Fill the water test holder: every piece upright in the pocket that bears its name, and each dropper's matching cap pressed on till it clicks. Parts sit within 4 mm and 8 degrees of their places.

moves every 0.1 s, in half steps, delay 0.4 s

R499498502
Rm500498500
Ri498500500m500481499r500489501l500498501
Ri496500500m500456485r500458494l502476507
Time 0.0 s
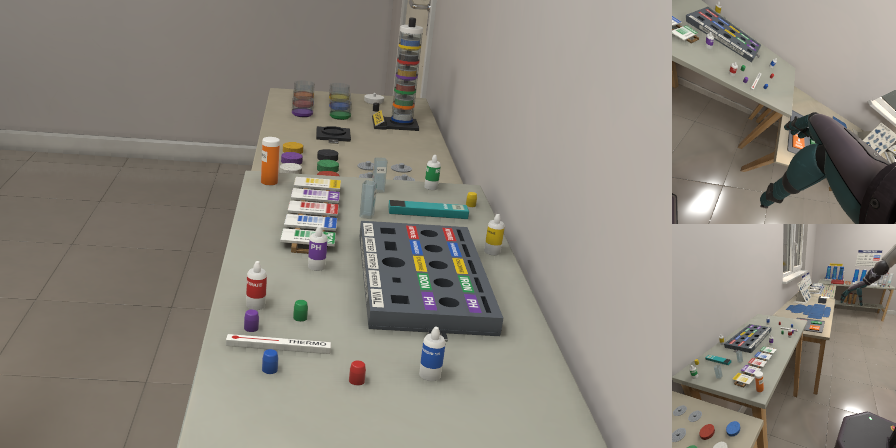C523 R396585465500600500598500478096t515488623i521606624m504606625r487607622l472604602e326460490

Ri495500500m502444462r502436467l506446496
Rm502458456r503448447l507438468
Ri498500500m502481468r502475456l504461454
R499500502l502488462
Rm500498493
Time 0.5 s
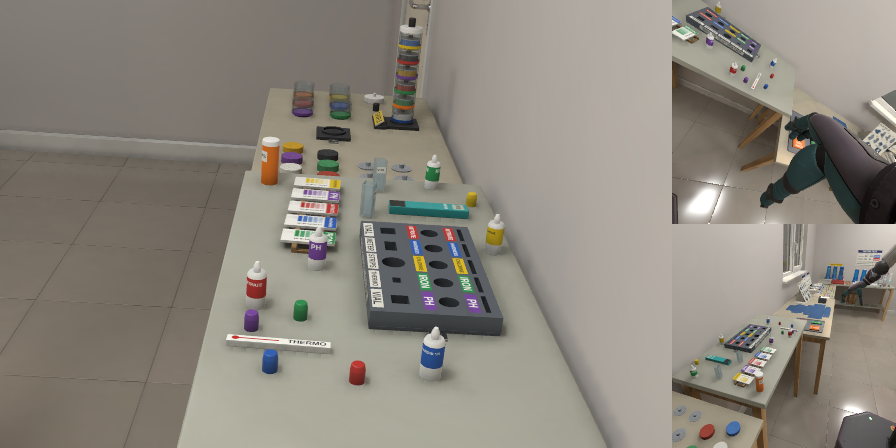C523 R397585465500600500598500478086t515488623i518605624m504574618r487579621l473590608e326460490

Rm500500495r500501495l501500494
R500500500r500500498l500500498
R504502498500504500500r500500498
R511508490501510503500r500500498
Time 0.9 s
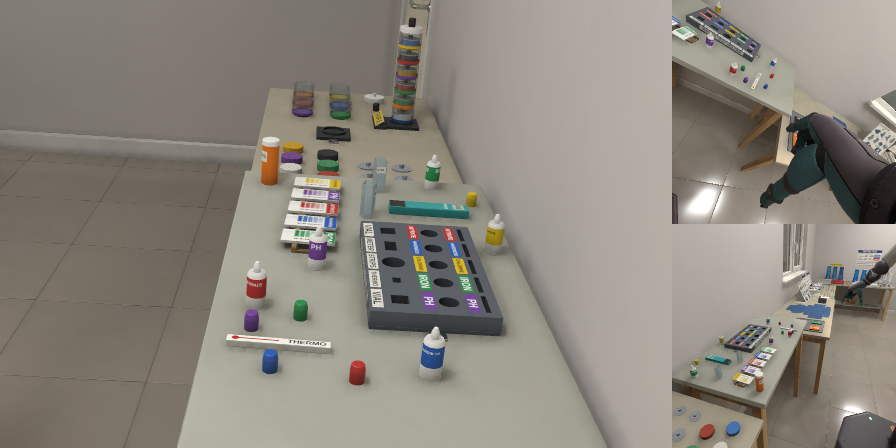C523 R397585465500600500598500478071t515488623i516605624m506544579r490539571l478539563e326460490

R520514484501518506500r500500498
R529520478502526508500
R538528475502536511500r500501499
R545534472501544513500
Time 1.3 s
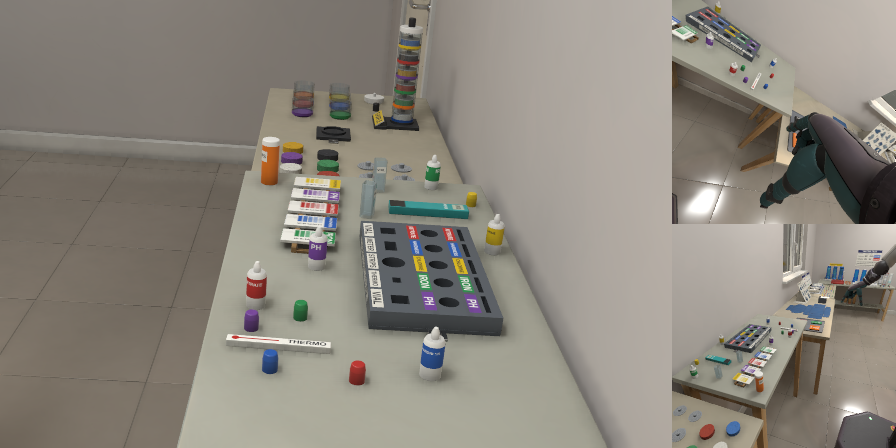C523 R397586464500600500597500477072t515488623i516605624m506544574r490539568l479539560e326461489

R548540474502550516500e549542458
R550544478501556517500e562548459
R552548486501562520500e578550465
R549554498500568522500e584558466
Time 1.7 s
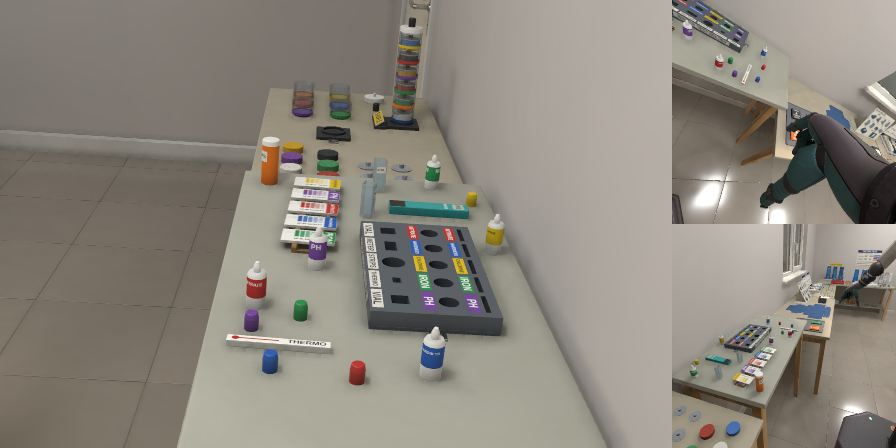C523 R402590460495600502592506462072t515488623i516605624m506544574r490540566l478539560e332465484

R543556511499570523500e591564474
R536556526495572526500e599568481
R527554539493570529500e603572488
R517550554489568531500e605574497
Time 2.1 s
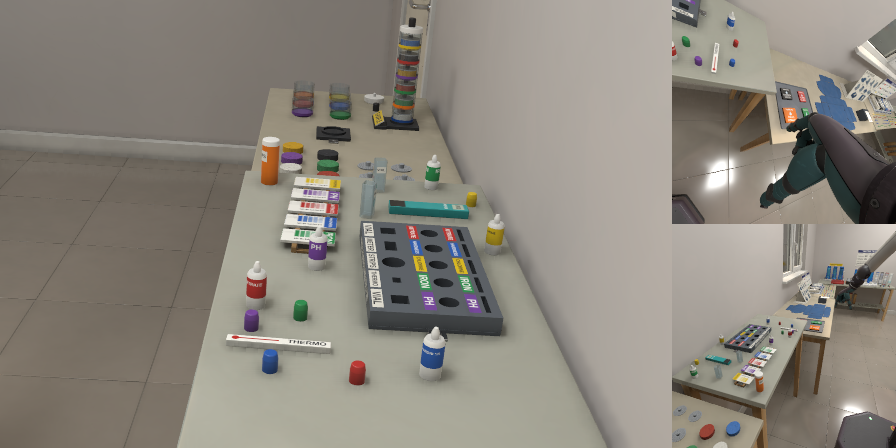C523 R410598457486599507574515434072t515488623i516605624m506544574r490540566l478539560e344473478

R506546564487566535500e604574506
R498538573484562535500e600574515
R490530577482556536500e596574522
R485522578479548536500e586570525
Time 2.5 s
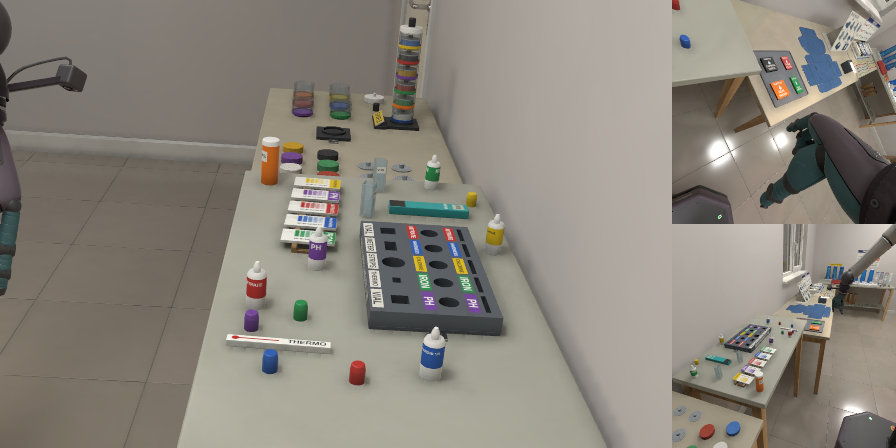C523 R416607461475596513538522410072t515488623i516605624m506544574r490540566l478539560e360485475

R481514576480540535500e577564529
R481506569479534532500e567558529
R481502562481526528500e555548529
R484498550485520523500e546542525
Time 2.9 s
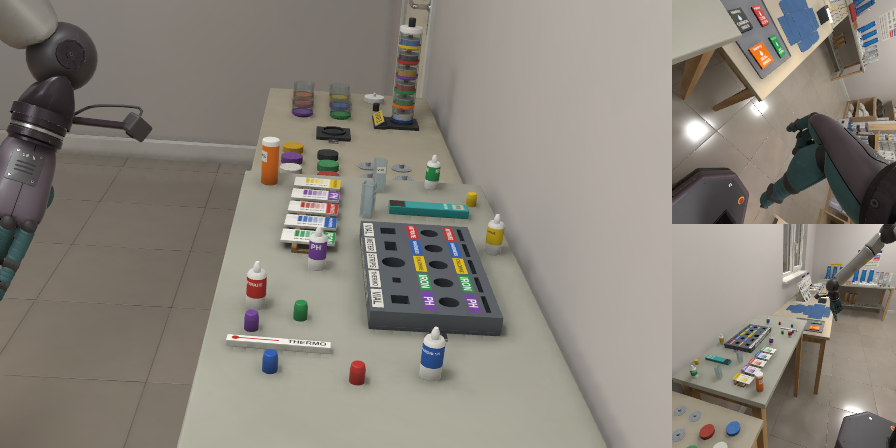C523 R416614473462591516500518402072t515488623i516605624m506544574r490540566l478539560e376497477

R488498537488514518500e533532519
R491498525492510512500
hold
hold
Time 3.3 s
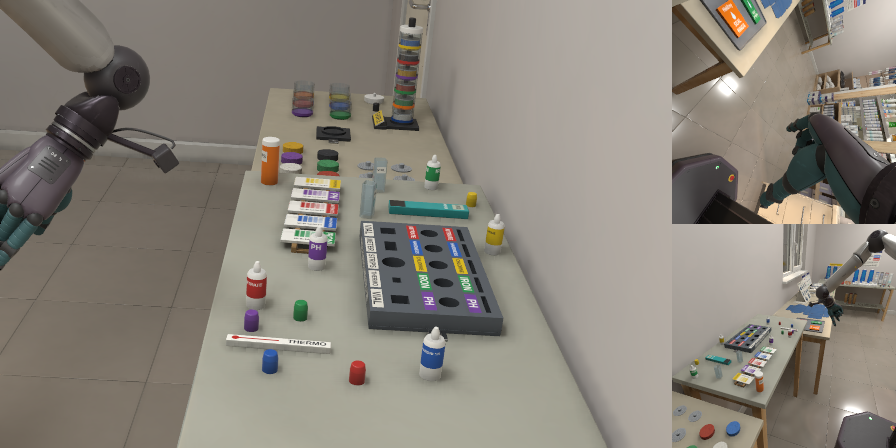C523 R412615484449585515479504402072t515488623i516605624m506544574r490540566l478539560e386505482

hold
hold
hold
hold
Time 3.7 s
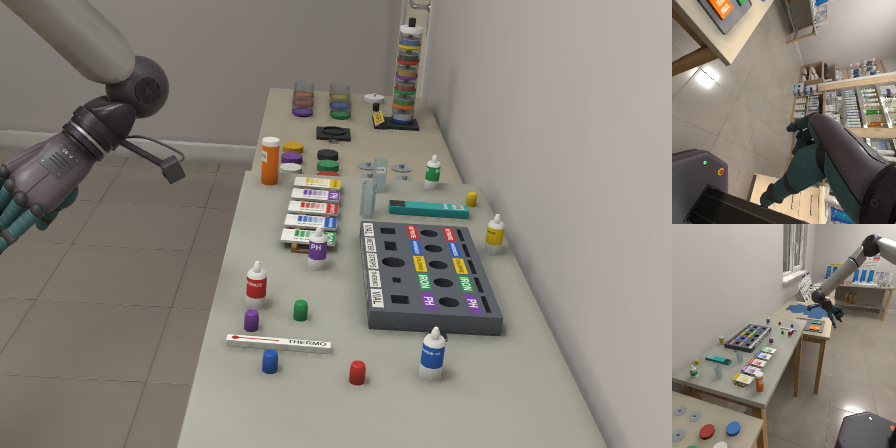C523 R411614488444582514473498404072t515488623i516605624m506544574r490540566l478539560e388508483

R497498501
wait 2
B502501501
B507506504
B515514508
B524522513
B532528518
B538534522
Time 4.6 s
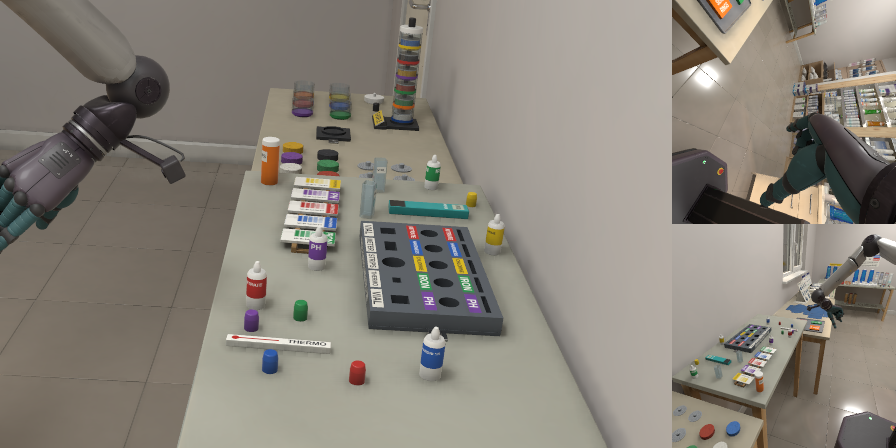C523 R412614489444582514474499404072t515488623i516605624m506544574r490540566l478539560e390508484

B543539524
B547542526
B549544527
B549545528
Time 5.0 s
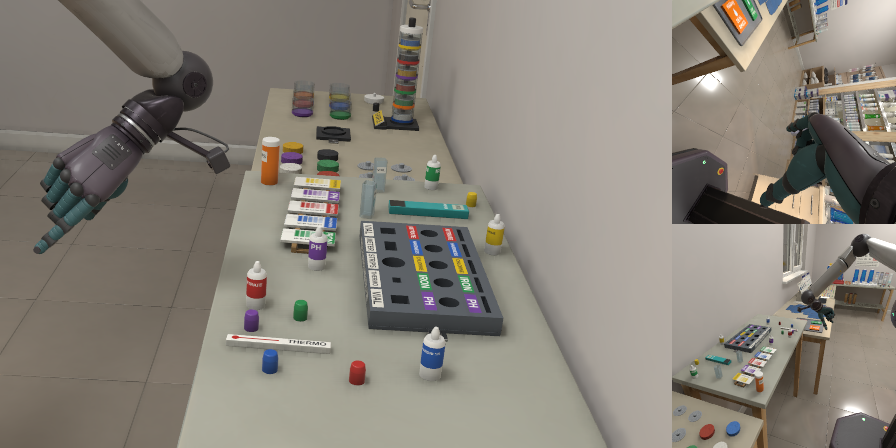C523 R430614503444582511478499402072t515488623i516605624m506544574r490540566l478539560e408508497

B548544527
B546542526
B542538524
B537533521
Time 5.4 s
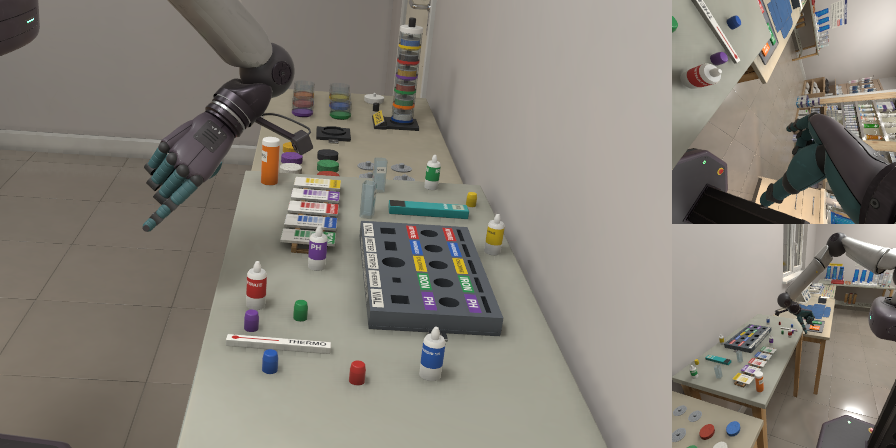C523 R457614527443582507486498401072t515488623i516605624m506544574r490540566l478539560e435508519

B531527518
B524521513
B516514509
B507506504
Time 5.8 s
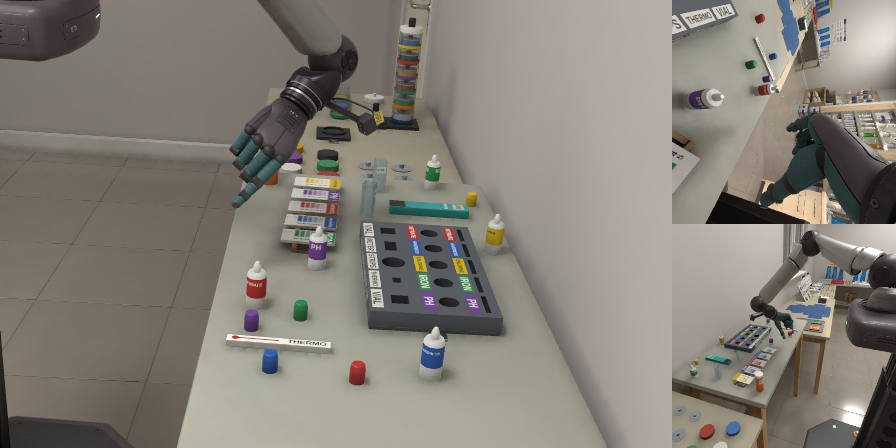C523 R480614551442582502494498400072t515488623i516605624m506544574r490540566l478539560e458508541

hold
hold
R506502499t500509501i499491501 B500500500
R518508505t500512501i500489501
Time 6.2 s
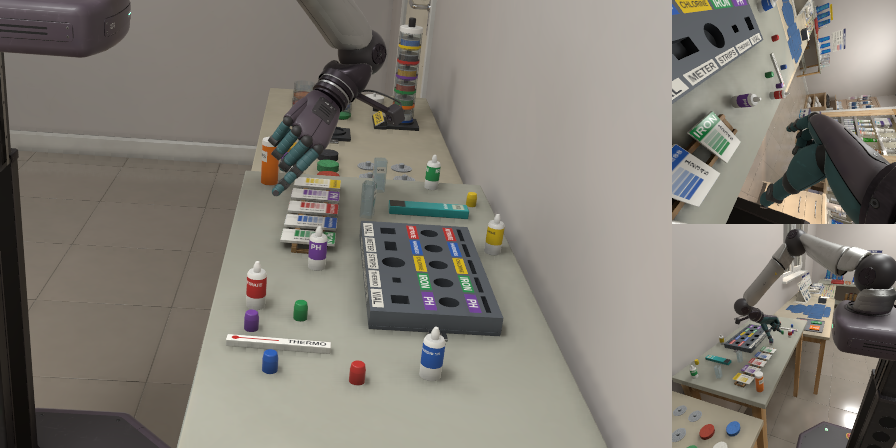C523 R488614560442582500497498400072t515488623i516605624m506544574r490540566l478539560e467507550

R543524507t500513501i500487501
R567540508t500512500i500487500
R587562509t500513500i500486500
R596574510t500513500i500488500
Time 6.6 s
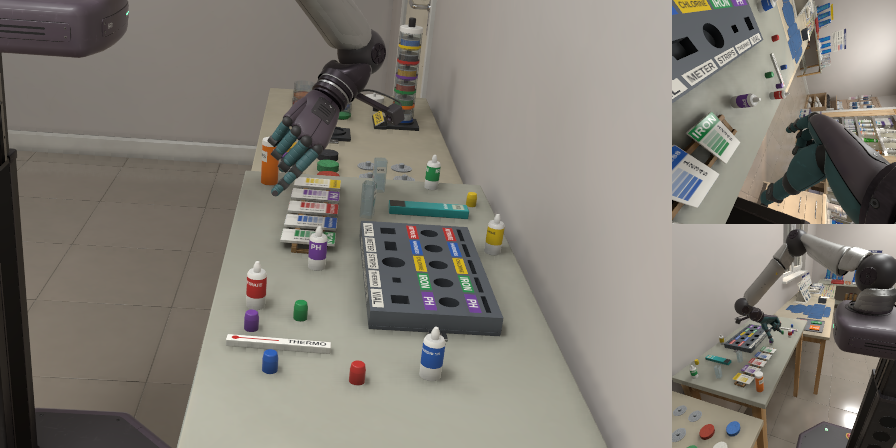C523 R489615560442582501496499400060t515495624i515597625m506544574r490540566l478539560e467508550

R580576509498498499500t500507500i500494500
R558568507t501522497i502479497m500500497r500500498l501500498
R531550504t500503500i500495500m501500500r501500500l501500500
R513530502t501520496i502480496m500500498r500500498l500500498
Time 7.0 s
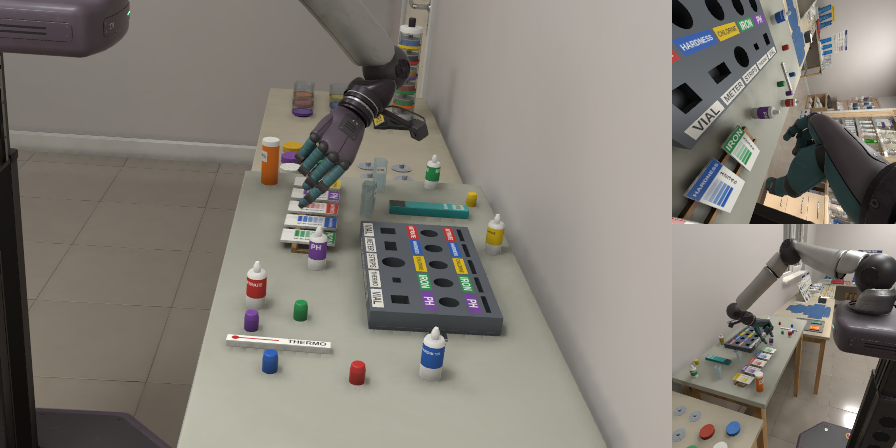C523 R502624561442581501496499400037t515510624i515581625m506544574r490540566l478539560e474520557

R503514499t500491501i499510501m500500502r500500501l500500501
Ri499510501
Rt499488502
hold
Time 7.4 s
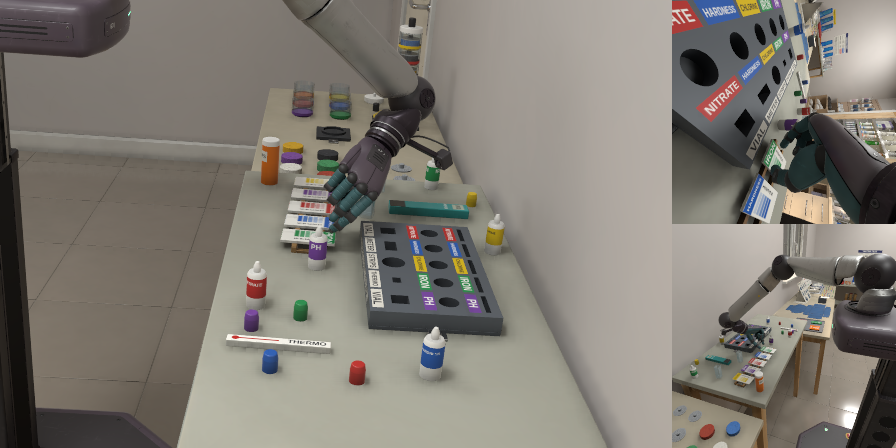C523 R510633562442582500497498400018t515523624i516568624m506544573r490540565l479539559e477532564

hold
hold
hold
hold
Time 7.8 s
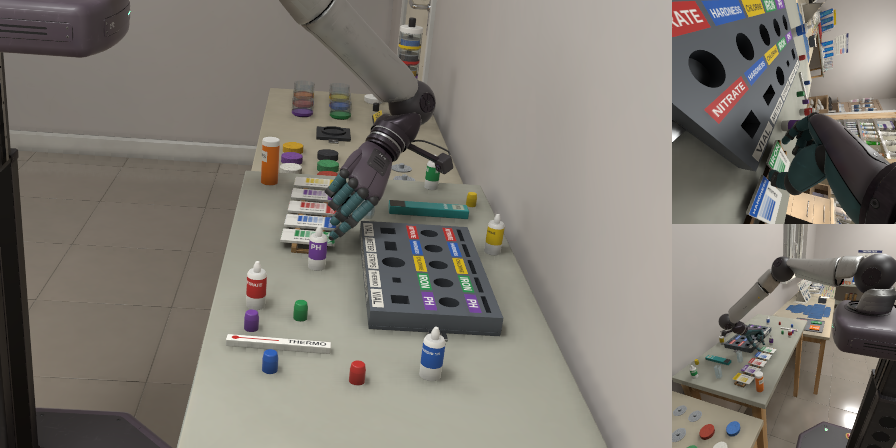C523 R510634562442582500497498400030t515515625i515578625m506544574r490540566l479539560e477532564

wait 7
R499498502
hold
hold
R493502500
R488506497501502498500
R488514497
R492518497
R496518499500500500500
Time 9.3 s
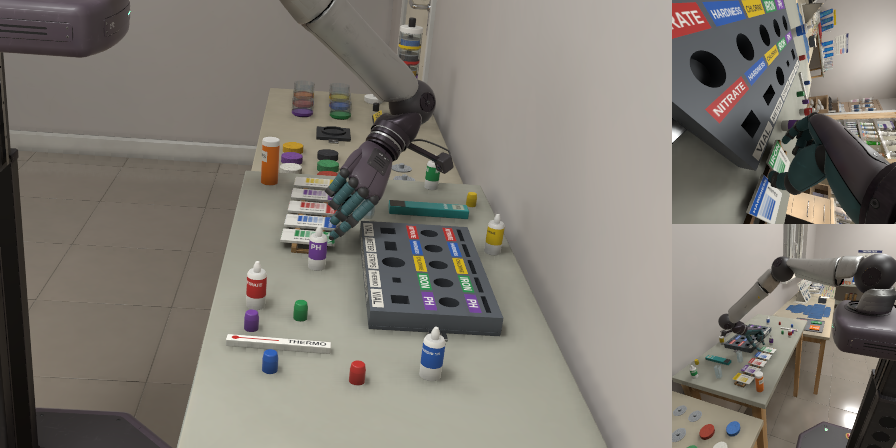C523 R510634562442582500497498400030t515515625i515578625m506544574r490540566l479539560e477532564

R497514501
hold
hold
Rt501499500
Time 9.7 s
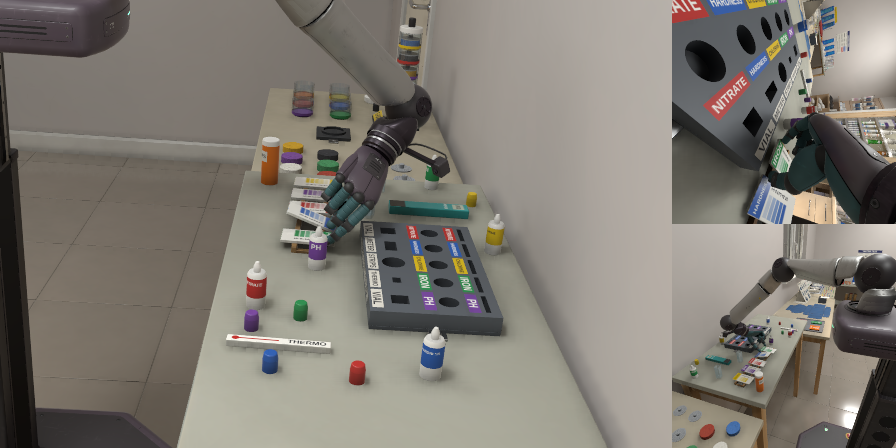C523 R509636562443582501496498400030t515515625i515578625m506544574r490540566l479539560e477533563

hold
hold
hold
Rt501500500
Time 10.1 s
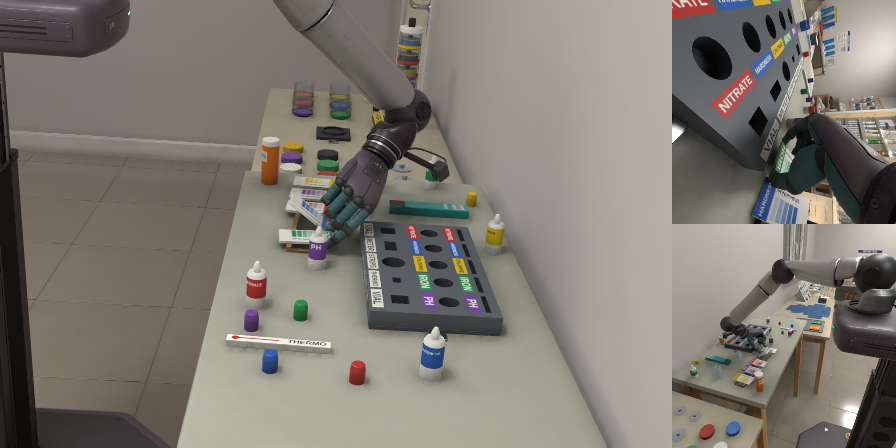C523 R509638562443582501496498400030t514515625i515578625m506544574r490540566l479539560e477534564

Rt501505500i500495500
R498502499
Rt500505500i500495500
Rt500502500i500498500
Rt501508499i501491499m500500498r500500498l500500498
Rt502515497i502485497m500500497r500500497
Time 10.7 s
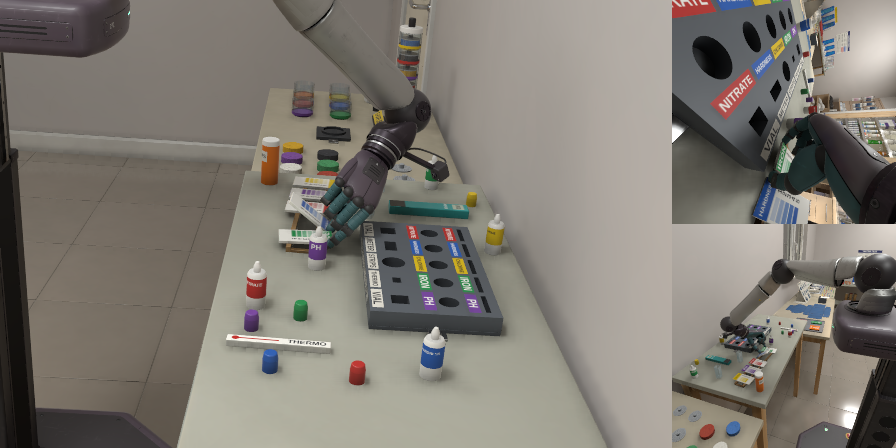C523 R509638562443582501496498400028t515517625i515576625m506544574r490540566l479539560e477534564

R497498501t502518496i502483496m500500497l501500497
R497492501t501519496i502482496m500500497r500500497l501501497
R498474499m500500497r500500497
R502450497501500496500m500500497l501500498
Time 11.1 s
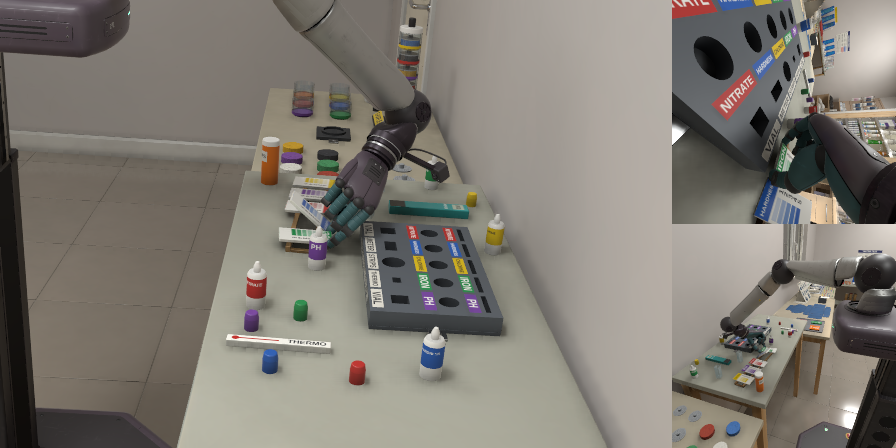C523 R509638562443582501496498400026t515518625i515575626m506544573r490540565l479539559e477535564

R510424488499500487500m500500497r500500497l500500498
R524402475500500474500
R538394460500500460500m500500497r500501497l500500498
R550394449501500448500
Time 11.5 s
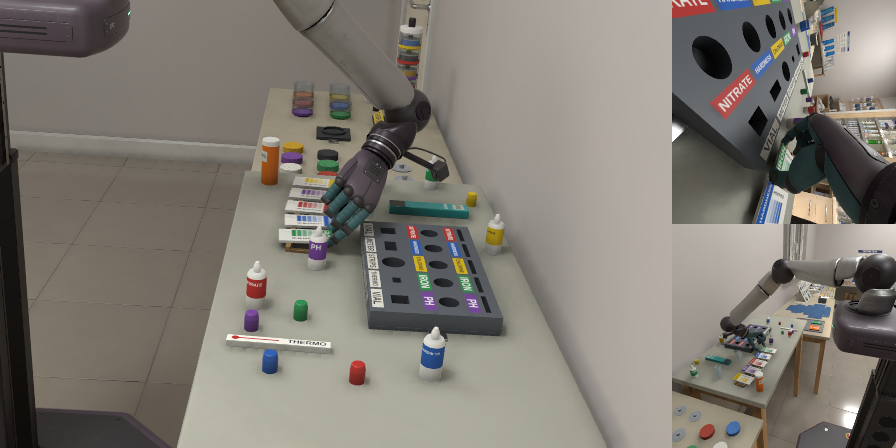C523 R509636562443582500497498400024t515519624i516574625m506544570r490540561l479540555e476532563

R556410443500498441500m500500497r500501498l500501498
R560434441501498436500
R561462439499498435500
R563482441499498435500m500501498r499501499l500501499
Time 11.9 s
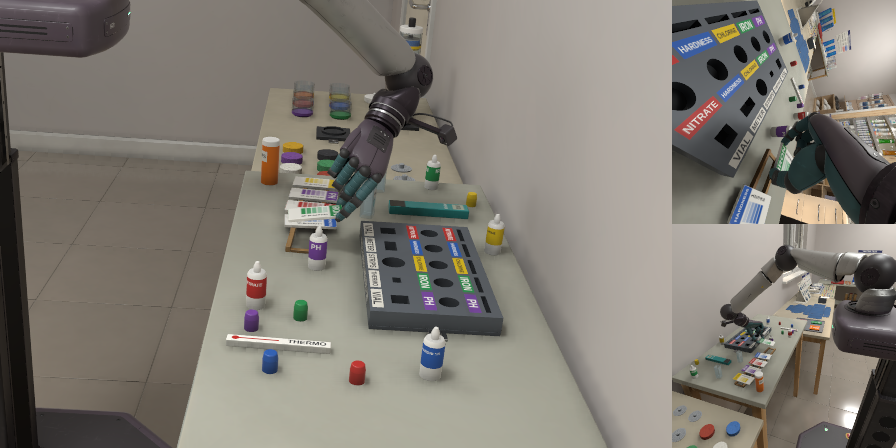C523 R514621558457590500496499400024t515519624i516574625m506544566r490541558l479540553e472514555

R563494441500500433500
R563498441500498433500e472490465
R560500441499498432500e479502467
R561500439499498432500
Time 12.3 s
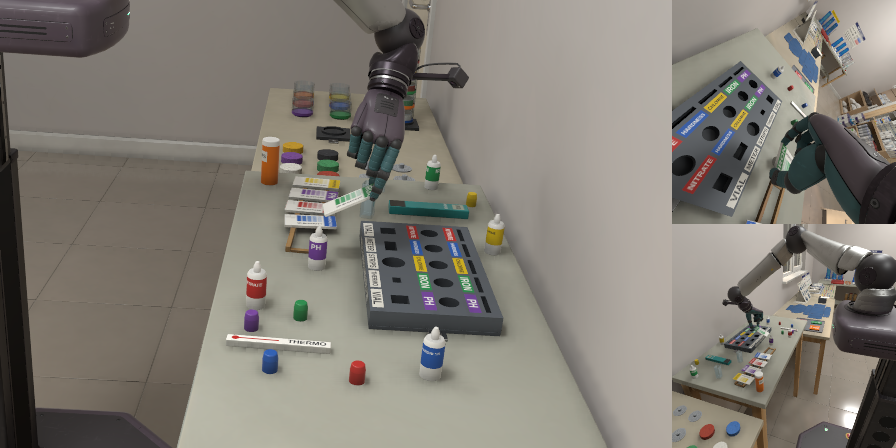C523 R526611547492600500497499400024t515519624i516574625m506544564r490541557l478541552e464503548

R562502442500498433500
R563504441500498433500
R562508442500498433500
R560512444499498435500
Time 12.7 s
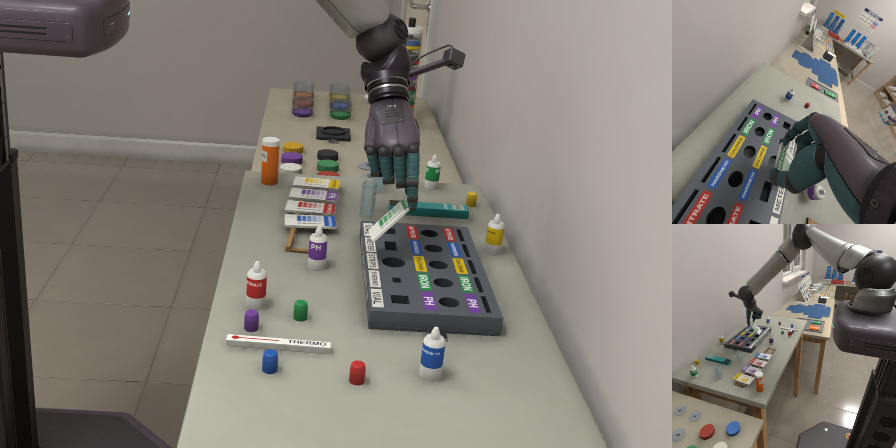C523 R538610537530595499498500400025t515519624i516574625m506545562r490542556l478542551e460502542

R553518451499498442500
R542522461500500452500
R529522474500500467500
R517516485
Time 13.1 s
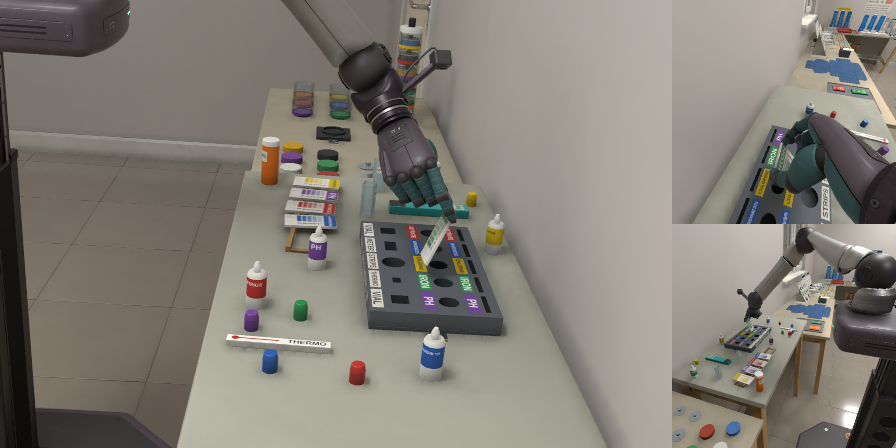C523 R550611527563577499499500400025t515519624i516574625m506545562r490542556l478542551e459509537

R506510494
Re499514497
hold
hold
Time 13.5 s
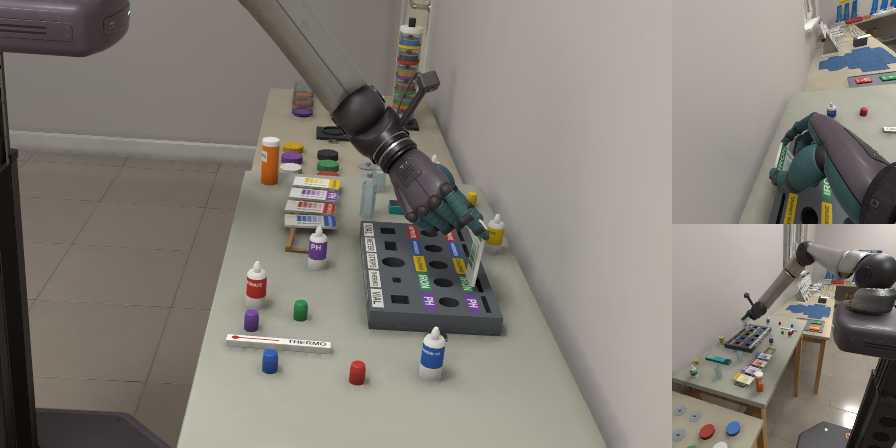C523 R558614521581559500499501400025t515519624i516574625m506545562r490542556l478542551e459520534

hold
hold
R496500502502500497500
R496500502505500496500
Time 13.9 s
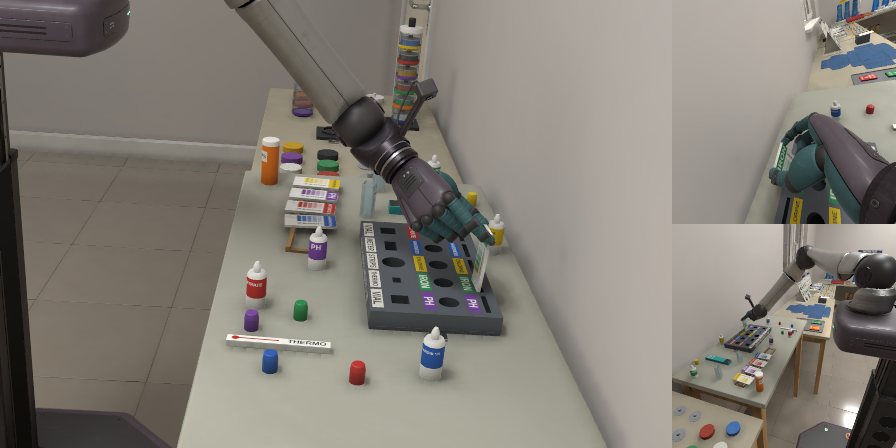C523 R559614520582557500499500400025t516519624i516574625m506545562r490542556l478542551e458522534

R496498502508500491500
R496498502511500490500
R496496502511500490500
R496496502510500492500
R496500502
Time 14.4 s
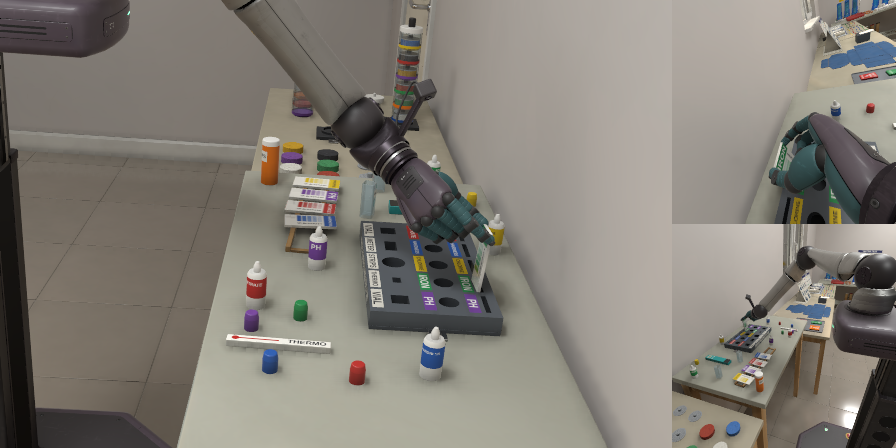C523 R559614520583556501499502400025t516519624i516574625m506545562r490542556l478542551e458522533

R497504501
R497508501501500498500
R497508501
R497508501
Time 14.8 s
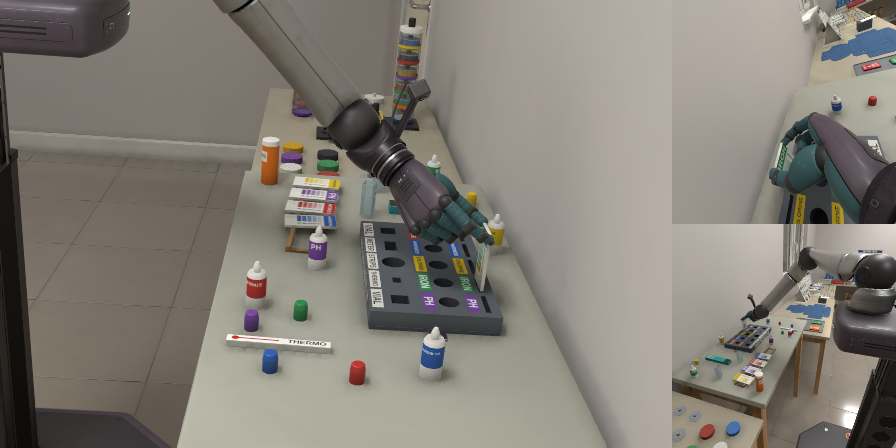C523 R559614521586551504500508400025t515519624i516574625m506545562r490542556l478542551e456523531

hold
hold
hold
R499502502
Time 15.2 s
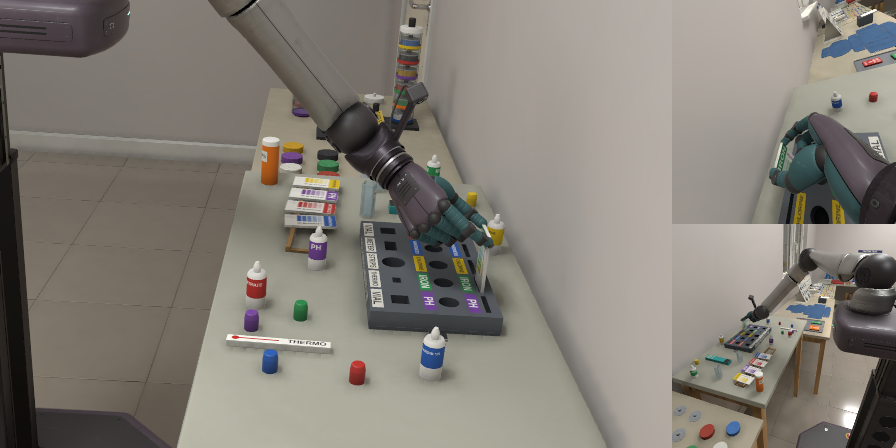C523 R559615521586551504500509400025t515519624i516574625m506545562r490542556l478542551e456524531

R499506502t502517497r500501499
R499514502
R497518501
R497518501
R497514501
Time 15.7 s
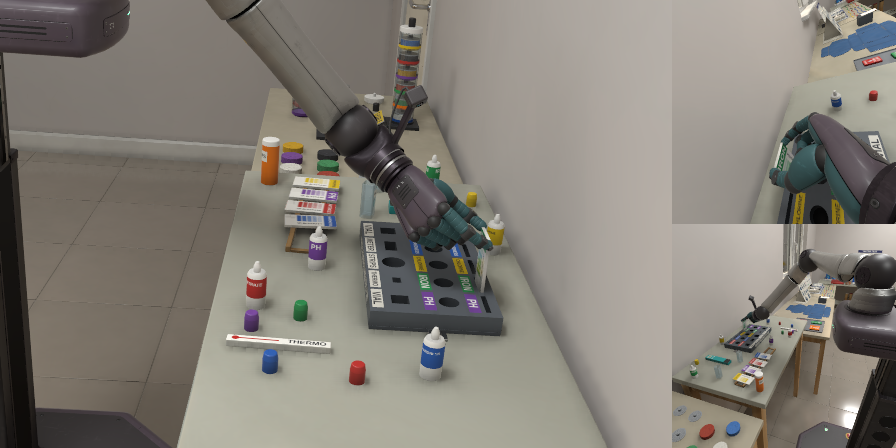C523 R559616521586551504500509400025t515519624i516574625m506545562r490542556l478542551e456525531

hold
hold
hold
hold
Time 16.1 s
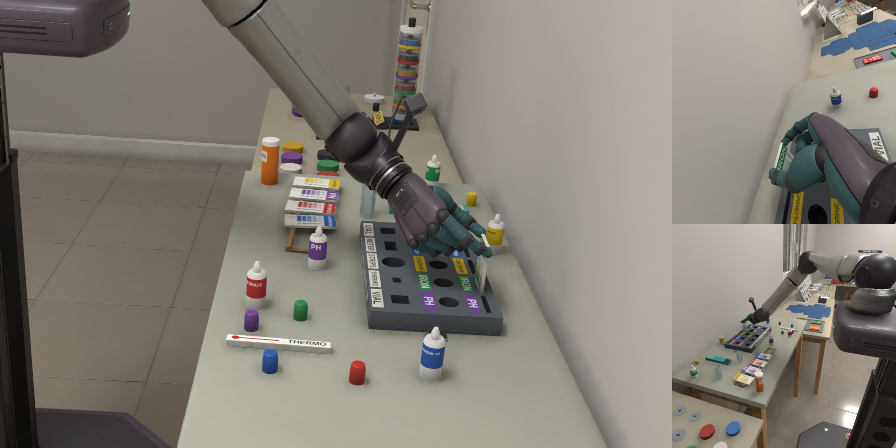C523 R559619520586551504500509400025t516519624i516574625m506545562r490543556l478542551e457528531

hold
hold
R498498503
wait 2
Rt500509499i500491499
R499500502t499500500i500499500
Rt500498500i500502500
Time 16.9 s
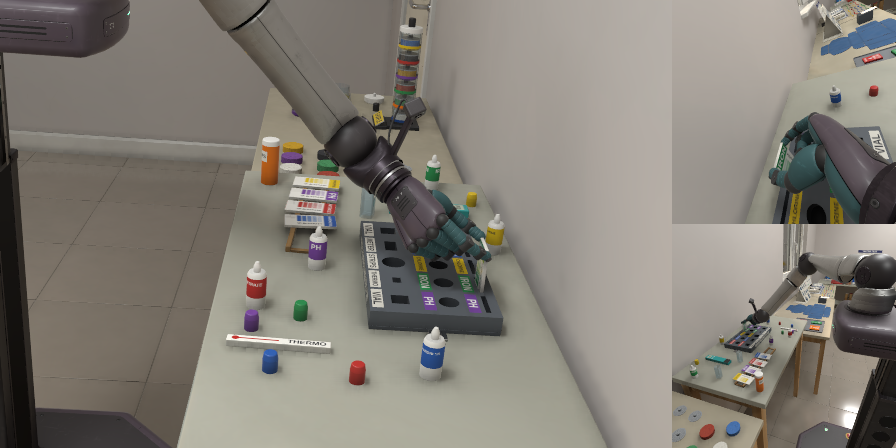C523 R559620521586551504500509400025t516519624i516574625m506545562r490543556l478542551e457528531

Rt500496500i501503500
hold
Rt500498500i500502500
R497496501m500499505r500499502l500499501
R493492500m500498507r500498506l501498505
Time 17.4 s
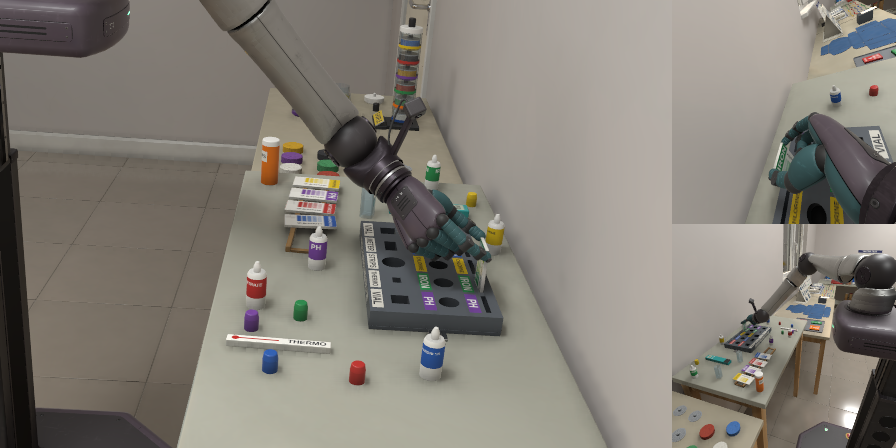C523 R559620521586551504500509400028t516517625i515576625m506545562r490543556l478542551e457528531

R478484497499500504500m500498508r500499505l500499504
R458478494498500511500m500500506r500499507l500499503
R423474486496500524500m500501505l501498503
R391478481495498533500r500499504l501498503e459414475
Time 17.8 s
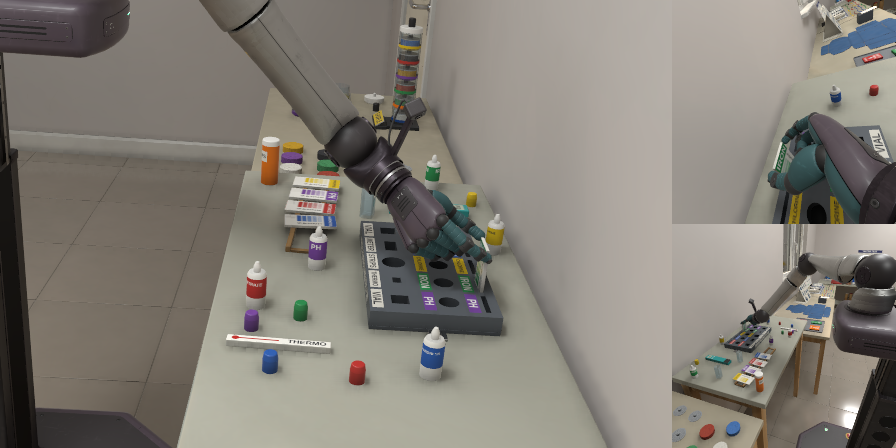C523 R559620521586551504500509400031t515515624i516578625m506544565r490542557l478541551e457528531

R363484475494496542500r500500502
R348490473495496544500m500500501
R344494472496496547500r500500501l500501501
R342494471494496549500
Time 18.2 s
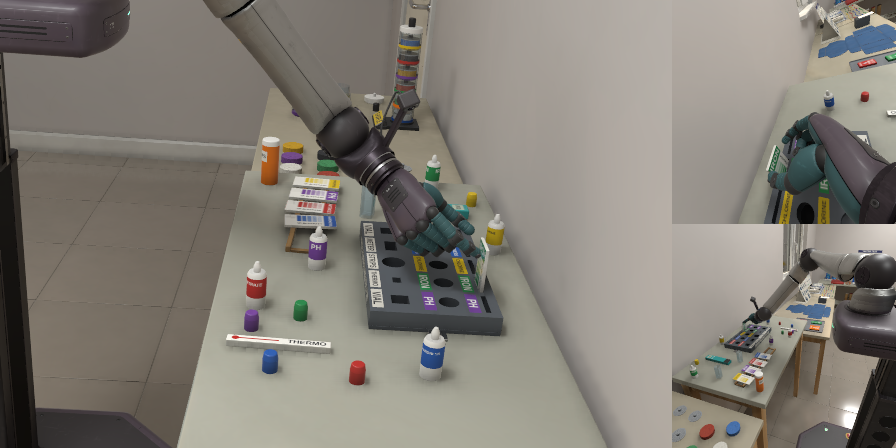C523 R551617519582557504499508400031t516515624i516578625m506543573r490540564l478539556e453518528

R342496471494496549500l500501501e460414510
R342496471494496549500e464422515
R346504473494498546500e471436515
R353510476495498544500e480450516
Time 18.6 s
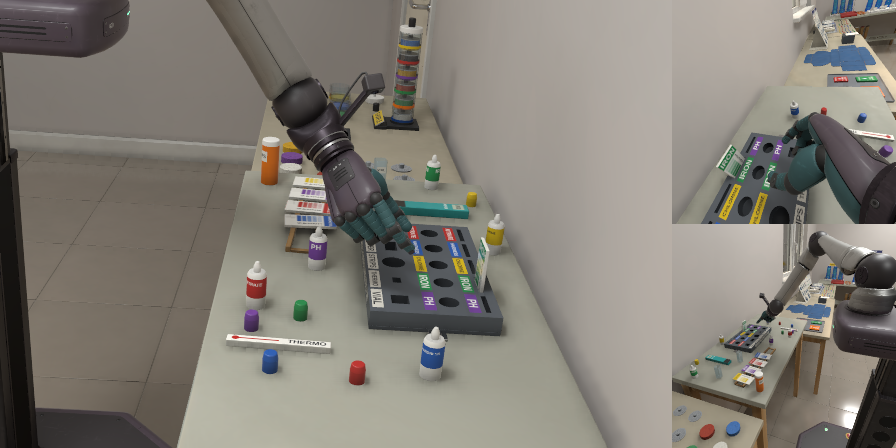C523 R525616515565576504500505400031t516515624i516578625m506544574r490540566l479538558e445501527

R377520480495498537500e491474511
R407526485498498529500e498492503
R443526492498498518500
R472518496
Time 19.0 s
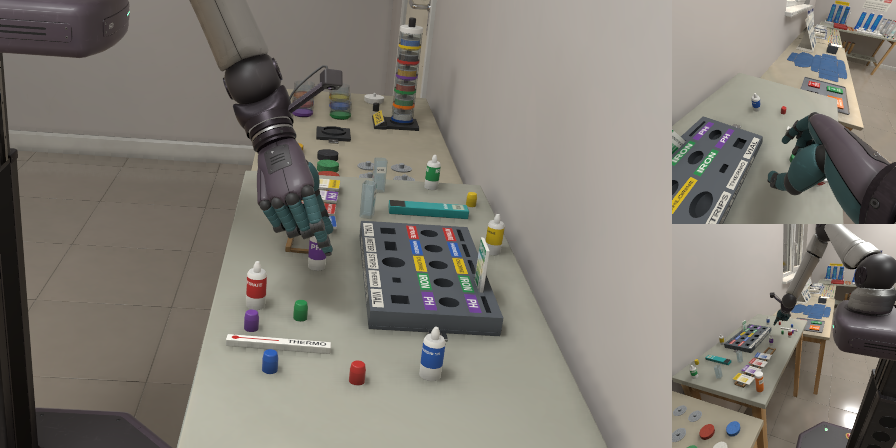C523 R499617510542591502501502400031t516515624i516578625m506544574r490540566l478539559e439490529

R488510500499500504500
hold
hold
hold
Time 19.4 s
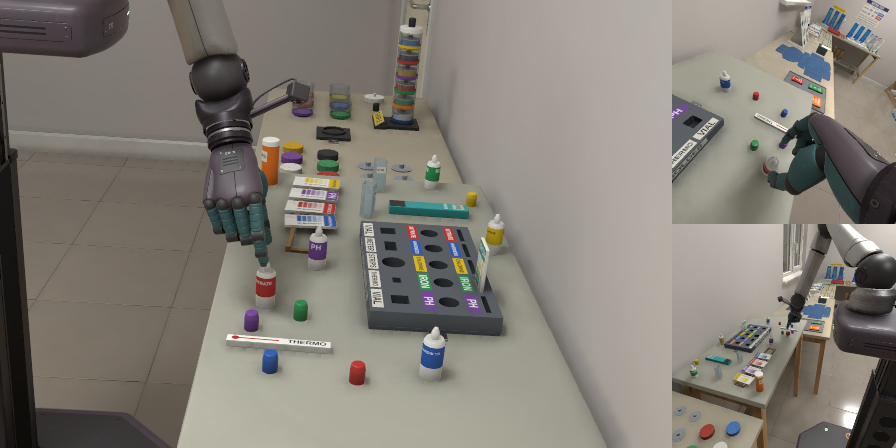C523 R484621508527596501502500400031t516515624i516578625m506544574r490540566l478539559e439489529

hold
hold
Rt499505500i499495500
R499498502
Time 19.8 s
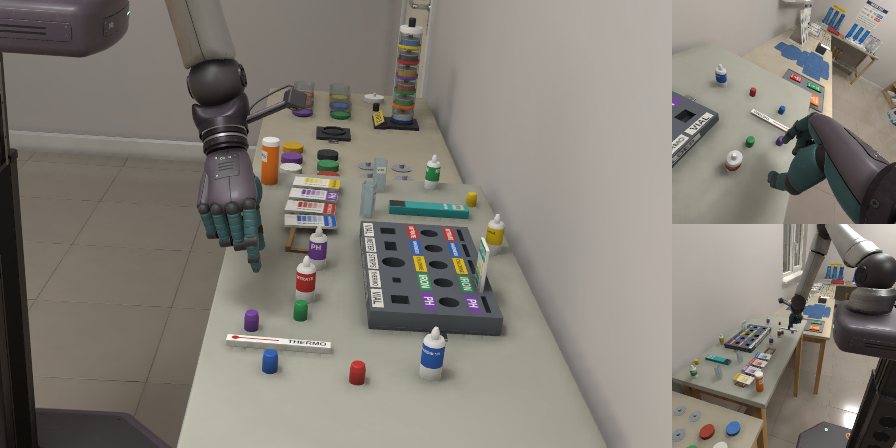C523 R483622508526597501502500400031t516515624i516578625m506544574r490540566l478539559e439490529

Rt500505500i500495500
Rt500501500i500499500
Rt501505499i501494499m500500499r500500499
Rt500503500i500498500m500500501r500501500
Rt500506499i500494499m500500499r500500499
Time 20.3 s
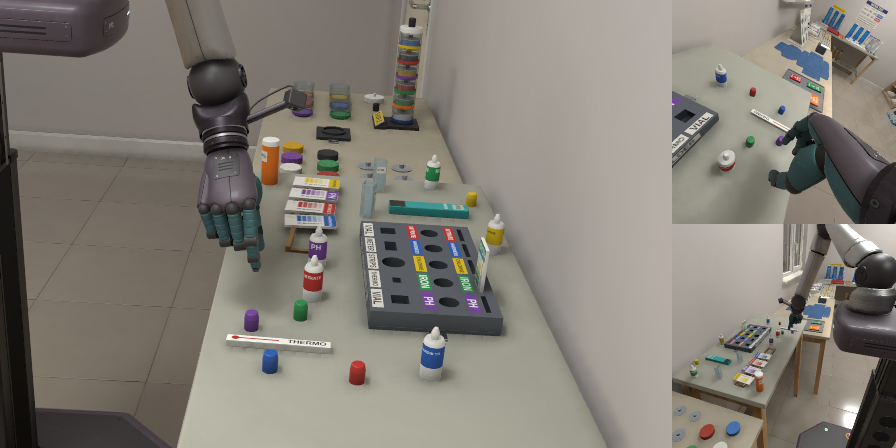C523 R483622508526597501502500400025t515519625i515574625m506544574r490540566l478539559e439490529

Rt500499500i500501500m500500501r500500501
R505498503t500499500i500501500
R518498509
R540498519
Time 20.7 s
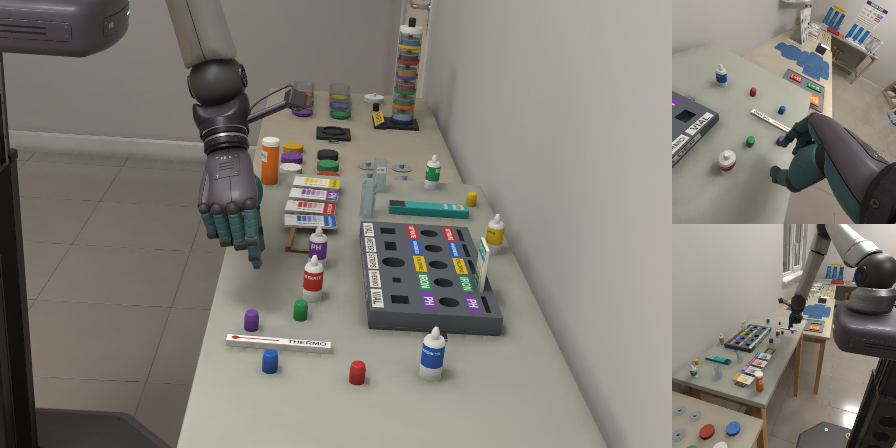C523 R483622508526597501502500400017t515524624i515569625m506543574r490540566l478539559e439490529

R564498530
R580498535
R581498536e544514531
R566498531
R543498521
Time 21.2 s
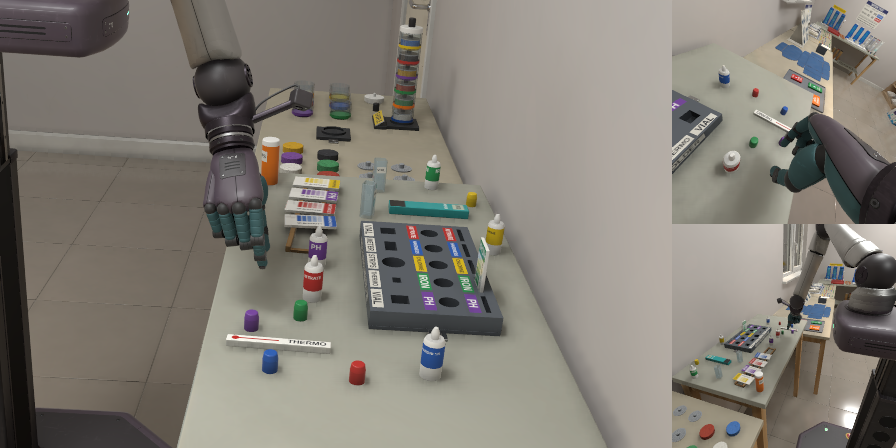C523 R487622509526597501502500400020t515522624i515571625m506543575r490540566l478539559e443490532

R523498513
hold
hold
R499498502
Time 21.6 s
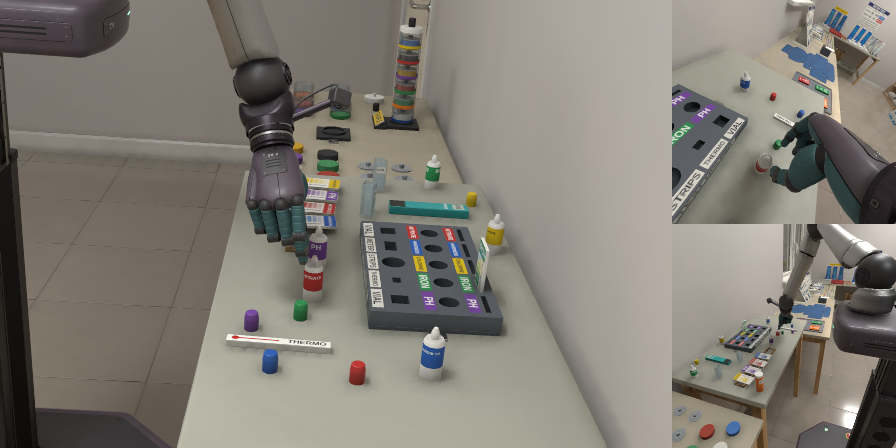C523 R500622514526597501501500400020t515522624i515571625m506543575r490540566l478539559e450492536

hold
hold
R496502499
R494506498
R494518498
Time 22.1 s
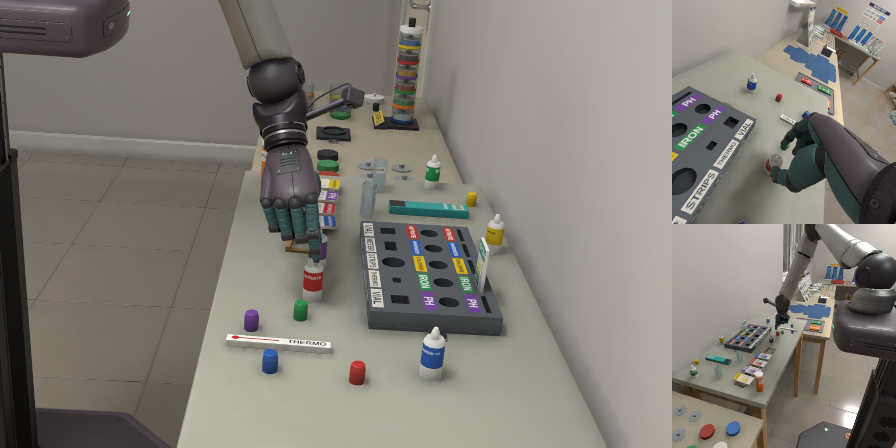C523 R502622516526597501502500400020t515522624i515571625m506543575r490540566l478539559e450493537

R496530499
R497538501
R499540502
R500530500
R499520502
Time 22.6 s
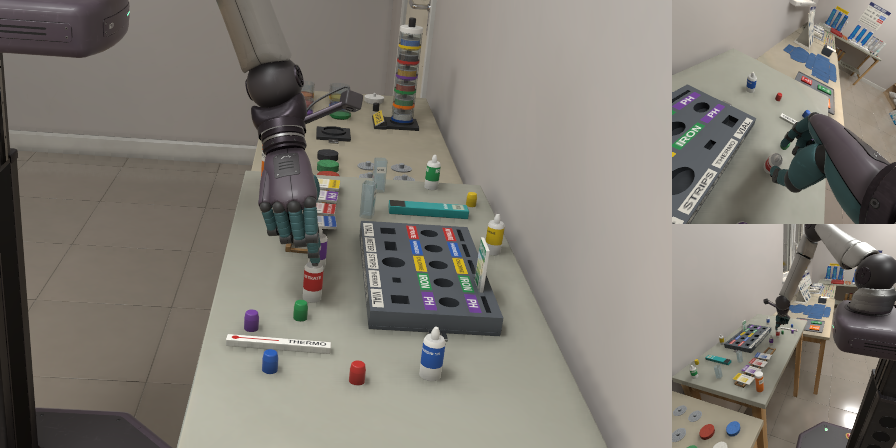C523 R502625515526597501501500400020t515522624i515571625m506543575r490540566l478539559e451495536

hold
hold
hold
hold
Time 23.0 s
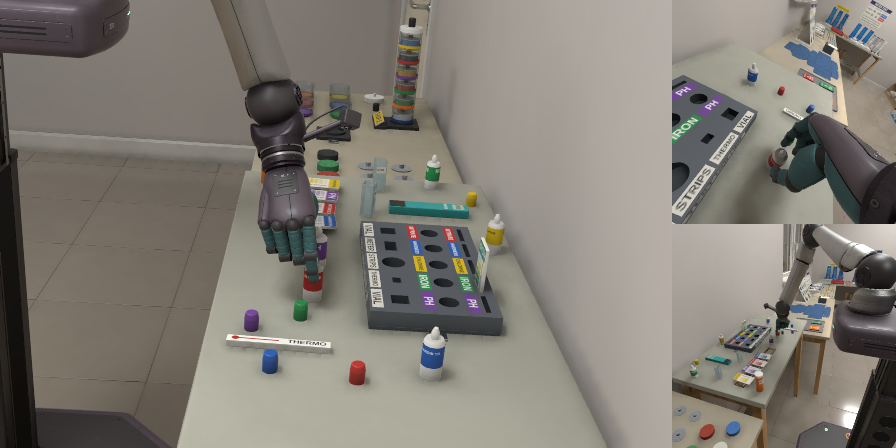C523 R502630515526597501502500400020t515522624i515571625m506543575r490540566l478539559e453500535

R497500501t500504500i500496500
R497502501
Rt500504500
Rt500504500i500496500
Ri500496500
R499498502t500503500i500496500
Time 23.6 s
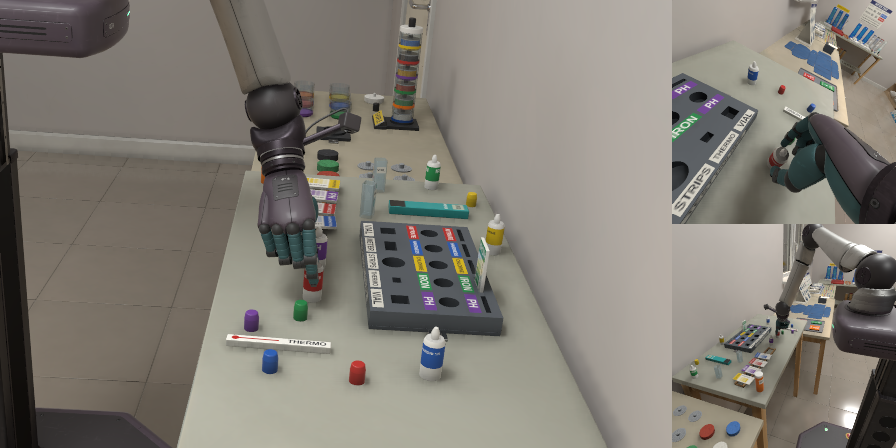C523 R502631515526597501502500400017t515524624i516570625m506543575r490540566l478539559e453500535

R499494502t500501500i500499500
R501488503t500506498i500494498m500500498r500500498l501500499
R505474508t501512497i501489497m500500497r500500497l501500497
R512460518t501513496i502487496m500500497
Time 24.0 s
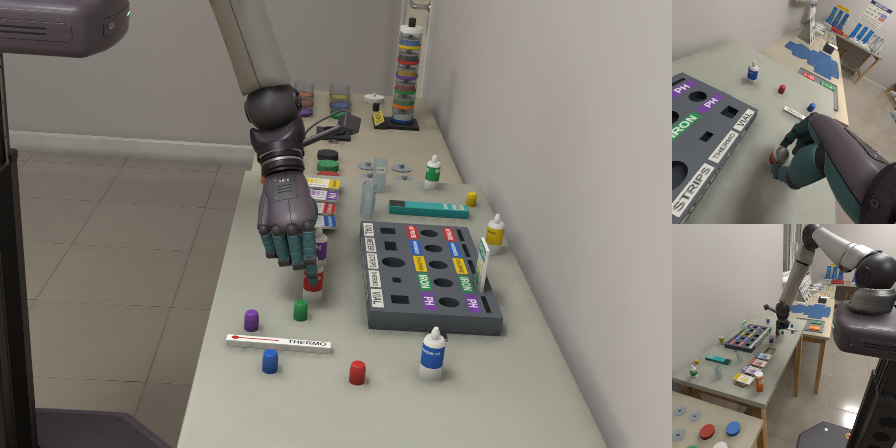C523 R502631515526597501502500400012t515528624i516566626m506543575r490540566l478539559e453501535

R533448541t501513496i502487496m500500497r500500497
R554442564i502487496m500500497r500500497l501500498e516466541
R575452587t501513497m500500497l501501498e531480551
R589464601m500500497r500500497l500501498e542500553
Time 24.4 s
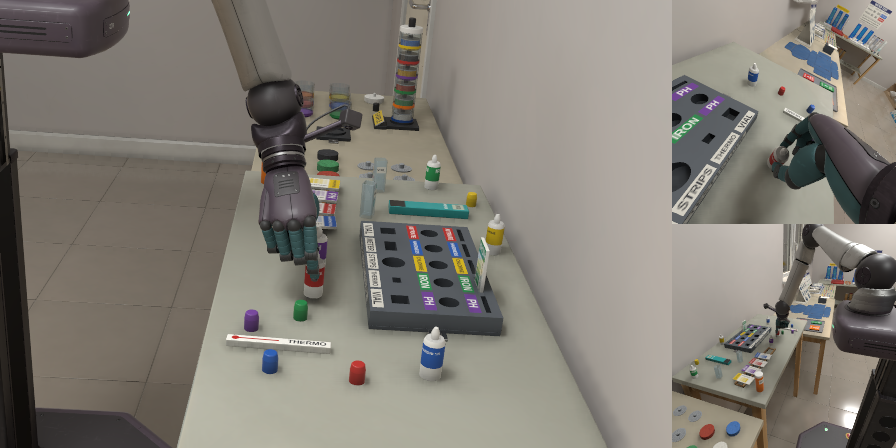C523 R503628516526597501502500400010t515529624i515565625m506544572r490540564l479539557e453498536

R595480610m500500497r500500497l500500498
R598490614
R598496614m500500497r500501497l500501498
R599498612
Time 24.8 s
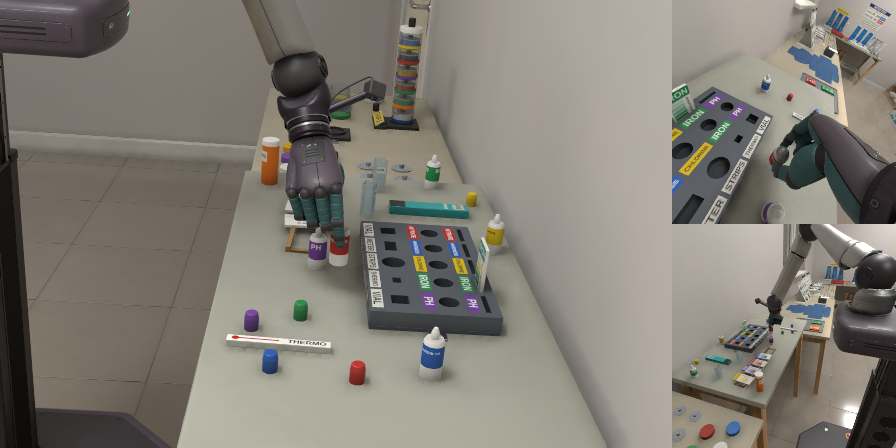C523 R514620528526597500501500400010t515529624i516565625m506544569r490540561l479540554e457494544

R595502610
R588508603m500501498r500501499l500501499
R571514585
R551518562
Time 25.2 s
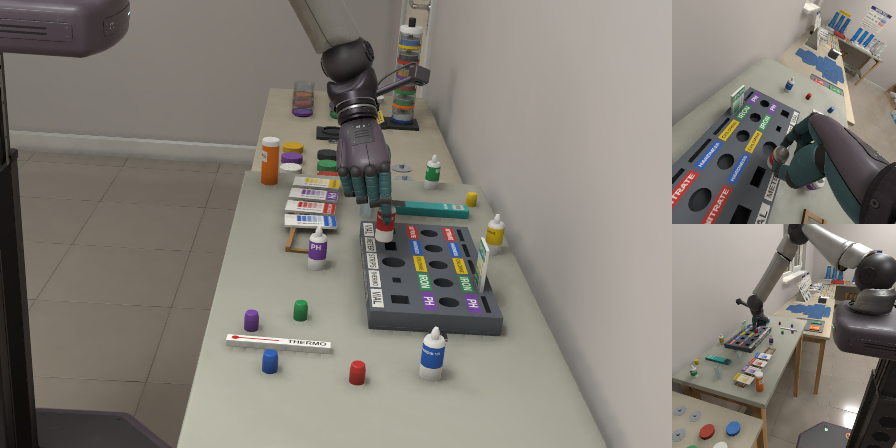C523 R531619547526597500501500400010t515529624i516565625m507544565r490541558l479541552e466499554

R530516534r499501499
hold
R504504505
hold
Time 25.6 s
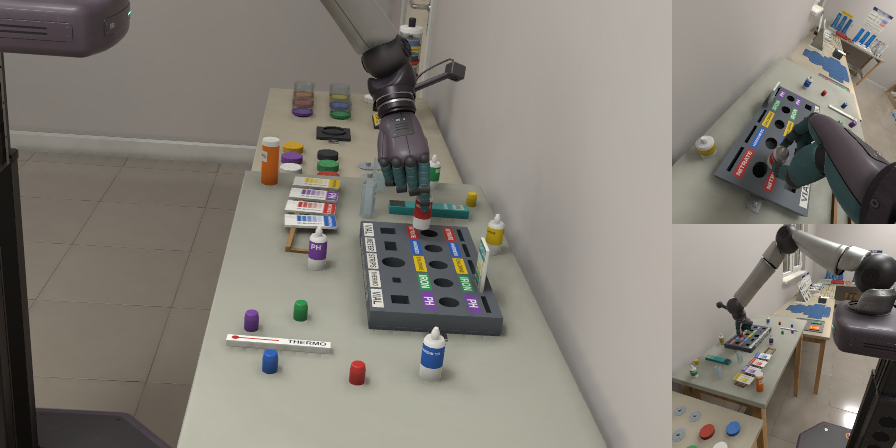C523 R545621562526597500502500400010t515529624i516565625m507545563r490542557l478542551e474507564

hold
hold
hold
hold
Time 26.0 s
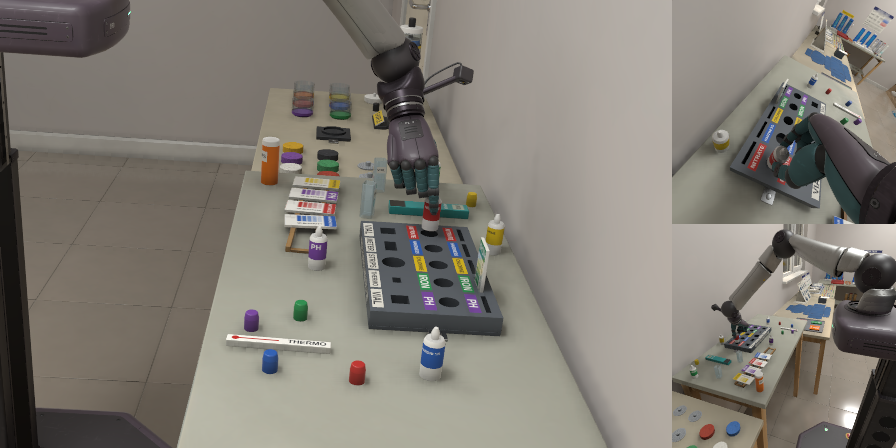C523 R547622564526597501501500400010t515529624i516565625m507545563r490542556l478542551e475510566

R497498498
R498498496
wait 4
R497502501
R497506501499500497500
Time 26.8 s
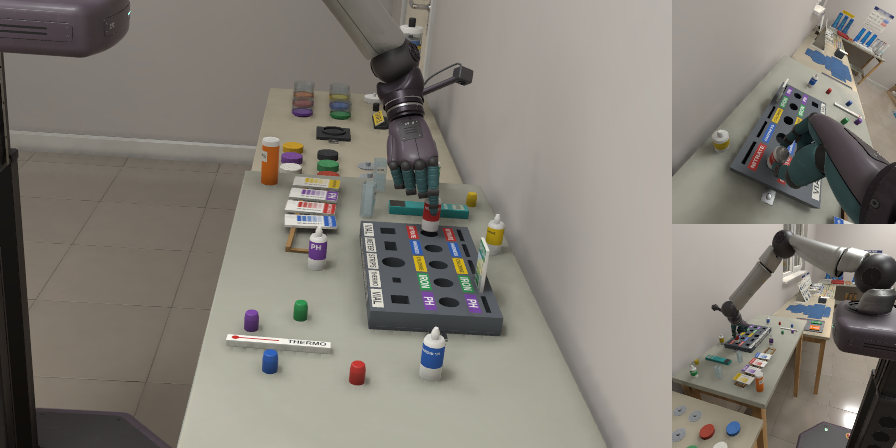C523 R547623564526597501502500400010t515529624i516565625m507545563r490542556l478542551e475510565

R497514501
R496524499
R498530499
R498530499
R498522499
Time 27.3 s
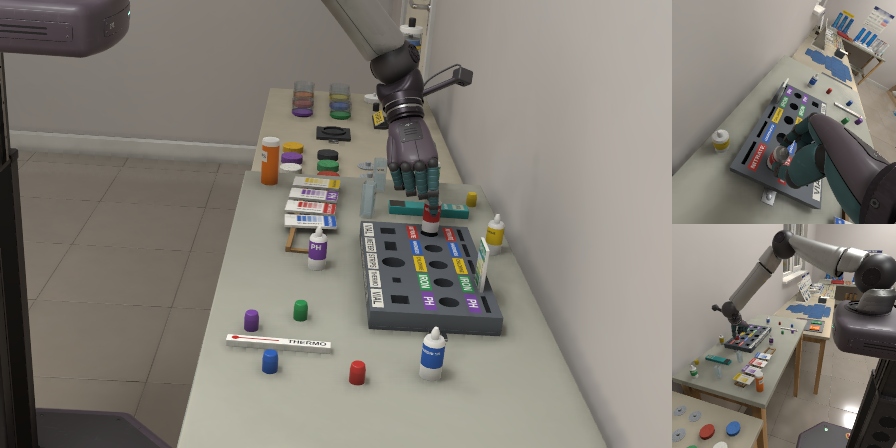C523 R547624564527596500502500400010t515529624i516565625m507545563r490542556l478542551e475510566

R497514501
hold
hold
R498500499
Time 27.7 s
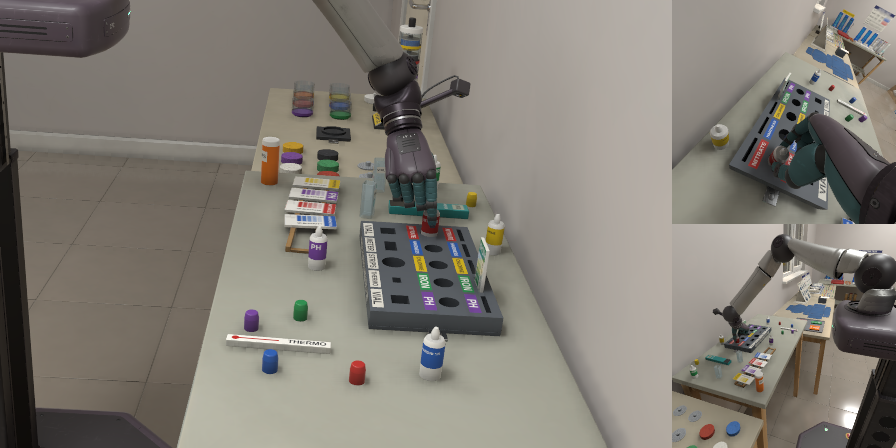C523 R547629564527596500502500400010t515529624i516565625m507545563r490542556l478542551e476514566

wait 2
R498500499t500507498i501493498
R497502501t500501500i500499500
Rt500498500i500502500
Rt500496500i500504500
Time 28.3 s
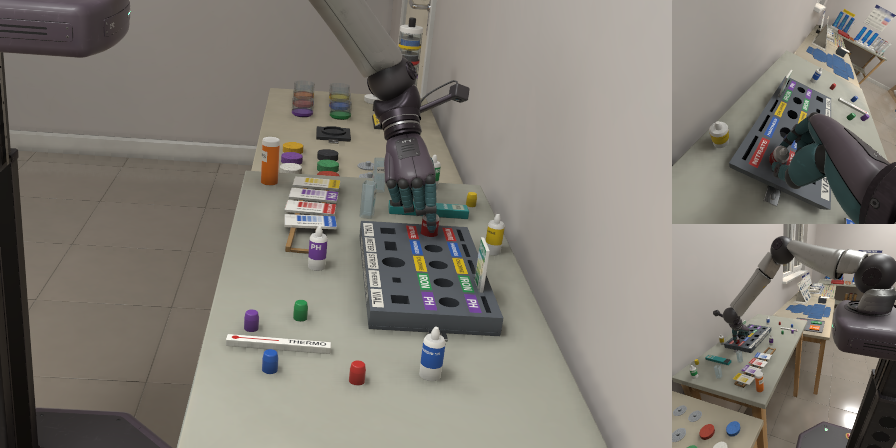C523 R547630564527596500502500400010t515529624i516565625m507545563r490542556l478542551e476515566

R498496499t500489500i500511500m500499503r500499502l500499501
R498490499t500487500i500513500m500500506r501497503l500500503
R497478501499500502500t500490500i500509500m500498507r500499506l500499503
R492468502499498504500t500496500i500503500m500500506r500499504l501497504
R476462508498498513500t500499500m500500505r500500503l501498505
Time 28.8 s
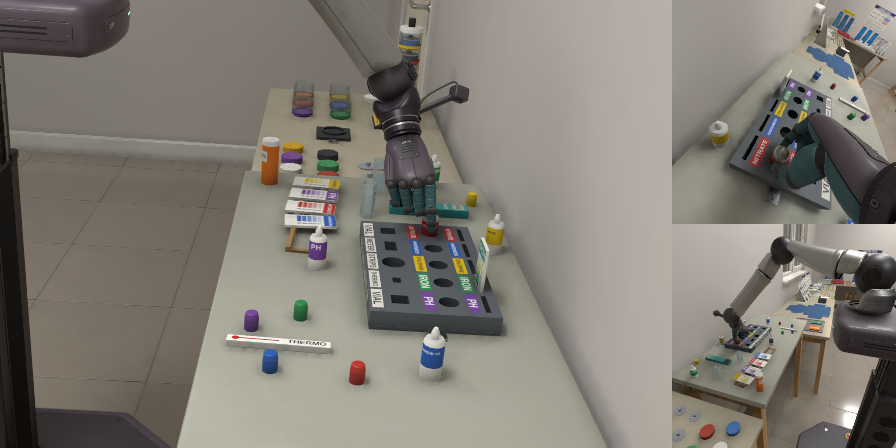C523 R546630564527596500502500400015t515526624i515568625m507545563r490542556l478542551e476515567

R457462515499498523500r500500502l500500503
R430472523497498538500m500500502r500500502l500501503
R410484532496498550500r500500502l500500502
R395498537495498559500r500500502
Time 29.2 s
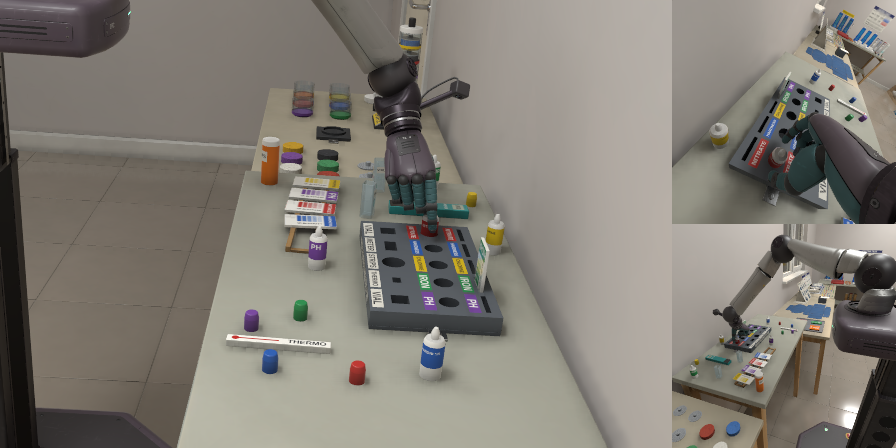C523 R546627564525597500502500400031t515515624i515579625m507543571r490540562l478539555e475512566

R390508541496498564500m500500501r500500502
R391526539496496564500
R398540536497496560500
R417550529496498547500
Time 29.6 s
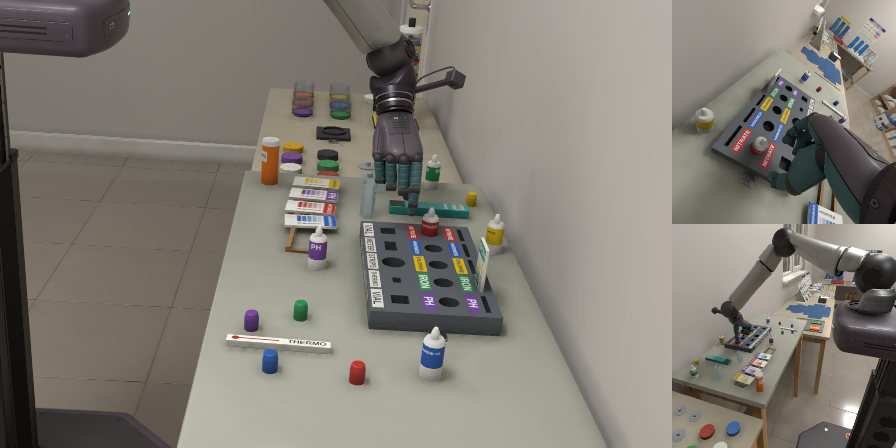C523 R534623568504600499503498400031t515515624i515578625m507544574r490540564l478539559e475508567

R439550520497498534500
R464540512
R483526504499500509500
hold
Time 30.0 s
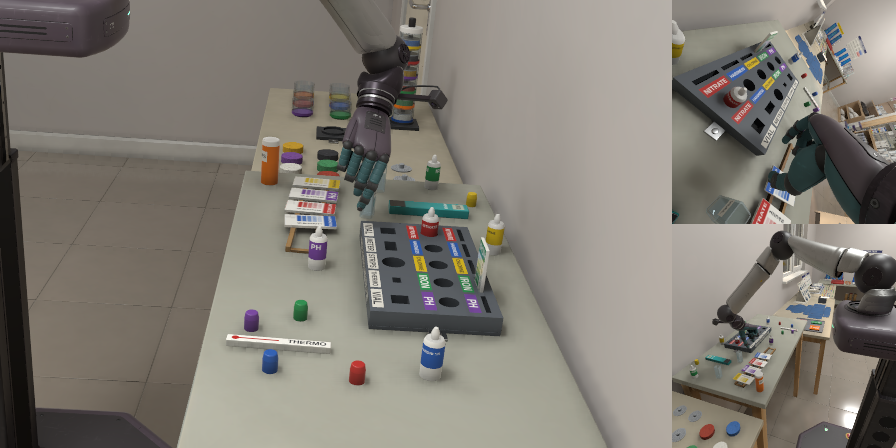C523 R515627575469595496506498400031t515515624i515578625m507544574r490540566l478539559e477514570

R498504499
hold
hold
hold
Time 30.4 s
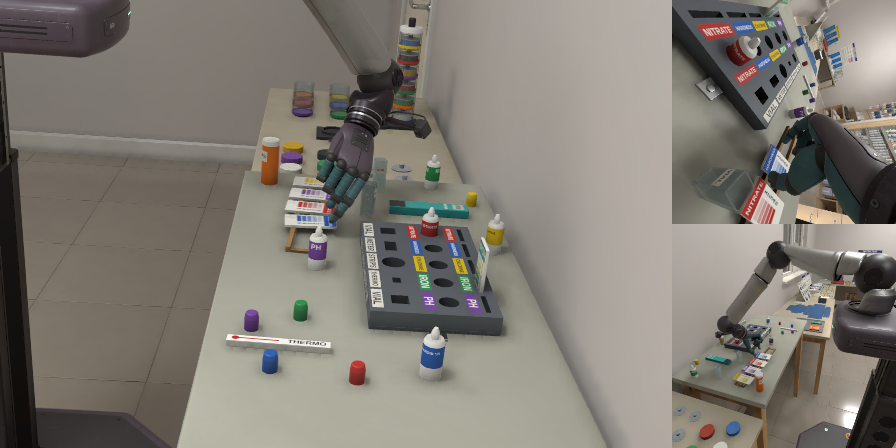C523 R509633577458591495507497400031t515515624i515578625m507544574r490540566l478539559e478520572

R491500499
R484500499
R472498499
R463498498
R459498497
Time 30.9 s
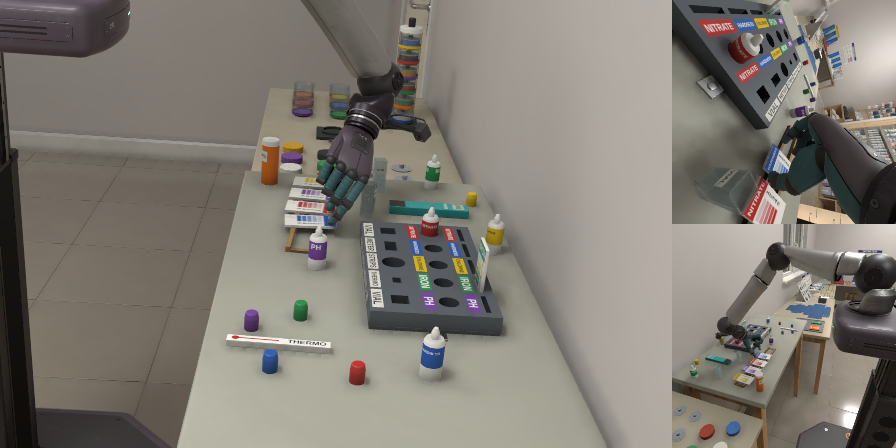C523 R508634577458591495506497400031t515515624i515578625m507544574r490540566l478539559e479520572

R457498496
R463502498502500501500
R471506498
R482514498
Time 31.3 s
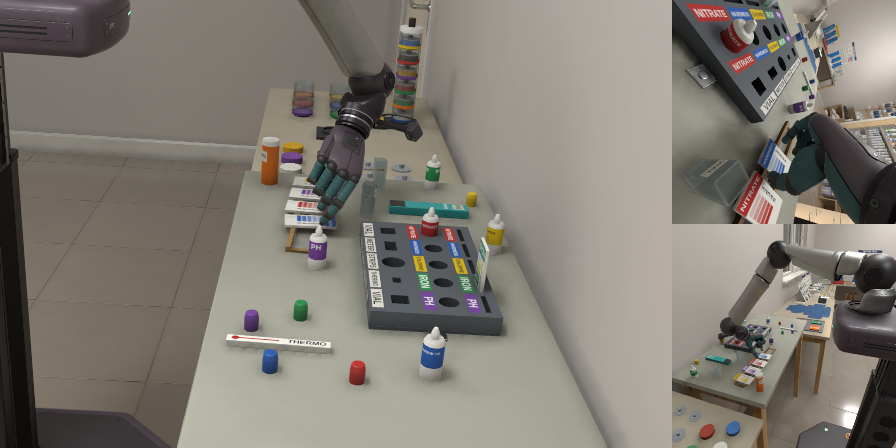C523 R503634577458591495507497400031t515515624i515578625m507544574r490540566l478539559e478518570

R489520498
R496520499
R497516501
hold
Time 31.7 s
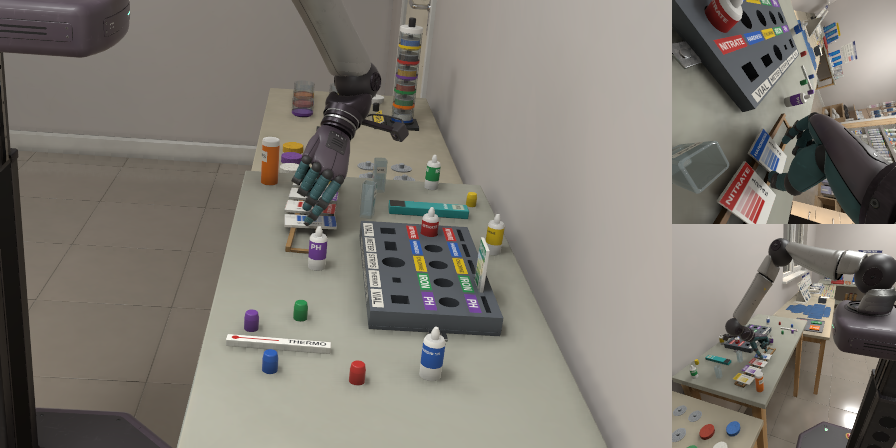C523 R498635576458591495507498400031t515515624i515578625m507544574r490540566l478539559e477517569

hold
hold
R496504499t501505500i499495500
hold
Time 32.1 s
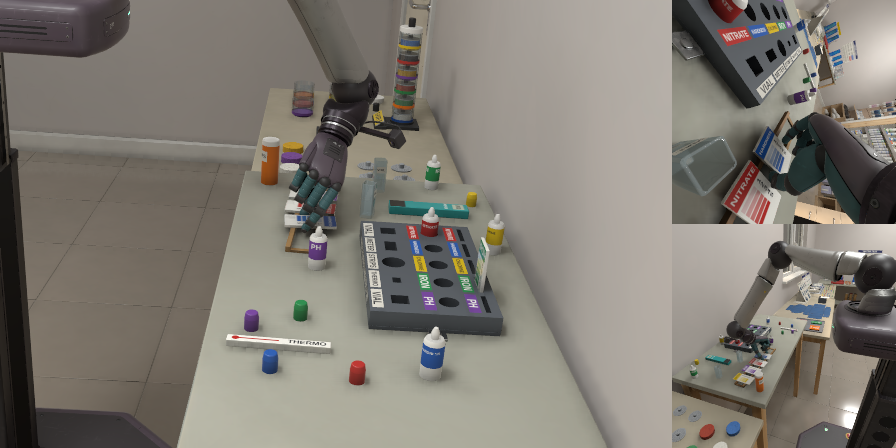C523 R498637576458591496506498400030t514515624i515578625m507544574r490540566l478539559e478519569

R496506499i500495500
R497504498t502500500i501499500
Rt502505500i501494499m500500499r500500499l501500499
Rt503511499i501489498m500500497r500500497l501500497
R495502497498502499500t503515498i501486497
R494502494498506499500i501488498m500500497r500500497
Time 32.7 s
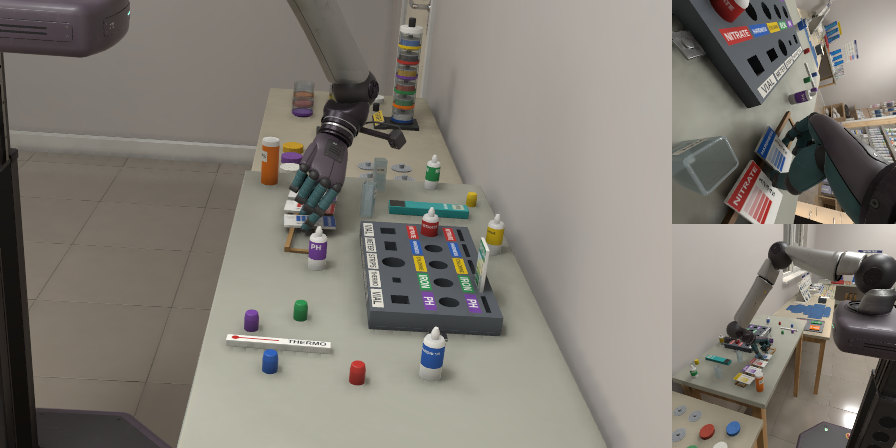C523 R498638577458591496506499400027t513517624i515575625m507544574r490540566l478539559e478519569

R493500488498512499500t503516498i502487498m500500497r500500497l501500498
R494498484500518500500m500500497l501500498
R495498482500518500500m500500497r500500497l500500498
R495498485500514500500i501486497m500500497r500500497l500500498
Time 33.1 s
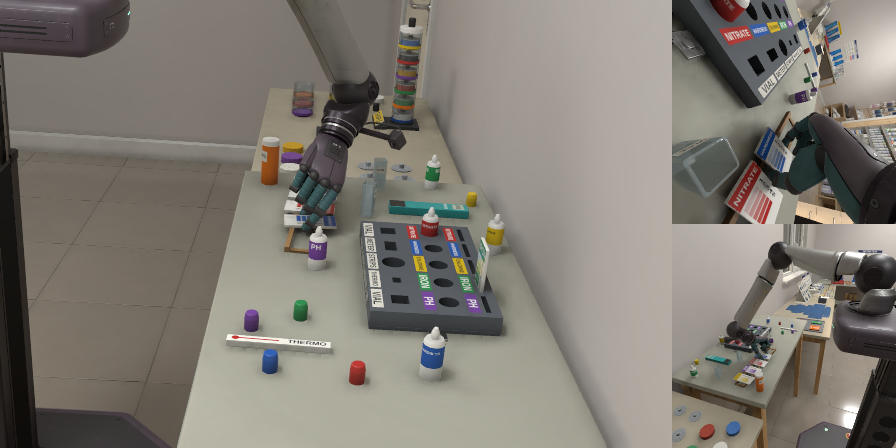C523 R498638576458591496506498400025t513518624i515573625m507544572r490540563l479539557e478520569

R497500491
R496502495t502514497m500500497r500501498l500501498
hold
Rm500500497l500501498
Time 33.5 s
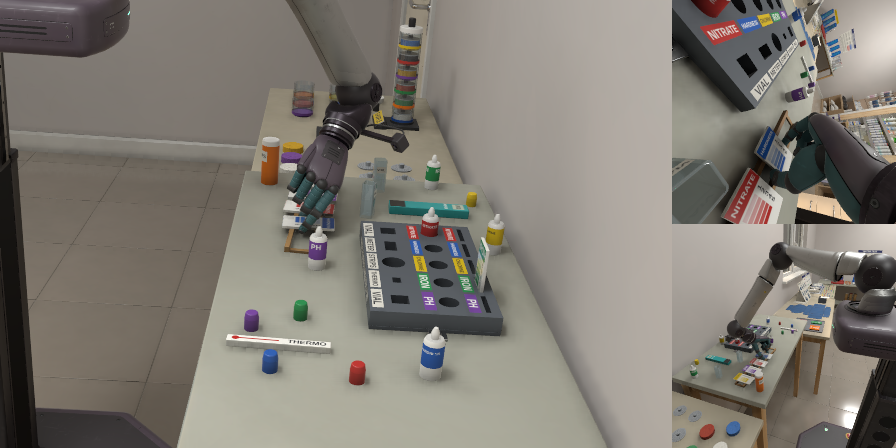C523 R497638574458591500497498400025t514519624i516573625m507544568r490540560l479539555e477520567

Rm500501498r499501499
hold
hold
Rt501507499i501493499
Rt500500501i500500501m500499500r501500500
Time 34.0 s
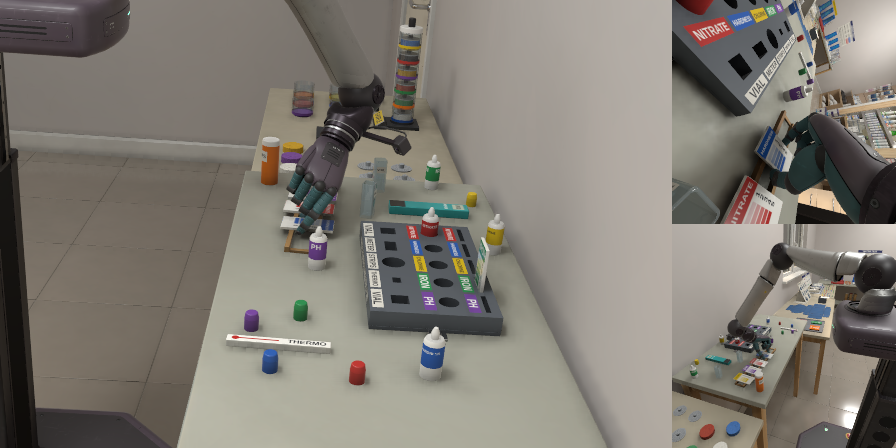C523 R497638573458591500495498400025t514518624i515573625m507545563r490541557l478541551e477520566

R497502501t500498500i500502500
Rt500497500i500504500
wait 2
Rt501500500i500501500m500500505r499500503l500498502
Ri500501500m500500506r499499504l500499505
Rm500500506r499501505l500499504
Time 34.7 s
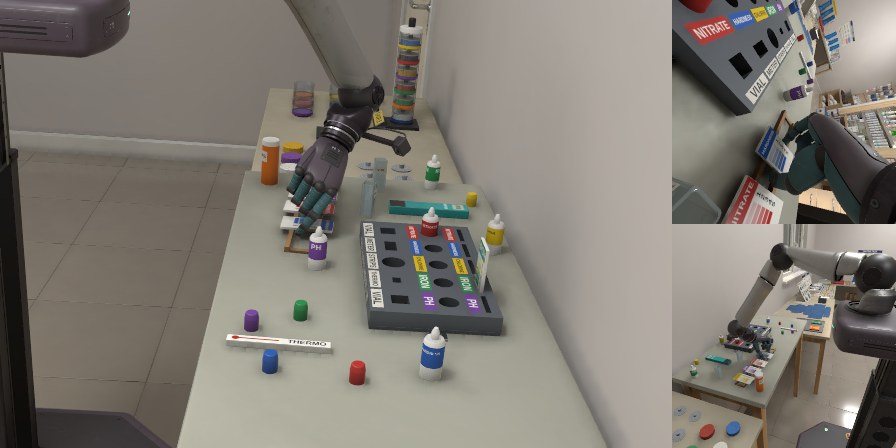C523 R497638574458591500495498400030t514515624i515577625m507544563r491541557l479541551e477521566

Rm500500506r500500505
Rm500500505r500500504l501500502
Rr500499503
R498498499r500500502
R498494499l500500502
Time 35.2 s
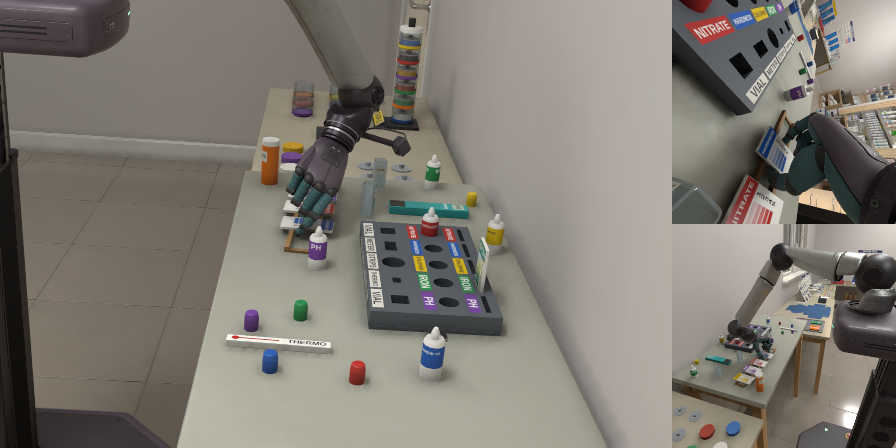C523 R497638574458591500495498400030t515515624i515578625m507543569r490541562l478539555e477521567

R501486498r500500501
R504476498l500500502
R513466499501500503500
R525462498501500506500
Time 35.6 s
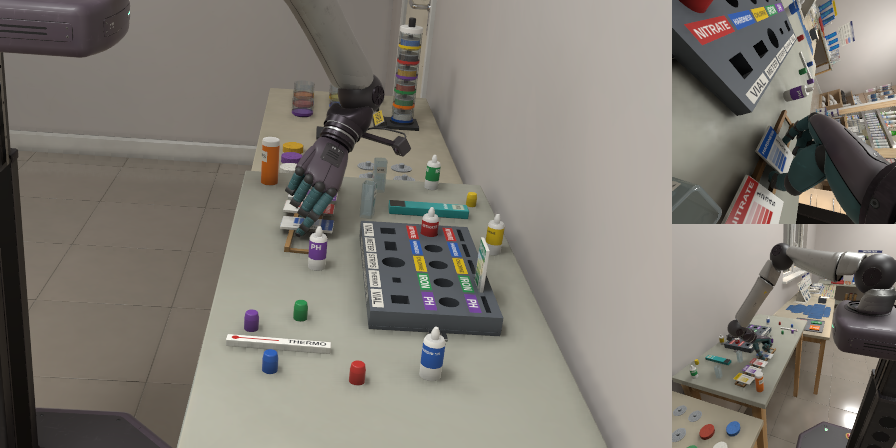C523 R497638574458591500495498400030t515515624i515578625m507544574r490541565l479539557e477520566

R535468497501502510500
R544482495501502510500
R539498495501500510500
R532510495500500507500
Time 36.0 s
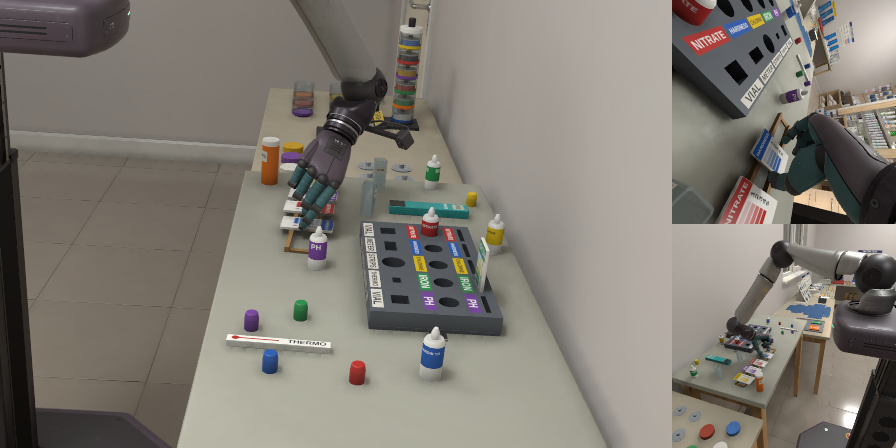C523 R499633573456590501495498400030t515515624i515578625m507544574r490540566l479539559e477518566

R521516497501500506500
R511514498
hold
hold
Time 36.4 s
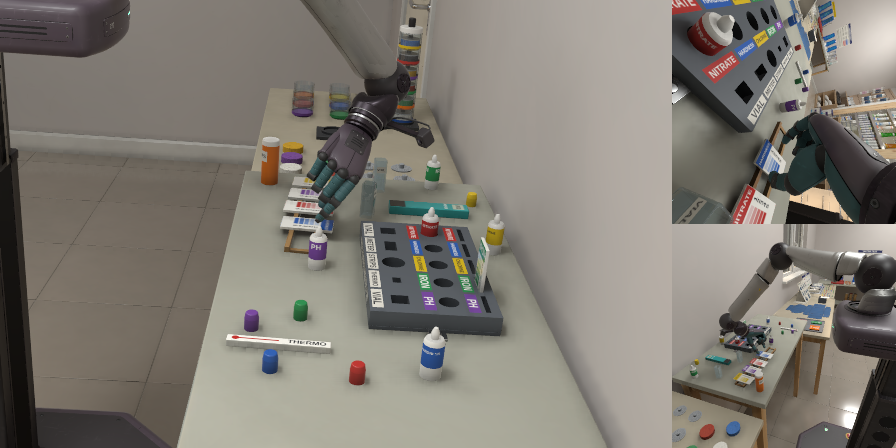C523 R506632573451587501494498400030t515515624i515578625m507544574r490540566l479539559e478522568

hold
hold
hold
hold
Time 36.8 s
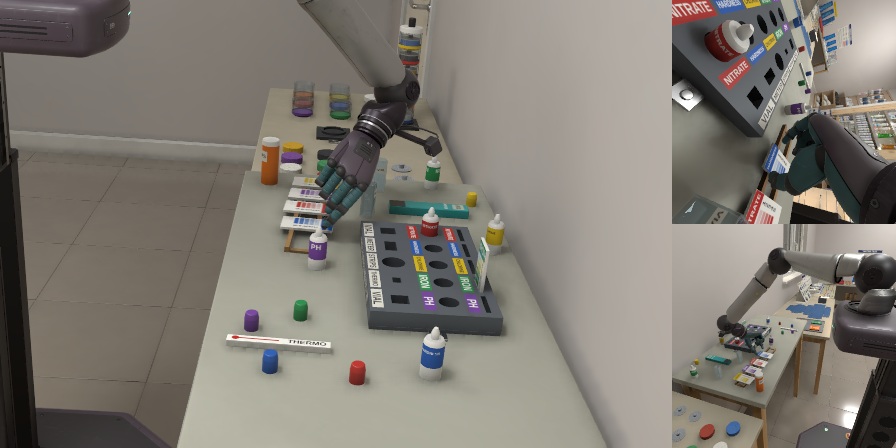C523 R507634572450587502494498400030t515515624i515578625m507544574r490540566l479539559e478524569

R497502501
R497506501
R497514501
R498520499
R498520499
R498516499
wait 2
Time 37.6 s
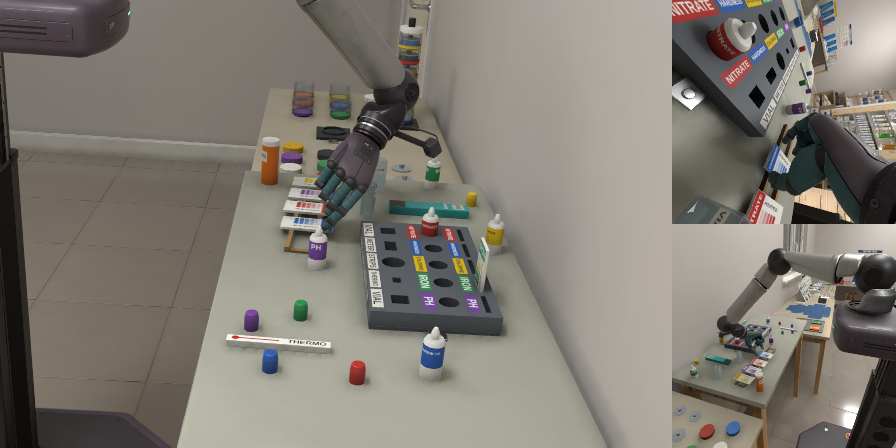C523 R507635573450587502494498400030t515515624i515578625m507544574r490540566l479539559e479526570

hold
hold
R497500501t500505500i500495500
hold
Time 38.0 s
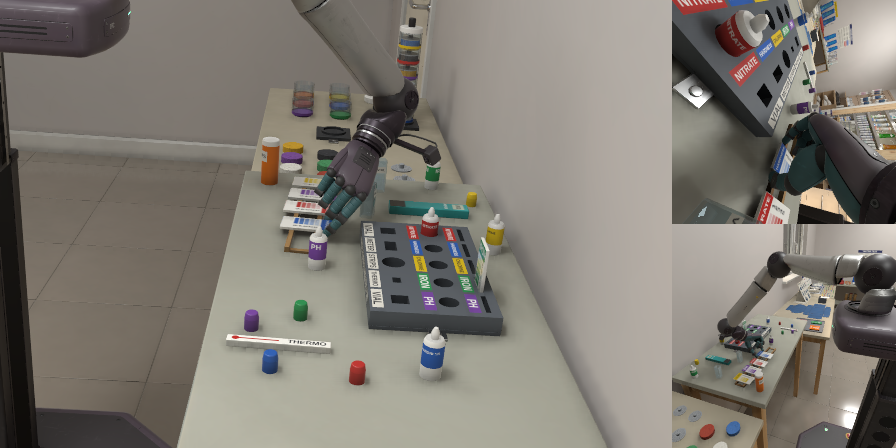C523 R508638572450587502494498400030t515515624i515578625m507544574r490540566l479539559e479528570

Ri500495500
R498500499
Rt501508499i501491499m500500499r500500498l500500499
Rt501515498i502484497m500500497r500500497l501500497
R498494499t501517497i502483496
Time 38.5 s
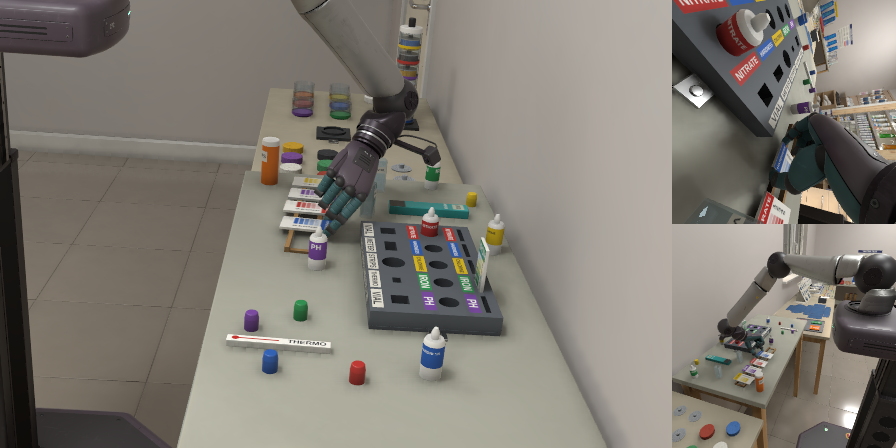C523 R507638573450587502494498400026t515518624i515575626m507544574r490540566l479539559e479528570

R498484499t501519497i502482496m500500497r500500497l501501497
R500460500498500499500t502519496m500500497r500500497l501501498
R504436498499500494500m500500497l500500498
R515410491499498483500m500500497r500500497l500500498
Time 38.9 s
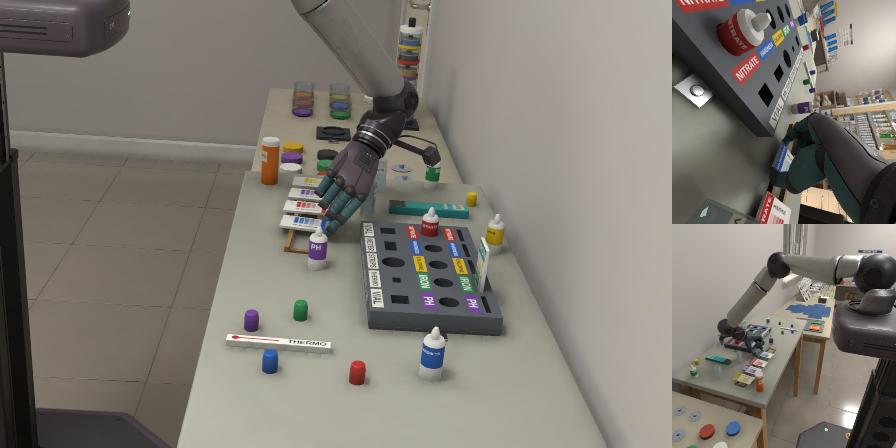C523 R507638573450587502494498400025t515519624i515574626m507544572r490540564l479539557e479528570

R527392484500498471500
R542382475501498455500i502482496m500500497r500501497l500501498
R553380470500498445500
R560390467500498438500
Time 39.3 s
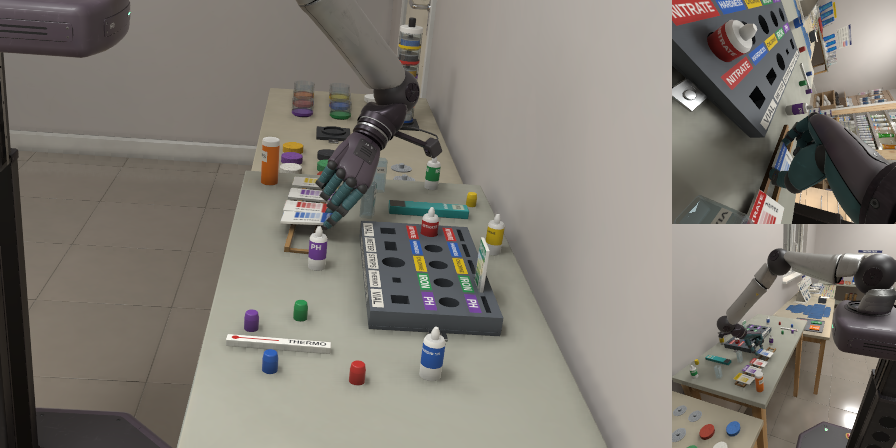C523 R508631572452588501494498400024t515519624i515573625m507544568r490540561l479540555e478520568

R562404467499498435500m500501498r500501498l500501498
R565432466499498432500
R565458466499498432500
R565482466499498432500t501518496m500501499r499501499
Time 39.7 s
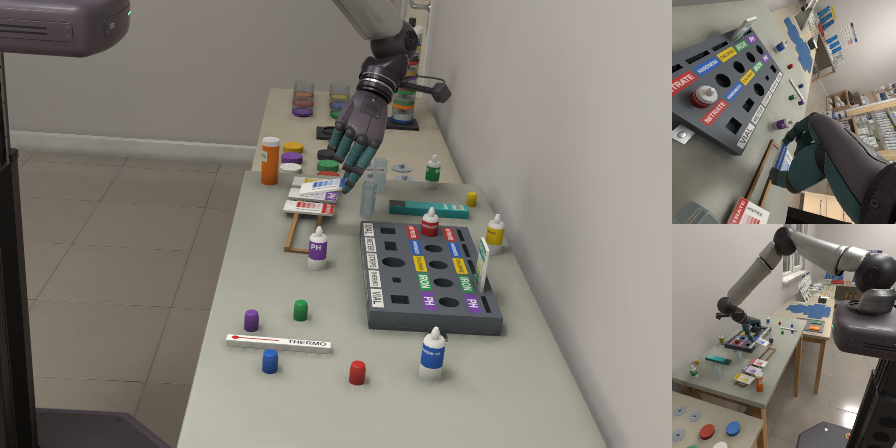C523 R517613568476597500495499400024t515519624i515573625m507544565r490541558l479541553e470499563

R565494466500498431500e492492490
R565500466500496431500
R565504466500496431500
R563508465499496432500
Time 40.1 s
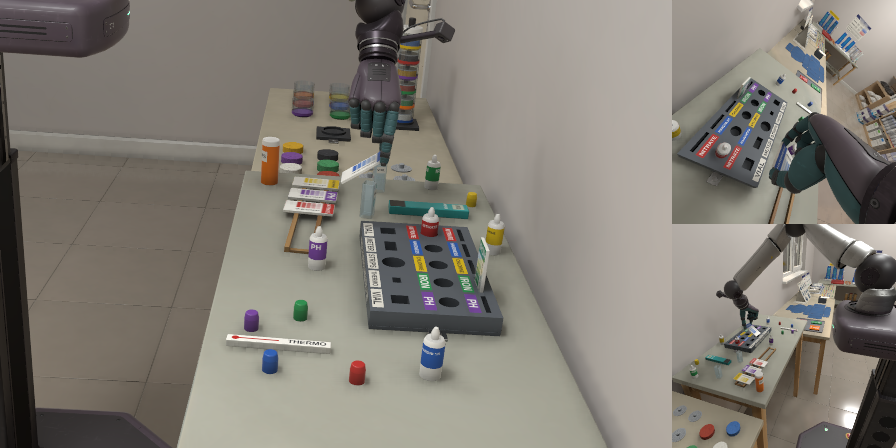C523 R529602562514599499496499400025t515519624i515573625m507545563r490542556l478541551e465489561

R565516466500498433500
R566532469500498433500
R563550469500498438500
R550562475501498448500
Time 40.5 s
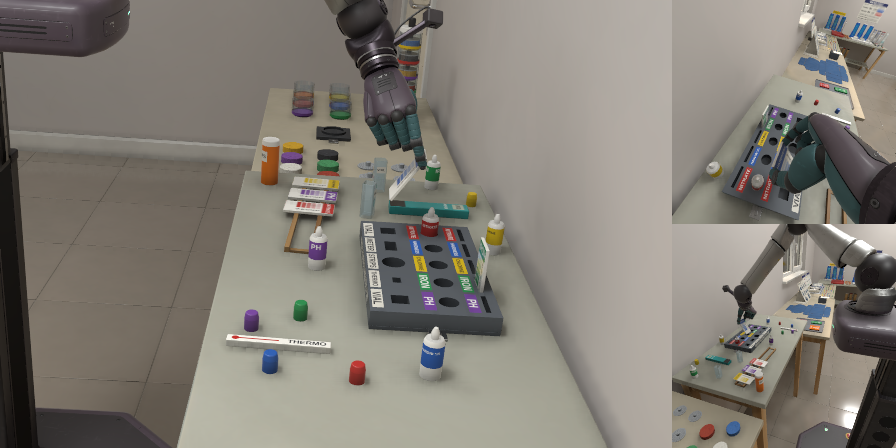C523 R542601556552586499498500400025t515519624i515573625m507545563r490542556l478541551e465491560

R535562482499498461500
R518548490499498476500
R508530495
R501514498
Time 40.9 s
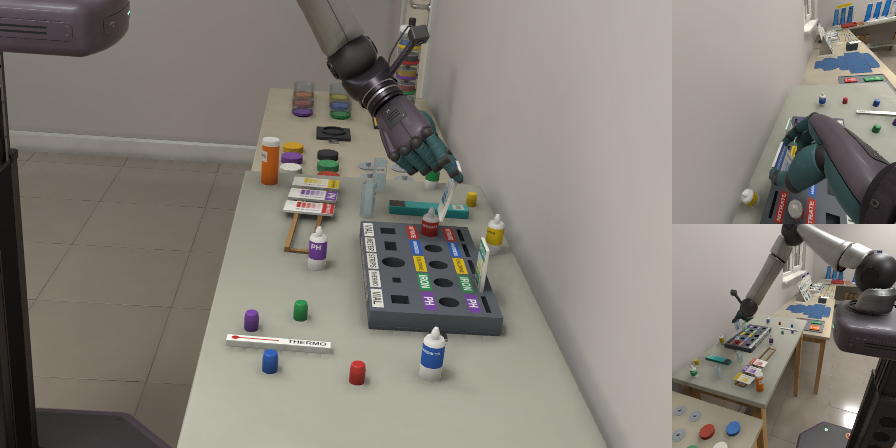C523 R554606551579562500499500400025t515519624i515573625m507545563r490542556l478541551e470505557

hold
hold
hold
hold
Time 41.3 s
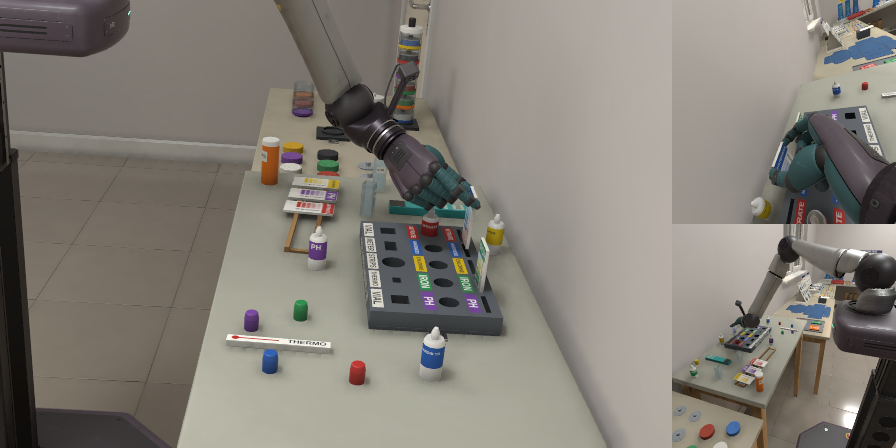C523 R559613549586550500500500400025t515519624i515573625m507545563r490542556l478541551e473515557

R497500501498500499500
R499502502496500499500
R498504503
R498504503494498498500
R497504501
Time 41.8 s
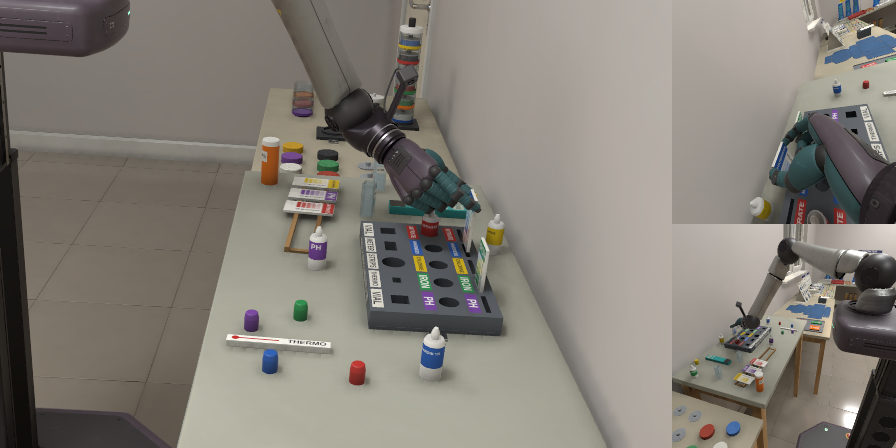C523 R559614549587550500500500400025t515519624i515573625m507545563r490542556l478541551e473515557

R498506499
R498508499
R498510499
R497508501
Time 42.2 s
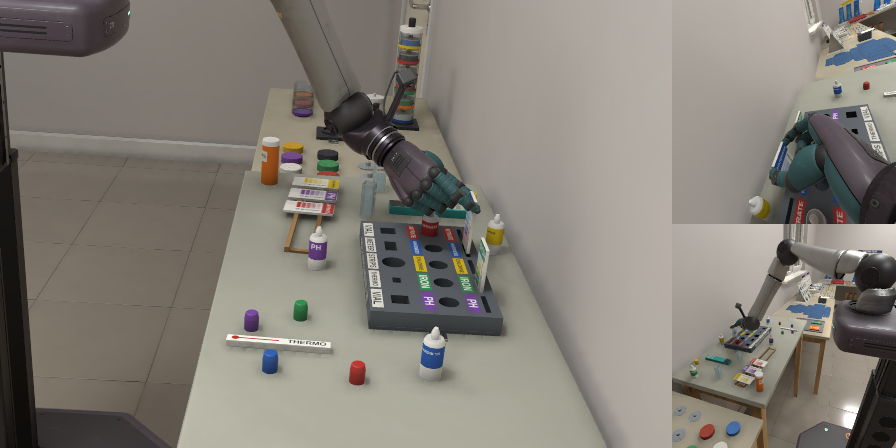C523 R558615550587550499501497400025t515519624i515573625m507545563r490542556l478541551e473517558

hold
Rt500518496r500501500
hold
hold
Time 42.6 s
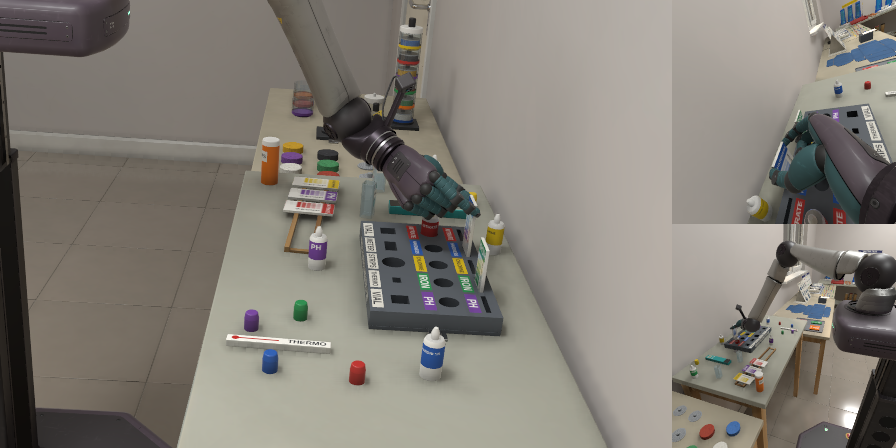C523 R559617549587549499501497400025t515519624i515573625m507545563r490542556l478541551e474518558

R498502499
R498506499e499512494
R498514499
R497520501
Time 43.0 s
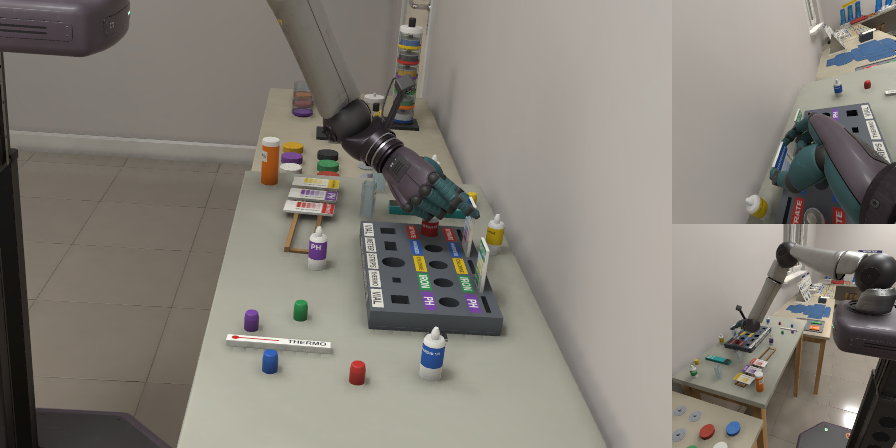C523 R559617550587549499501497400025t514519624i515573625m507545563r490543556l478541551e474519558

R497518501
R497514501
hold
hold
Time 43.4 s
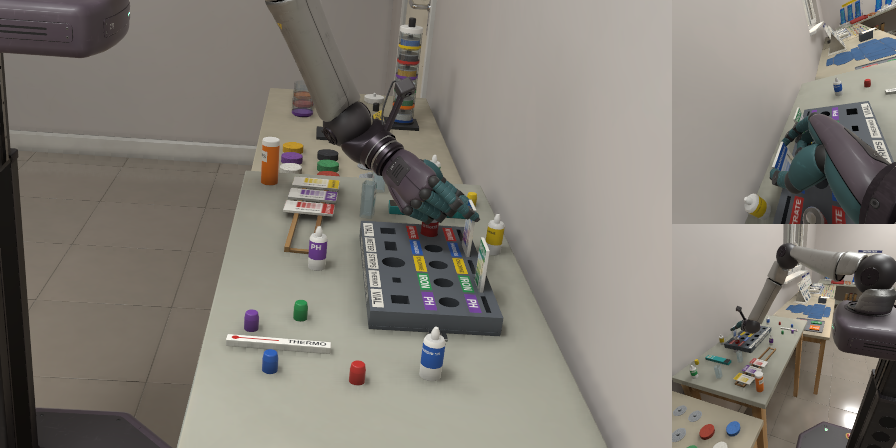C523 R559619549587549499501497400025t514519624i515573625m507545563r490543556l478541551e474521558

hold
R498500499t501514497i502486497
R498502499t500505499i500495499
Rt500499500i500501500
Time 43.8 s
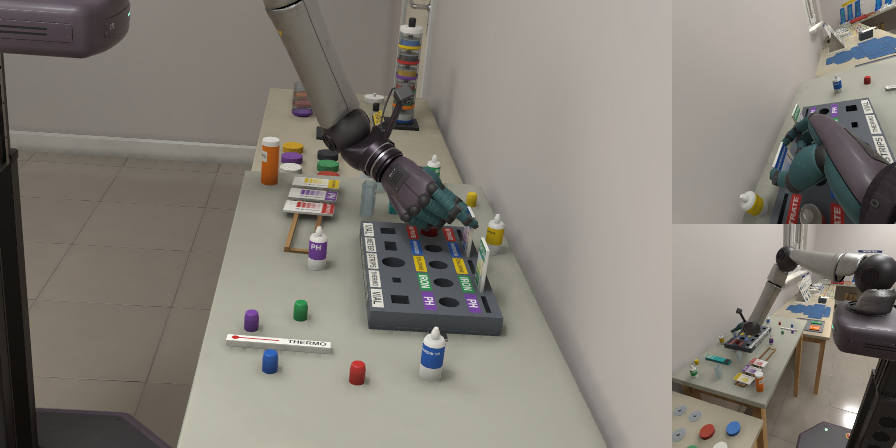C523 R559621550587549499501497400025t514519624i515573625m507545563r490543556l478541551e474523558

Rt500497500i500503500
Rt500496500i500504500
hold
R497494501m500499502r500499501l500499501
R496486502m500499505r500500503
R491470511501502506500t501500500m500500506r500498506l500499504
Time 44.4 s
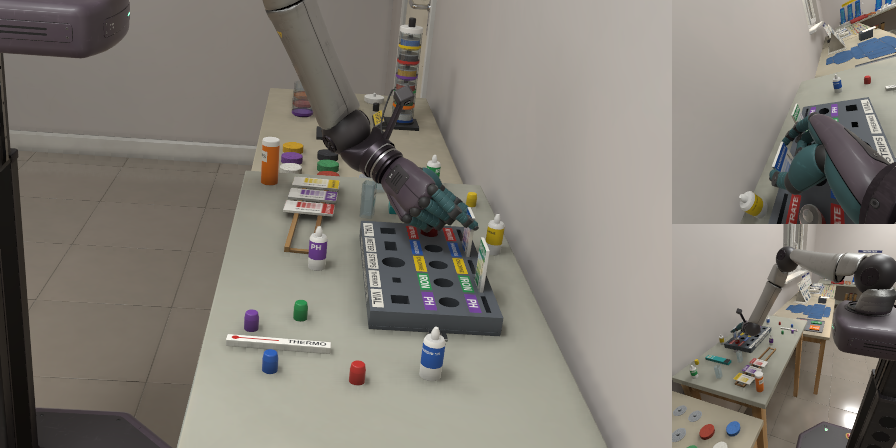C523 R559621549587549499501497400029t514517624i515576625m507545563r490543556l478541551e474523558

R479454525504506512500t501501500m500500506r500499504
R460442550505512525500m500500505r500497504l501499506
R439442579508518539500m500499505r500498504
R422454605511522550500l501499504
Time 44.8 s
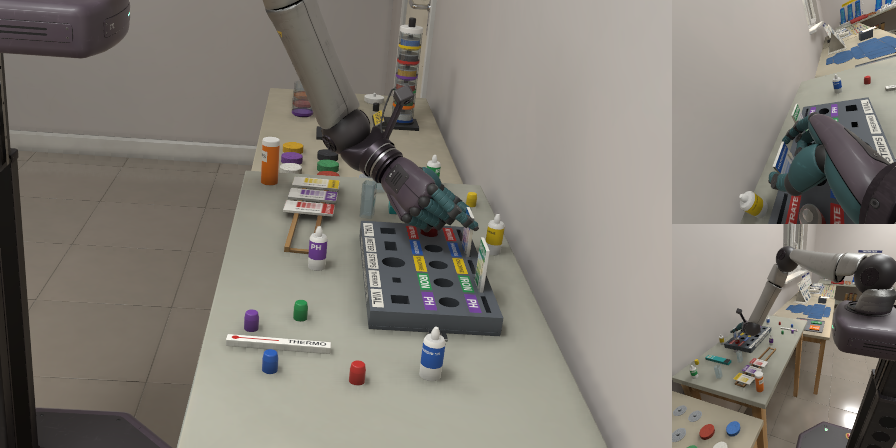C523 R558620550587549499501497400032t514514624i514578625m507544566r490542558l478541552e474521558

R413470620511524557500e498436544
R409486625513526561500r500501501e504462545
R408502626512528563500r500501501e512492544
R410522623513526561500
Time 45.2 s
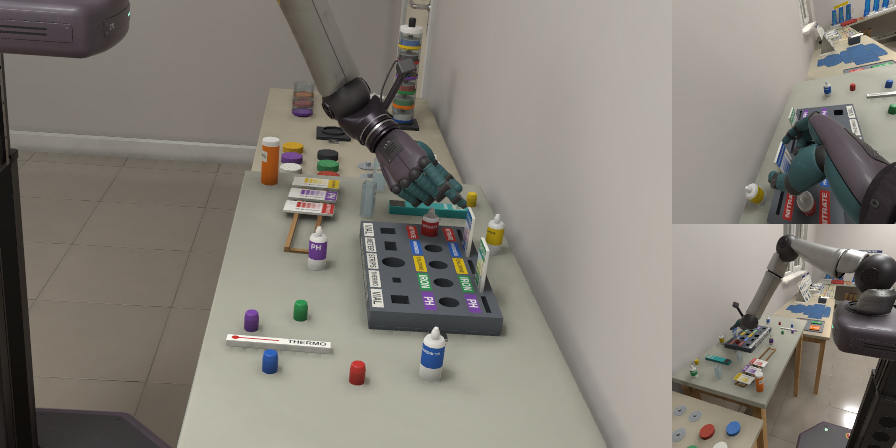C523 R551612558578562495494500400031t515515624i514578625m507544573r490539564l479539558e473507562

R416542615512524558500
R430556593512520548500
R446560568508516536500
R468546539505510522500
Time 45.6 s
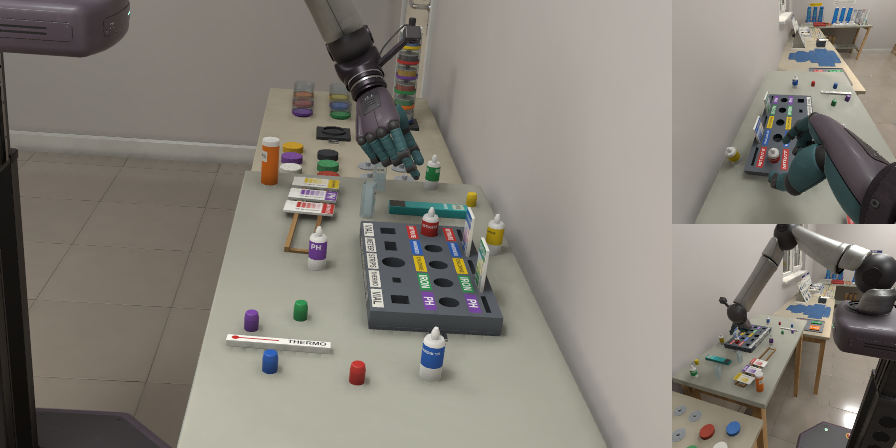C523 R536611578552585490478502402031t515515624i514578625m507544574r490540566l479539559e474503569

R484530518
R494514506
hold
hold
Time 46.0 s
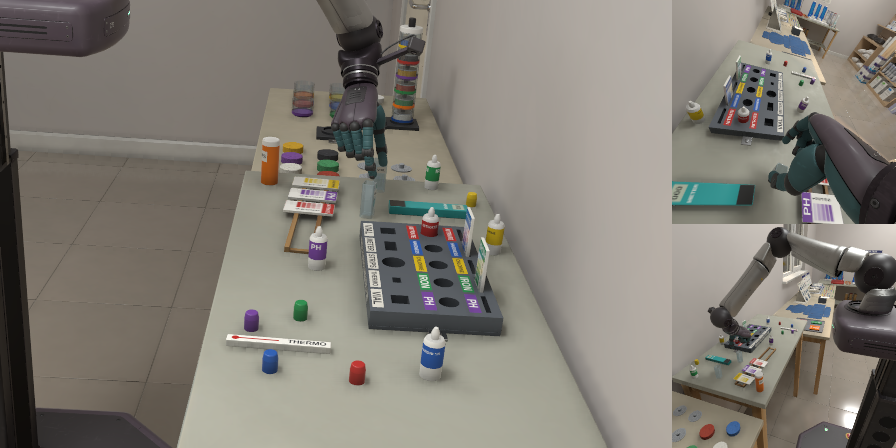C523 R524620593527596491467500406031t515515624i514578625m507544574r490540566l479539559e478512575

hold
hold
R497498498500498500500t500505500i500495500
hold
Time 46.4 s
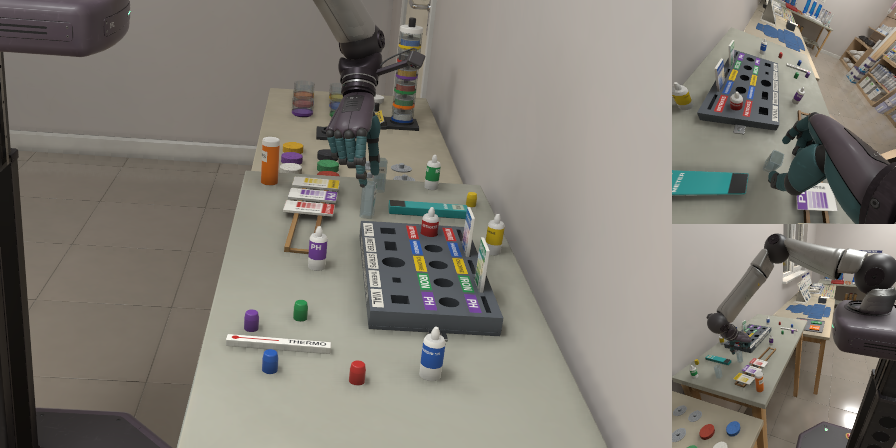C523 R523623595524597491466500406031t515515624i514578625m507544574r490540566l479539559e478514576

R499498497500496500500i500495500
R499500497500494500500t500504500i500495500
R499502497
R499508497500496500500t500504500
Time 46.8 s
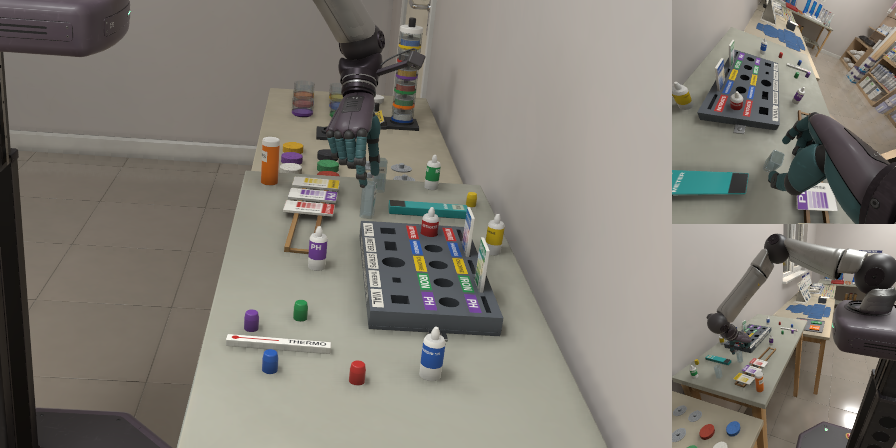C523 R523623595524597491466500406027t515517624i514576625m507544574r490540566l479539559e478514576

R499518497t500501500i501497500
R498526499t500506499i501492499m500500499r500500499l500500499
R498526499t500502500i500496500m499500500r500500501l500500501
R497518498t500501500i500501500
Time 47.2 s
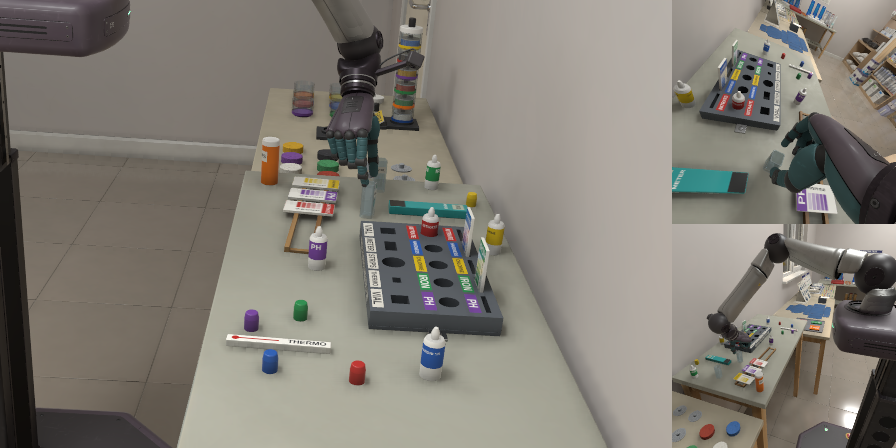C523 R523623595524597492469500405020t515522624i515571625m507544574r490540566l479539559e478514576

R498510499m500500501r500500501l500500501
Rm500500501
hold
hold
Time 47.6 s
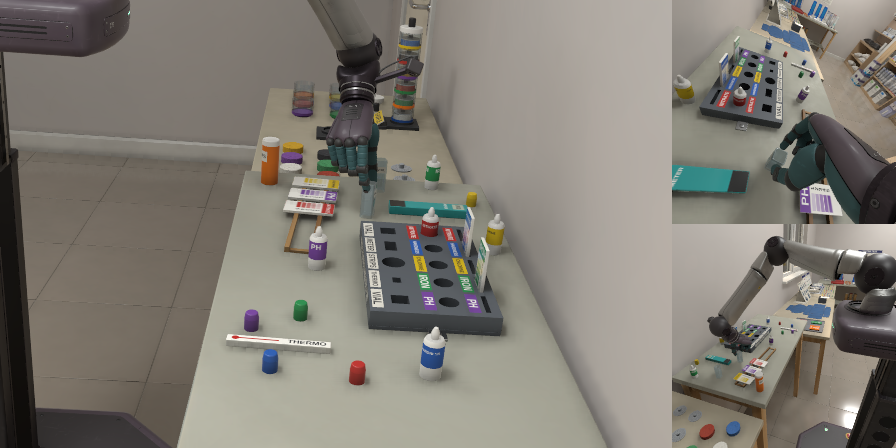C523 R523627595524597492469500405014t515525624i515565625m506544573r490540566l479539559e479517577

Rt500504500i500496500
R497500498
Rt500504500i500495500
Rt500504500i500495500
R498500499i500495500
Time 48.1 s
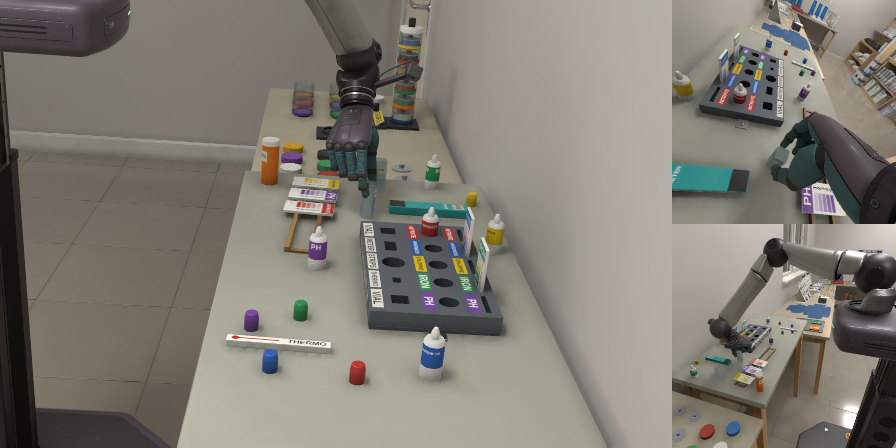C523 R523628595524597492469500405016t515525624i515569625m506544574r490540566l478539560e479517577

Rt500499500i500499500
R498496499t500505499i500495498m500500499r500500499l501500499
R498488496t501511497i501490496m500500497r500500497l501500497
R499470487500498500500t501515496i502487496
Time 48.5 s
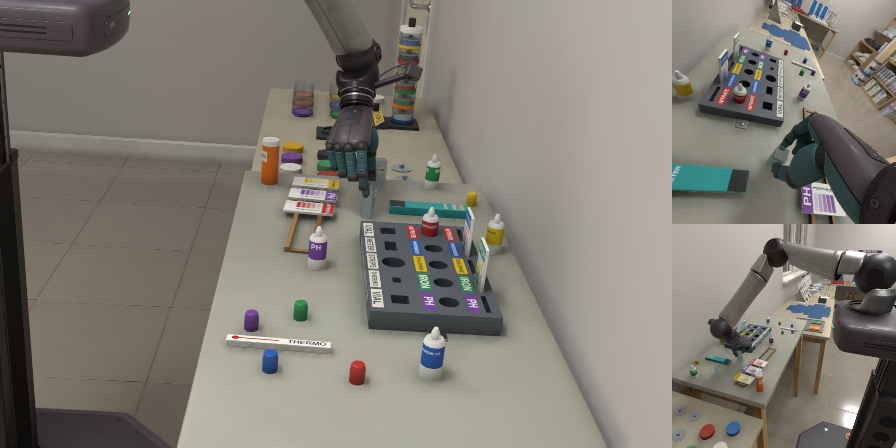C523 R523629595524597492469500405009t515529624i516564626m506544574r490540566l478539560e479517577

R502454471499496502500m500500497r500500497l501500497
R505442437497494505500m500500497r500500497l501500497
R511440402494490506500i502487496m500500497r500500497
R516450369492486509500m500500497r500500497l500500498
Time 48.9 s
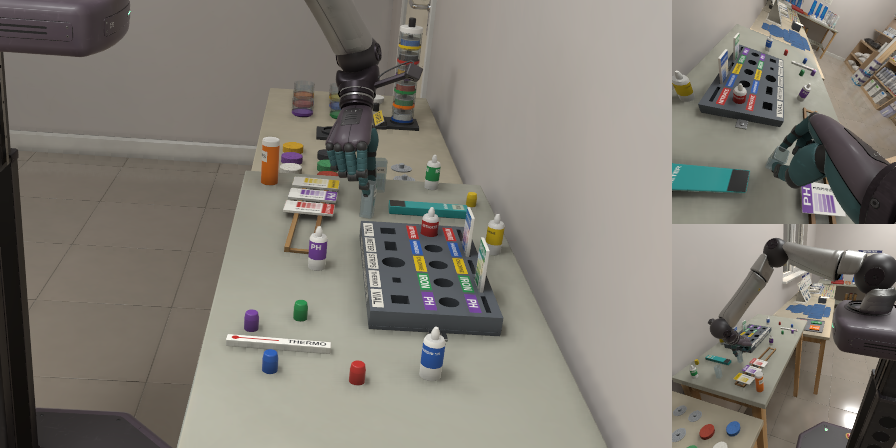C523 R523628594524597492470500405008t515529624i515562625m506544573r490540565l479539558e479516576

R518466352491484511500m500500497r500500497l500500498
R519482343491484513500
R518492340490484512500m500500497r500501497l500501498e471496431
R519496338490482512500e470500433
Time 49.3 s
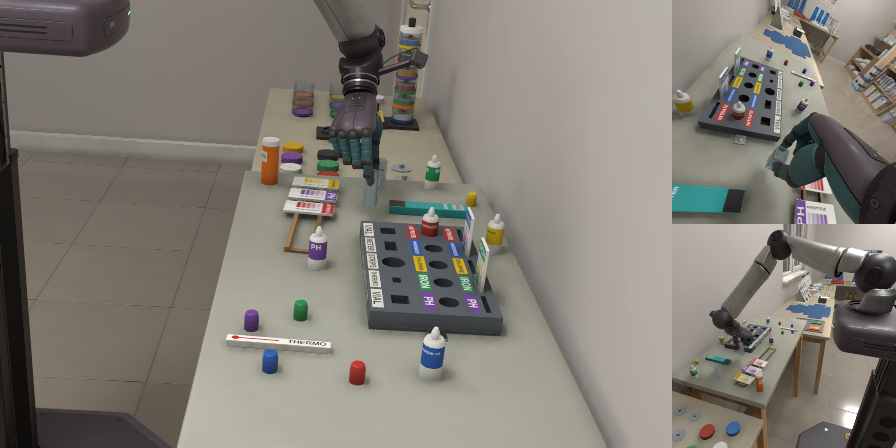C523 R525619583522597491474497404008t515530624i516562625m506544569r490540561l479539555e475507568

R518498340490482512500t502514496m500500497
R518498340490482512500r500501499l500501499
R517498342490484512500
R518502344491484511500m500501499r499501499l500501499
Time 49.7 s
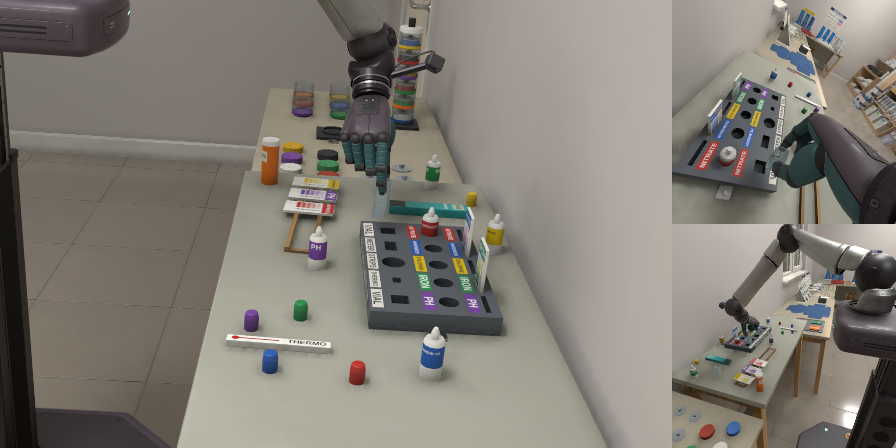C523 R528616557516598488483490402008t515530624i516562625m506544566r490540558l479540553e470505557

R518506352491484511500
R514512376492486509500
R510516408493490507500r500502499l500501500
R506516447
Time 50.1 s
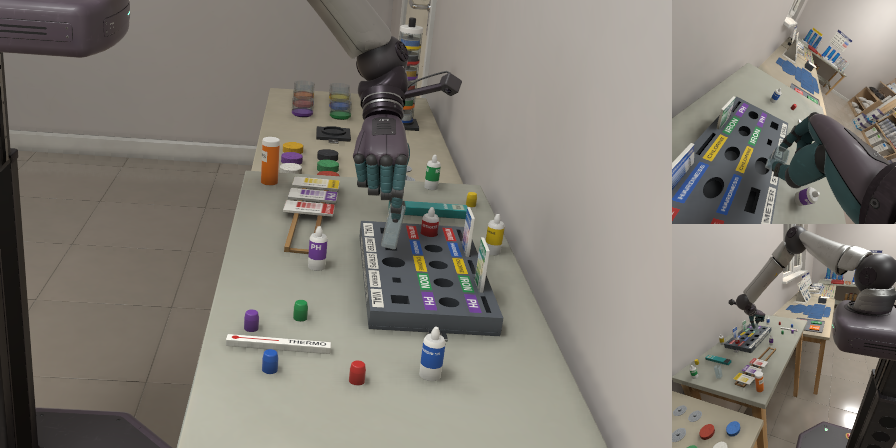C523 R531616530510598483495484401008t515530624i516562625m506544564r490541557l478541552e466506548

R502512475497496501500
hold
R498500499
hold
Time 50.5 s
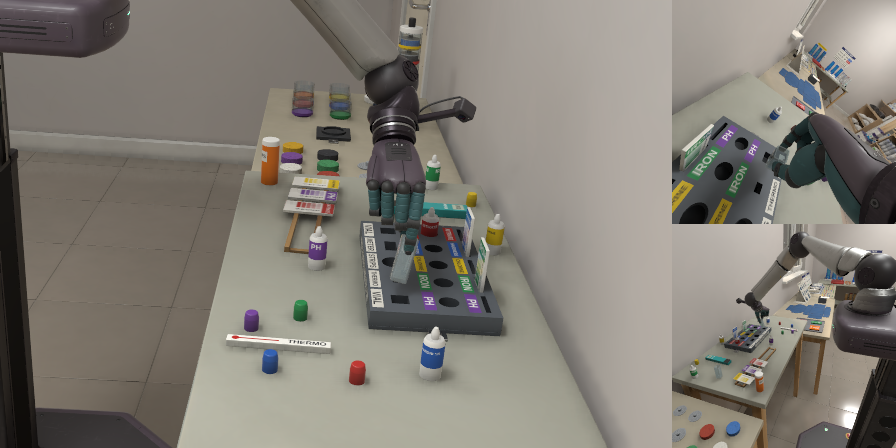C523 R533618510506598480503480402008t515530624i516562625m506545563r490542556l478542551e464511543

hold
hold
hold
hold
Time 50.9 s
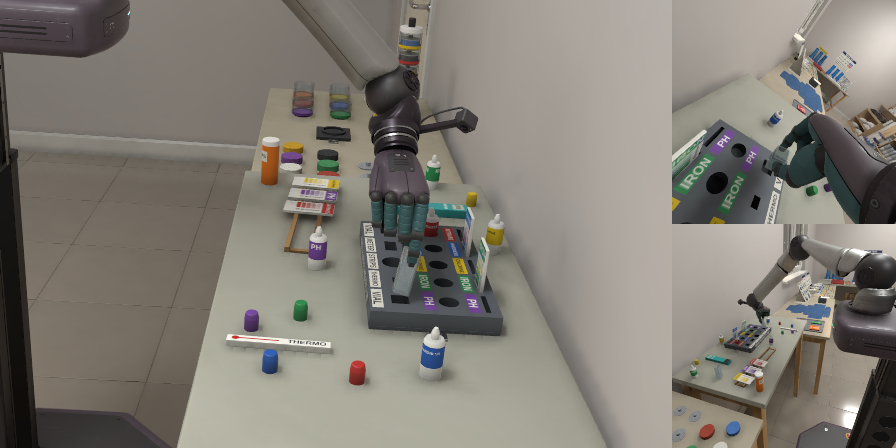C523 R533619508506598479504479402008t515530624i516562625m506545563r490543556l478542551e464512543

R498498503
R499498504
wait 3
R497500501
R497504501
R497506501499502502500
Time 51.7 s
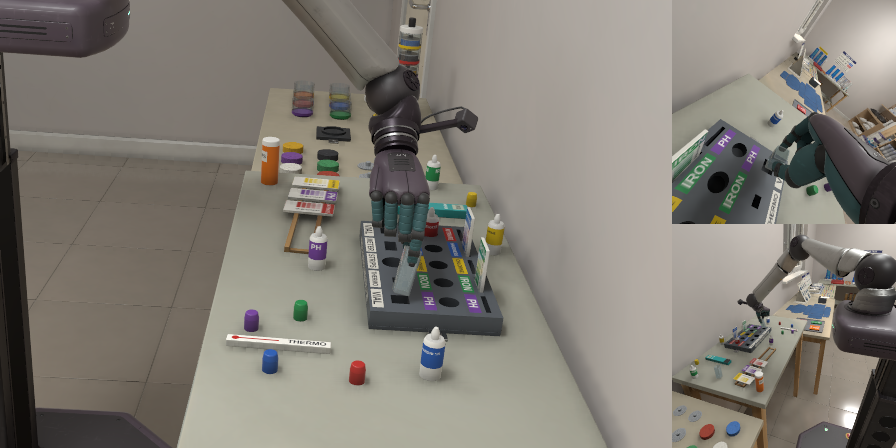C523 R534619508506598479504479402008t515530624i516562625m506545563r490543556l478542551e464512543

R497506501
R499506502
R499504502
R501504503
R503502507
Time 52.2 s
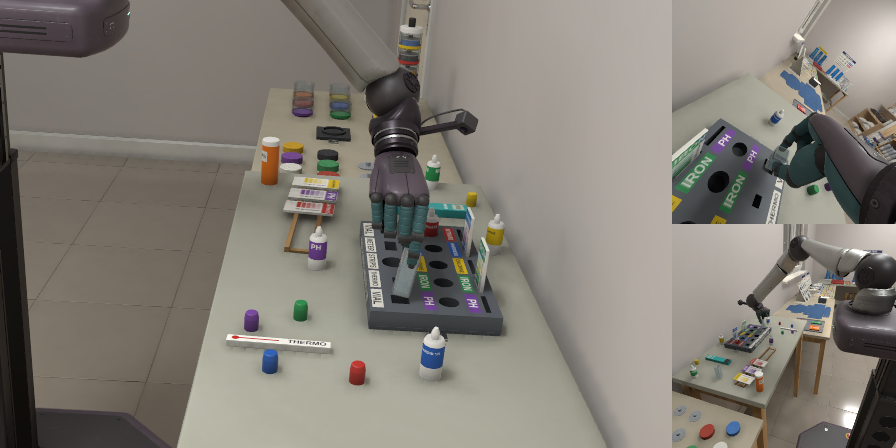C523 R534620508505598479504479402008t515530624i516562625m506545563r490543556l478542551e465513544

R505502508
R505504508501500498500
R496506499509500489500
R489510491519500481500
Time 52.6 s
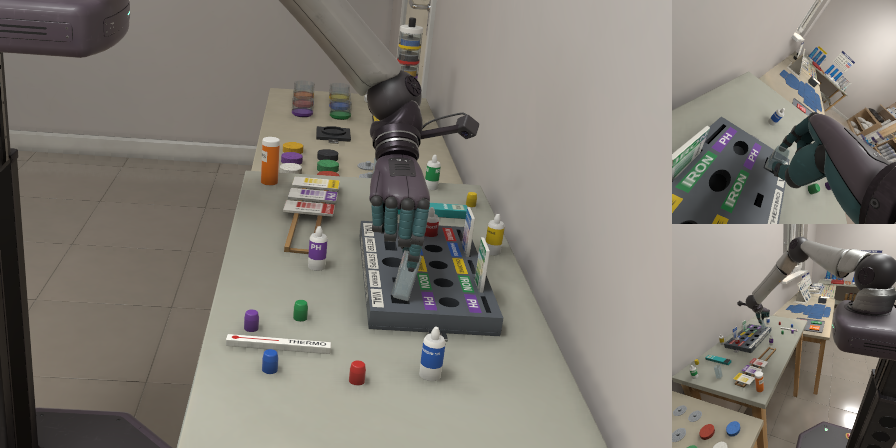C523 R534621508505598479503479402008t515530624i516562625m506545563r490543556l478542551e465514544

R479516481527500473500
R477518480531500470500
R478520483525500476500
R484518487518500483500
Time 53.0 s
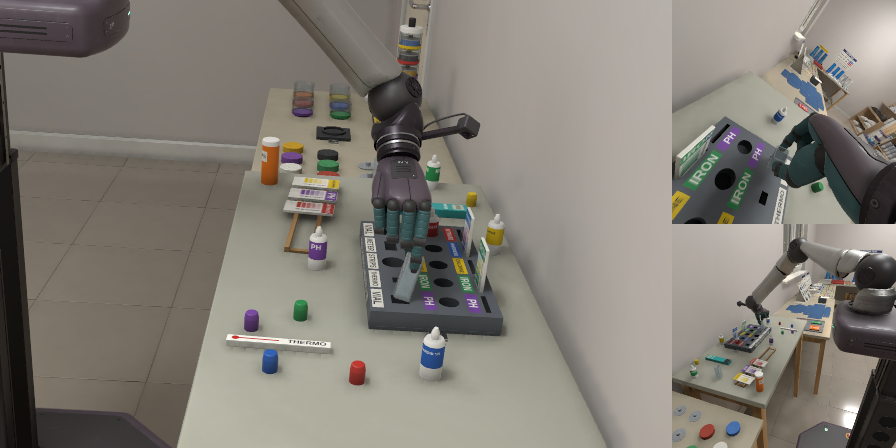C523 R534623508509598483502483402008t515530624i516562625m506545563r490543556l478542551e464514542

R492512495511500490500
hold
hold
hold
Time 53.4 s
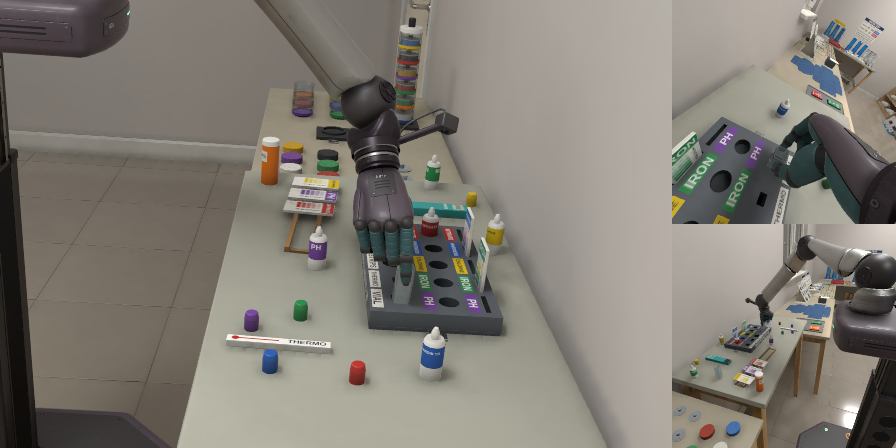C523 R531626506523597497501497400008t515530624i516562625m506545563r490543556l478542551e457512534

R497500501t501511497i501491497
Rt500504499i500497499
Rt500499500i500501500
Rt500497500i500503500
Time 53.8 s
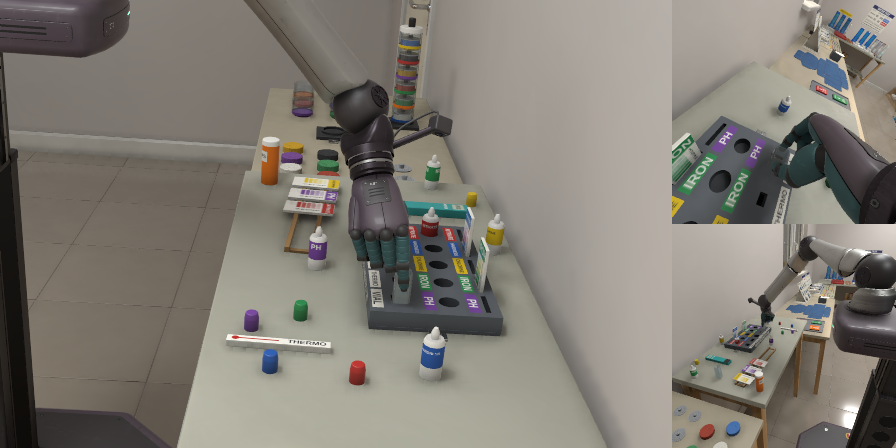C523 R531627506525597500501500400008t515530624i516562625m506545563r490543556l478542551e456512533

R499496502t500495500i500504500
R499488502t500484500i500516500m500498503r500498504l501498503
R498474503t500488500i500514500m500500506l500499503
R495458508499500502500i500510500m500500506r500498507l500499504
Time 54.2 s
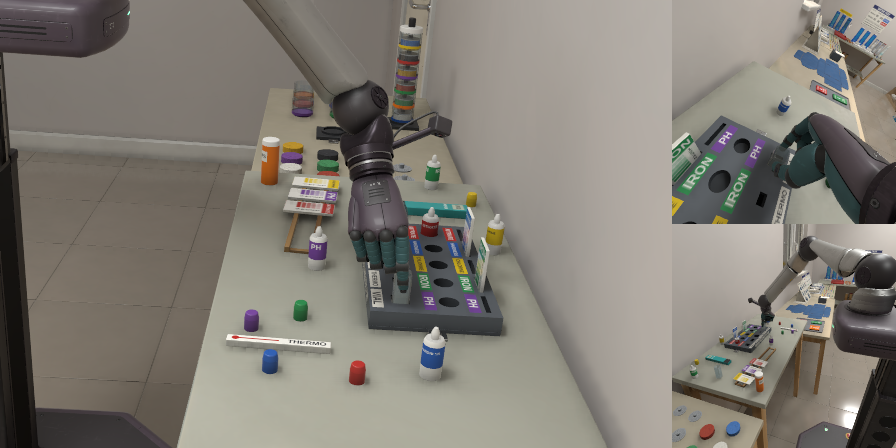C523 R531627506525597500501500400011t515528624i515564625m506545563r490543556l478542551e456512533

R491448528499500509500m500500506r500500504l500499502
R488444552500500519500m500499505r500500502l501498504e501460517
R480456590499502531500m500499504r500500502e517468533
R471472617500504540500m500500503r500500502l501499503
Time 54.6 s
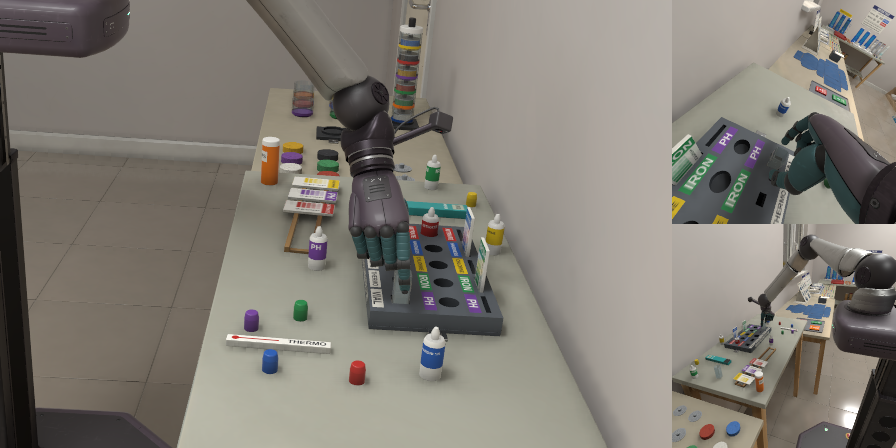C523 R531624506525597500501500400030t515516624i515578625m506544568r490541560l478541554e455510533

R466486640502504549500r500500502
R464494651501504553500r500500502l500500502
R462498654500504555500
R462500657500504555500r500499501
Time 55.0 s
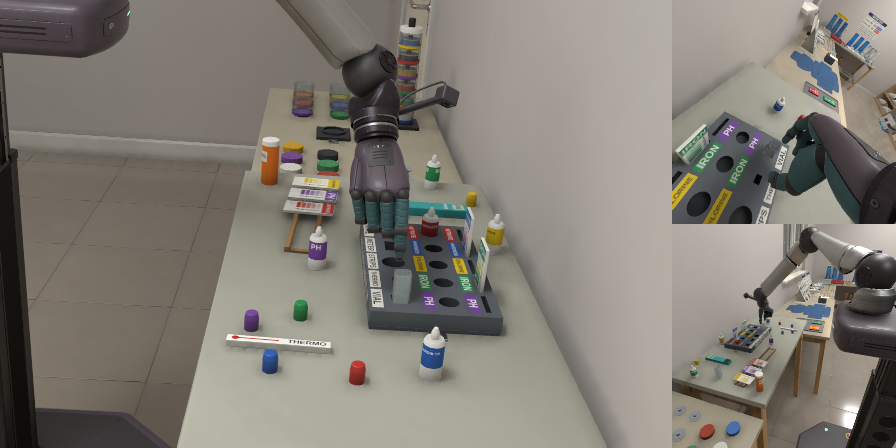C523 R528617518511599499500499400031t515515624i515579625m506543573r490541564l479539558e457504538

R461502656502504556500
R462506654502506556500
R462516654502506556500
R462532654500504555500
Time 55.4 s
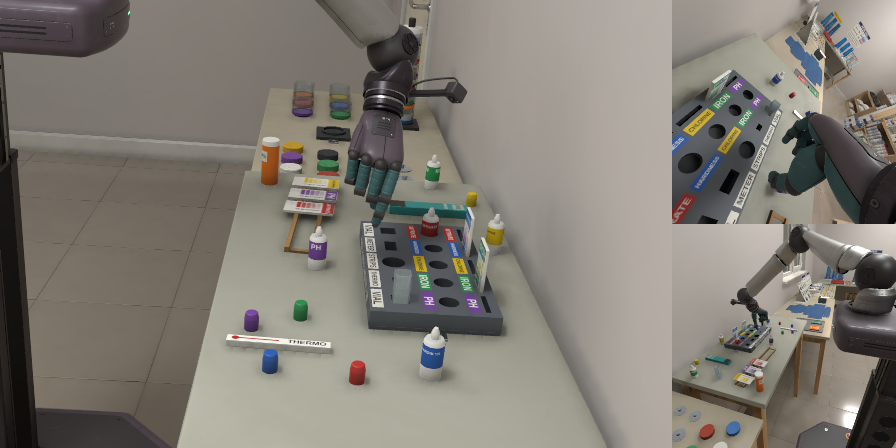C523 R521616543481598500498499400031t515515624i515579625m506544574r490541566l478539560e466506550

R463554648501504553500
R465572635500504548500
R470578605499504538500
R477574571500502526500
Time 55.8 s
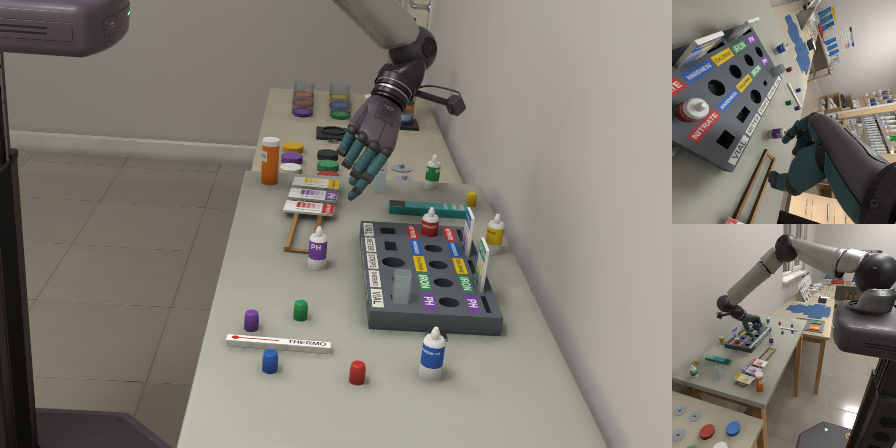C523 R514618569451587502495499400031t515515624i515579625m506544574r490540566l478539560e476517565

R485554538
R492534516501500506500
hold
hold
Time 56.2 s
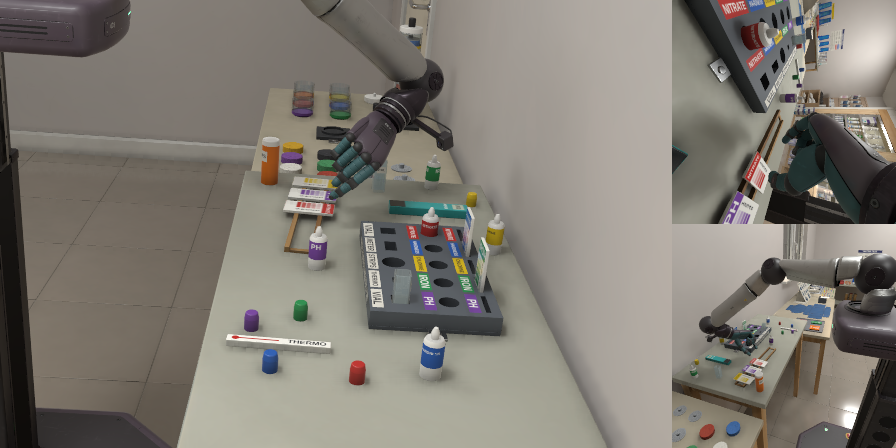C523 R509629589431573503494497400031t515515624i515579625m506544574r490540566l478539560e481537583

hold
hold
hold
hold
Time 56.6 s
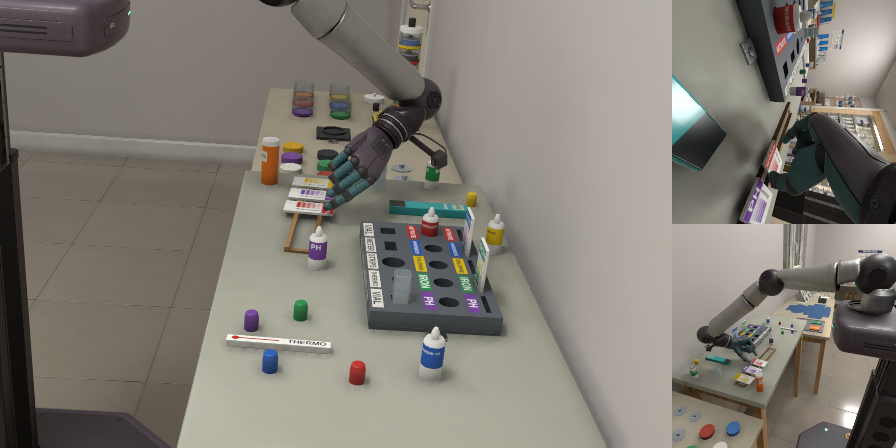C523 R508634591429571503494498400031t515515624i515579625m506544574r490540566l478539560e480542587

hold
R499500494
hold
hold
R497498498
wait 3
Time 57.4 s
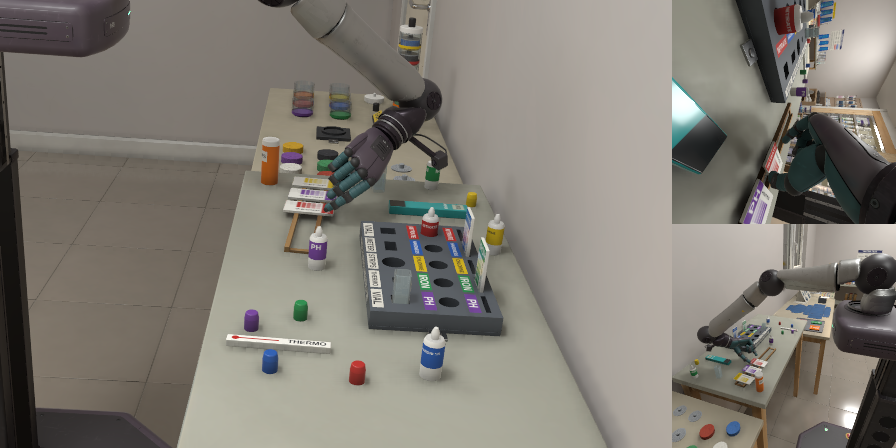C523 R508634590430571503494498400031t515515624i515579625m506544574r490540566l478539560e480543587

R498502499
R496506499
R496512499
R497518498
R498518499
R498512499
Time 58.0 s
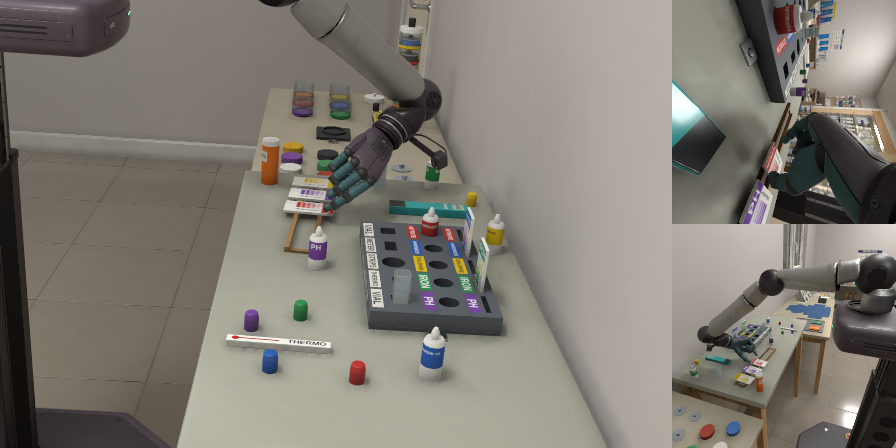C523 R508634590430571503494498400031t515515624i515579625m506544574r490540566l478539560e480543587

R498506499
R498502499
hold
hold
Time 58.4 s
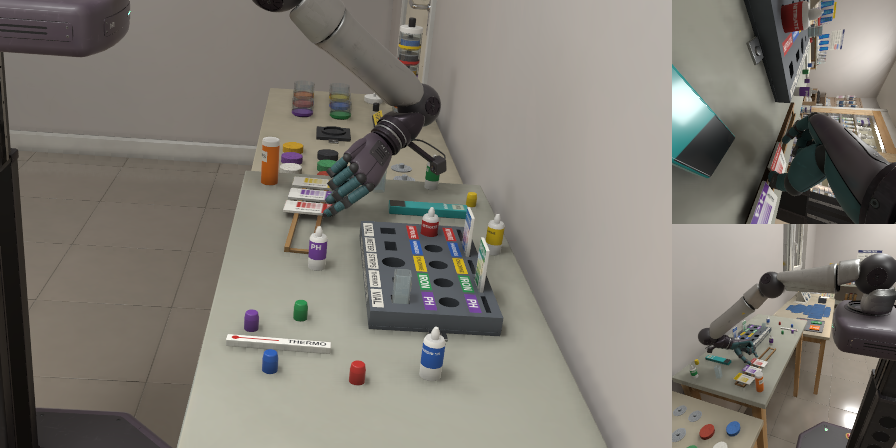C523 R508637590429571503494498400031t515515624i515579625m506544574r490540566l478539560e480545588

hold
Rt500505500i500495500
R498500499
Ri500495500
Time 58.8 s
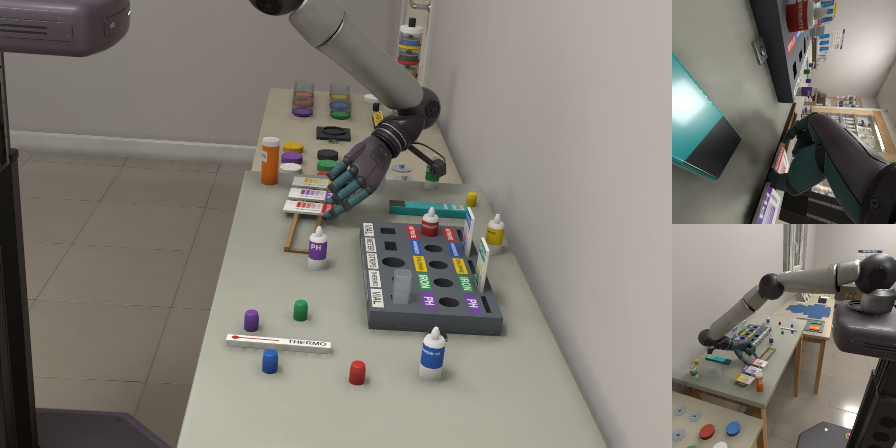C523 R508638591430571503494498400031t515515624i515579625m506544574r490540566l478539560e480546588

Rt500501500i500499500
R497500498t501507499i501493499m500500499r500500499l500500499
Rt501513498i501486497m500500497r500500497l501500497
R497494498t502517497i502482496
R498484499m500500497r500500497l501501497
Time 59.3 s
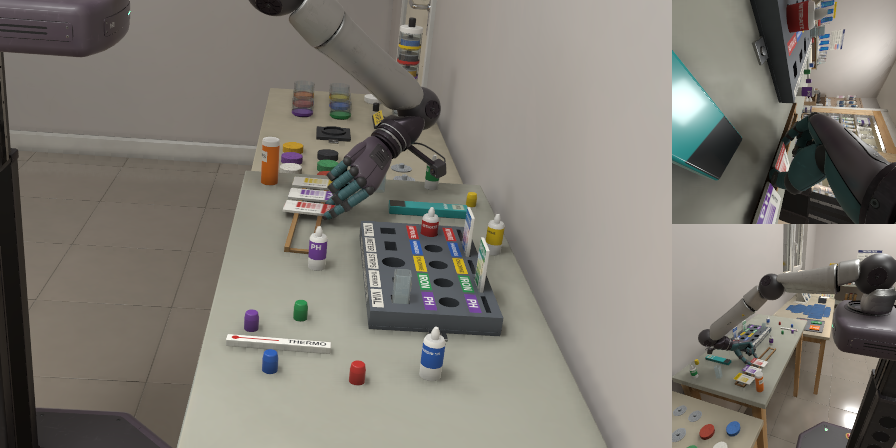C523 R508638591430571503494498400026t515518624i515575626m506544574r490540566l478539560e480546588

R498460499t502518497m500500497r500500497l501501497
R502434497501500496500t501518497m500500497
R512406489500500486500m500500497r500500497l500500498
R526388481501500472500m500500497r500501497l500500498
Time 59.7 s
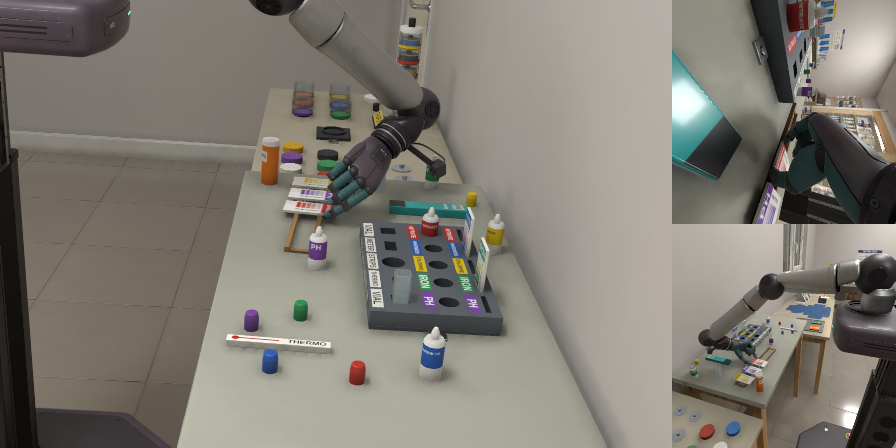C523 R508637590430571503494498400025t515519624i515573625m506544571r490540563l479539557e480545588

R542378472500498457500
R553376466500498445500m500500497r500501498l500501498
R561378461500498438500
R562384459500498433500
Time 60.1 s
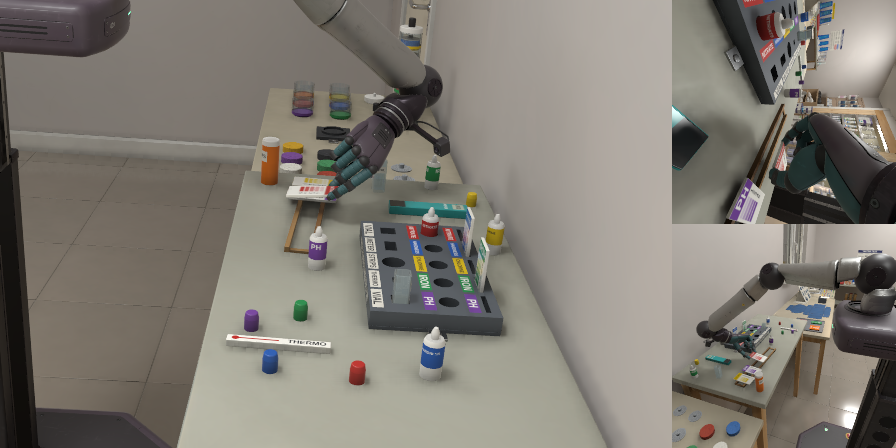C523 R510624589435576503494498400024t515519624i516574625m507544567r490540559l479540554e481532581

R564406460499498432500m500501498r499501499l500501499
R565430459499498432500
R565460459499498432500
R565480459499496432500r500501499l500501499
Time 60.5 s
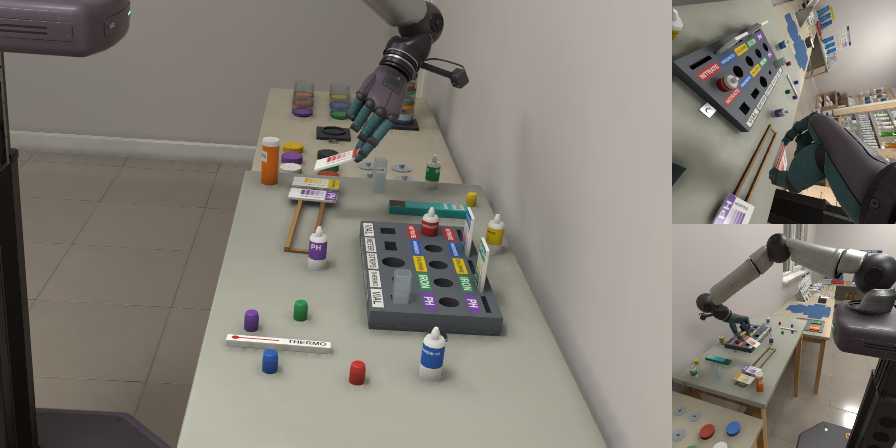C523 R521605583464593502495500400024t515519624i516574625m507544565r490541557l479541552e476508571

R565494459498496430500
R565500459498496430500
R564510460500498431500
R564522460499498432500
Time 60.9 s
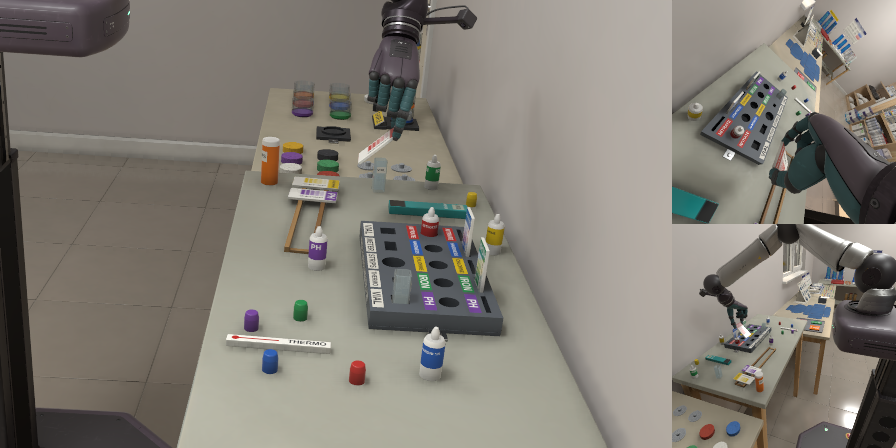C523 R534596576503600500496500400025t515519624i516574625m507545563r490542557l478542551e469495565

R564546460500498433500
R559570464500496438500
R547582471499496450500e533586500
R532580480498498463500e531588501
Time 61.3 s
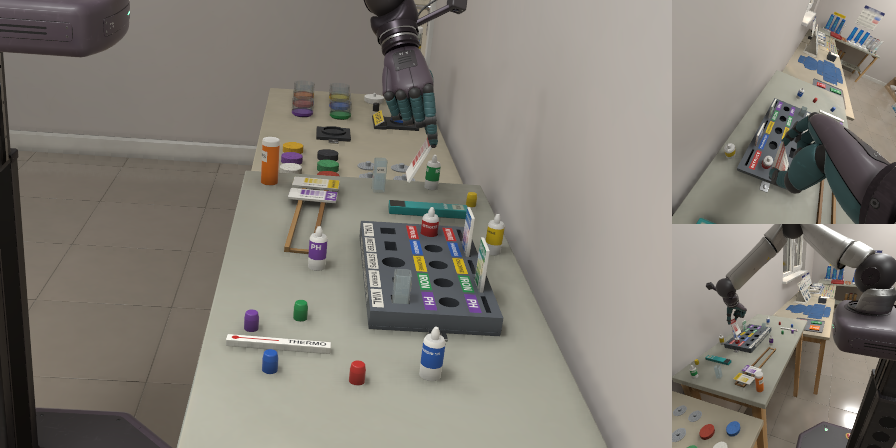C523 R547597569542591499498500400025t515519624i516574625m507545563r490542556l478542551e468493563

R517560489500500478500
R506538494
R501516498499500494500
R498506499
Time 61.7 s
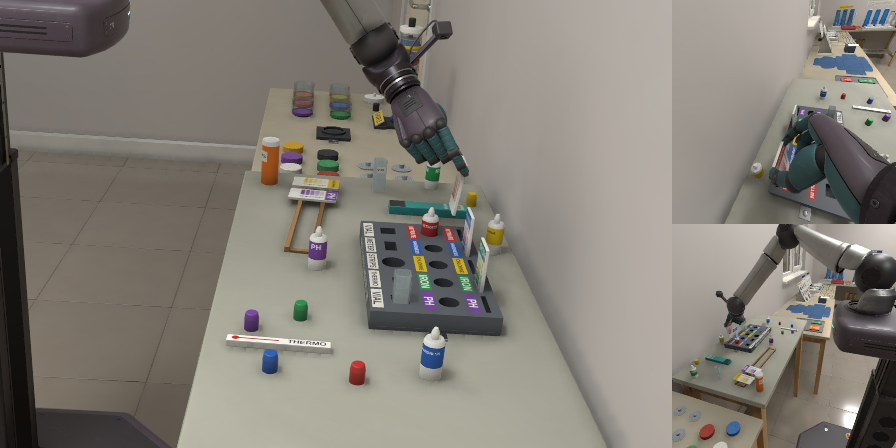C523 R557609564567574500500500400025t515519624i516574625m507545563r490542556l478542551e472505563

hold
hold
hold
R498498499
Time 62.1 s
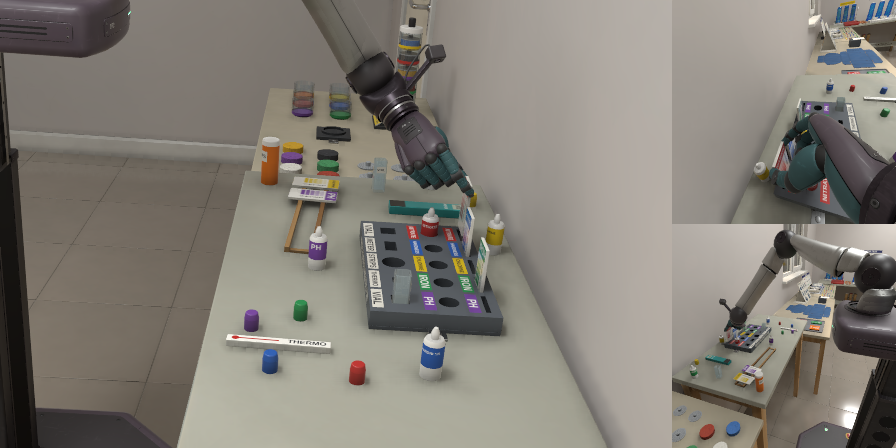C523 R558614564571571500500500400025t515519624i516574625m507545563r490542556l478542551e474510564

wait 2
R497500501
R497502501
R496502502500498500500
R496504502
R497504501
R497506501
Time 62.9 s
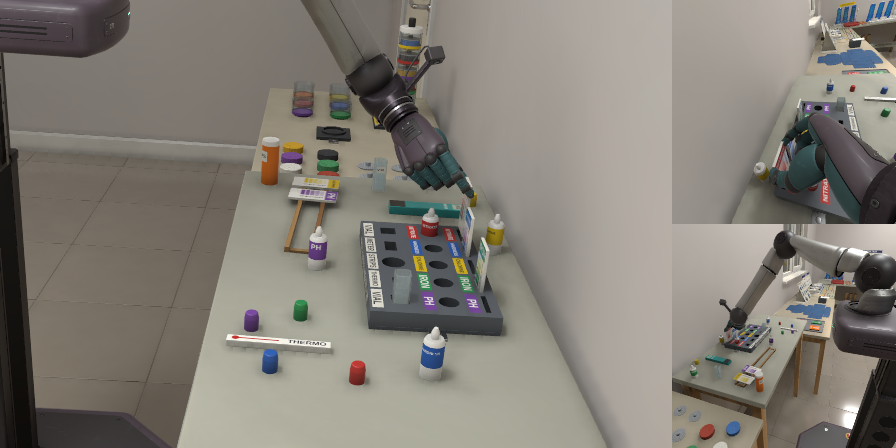C523 R558614563571571500500500400025t515519624i516574625m507545563r490542556l478542551e474510564

R498508499
R497508501
R498508499
hold
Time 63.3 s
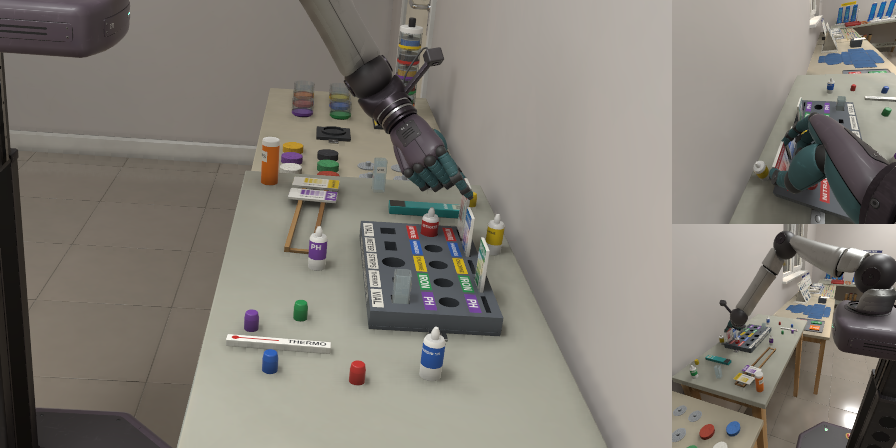C523 R558615564571571500500500400025t515519624i516574625m507545563r490542556l478542551e474511564

hold
hold
hold
R496502499
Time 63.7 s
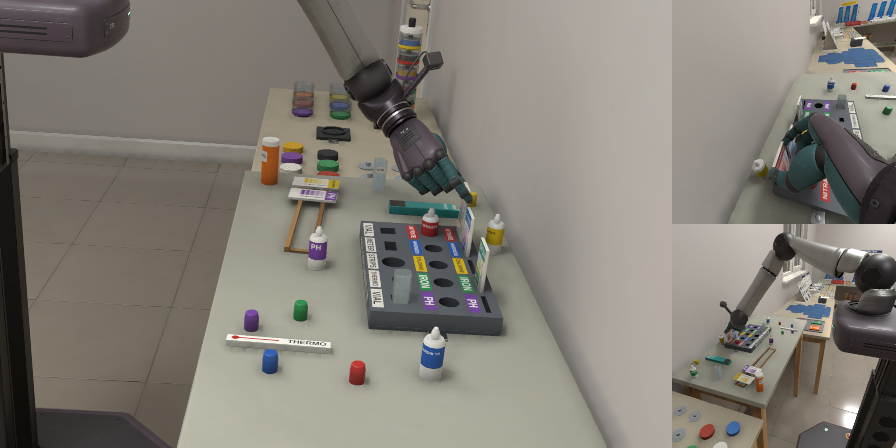C523 R558616564571571500500500400025t515519624i516574625m507545563r490542556l478542551e475512564

R497506501
R497514501
R498520499
R498518499
R498512499
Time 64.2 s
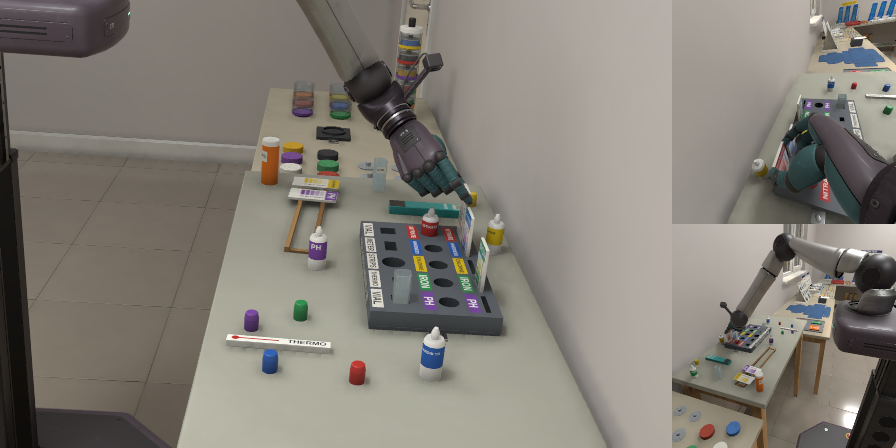C523 R558617564571571500500500400025t515519624i516574625m507545563r490542556l478542551e475512564

R497506501
hold
hold
hold
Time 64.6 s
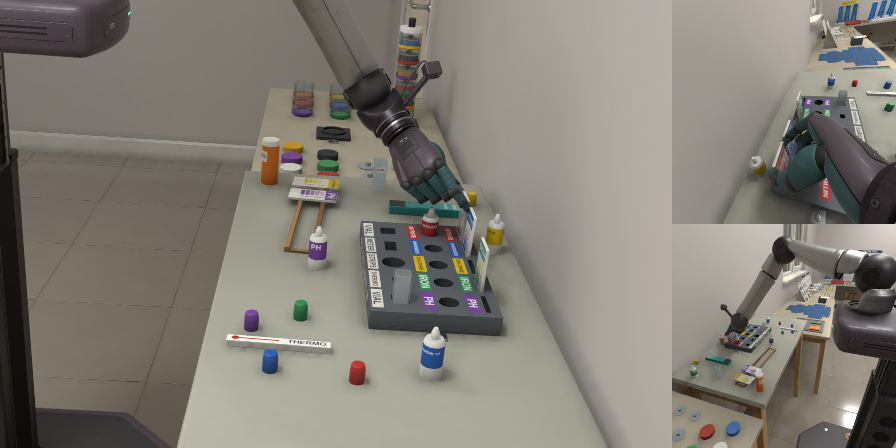C523 R558620564571571500500500400025t515519624i516574625m507545563r490542556l478542551e475515564

hold
hold
R498500499t501509499i501492499
R498502499t499500500i500499500
Rt500498500i500502500
Rt500496500i500504500
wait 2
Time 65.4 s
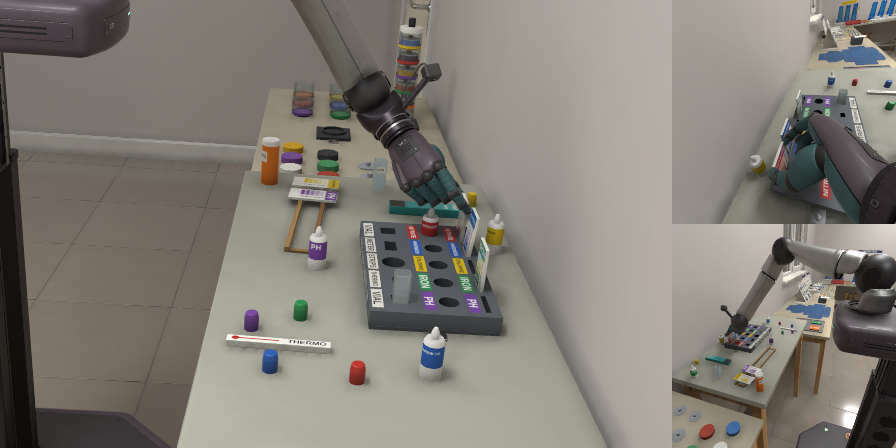C523 R558621564571571500500500400025t515519625i516574625m507545563r490542556l478542551e476516564

R498494499m500500502r500499501l500499501
R497488501
R492474505501500503500
R485458512501500510500r500500501
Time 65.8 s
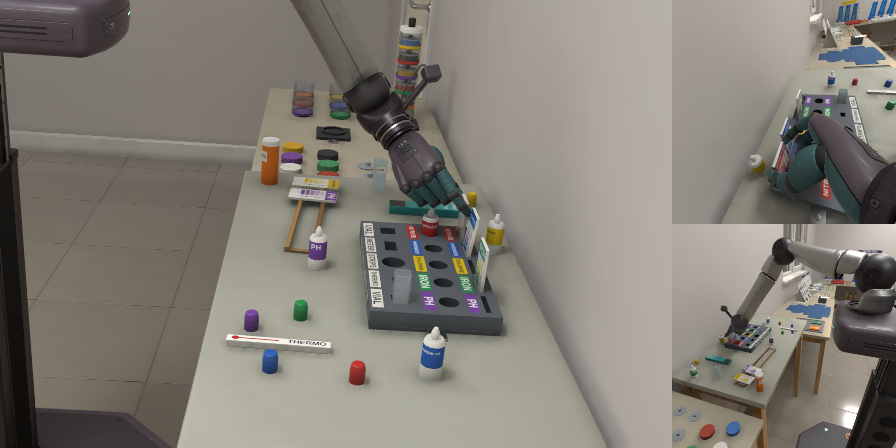C523 R558621564571571500500500400031t515515625i516577625m507545563r490542556l478542551e476516564

R469446525499502523500m500499503r500500502l501499502
R455442540500502536500m500499505l501498503
R440452556500502548500t500501500i499500500m500499507r500499505l501498503
R431466565501502558500l501499505
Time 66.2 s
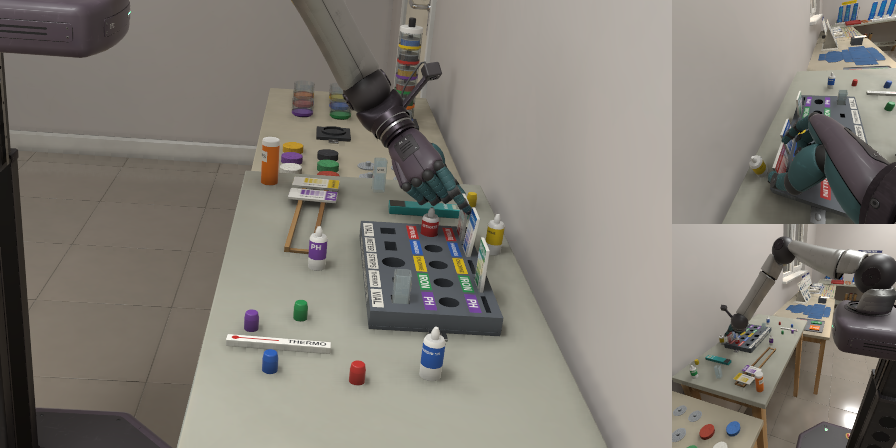C523 R558619564570571500501500400032t515514625i516578625m506545565r490541557l478541552e475512564

R425482571502504563500m500500504
R423490571501504565500r500500502l500500503
R423494571502504566500r500500502l500500502
R421498573502502566500m500500501r500500502
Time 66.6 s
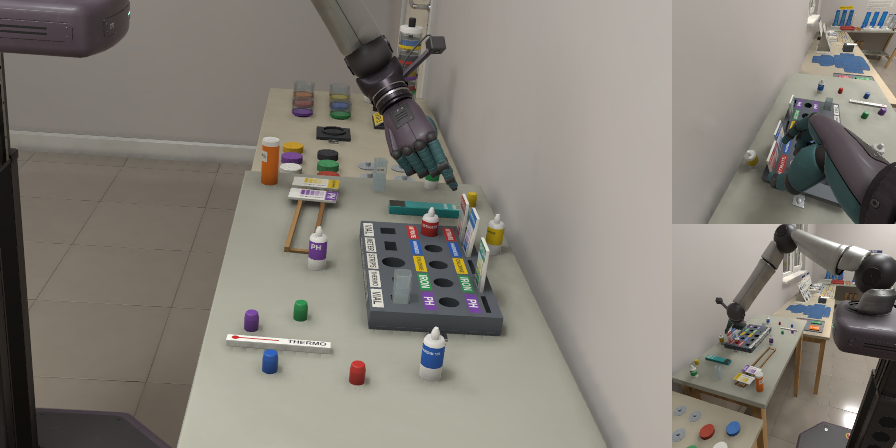C523 R550611571554584499499500400031t515515625i515578625m506544571r490541561l478539555e473501566

R421502573502502566500r500500502
R421512573501502568500r500500502
R423530571500504567500
R423554571501504565500
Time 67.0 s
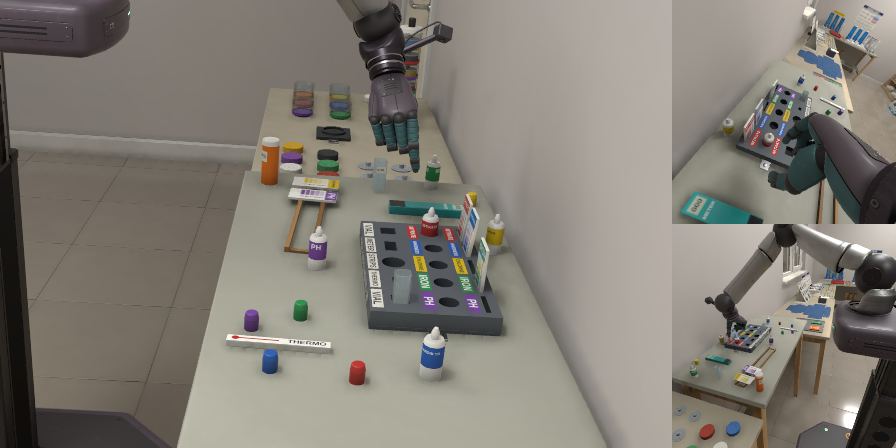C523 R536609583520598499497500400030t515515625i515578625m506544574r490540564l478539559e473500571

R427578567501504560500
R435594560503504554500
R449594545502502542500
R464584529500502529500
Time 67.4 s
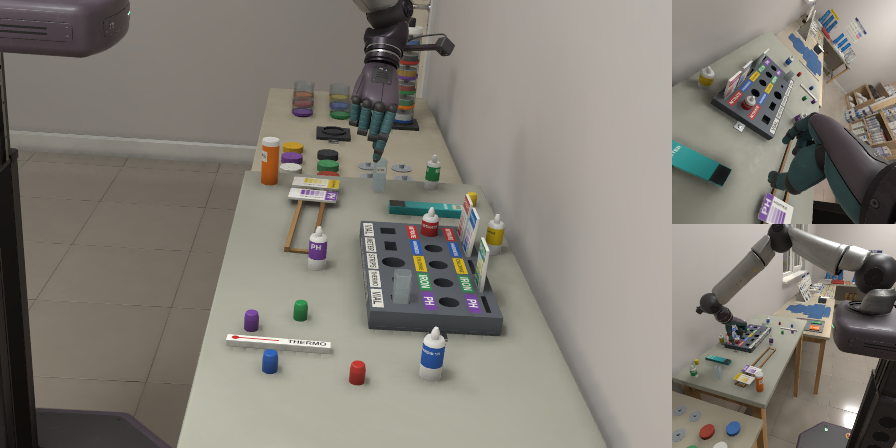C523 R522612595482598500495499400030t515515625i515578625m506544574r490540566l479539559e478509578

R480560513
R489536502
R496516499
hold
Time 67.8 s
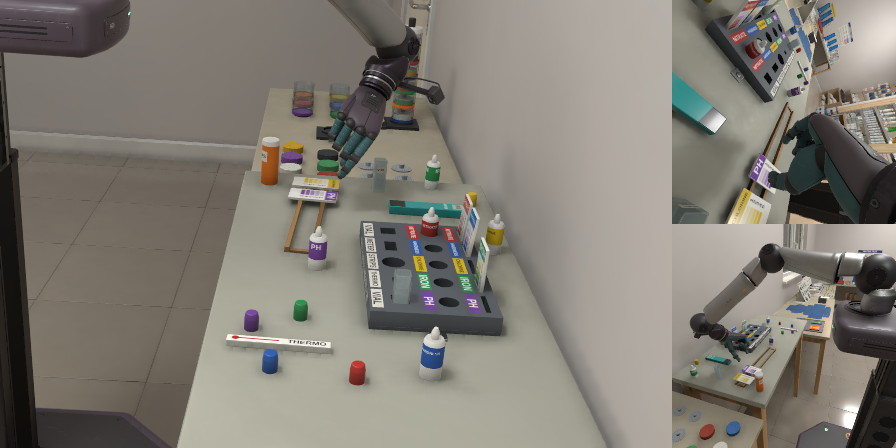C523 R511627605454589501494498400030t515515625i515578625m506544574r490540566l479539559e481528587

hold
hold
hold
R499502497
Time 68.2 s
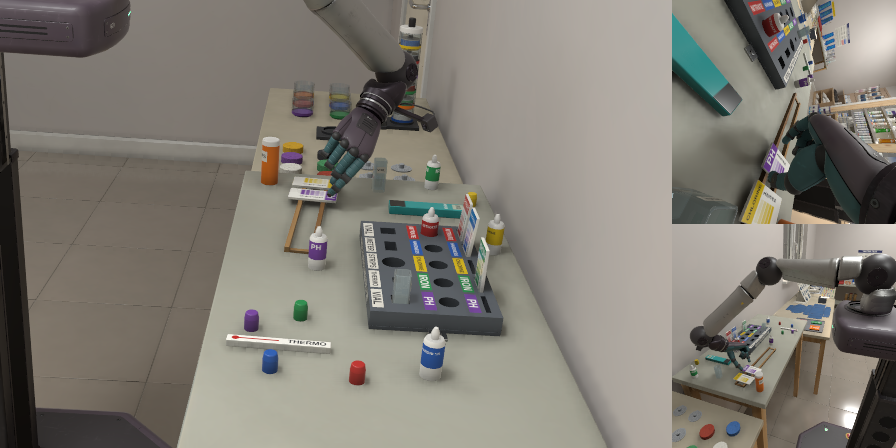C523 R509633606450587501494498400030t515515625i515578625m506544574r490540566l479539559e481532589

R499506497
R499514497
R498520499
R498520499
R498516499
hold
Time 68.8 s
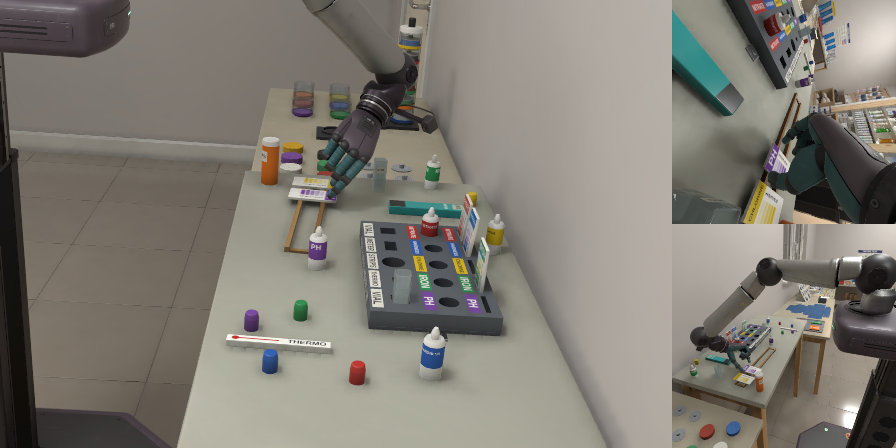C523 R509634606450587501494498400030t515515625i515578625m506544574r490540566l479539559e481533589

hold
hold
R498500499t500505500i500495500
R498502499
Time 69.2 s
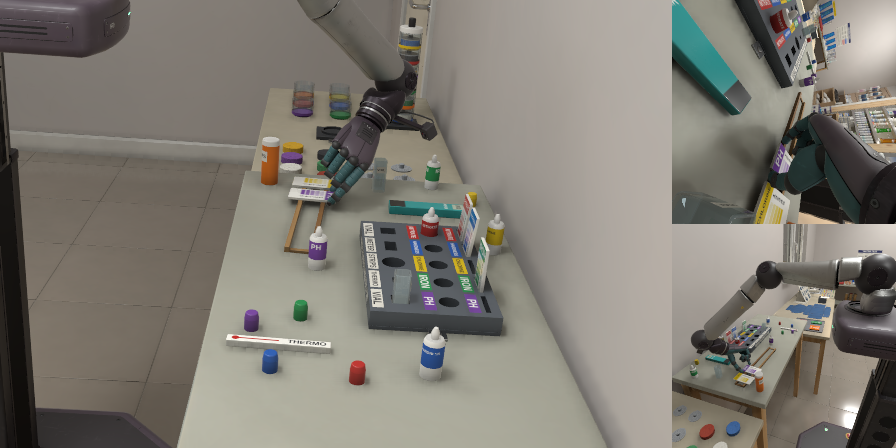C523 R509638606450587501494498400030t515515625i515578625m506544574r490540566l479539559e481536590

Rt500505500i500495500
hold
Rt501509498i502491498m500500498r500500498l500500499
Rt501515497i502484497m500500497r500500497l501500497
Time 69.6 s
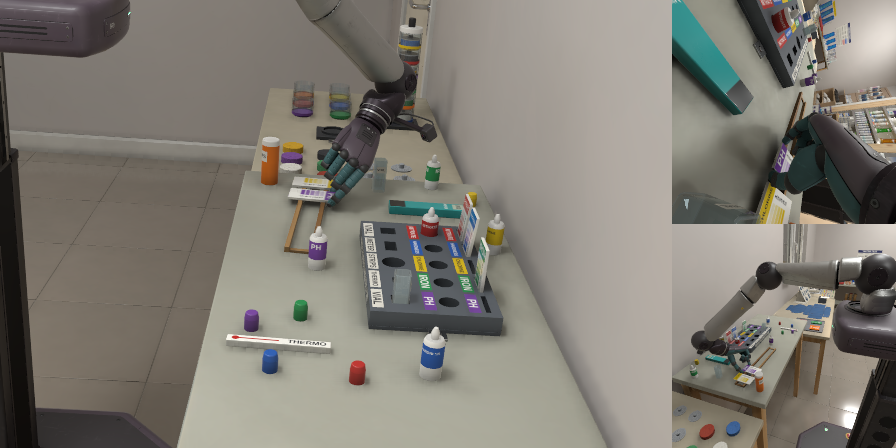C523 R509638606450587501494498400027t515518625i515575625m506544574r490540566l479539559e481536590

R497496498t501517496i502483496m500500497
R497488498t501518496i502483496m500500497r500500497
R498470496m500500497r500500497l501501497
R502450494501500498500m500500497
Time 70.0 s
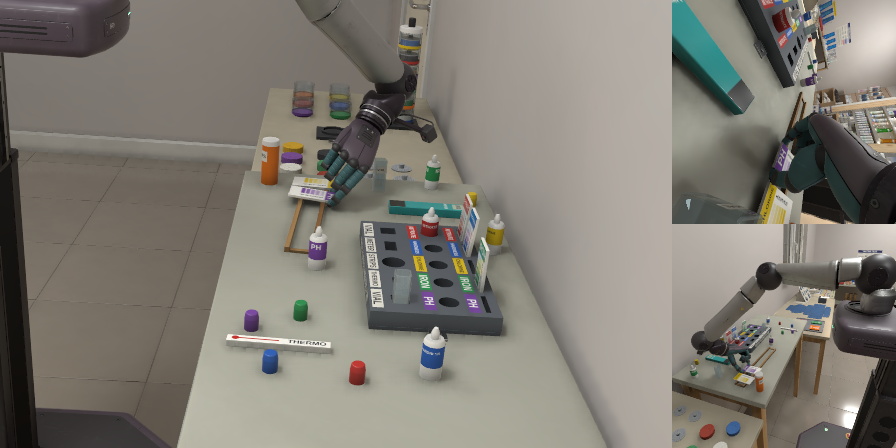C523 R509638606450587501494498400025t515519624i515574625m507544573r490540565l479539558e481536590

R506428483502500494500m500500497r500500497
R513412465500500486500m500500497r500500497l500500498
R524400437500500474500
R536394411499498461500m500500497r500501497l500500498
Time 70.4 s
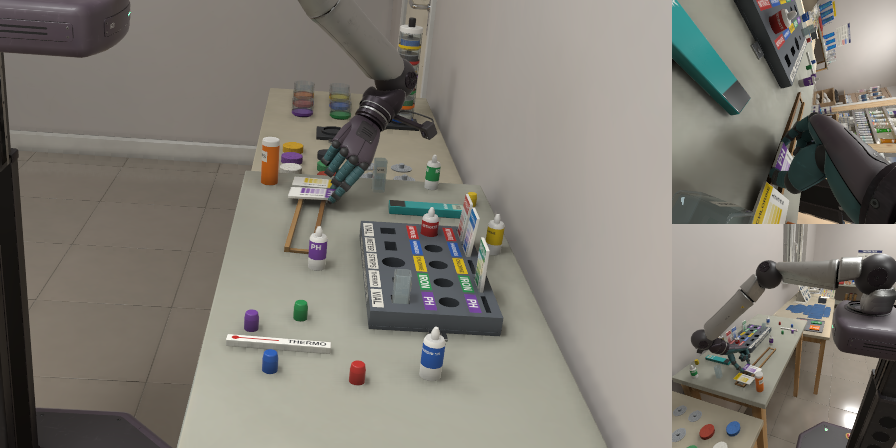C523 R509634606450587501494498400024t515519624i516574625m507544569r490540561l479540555e481533589

R546392389500498452500
R551394378499498447500
R552398372498498444500t502517497m500501498r499501499l500501499
R554408370499498442500e433402416
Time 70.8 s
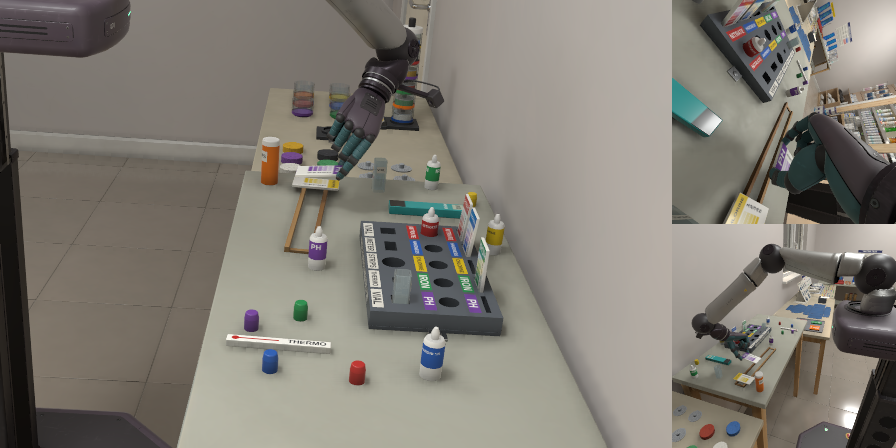C523 R514619598462593501494499400024t515519624i516574625m507544566r490540558l479540553e479516579

R554428370499498442500
R554450370499498442500r500502499l500501500
R554474370498498441500
R554488370498498441500
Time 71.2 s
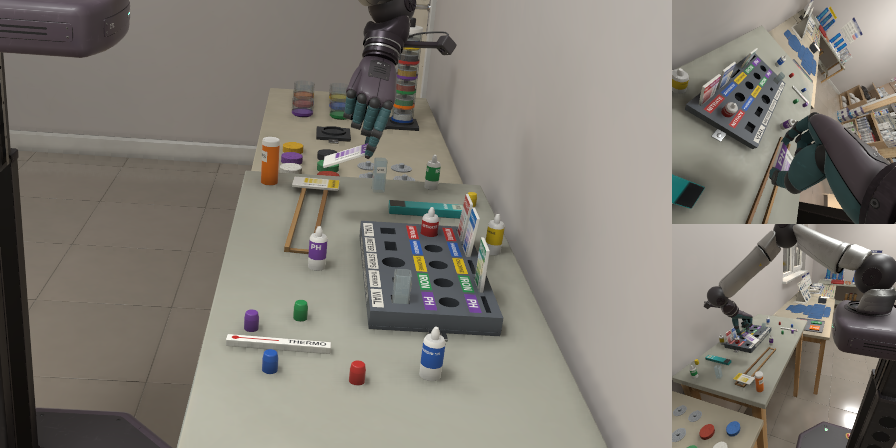C523 R524603577493600500495500400025t515519624i516574625m507545563r490542556l479541551e470496564

R552498372498498441500
R554502373499496442500e473512446
R554504373500496441500e478526443
R555504371499498440500e481542438
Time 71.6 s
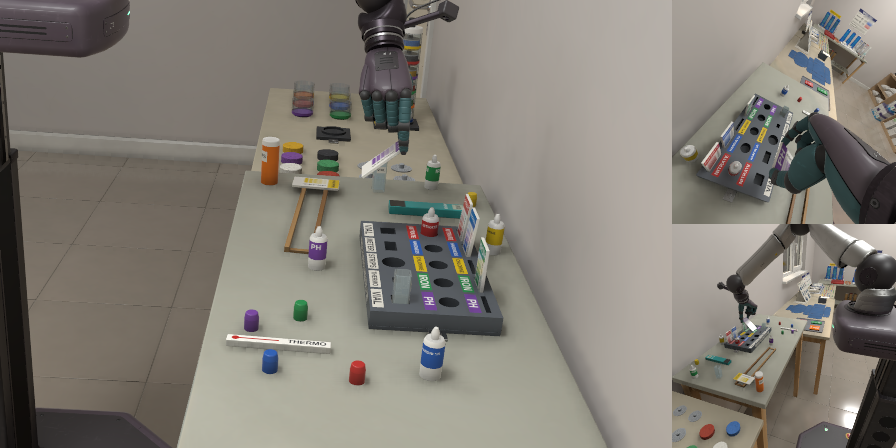C523 R535596555527596499496500400025t516519624i516574625m507545563r490543556l478542551e461488554

R555506371499498440500e483558434
R556508374498498441500e483574431
R553510382500498445500e483588431
R548514393499498450500
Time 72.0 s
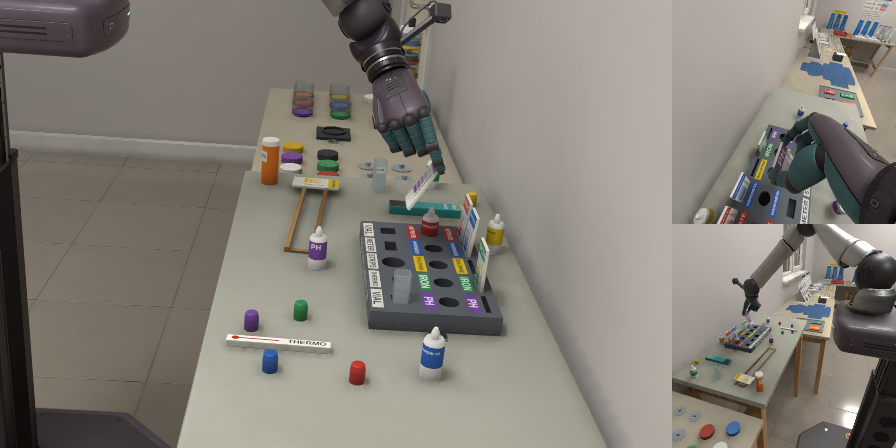C523 R546596533557582500498501400025t516519624i516574625m507545563r490543556l478542551e456491544

R536524419499498461500
R523540446499500473500
R513556473498500484500
R505568489
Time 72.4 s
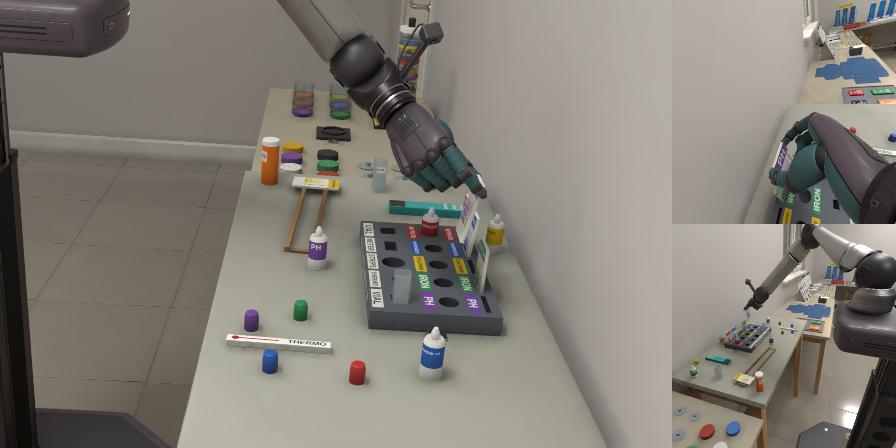C523 R556597513580560500499501400025t516519624i516574625m507545563r490543556l478542551e453504533

R499568497
R497562501
R497544501
R499526502
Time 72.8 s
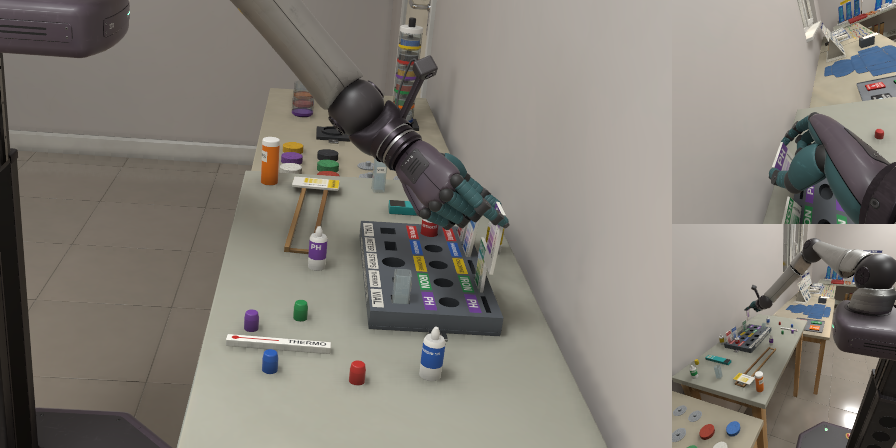C523 R559605505586550500500500400025t516519624i516574625m507545563r490543556l478542551e453517529

hold
hold
hold
hold
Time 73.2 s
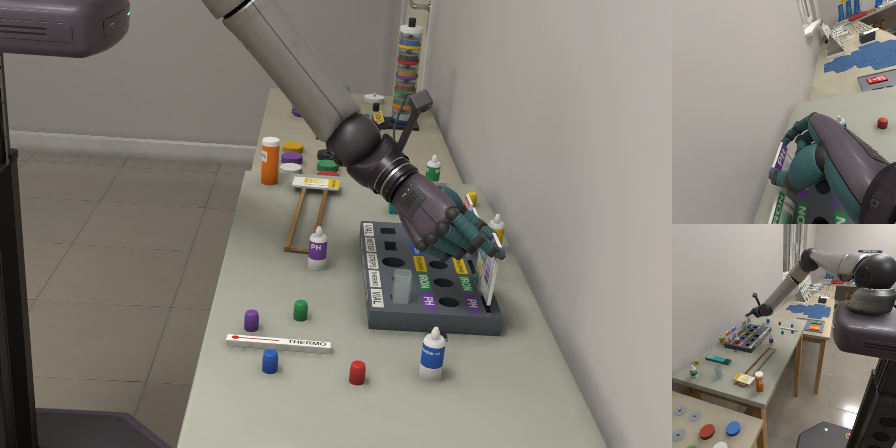C523 R559614505587550500500500400025t516519624i516574625m507545563r490543556l478542551e455525530

hold
hold
R498498503
R497498505
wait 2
R499496502
hold
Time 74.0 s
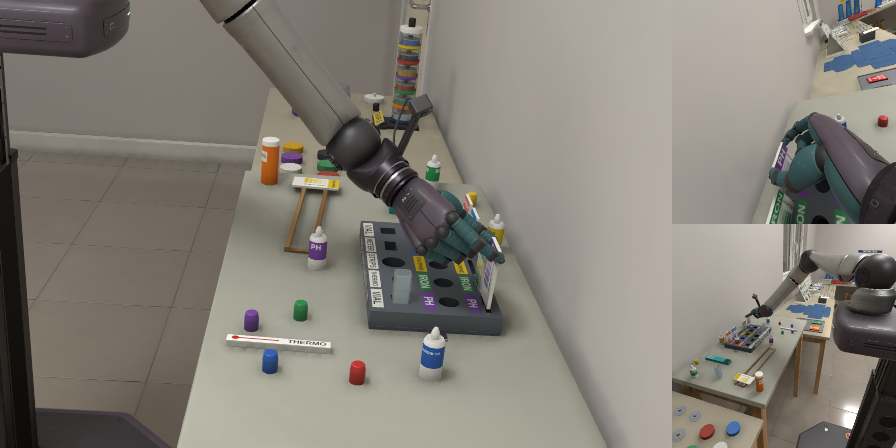C523 R559614505587550500500500400025t516519624i516574625m507545563r490543556l478542551e455525530

hold
R498500503499500497500
R498502503501500496500
R498504503499500494500
R496502502499500494500
R496504502
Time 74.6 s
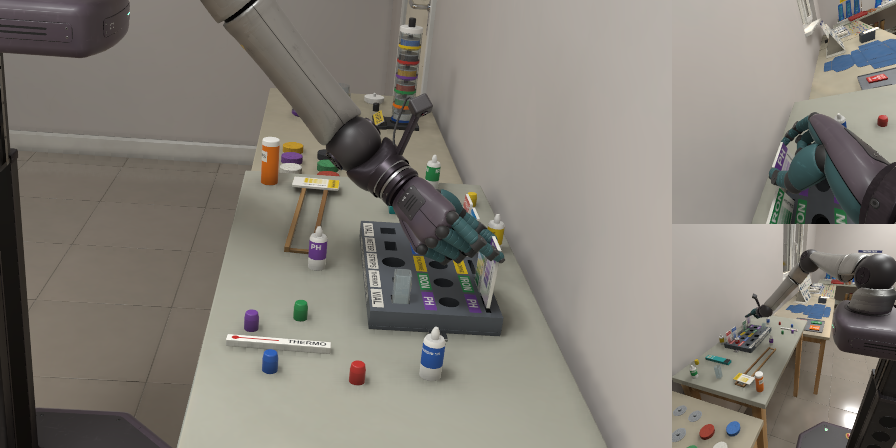C523 R560614506587550500500500400025t516519624i516574625m507545563r490543556l478542551e455525530

R496506502
R499508502
R499508502
R499508502
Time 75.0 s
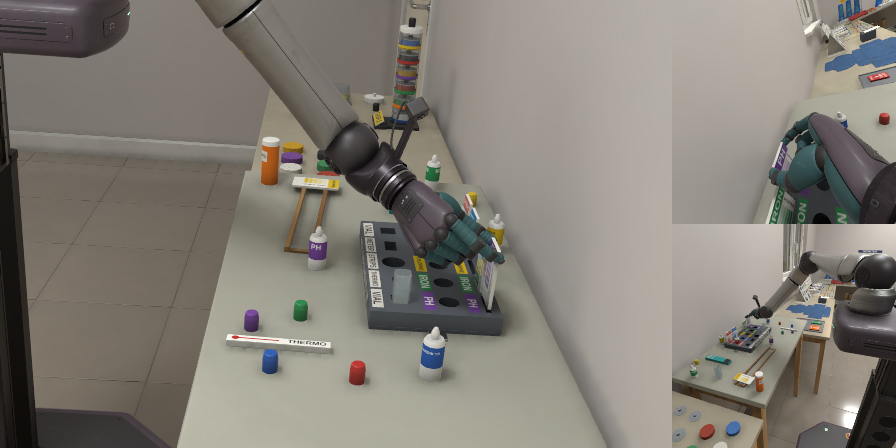C523 R559615506588547500500499400025t516519624i516574625m507545563r490543556l478542551e455527529

hold
hold
hold
hold
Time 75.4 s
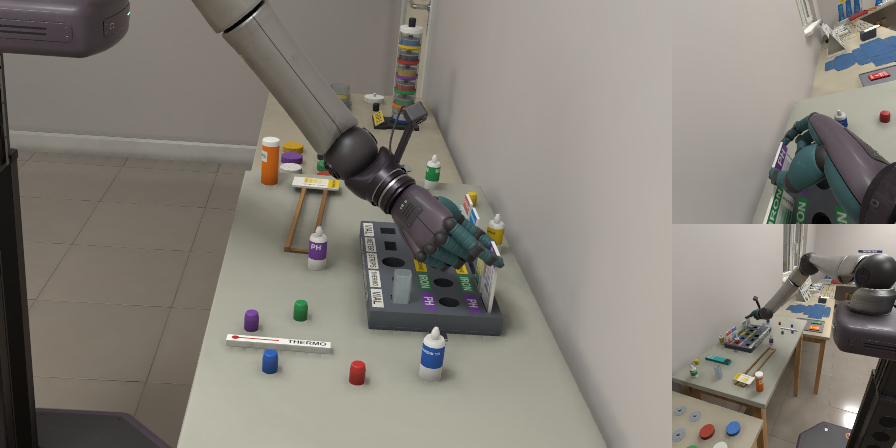C523 R560616506588547500500499400025t516519624i516574625m507545563r490543556l478542551e455529530

R497502501
R497506501
R497514501
R499518502
R499518502t502518497i501483497
R498512503
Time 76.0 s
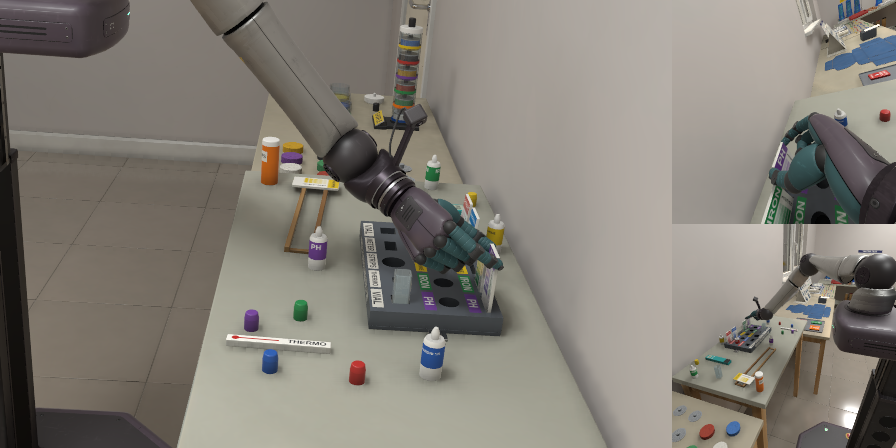C523 R559617506588547500500499400025t516519624i516574625m507545563r490543556l478542551e455529530

R496506502
hold
hold
hold
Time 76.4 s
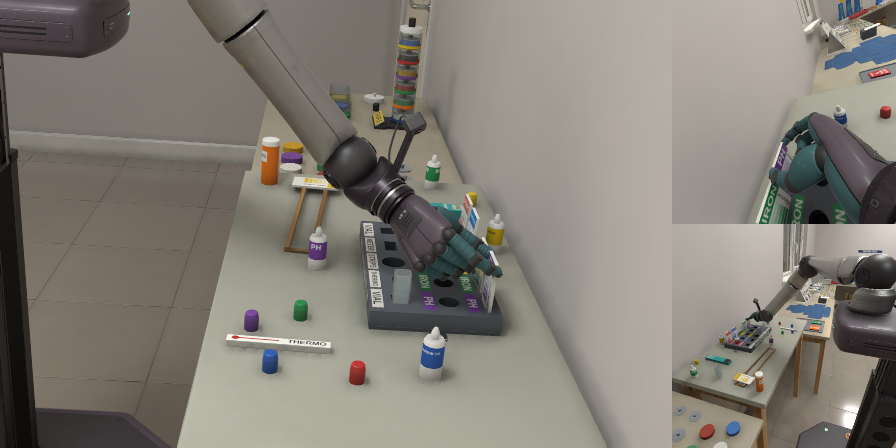C523 R560620506588547500500499400025t516519624i515574625m507545563r490543556l478542551e456532530

R499500502t501509499i501491499
Rt500501500i500500501
R499502502t500498500i500502500
Rt500496500i500504500
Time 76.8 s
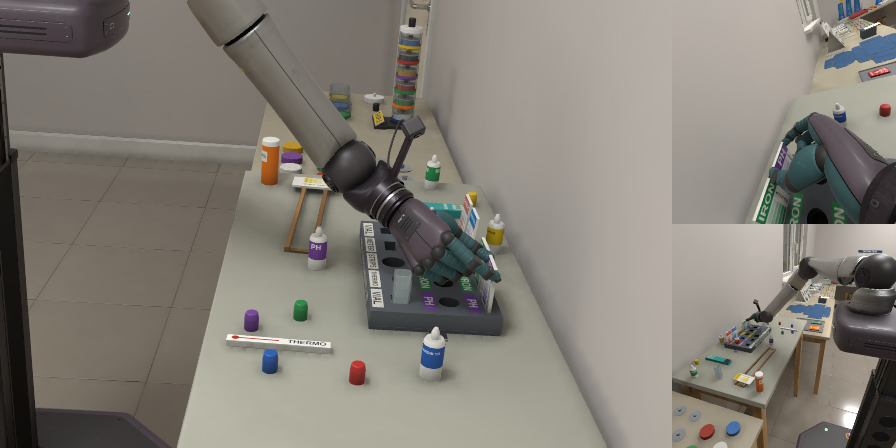C523 R559621506588547500500499400024t516520625i514574625m507545563r490543556l478542551e456532530

Rt500496500
R497496501
R497492501
R496486502
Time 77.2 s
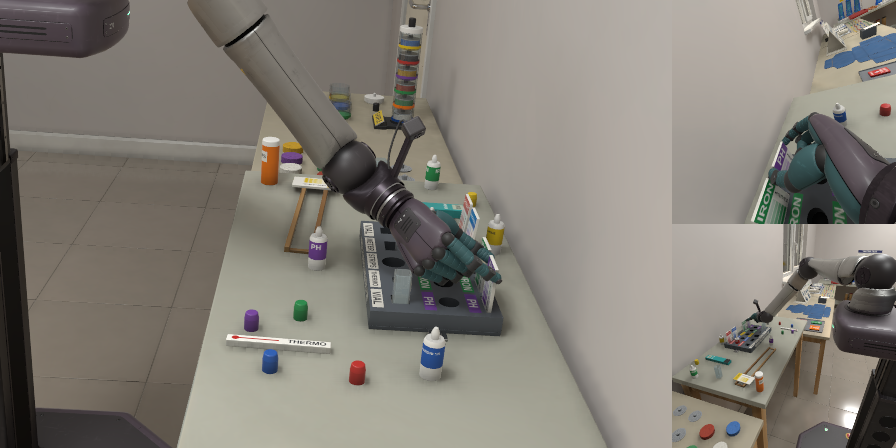C523 R559621506588547500500499400028t516517625i514577626m507545563r490543556l478542551e456533530

R494470513499502504500
R488454530501502510500m500499503r500499502l500499501
R476444563501502524500
R460442594500500536500l500500501e512388529
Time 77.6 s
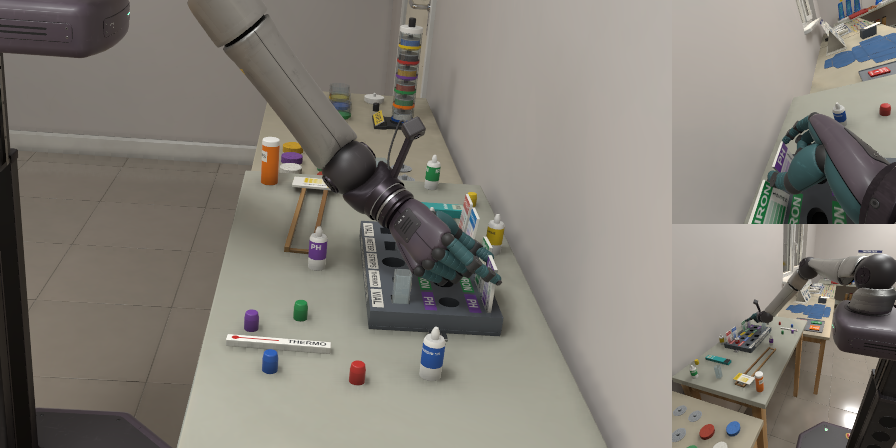C523 R559621506588547500500499400032t516515625i514579626m507545563r490543556l478542551e456532530

R448452624500500548500t499500500m500500504r500498503l500500502e519382548
R442466641500502555500m500500506r500497504l501497503e526396562
R441480650501502560500m500500506r500499506l501498505e531414573
R438490653500502562500m500500505r500500505l500500503e534434577
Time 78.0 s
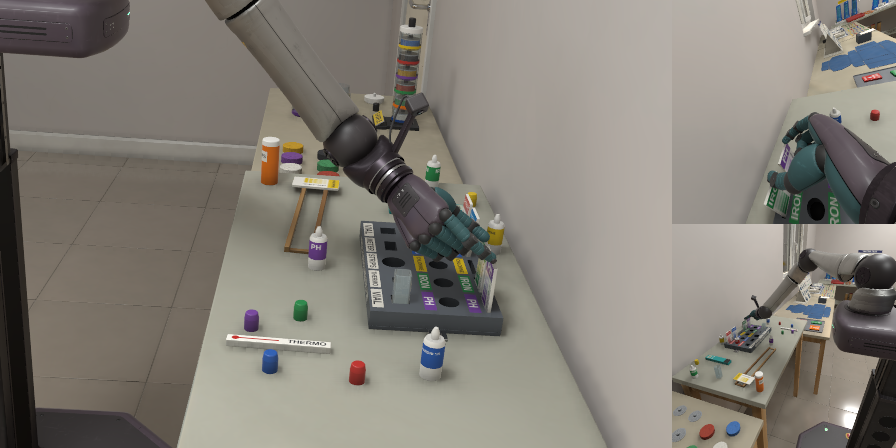C523 R556613514582557499499500400031t516515625i514579626m507544565r490542558l478541552e457519532

R438494653502502563500l500501503e533454574
R438496653503502562500m500500502r500500502l500500502
R440496654503502562500r500500502l501499502
R440496654503502562500
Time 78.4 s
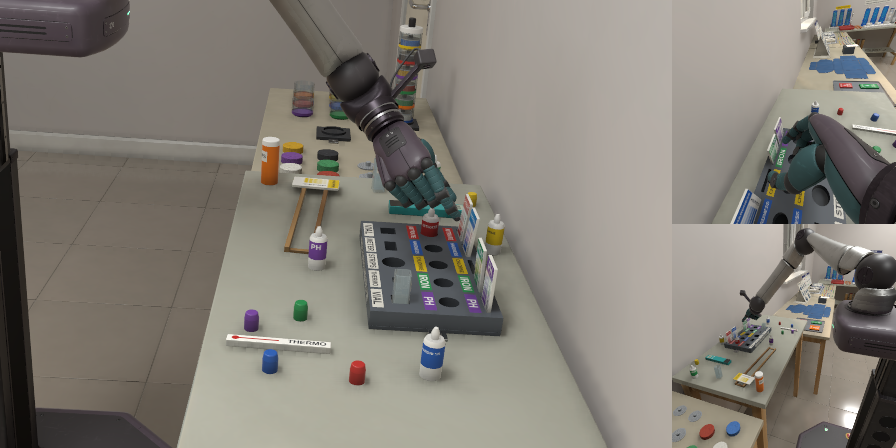C523 R546609538560580498498500400031t515515625i514579626m507544572r490540563l478539557e461503543

R440496654500502562500
R441498653500502562500l500500501
R441502653502502563500
R439508652503502562500e546558587
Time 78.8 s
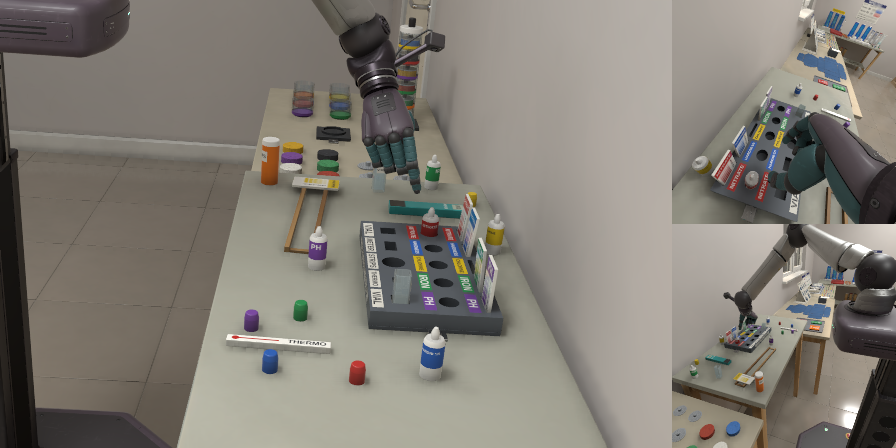C523 R535609563530595499496500400031t515515625i514579626m507544574r490540566l479539559e467499555

R439526652503502562500e546580594
R441548650501502560500
R443576642502502559500
R446596630501502553500
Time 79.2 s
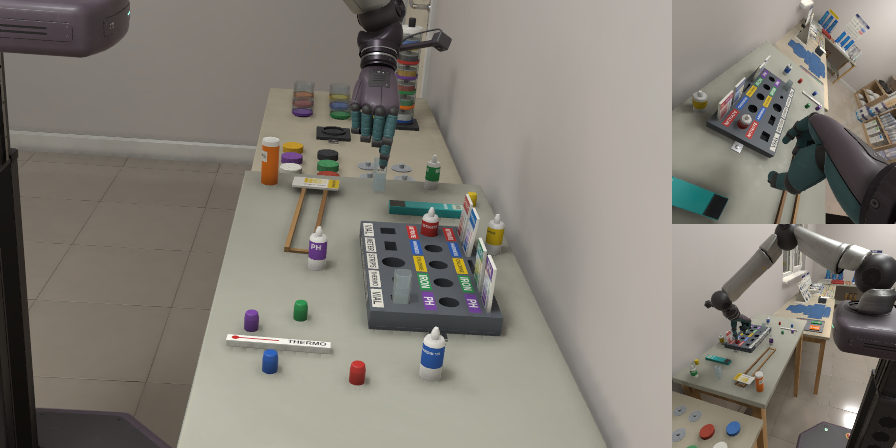C523 R525610588495600499495499400031t515515625i514579626m507544574r490540566l478539560e474505569

R456598600502502542500
R468590567501500527500
R482564536500500514500
R491540513
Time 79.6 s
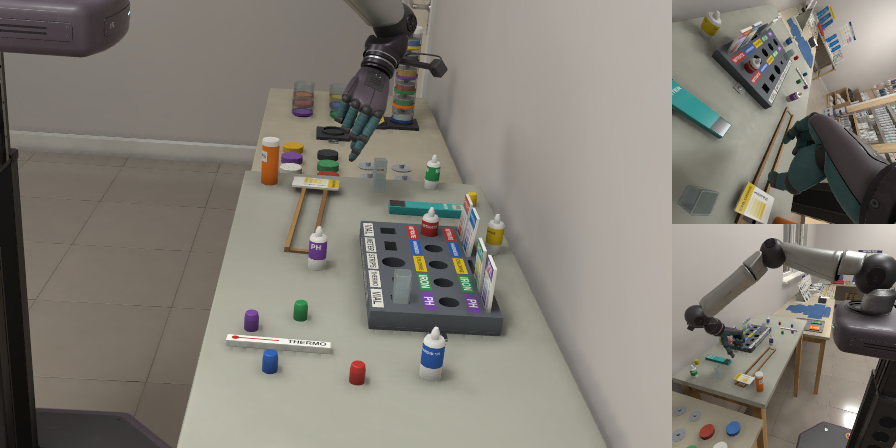C523 R514620613462592501494498400031t515515625i514579626m507544574r490540566l478539560e481523588

hold
hold
hold
hold
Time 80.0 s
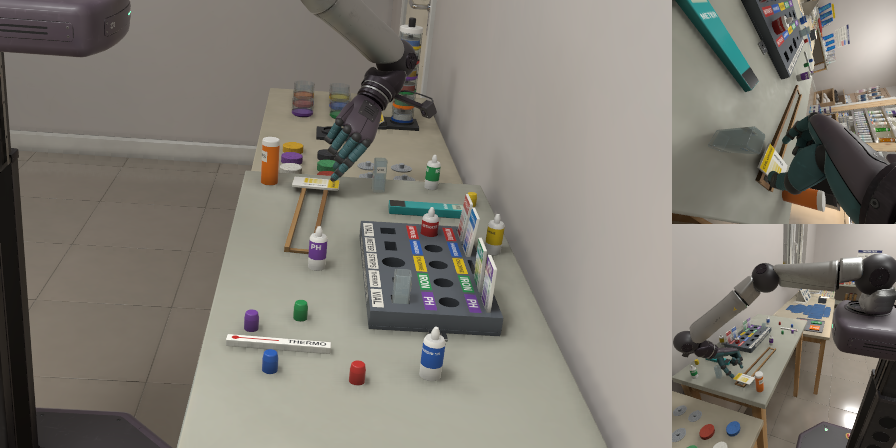C523 R510633622450587501494498400031t515515625i514579626m507544574r490540566l478539560e481538599

hold
hold
hold
R498500496
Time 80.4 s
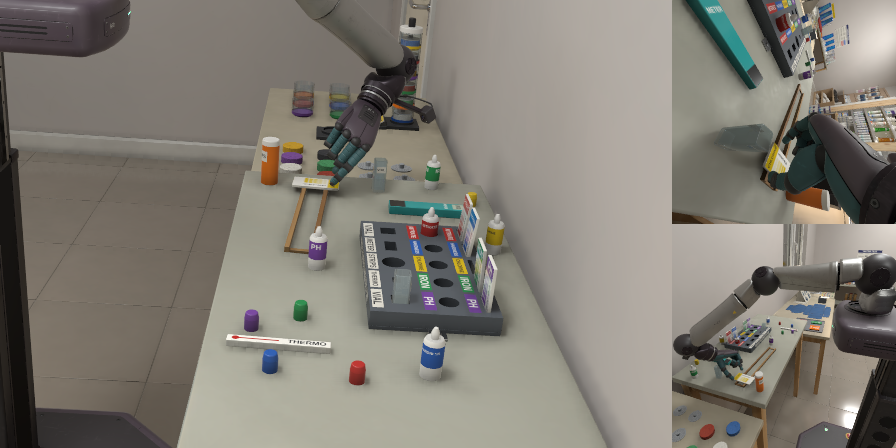C523 R510633622450587501494498400031t515515625i514579626m507544574r490540566l478539560e481539600

R499500494
hold
R498498496
hold
hold
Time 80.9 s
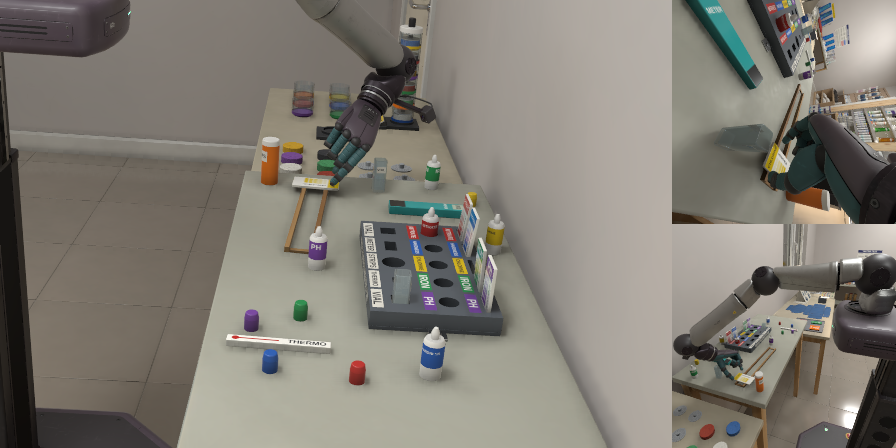C523 R510634622450587501494498400031t515515625i514579626m507544574r490540566l478539560e481539600

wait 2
R497502498
R494506498
R494514498
R496520499
R497520498
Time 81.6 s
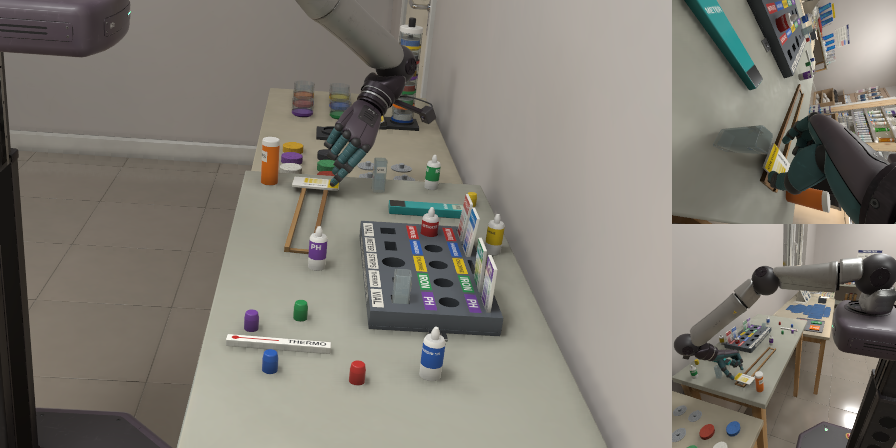C523 R510634622450587501494498400031t515515625i514579626m507544574r490540566l478539560e481539599

R498514499
R499506497
hold
hold
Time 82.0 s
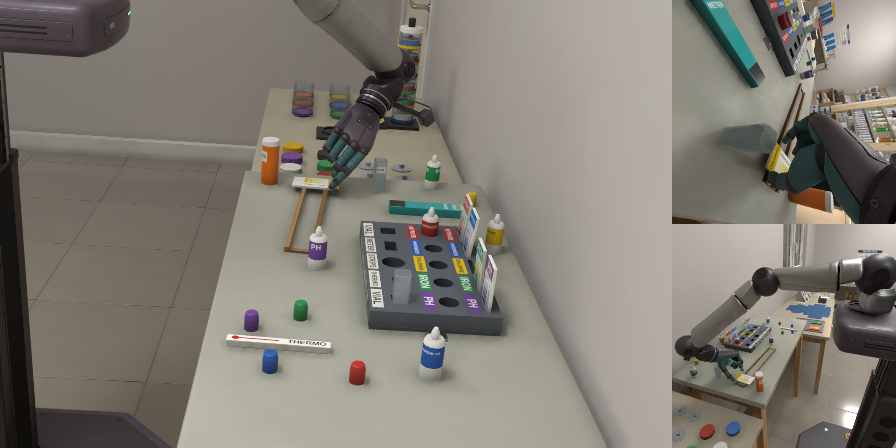C523 R510636622450587501495498400031t515515625i514579626m507544574r490540566l478539560e480541600

R497502498t501505500i501494500
R497504498
Rt501506500i500494500
Rt500501499i500497499
Rt501507498i501491498m500500499r500500499l500500499
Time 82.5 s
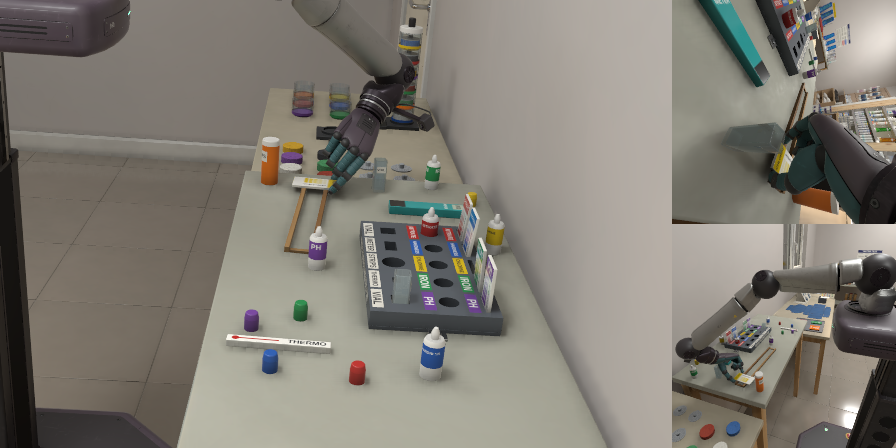C523 R510637622450587501494498400031t514515625i514579626m507544574r490540566l478539560e480542600

Rt501514498i502485497m500500497r500500497l501500497
R497494498t501519497i502482496
R497486498m500500497r500500497l501501497
R498466496m500500497r500500497l501501497
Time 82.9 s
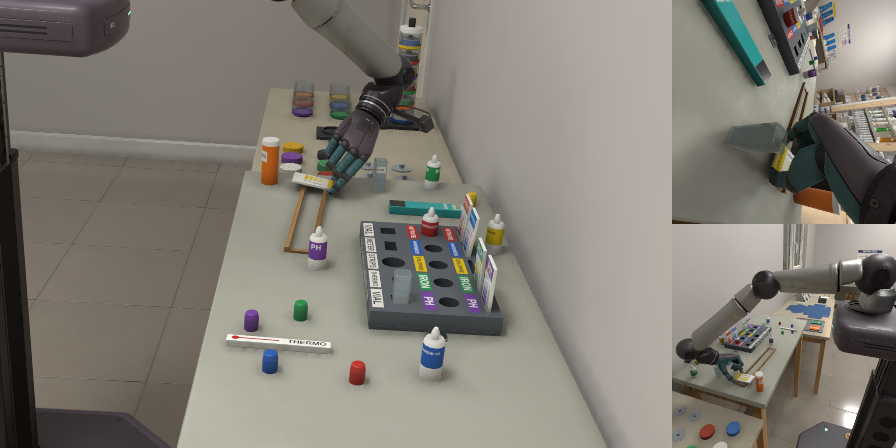C523 R510638622450587501494498400026t515517624i515574626m507544574r490540566l478539560e480542601

R500444493501500498500m500500497r500500497
R509420479502500489500m500500497r500500497l500500498
R518404462500500481500m500500497r500500497l500500498
R532392433500500467500
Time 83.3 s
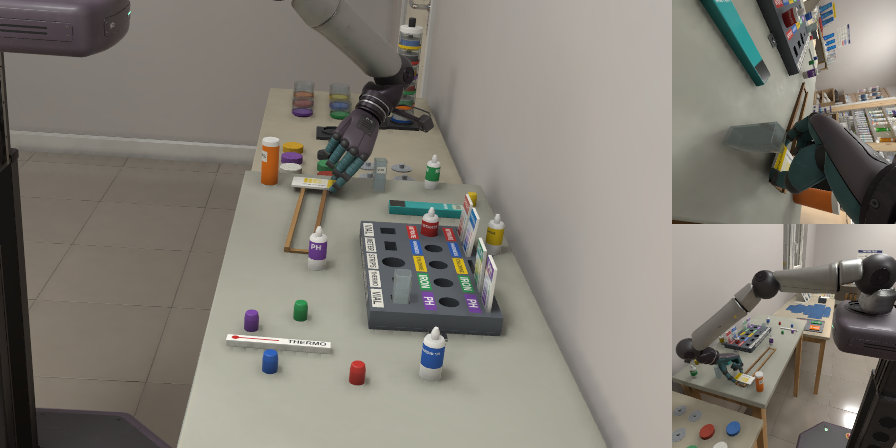C523 R510637622450587501495498400024t515518624i515573625m507544570r490540563l479539556e481541600

R543388409501500455500t502518496m500500497r500501497l500501498
R549388391500498445500
R553390382498498441500
R554400380499498440500m500501498r499501499l500501499
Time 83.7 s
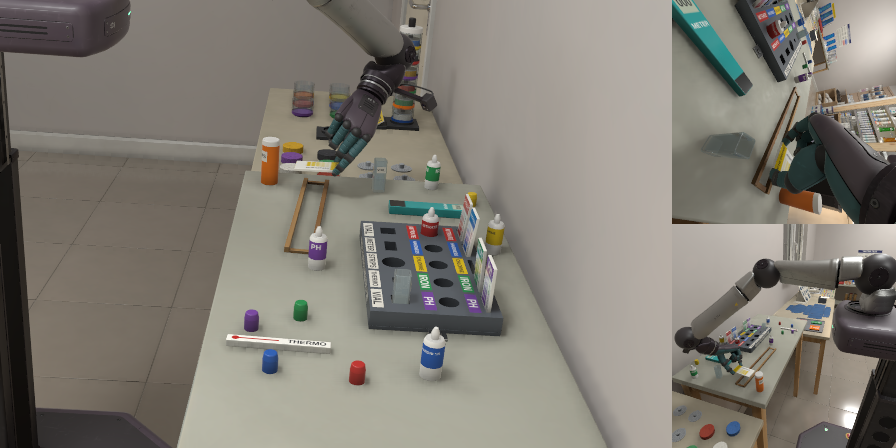C523 R512624618456590501494498400025t514518624i515573625m507544567r490540559l479540553e481526590

R557416380499498440500
R557440380500498438500
R557464380498498437500r500501499
R555484378498498437500
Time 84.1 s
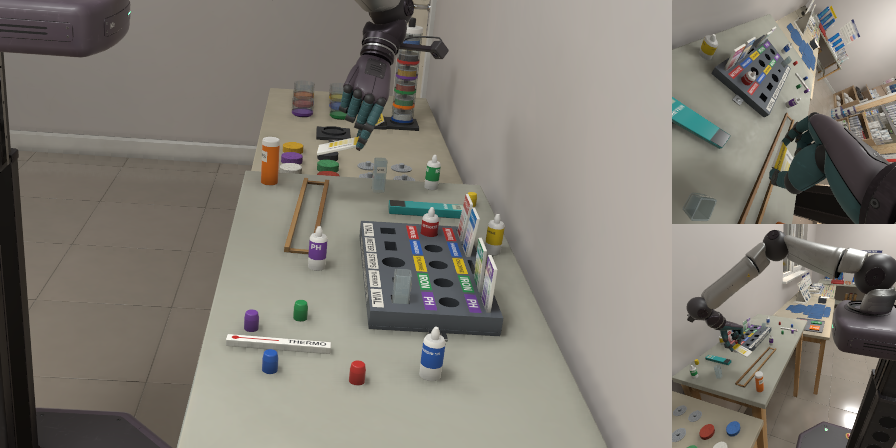C523 R522606600486599500495499400024t515519624i515573625m507544564r490541557l479541552e475503573

R557496380498498437500e466484442
R557500380500498438500e472498444
R559504381500498438500e479514444
R559506381500496438500e486528445
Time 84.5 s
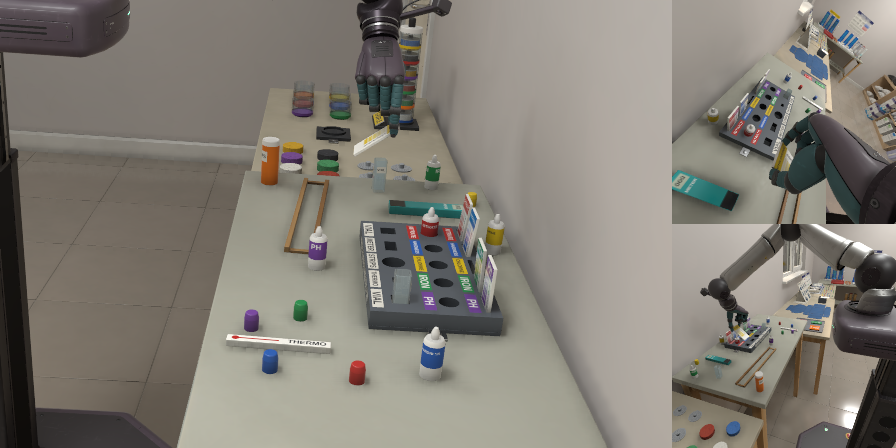C523 R533597580522597499496500400025t515519624i515573625m507545563r490542556l478542551e467492562

R559508381498496437500e490544446
R556508384499498440500e493558445
R553510393499498442500
R543520416499498454500
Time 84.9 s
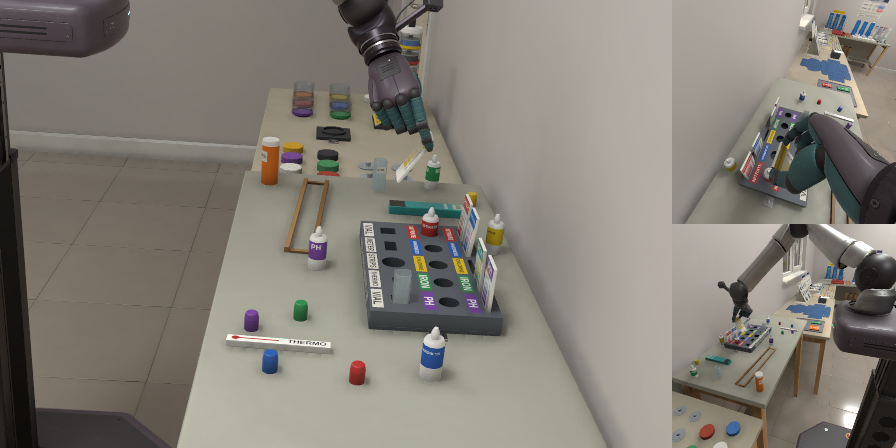C523 R545596560555583499497501400025t515519624i515573625m507545563r490542556l478542551e462493552

R530536439499498466500
R517554466500500478500t500518496i502482496
R508568484
R502572497
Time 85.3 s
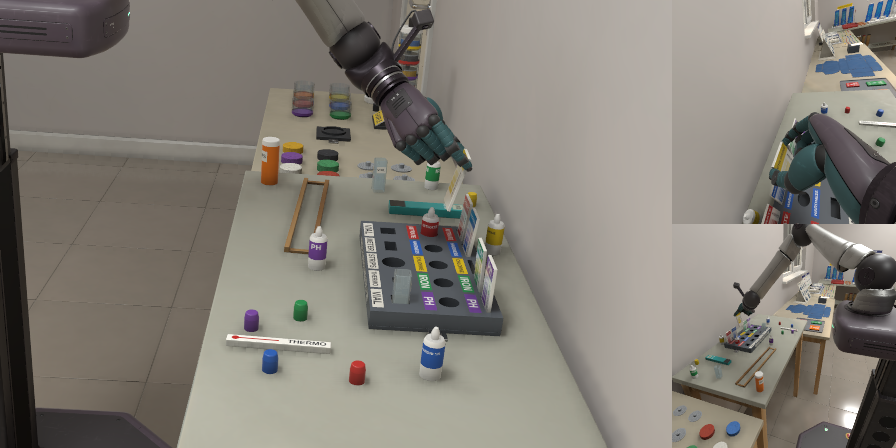C523 R555597540580560500499501400025t515519624i515573625m507545563r490542556l478542551e461502544

R498566499
R497548501
R497528501
hold
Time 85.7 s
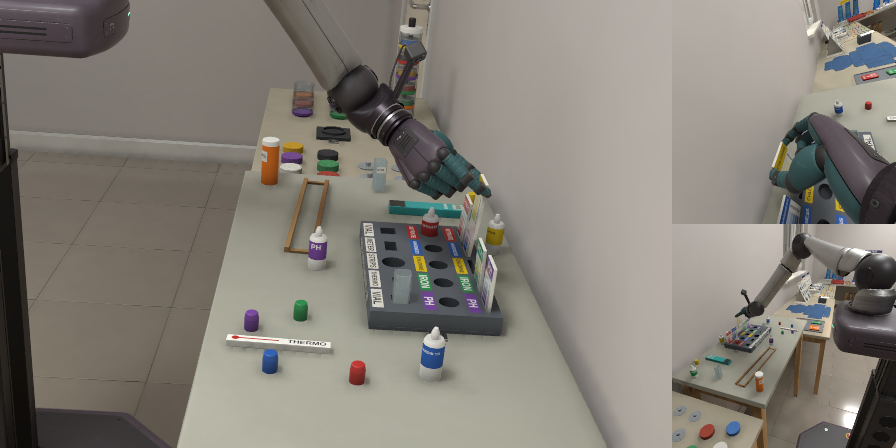C523 R559606534586550500500501400025t514519624i515573625m507545563r490542556l478542551e463514541

hold
R497500501
hold
hold
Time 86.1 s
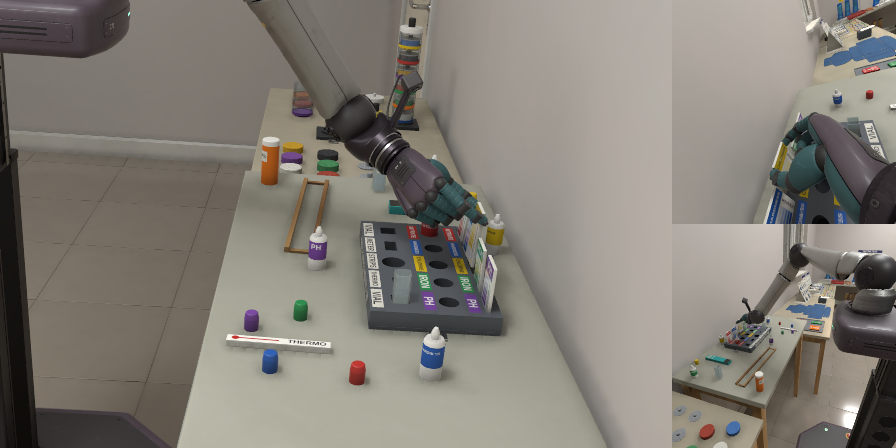C523 R559614534587550500500501400025t514519624i515573625m507545563r490542556l478542551e465520542

hold
hold
hold
R499498502
R498498503
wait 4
R499500502499500497500
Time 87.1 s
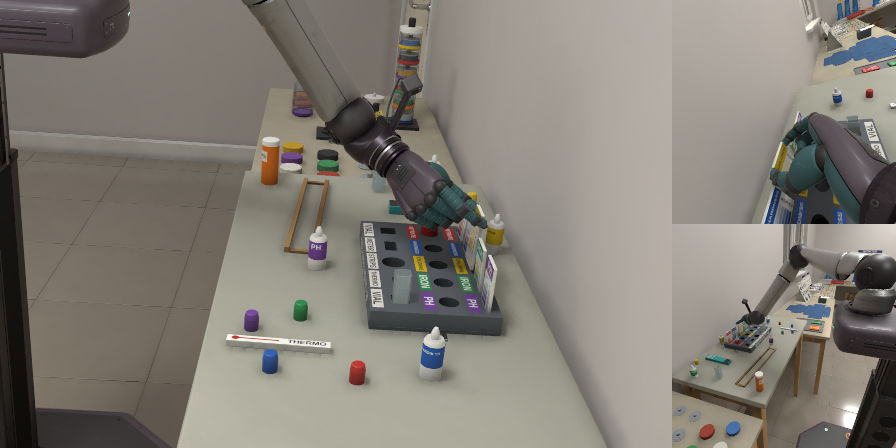C523 R559614534587550500500501400025t514519624i515573625m507545563r490542556l478542551e465520542

R499502502499500494500
R499504502498502492500
R496504502499502490500
R498504503t502518496
R497506501
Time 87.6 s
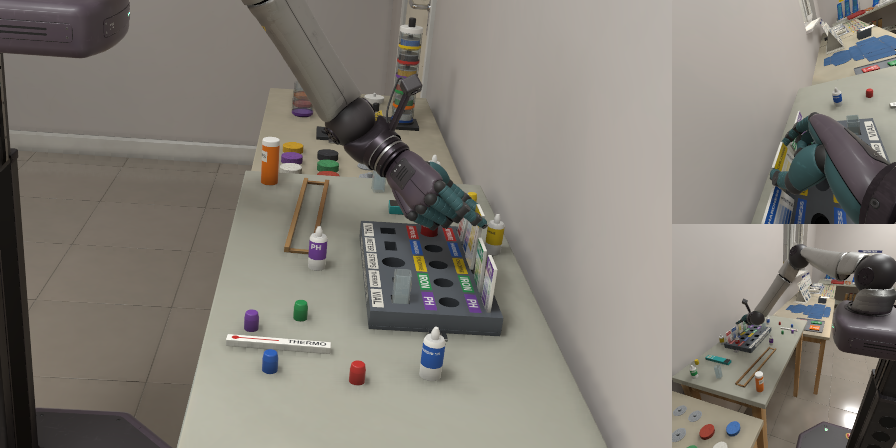C523 R559614535587549500500500400025t514519624i515573625m507545563r490542556l478542551e465521542

R497508501
R497510501
R499508502
hold
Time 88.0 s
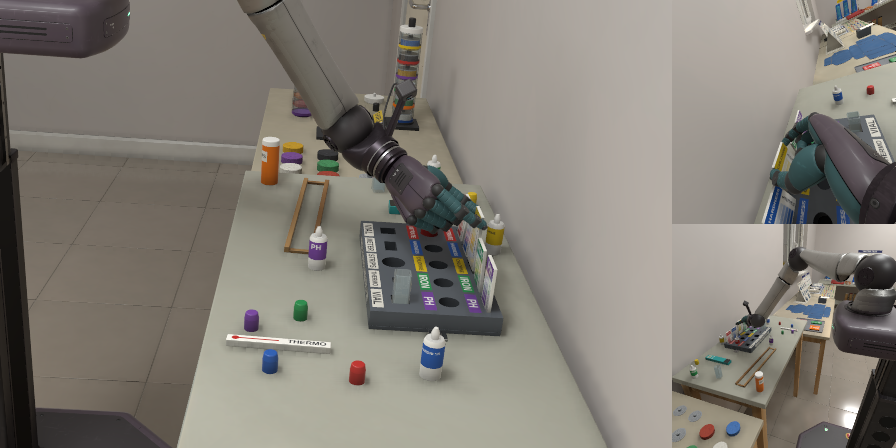C523 R559615535589545499499500400025t514519624i515573625m507545563r490542556l478542551e465523542

hold
R498500499
hold
hold
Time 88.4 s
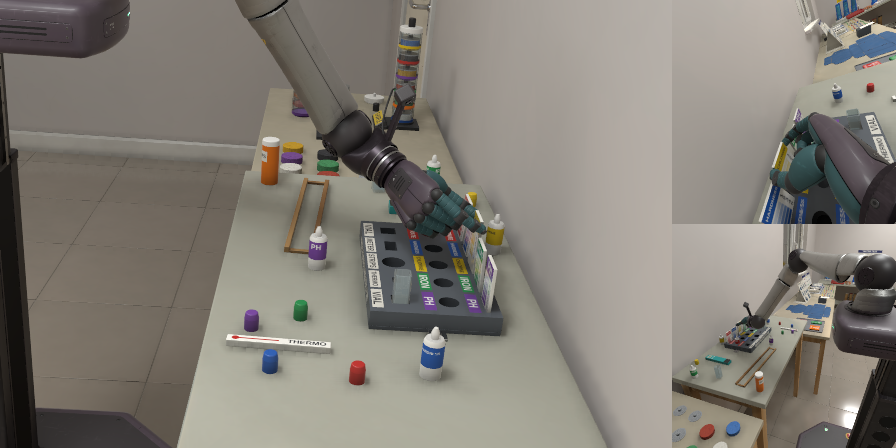C523 R559617535589545499499500400025t514519624i515573625m507545563r490542556l478542551e466525543

R497498501
hold
R497500501
R497502501
R497508501
R497516501
R497520501
R497518501
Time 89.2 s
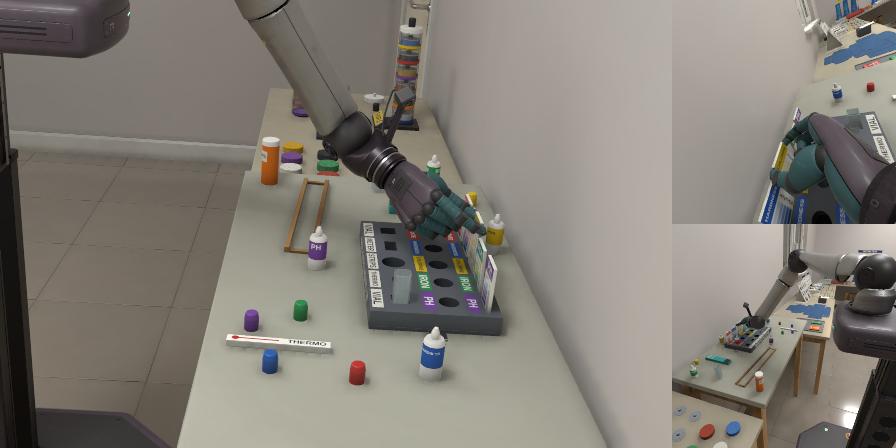C523 R559617535589545499499500400025t514519624i515573625m507545563r490542556l478542551e466525543

hold
hold
R499500502
hold
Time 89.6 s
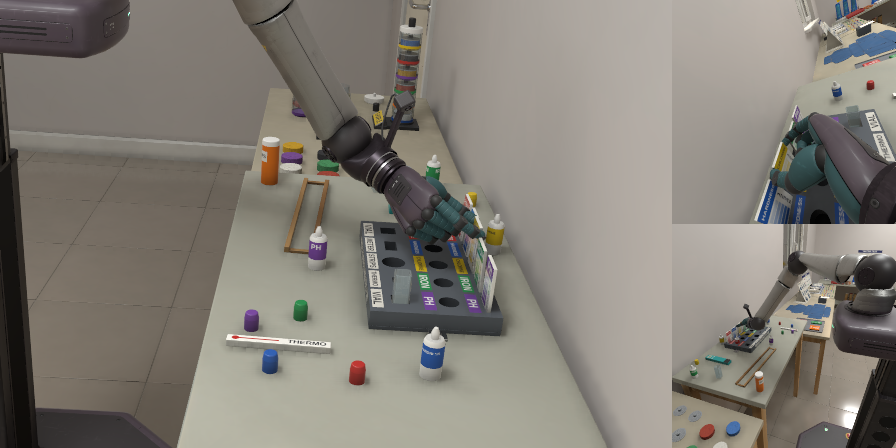C523 R559620535589545499499500400025t514519624i515573625m507545563r490542556l478542551e466528543

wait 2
R497500501t501509499i501491499
R497502501t500499500i500499500
Rt500498500i500502500
Rt500496500i500504500
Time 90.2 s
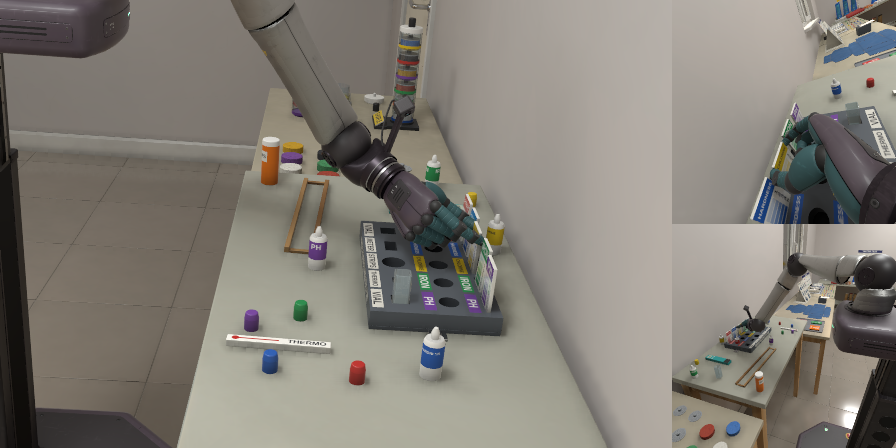C523 R559621535589545499499500400025t514519624i515573625m507545563r490542556l478542551e466528543

hold
hold
R498494499
R498488499
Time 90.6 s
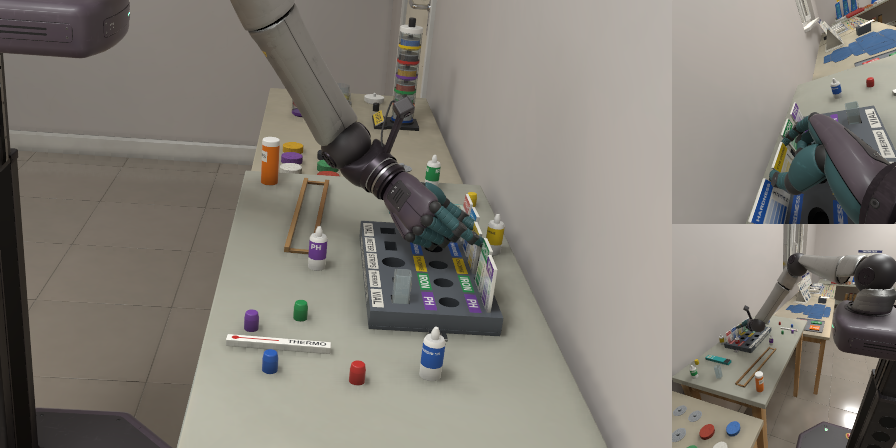C523 R559621535589545499499500400029t514516624i515576625m507545563r490542556l478542551e466529543

R497476498501500503500
R494466491
R489460466502504511500m500499502r500499502l500499501
R481462438503508521500m500499503
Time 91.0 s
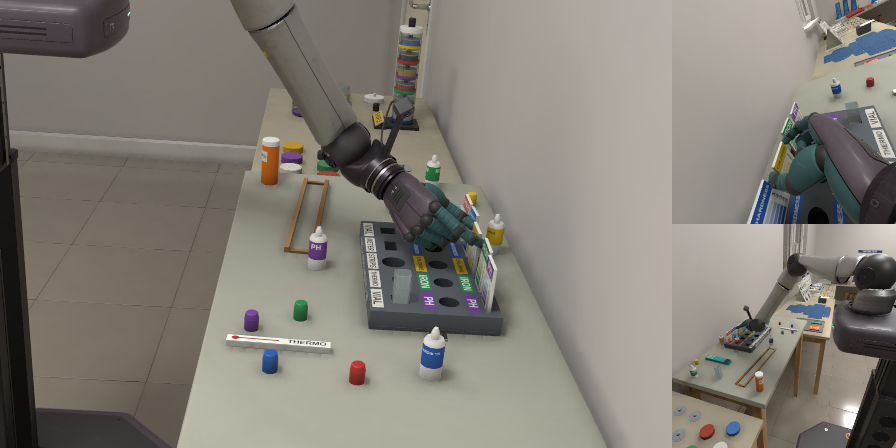C523 R559621535589545499499500400031t514515624i515578625m507545563r490542556l478542551e466528543

R471470402505514532500t500501500m500499504r500498502l501498502e468438469
R462480375506518542500m500500505r500500503l501498502e468442472
R456488359509520549500t501501500m500500506r500500504l501499505e470450476
R456490352509520551500m500500506r500500503e476462482
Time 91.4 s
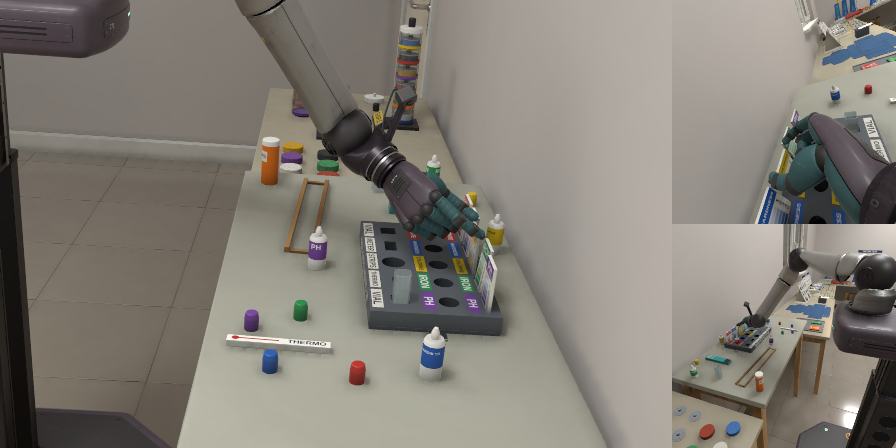C523 R557616530586550498497501400031t514514624i515578625m507544564r490542557l478541552e464521541

R455492349509522551500e479482481
R457494350509520551500m500500503r500500502l500500502e483512475
R457506353508520550500r500500502l500500502
R460520364509518549500r500500502
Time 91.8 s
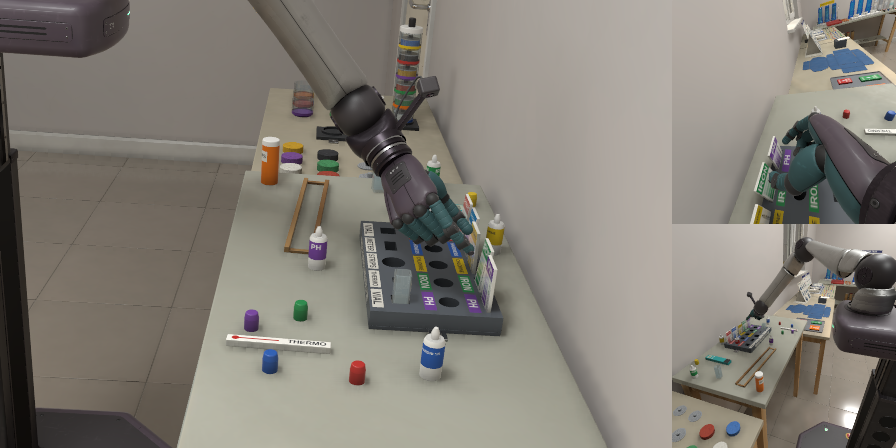C523 R550614507570571492485503401030t515515624i515578625m507543571r490541561l479539556e459512536

R465534389508516539500r500500502l500500502
R473538420506512530500r500500502
R482532455
R490522479
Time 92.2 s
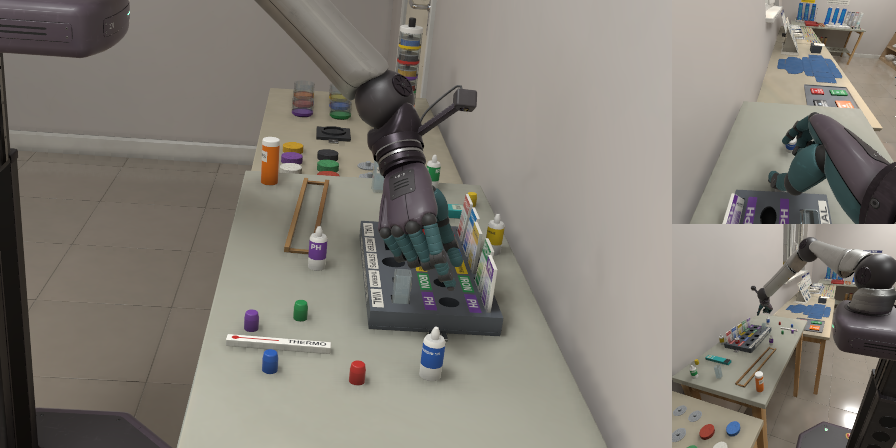C523 R542616482546588488473502404030t515515624i515578625m507543574r490541564l479539558e456517532

hold
hold
Rr500499501
hold
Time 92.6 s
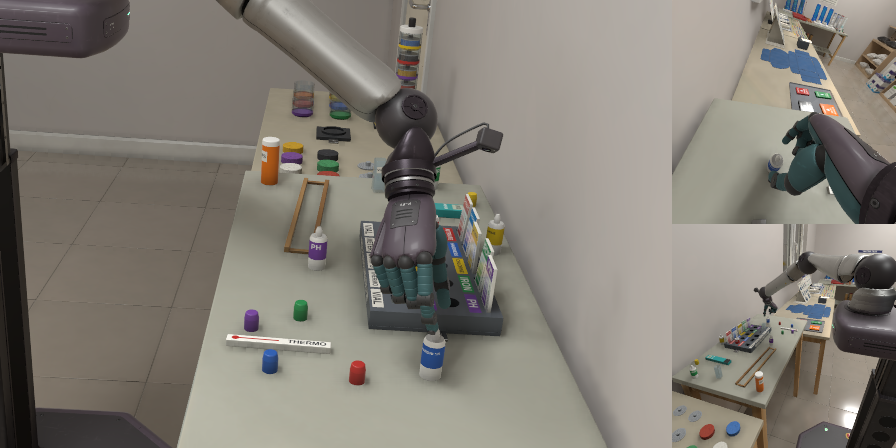C523 R539622471533594490468501405030t515515624i515578625m507543574r490541565l478539560e457528531

hold
hold
R498500503t500505500i500495500
R496506502
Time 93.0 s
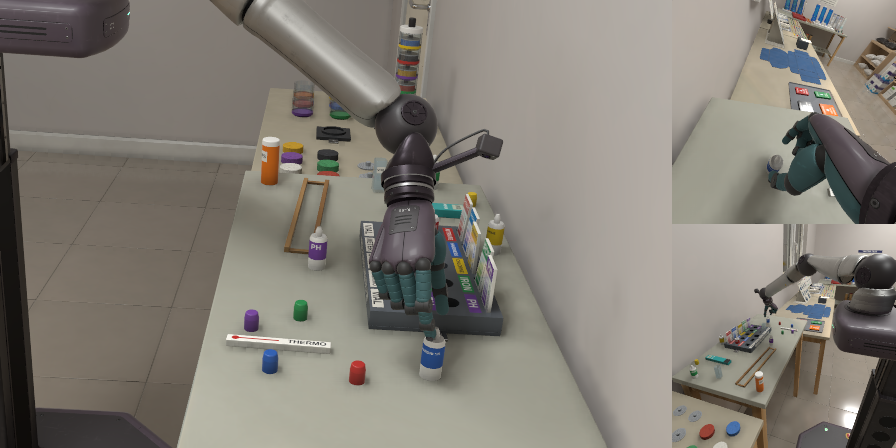C523 R539622471533594489468500405030t515515624i515578625m507543574r490540566l478539560e457529532

R496518502i500494500
R496528502t500501500i500499500
R498536503t500504499i501494499r500500499l501500499
R498538503t500503500i500499500l501500500
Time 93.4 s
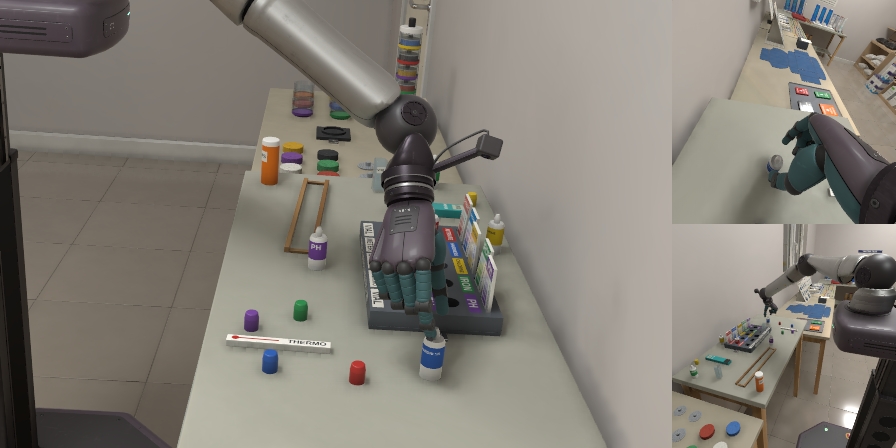C523 R538623471533594489468500405025t515518624i515574625m507543574r490540566l478539560e457529532

R499530502t501504500i501494499l500500499
R497518501t500500501i500502500l500500501
R499508502
hold
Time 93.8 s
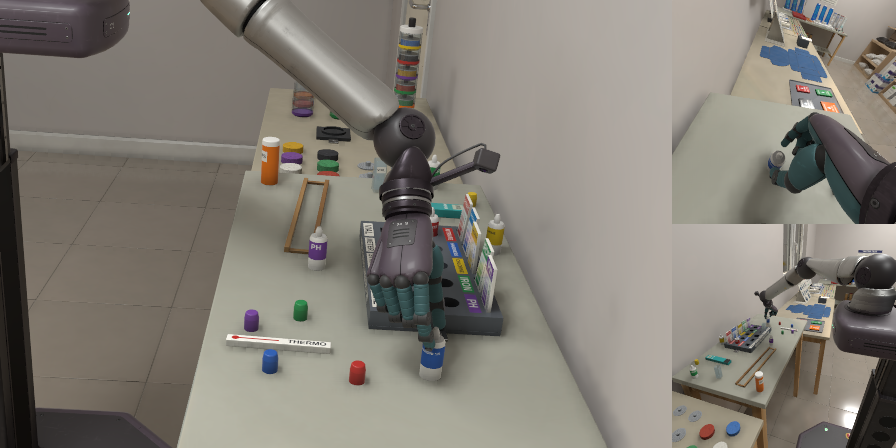C523 R538628471533594489468500405019t515522624i515570625m507543574r490540566l479539559e458534533

hold
Rl500500499
hold
hold
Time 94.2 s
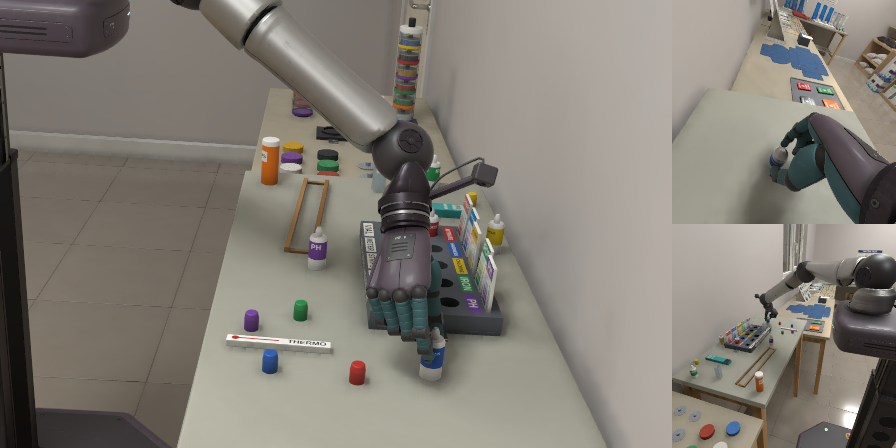C523 R538631471533594489468500405020t515522625i515571625m507543574r490540566l479539560e458537533

hold
R496498502t500506500i500496501r500500501
R496500502
Rt500506500i500496500
Rt500506500i500493500
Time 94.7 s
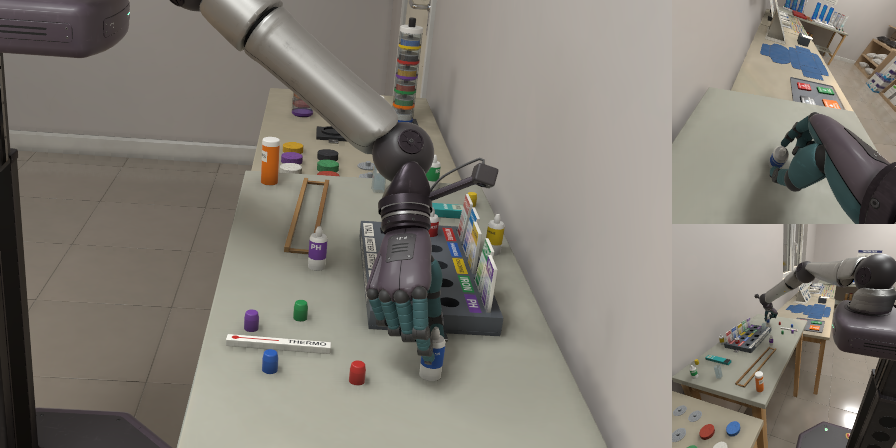C523 R538631471533594489468500405020t515522625i515572625m507543574r490540566l479539559e458537533

Rt500505500i500493500
Rt500501499i500498499
R499494502t500506498i501494498m500500499r500501499
R499486504t501512496i502489496m500500497r500500497l500500498
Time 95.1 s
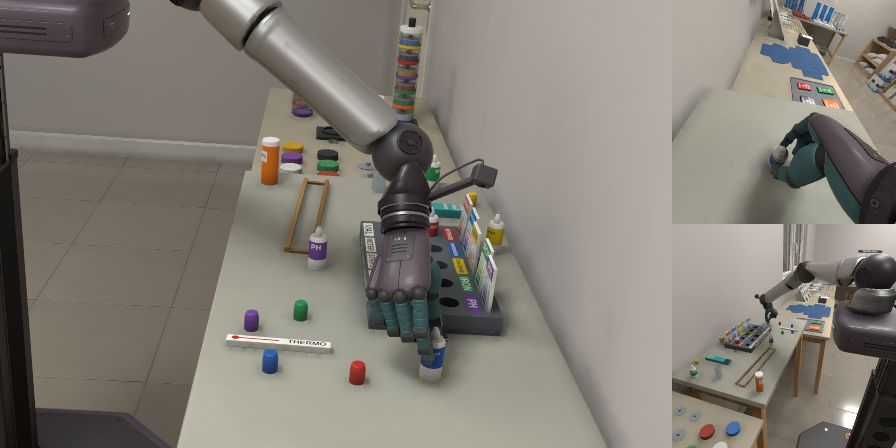C523 R538632471533594489468500405013t515528625i515568626m507543574r490540566l479539559e458537533

R499466516500498500500t501516496i502486496l501500497
R501450534500494500500m500500497r500500497
R505438573500486500500m500500497r500500497l501501497
R508440608500480500500i502486496m500500497r500500497
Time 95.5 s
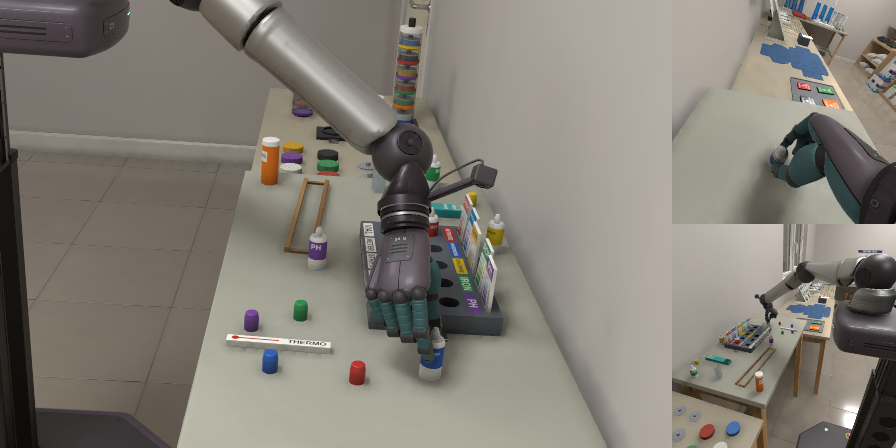C523 R538631471533594489468500405011t515529624i515566625m507544573r490540566l479539559e458537533

R511454641500474500500m500500497r500500497l500500498
R513470656499470502500m500500497r500500497l500500498
R512486665499468502500
R513494666500468500500m500500497r500501497l500501498
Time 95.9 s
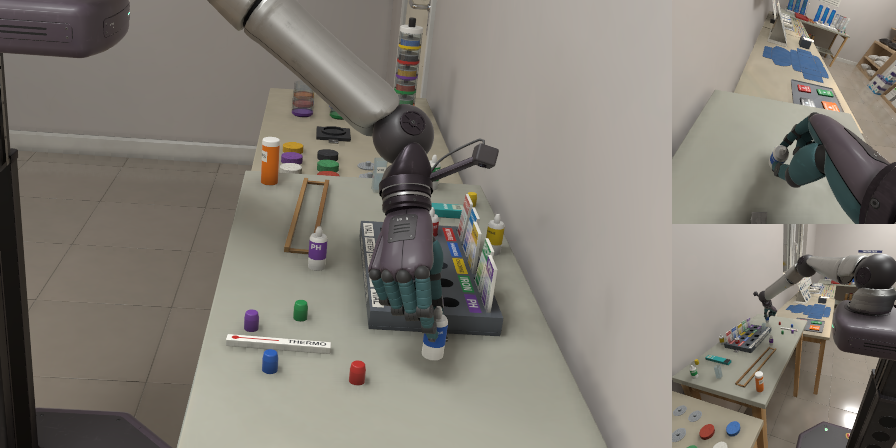C523 R539624478533594491472500404009t515530624i515565625m507544569r490540562l479540556e458523533

R515498667502468501500
R515498667502468501500
R514500665502468501500t502514496m500501498r499501499l500501499
R513504656501470498500
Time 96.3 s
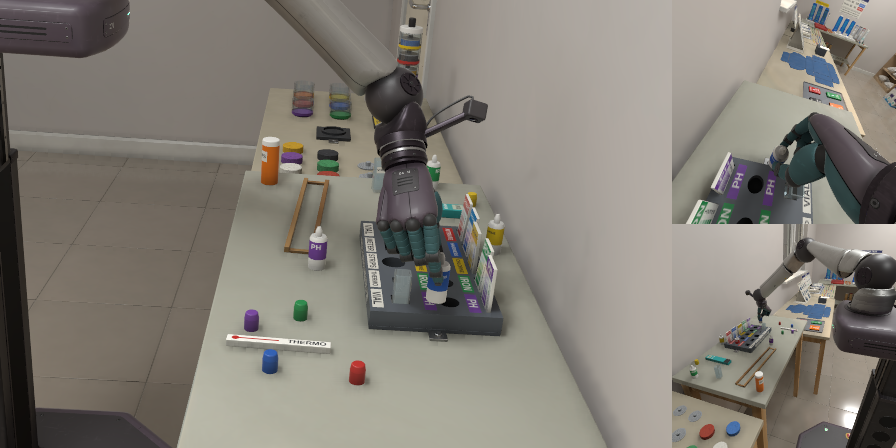C523 R542619504534594496489499401009t515530624i516565625m507544566r491540559l479540553e461511539

R509512632501474498500e526502541
R507518603500480500500r500502499
R505518563500488500500
R502512530500492500500
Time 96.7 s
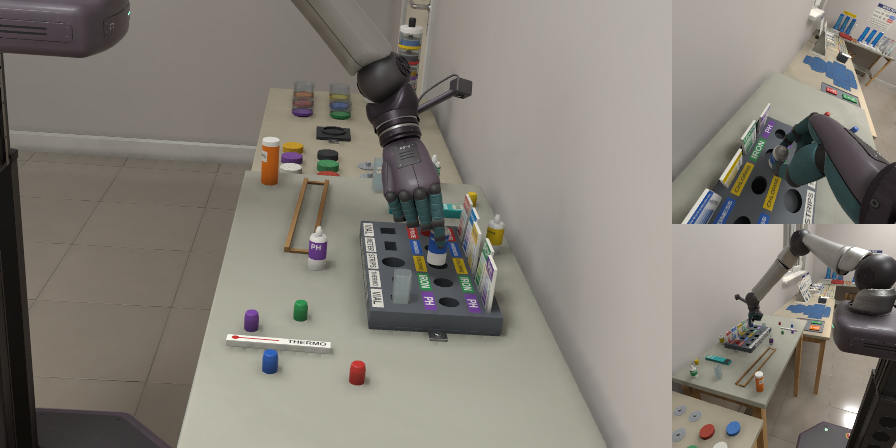C523 R545619532534594502507500400010t515530624i516565625m507544563r490541557l478541552e465506548

R499506509
hold
R497500501
hold
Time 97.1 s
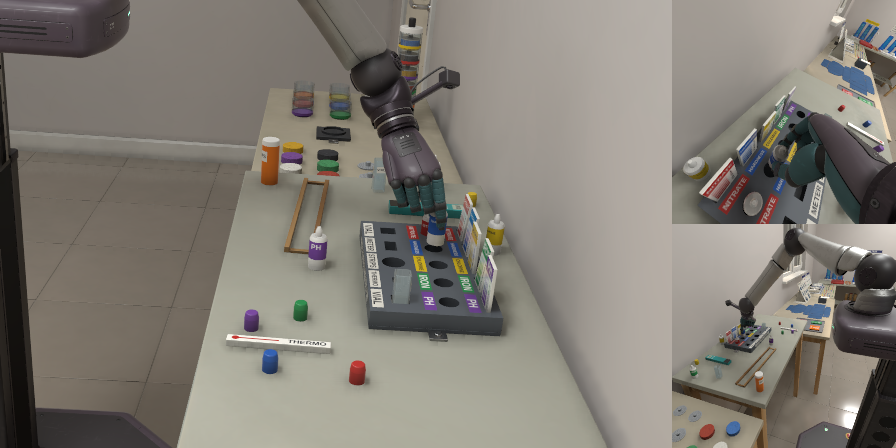C523 R547622549534594506518500402010t515530624i516565625m507545563r490543556l478541551e468507552

hold
R497502501
R496504502
R496514502
R499522502
R499530502
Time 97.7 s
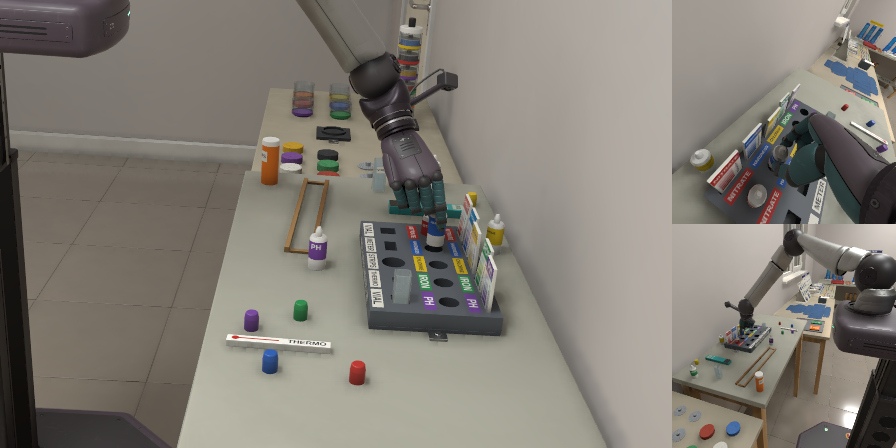C523 R547623549534594507519500402010t515530624i516565625m507545563r490543556l478541551e468508552

R499532502
R497526501
R497514501
hold
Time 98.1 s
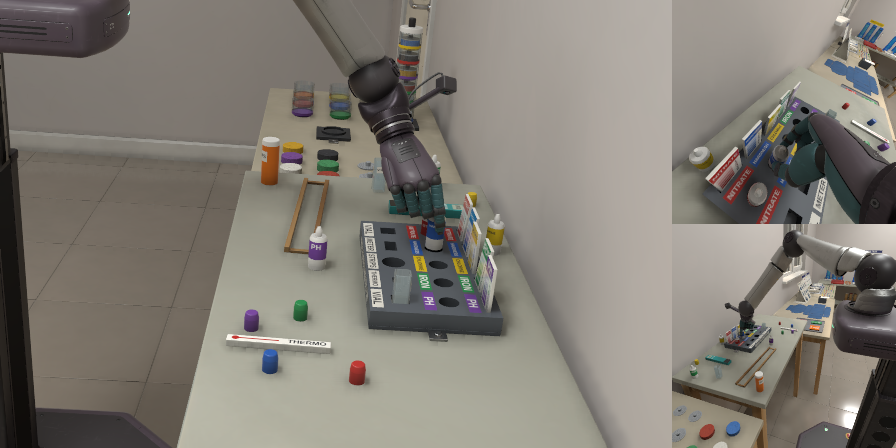C523 R547625550534594507519500402010t515530624i516565625m507545563r490543556l478541551e469510552

hold
R498500499
hold
hold
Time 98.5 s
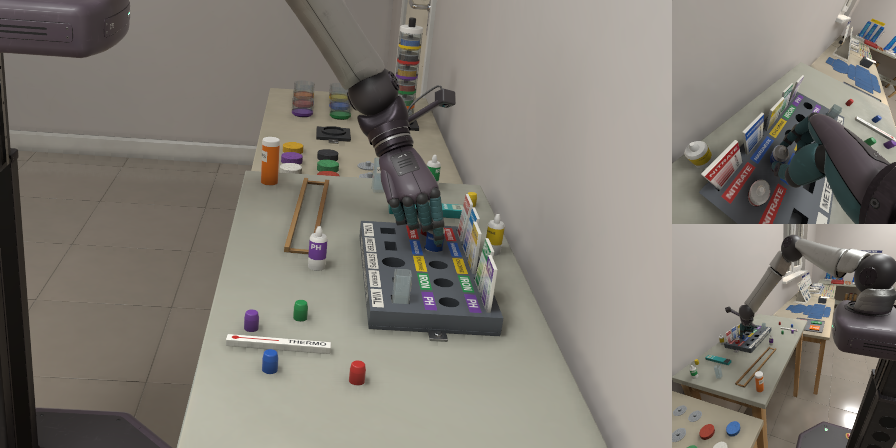C523 R547630550534594507519500402010t515530624i516565625m507545563r490543556l478541551e470513553

hold
R497500501t501511497i501489497
Rt500504499i500496499
Rt500499500i500501500
Rt500497500i500503500
R497494501t500495500i500505500
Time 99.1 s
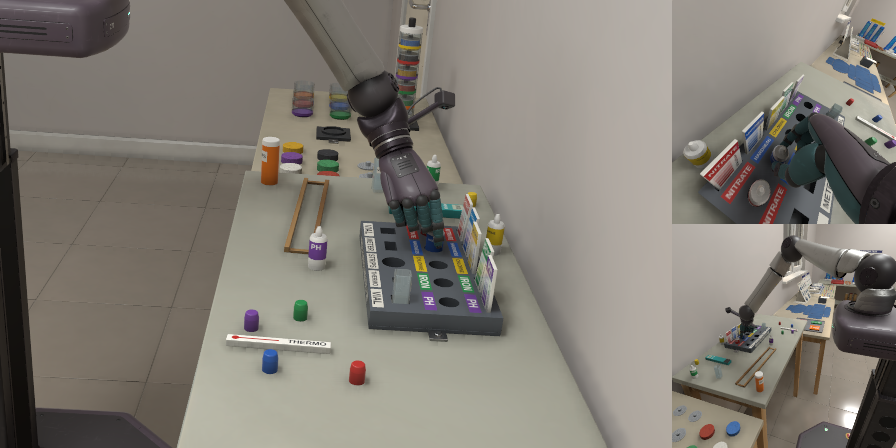C523 R547630550534594507519500402010t515530624i516565625m507545563r490543556l478541551e470513553

R497488501t500493500i500506500m500499505r500498503l500499502
R498470499t500495500i500503500m500498507r500498506l500498505
R500450500m499499509r500499504l500499504
R507428504499496502500r500499503
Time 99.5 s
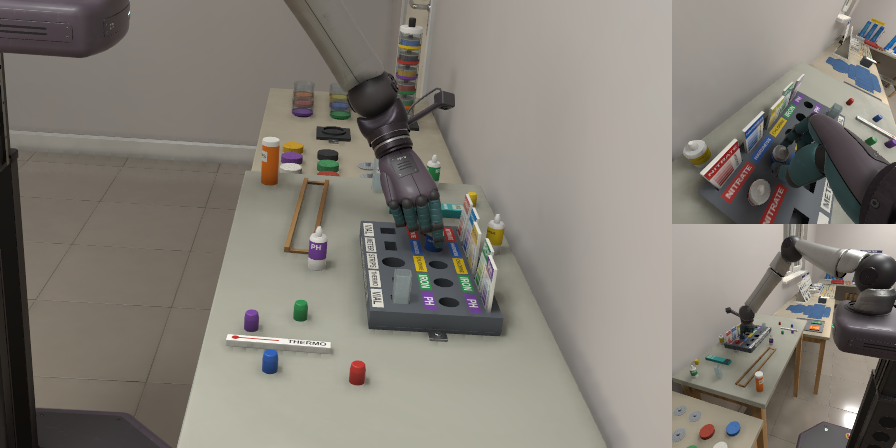C523 R547630550534594507519500402013t515528625i515568625m507545563r490543556l478541551e470513553

R518414512498490503500m500501504r500500502l500500502
R540416523496478509500
R561428535492466516500m500500502r500500502
R581456548490456522500r500500502l501500502
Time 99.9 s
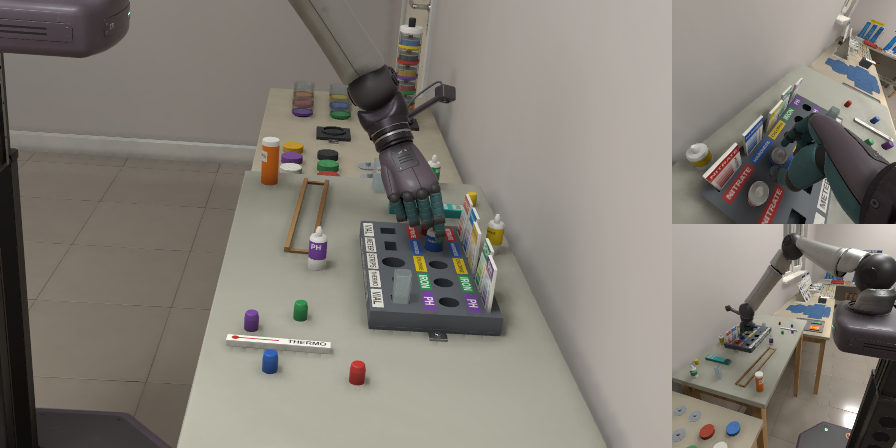C523 R547625550534594506519500402020t515522625i515572625m506543571r490541561l478540555e469508553

R593486556489450524500r500500502
R594518554489448524500r500500502
R586540551489450521500l500500501
R566552538490462515500r500499501l500499501
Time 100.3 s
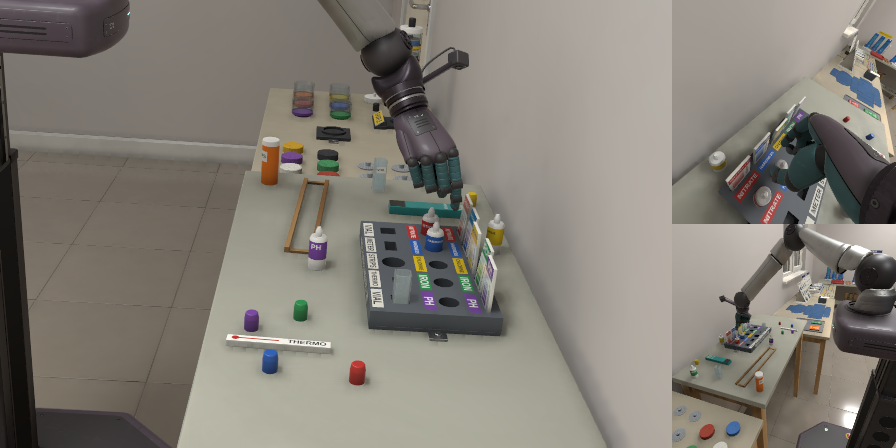C523 R554612554527596508533499405020t515522625i515572625m506543574r490541563l478540557e468503555

R545552527493472510500
R523540513
R508524505
hold
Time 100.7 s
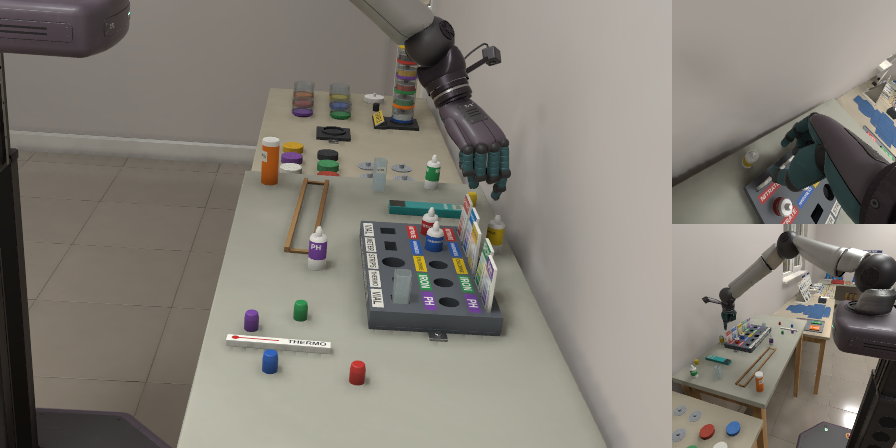C523 R569615563511599507558500419020t515522625i515572625m506543574r490541565l478540559e475516561

hold
R497500501
hold
hold
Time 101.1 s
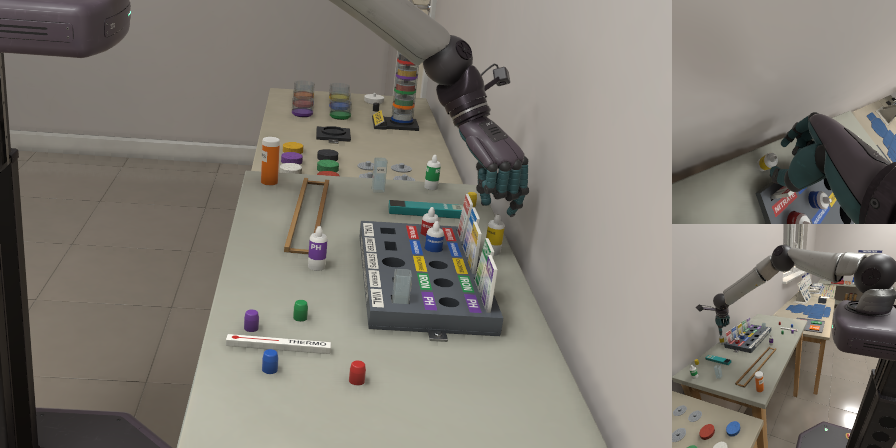C523 R573622565507600506565500424020t515522625i515572625m506543574r490540566l478539560e476523564

R497502501
R497506501
R497516501
R497526501
R497534501
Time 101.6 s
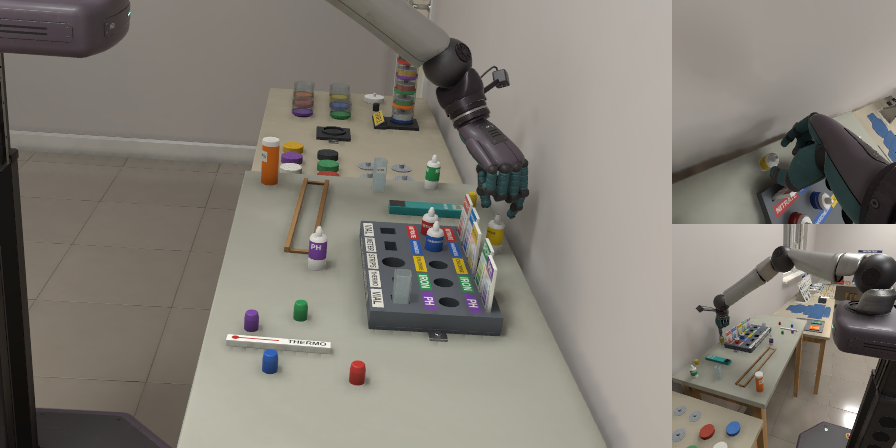C523 R573622565507600506565500424020t515522625i515572625m506543574r490540566l478539560e476523564

R497534501
R498528499
R498518499
hold
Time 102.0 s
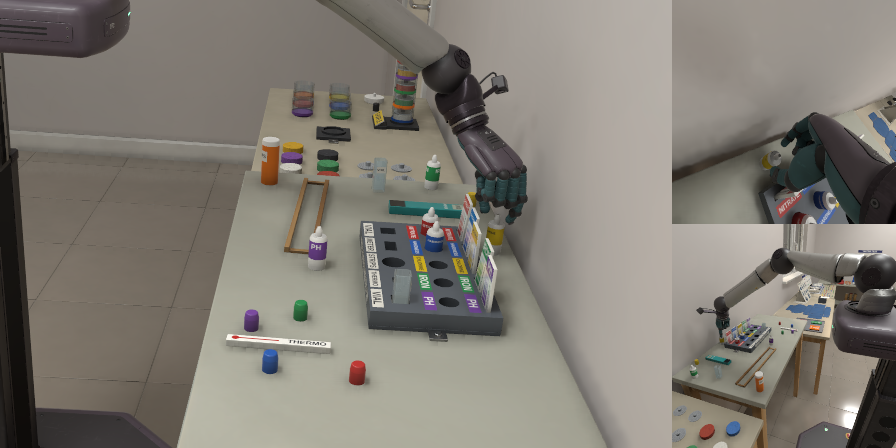C523 R573626565507600506565500424020t515522625i515572625m506543574r490540566l478539560e477526565

hold
hold
hold
R497500501t500505500i500495500
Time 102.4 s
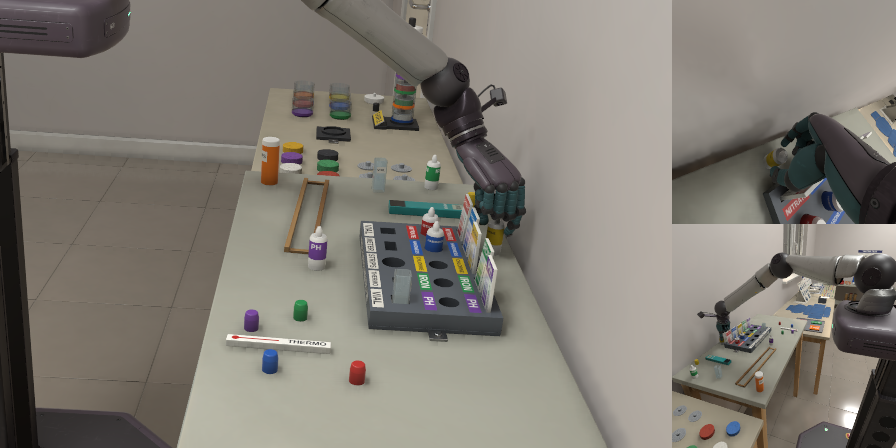C523 R573630565507600506565500424020t515522625i515572625m506543574r490540566l478539560e477529565

R497502501
Rt500505500i500495500
Rt500505500i500495500
Rt500505500i500495500
Rt500501500i500499500
R497492498t500505498i500494498m500500499
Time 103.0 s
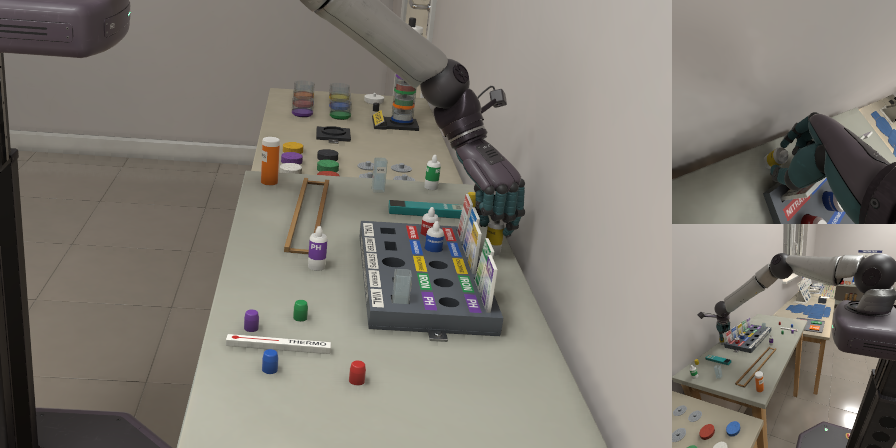C523 R573630565507600506565500424014t515526625i515568626m506543574r490540566l478539560e477529566

R497482498t501511497i502489497m500500497r500500497l501500498
R498458499t501515496i502485496
R496432499t501514496m500500497r500500497l501501497
R493406493500502500500t501515496i502486496m500500497r500500497l501501497
R482392484499504502500m500500497r500500497
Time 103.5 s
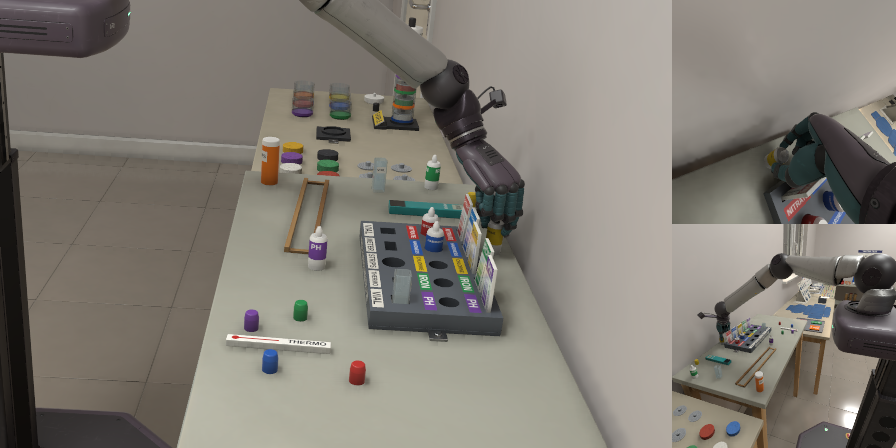C523 R573630565507600506565500424011t515528624i515565625m506543574r490540566l478539560e477529565

R462386459499512502500t501514496m500500497r500500497l500500498
R441394433500522500500m500500497r500500497l500500498
R420428410500530500500
R409472398502534501500m500500497r500501498l500501498
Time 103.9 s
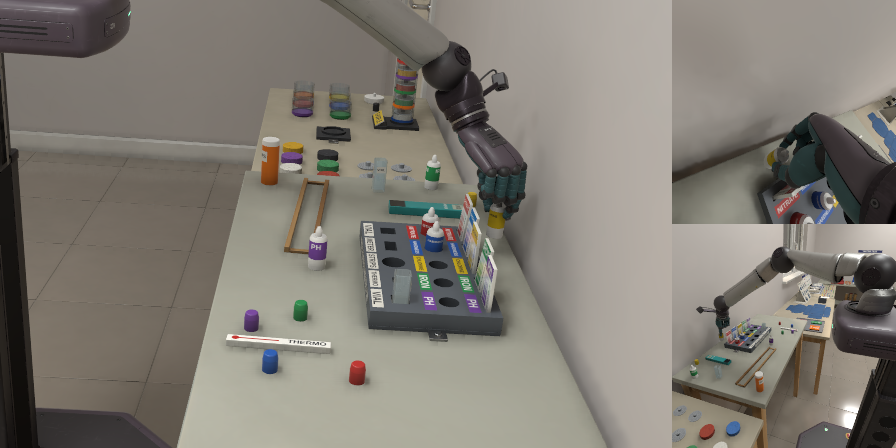C523 R573619565507600506565500424010t515529624i516565626m506543570r490540562l479540556e475518562

R407530394502534501500
R413570398500534500500
R430592421500526500500m500501498r499501499l500501498
R449590446499520502500
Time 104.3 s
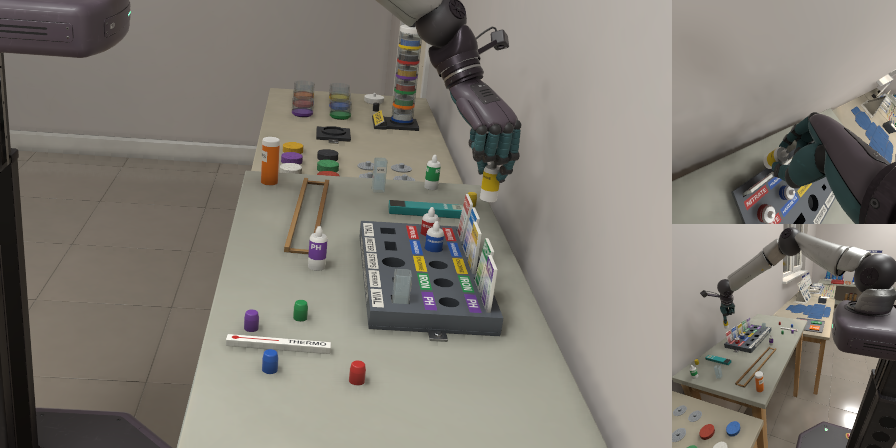C523 R563603553508600505555499416010t515529624i516565626m506543566r491540559l479540554e468503554

R470566469
R485542486m500501499r500501499
hold
R497506501
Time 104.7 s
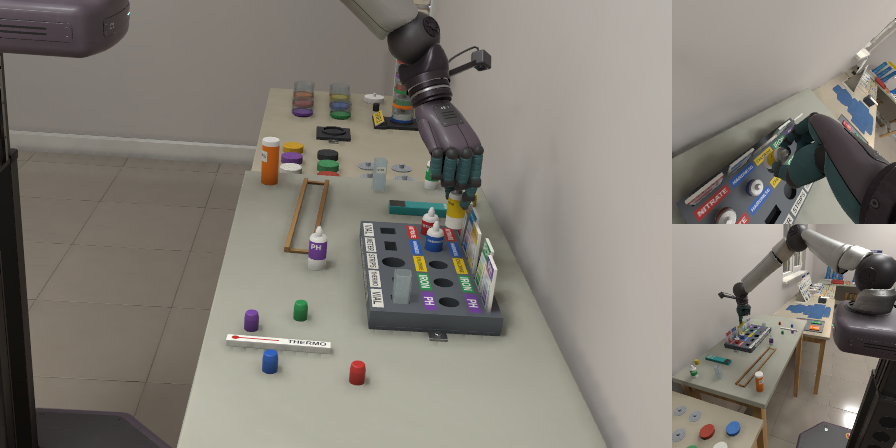C523 R550614538508600504539500408010t515529624i516565626m506544564r490541557l478541552e466506548

hold
hold
hold
hold
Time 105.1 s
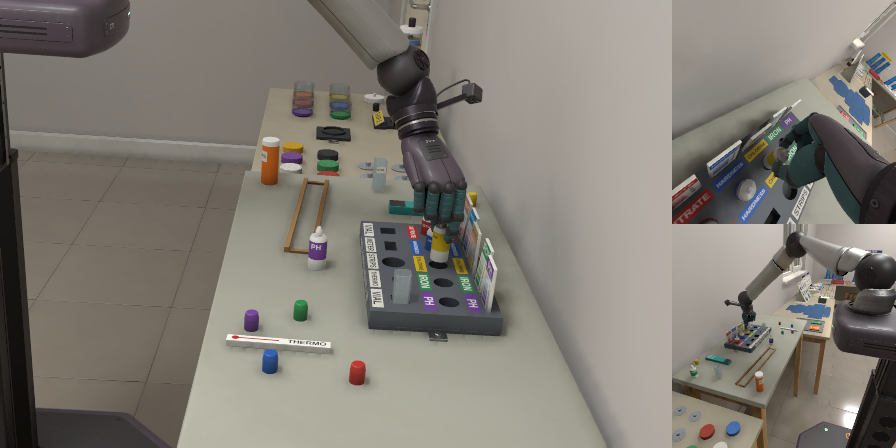C523 R547621535508600503536500407010t515529624i516565626m506545563r490542556l478541551e467509548

R499498502498500499500
R498500503
R498504503497500498500
R497514501
R497524501
R497530501
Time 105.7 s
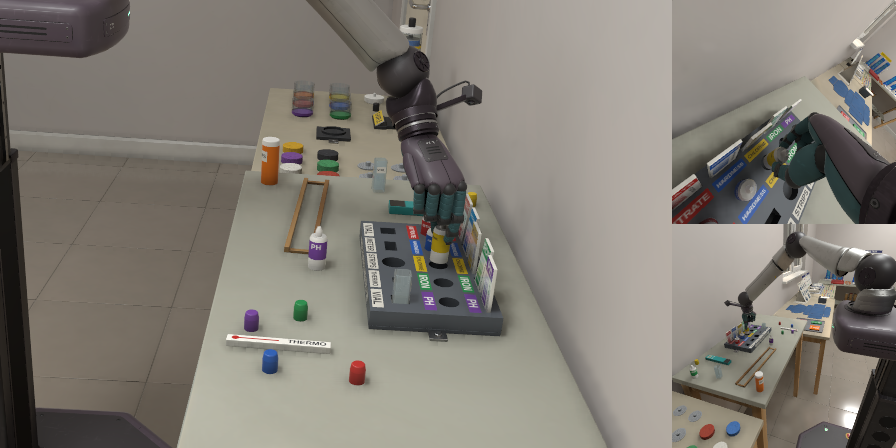C523 R547622535508600502536499407010t515529624i516565626m506545563r490542556l478541551e467510548

R499530502
R500524500
R497516501t502514496r500501499
hold
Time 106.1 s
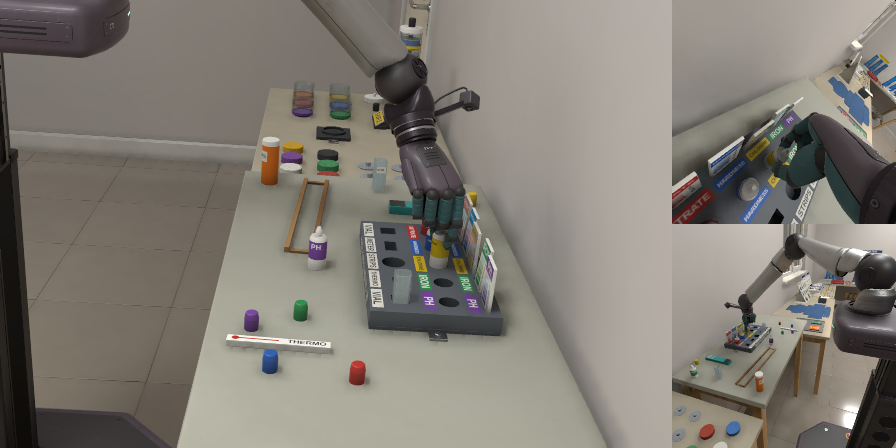C523 R547625535509600501536498407010t515529624i516565626m506545563r490542556l478541551e468512549

hold
hold
R500500500t502511497i501489497
R500502500t500504499i500496499
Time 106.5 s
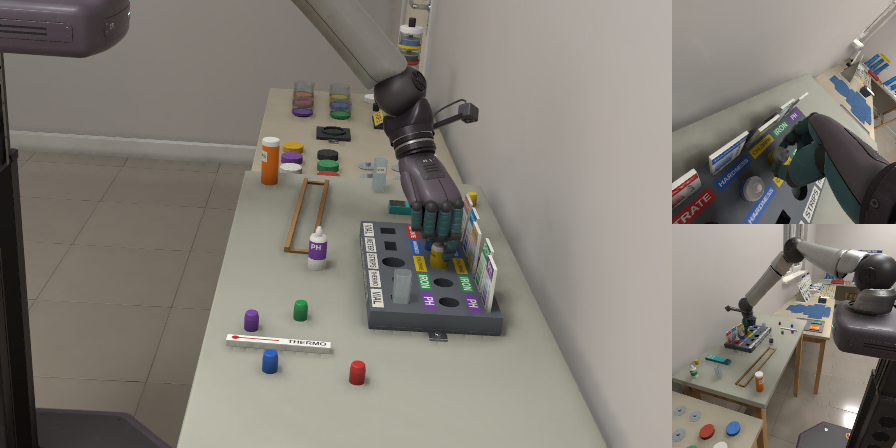C523 R547629535509600501536498407010t516529624i516565626m506545563r490543556l478541551e469515550

Rt500499500i500501500
Rt499497500i500503500
R497496501t500495500i501505500
R497488501t499494500i500506500m500499505r500498504l500500503
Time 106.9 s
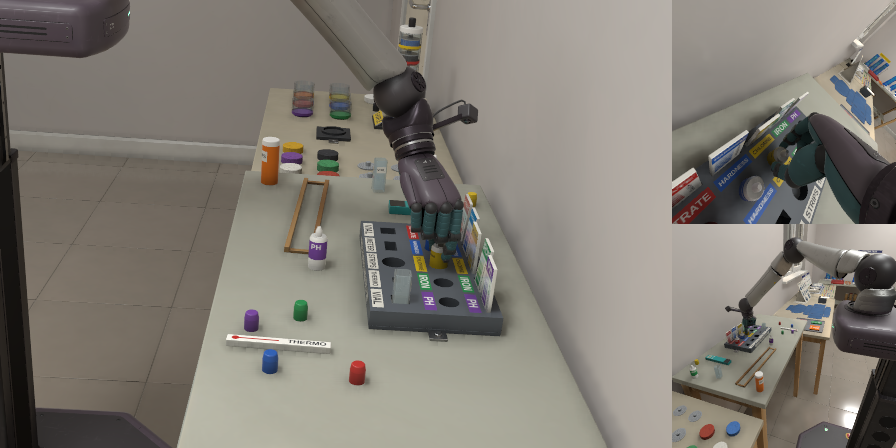C523 R548629535509600501536498407011t516529624i516565626m506545563r490543556l478541551e469515550

R497470501i499504500m500498507r500499503l500499503
R498452506t499498500m500499508r500498507l501498506
R499436523501502498500m500500506r500499504l500499503
R501432546m500500505e492454509
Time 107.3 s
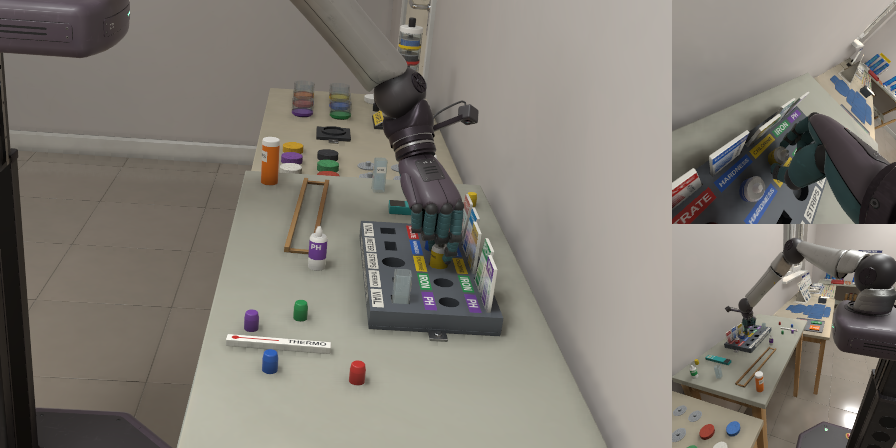C523 R548629535509600501536498407018t516524624i516570626m506545563r490542556l478541551e469515550

R503442583502504497500m500500502r500500502l500500502
R506458616502506494500i500499500m500500502r500500502
R508478641503506492500r500500502
R509488651503508492500r500500502l500500502
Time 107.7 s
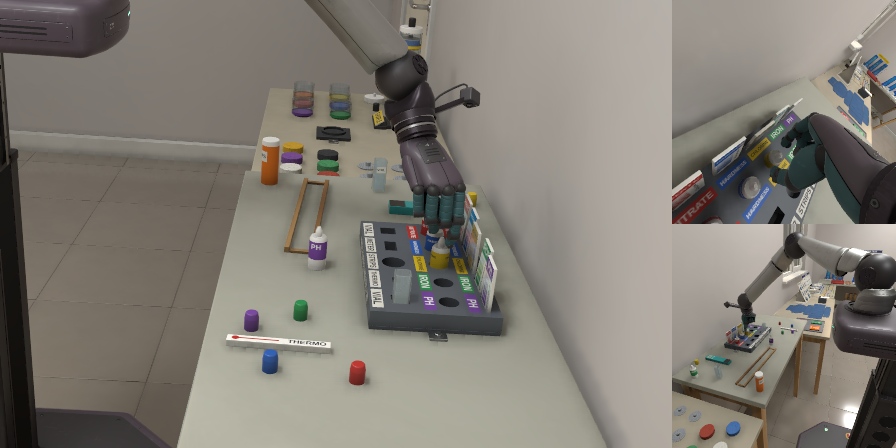C523 R548620538509600502535498406021t515522624i515572626m506544572r490540562l478540556e467508550

R508496656504508493500r500500502
R507498657504508493500
R507500657504508493500l501499501
R507500657503508492500
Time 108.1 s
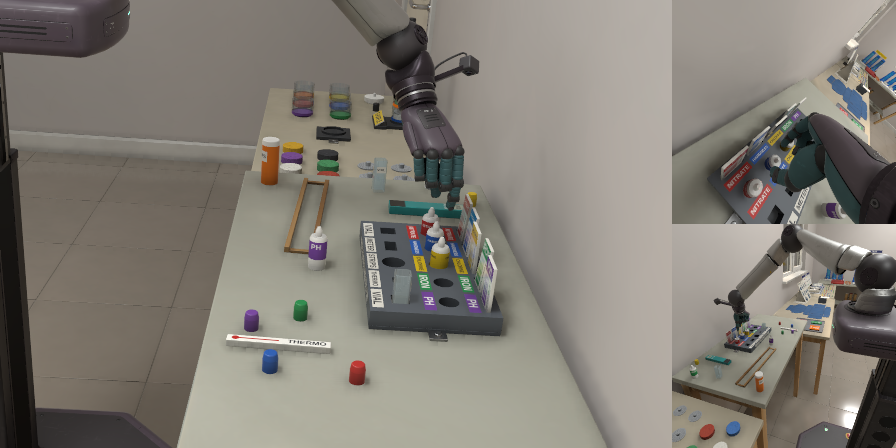C523 R550614559513599502532498405020t515522624i515571626m506543574r490540565l478540558e471504559

R507498657503508492500
R507500657503508492500
R507500657503506492500
R507502657504506493500
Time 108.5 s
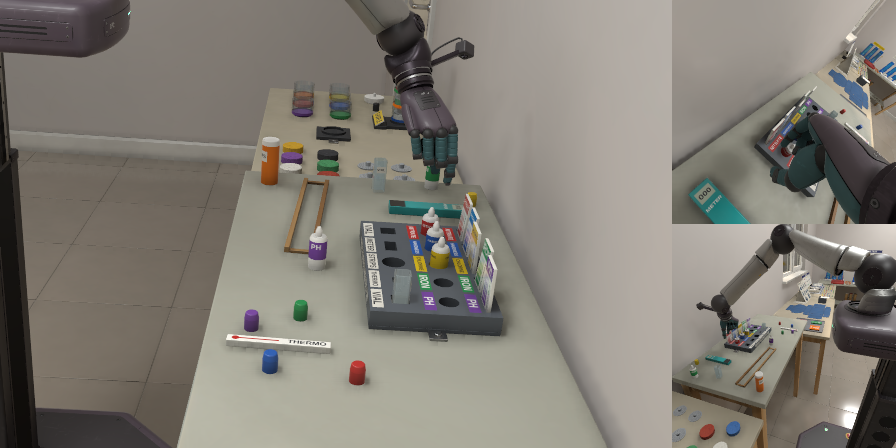C523 R552614586517598504527499404020t515522624i515571626m506543574r490540566l479539560e476507573

R506512652504506493500
R506522640504508493500
R504532615
R504534582501504496500
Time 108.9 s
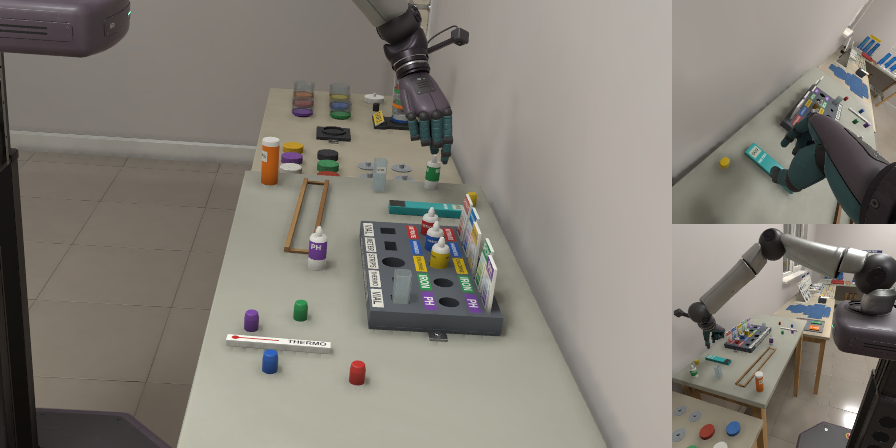C523 R554615613522598504523499403020t515522624i515571626m506543574r490540566l479539560e480512590

R501528546
R499518521
hold
R498502499
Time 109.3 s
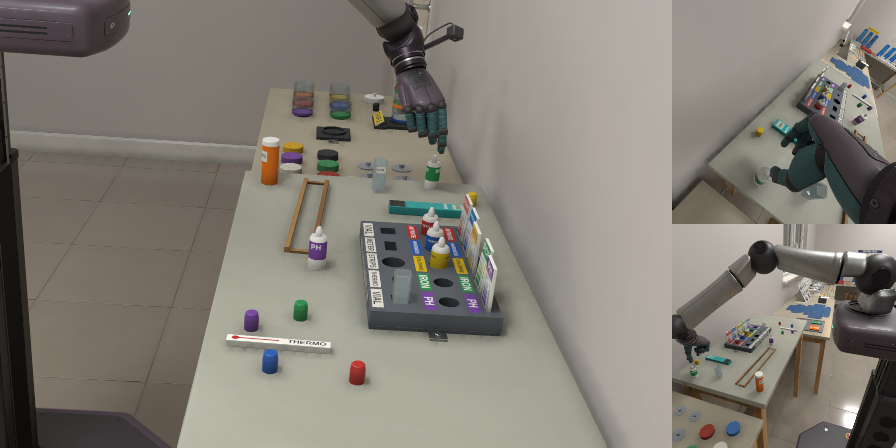C523 R555619634525597505520500402020t515522624i515571626m506543574r490540566l479539560e480523606

hold
hold
hold
hold
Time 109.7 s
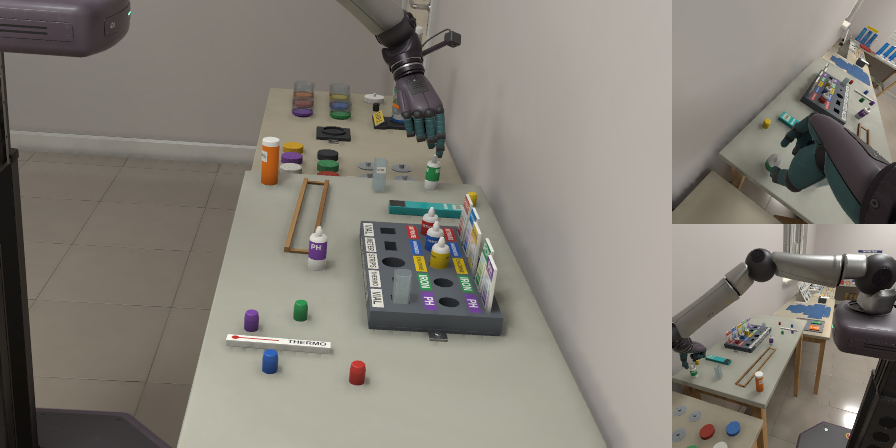C523 R555622636525597505519500402020t515522624i515571626m506543574r490540566l479539560e480526609

hold
R498498496
R497498493
hold
R498498496
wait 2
R497502498
R498506496
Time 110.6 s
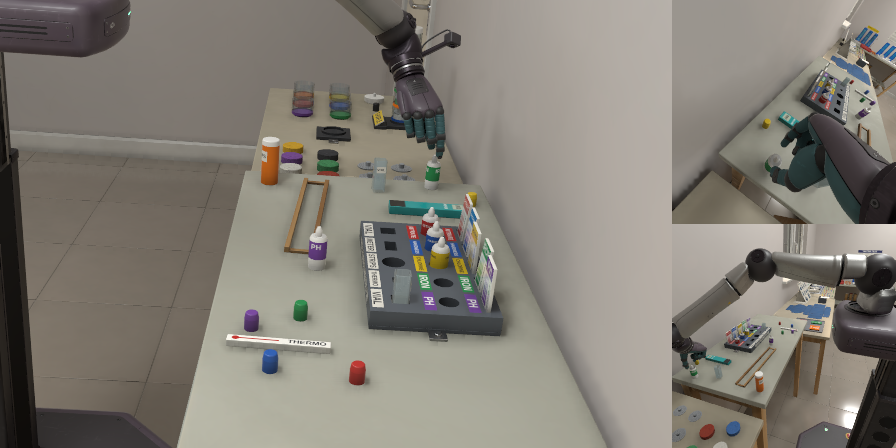C523 R555622636525597505519500402020t515522624i515571626m506543574r490540566l479539560e480526609

R498518496
R498528496
R497538498
R498538499
R497530498
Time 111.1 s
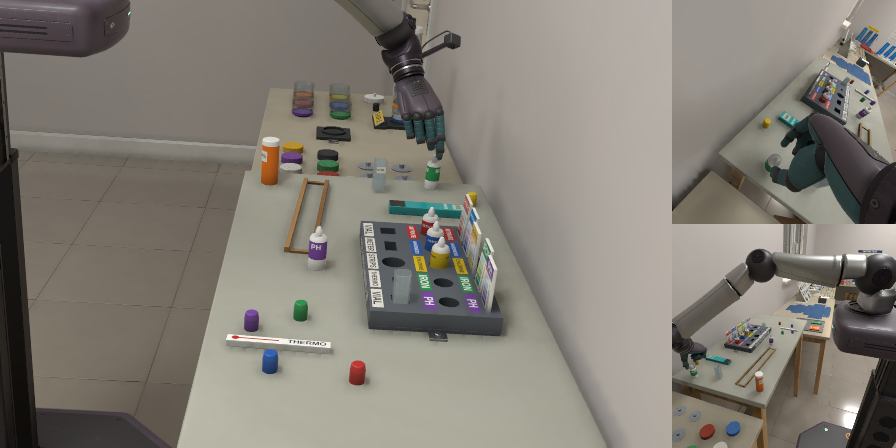C523 R555623636525597505519500402020t515522624i515571626m506543574r490540566l479539560e480527609

R498518499
hold
hold
hold
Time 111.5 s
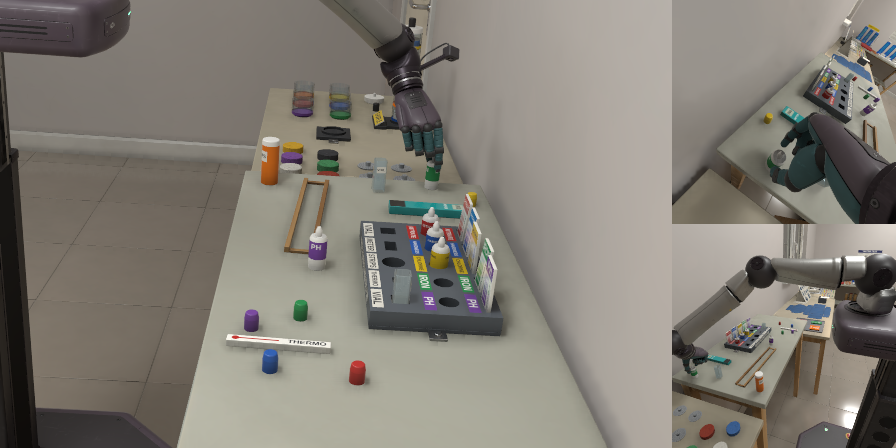C523 R555630636525597505519500402020t515522624i515571626m506543574r490540566l479539560e480532610

hold
R497500498t500505500i500494500
R497502498
Rt500505500i500494500
Rt500504500i500493500
Rt500504500i500494500
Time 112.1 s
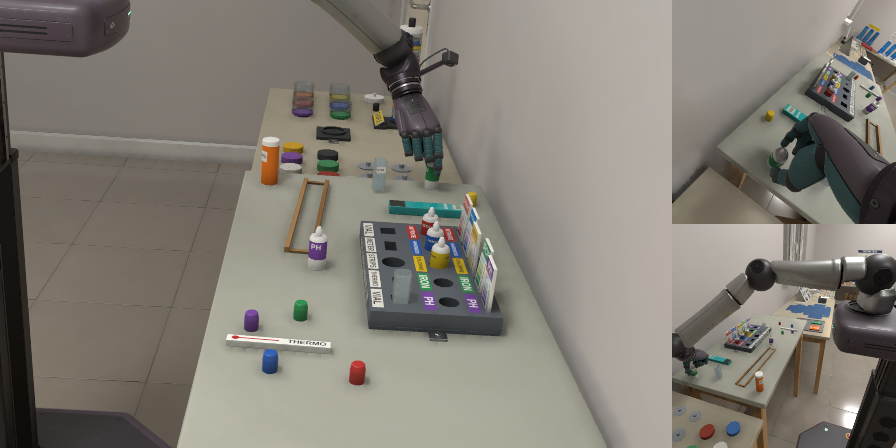C523 R555631636525597505519500402020t515522624i515571626m506543574r490540566l479539560e479533611

Rt500503499i500495498
R498492499t501509498i502491497m500500498r500500498l500501498
R498484496t501514496i502486495m500500497r500500497l501500497
R498462489t501515496
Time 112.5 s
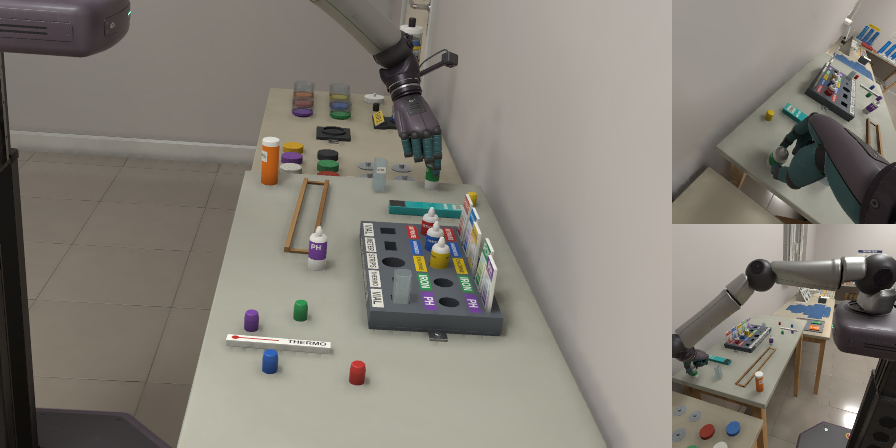C523 R555631636525597505519500402012t515527625i515565626m506544574r490540566l479539560e479533611

R496440473t501516496i502486496m500500497r500500497l501500497
R496418440m500500497r500500497
R493406405m500500497l500500497
R491414370t502515496m500500497r500500497l500500498
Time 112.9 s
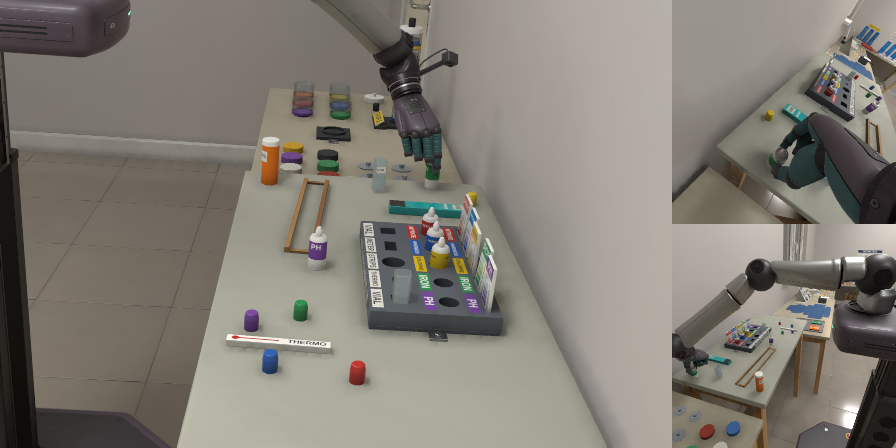C523 R555630636525597505519500402011t515527624i515563625m507544572r490540564l479539558e480531610

R488432349
R486458338m500500497r500501497l500501498
R486478335
R486492335i502485495m500500497l500501498
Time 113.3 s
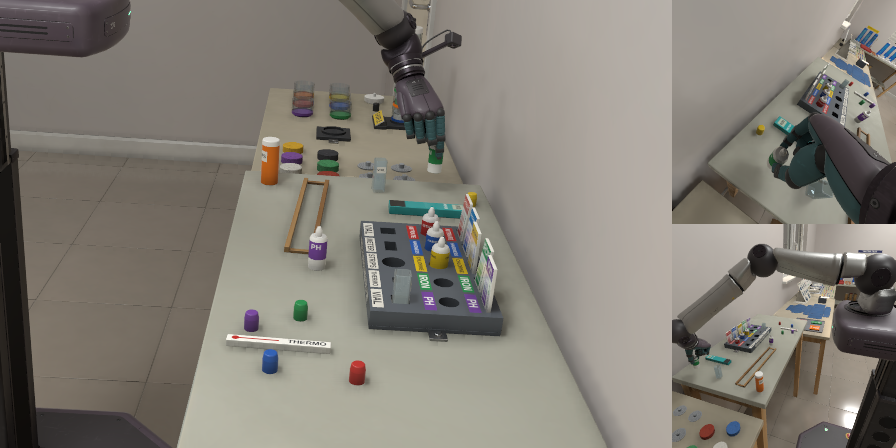C523 R555617626526597505519500402010t515528624i515564626m507544569r491540561l479539555e480516597

R487498336m500500497r499501498l500501499
R487498336
R487498336
R488498335m500501499r500502499l500501499
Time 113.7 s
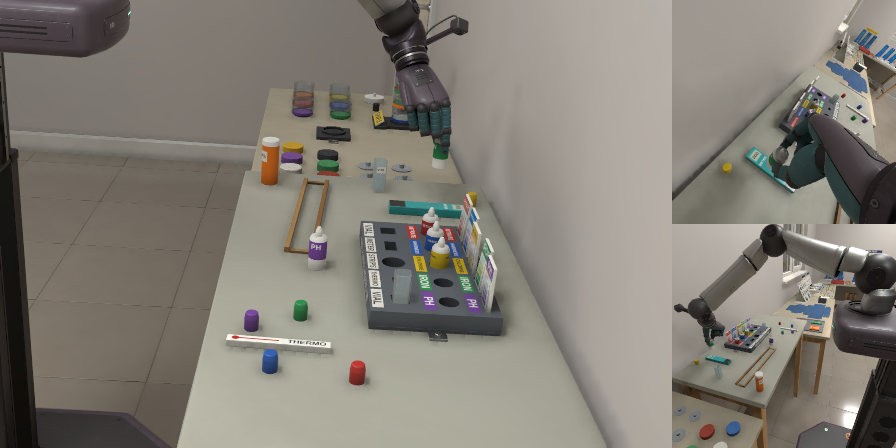C523 R553610599526597505519500402010t515528624i515564626m507544566r491541558l479540552e477505578

R487498336
R487498336e462498416
R487498336
R488502339
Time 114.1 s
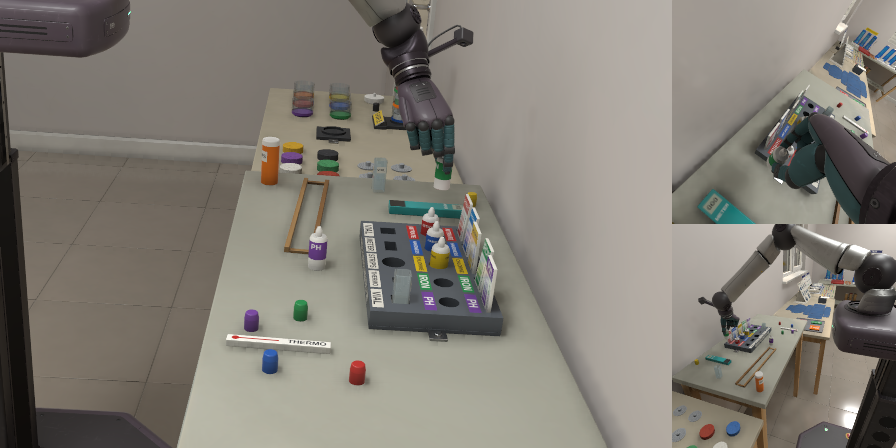C523 R551610572525597505519500402010t515528624i515563625m507544563r490542556l478541551e471501563

R486510345
R488526368
R490542398
R495552437
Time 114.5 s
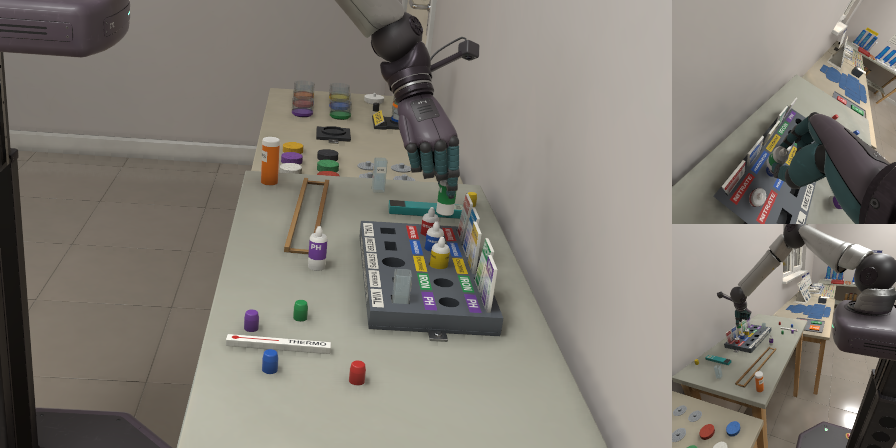C523 R549610544525597505519500402011t515528624i515563625m507545562r490543556l478542551e465501550

R496554469
R498544489
R498528499
hold
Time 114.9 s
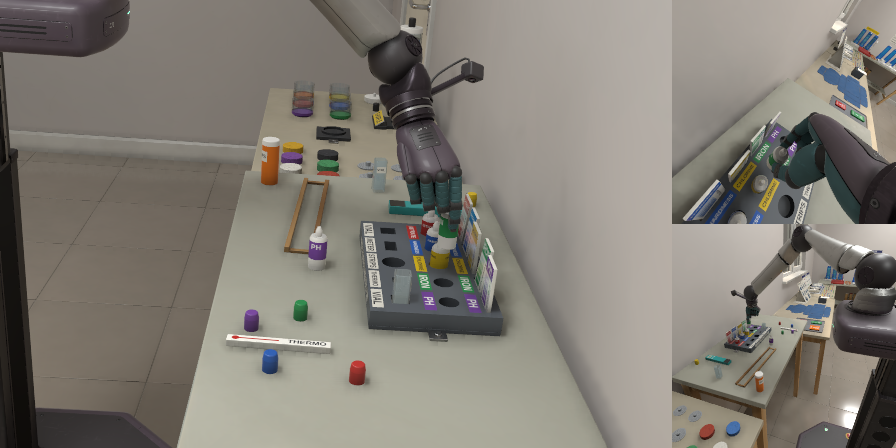C523 R548615523525597505519500402011t515528624i515563625m507545562r490543556l478542551e462507542

R497502501
hold
hold
hold
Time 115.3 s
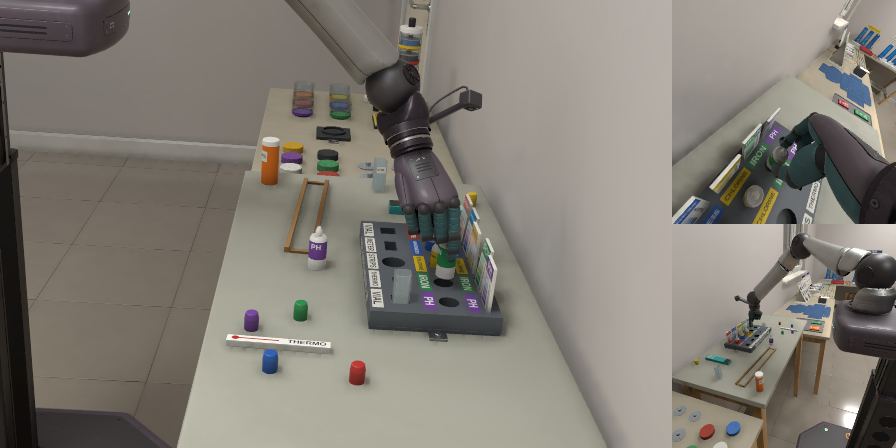C523 R547622520525597505519500402011t515528624i515563625m507545562r490543556l478542551e463511542

hold
hold
R498498503
hold
R499498504
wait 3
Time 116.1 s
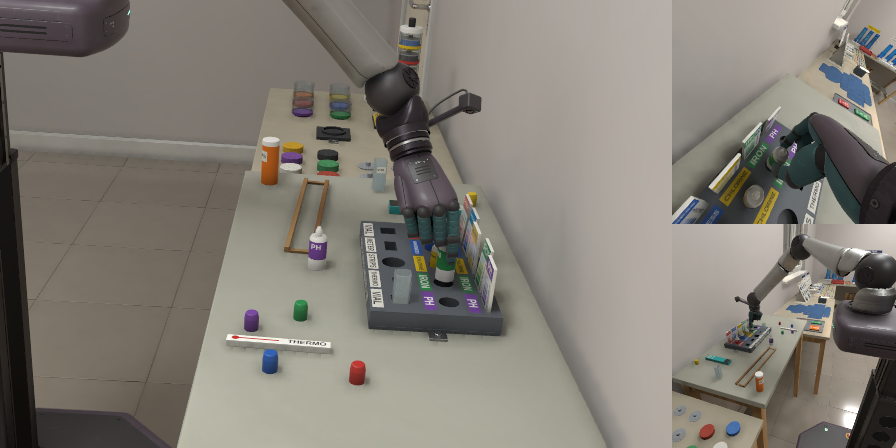C523 R547623520525597505519500402011t515528624i515563625m507545562r490543556l478542551e463511542

R497502501
R496504499
R496514499
R497522501
R499530502
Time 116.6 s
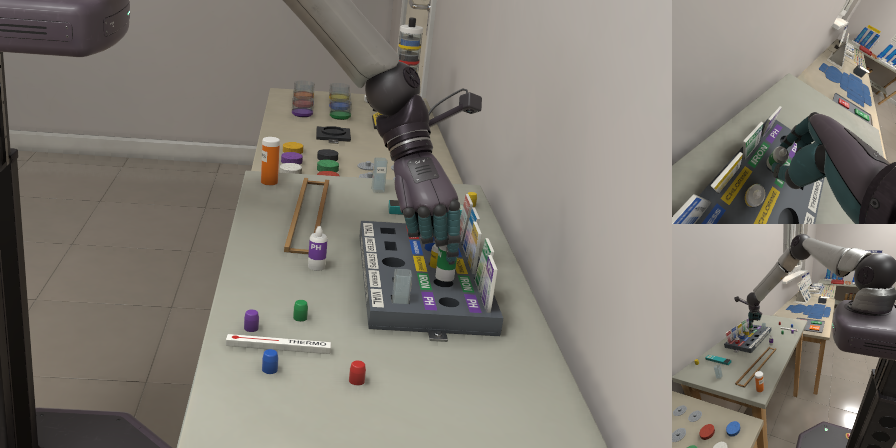C523 R548623520525597505519500402011t515528624i515563625m507545562r490543556l478542551e463511542

R499530502
R499522502
R497514501
hold
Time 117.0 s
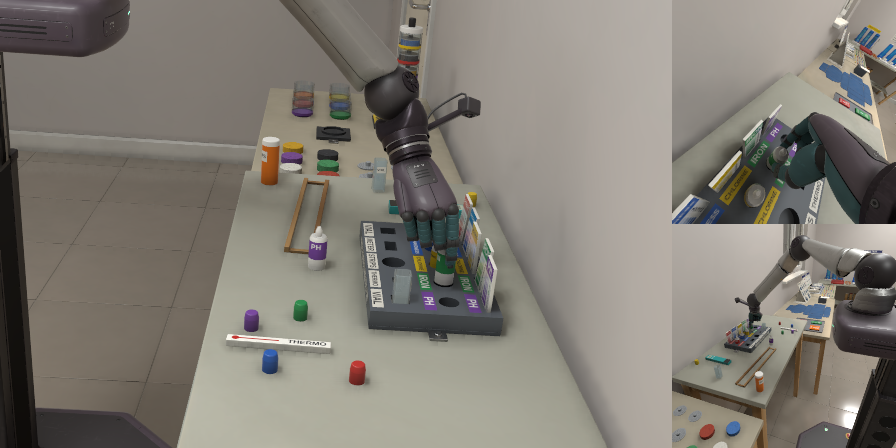C523 R547625520525597505519500402011t515528624i515563625m507545562r490543556l478542551e464514542

hold
hold
R499500502t501511497i502489497
Rt500504499i500496499
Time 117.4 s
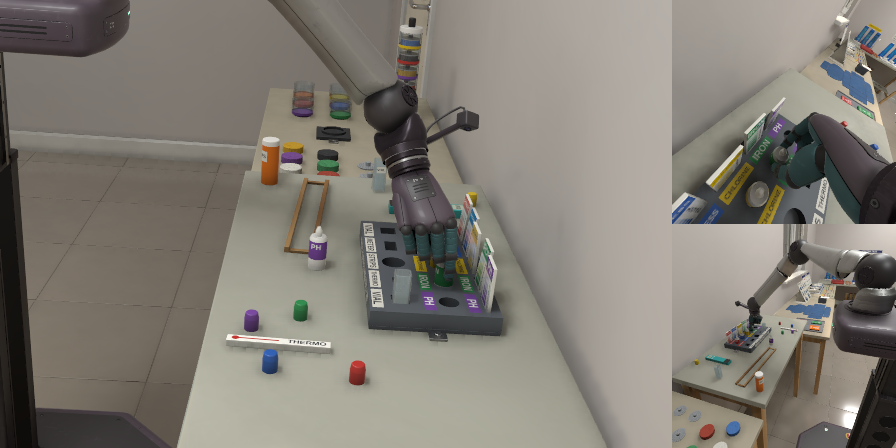C523 R547629520525597505519500402011t515528624i515563625m507545562r490543556l478542551e465516543

Rt500499500i500501500
Rt500497500i500503500
R497494501t500495500i500505500
R497488501t500494500i500507500m500499505r500498504l500498504
R496474502t500497500m500499506l500499503
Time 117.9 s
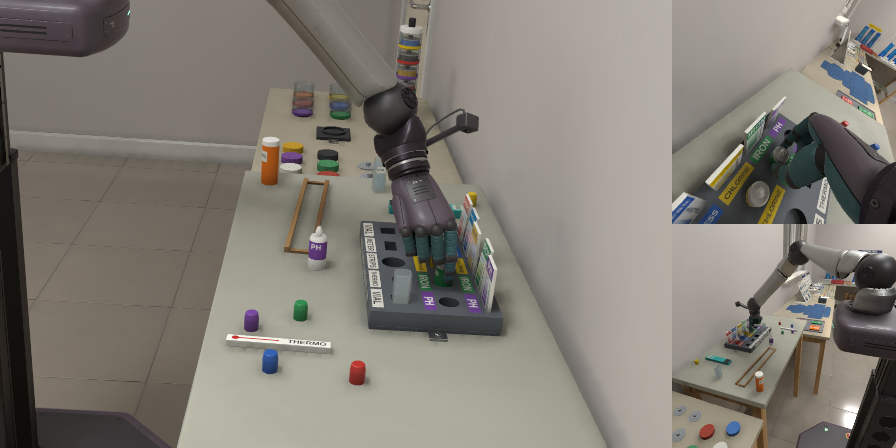C523 R547630520525597505519500402012t515527624i515564626m507545562r490543556l478542551e465517543

R492460505i500503500m499501507r500498507l501498506
R476448511502500501500m499500506r500500504l501499503
R454446520501500503500m500500505r500500504l500500502
R419454536499500504500i500499500m500500502r500500502l500500502
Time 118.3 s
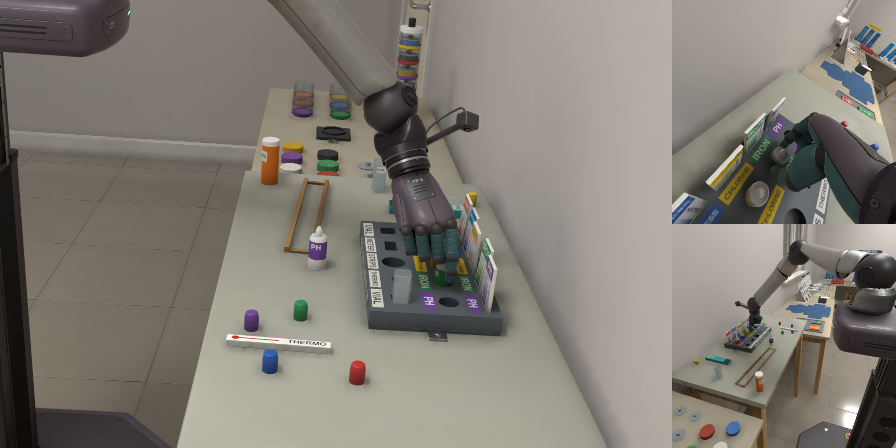C523 R547628520525597505519500402021t515521624i515571626m507544566r490541559l478540553e465516543

R392468549498500506500m500500502r500500502e468424498
R371484559498500506500r500500502e467430500
R361494562499500509500l500500502e470440502
R361502562499500509500m500500501r500499501e476452504
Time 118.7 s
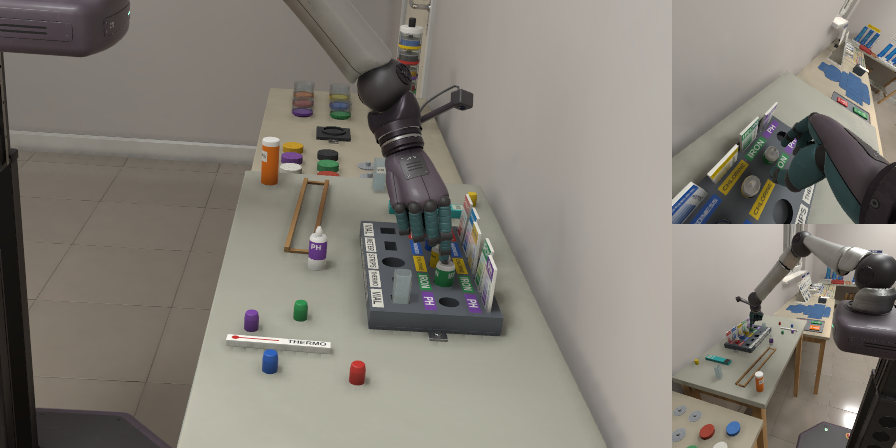C523 R541620523524597505519500402021t515522624i515572626m506544572r490541564l478540557e461505542

R368506560499500509500r500499501e482464502
R391514551
R417518536499500504500l501500500
R450518522
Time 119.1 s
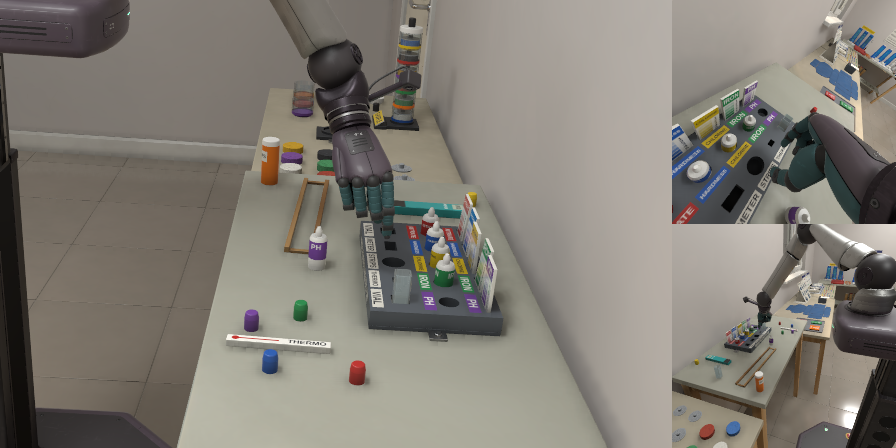C523 R519618533520598504519500402021t515522624i515572626m506544573r490541566l478539559e456494542

R473514511
hold
hold
hold
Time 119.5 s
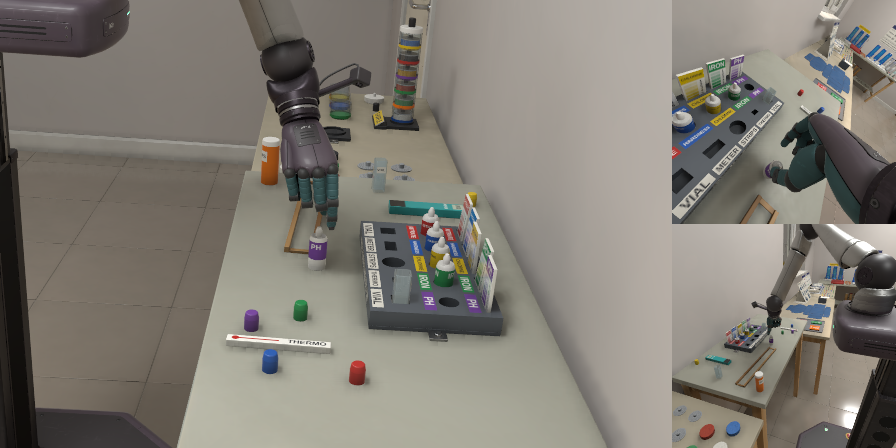C523 R504621540518598504519500402021t515522624i515572626m506544574r490540566l479539559e455492542

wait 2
R498502499
R497506498
R497516498
R498526499
R498534499
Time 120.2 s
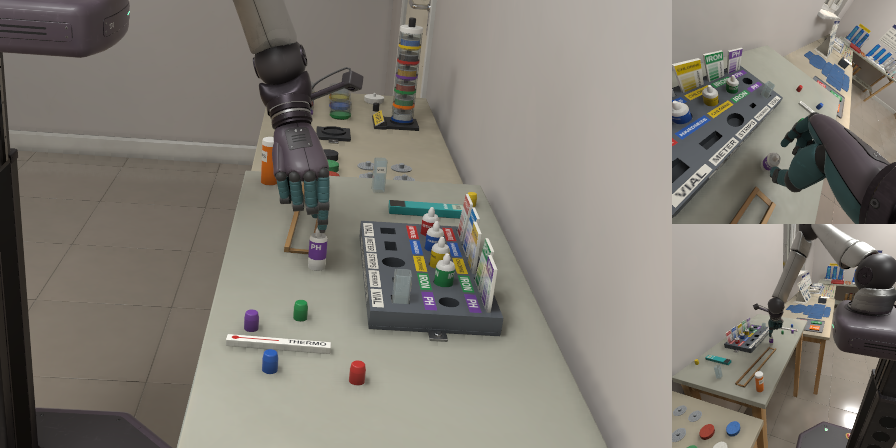C523 R503622541517598504519500402021t515522624i515572626m506544574r490540566l479539559e455493542

R497536501
R497528501
R497518501
hold
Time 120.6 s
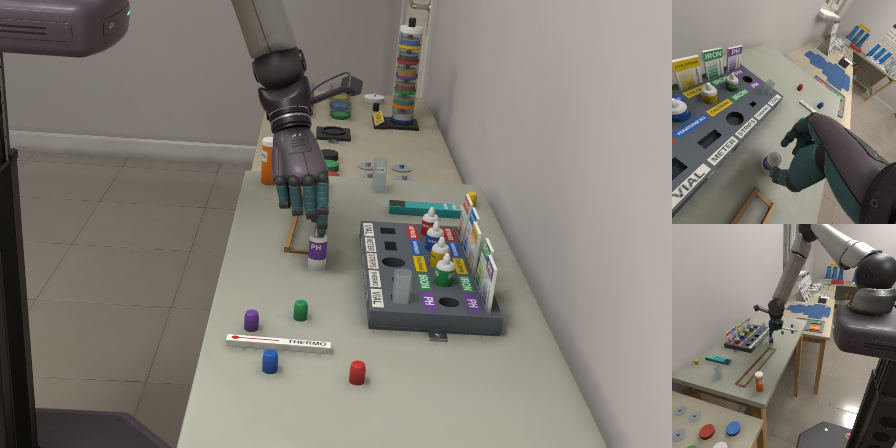C523 R503625540517598504519500402021t515522624i515572626m506544574r490540566l479539559e457496542

hold
R499500502
hold
hold
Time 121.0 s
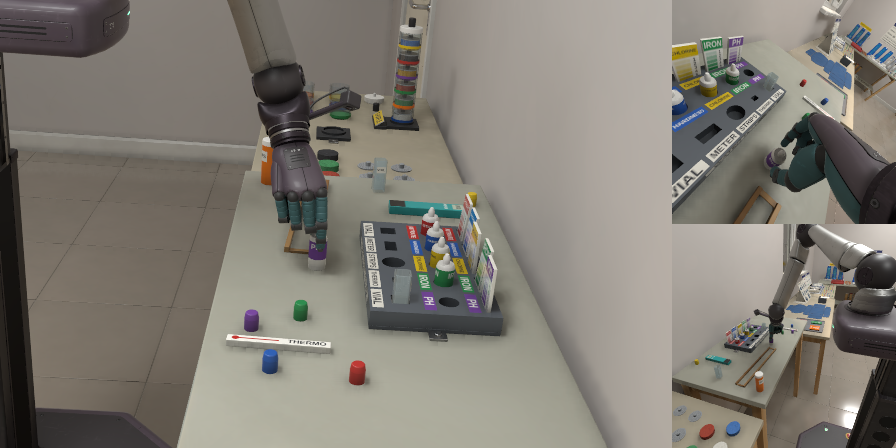C523 R503630540517598504519500402021t515522624i515572626m506544574r490540566l479539559e458499541

Rt500505500i500494500
R497500501
Rt500505500i500493500
Rt500505500i500493500
R498500499t500504500i500493500
Rt500503499i500495498
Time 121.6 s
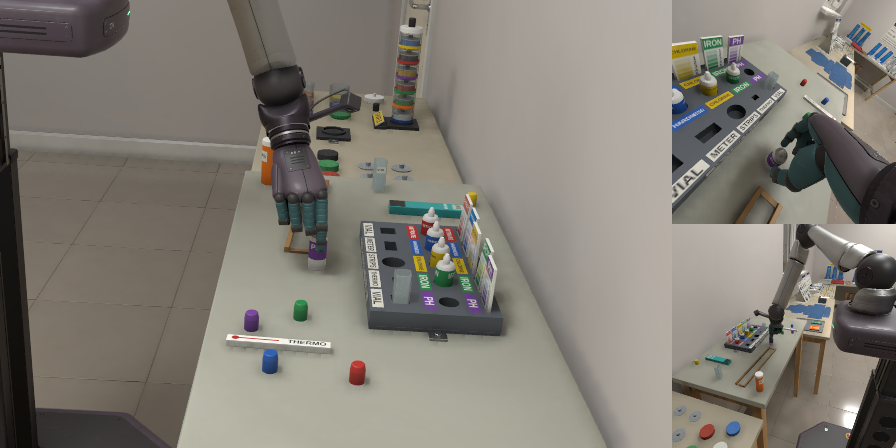C523 R503630540517598504519500402017t515524624i515569626m506544574r490540566l479539559e458500541

R499496502t501508498i502491497m500500498r500500498l500500499
R500490500t501514496i502487495m500500497r500500497l500500497
R508474495t501516496i502487496
R519458486t502516496i502486496m500500497r500500497
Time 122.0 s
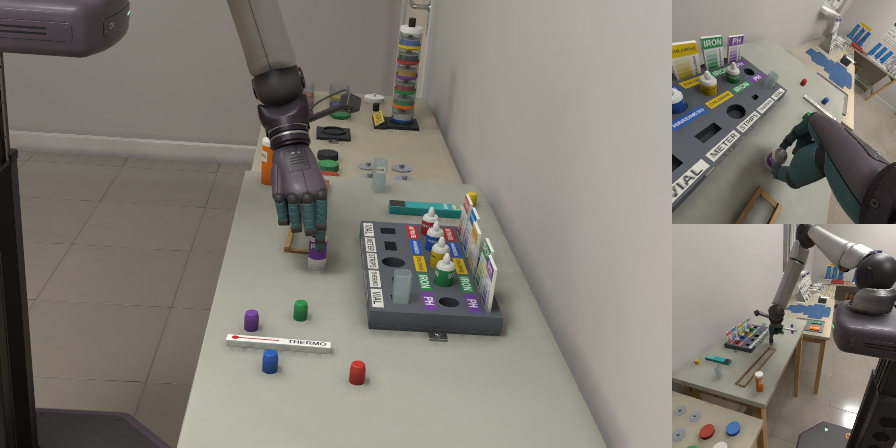C523 R503630540517598504519500402012t515527625i515564627m506544574r490540566l479539559e458500541

R543444466m500500497r500500497l501501498e482464502
R569440445m500500497l501501498e481470497
R596452426i502485495m500500497r500500497l501501498
R611466415m500500497r500500497l500500498
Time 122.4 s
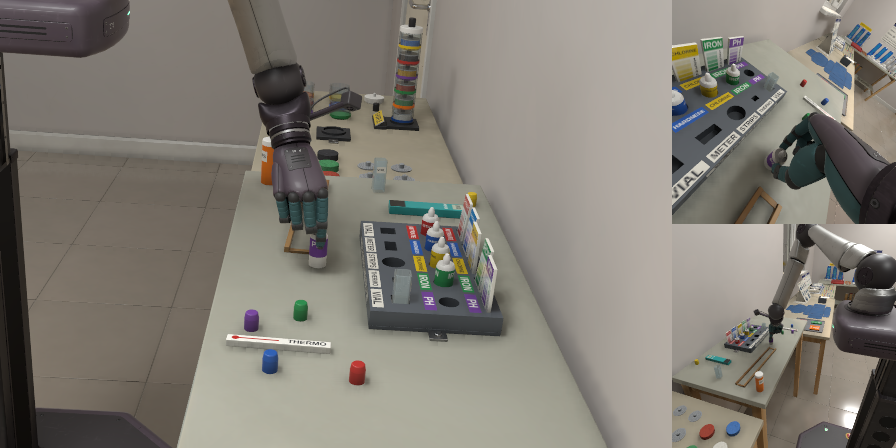C523 R503628540517598504519500402011t515527624i515563625m506544571r490540563l479540557e457497542

R619482408
R622490408t501515496m500500497r500501497l500500498
R619498408
R611504415
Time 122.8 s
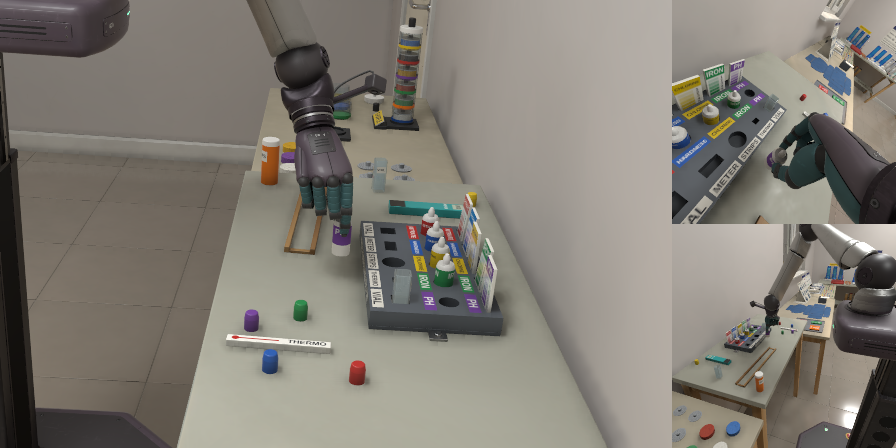C523 R516619531517598504519500402011t515528624i515563626m506544567r490540560l479541554e455494541

R591512430m500501498r499501499l500501499
R567518448
R539516470
R519512486r500502499
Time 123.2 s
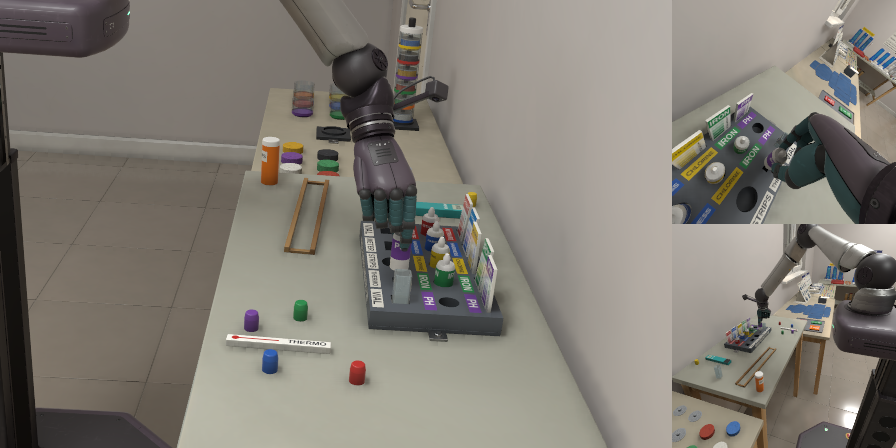C523 R536618515517598504519501402011t515527624i515563626m507544564r491541557l479541552e459505539

hold
hold
R497500501
hold
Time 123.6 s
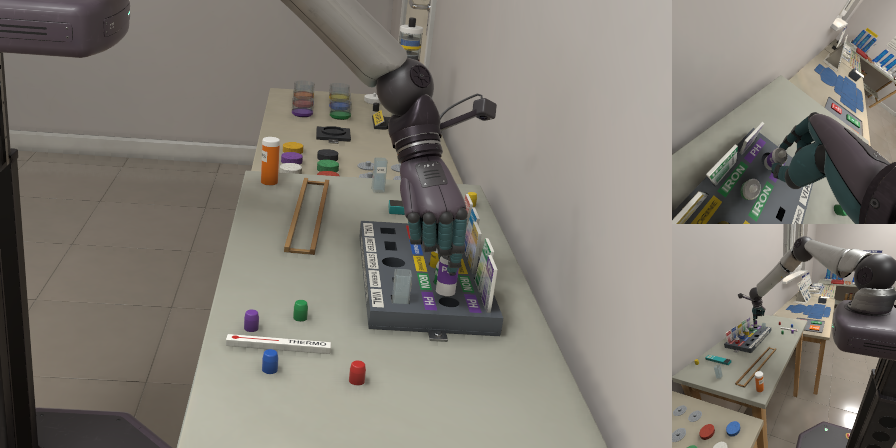C523 R547621506517598504519501402011t515527624i515563626m507545563r490541557l478542552e462515539

hold
hold
R497500501
R497504501
R498512499
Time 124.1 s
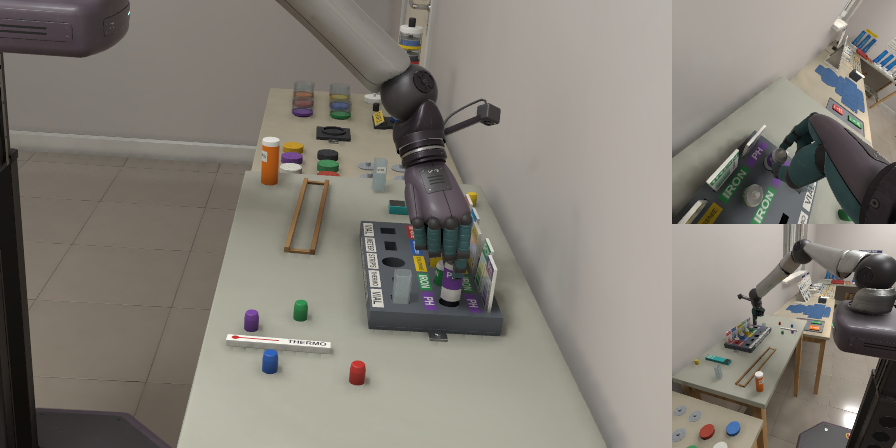C523 R548622506517598504519500402011t515527624i515563626m507545563r490543556l478542551e462516539

R497520501
R497526501
R497528501
R497524501
R497514501
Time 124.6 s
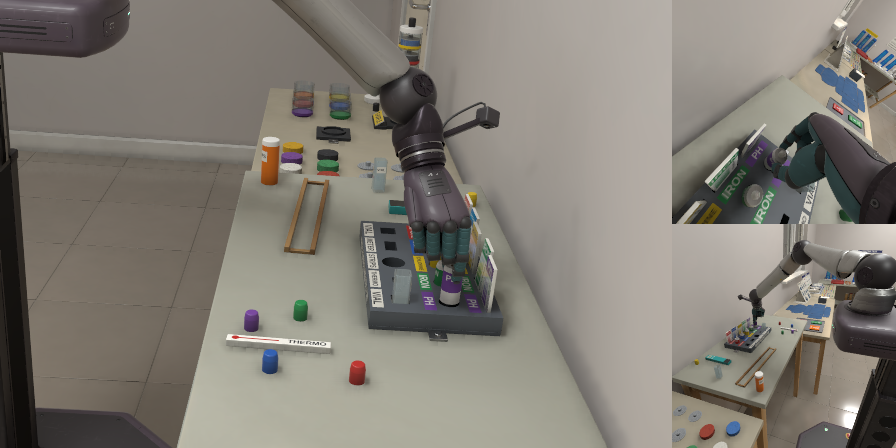C523 R548624505517598504519500402011t515527624i515563626m507545563r490543556l478542551e462517539

hold
hold
hold
R499500502t501512497i502489497
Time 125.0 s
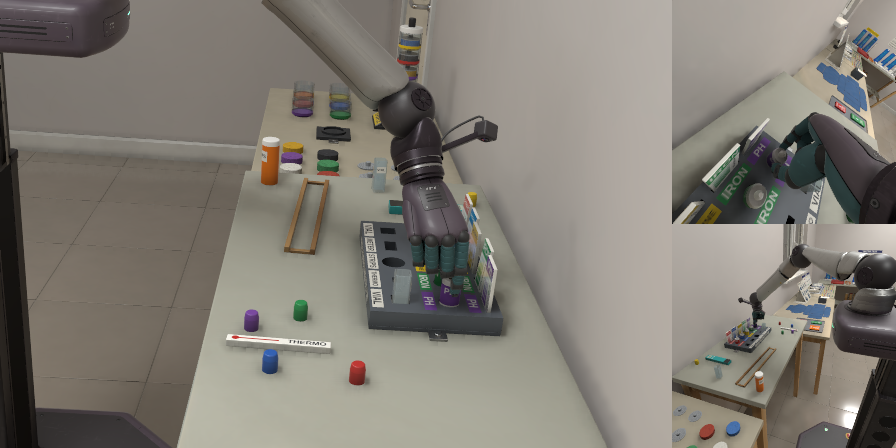C523 R548628505517598504519500402011t515527624i515563626m507545563r490543556l478542551e463521539

R499502502t500504499i500496499
Rt500499500i500501500
Rt500497500i500503500
R499494502t500495500i500505500
R497484501t500494500i500507500m500498503r500498504l500499502
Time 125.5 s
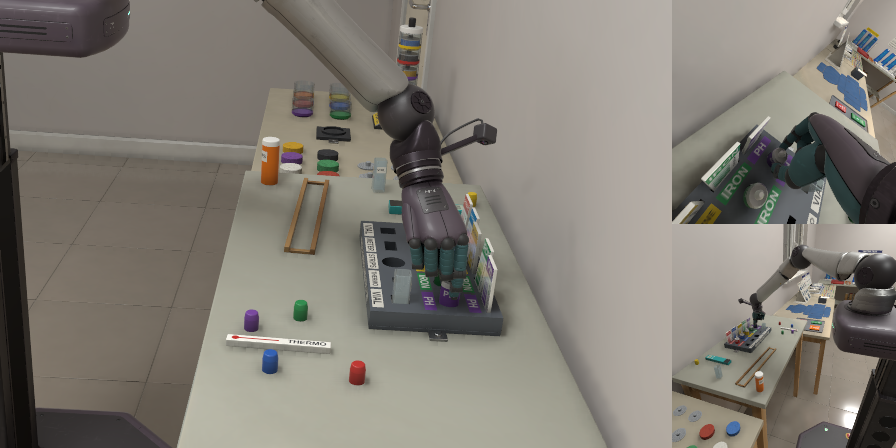C523 R548629505517598504519500402012t515527624i515563626m507545563r490543556l478542551e463521539

R497464501t500498500m500499506r500499504l501498506
R493444496502502501500i500503500r500498507
R481430481501506503500m500500506l500499502
R465424458501510503500i500499500m500500506r500500503l500500502
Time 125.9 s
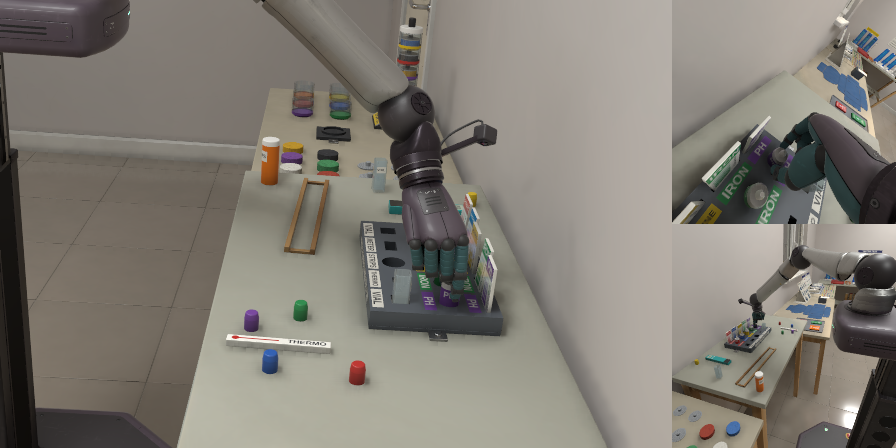C523 R548628506517598504519500402019t515522625i515568626m507545563r490542557l478541552e463521539

R442438429499518504500r500500502l500500502
R421458401498524506500r500500502l500500502
R409490383500530507500l500500502
R402518376499532509500r500500502
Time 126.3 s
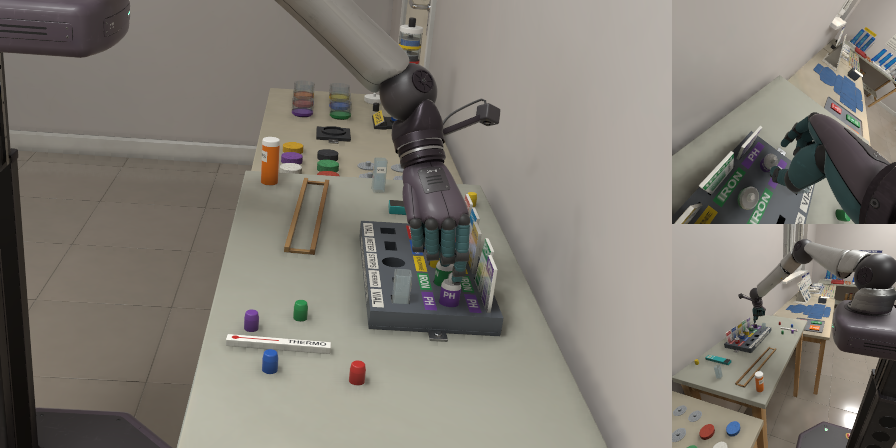C523 R545618503516599504516501401020t515522624i515572626m507544571r490541563l478539557e460513537

R403550377499532509500m500500501
R408572385499530509500
R426584409498524506500
R446580436499516504500
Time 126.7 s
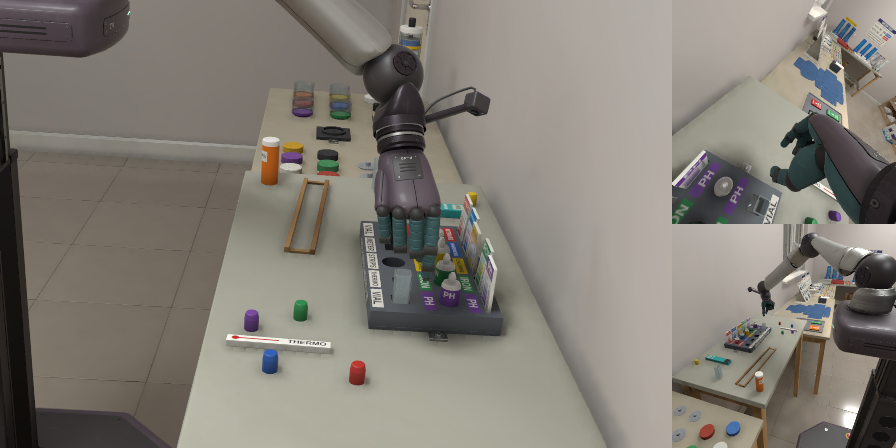C523 R532615485513599501501501400020t515522624i515571626m507544573r490541565l478539559e453510531

R468558465499510502500
R484536485
hold
hold
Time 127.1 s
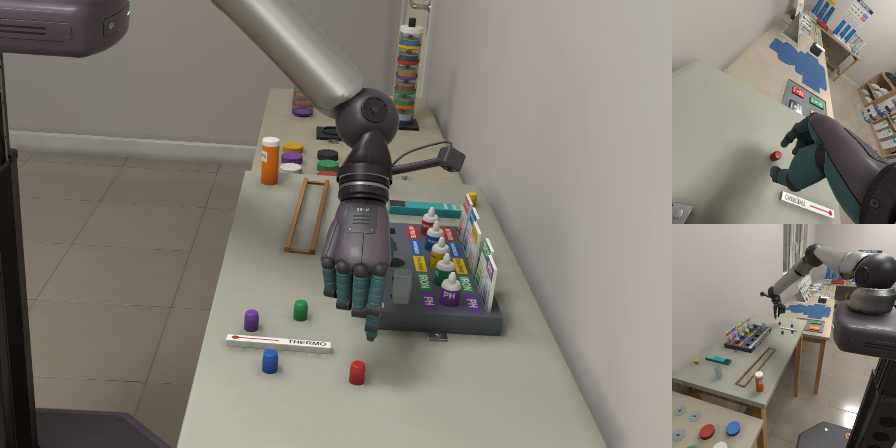C523 R518628468509600499486501401020t515522624i515571626m507544574r490541566l478539560e450523526

hold
hold
hold
R499502502t500503499i500496499
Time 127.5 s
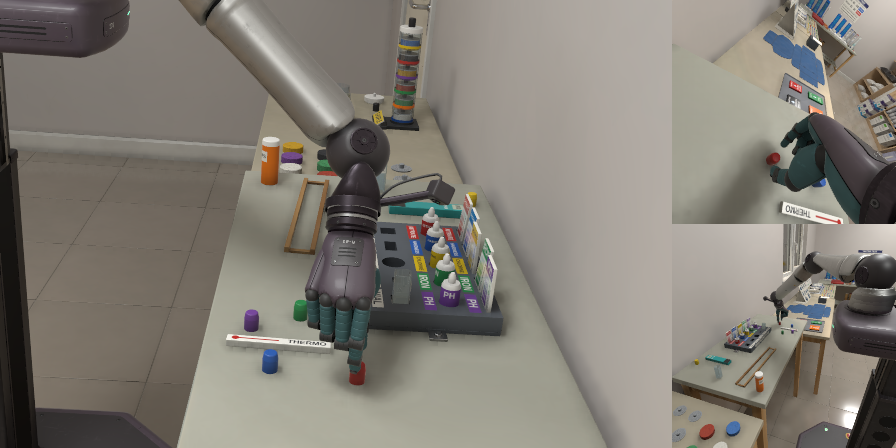C523 R516632465509600499484500401020t515522624i515571626m507544574r490541566l478539560e450527525

R499508502t501508498i501491498m500500498r500500498l501500499
R501518503t500503499i500496499m499500500r500499500l501500500
R498524503t501506499i501494499m500500499r500500498l500500499
R498524503t499498501i499503501m500500501r500500501l500500501
R499516502t500501500i500498500r499500500l500499500
R499508502t499497501i499504501r500500501l500500501
Rt500498501
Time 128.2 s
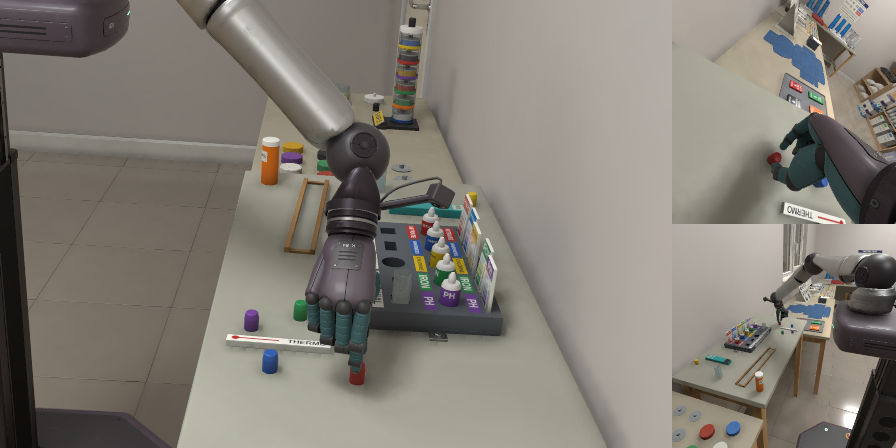C523 R517634465509600499484500401011t515527623i516565624m506544573r490540566l479539559e451530526

hold
hold
Rt500506500i500495500
R499500502
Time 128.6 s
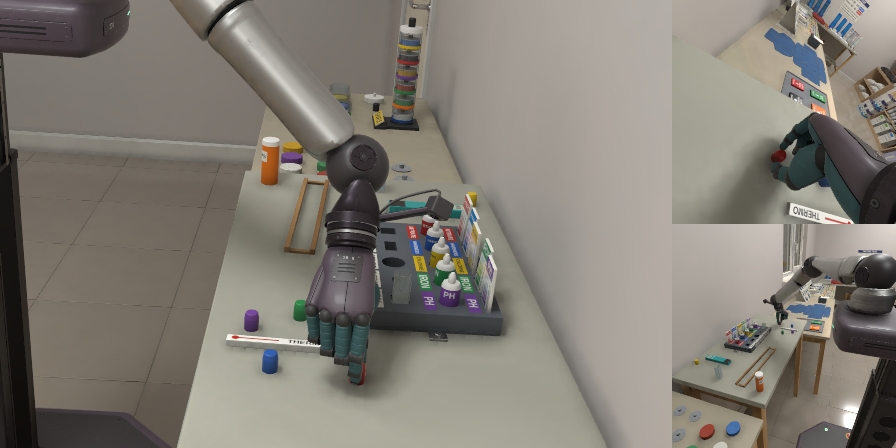C523 R517637466509600499484500401012t515527624i515566625m507544574r490540566l479539560e451532526

Rt500506500i500495500
Rt500505500i501495500
Rt500501500i500499500
Rt500505498i501494498m500500499r500500499l501500499
R496492502t501511496i502489496m500500497r500500497l501500497
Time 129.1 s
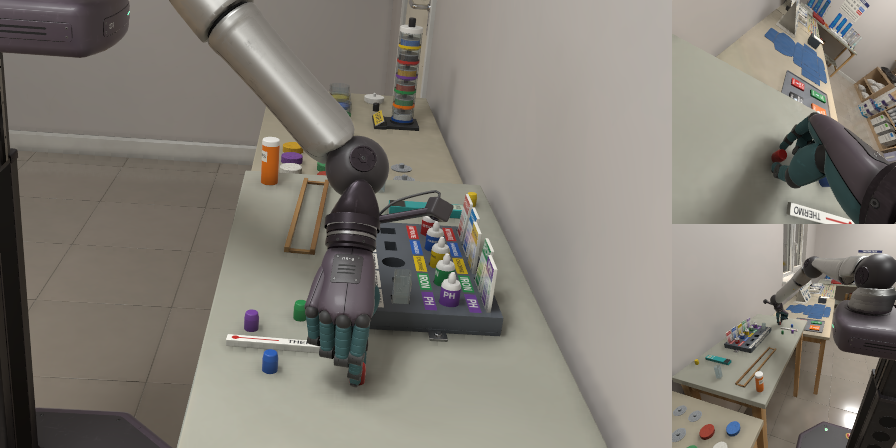C523 R517638465509600499484500401008t515530624i515563626m507544574r490540566l478539560e451532526

R498484503t501514495i502486495
R501460510m500500497r500500497
R505436525i502487496m500500497r500500497l500500497
R515410558m500500497
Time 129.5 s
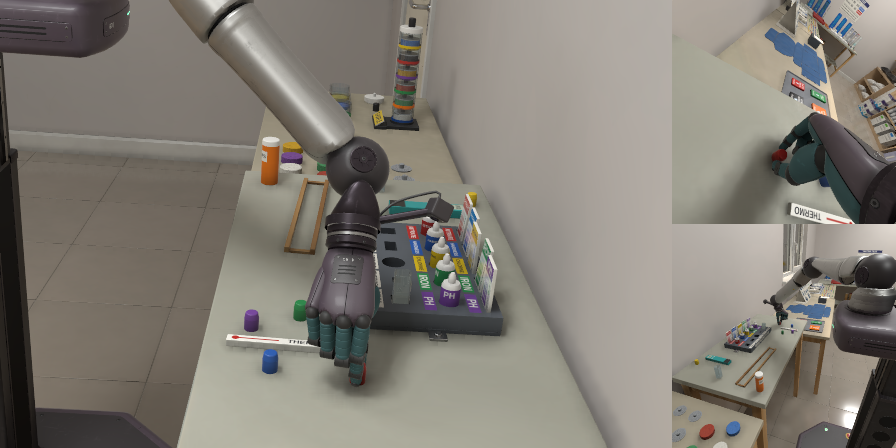C523 R517638466509600499484500401006t515532624i516562625m507544574r490540566l479539559e451532526

R525400593m500500497r500500497
R534408627m500500497r500500497l501501498
R540426648
R545452658m500500497r500501497l500501498
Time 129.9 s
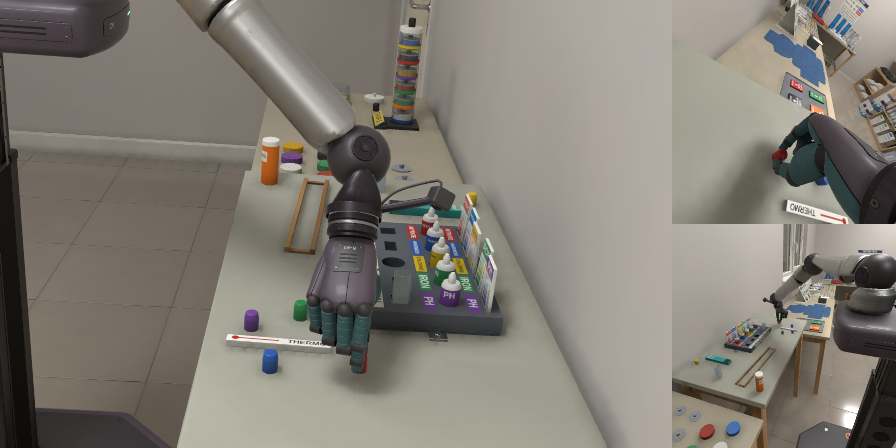C523 R517631468509600499484500401004t515533624i516561625m507544570r490540562l479539556e451523526

R546474661
R546490661m500500497l500501498
R544496660
R546498661m500501498r499501499l500501499
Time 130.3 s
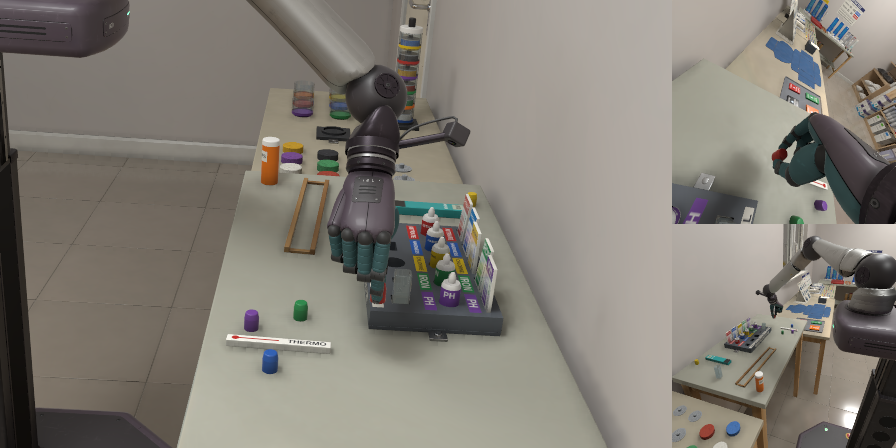C523 R524617488509600498484500401004t516533624i516561625m507544566r491540559l479540553e455508533

R546498661
R546498661
R545500658
R543502657
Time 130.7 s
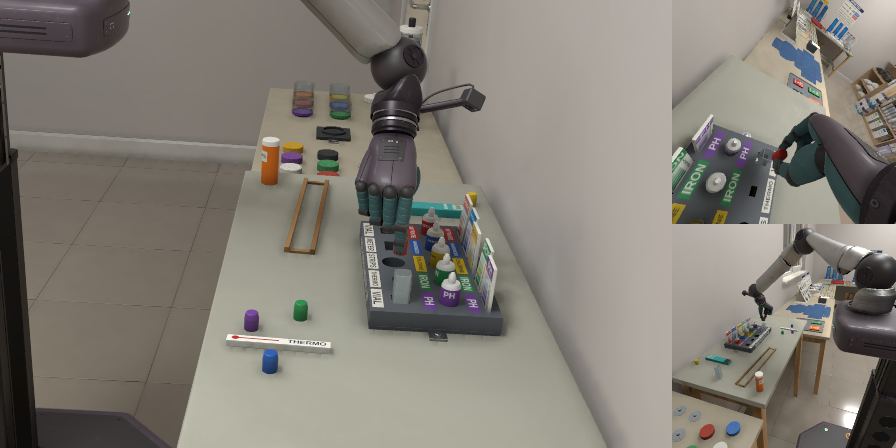C523 R532615515509600498484500401004t516533624i516561625m507544563r491541557l479541551e463506544

R542506649
R534512627
R526518596
R515518558
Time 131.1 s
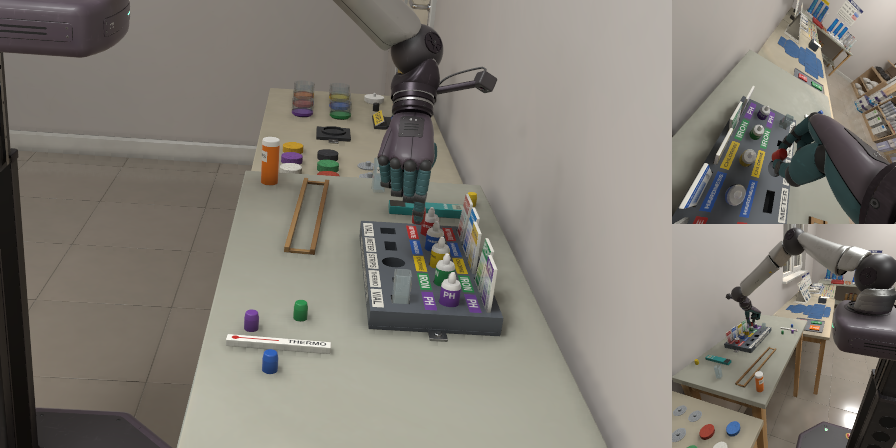C523 R540615542509600499484500401005t516533624i516561625m507545563r490542556l478542551e471508557

R506514528
hold
hold
hold
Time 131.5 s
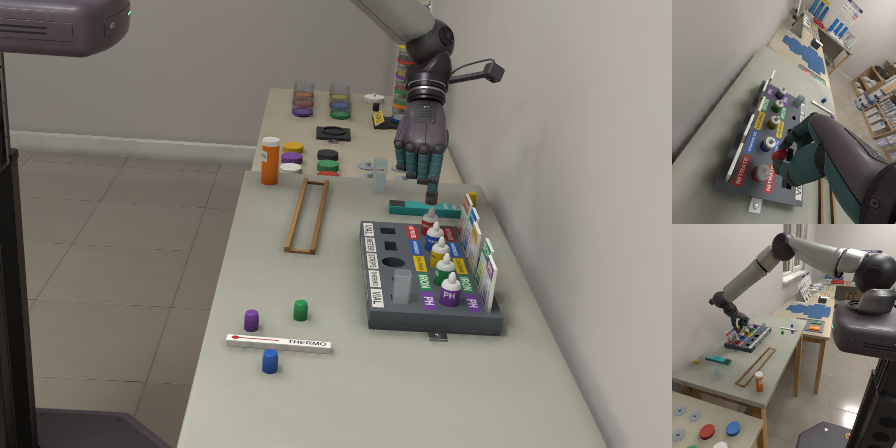C523 R546617562508600498484500401005t516533624i516561625m507545563r490542556l478542551e476514568

hold
hold
hold
hold
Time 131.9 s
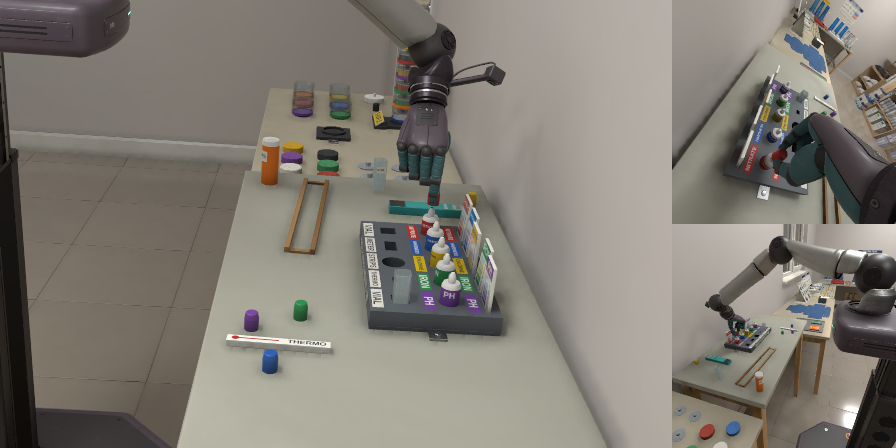C523 R547619564509600499484500401005t516533624i516561625m507545563r490542556l478542551e477515569

hold
R497498498
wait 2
R498500499
hold
Rt502512497i502486495r500501499
hold
R498498499497498501500
R498500499
R498504499496500502500
R497510501
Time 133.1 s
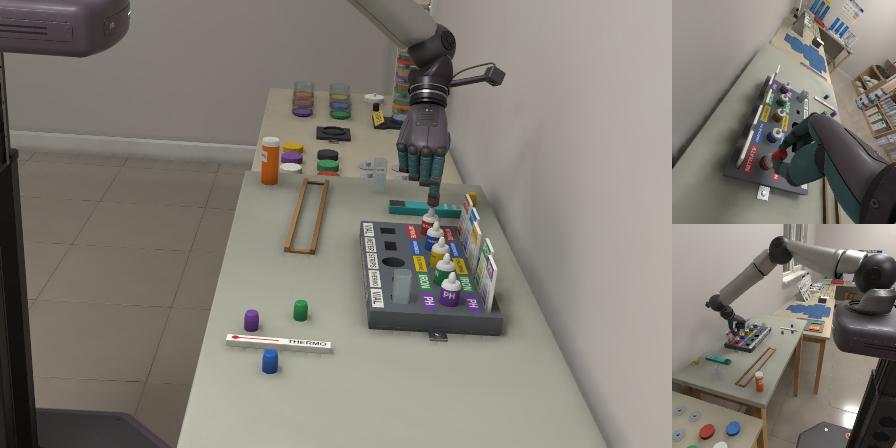C523 R547619564509600499484500401005t516533624i516561625m507545563r490542556l478542551e477515569

R497520501
R497522501
R498518499
R498512499
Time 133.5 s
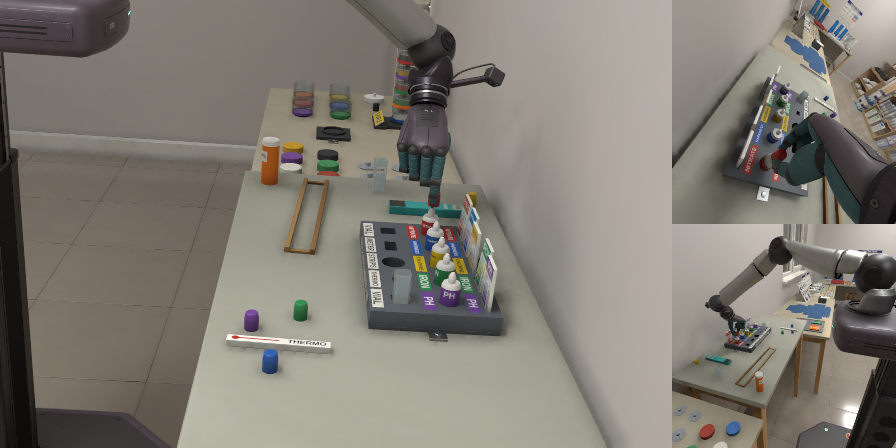C523 R547619564508600497484498401005t517533624i516561625m507545563r490543556l478542551e477516570

hold
Rt500513496r500501500
hold
hold
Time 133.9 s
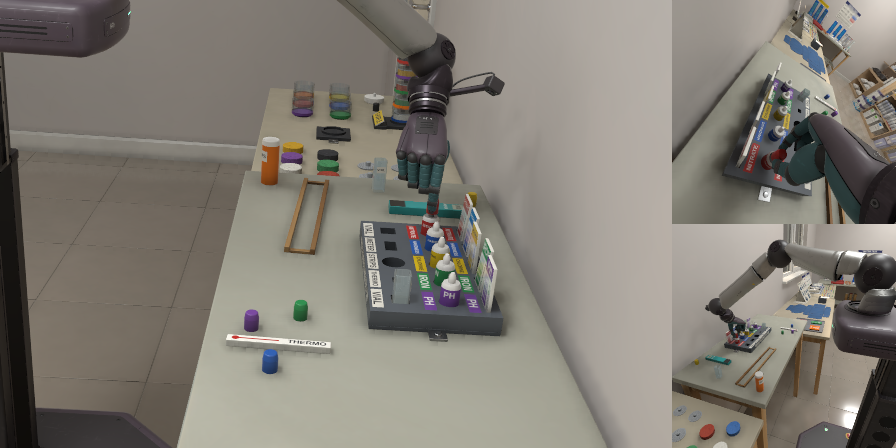C523 R547623564507600497484498401005t517533624i516561625m507545563r490543556l478542551e478519570

Rt500506498i501493498
Rt501500500i500499500r500499500
Rt500498500i500502500
Rt500497500i500503500
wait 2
Rt499499500m500499504r500499503l500498502
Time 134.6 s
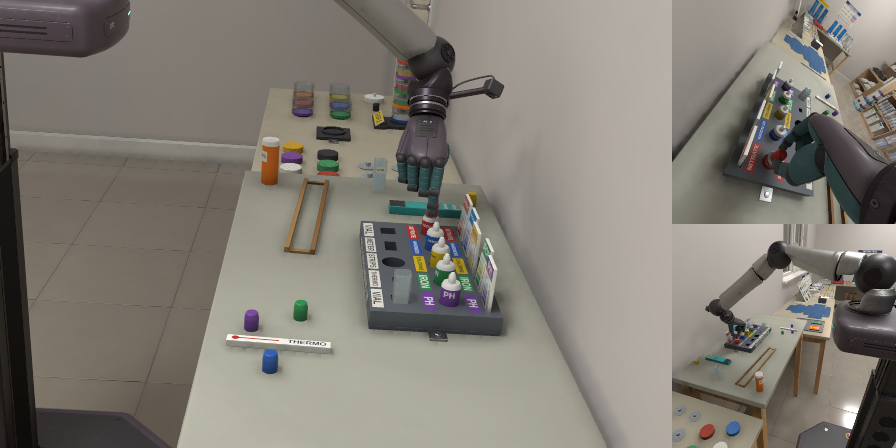C523 R547623564507600497484498401006t517532624i516561625m507545563r490543556l478542551e478519570

Rt499499500i499501500m500498507r500499504l501497503
R498494499m500499508r500498508l501498506
R498486499t499499500i499501500m499500506r500499506l500500504
R498484499m499500505l500500503
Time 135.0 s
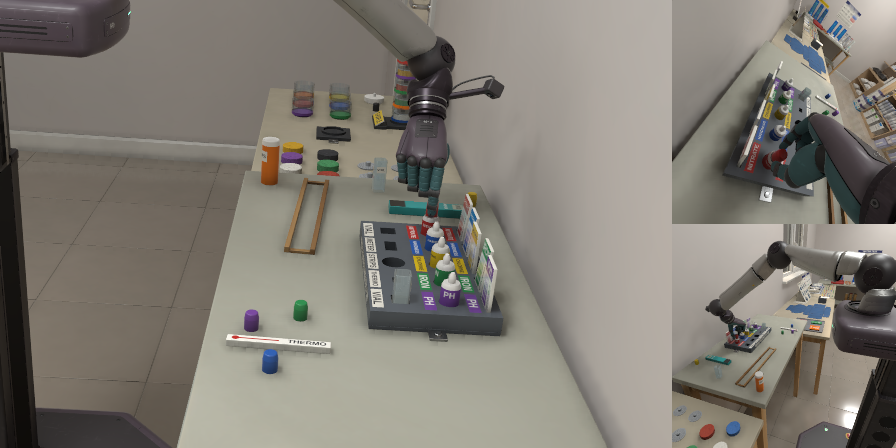C523 R547623564507600497484498401010t517529624i516564625m507545563r490542556l478541551e478519570

Rm500500502r500500502l500500502
R497494498m500500502r500500502
Rl500500502
hold
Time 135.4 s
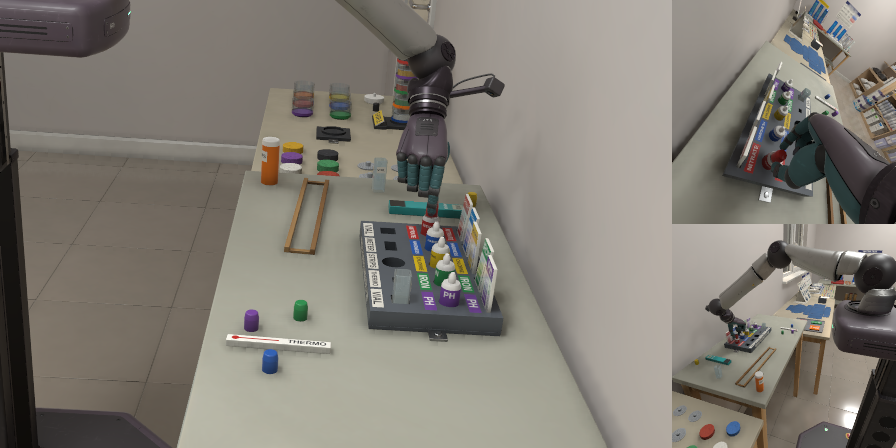C523 R547622564508600497484498401011t516528624i515565625m506543572r490540564l478540557e478518570

Rm500500501
Rt500505500i501495500
hold
Ri500495500
Ri500495500
Rt501513496i502487496m500500499r500500499l501500499
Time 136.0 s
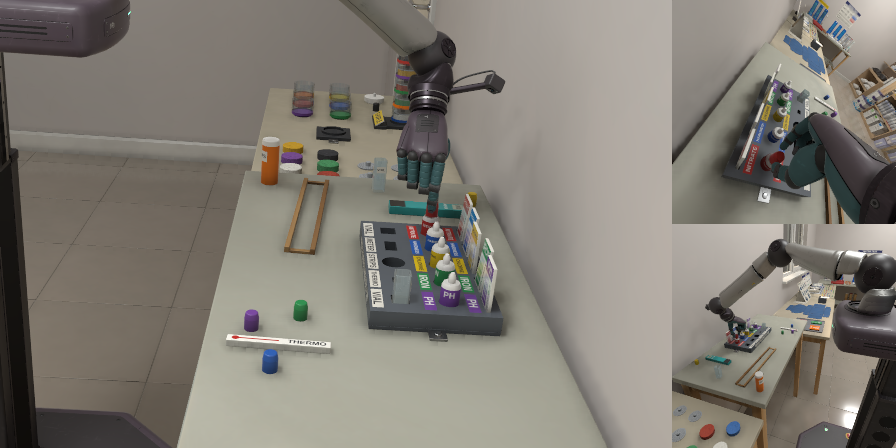C523 R547621564507600497484498401011t515528624i515565625m506543574r490540566l478539559e478517570

Rt503527489i505474488m500500497r500500497l501500497
Rt504538481i507466480
Rm500500497r500500497
Rt504537481i507466481m500500497r500500497l501500498
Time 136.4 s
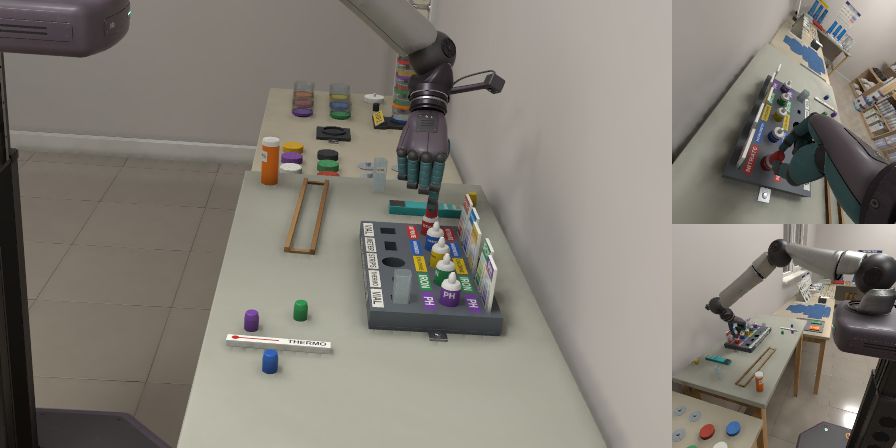C523 R547621564507600497484498401005t515531625i515561626m506543574r490540566l478539559e478517570

R497502501m500500497l501501498
R497504501m500500497r500500497l500501498
R497510501m500500497r500500497l500500498
R498518499
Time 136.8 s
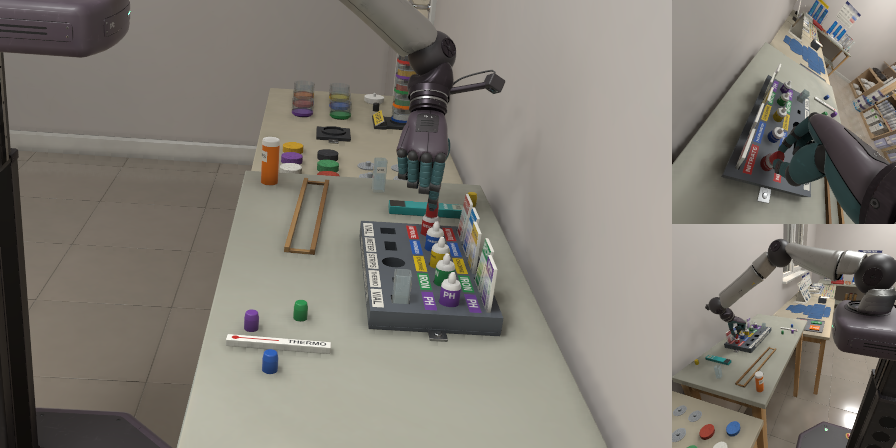C523 R547621564507600497484498401002t515534624i516558625m506543571r490540562l479539556e478517570

R498524499t505536482m500500497r500501498l500501498
R497530501
R496532499
R496530499i507465480m500501498r499501499l500501499
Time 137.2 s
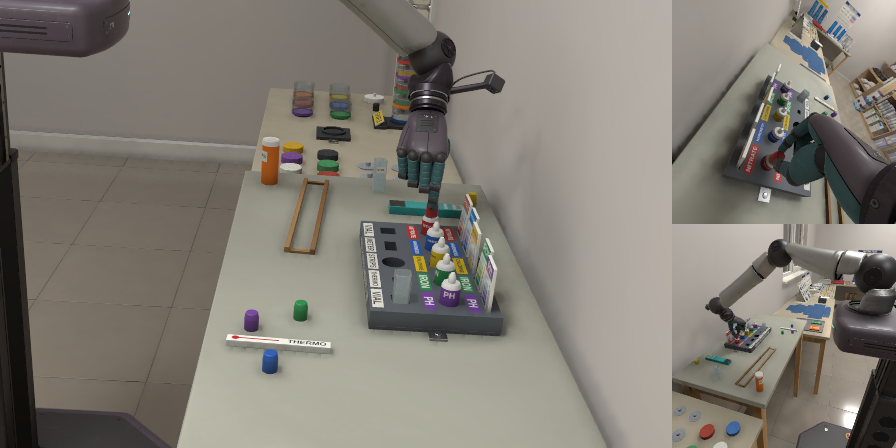C523 R547621564508600497484498401002t515534624i516559625m507544567r491540559l479540554e478518570

hold
hold
R496526499r500501499l500500499
R496518499
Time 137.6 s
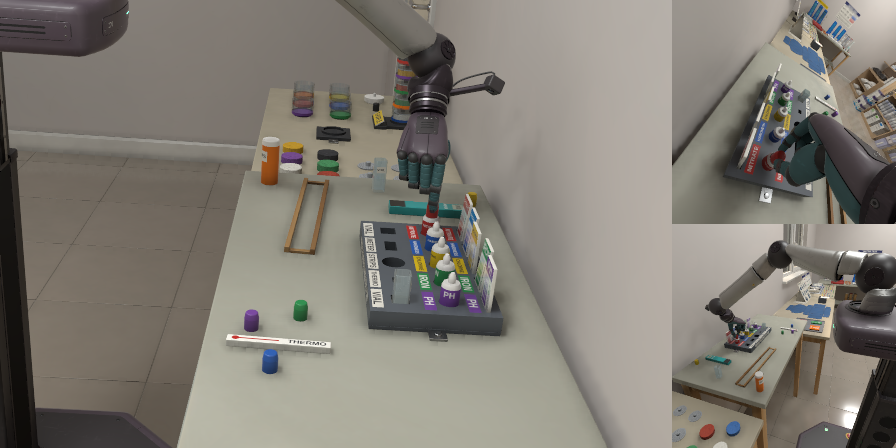C523 R547622564508600496484498401002t514534624i516559625m507544565r491541558l479541552e478519571

R496506499
R496494499
R497488498
R498486499
R496486499
hold
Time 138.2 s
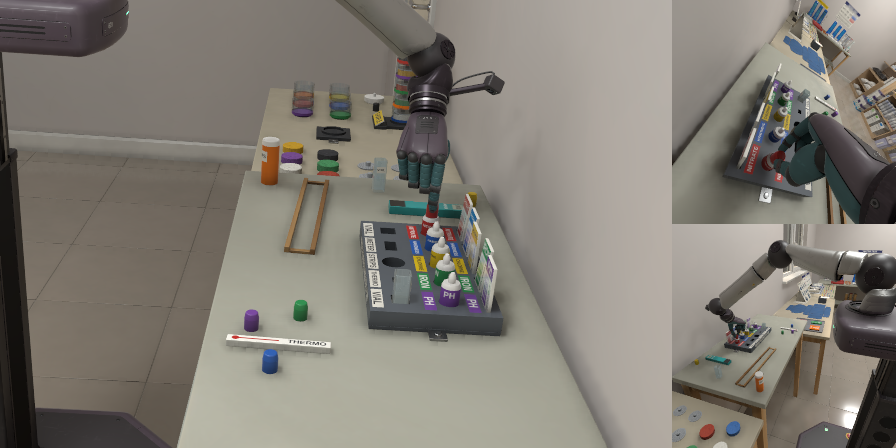C523 R547622564508600496484498401003t514534624i516559625m507545563r490542556l478542551e478518570

hold
hold
hold
R500504500t502519493i503481492
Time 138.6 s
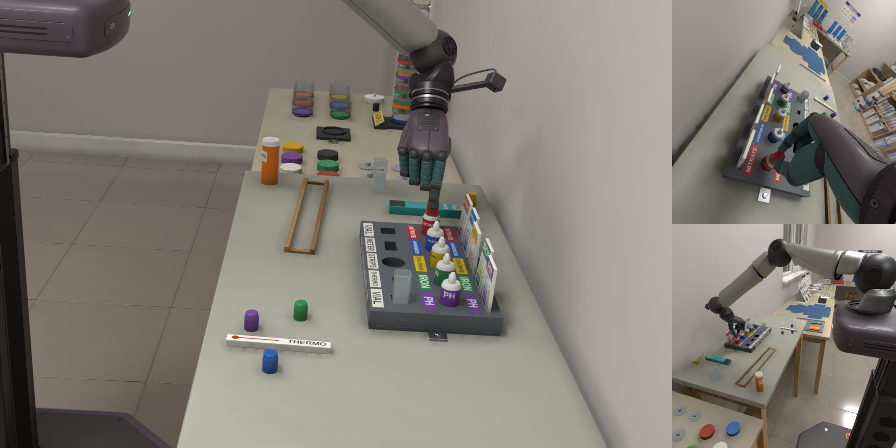C523 R547620564507600497484498401002t514534624i516559625m507545563r490542556l478542551e477516570

R498510499t501500500i500499500
R498510499t500498500i500502500
Rt500496500i500504500
Rt500493500i500507500m500500502r500499502l500499501
Rt500493500i499508500m500499505r500497503l501497503
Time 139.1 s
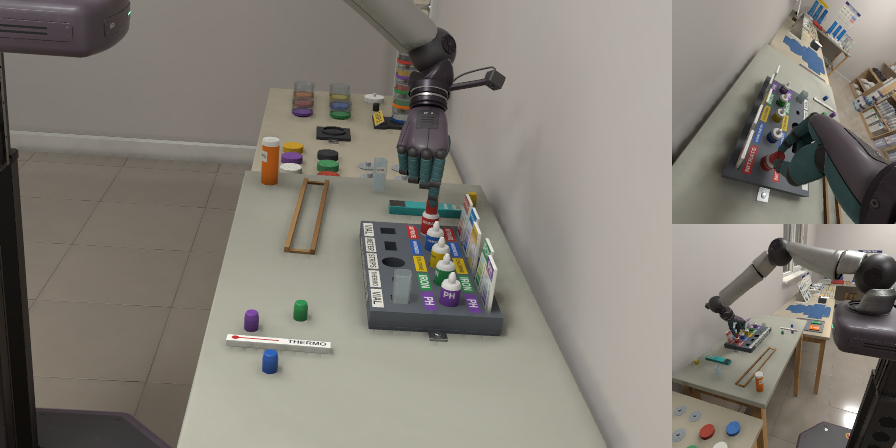C523 R547620564507600497484498401003t514533624i516559625m507545563r490542556l478542551e478517570

R497496501t500496500i499505500m500499504r500499506l501498505
R497488498m500499507r500499504
R492474490t501501500r500500503l500500502
R483458475i500499500m499500505r500500502l500501503
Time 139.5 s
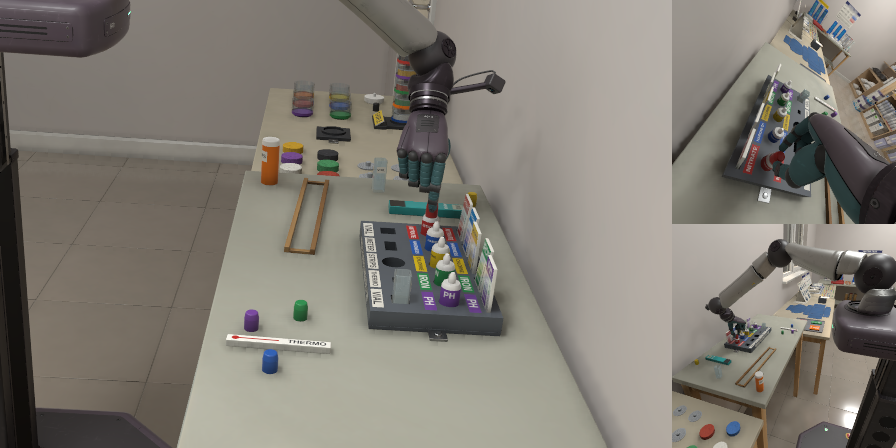C523 R547621564507600497484498401012t514528624i516565625m507545564r490542557l478541551e478517570

R467448445r500500502
R449446414m500500502r500500502l500500503
R434458385r500500502
R422472370r500500502
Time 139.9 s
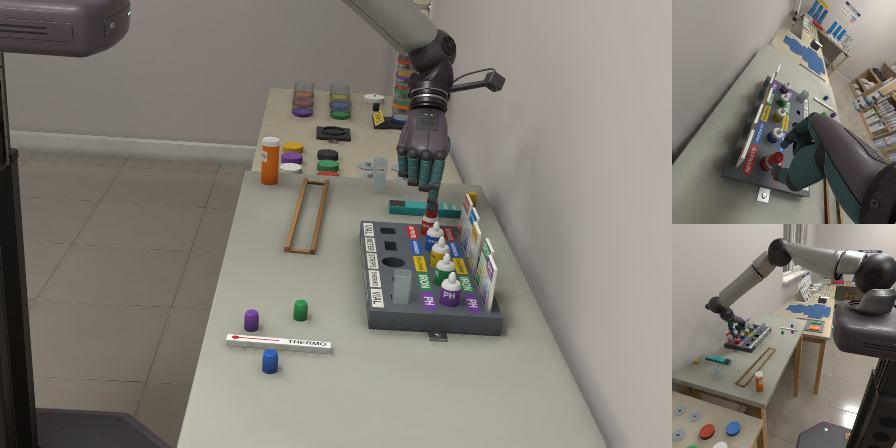C523 R546619563507600497484498401015t515525624i515569625m507543572r490540562l479539556e477514568

R418488363
R418494363l501500501
R416498362
R416498362501500498500
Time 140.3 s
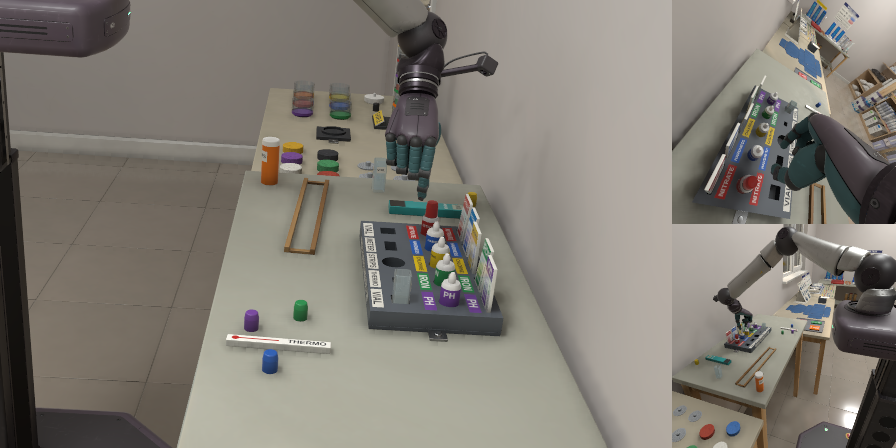C523 R538611549508600497484498401014t515526624i515568625m507543574r490540565l478539559e469503557

R416498362
R418498363
R418500363
R418504363502500501500
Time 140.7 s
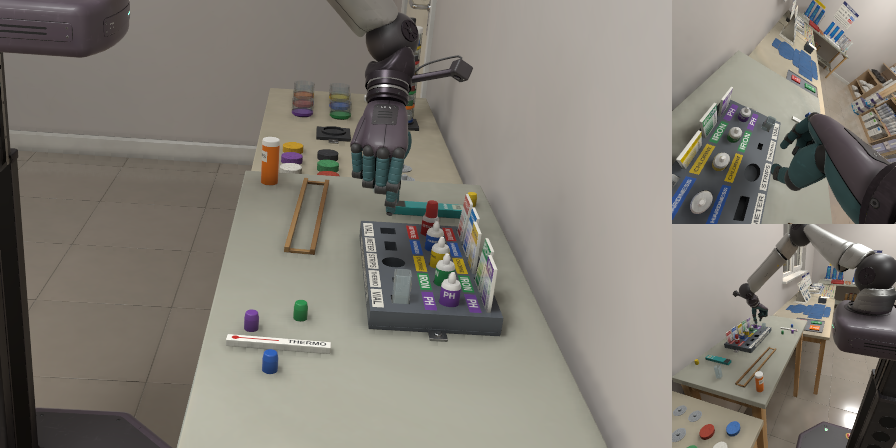C523 R525610525508600497484498401014t515526624i515568625m507543574r490540566l479539560e459496544

R418522363
R418540363
R420568369
R427584381499500497500
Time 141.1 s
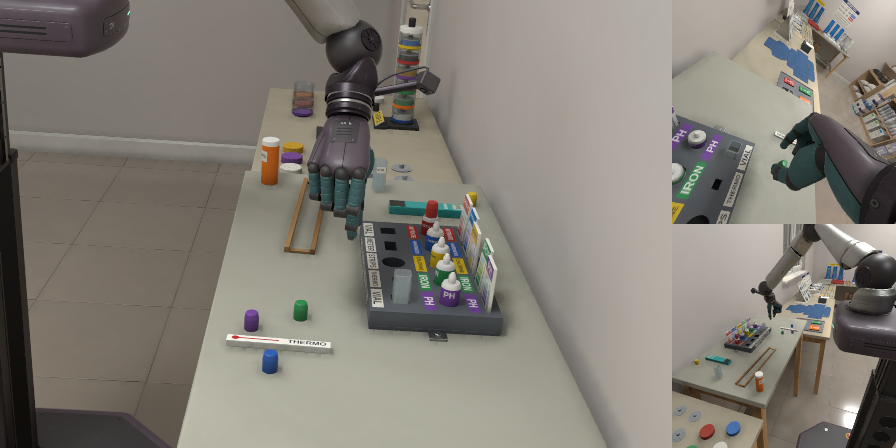C523 R511610502508600498484499401014t515526624i515568625m507543574r490540566l479539560e448493534

R443590408
R459582438
R477558469
R490534486
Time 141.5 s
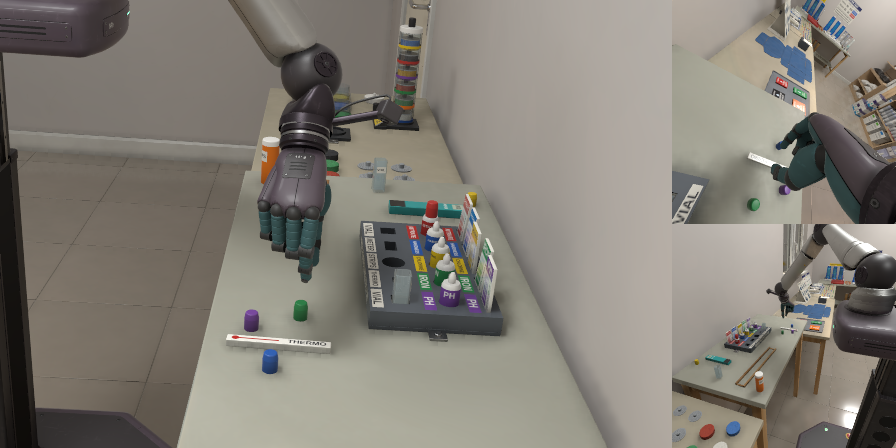C523 R497618479508600499484500401014t515526624i515568625m507543574r490540566l479539560e441500524

R495514497
R497506501
hold
hold
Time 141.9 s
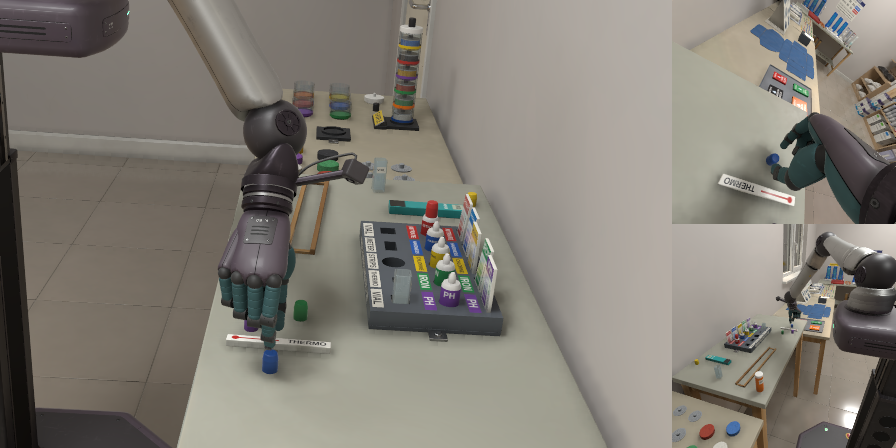C523 R491631469509600499485500401014t515526624i515568625m507543574r490540566l479539560e440510520

hold
hold
hold
R499496504
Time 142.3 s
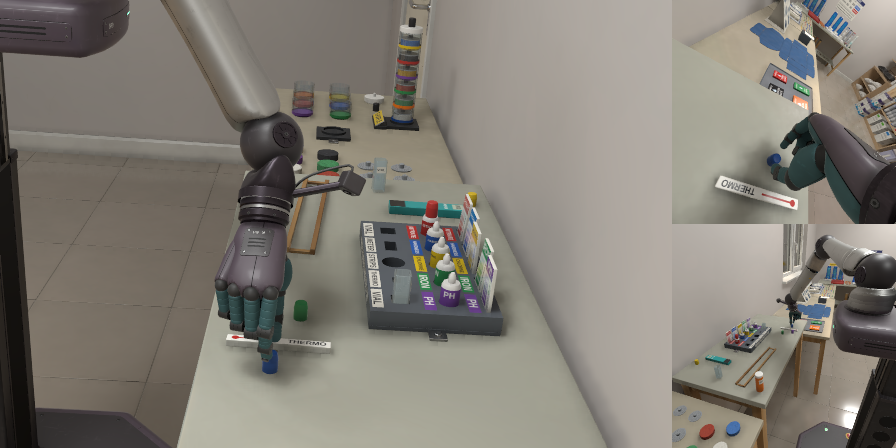C523 R491633468509600498484500401014t515526624i515568625m507543574r490540566l479539560e440511520

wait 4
R496502502
R495508504
R495518504
R498524503
R498524503
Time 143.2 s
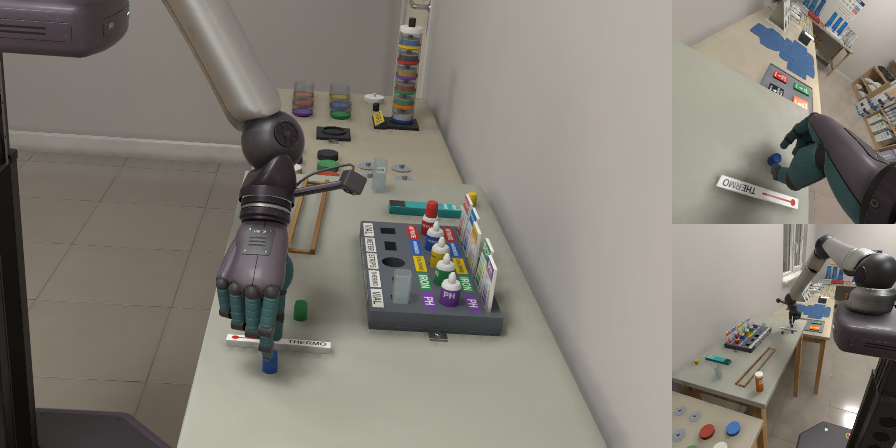C523 R491632469509600498484500401014t515526624i515568625m507543574r490540566l479539560e440510521

R499518502500500500500
hold
R499502502
hold
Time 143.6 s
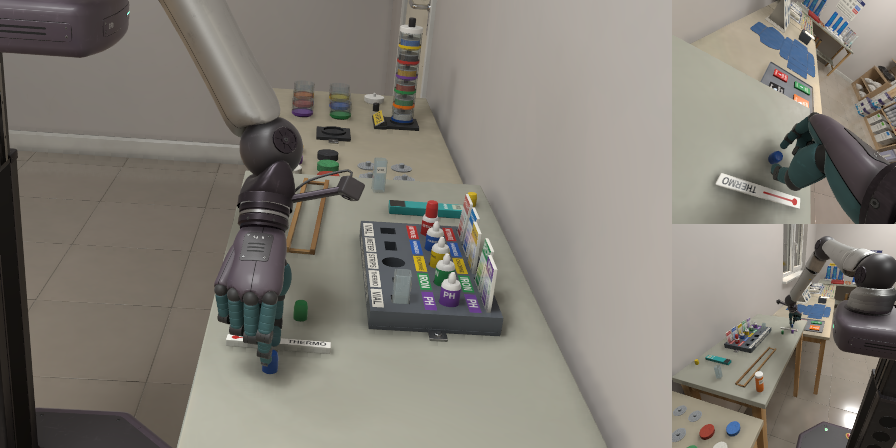C523 R491635469509600498484500401014t515526624i515568625m507543574r490540566l479539560e441513520

hold
R498500503t500504500i500495500
hold
R497500501i500495500
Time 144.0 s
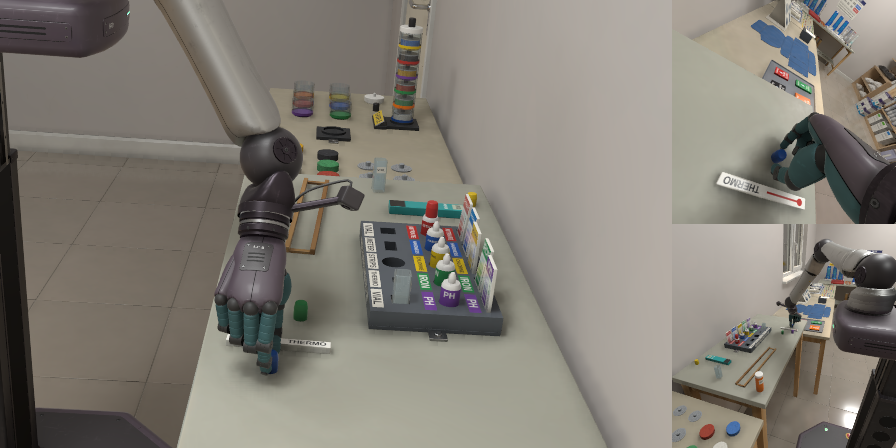C523 R491637469509600498484500401014t515526624i515568625m507543574r490540566l479539560e441514520

R497500501t500503500i501495500
Rt500503500i501495500
Rt500503500i501495500
R499494502i500497499
R499484504t500507498i501492497m500500498r500500498l500500498
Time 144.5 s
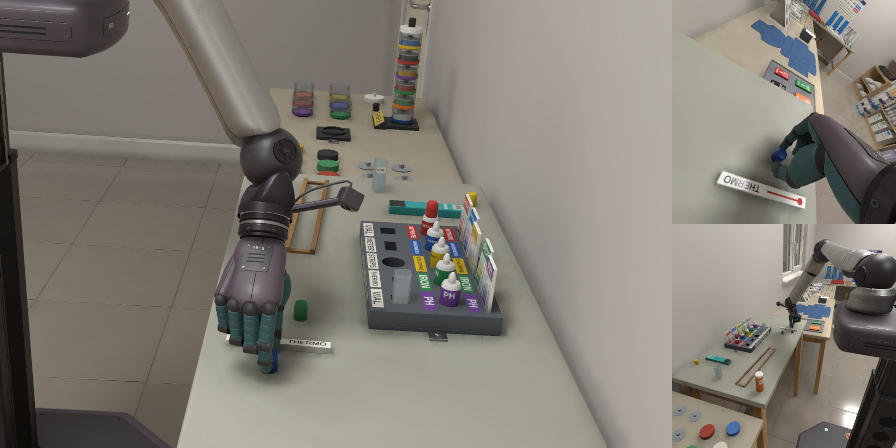C523 R491638469509600498484500401008t515530624i515563625m507543574r490540566l479539560e441515520

R503462509t501513496i502487495m500500497r500500497
R511438519t501514495m500500497l501500497
R528414545t502514496i502487496m500500497r500500497
R547404574m500500497r500500497l501500497
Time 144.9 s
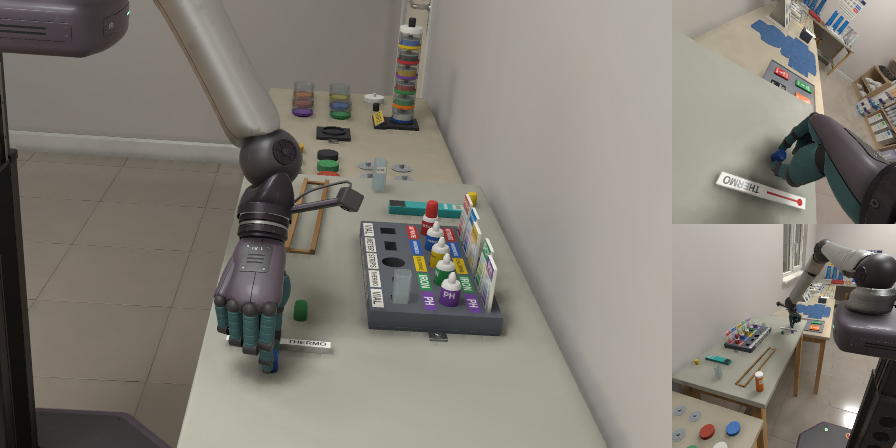C523 R491638469509600498484500401006t515530625i516560626m507543574r490540566l479539560e441514520

R567408603m500500497
R579424621i502486495m500500497r500500497l500500498
R587450631m500500497r500500497l500500498
R589472634
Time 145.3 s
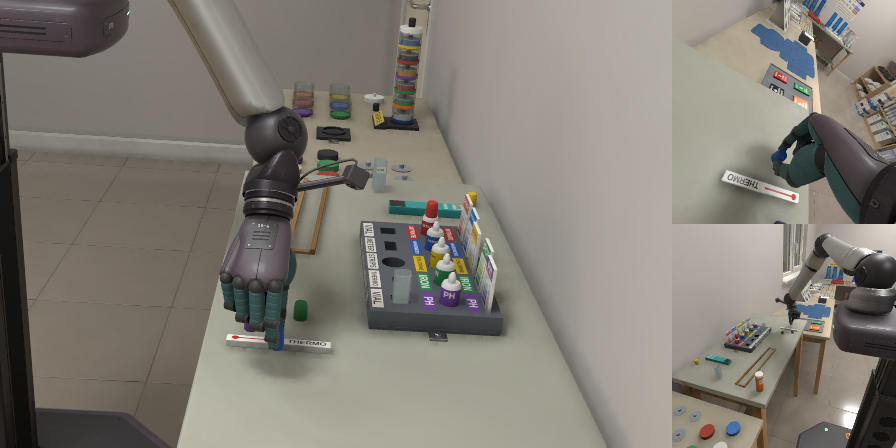C523 R494627473509600498484500401004t515532624i516559625m507543570r490540562l479539557e441504524

R589488634m500500497r500501498l500501498
R589494634
R589498634
R589498634i502487495m500501498r499501499l500501499
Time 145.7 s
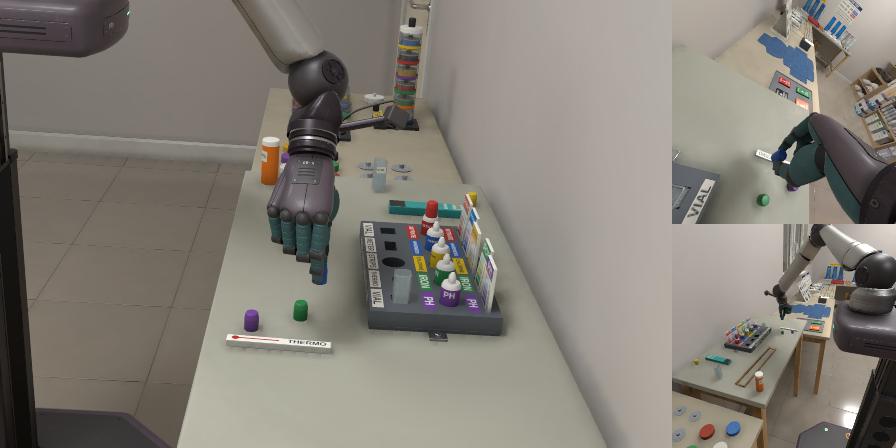C523 R507616492509600498484500401004t515532624i516559625m507544567r491540559l479540554e449497533

R587500633
R587500633
R587502631t503514496r500501499l500501499
R581506625
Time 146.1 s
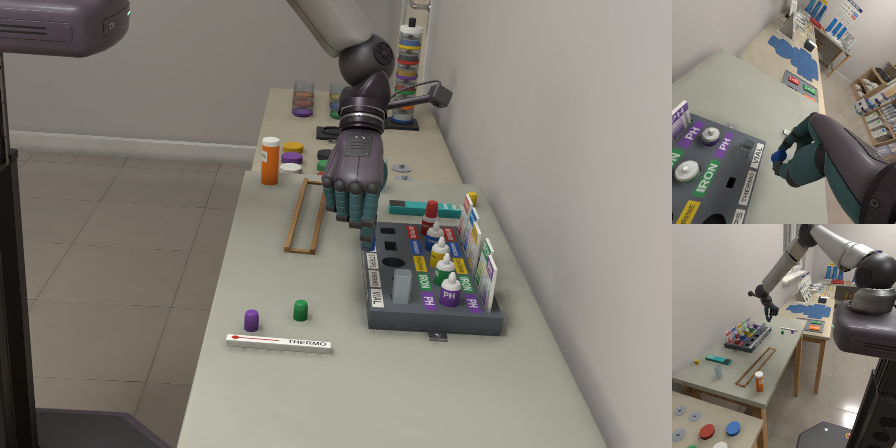C523 R523615515509600498484500401004t515532624i516559625m507544564r491541557l479540552e460501543

R567514603
R550518578
R530516546
R514512523
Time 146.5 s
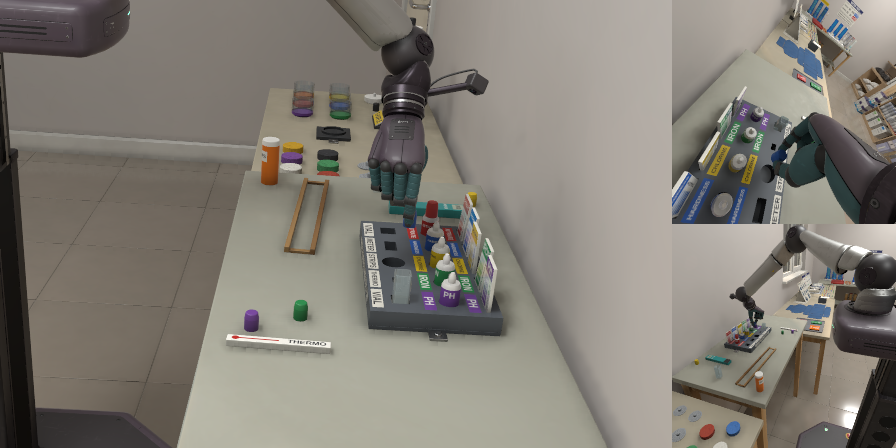C523 R538615537509600498484500401005t515532624i516559625m507545563r490542556l478542551e470508555

R503506507
hold
hold
hold
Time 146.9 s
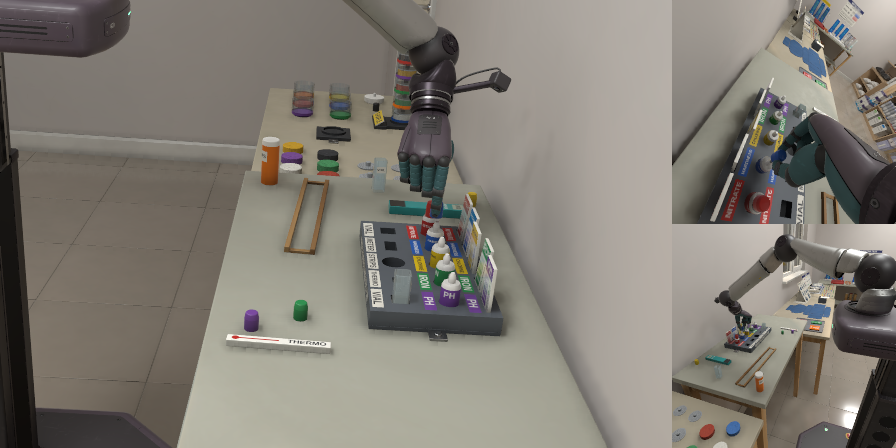C523 R547618549508600498484500401005t516531624i516559625m507545563r490542556l478542551e475514562

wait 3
R497500498
hold
hold
R497498498
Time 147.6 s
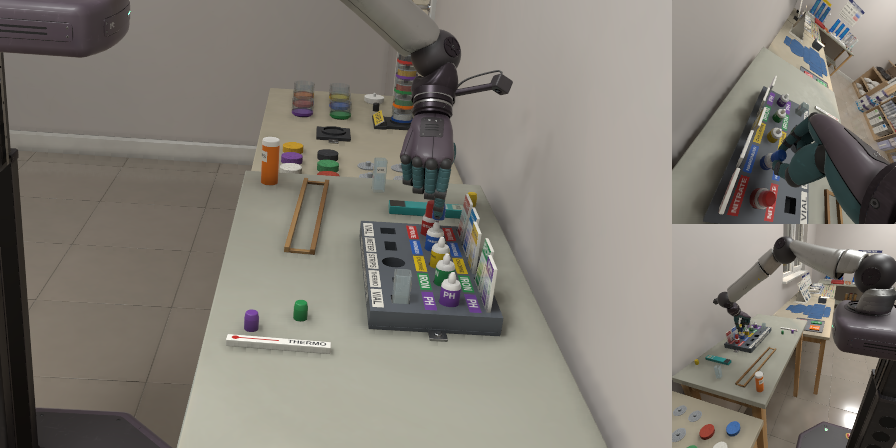C523 R547619550509600498484500401005t516531624i516559625m507545563r490542556l478542551e475515563

R497498498499500502500
R497500498
R496506499499500502500
R496514499499500502500
R496522499
R498520499
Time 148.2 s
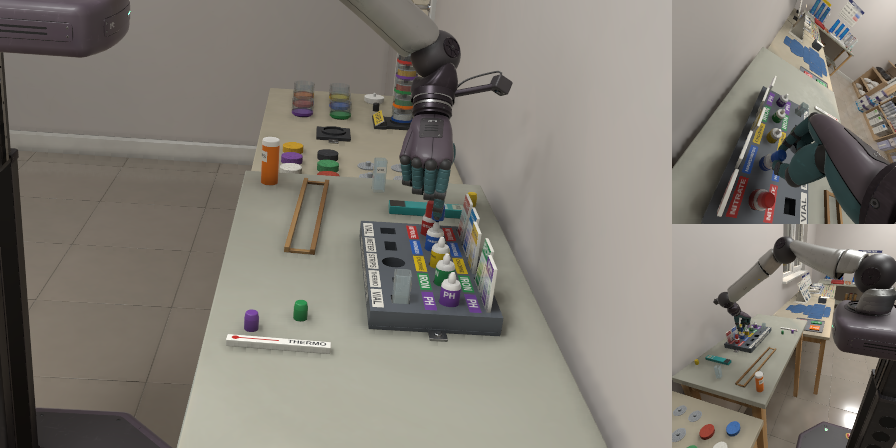C523 R547619549508600498484499401005t516531624i516559625m507545563r490542556l478542551e475515562

R498516499
hold
hold
hold
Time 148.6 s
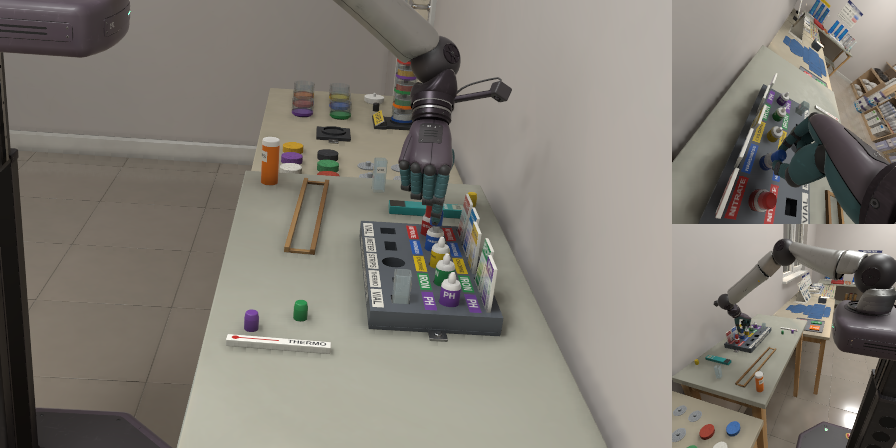C523 R547622549507600498484499401005t516531624i516559625m507545563r490542556l478542551e475517563

hold
Rt501507498i501494498
Rt500499500i500499500
Rt500498500i500502500
Rt500496500i500503500
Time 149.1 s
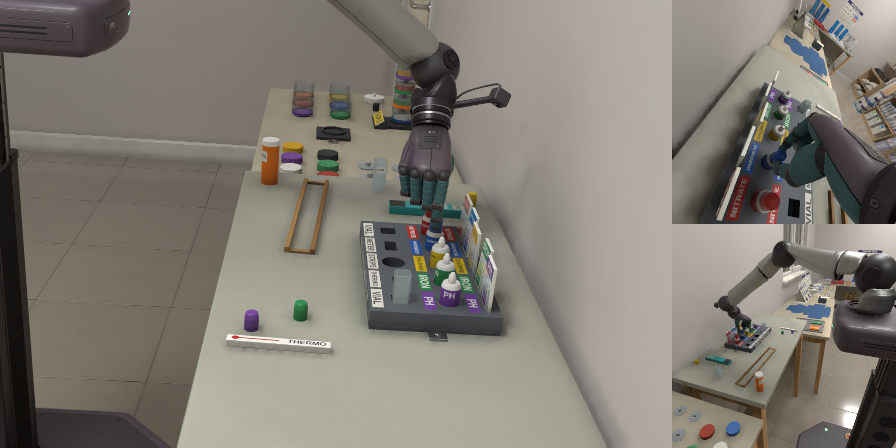C523 R547623549507600498484499401005t516531624i516559625m507545563r490542556l478542551e476518563

Rt500498500
hold
Ri499503500m500500502r500499502l500500502
Rm500499507r500499506l501498505
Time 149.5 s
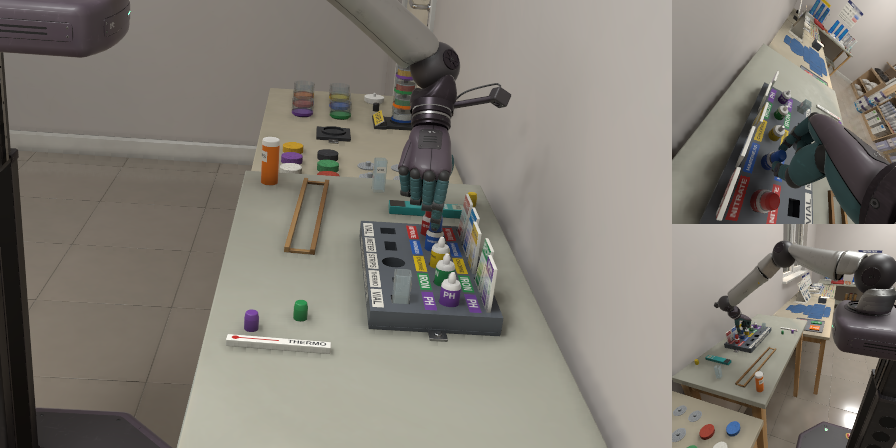C523 R547623549507600498484499401009t515529624i516561625m507545563r490542556l478542551e476518563

Rm500499505r500499505l501497505
Ri500501500m500498506l501498505
R497494501m499498504r500500502l500500503
R499488502r500500502l500500502
R499486502m500500502r500500502l500500502
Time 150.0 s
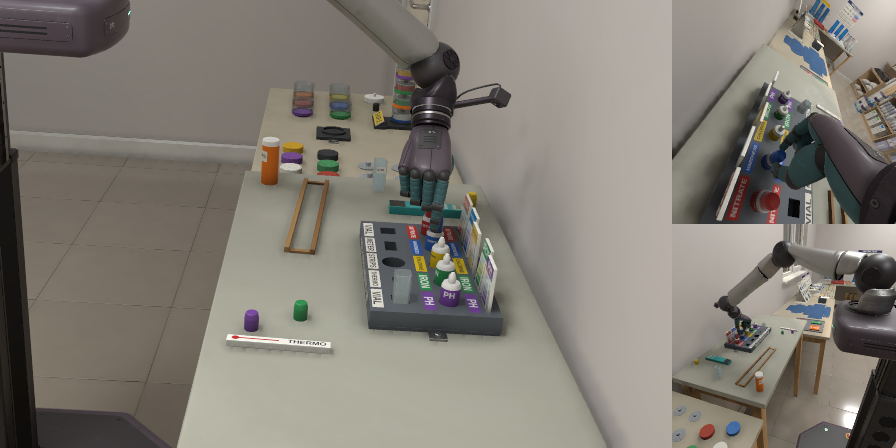C523 R547623549507600498484499401012t515527624i515565625m507544567r490541560l479541554e476518563

R500488500r500500502
Rm500501501r500500502
Rm500501501r500500502
hold
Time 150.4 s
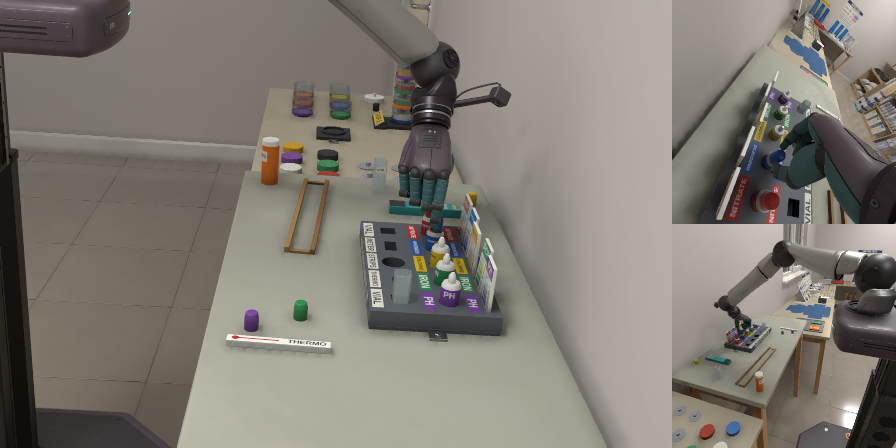C523 R547622549507600497484499401011t515527624i515566625m506541571r490541563l479540558e476517563

Rm500501501
Rt500504500i501495500m499501502
hold
Rt500504500i500495500
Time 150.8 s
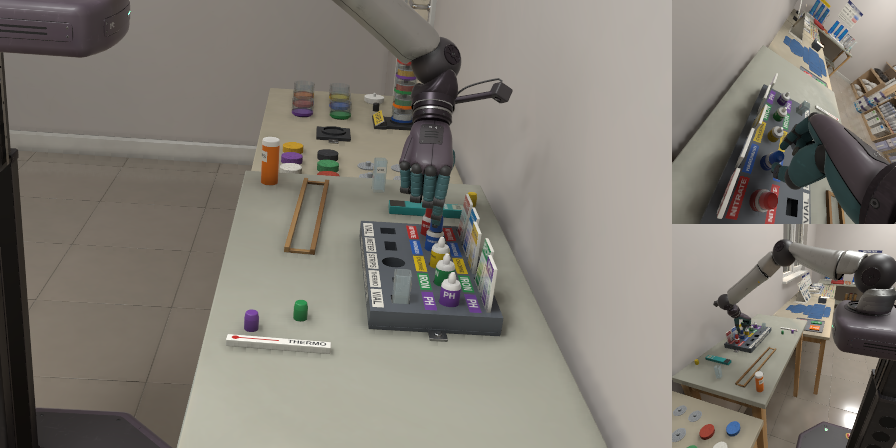C523 R547621549507600498484499401011t515527624i515566625m507543573r490541565l479540559e475517563

Rt500504500i500495500
Rt500499500i500497500
Rt501513496i502487495m500500498r500500499l500500499
R497500501t503527489i505474488m501500497r500500497l500500497
Rt505538481i507466480
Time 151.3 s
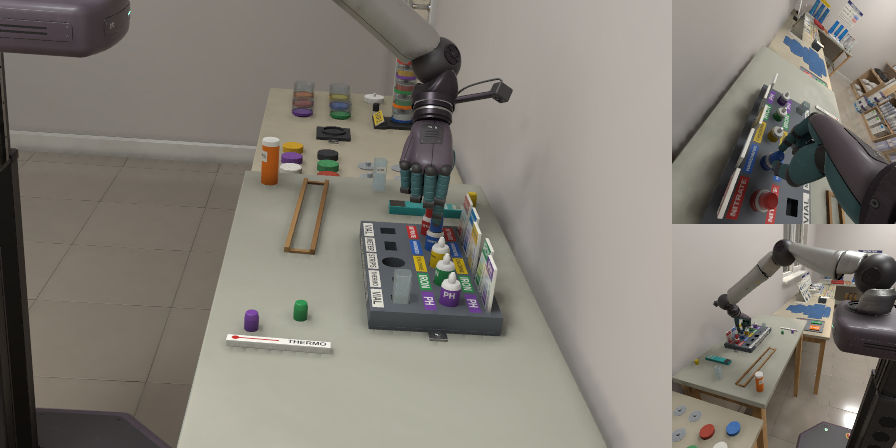C523 R547621549507600498484499401006t515531624i516561626m506543574r490541566l479540559e475517563

Ri507468482m500500497r500500497l501501497
Ri507467481m500500497r500500497l501501498
Rt504536482m500500497l501501498
R498502499i507466481m500500497r500500497l500500498
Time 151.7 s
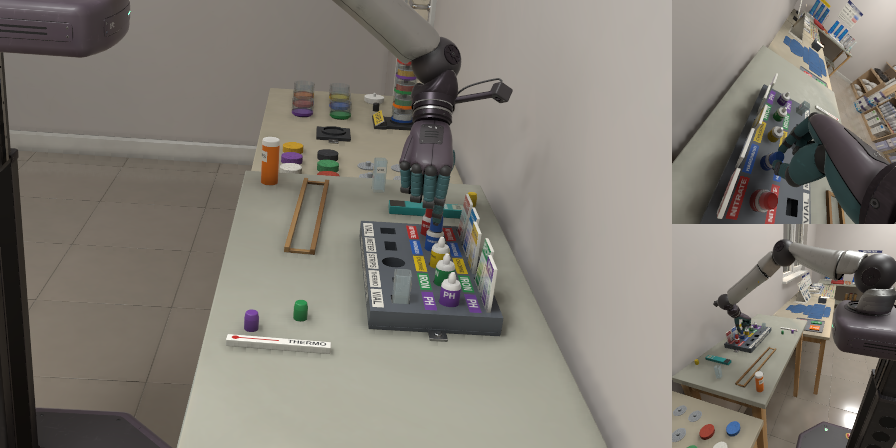C523 R547621549507600498484499401003t516533624i516558625m507544572r490541563l478540557e475517563

R498504499
R498510499m500500497r500501497l500500498
R497518501
R497524501m500500497l500501498
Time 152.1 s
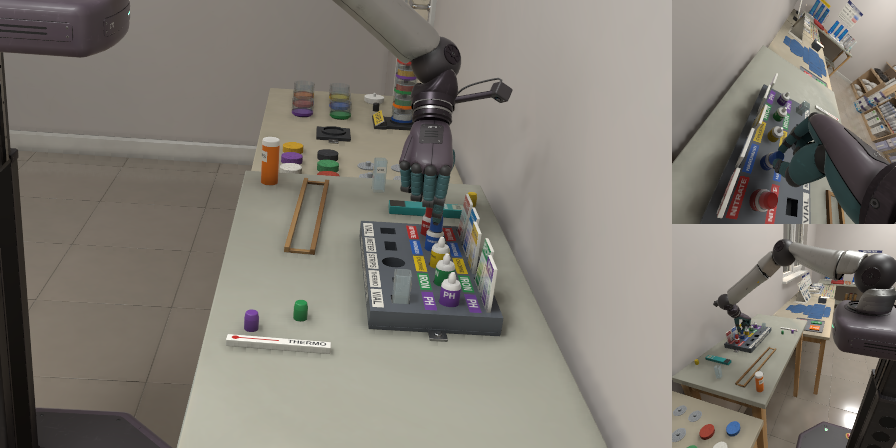C523 R547621549507600497484499401002t515533624i516558625m507544569r490541560l479541554e475517563

R497530501m500500497r499501498
R496532499
hold
R496530499m500501499r500501499
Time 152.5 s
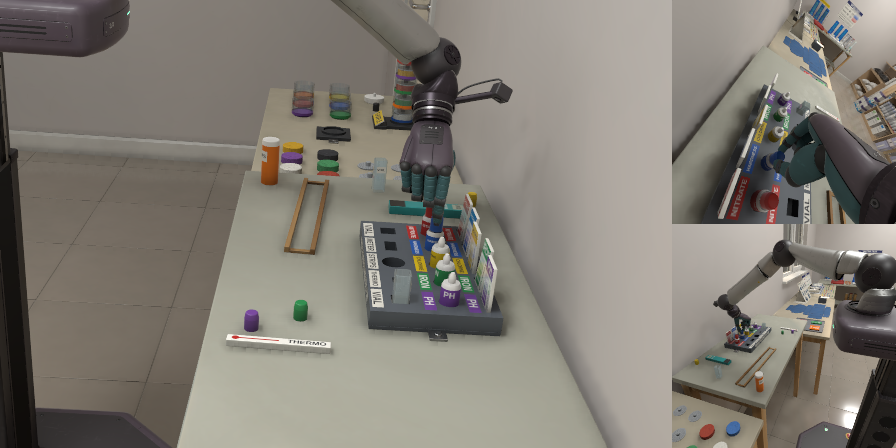C523 R547621549508600497484498401002t514533623i516558625m507544566r490541557l479541552e476518563

hold
R496526499
R496520499
R496506499
R496494499
R496488499
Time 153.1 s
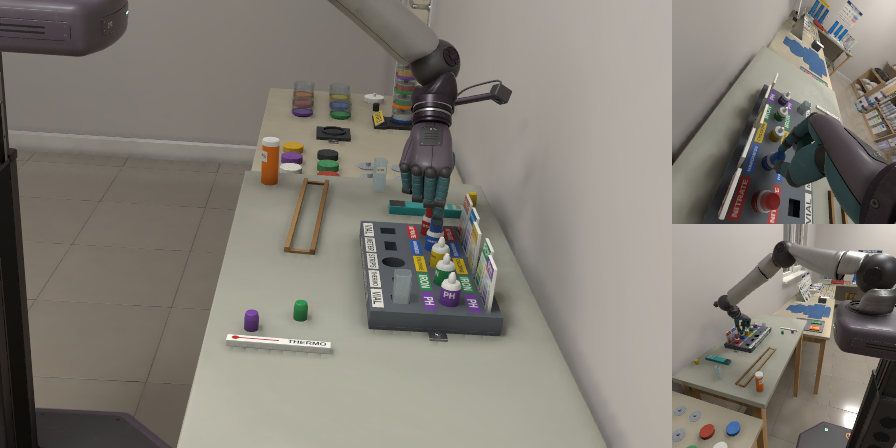C523 R547622549508600497484498401003t514533623i516558625m507545563r490543556l478541551e476519564

R497486501
R497486501
hold
hold
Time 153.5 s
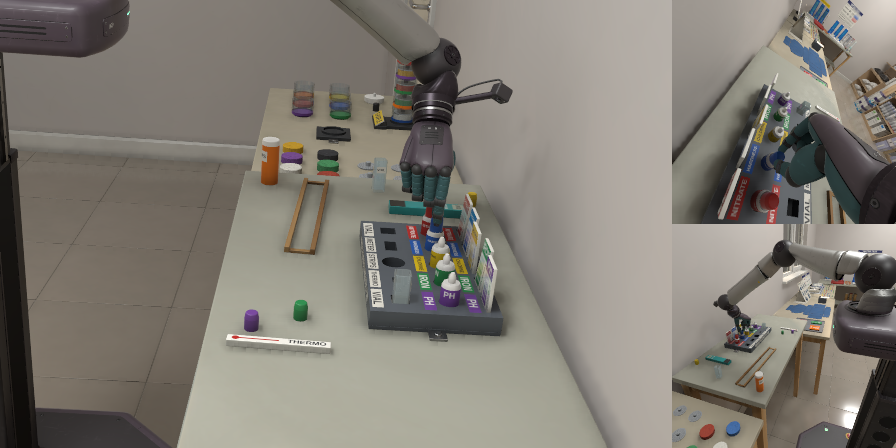C523 R547621549507600498484499401003t514533623i516558625m507545563r490543556l478541551e475517563

hold
hold
R497504501t503519493i503481492
R497508501t501500500i500499500
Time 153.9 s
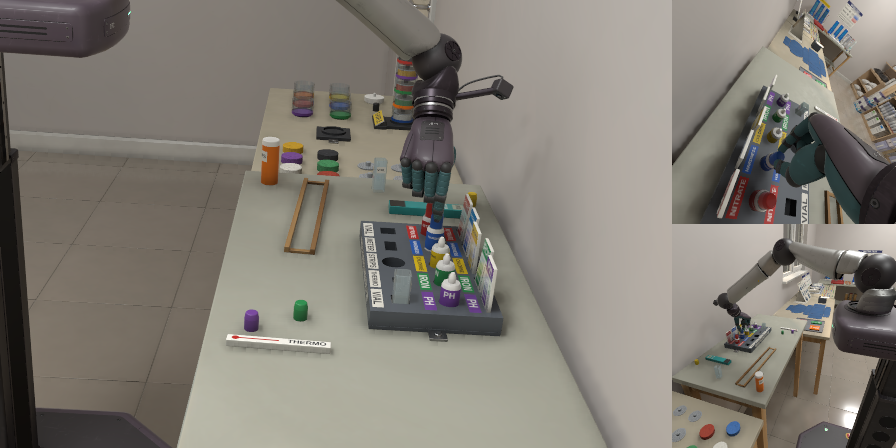C523 R547620549507600498484499401003t514533623i516558625m507545563r490543556l478541551e475516563

R497510501t500498500i500502500
Rt500496500i500504500
Rt500494500i500507500m500500502r500499502l500499502
R498498499t500494500i499508500m500497504r500498506l500499504
R498494499t501496500i500505500m500500505r500498506l500499503
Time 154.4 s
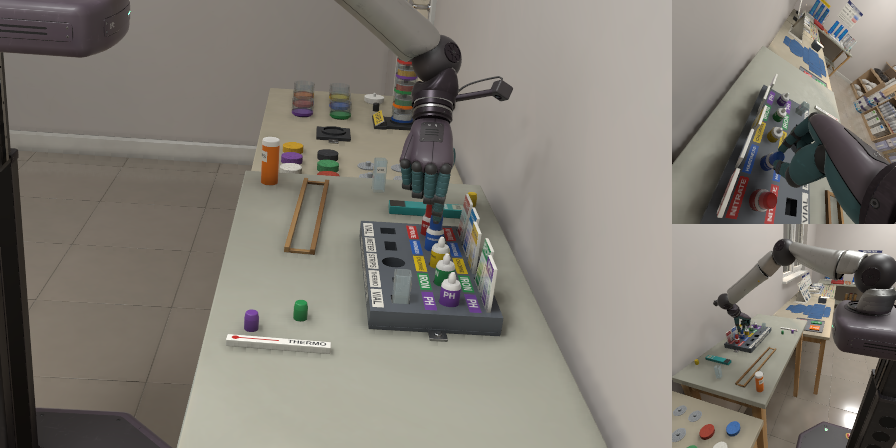C523 R547621549507600498484499401006t514531624i516560625m507545563r490543556l478541551e475517563

R499488502t501499500i500502500m500500506r500497504l501499505
R501472513500496500500m500500506r500500504
R508458529501490498500i499500500m500500503l501499504
R519446562502480497500m499500502r500501503l500500502
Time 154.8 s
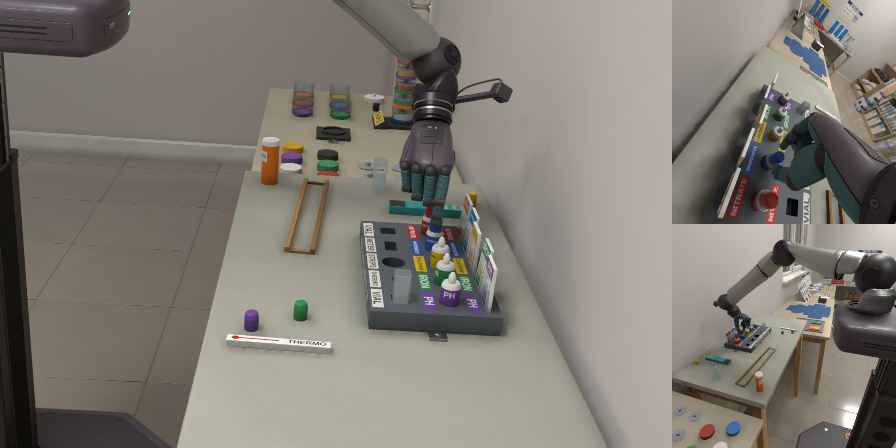C523 R547621549507600498484499401015t514525624i515568625m507543566r490541561l478540554e475517563

R532448595501472496500m499500502r500500502
R542458625501464496500l500500501
R549474641502458494500m500500502
R550490650502456494500
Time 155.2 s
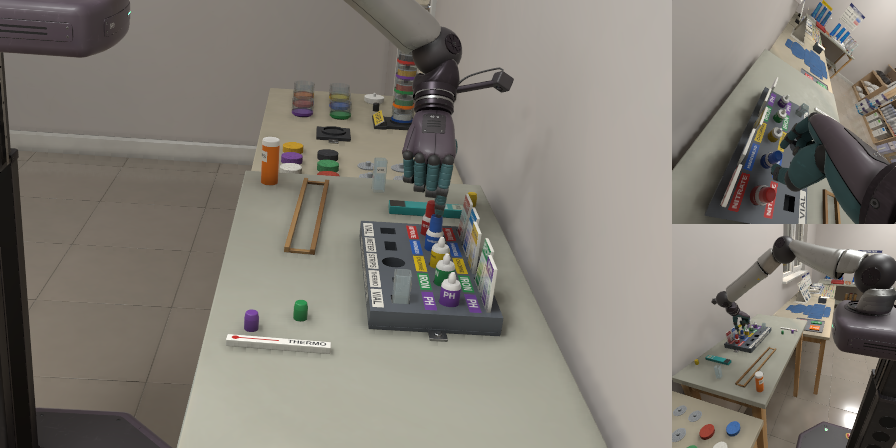C523 R549615553508600498489499401015t515525624i515568625m507544571r490540565l479539559e475513564

R550500650503454492500
R552520651504454493500
R551540648504454493500
R549566644502456494500
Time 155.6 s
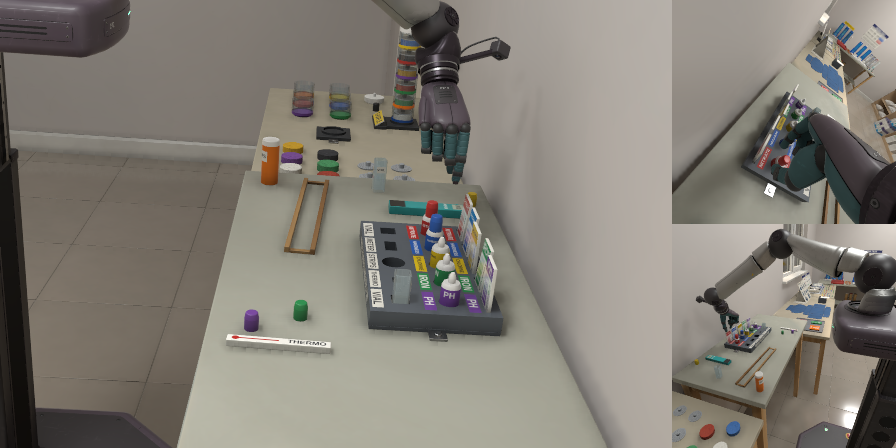C523 R557610576511599501512500401015t515525624i515568625m506543573r490540566l479539560e477510574

R545586632502460494500
R535592604502468494500
R522586572502478497500
R512562536502488497500
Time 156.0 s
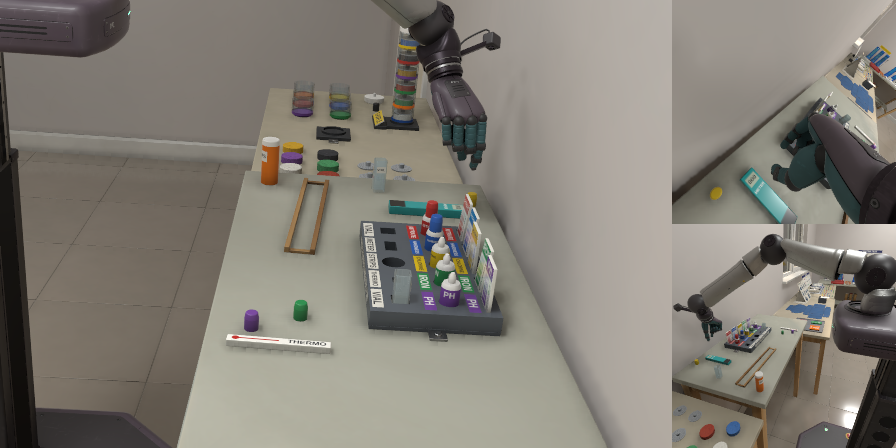C523 R566616601513599506537501407015t515525624i515568625m506543574r490540566l479539560e480518586

R503540514
hold
hold
hold
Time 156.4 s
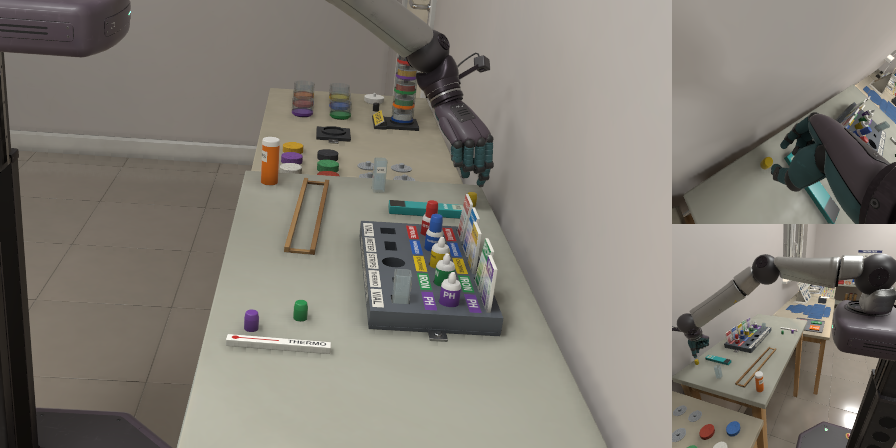C523 R571630616514599509551500414015t515525624i515568625m506543574r490540566l479539560e481533597

hold
hold
hold
hold
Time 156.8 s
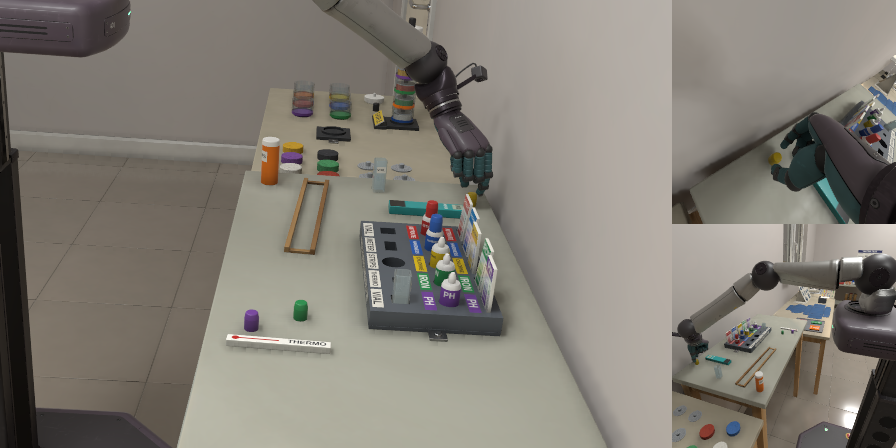C523 R572633616515599509552500414015t515525624i515568625m506543574r490540566l479539560e481535598

R498498496
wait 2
R498502496
R498506496
R498516496
R498524496
R498524496
R497518498
R498508499
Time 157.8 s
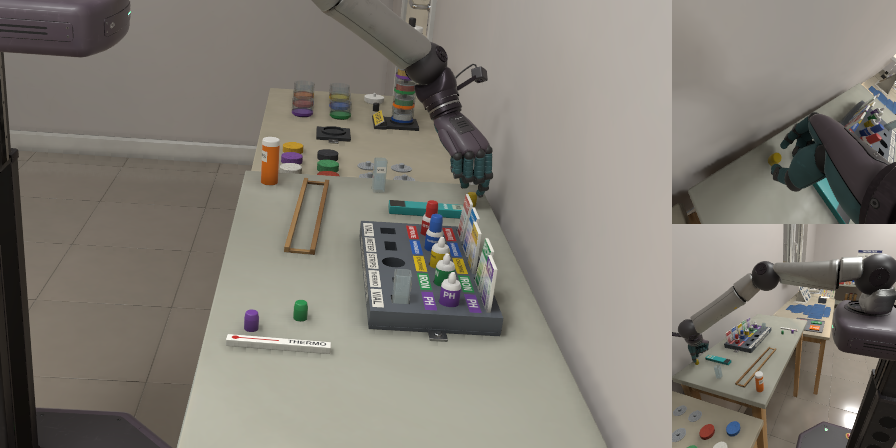C523 R572633616515599509552500414015t515525624i515568625m506543574r490540566l479539560e481536598

hold
hold
hold
R497500498t500503500i500495500
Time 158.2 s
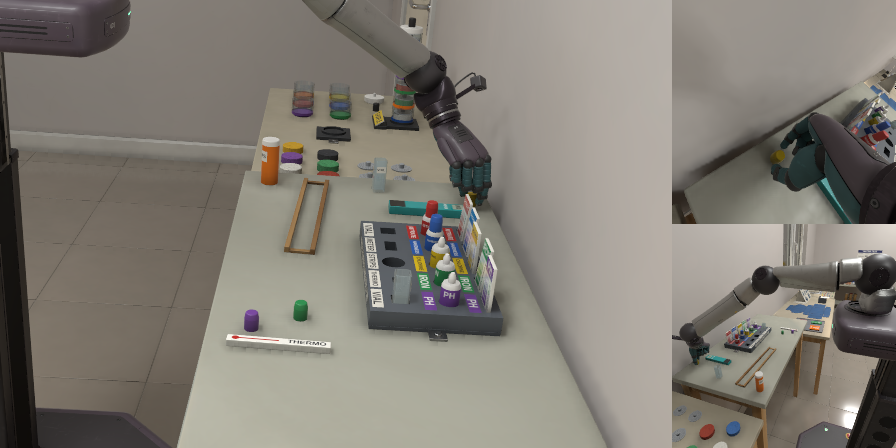C523 R572637616515599509552500414015t515525624i515568625m506543574r490540566l479539560e481539599

hold
hold
Rt500503501i501495500
Ri501495500
Rt500503500
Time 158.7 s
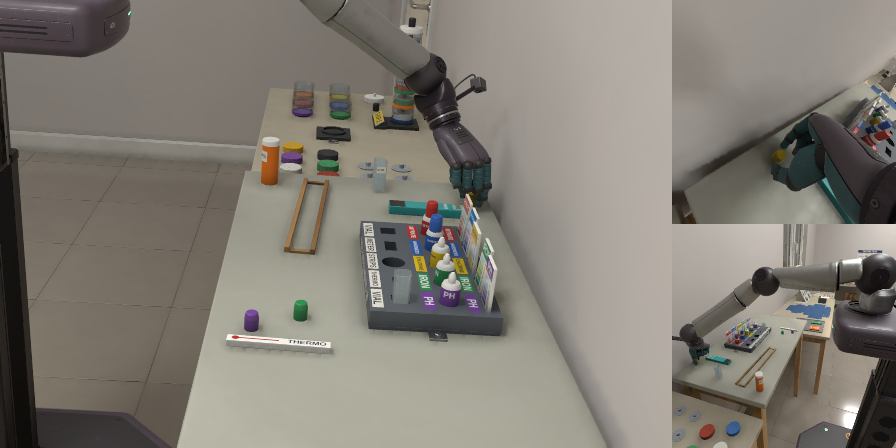C523 R572638616515599509552500414013t515527624i515566625m506543574r490540566l479539560e481540599

R498494499t500505500i500495500
R497488498t500504499i500497499
R496470495t501509497i501491497m500500498r500500498l500500498
R494448487t501514495i502486494m500500497r500500497
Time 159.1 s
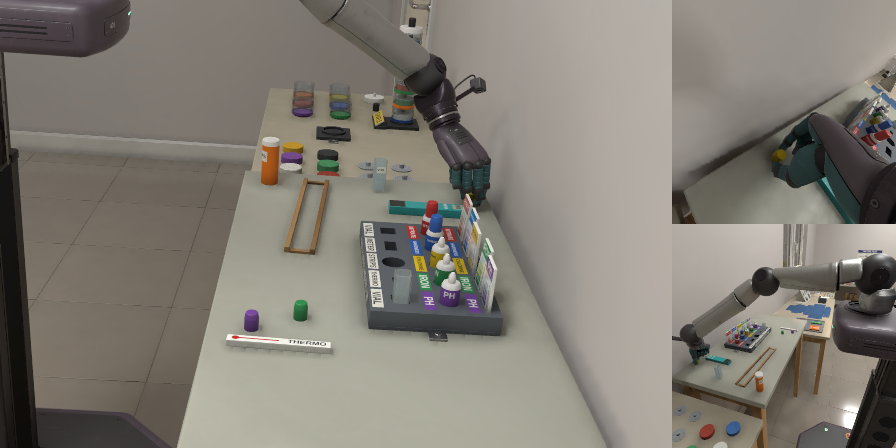C523 R572638616515599509552500414007t515529625i516561626m506543574r490540566l479539560e481540599

R491422463500504500500t501515495l501500497
R481408438500508500500m500500497r500500497
R471402405500512500500m500500497r500500497l501501498
R463404381500514500500t502514496m500500497l501500498
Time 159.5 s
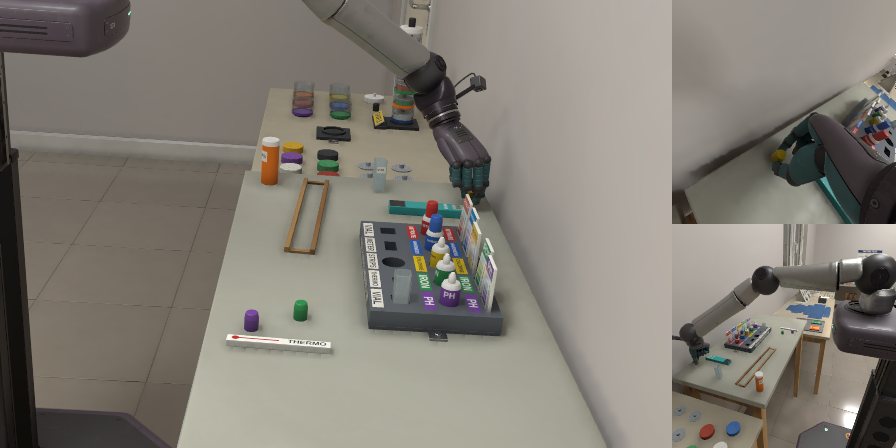C523 R572635616515599509552500414005t515531624i516559625m506544573r490540565l479539559e481536597

R457422365500516500500m500500497r500500497l500500498
R454442358500518500500
R454466358500518500500m500500497r500501497l500500498
R455482356499518502500
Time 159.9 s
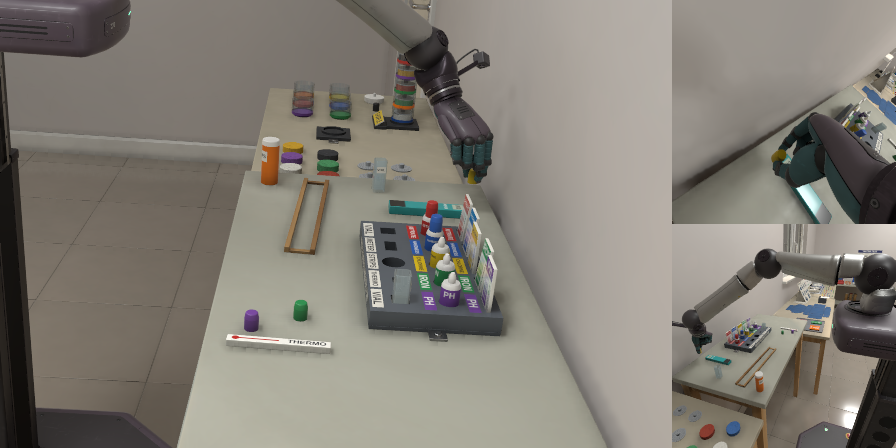C523 R569621605515598508548500412004t514532624i516559625m506544569r490540561l479540556e480518585

R455494356499518502500m500500497l500501498
R455498356500518500500
R454500358500518500500i502487496m500501498r499501499
R456504359500516500500
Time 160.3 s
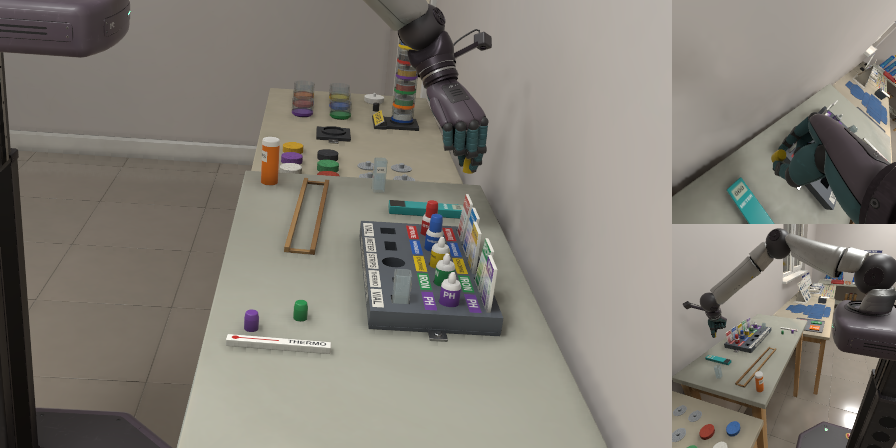C523 R561611581517598507538500408005t515531624i516559625m506544566r490540558l479540554e475507570

R459514366500516500500m500501499l500501499
R461524377500514500500r500501499
R470532404500512500500
R477534433500508500500
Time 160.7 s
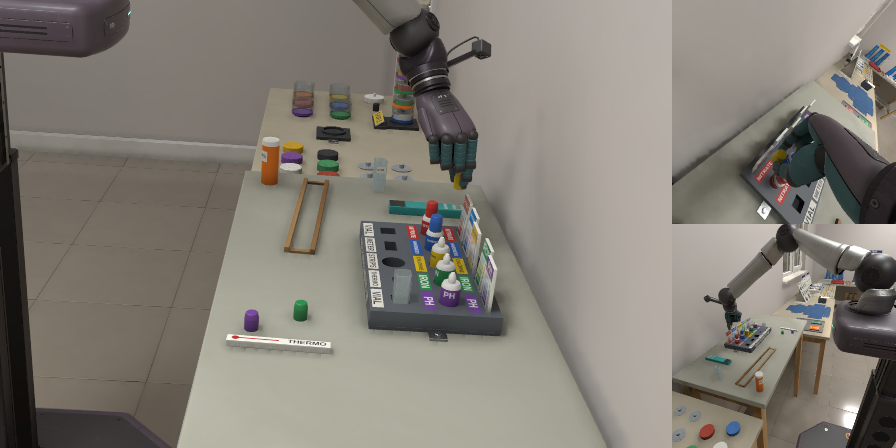C523 R554611557517598505529500404005t515532624i516559625m506545564r490541557l478541552e470503558

R486526462500506500500
R492518483
hold
hold
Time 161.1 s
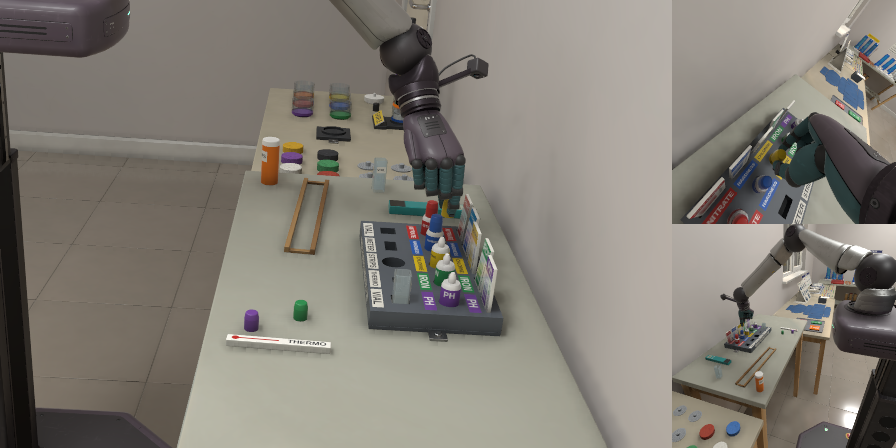C523 R548615538517598504521500402005t515532624i516559625m506545563r490542556l478542551e467505550

hold
hold
hold
hold
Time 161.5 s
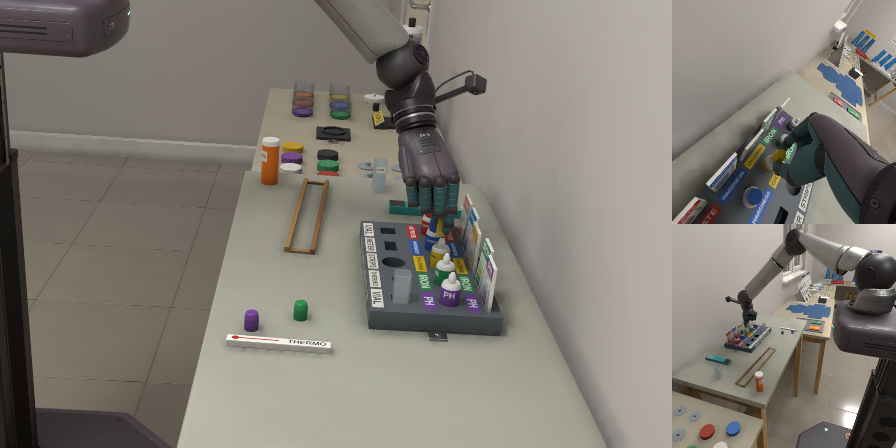C523 R547619534517598504519500402005t515532624i516559625m506545563r490542556l478542551e467507550

hold
R498498503
hold
R499498504
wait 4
R497500501498500499500
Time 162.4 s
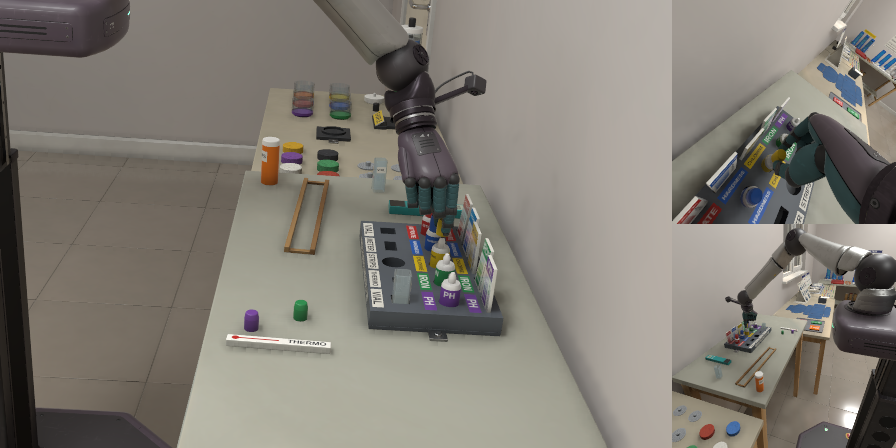C523 R547619535517598503519500402005t515532624i516559625m506545563r490542556l478542551e467507550

R497502501
R497506501496500499500
R497514501
R497520501
R497520501
R498514499
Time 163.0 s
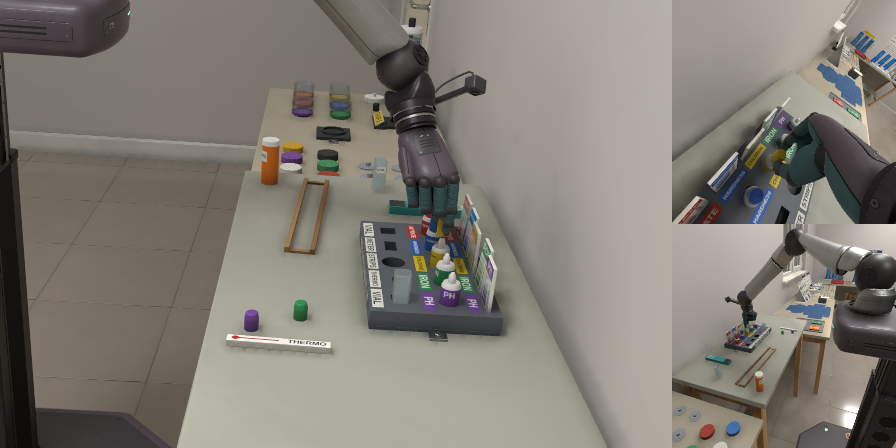C523 R547619535518598503519499402005t515532624i516559625m506545563r490542556l478542551e467507550

R497508501
hold
hold
hold
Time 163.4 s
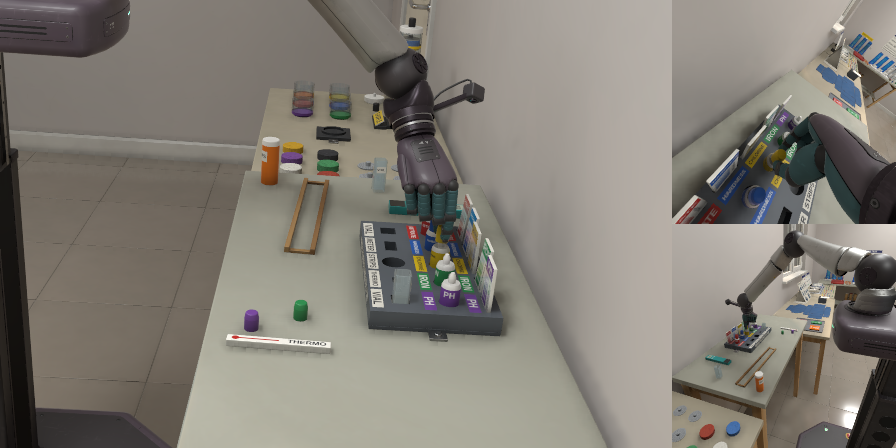C523 R547622535517598501519498402005t515532624i516559625m506545563r490542556l478542551e468510551

Rt501507499i501493498
Rt499500500i500499500
Rt500498500i500502500
Rt500496500i499504500
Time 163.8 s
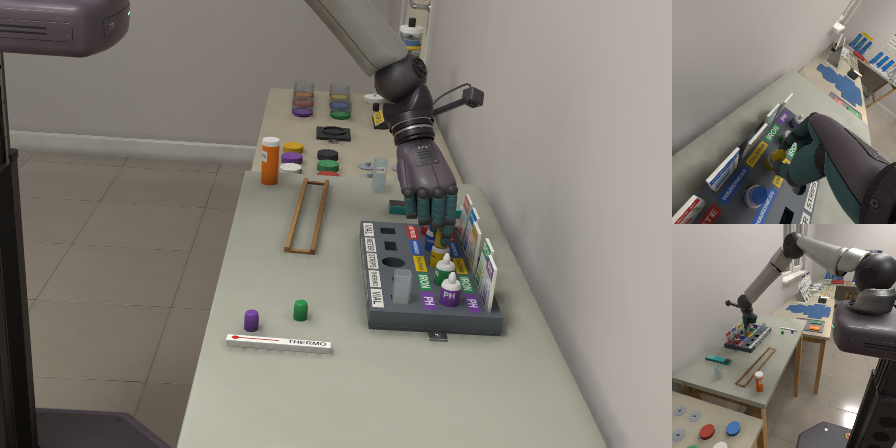C523 R547623535518598501519498402005t515532624i516559625m506545563r490542556l478542551e469510551

hold
Ri500502500
Rt501500500i500503500m500498503r500500503l500499501
Rm500499504r500499504l501498505
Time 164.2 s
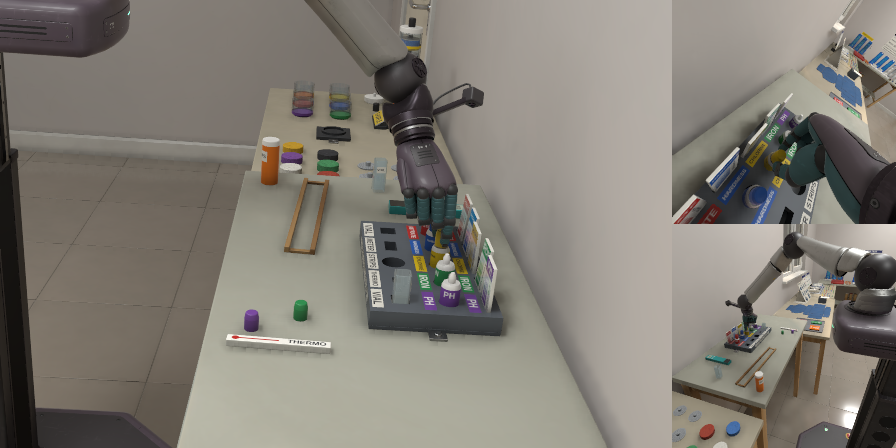C523 R547623535517598501519498402009t514529624i515561626m506545563r490542556l478542551e469510551

Rm500499508r500497505l500499504
Rr500499506l500499503
R499494502m500500503l500500502
R499488502m500500502r500501503
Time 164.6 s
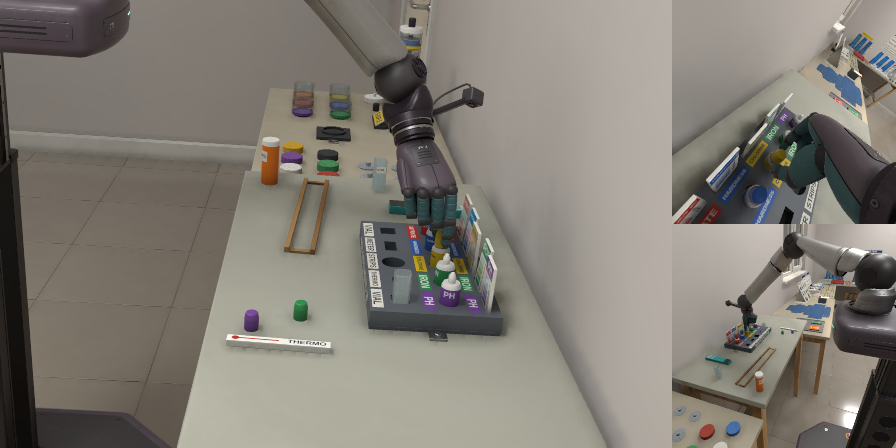C523 R547623535517598501519498402011t515528624i515565626m507544565r490542558l478540553e469510551

R499486502m500500502r500500502l501500502
R499488502
Rm500500502l500500502
Rm500500502r500500501
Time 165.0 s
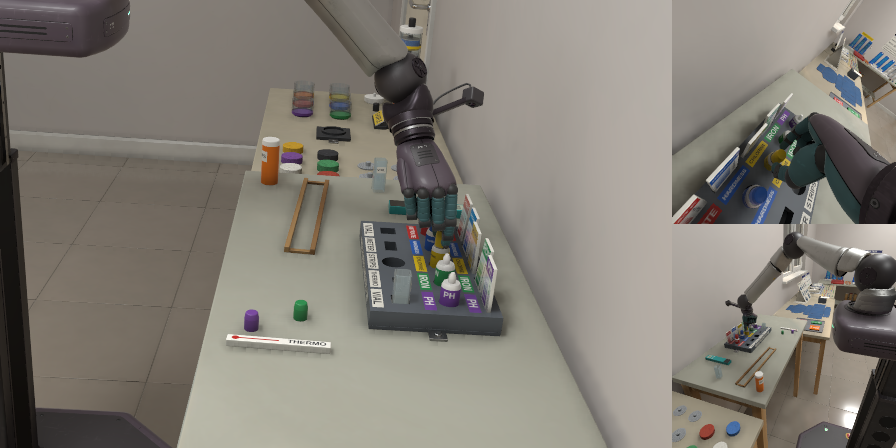C523 R547622535518598501519498402012t515528624i515566626m507543571r490541564l478540557e469510551

hold
hold
Rt500505500i500494500l501499501
hold
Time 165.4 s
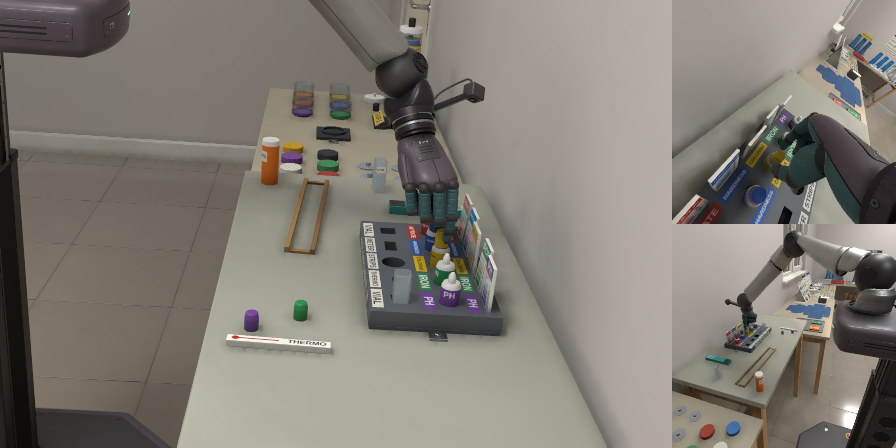C523 R548621535517598501519498402011t515528624i515566626m507543574r490540566l478540559e468509551

Rt500505500i501494500
Rt500504500i501496500
Rt501513496i502485495m500500499r500500499l500500499
Rt503527489i505472487m500500497r500500497l500500497
Rt505537481i508463479l501500497
Rm500500497r500500497
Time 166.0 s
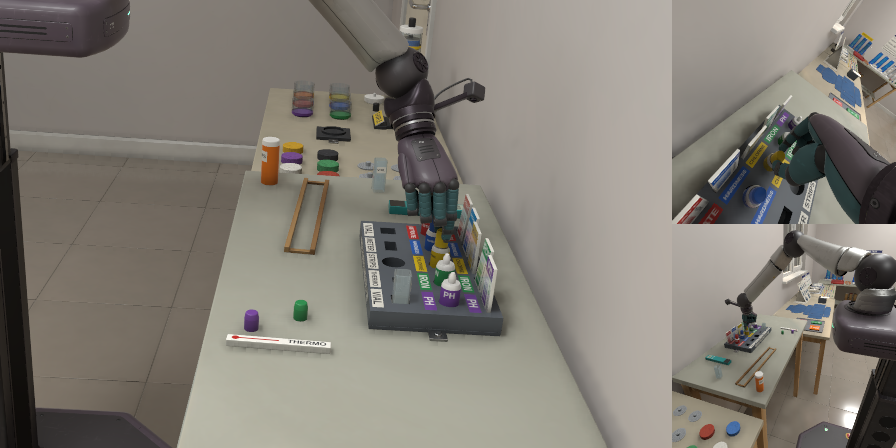C523 R548621535517598501519498402006t515532625i516561626m507543574r490540566l479539560e468509551

Rt505537481i508464479m500500497r500500497l501501497
Rm500500497
Rm500500497r500500497
R497502501m500500497r500500497l500500498
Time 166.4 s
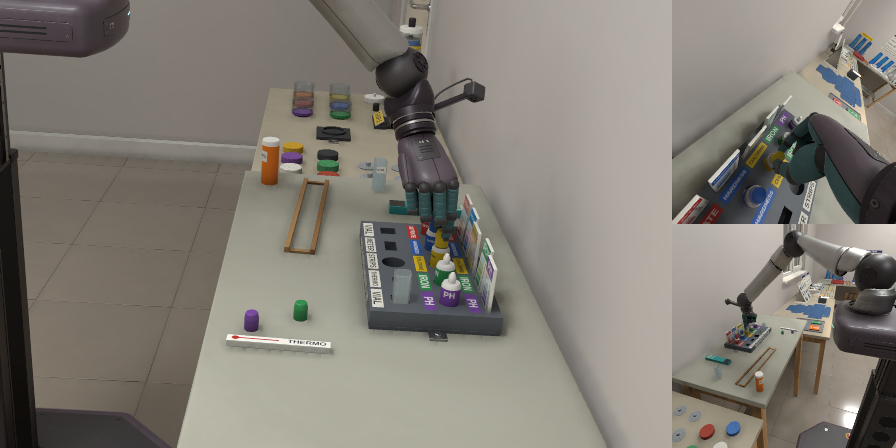C523 R548621535518598501519498402002t515534624i516559625m507543572r490540564l479539557e468509551

R497508501
R497514501m500500497r500501497l500500498
R497520501
R497528501m500500497l500501499
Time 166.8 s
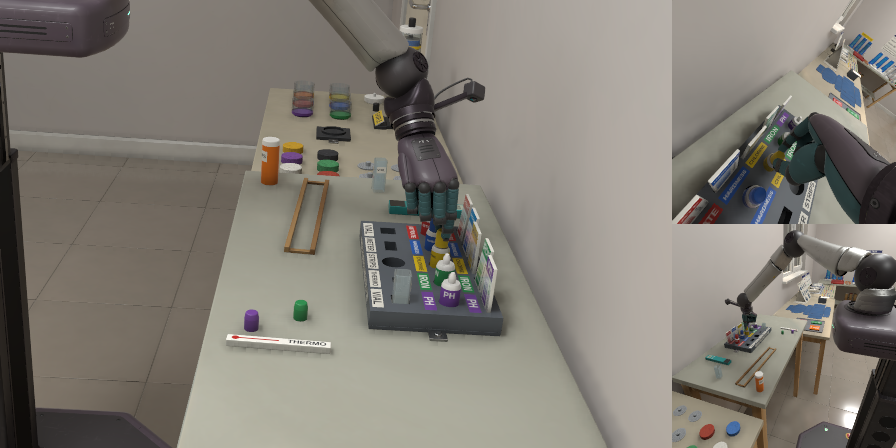C523 R548621535518598501519498402002t515534624i516559625m507544568r490540560l479540554e468509551

R497530501
R497530501m500501498r499501499l500501499
R497530501
hold
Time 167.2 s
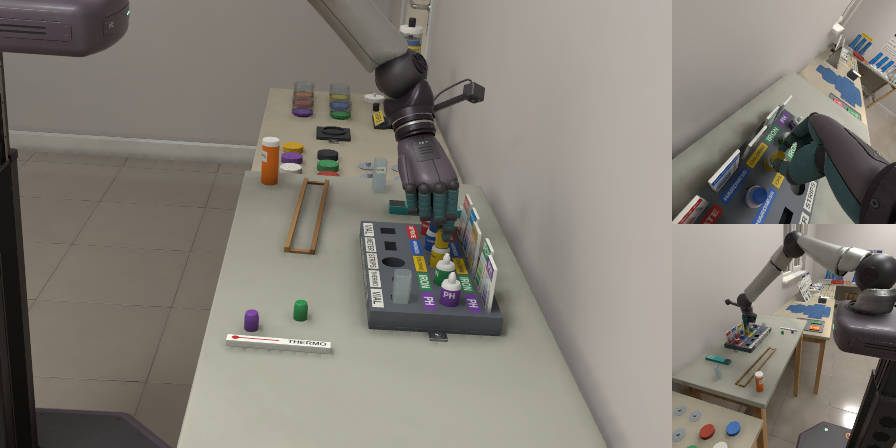C523 R548622535518598501519498402002t515534624i516559625m507544565r490541557l479540552e469510551

R497528501r500501499l500501499
R497524501
R496514502
R496500502
R497490501
R499486502
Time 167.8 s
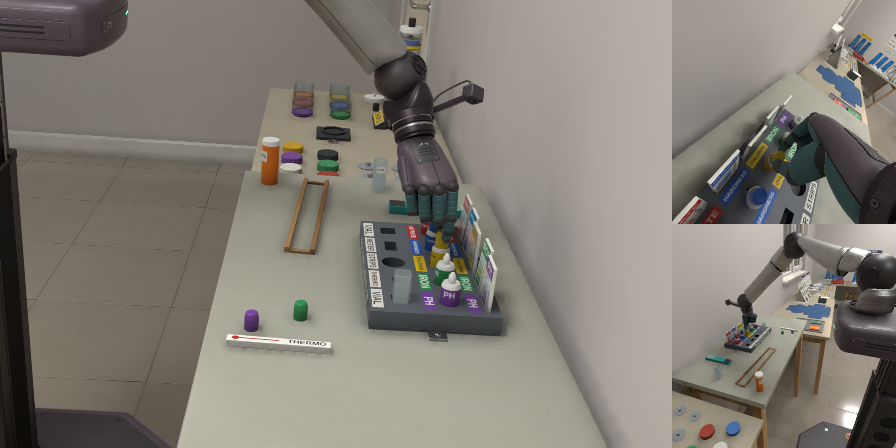C523 R548622535519598501519497402003t515534624i516559625m507545563r490542556l478542551e469510551

R497486501
hold
R497492501
hold
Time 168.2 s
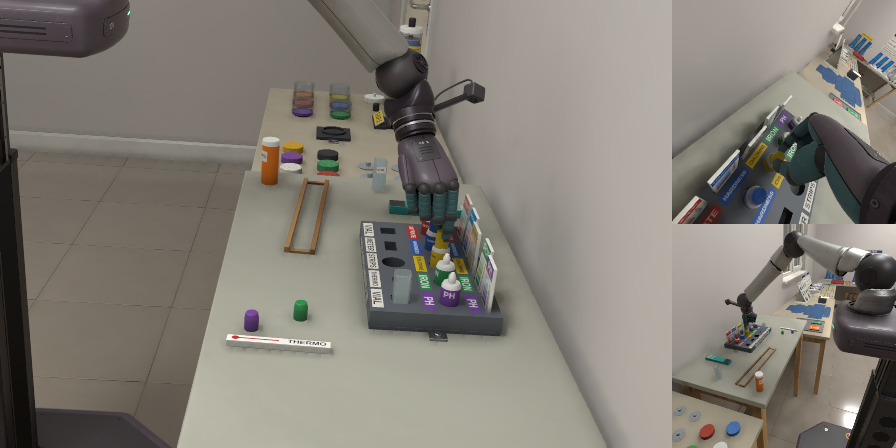C523 R548621535517598501519498402003t515534624i516558625m507545563r490542556l478542550e468509551

hold
hold
R497498501
hold
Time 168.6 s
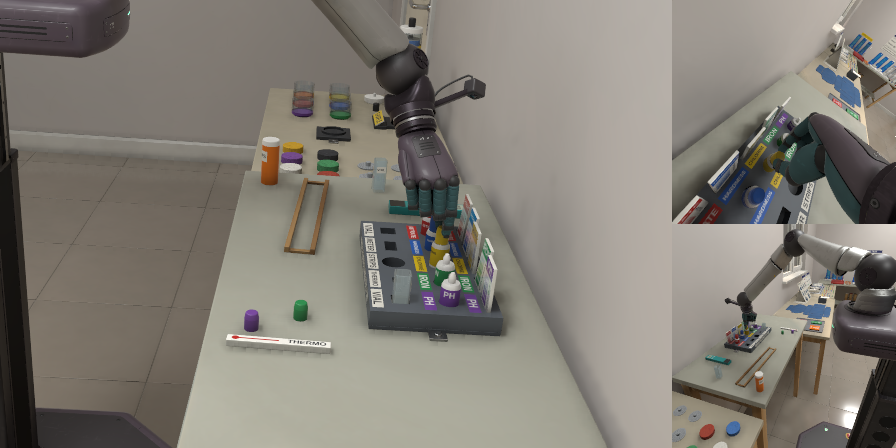C523 R548620535517598501519498402003t515534624i516558625m507545563r490542556l478542550e468508551

Rt503529488i505472486
R497504501t501510497i502490497
R497510501t500499500i500501500
Rt500497500i498503500
Rt501495500i499505500
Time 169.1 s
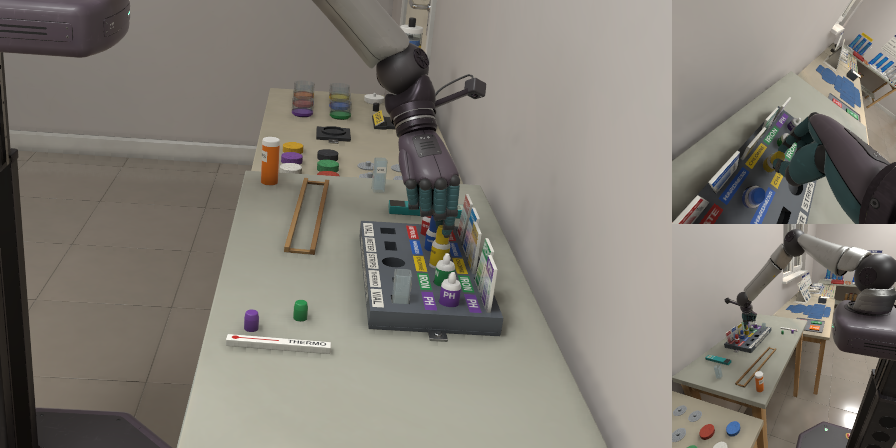C523 R548620535517598501519498402003t515534624i516558625m507545563r490542556l478542550e468508551

Rt500493500i499508500m500499505r500500503l500498504
Rm500499504r500499504l500499503
R497496501t500497500i500504500m499499508r500498507l501498506
R496490499r500499504l501499502
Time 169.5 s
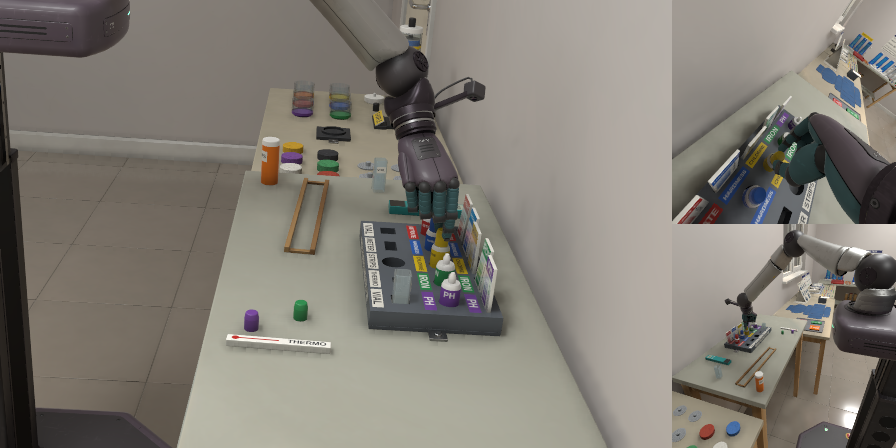C523 R548621535517598501519498402007t515531624i515562626m507545563r490542556l478542550e468509551

R485478490m499501504r500500504l501498503
R470466480501502498500t500501500m500500502r500500502l501499503
R439460458501506498500m500500502r500500502
R411464439502510501500m500500502r500500502
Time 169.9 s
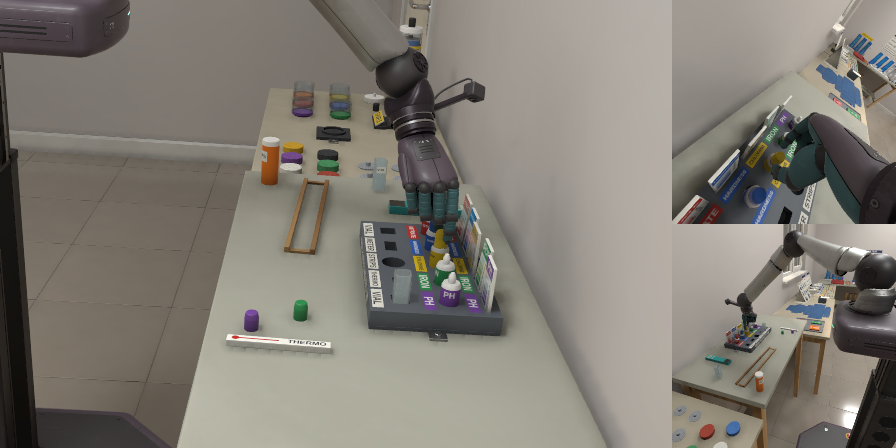C523 R548621535517598501519498402016t515525624i515569626m506543569r490541561l478540555e468508551

R385476420502512501500m500500502r500500502
R373490413502512501500l500501501
R366508408502514501500r500499501
R365526410502514501500
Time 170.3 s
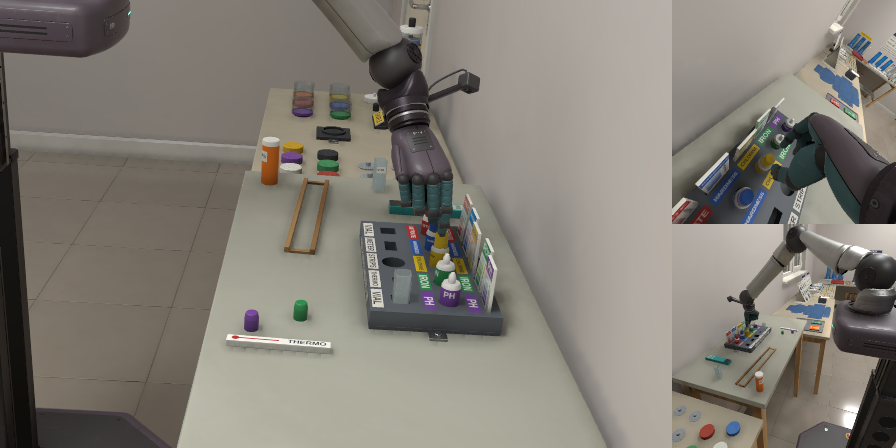C523 R542616531518598501517498402015t515526624i515569626m506543572r490541564l479538558e463500547

R369550412502514501500
R379570419502512501500
R403580437502510501500e478546450
R430576457
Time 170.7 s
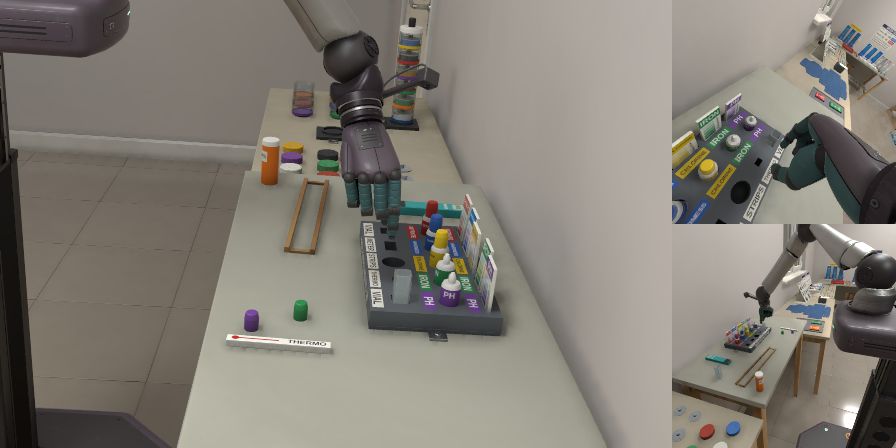C523 R521615516518598501510499400015t515526624i515569626m506543574r490540566l479539559e453493540

R459556475500504500500
R480534490
R492516497
hold
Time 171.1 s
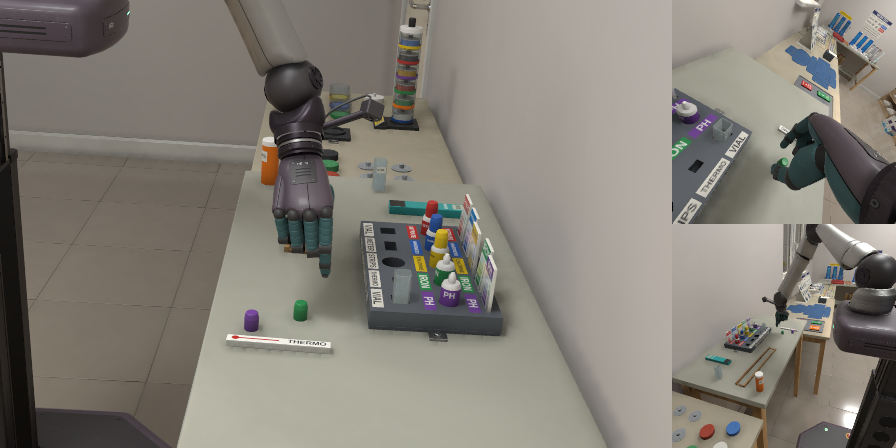C523 R502626503517598501503500400015t515526624i515569626m506543574r490540566l479539560e449498531

hold
hold
hold
R499502502
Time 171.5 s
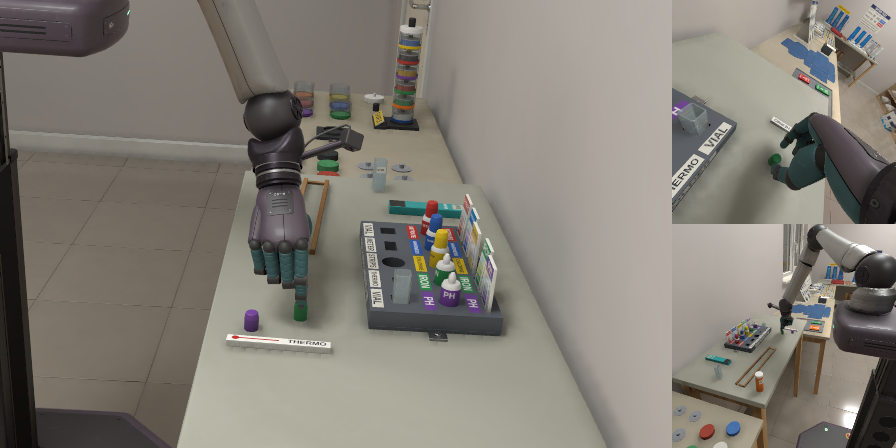C523 R498632501517598501502500400015t515526624i515569626m506543574r490540566l479539560e449502530

R496506502
R496518502
R497524501
R499524502
R499518502
hold
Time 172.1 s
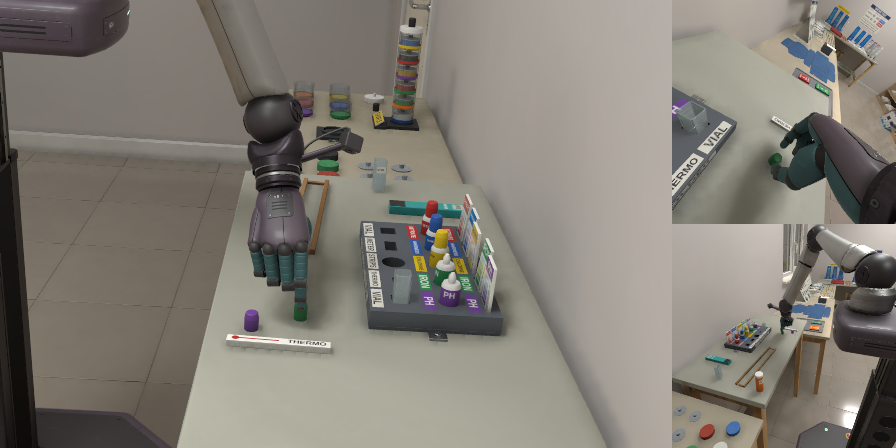C523 R498633501517598501502500400015t515526624i515569626m506543574r490540566l479539560e449503530

hold
R497500501
hold
hold
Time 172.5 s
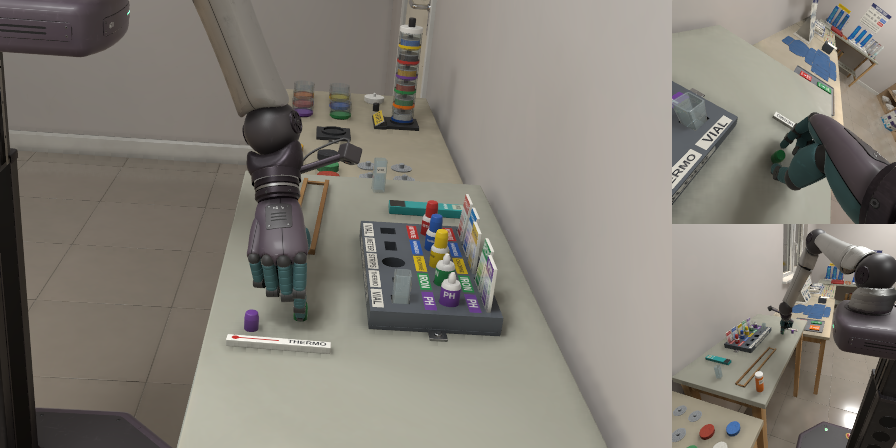C523 R498637501517598501502500400015t515526624i515569626m506543574r490540566l479539560e450506529

R499500502t500504500i500494500
hold
R499500502t500504500i500494499
Rt500504500i501493499
hold
Rt500499500i499500500
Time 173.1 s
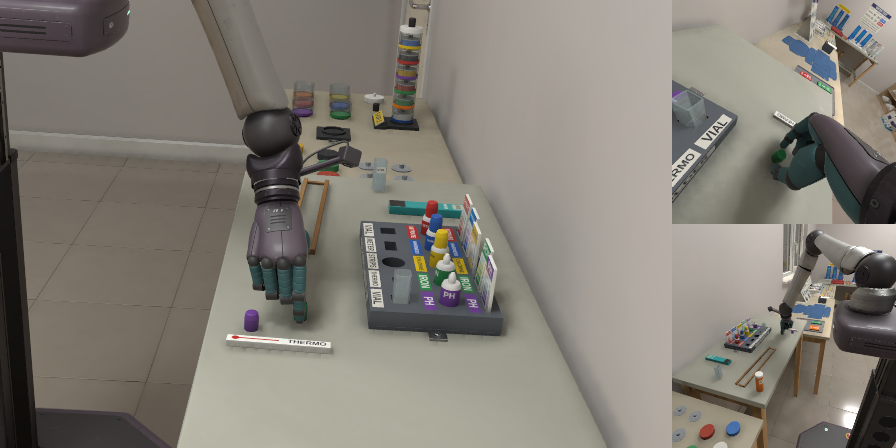C523 R498638501517598501502500400012t515528624i515566626m506543574r490540566l479539560e450507529

R499494502t500505498i500496498r500500499l500500499
R499488502t501511497i501491497m500500497r500500497l500500497
R504468505t501514496i502488496
R513446509m500500497r500500497
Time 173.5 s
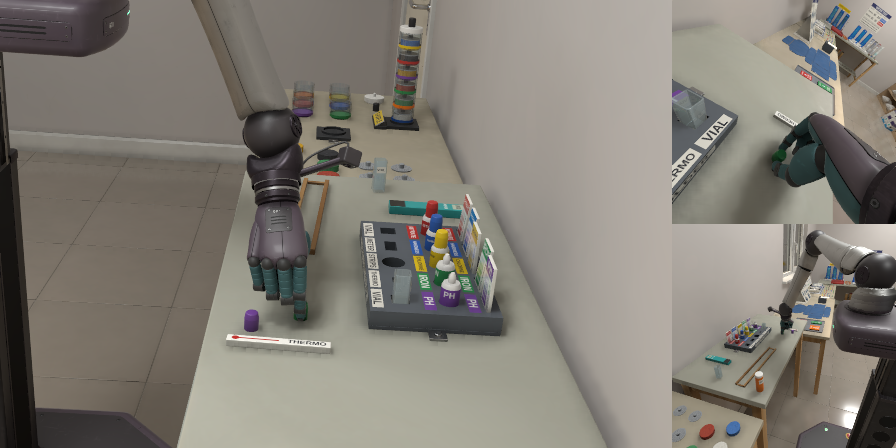C523 R498638501517598501502500400007t515530625i516561626m506543574r490540566l479539560e450507529

R540420519t502513496i502488496m500500497r500500497l501501498e500446526
R569408530m500500497r500500497l501501498e508444536
R601408542m500500497r500500497l501501498e520460542
R622420551m500500497r500500497l500500498e531480544
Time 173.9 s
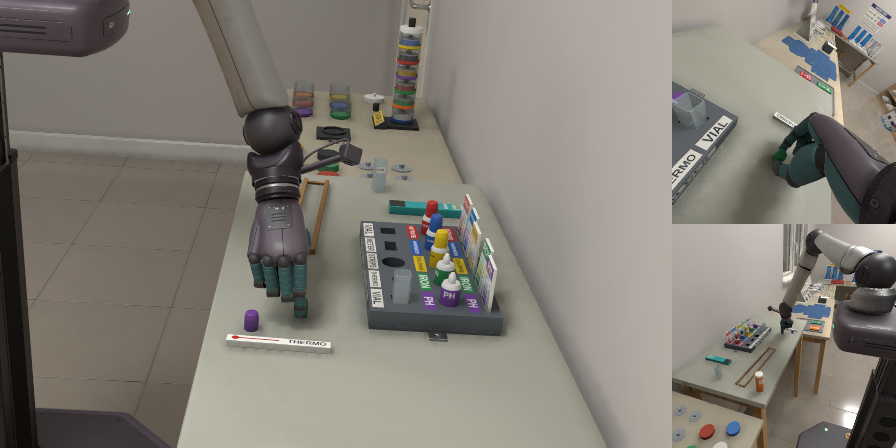C523 R499635501517598501502500400005t515532624i516560625m506543571r490540564l479539557e450503530

R634444558e543512540
R638466559m500500497r500501497l500500498
R635488557
R627502554m500500497l500501498
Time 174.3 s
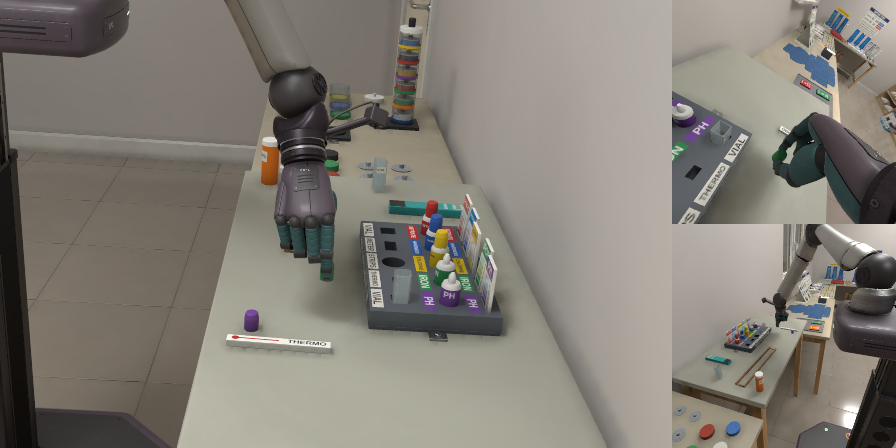C523 R511621506518598500502500400004t515532624i516560625m506544568r490540560l479540555e452496537

R602512545
R574518534m500501498r499501499
R542516520498500499500
R521510509
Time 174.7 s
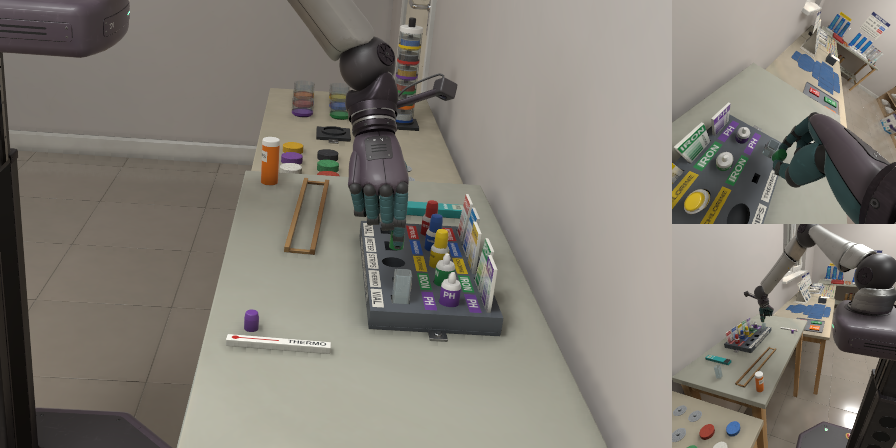C523 R535615515517599501502500400004t515532624i516560625m506544565r490541557l479540552e461503543

R506504502t502512497r500502499l500501499
hold
hold
hold
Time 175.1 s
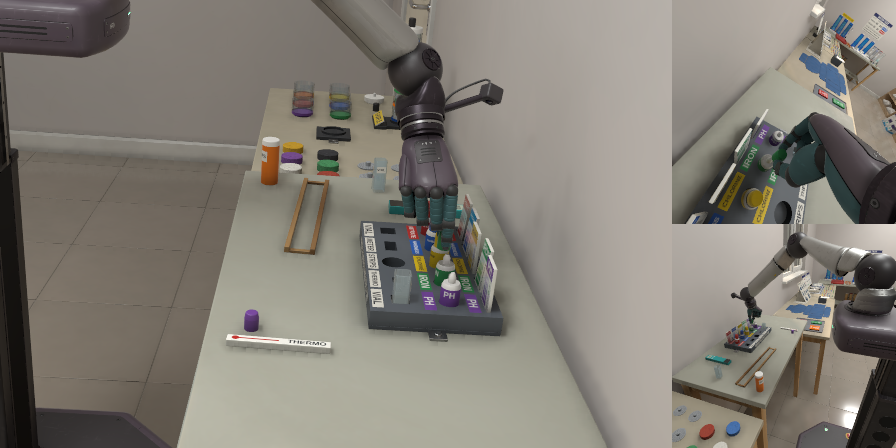C523 R547618520517599500502500400005t515532624i516560625m507545563r490541556l478541551e467511547

hold
hold
R496500502
R498502503498500499500
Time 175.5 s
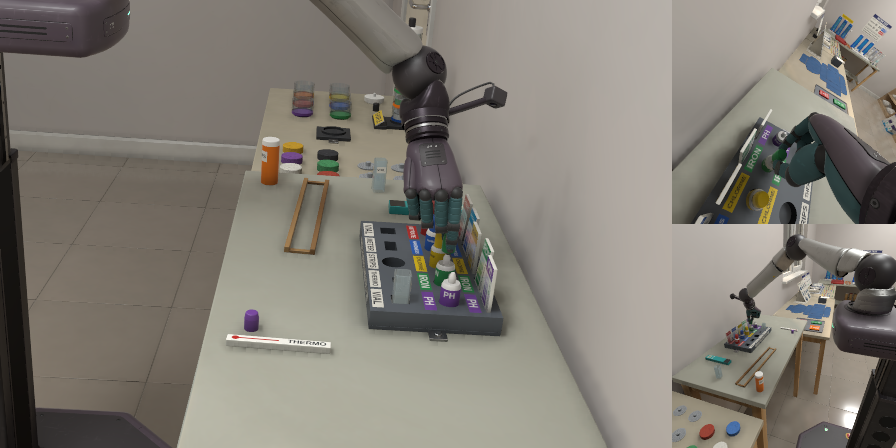C523 R548619520517599500502500400005t515532624i516560625m507545563r490543556l478542550e467512547

R498506503
R499514502497500501500
R497522501
R497522501
R497516501
hold
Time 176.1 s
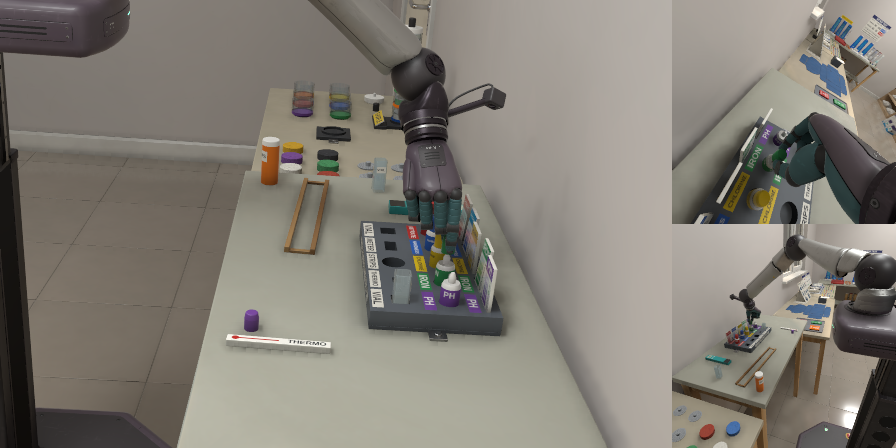C523 R548620521517598499502499400005t515532624i516560625m507545563r490543556l478542550e467513548

hold
hold
hold
Rt501506498i501494498
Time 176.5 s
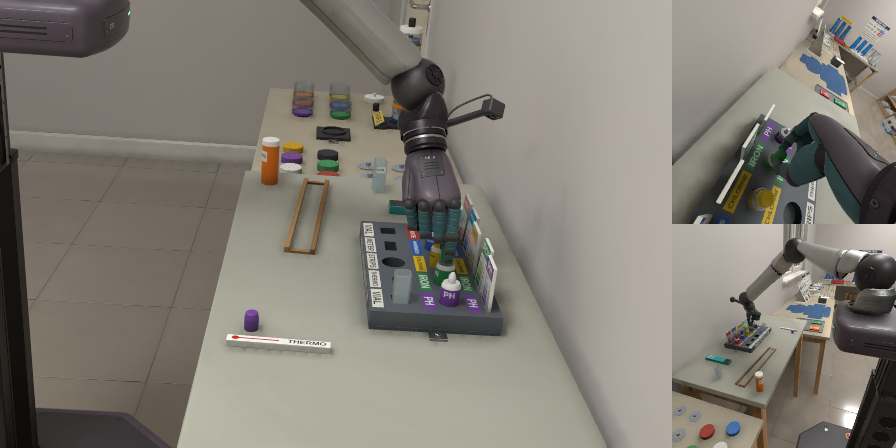C523 R548623521517599499502498400005t515532624i516560625m507545563r490543556l478542550e468515548

Rt500499500i500499500
Rt500498500i500502500
Rt500498500i500503500
hold
Rt500499500
Rm500499503r500498502l500498502
Rt500499500i499501500m500499506r500499504l500499503
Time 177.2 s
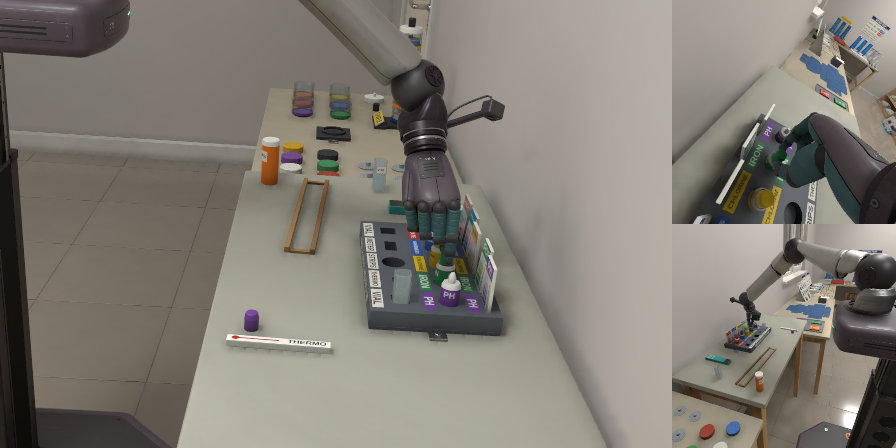C523 R548623521517599499502498400008t515530624i516562625m507545563r490543556l478542550e468515548

R497494501r500498507l501498506
R499488502t500499500i499501500r500499506l501498505
R499484502m500500502r500500504l500499502
Rm500500502r500500502l500500502
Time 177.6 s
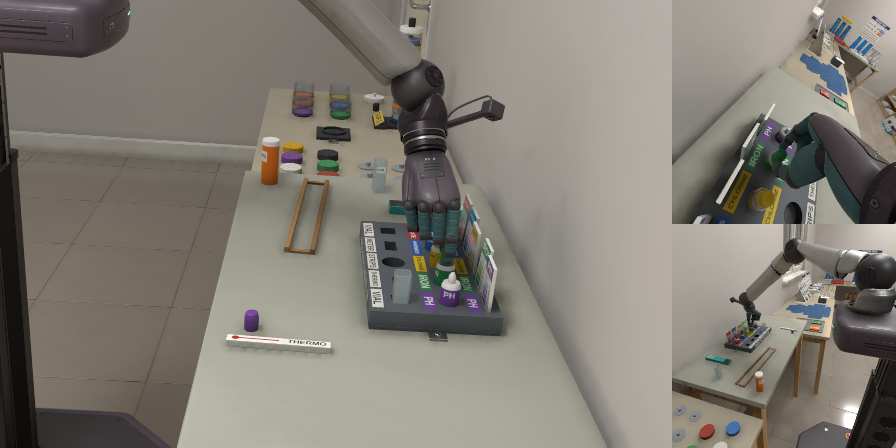C523 R548623521517599499502498400009t515529624i516564625m507544565r490542558l478541552e468515548

Rm500500502r500500502l500500502
Rm500500502
Rm500500502r500500502
Rm500500502r500499501l501500501
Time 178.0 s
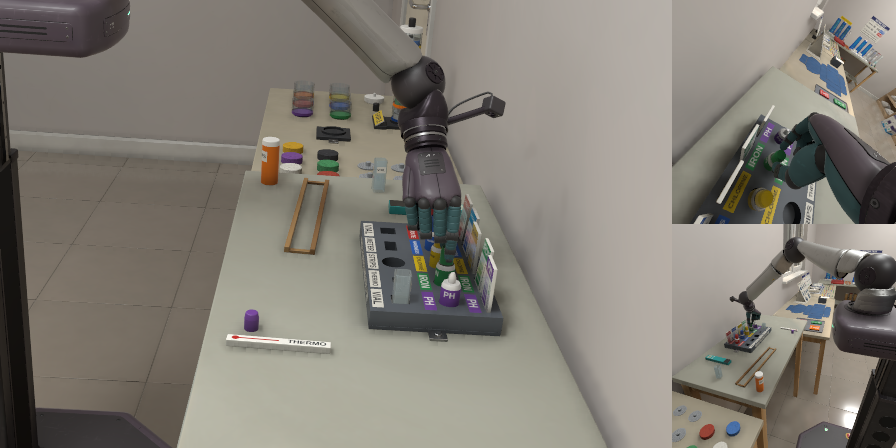C523 R548621521517599499502498400011t515529624i515565625m507543569r490541563l478539556e468514548

Rt500504500i500496500m499500504
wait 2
Rt500503500i500496500
Rt501504499i501494499m500501500
Rt502519494i503481493m500500497r500501498l500500498
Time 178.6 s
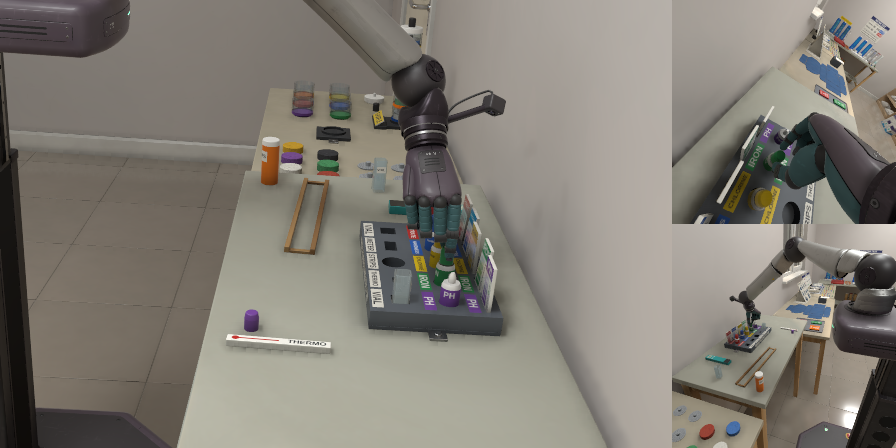C523 R548621521517599499502498400008t515530624i515564625m506543573r490540566l479539559e468514548

Rt504532485i506469484r500500497
Rt505536482i507466481m500500497l501500497
Rt505536482i507466481m500500497r500500497
Rm500500497r500500497l501501498
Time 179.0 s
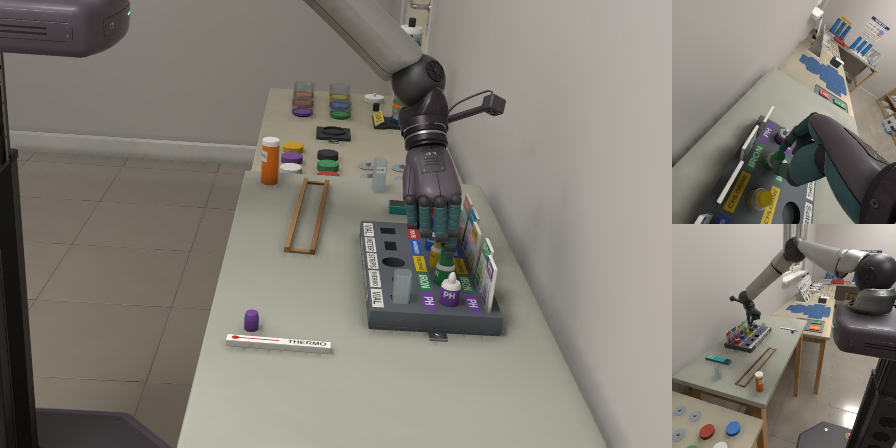C523 R548621521517599499502498400005t515532624i515561626m506543574r490540566l479539559e468514548

Rm500500497l500500498
R497500501m500500497r500500497l500500498
R497504501
R497510501m500500497r500501497l500501498
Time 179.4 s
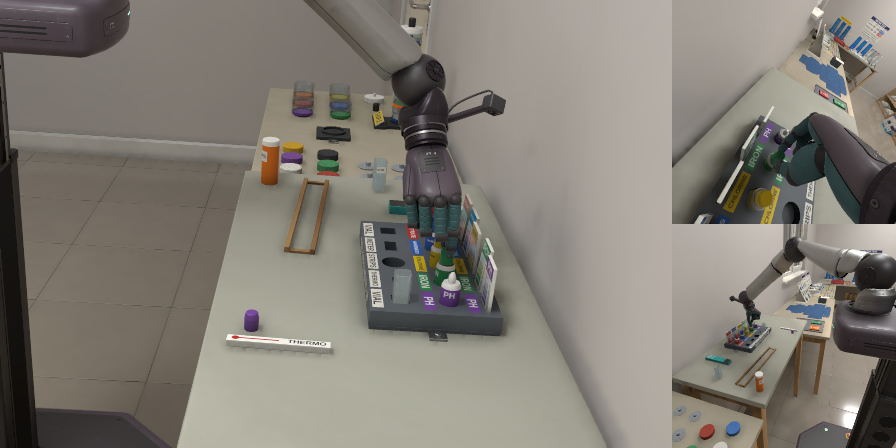C523 R548621521517599499502498400002t515534624i516559625m506544570r490540562l479539556e468514548

R497516501
R497524501m500500497l500501498
R497528501m500500497r499501498
R497530501
R497530501
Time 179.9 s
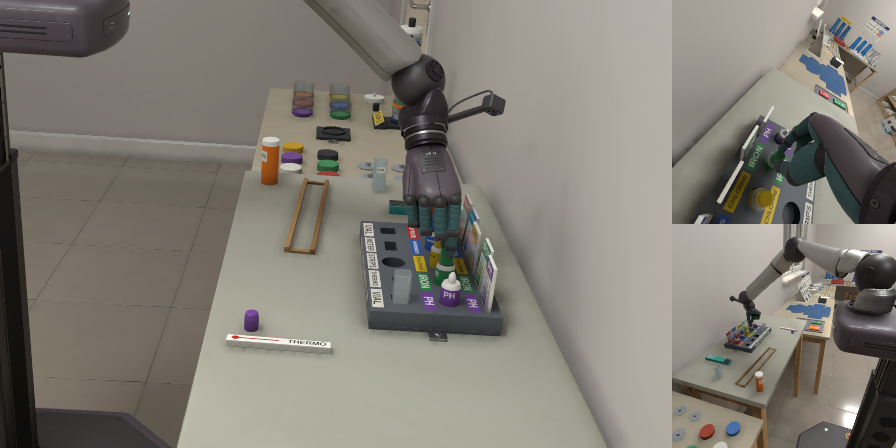C523 R548621521517598499502498400002t515534624i516559625m506544566r491540558l479540553e468514548

Rm500501499r500502499l500501499
hold
R496524502
R496518502
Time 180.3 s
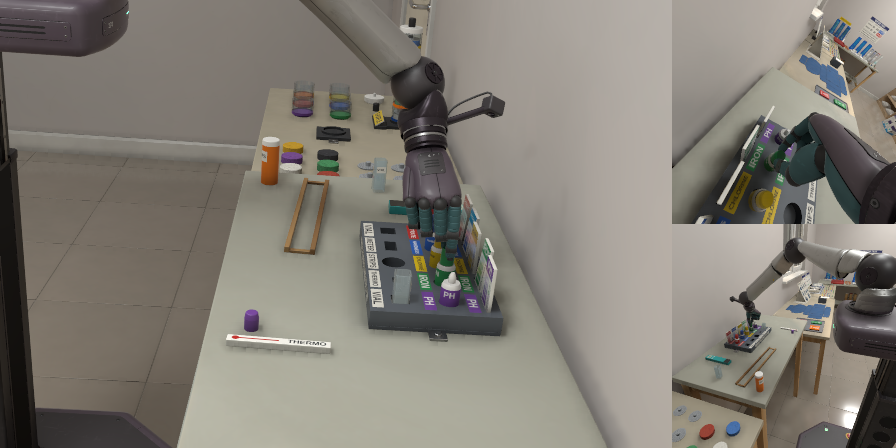C523 R548622520518598498502498400002t515534623i516560625m506544563r490541556l479541551e468515549

R496506502
R497494501
R497488501
R497484501
hold
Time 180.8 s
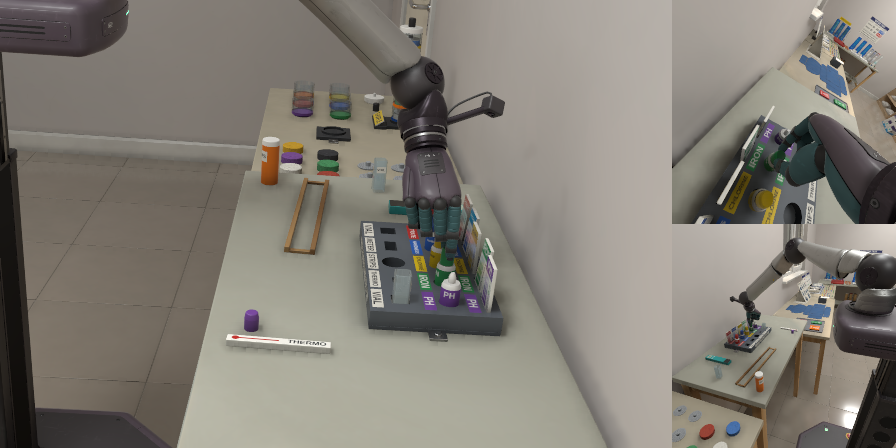C523 R548622521518598498502498400002t515534623i516559625m506545562r490543556l478542551e468515548

hold
hold
R497498501
hold
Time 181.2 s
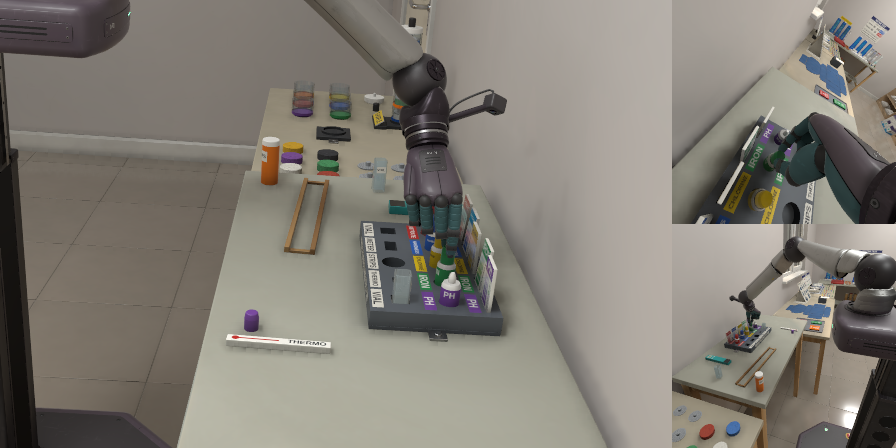C523 R548620520517599499502498400002t514535623i516559625m506545562r490543556l478542551e468513548

hold
R497504501t502519493i503481492
R497510501t501500500i500499500
Rt500498500i500502500
Rt500496500i500504500
R499500502t500493500i500507500m500500502r500499502l500499501
Rt500493500i499507500m500499507r500497503l501498505
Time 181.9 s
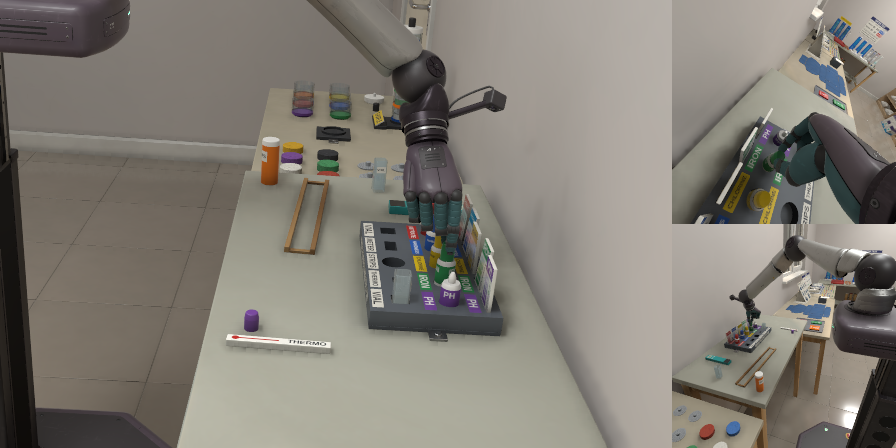C523 R548620520517599499502498400003t514534624i516560625m506545562r490543556l478542551e468513548

R497496501t501496500i500504500m500499505r500498506l500499504
R496490499i500501500m500500506r500499504l501498504
R484478495500504500500i500499500m500501504l500499504
R469468489500510500500r500500502l501499504
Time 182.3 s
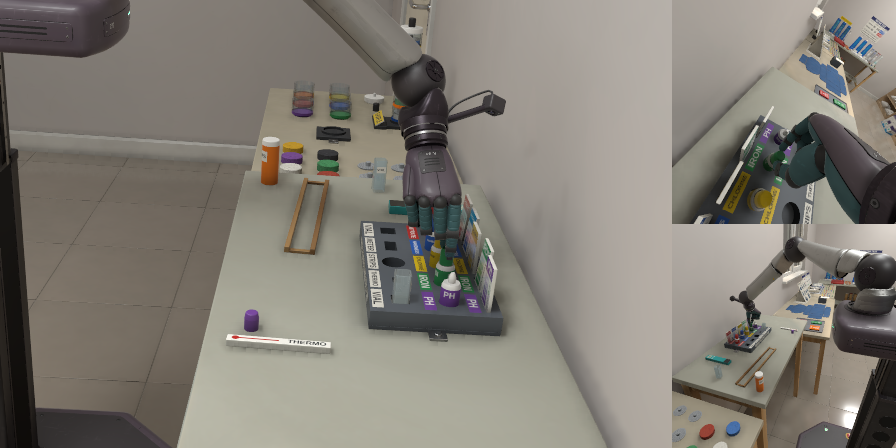C523 R548621521517599499502498400012t514528624i516565625m506545563r490542557l478541551e468514548

R438462474501520498500m500500502r500500502
R406464460501528498500m500500502r500500502
R377474446500536500500r500500502l500500501
R362484441502542501500m500500502r500500502
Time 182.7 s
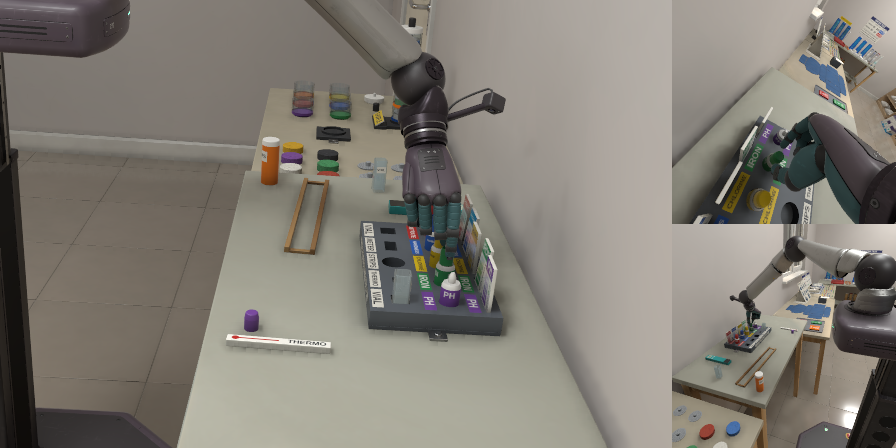C523 R547619520517599499501498400015t515526624i516568625m506544571r490541561l478539557e467511547

R356494439502544501500r500500502
R354500438502546501500
R351514439500546500500
R354528438500546500500
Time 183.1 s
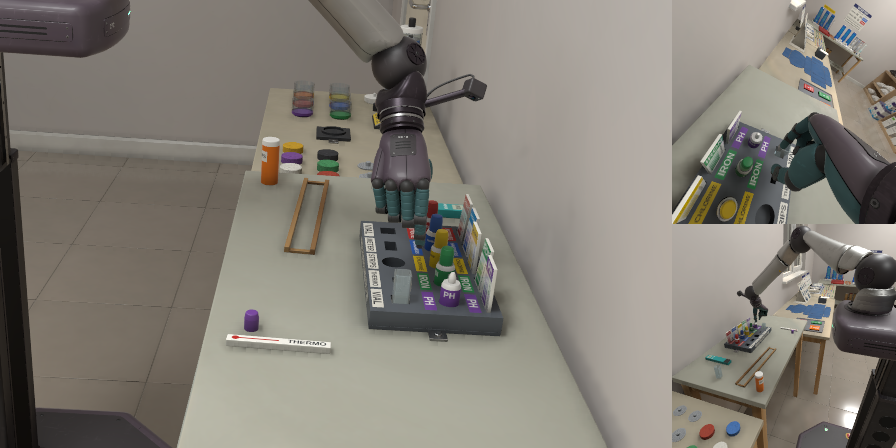C523 R531614513517598496484499401015t515526624i515568625m506544573r490541564l479539559e460501542

R359552442500544500500
R371570445502540501500
R399578458502530501500
R429574470500522500500
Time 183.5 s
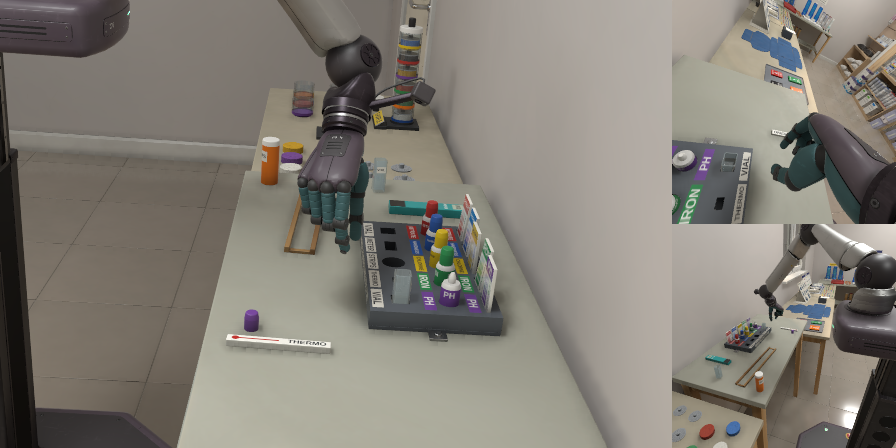C523 R507615503516598492459499409015t515526624i515568625m506544574r490541566l479539559e452496536

R461554487500512500500
R480532494
R493514500
hold
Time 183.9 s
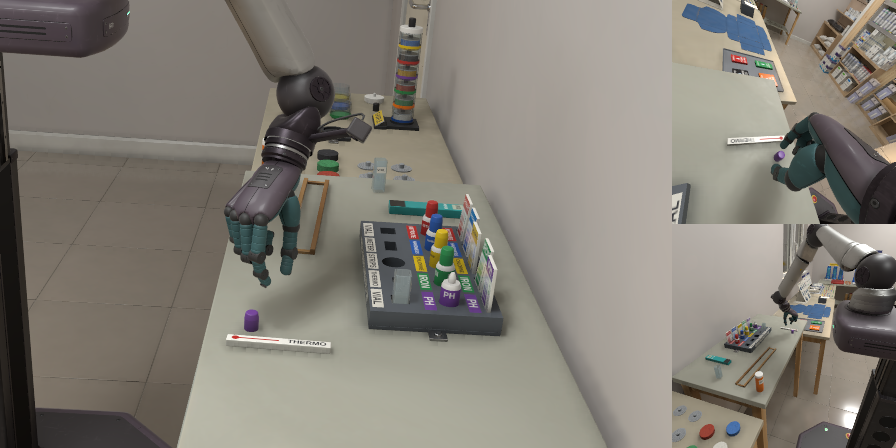C523 R487626494514598490440500420015t515526624i515568625m506544574r490541566l479539559e449502530

hold
hold
hold
R497502501
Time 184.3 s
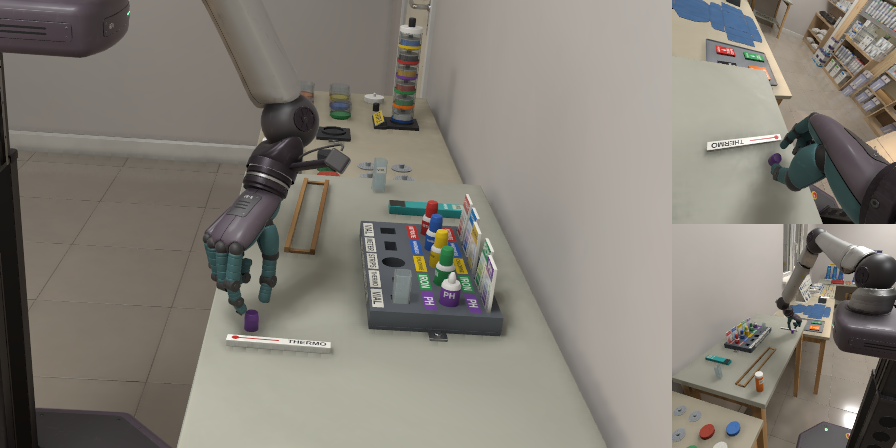C523 R483632493513599489437500422015t515526624i515568625m506544574r490541566l479539559e449505529

R496506502
R496518502
R497524501
R499524502
R499518502
hold
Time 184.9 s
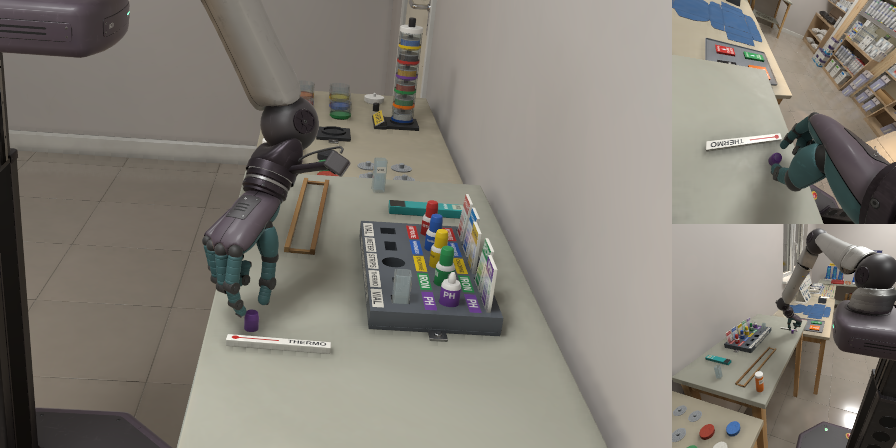C523 R483633493513599489437500422015t515526624i515568625m506544574r490541566l479539559e450506529

R497504501
hold
hold
hold
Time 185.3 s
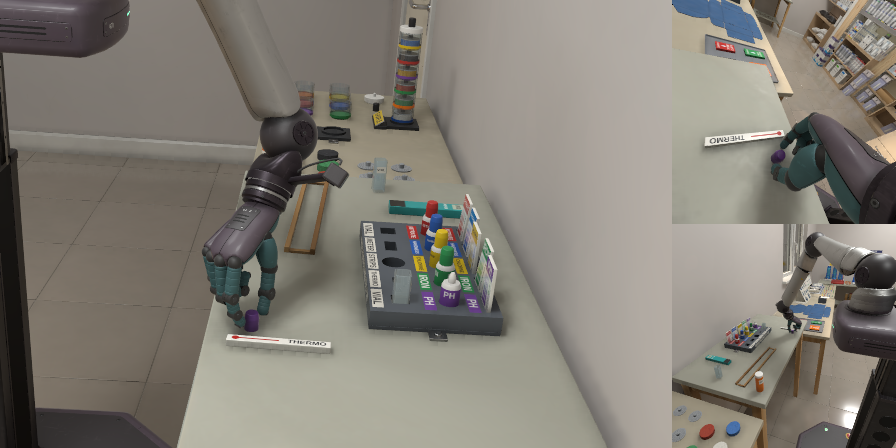C523 R483637493513599489437500422015t515526624i515568625m506544574r490541566l479539559e451509529

Rt500503500i500496500
R499500502
Ri500496500
Rt500503501i500496500
Ri500496500
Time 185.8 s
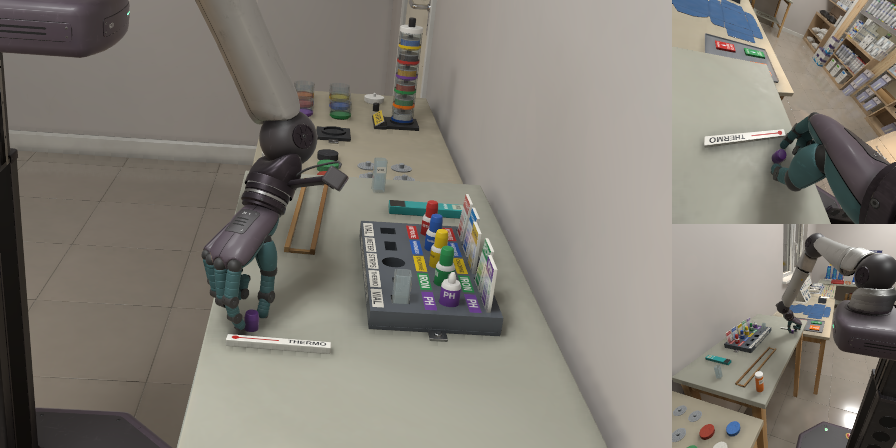C523 R483638492513599489437500422014t515526624i515567625m506544574r490541566l479539559e451509529

Rt500503500i500496500
R499494502t500505500i500495500
R499486502t500502500i500499500
R505466503t500507498i501494498r500500499l500500499
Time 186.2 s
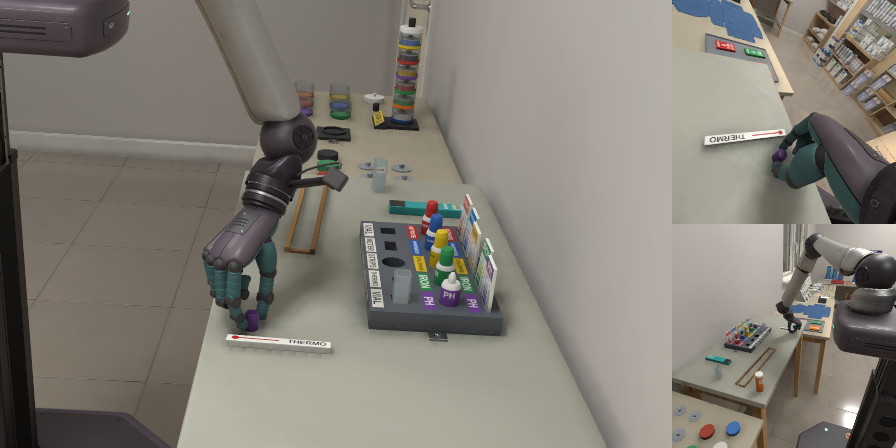C523 R483638492513599489437500422008t515530625i516562625m506544574r490541566l479539559e451510529

R514444504500498500500t501512496i502489496m500500497r500500497l501500497
R543420511500494500500t501515495i502486495
R572408518500488500500m500500497r500500497l501501497
R607408527500482500500i502486495m500500497r500500497l501501497
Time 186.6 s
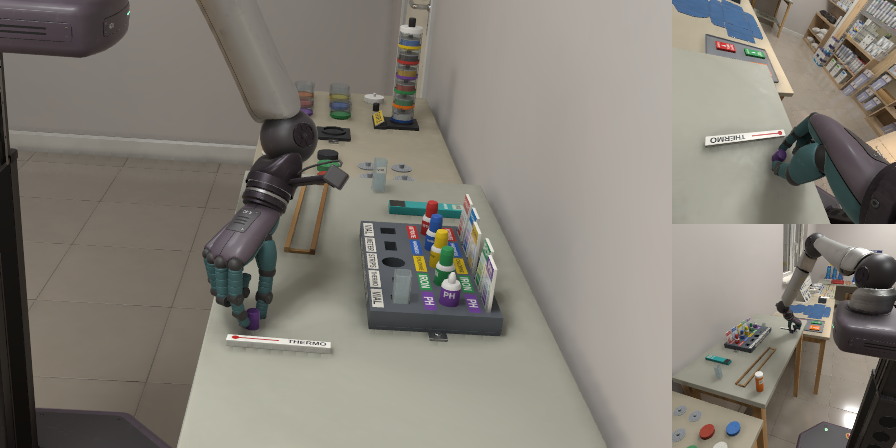C523 R483636493513599489437500422006t515531625i516561626m506544574r490541565l478539559e450508529

R629420529500480500500m500500497
R643444533500478500500m500500497r500500497l500500498
R647468534500478500500m500500497l500500498
R647486534500476500500m500500497r500501497l500500498
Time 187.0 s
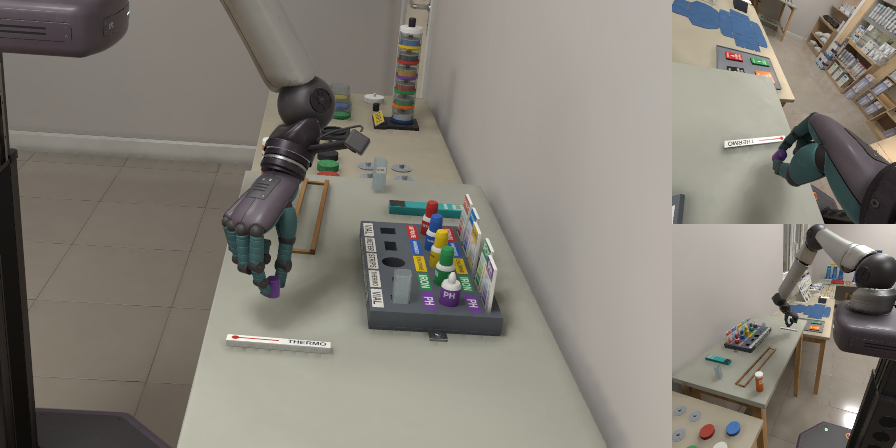C523 R494622495514599490442500419004t515533624i516560625m506544570r490541562l479540556e450500532

R646494533498476499500
R643500533498476499500m500500497l500501499
R633506530498478499500r499501498l500501499
R608514525499482497500
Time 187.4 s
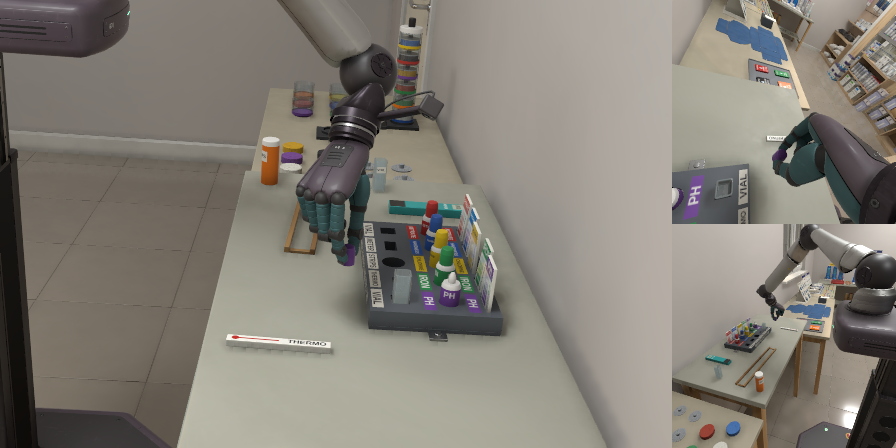C523 R519615500514599492453500412004t515533624i516560625m507545567r490541559l479540553e458504538

R578518520499488497500
R546516511m500500499r500501499l500501499
R522510507
R506504502
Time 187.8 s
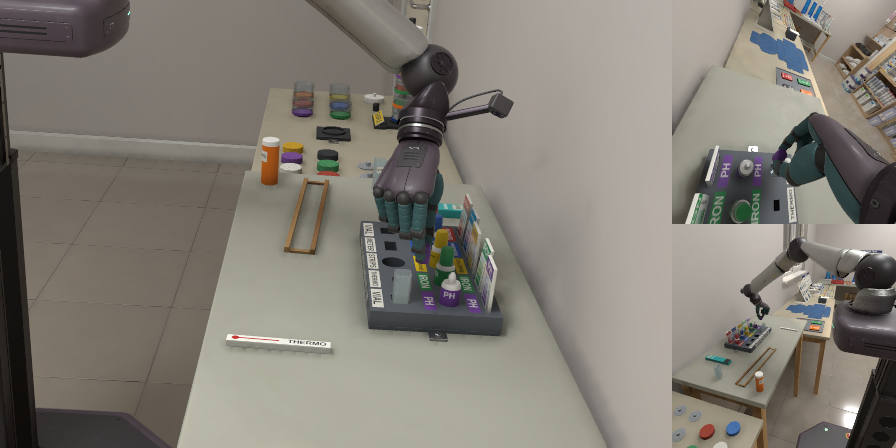C523 R542616505515599494464500407004t515533624i516560625m507545564r490542556l479541552e467518546

hold
hold
hold
R497498501500498500500
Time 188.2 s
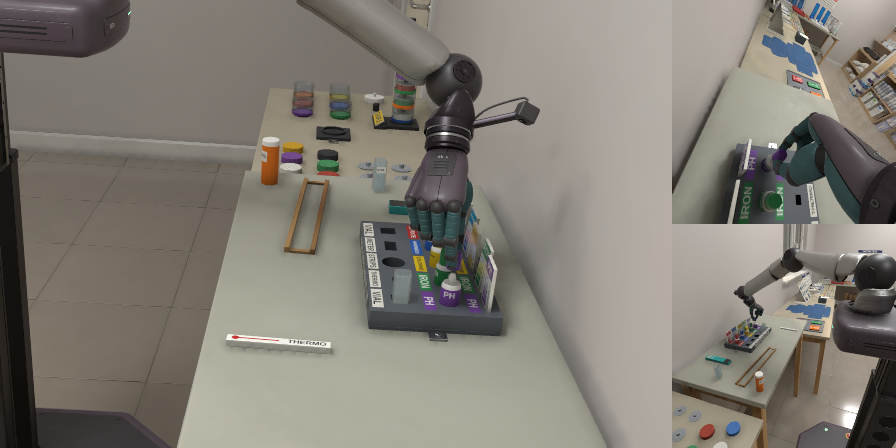C523 R548618506516599494467500406004t515533624i516560625m507545563r490543556l478542551e470524549

hold
hold
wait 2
R497500501498500499500
R497502501
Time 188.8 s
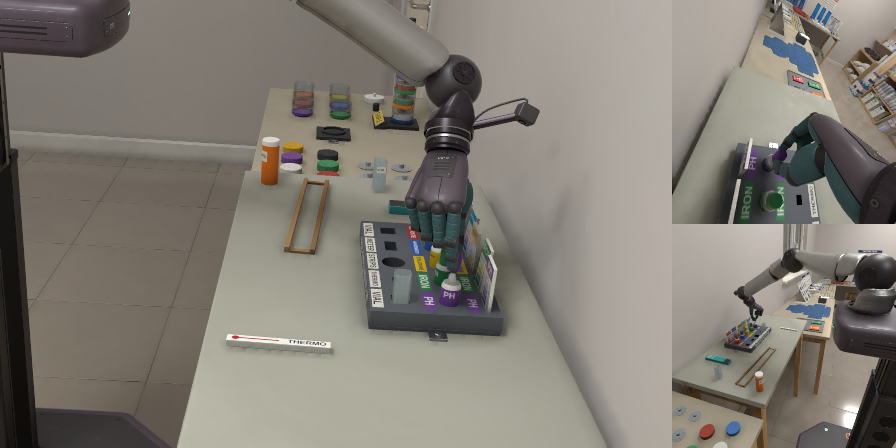C523 R548618506516598494468500405004t515533624i516560625m507545563r490543556l478542551e470524549

R497506501497500501500
R497514501
R499522502
R499520502
R497516501
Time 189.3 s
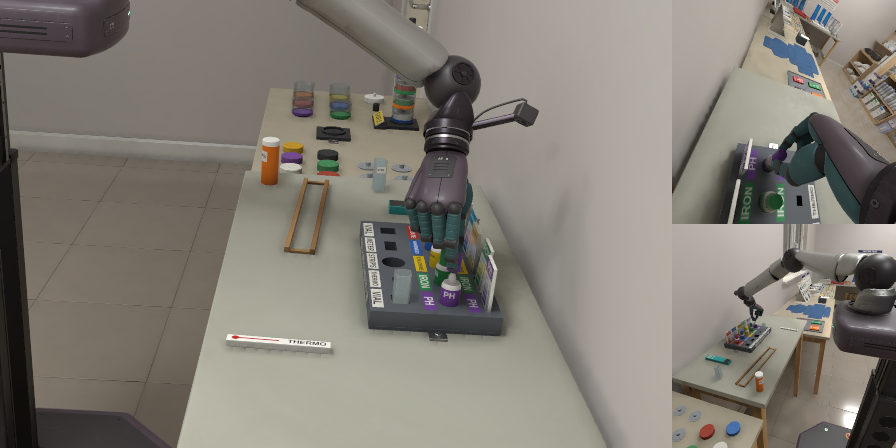C523 R548619506517598493468499405004t515533624i516560625m507545563r490543556l478542551e470524549

hold
R497502501
hold
hold
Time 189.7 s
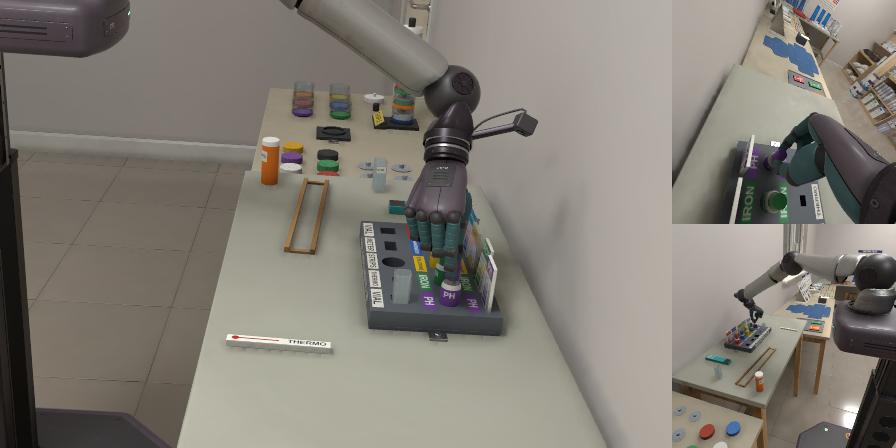C523 R548623506516598493468498405004t515533624i516560625m507545563r490543556l478542551e470528550

Rt502510497i502489496
Rt501503499i501496499
Rt500499500i500501500
Rt499497500i499504500
Ri499504500
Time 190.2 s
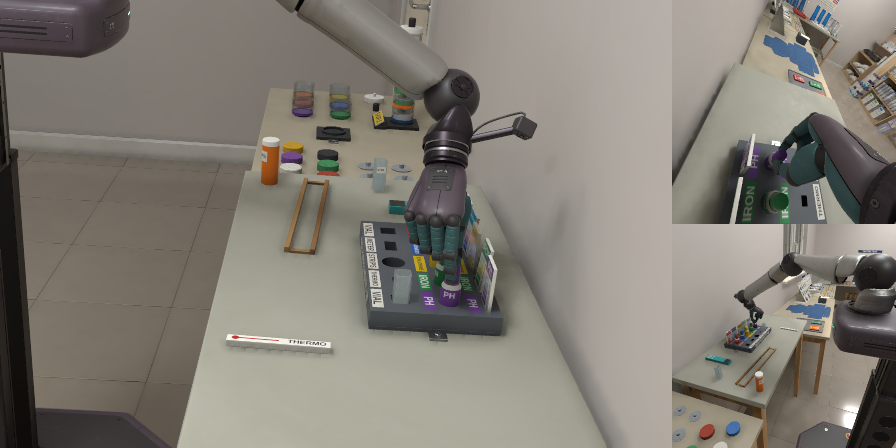C523 R548623506516598493468498405004t515532624i516560625m507545563r490543556l478542551e470528550

Rt500498500
Ri500502500m500500502r500499502l500499502
Rm500500504r500499503l500499503
Ri500501500m500497506r500498507l501498506
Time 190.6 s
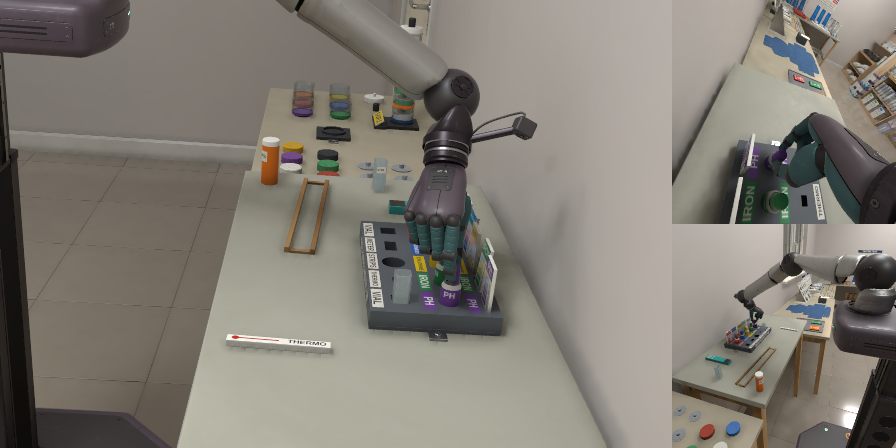C523 R548623506516598493468498405009t515529624i515563625m507545563r490543556l478542551e470528550

Rm500499507l500499504
R497496501r500499503
R497490501m499501504r500500502l500500502
R497484501r500500502
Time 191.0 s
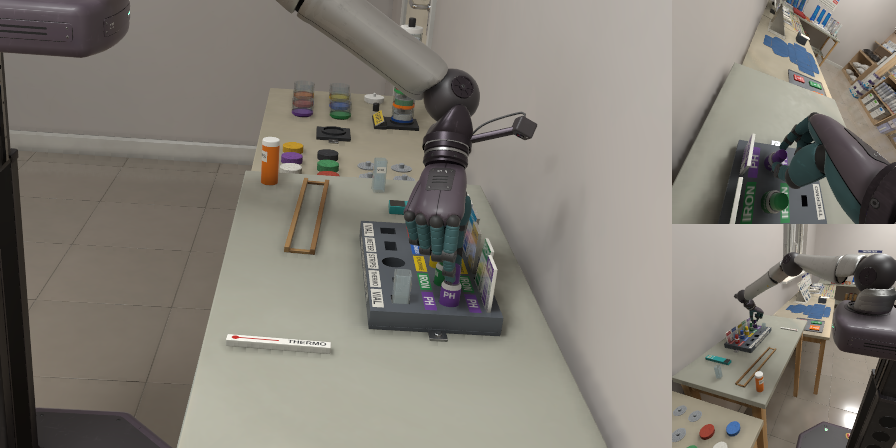C523 R548623506516598493468498405011t515529624i515565625m507544567r490541559l478540554e470528550

Rm500500502
Rm500500502r500500502l501500502
Rr500500502
hold
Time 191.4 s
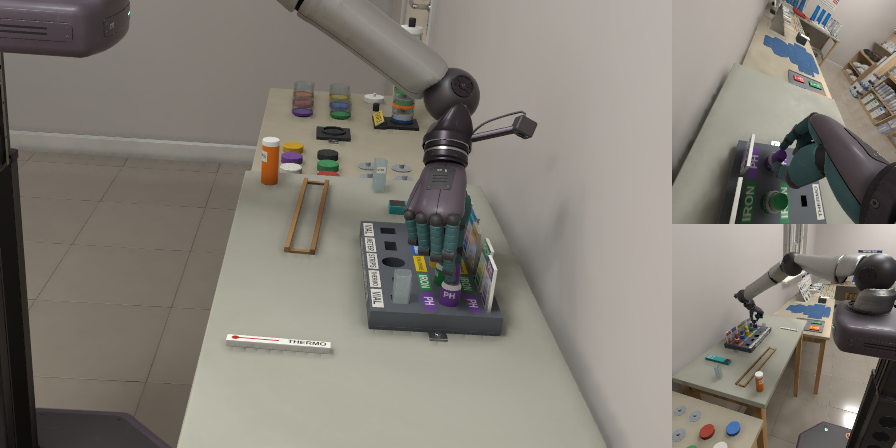C523 R548622506516598493468498405010t515529624i515566625m506543572r490540563l478540557e470527549

hold
Rt500504500i500495500l500499500
hold
Rt500504500i500495500
Ri501495500
Rt501513496i502487495m500500499r500500499
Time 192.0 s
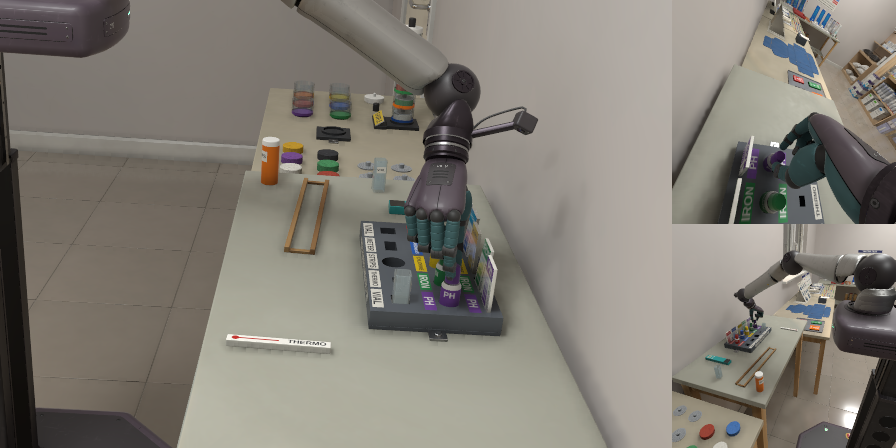C523 R548621506516598493468498405010t515529624i515566625m506543574r490540566l479540559e470527549

Rt503527489i505474488m500500497r500500497l501501498
Rt505538481i507465480
Rm500500497r500500497l501501497
Rm500500497r500500497
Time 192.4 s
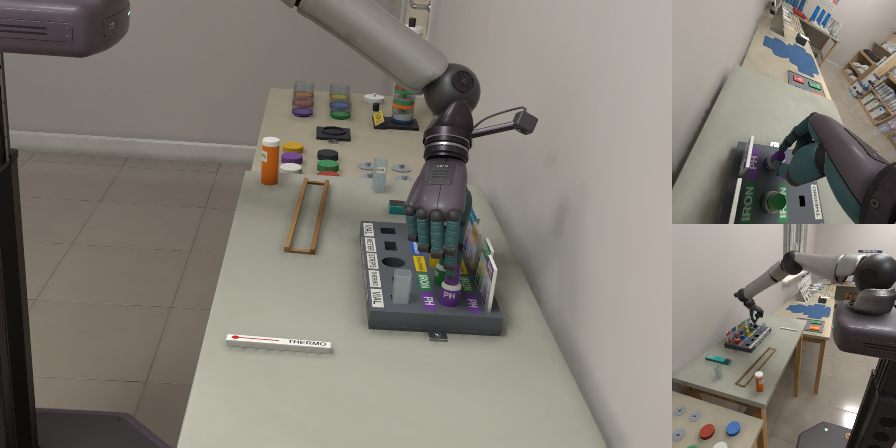C523 R548621506516598493468498405006t515531625i516561626m506543574r490540566l479539559e470526549

Rm500500497l500500498
Rm500500497r500500497l500500498
hold
R497504501m500500497r500500497l500501498
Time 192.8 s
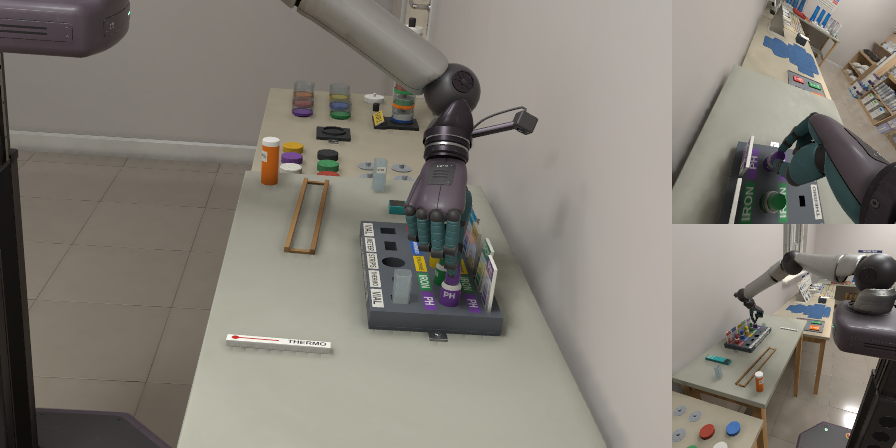C523 R548621506516598493468498405002t515534624i516559625m506543571r490540563l479540557e470526549

R497512501
R497518501t507535482m500500497r500501498l500501498
R496526502
R496528502
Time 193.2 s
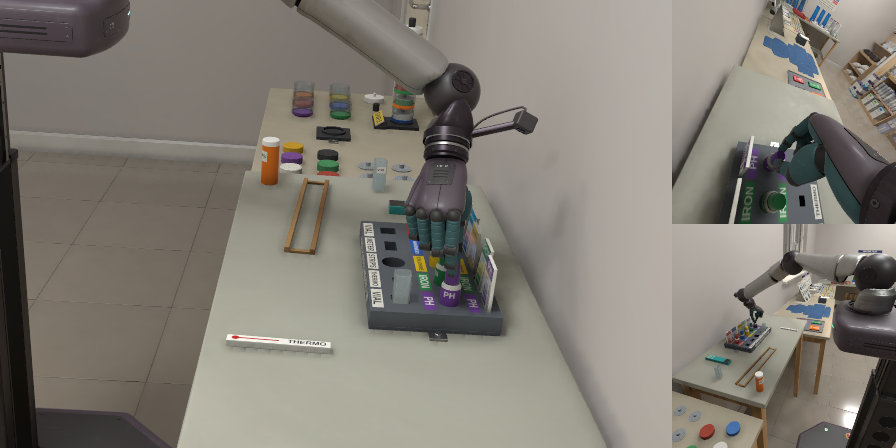C523 R548621506516598493468498405002t514534624i516559625m506544568r490540560l479540554e470527549

R496530502t506535482m500501498r499501499l500501499
R496530502
hold
R497526501r500501499l500500499
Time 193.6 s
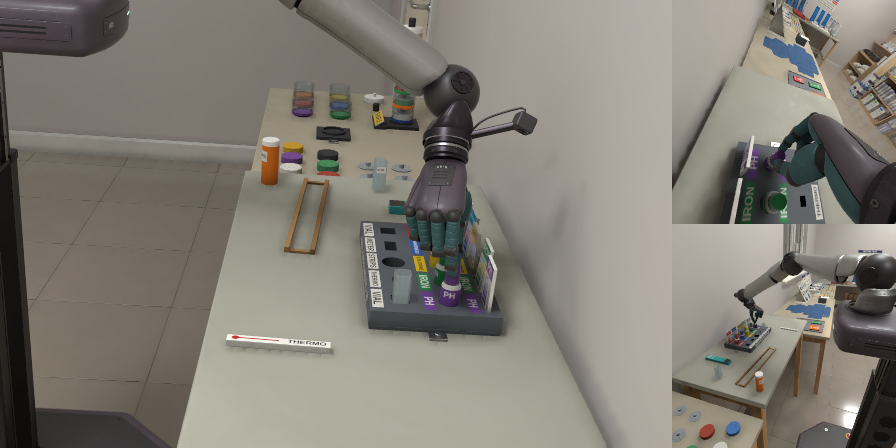C523 R548622506517598492468498405002t514534623i516559625m506544564r490541558l478541552e470528550

R496520502
R496510502
R496496502
R497488501
R497484501
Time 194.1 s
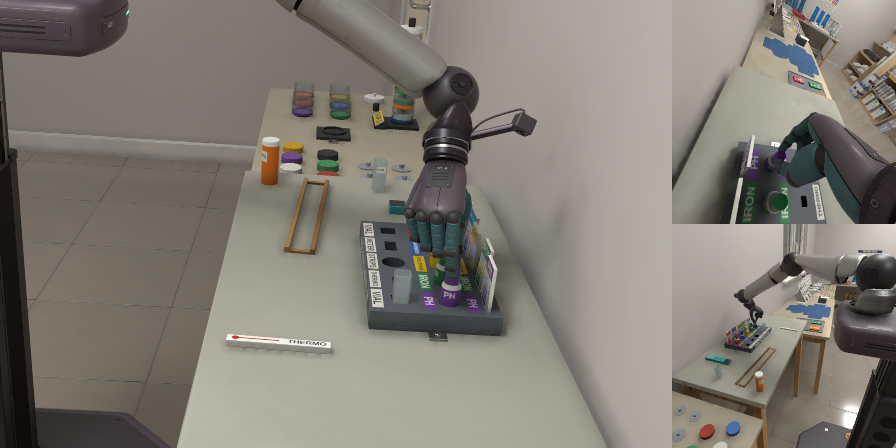C523 R548622506517598492468498405003t514534623i516559625m506545563r490542556l478542551e471528550

R497482501
hold
hold
hold
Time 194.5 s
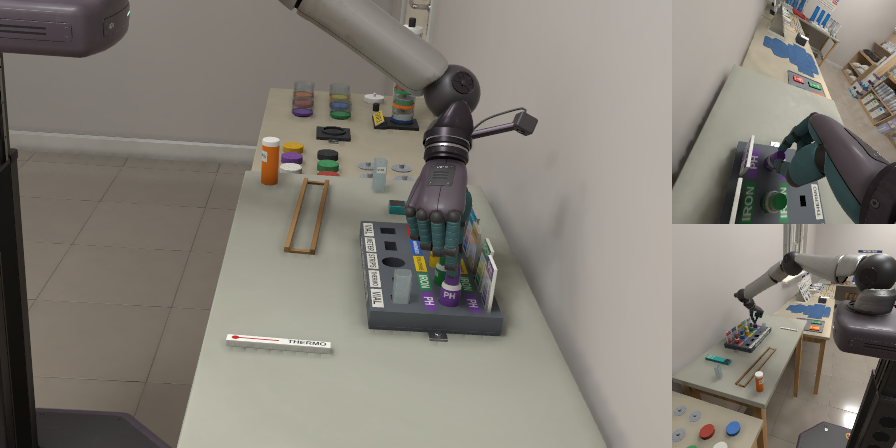C523 R548621506516598493468498405002t514534623i516559625m506545563r490542556l478542551e470527549

R497498501
hold
hold
R497504501t505527489i505473487
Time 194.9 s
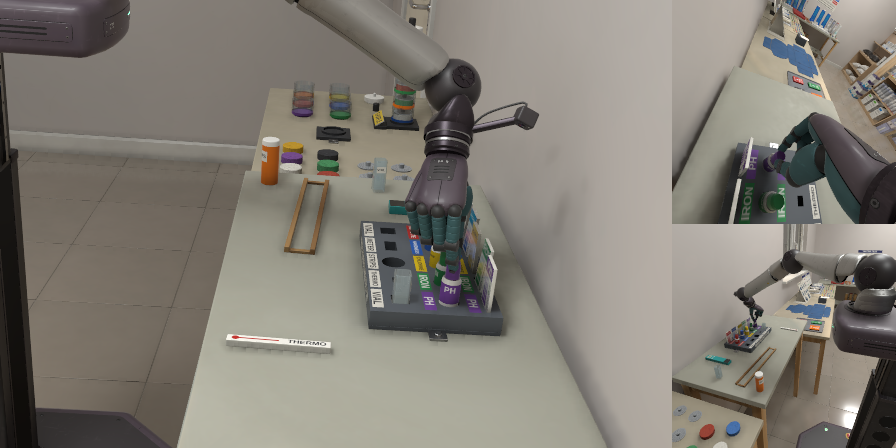C523 R548620506516598493468498405002t513534623i516559625m506545563r490542556l478542551e470525549

R497510501t501510497i501490497
Rt500499500i500501500
Rt500497500i500503500
Rt500496500i500505500
Rt502491500i500509500m500499505r500500503l501498504
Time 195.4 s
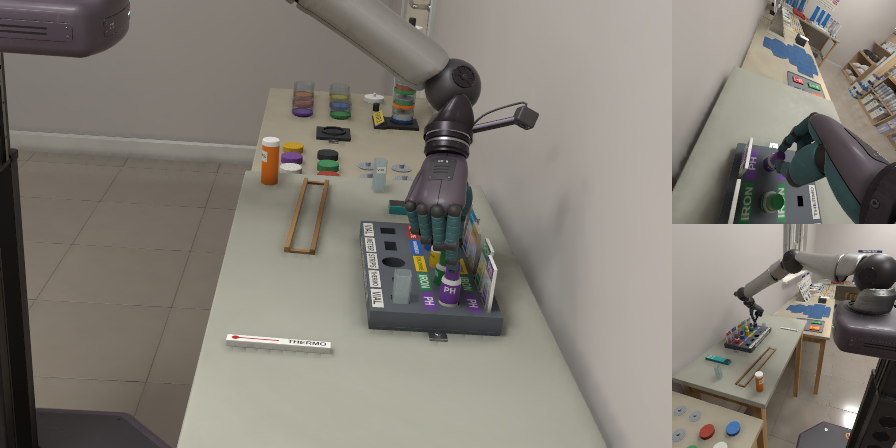C523 R548620506516598493468498405003t513534623i516559625m506545563r490542556l478542551e470526549

R499496502t502493501m500499504r500499504l500499503
R498490503i499504500m500498508r500498507l501498506
R496474514m500500506r500500504
R493458529500498500500t501500500m500500506r500500504l500500503
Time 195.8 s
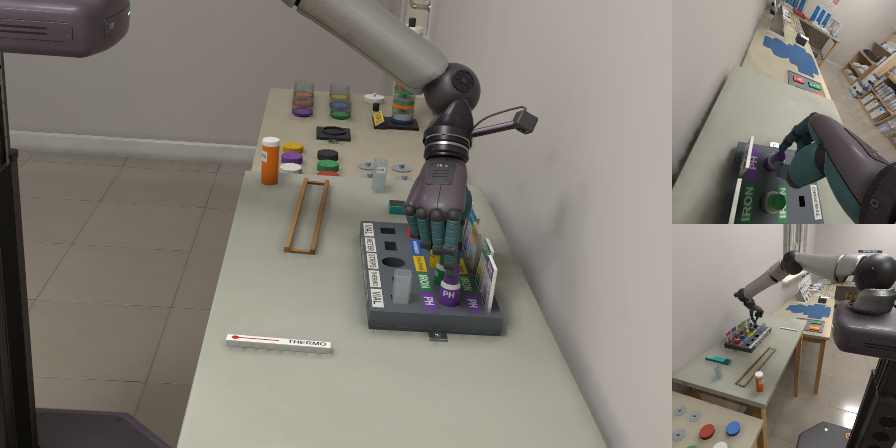C523 R548621506516598493468498405009t513530623i516563625m507545563r490542556l478542551e470526549

R487448561500494500500m500500502r500500502l500500502
R482446593500490500500m500500502r500500502
R479458624500486500500r500500502
R475472644500484500500l501500501
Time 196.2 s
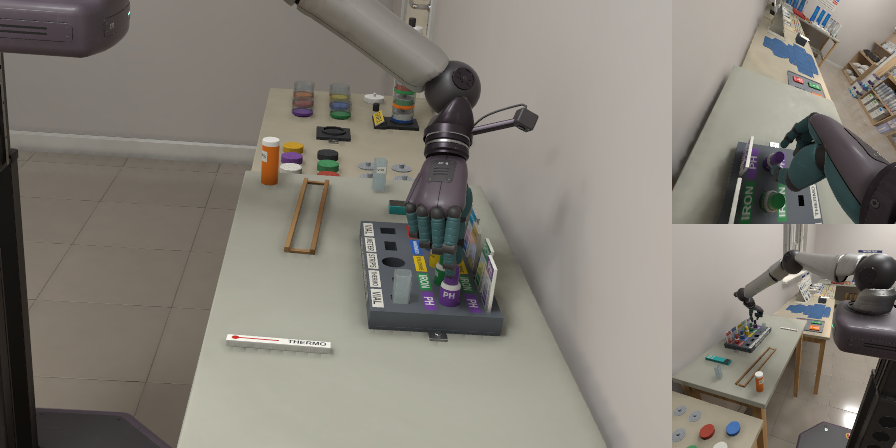C523 R548619507516598493468498405017t514524624i515570625m507543571r490541563l479539557e470523549

R474486653502482501500r500499501
R472492656502482501500
R472496656502482501500l500500501
R472498656500482500500
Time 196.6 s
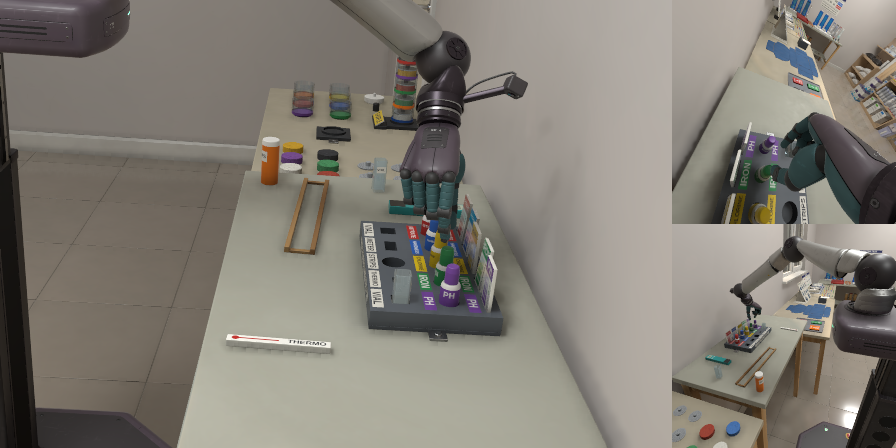C523 R545611523517598494474498404017t515524624i515569625m507543573r490541565l478539558e469509552

R473500654500484500500
R473500654502484501500
R473498654502482501500
R473498654502482501500
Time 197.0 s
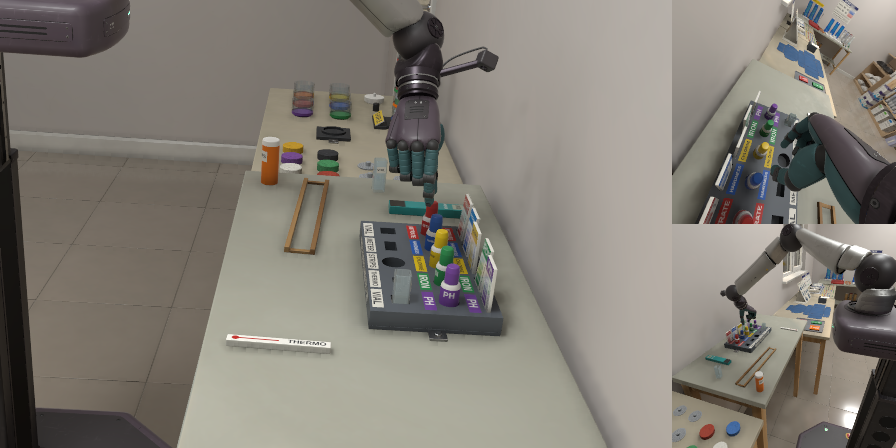C523 R541610549517598496484499401017t515524624i515569625m507543574r490540566l479539559e471501561

R472500656502482501500
R472500656502482501500
R472506653500482500500
R472514653501482498500
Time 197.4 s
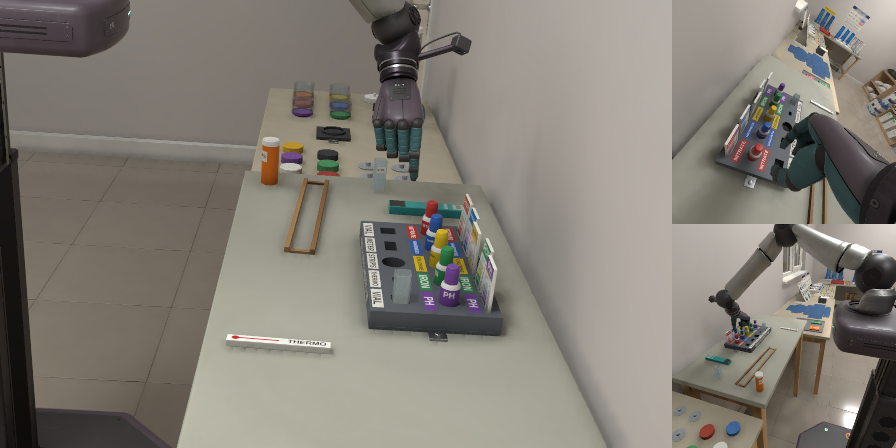C523 R538610575517598498494499400017t515524624i515569625m507543574r490540566l479539560e473499572

R473530647501484498500
R476544635503486499500
R481554607502488501500
R487556575
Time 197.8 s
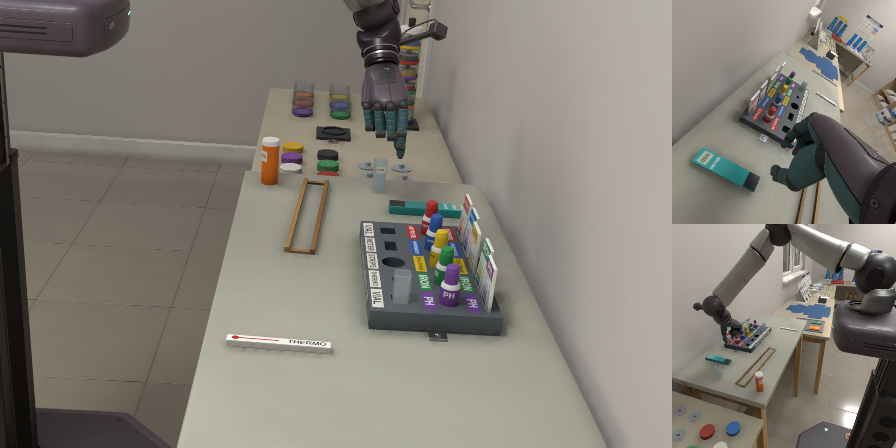C523 R533610602517599500504499400017t515524624i515569625m507543574r490540566l479539560e476500586

R492544542500494500500
R495528518
hold
hold
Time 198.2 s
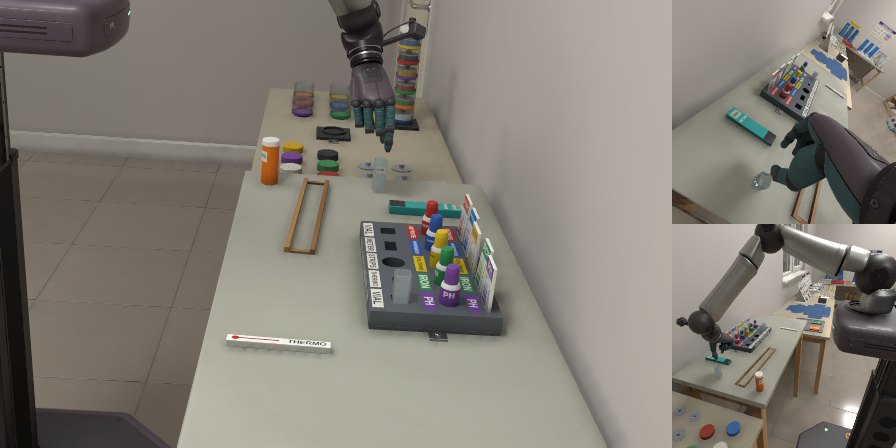C523 R530618624517599502512500401017t515524624i515569625m507543574r490540566l479539560e479508598

hold
hold
hold
hold
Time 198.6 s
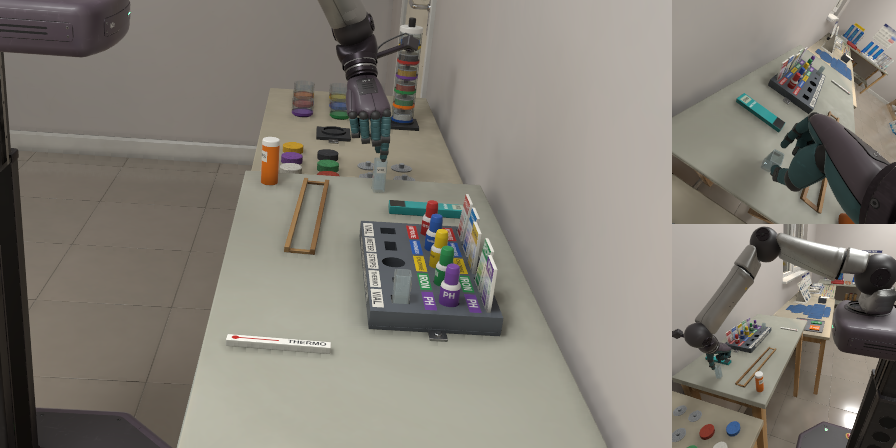C523 R530623628517599502514500401017t515524624i515569625m507543574r490540566l479539560e479511601

R498498496
R499498494
hold
R498498496
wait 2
R498502496500498500500
R496508495500496500500
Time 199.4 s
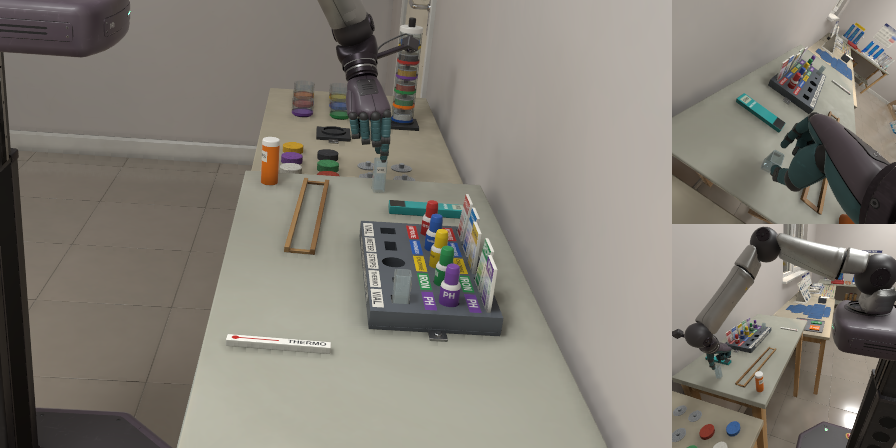C523 R530623627517599502514500401017t515524624i515569625m507543574r490540566l479539560e479511600

R496518495
R497526498
R498526499
R498520499
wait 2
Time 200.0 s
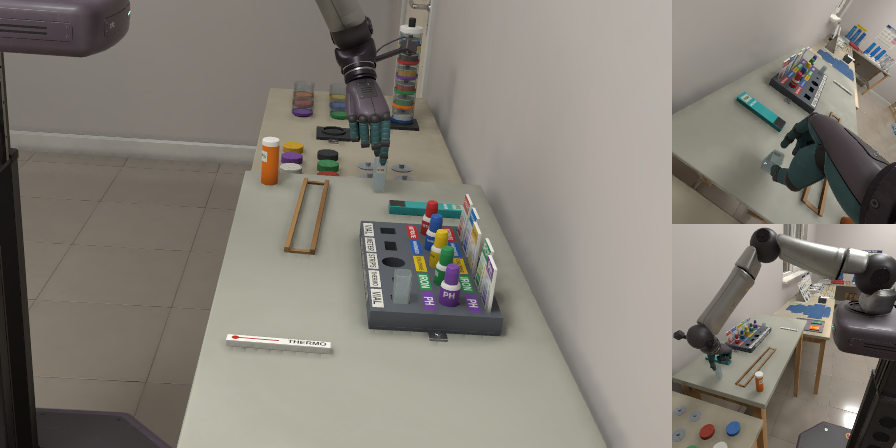C523 R529625627517599502516500401017t515524624i515569625m507543574r490540566l479539560e479513601

hold
hold
R497500498t500504500i500496500
hold
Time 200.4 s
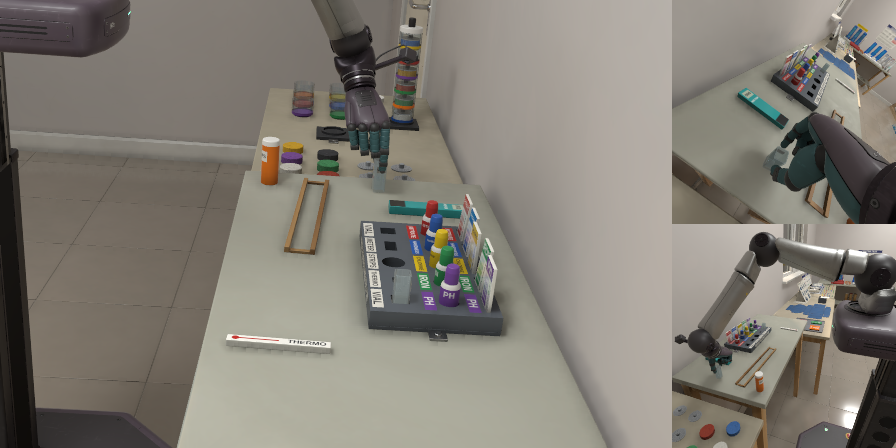C523 R529628627517599502516500401017t515524624i515569625m507543574r490540566l479539560e480515601

R497502498t500504500i500495500
Rt500504500i500495500
Rt500504500i501495500
R499498497t500504500i501495500
R499494497t500502499i500497499
R498486496t501508497i501492497m500501498r500500498l500500498
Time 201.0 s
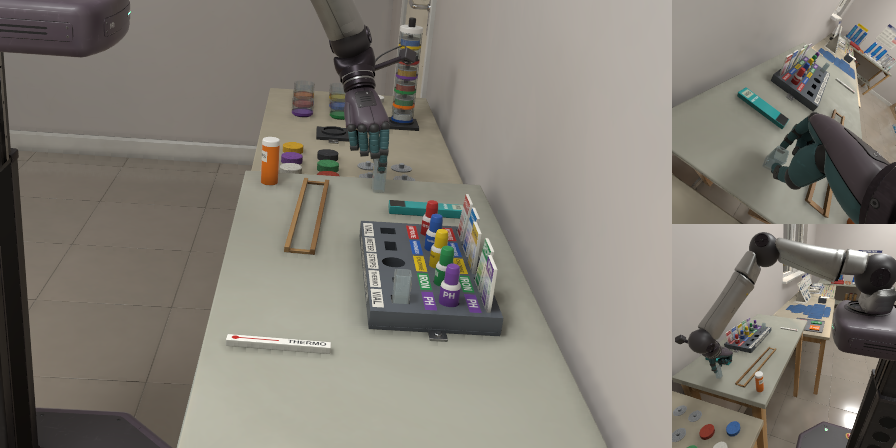C523 R529628627517599502516500401011t515528624i515565625m507543574r490540566l479539560e480515601

R497470486t501513496i502487495m500500497r500500497l501500497
R496452469498502496500t501514496i502487496m500500497
R498440434495504492500m500500497r500500497l501501497
R496440397492508487500m500500497r500500497
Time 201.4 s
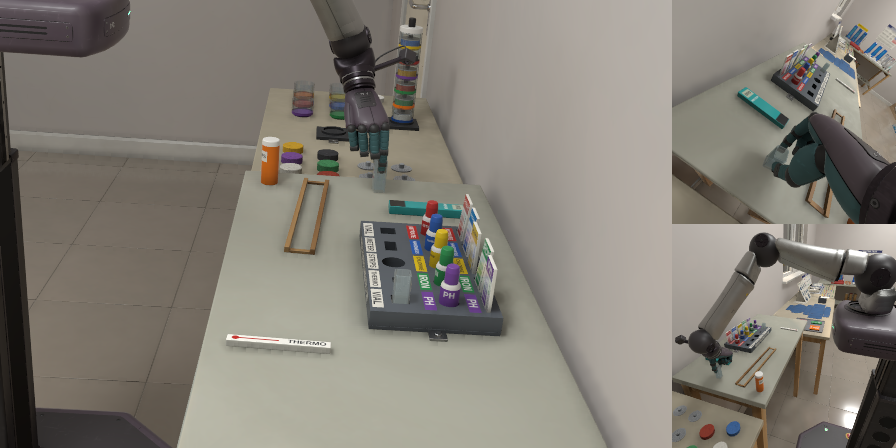C523 R529628627517599502516500401009t515529624i515563626m507543574r490540566l479539560e480515601

R494454367488510485500m500500497l500500498
R493470350487510484500m500500497r500500497l500500498
R494486341487510484500
R493494338485510483500m500500497r500501497l500501498
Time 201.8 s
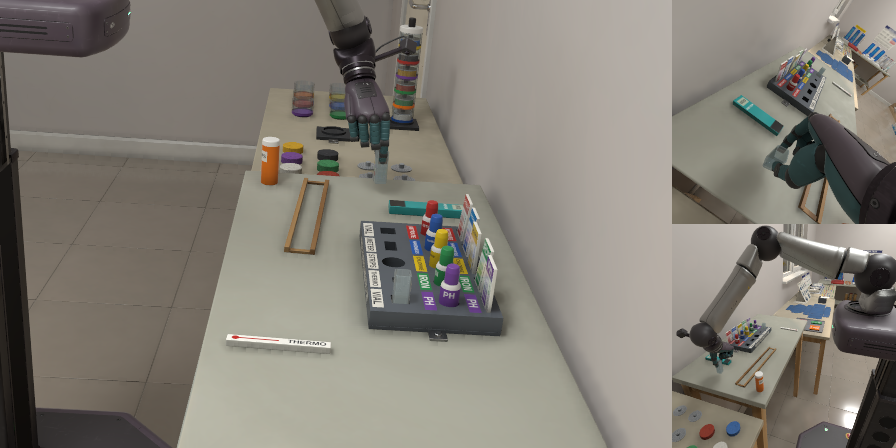C523 R529621620520598500515498401007t515530624i515562625m507544570r490540562l479540556e478506595

R492500340485512483500
R491506349487510484500m500500497r500501498l500501498
R492514373488510485500
R496518404490506489500
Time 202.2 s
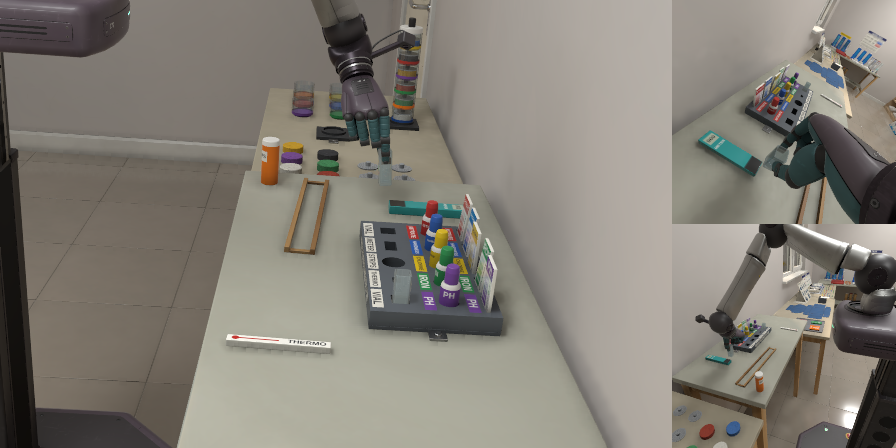C523 R529616595528596492508489401007t515530624i515562625m507544567r490540559l479540554e476499585

R495518442494504494500m500501499r499501499l500501499
R498512470
R498506489
hold
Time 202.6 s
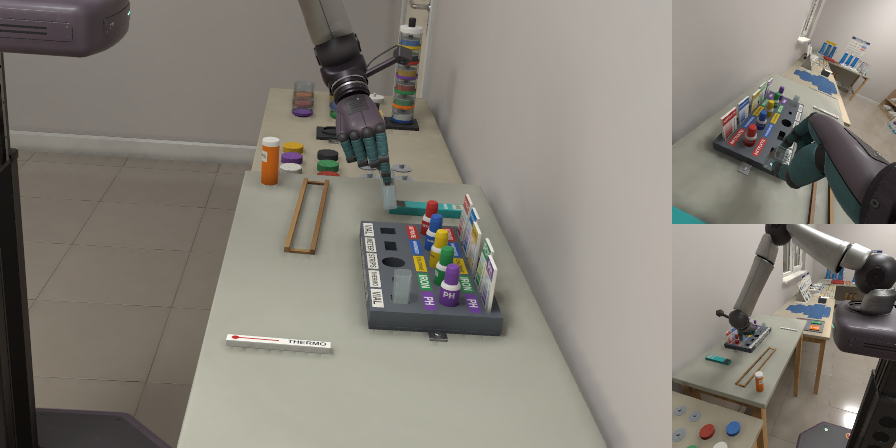C523 R528617571536592483501481402007t515530624i515562625m507544564r490541557l478541552e475500579

hold
hold
hold
hold
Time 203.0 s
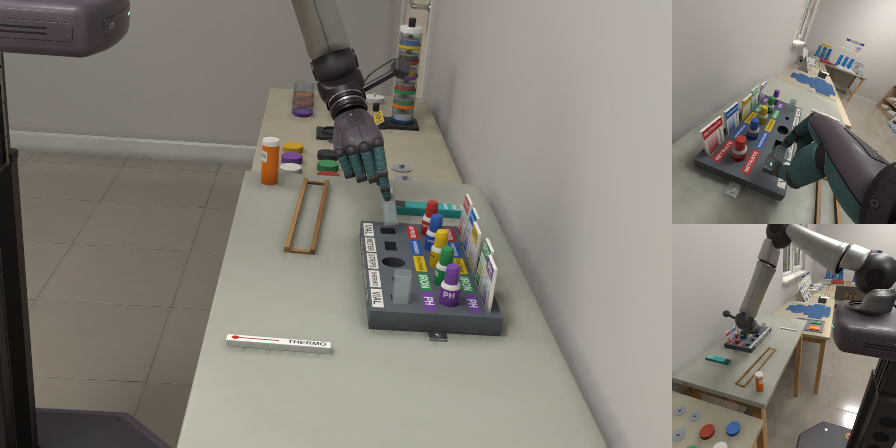C523 R528619565537591481500480402008t515530624i515562625m507545563r490542556l478542551e475501578

hold
R499500502
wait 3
R497500501498502499500
R497502501
R497506501498502499500
R497506498498502499500
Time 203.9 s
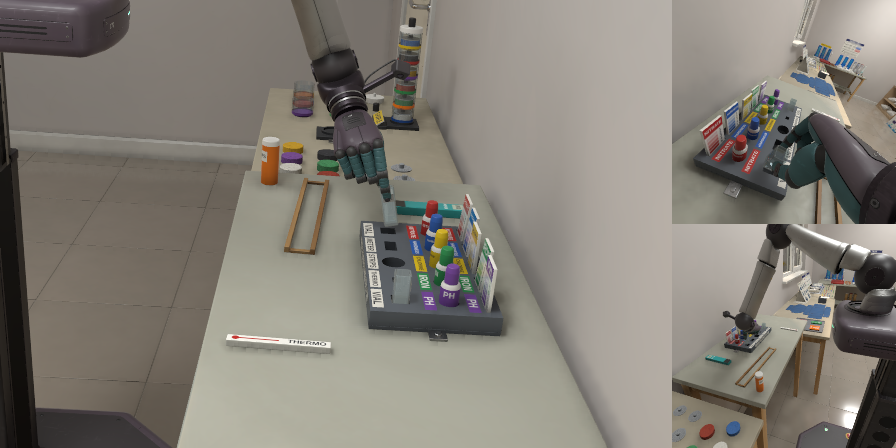C523 R528620566537591481500479402008t515530624i515562625m507545563r490542556l478542551e475501578

R496506499
R496506499
R494506501
R493504503
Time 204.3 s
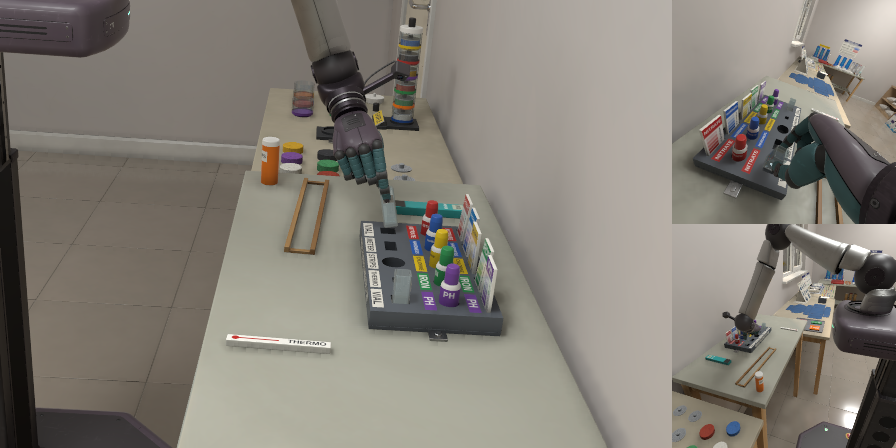C523 R528621566538590480498479402008t515530624i515562625m507545563r490542556l478542551e476502579

R491504506
R491504506501500503500
R498506499510500511500
R508508491519500519500
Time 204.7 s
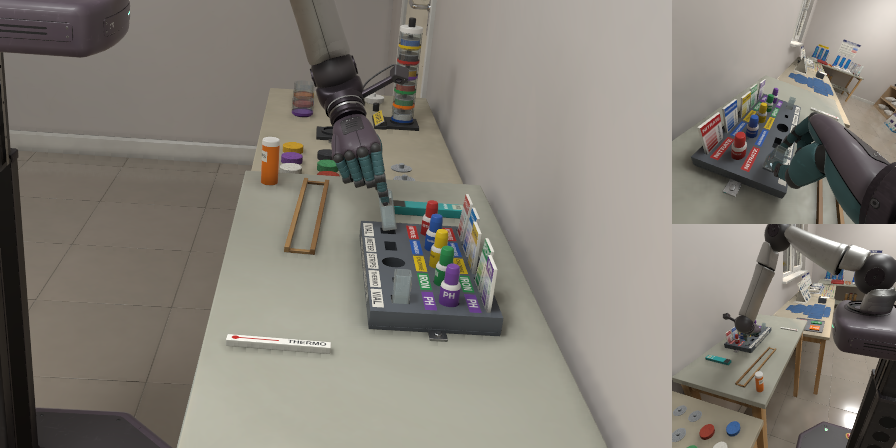C523 R527622566538590479498478402008t515530624i515562625m507545563r490542556l478542551e476504579

R518512480527502527500
R520516480531500530500t503513496r500501500
R518518480527500525500
R512516486518498516500
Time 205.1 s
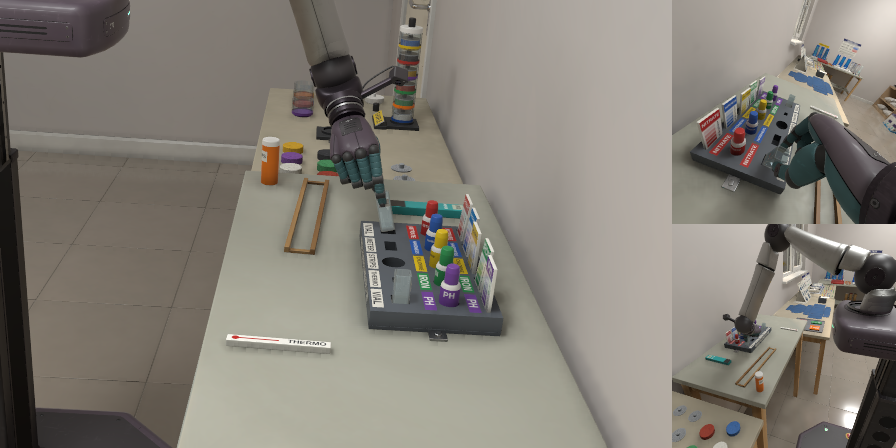C523 R527623566533593482499482402008t515530624i515562625m507545563r490542556l478542551e476503577

R506510494
R502504497
R498500499502500501500
hold
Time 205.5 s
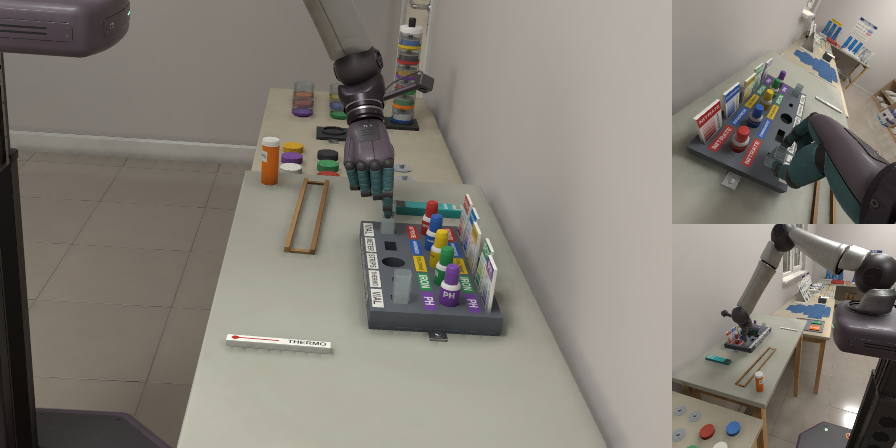C523 R530626564519598497500497400008t516530624i515562625m507545563r490543556l478542551e474504568

hold
hold
R498500499t500506498i501494498
R498502499t500501500i500499500
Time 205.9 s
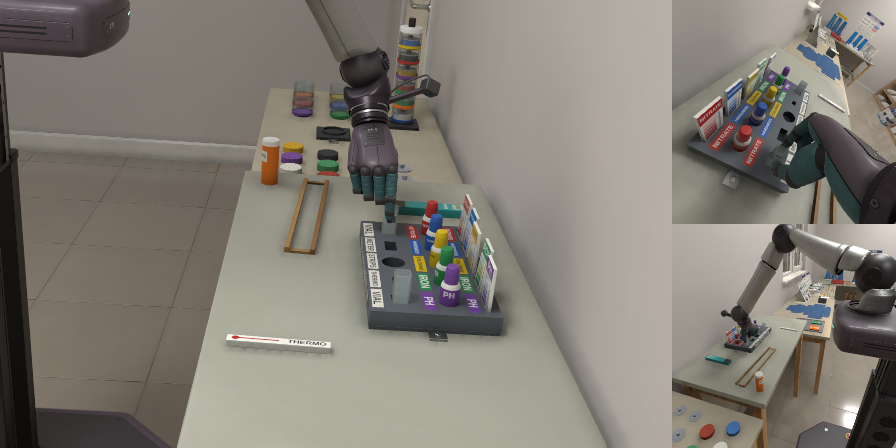C523 R530627564517598499500498400008t516530624i515562625m507545563r490543556l478542551e474505567

Rt500498500i500502500
Rt500496500i500504500
R497494501t500490500i500511500m500500502r500499502l500499501
R497486501t500490500i500511500m500499507r500499504l501498504
R497468501t499494500i500507500m500498508l500499503
R494450506m499499507r500499507l501498505
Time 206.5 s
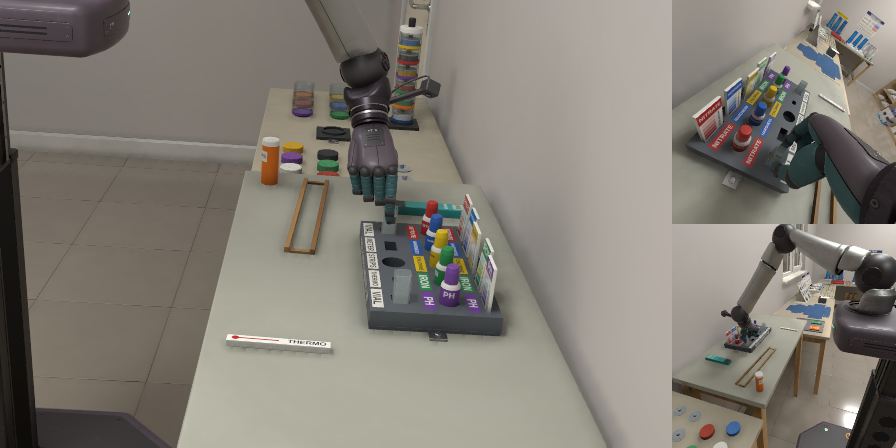C523 R530627563517598499500499400011t516528624i515564625m507545563r490543556l478542551e474505567

R480438523m499500505r500499505l500500503
R462434544r500499505l500500503
R436448576r500500502l500500502
R417466601m500500501
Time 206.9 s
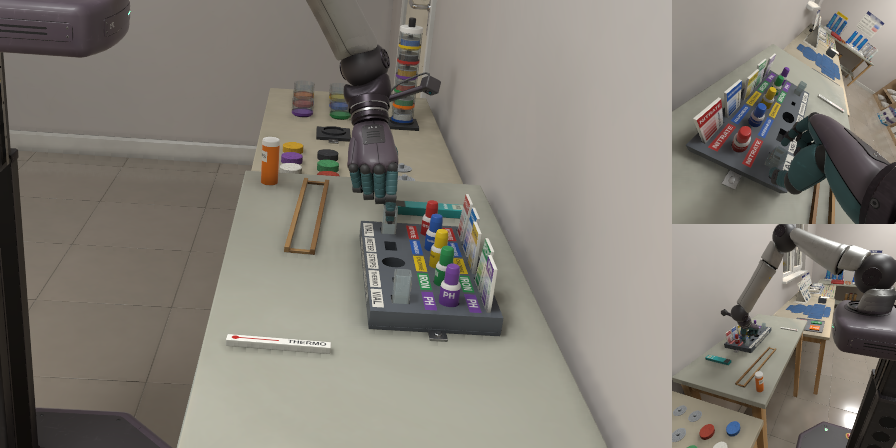C523 R530624564517598499501499400024t516519624i515574625m507543570r490541560l478541554e473502567

R403484620r500500501
R396492626l501500501
R394498626502498501500
R394498626
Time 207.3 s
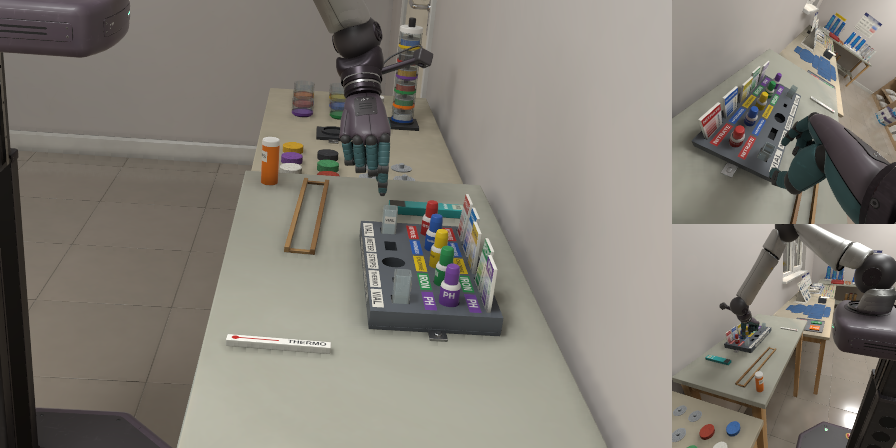C523 R523615572518598499500499400024t515519624i515574625m506543573r490540565l478540558e470492571

R394500626l500499501
R394500626
R395502625
R400506621e510526583
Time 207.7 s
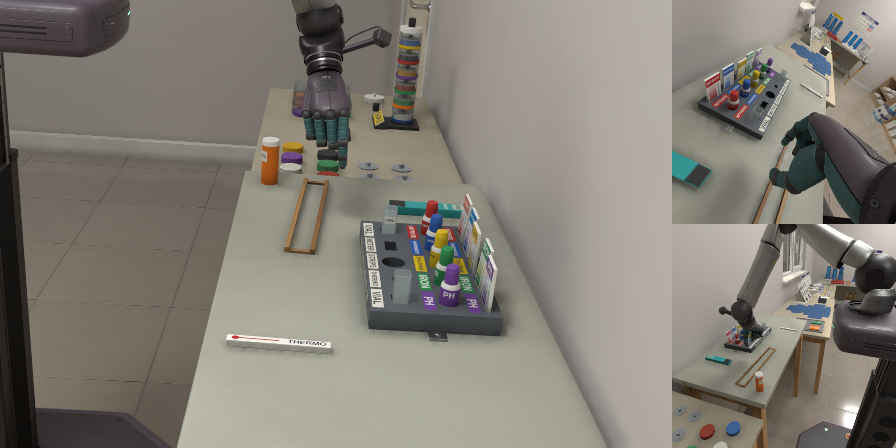C523 R507613594518598499501499400024t515519624i515574625m506543574r490540566l479540559e471489582

R415514602
R434520576502500501500
R460518543
R479512522
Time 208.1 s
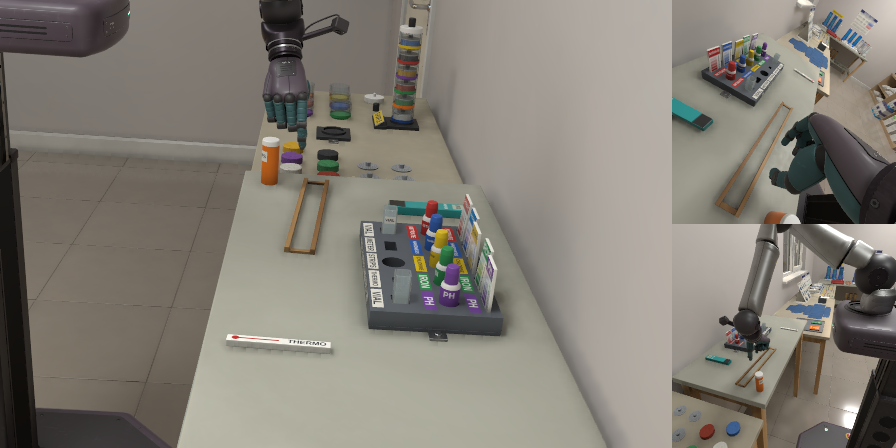C523 R489614615518598499501499400024t515519624i515574625m506543574r490540566l478539560e472491597

R491506506
hold
hold
hold
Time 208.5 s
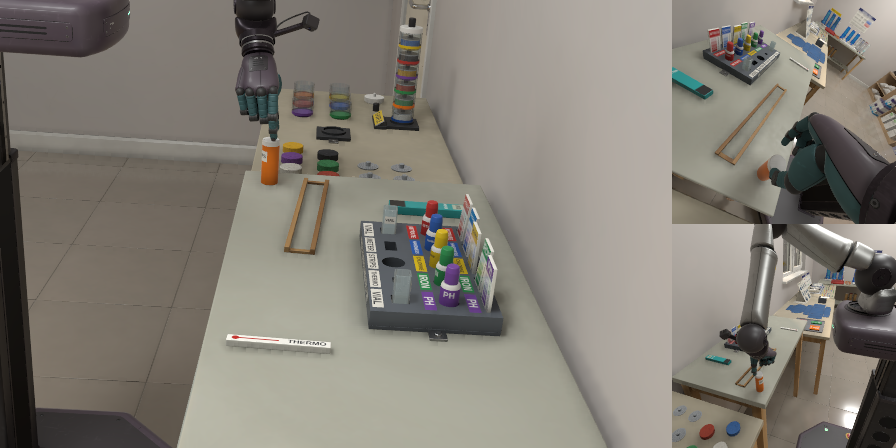C523 R479617628517598500501499400024t515519624i515574625m506543574r490540566l478539560e474496605

hold
hold
hold
R498498496
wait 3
R498504496
R498510496
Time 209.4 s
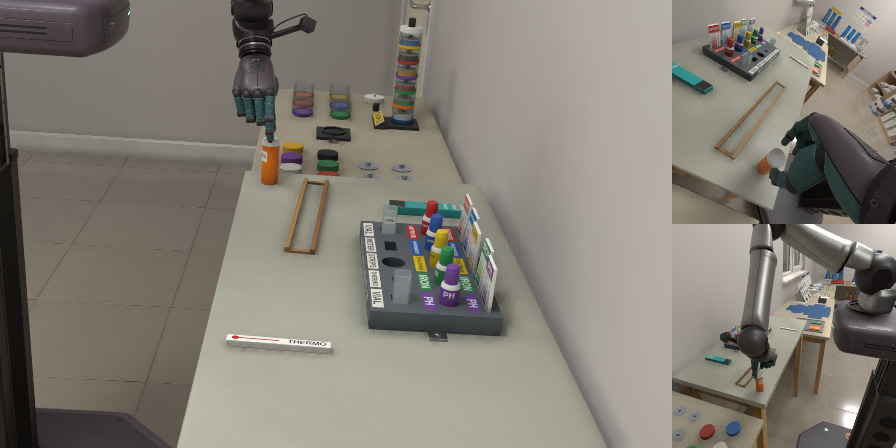C523 R479617628517599500501500400024t515519624i515574625m506543574r490540566l478539560e474496605

R498520496
R499528497
R498528499
R498520499
hold
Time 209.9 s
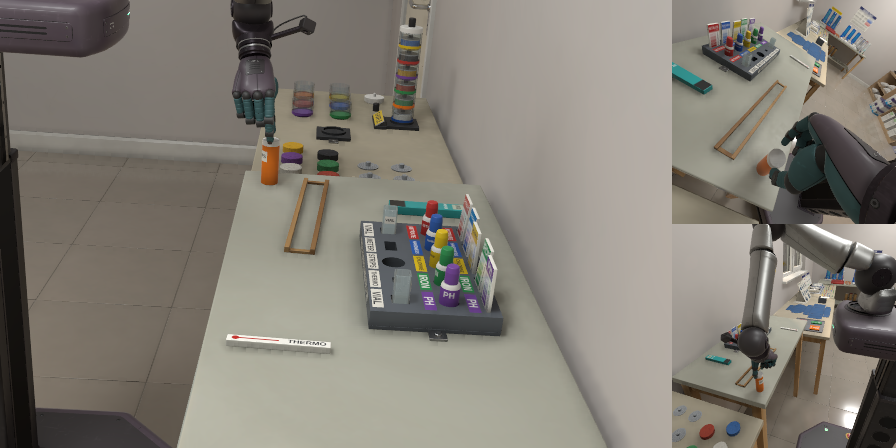C523 R478619628517599500501500400024t515519624i515574625m506543574r490540566l478539560e474497605

hold
R499500497
hold
hold
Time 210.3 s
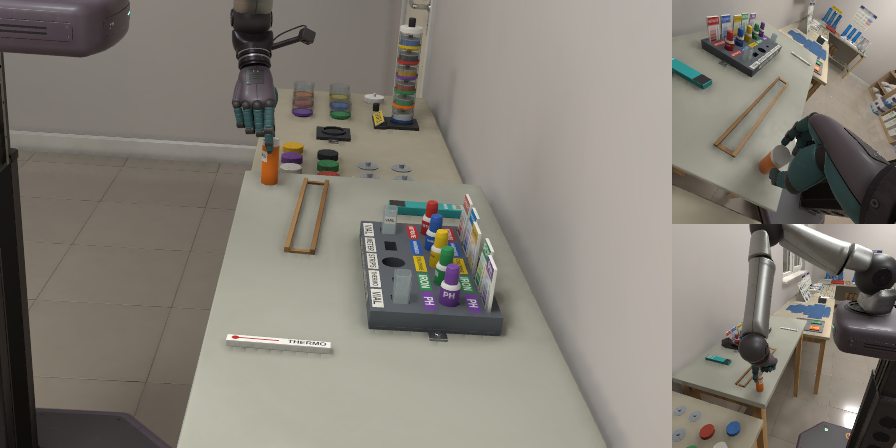C523 R479623628517599500501500400024t515519624i515574625m506543574r490540566l478539560e475501607

R497500498t500504500i500495500
R497502498
hold
Rt500503500i500495500
Rt500503500
R498498499i500495500
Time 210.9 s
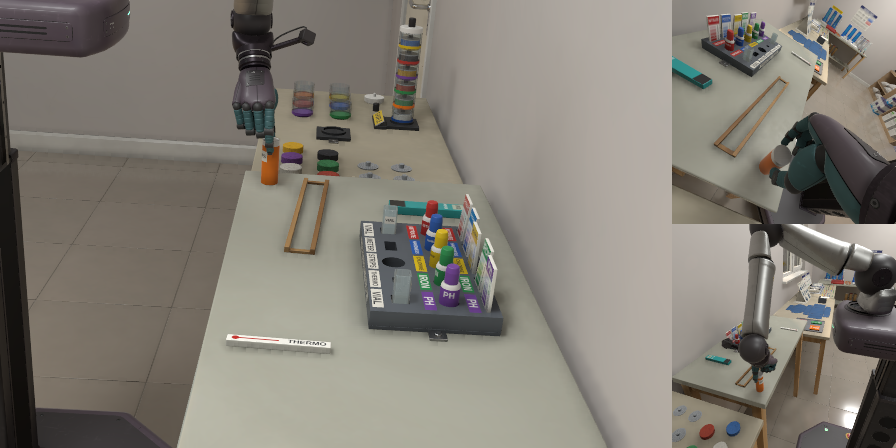C523 R479623628517599500501500400020t515522624i515571625m506543574r490540566l478539560e475501607

R498494499t500501500i500497499
R501486496t500507499i500492498m500501498r500500498l501500498
R505468484t501512497i502488496m500500497r500500497
R515452467t501514497i502488497m500500497l501501497
R533442435t501515497i502487497m500500497r500500497l501500497
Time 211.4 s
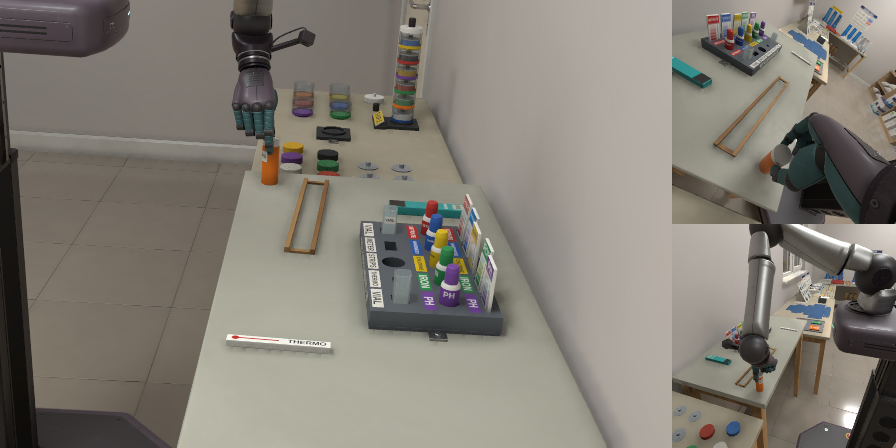C523 R479623628517599500501500400017t515523624i515568626m506543574r490540566l478539560e475501607

R552442402t501514497m500500497r500500497l501500497
R568456377i501486496m500500497r500500497l500500498
R576472361m500500497r500500497l500500498
R578486355
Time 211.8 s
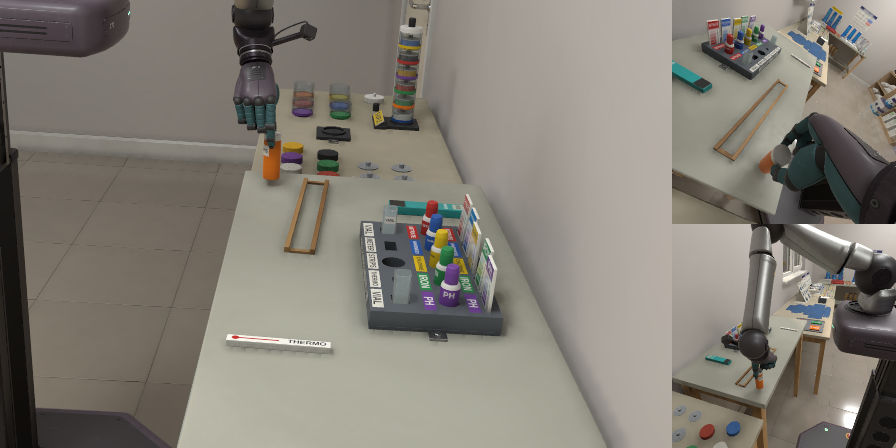C523 R480618625517599500501500400015t515524624i516566625m506543571r490540564l479539557e473495602

R580492352m500500497r500501497l500501498
R580496352e480490410
R582498353e480498413
R580498352m500501498r500501498l500501498
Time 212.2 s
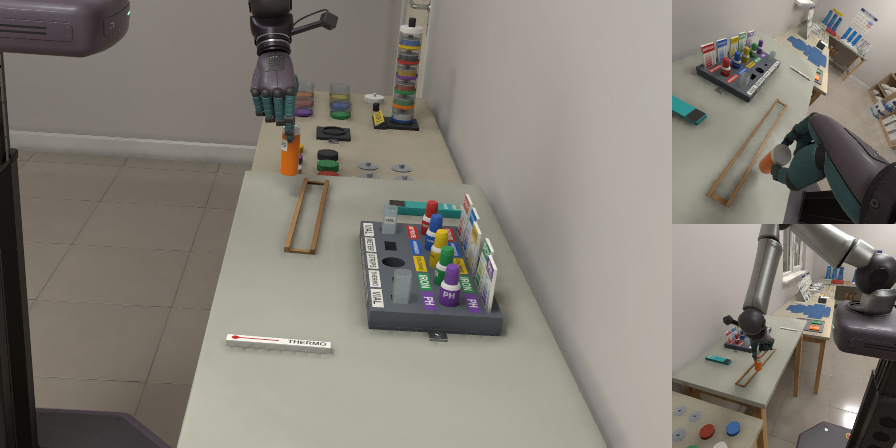C523 R492611605517599500501500400015t515525624i515566625m506543567r490540560l479539554e469486585

R580498352
R580498352
R580498352m500501499r499501499l500501500
R579500356
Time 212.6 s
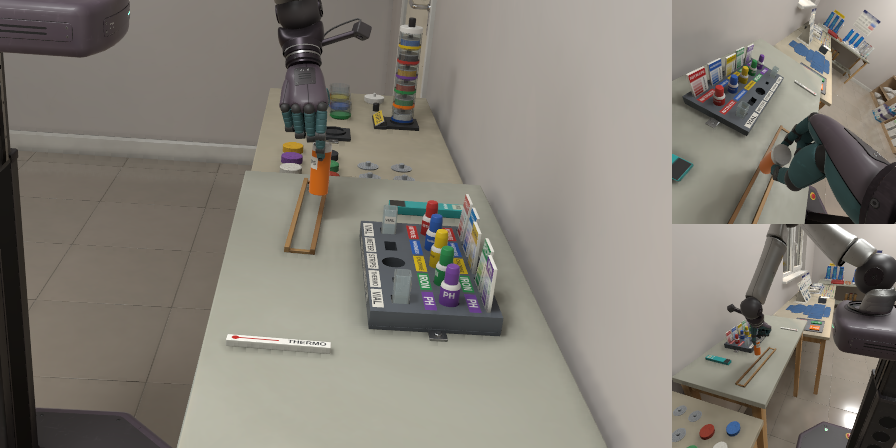C523 R505611581517599500501500400015t515525624i515566625m506543565r490541558l479540553e466485571

R575504360
R562512383
R547518409
R528518446
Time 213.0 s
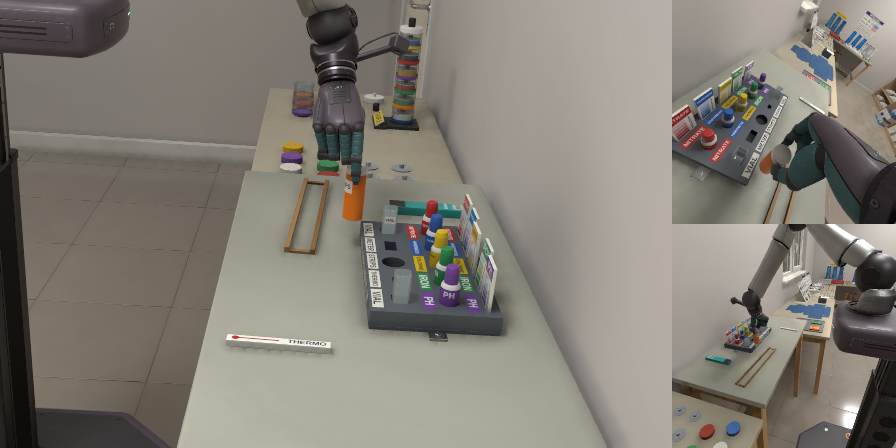C523 R519611556517599500501500400015t515525624i515566625m506545563r490542556l478542551e463488560

R515512474
R504506493
hold
hold
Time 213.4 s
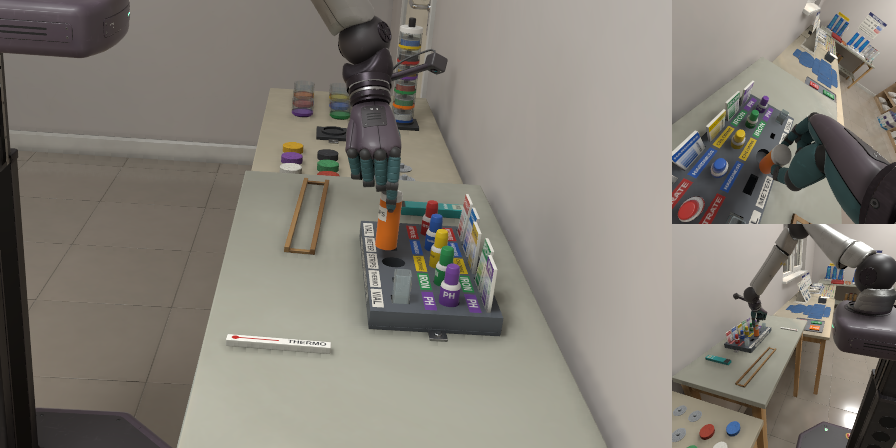C523 R529613536517599500501500400016t515525624i515566625m506545563r490542556l478542551e463494553

hold
hold
hold
hold
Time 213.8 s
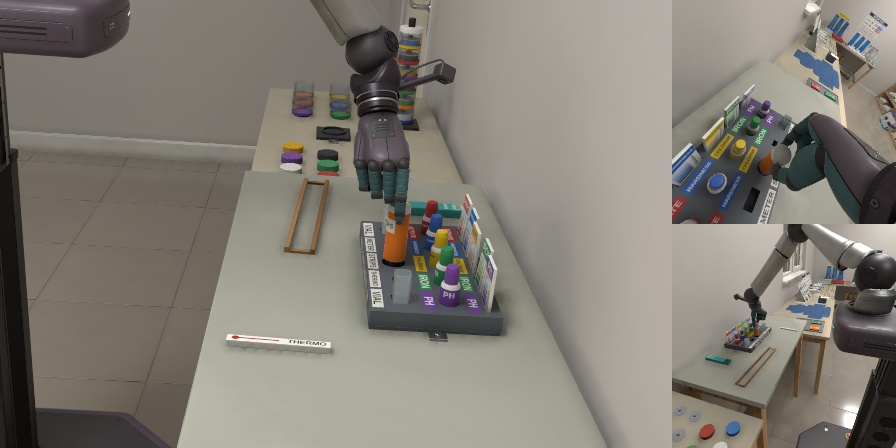C523 R531615534517599500501500400016t515525624i515566625m506545563r490542556l478542551e464495553

R498498503
hold
hold
Rt500514496r500501500
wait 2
R498500499501500498500
R497504498
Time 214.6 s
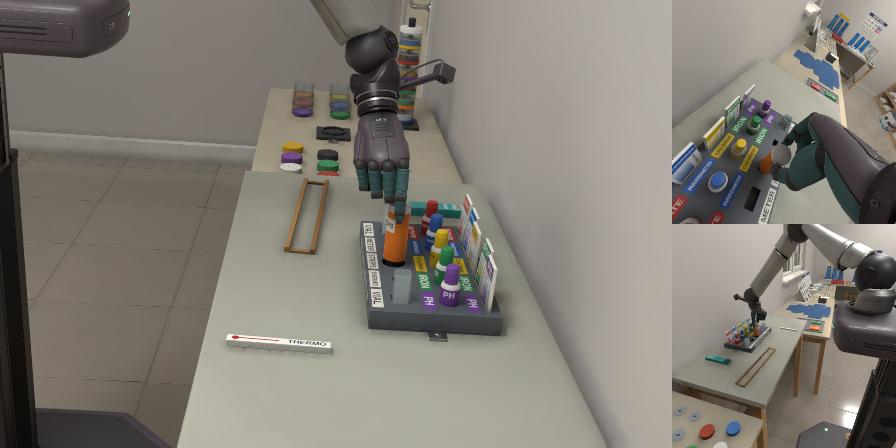C523 R531615535517599500501500400016t515525624i515566625m506545563r490542556l478542551e464495553

R497514498
R496522499499500497500
R497528501
R497530501
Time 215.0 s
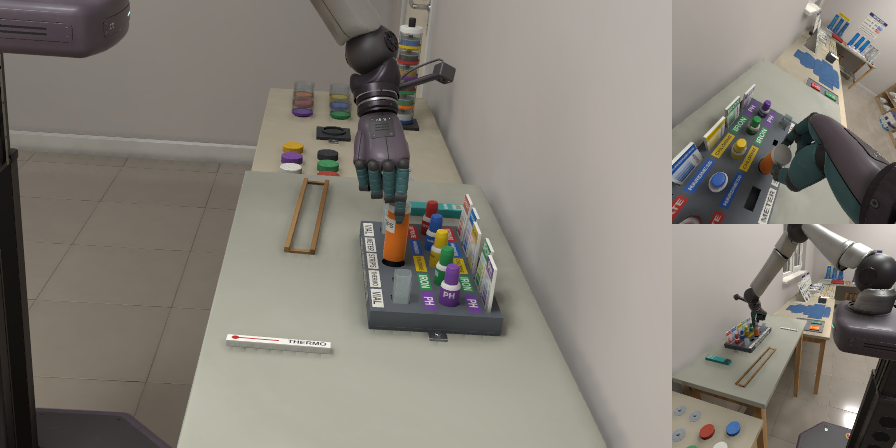C523 R531615535517598500501500400015t514525624i515566625m506545563r490543556l478542551e464496553

R497524501
R500514500
hold
hold
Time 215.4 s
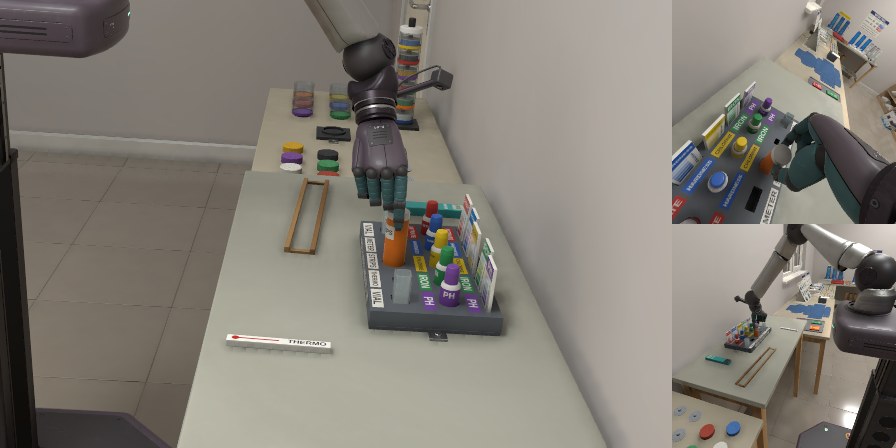C523 R531619535518598500502500400015t514525624i515566625m506545563r490543556l478542551e465498553

R497500501
hold
hold
hold
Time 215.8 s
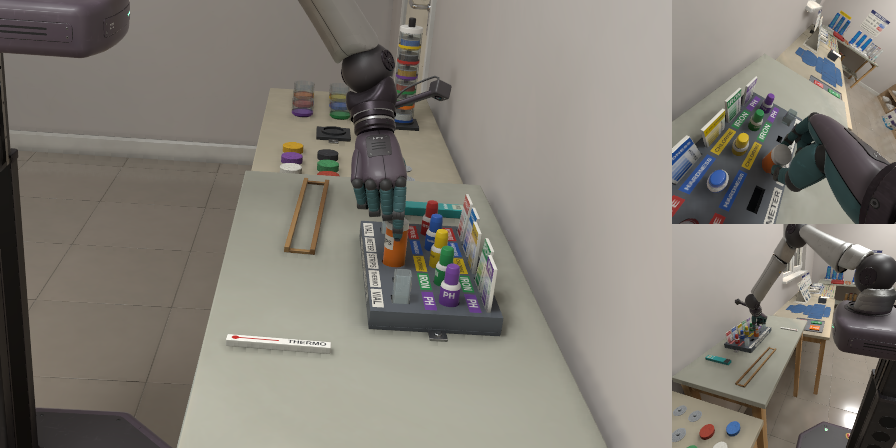C523 R531621534519598500501500400015t514525624i515566625m506545563r490543556l478542551e466500553

Rt501510498i502490498
R497500501t500503499i500497499
Rt500499500i500501500
Rt500497500i500503500
R499496502t500495500i500505500
R498488499t500496500
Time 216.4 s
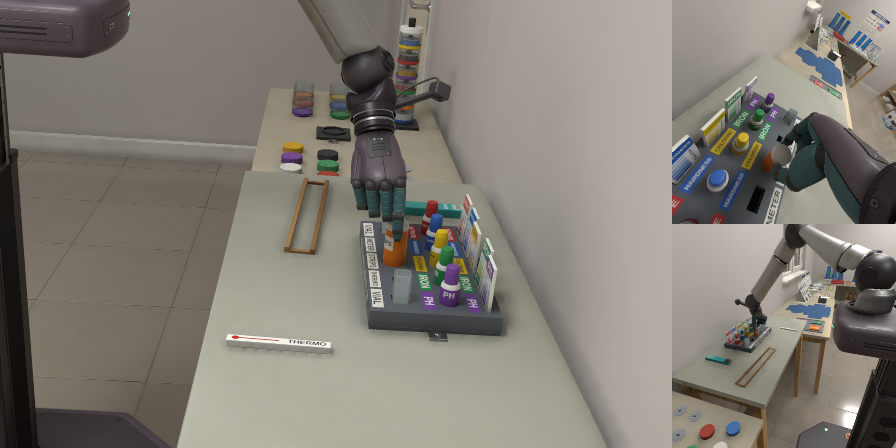C523 R531621535519598500502500400016t514525624i515567625m506545563r490543556l478542551e466500553

R498472499t500498500i500504500m500499503r500499502l500499501
R494458494501500503500m500499506r500498504l501498505
R486448477501500510500r500499503l500499503
R474446452500500519500t501500500m500500506r500499506l501499505
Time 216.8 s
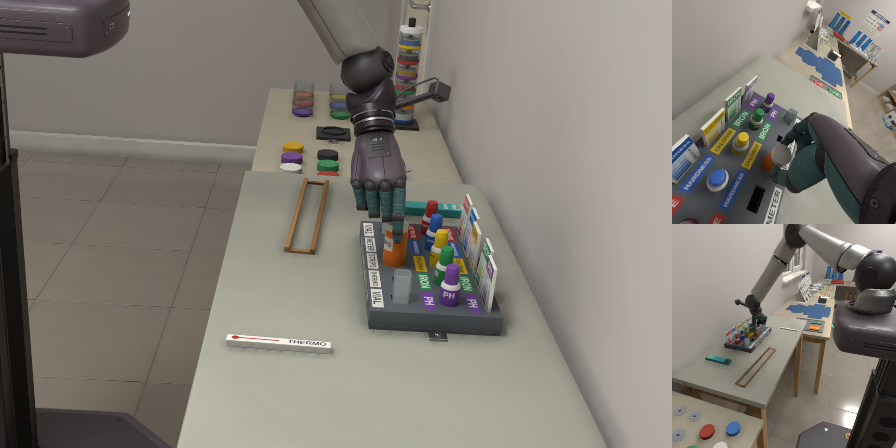C523 R531621535519598500502500400023t514520624i515572625m506545563r490543556l478542551e466500553

R457458419499502531500m500500506l501499504
R446474393500502540500r500499505
R436490375500504548500m500500502r500500502l500499502
R430506366502504552500m500500502r500500502
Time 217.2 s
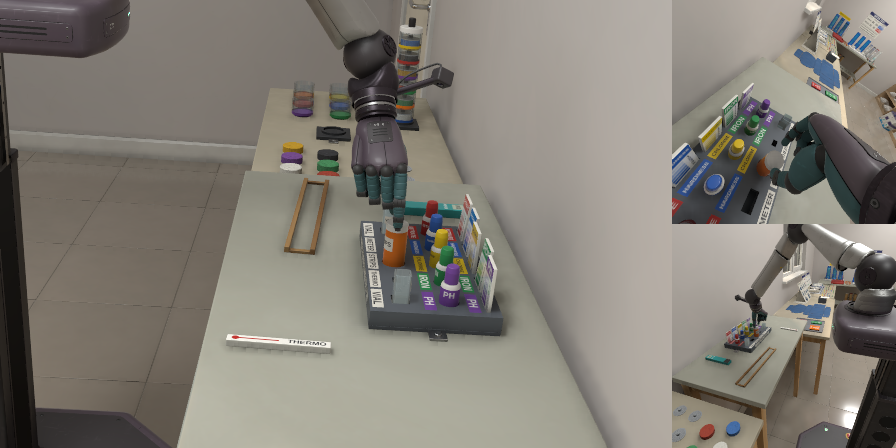C523 R529614531514599500502500400024t514520624i515574625m506544569r490541560l478540555e463495551

R428528362501504553500r500500501l500500501
R428552362501504553500
R432580370501502550500
R438596383499502545500
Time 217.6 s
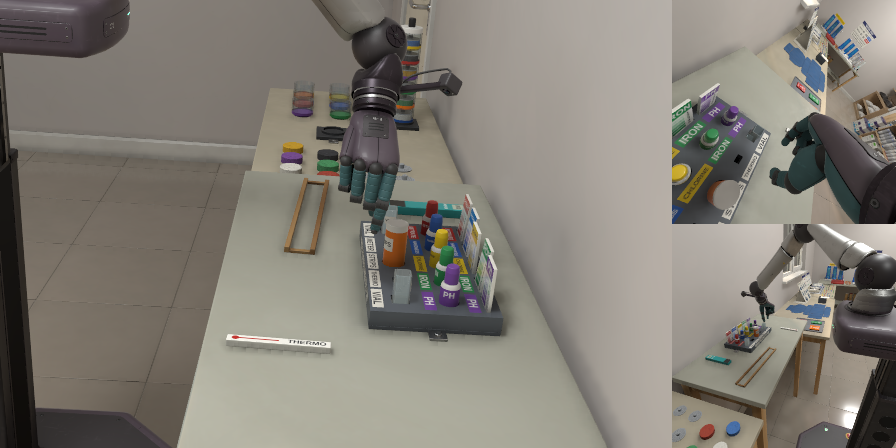C523 R518611512489599500499500400024t515520624i515574625m506544573r490541565l478539559e458497543

R449598410499502535500
R464586438498500525500
R480562468
R490538489
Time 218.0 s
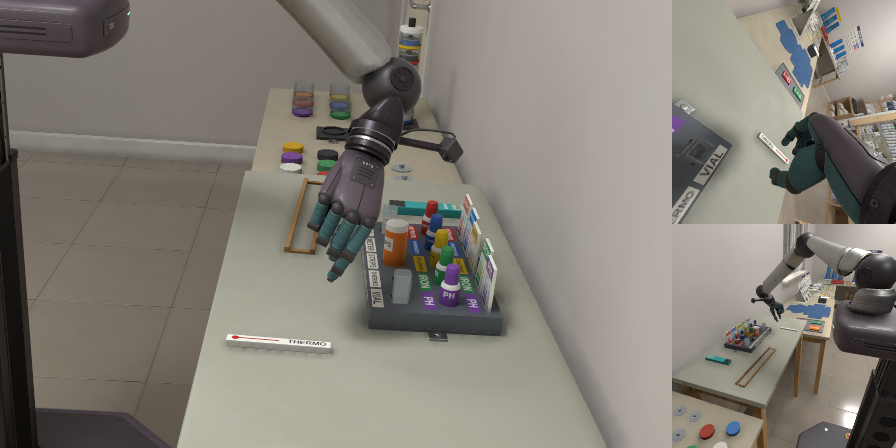C523 R506622489460592502497501400024t515520624i515574625m506544574r490540566l478539560e460516536

hold
hold
hold
hold
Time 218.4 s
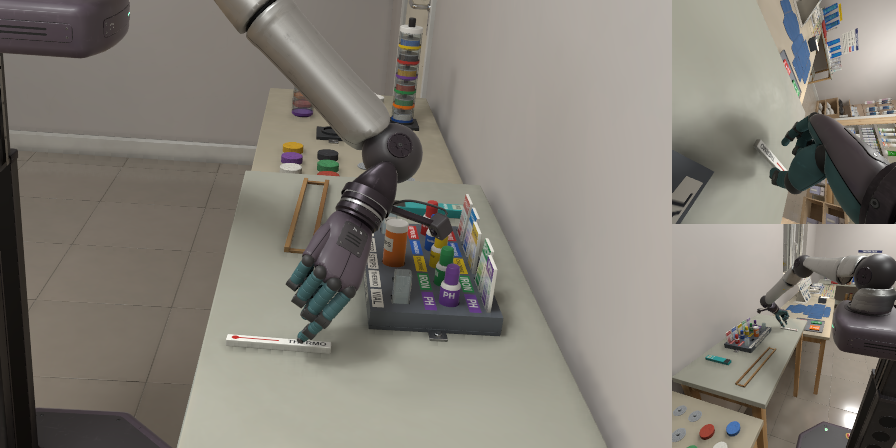C523 R501634481450587502497501400024t515520624i515574625m506544574r490540566l478539560e461532536

hold
Rt500504501i500495500
R497498501
Ri500495500
Rt500505500i500496500
Rt500505499i500495499m500500499
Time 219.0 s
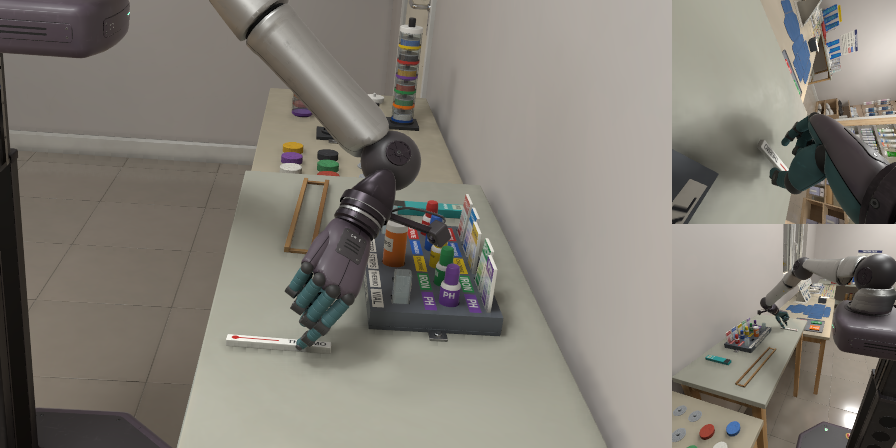C523 R501635481450587502497500400023t515520624i515573625m506544574r490540566l478539560e461533536

R499498502t500503500i500498500m500499500
Rt500505499i500495499m500500499
Rt500499500i500501500m500500501
R499500502t500499500i500501500
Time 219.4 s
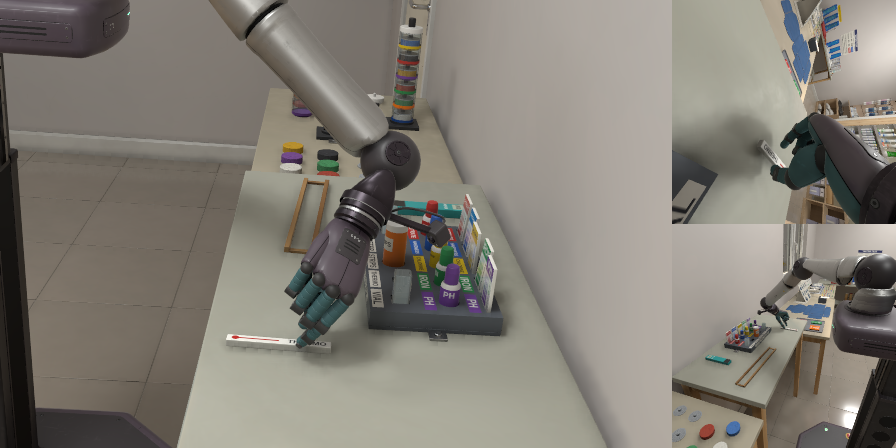C523 R501635481450587502497500400014t515526625i515567625m506544574r490540566l478539560e461533536

R497502501
R497510501
R497516501
R497520501
R499516502
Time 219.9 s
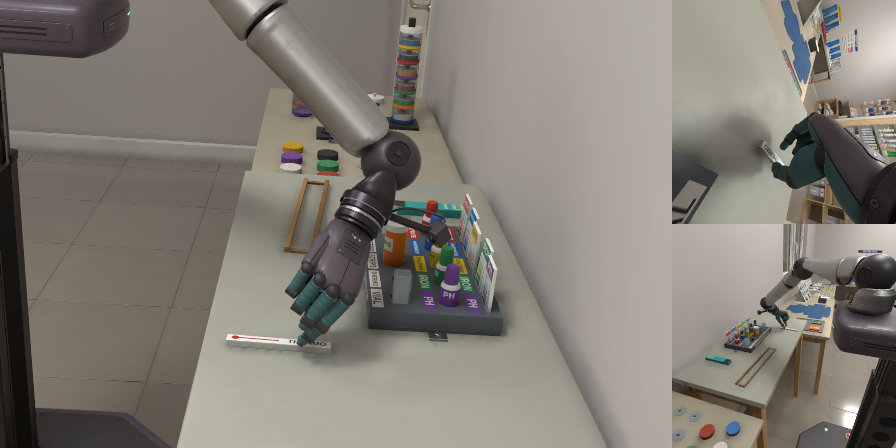C523 R501635481450587502497500400012t515527624i515566625m506544575r490540566l478539560e461534536

R499510502
hold
hold
hold
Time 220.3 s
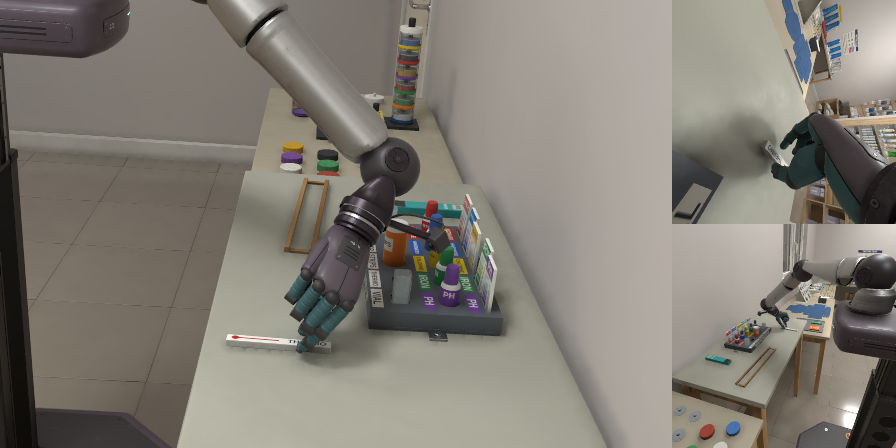C523 R501638481450587502497500400013t515527624i515567625m506544575r490540566l478539560e461537537

R496502502t500505500i500496500
hold
Rt500505500
Rt500505500i500495500
Rt501504500
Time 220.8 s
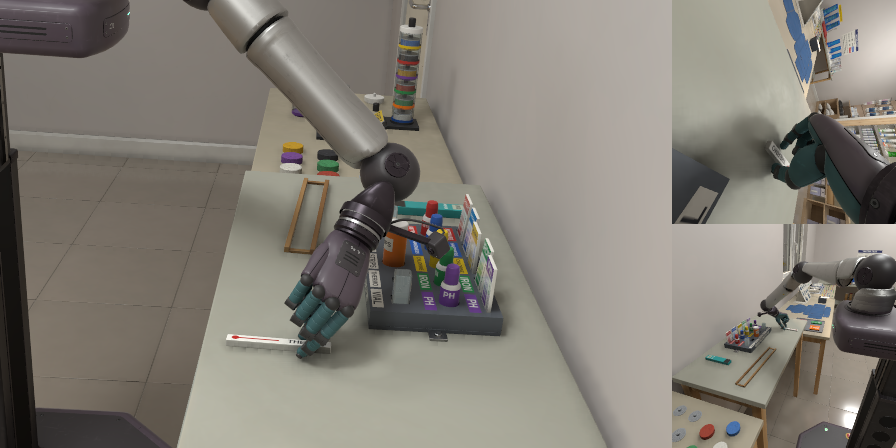C523 R501639481451587502497500400012t515527624i515567625m506544575r490540566l478539560e461537537

Rt501505500i501495500
R498504503t501504500i501493500
Rt500504500
R497498505t500503499i501495498m500500499
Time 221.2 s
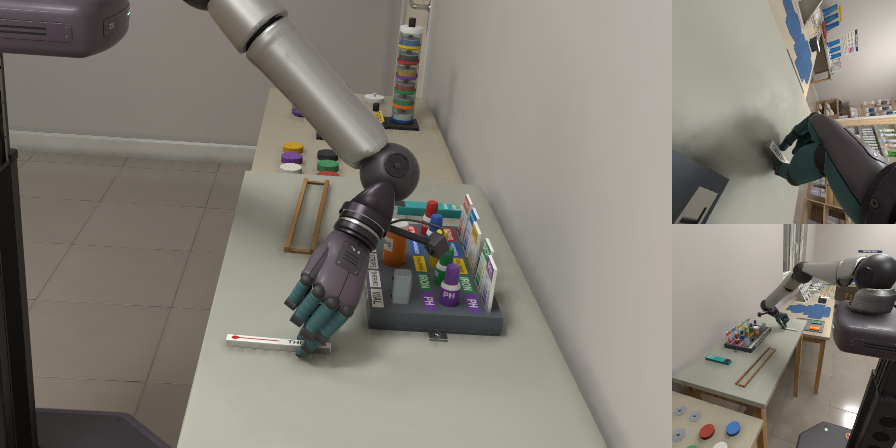C523 R501639481451587501497500400005t515534624i515563626m506544575r490540566l478539560e461537537

R497490505t501508497i502490496m500500497r500500498l501500498
R497468505t502513495i503485494r500500497
R501438506499500494500i502488496m500500497l501500497
R506410516499500483500t501508497i501493498m500500497r500500497l501500497
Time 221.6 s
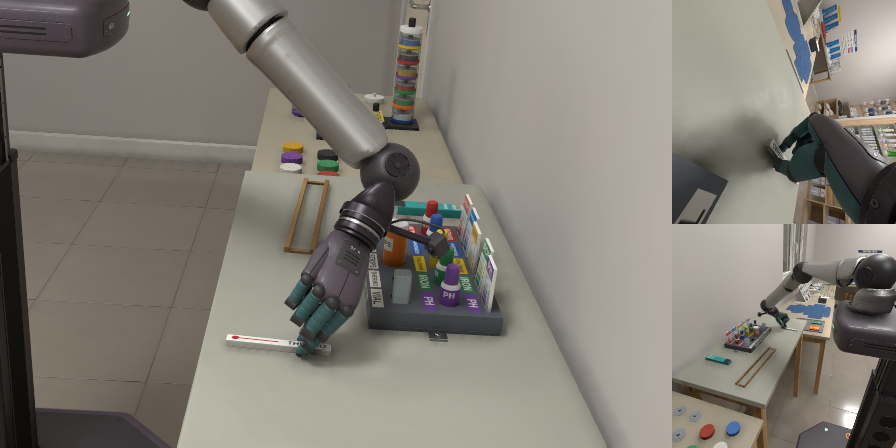C523 R501639481450587501497500400002t515535625i515561627m506544575r490540566l478539560e461537537

R513392528500500471500t500506498i500494498m500500497r500500497
R520382539501500455500t501506498m500500497l500500498
R525384550500500445500t501508498i501493498m500500497r500500497l500500498
R528396556500498438500t501510497i501491497m500500497l500501498
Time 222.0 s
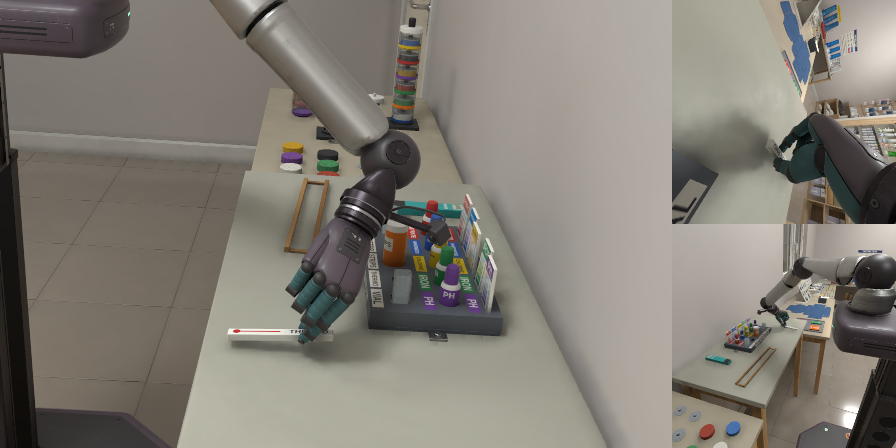C523 R502631482453588501497500400001t515536624i516560625m507544571r490540563l479539556e460528535

R527416561501498436500t501511497i501490497m500500497r500501497l500501498
R527444561500498433500t502512496i502488496m500500497l500501498
R529468562500498433500t502514496i502487496m500500497r500501498
R530488560501498432500t502512496i502488496r500501498l500501499
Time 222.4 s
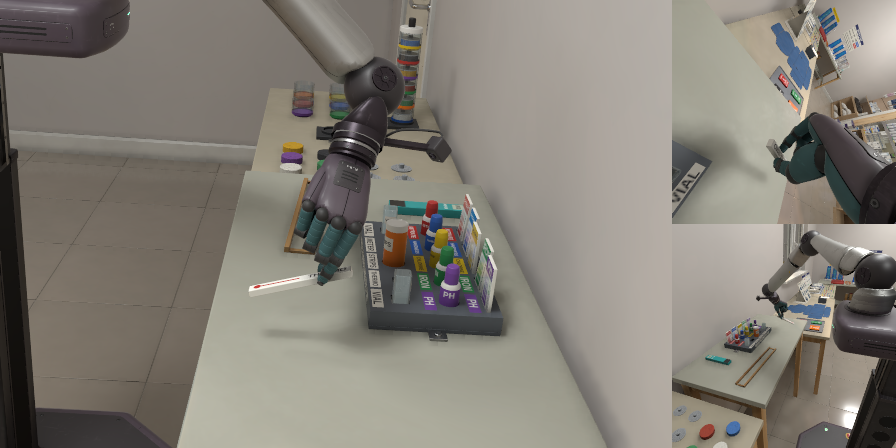C523 R507613489481598500498500400001t515536624i516560625m507544567r490540559l479539554e452501534

R530498560503498433500t501511497i501490497m500501498l500501499
R529502562503498433500t501506498i501494498r500501499
R529506562502498435500m500501500r500501500
R532504561503498433500m500500501r500501501l500500501e476550441
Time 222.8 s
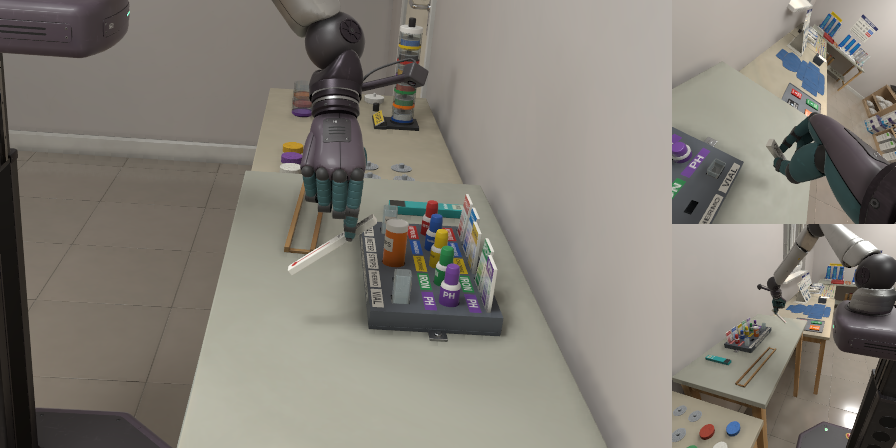C523 R514606498519598499499499400001t515536624i516560625m507544564r490541557l478541552e447487537

R534504561501498432500t501508498i501492498e473574428
R536506559501498432500t501509497i501491497r499500500
R535510556500498433500t501511497i502489497r499500499l501500499
R529514547501498443500t501512496i502488496m500500499
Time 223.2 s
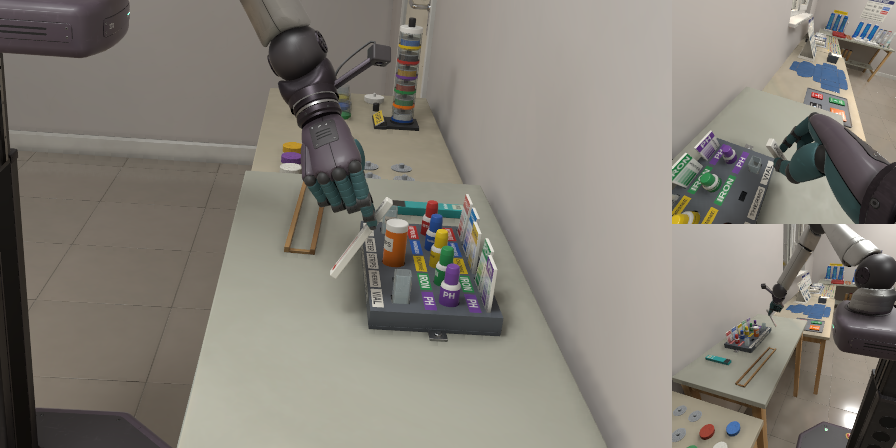C523 R520606508553585500500500400002t515536624i516561625m507545563r490542557l478541551e445489534

R521518538502498456500t501513496i502487496r500501499
R512516522500500474500t502514495i502486495l500501500
R504514512500500486500t502511496i502488496
Rt501507498i501492498
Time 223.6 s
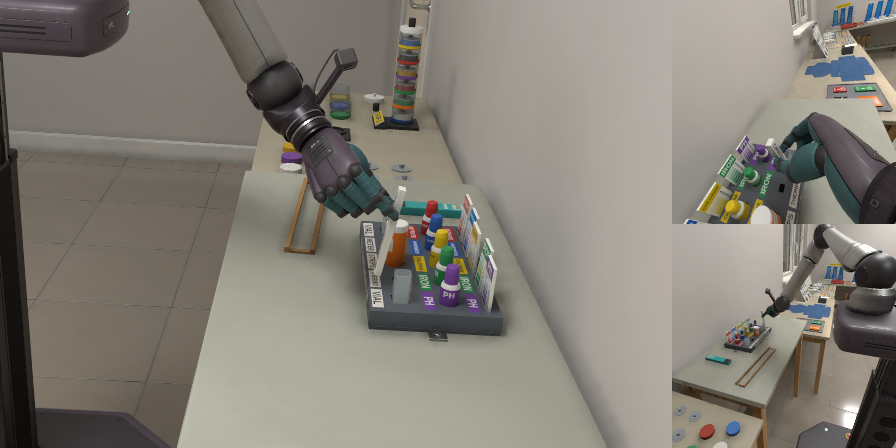C523 R527607517580560501501500400001t515536624i516560626m507545564r490542556l478541551e443505524

Rt501505498i501494498m500500501l500499500
Rt501506498r500499501l501499501
Rm500500502
hold
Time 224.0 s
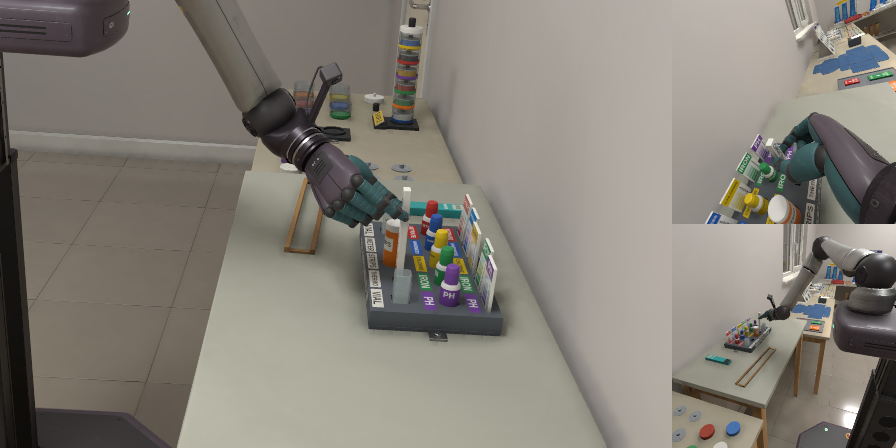C523 R530609520587550501502500400001t515536624i516560625m507545563r490543556l478542551e443513522

hold
R499500502499500502500
R499500502498502503500
R499502502497502505500
R498502503497502505500
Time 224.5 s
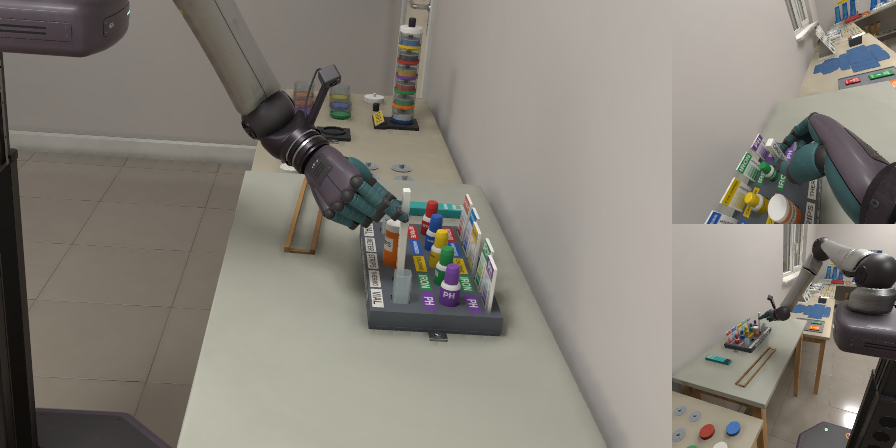C523 R529610520587550501502500400002t515536624i516561625m507545565r490542557l479541552e443513522

R496504502
R497506501
R497508501
R497508501
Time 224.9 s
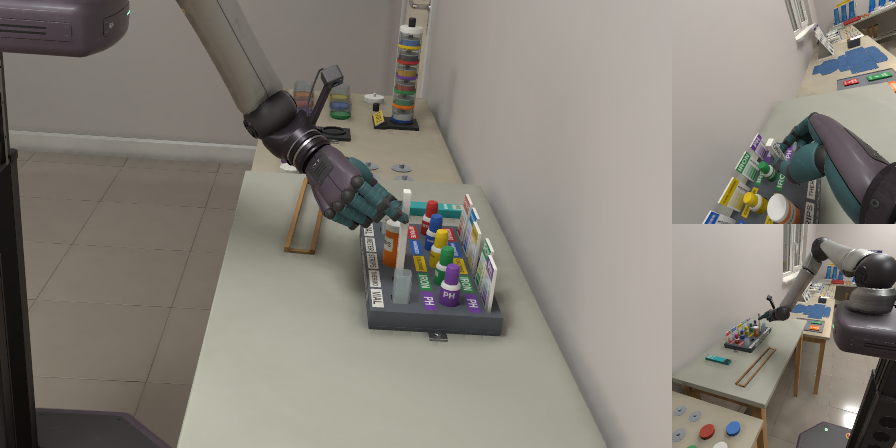C523 R530610520586552500501499400002t515536624i516561625m507545565r490542557l479541552e445513523

R497506501
R497504501
R499502502
hold
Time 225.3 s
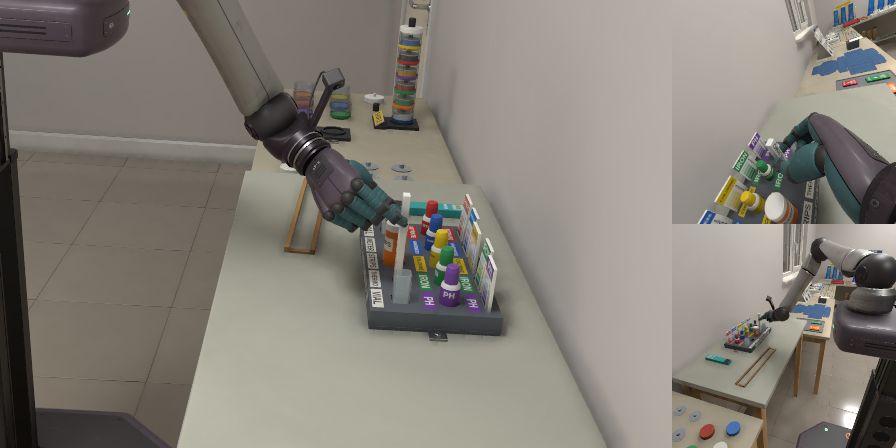C523 R529612520585552500501498400002t515536624i516561625m507545565r490542557l479541552e445514523

hold
hold
R497502501
R497506501
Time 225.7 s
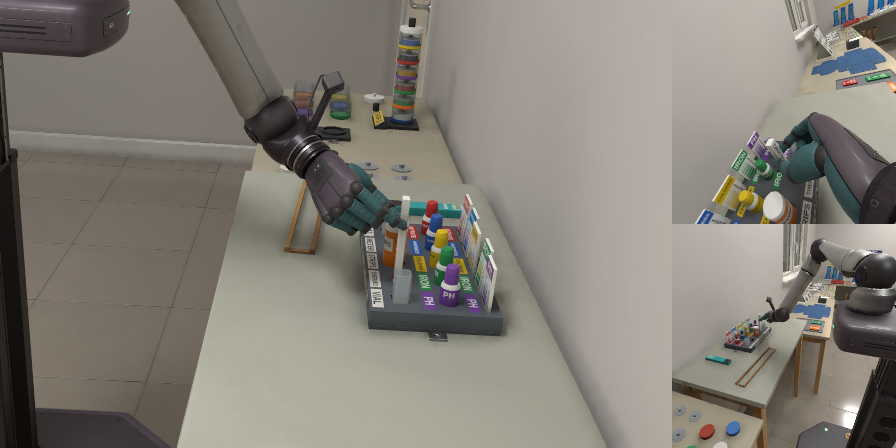C523 R529612520585552500501498400002t515536624i516561625m507545565r490542557l479541552e445514523

R497514501
R498518503
R498518503
R499512502498500499500
hold
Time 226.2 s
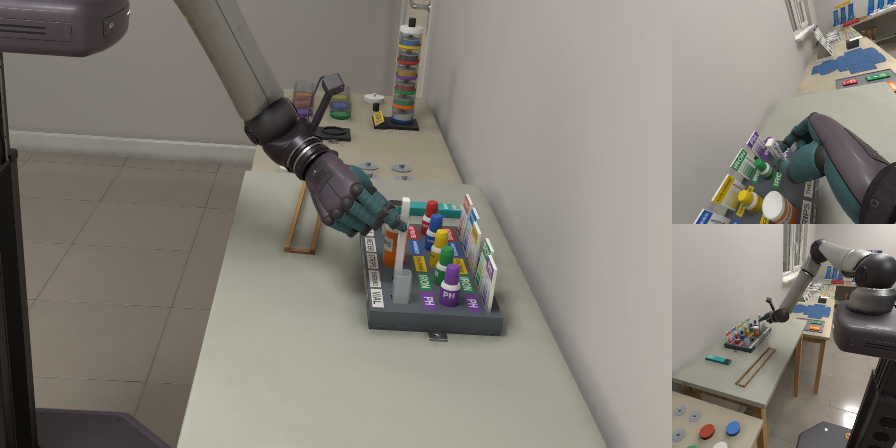C523 R529614520585552500500498400002t515536624i516561625m507545565r490542557l479541552e446515523

R497502501
hold
hold
hold
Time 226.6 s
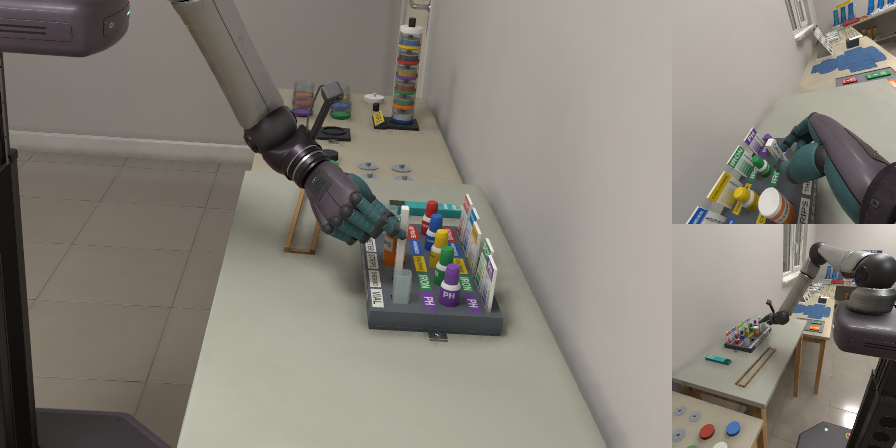C523 R529616520585552499500498400002t515536624i516561625m507545565r490542557l479541552e446518523

R499500502t500503499i500497499
R499502502t499500500i500499500
Rt500498500i500502500
Rt500496500i500504500
Rt500488500i500511500m500500502r500500502l500499502
Rt500485500i499513500m500498504
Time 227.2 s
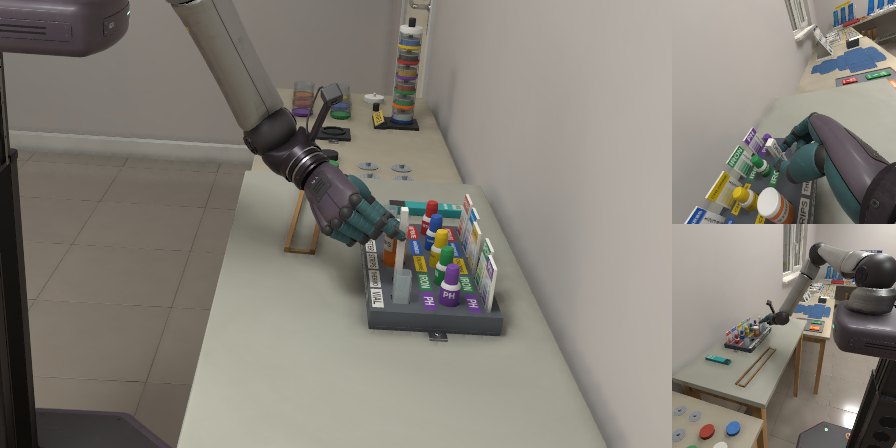C523 R529617520585552499500498400002t515535624i515561625m507545565r490542557l479541552e446518523

Rt500488500i500509500m500499503r500498506l500498505
Rt500494500i500504500m499500506
R497494501m499500506r500500504l500500503
R497488501r500500502l501500502
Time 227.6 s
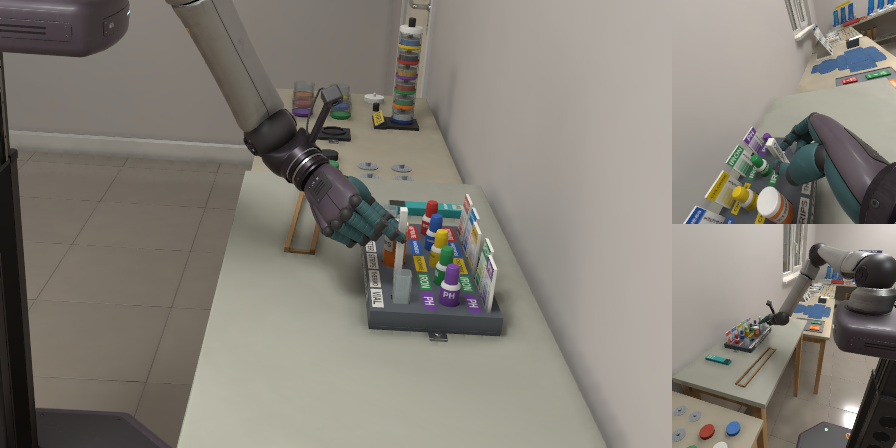C523 R529617520585552499500498400013t515528624i515568625m507545566r490542558l478541553e446518523

R497474501r500500502
R498456503l501500502
R501434510501500503500r500500502
R506418520499500504500l500500501
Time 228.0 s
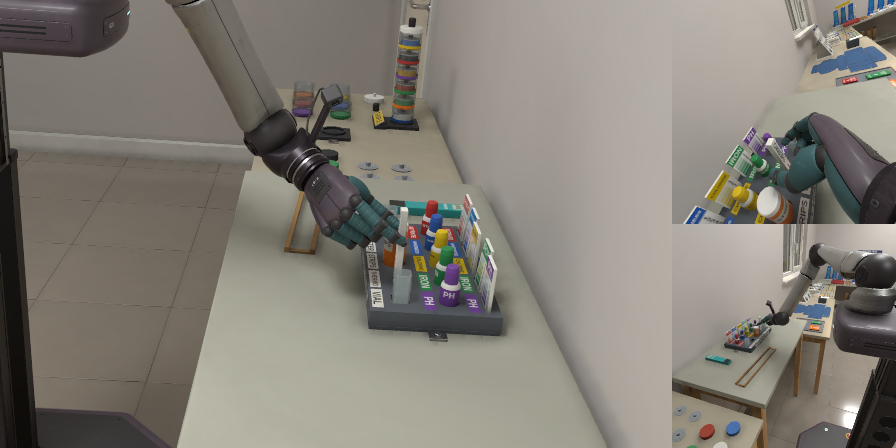C523 R529617520585552499500498400025t515519624i515575625m506544573r490541563l478539557e446518523

R515416543500500512500e502418530
R525422569500500519500e517418547
R537438598500500529500e536426566
R544456615500500533500
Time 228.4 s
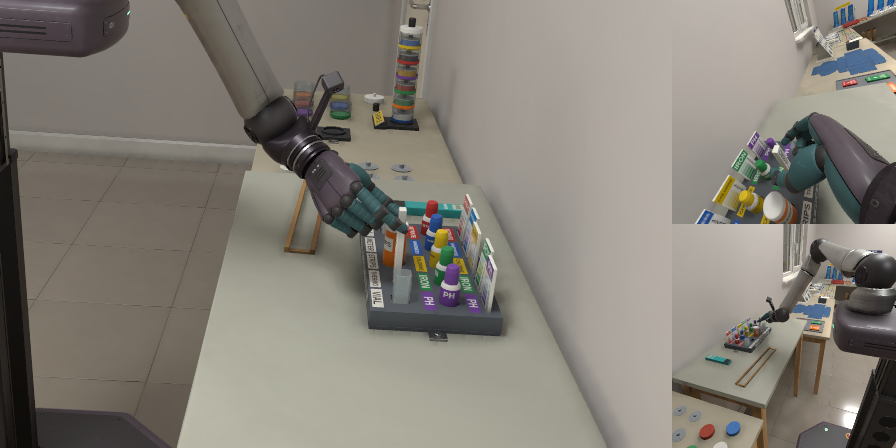C523 R529609521585553499500498400025t515519624i515575626m506543574r490541566l479539559e445509524

R550474628500500536500
R551486634501500539500
R550498635501502539500e567498587
R550510635501502539500e568520582
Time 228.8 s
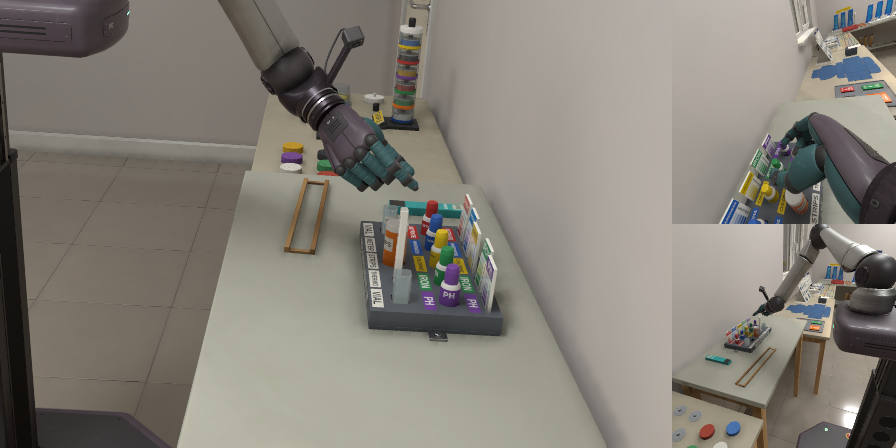C523 R534597532578562499500498400025t515519624i515575626m506543574r490541566l479539560e450497534

R549532634503502540500
R550552633502500542500
R550572633502500542500
R550586633501500539500
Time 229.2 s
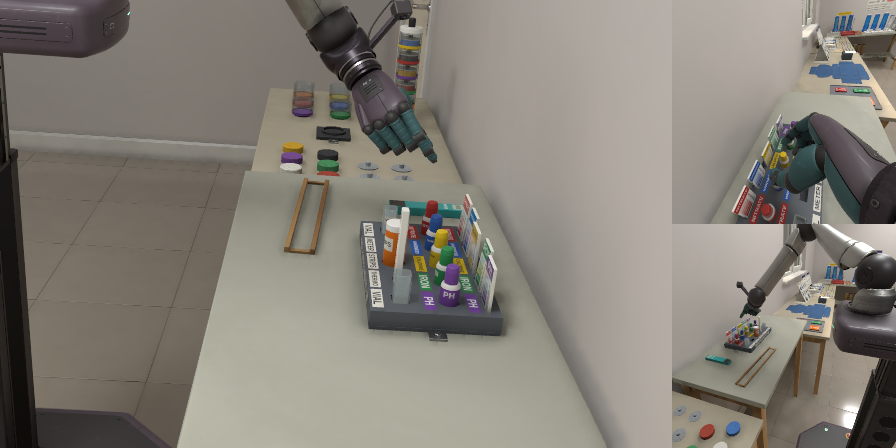C523 R543596554563578499500498400025t515519624i515575626m506543574r490541566l479539560e461495548

R550594633501500539500
R548596627500500536500
R542596608501500532500
R533594586501500524500
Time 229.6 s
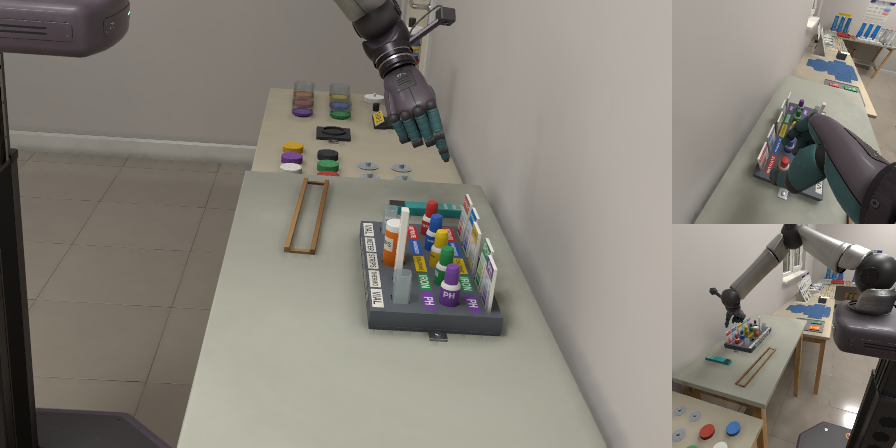C523 R551605576543590499500499400025t515519624i515575626m506543574r490541566l479539560e474508564

R520582554499500516500
R510568528
R503544509
R502526501500500500500
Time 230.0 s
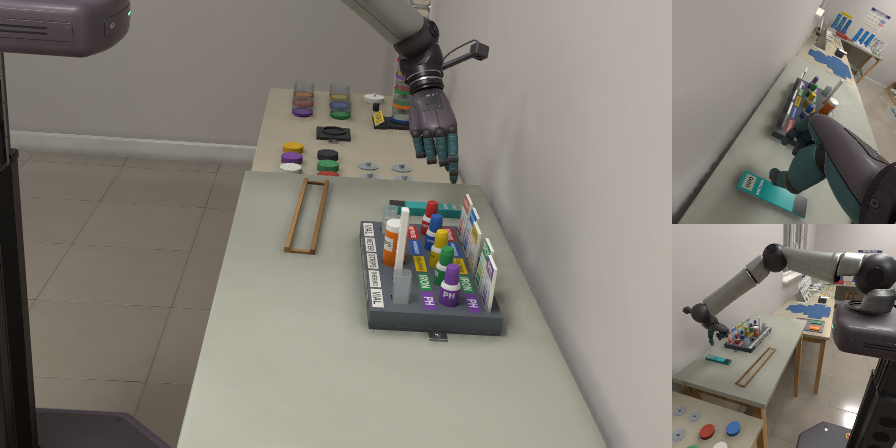C523 R559622597523597500500500400025t515519624i515575626m506543574r490541566l479539560e481530585

hold
hold
hold
R497498498
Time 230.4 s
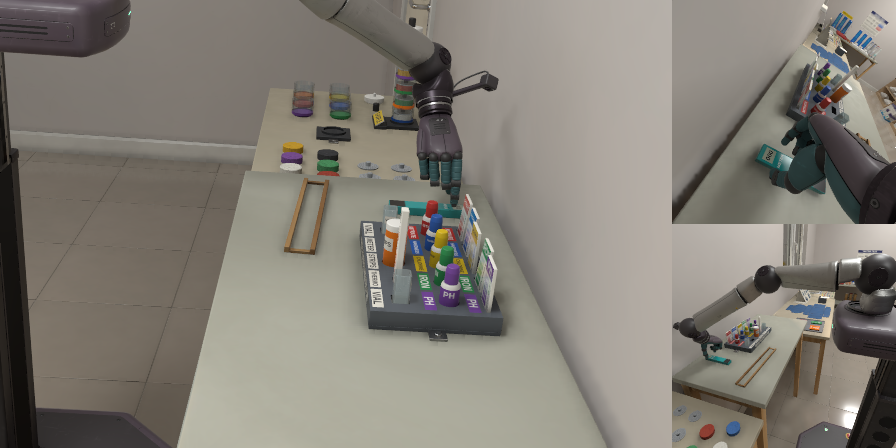C523 R561633603517598499500499400025t515519624i515575626m506543574r490541566l479539560e481540594

hold
hold
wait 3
R498498496
hold
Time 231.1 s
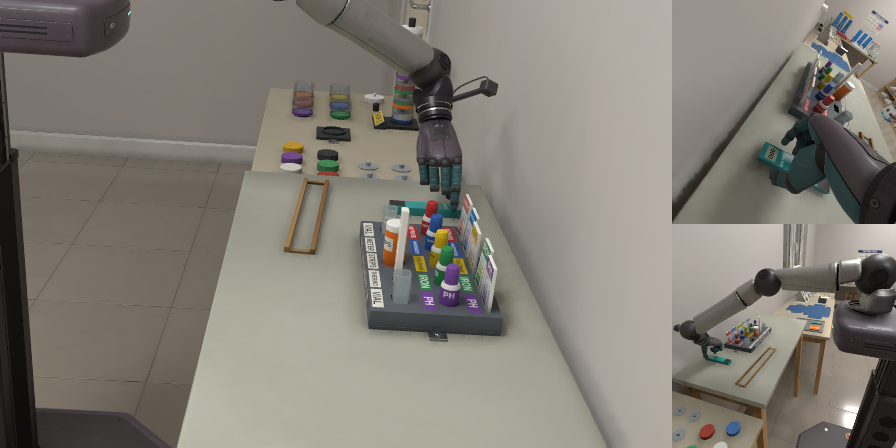C523 R561635603517598499500499400025t515519624i515575626m506543574r490541566l479539560e481541594

hold
R498500496
R496504495
R496514495
R495522497
R497522498
R498516499
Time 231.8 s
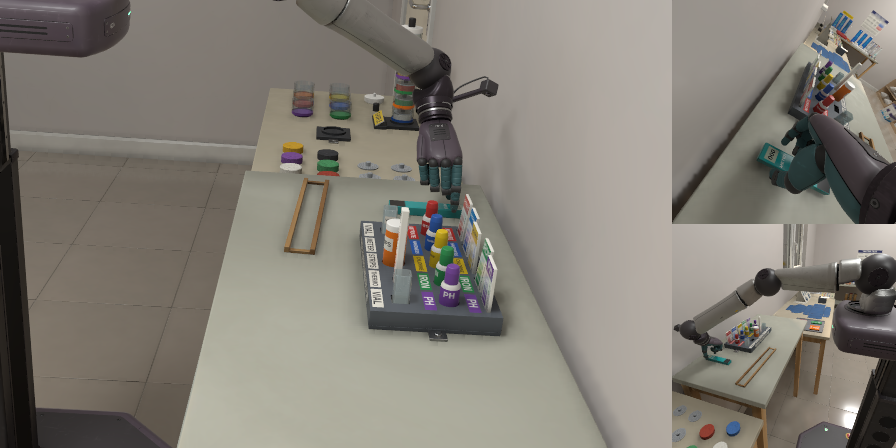C523 R561635602517598500500499400025t515519624i515575626m506543574r490541566l479539560e481541594

hold
hold
hold
R497500498t500505500i500495500
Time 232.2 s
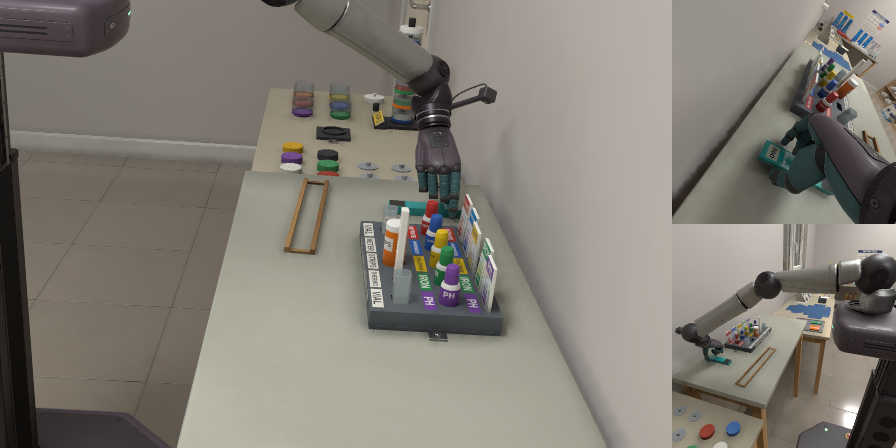C523 R560638602517599499500499400025t515519624i515575626m506543574r490541566l479539560e480544595

hold
Ri500495500
Rt500504500i500495500
Rt500504500i500495500
Ri500495500
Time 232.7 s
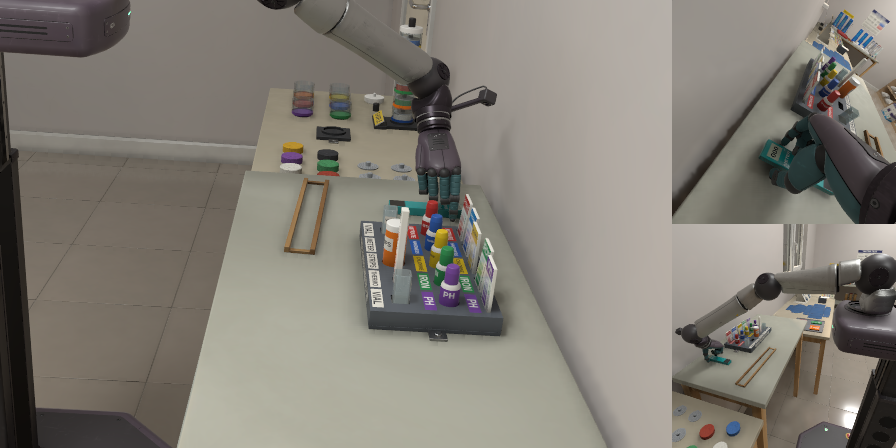C523 R561639602517598500500500400022t515521624i515573626m506543574r490541566l479539560e480545595

R497496498t500501500i500498500
R497488498t500508498i500492497m500500499r500500499l500500499
R497468498t501515496i502485495m500500497r500500497l501500497
R498442496501500498500t502520494i503480493
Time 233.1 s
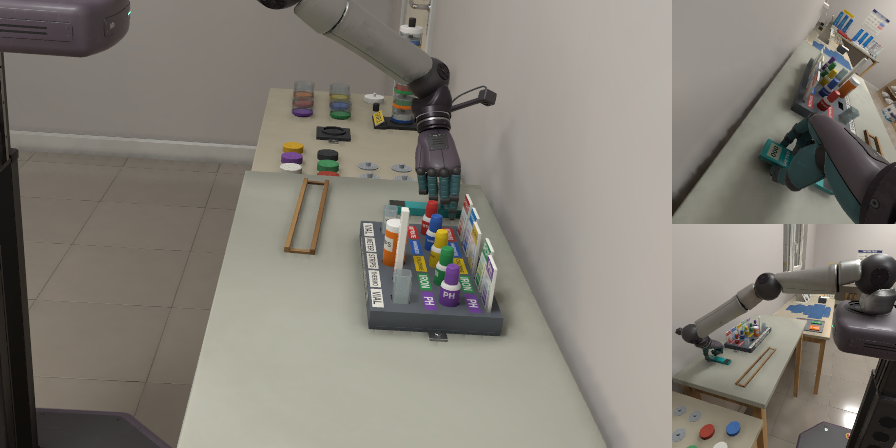C523 R561639602517598500500500400016t515524625i516568626m506543574r490541566l479539560e480545595

R493416488501500491500t501514497i502487497m500500497r500500497
R485400479501500484500t500508498i500492498m500500497r500500497l501500497
R473392461501500469500m500500497
R461390446502500456500t501510498i501490497m500500497r500500497e481368401
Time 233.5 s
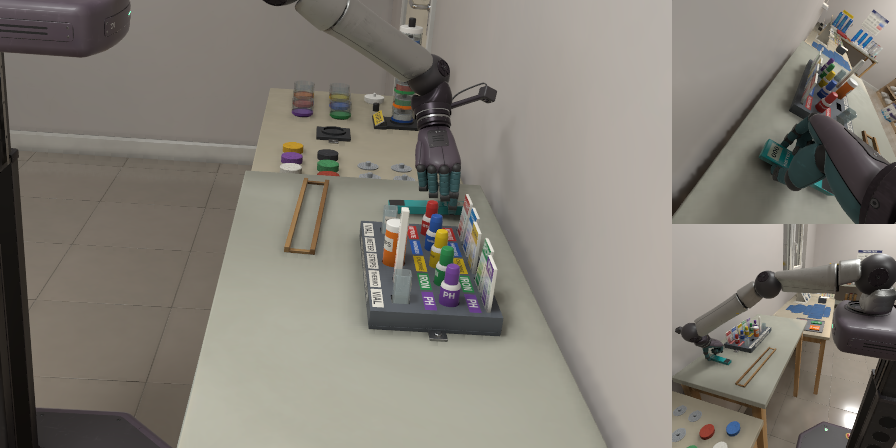C523 R560635602518598500500500400014t515525624i516566625m506543572r490541564l479539557e481541593

R451390432502500446500t501512497i502488497m500500497r500500497l500500498e466366399
R444392425500500441500t501515496i502486496m500500497l500500498e455374408
R442396424502500439500t501517496i502484496m500500497r500501497l500501498e449388421
R442402424503498437500t502518495i503482494
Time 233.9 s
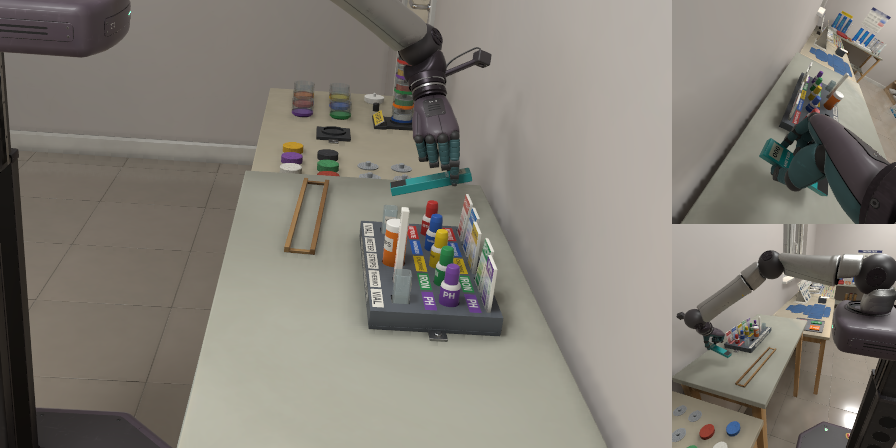C523 R558618597533595500500500400015t515525624i515566625m506543568r490540561l480539555e480521580

R445416423501498436500t501519495m500501498l500501499
R447432425501500436500i503481494r499501499l500501499
R448458423501500436500i503482494
R451480425502500435500
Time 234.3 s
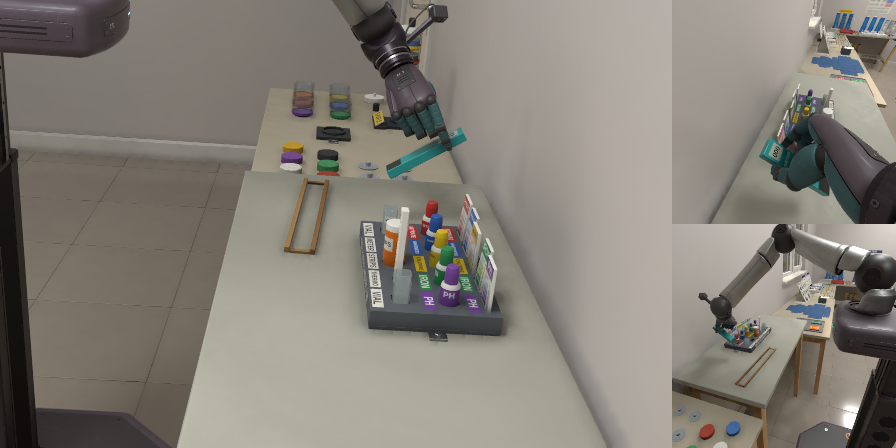C523 R550599585563577500500500400014t515525624i515566625m506544564r490541557l479540552e472501566

R451498425502500435500t502519495m500501499r500501499l500501499e499550450
R453508426502498435500t502513497i501488497
R453522426502498435500t502511497i501490497r500501499
R453538426502498435500t502513497i501488497
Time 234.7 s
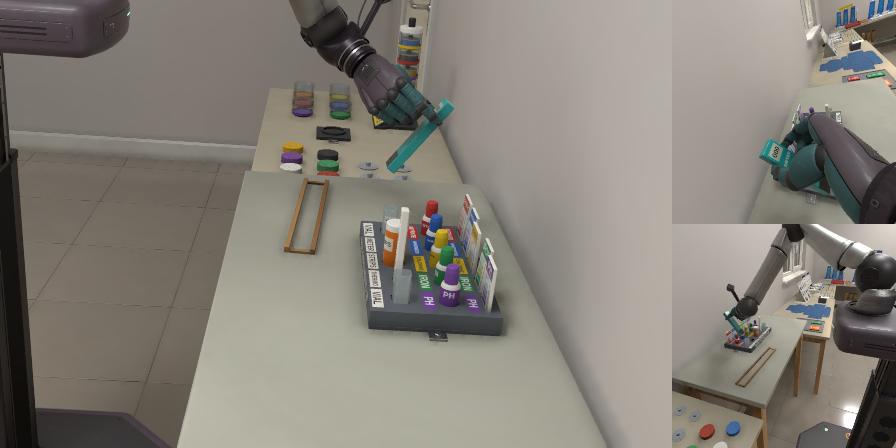C523 R543589571587549500501499400014t514525624i516566625m506544563r490542557l479541551e467496558

R455560430503498437500t502511498i501489497
R459576438501498443500t501513497i501487496
R467580452502500456500t501508498i501492498r500501500
R476572468501500469500
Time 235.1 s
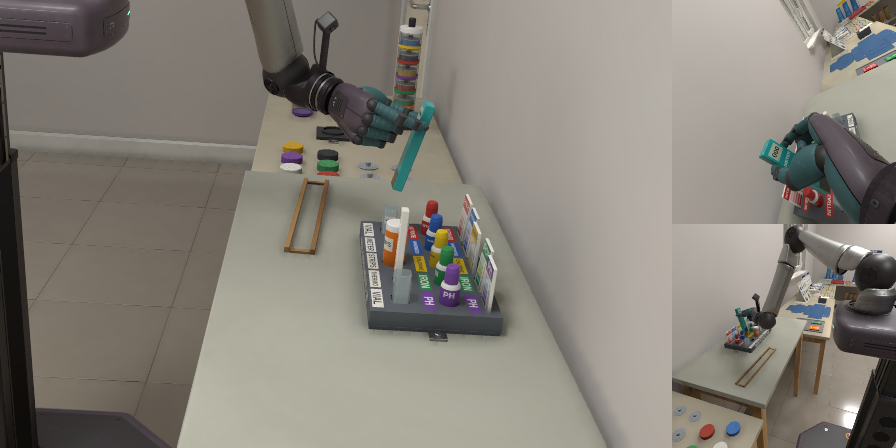C523 R536591559599514501501500400015t515525624i516566625m506545562r490543556l478542550e468510550

R485552483
R493532493500500493500
R497514498
hold
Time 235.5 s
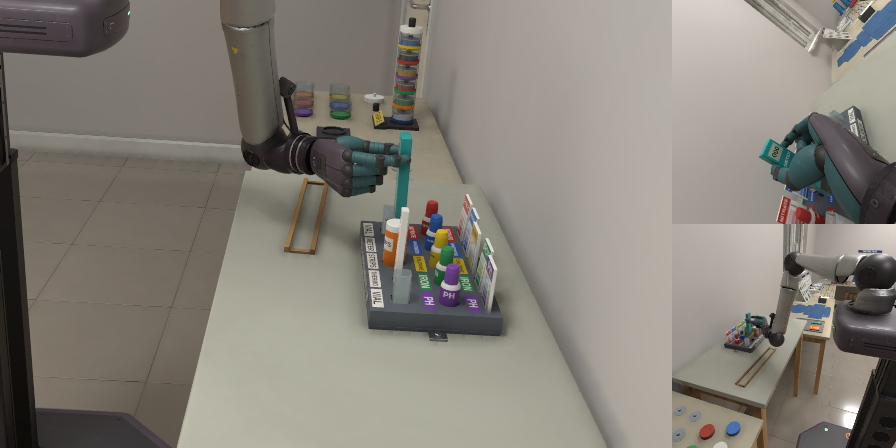C523 R530603550599486502502500400016t515525624i515566625m506545562r490543556l478542550e469532547

hold
hold
hold
hold
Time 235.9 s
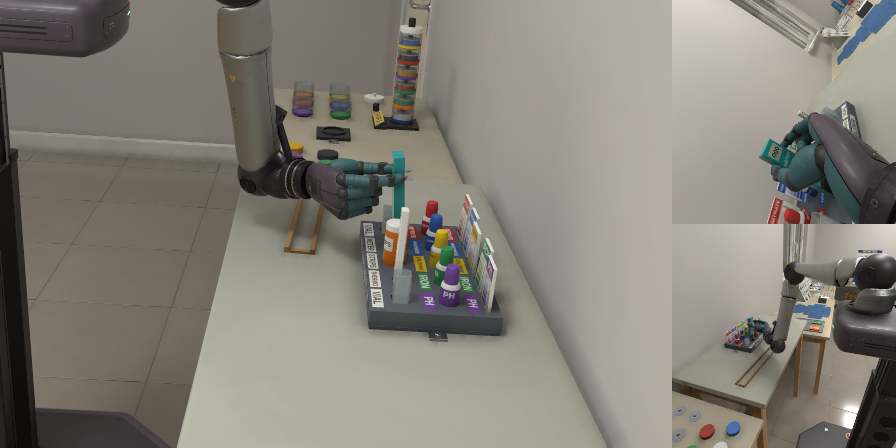C523 R529607549598483502502500400016t515525624i515566625m506545562r490543556l478542550e469537547

hold
R499498502
hold
hold
R497500501499500504500
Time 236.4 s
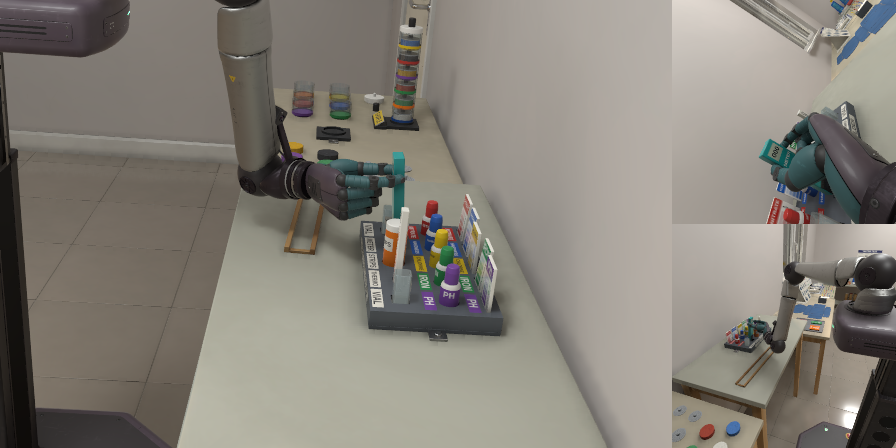C523 R530607549599483502502500400016t515525624i515566625m506545562r490543556l478542550e469537547

R496500502500500507500
R494500501500500512500
R496500499500500512500
R497502498
R498504499
R497512501
R499518502
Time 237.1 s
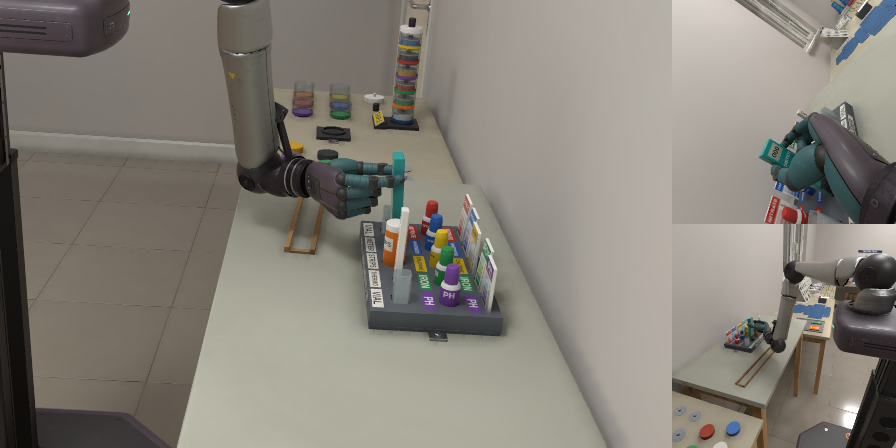C523 R529607549599488502502500400016t515525624i515566625m506545562r490543556l478542550e469535547

R497522501
R497526501t500509498i501491498
R497526501t498511498i501489497
R499522502t498514497i501487496
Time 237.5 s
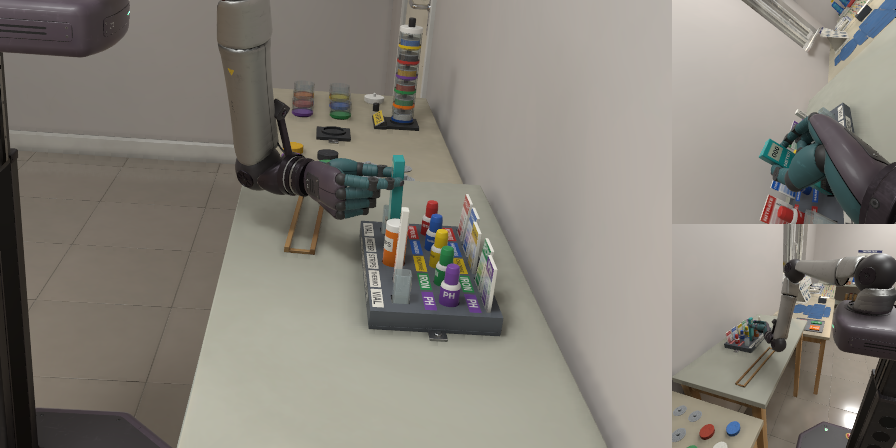C523 R529609549599490502502500400016t515525624i516566625m506545562r490543556l478542550e469536547

Rt498515496i502485495
Rt497517496i502483495
Rt497519494i502482494
hold
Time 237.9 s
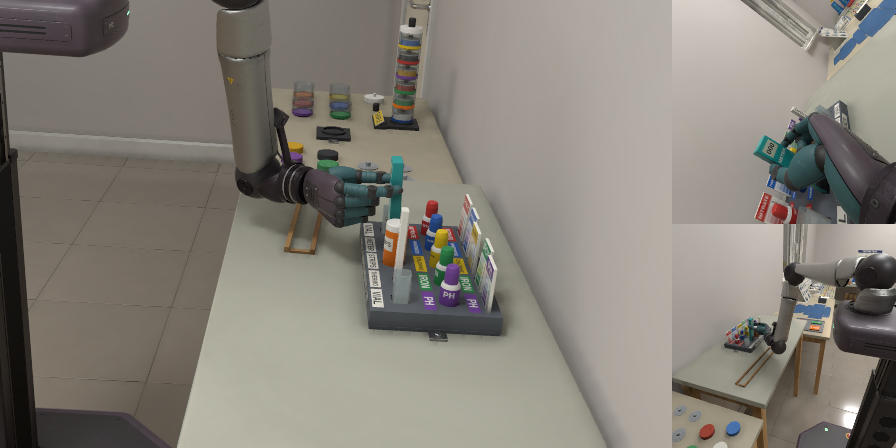C523 R529612549599489502502500400015t518525624i516566625m506545562r490543556l478542550e469539548

Rt496519495
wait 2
R497502501
R497498501
R497492501
R497488501t496518494i503481494
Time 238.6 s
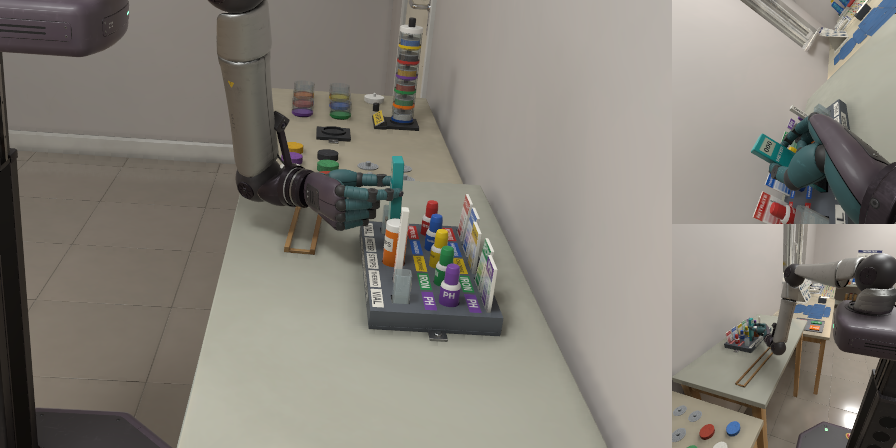C523 R529612549599489502502500400015t519526624i516566625m506545562r490543556l478542550e469539548

hold
R496492499
Rt500513497i502487497
Rt502507499i501492498
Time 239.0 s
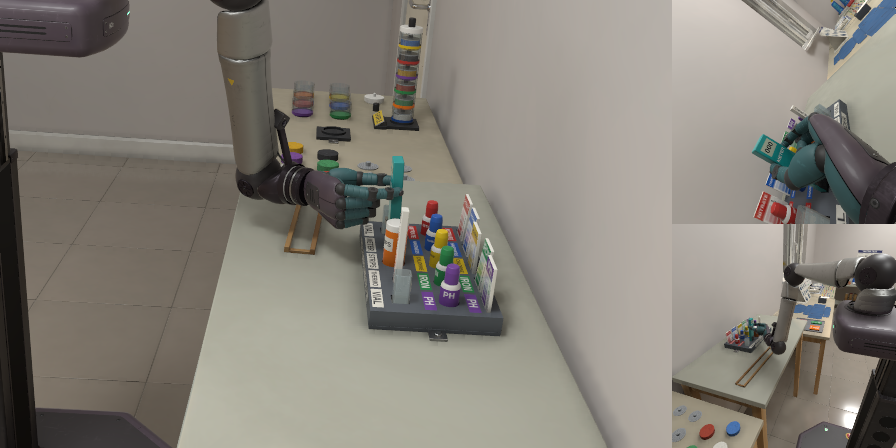C523 R529611549599490502502500400015t516526624i515566625m506545562r490543556l478542550e469538548

hold
Rt503508499
hold
hold
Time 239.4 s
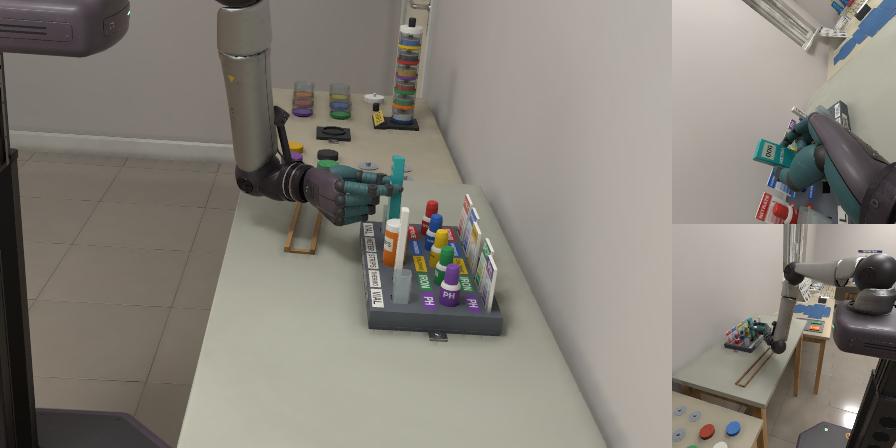C523 R529611549599490502502500400015t512525624i516566625m506545562r490543556l478542550e469537547

R500498500504500501500
R500498500510500499500
R500496500517500499500
R498496499522500500500
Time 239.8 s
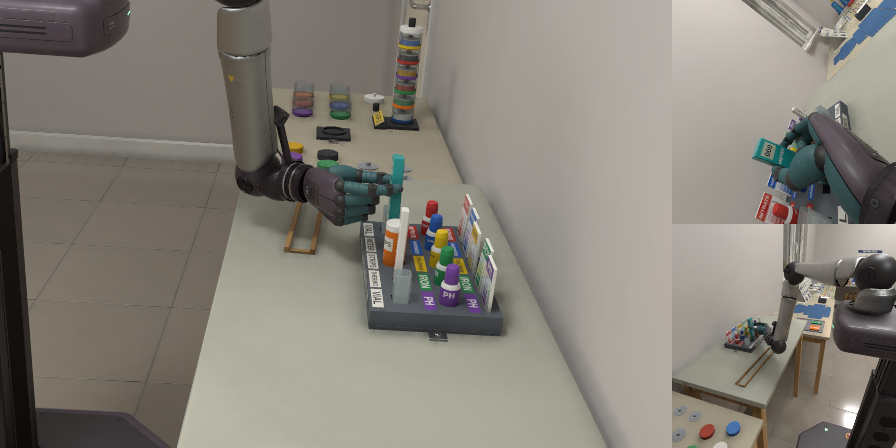C523 R529611549599490502502500400016t513524624i516566625m506545562r490543556l478542550e469537547

R500496500522500500500
R498498499517500499500
R500500500510498499500t502509498i500493498
R500504500504498501500
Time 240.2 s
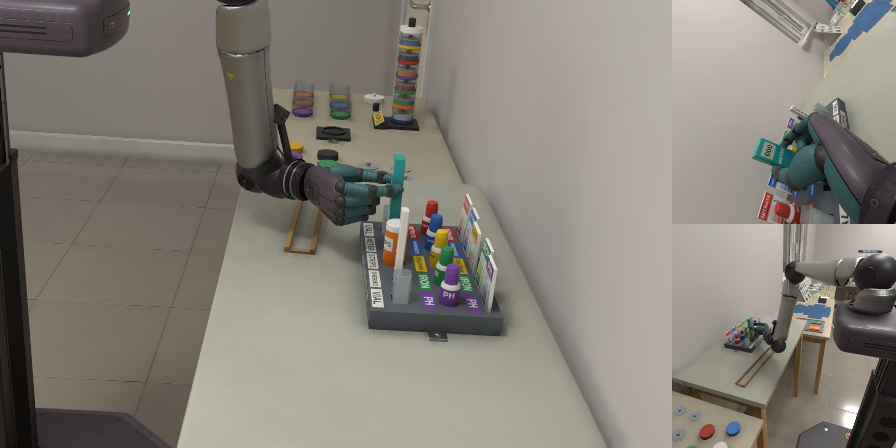C523 R529610549599490501502508400016t514524624i516566625m506545562r490543556l478542550e468536546

R498510499
R497516501
R497522501
R497526501
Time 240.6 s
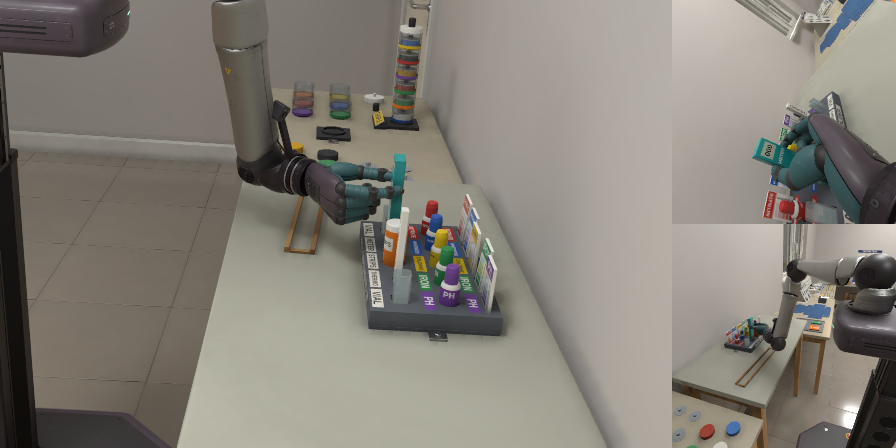C523 R530611549599490501502516401016t514525624i515566625m506545562r490543556l478542550e467535544

R496526502t499510498i501490498
R498522503t499513497i502488497
Rt499514496i502486496
Rt498516496i502484495
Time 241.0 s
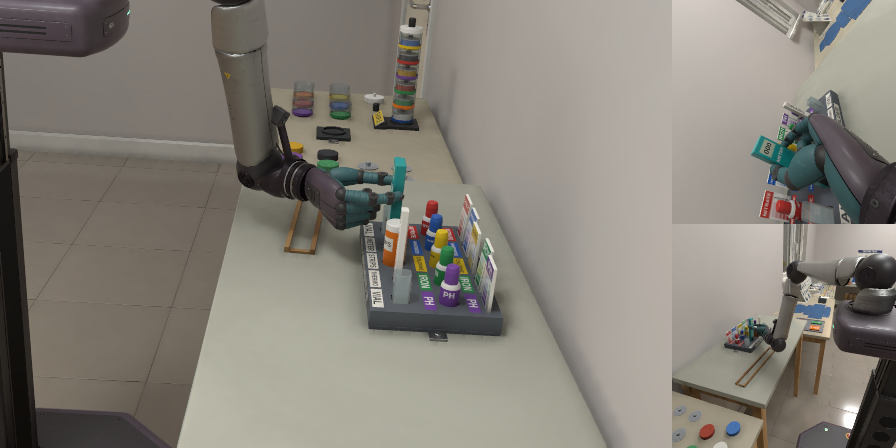C523 R530613548599489501502516401016t517525624i515567625m506545562r490543556l478542550e467537544

Rt497517495i502482494
Rt497518495i502481494
hold
hold
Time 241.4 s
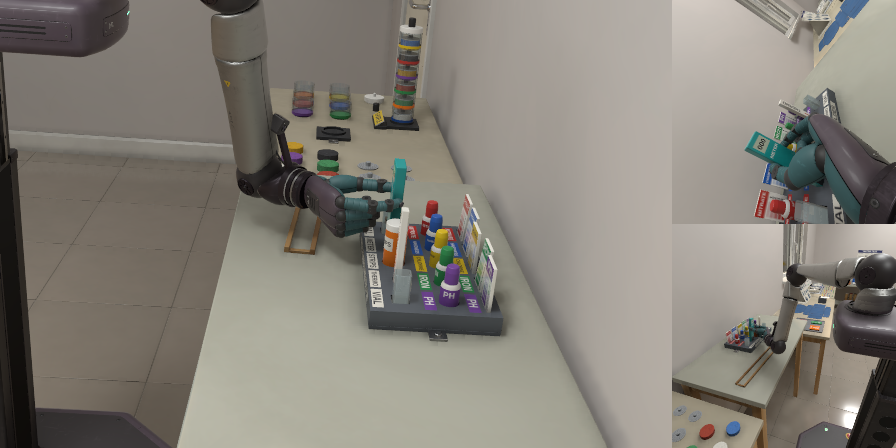C523 R530615548599489500502515401015t518526624i515566625m506545562r490543556l478542550e467539545

R497502505
R497496505
R497492505
R497488505502500501500
R496490502
R497492501t499515496i503484495
Rt500509498i502489498
Rt500507498i502491498
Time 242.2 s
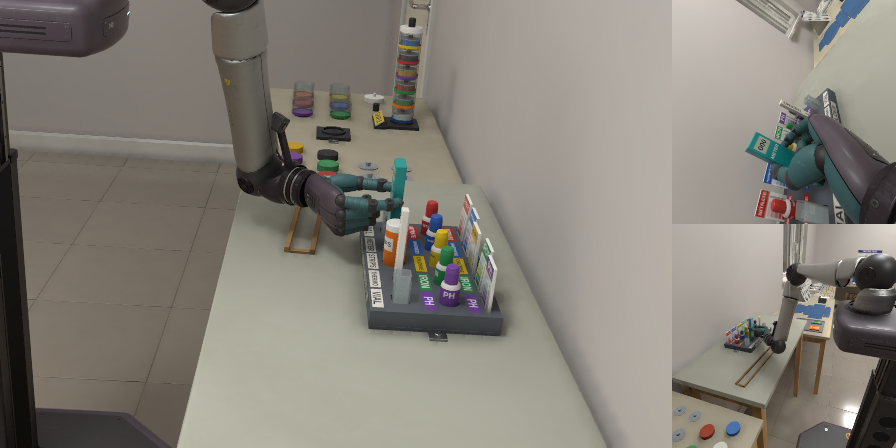C523 R530614549599490501502516401015t516526624i515566625m506545562r490543556l478542550e467538545

Ri501492498
hold
Rt502508498
hold
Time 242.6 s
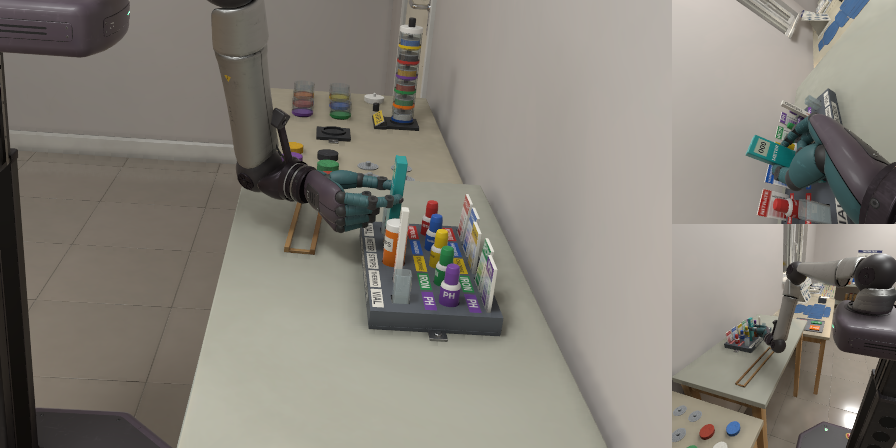C523 R530614549599490500502516401015t513526624i515567625m506545562r490543556l478542550e467537544

hold
R497498501499500497500
R497496501498502496500
R497496501496502495500
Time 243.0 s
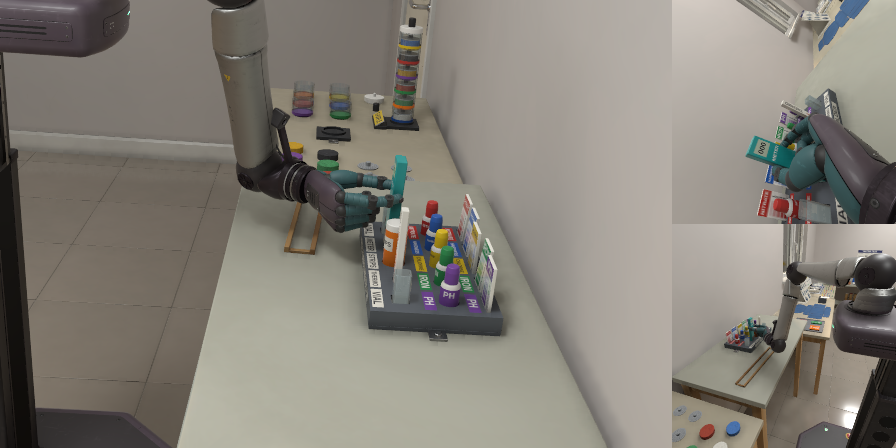C523 R530613549599490500502516401016t513525624i515566625m506545562r490543556l478542550e467537544

R499496502496502495500
R499500502
R497504501
R497510501
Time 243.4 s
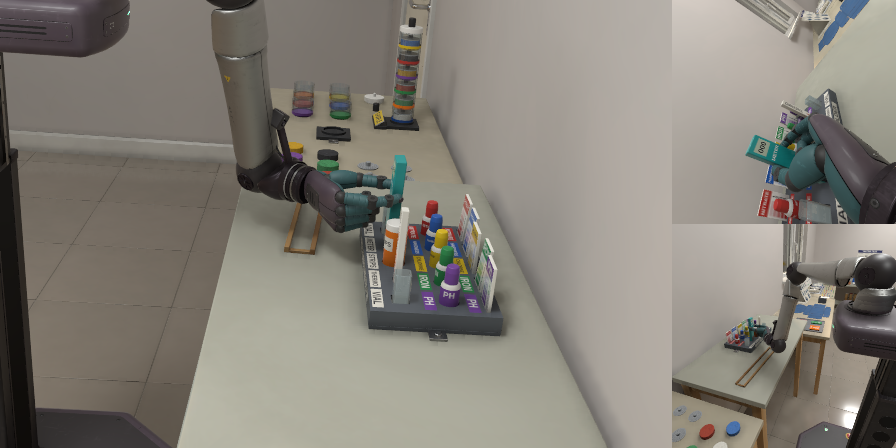C523 R529613549599489500502516401016t514525624i515566625m506545562r490543556l478542550e467538545

R497516501
R497522501
R497526501t501510498i501491498
R497526501t500512498i501489497
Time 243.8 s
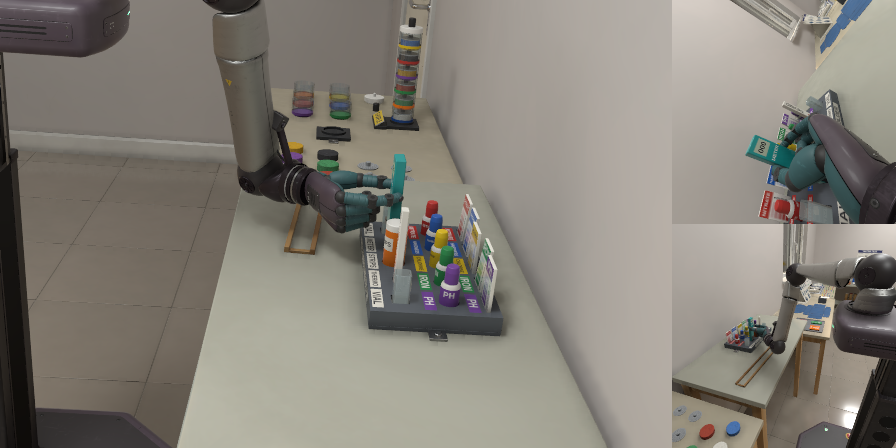C523 R530614549599487500502514401016t514525624i515566625m506545562r490543556l478542550e467540545

R499522502t499514497i501487496
Rt499515496i502485495
R497512505502500501500t498516496i502482495
Rt498518495i503480494
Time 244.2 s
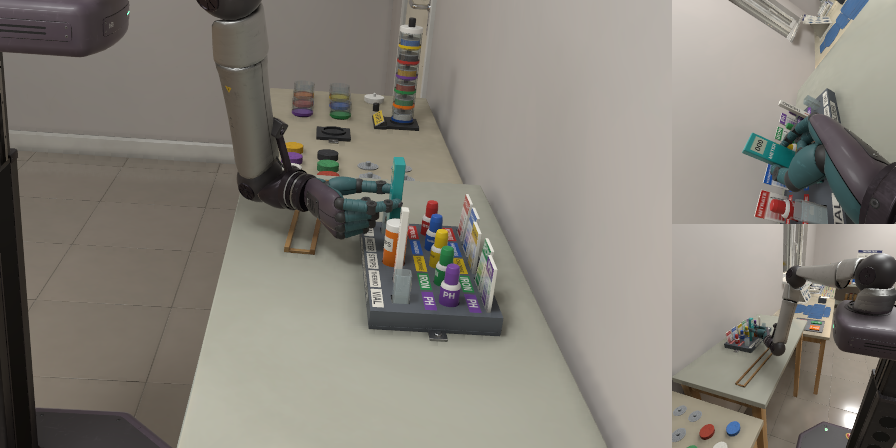C523 R530617549599486500501514401016t516525624i516567625m506545562r490543556l478542550e467543546

Ri502480494
Rt497517495
hold
hold
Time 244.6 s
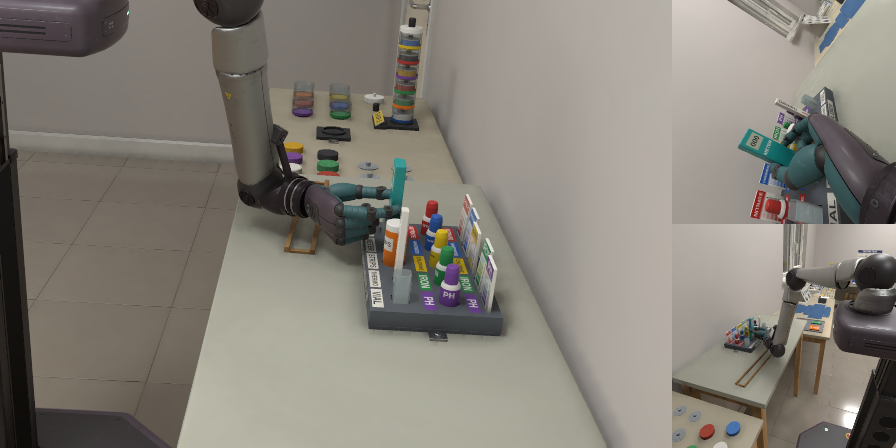C523 R530618548599486499501514401014t518527624i516567625m506545562r490543556l478542550e467544546

R496500502
R496496502
R496490502
R496488502
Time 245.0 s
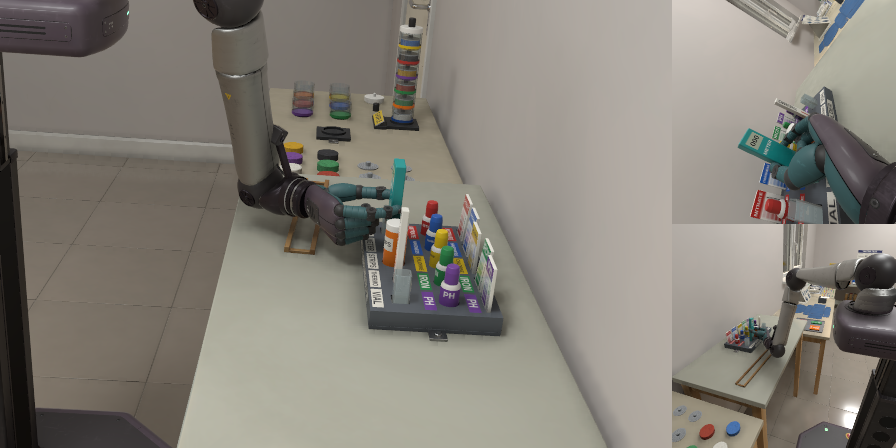C523 R530618548599486499501514401014t519527624i516567625m506545562r490543556l478542550e467544546

R496488502
Rt498511497i502486496
Rt499506499i502491498
hold
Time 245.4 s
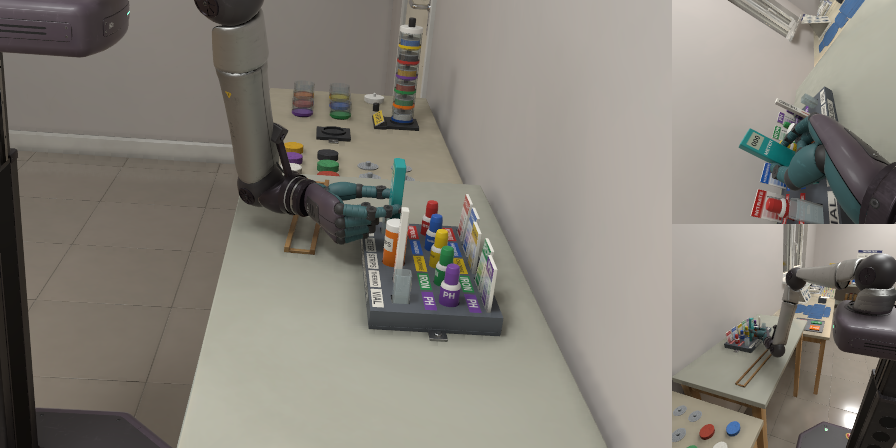C523 R530617549599486499501514401014t516527624i515567625m506545562r490543556l478542550e467543546

Ri501491498
Rt502508498
hold
hold
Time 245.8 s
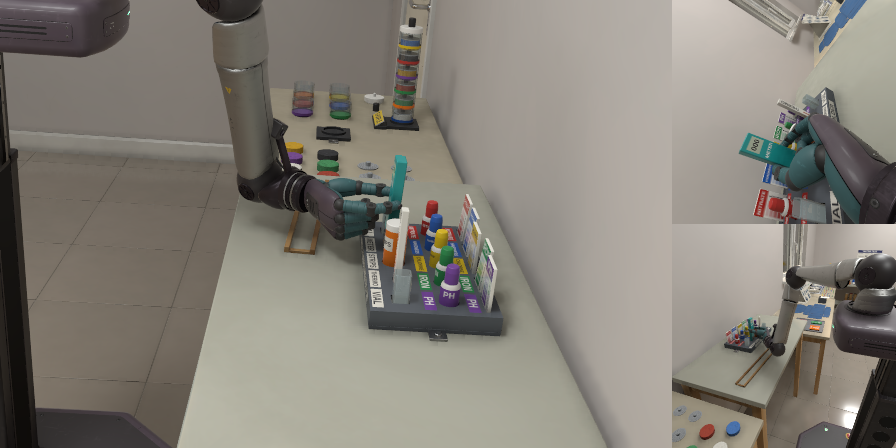C523 R529616549599487499501515401015t513525624i516567625m506545562r490543556l478542550e467542546

R498498499501500498500
R500498500502498497500
R500498500504498493500
R500498500504498493500
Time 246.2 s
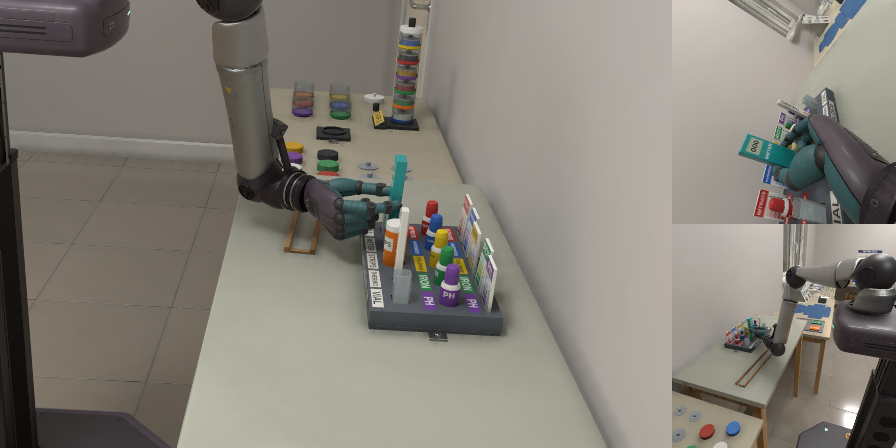C523 R529616549599487499501515401016t514525624i515566625m506545562r490543556l478542550e467542546

R498500499
R498504499
R497510501
R497516501
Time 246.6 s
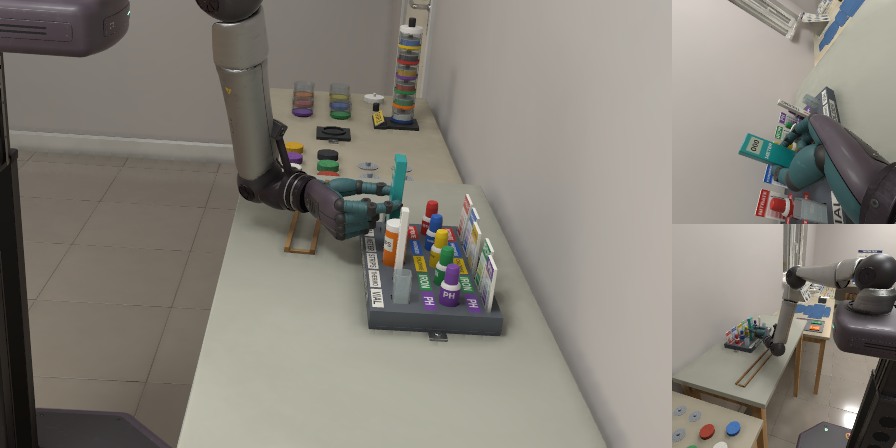C523 R530616549599484500502516401016t514525624i515566625m506545562r490543556l478542550e467542545

R497516501
R499516502t501510498i501491498
Rt499512497i501489497
Rt499513497i502487496
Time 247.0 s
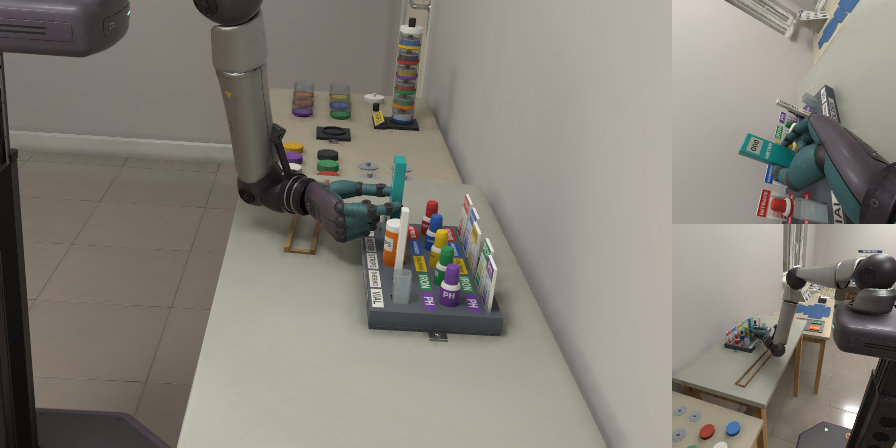C523 R530617549599483500503517401016t514525624i515566625m506545562r490543556l478542550e467544546

Rt498515496i502485495
Rt498517496i502483495
Rt498519495i502481494
hold
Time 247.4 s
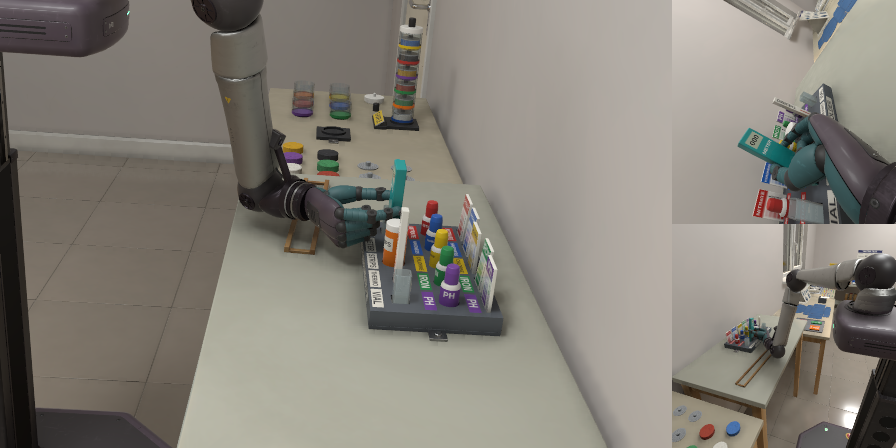C523 R530619548598482500503516401015t517526624i516567625m506545562r490543556l478542550e467546546

hold
R497502501499498504500t497518495
R498500499499498509500
R498498499499498521500
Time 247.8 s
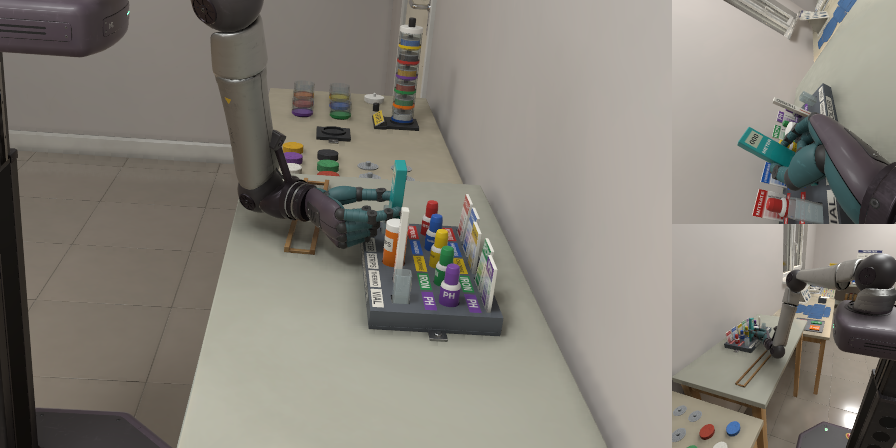C523 R530619548598482500503516401014t517526624i516566625m506545562r490543556l478542550e467546546

R497496501499496531500
R497494501499494538500
R496494499499492542500
R496494499499492542500
R497494501499494542500
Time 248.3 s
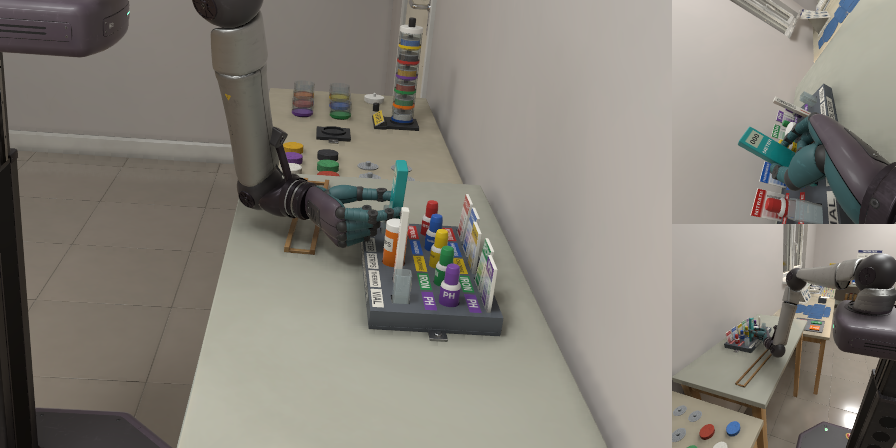C523 R530618548599489501503516401014t517526624i515566625m506545562r490543556l478542550e467541545

R497496501500494533500
R496496502499496523500
R494496501498498513500
R496492499
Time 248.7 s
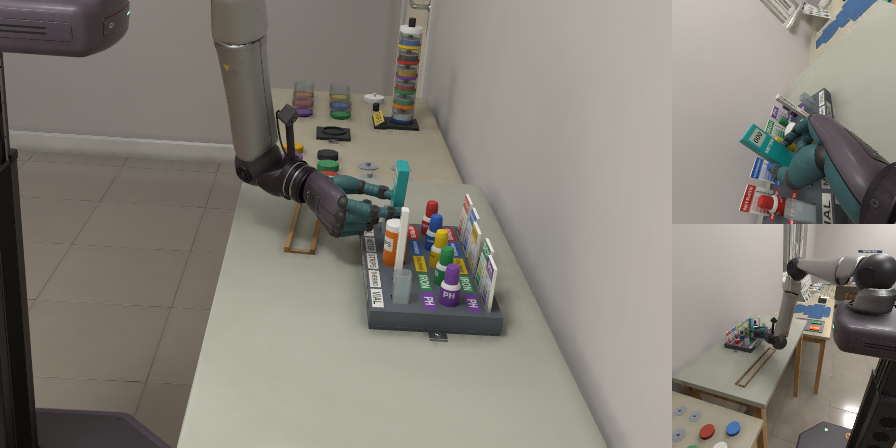C523 R530618548599511505503516401014t517526624i515566625m506545562r490543556l478542550e467528543

R497488501
R497486501t497512497i502486496
R497488501499500502500t498507498i501491498
R497492501494500501500t500507498
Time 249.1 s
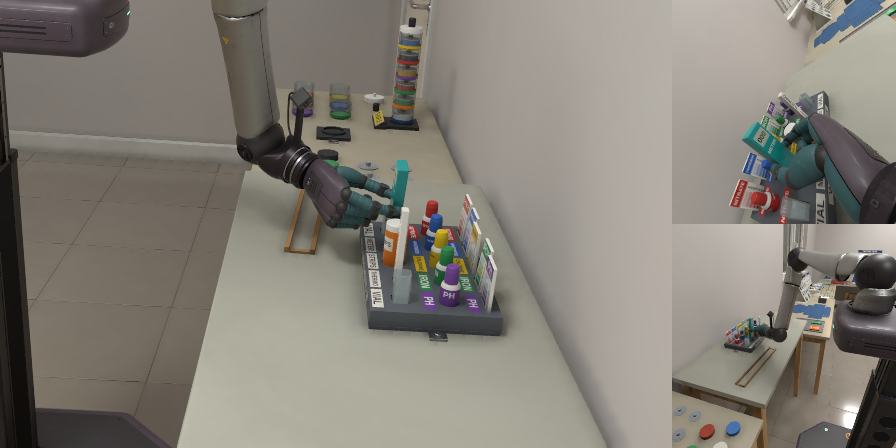C523 R530618548597524507503516401014t516526624i515566625m506545562r490543556l478542550e466523543

R498496503488502500500t502507498
R498496503481502500500i502492498
R497496505478504500500
R497496505477504499500t502509499i501492498
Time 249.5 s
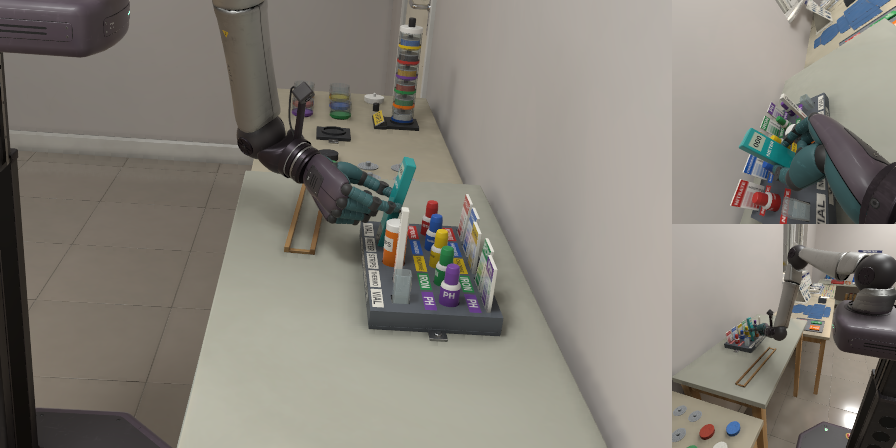C523 R530616548597525507503516401015t511525624i515566625m506545562r490543556l478542550e466521544

R497496505481504500500
hold
R499498502494502498500t503509498
hold
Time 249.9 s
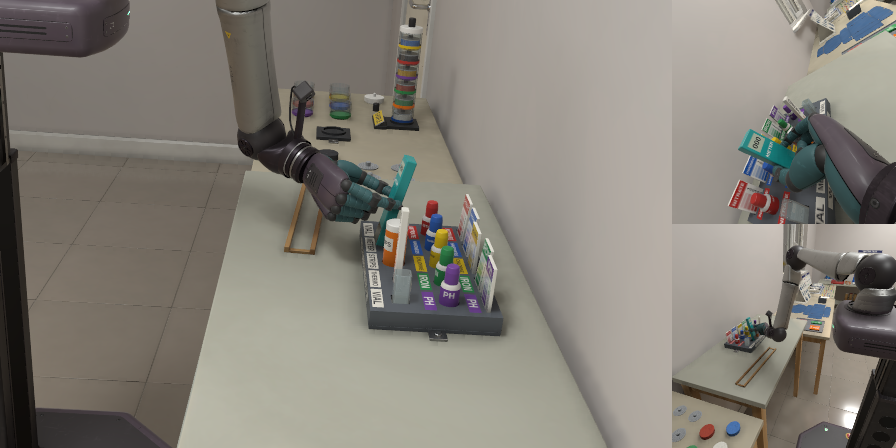C523 R530616549597526503501506400016t512525624i516566625m506545562r490543556l478542550e468523547

hold
hold
hold
R497498501501500498500
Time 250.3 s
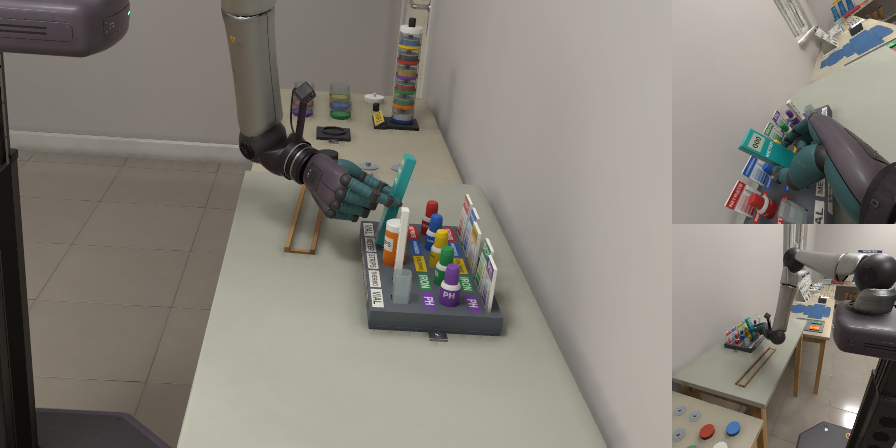C523 R530615549597526499500499400016t513525624i515566625m506545562r490543556l478542550e470524549

R497500501502500494500
R498502499505500484500
R497504498508500477500
R497504498511500469500
R497504498509500468500
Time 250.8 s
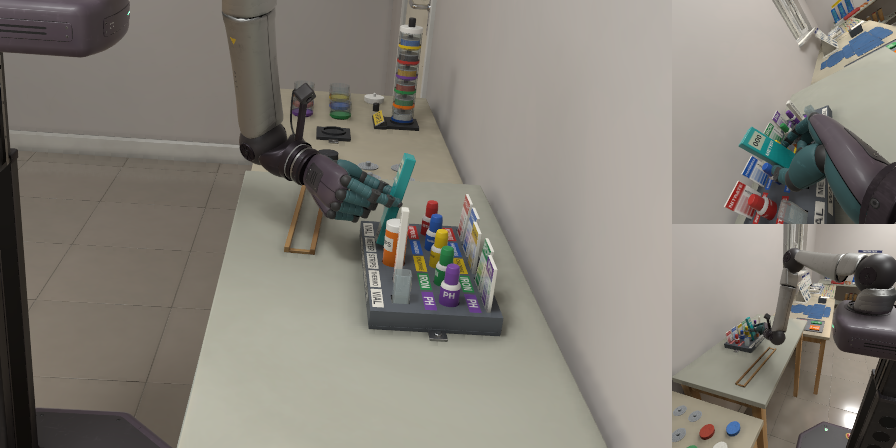C523 R530615549597525499499499400016t514525624i515566625m506545562r490543556l478542550e470525549

R498504499507500474500
R498502499505500482500
hold
hold
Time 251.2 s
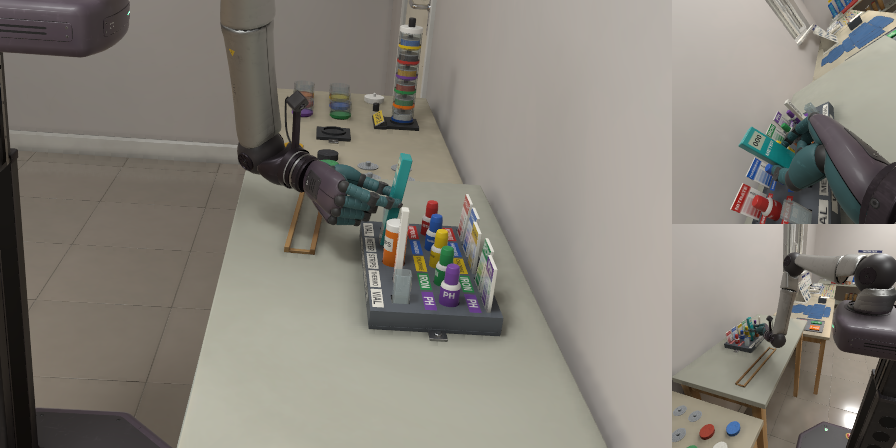C523 R530616549599512500500503400016t514525624i515566625m506545562r490543556l478542550e469532548

R497498501
hold
hold
R497498501499500502500
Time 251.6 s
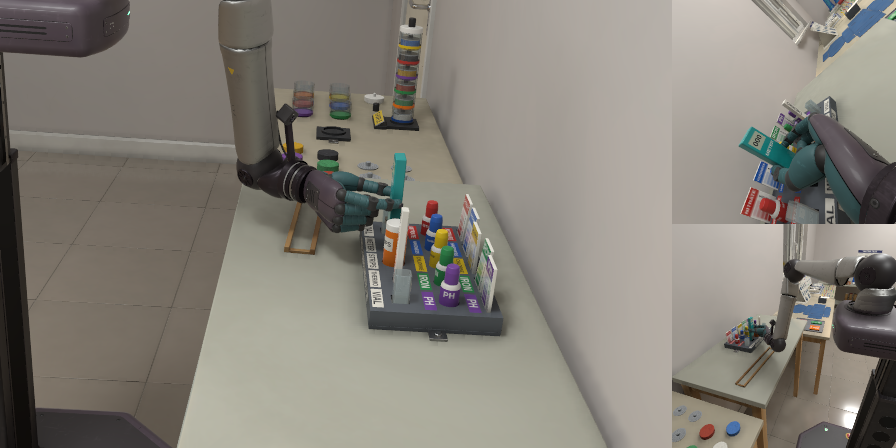C523 R530616549600501500500506400016t514525624i515566625m506545562r490543556l478542550e469535547

R497500501t503509498i501493498
R499500502497500501500
R498502503497500501500
hold
R497504501499500502500
R498506499
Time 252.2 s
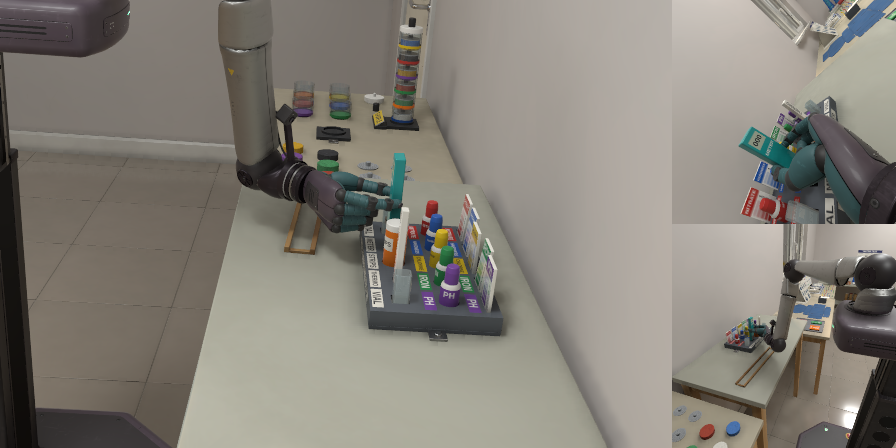C523 R530616549600502500500506400016t515525624i515567625m506545562r490543556l478542550e469535548

R498510499t500508498
R497508501
R497508501
hold
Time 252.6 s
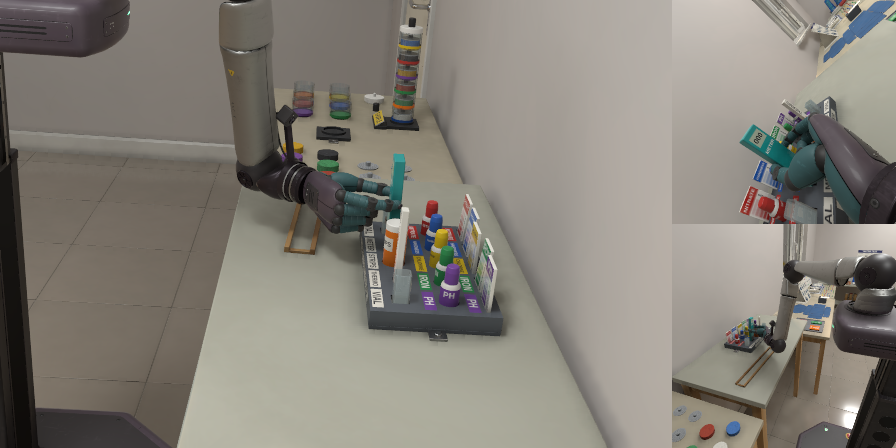C523 R530617549600503500500504400015t516525624i515567625m506545562r490543556l478542550e469536548

Rt499508498i501490498
Rt499510498i502488497
Rt499512497i502486496
Rt499514497i502484496
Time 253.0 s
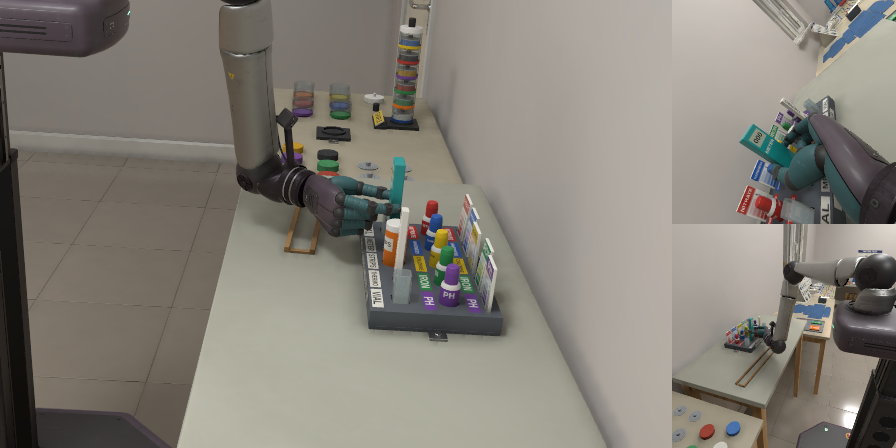C523 R530618549600502500500504400015t516526624i515567625m506545562r490543556l478542550e469537548

Rt499516496i502483495
R497500501503500499500t499518495i502481494
R497496498509500501500
R496494495513500502500
R497494493513500502500
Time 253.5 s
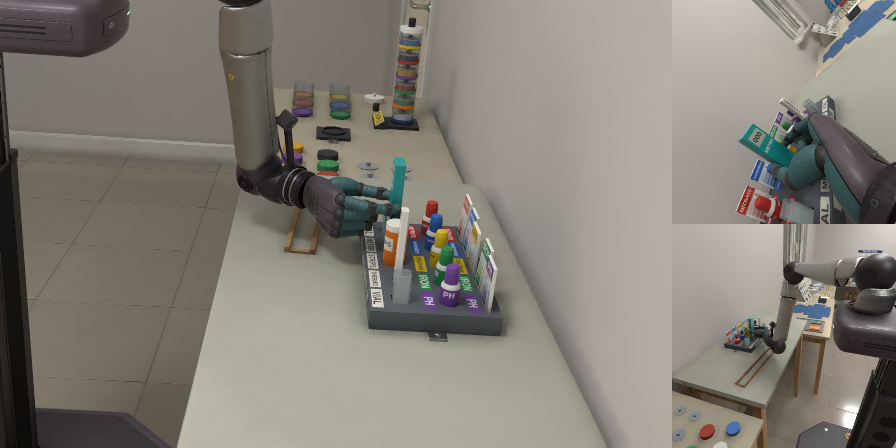C523 R530618549600502500500504400015t517526624i516567625m506545562r490543556l478542550e469537548

R497496493512500500500t500512497i502487496
R497496493t500507498i502492498
R497498493
R497498493
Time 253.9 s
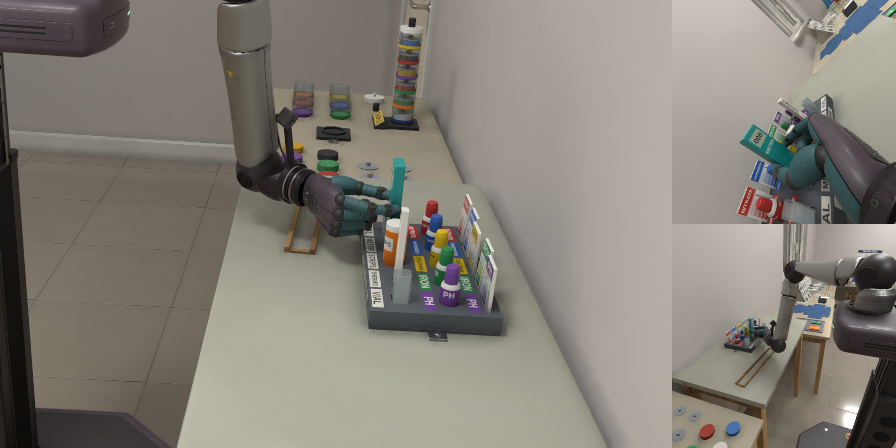C523 R529618548600503500500510401014t515526624i515566625m506545562r490543556l478542550e468535546

R499498494
R499500497
R498502499498500499500
R498504503496500499500
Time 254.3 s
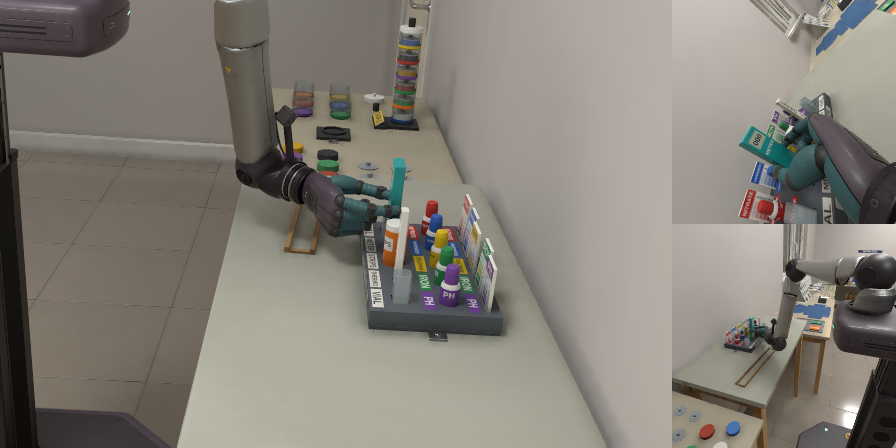C523 R529617547600503500500513401016t514525624i516567625m506545562r490543556l478542550e468534545

R498506506493500500500
R497506508491500499500
R497506508493500500500
hold
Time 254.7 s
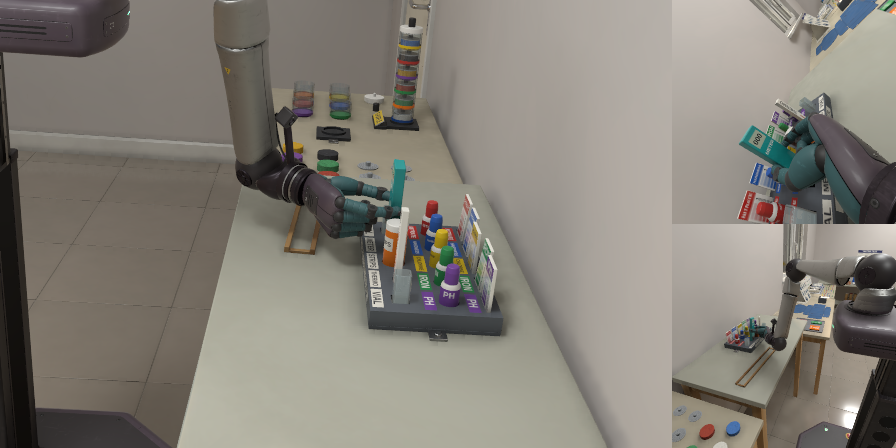C523 R529618547600503500500512401016t515525624i516567625m506545562r490543556l478542550e468535545

hold
R497500501498500499500
hold
hold
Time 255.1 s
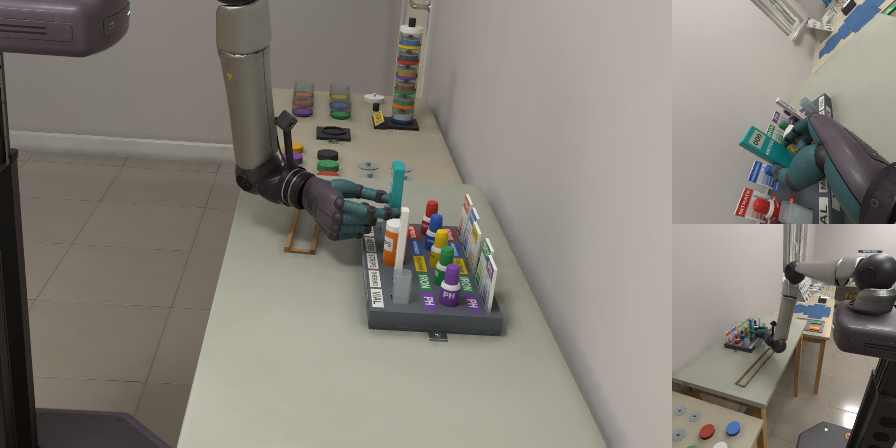C523 R529619548600503500500508400016t514525624i516567625m506545562r490543556l478542550e469537547

R499500502499500502500t502508499
R499502502498498506500
R498508503497498512500
R497512505495498516500
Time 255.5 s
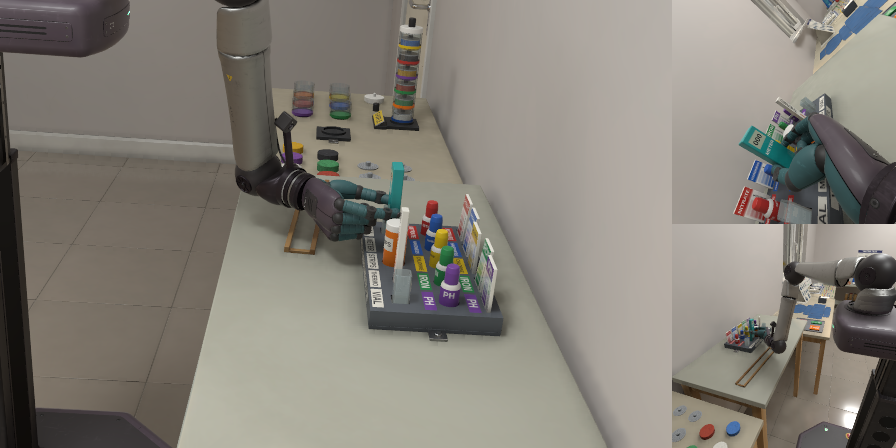C523 R529619548600503500500508400016t514525624i516567625m506545562r490543556l478542550e469537547

R498512506496500514500
R499508504495500511500
hold
hold
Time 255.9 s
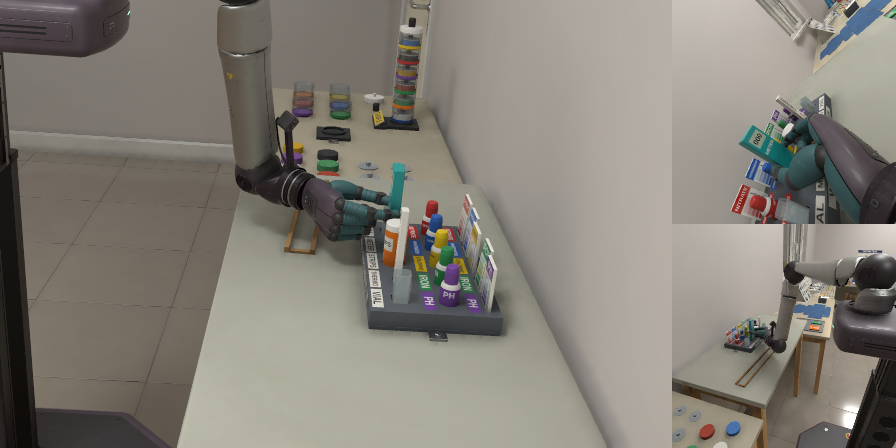C523 R529621548600508501500506400016t515525624i516566625m506545562r490543556l478542550e469536548

hold
hold
R497500501t500504499i500496499
R497502501t501500500i500499500
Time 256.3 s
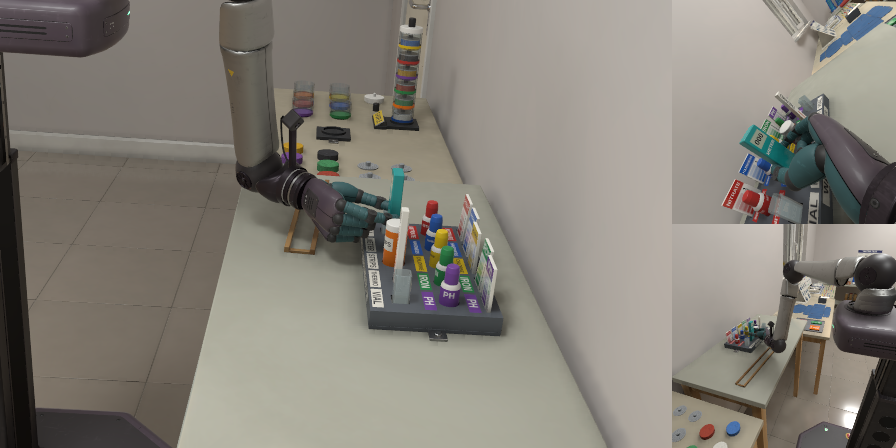C523 R529622549599513501500504400016t515525624i516567625m506545562r490543556l478542550e469536548

Rt500498500i500502500
R499502502t500496500i500504500
Rt500497500
Rm500500501
R496496499i500502500m500499504r500498503l500499503
R493492500502500501500m500499506r500499503
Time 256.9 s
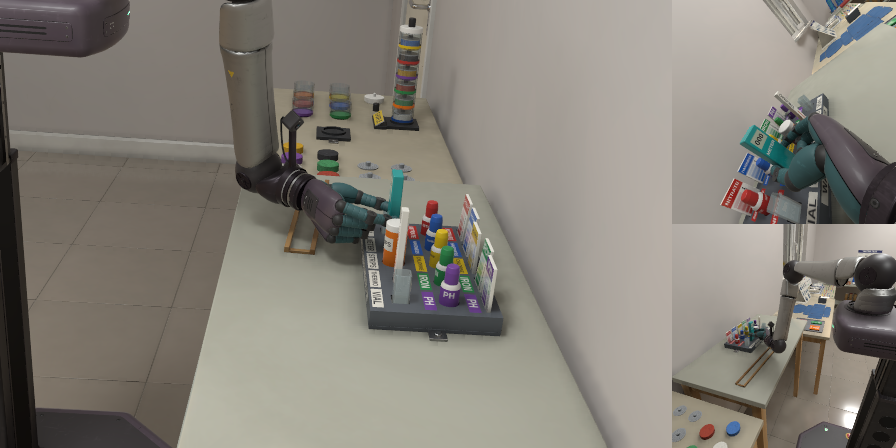C523 R529623549599513501500504400019t515523624i516569625m506545562r490543556l478542550e470536548

R484480499501500506500m500500506r500498506l501498506
R474468500500500512500m500500506r500499504l500499503
R462454499499500523500i499501500m500499505
R453442498497498534500m500499504r500500502l501499503
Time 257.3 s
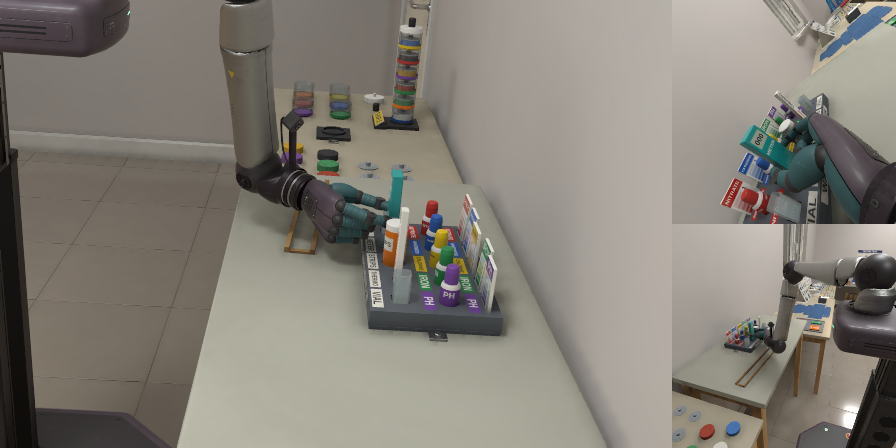C523 R529622549599513501500504400022t515521624i516572625m506544566r490542558l478541553e469536548

R451434499497498546500m500500502r500500502
R449432498496498554500m500500502r500500502
R451430499496500562500r500500502l500500502
R452432500496498564500
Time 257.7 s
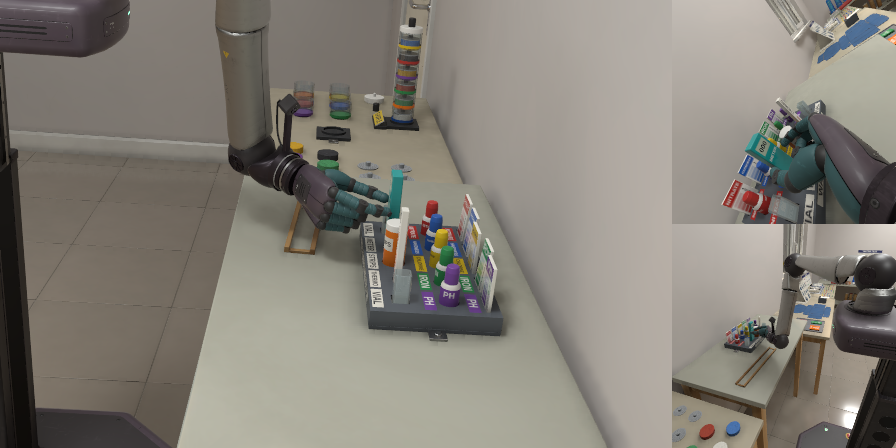C523 R524616549597524501500504400022t515521624i515573625m506544572r490541562l478540556e468524546

R457438500497498563500
R464448500497498556500r500499501
R475462502497498541500
R486476503498500525500
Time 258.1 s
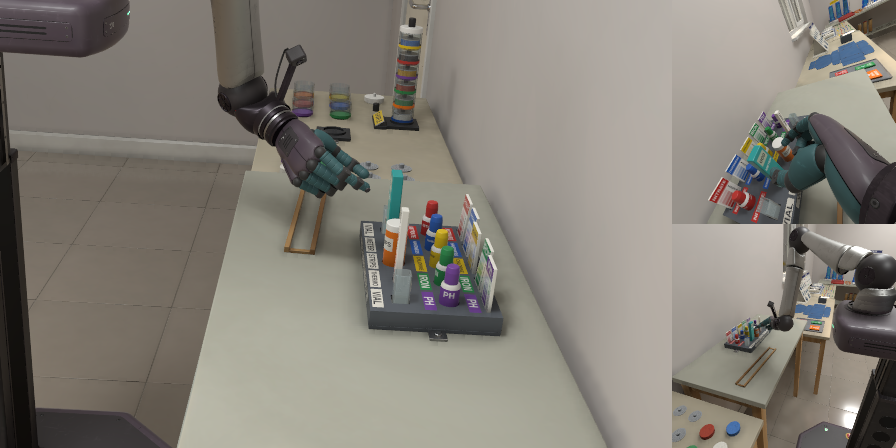C523 R515606548583555500499501400022t515521624i515573625m506543574r490541565l479539559e462498547

R492488502500500512500
hold
hold
R498500499
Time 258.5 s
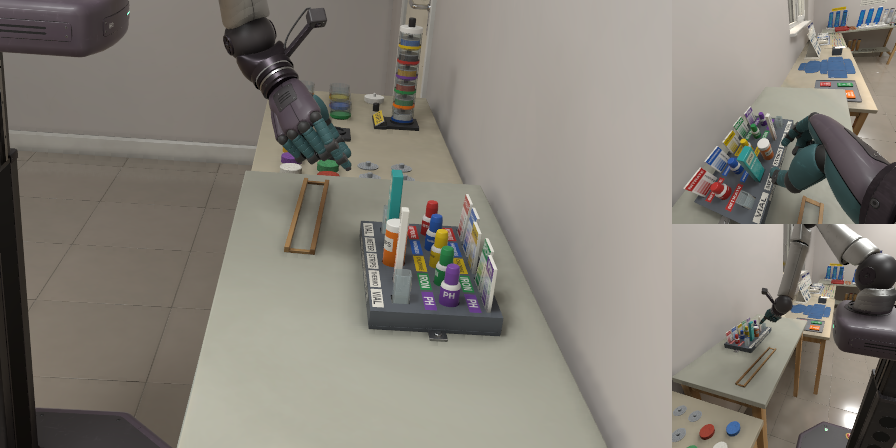C523 R510600549566575500500500400022t515521624i515573625m506543574r490540566l479539560e455481553

hold
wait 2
Rt500493500i500506500
Rt500483500i500516500
hold
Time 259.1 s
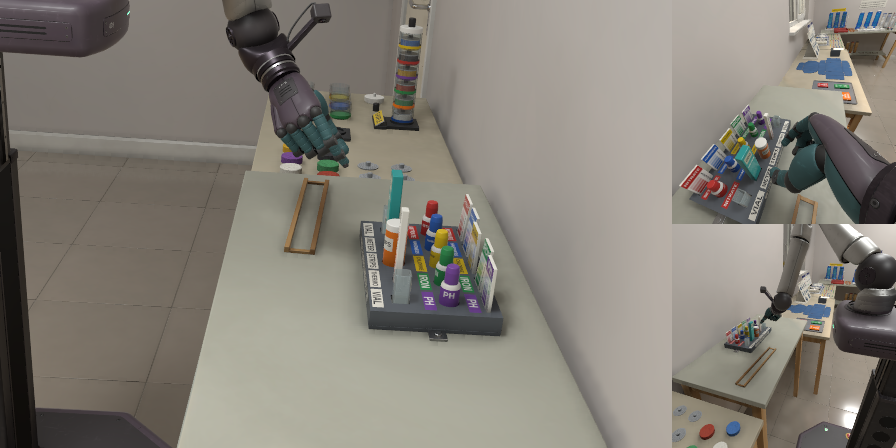C523 R510600549565576500500500400022t515521624i515573625m506543574r490540566l479539560e455480554

Rt500490500
hold
Rt500499500
hold
hold
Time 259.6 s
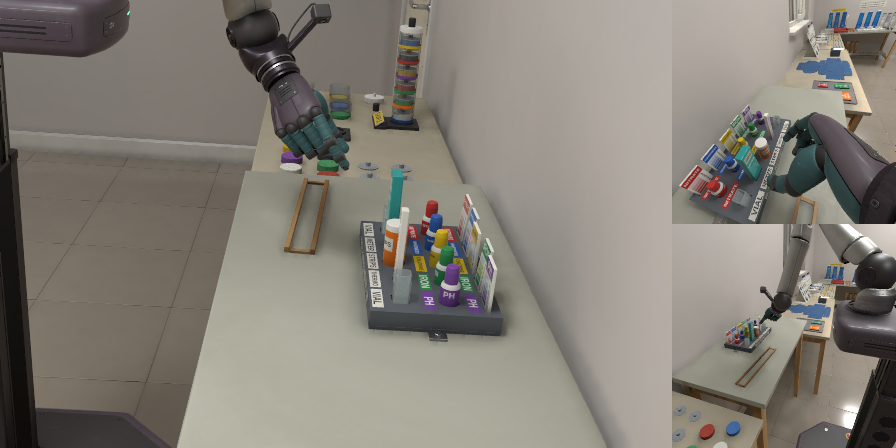C523 R510600549565576500500500400044t515506624i515588625m506544574r490540566l479539560e455480554

hold
hold
hold
hold
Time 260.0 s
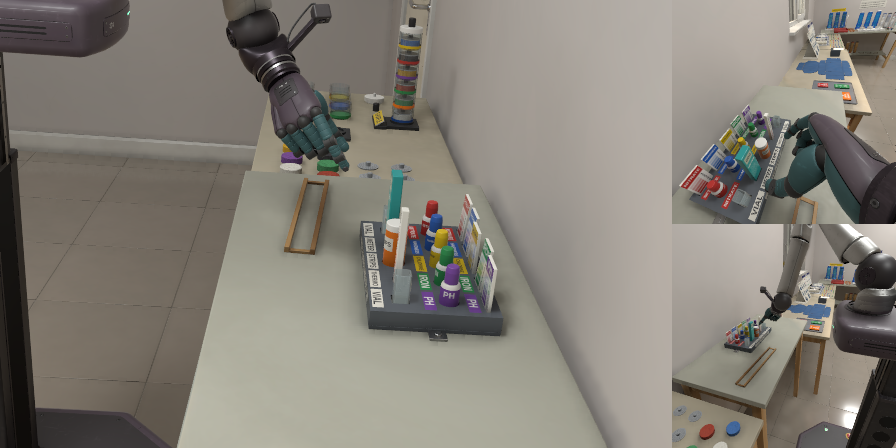C523 R510600549565576500500500400047t515504624i515589625m506544574r490540566l479539560e455480554

hold
hold
hold
hold
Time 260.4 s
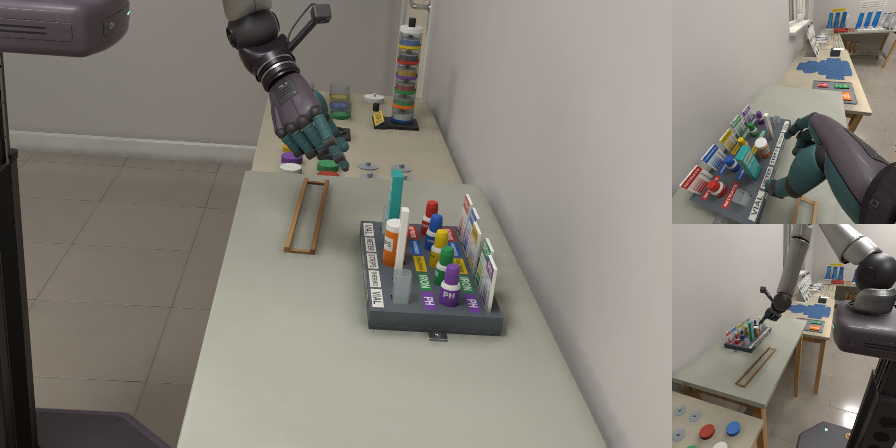C523 R510600549565576500500500400047t515504624i515589625m506544574r490540566l479539560e455480554

done
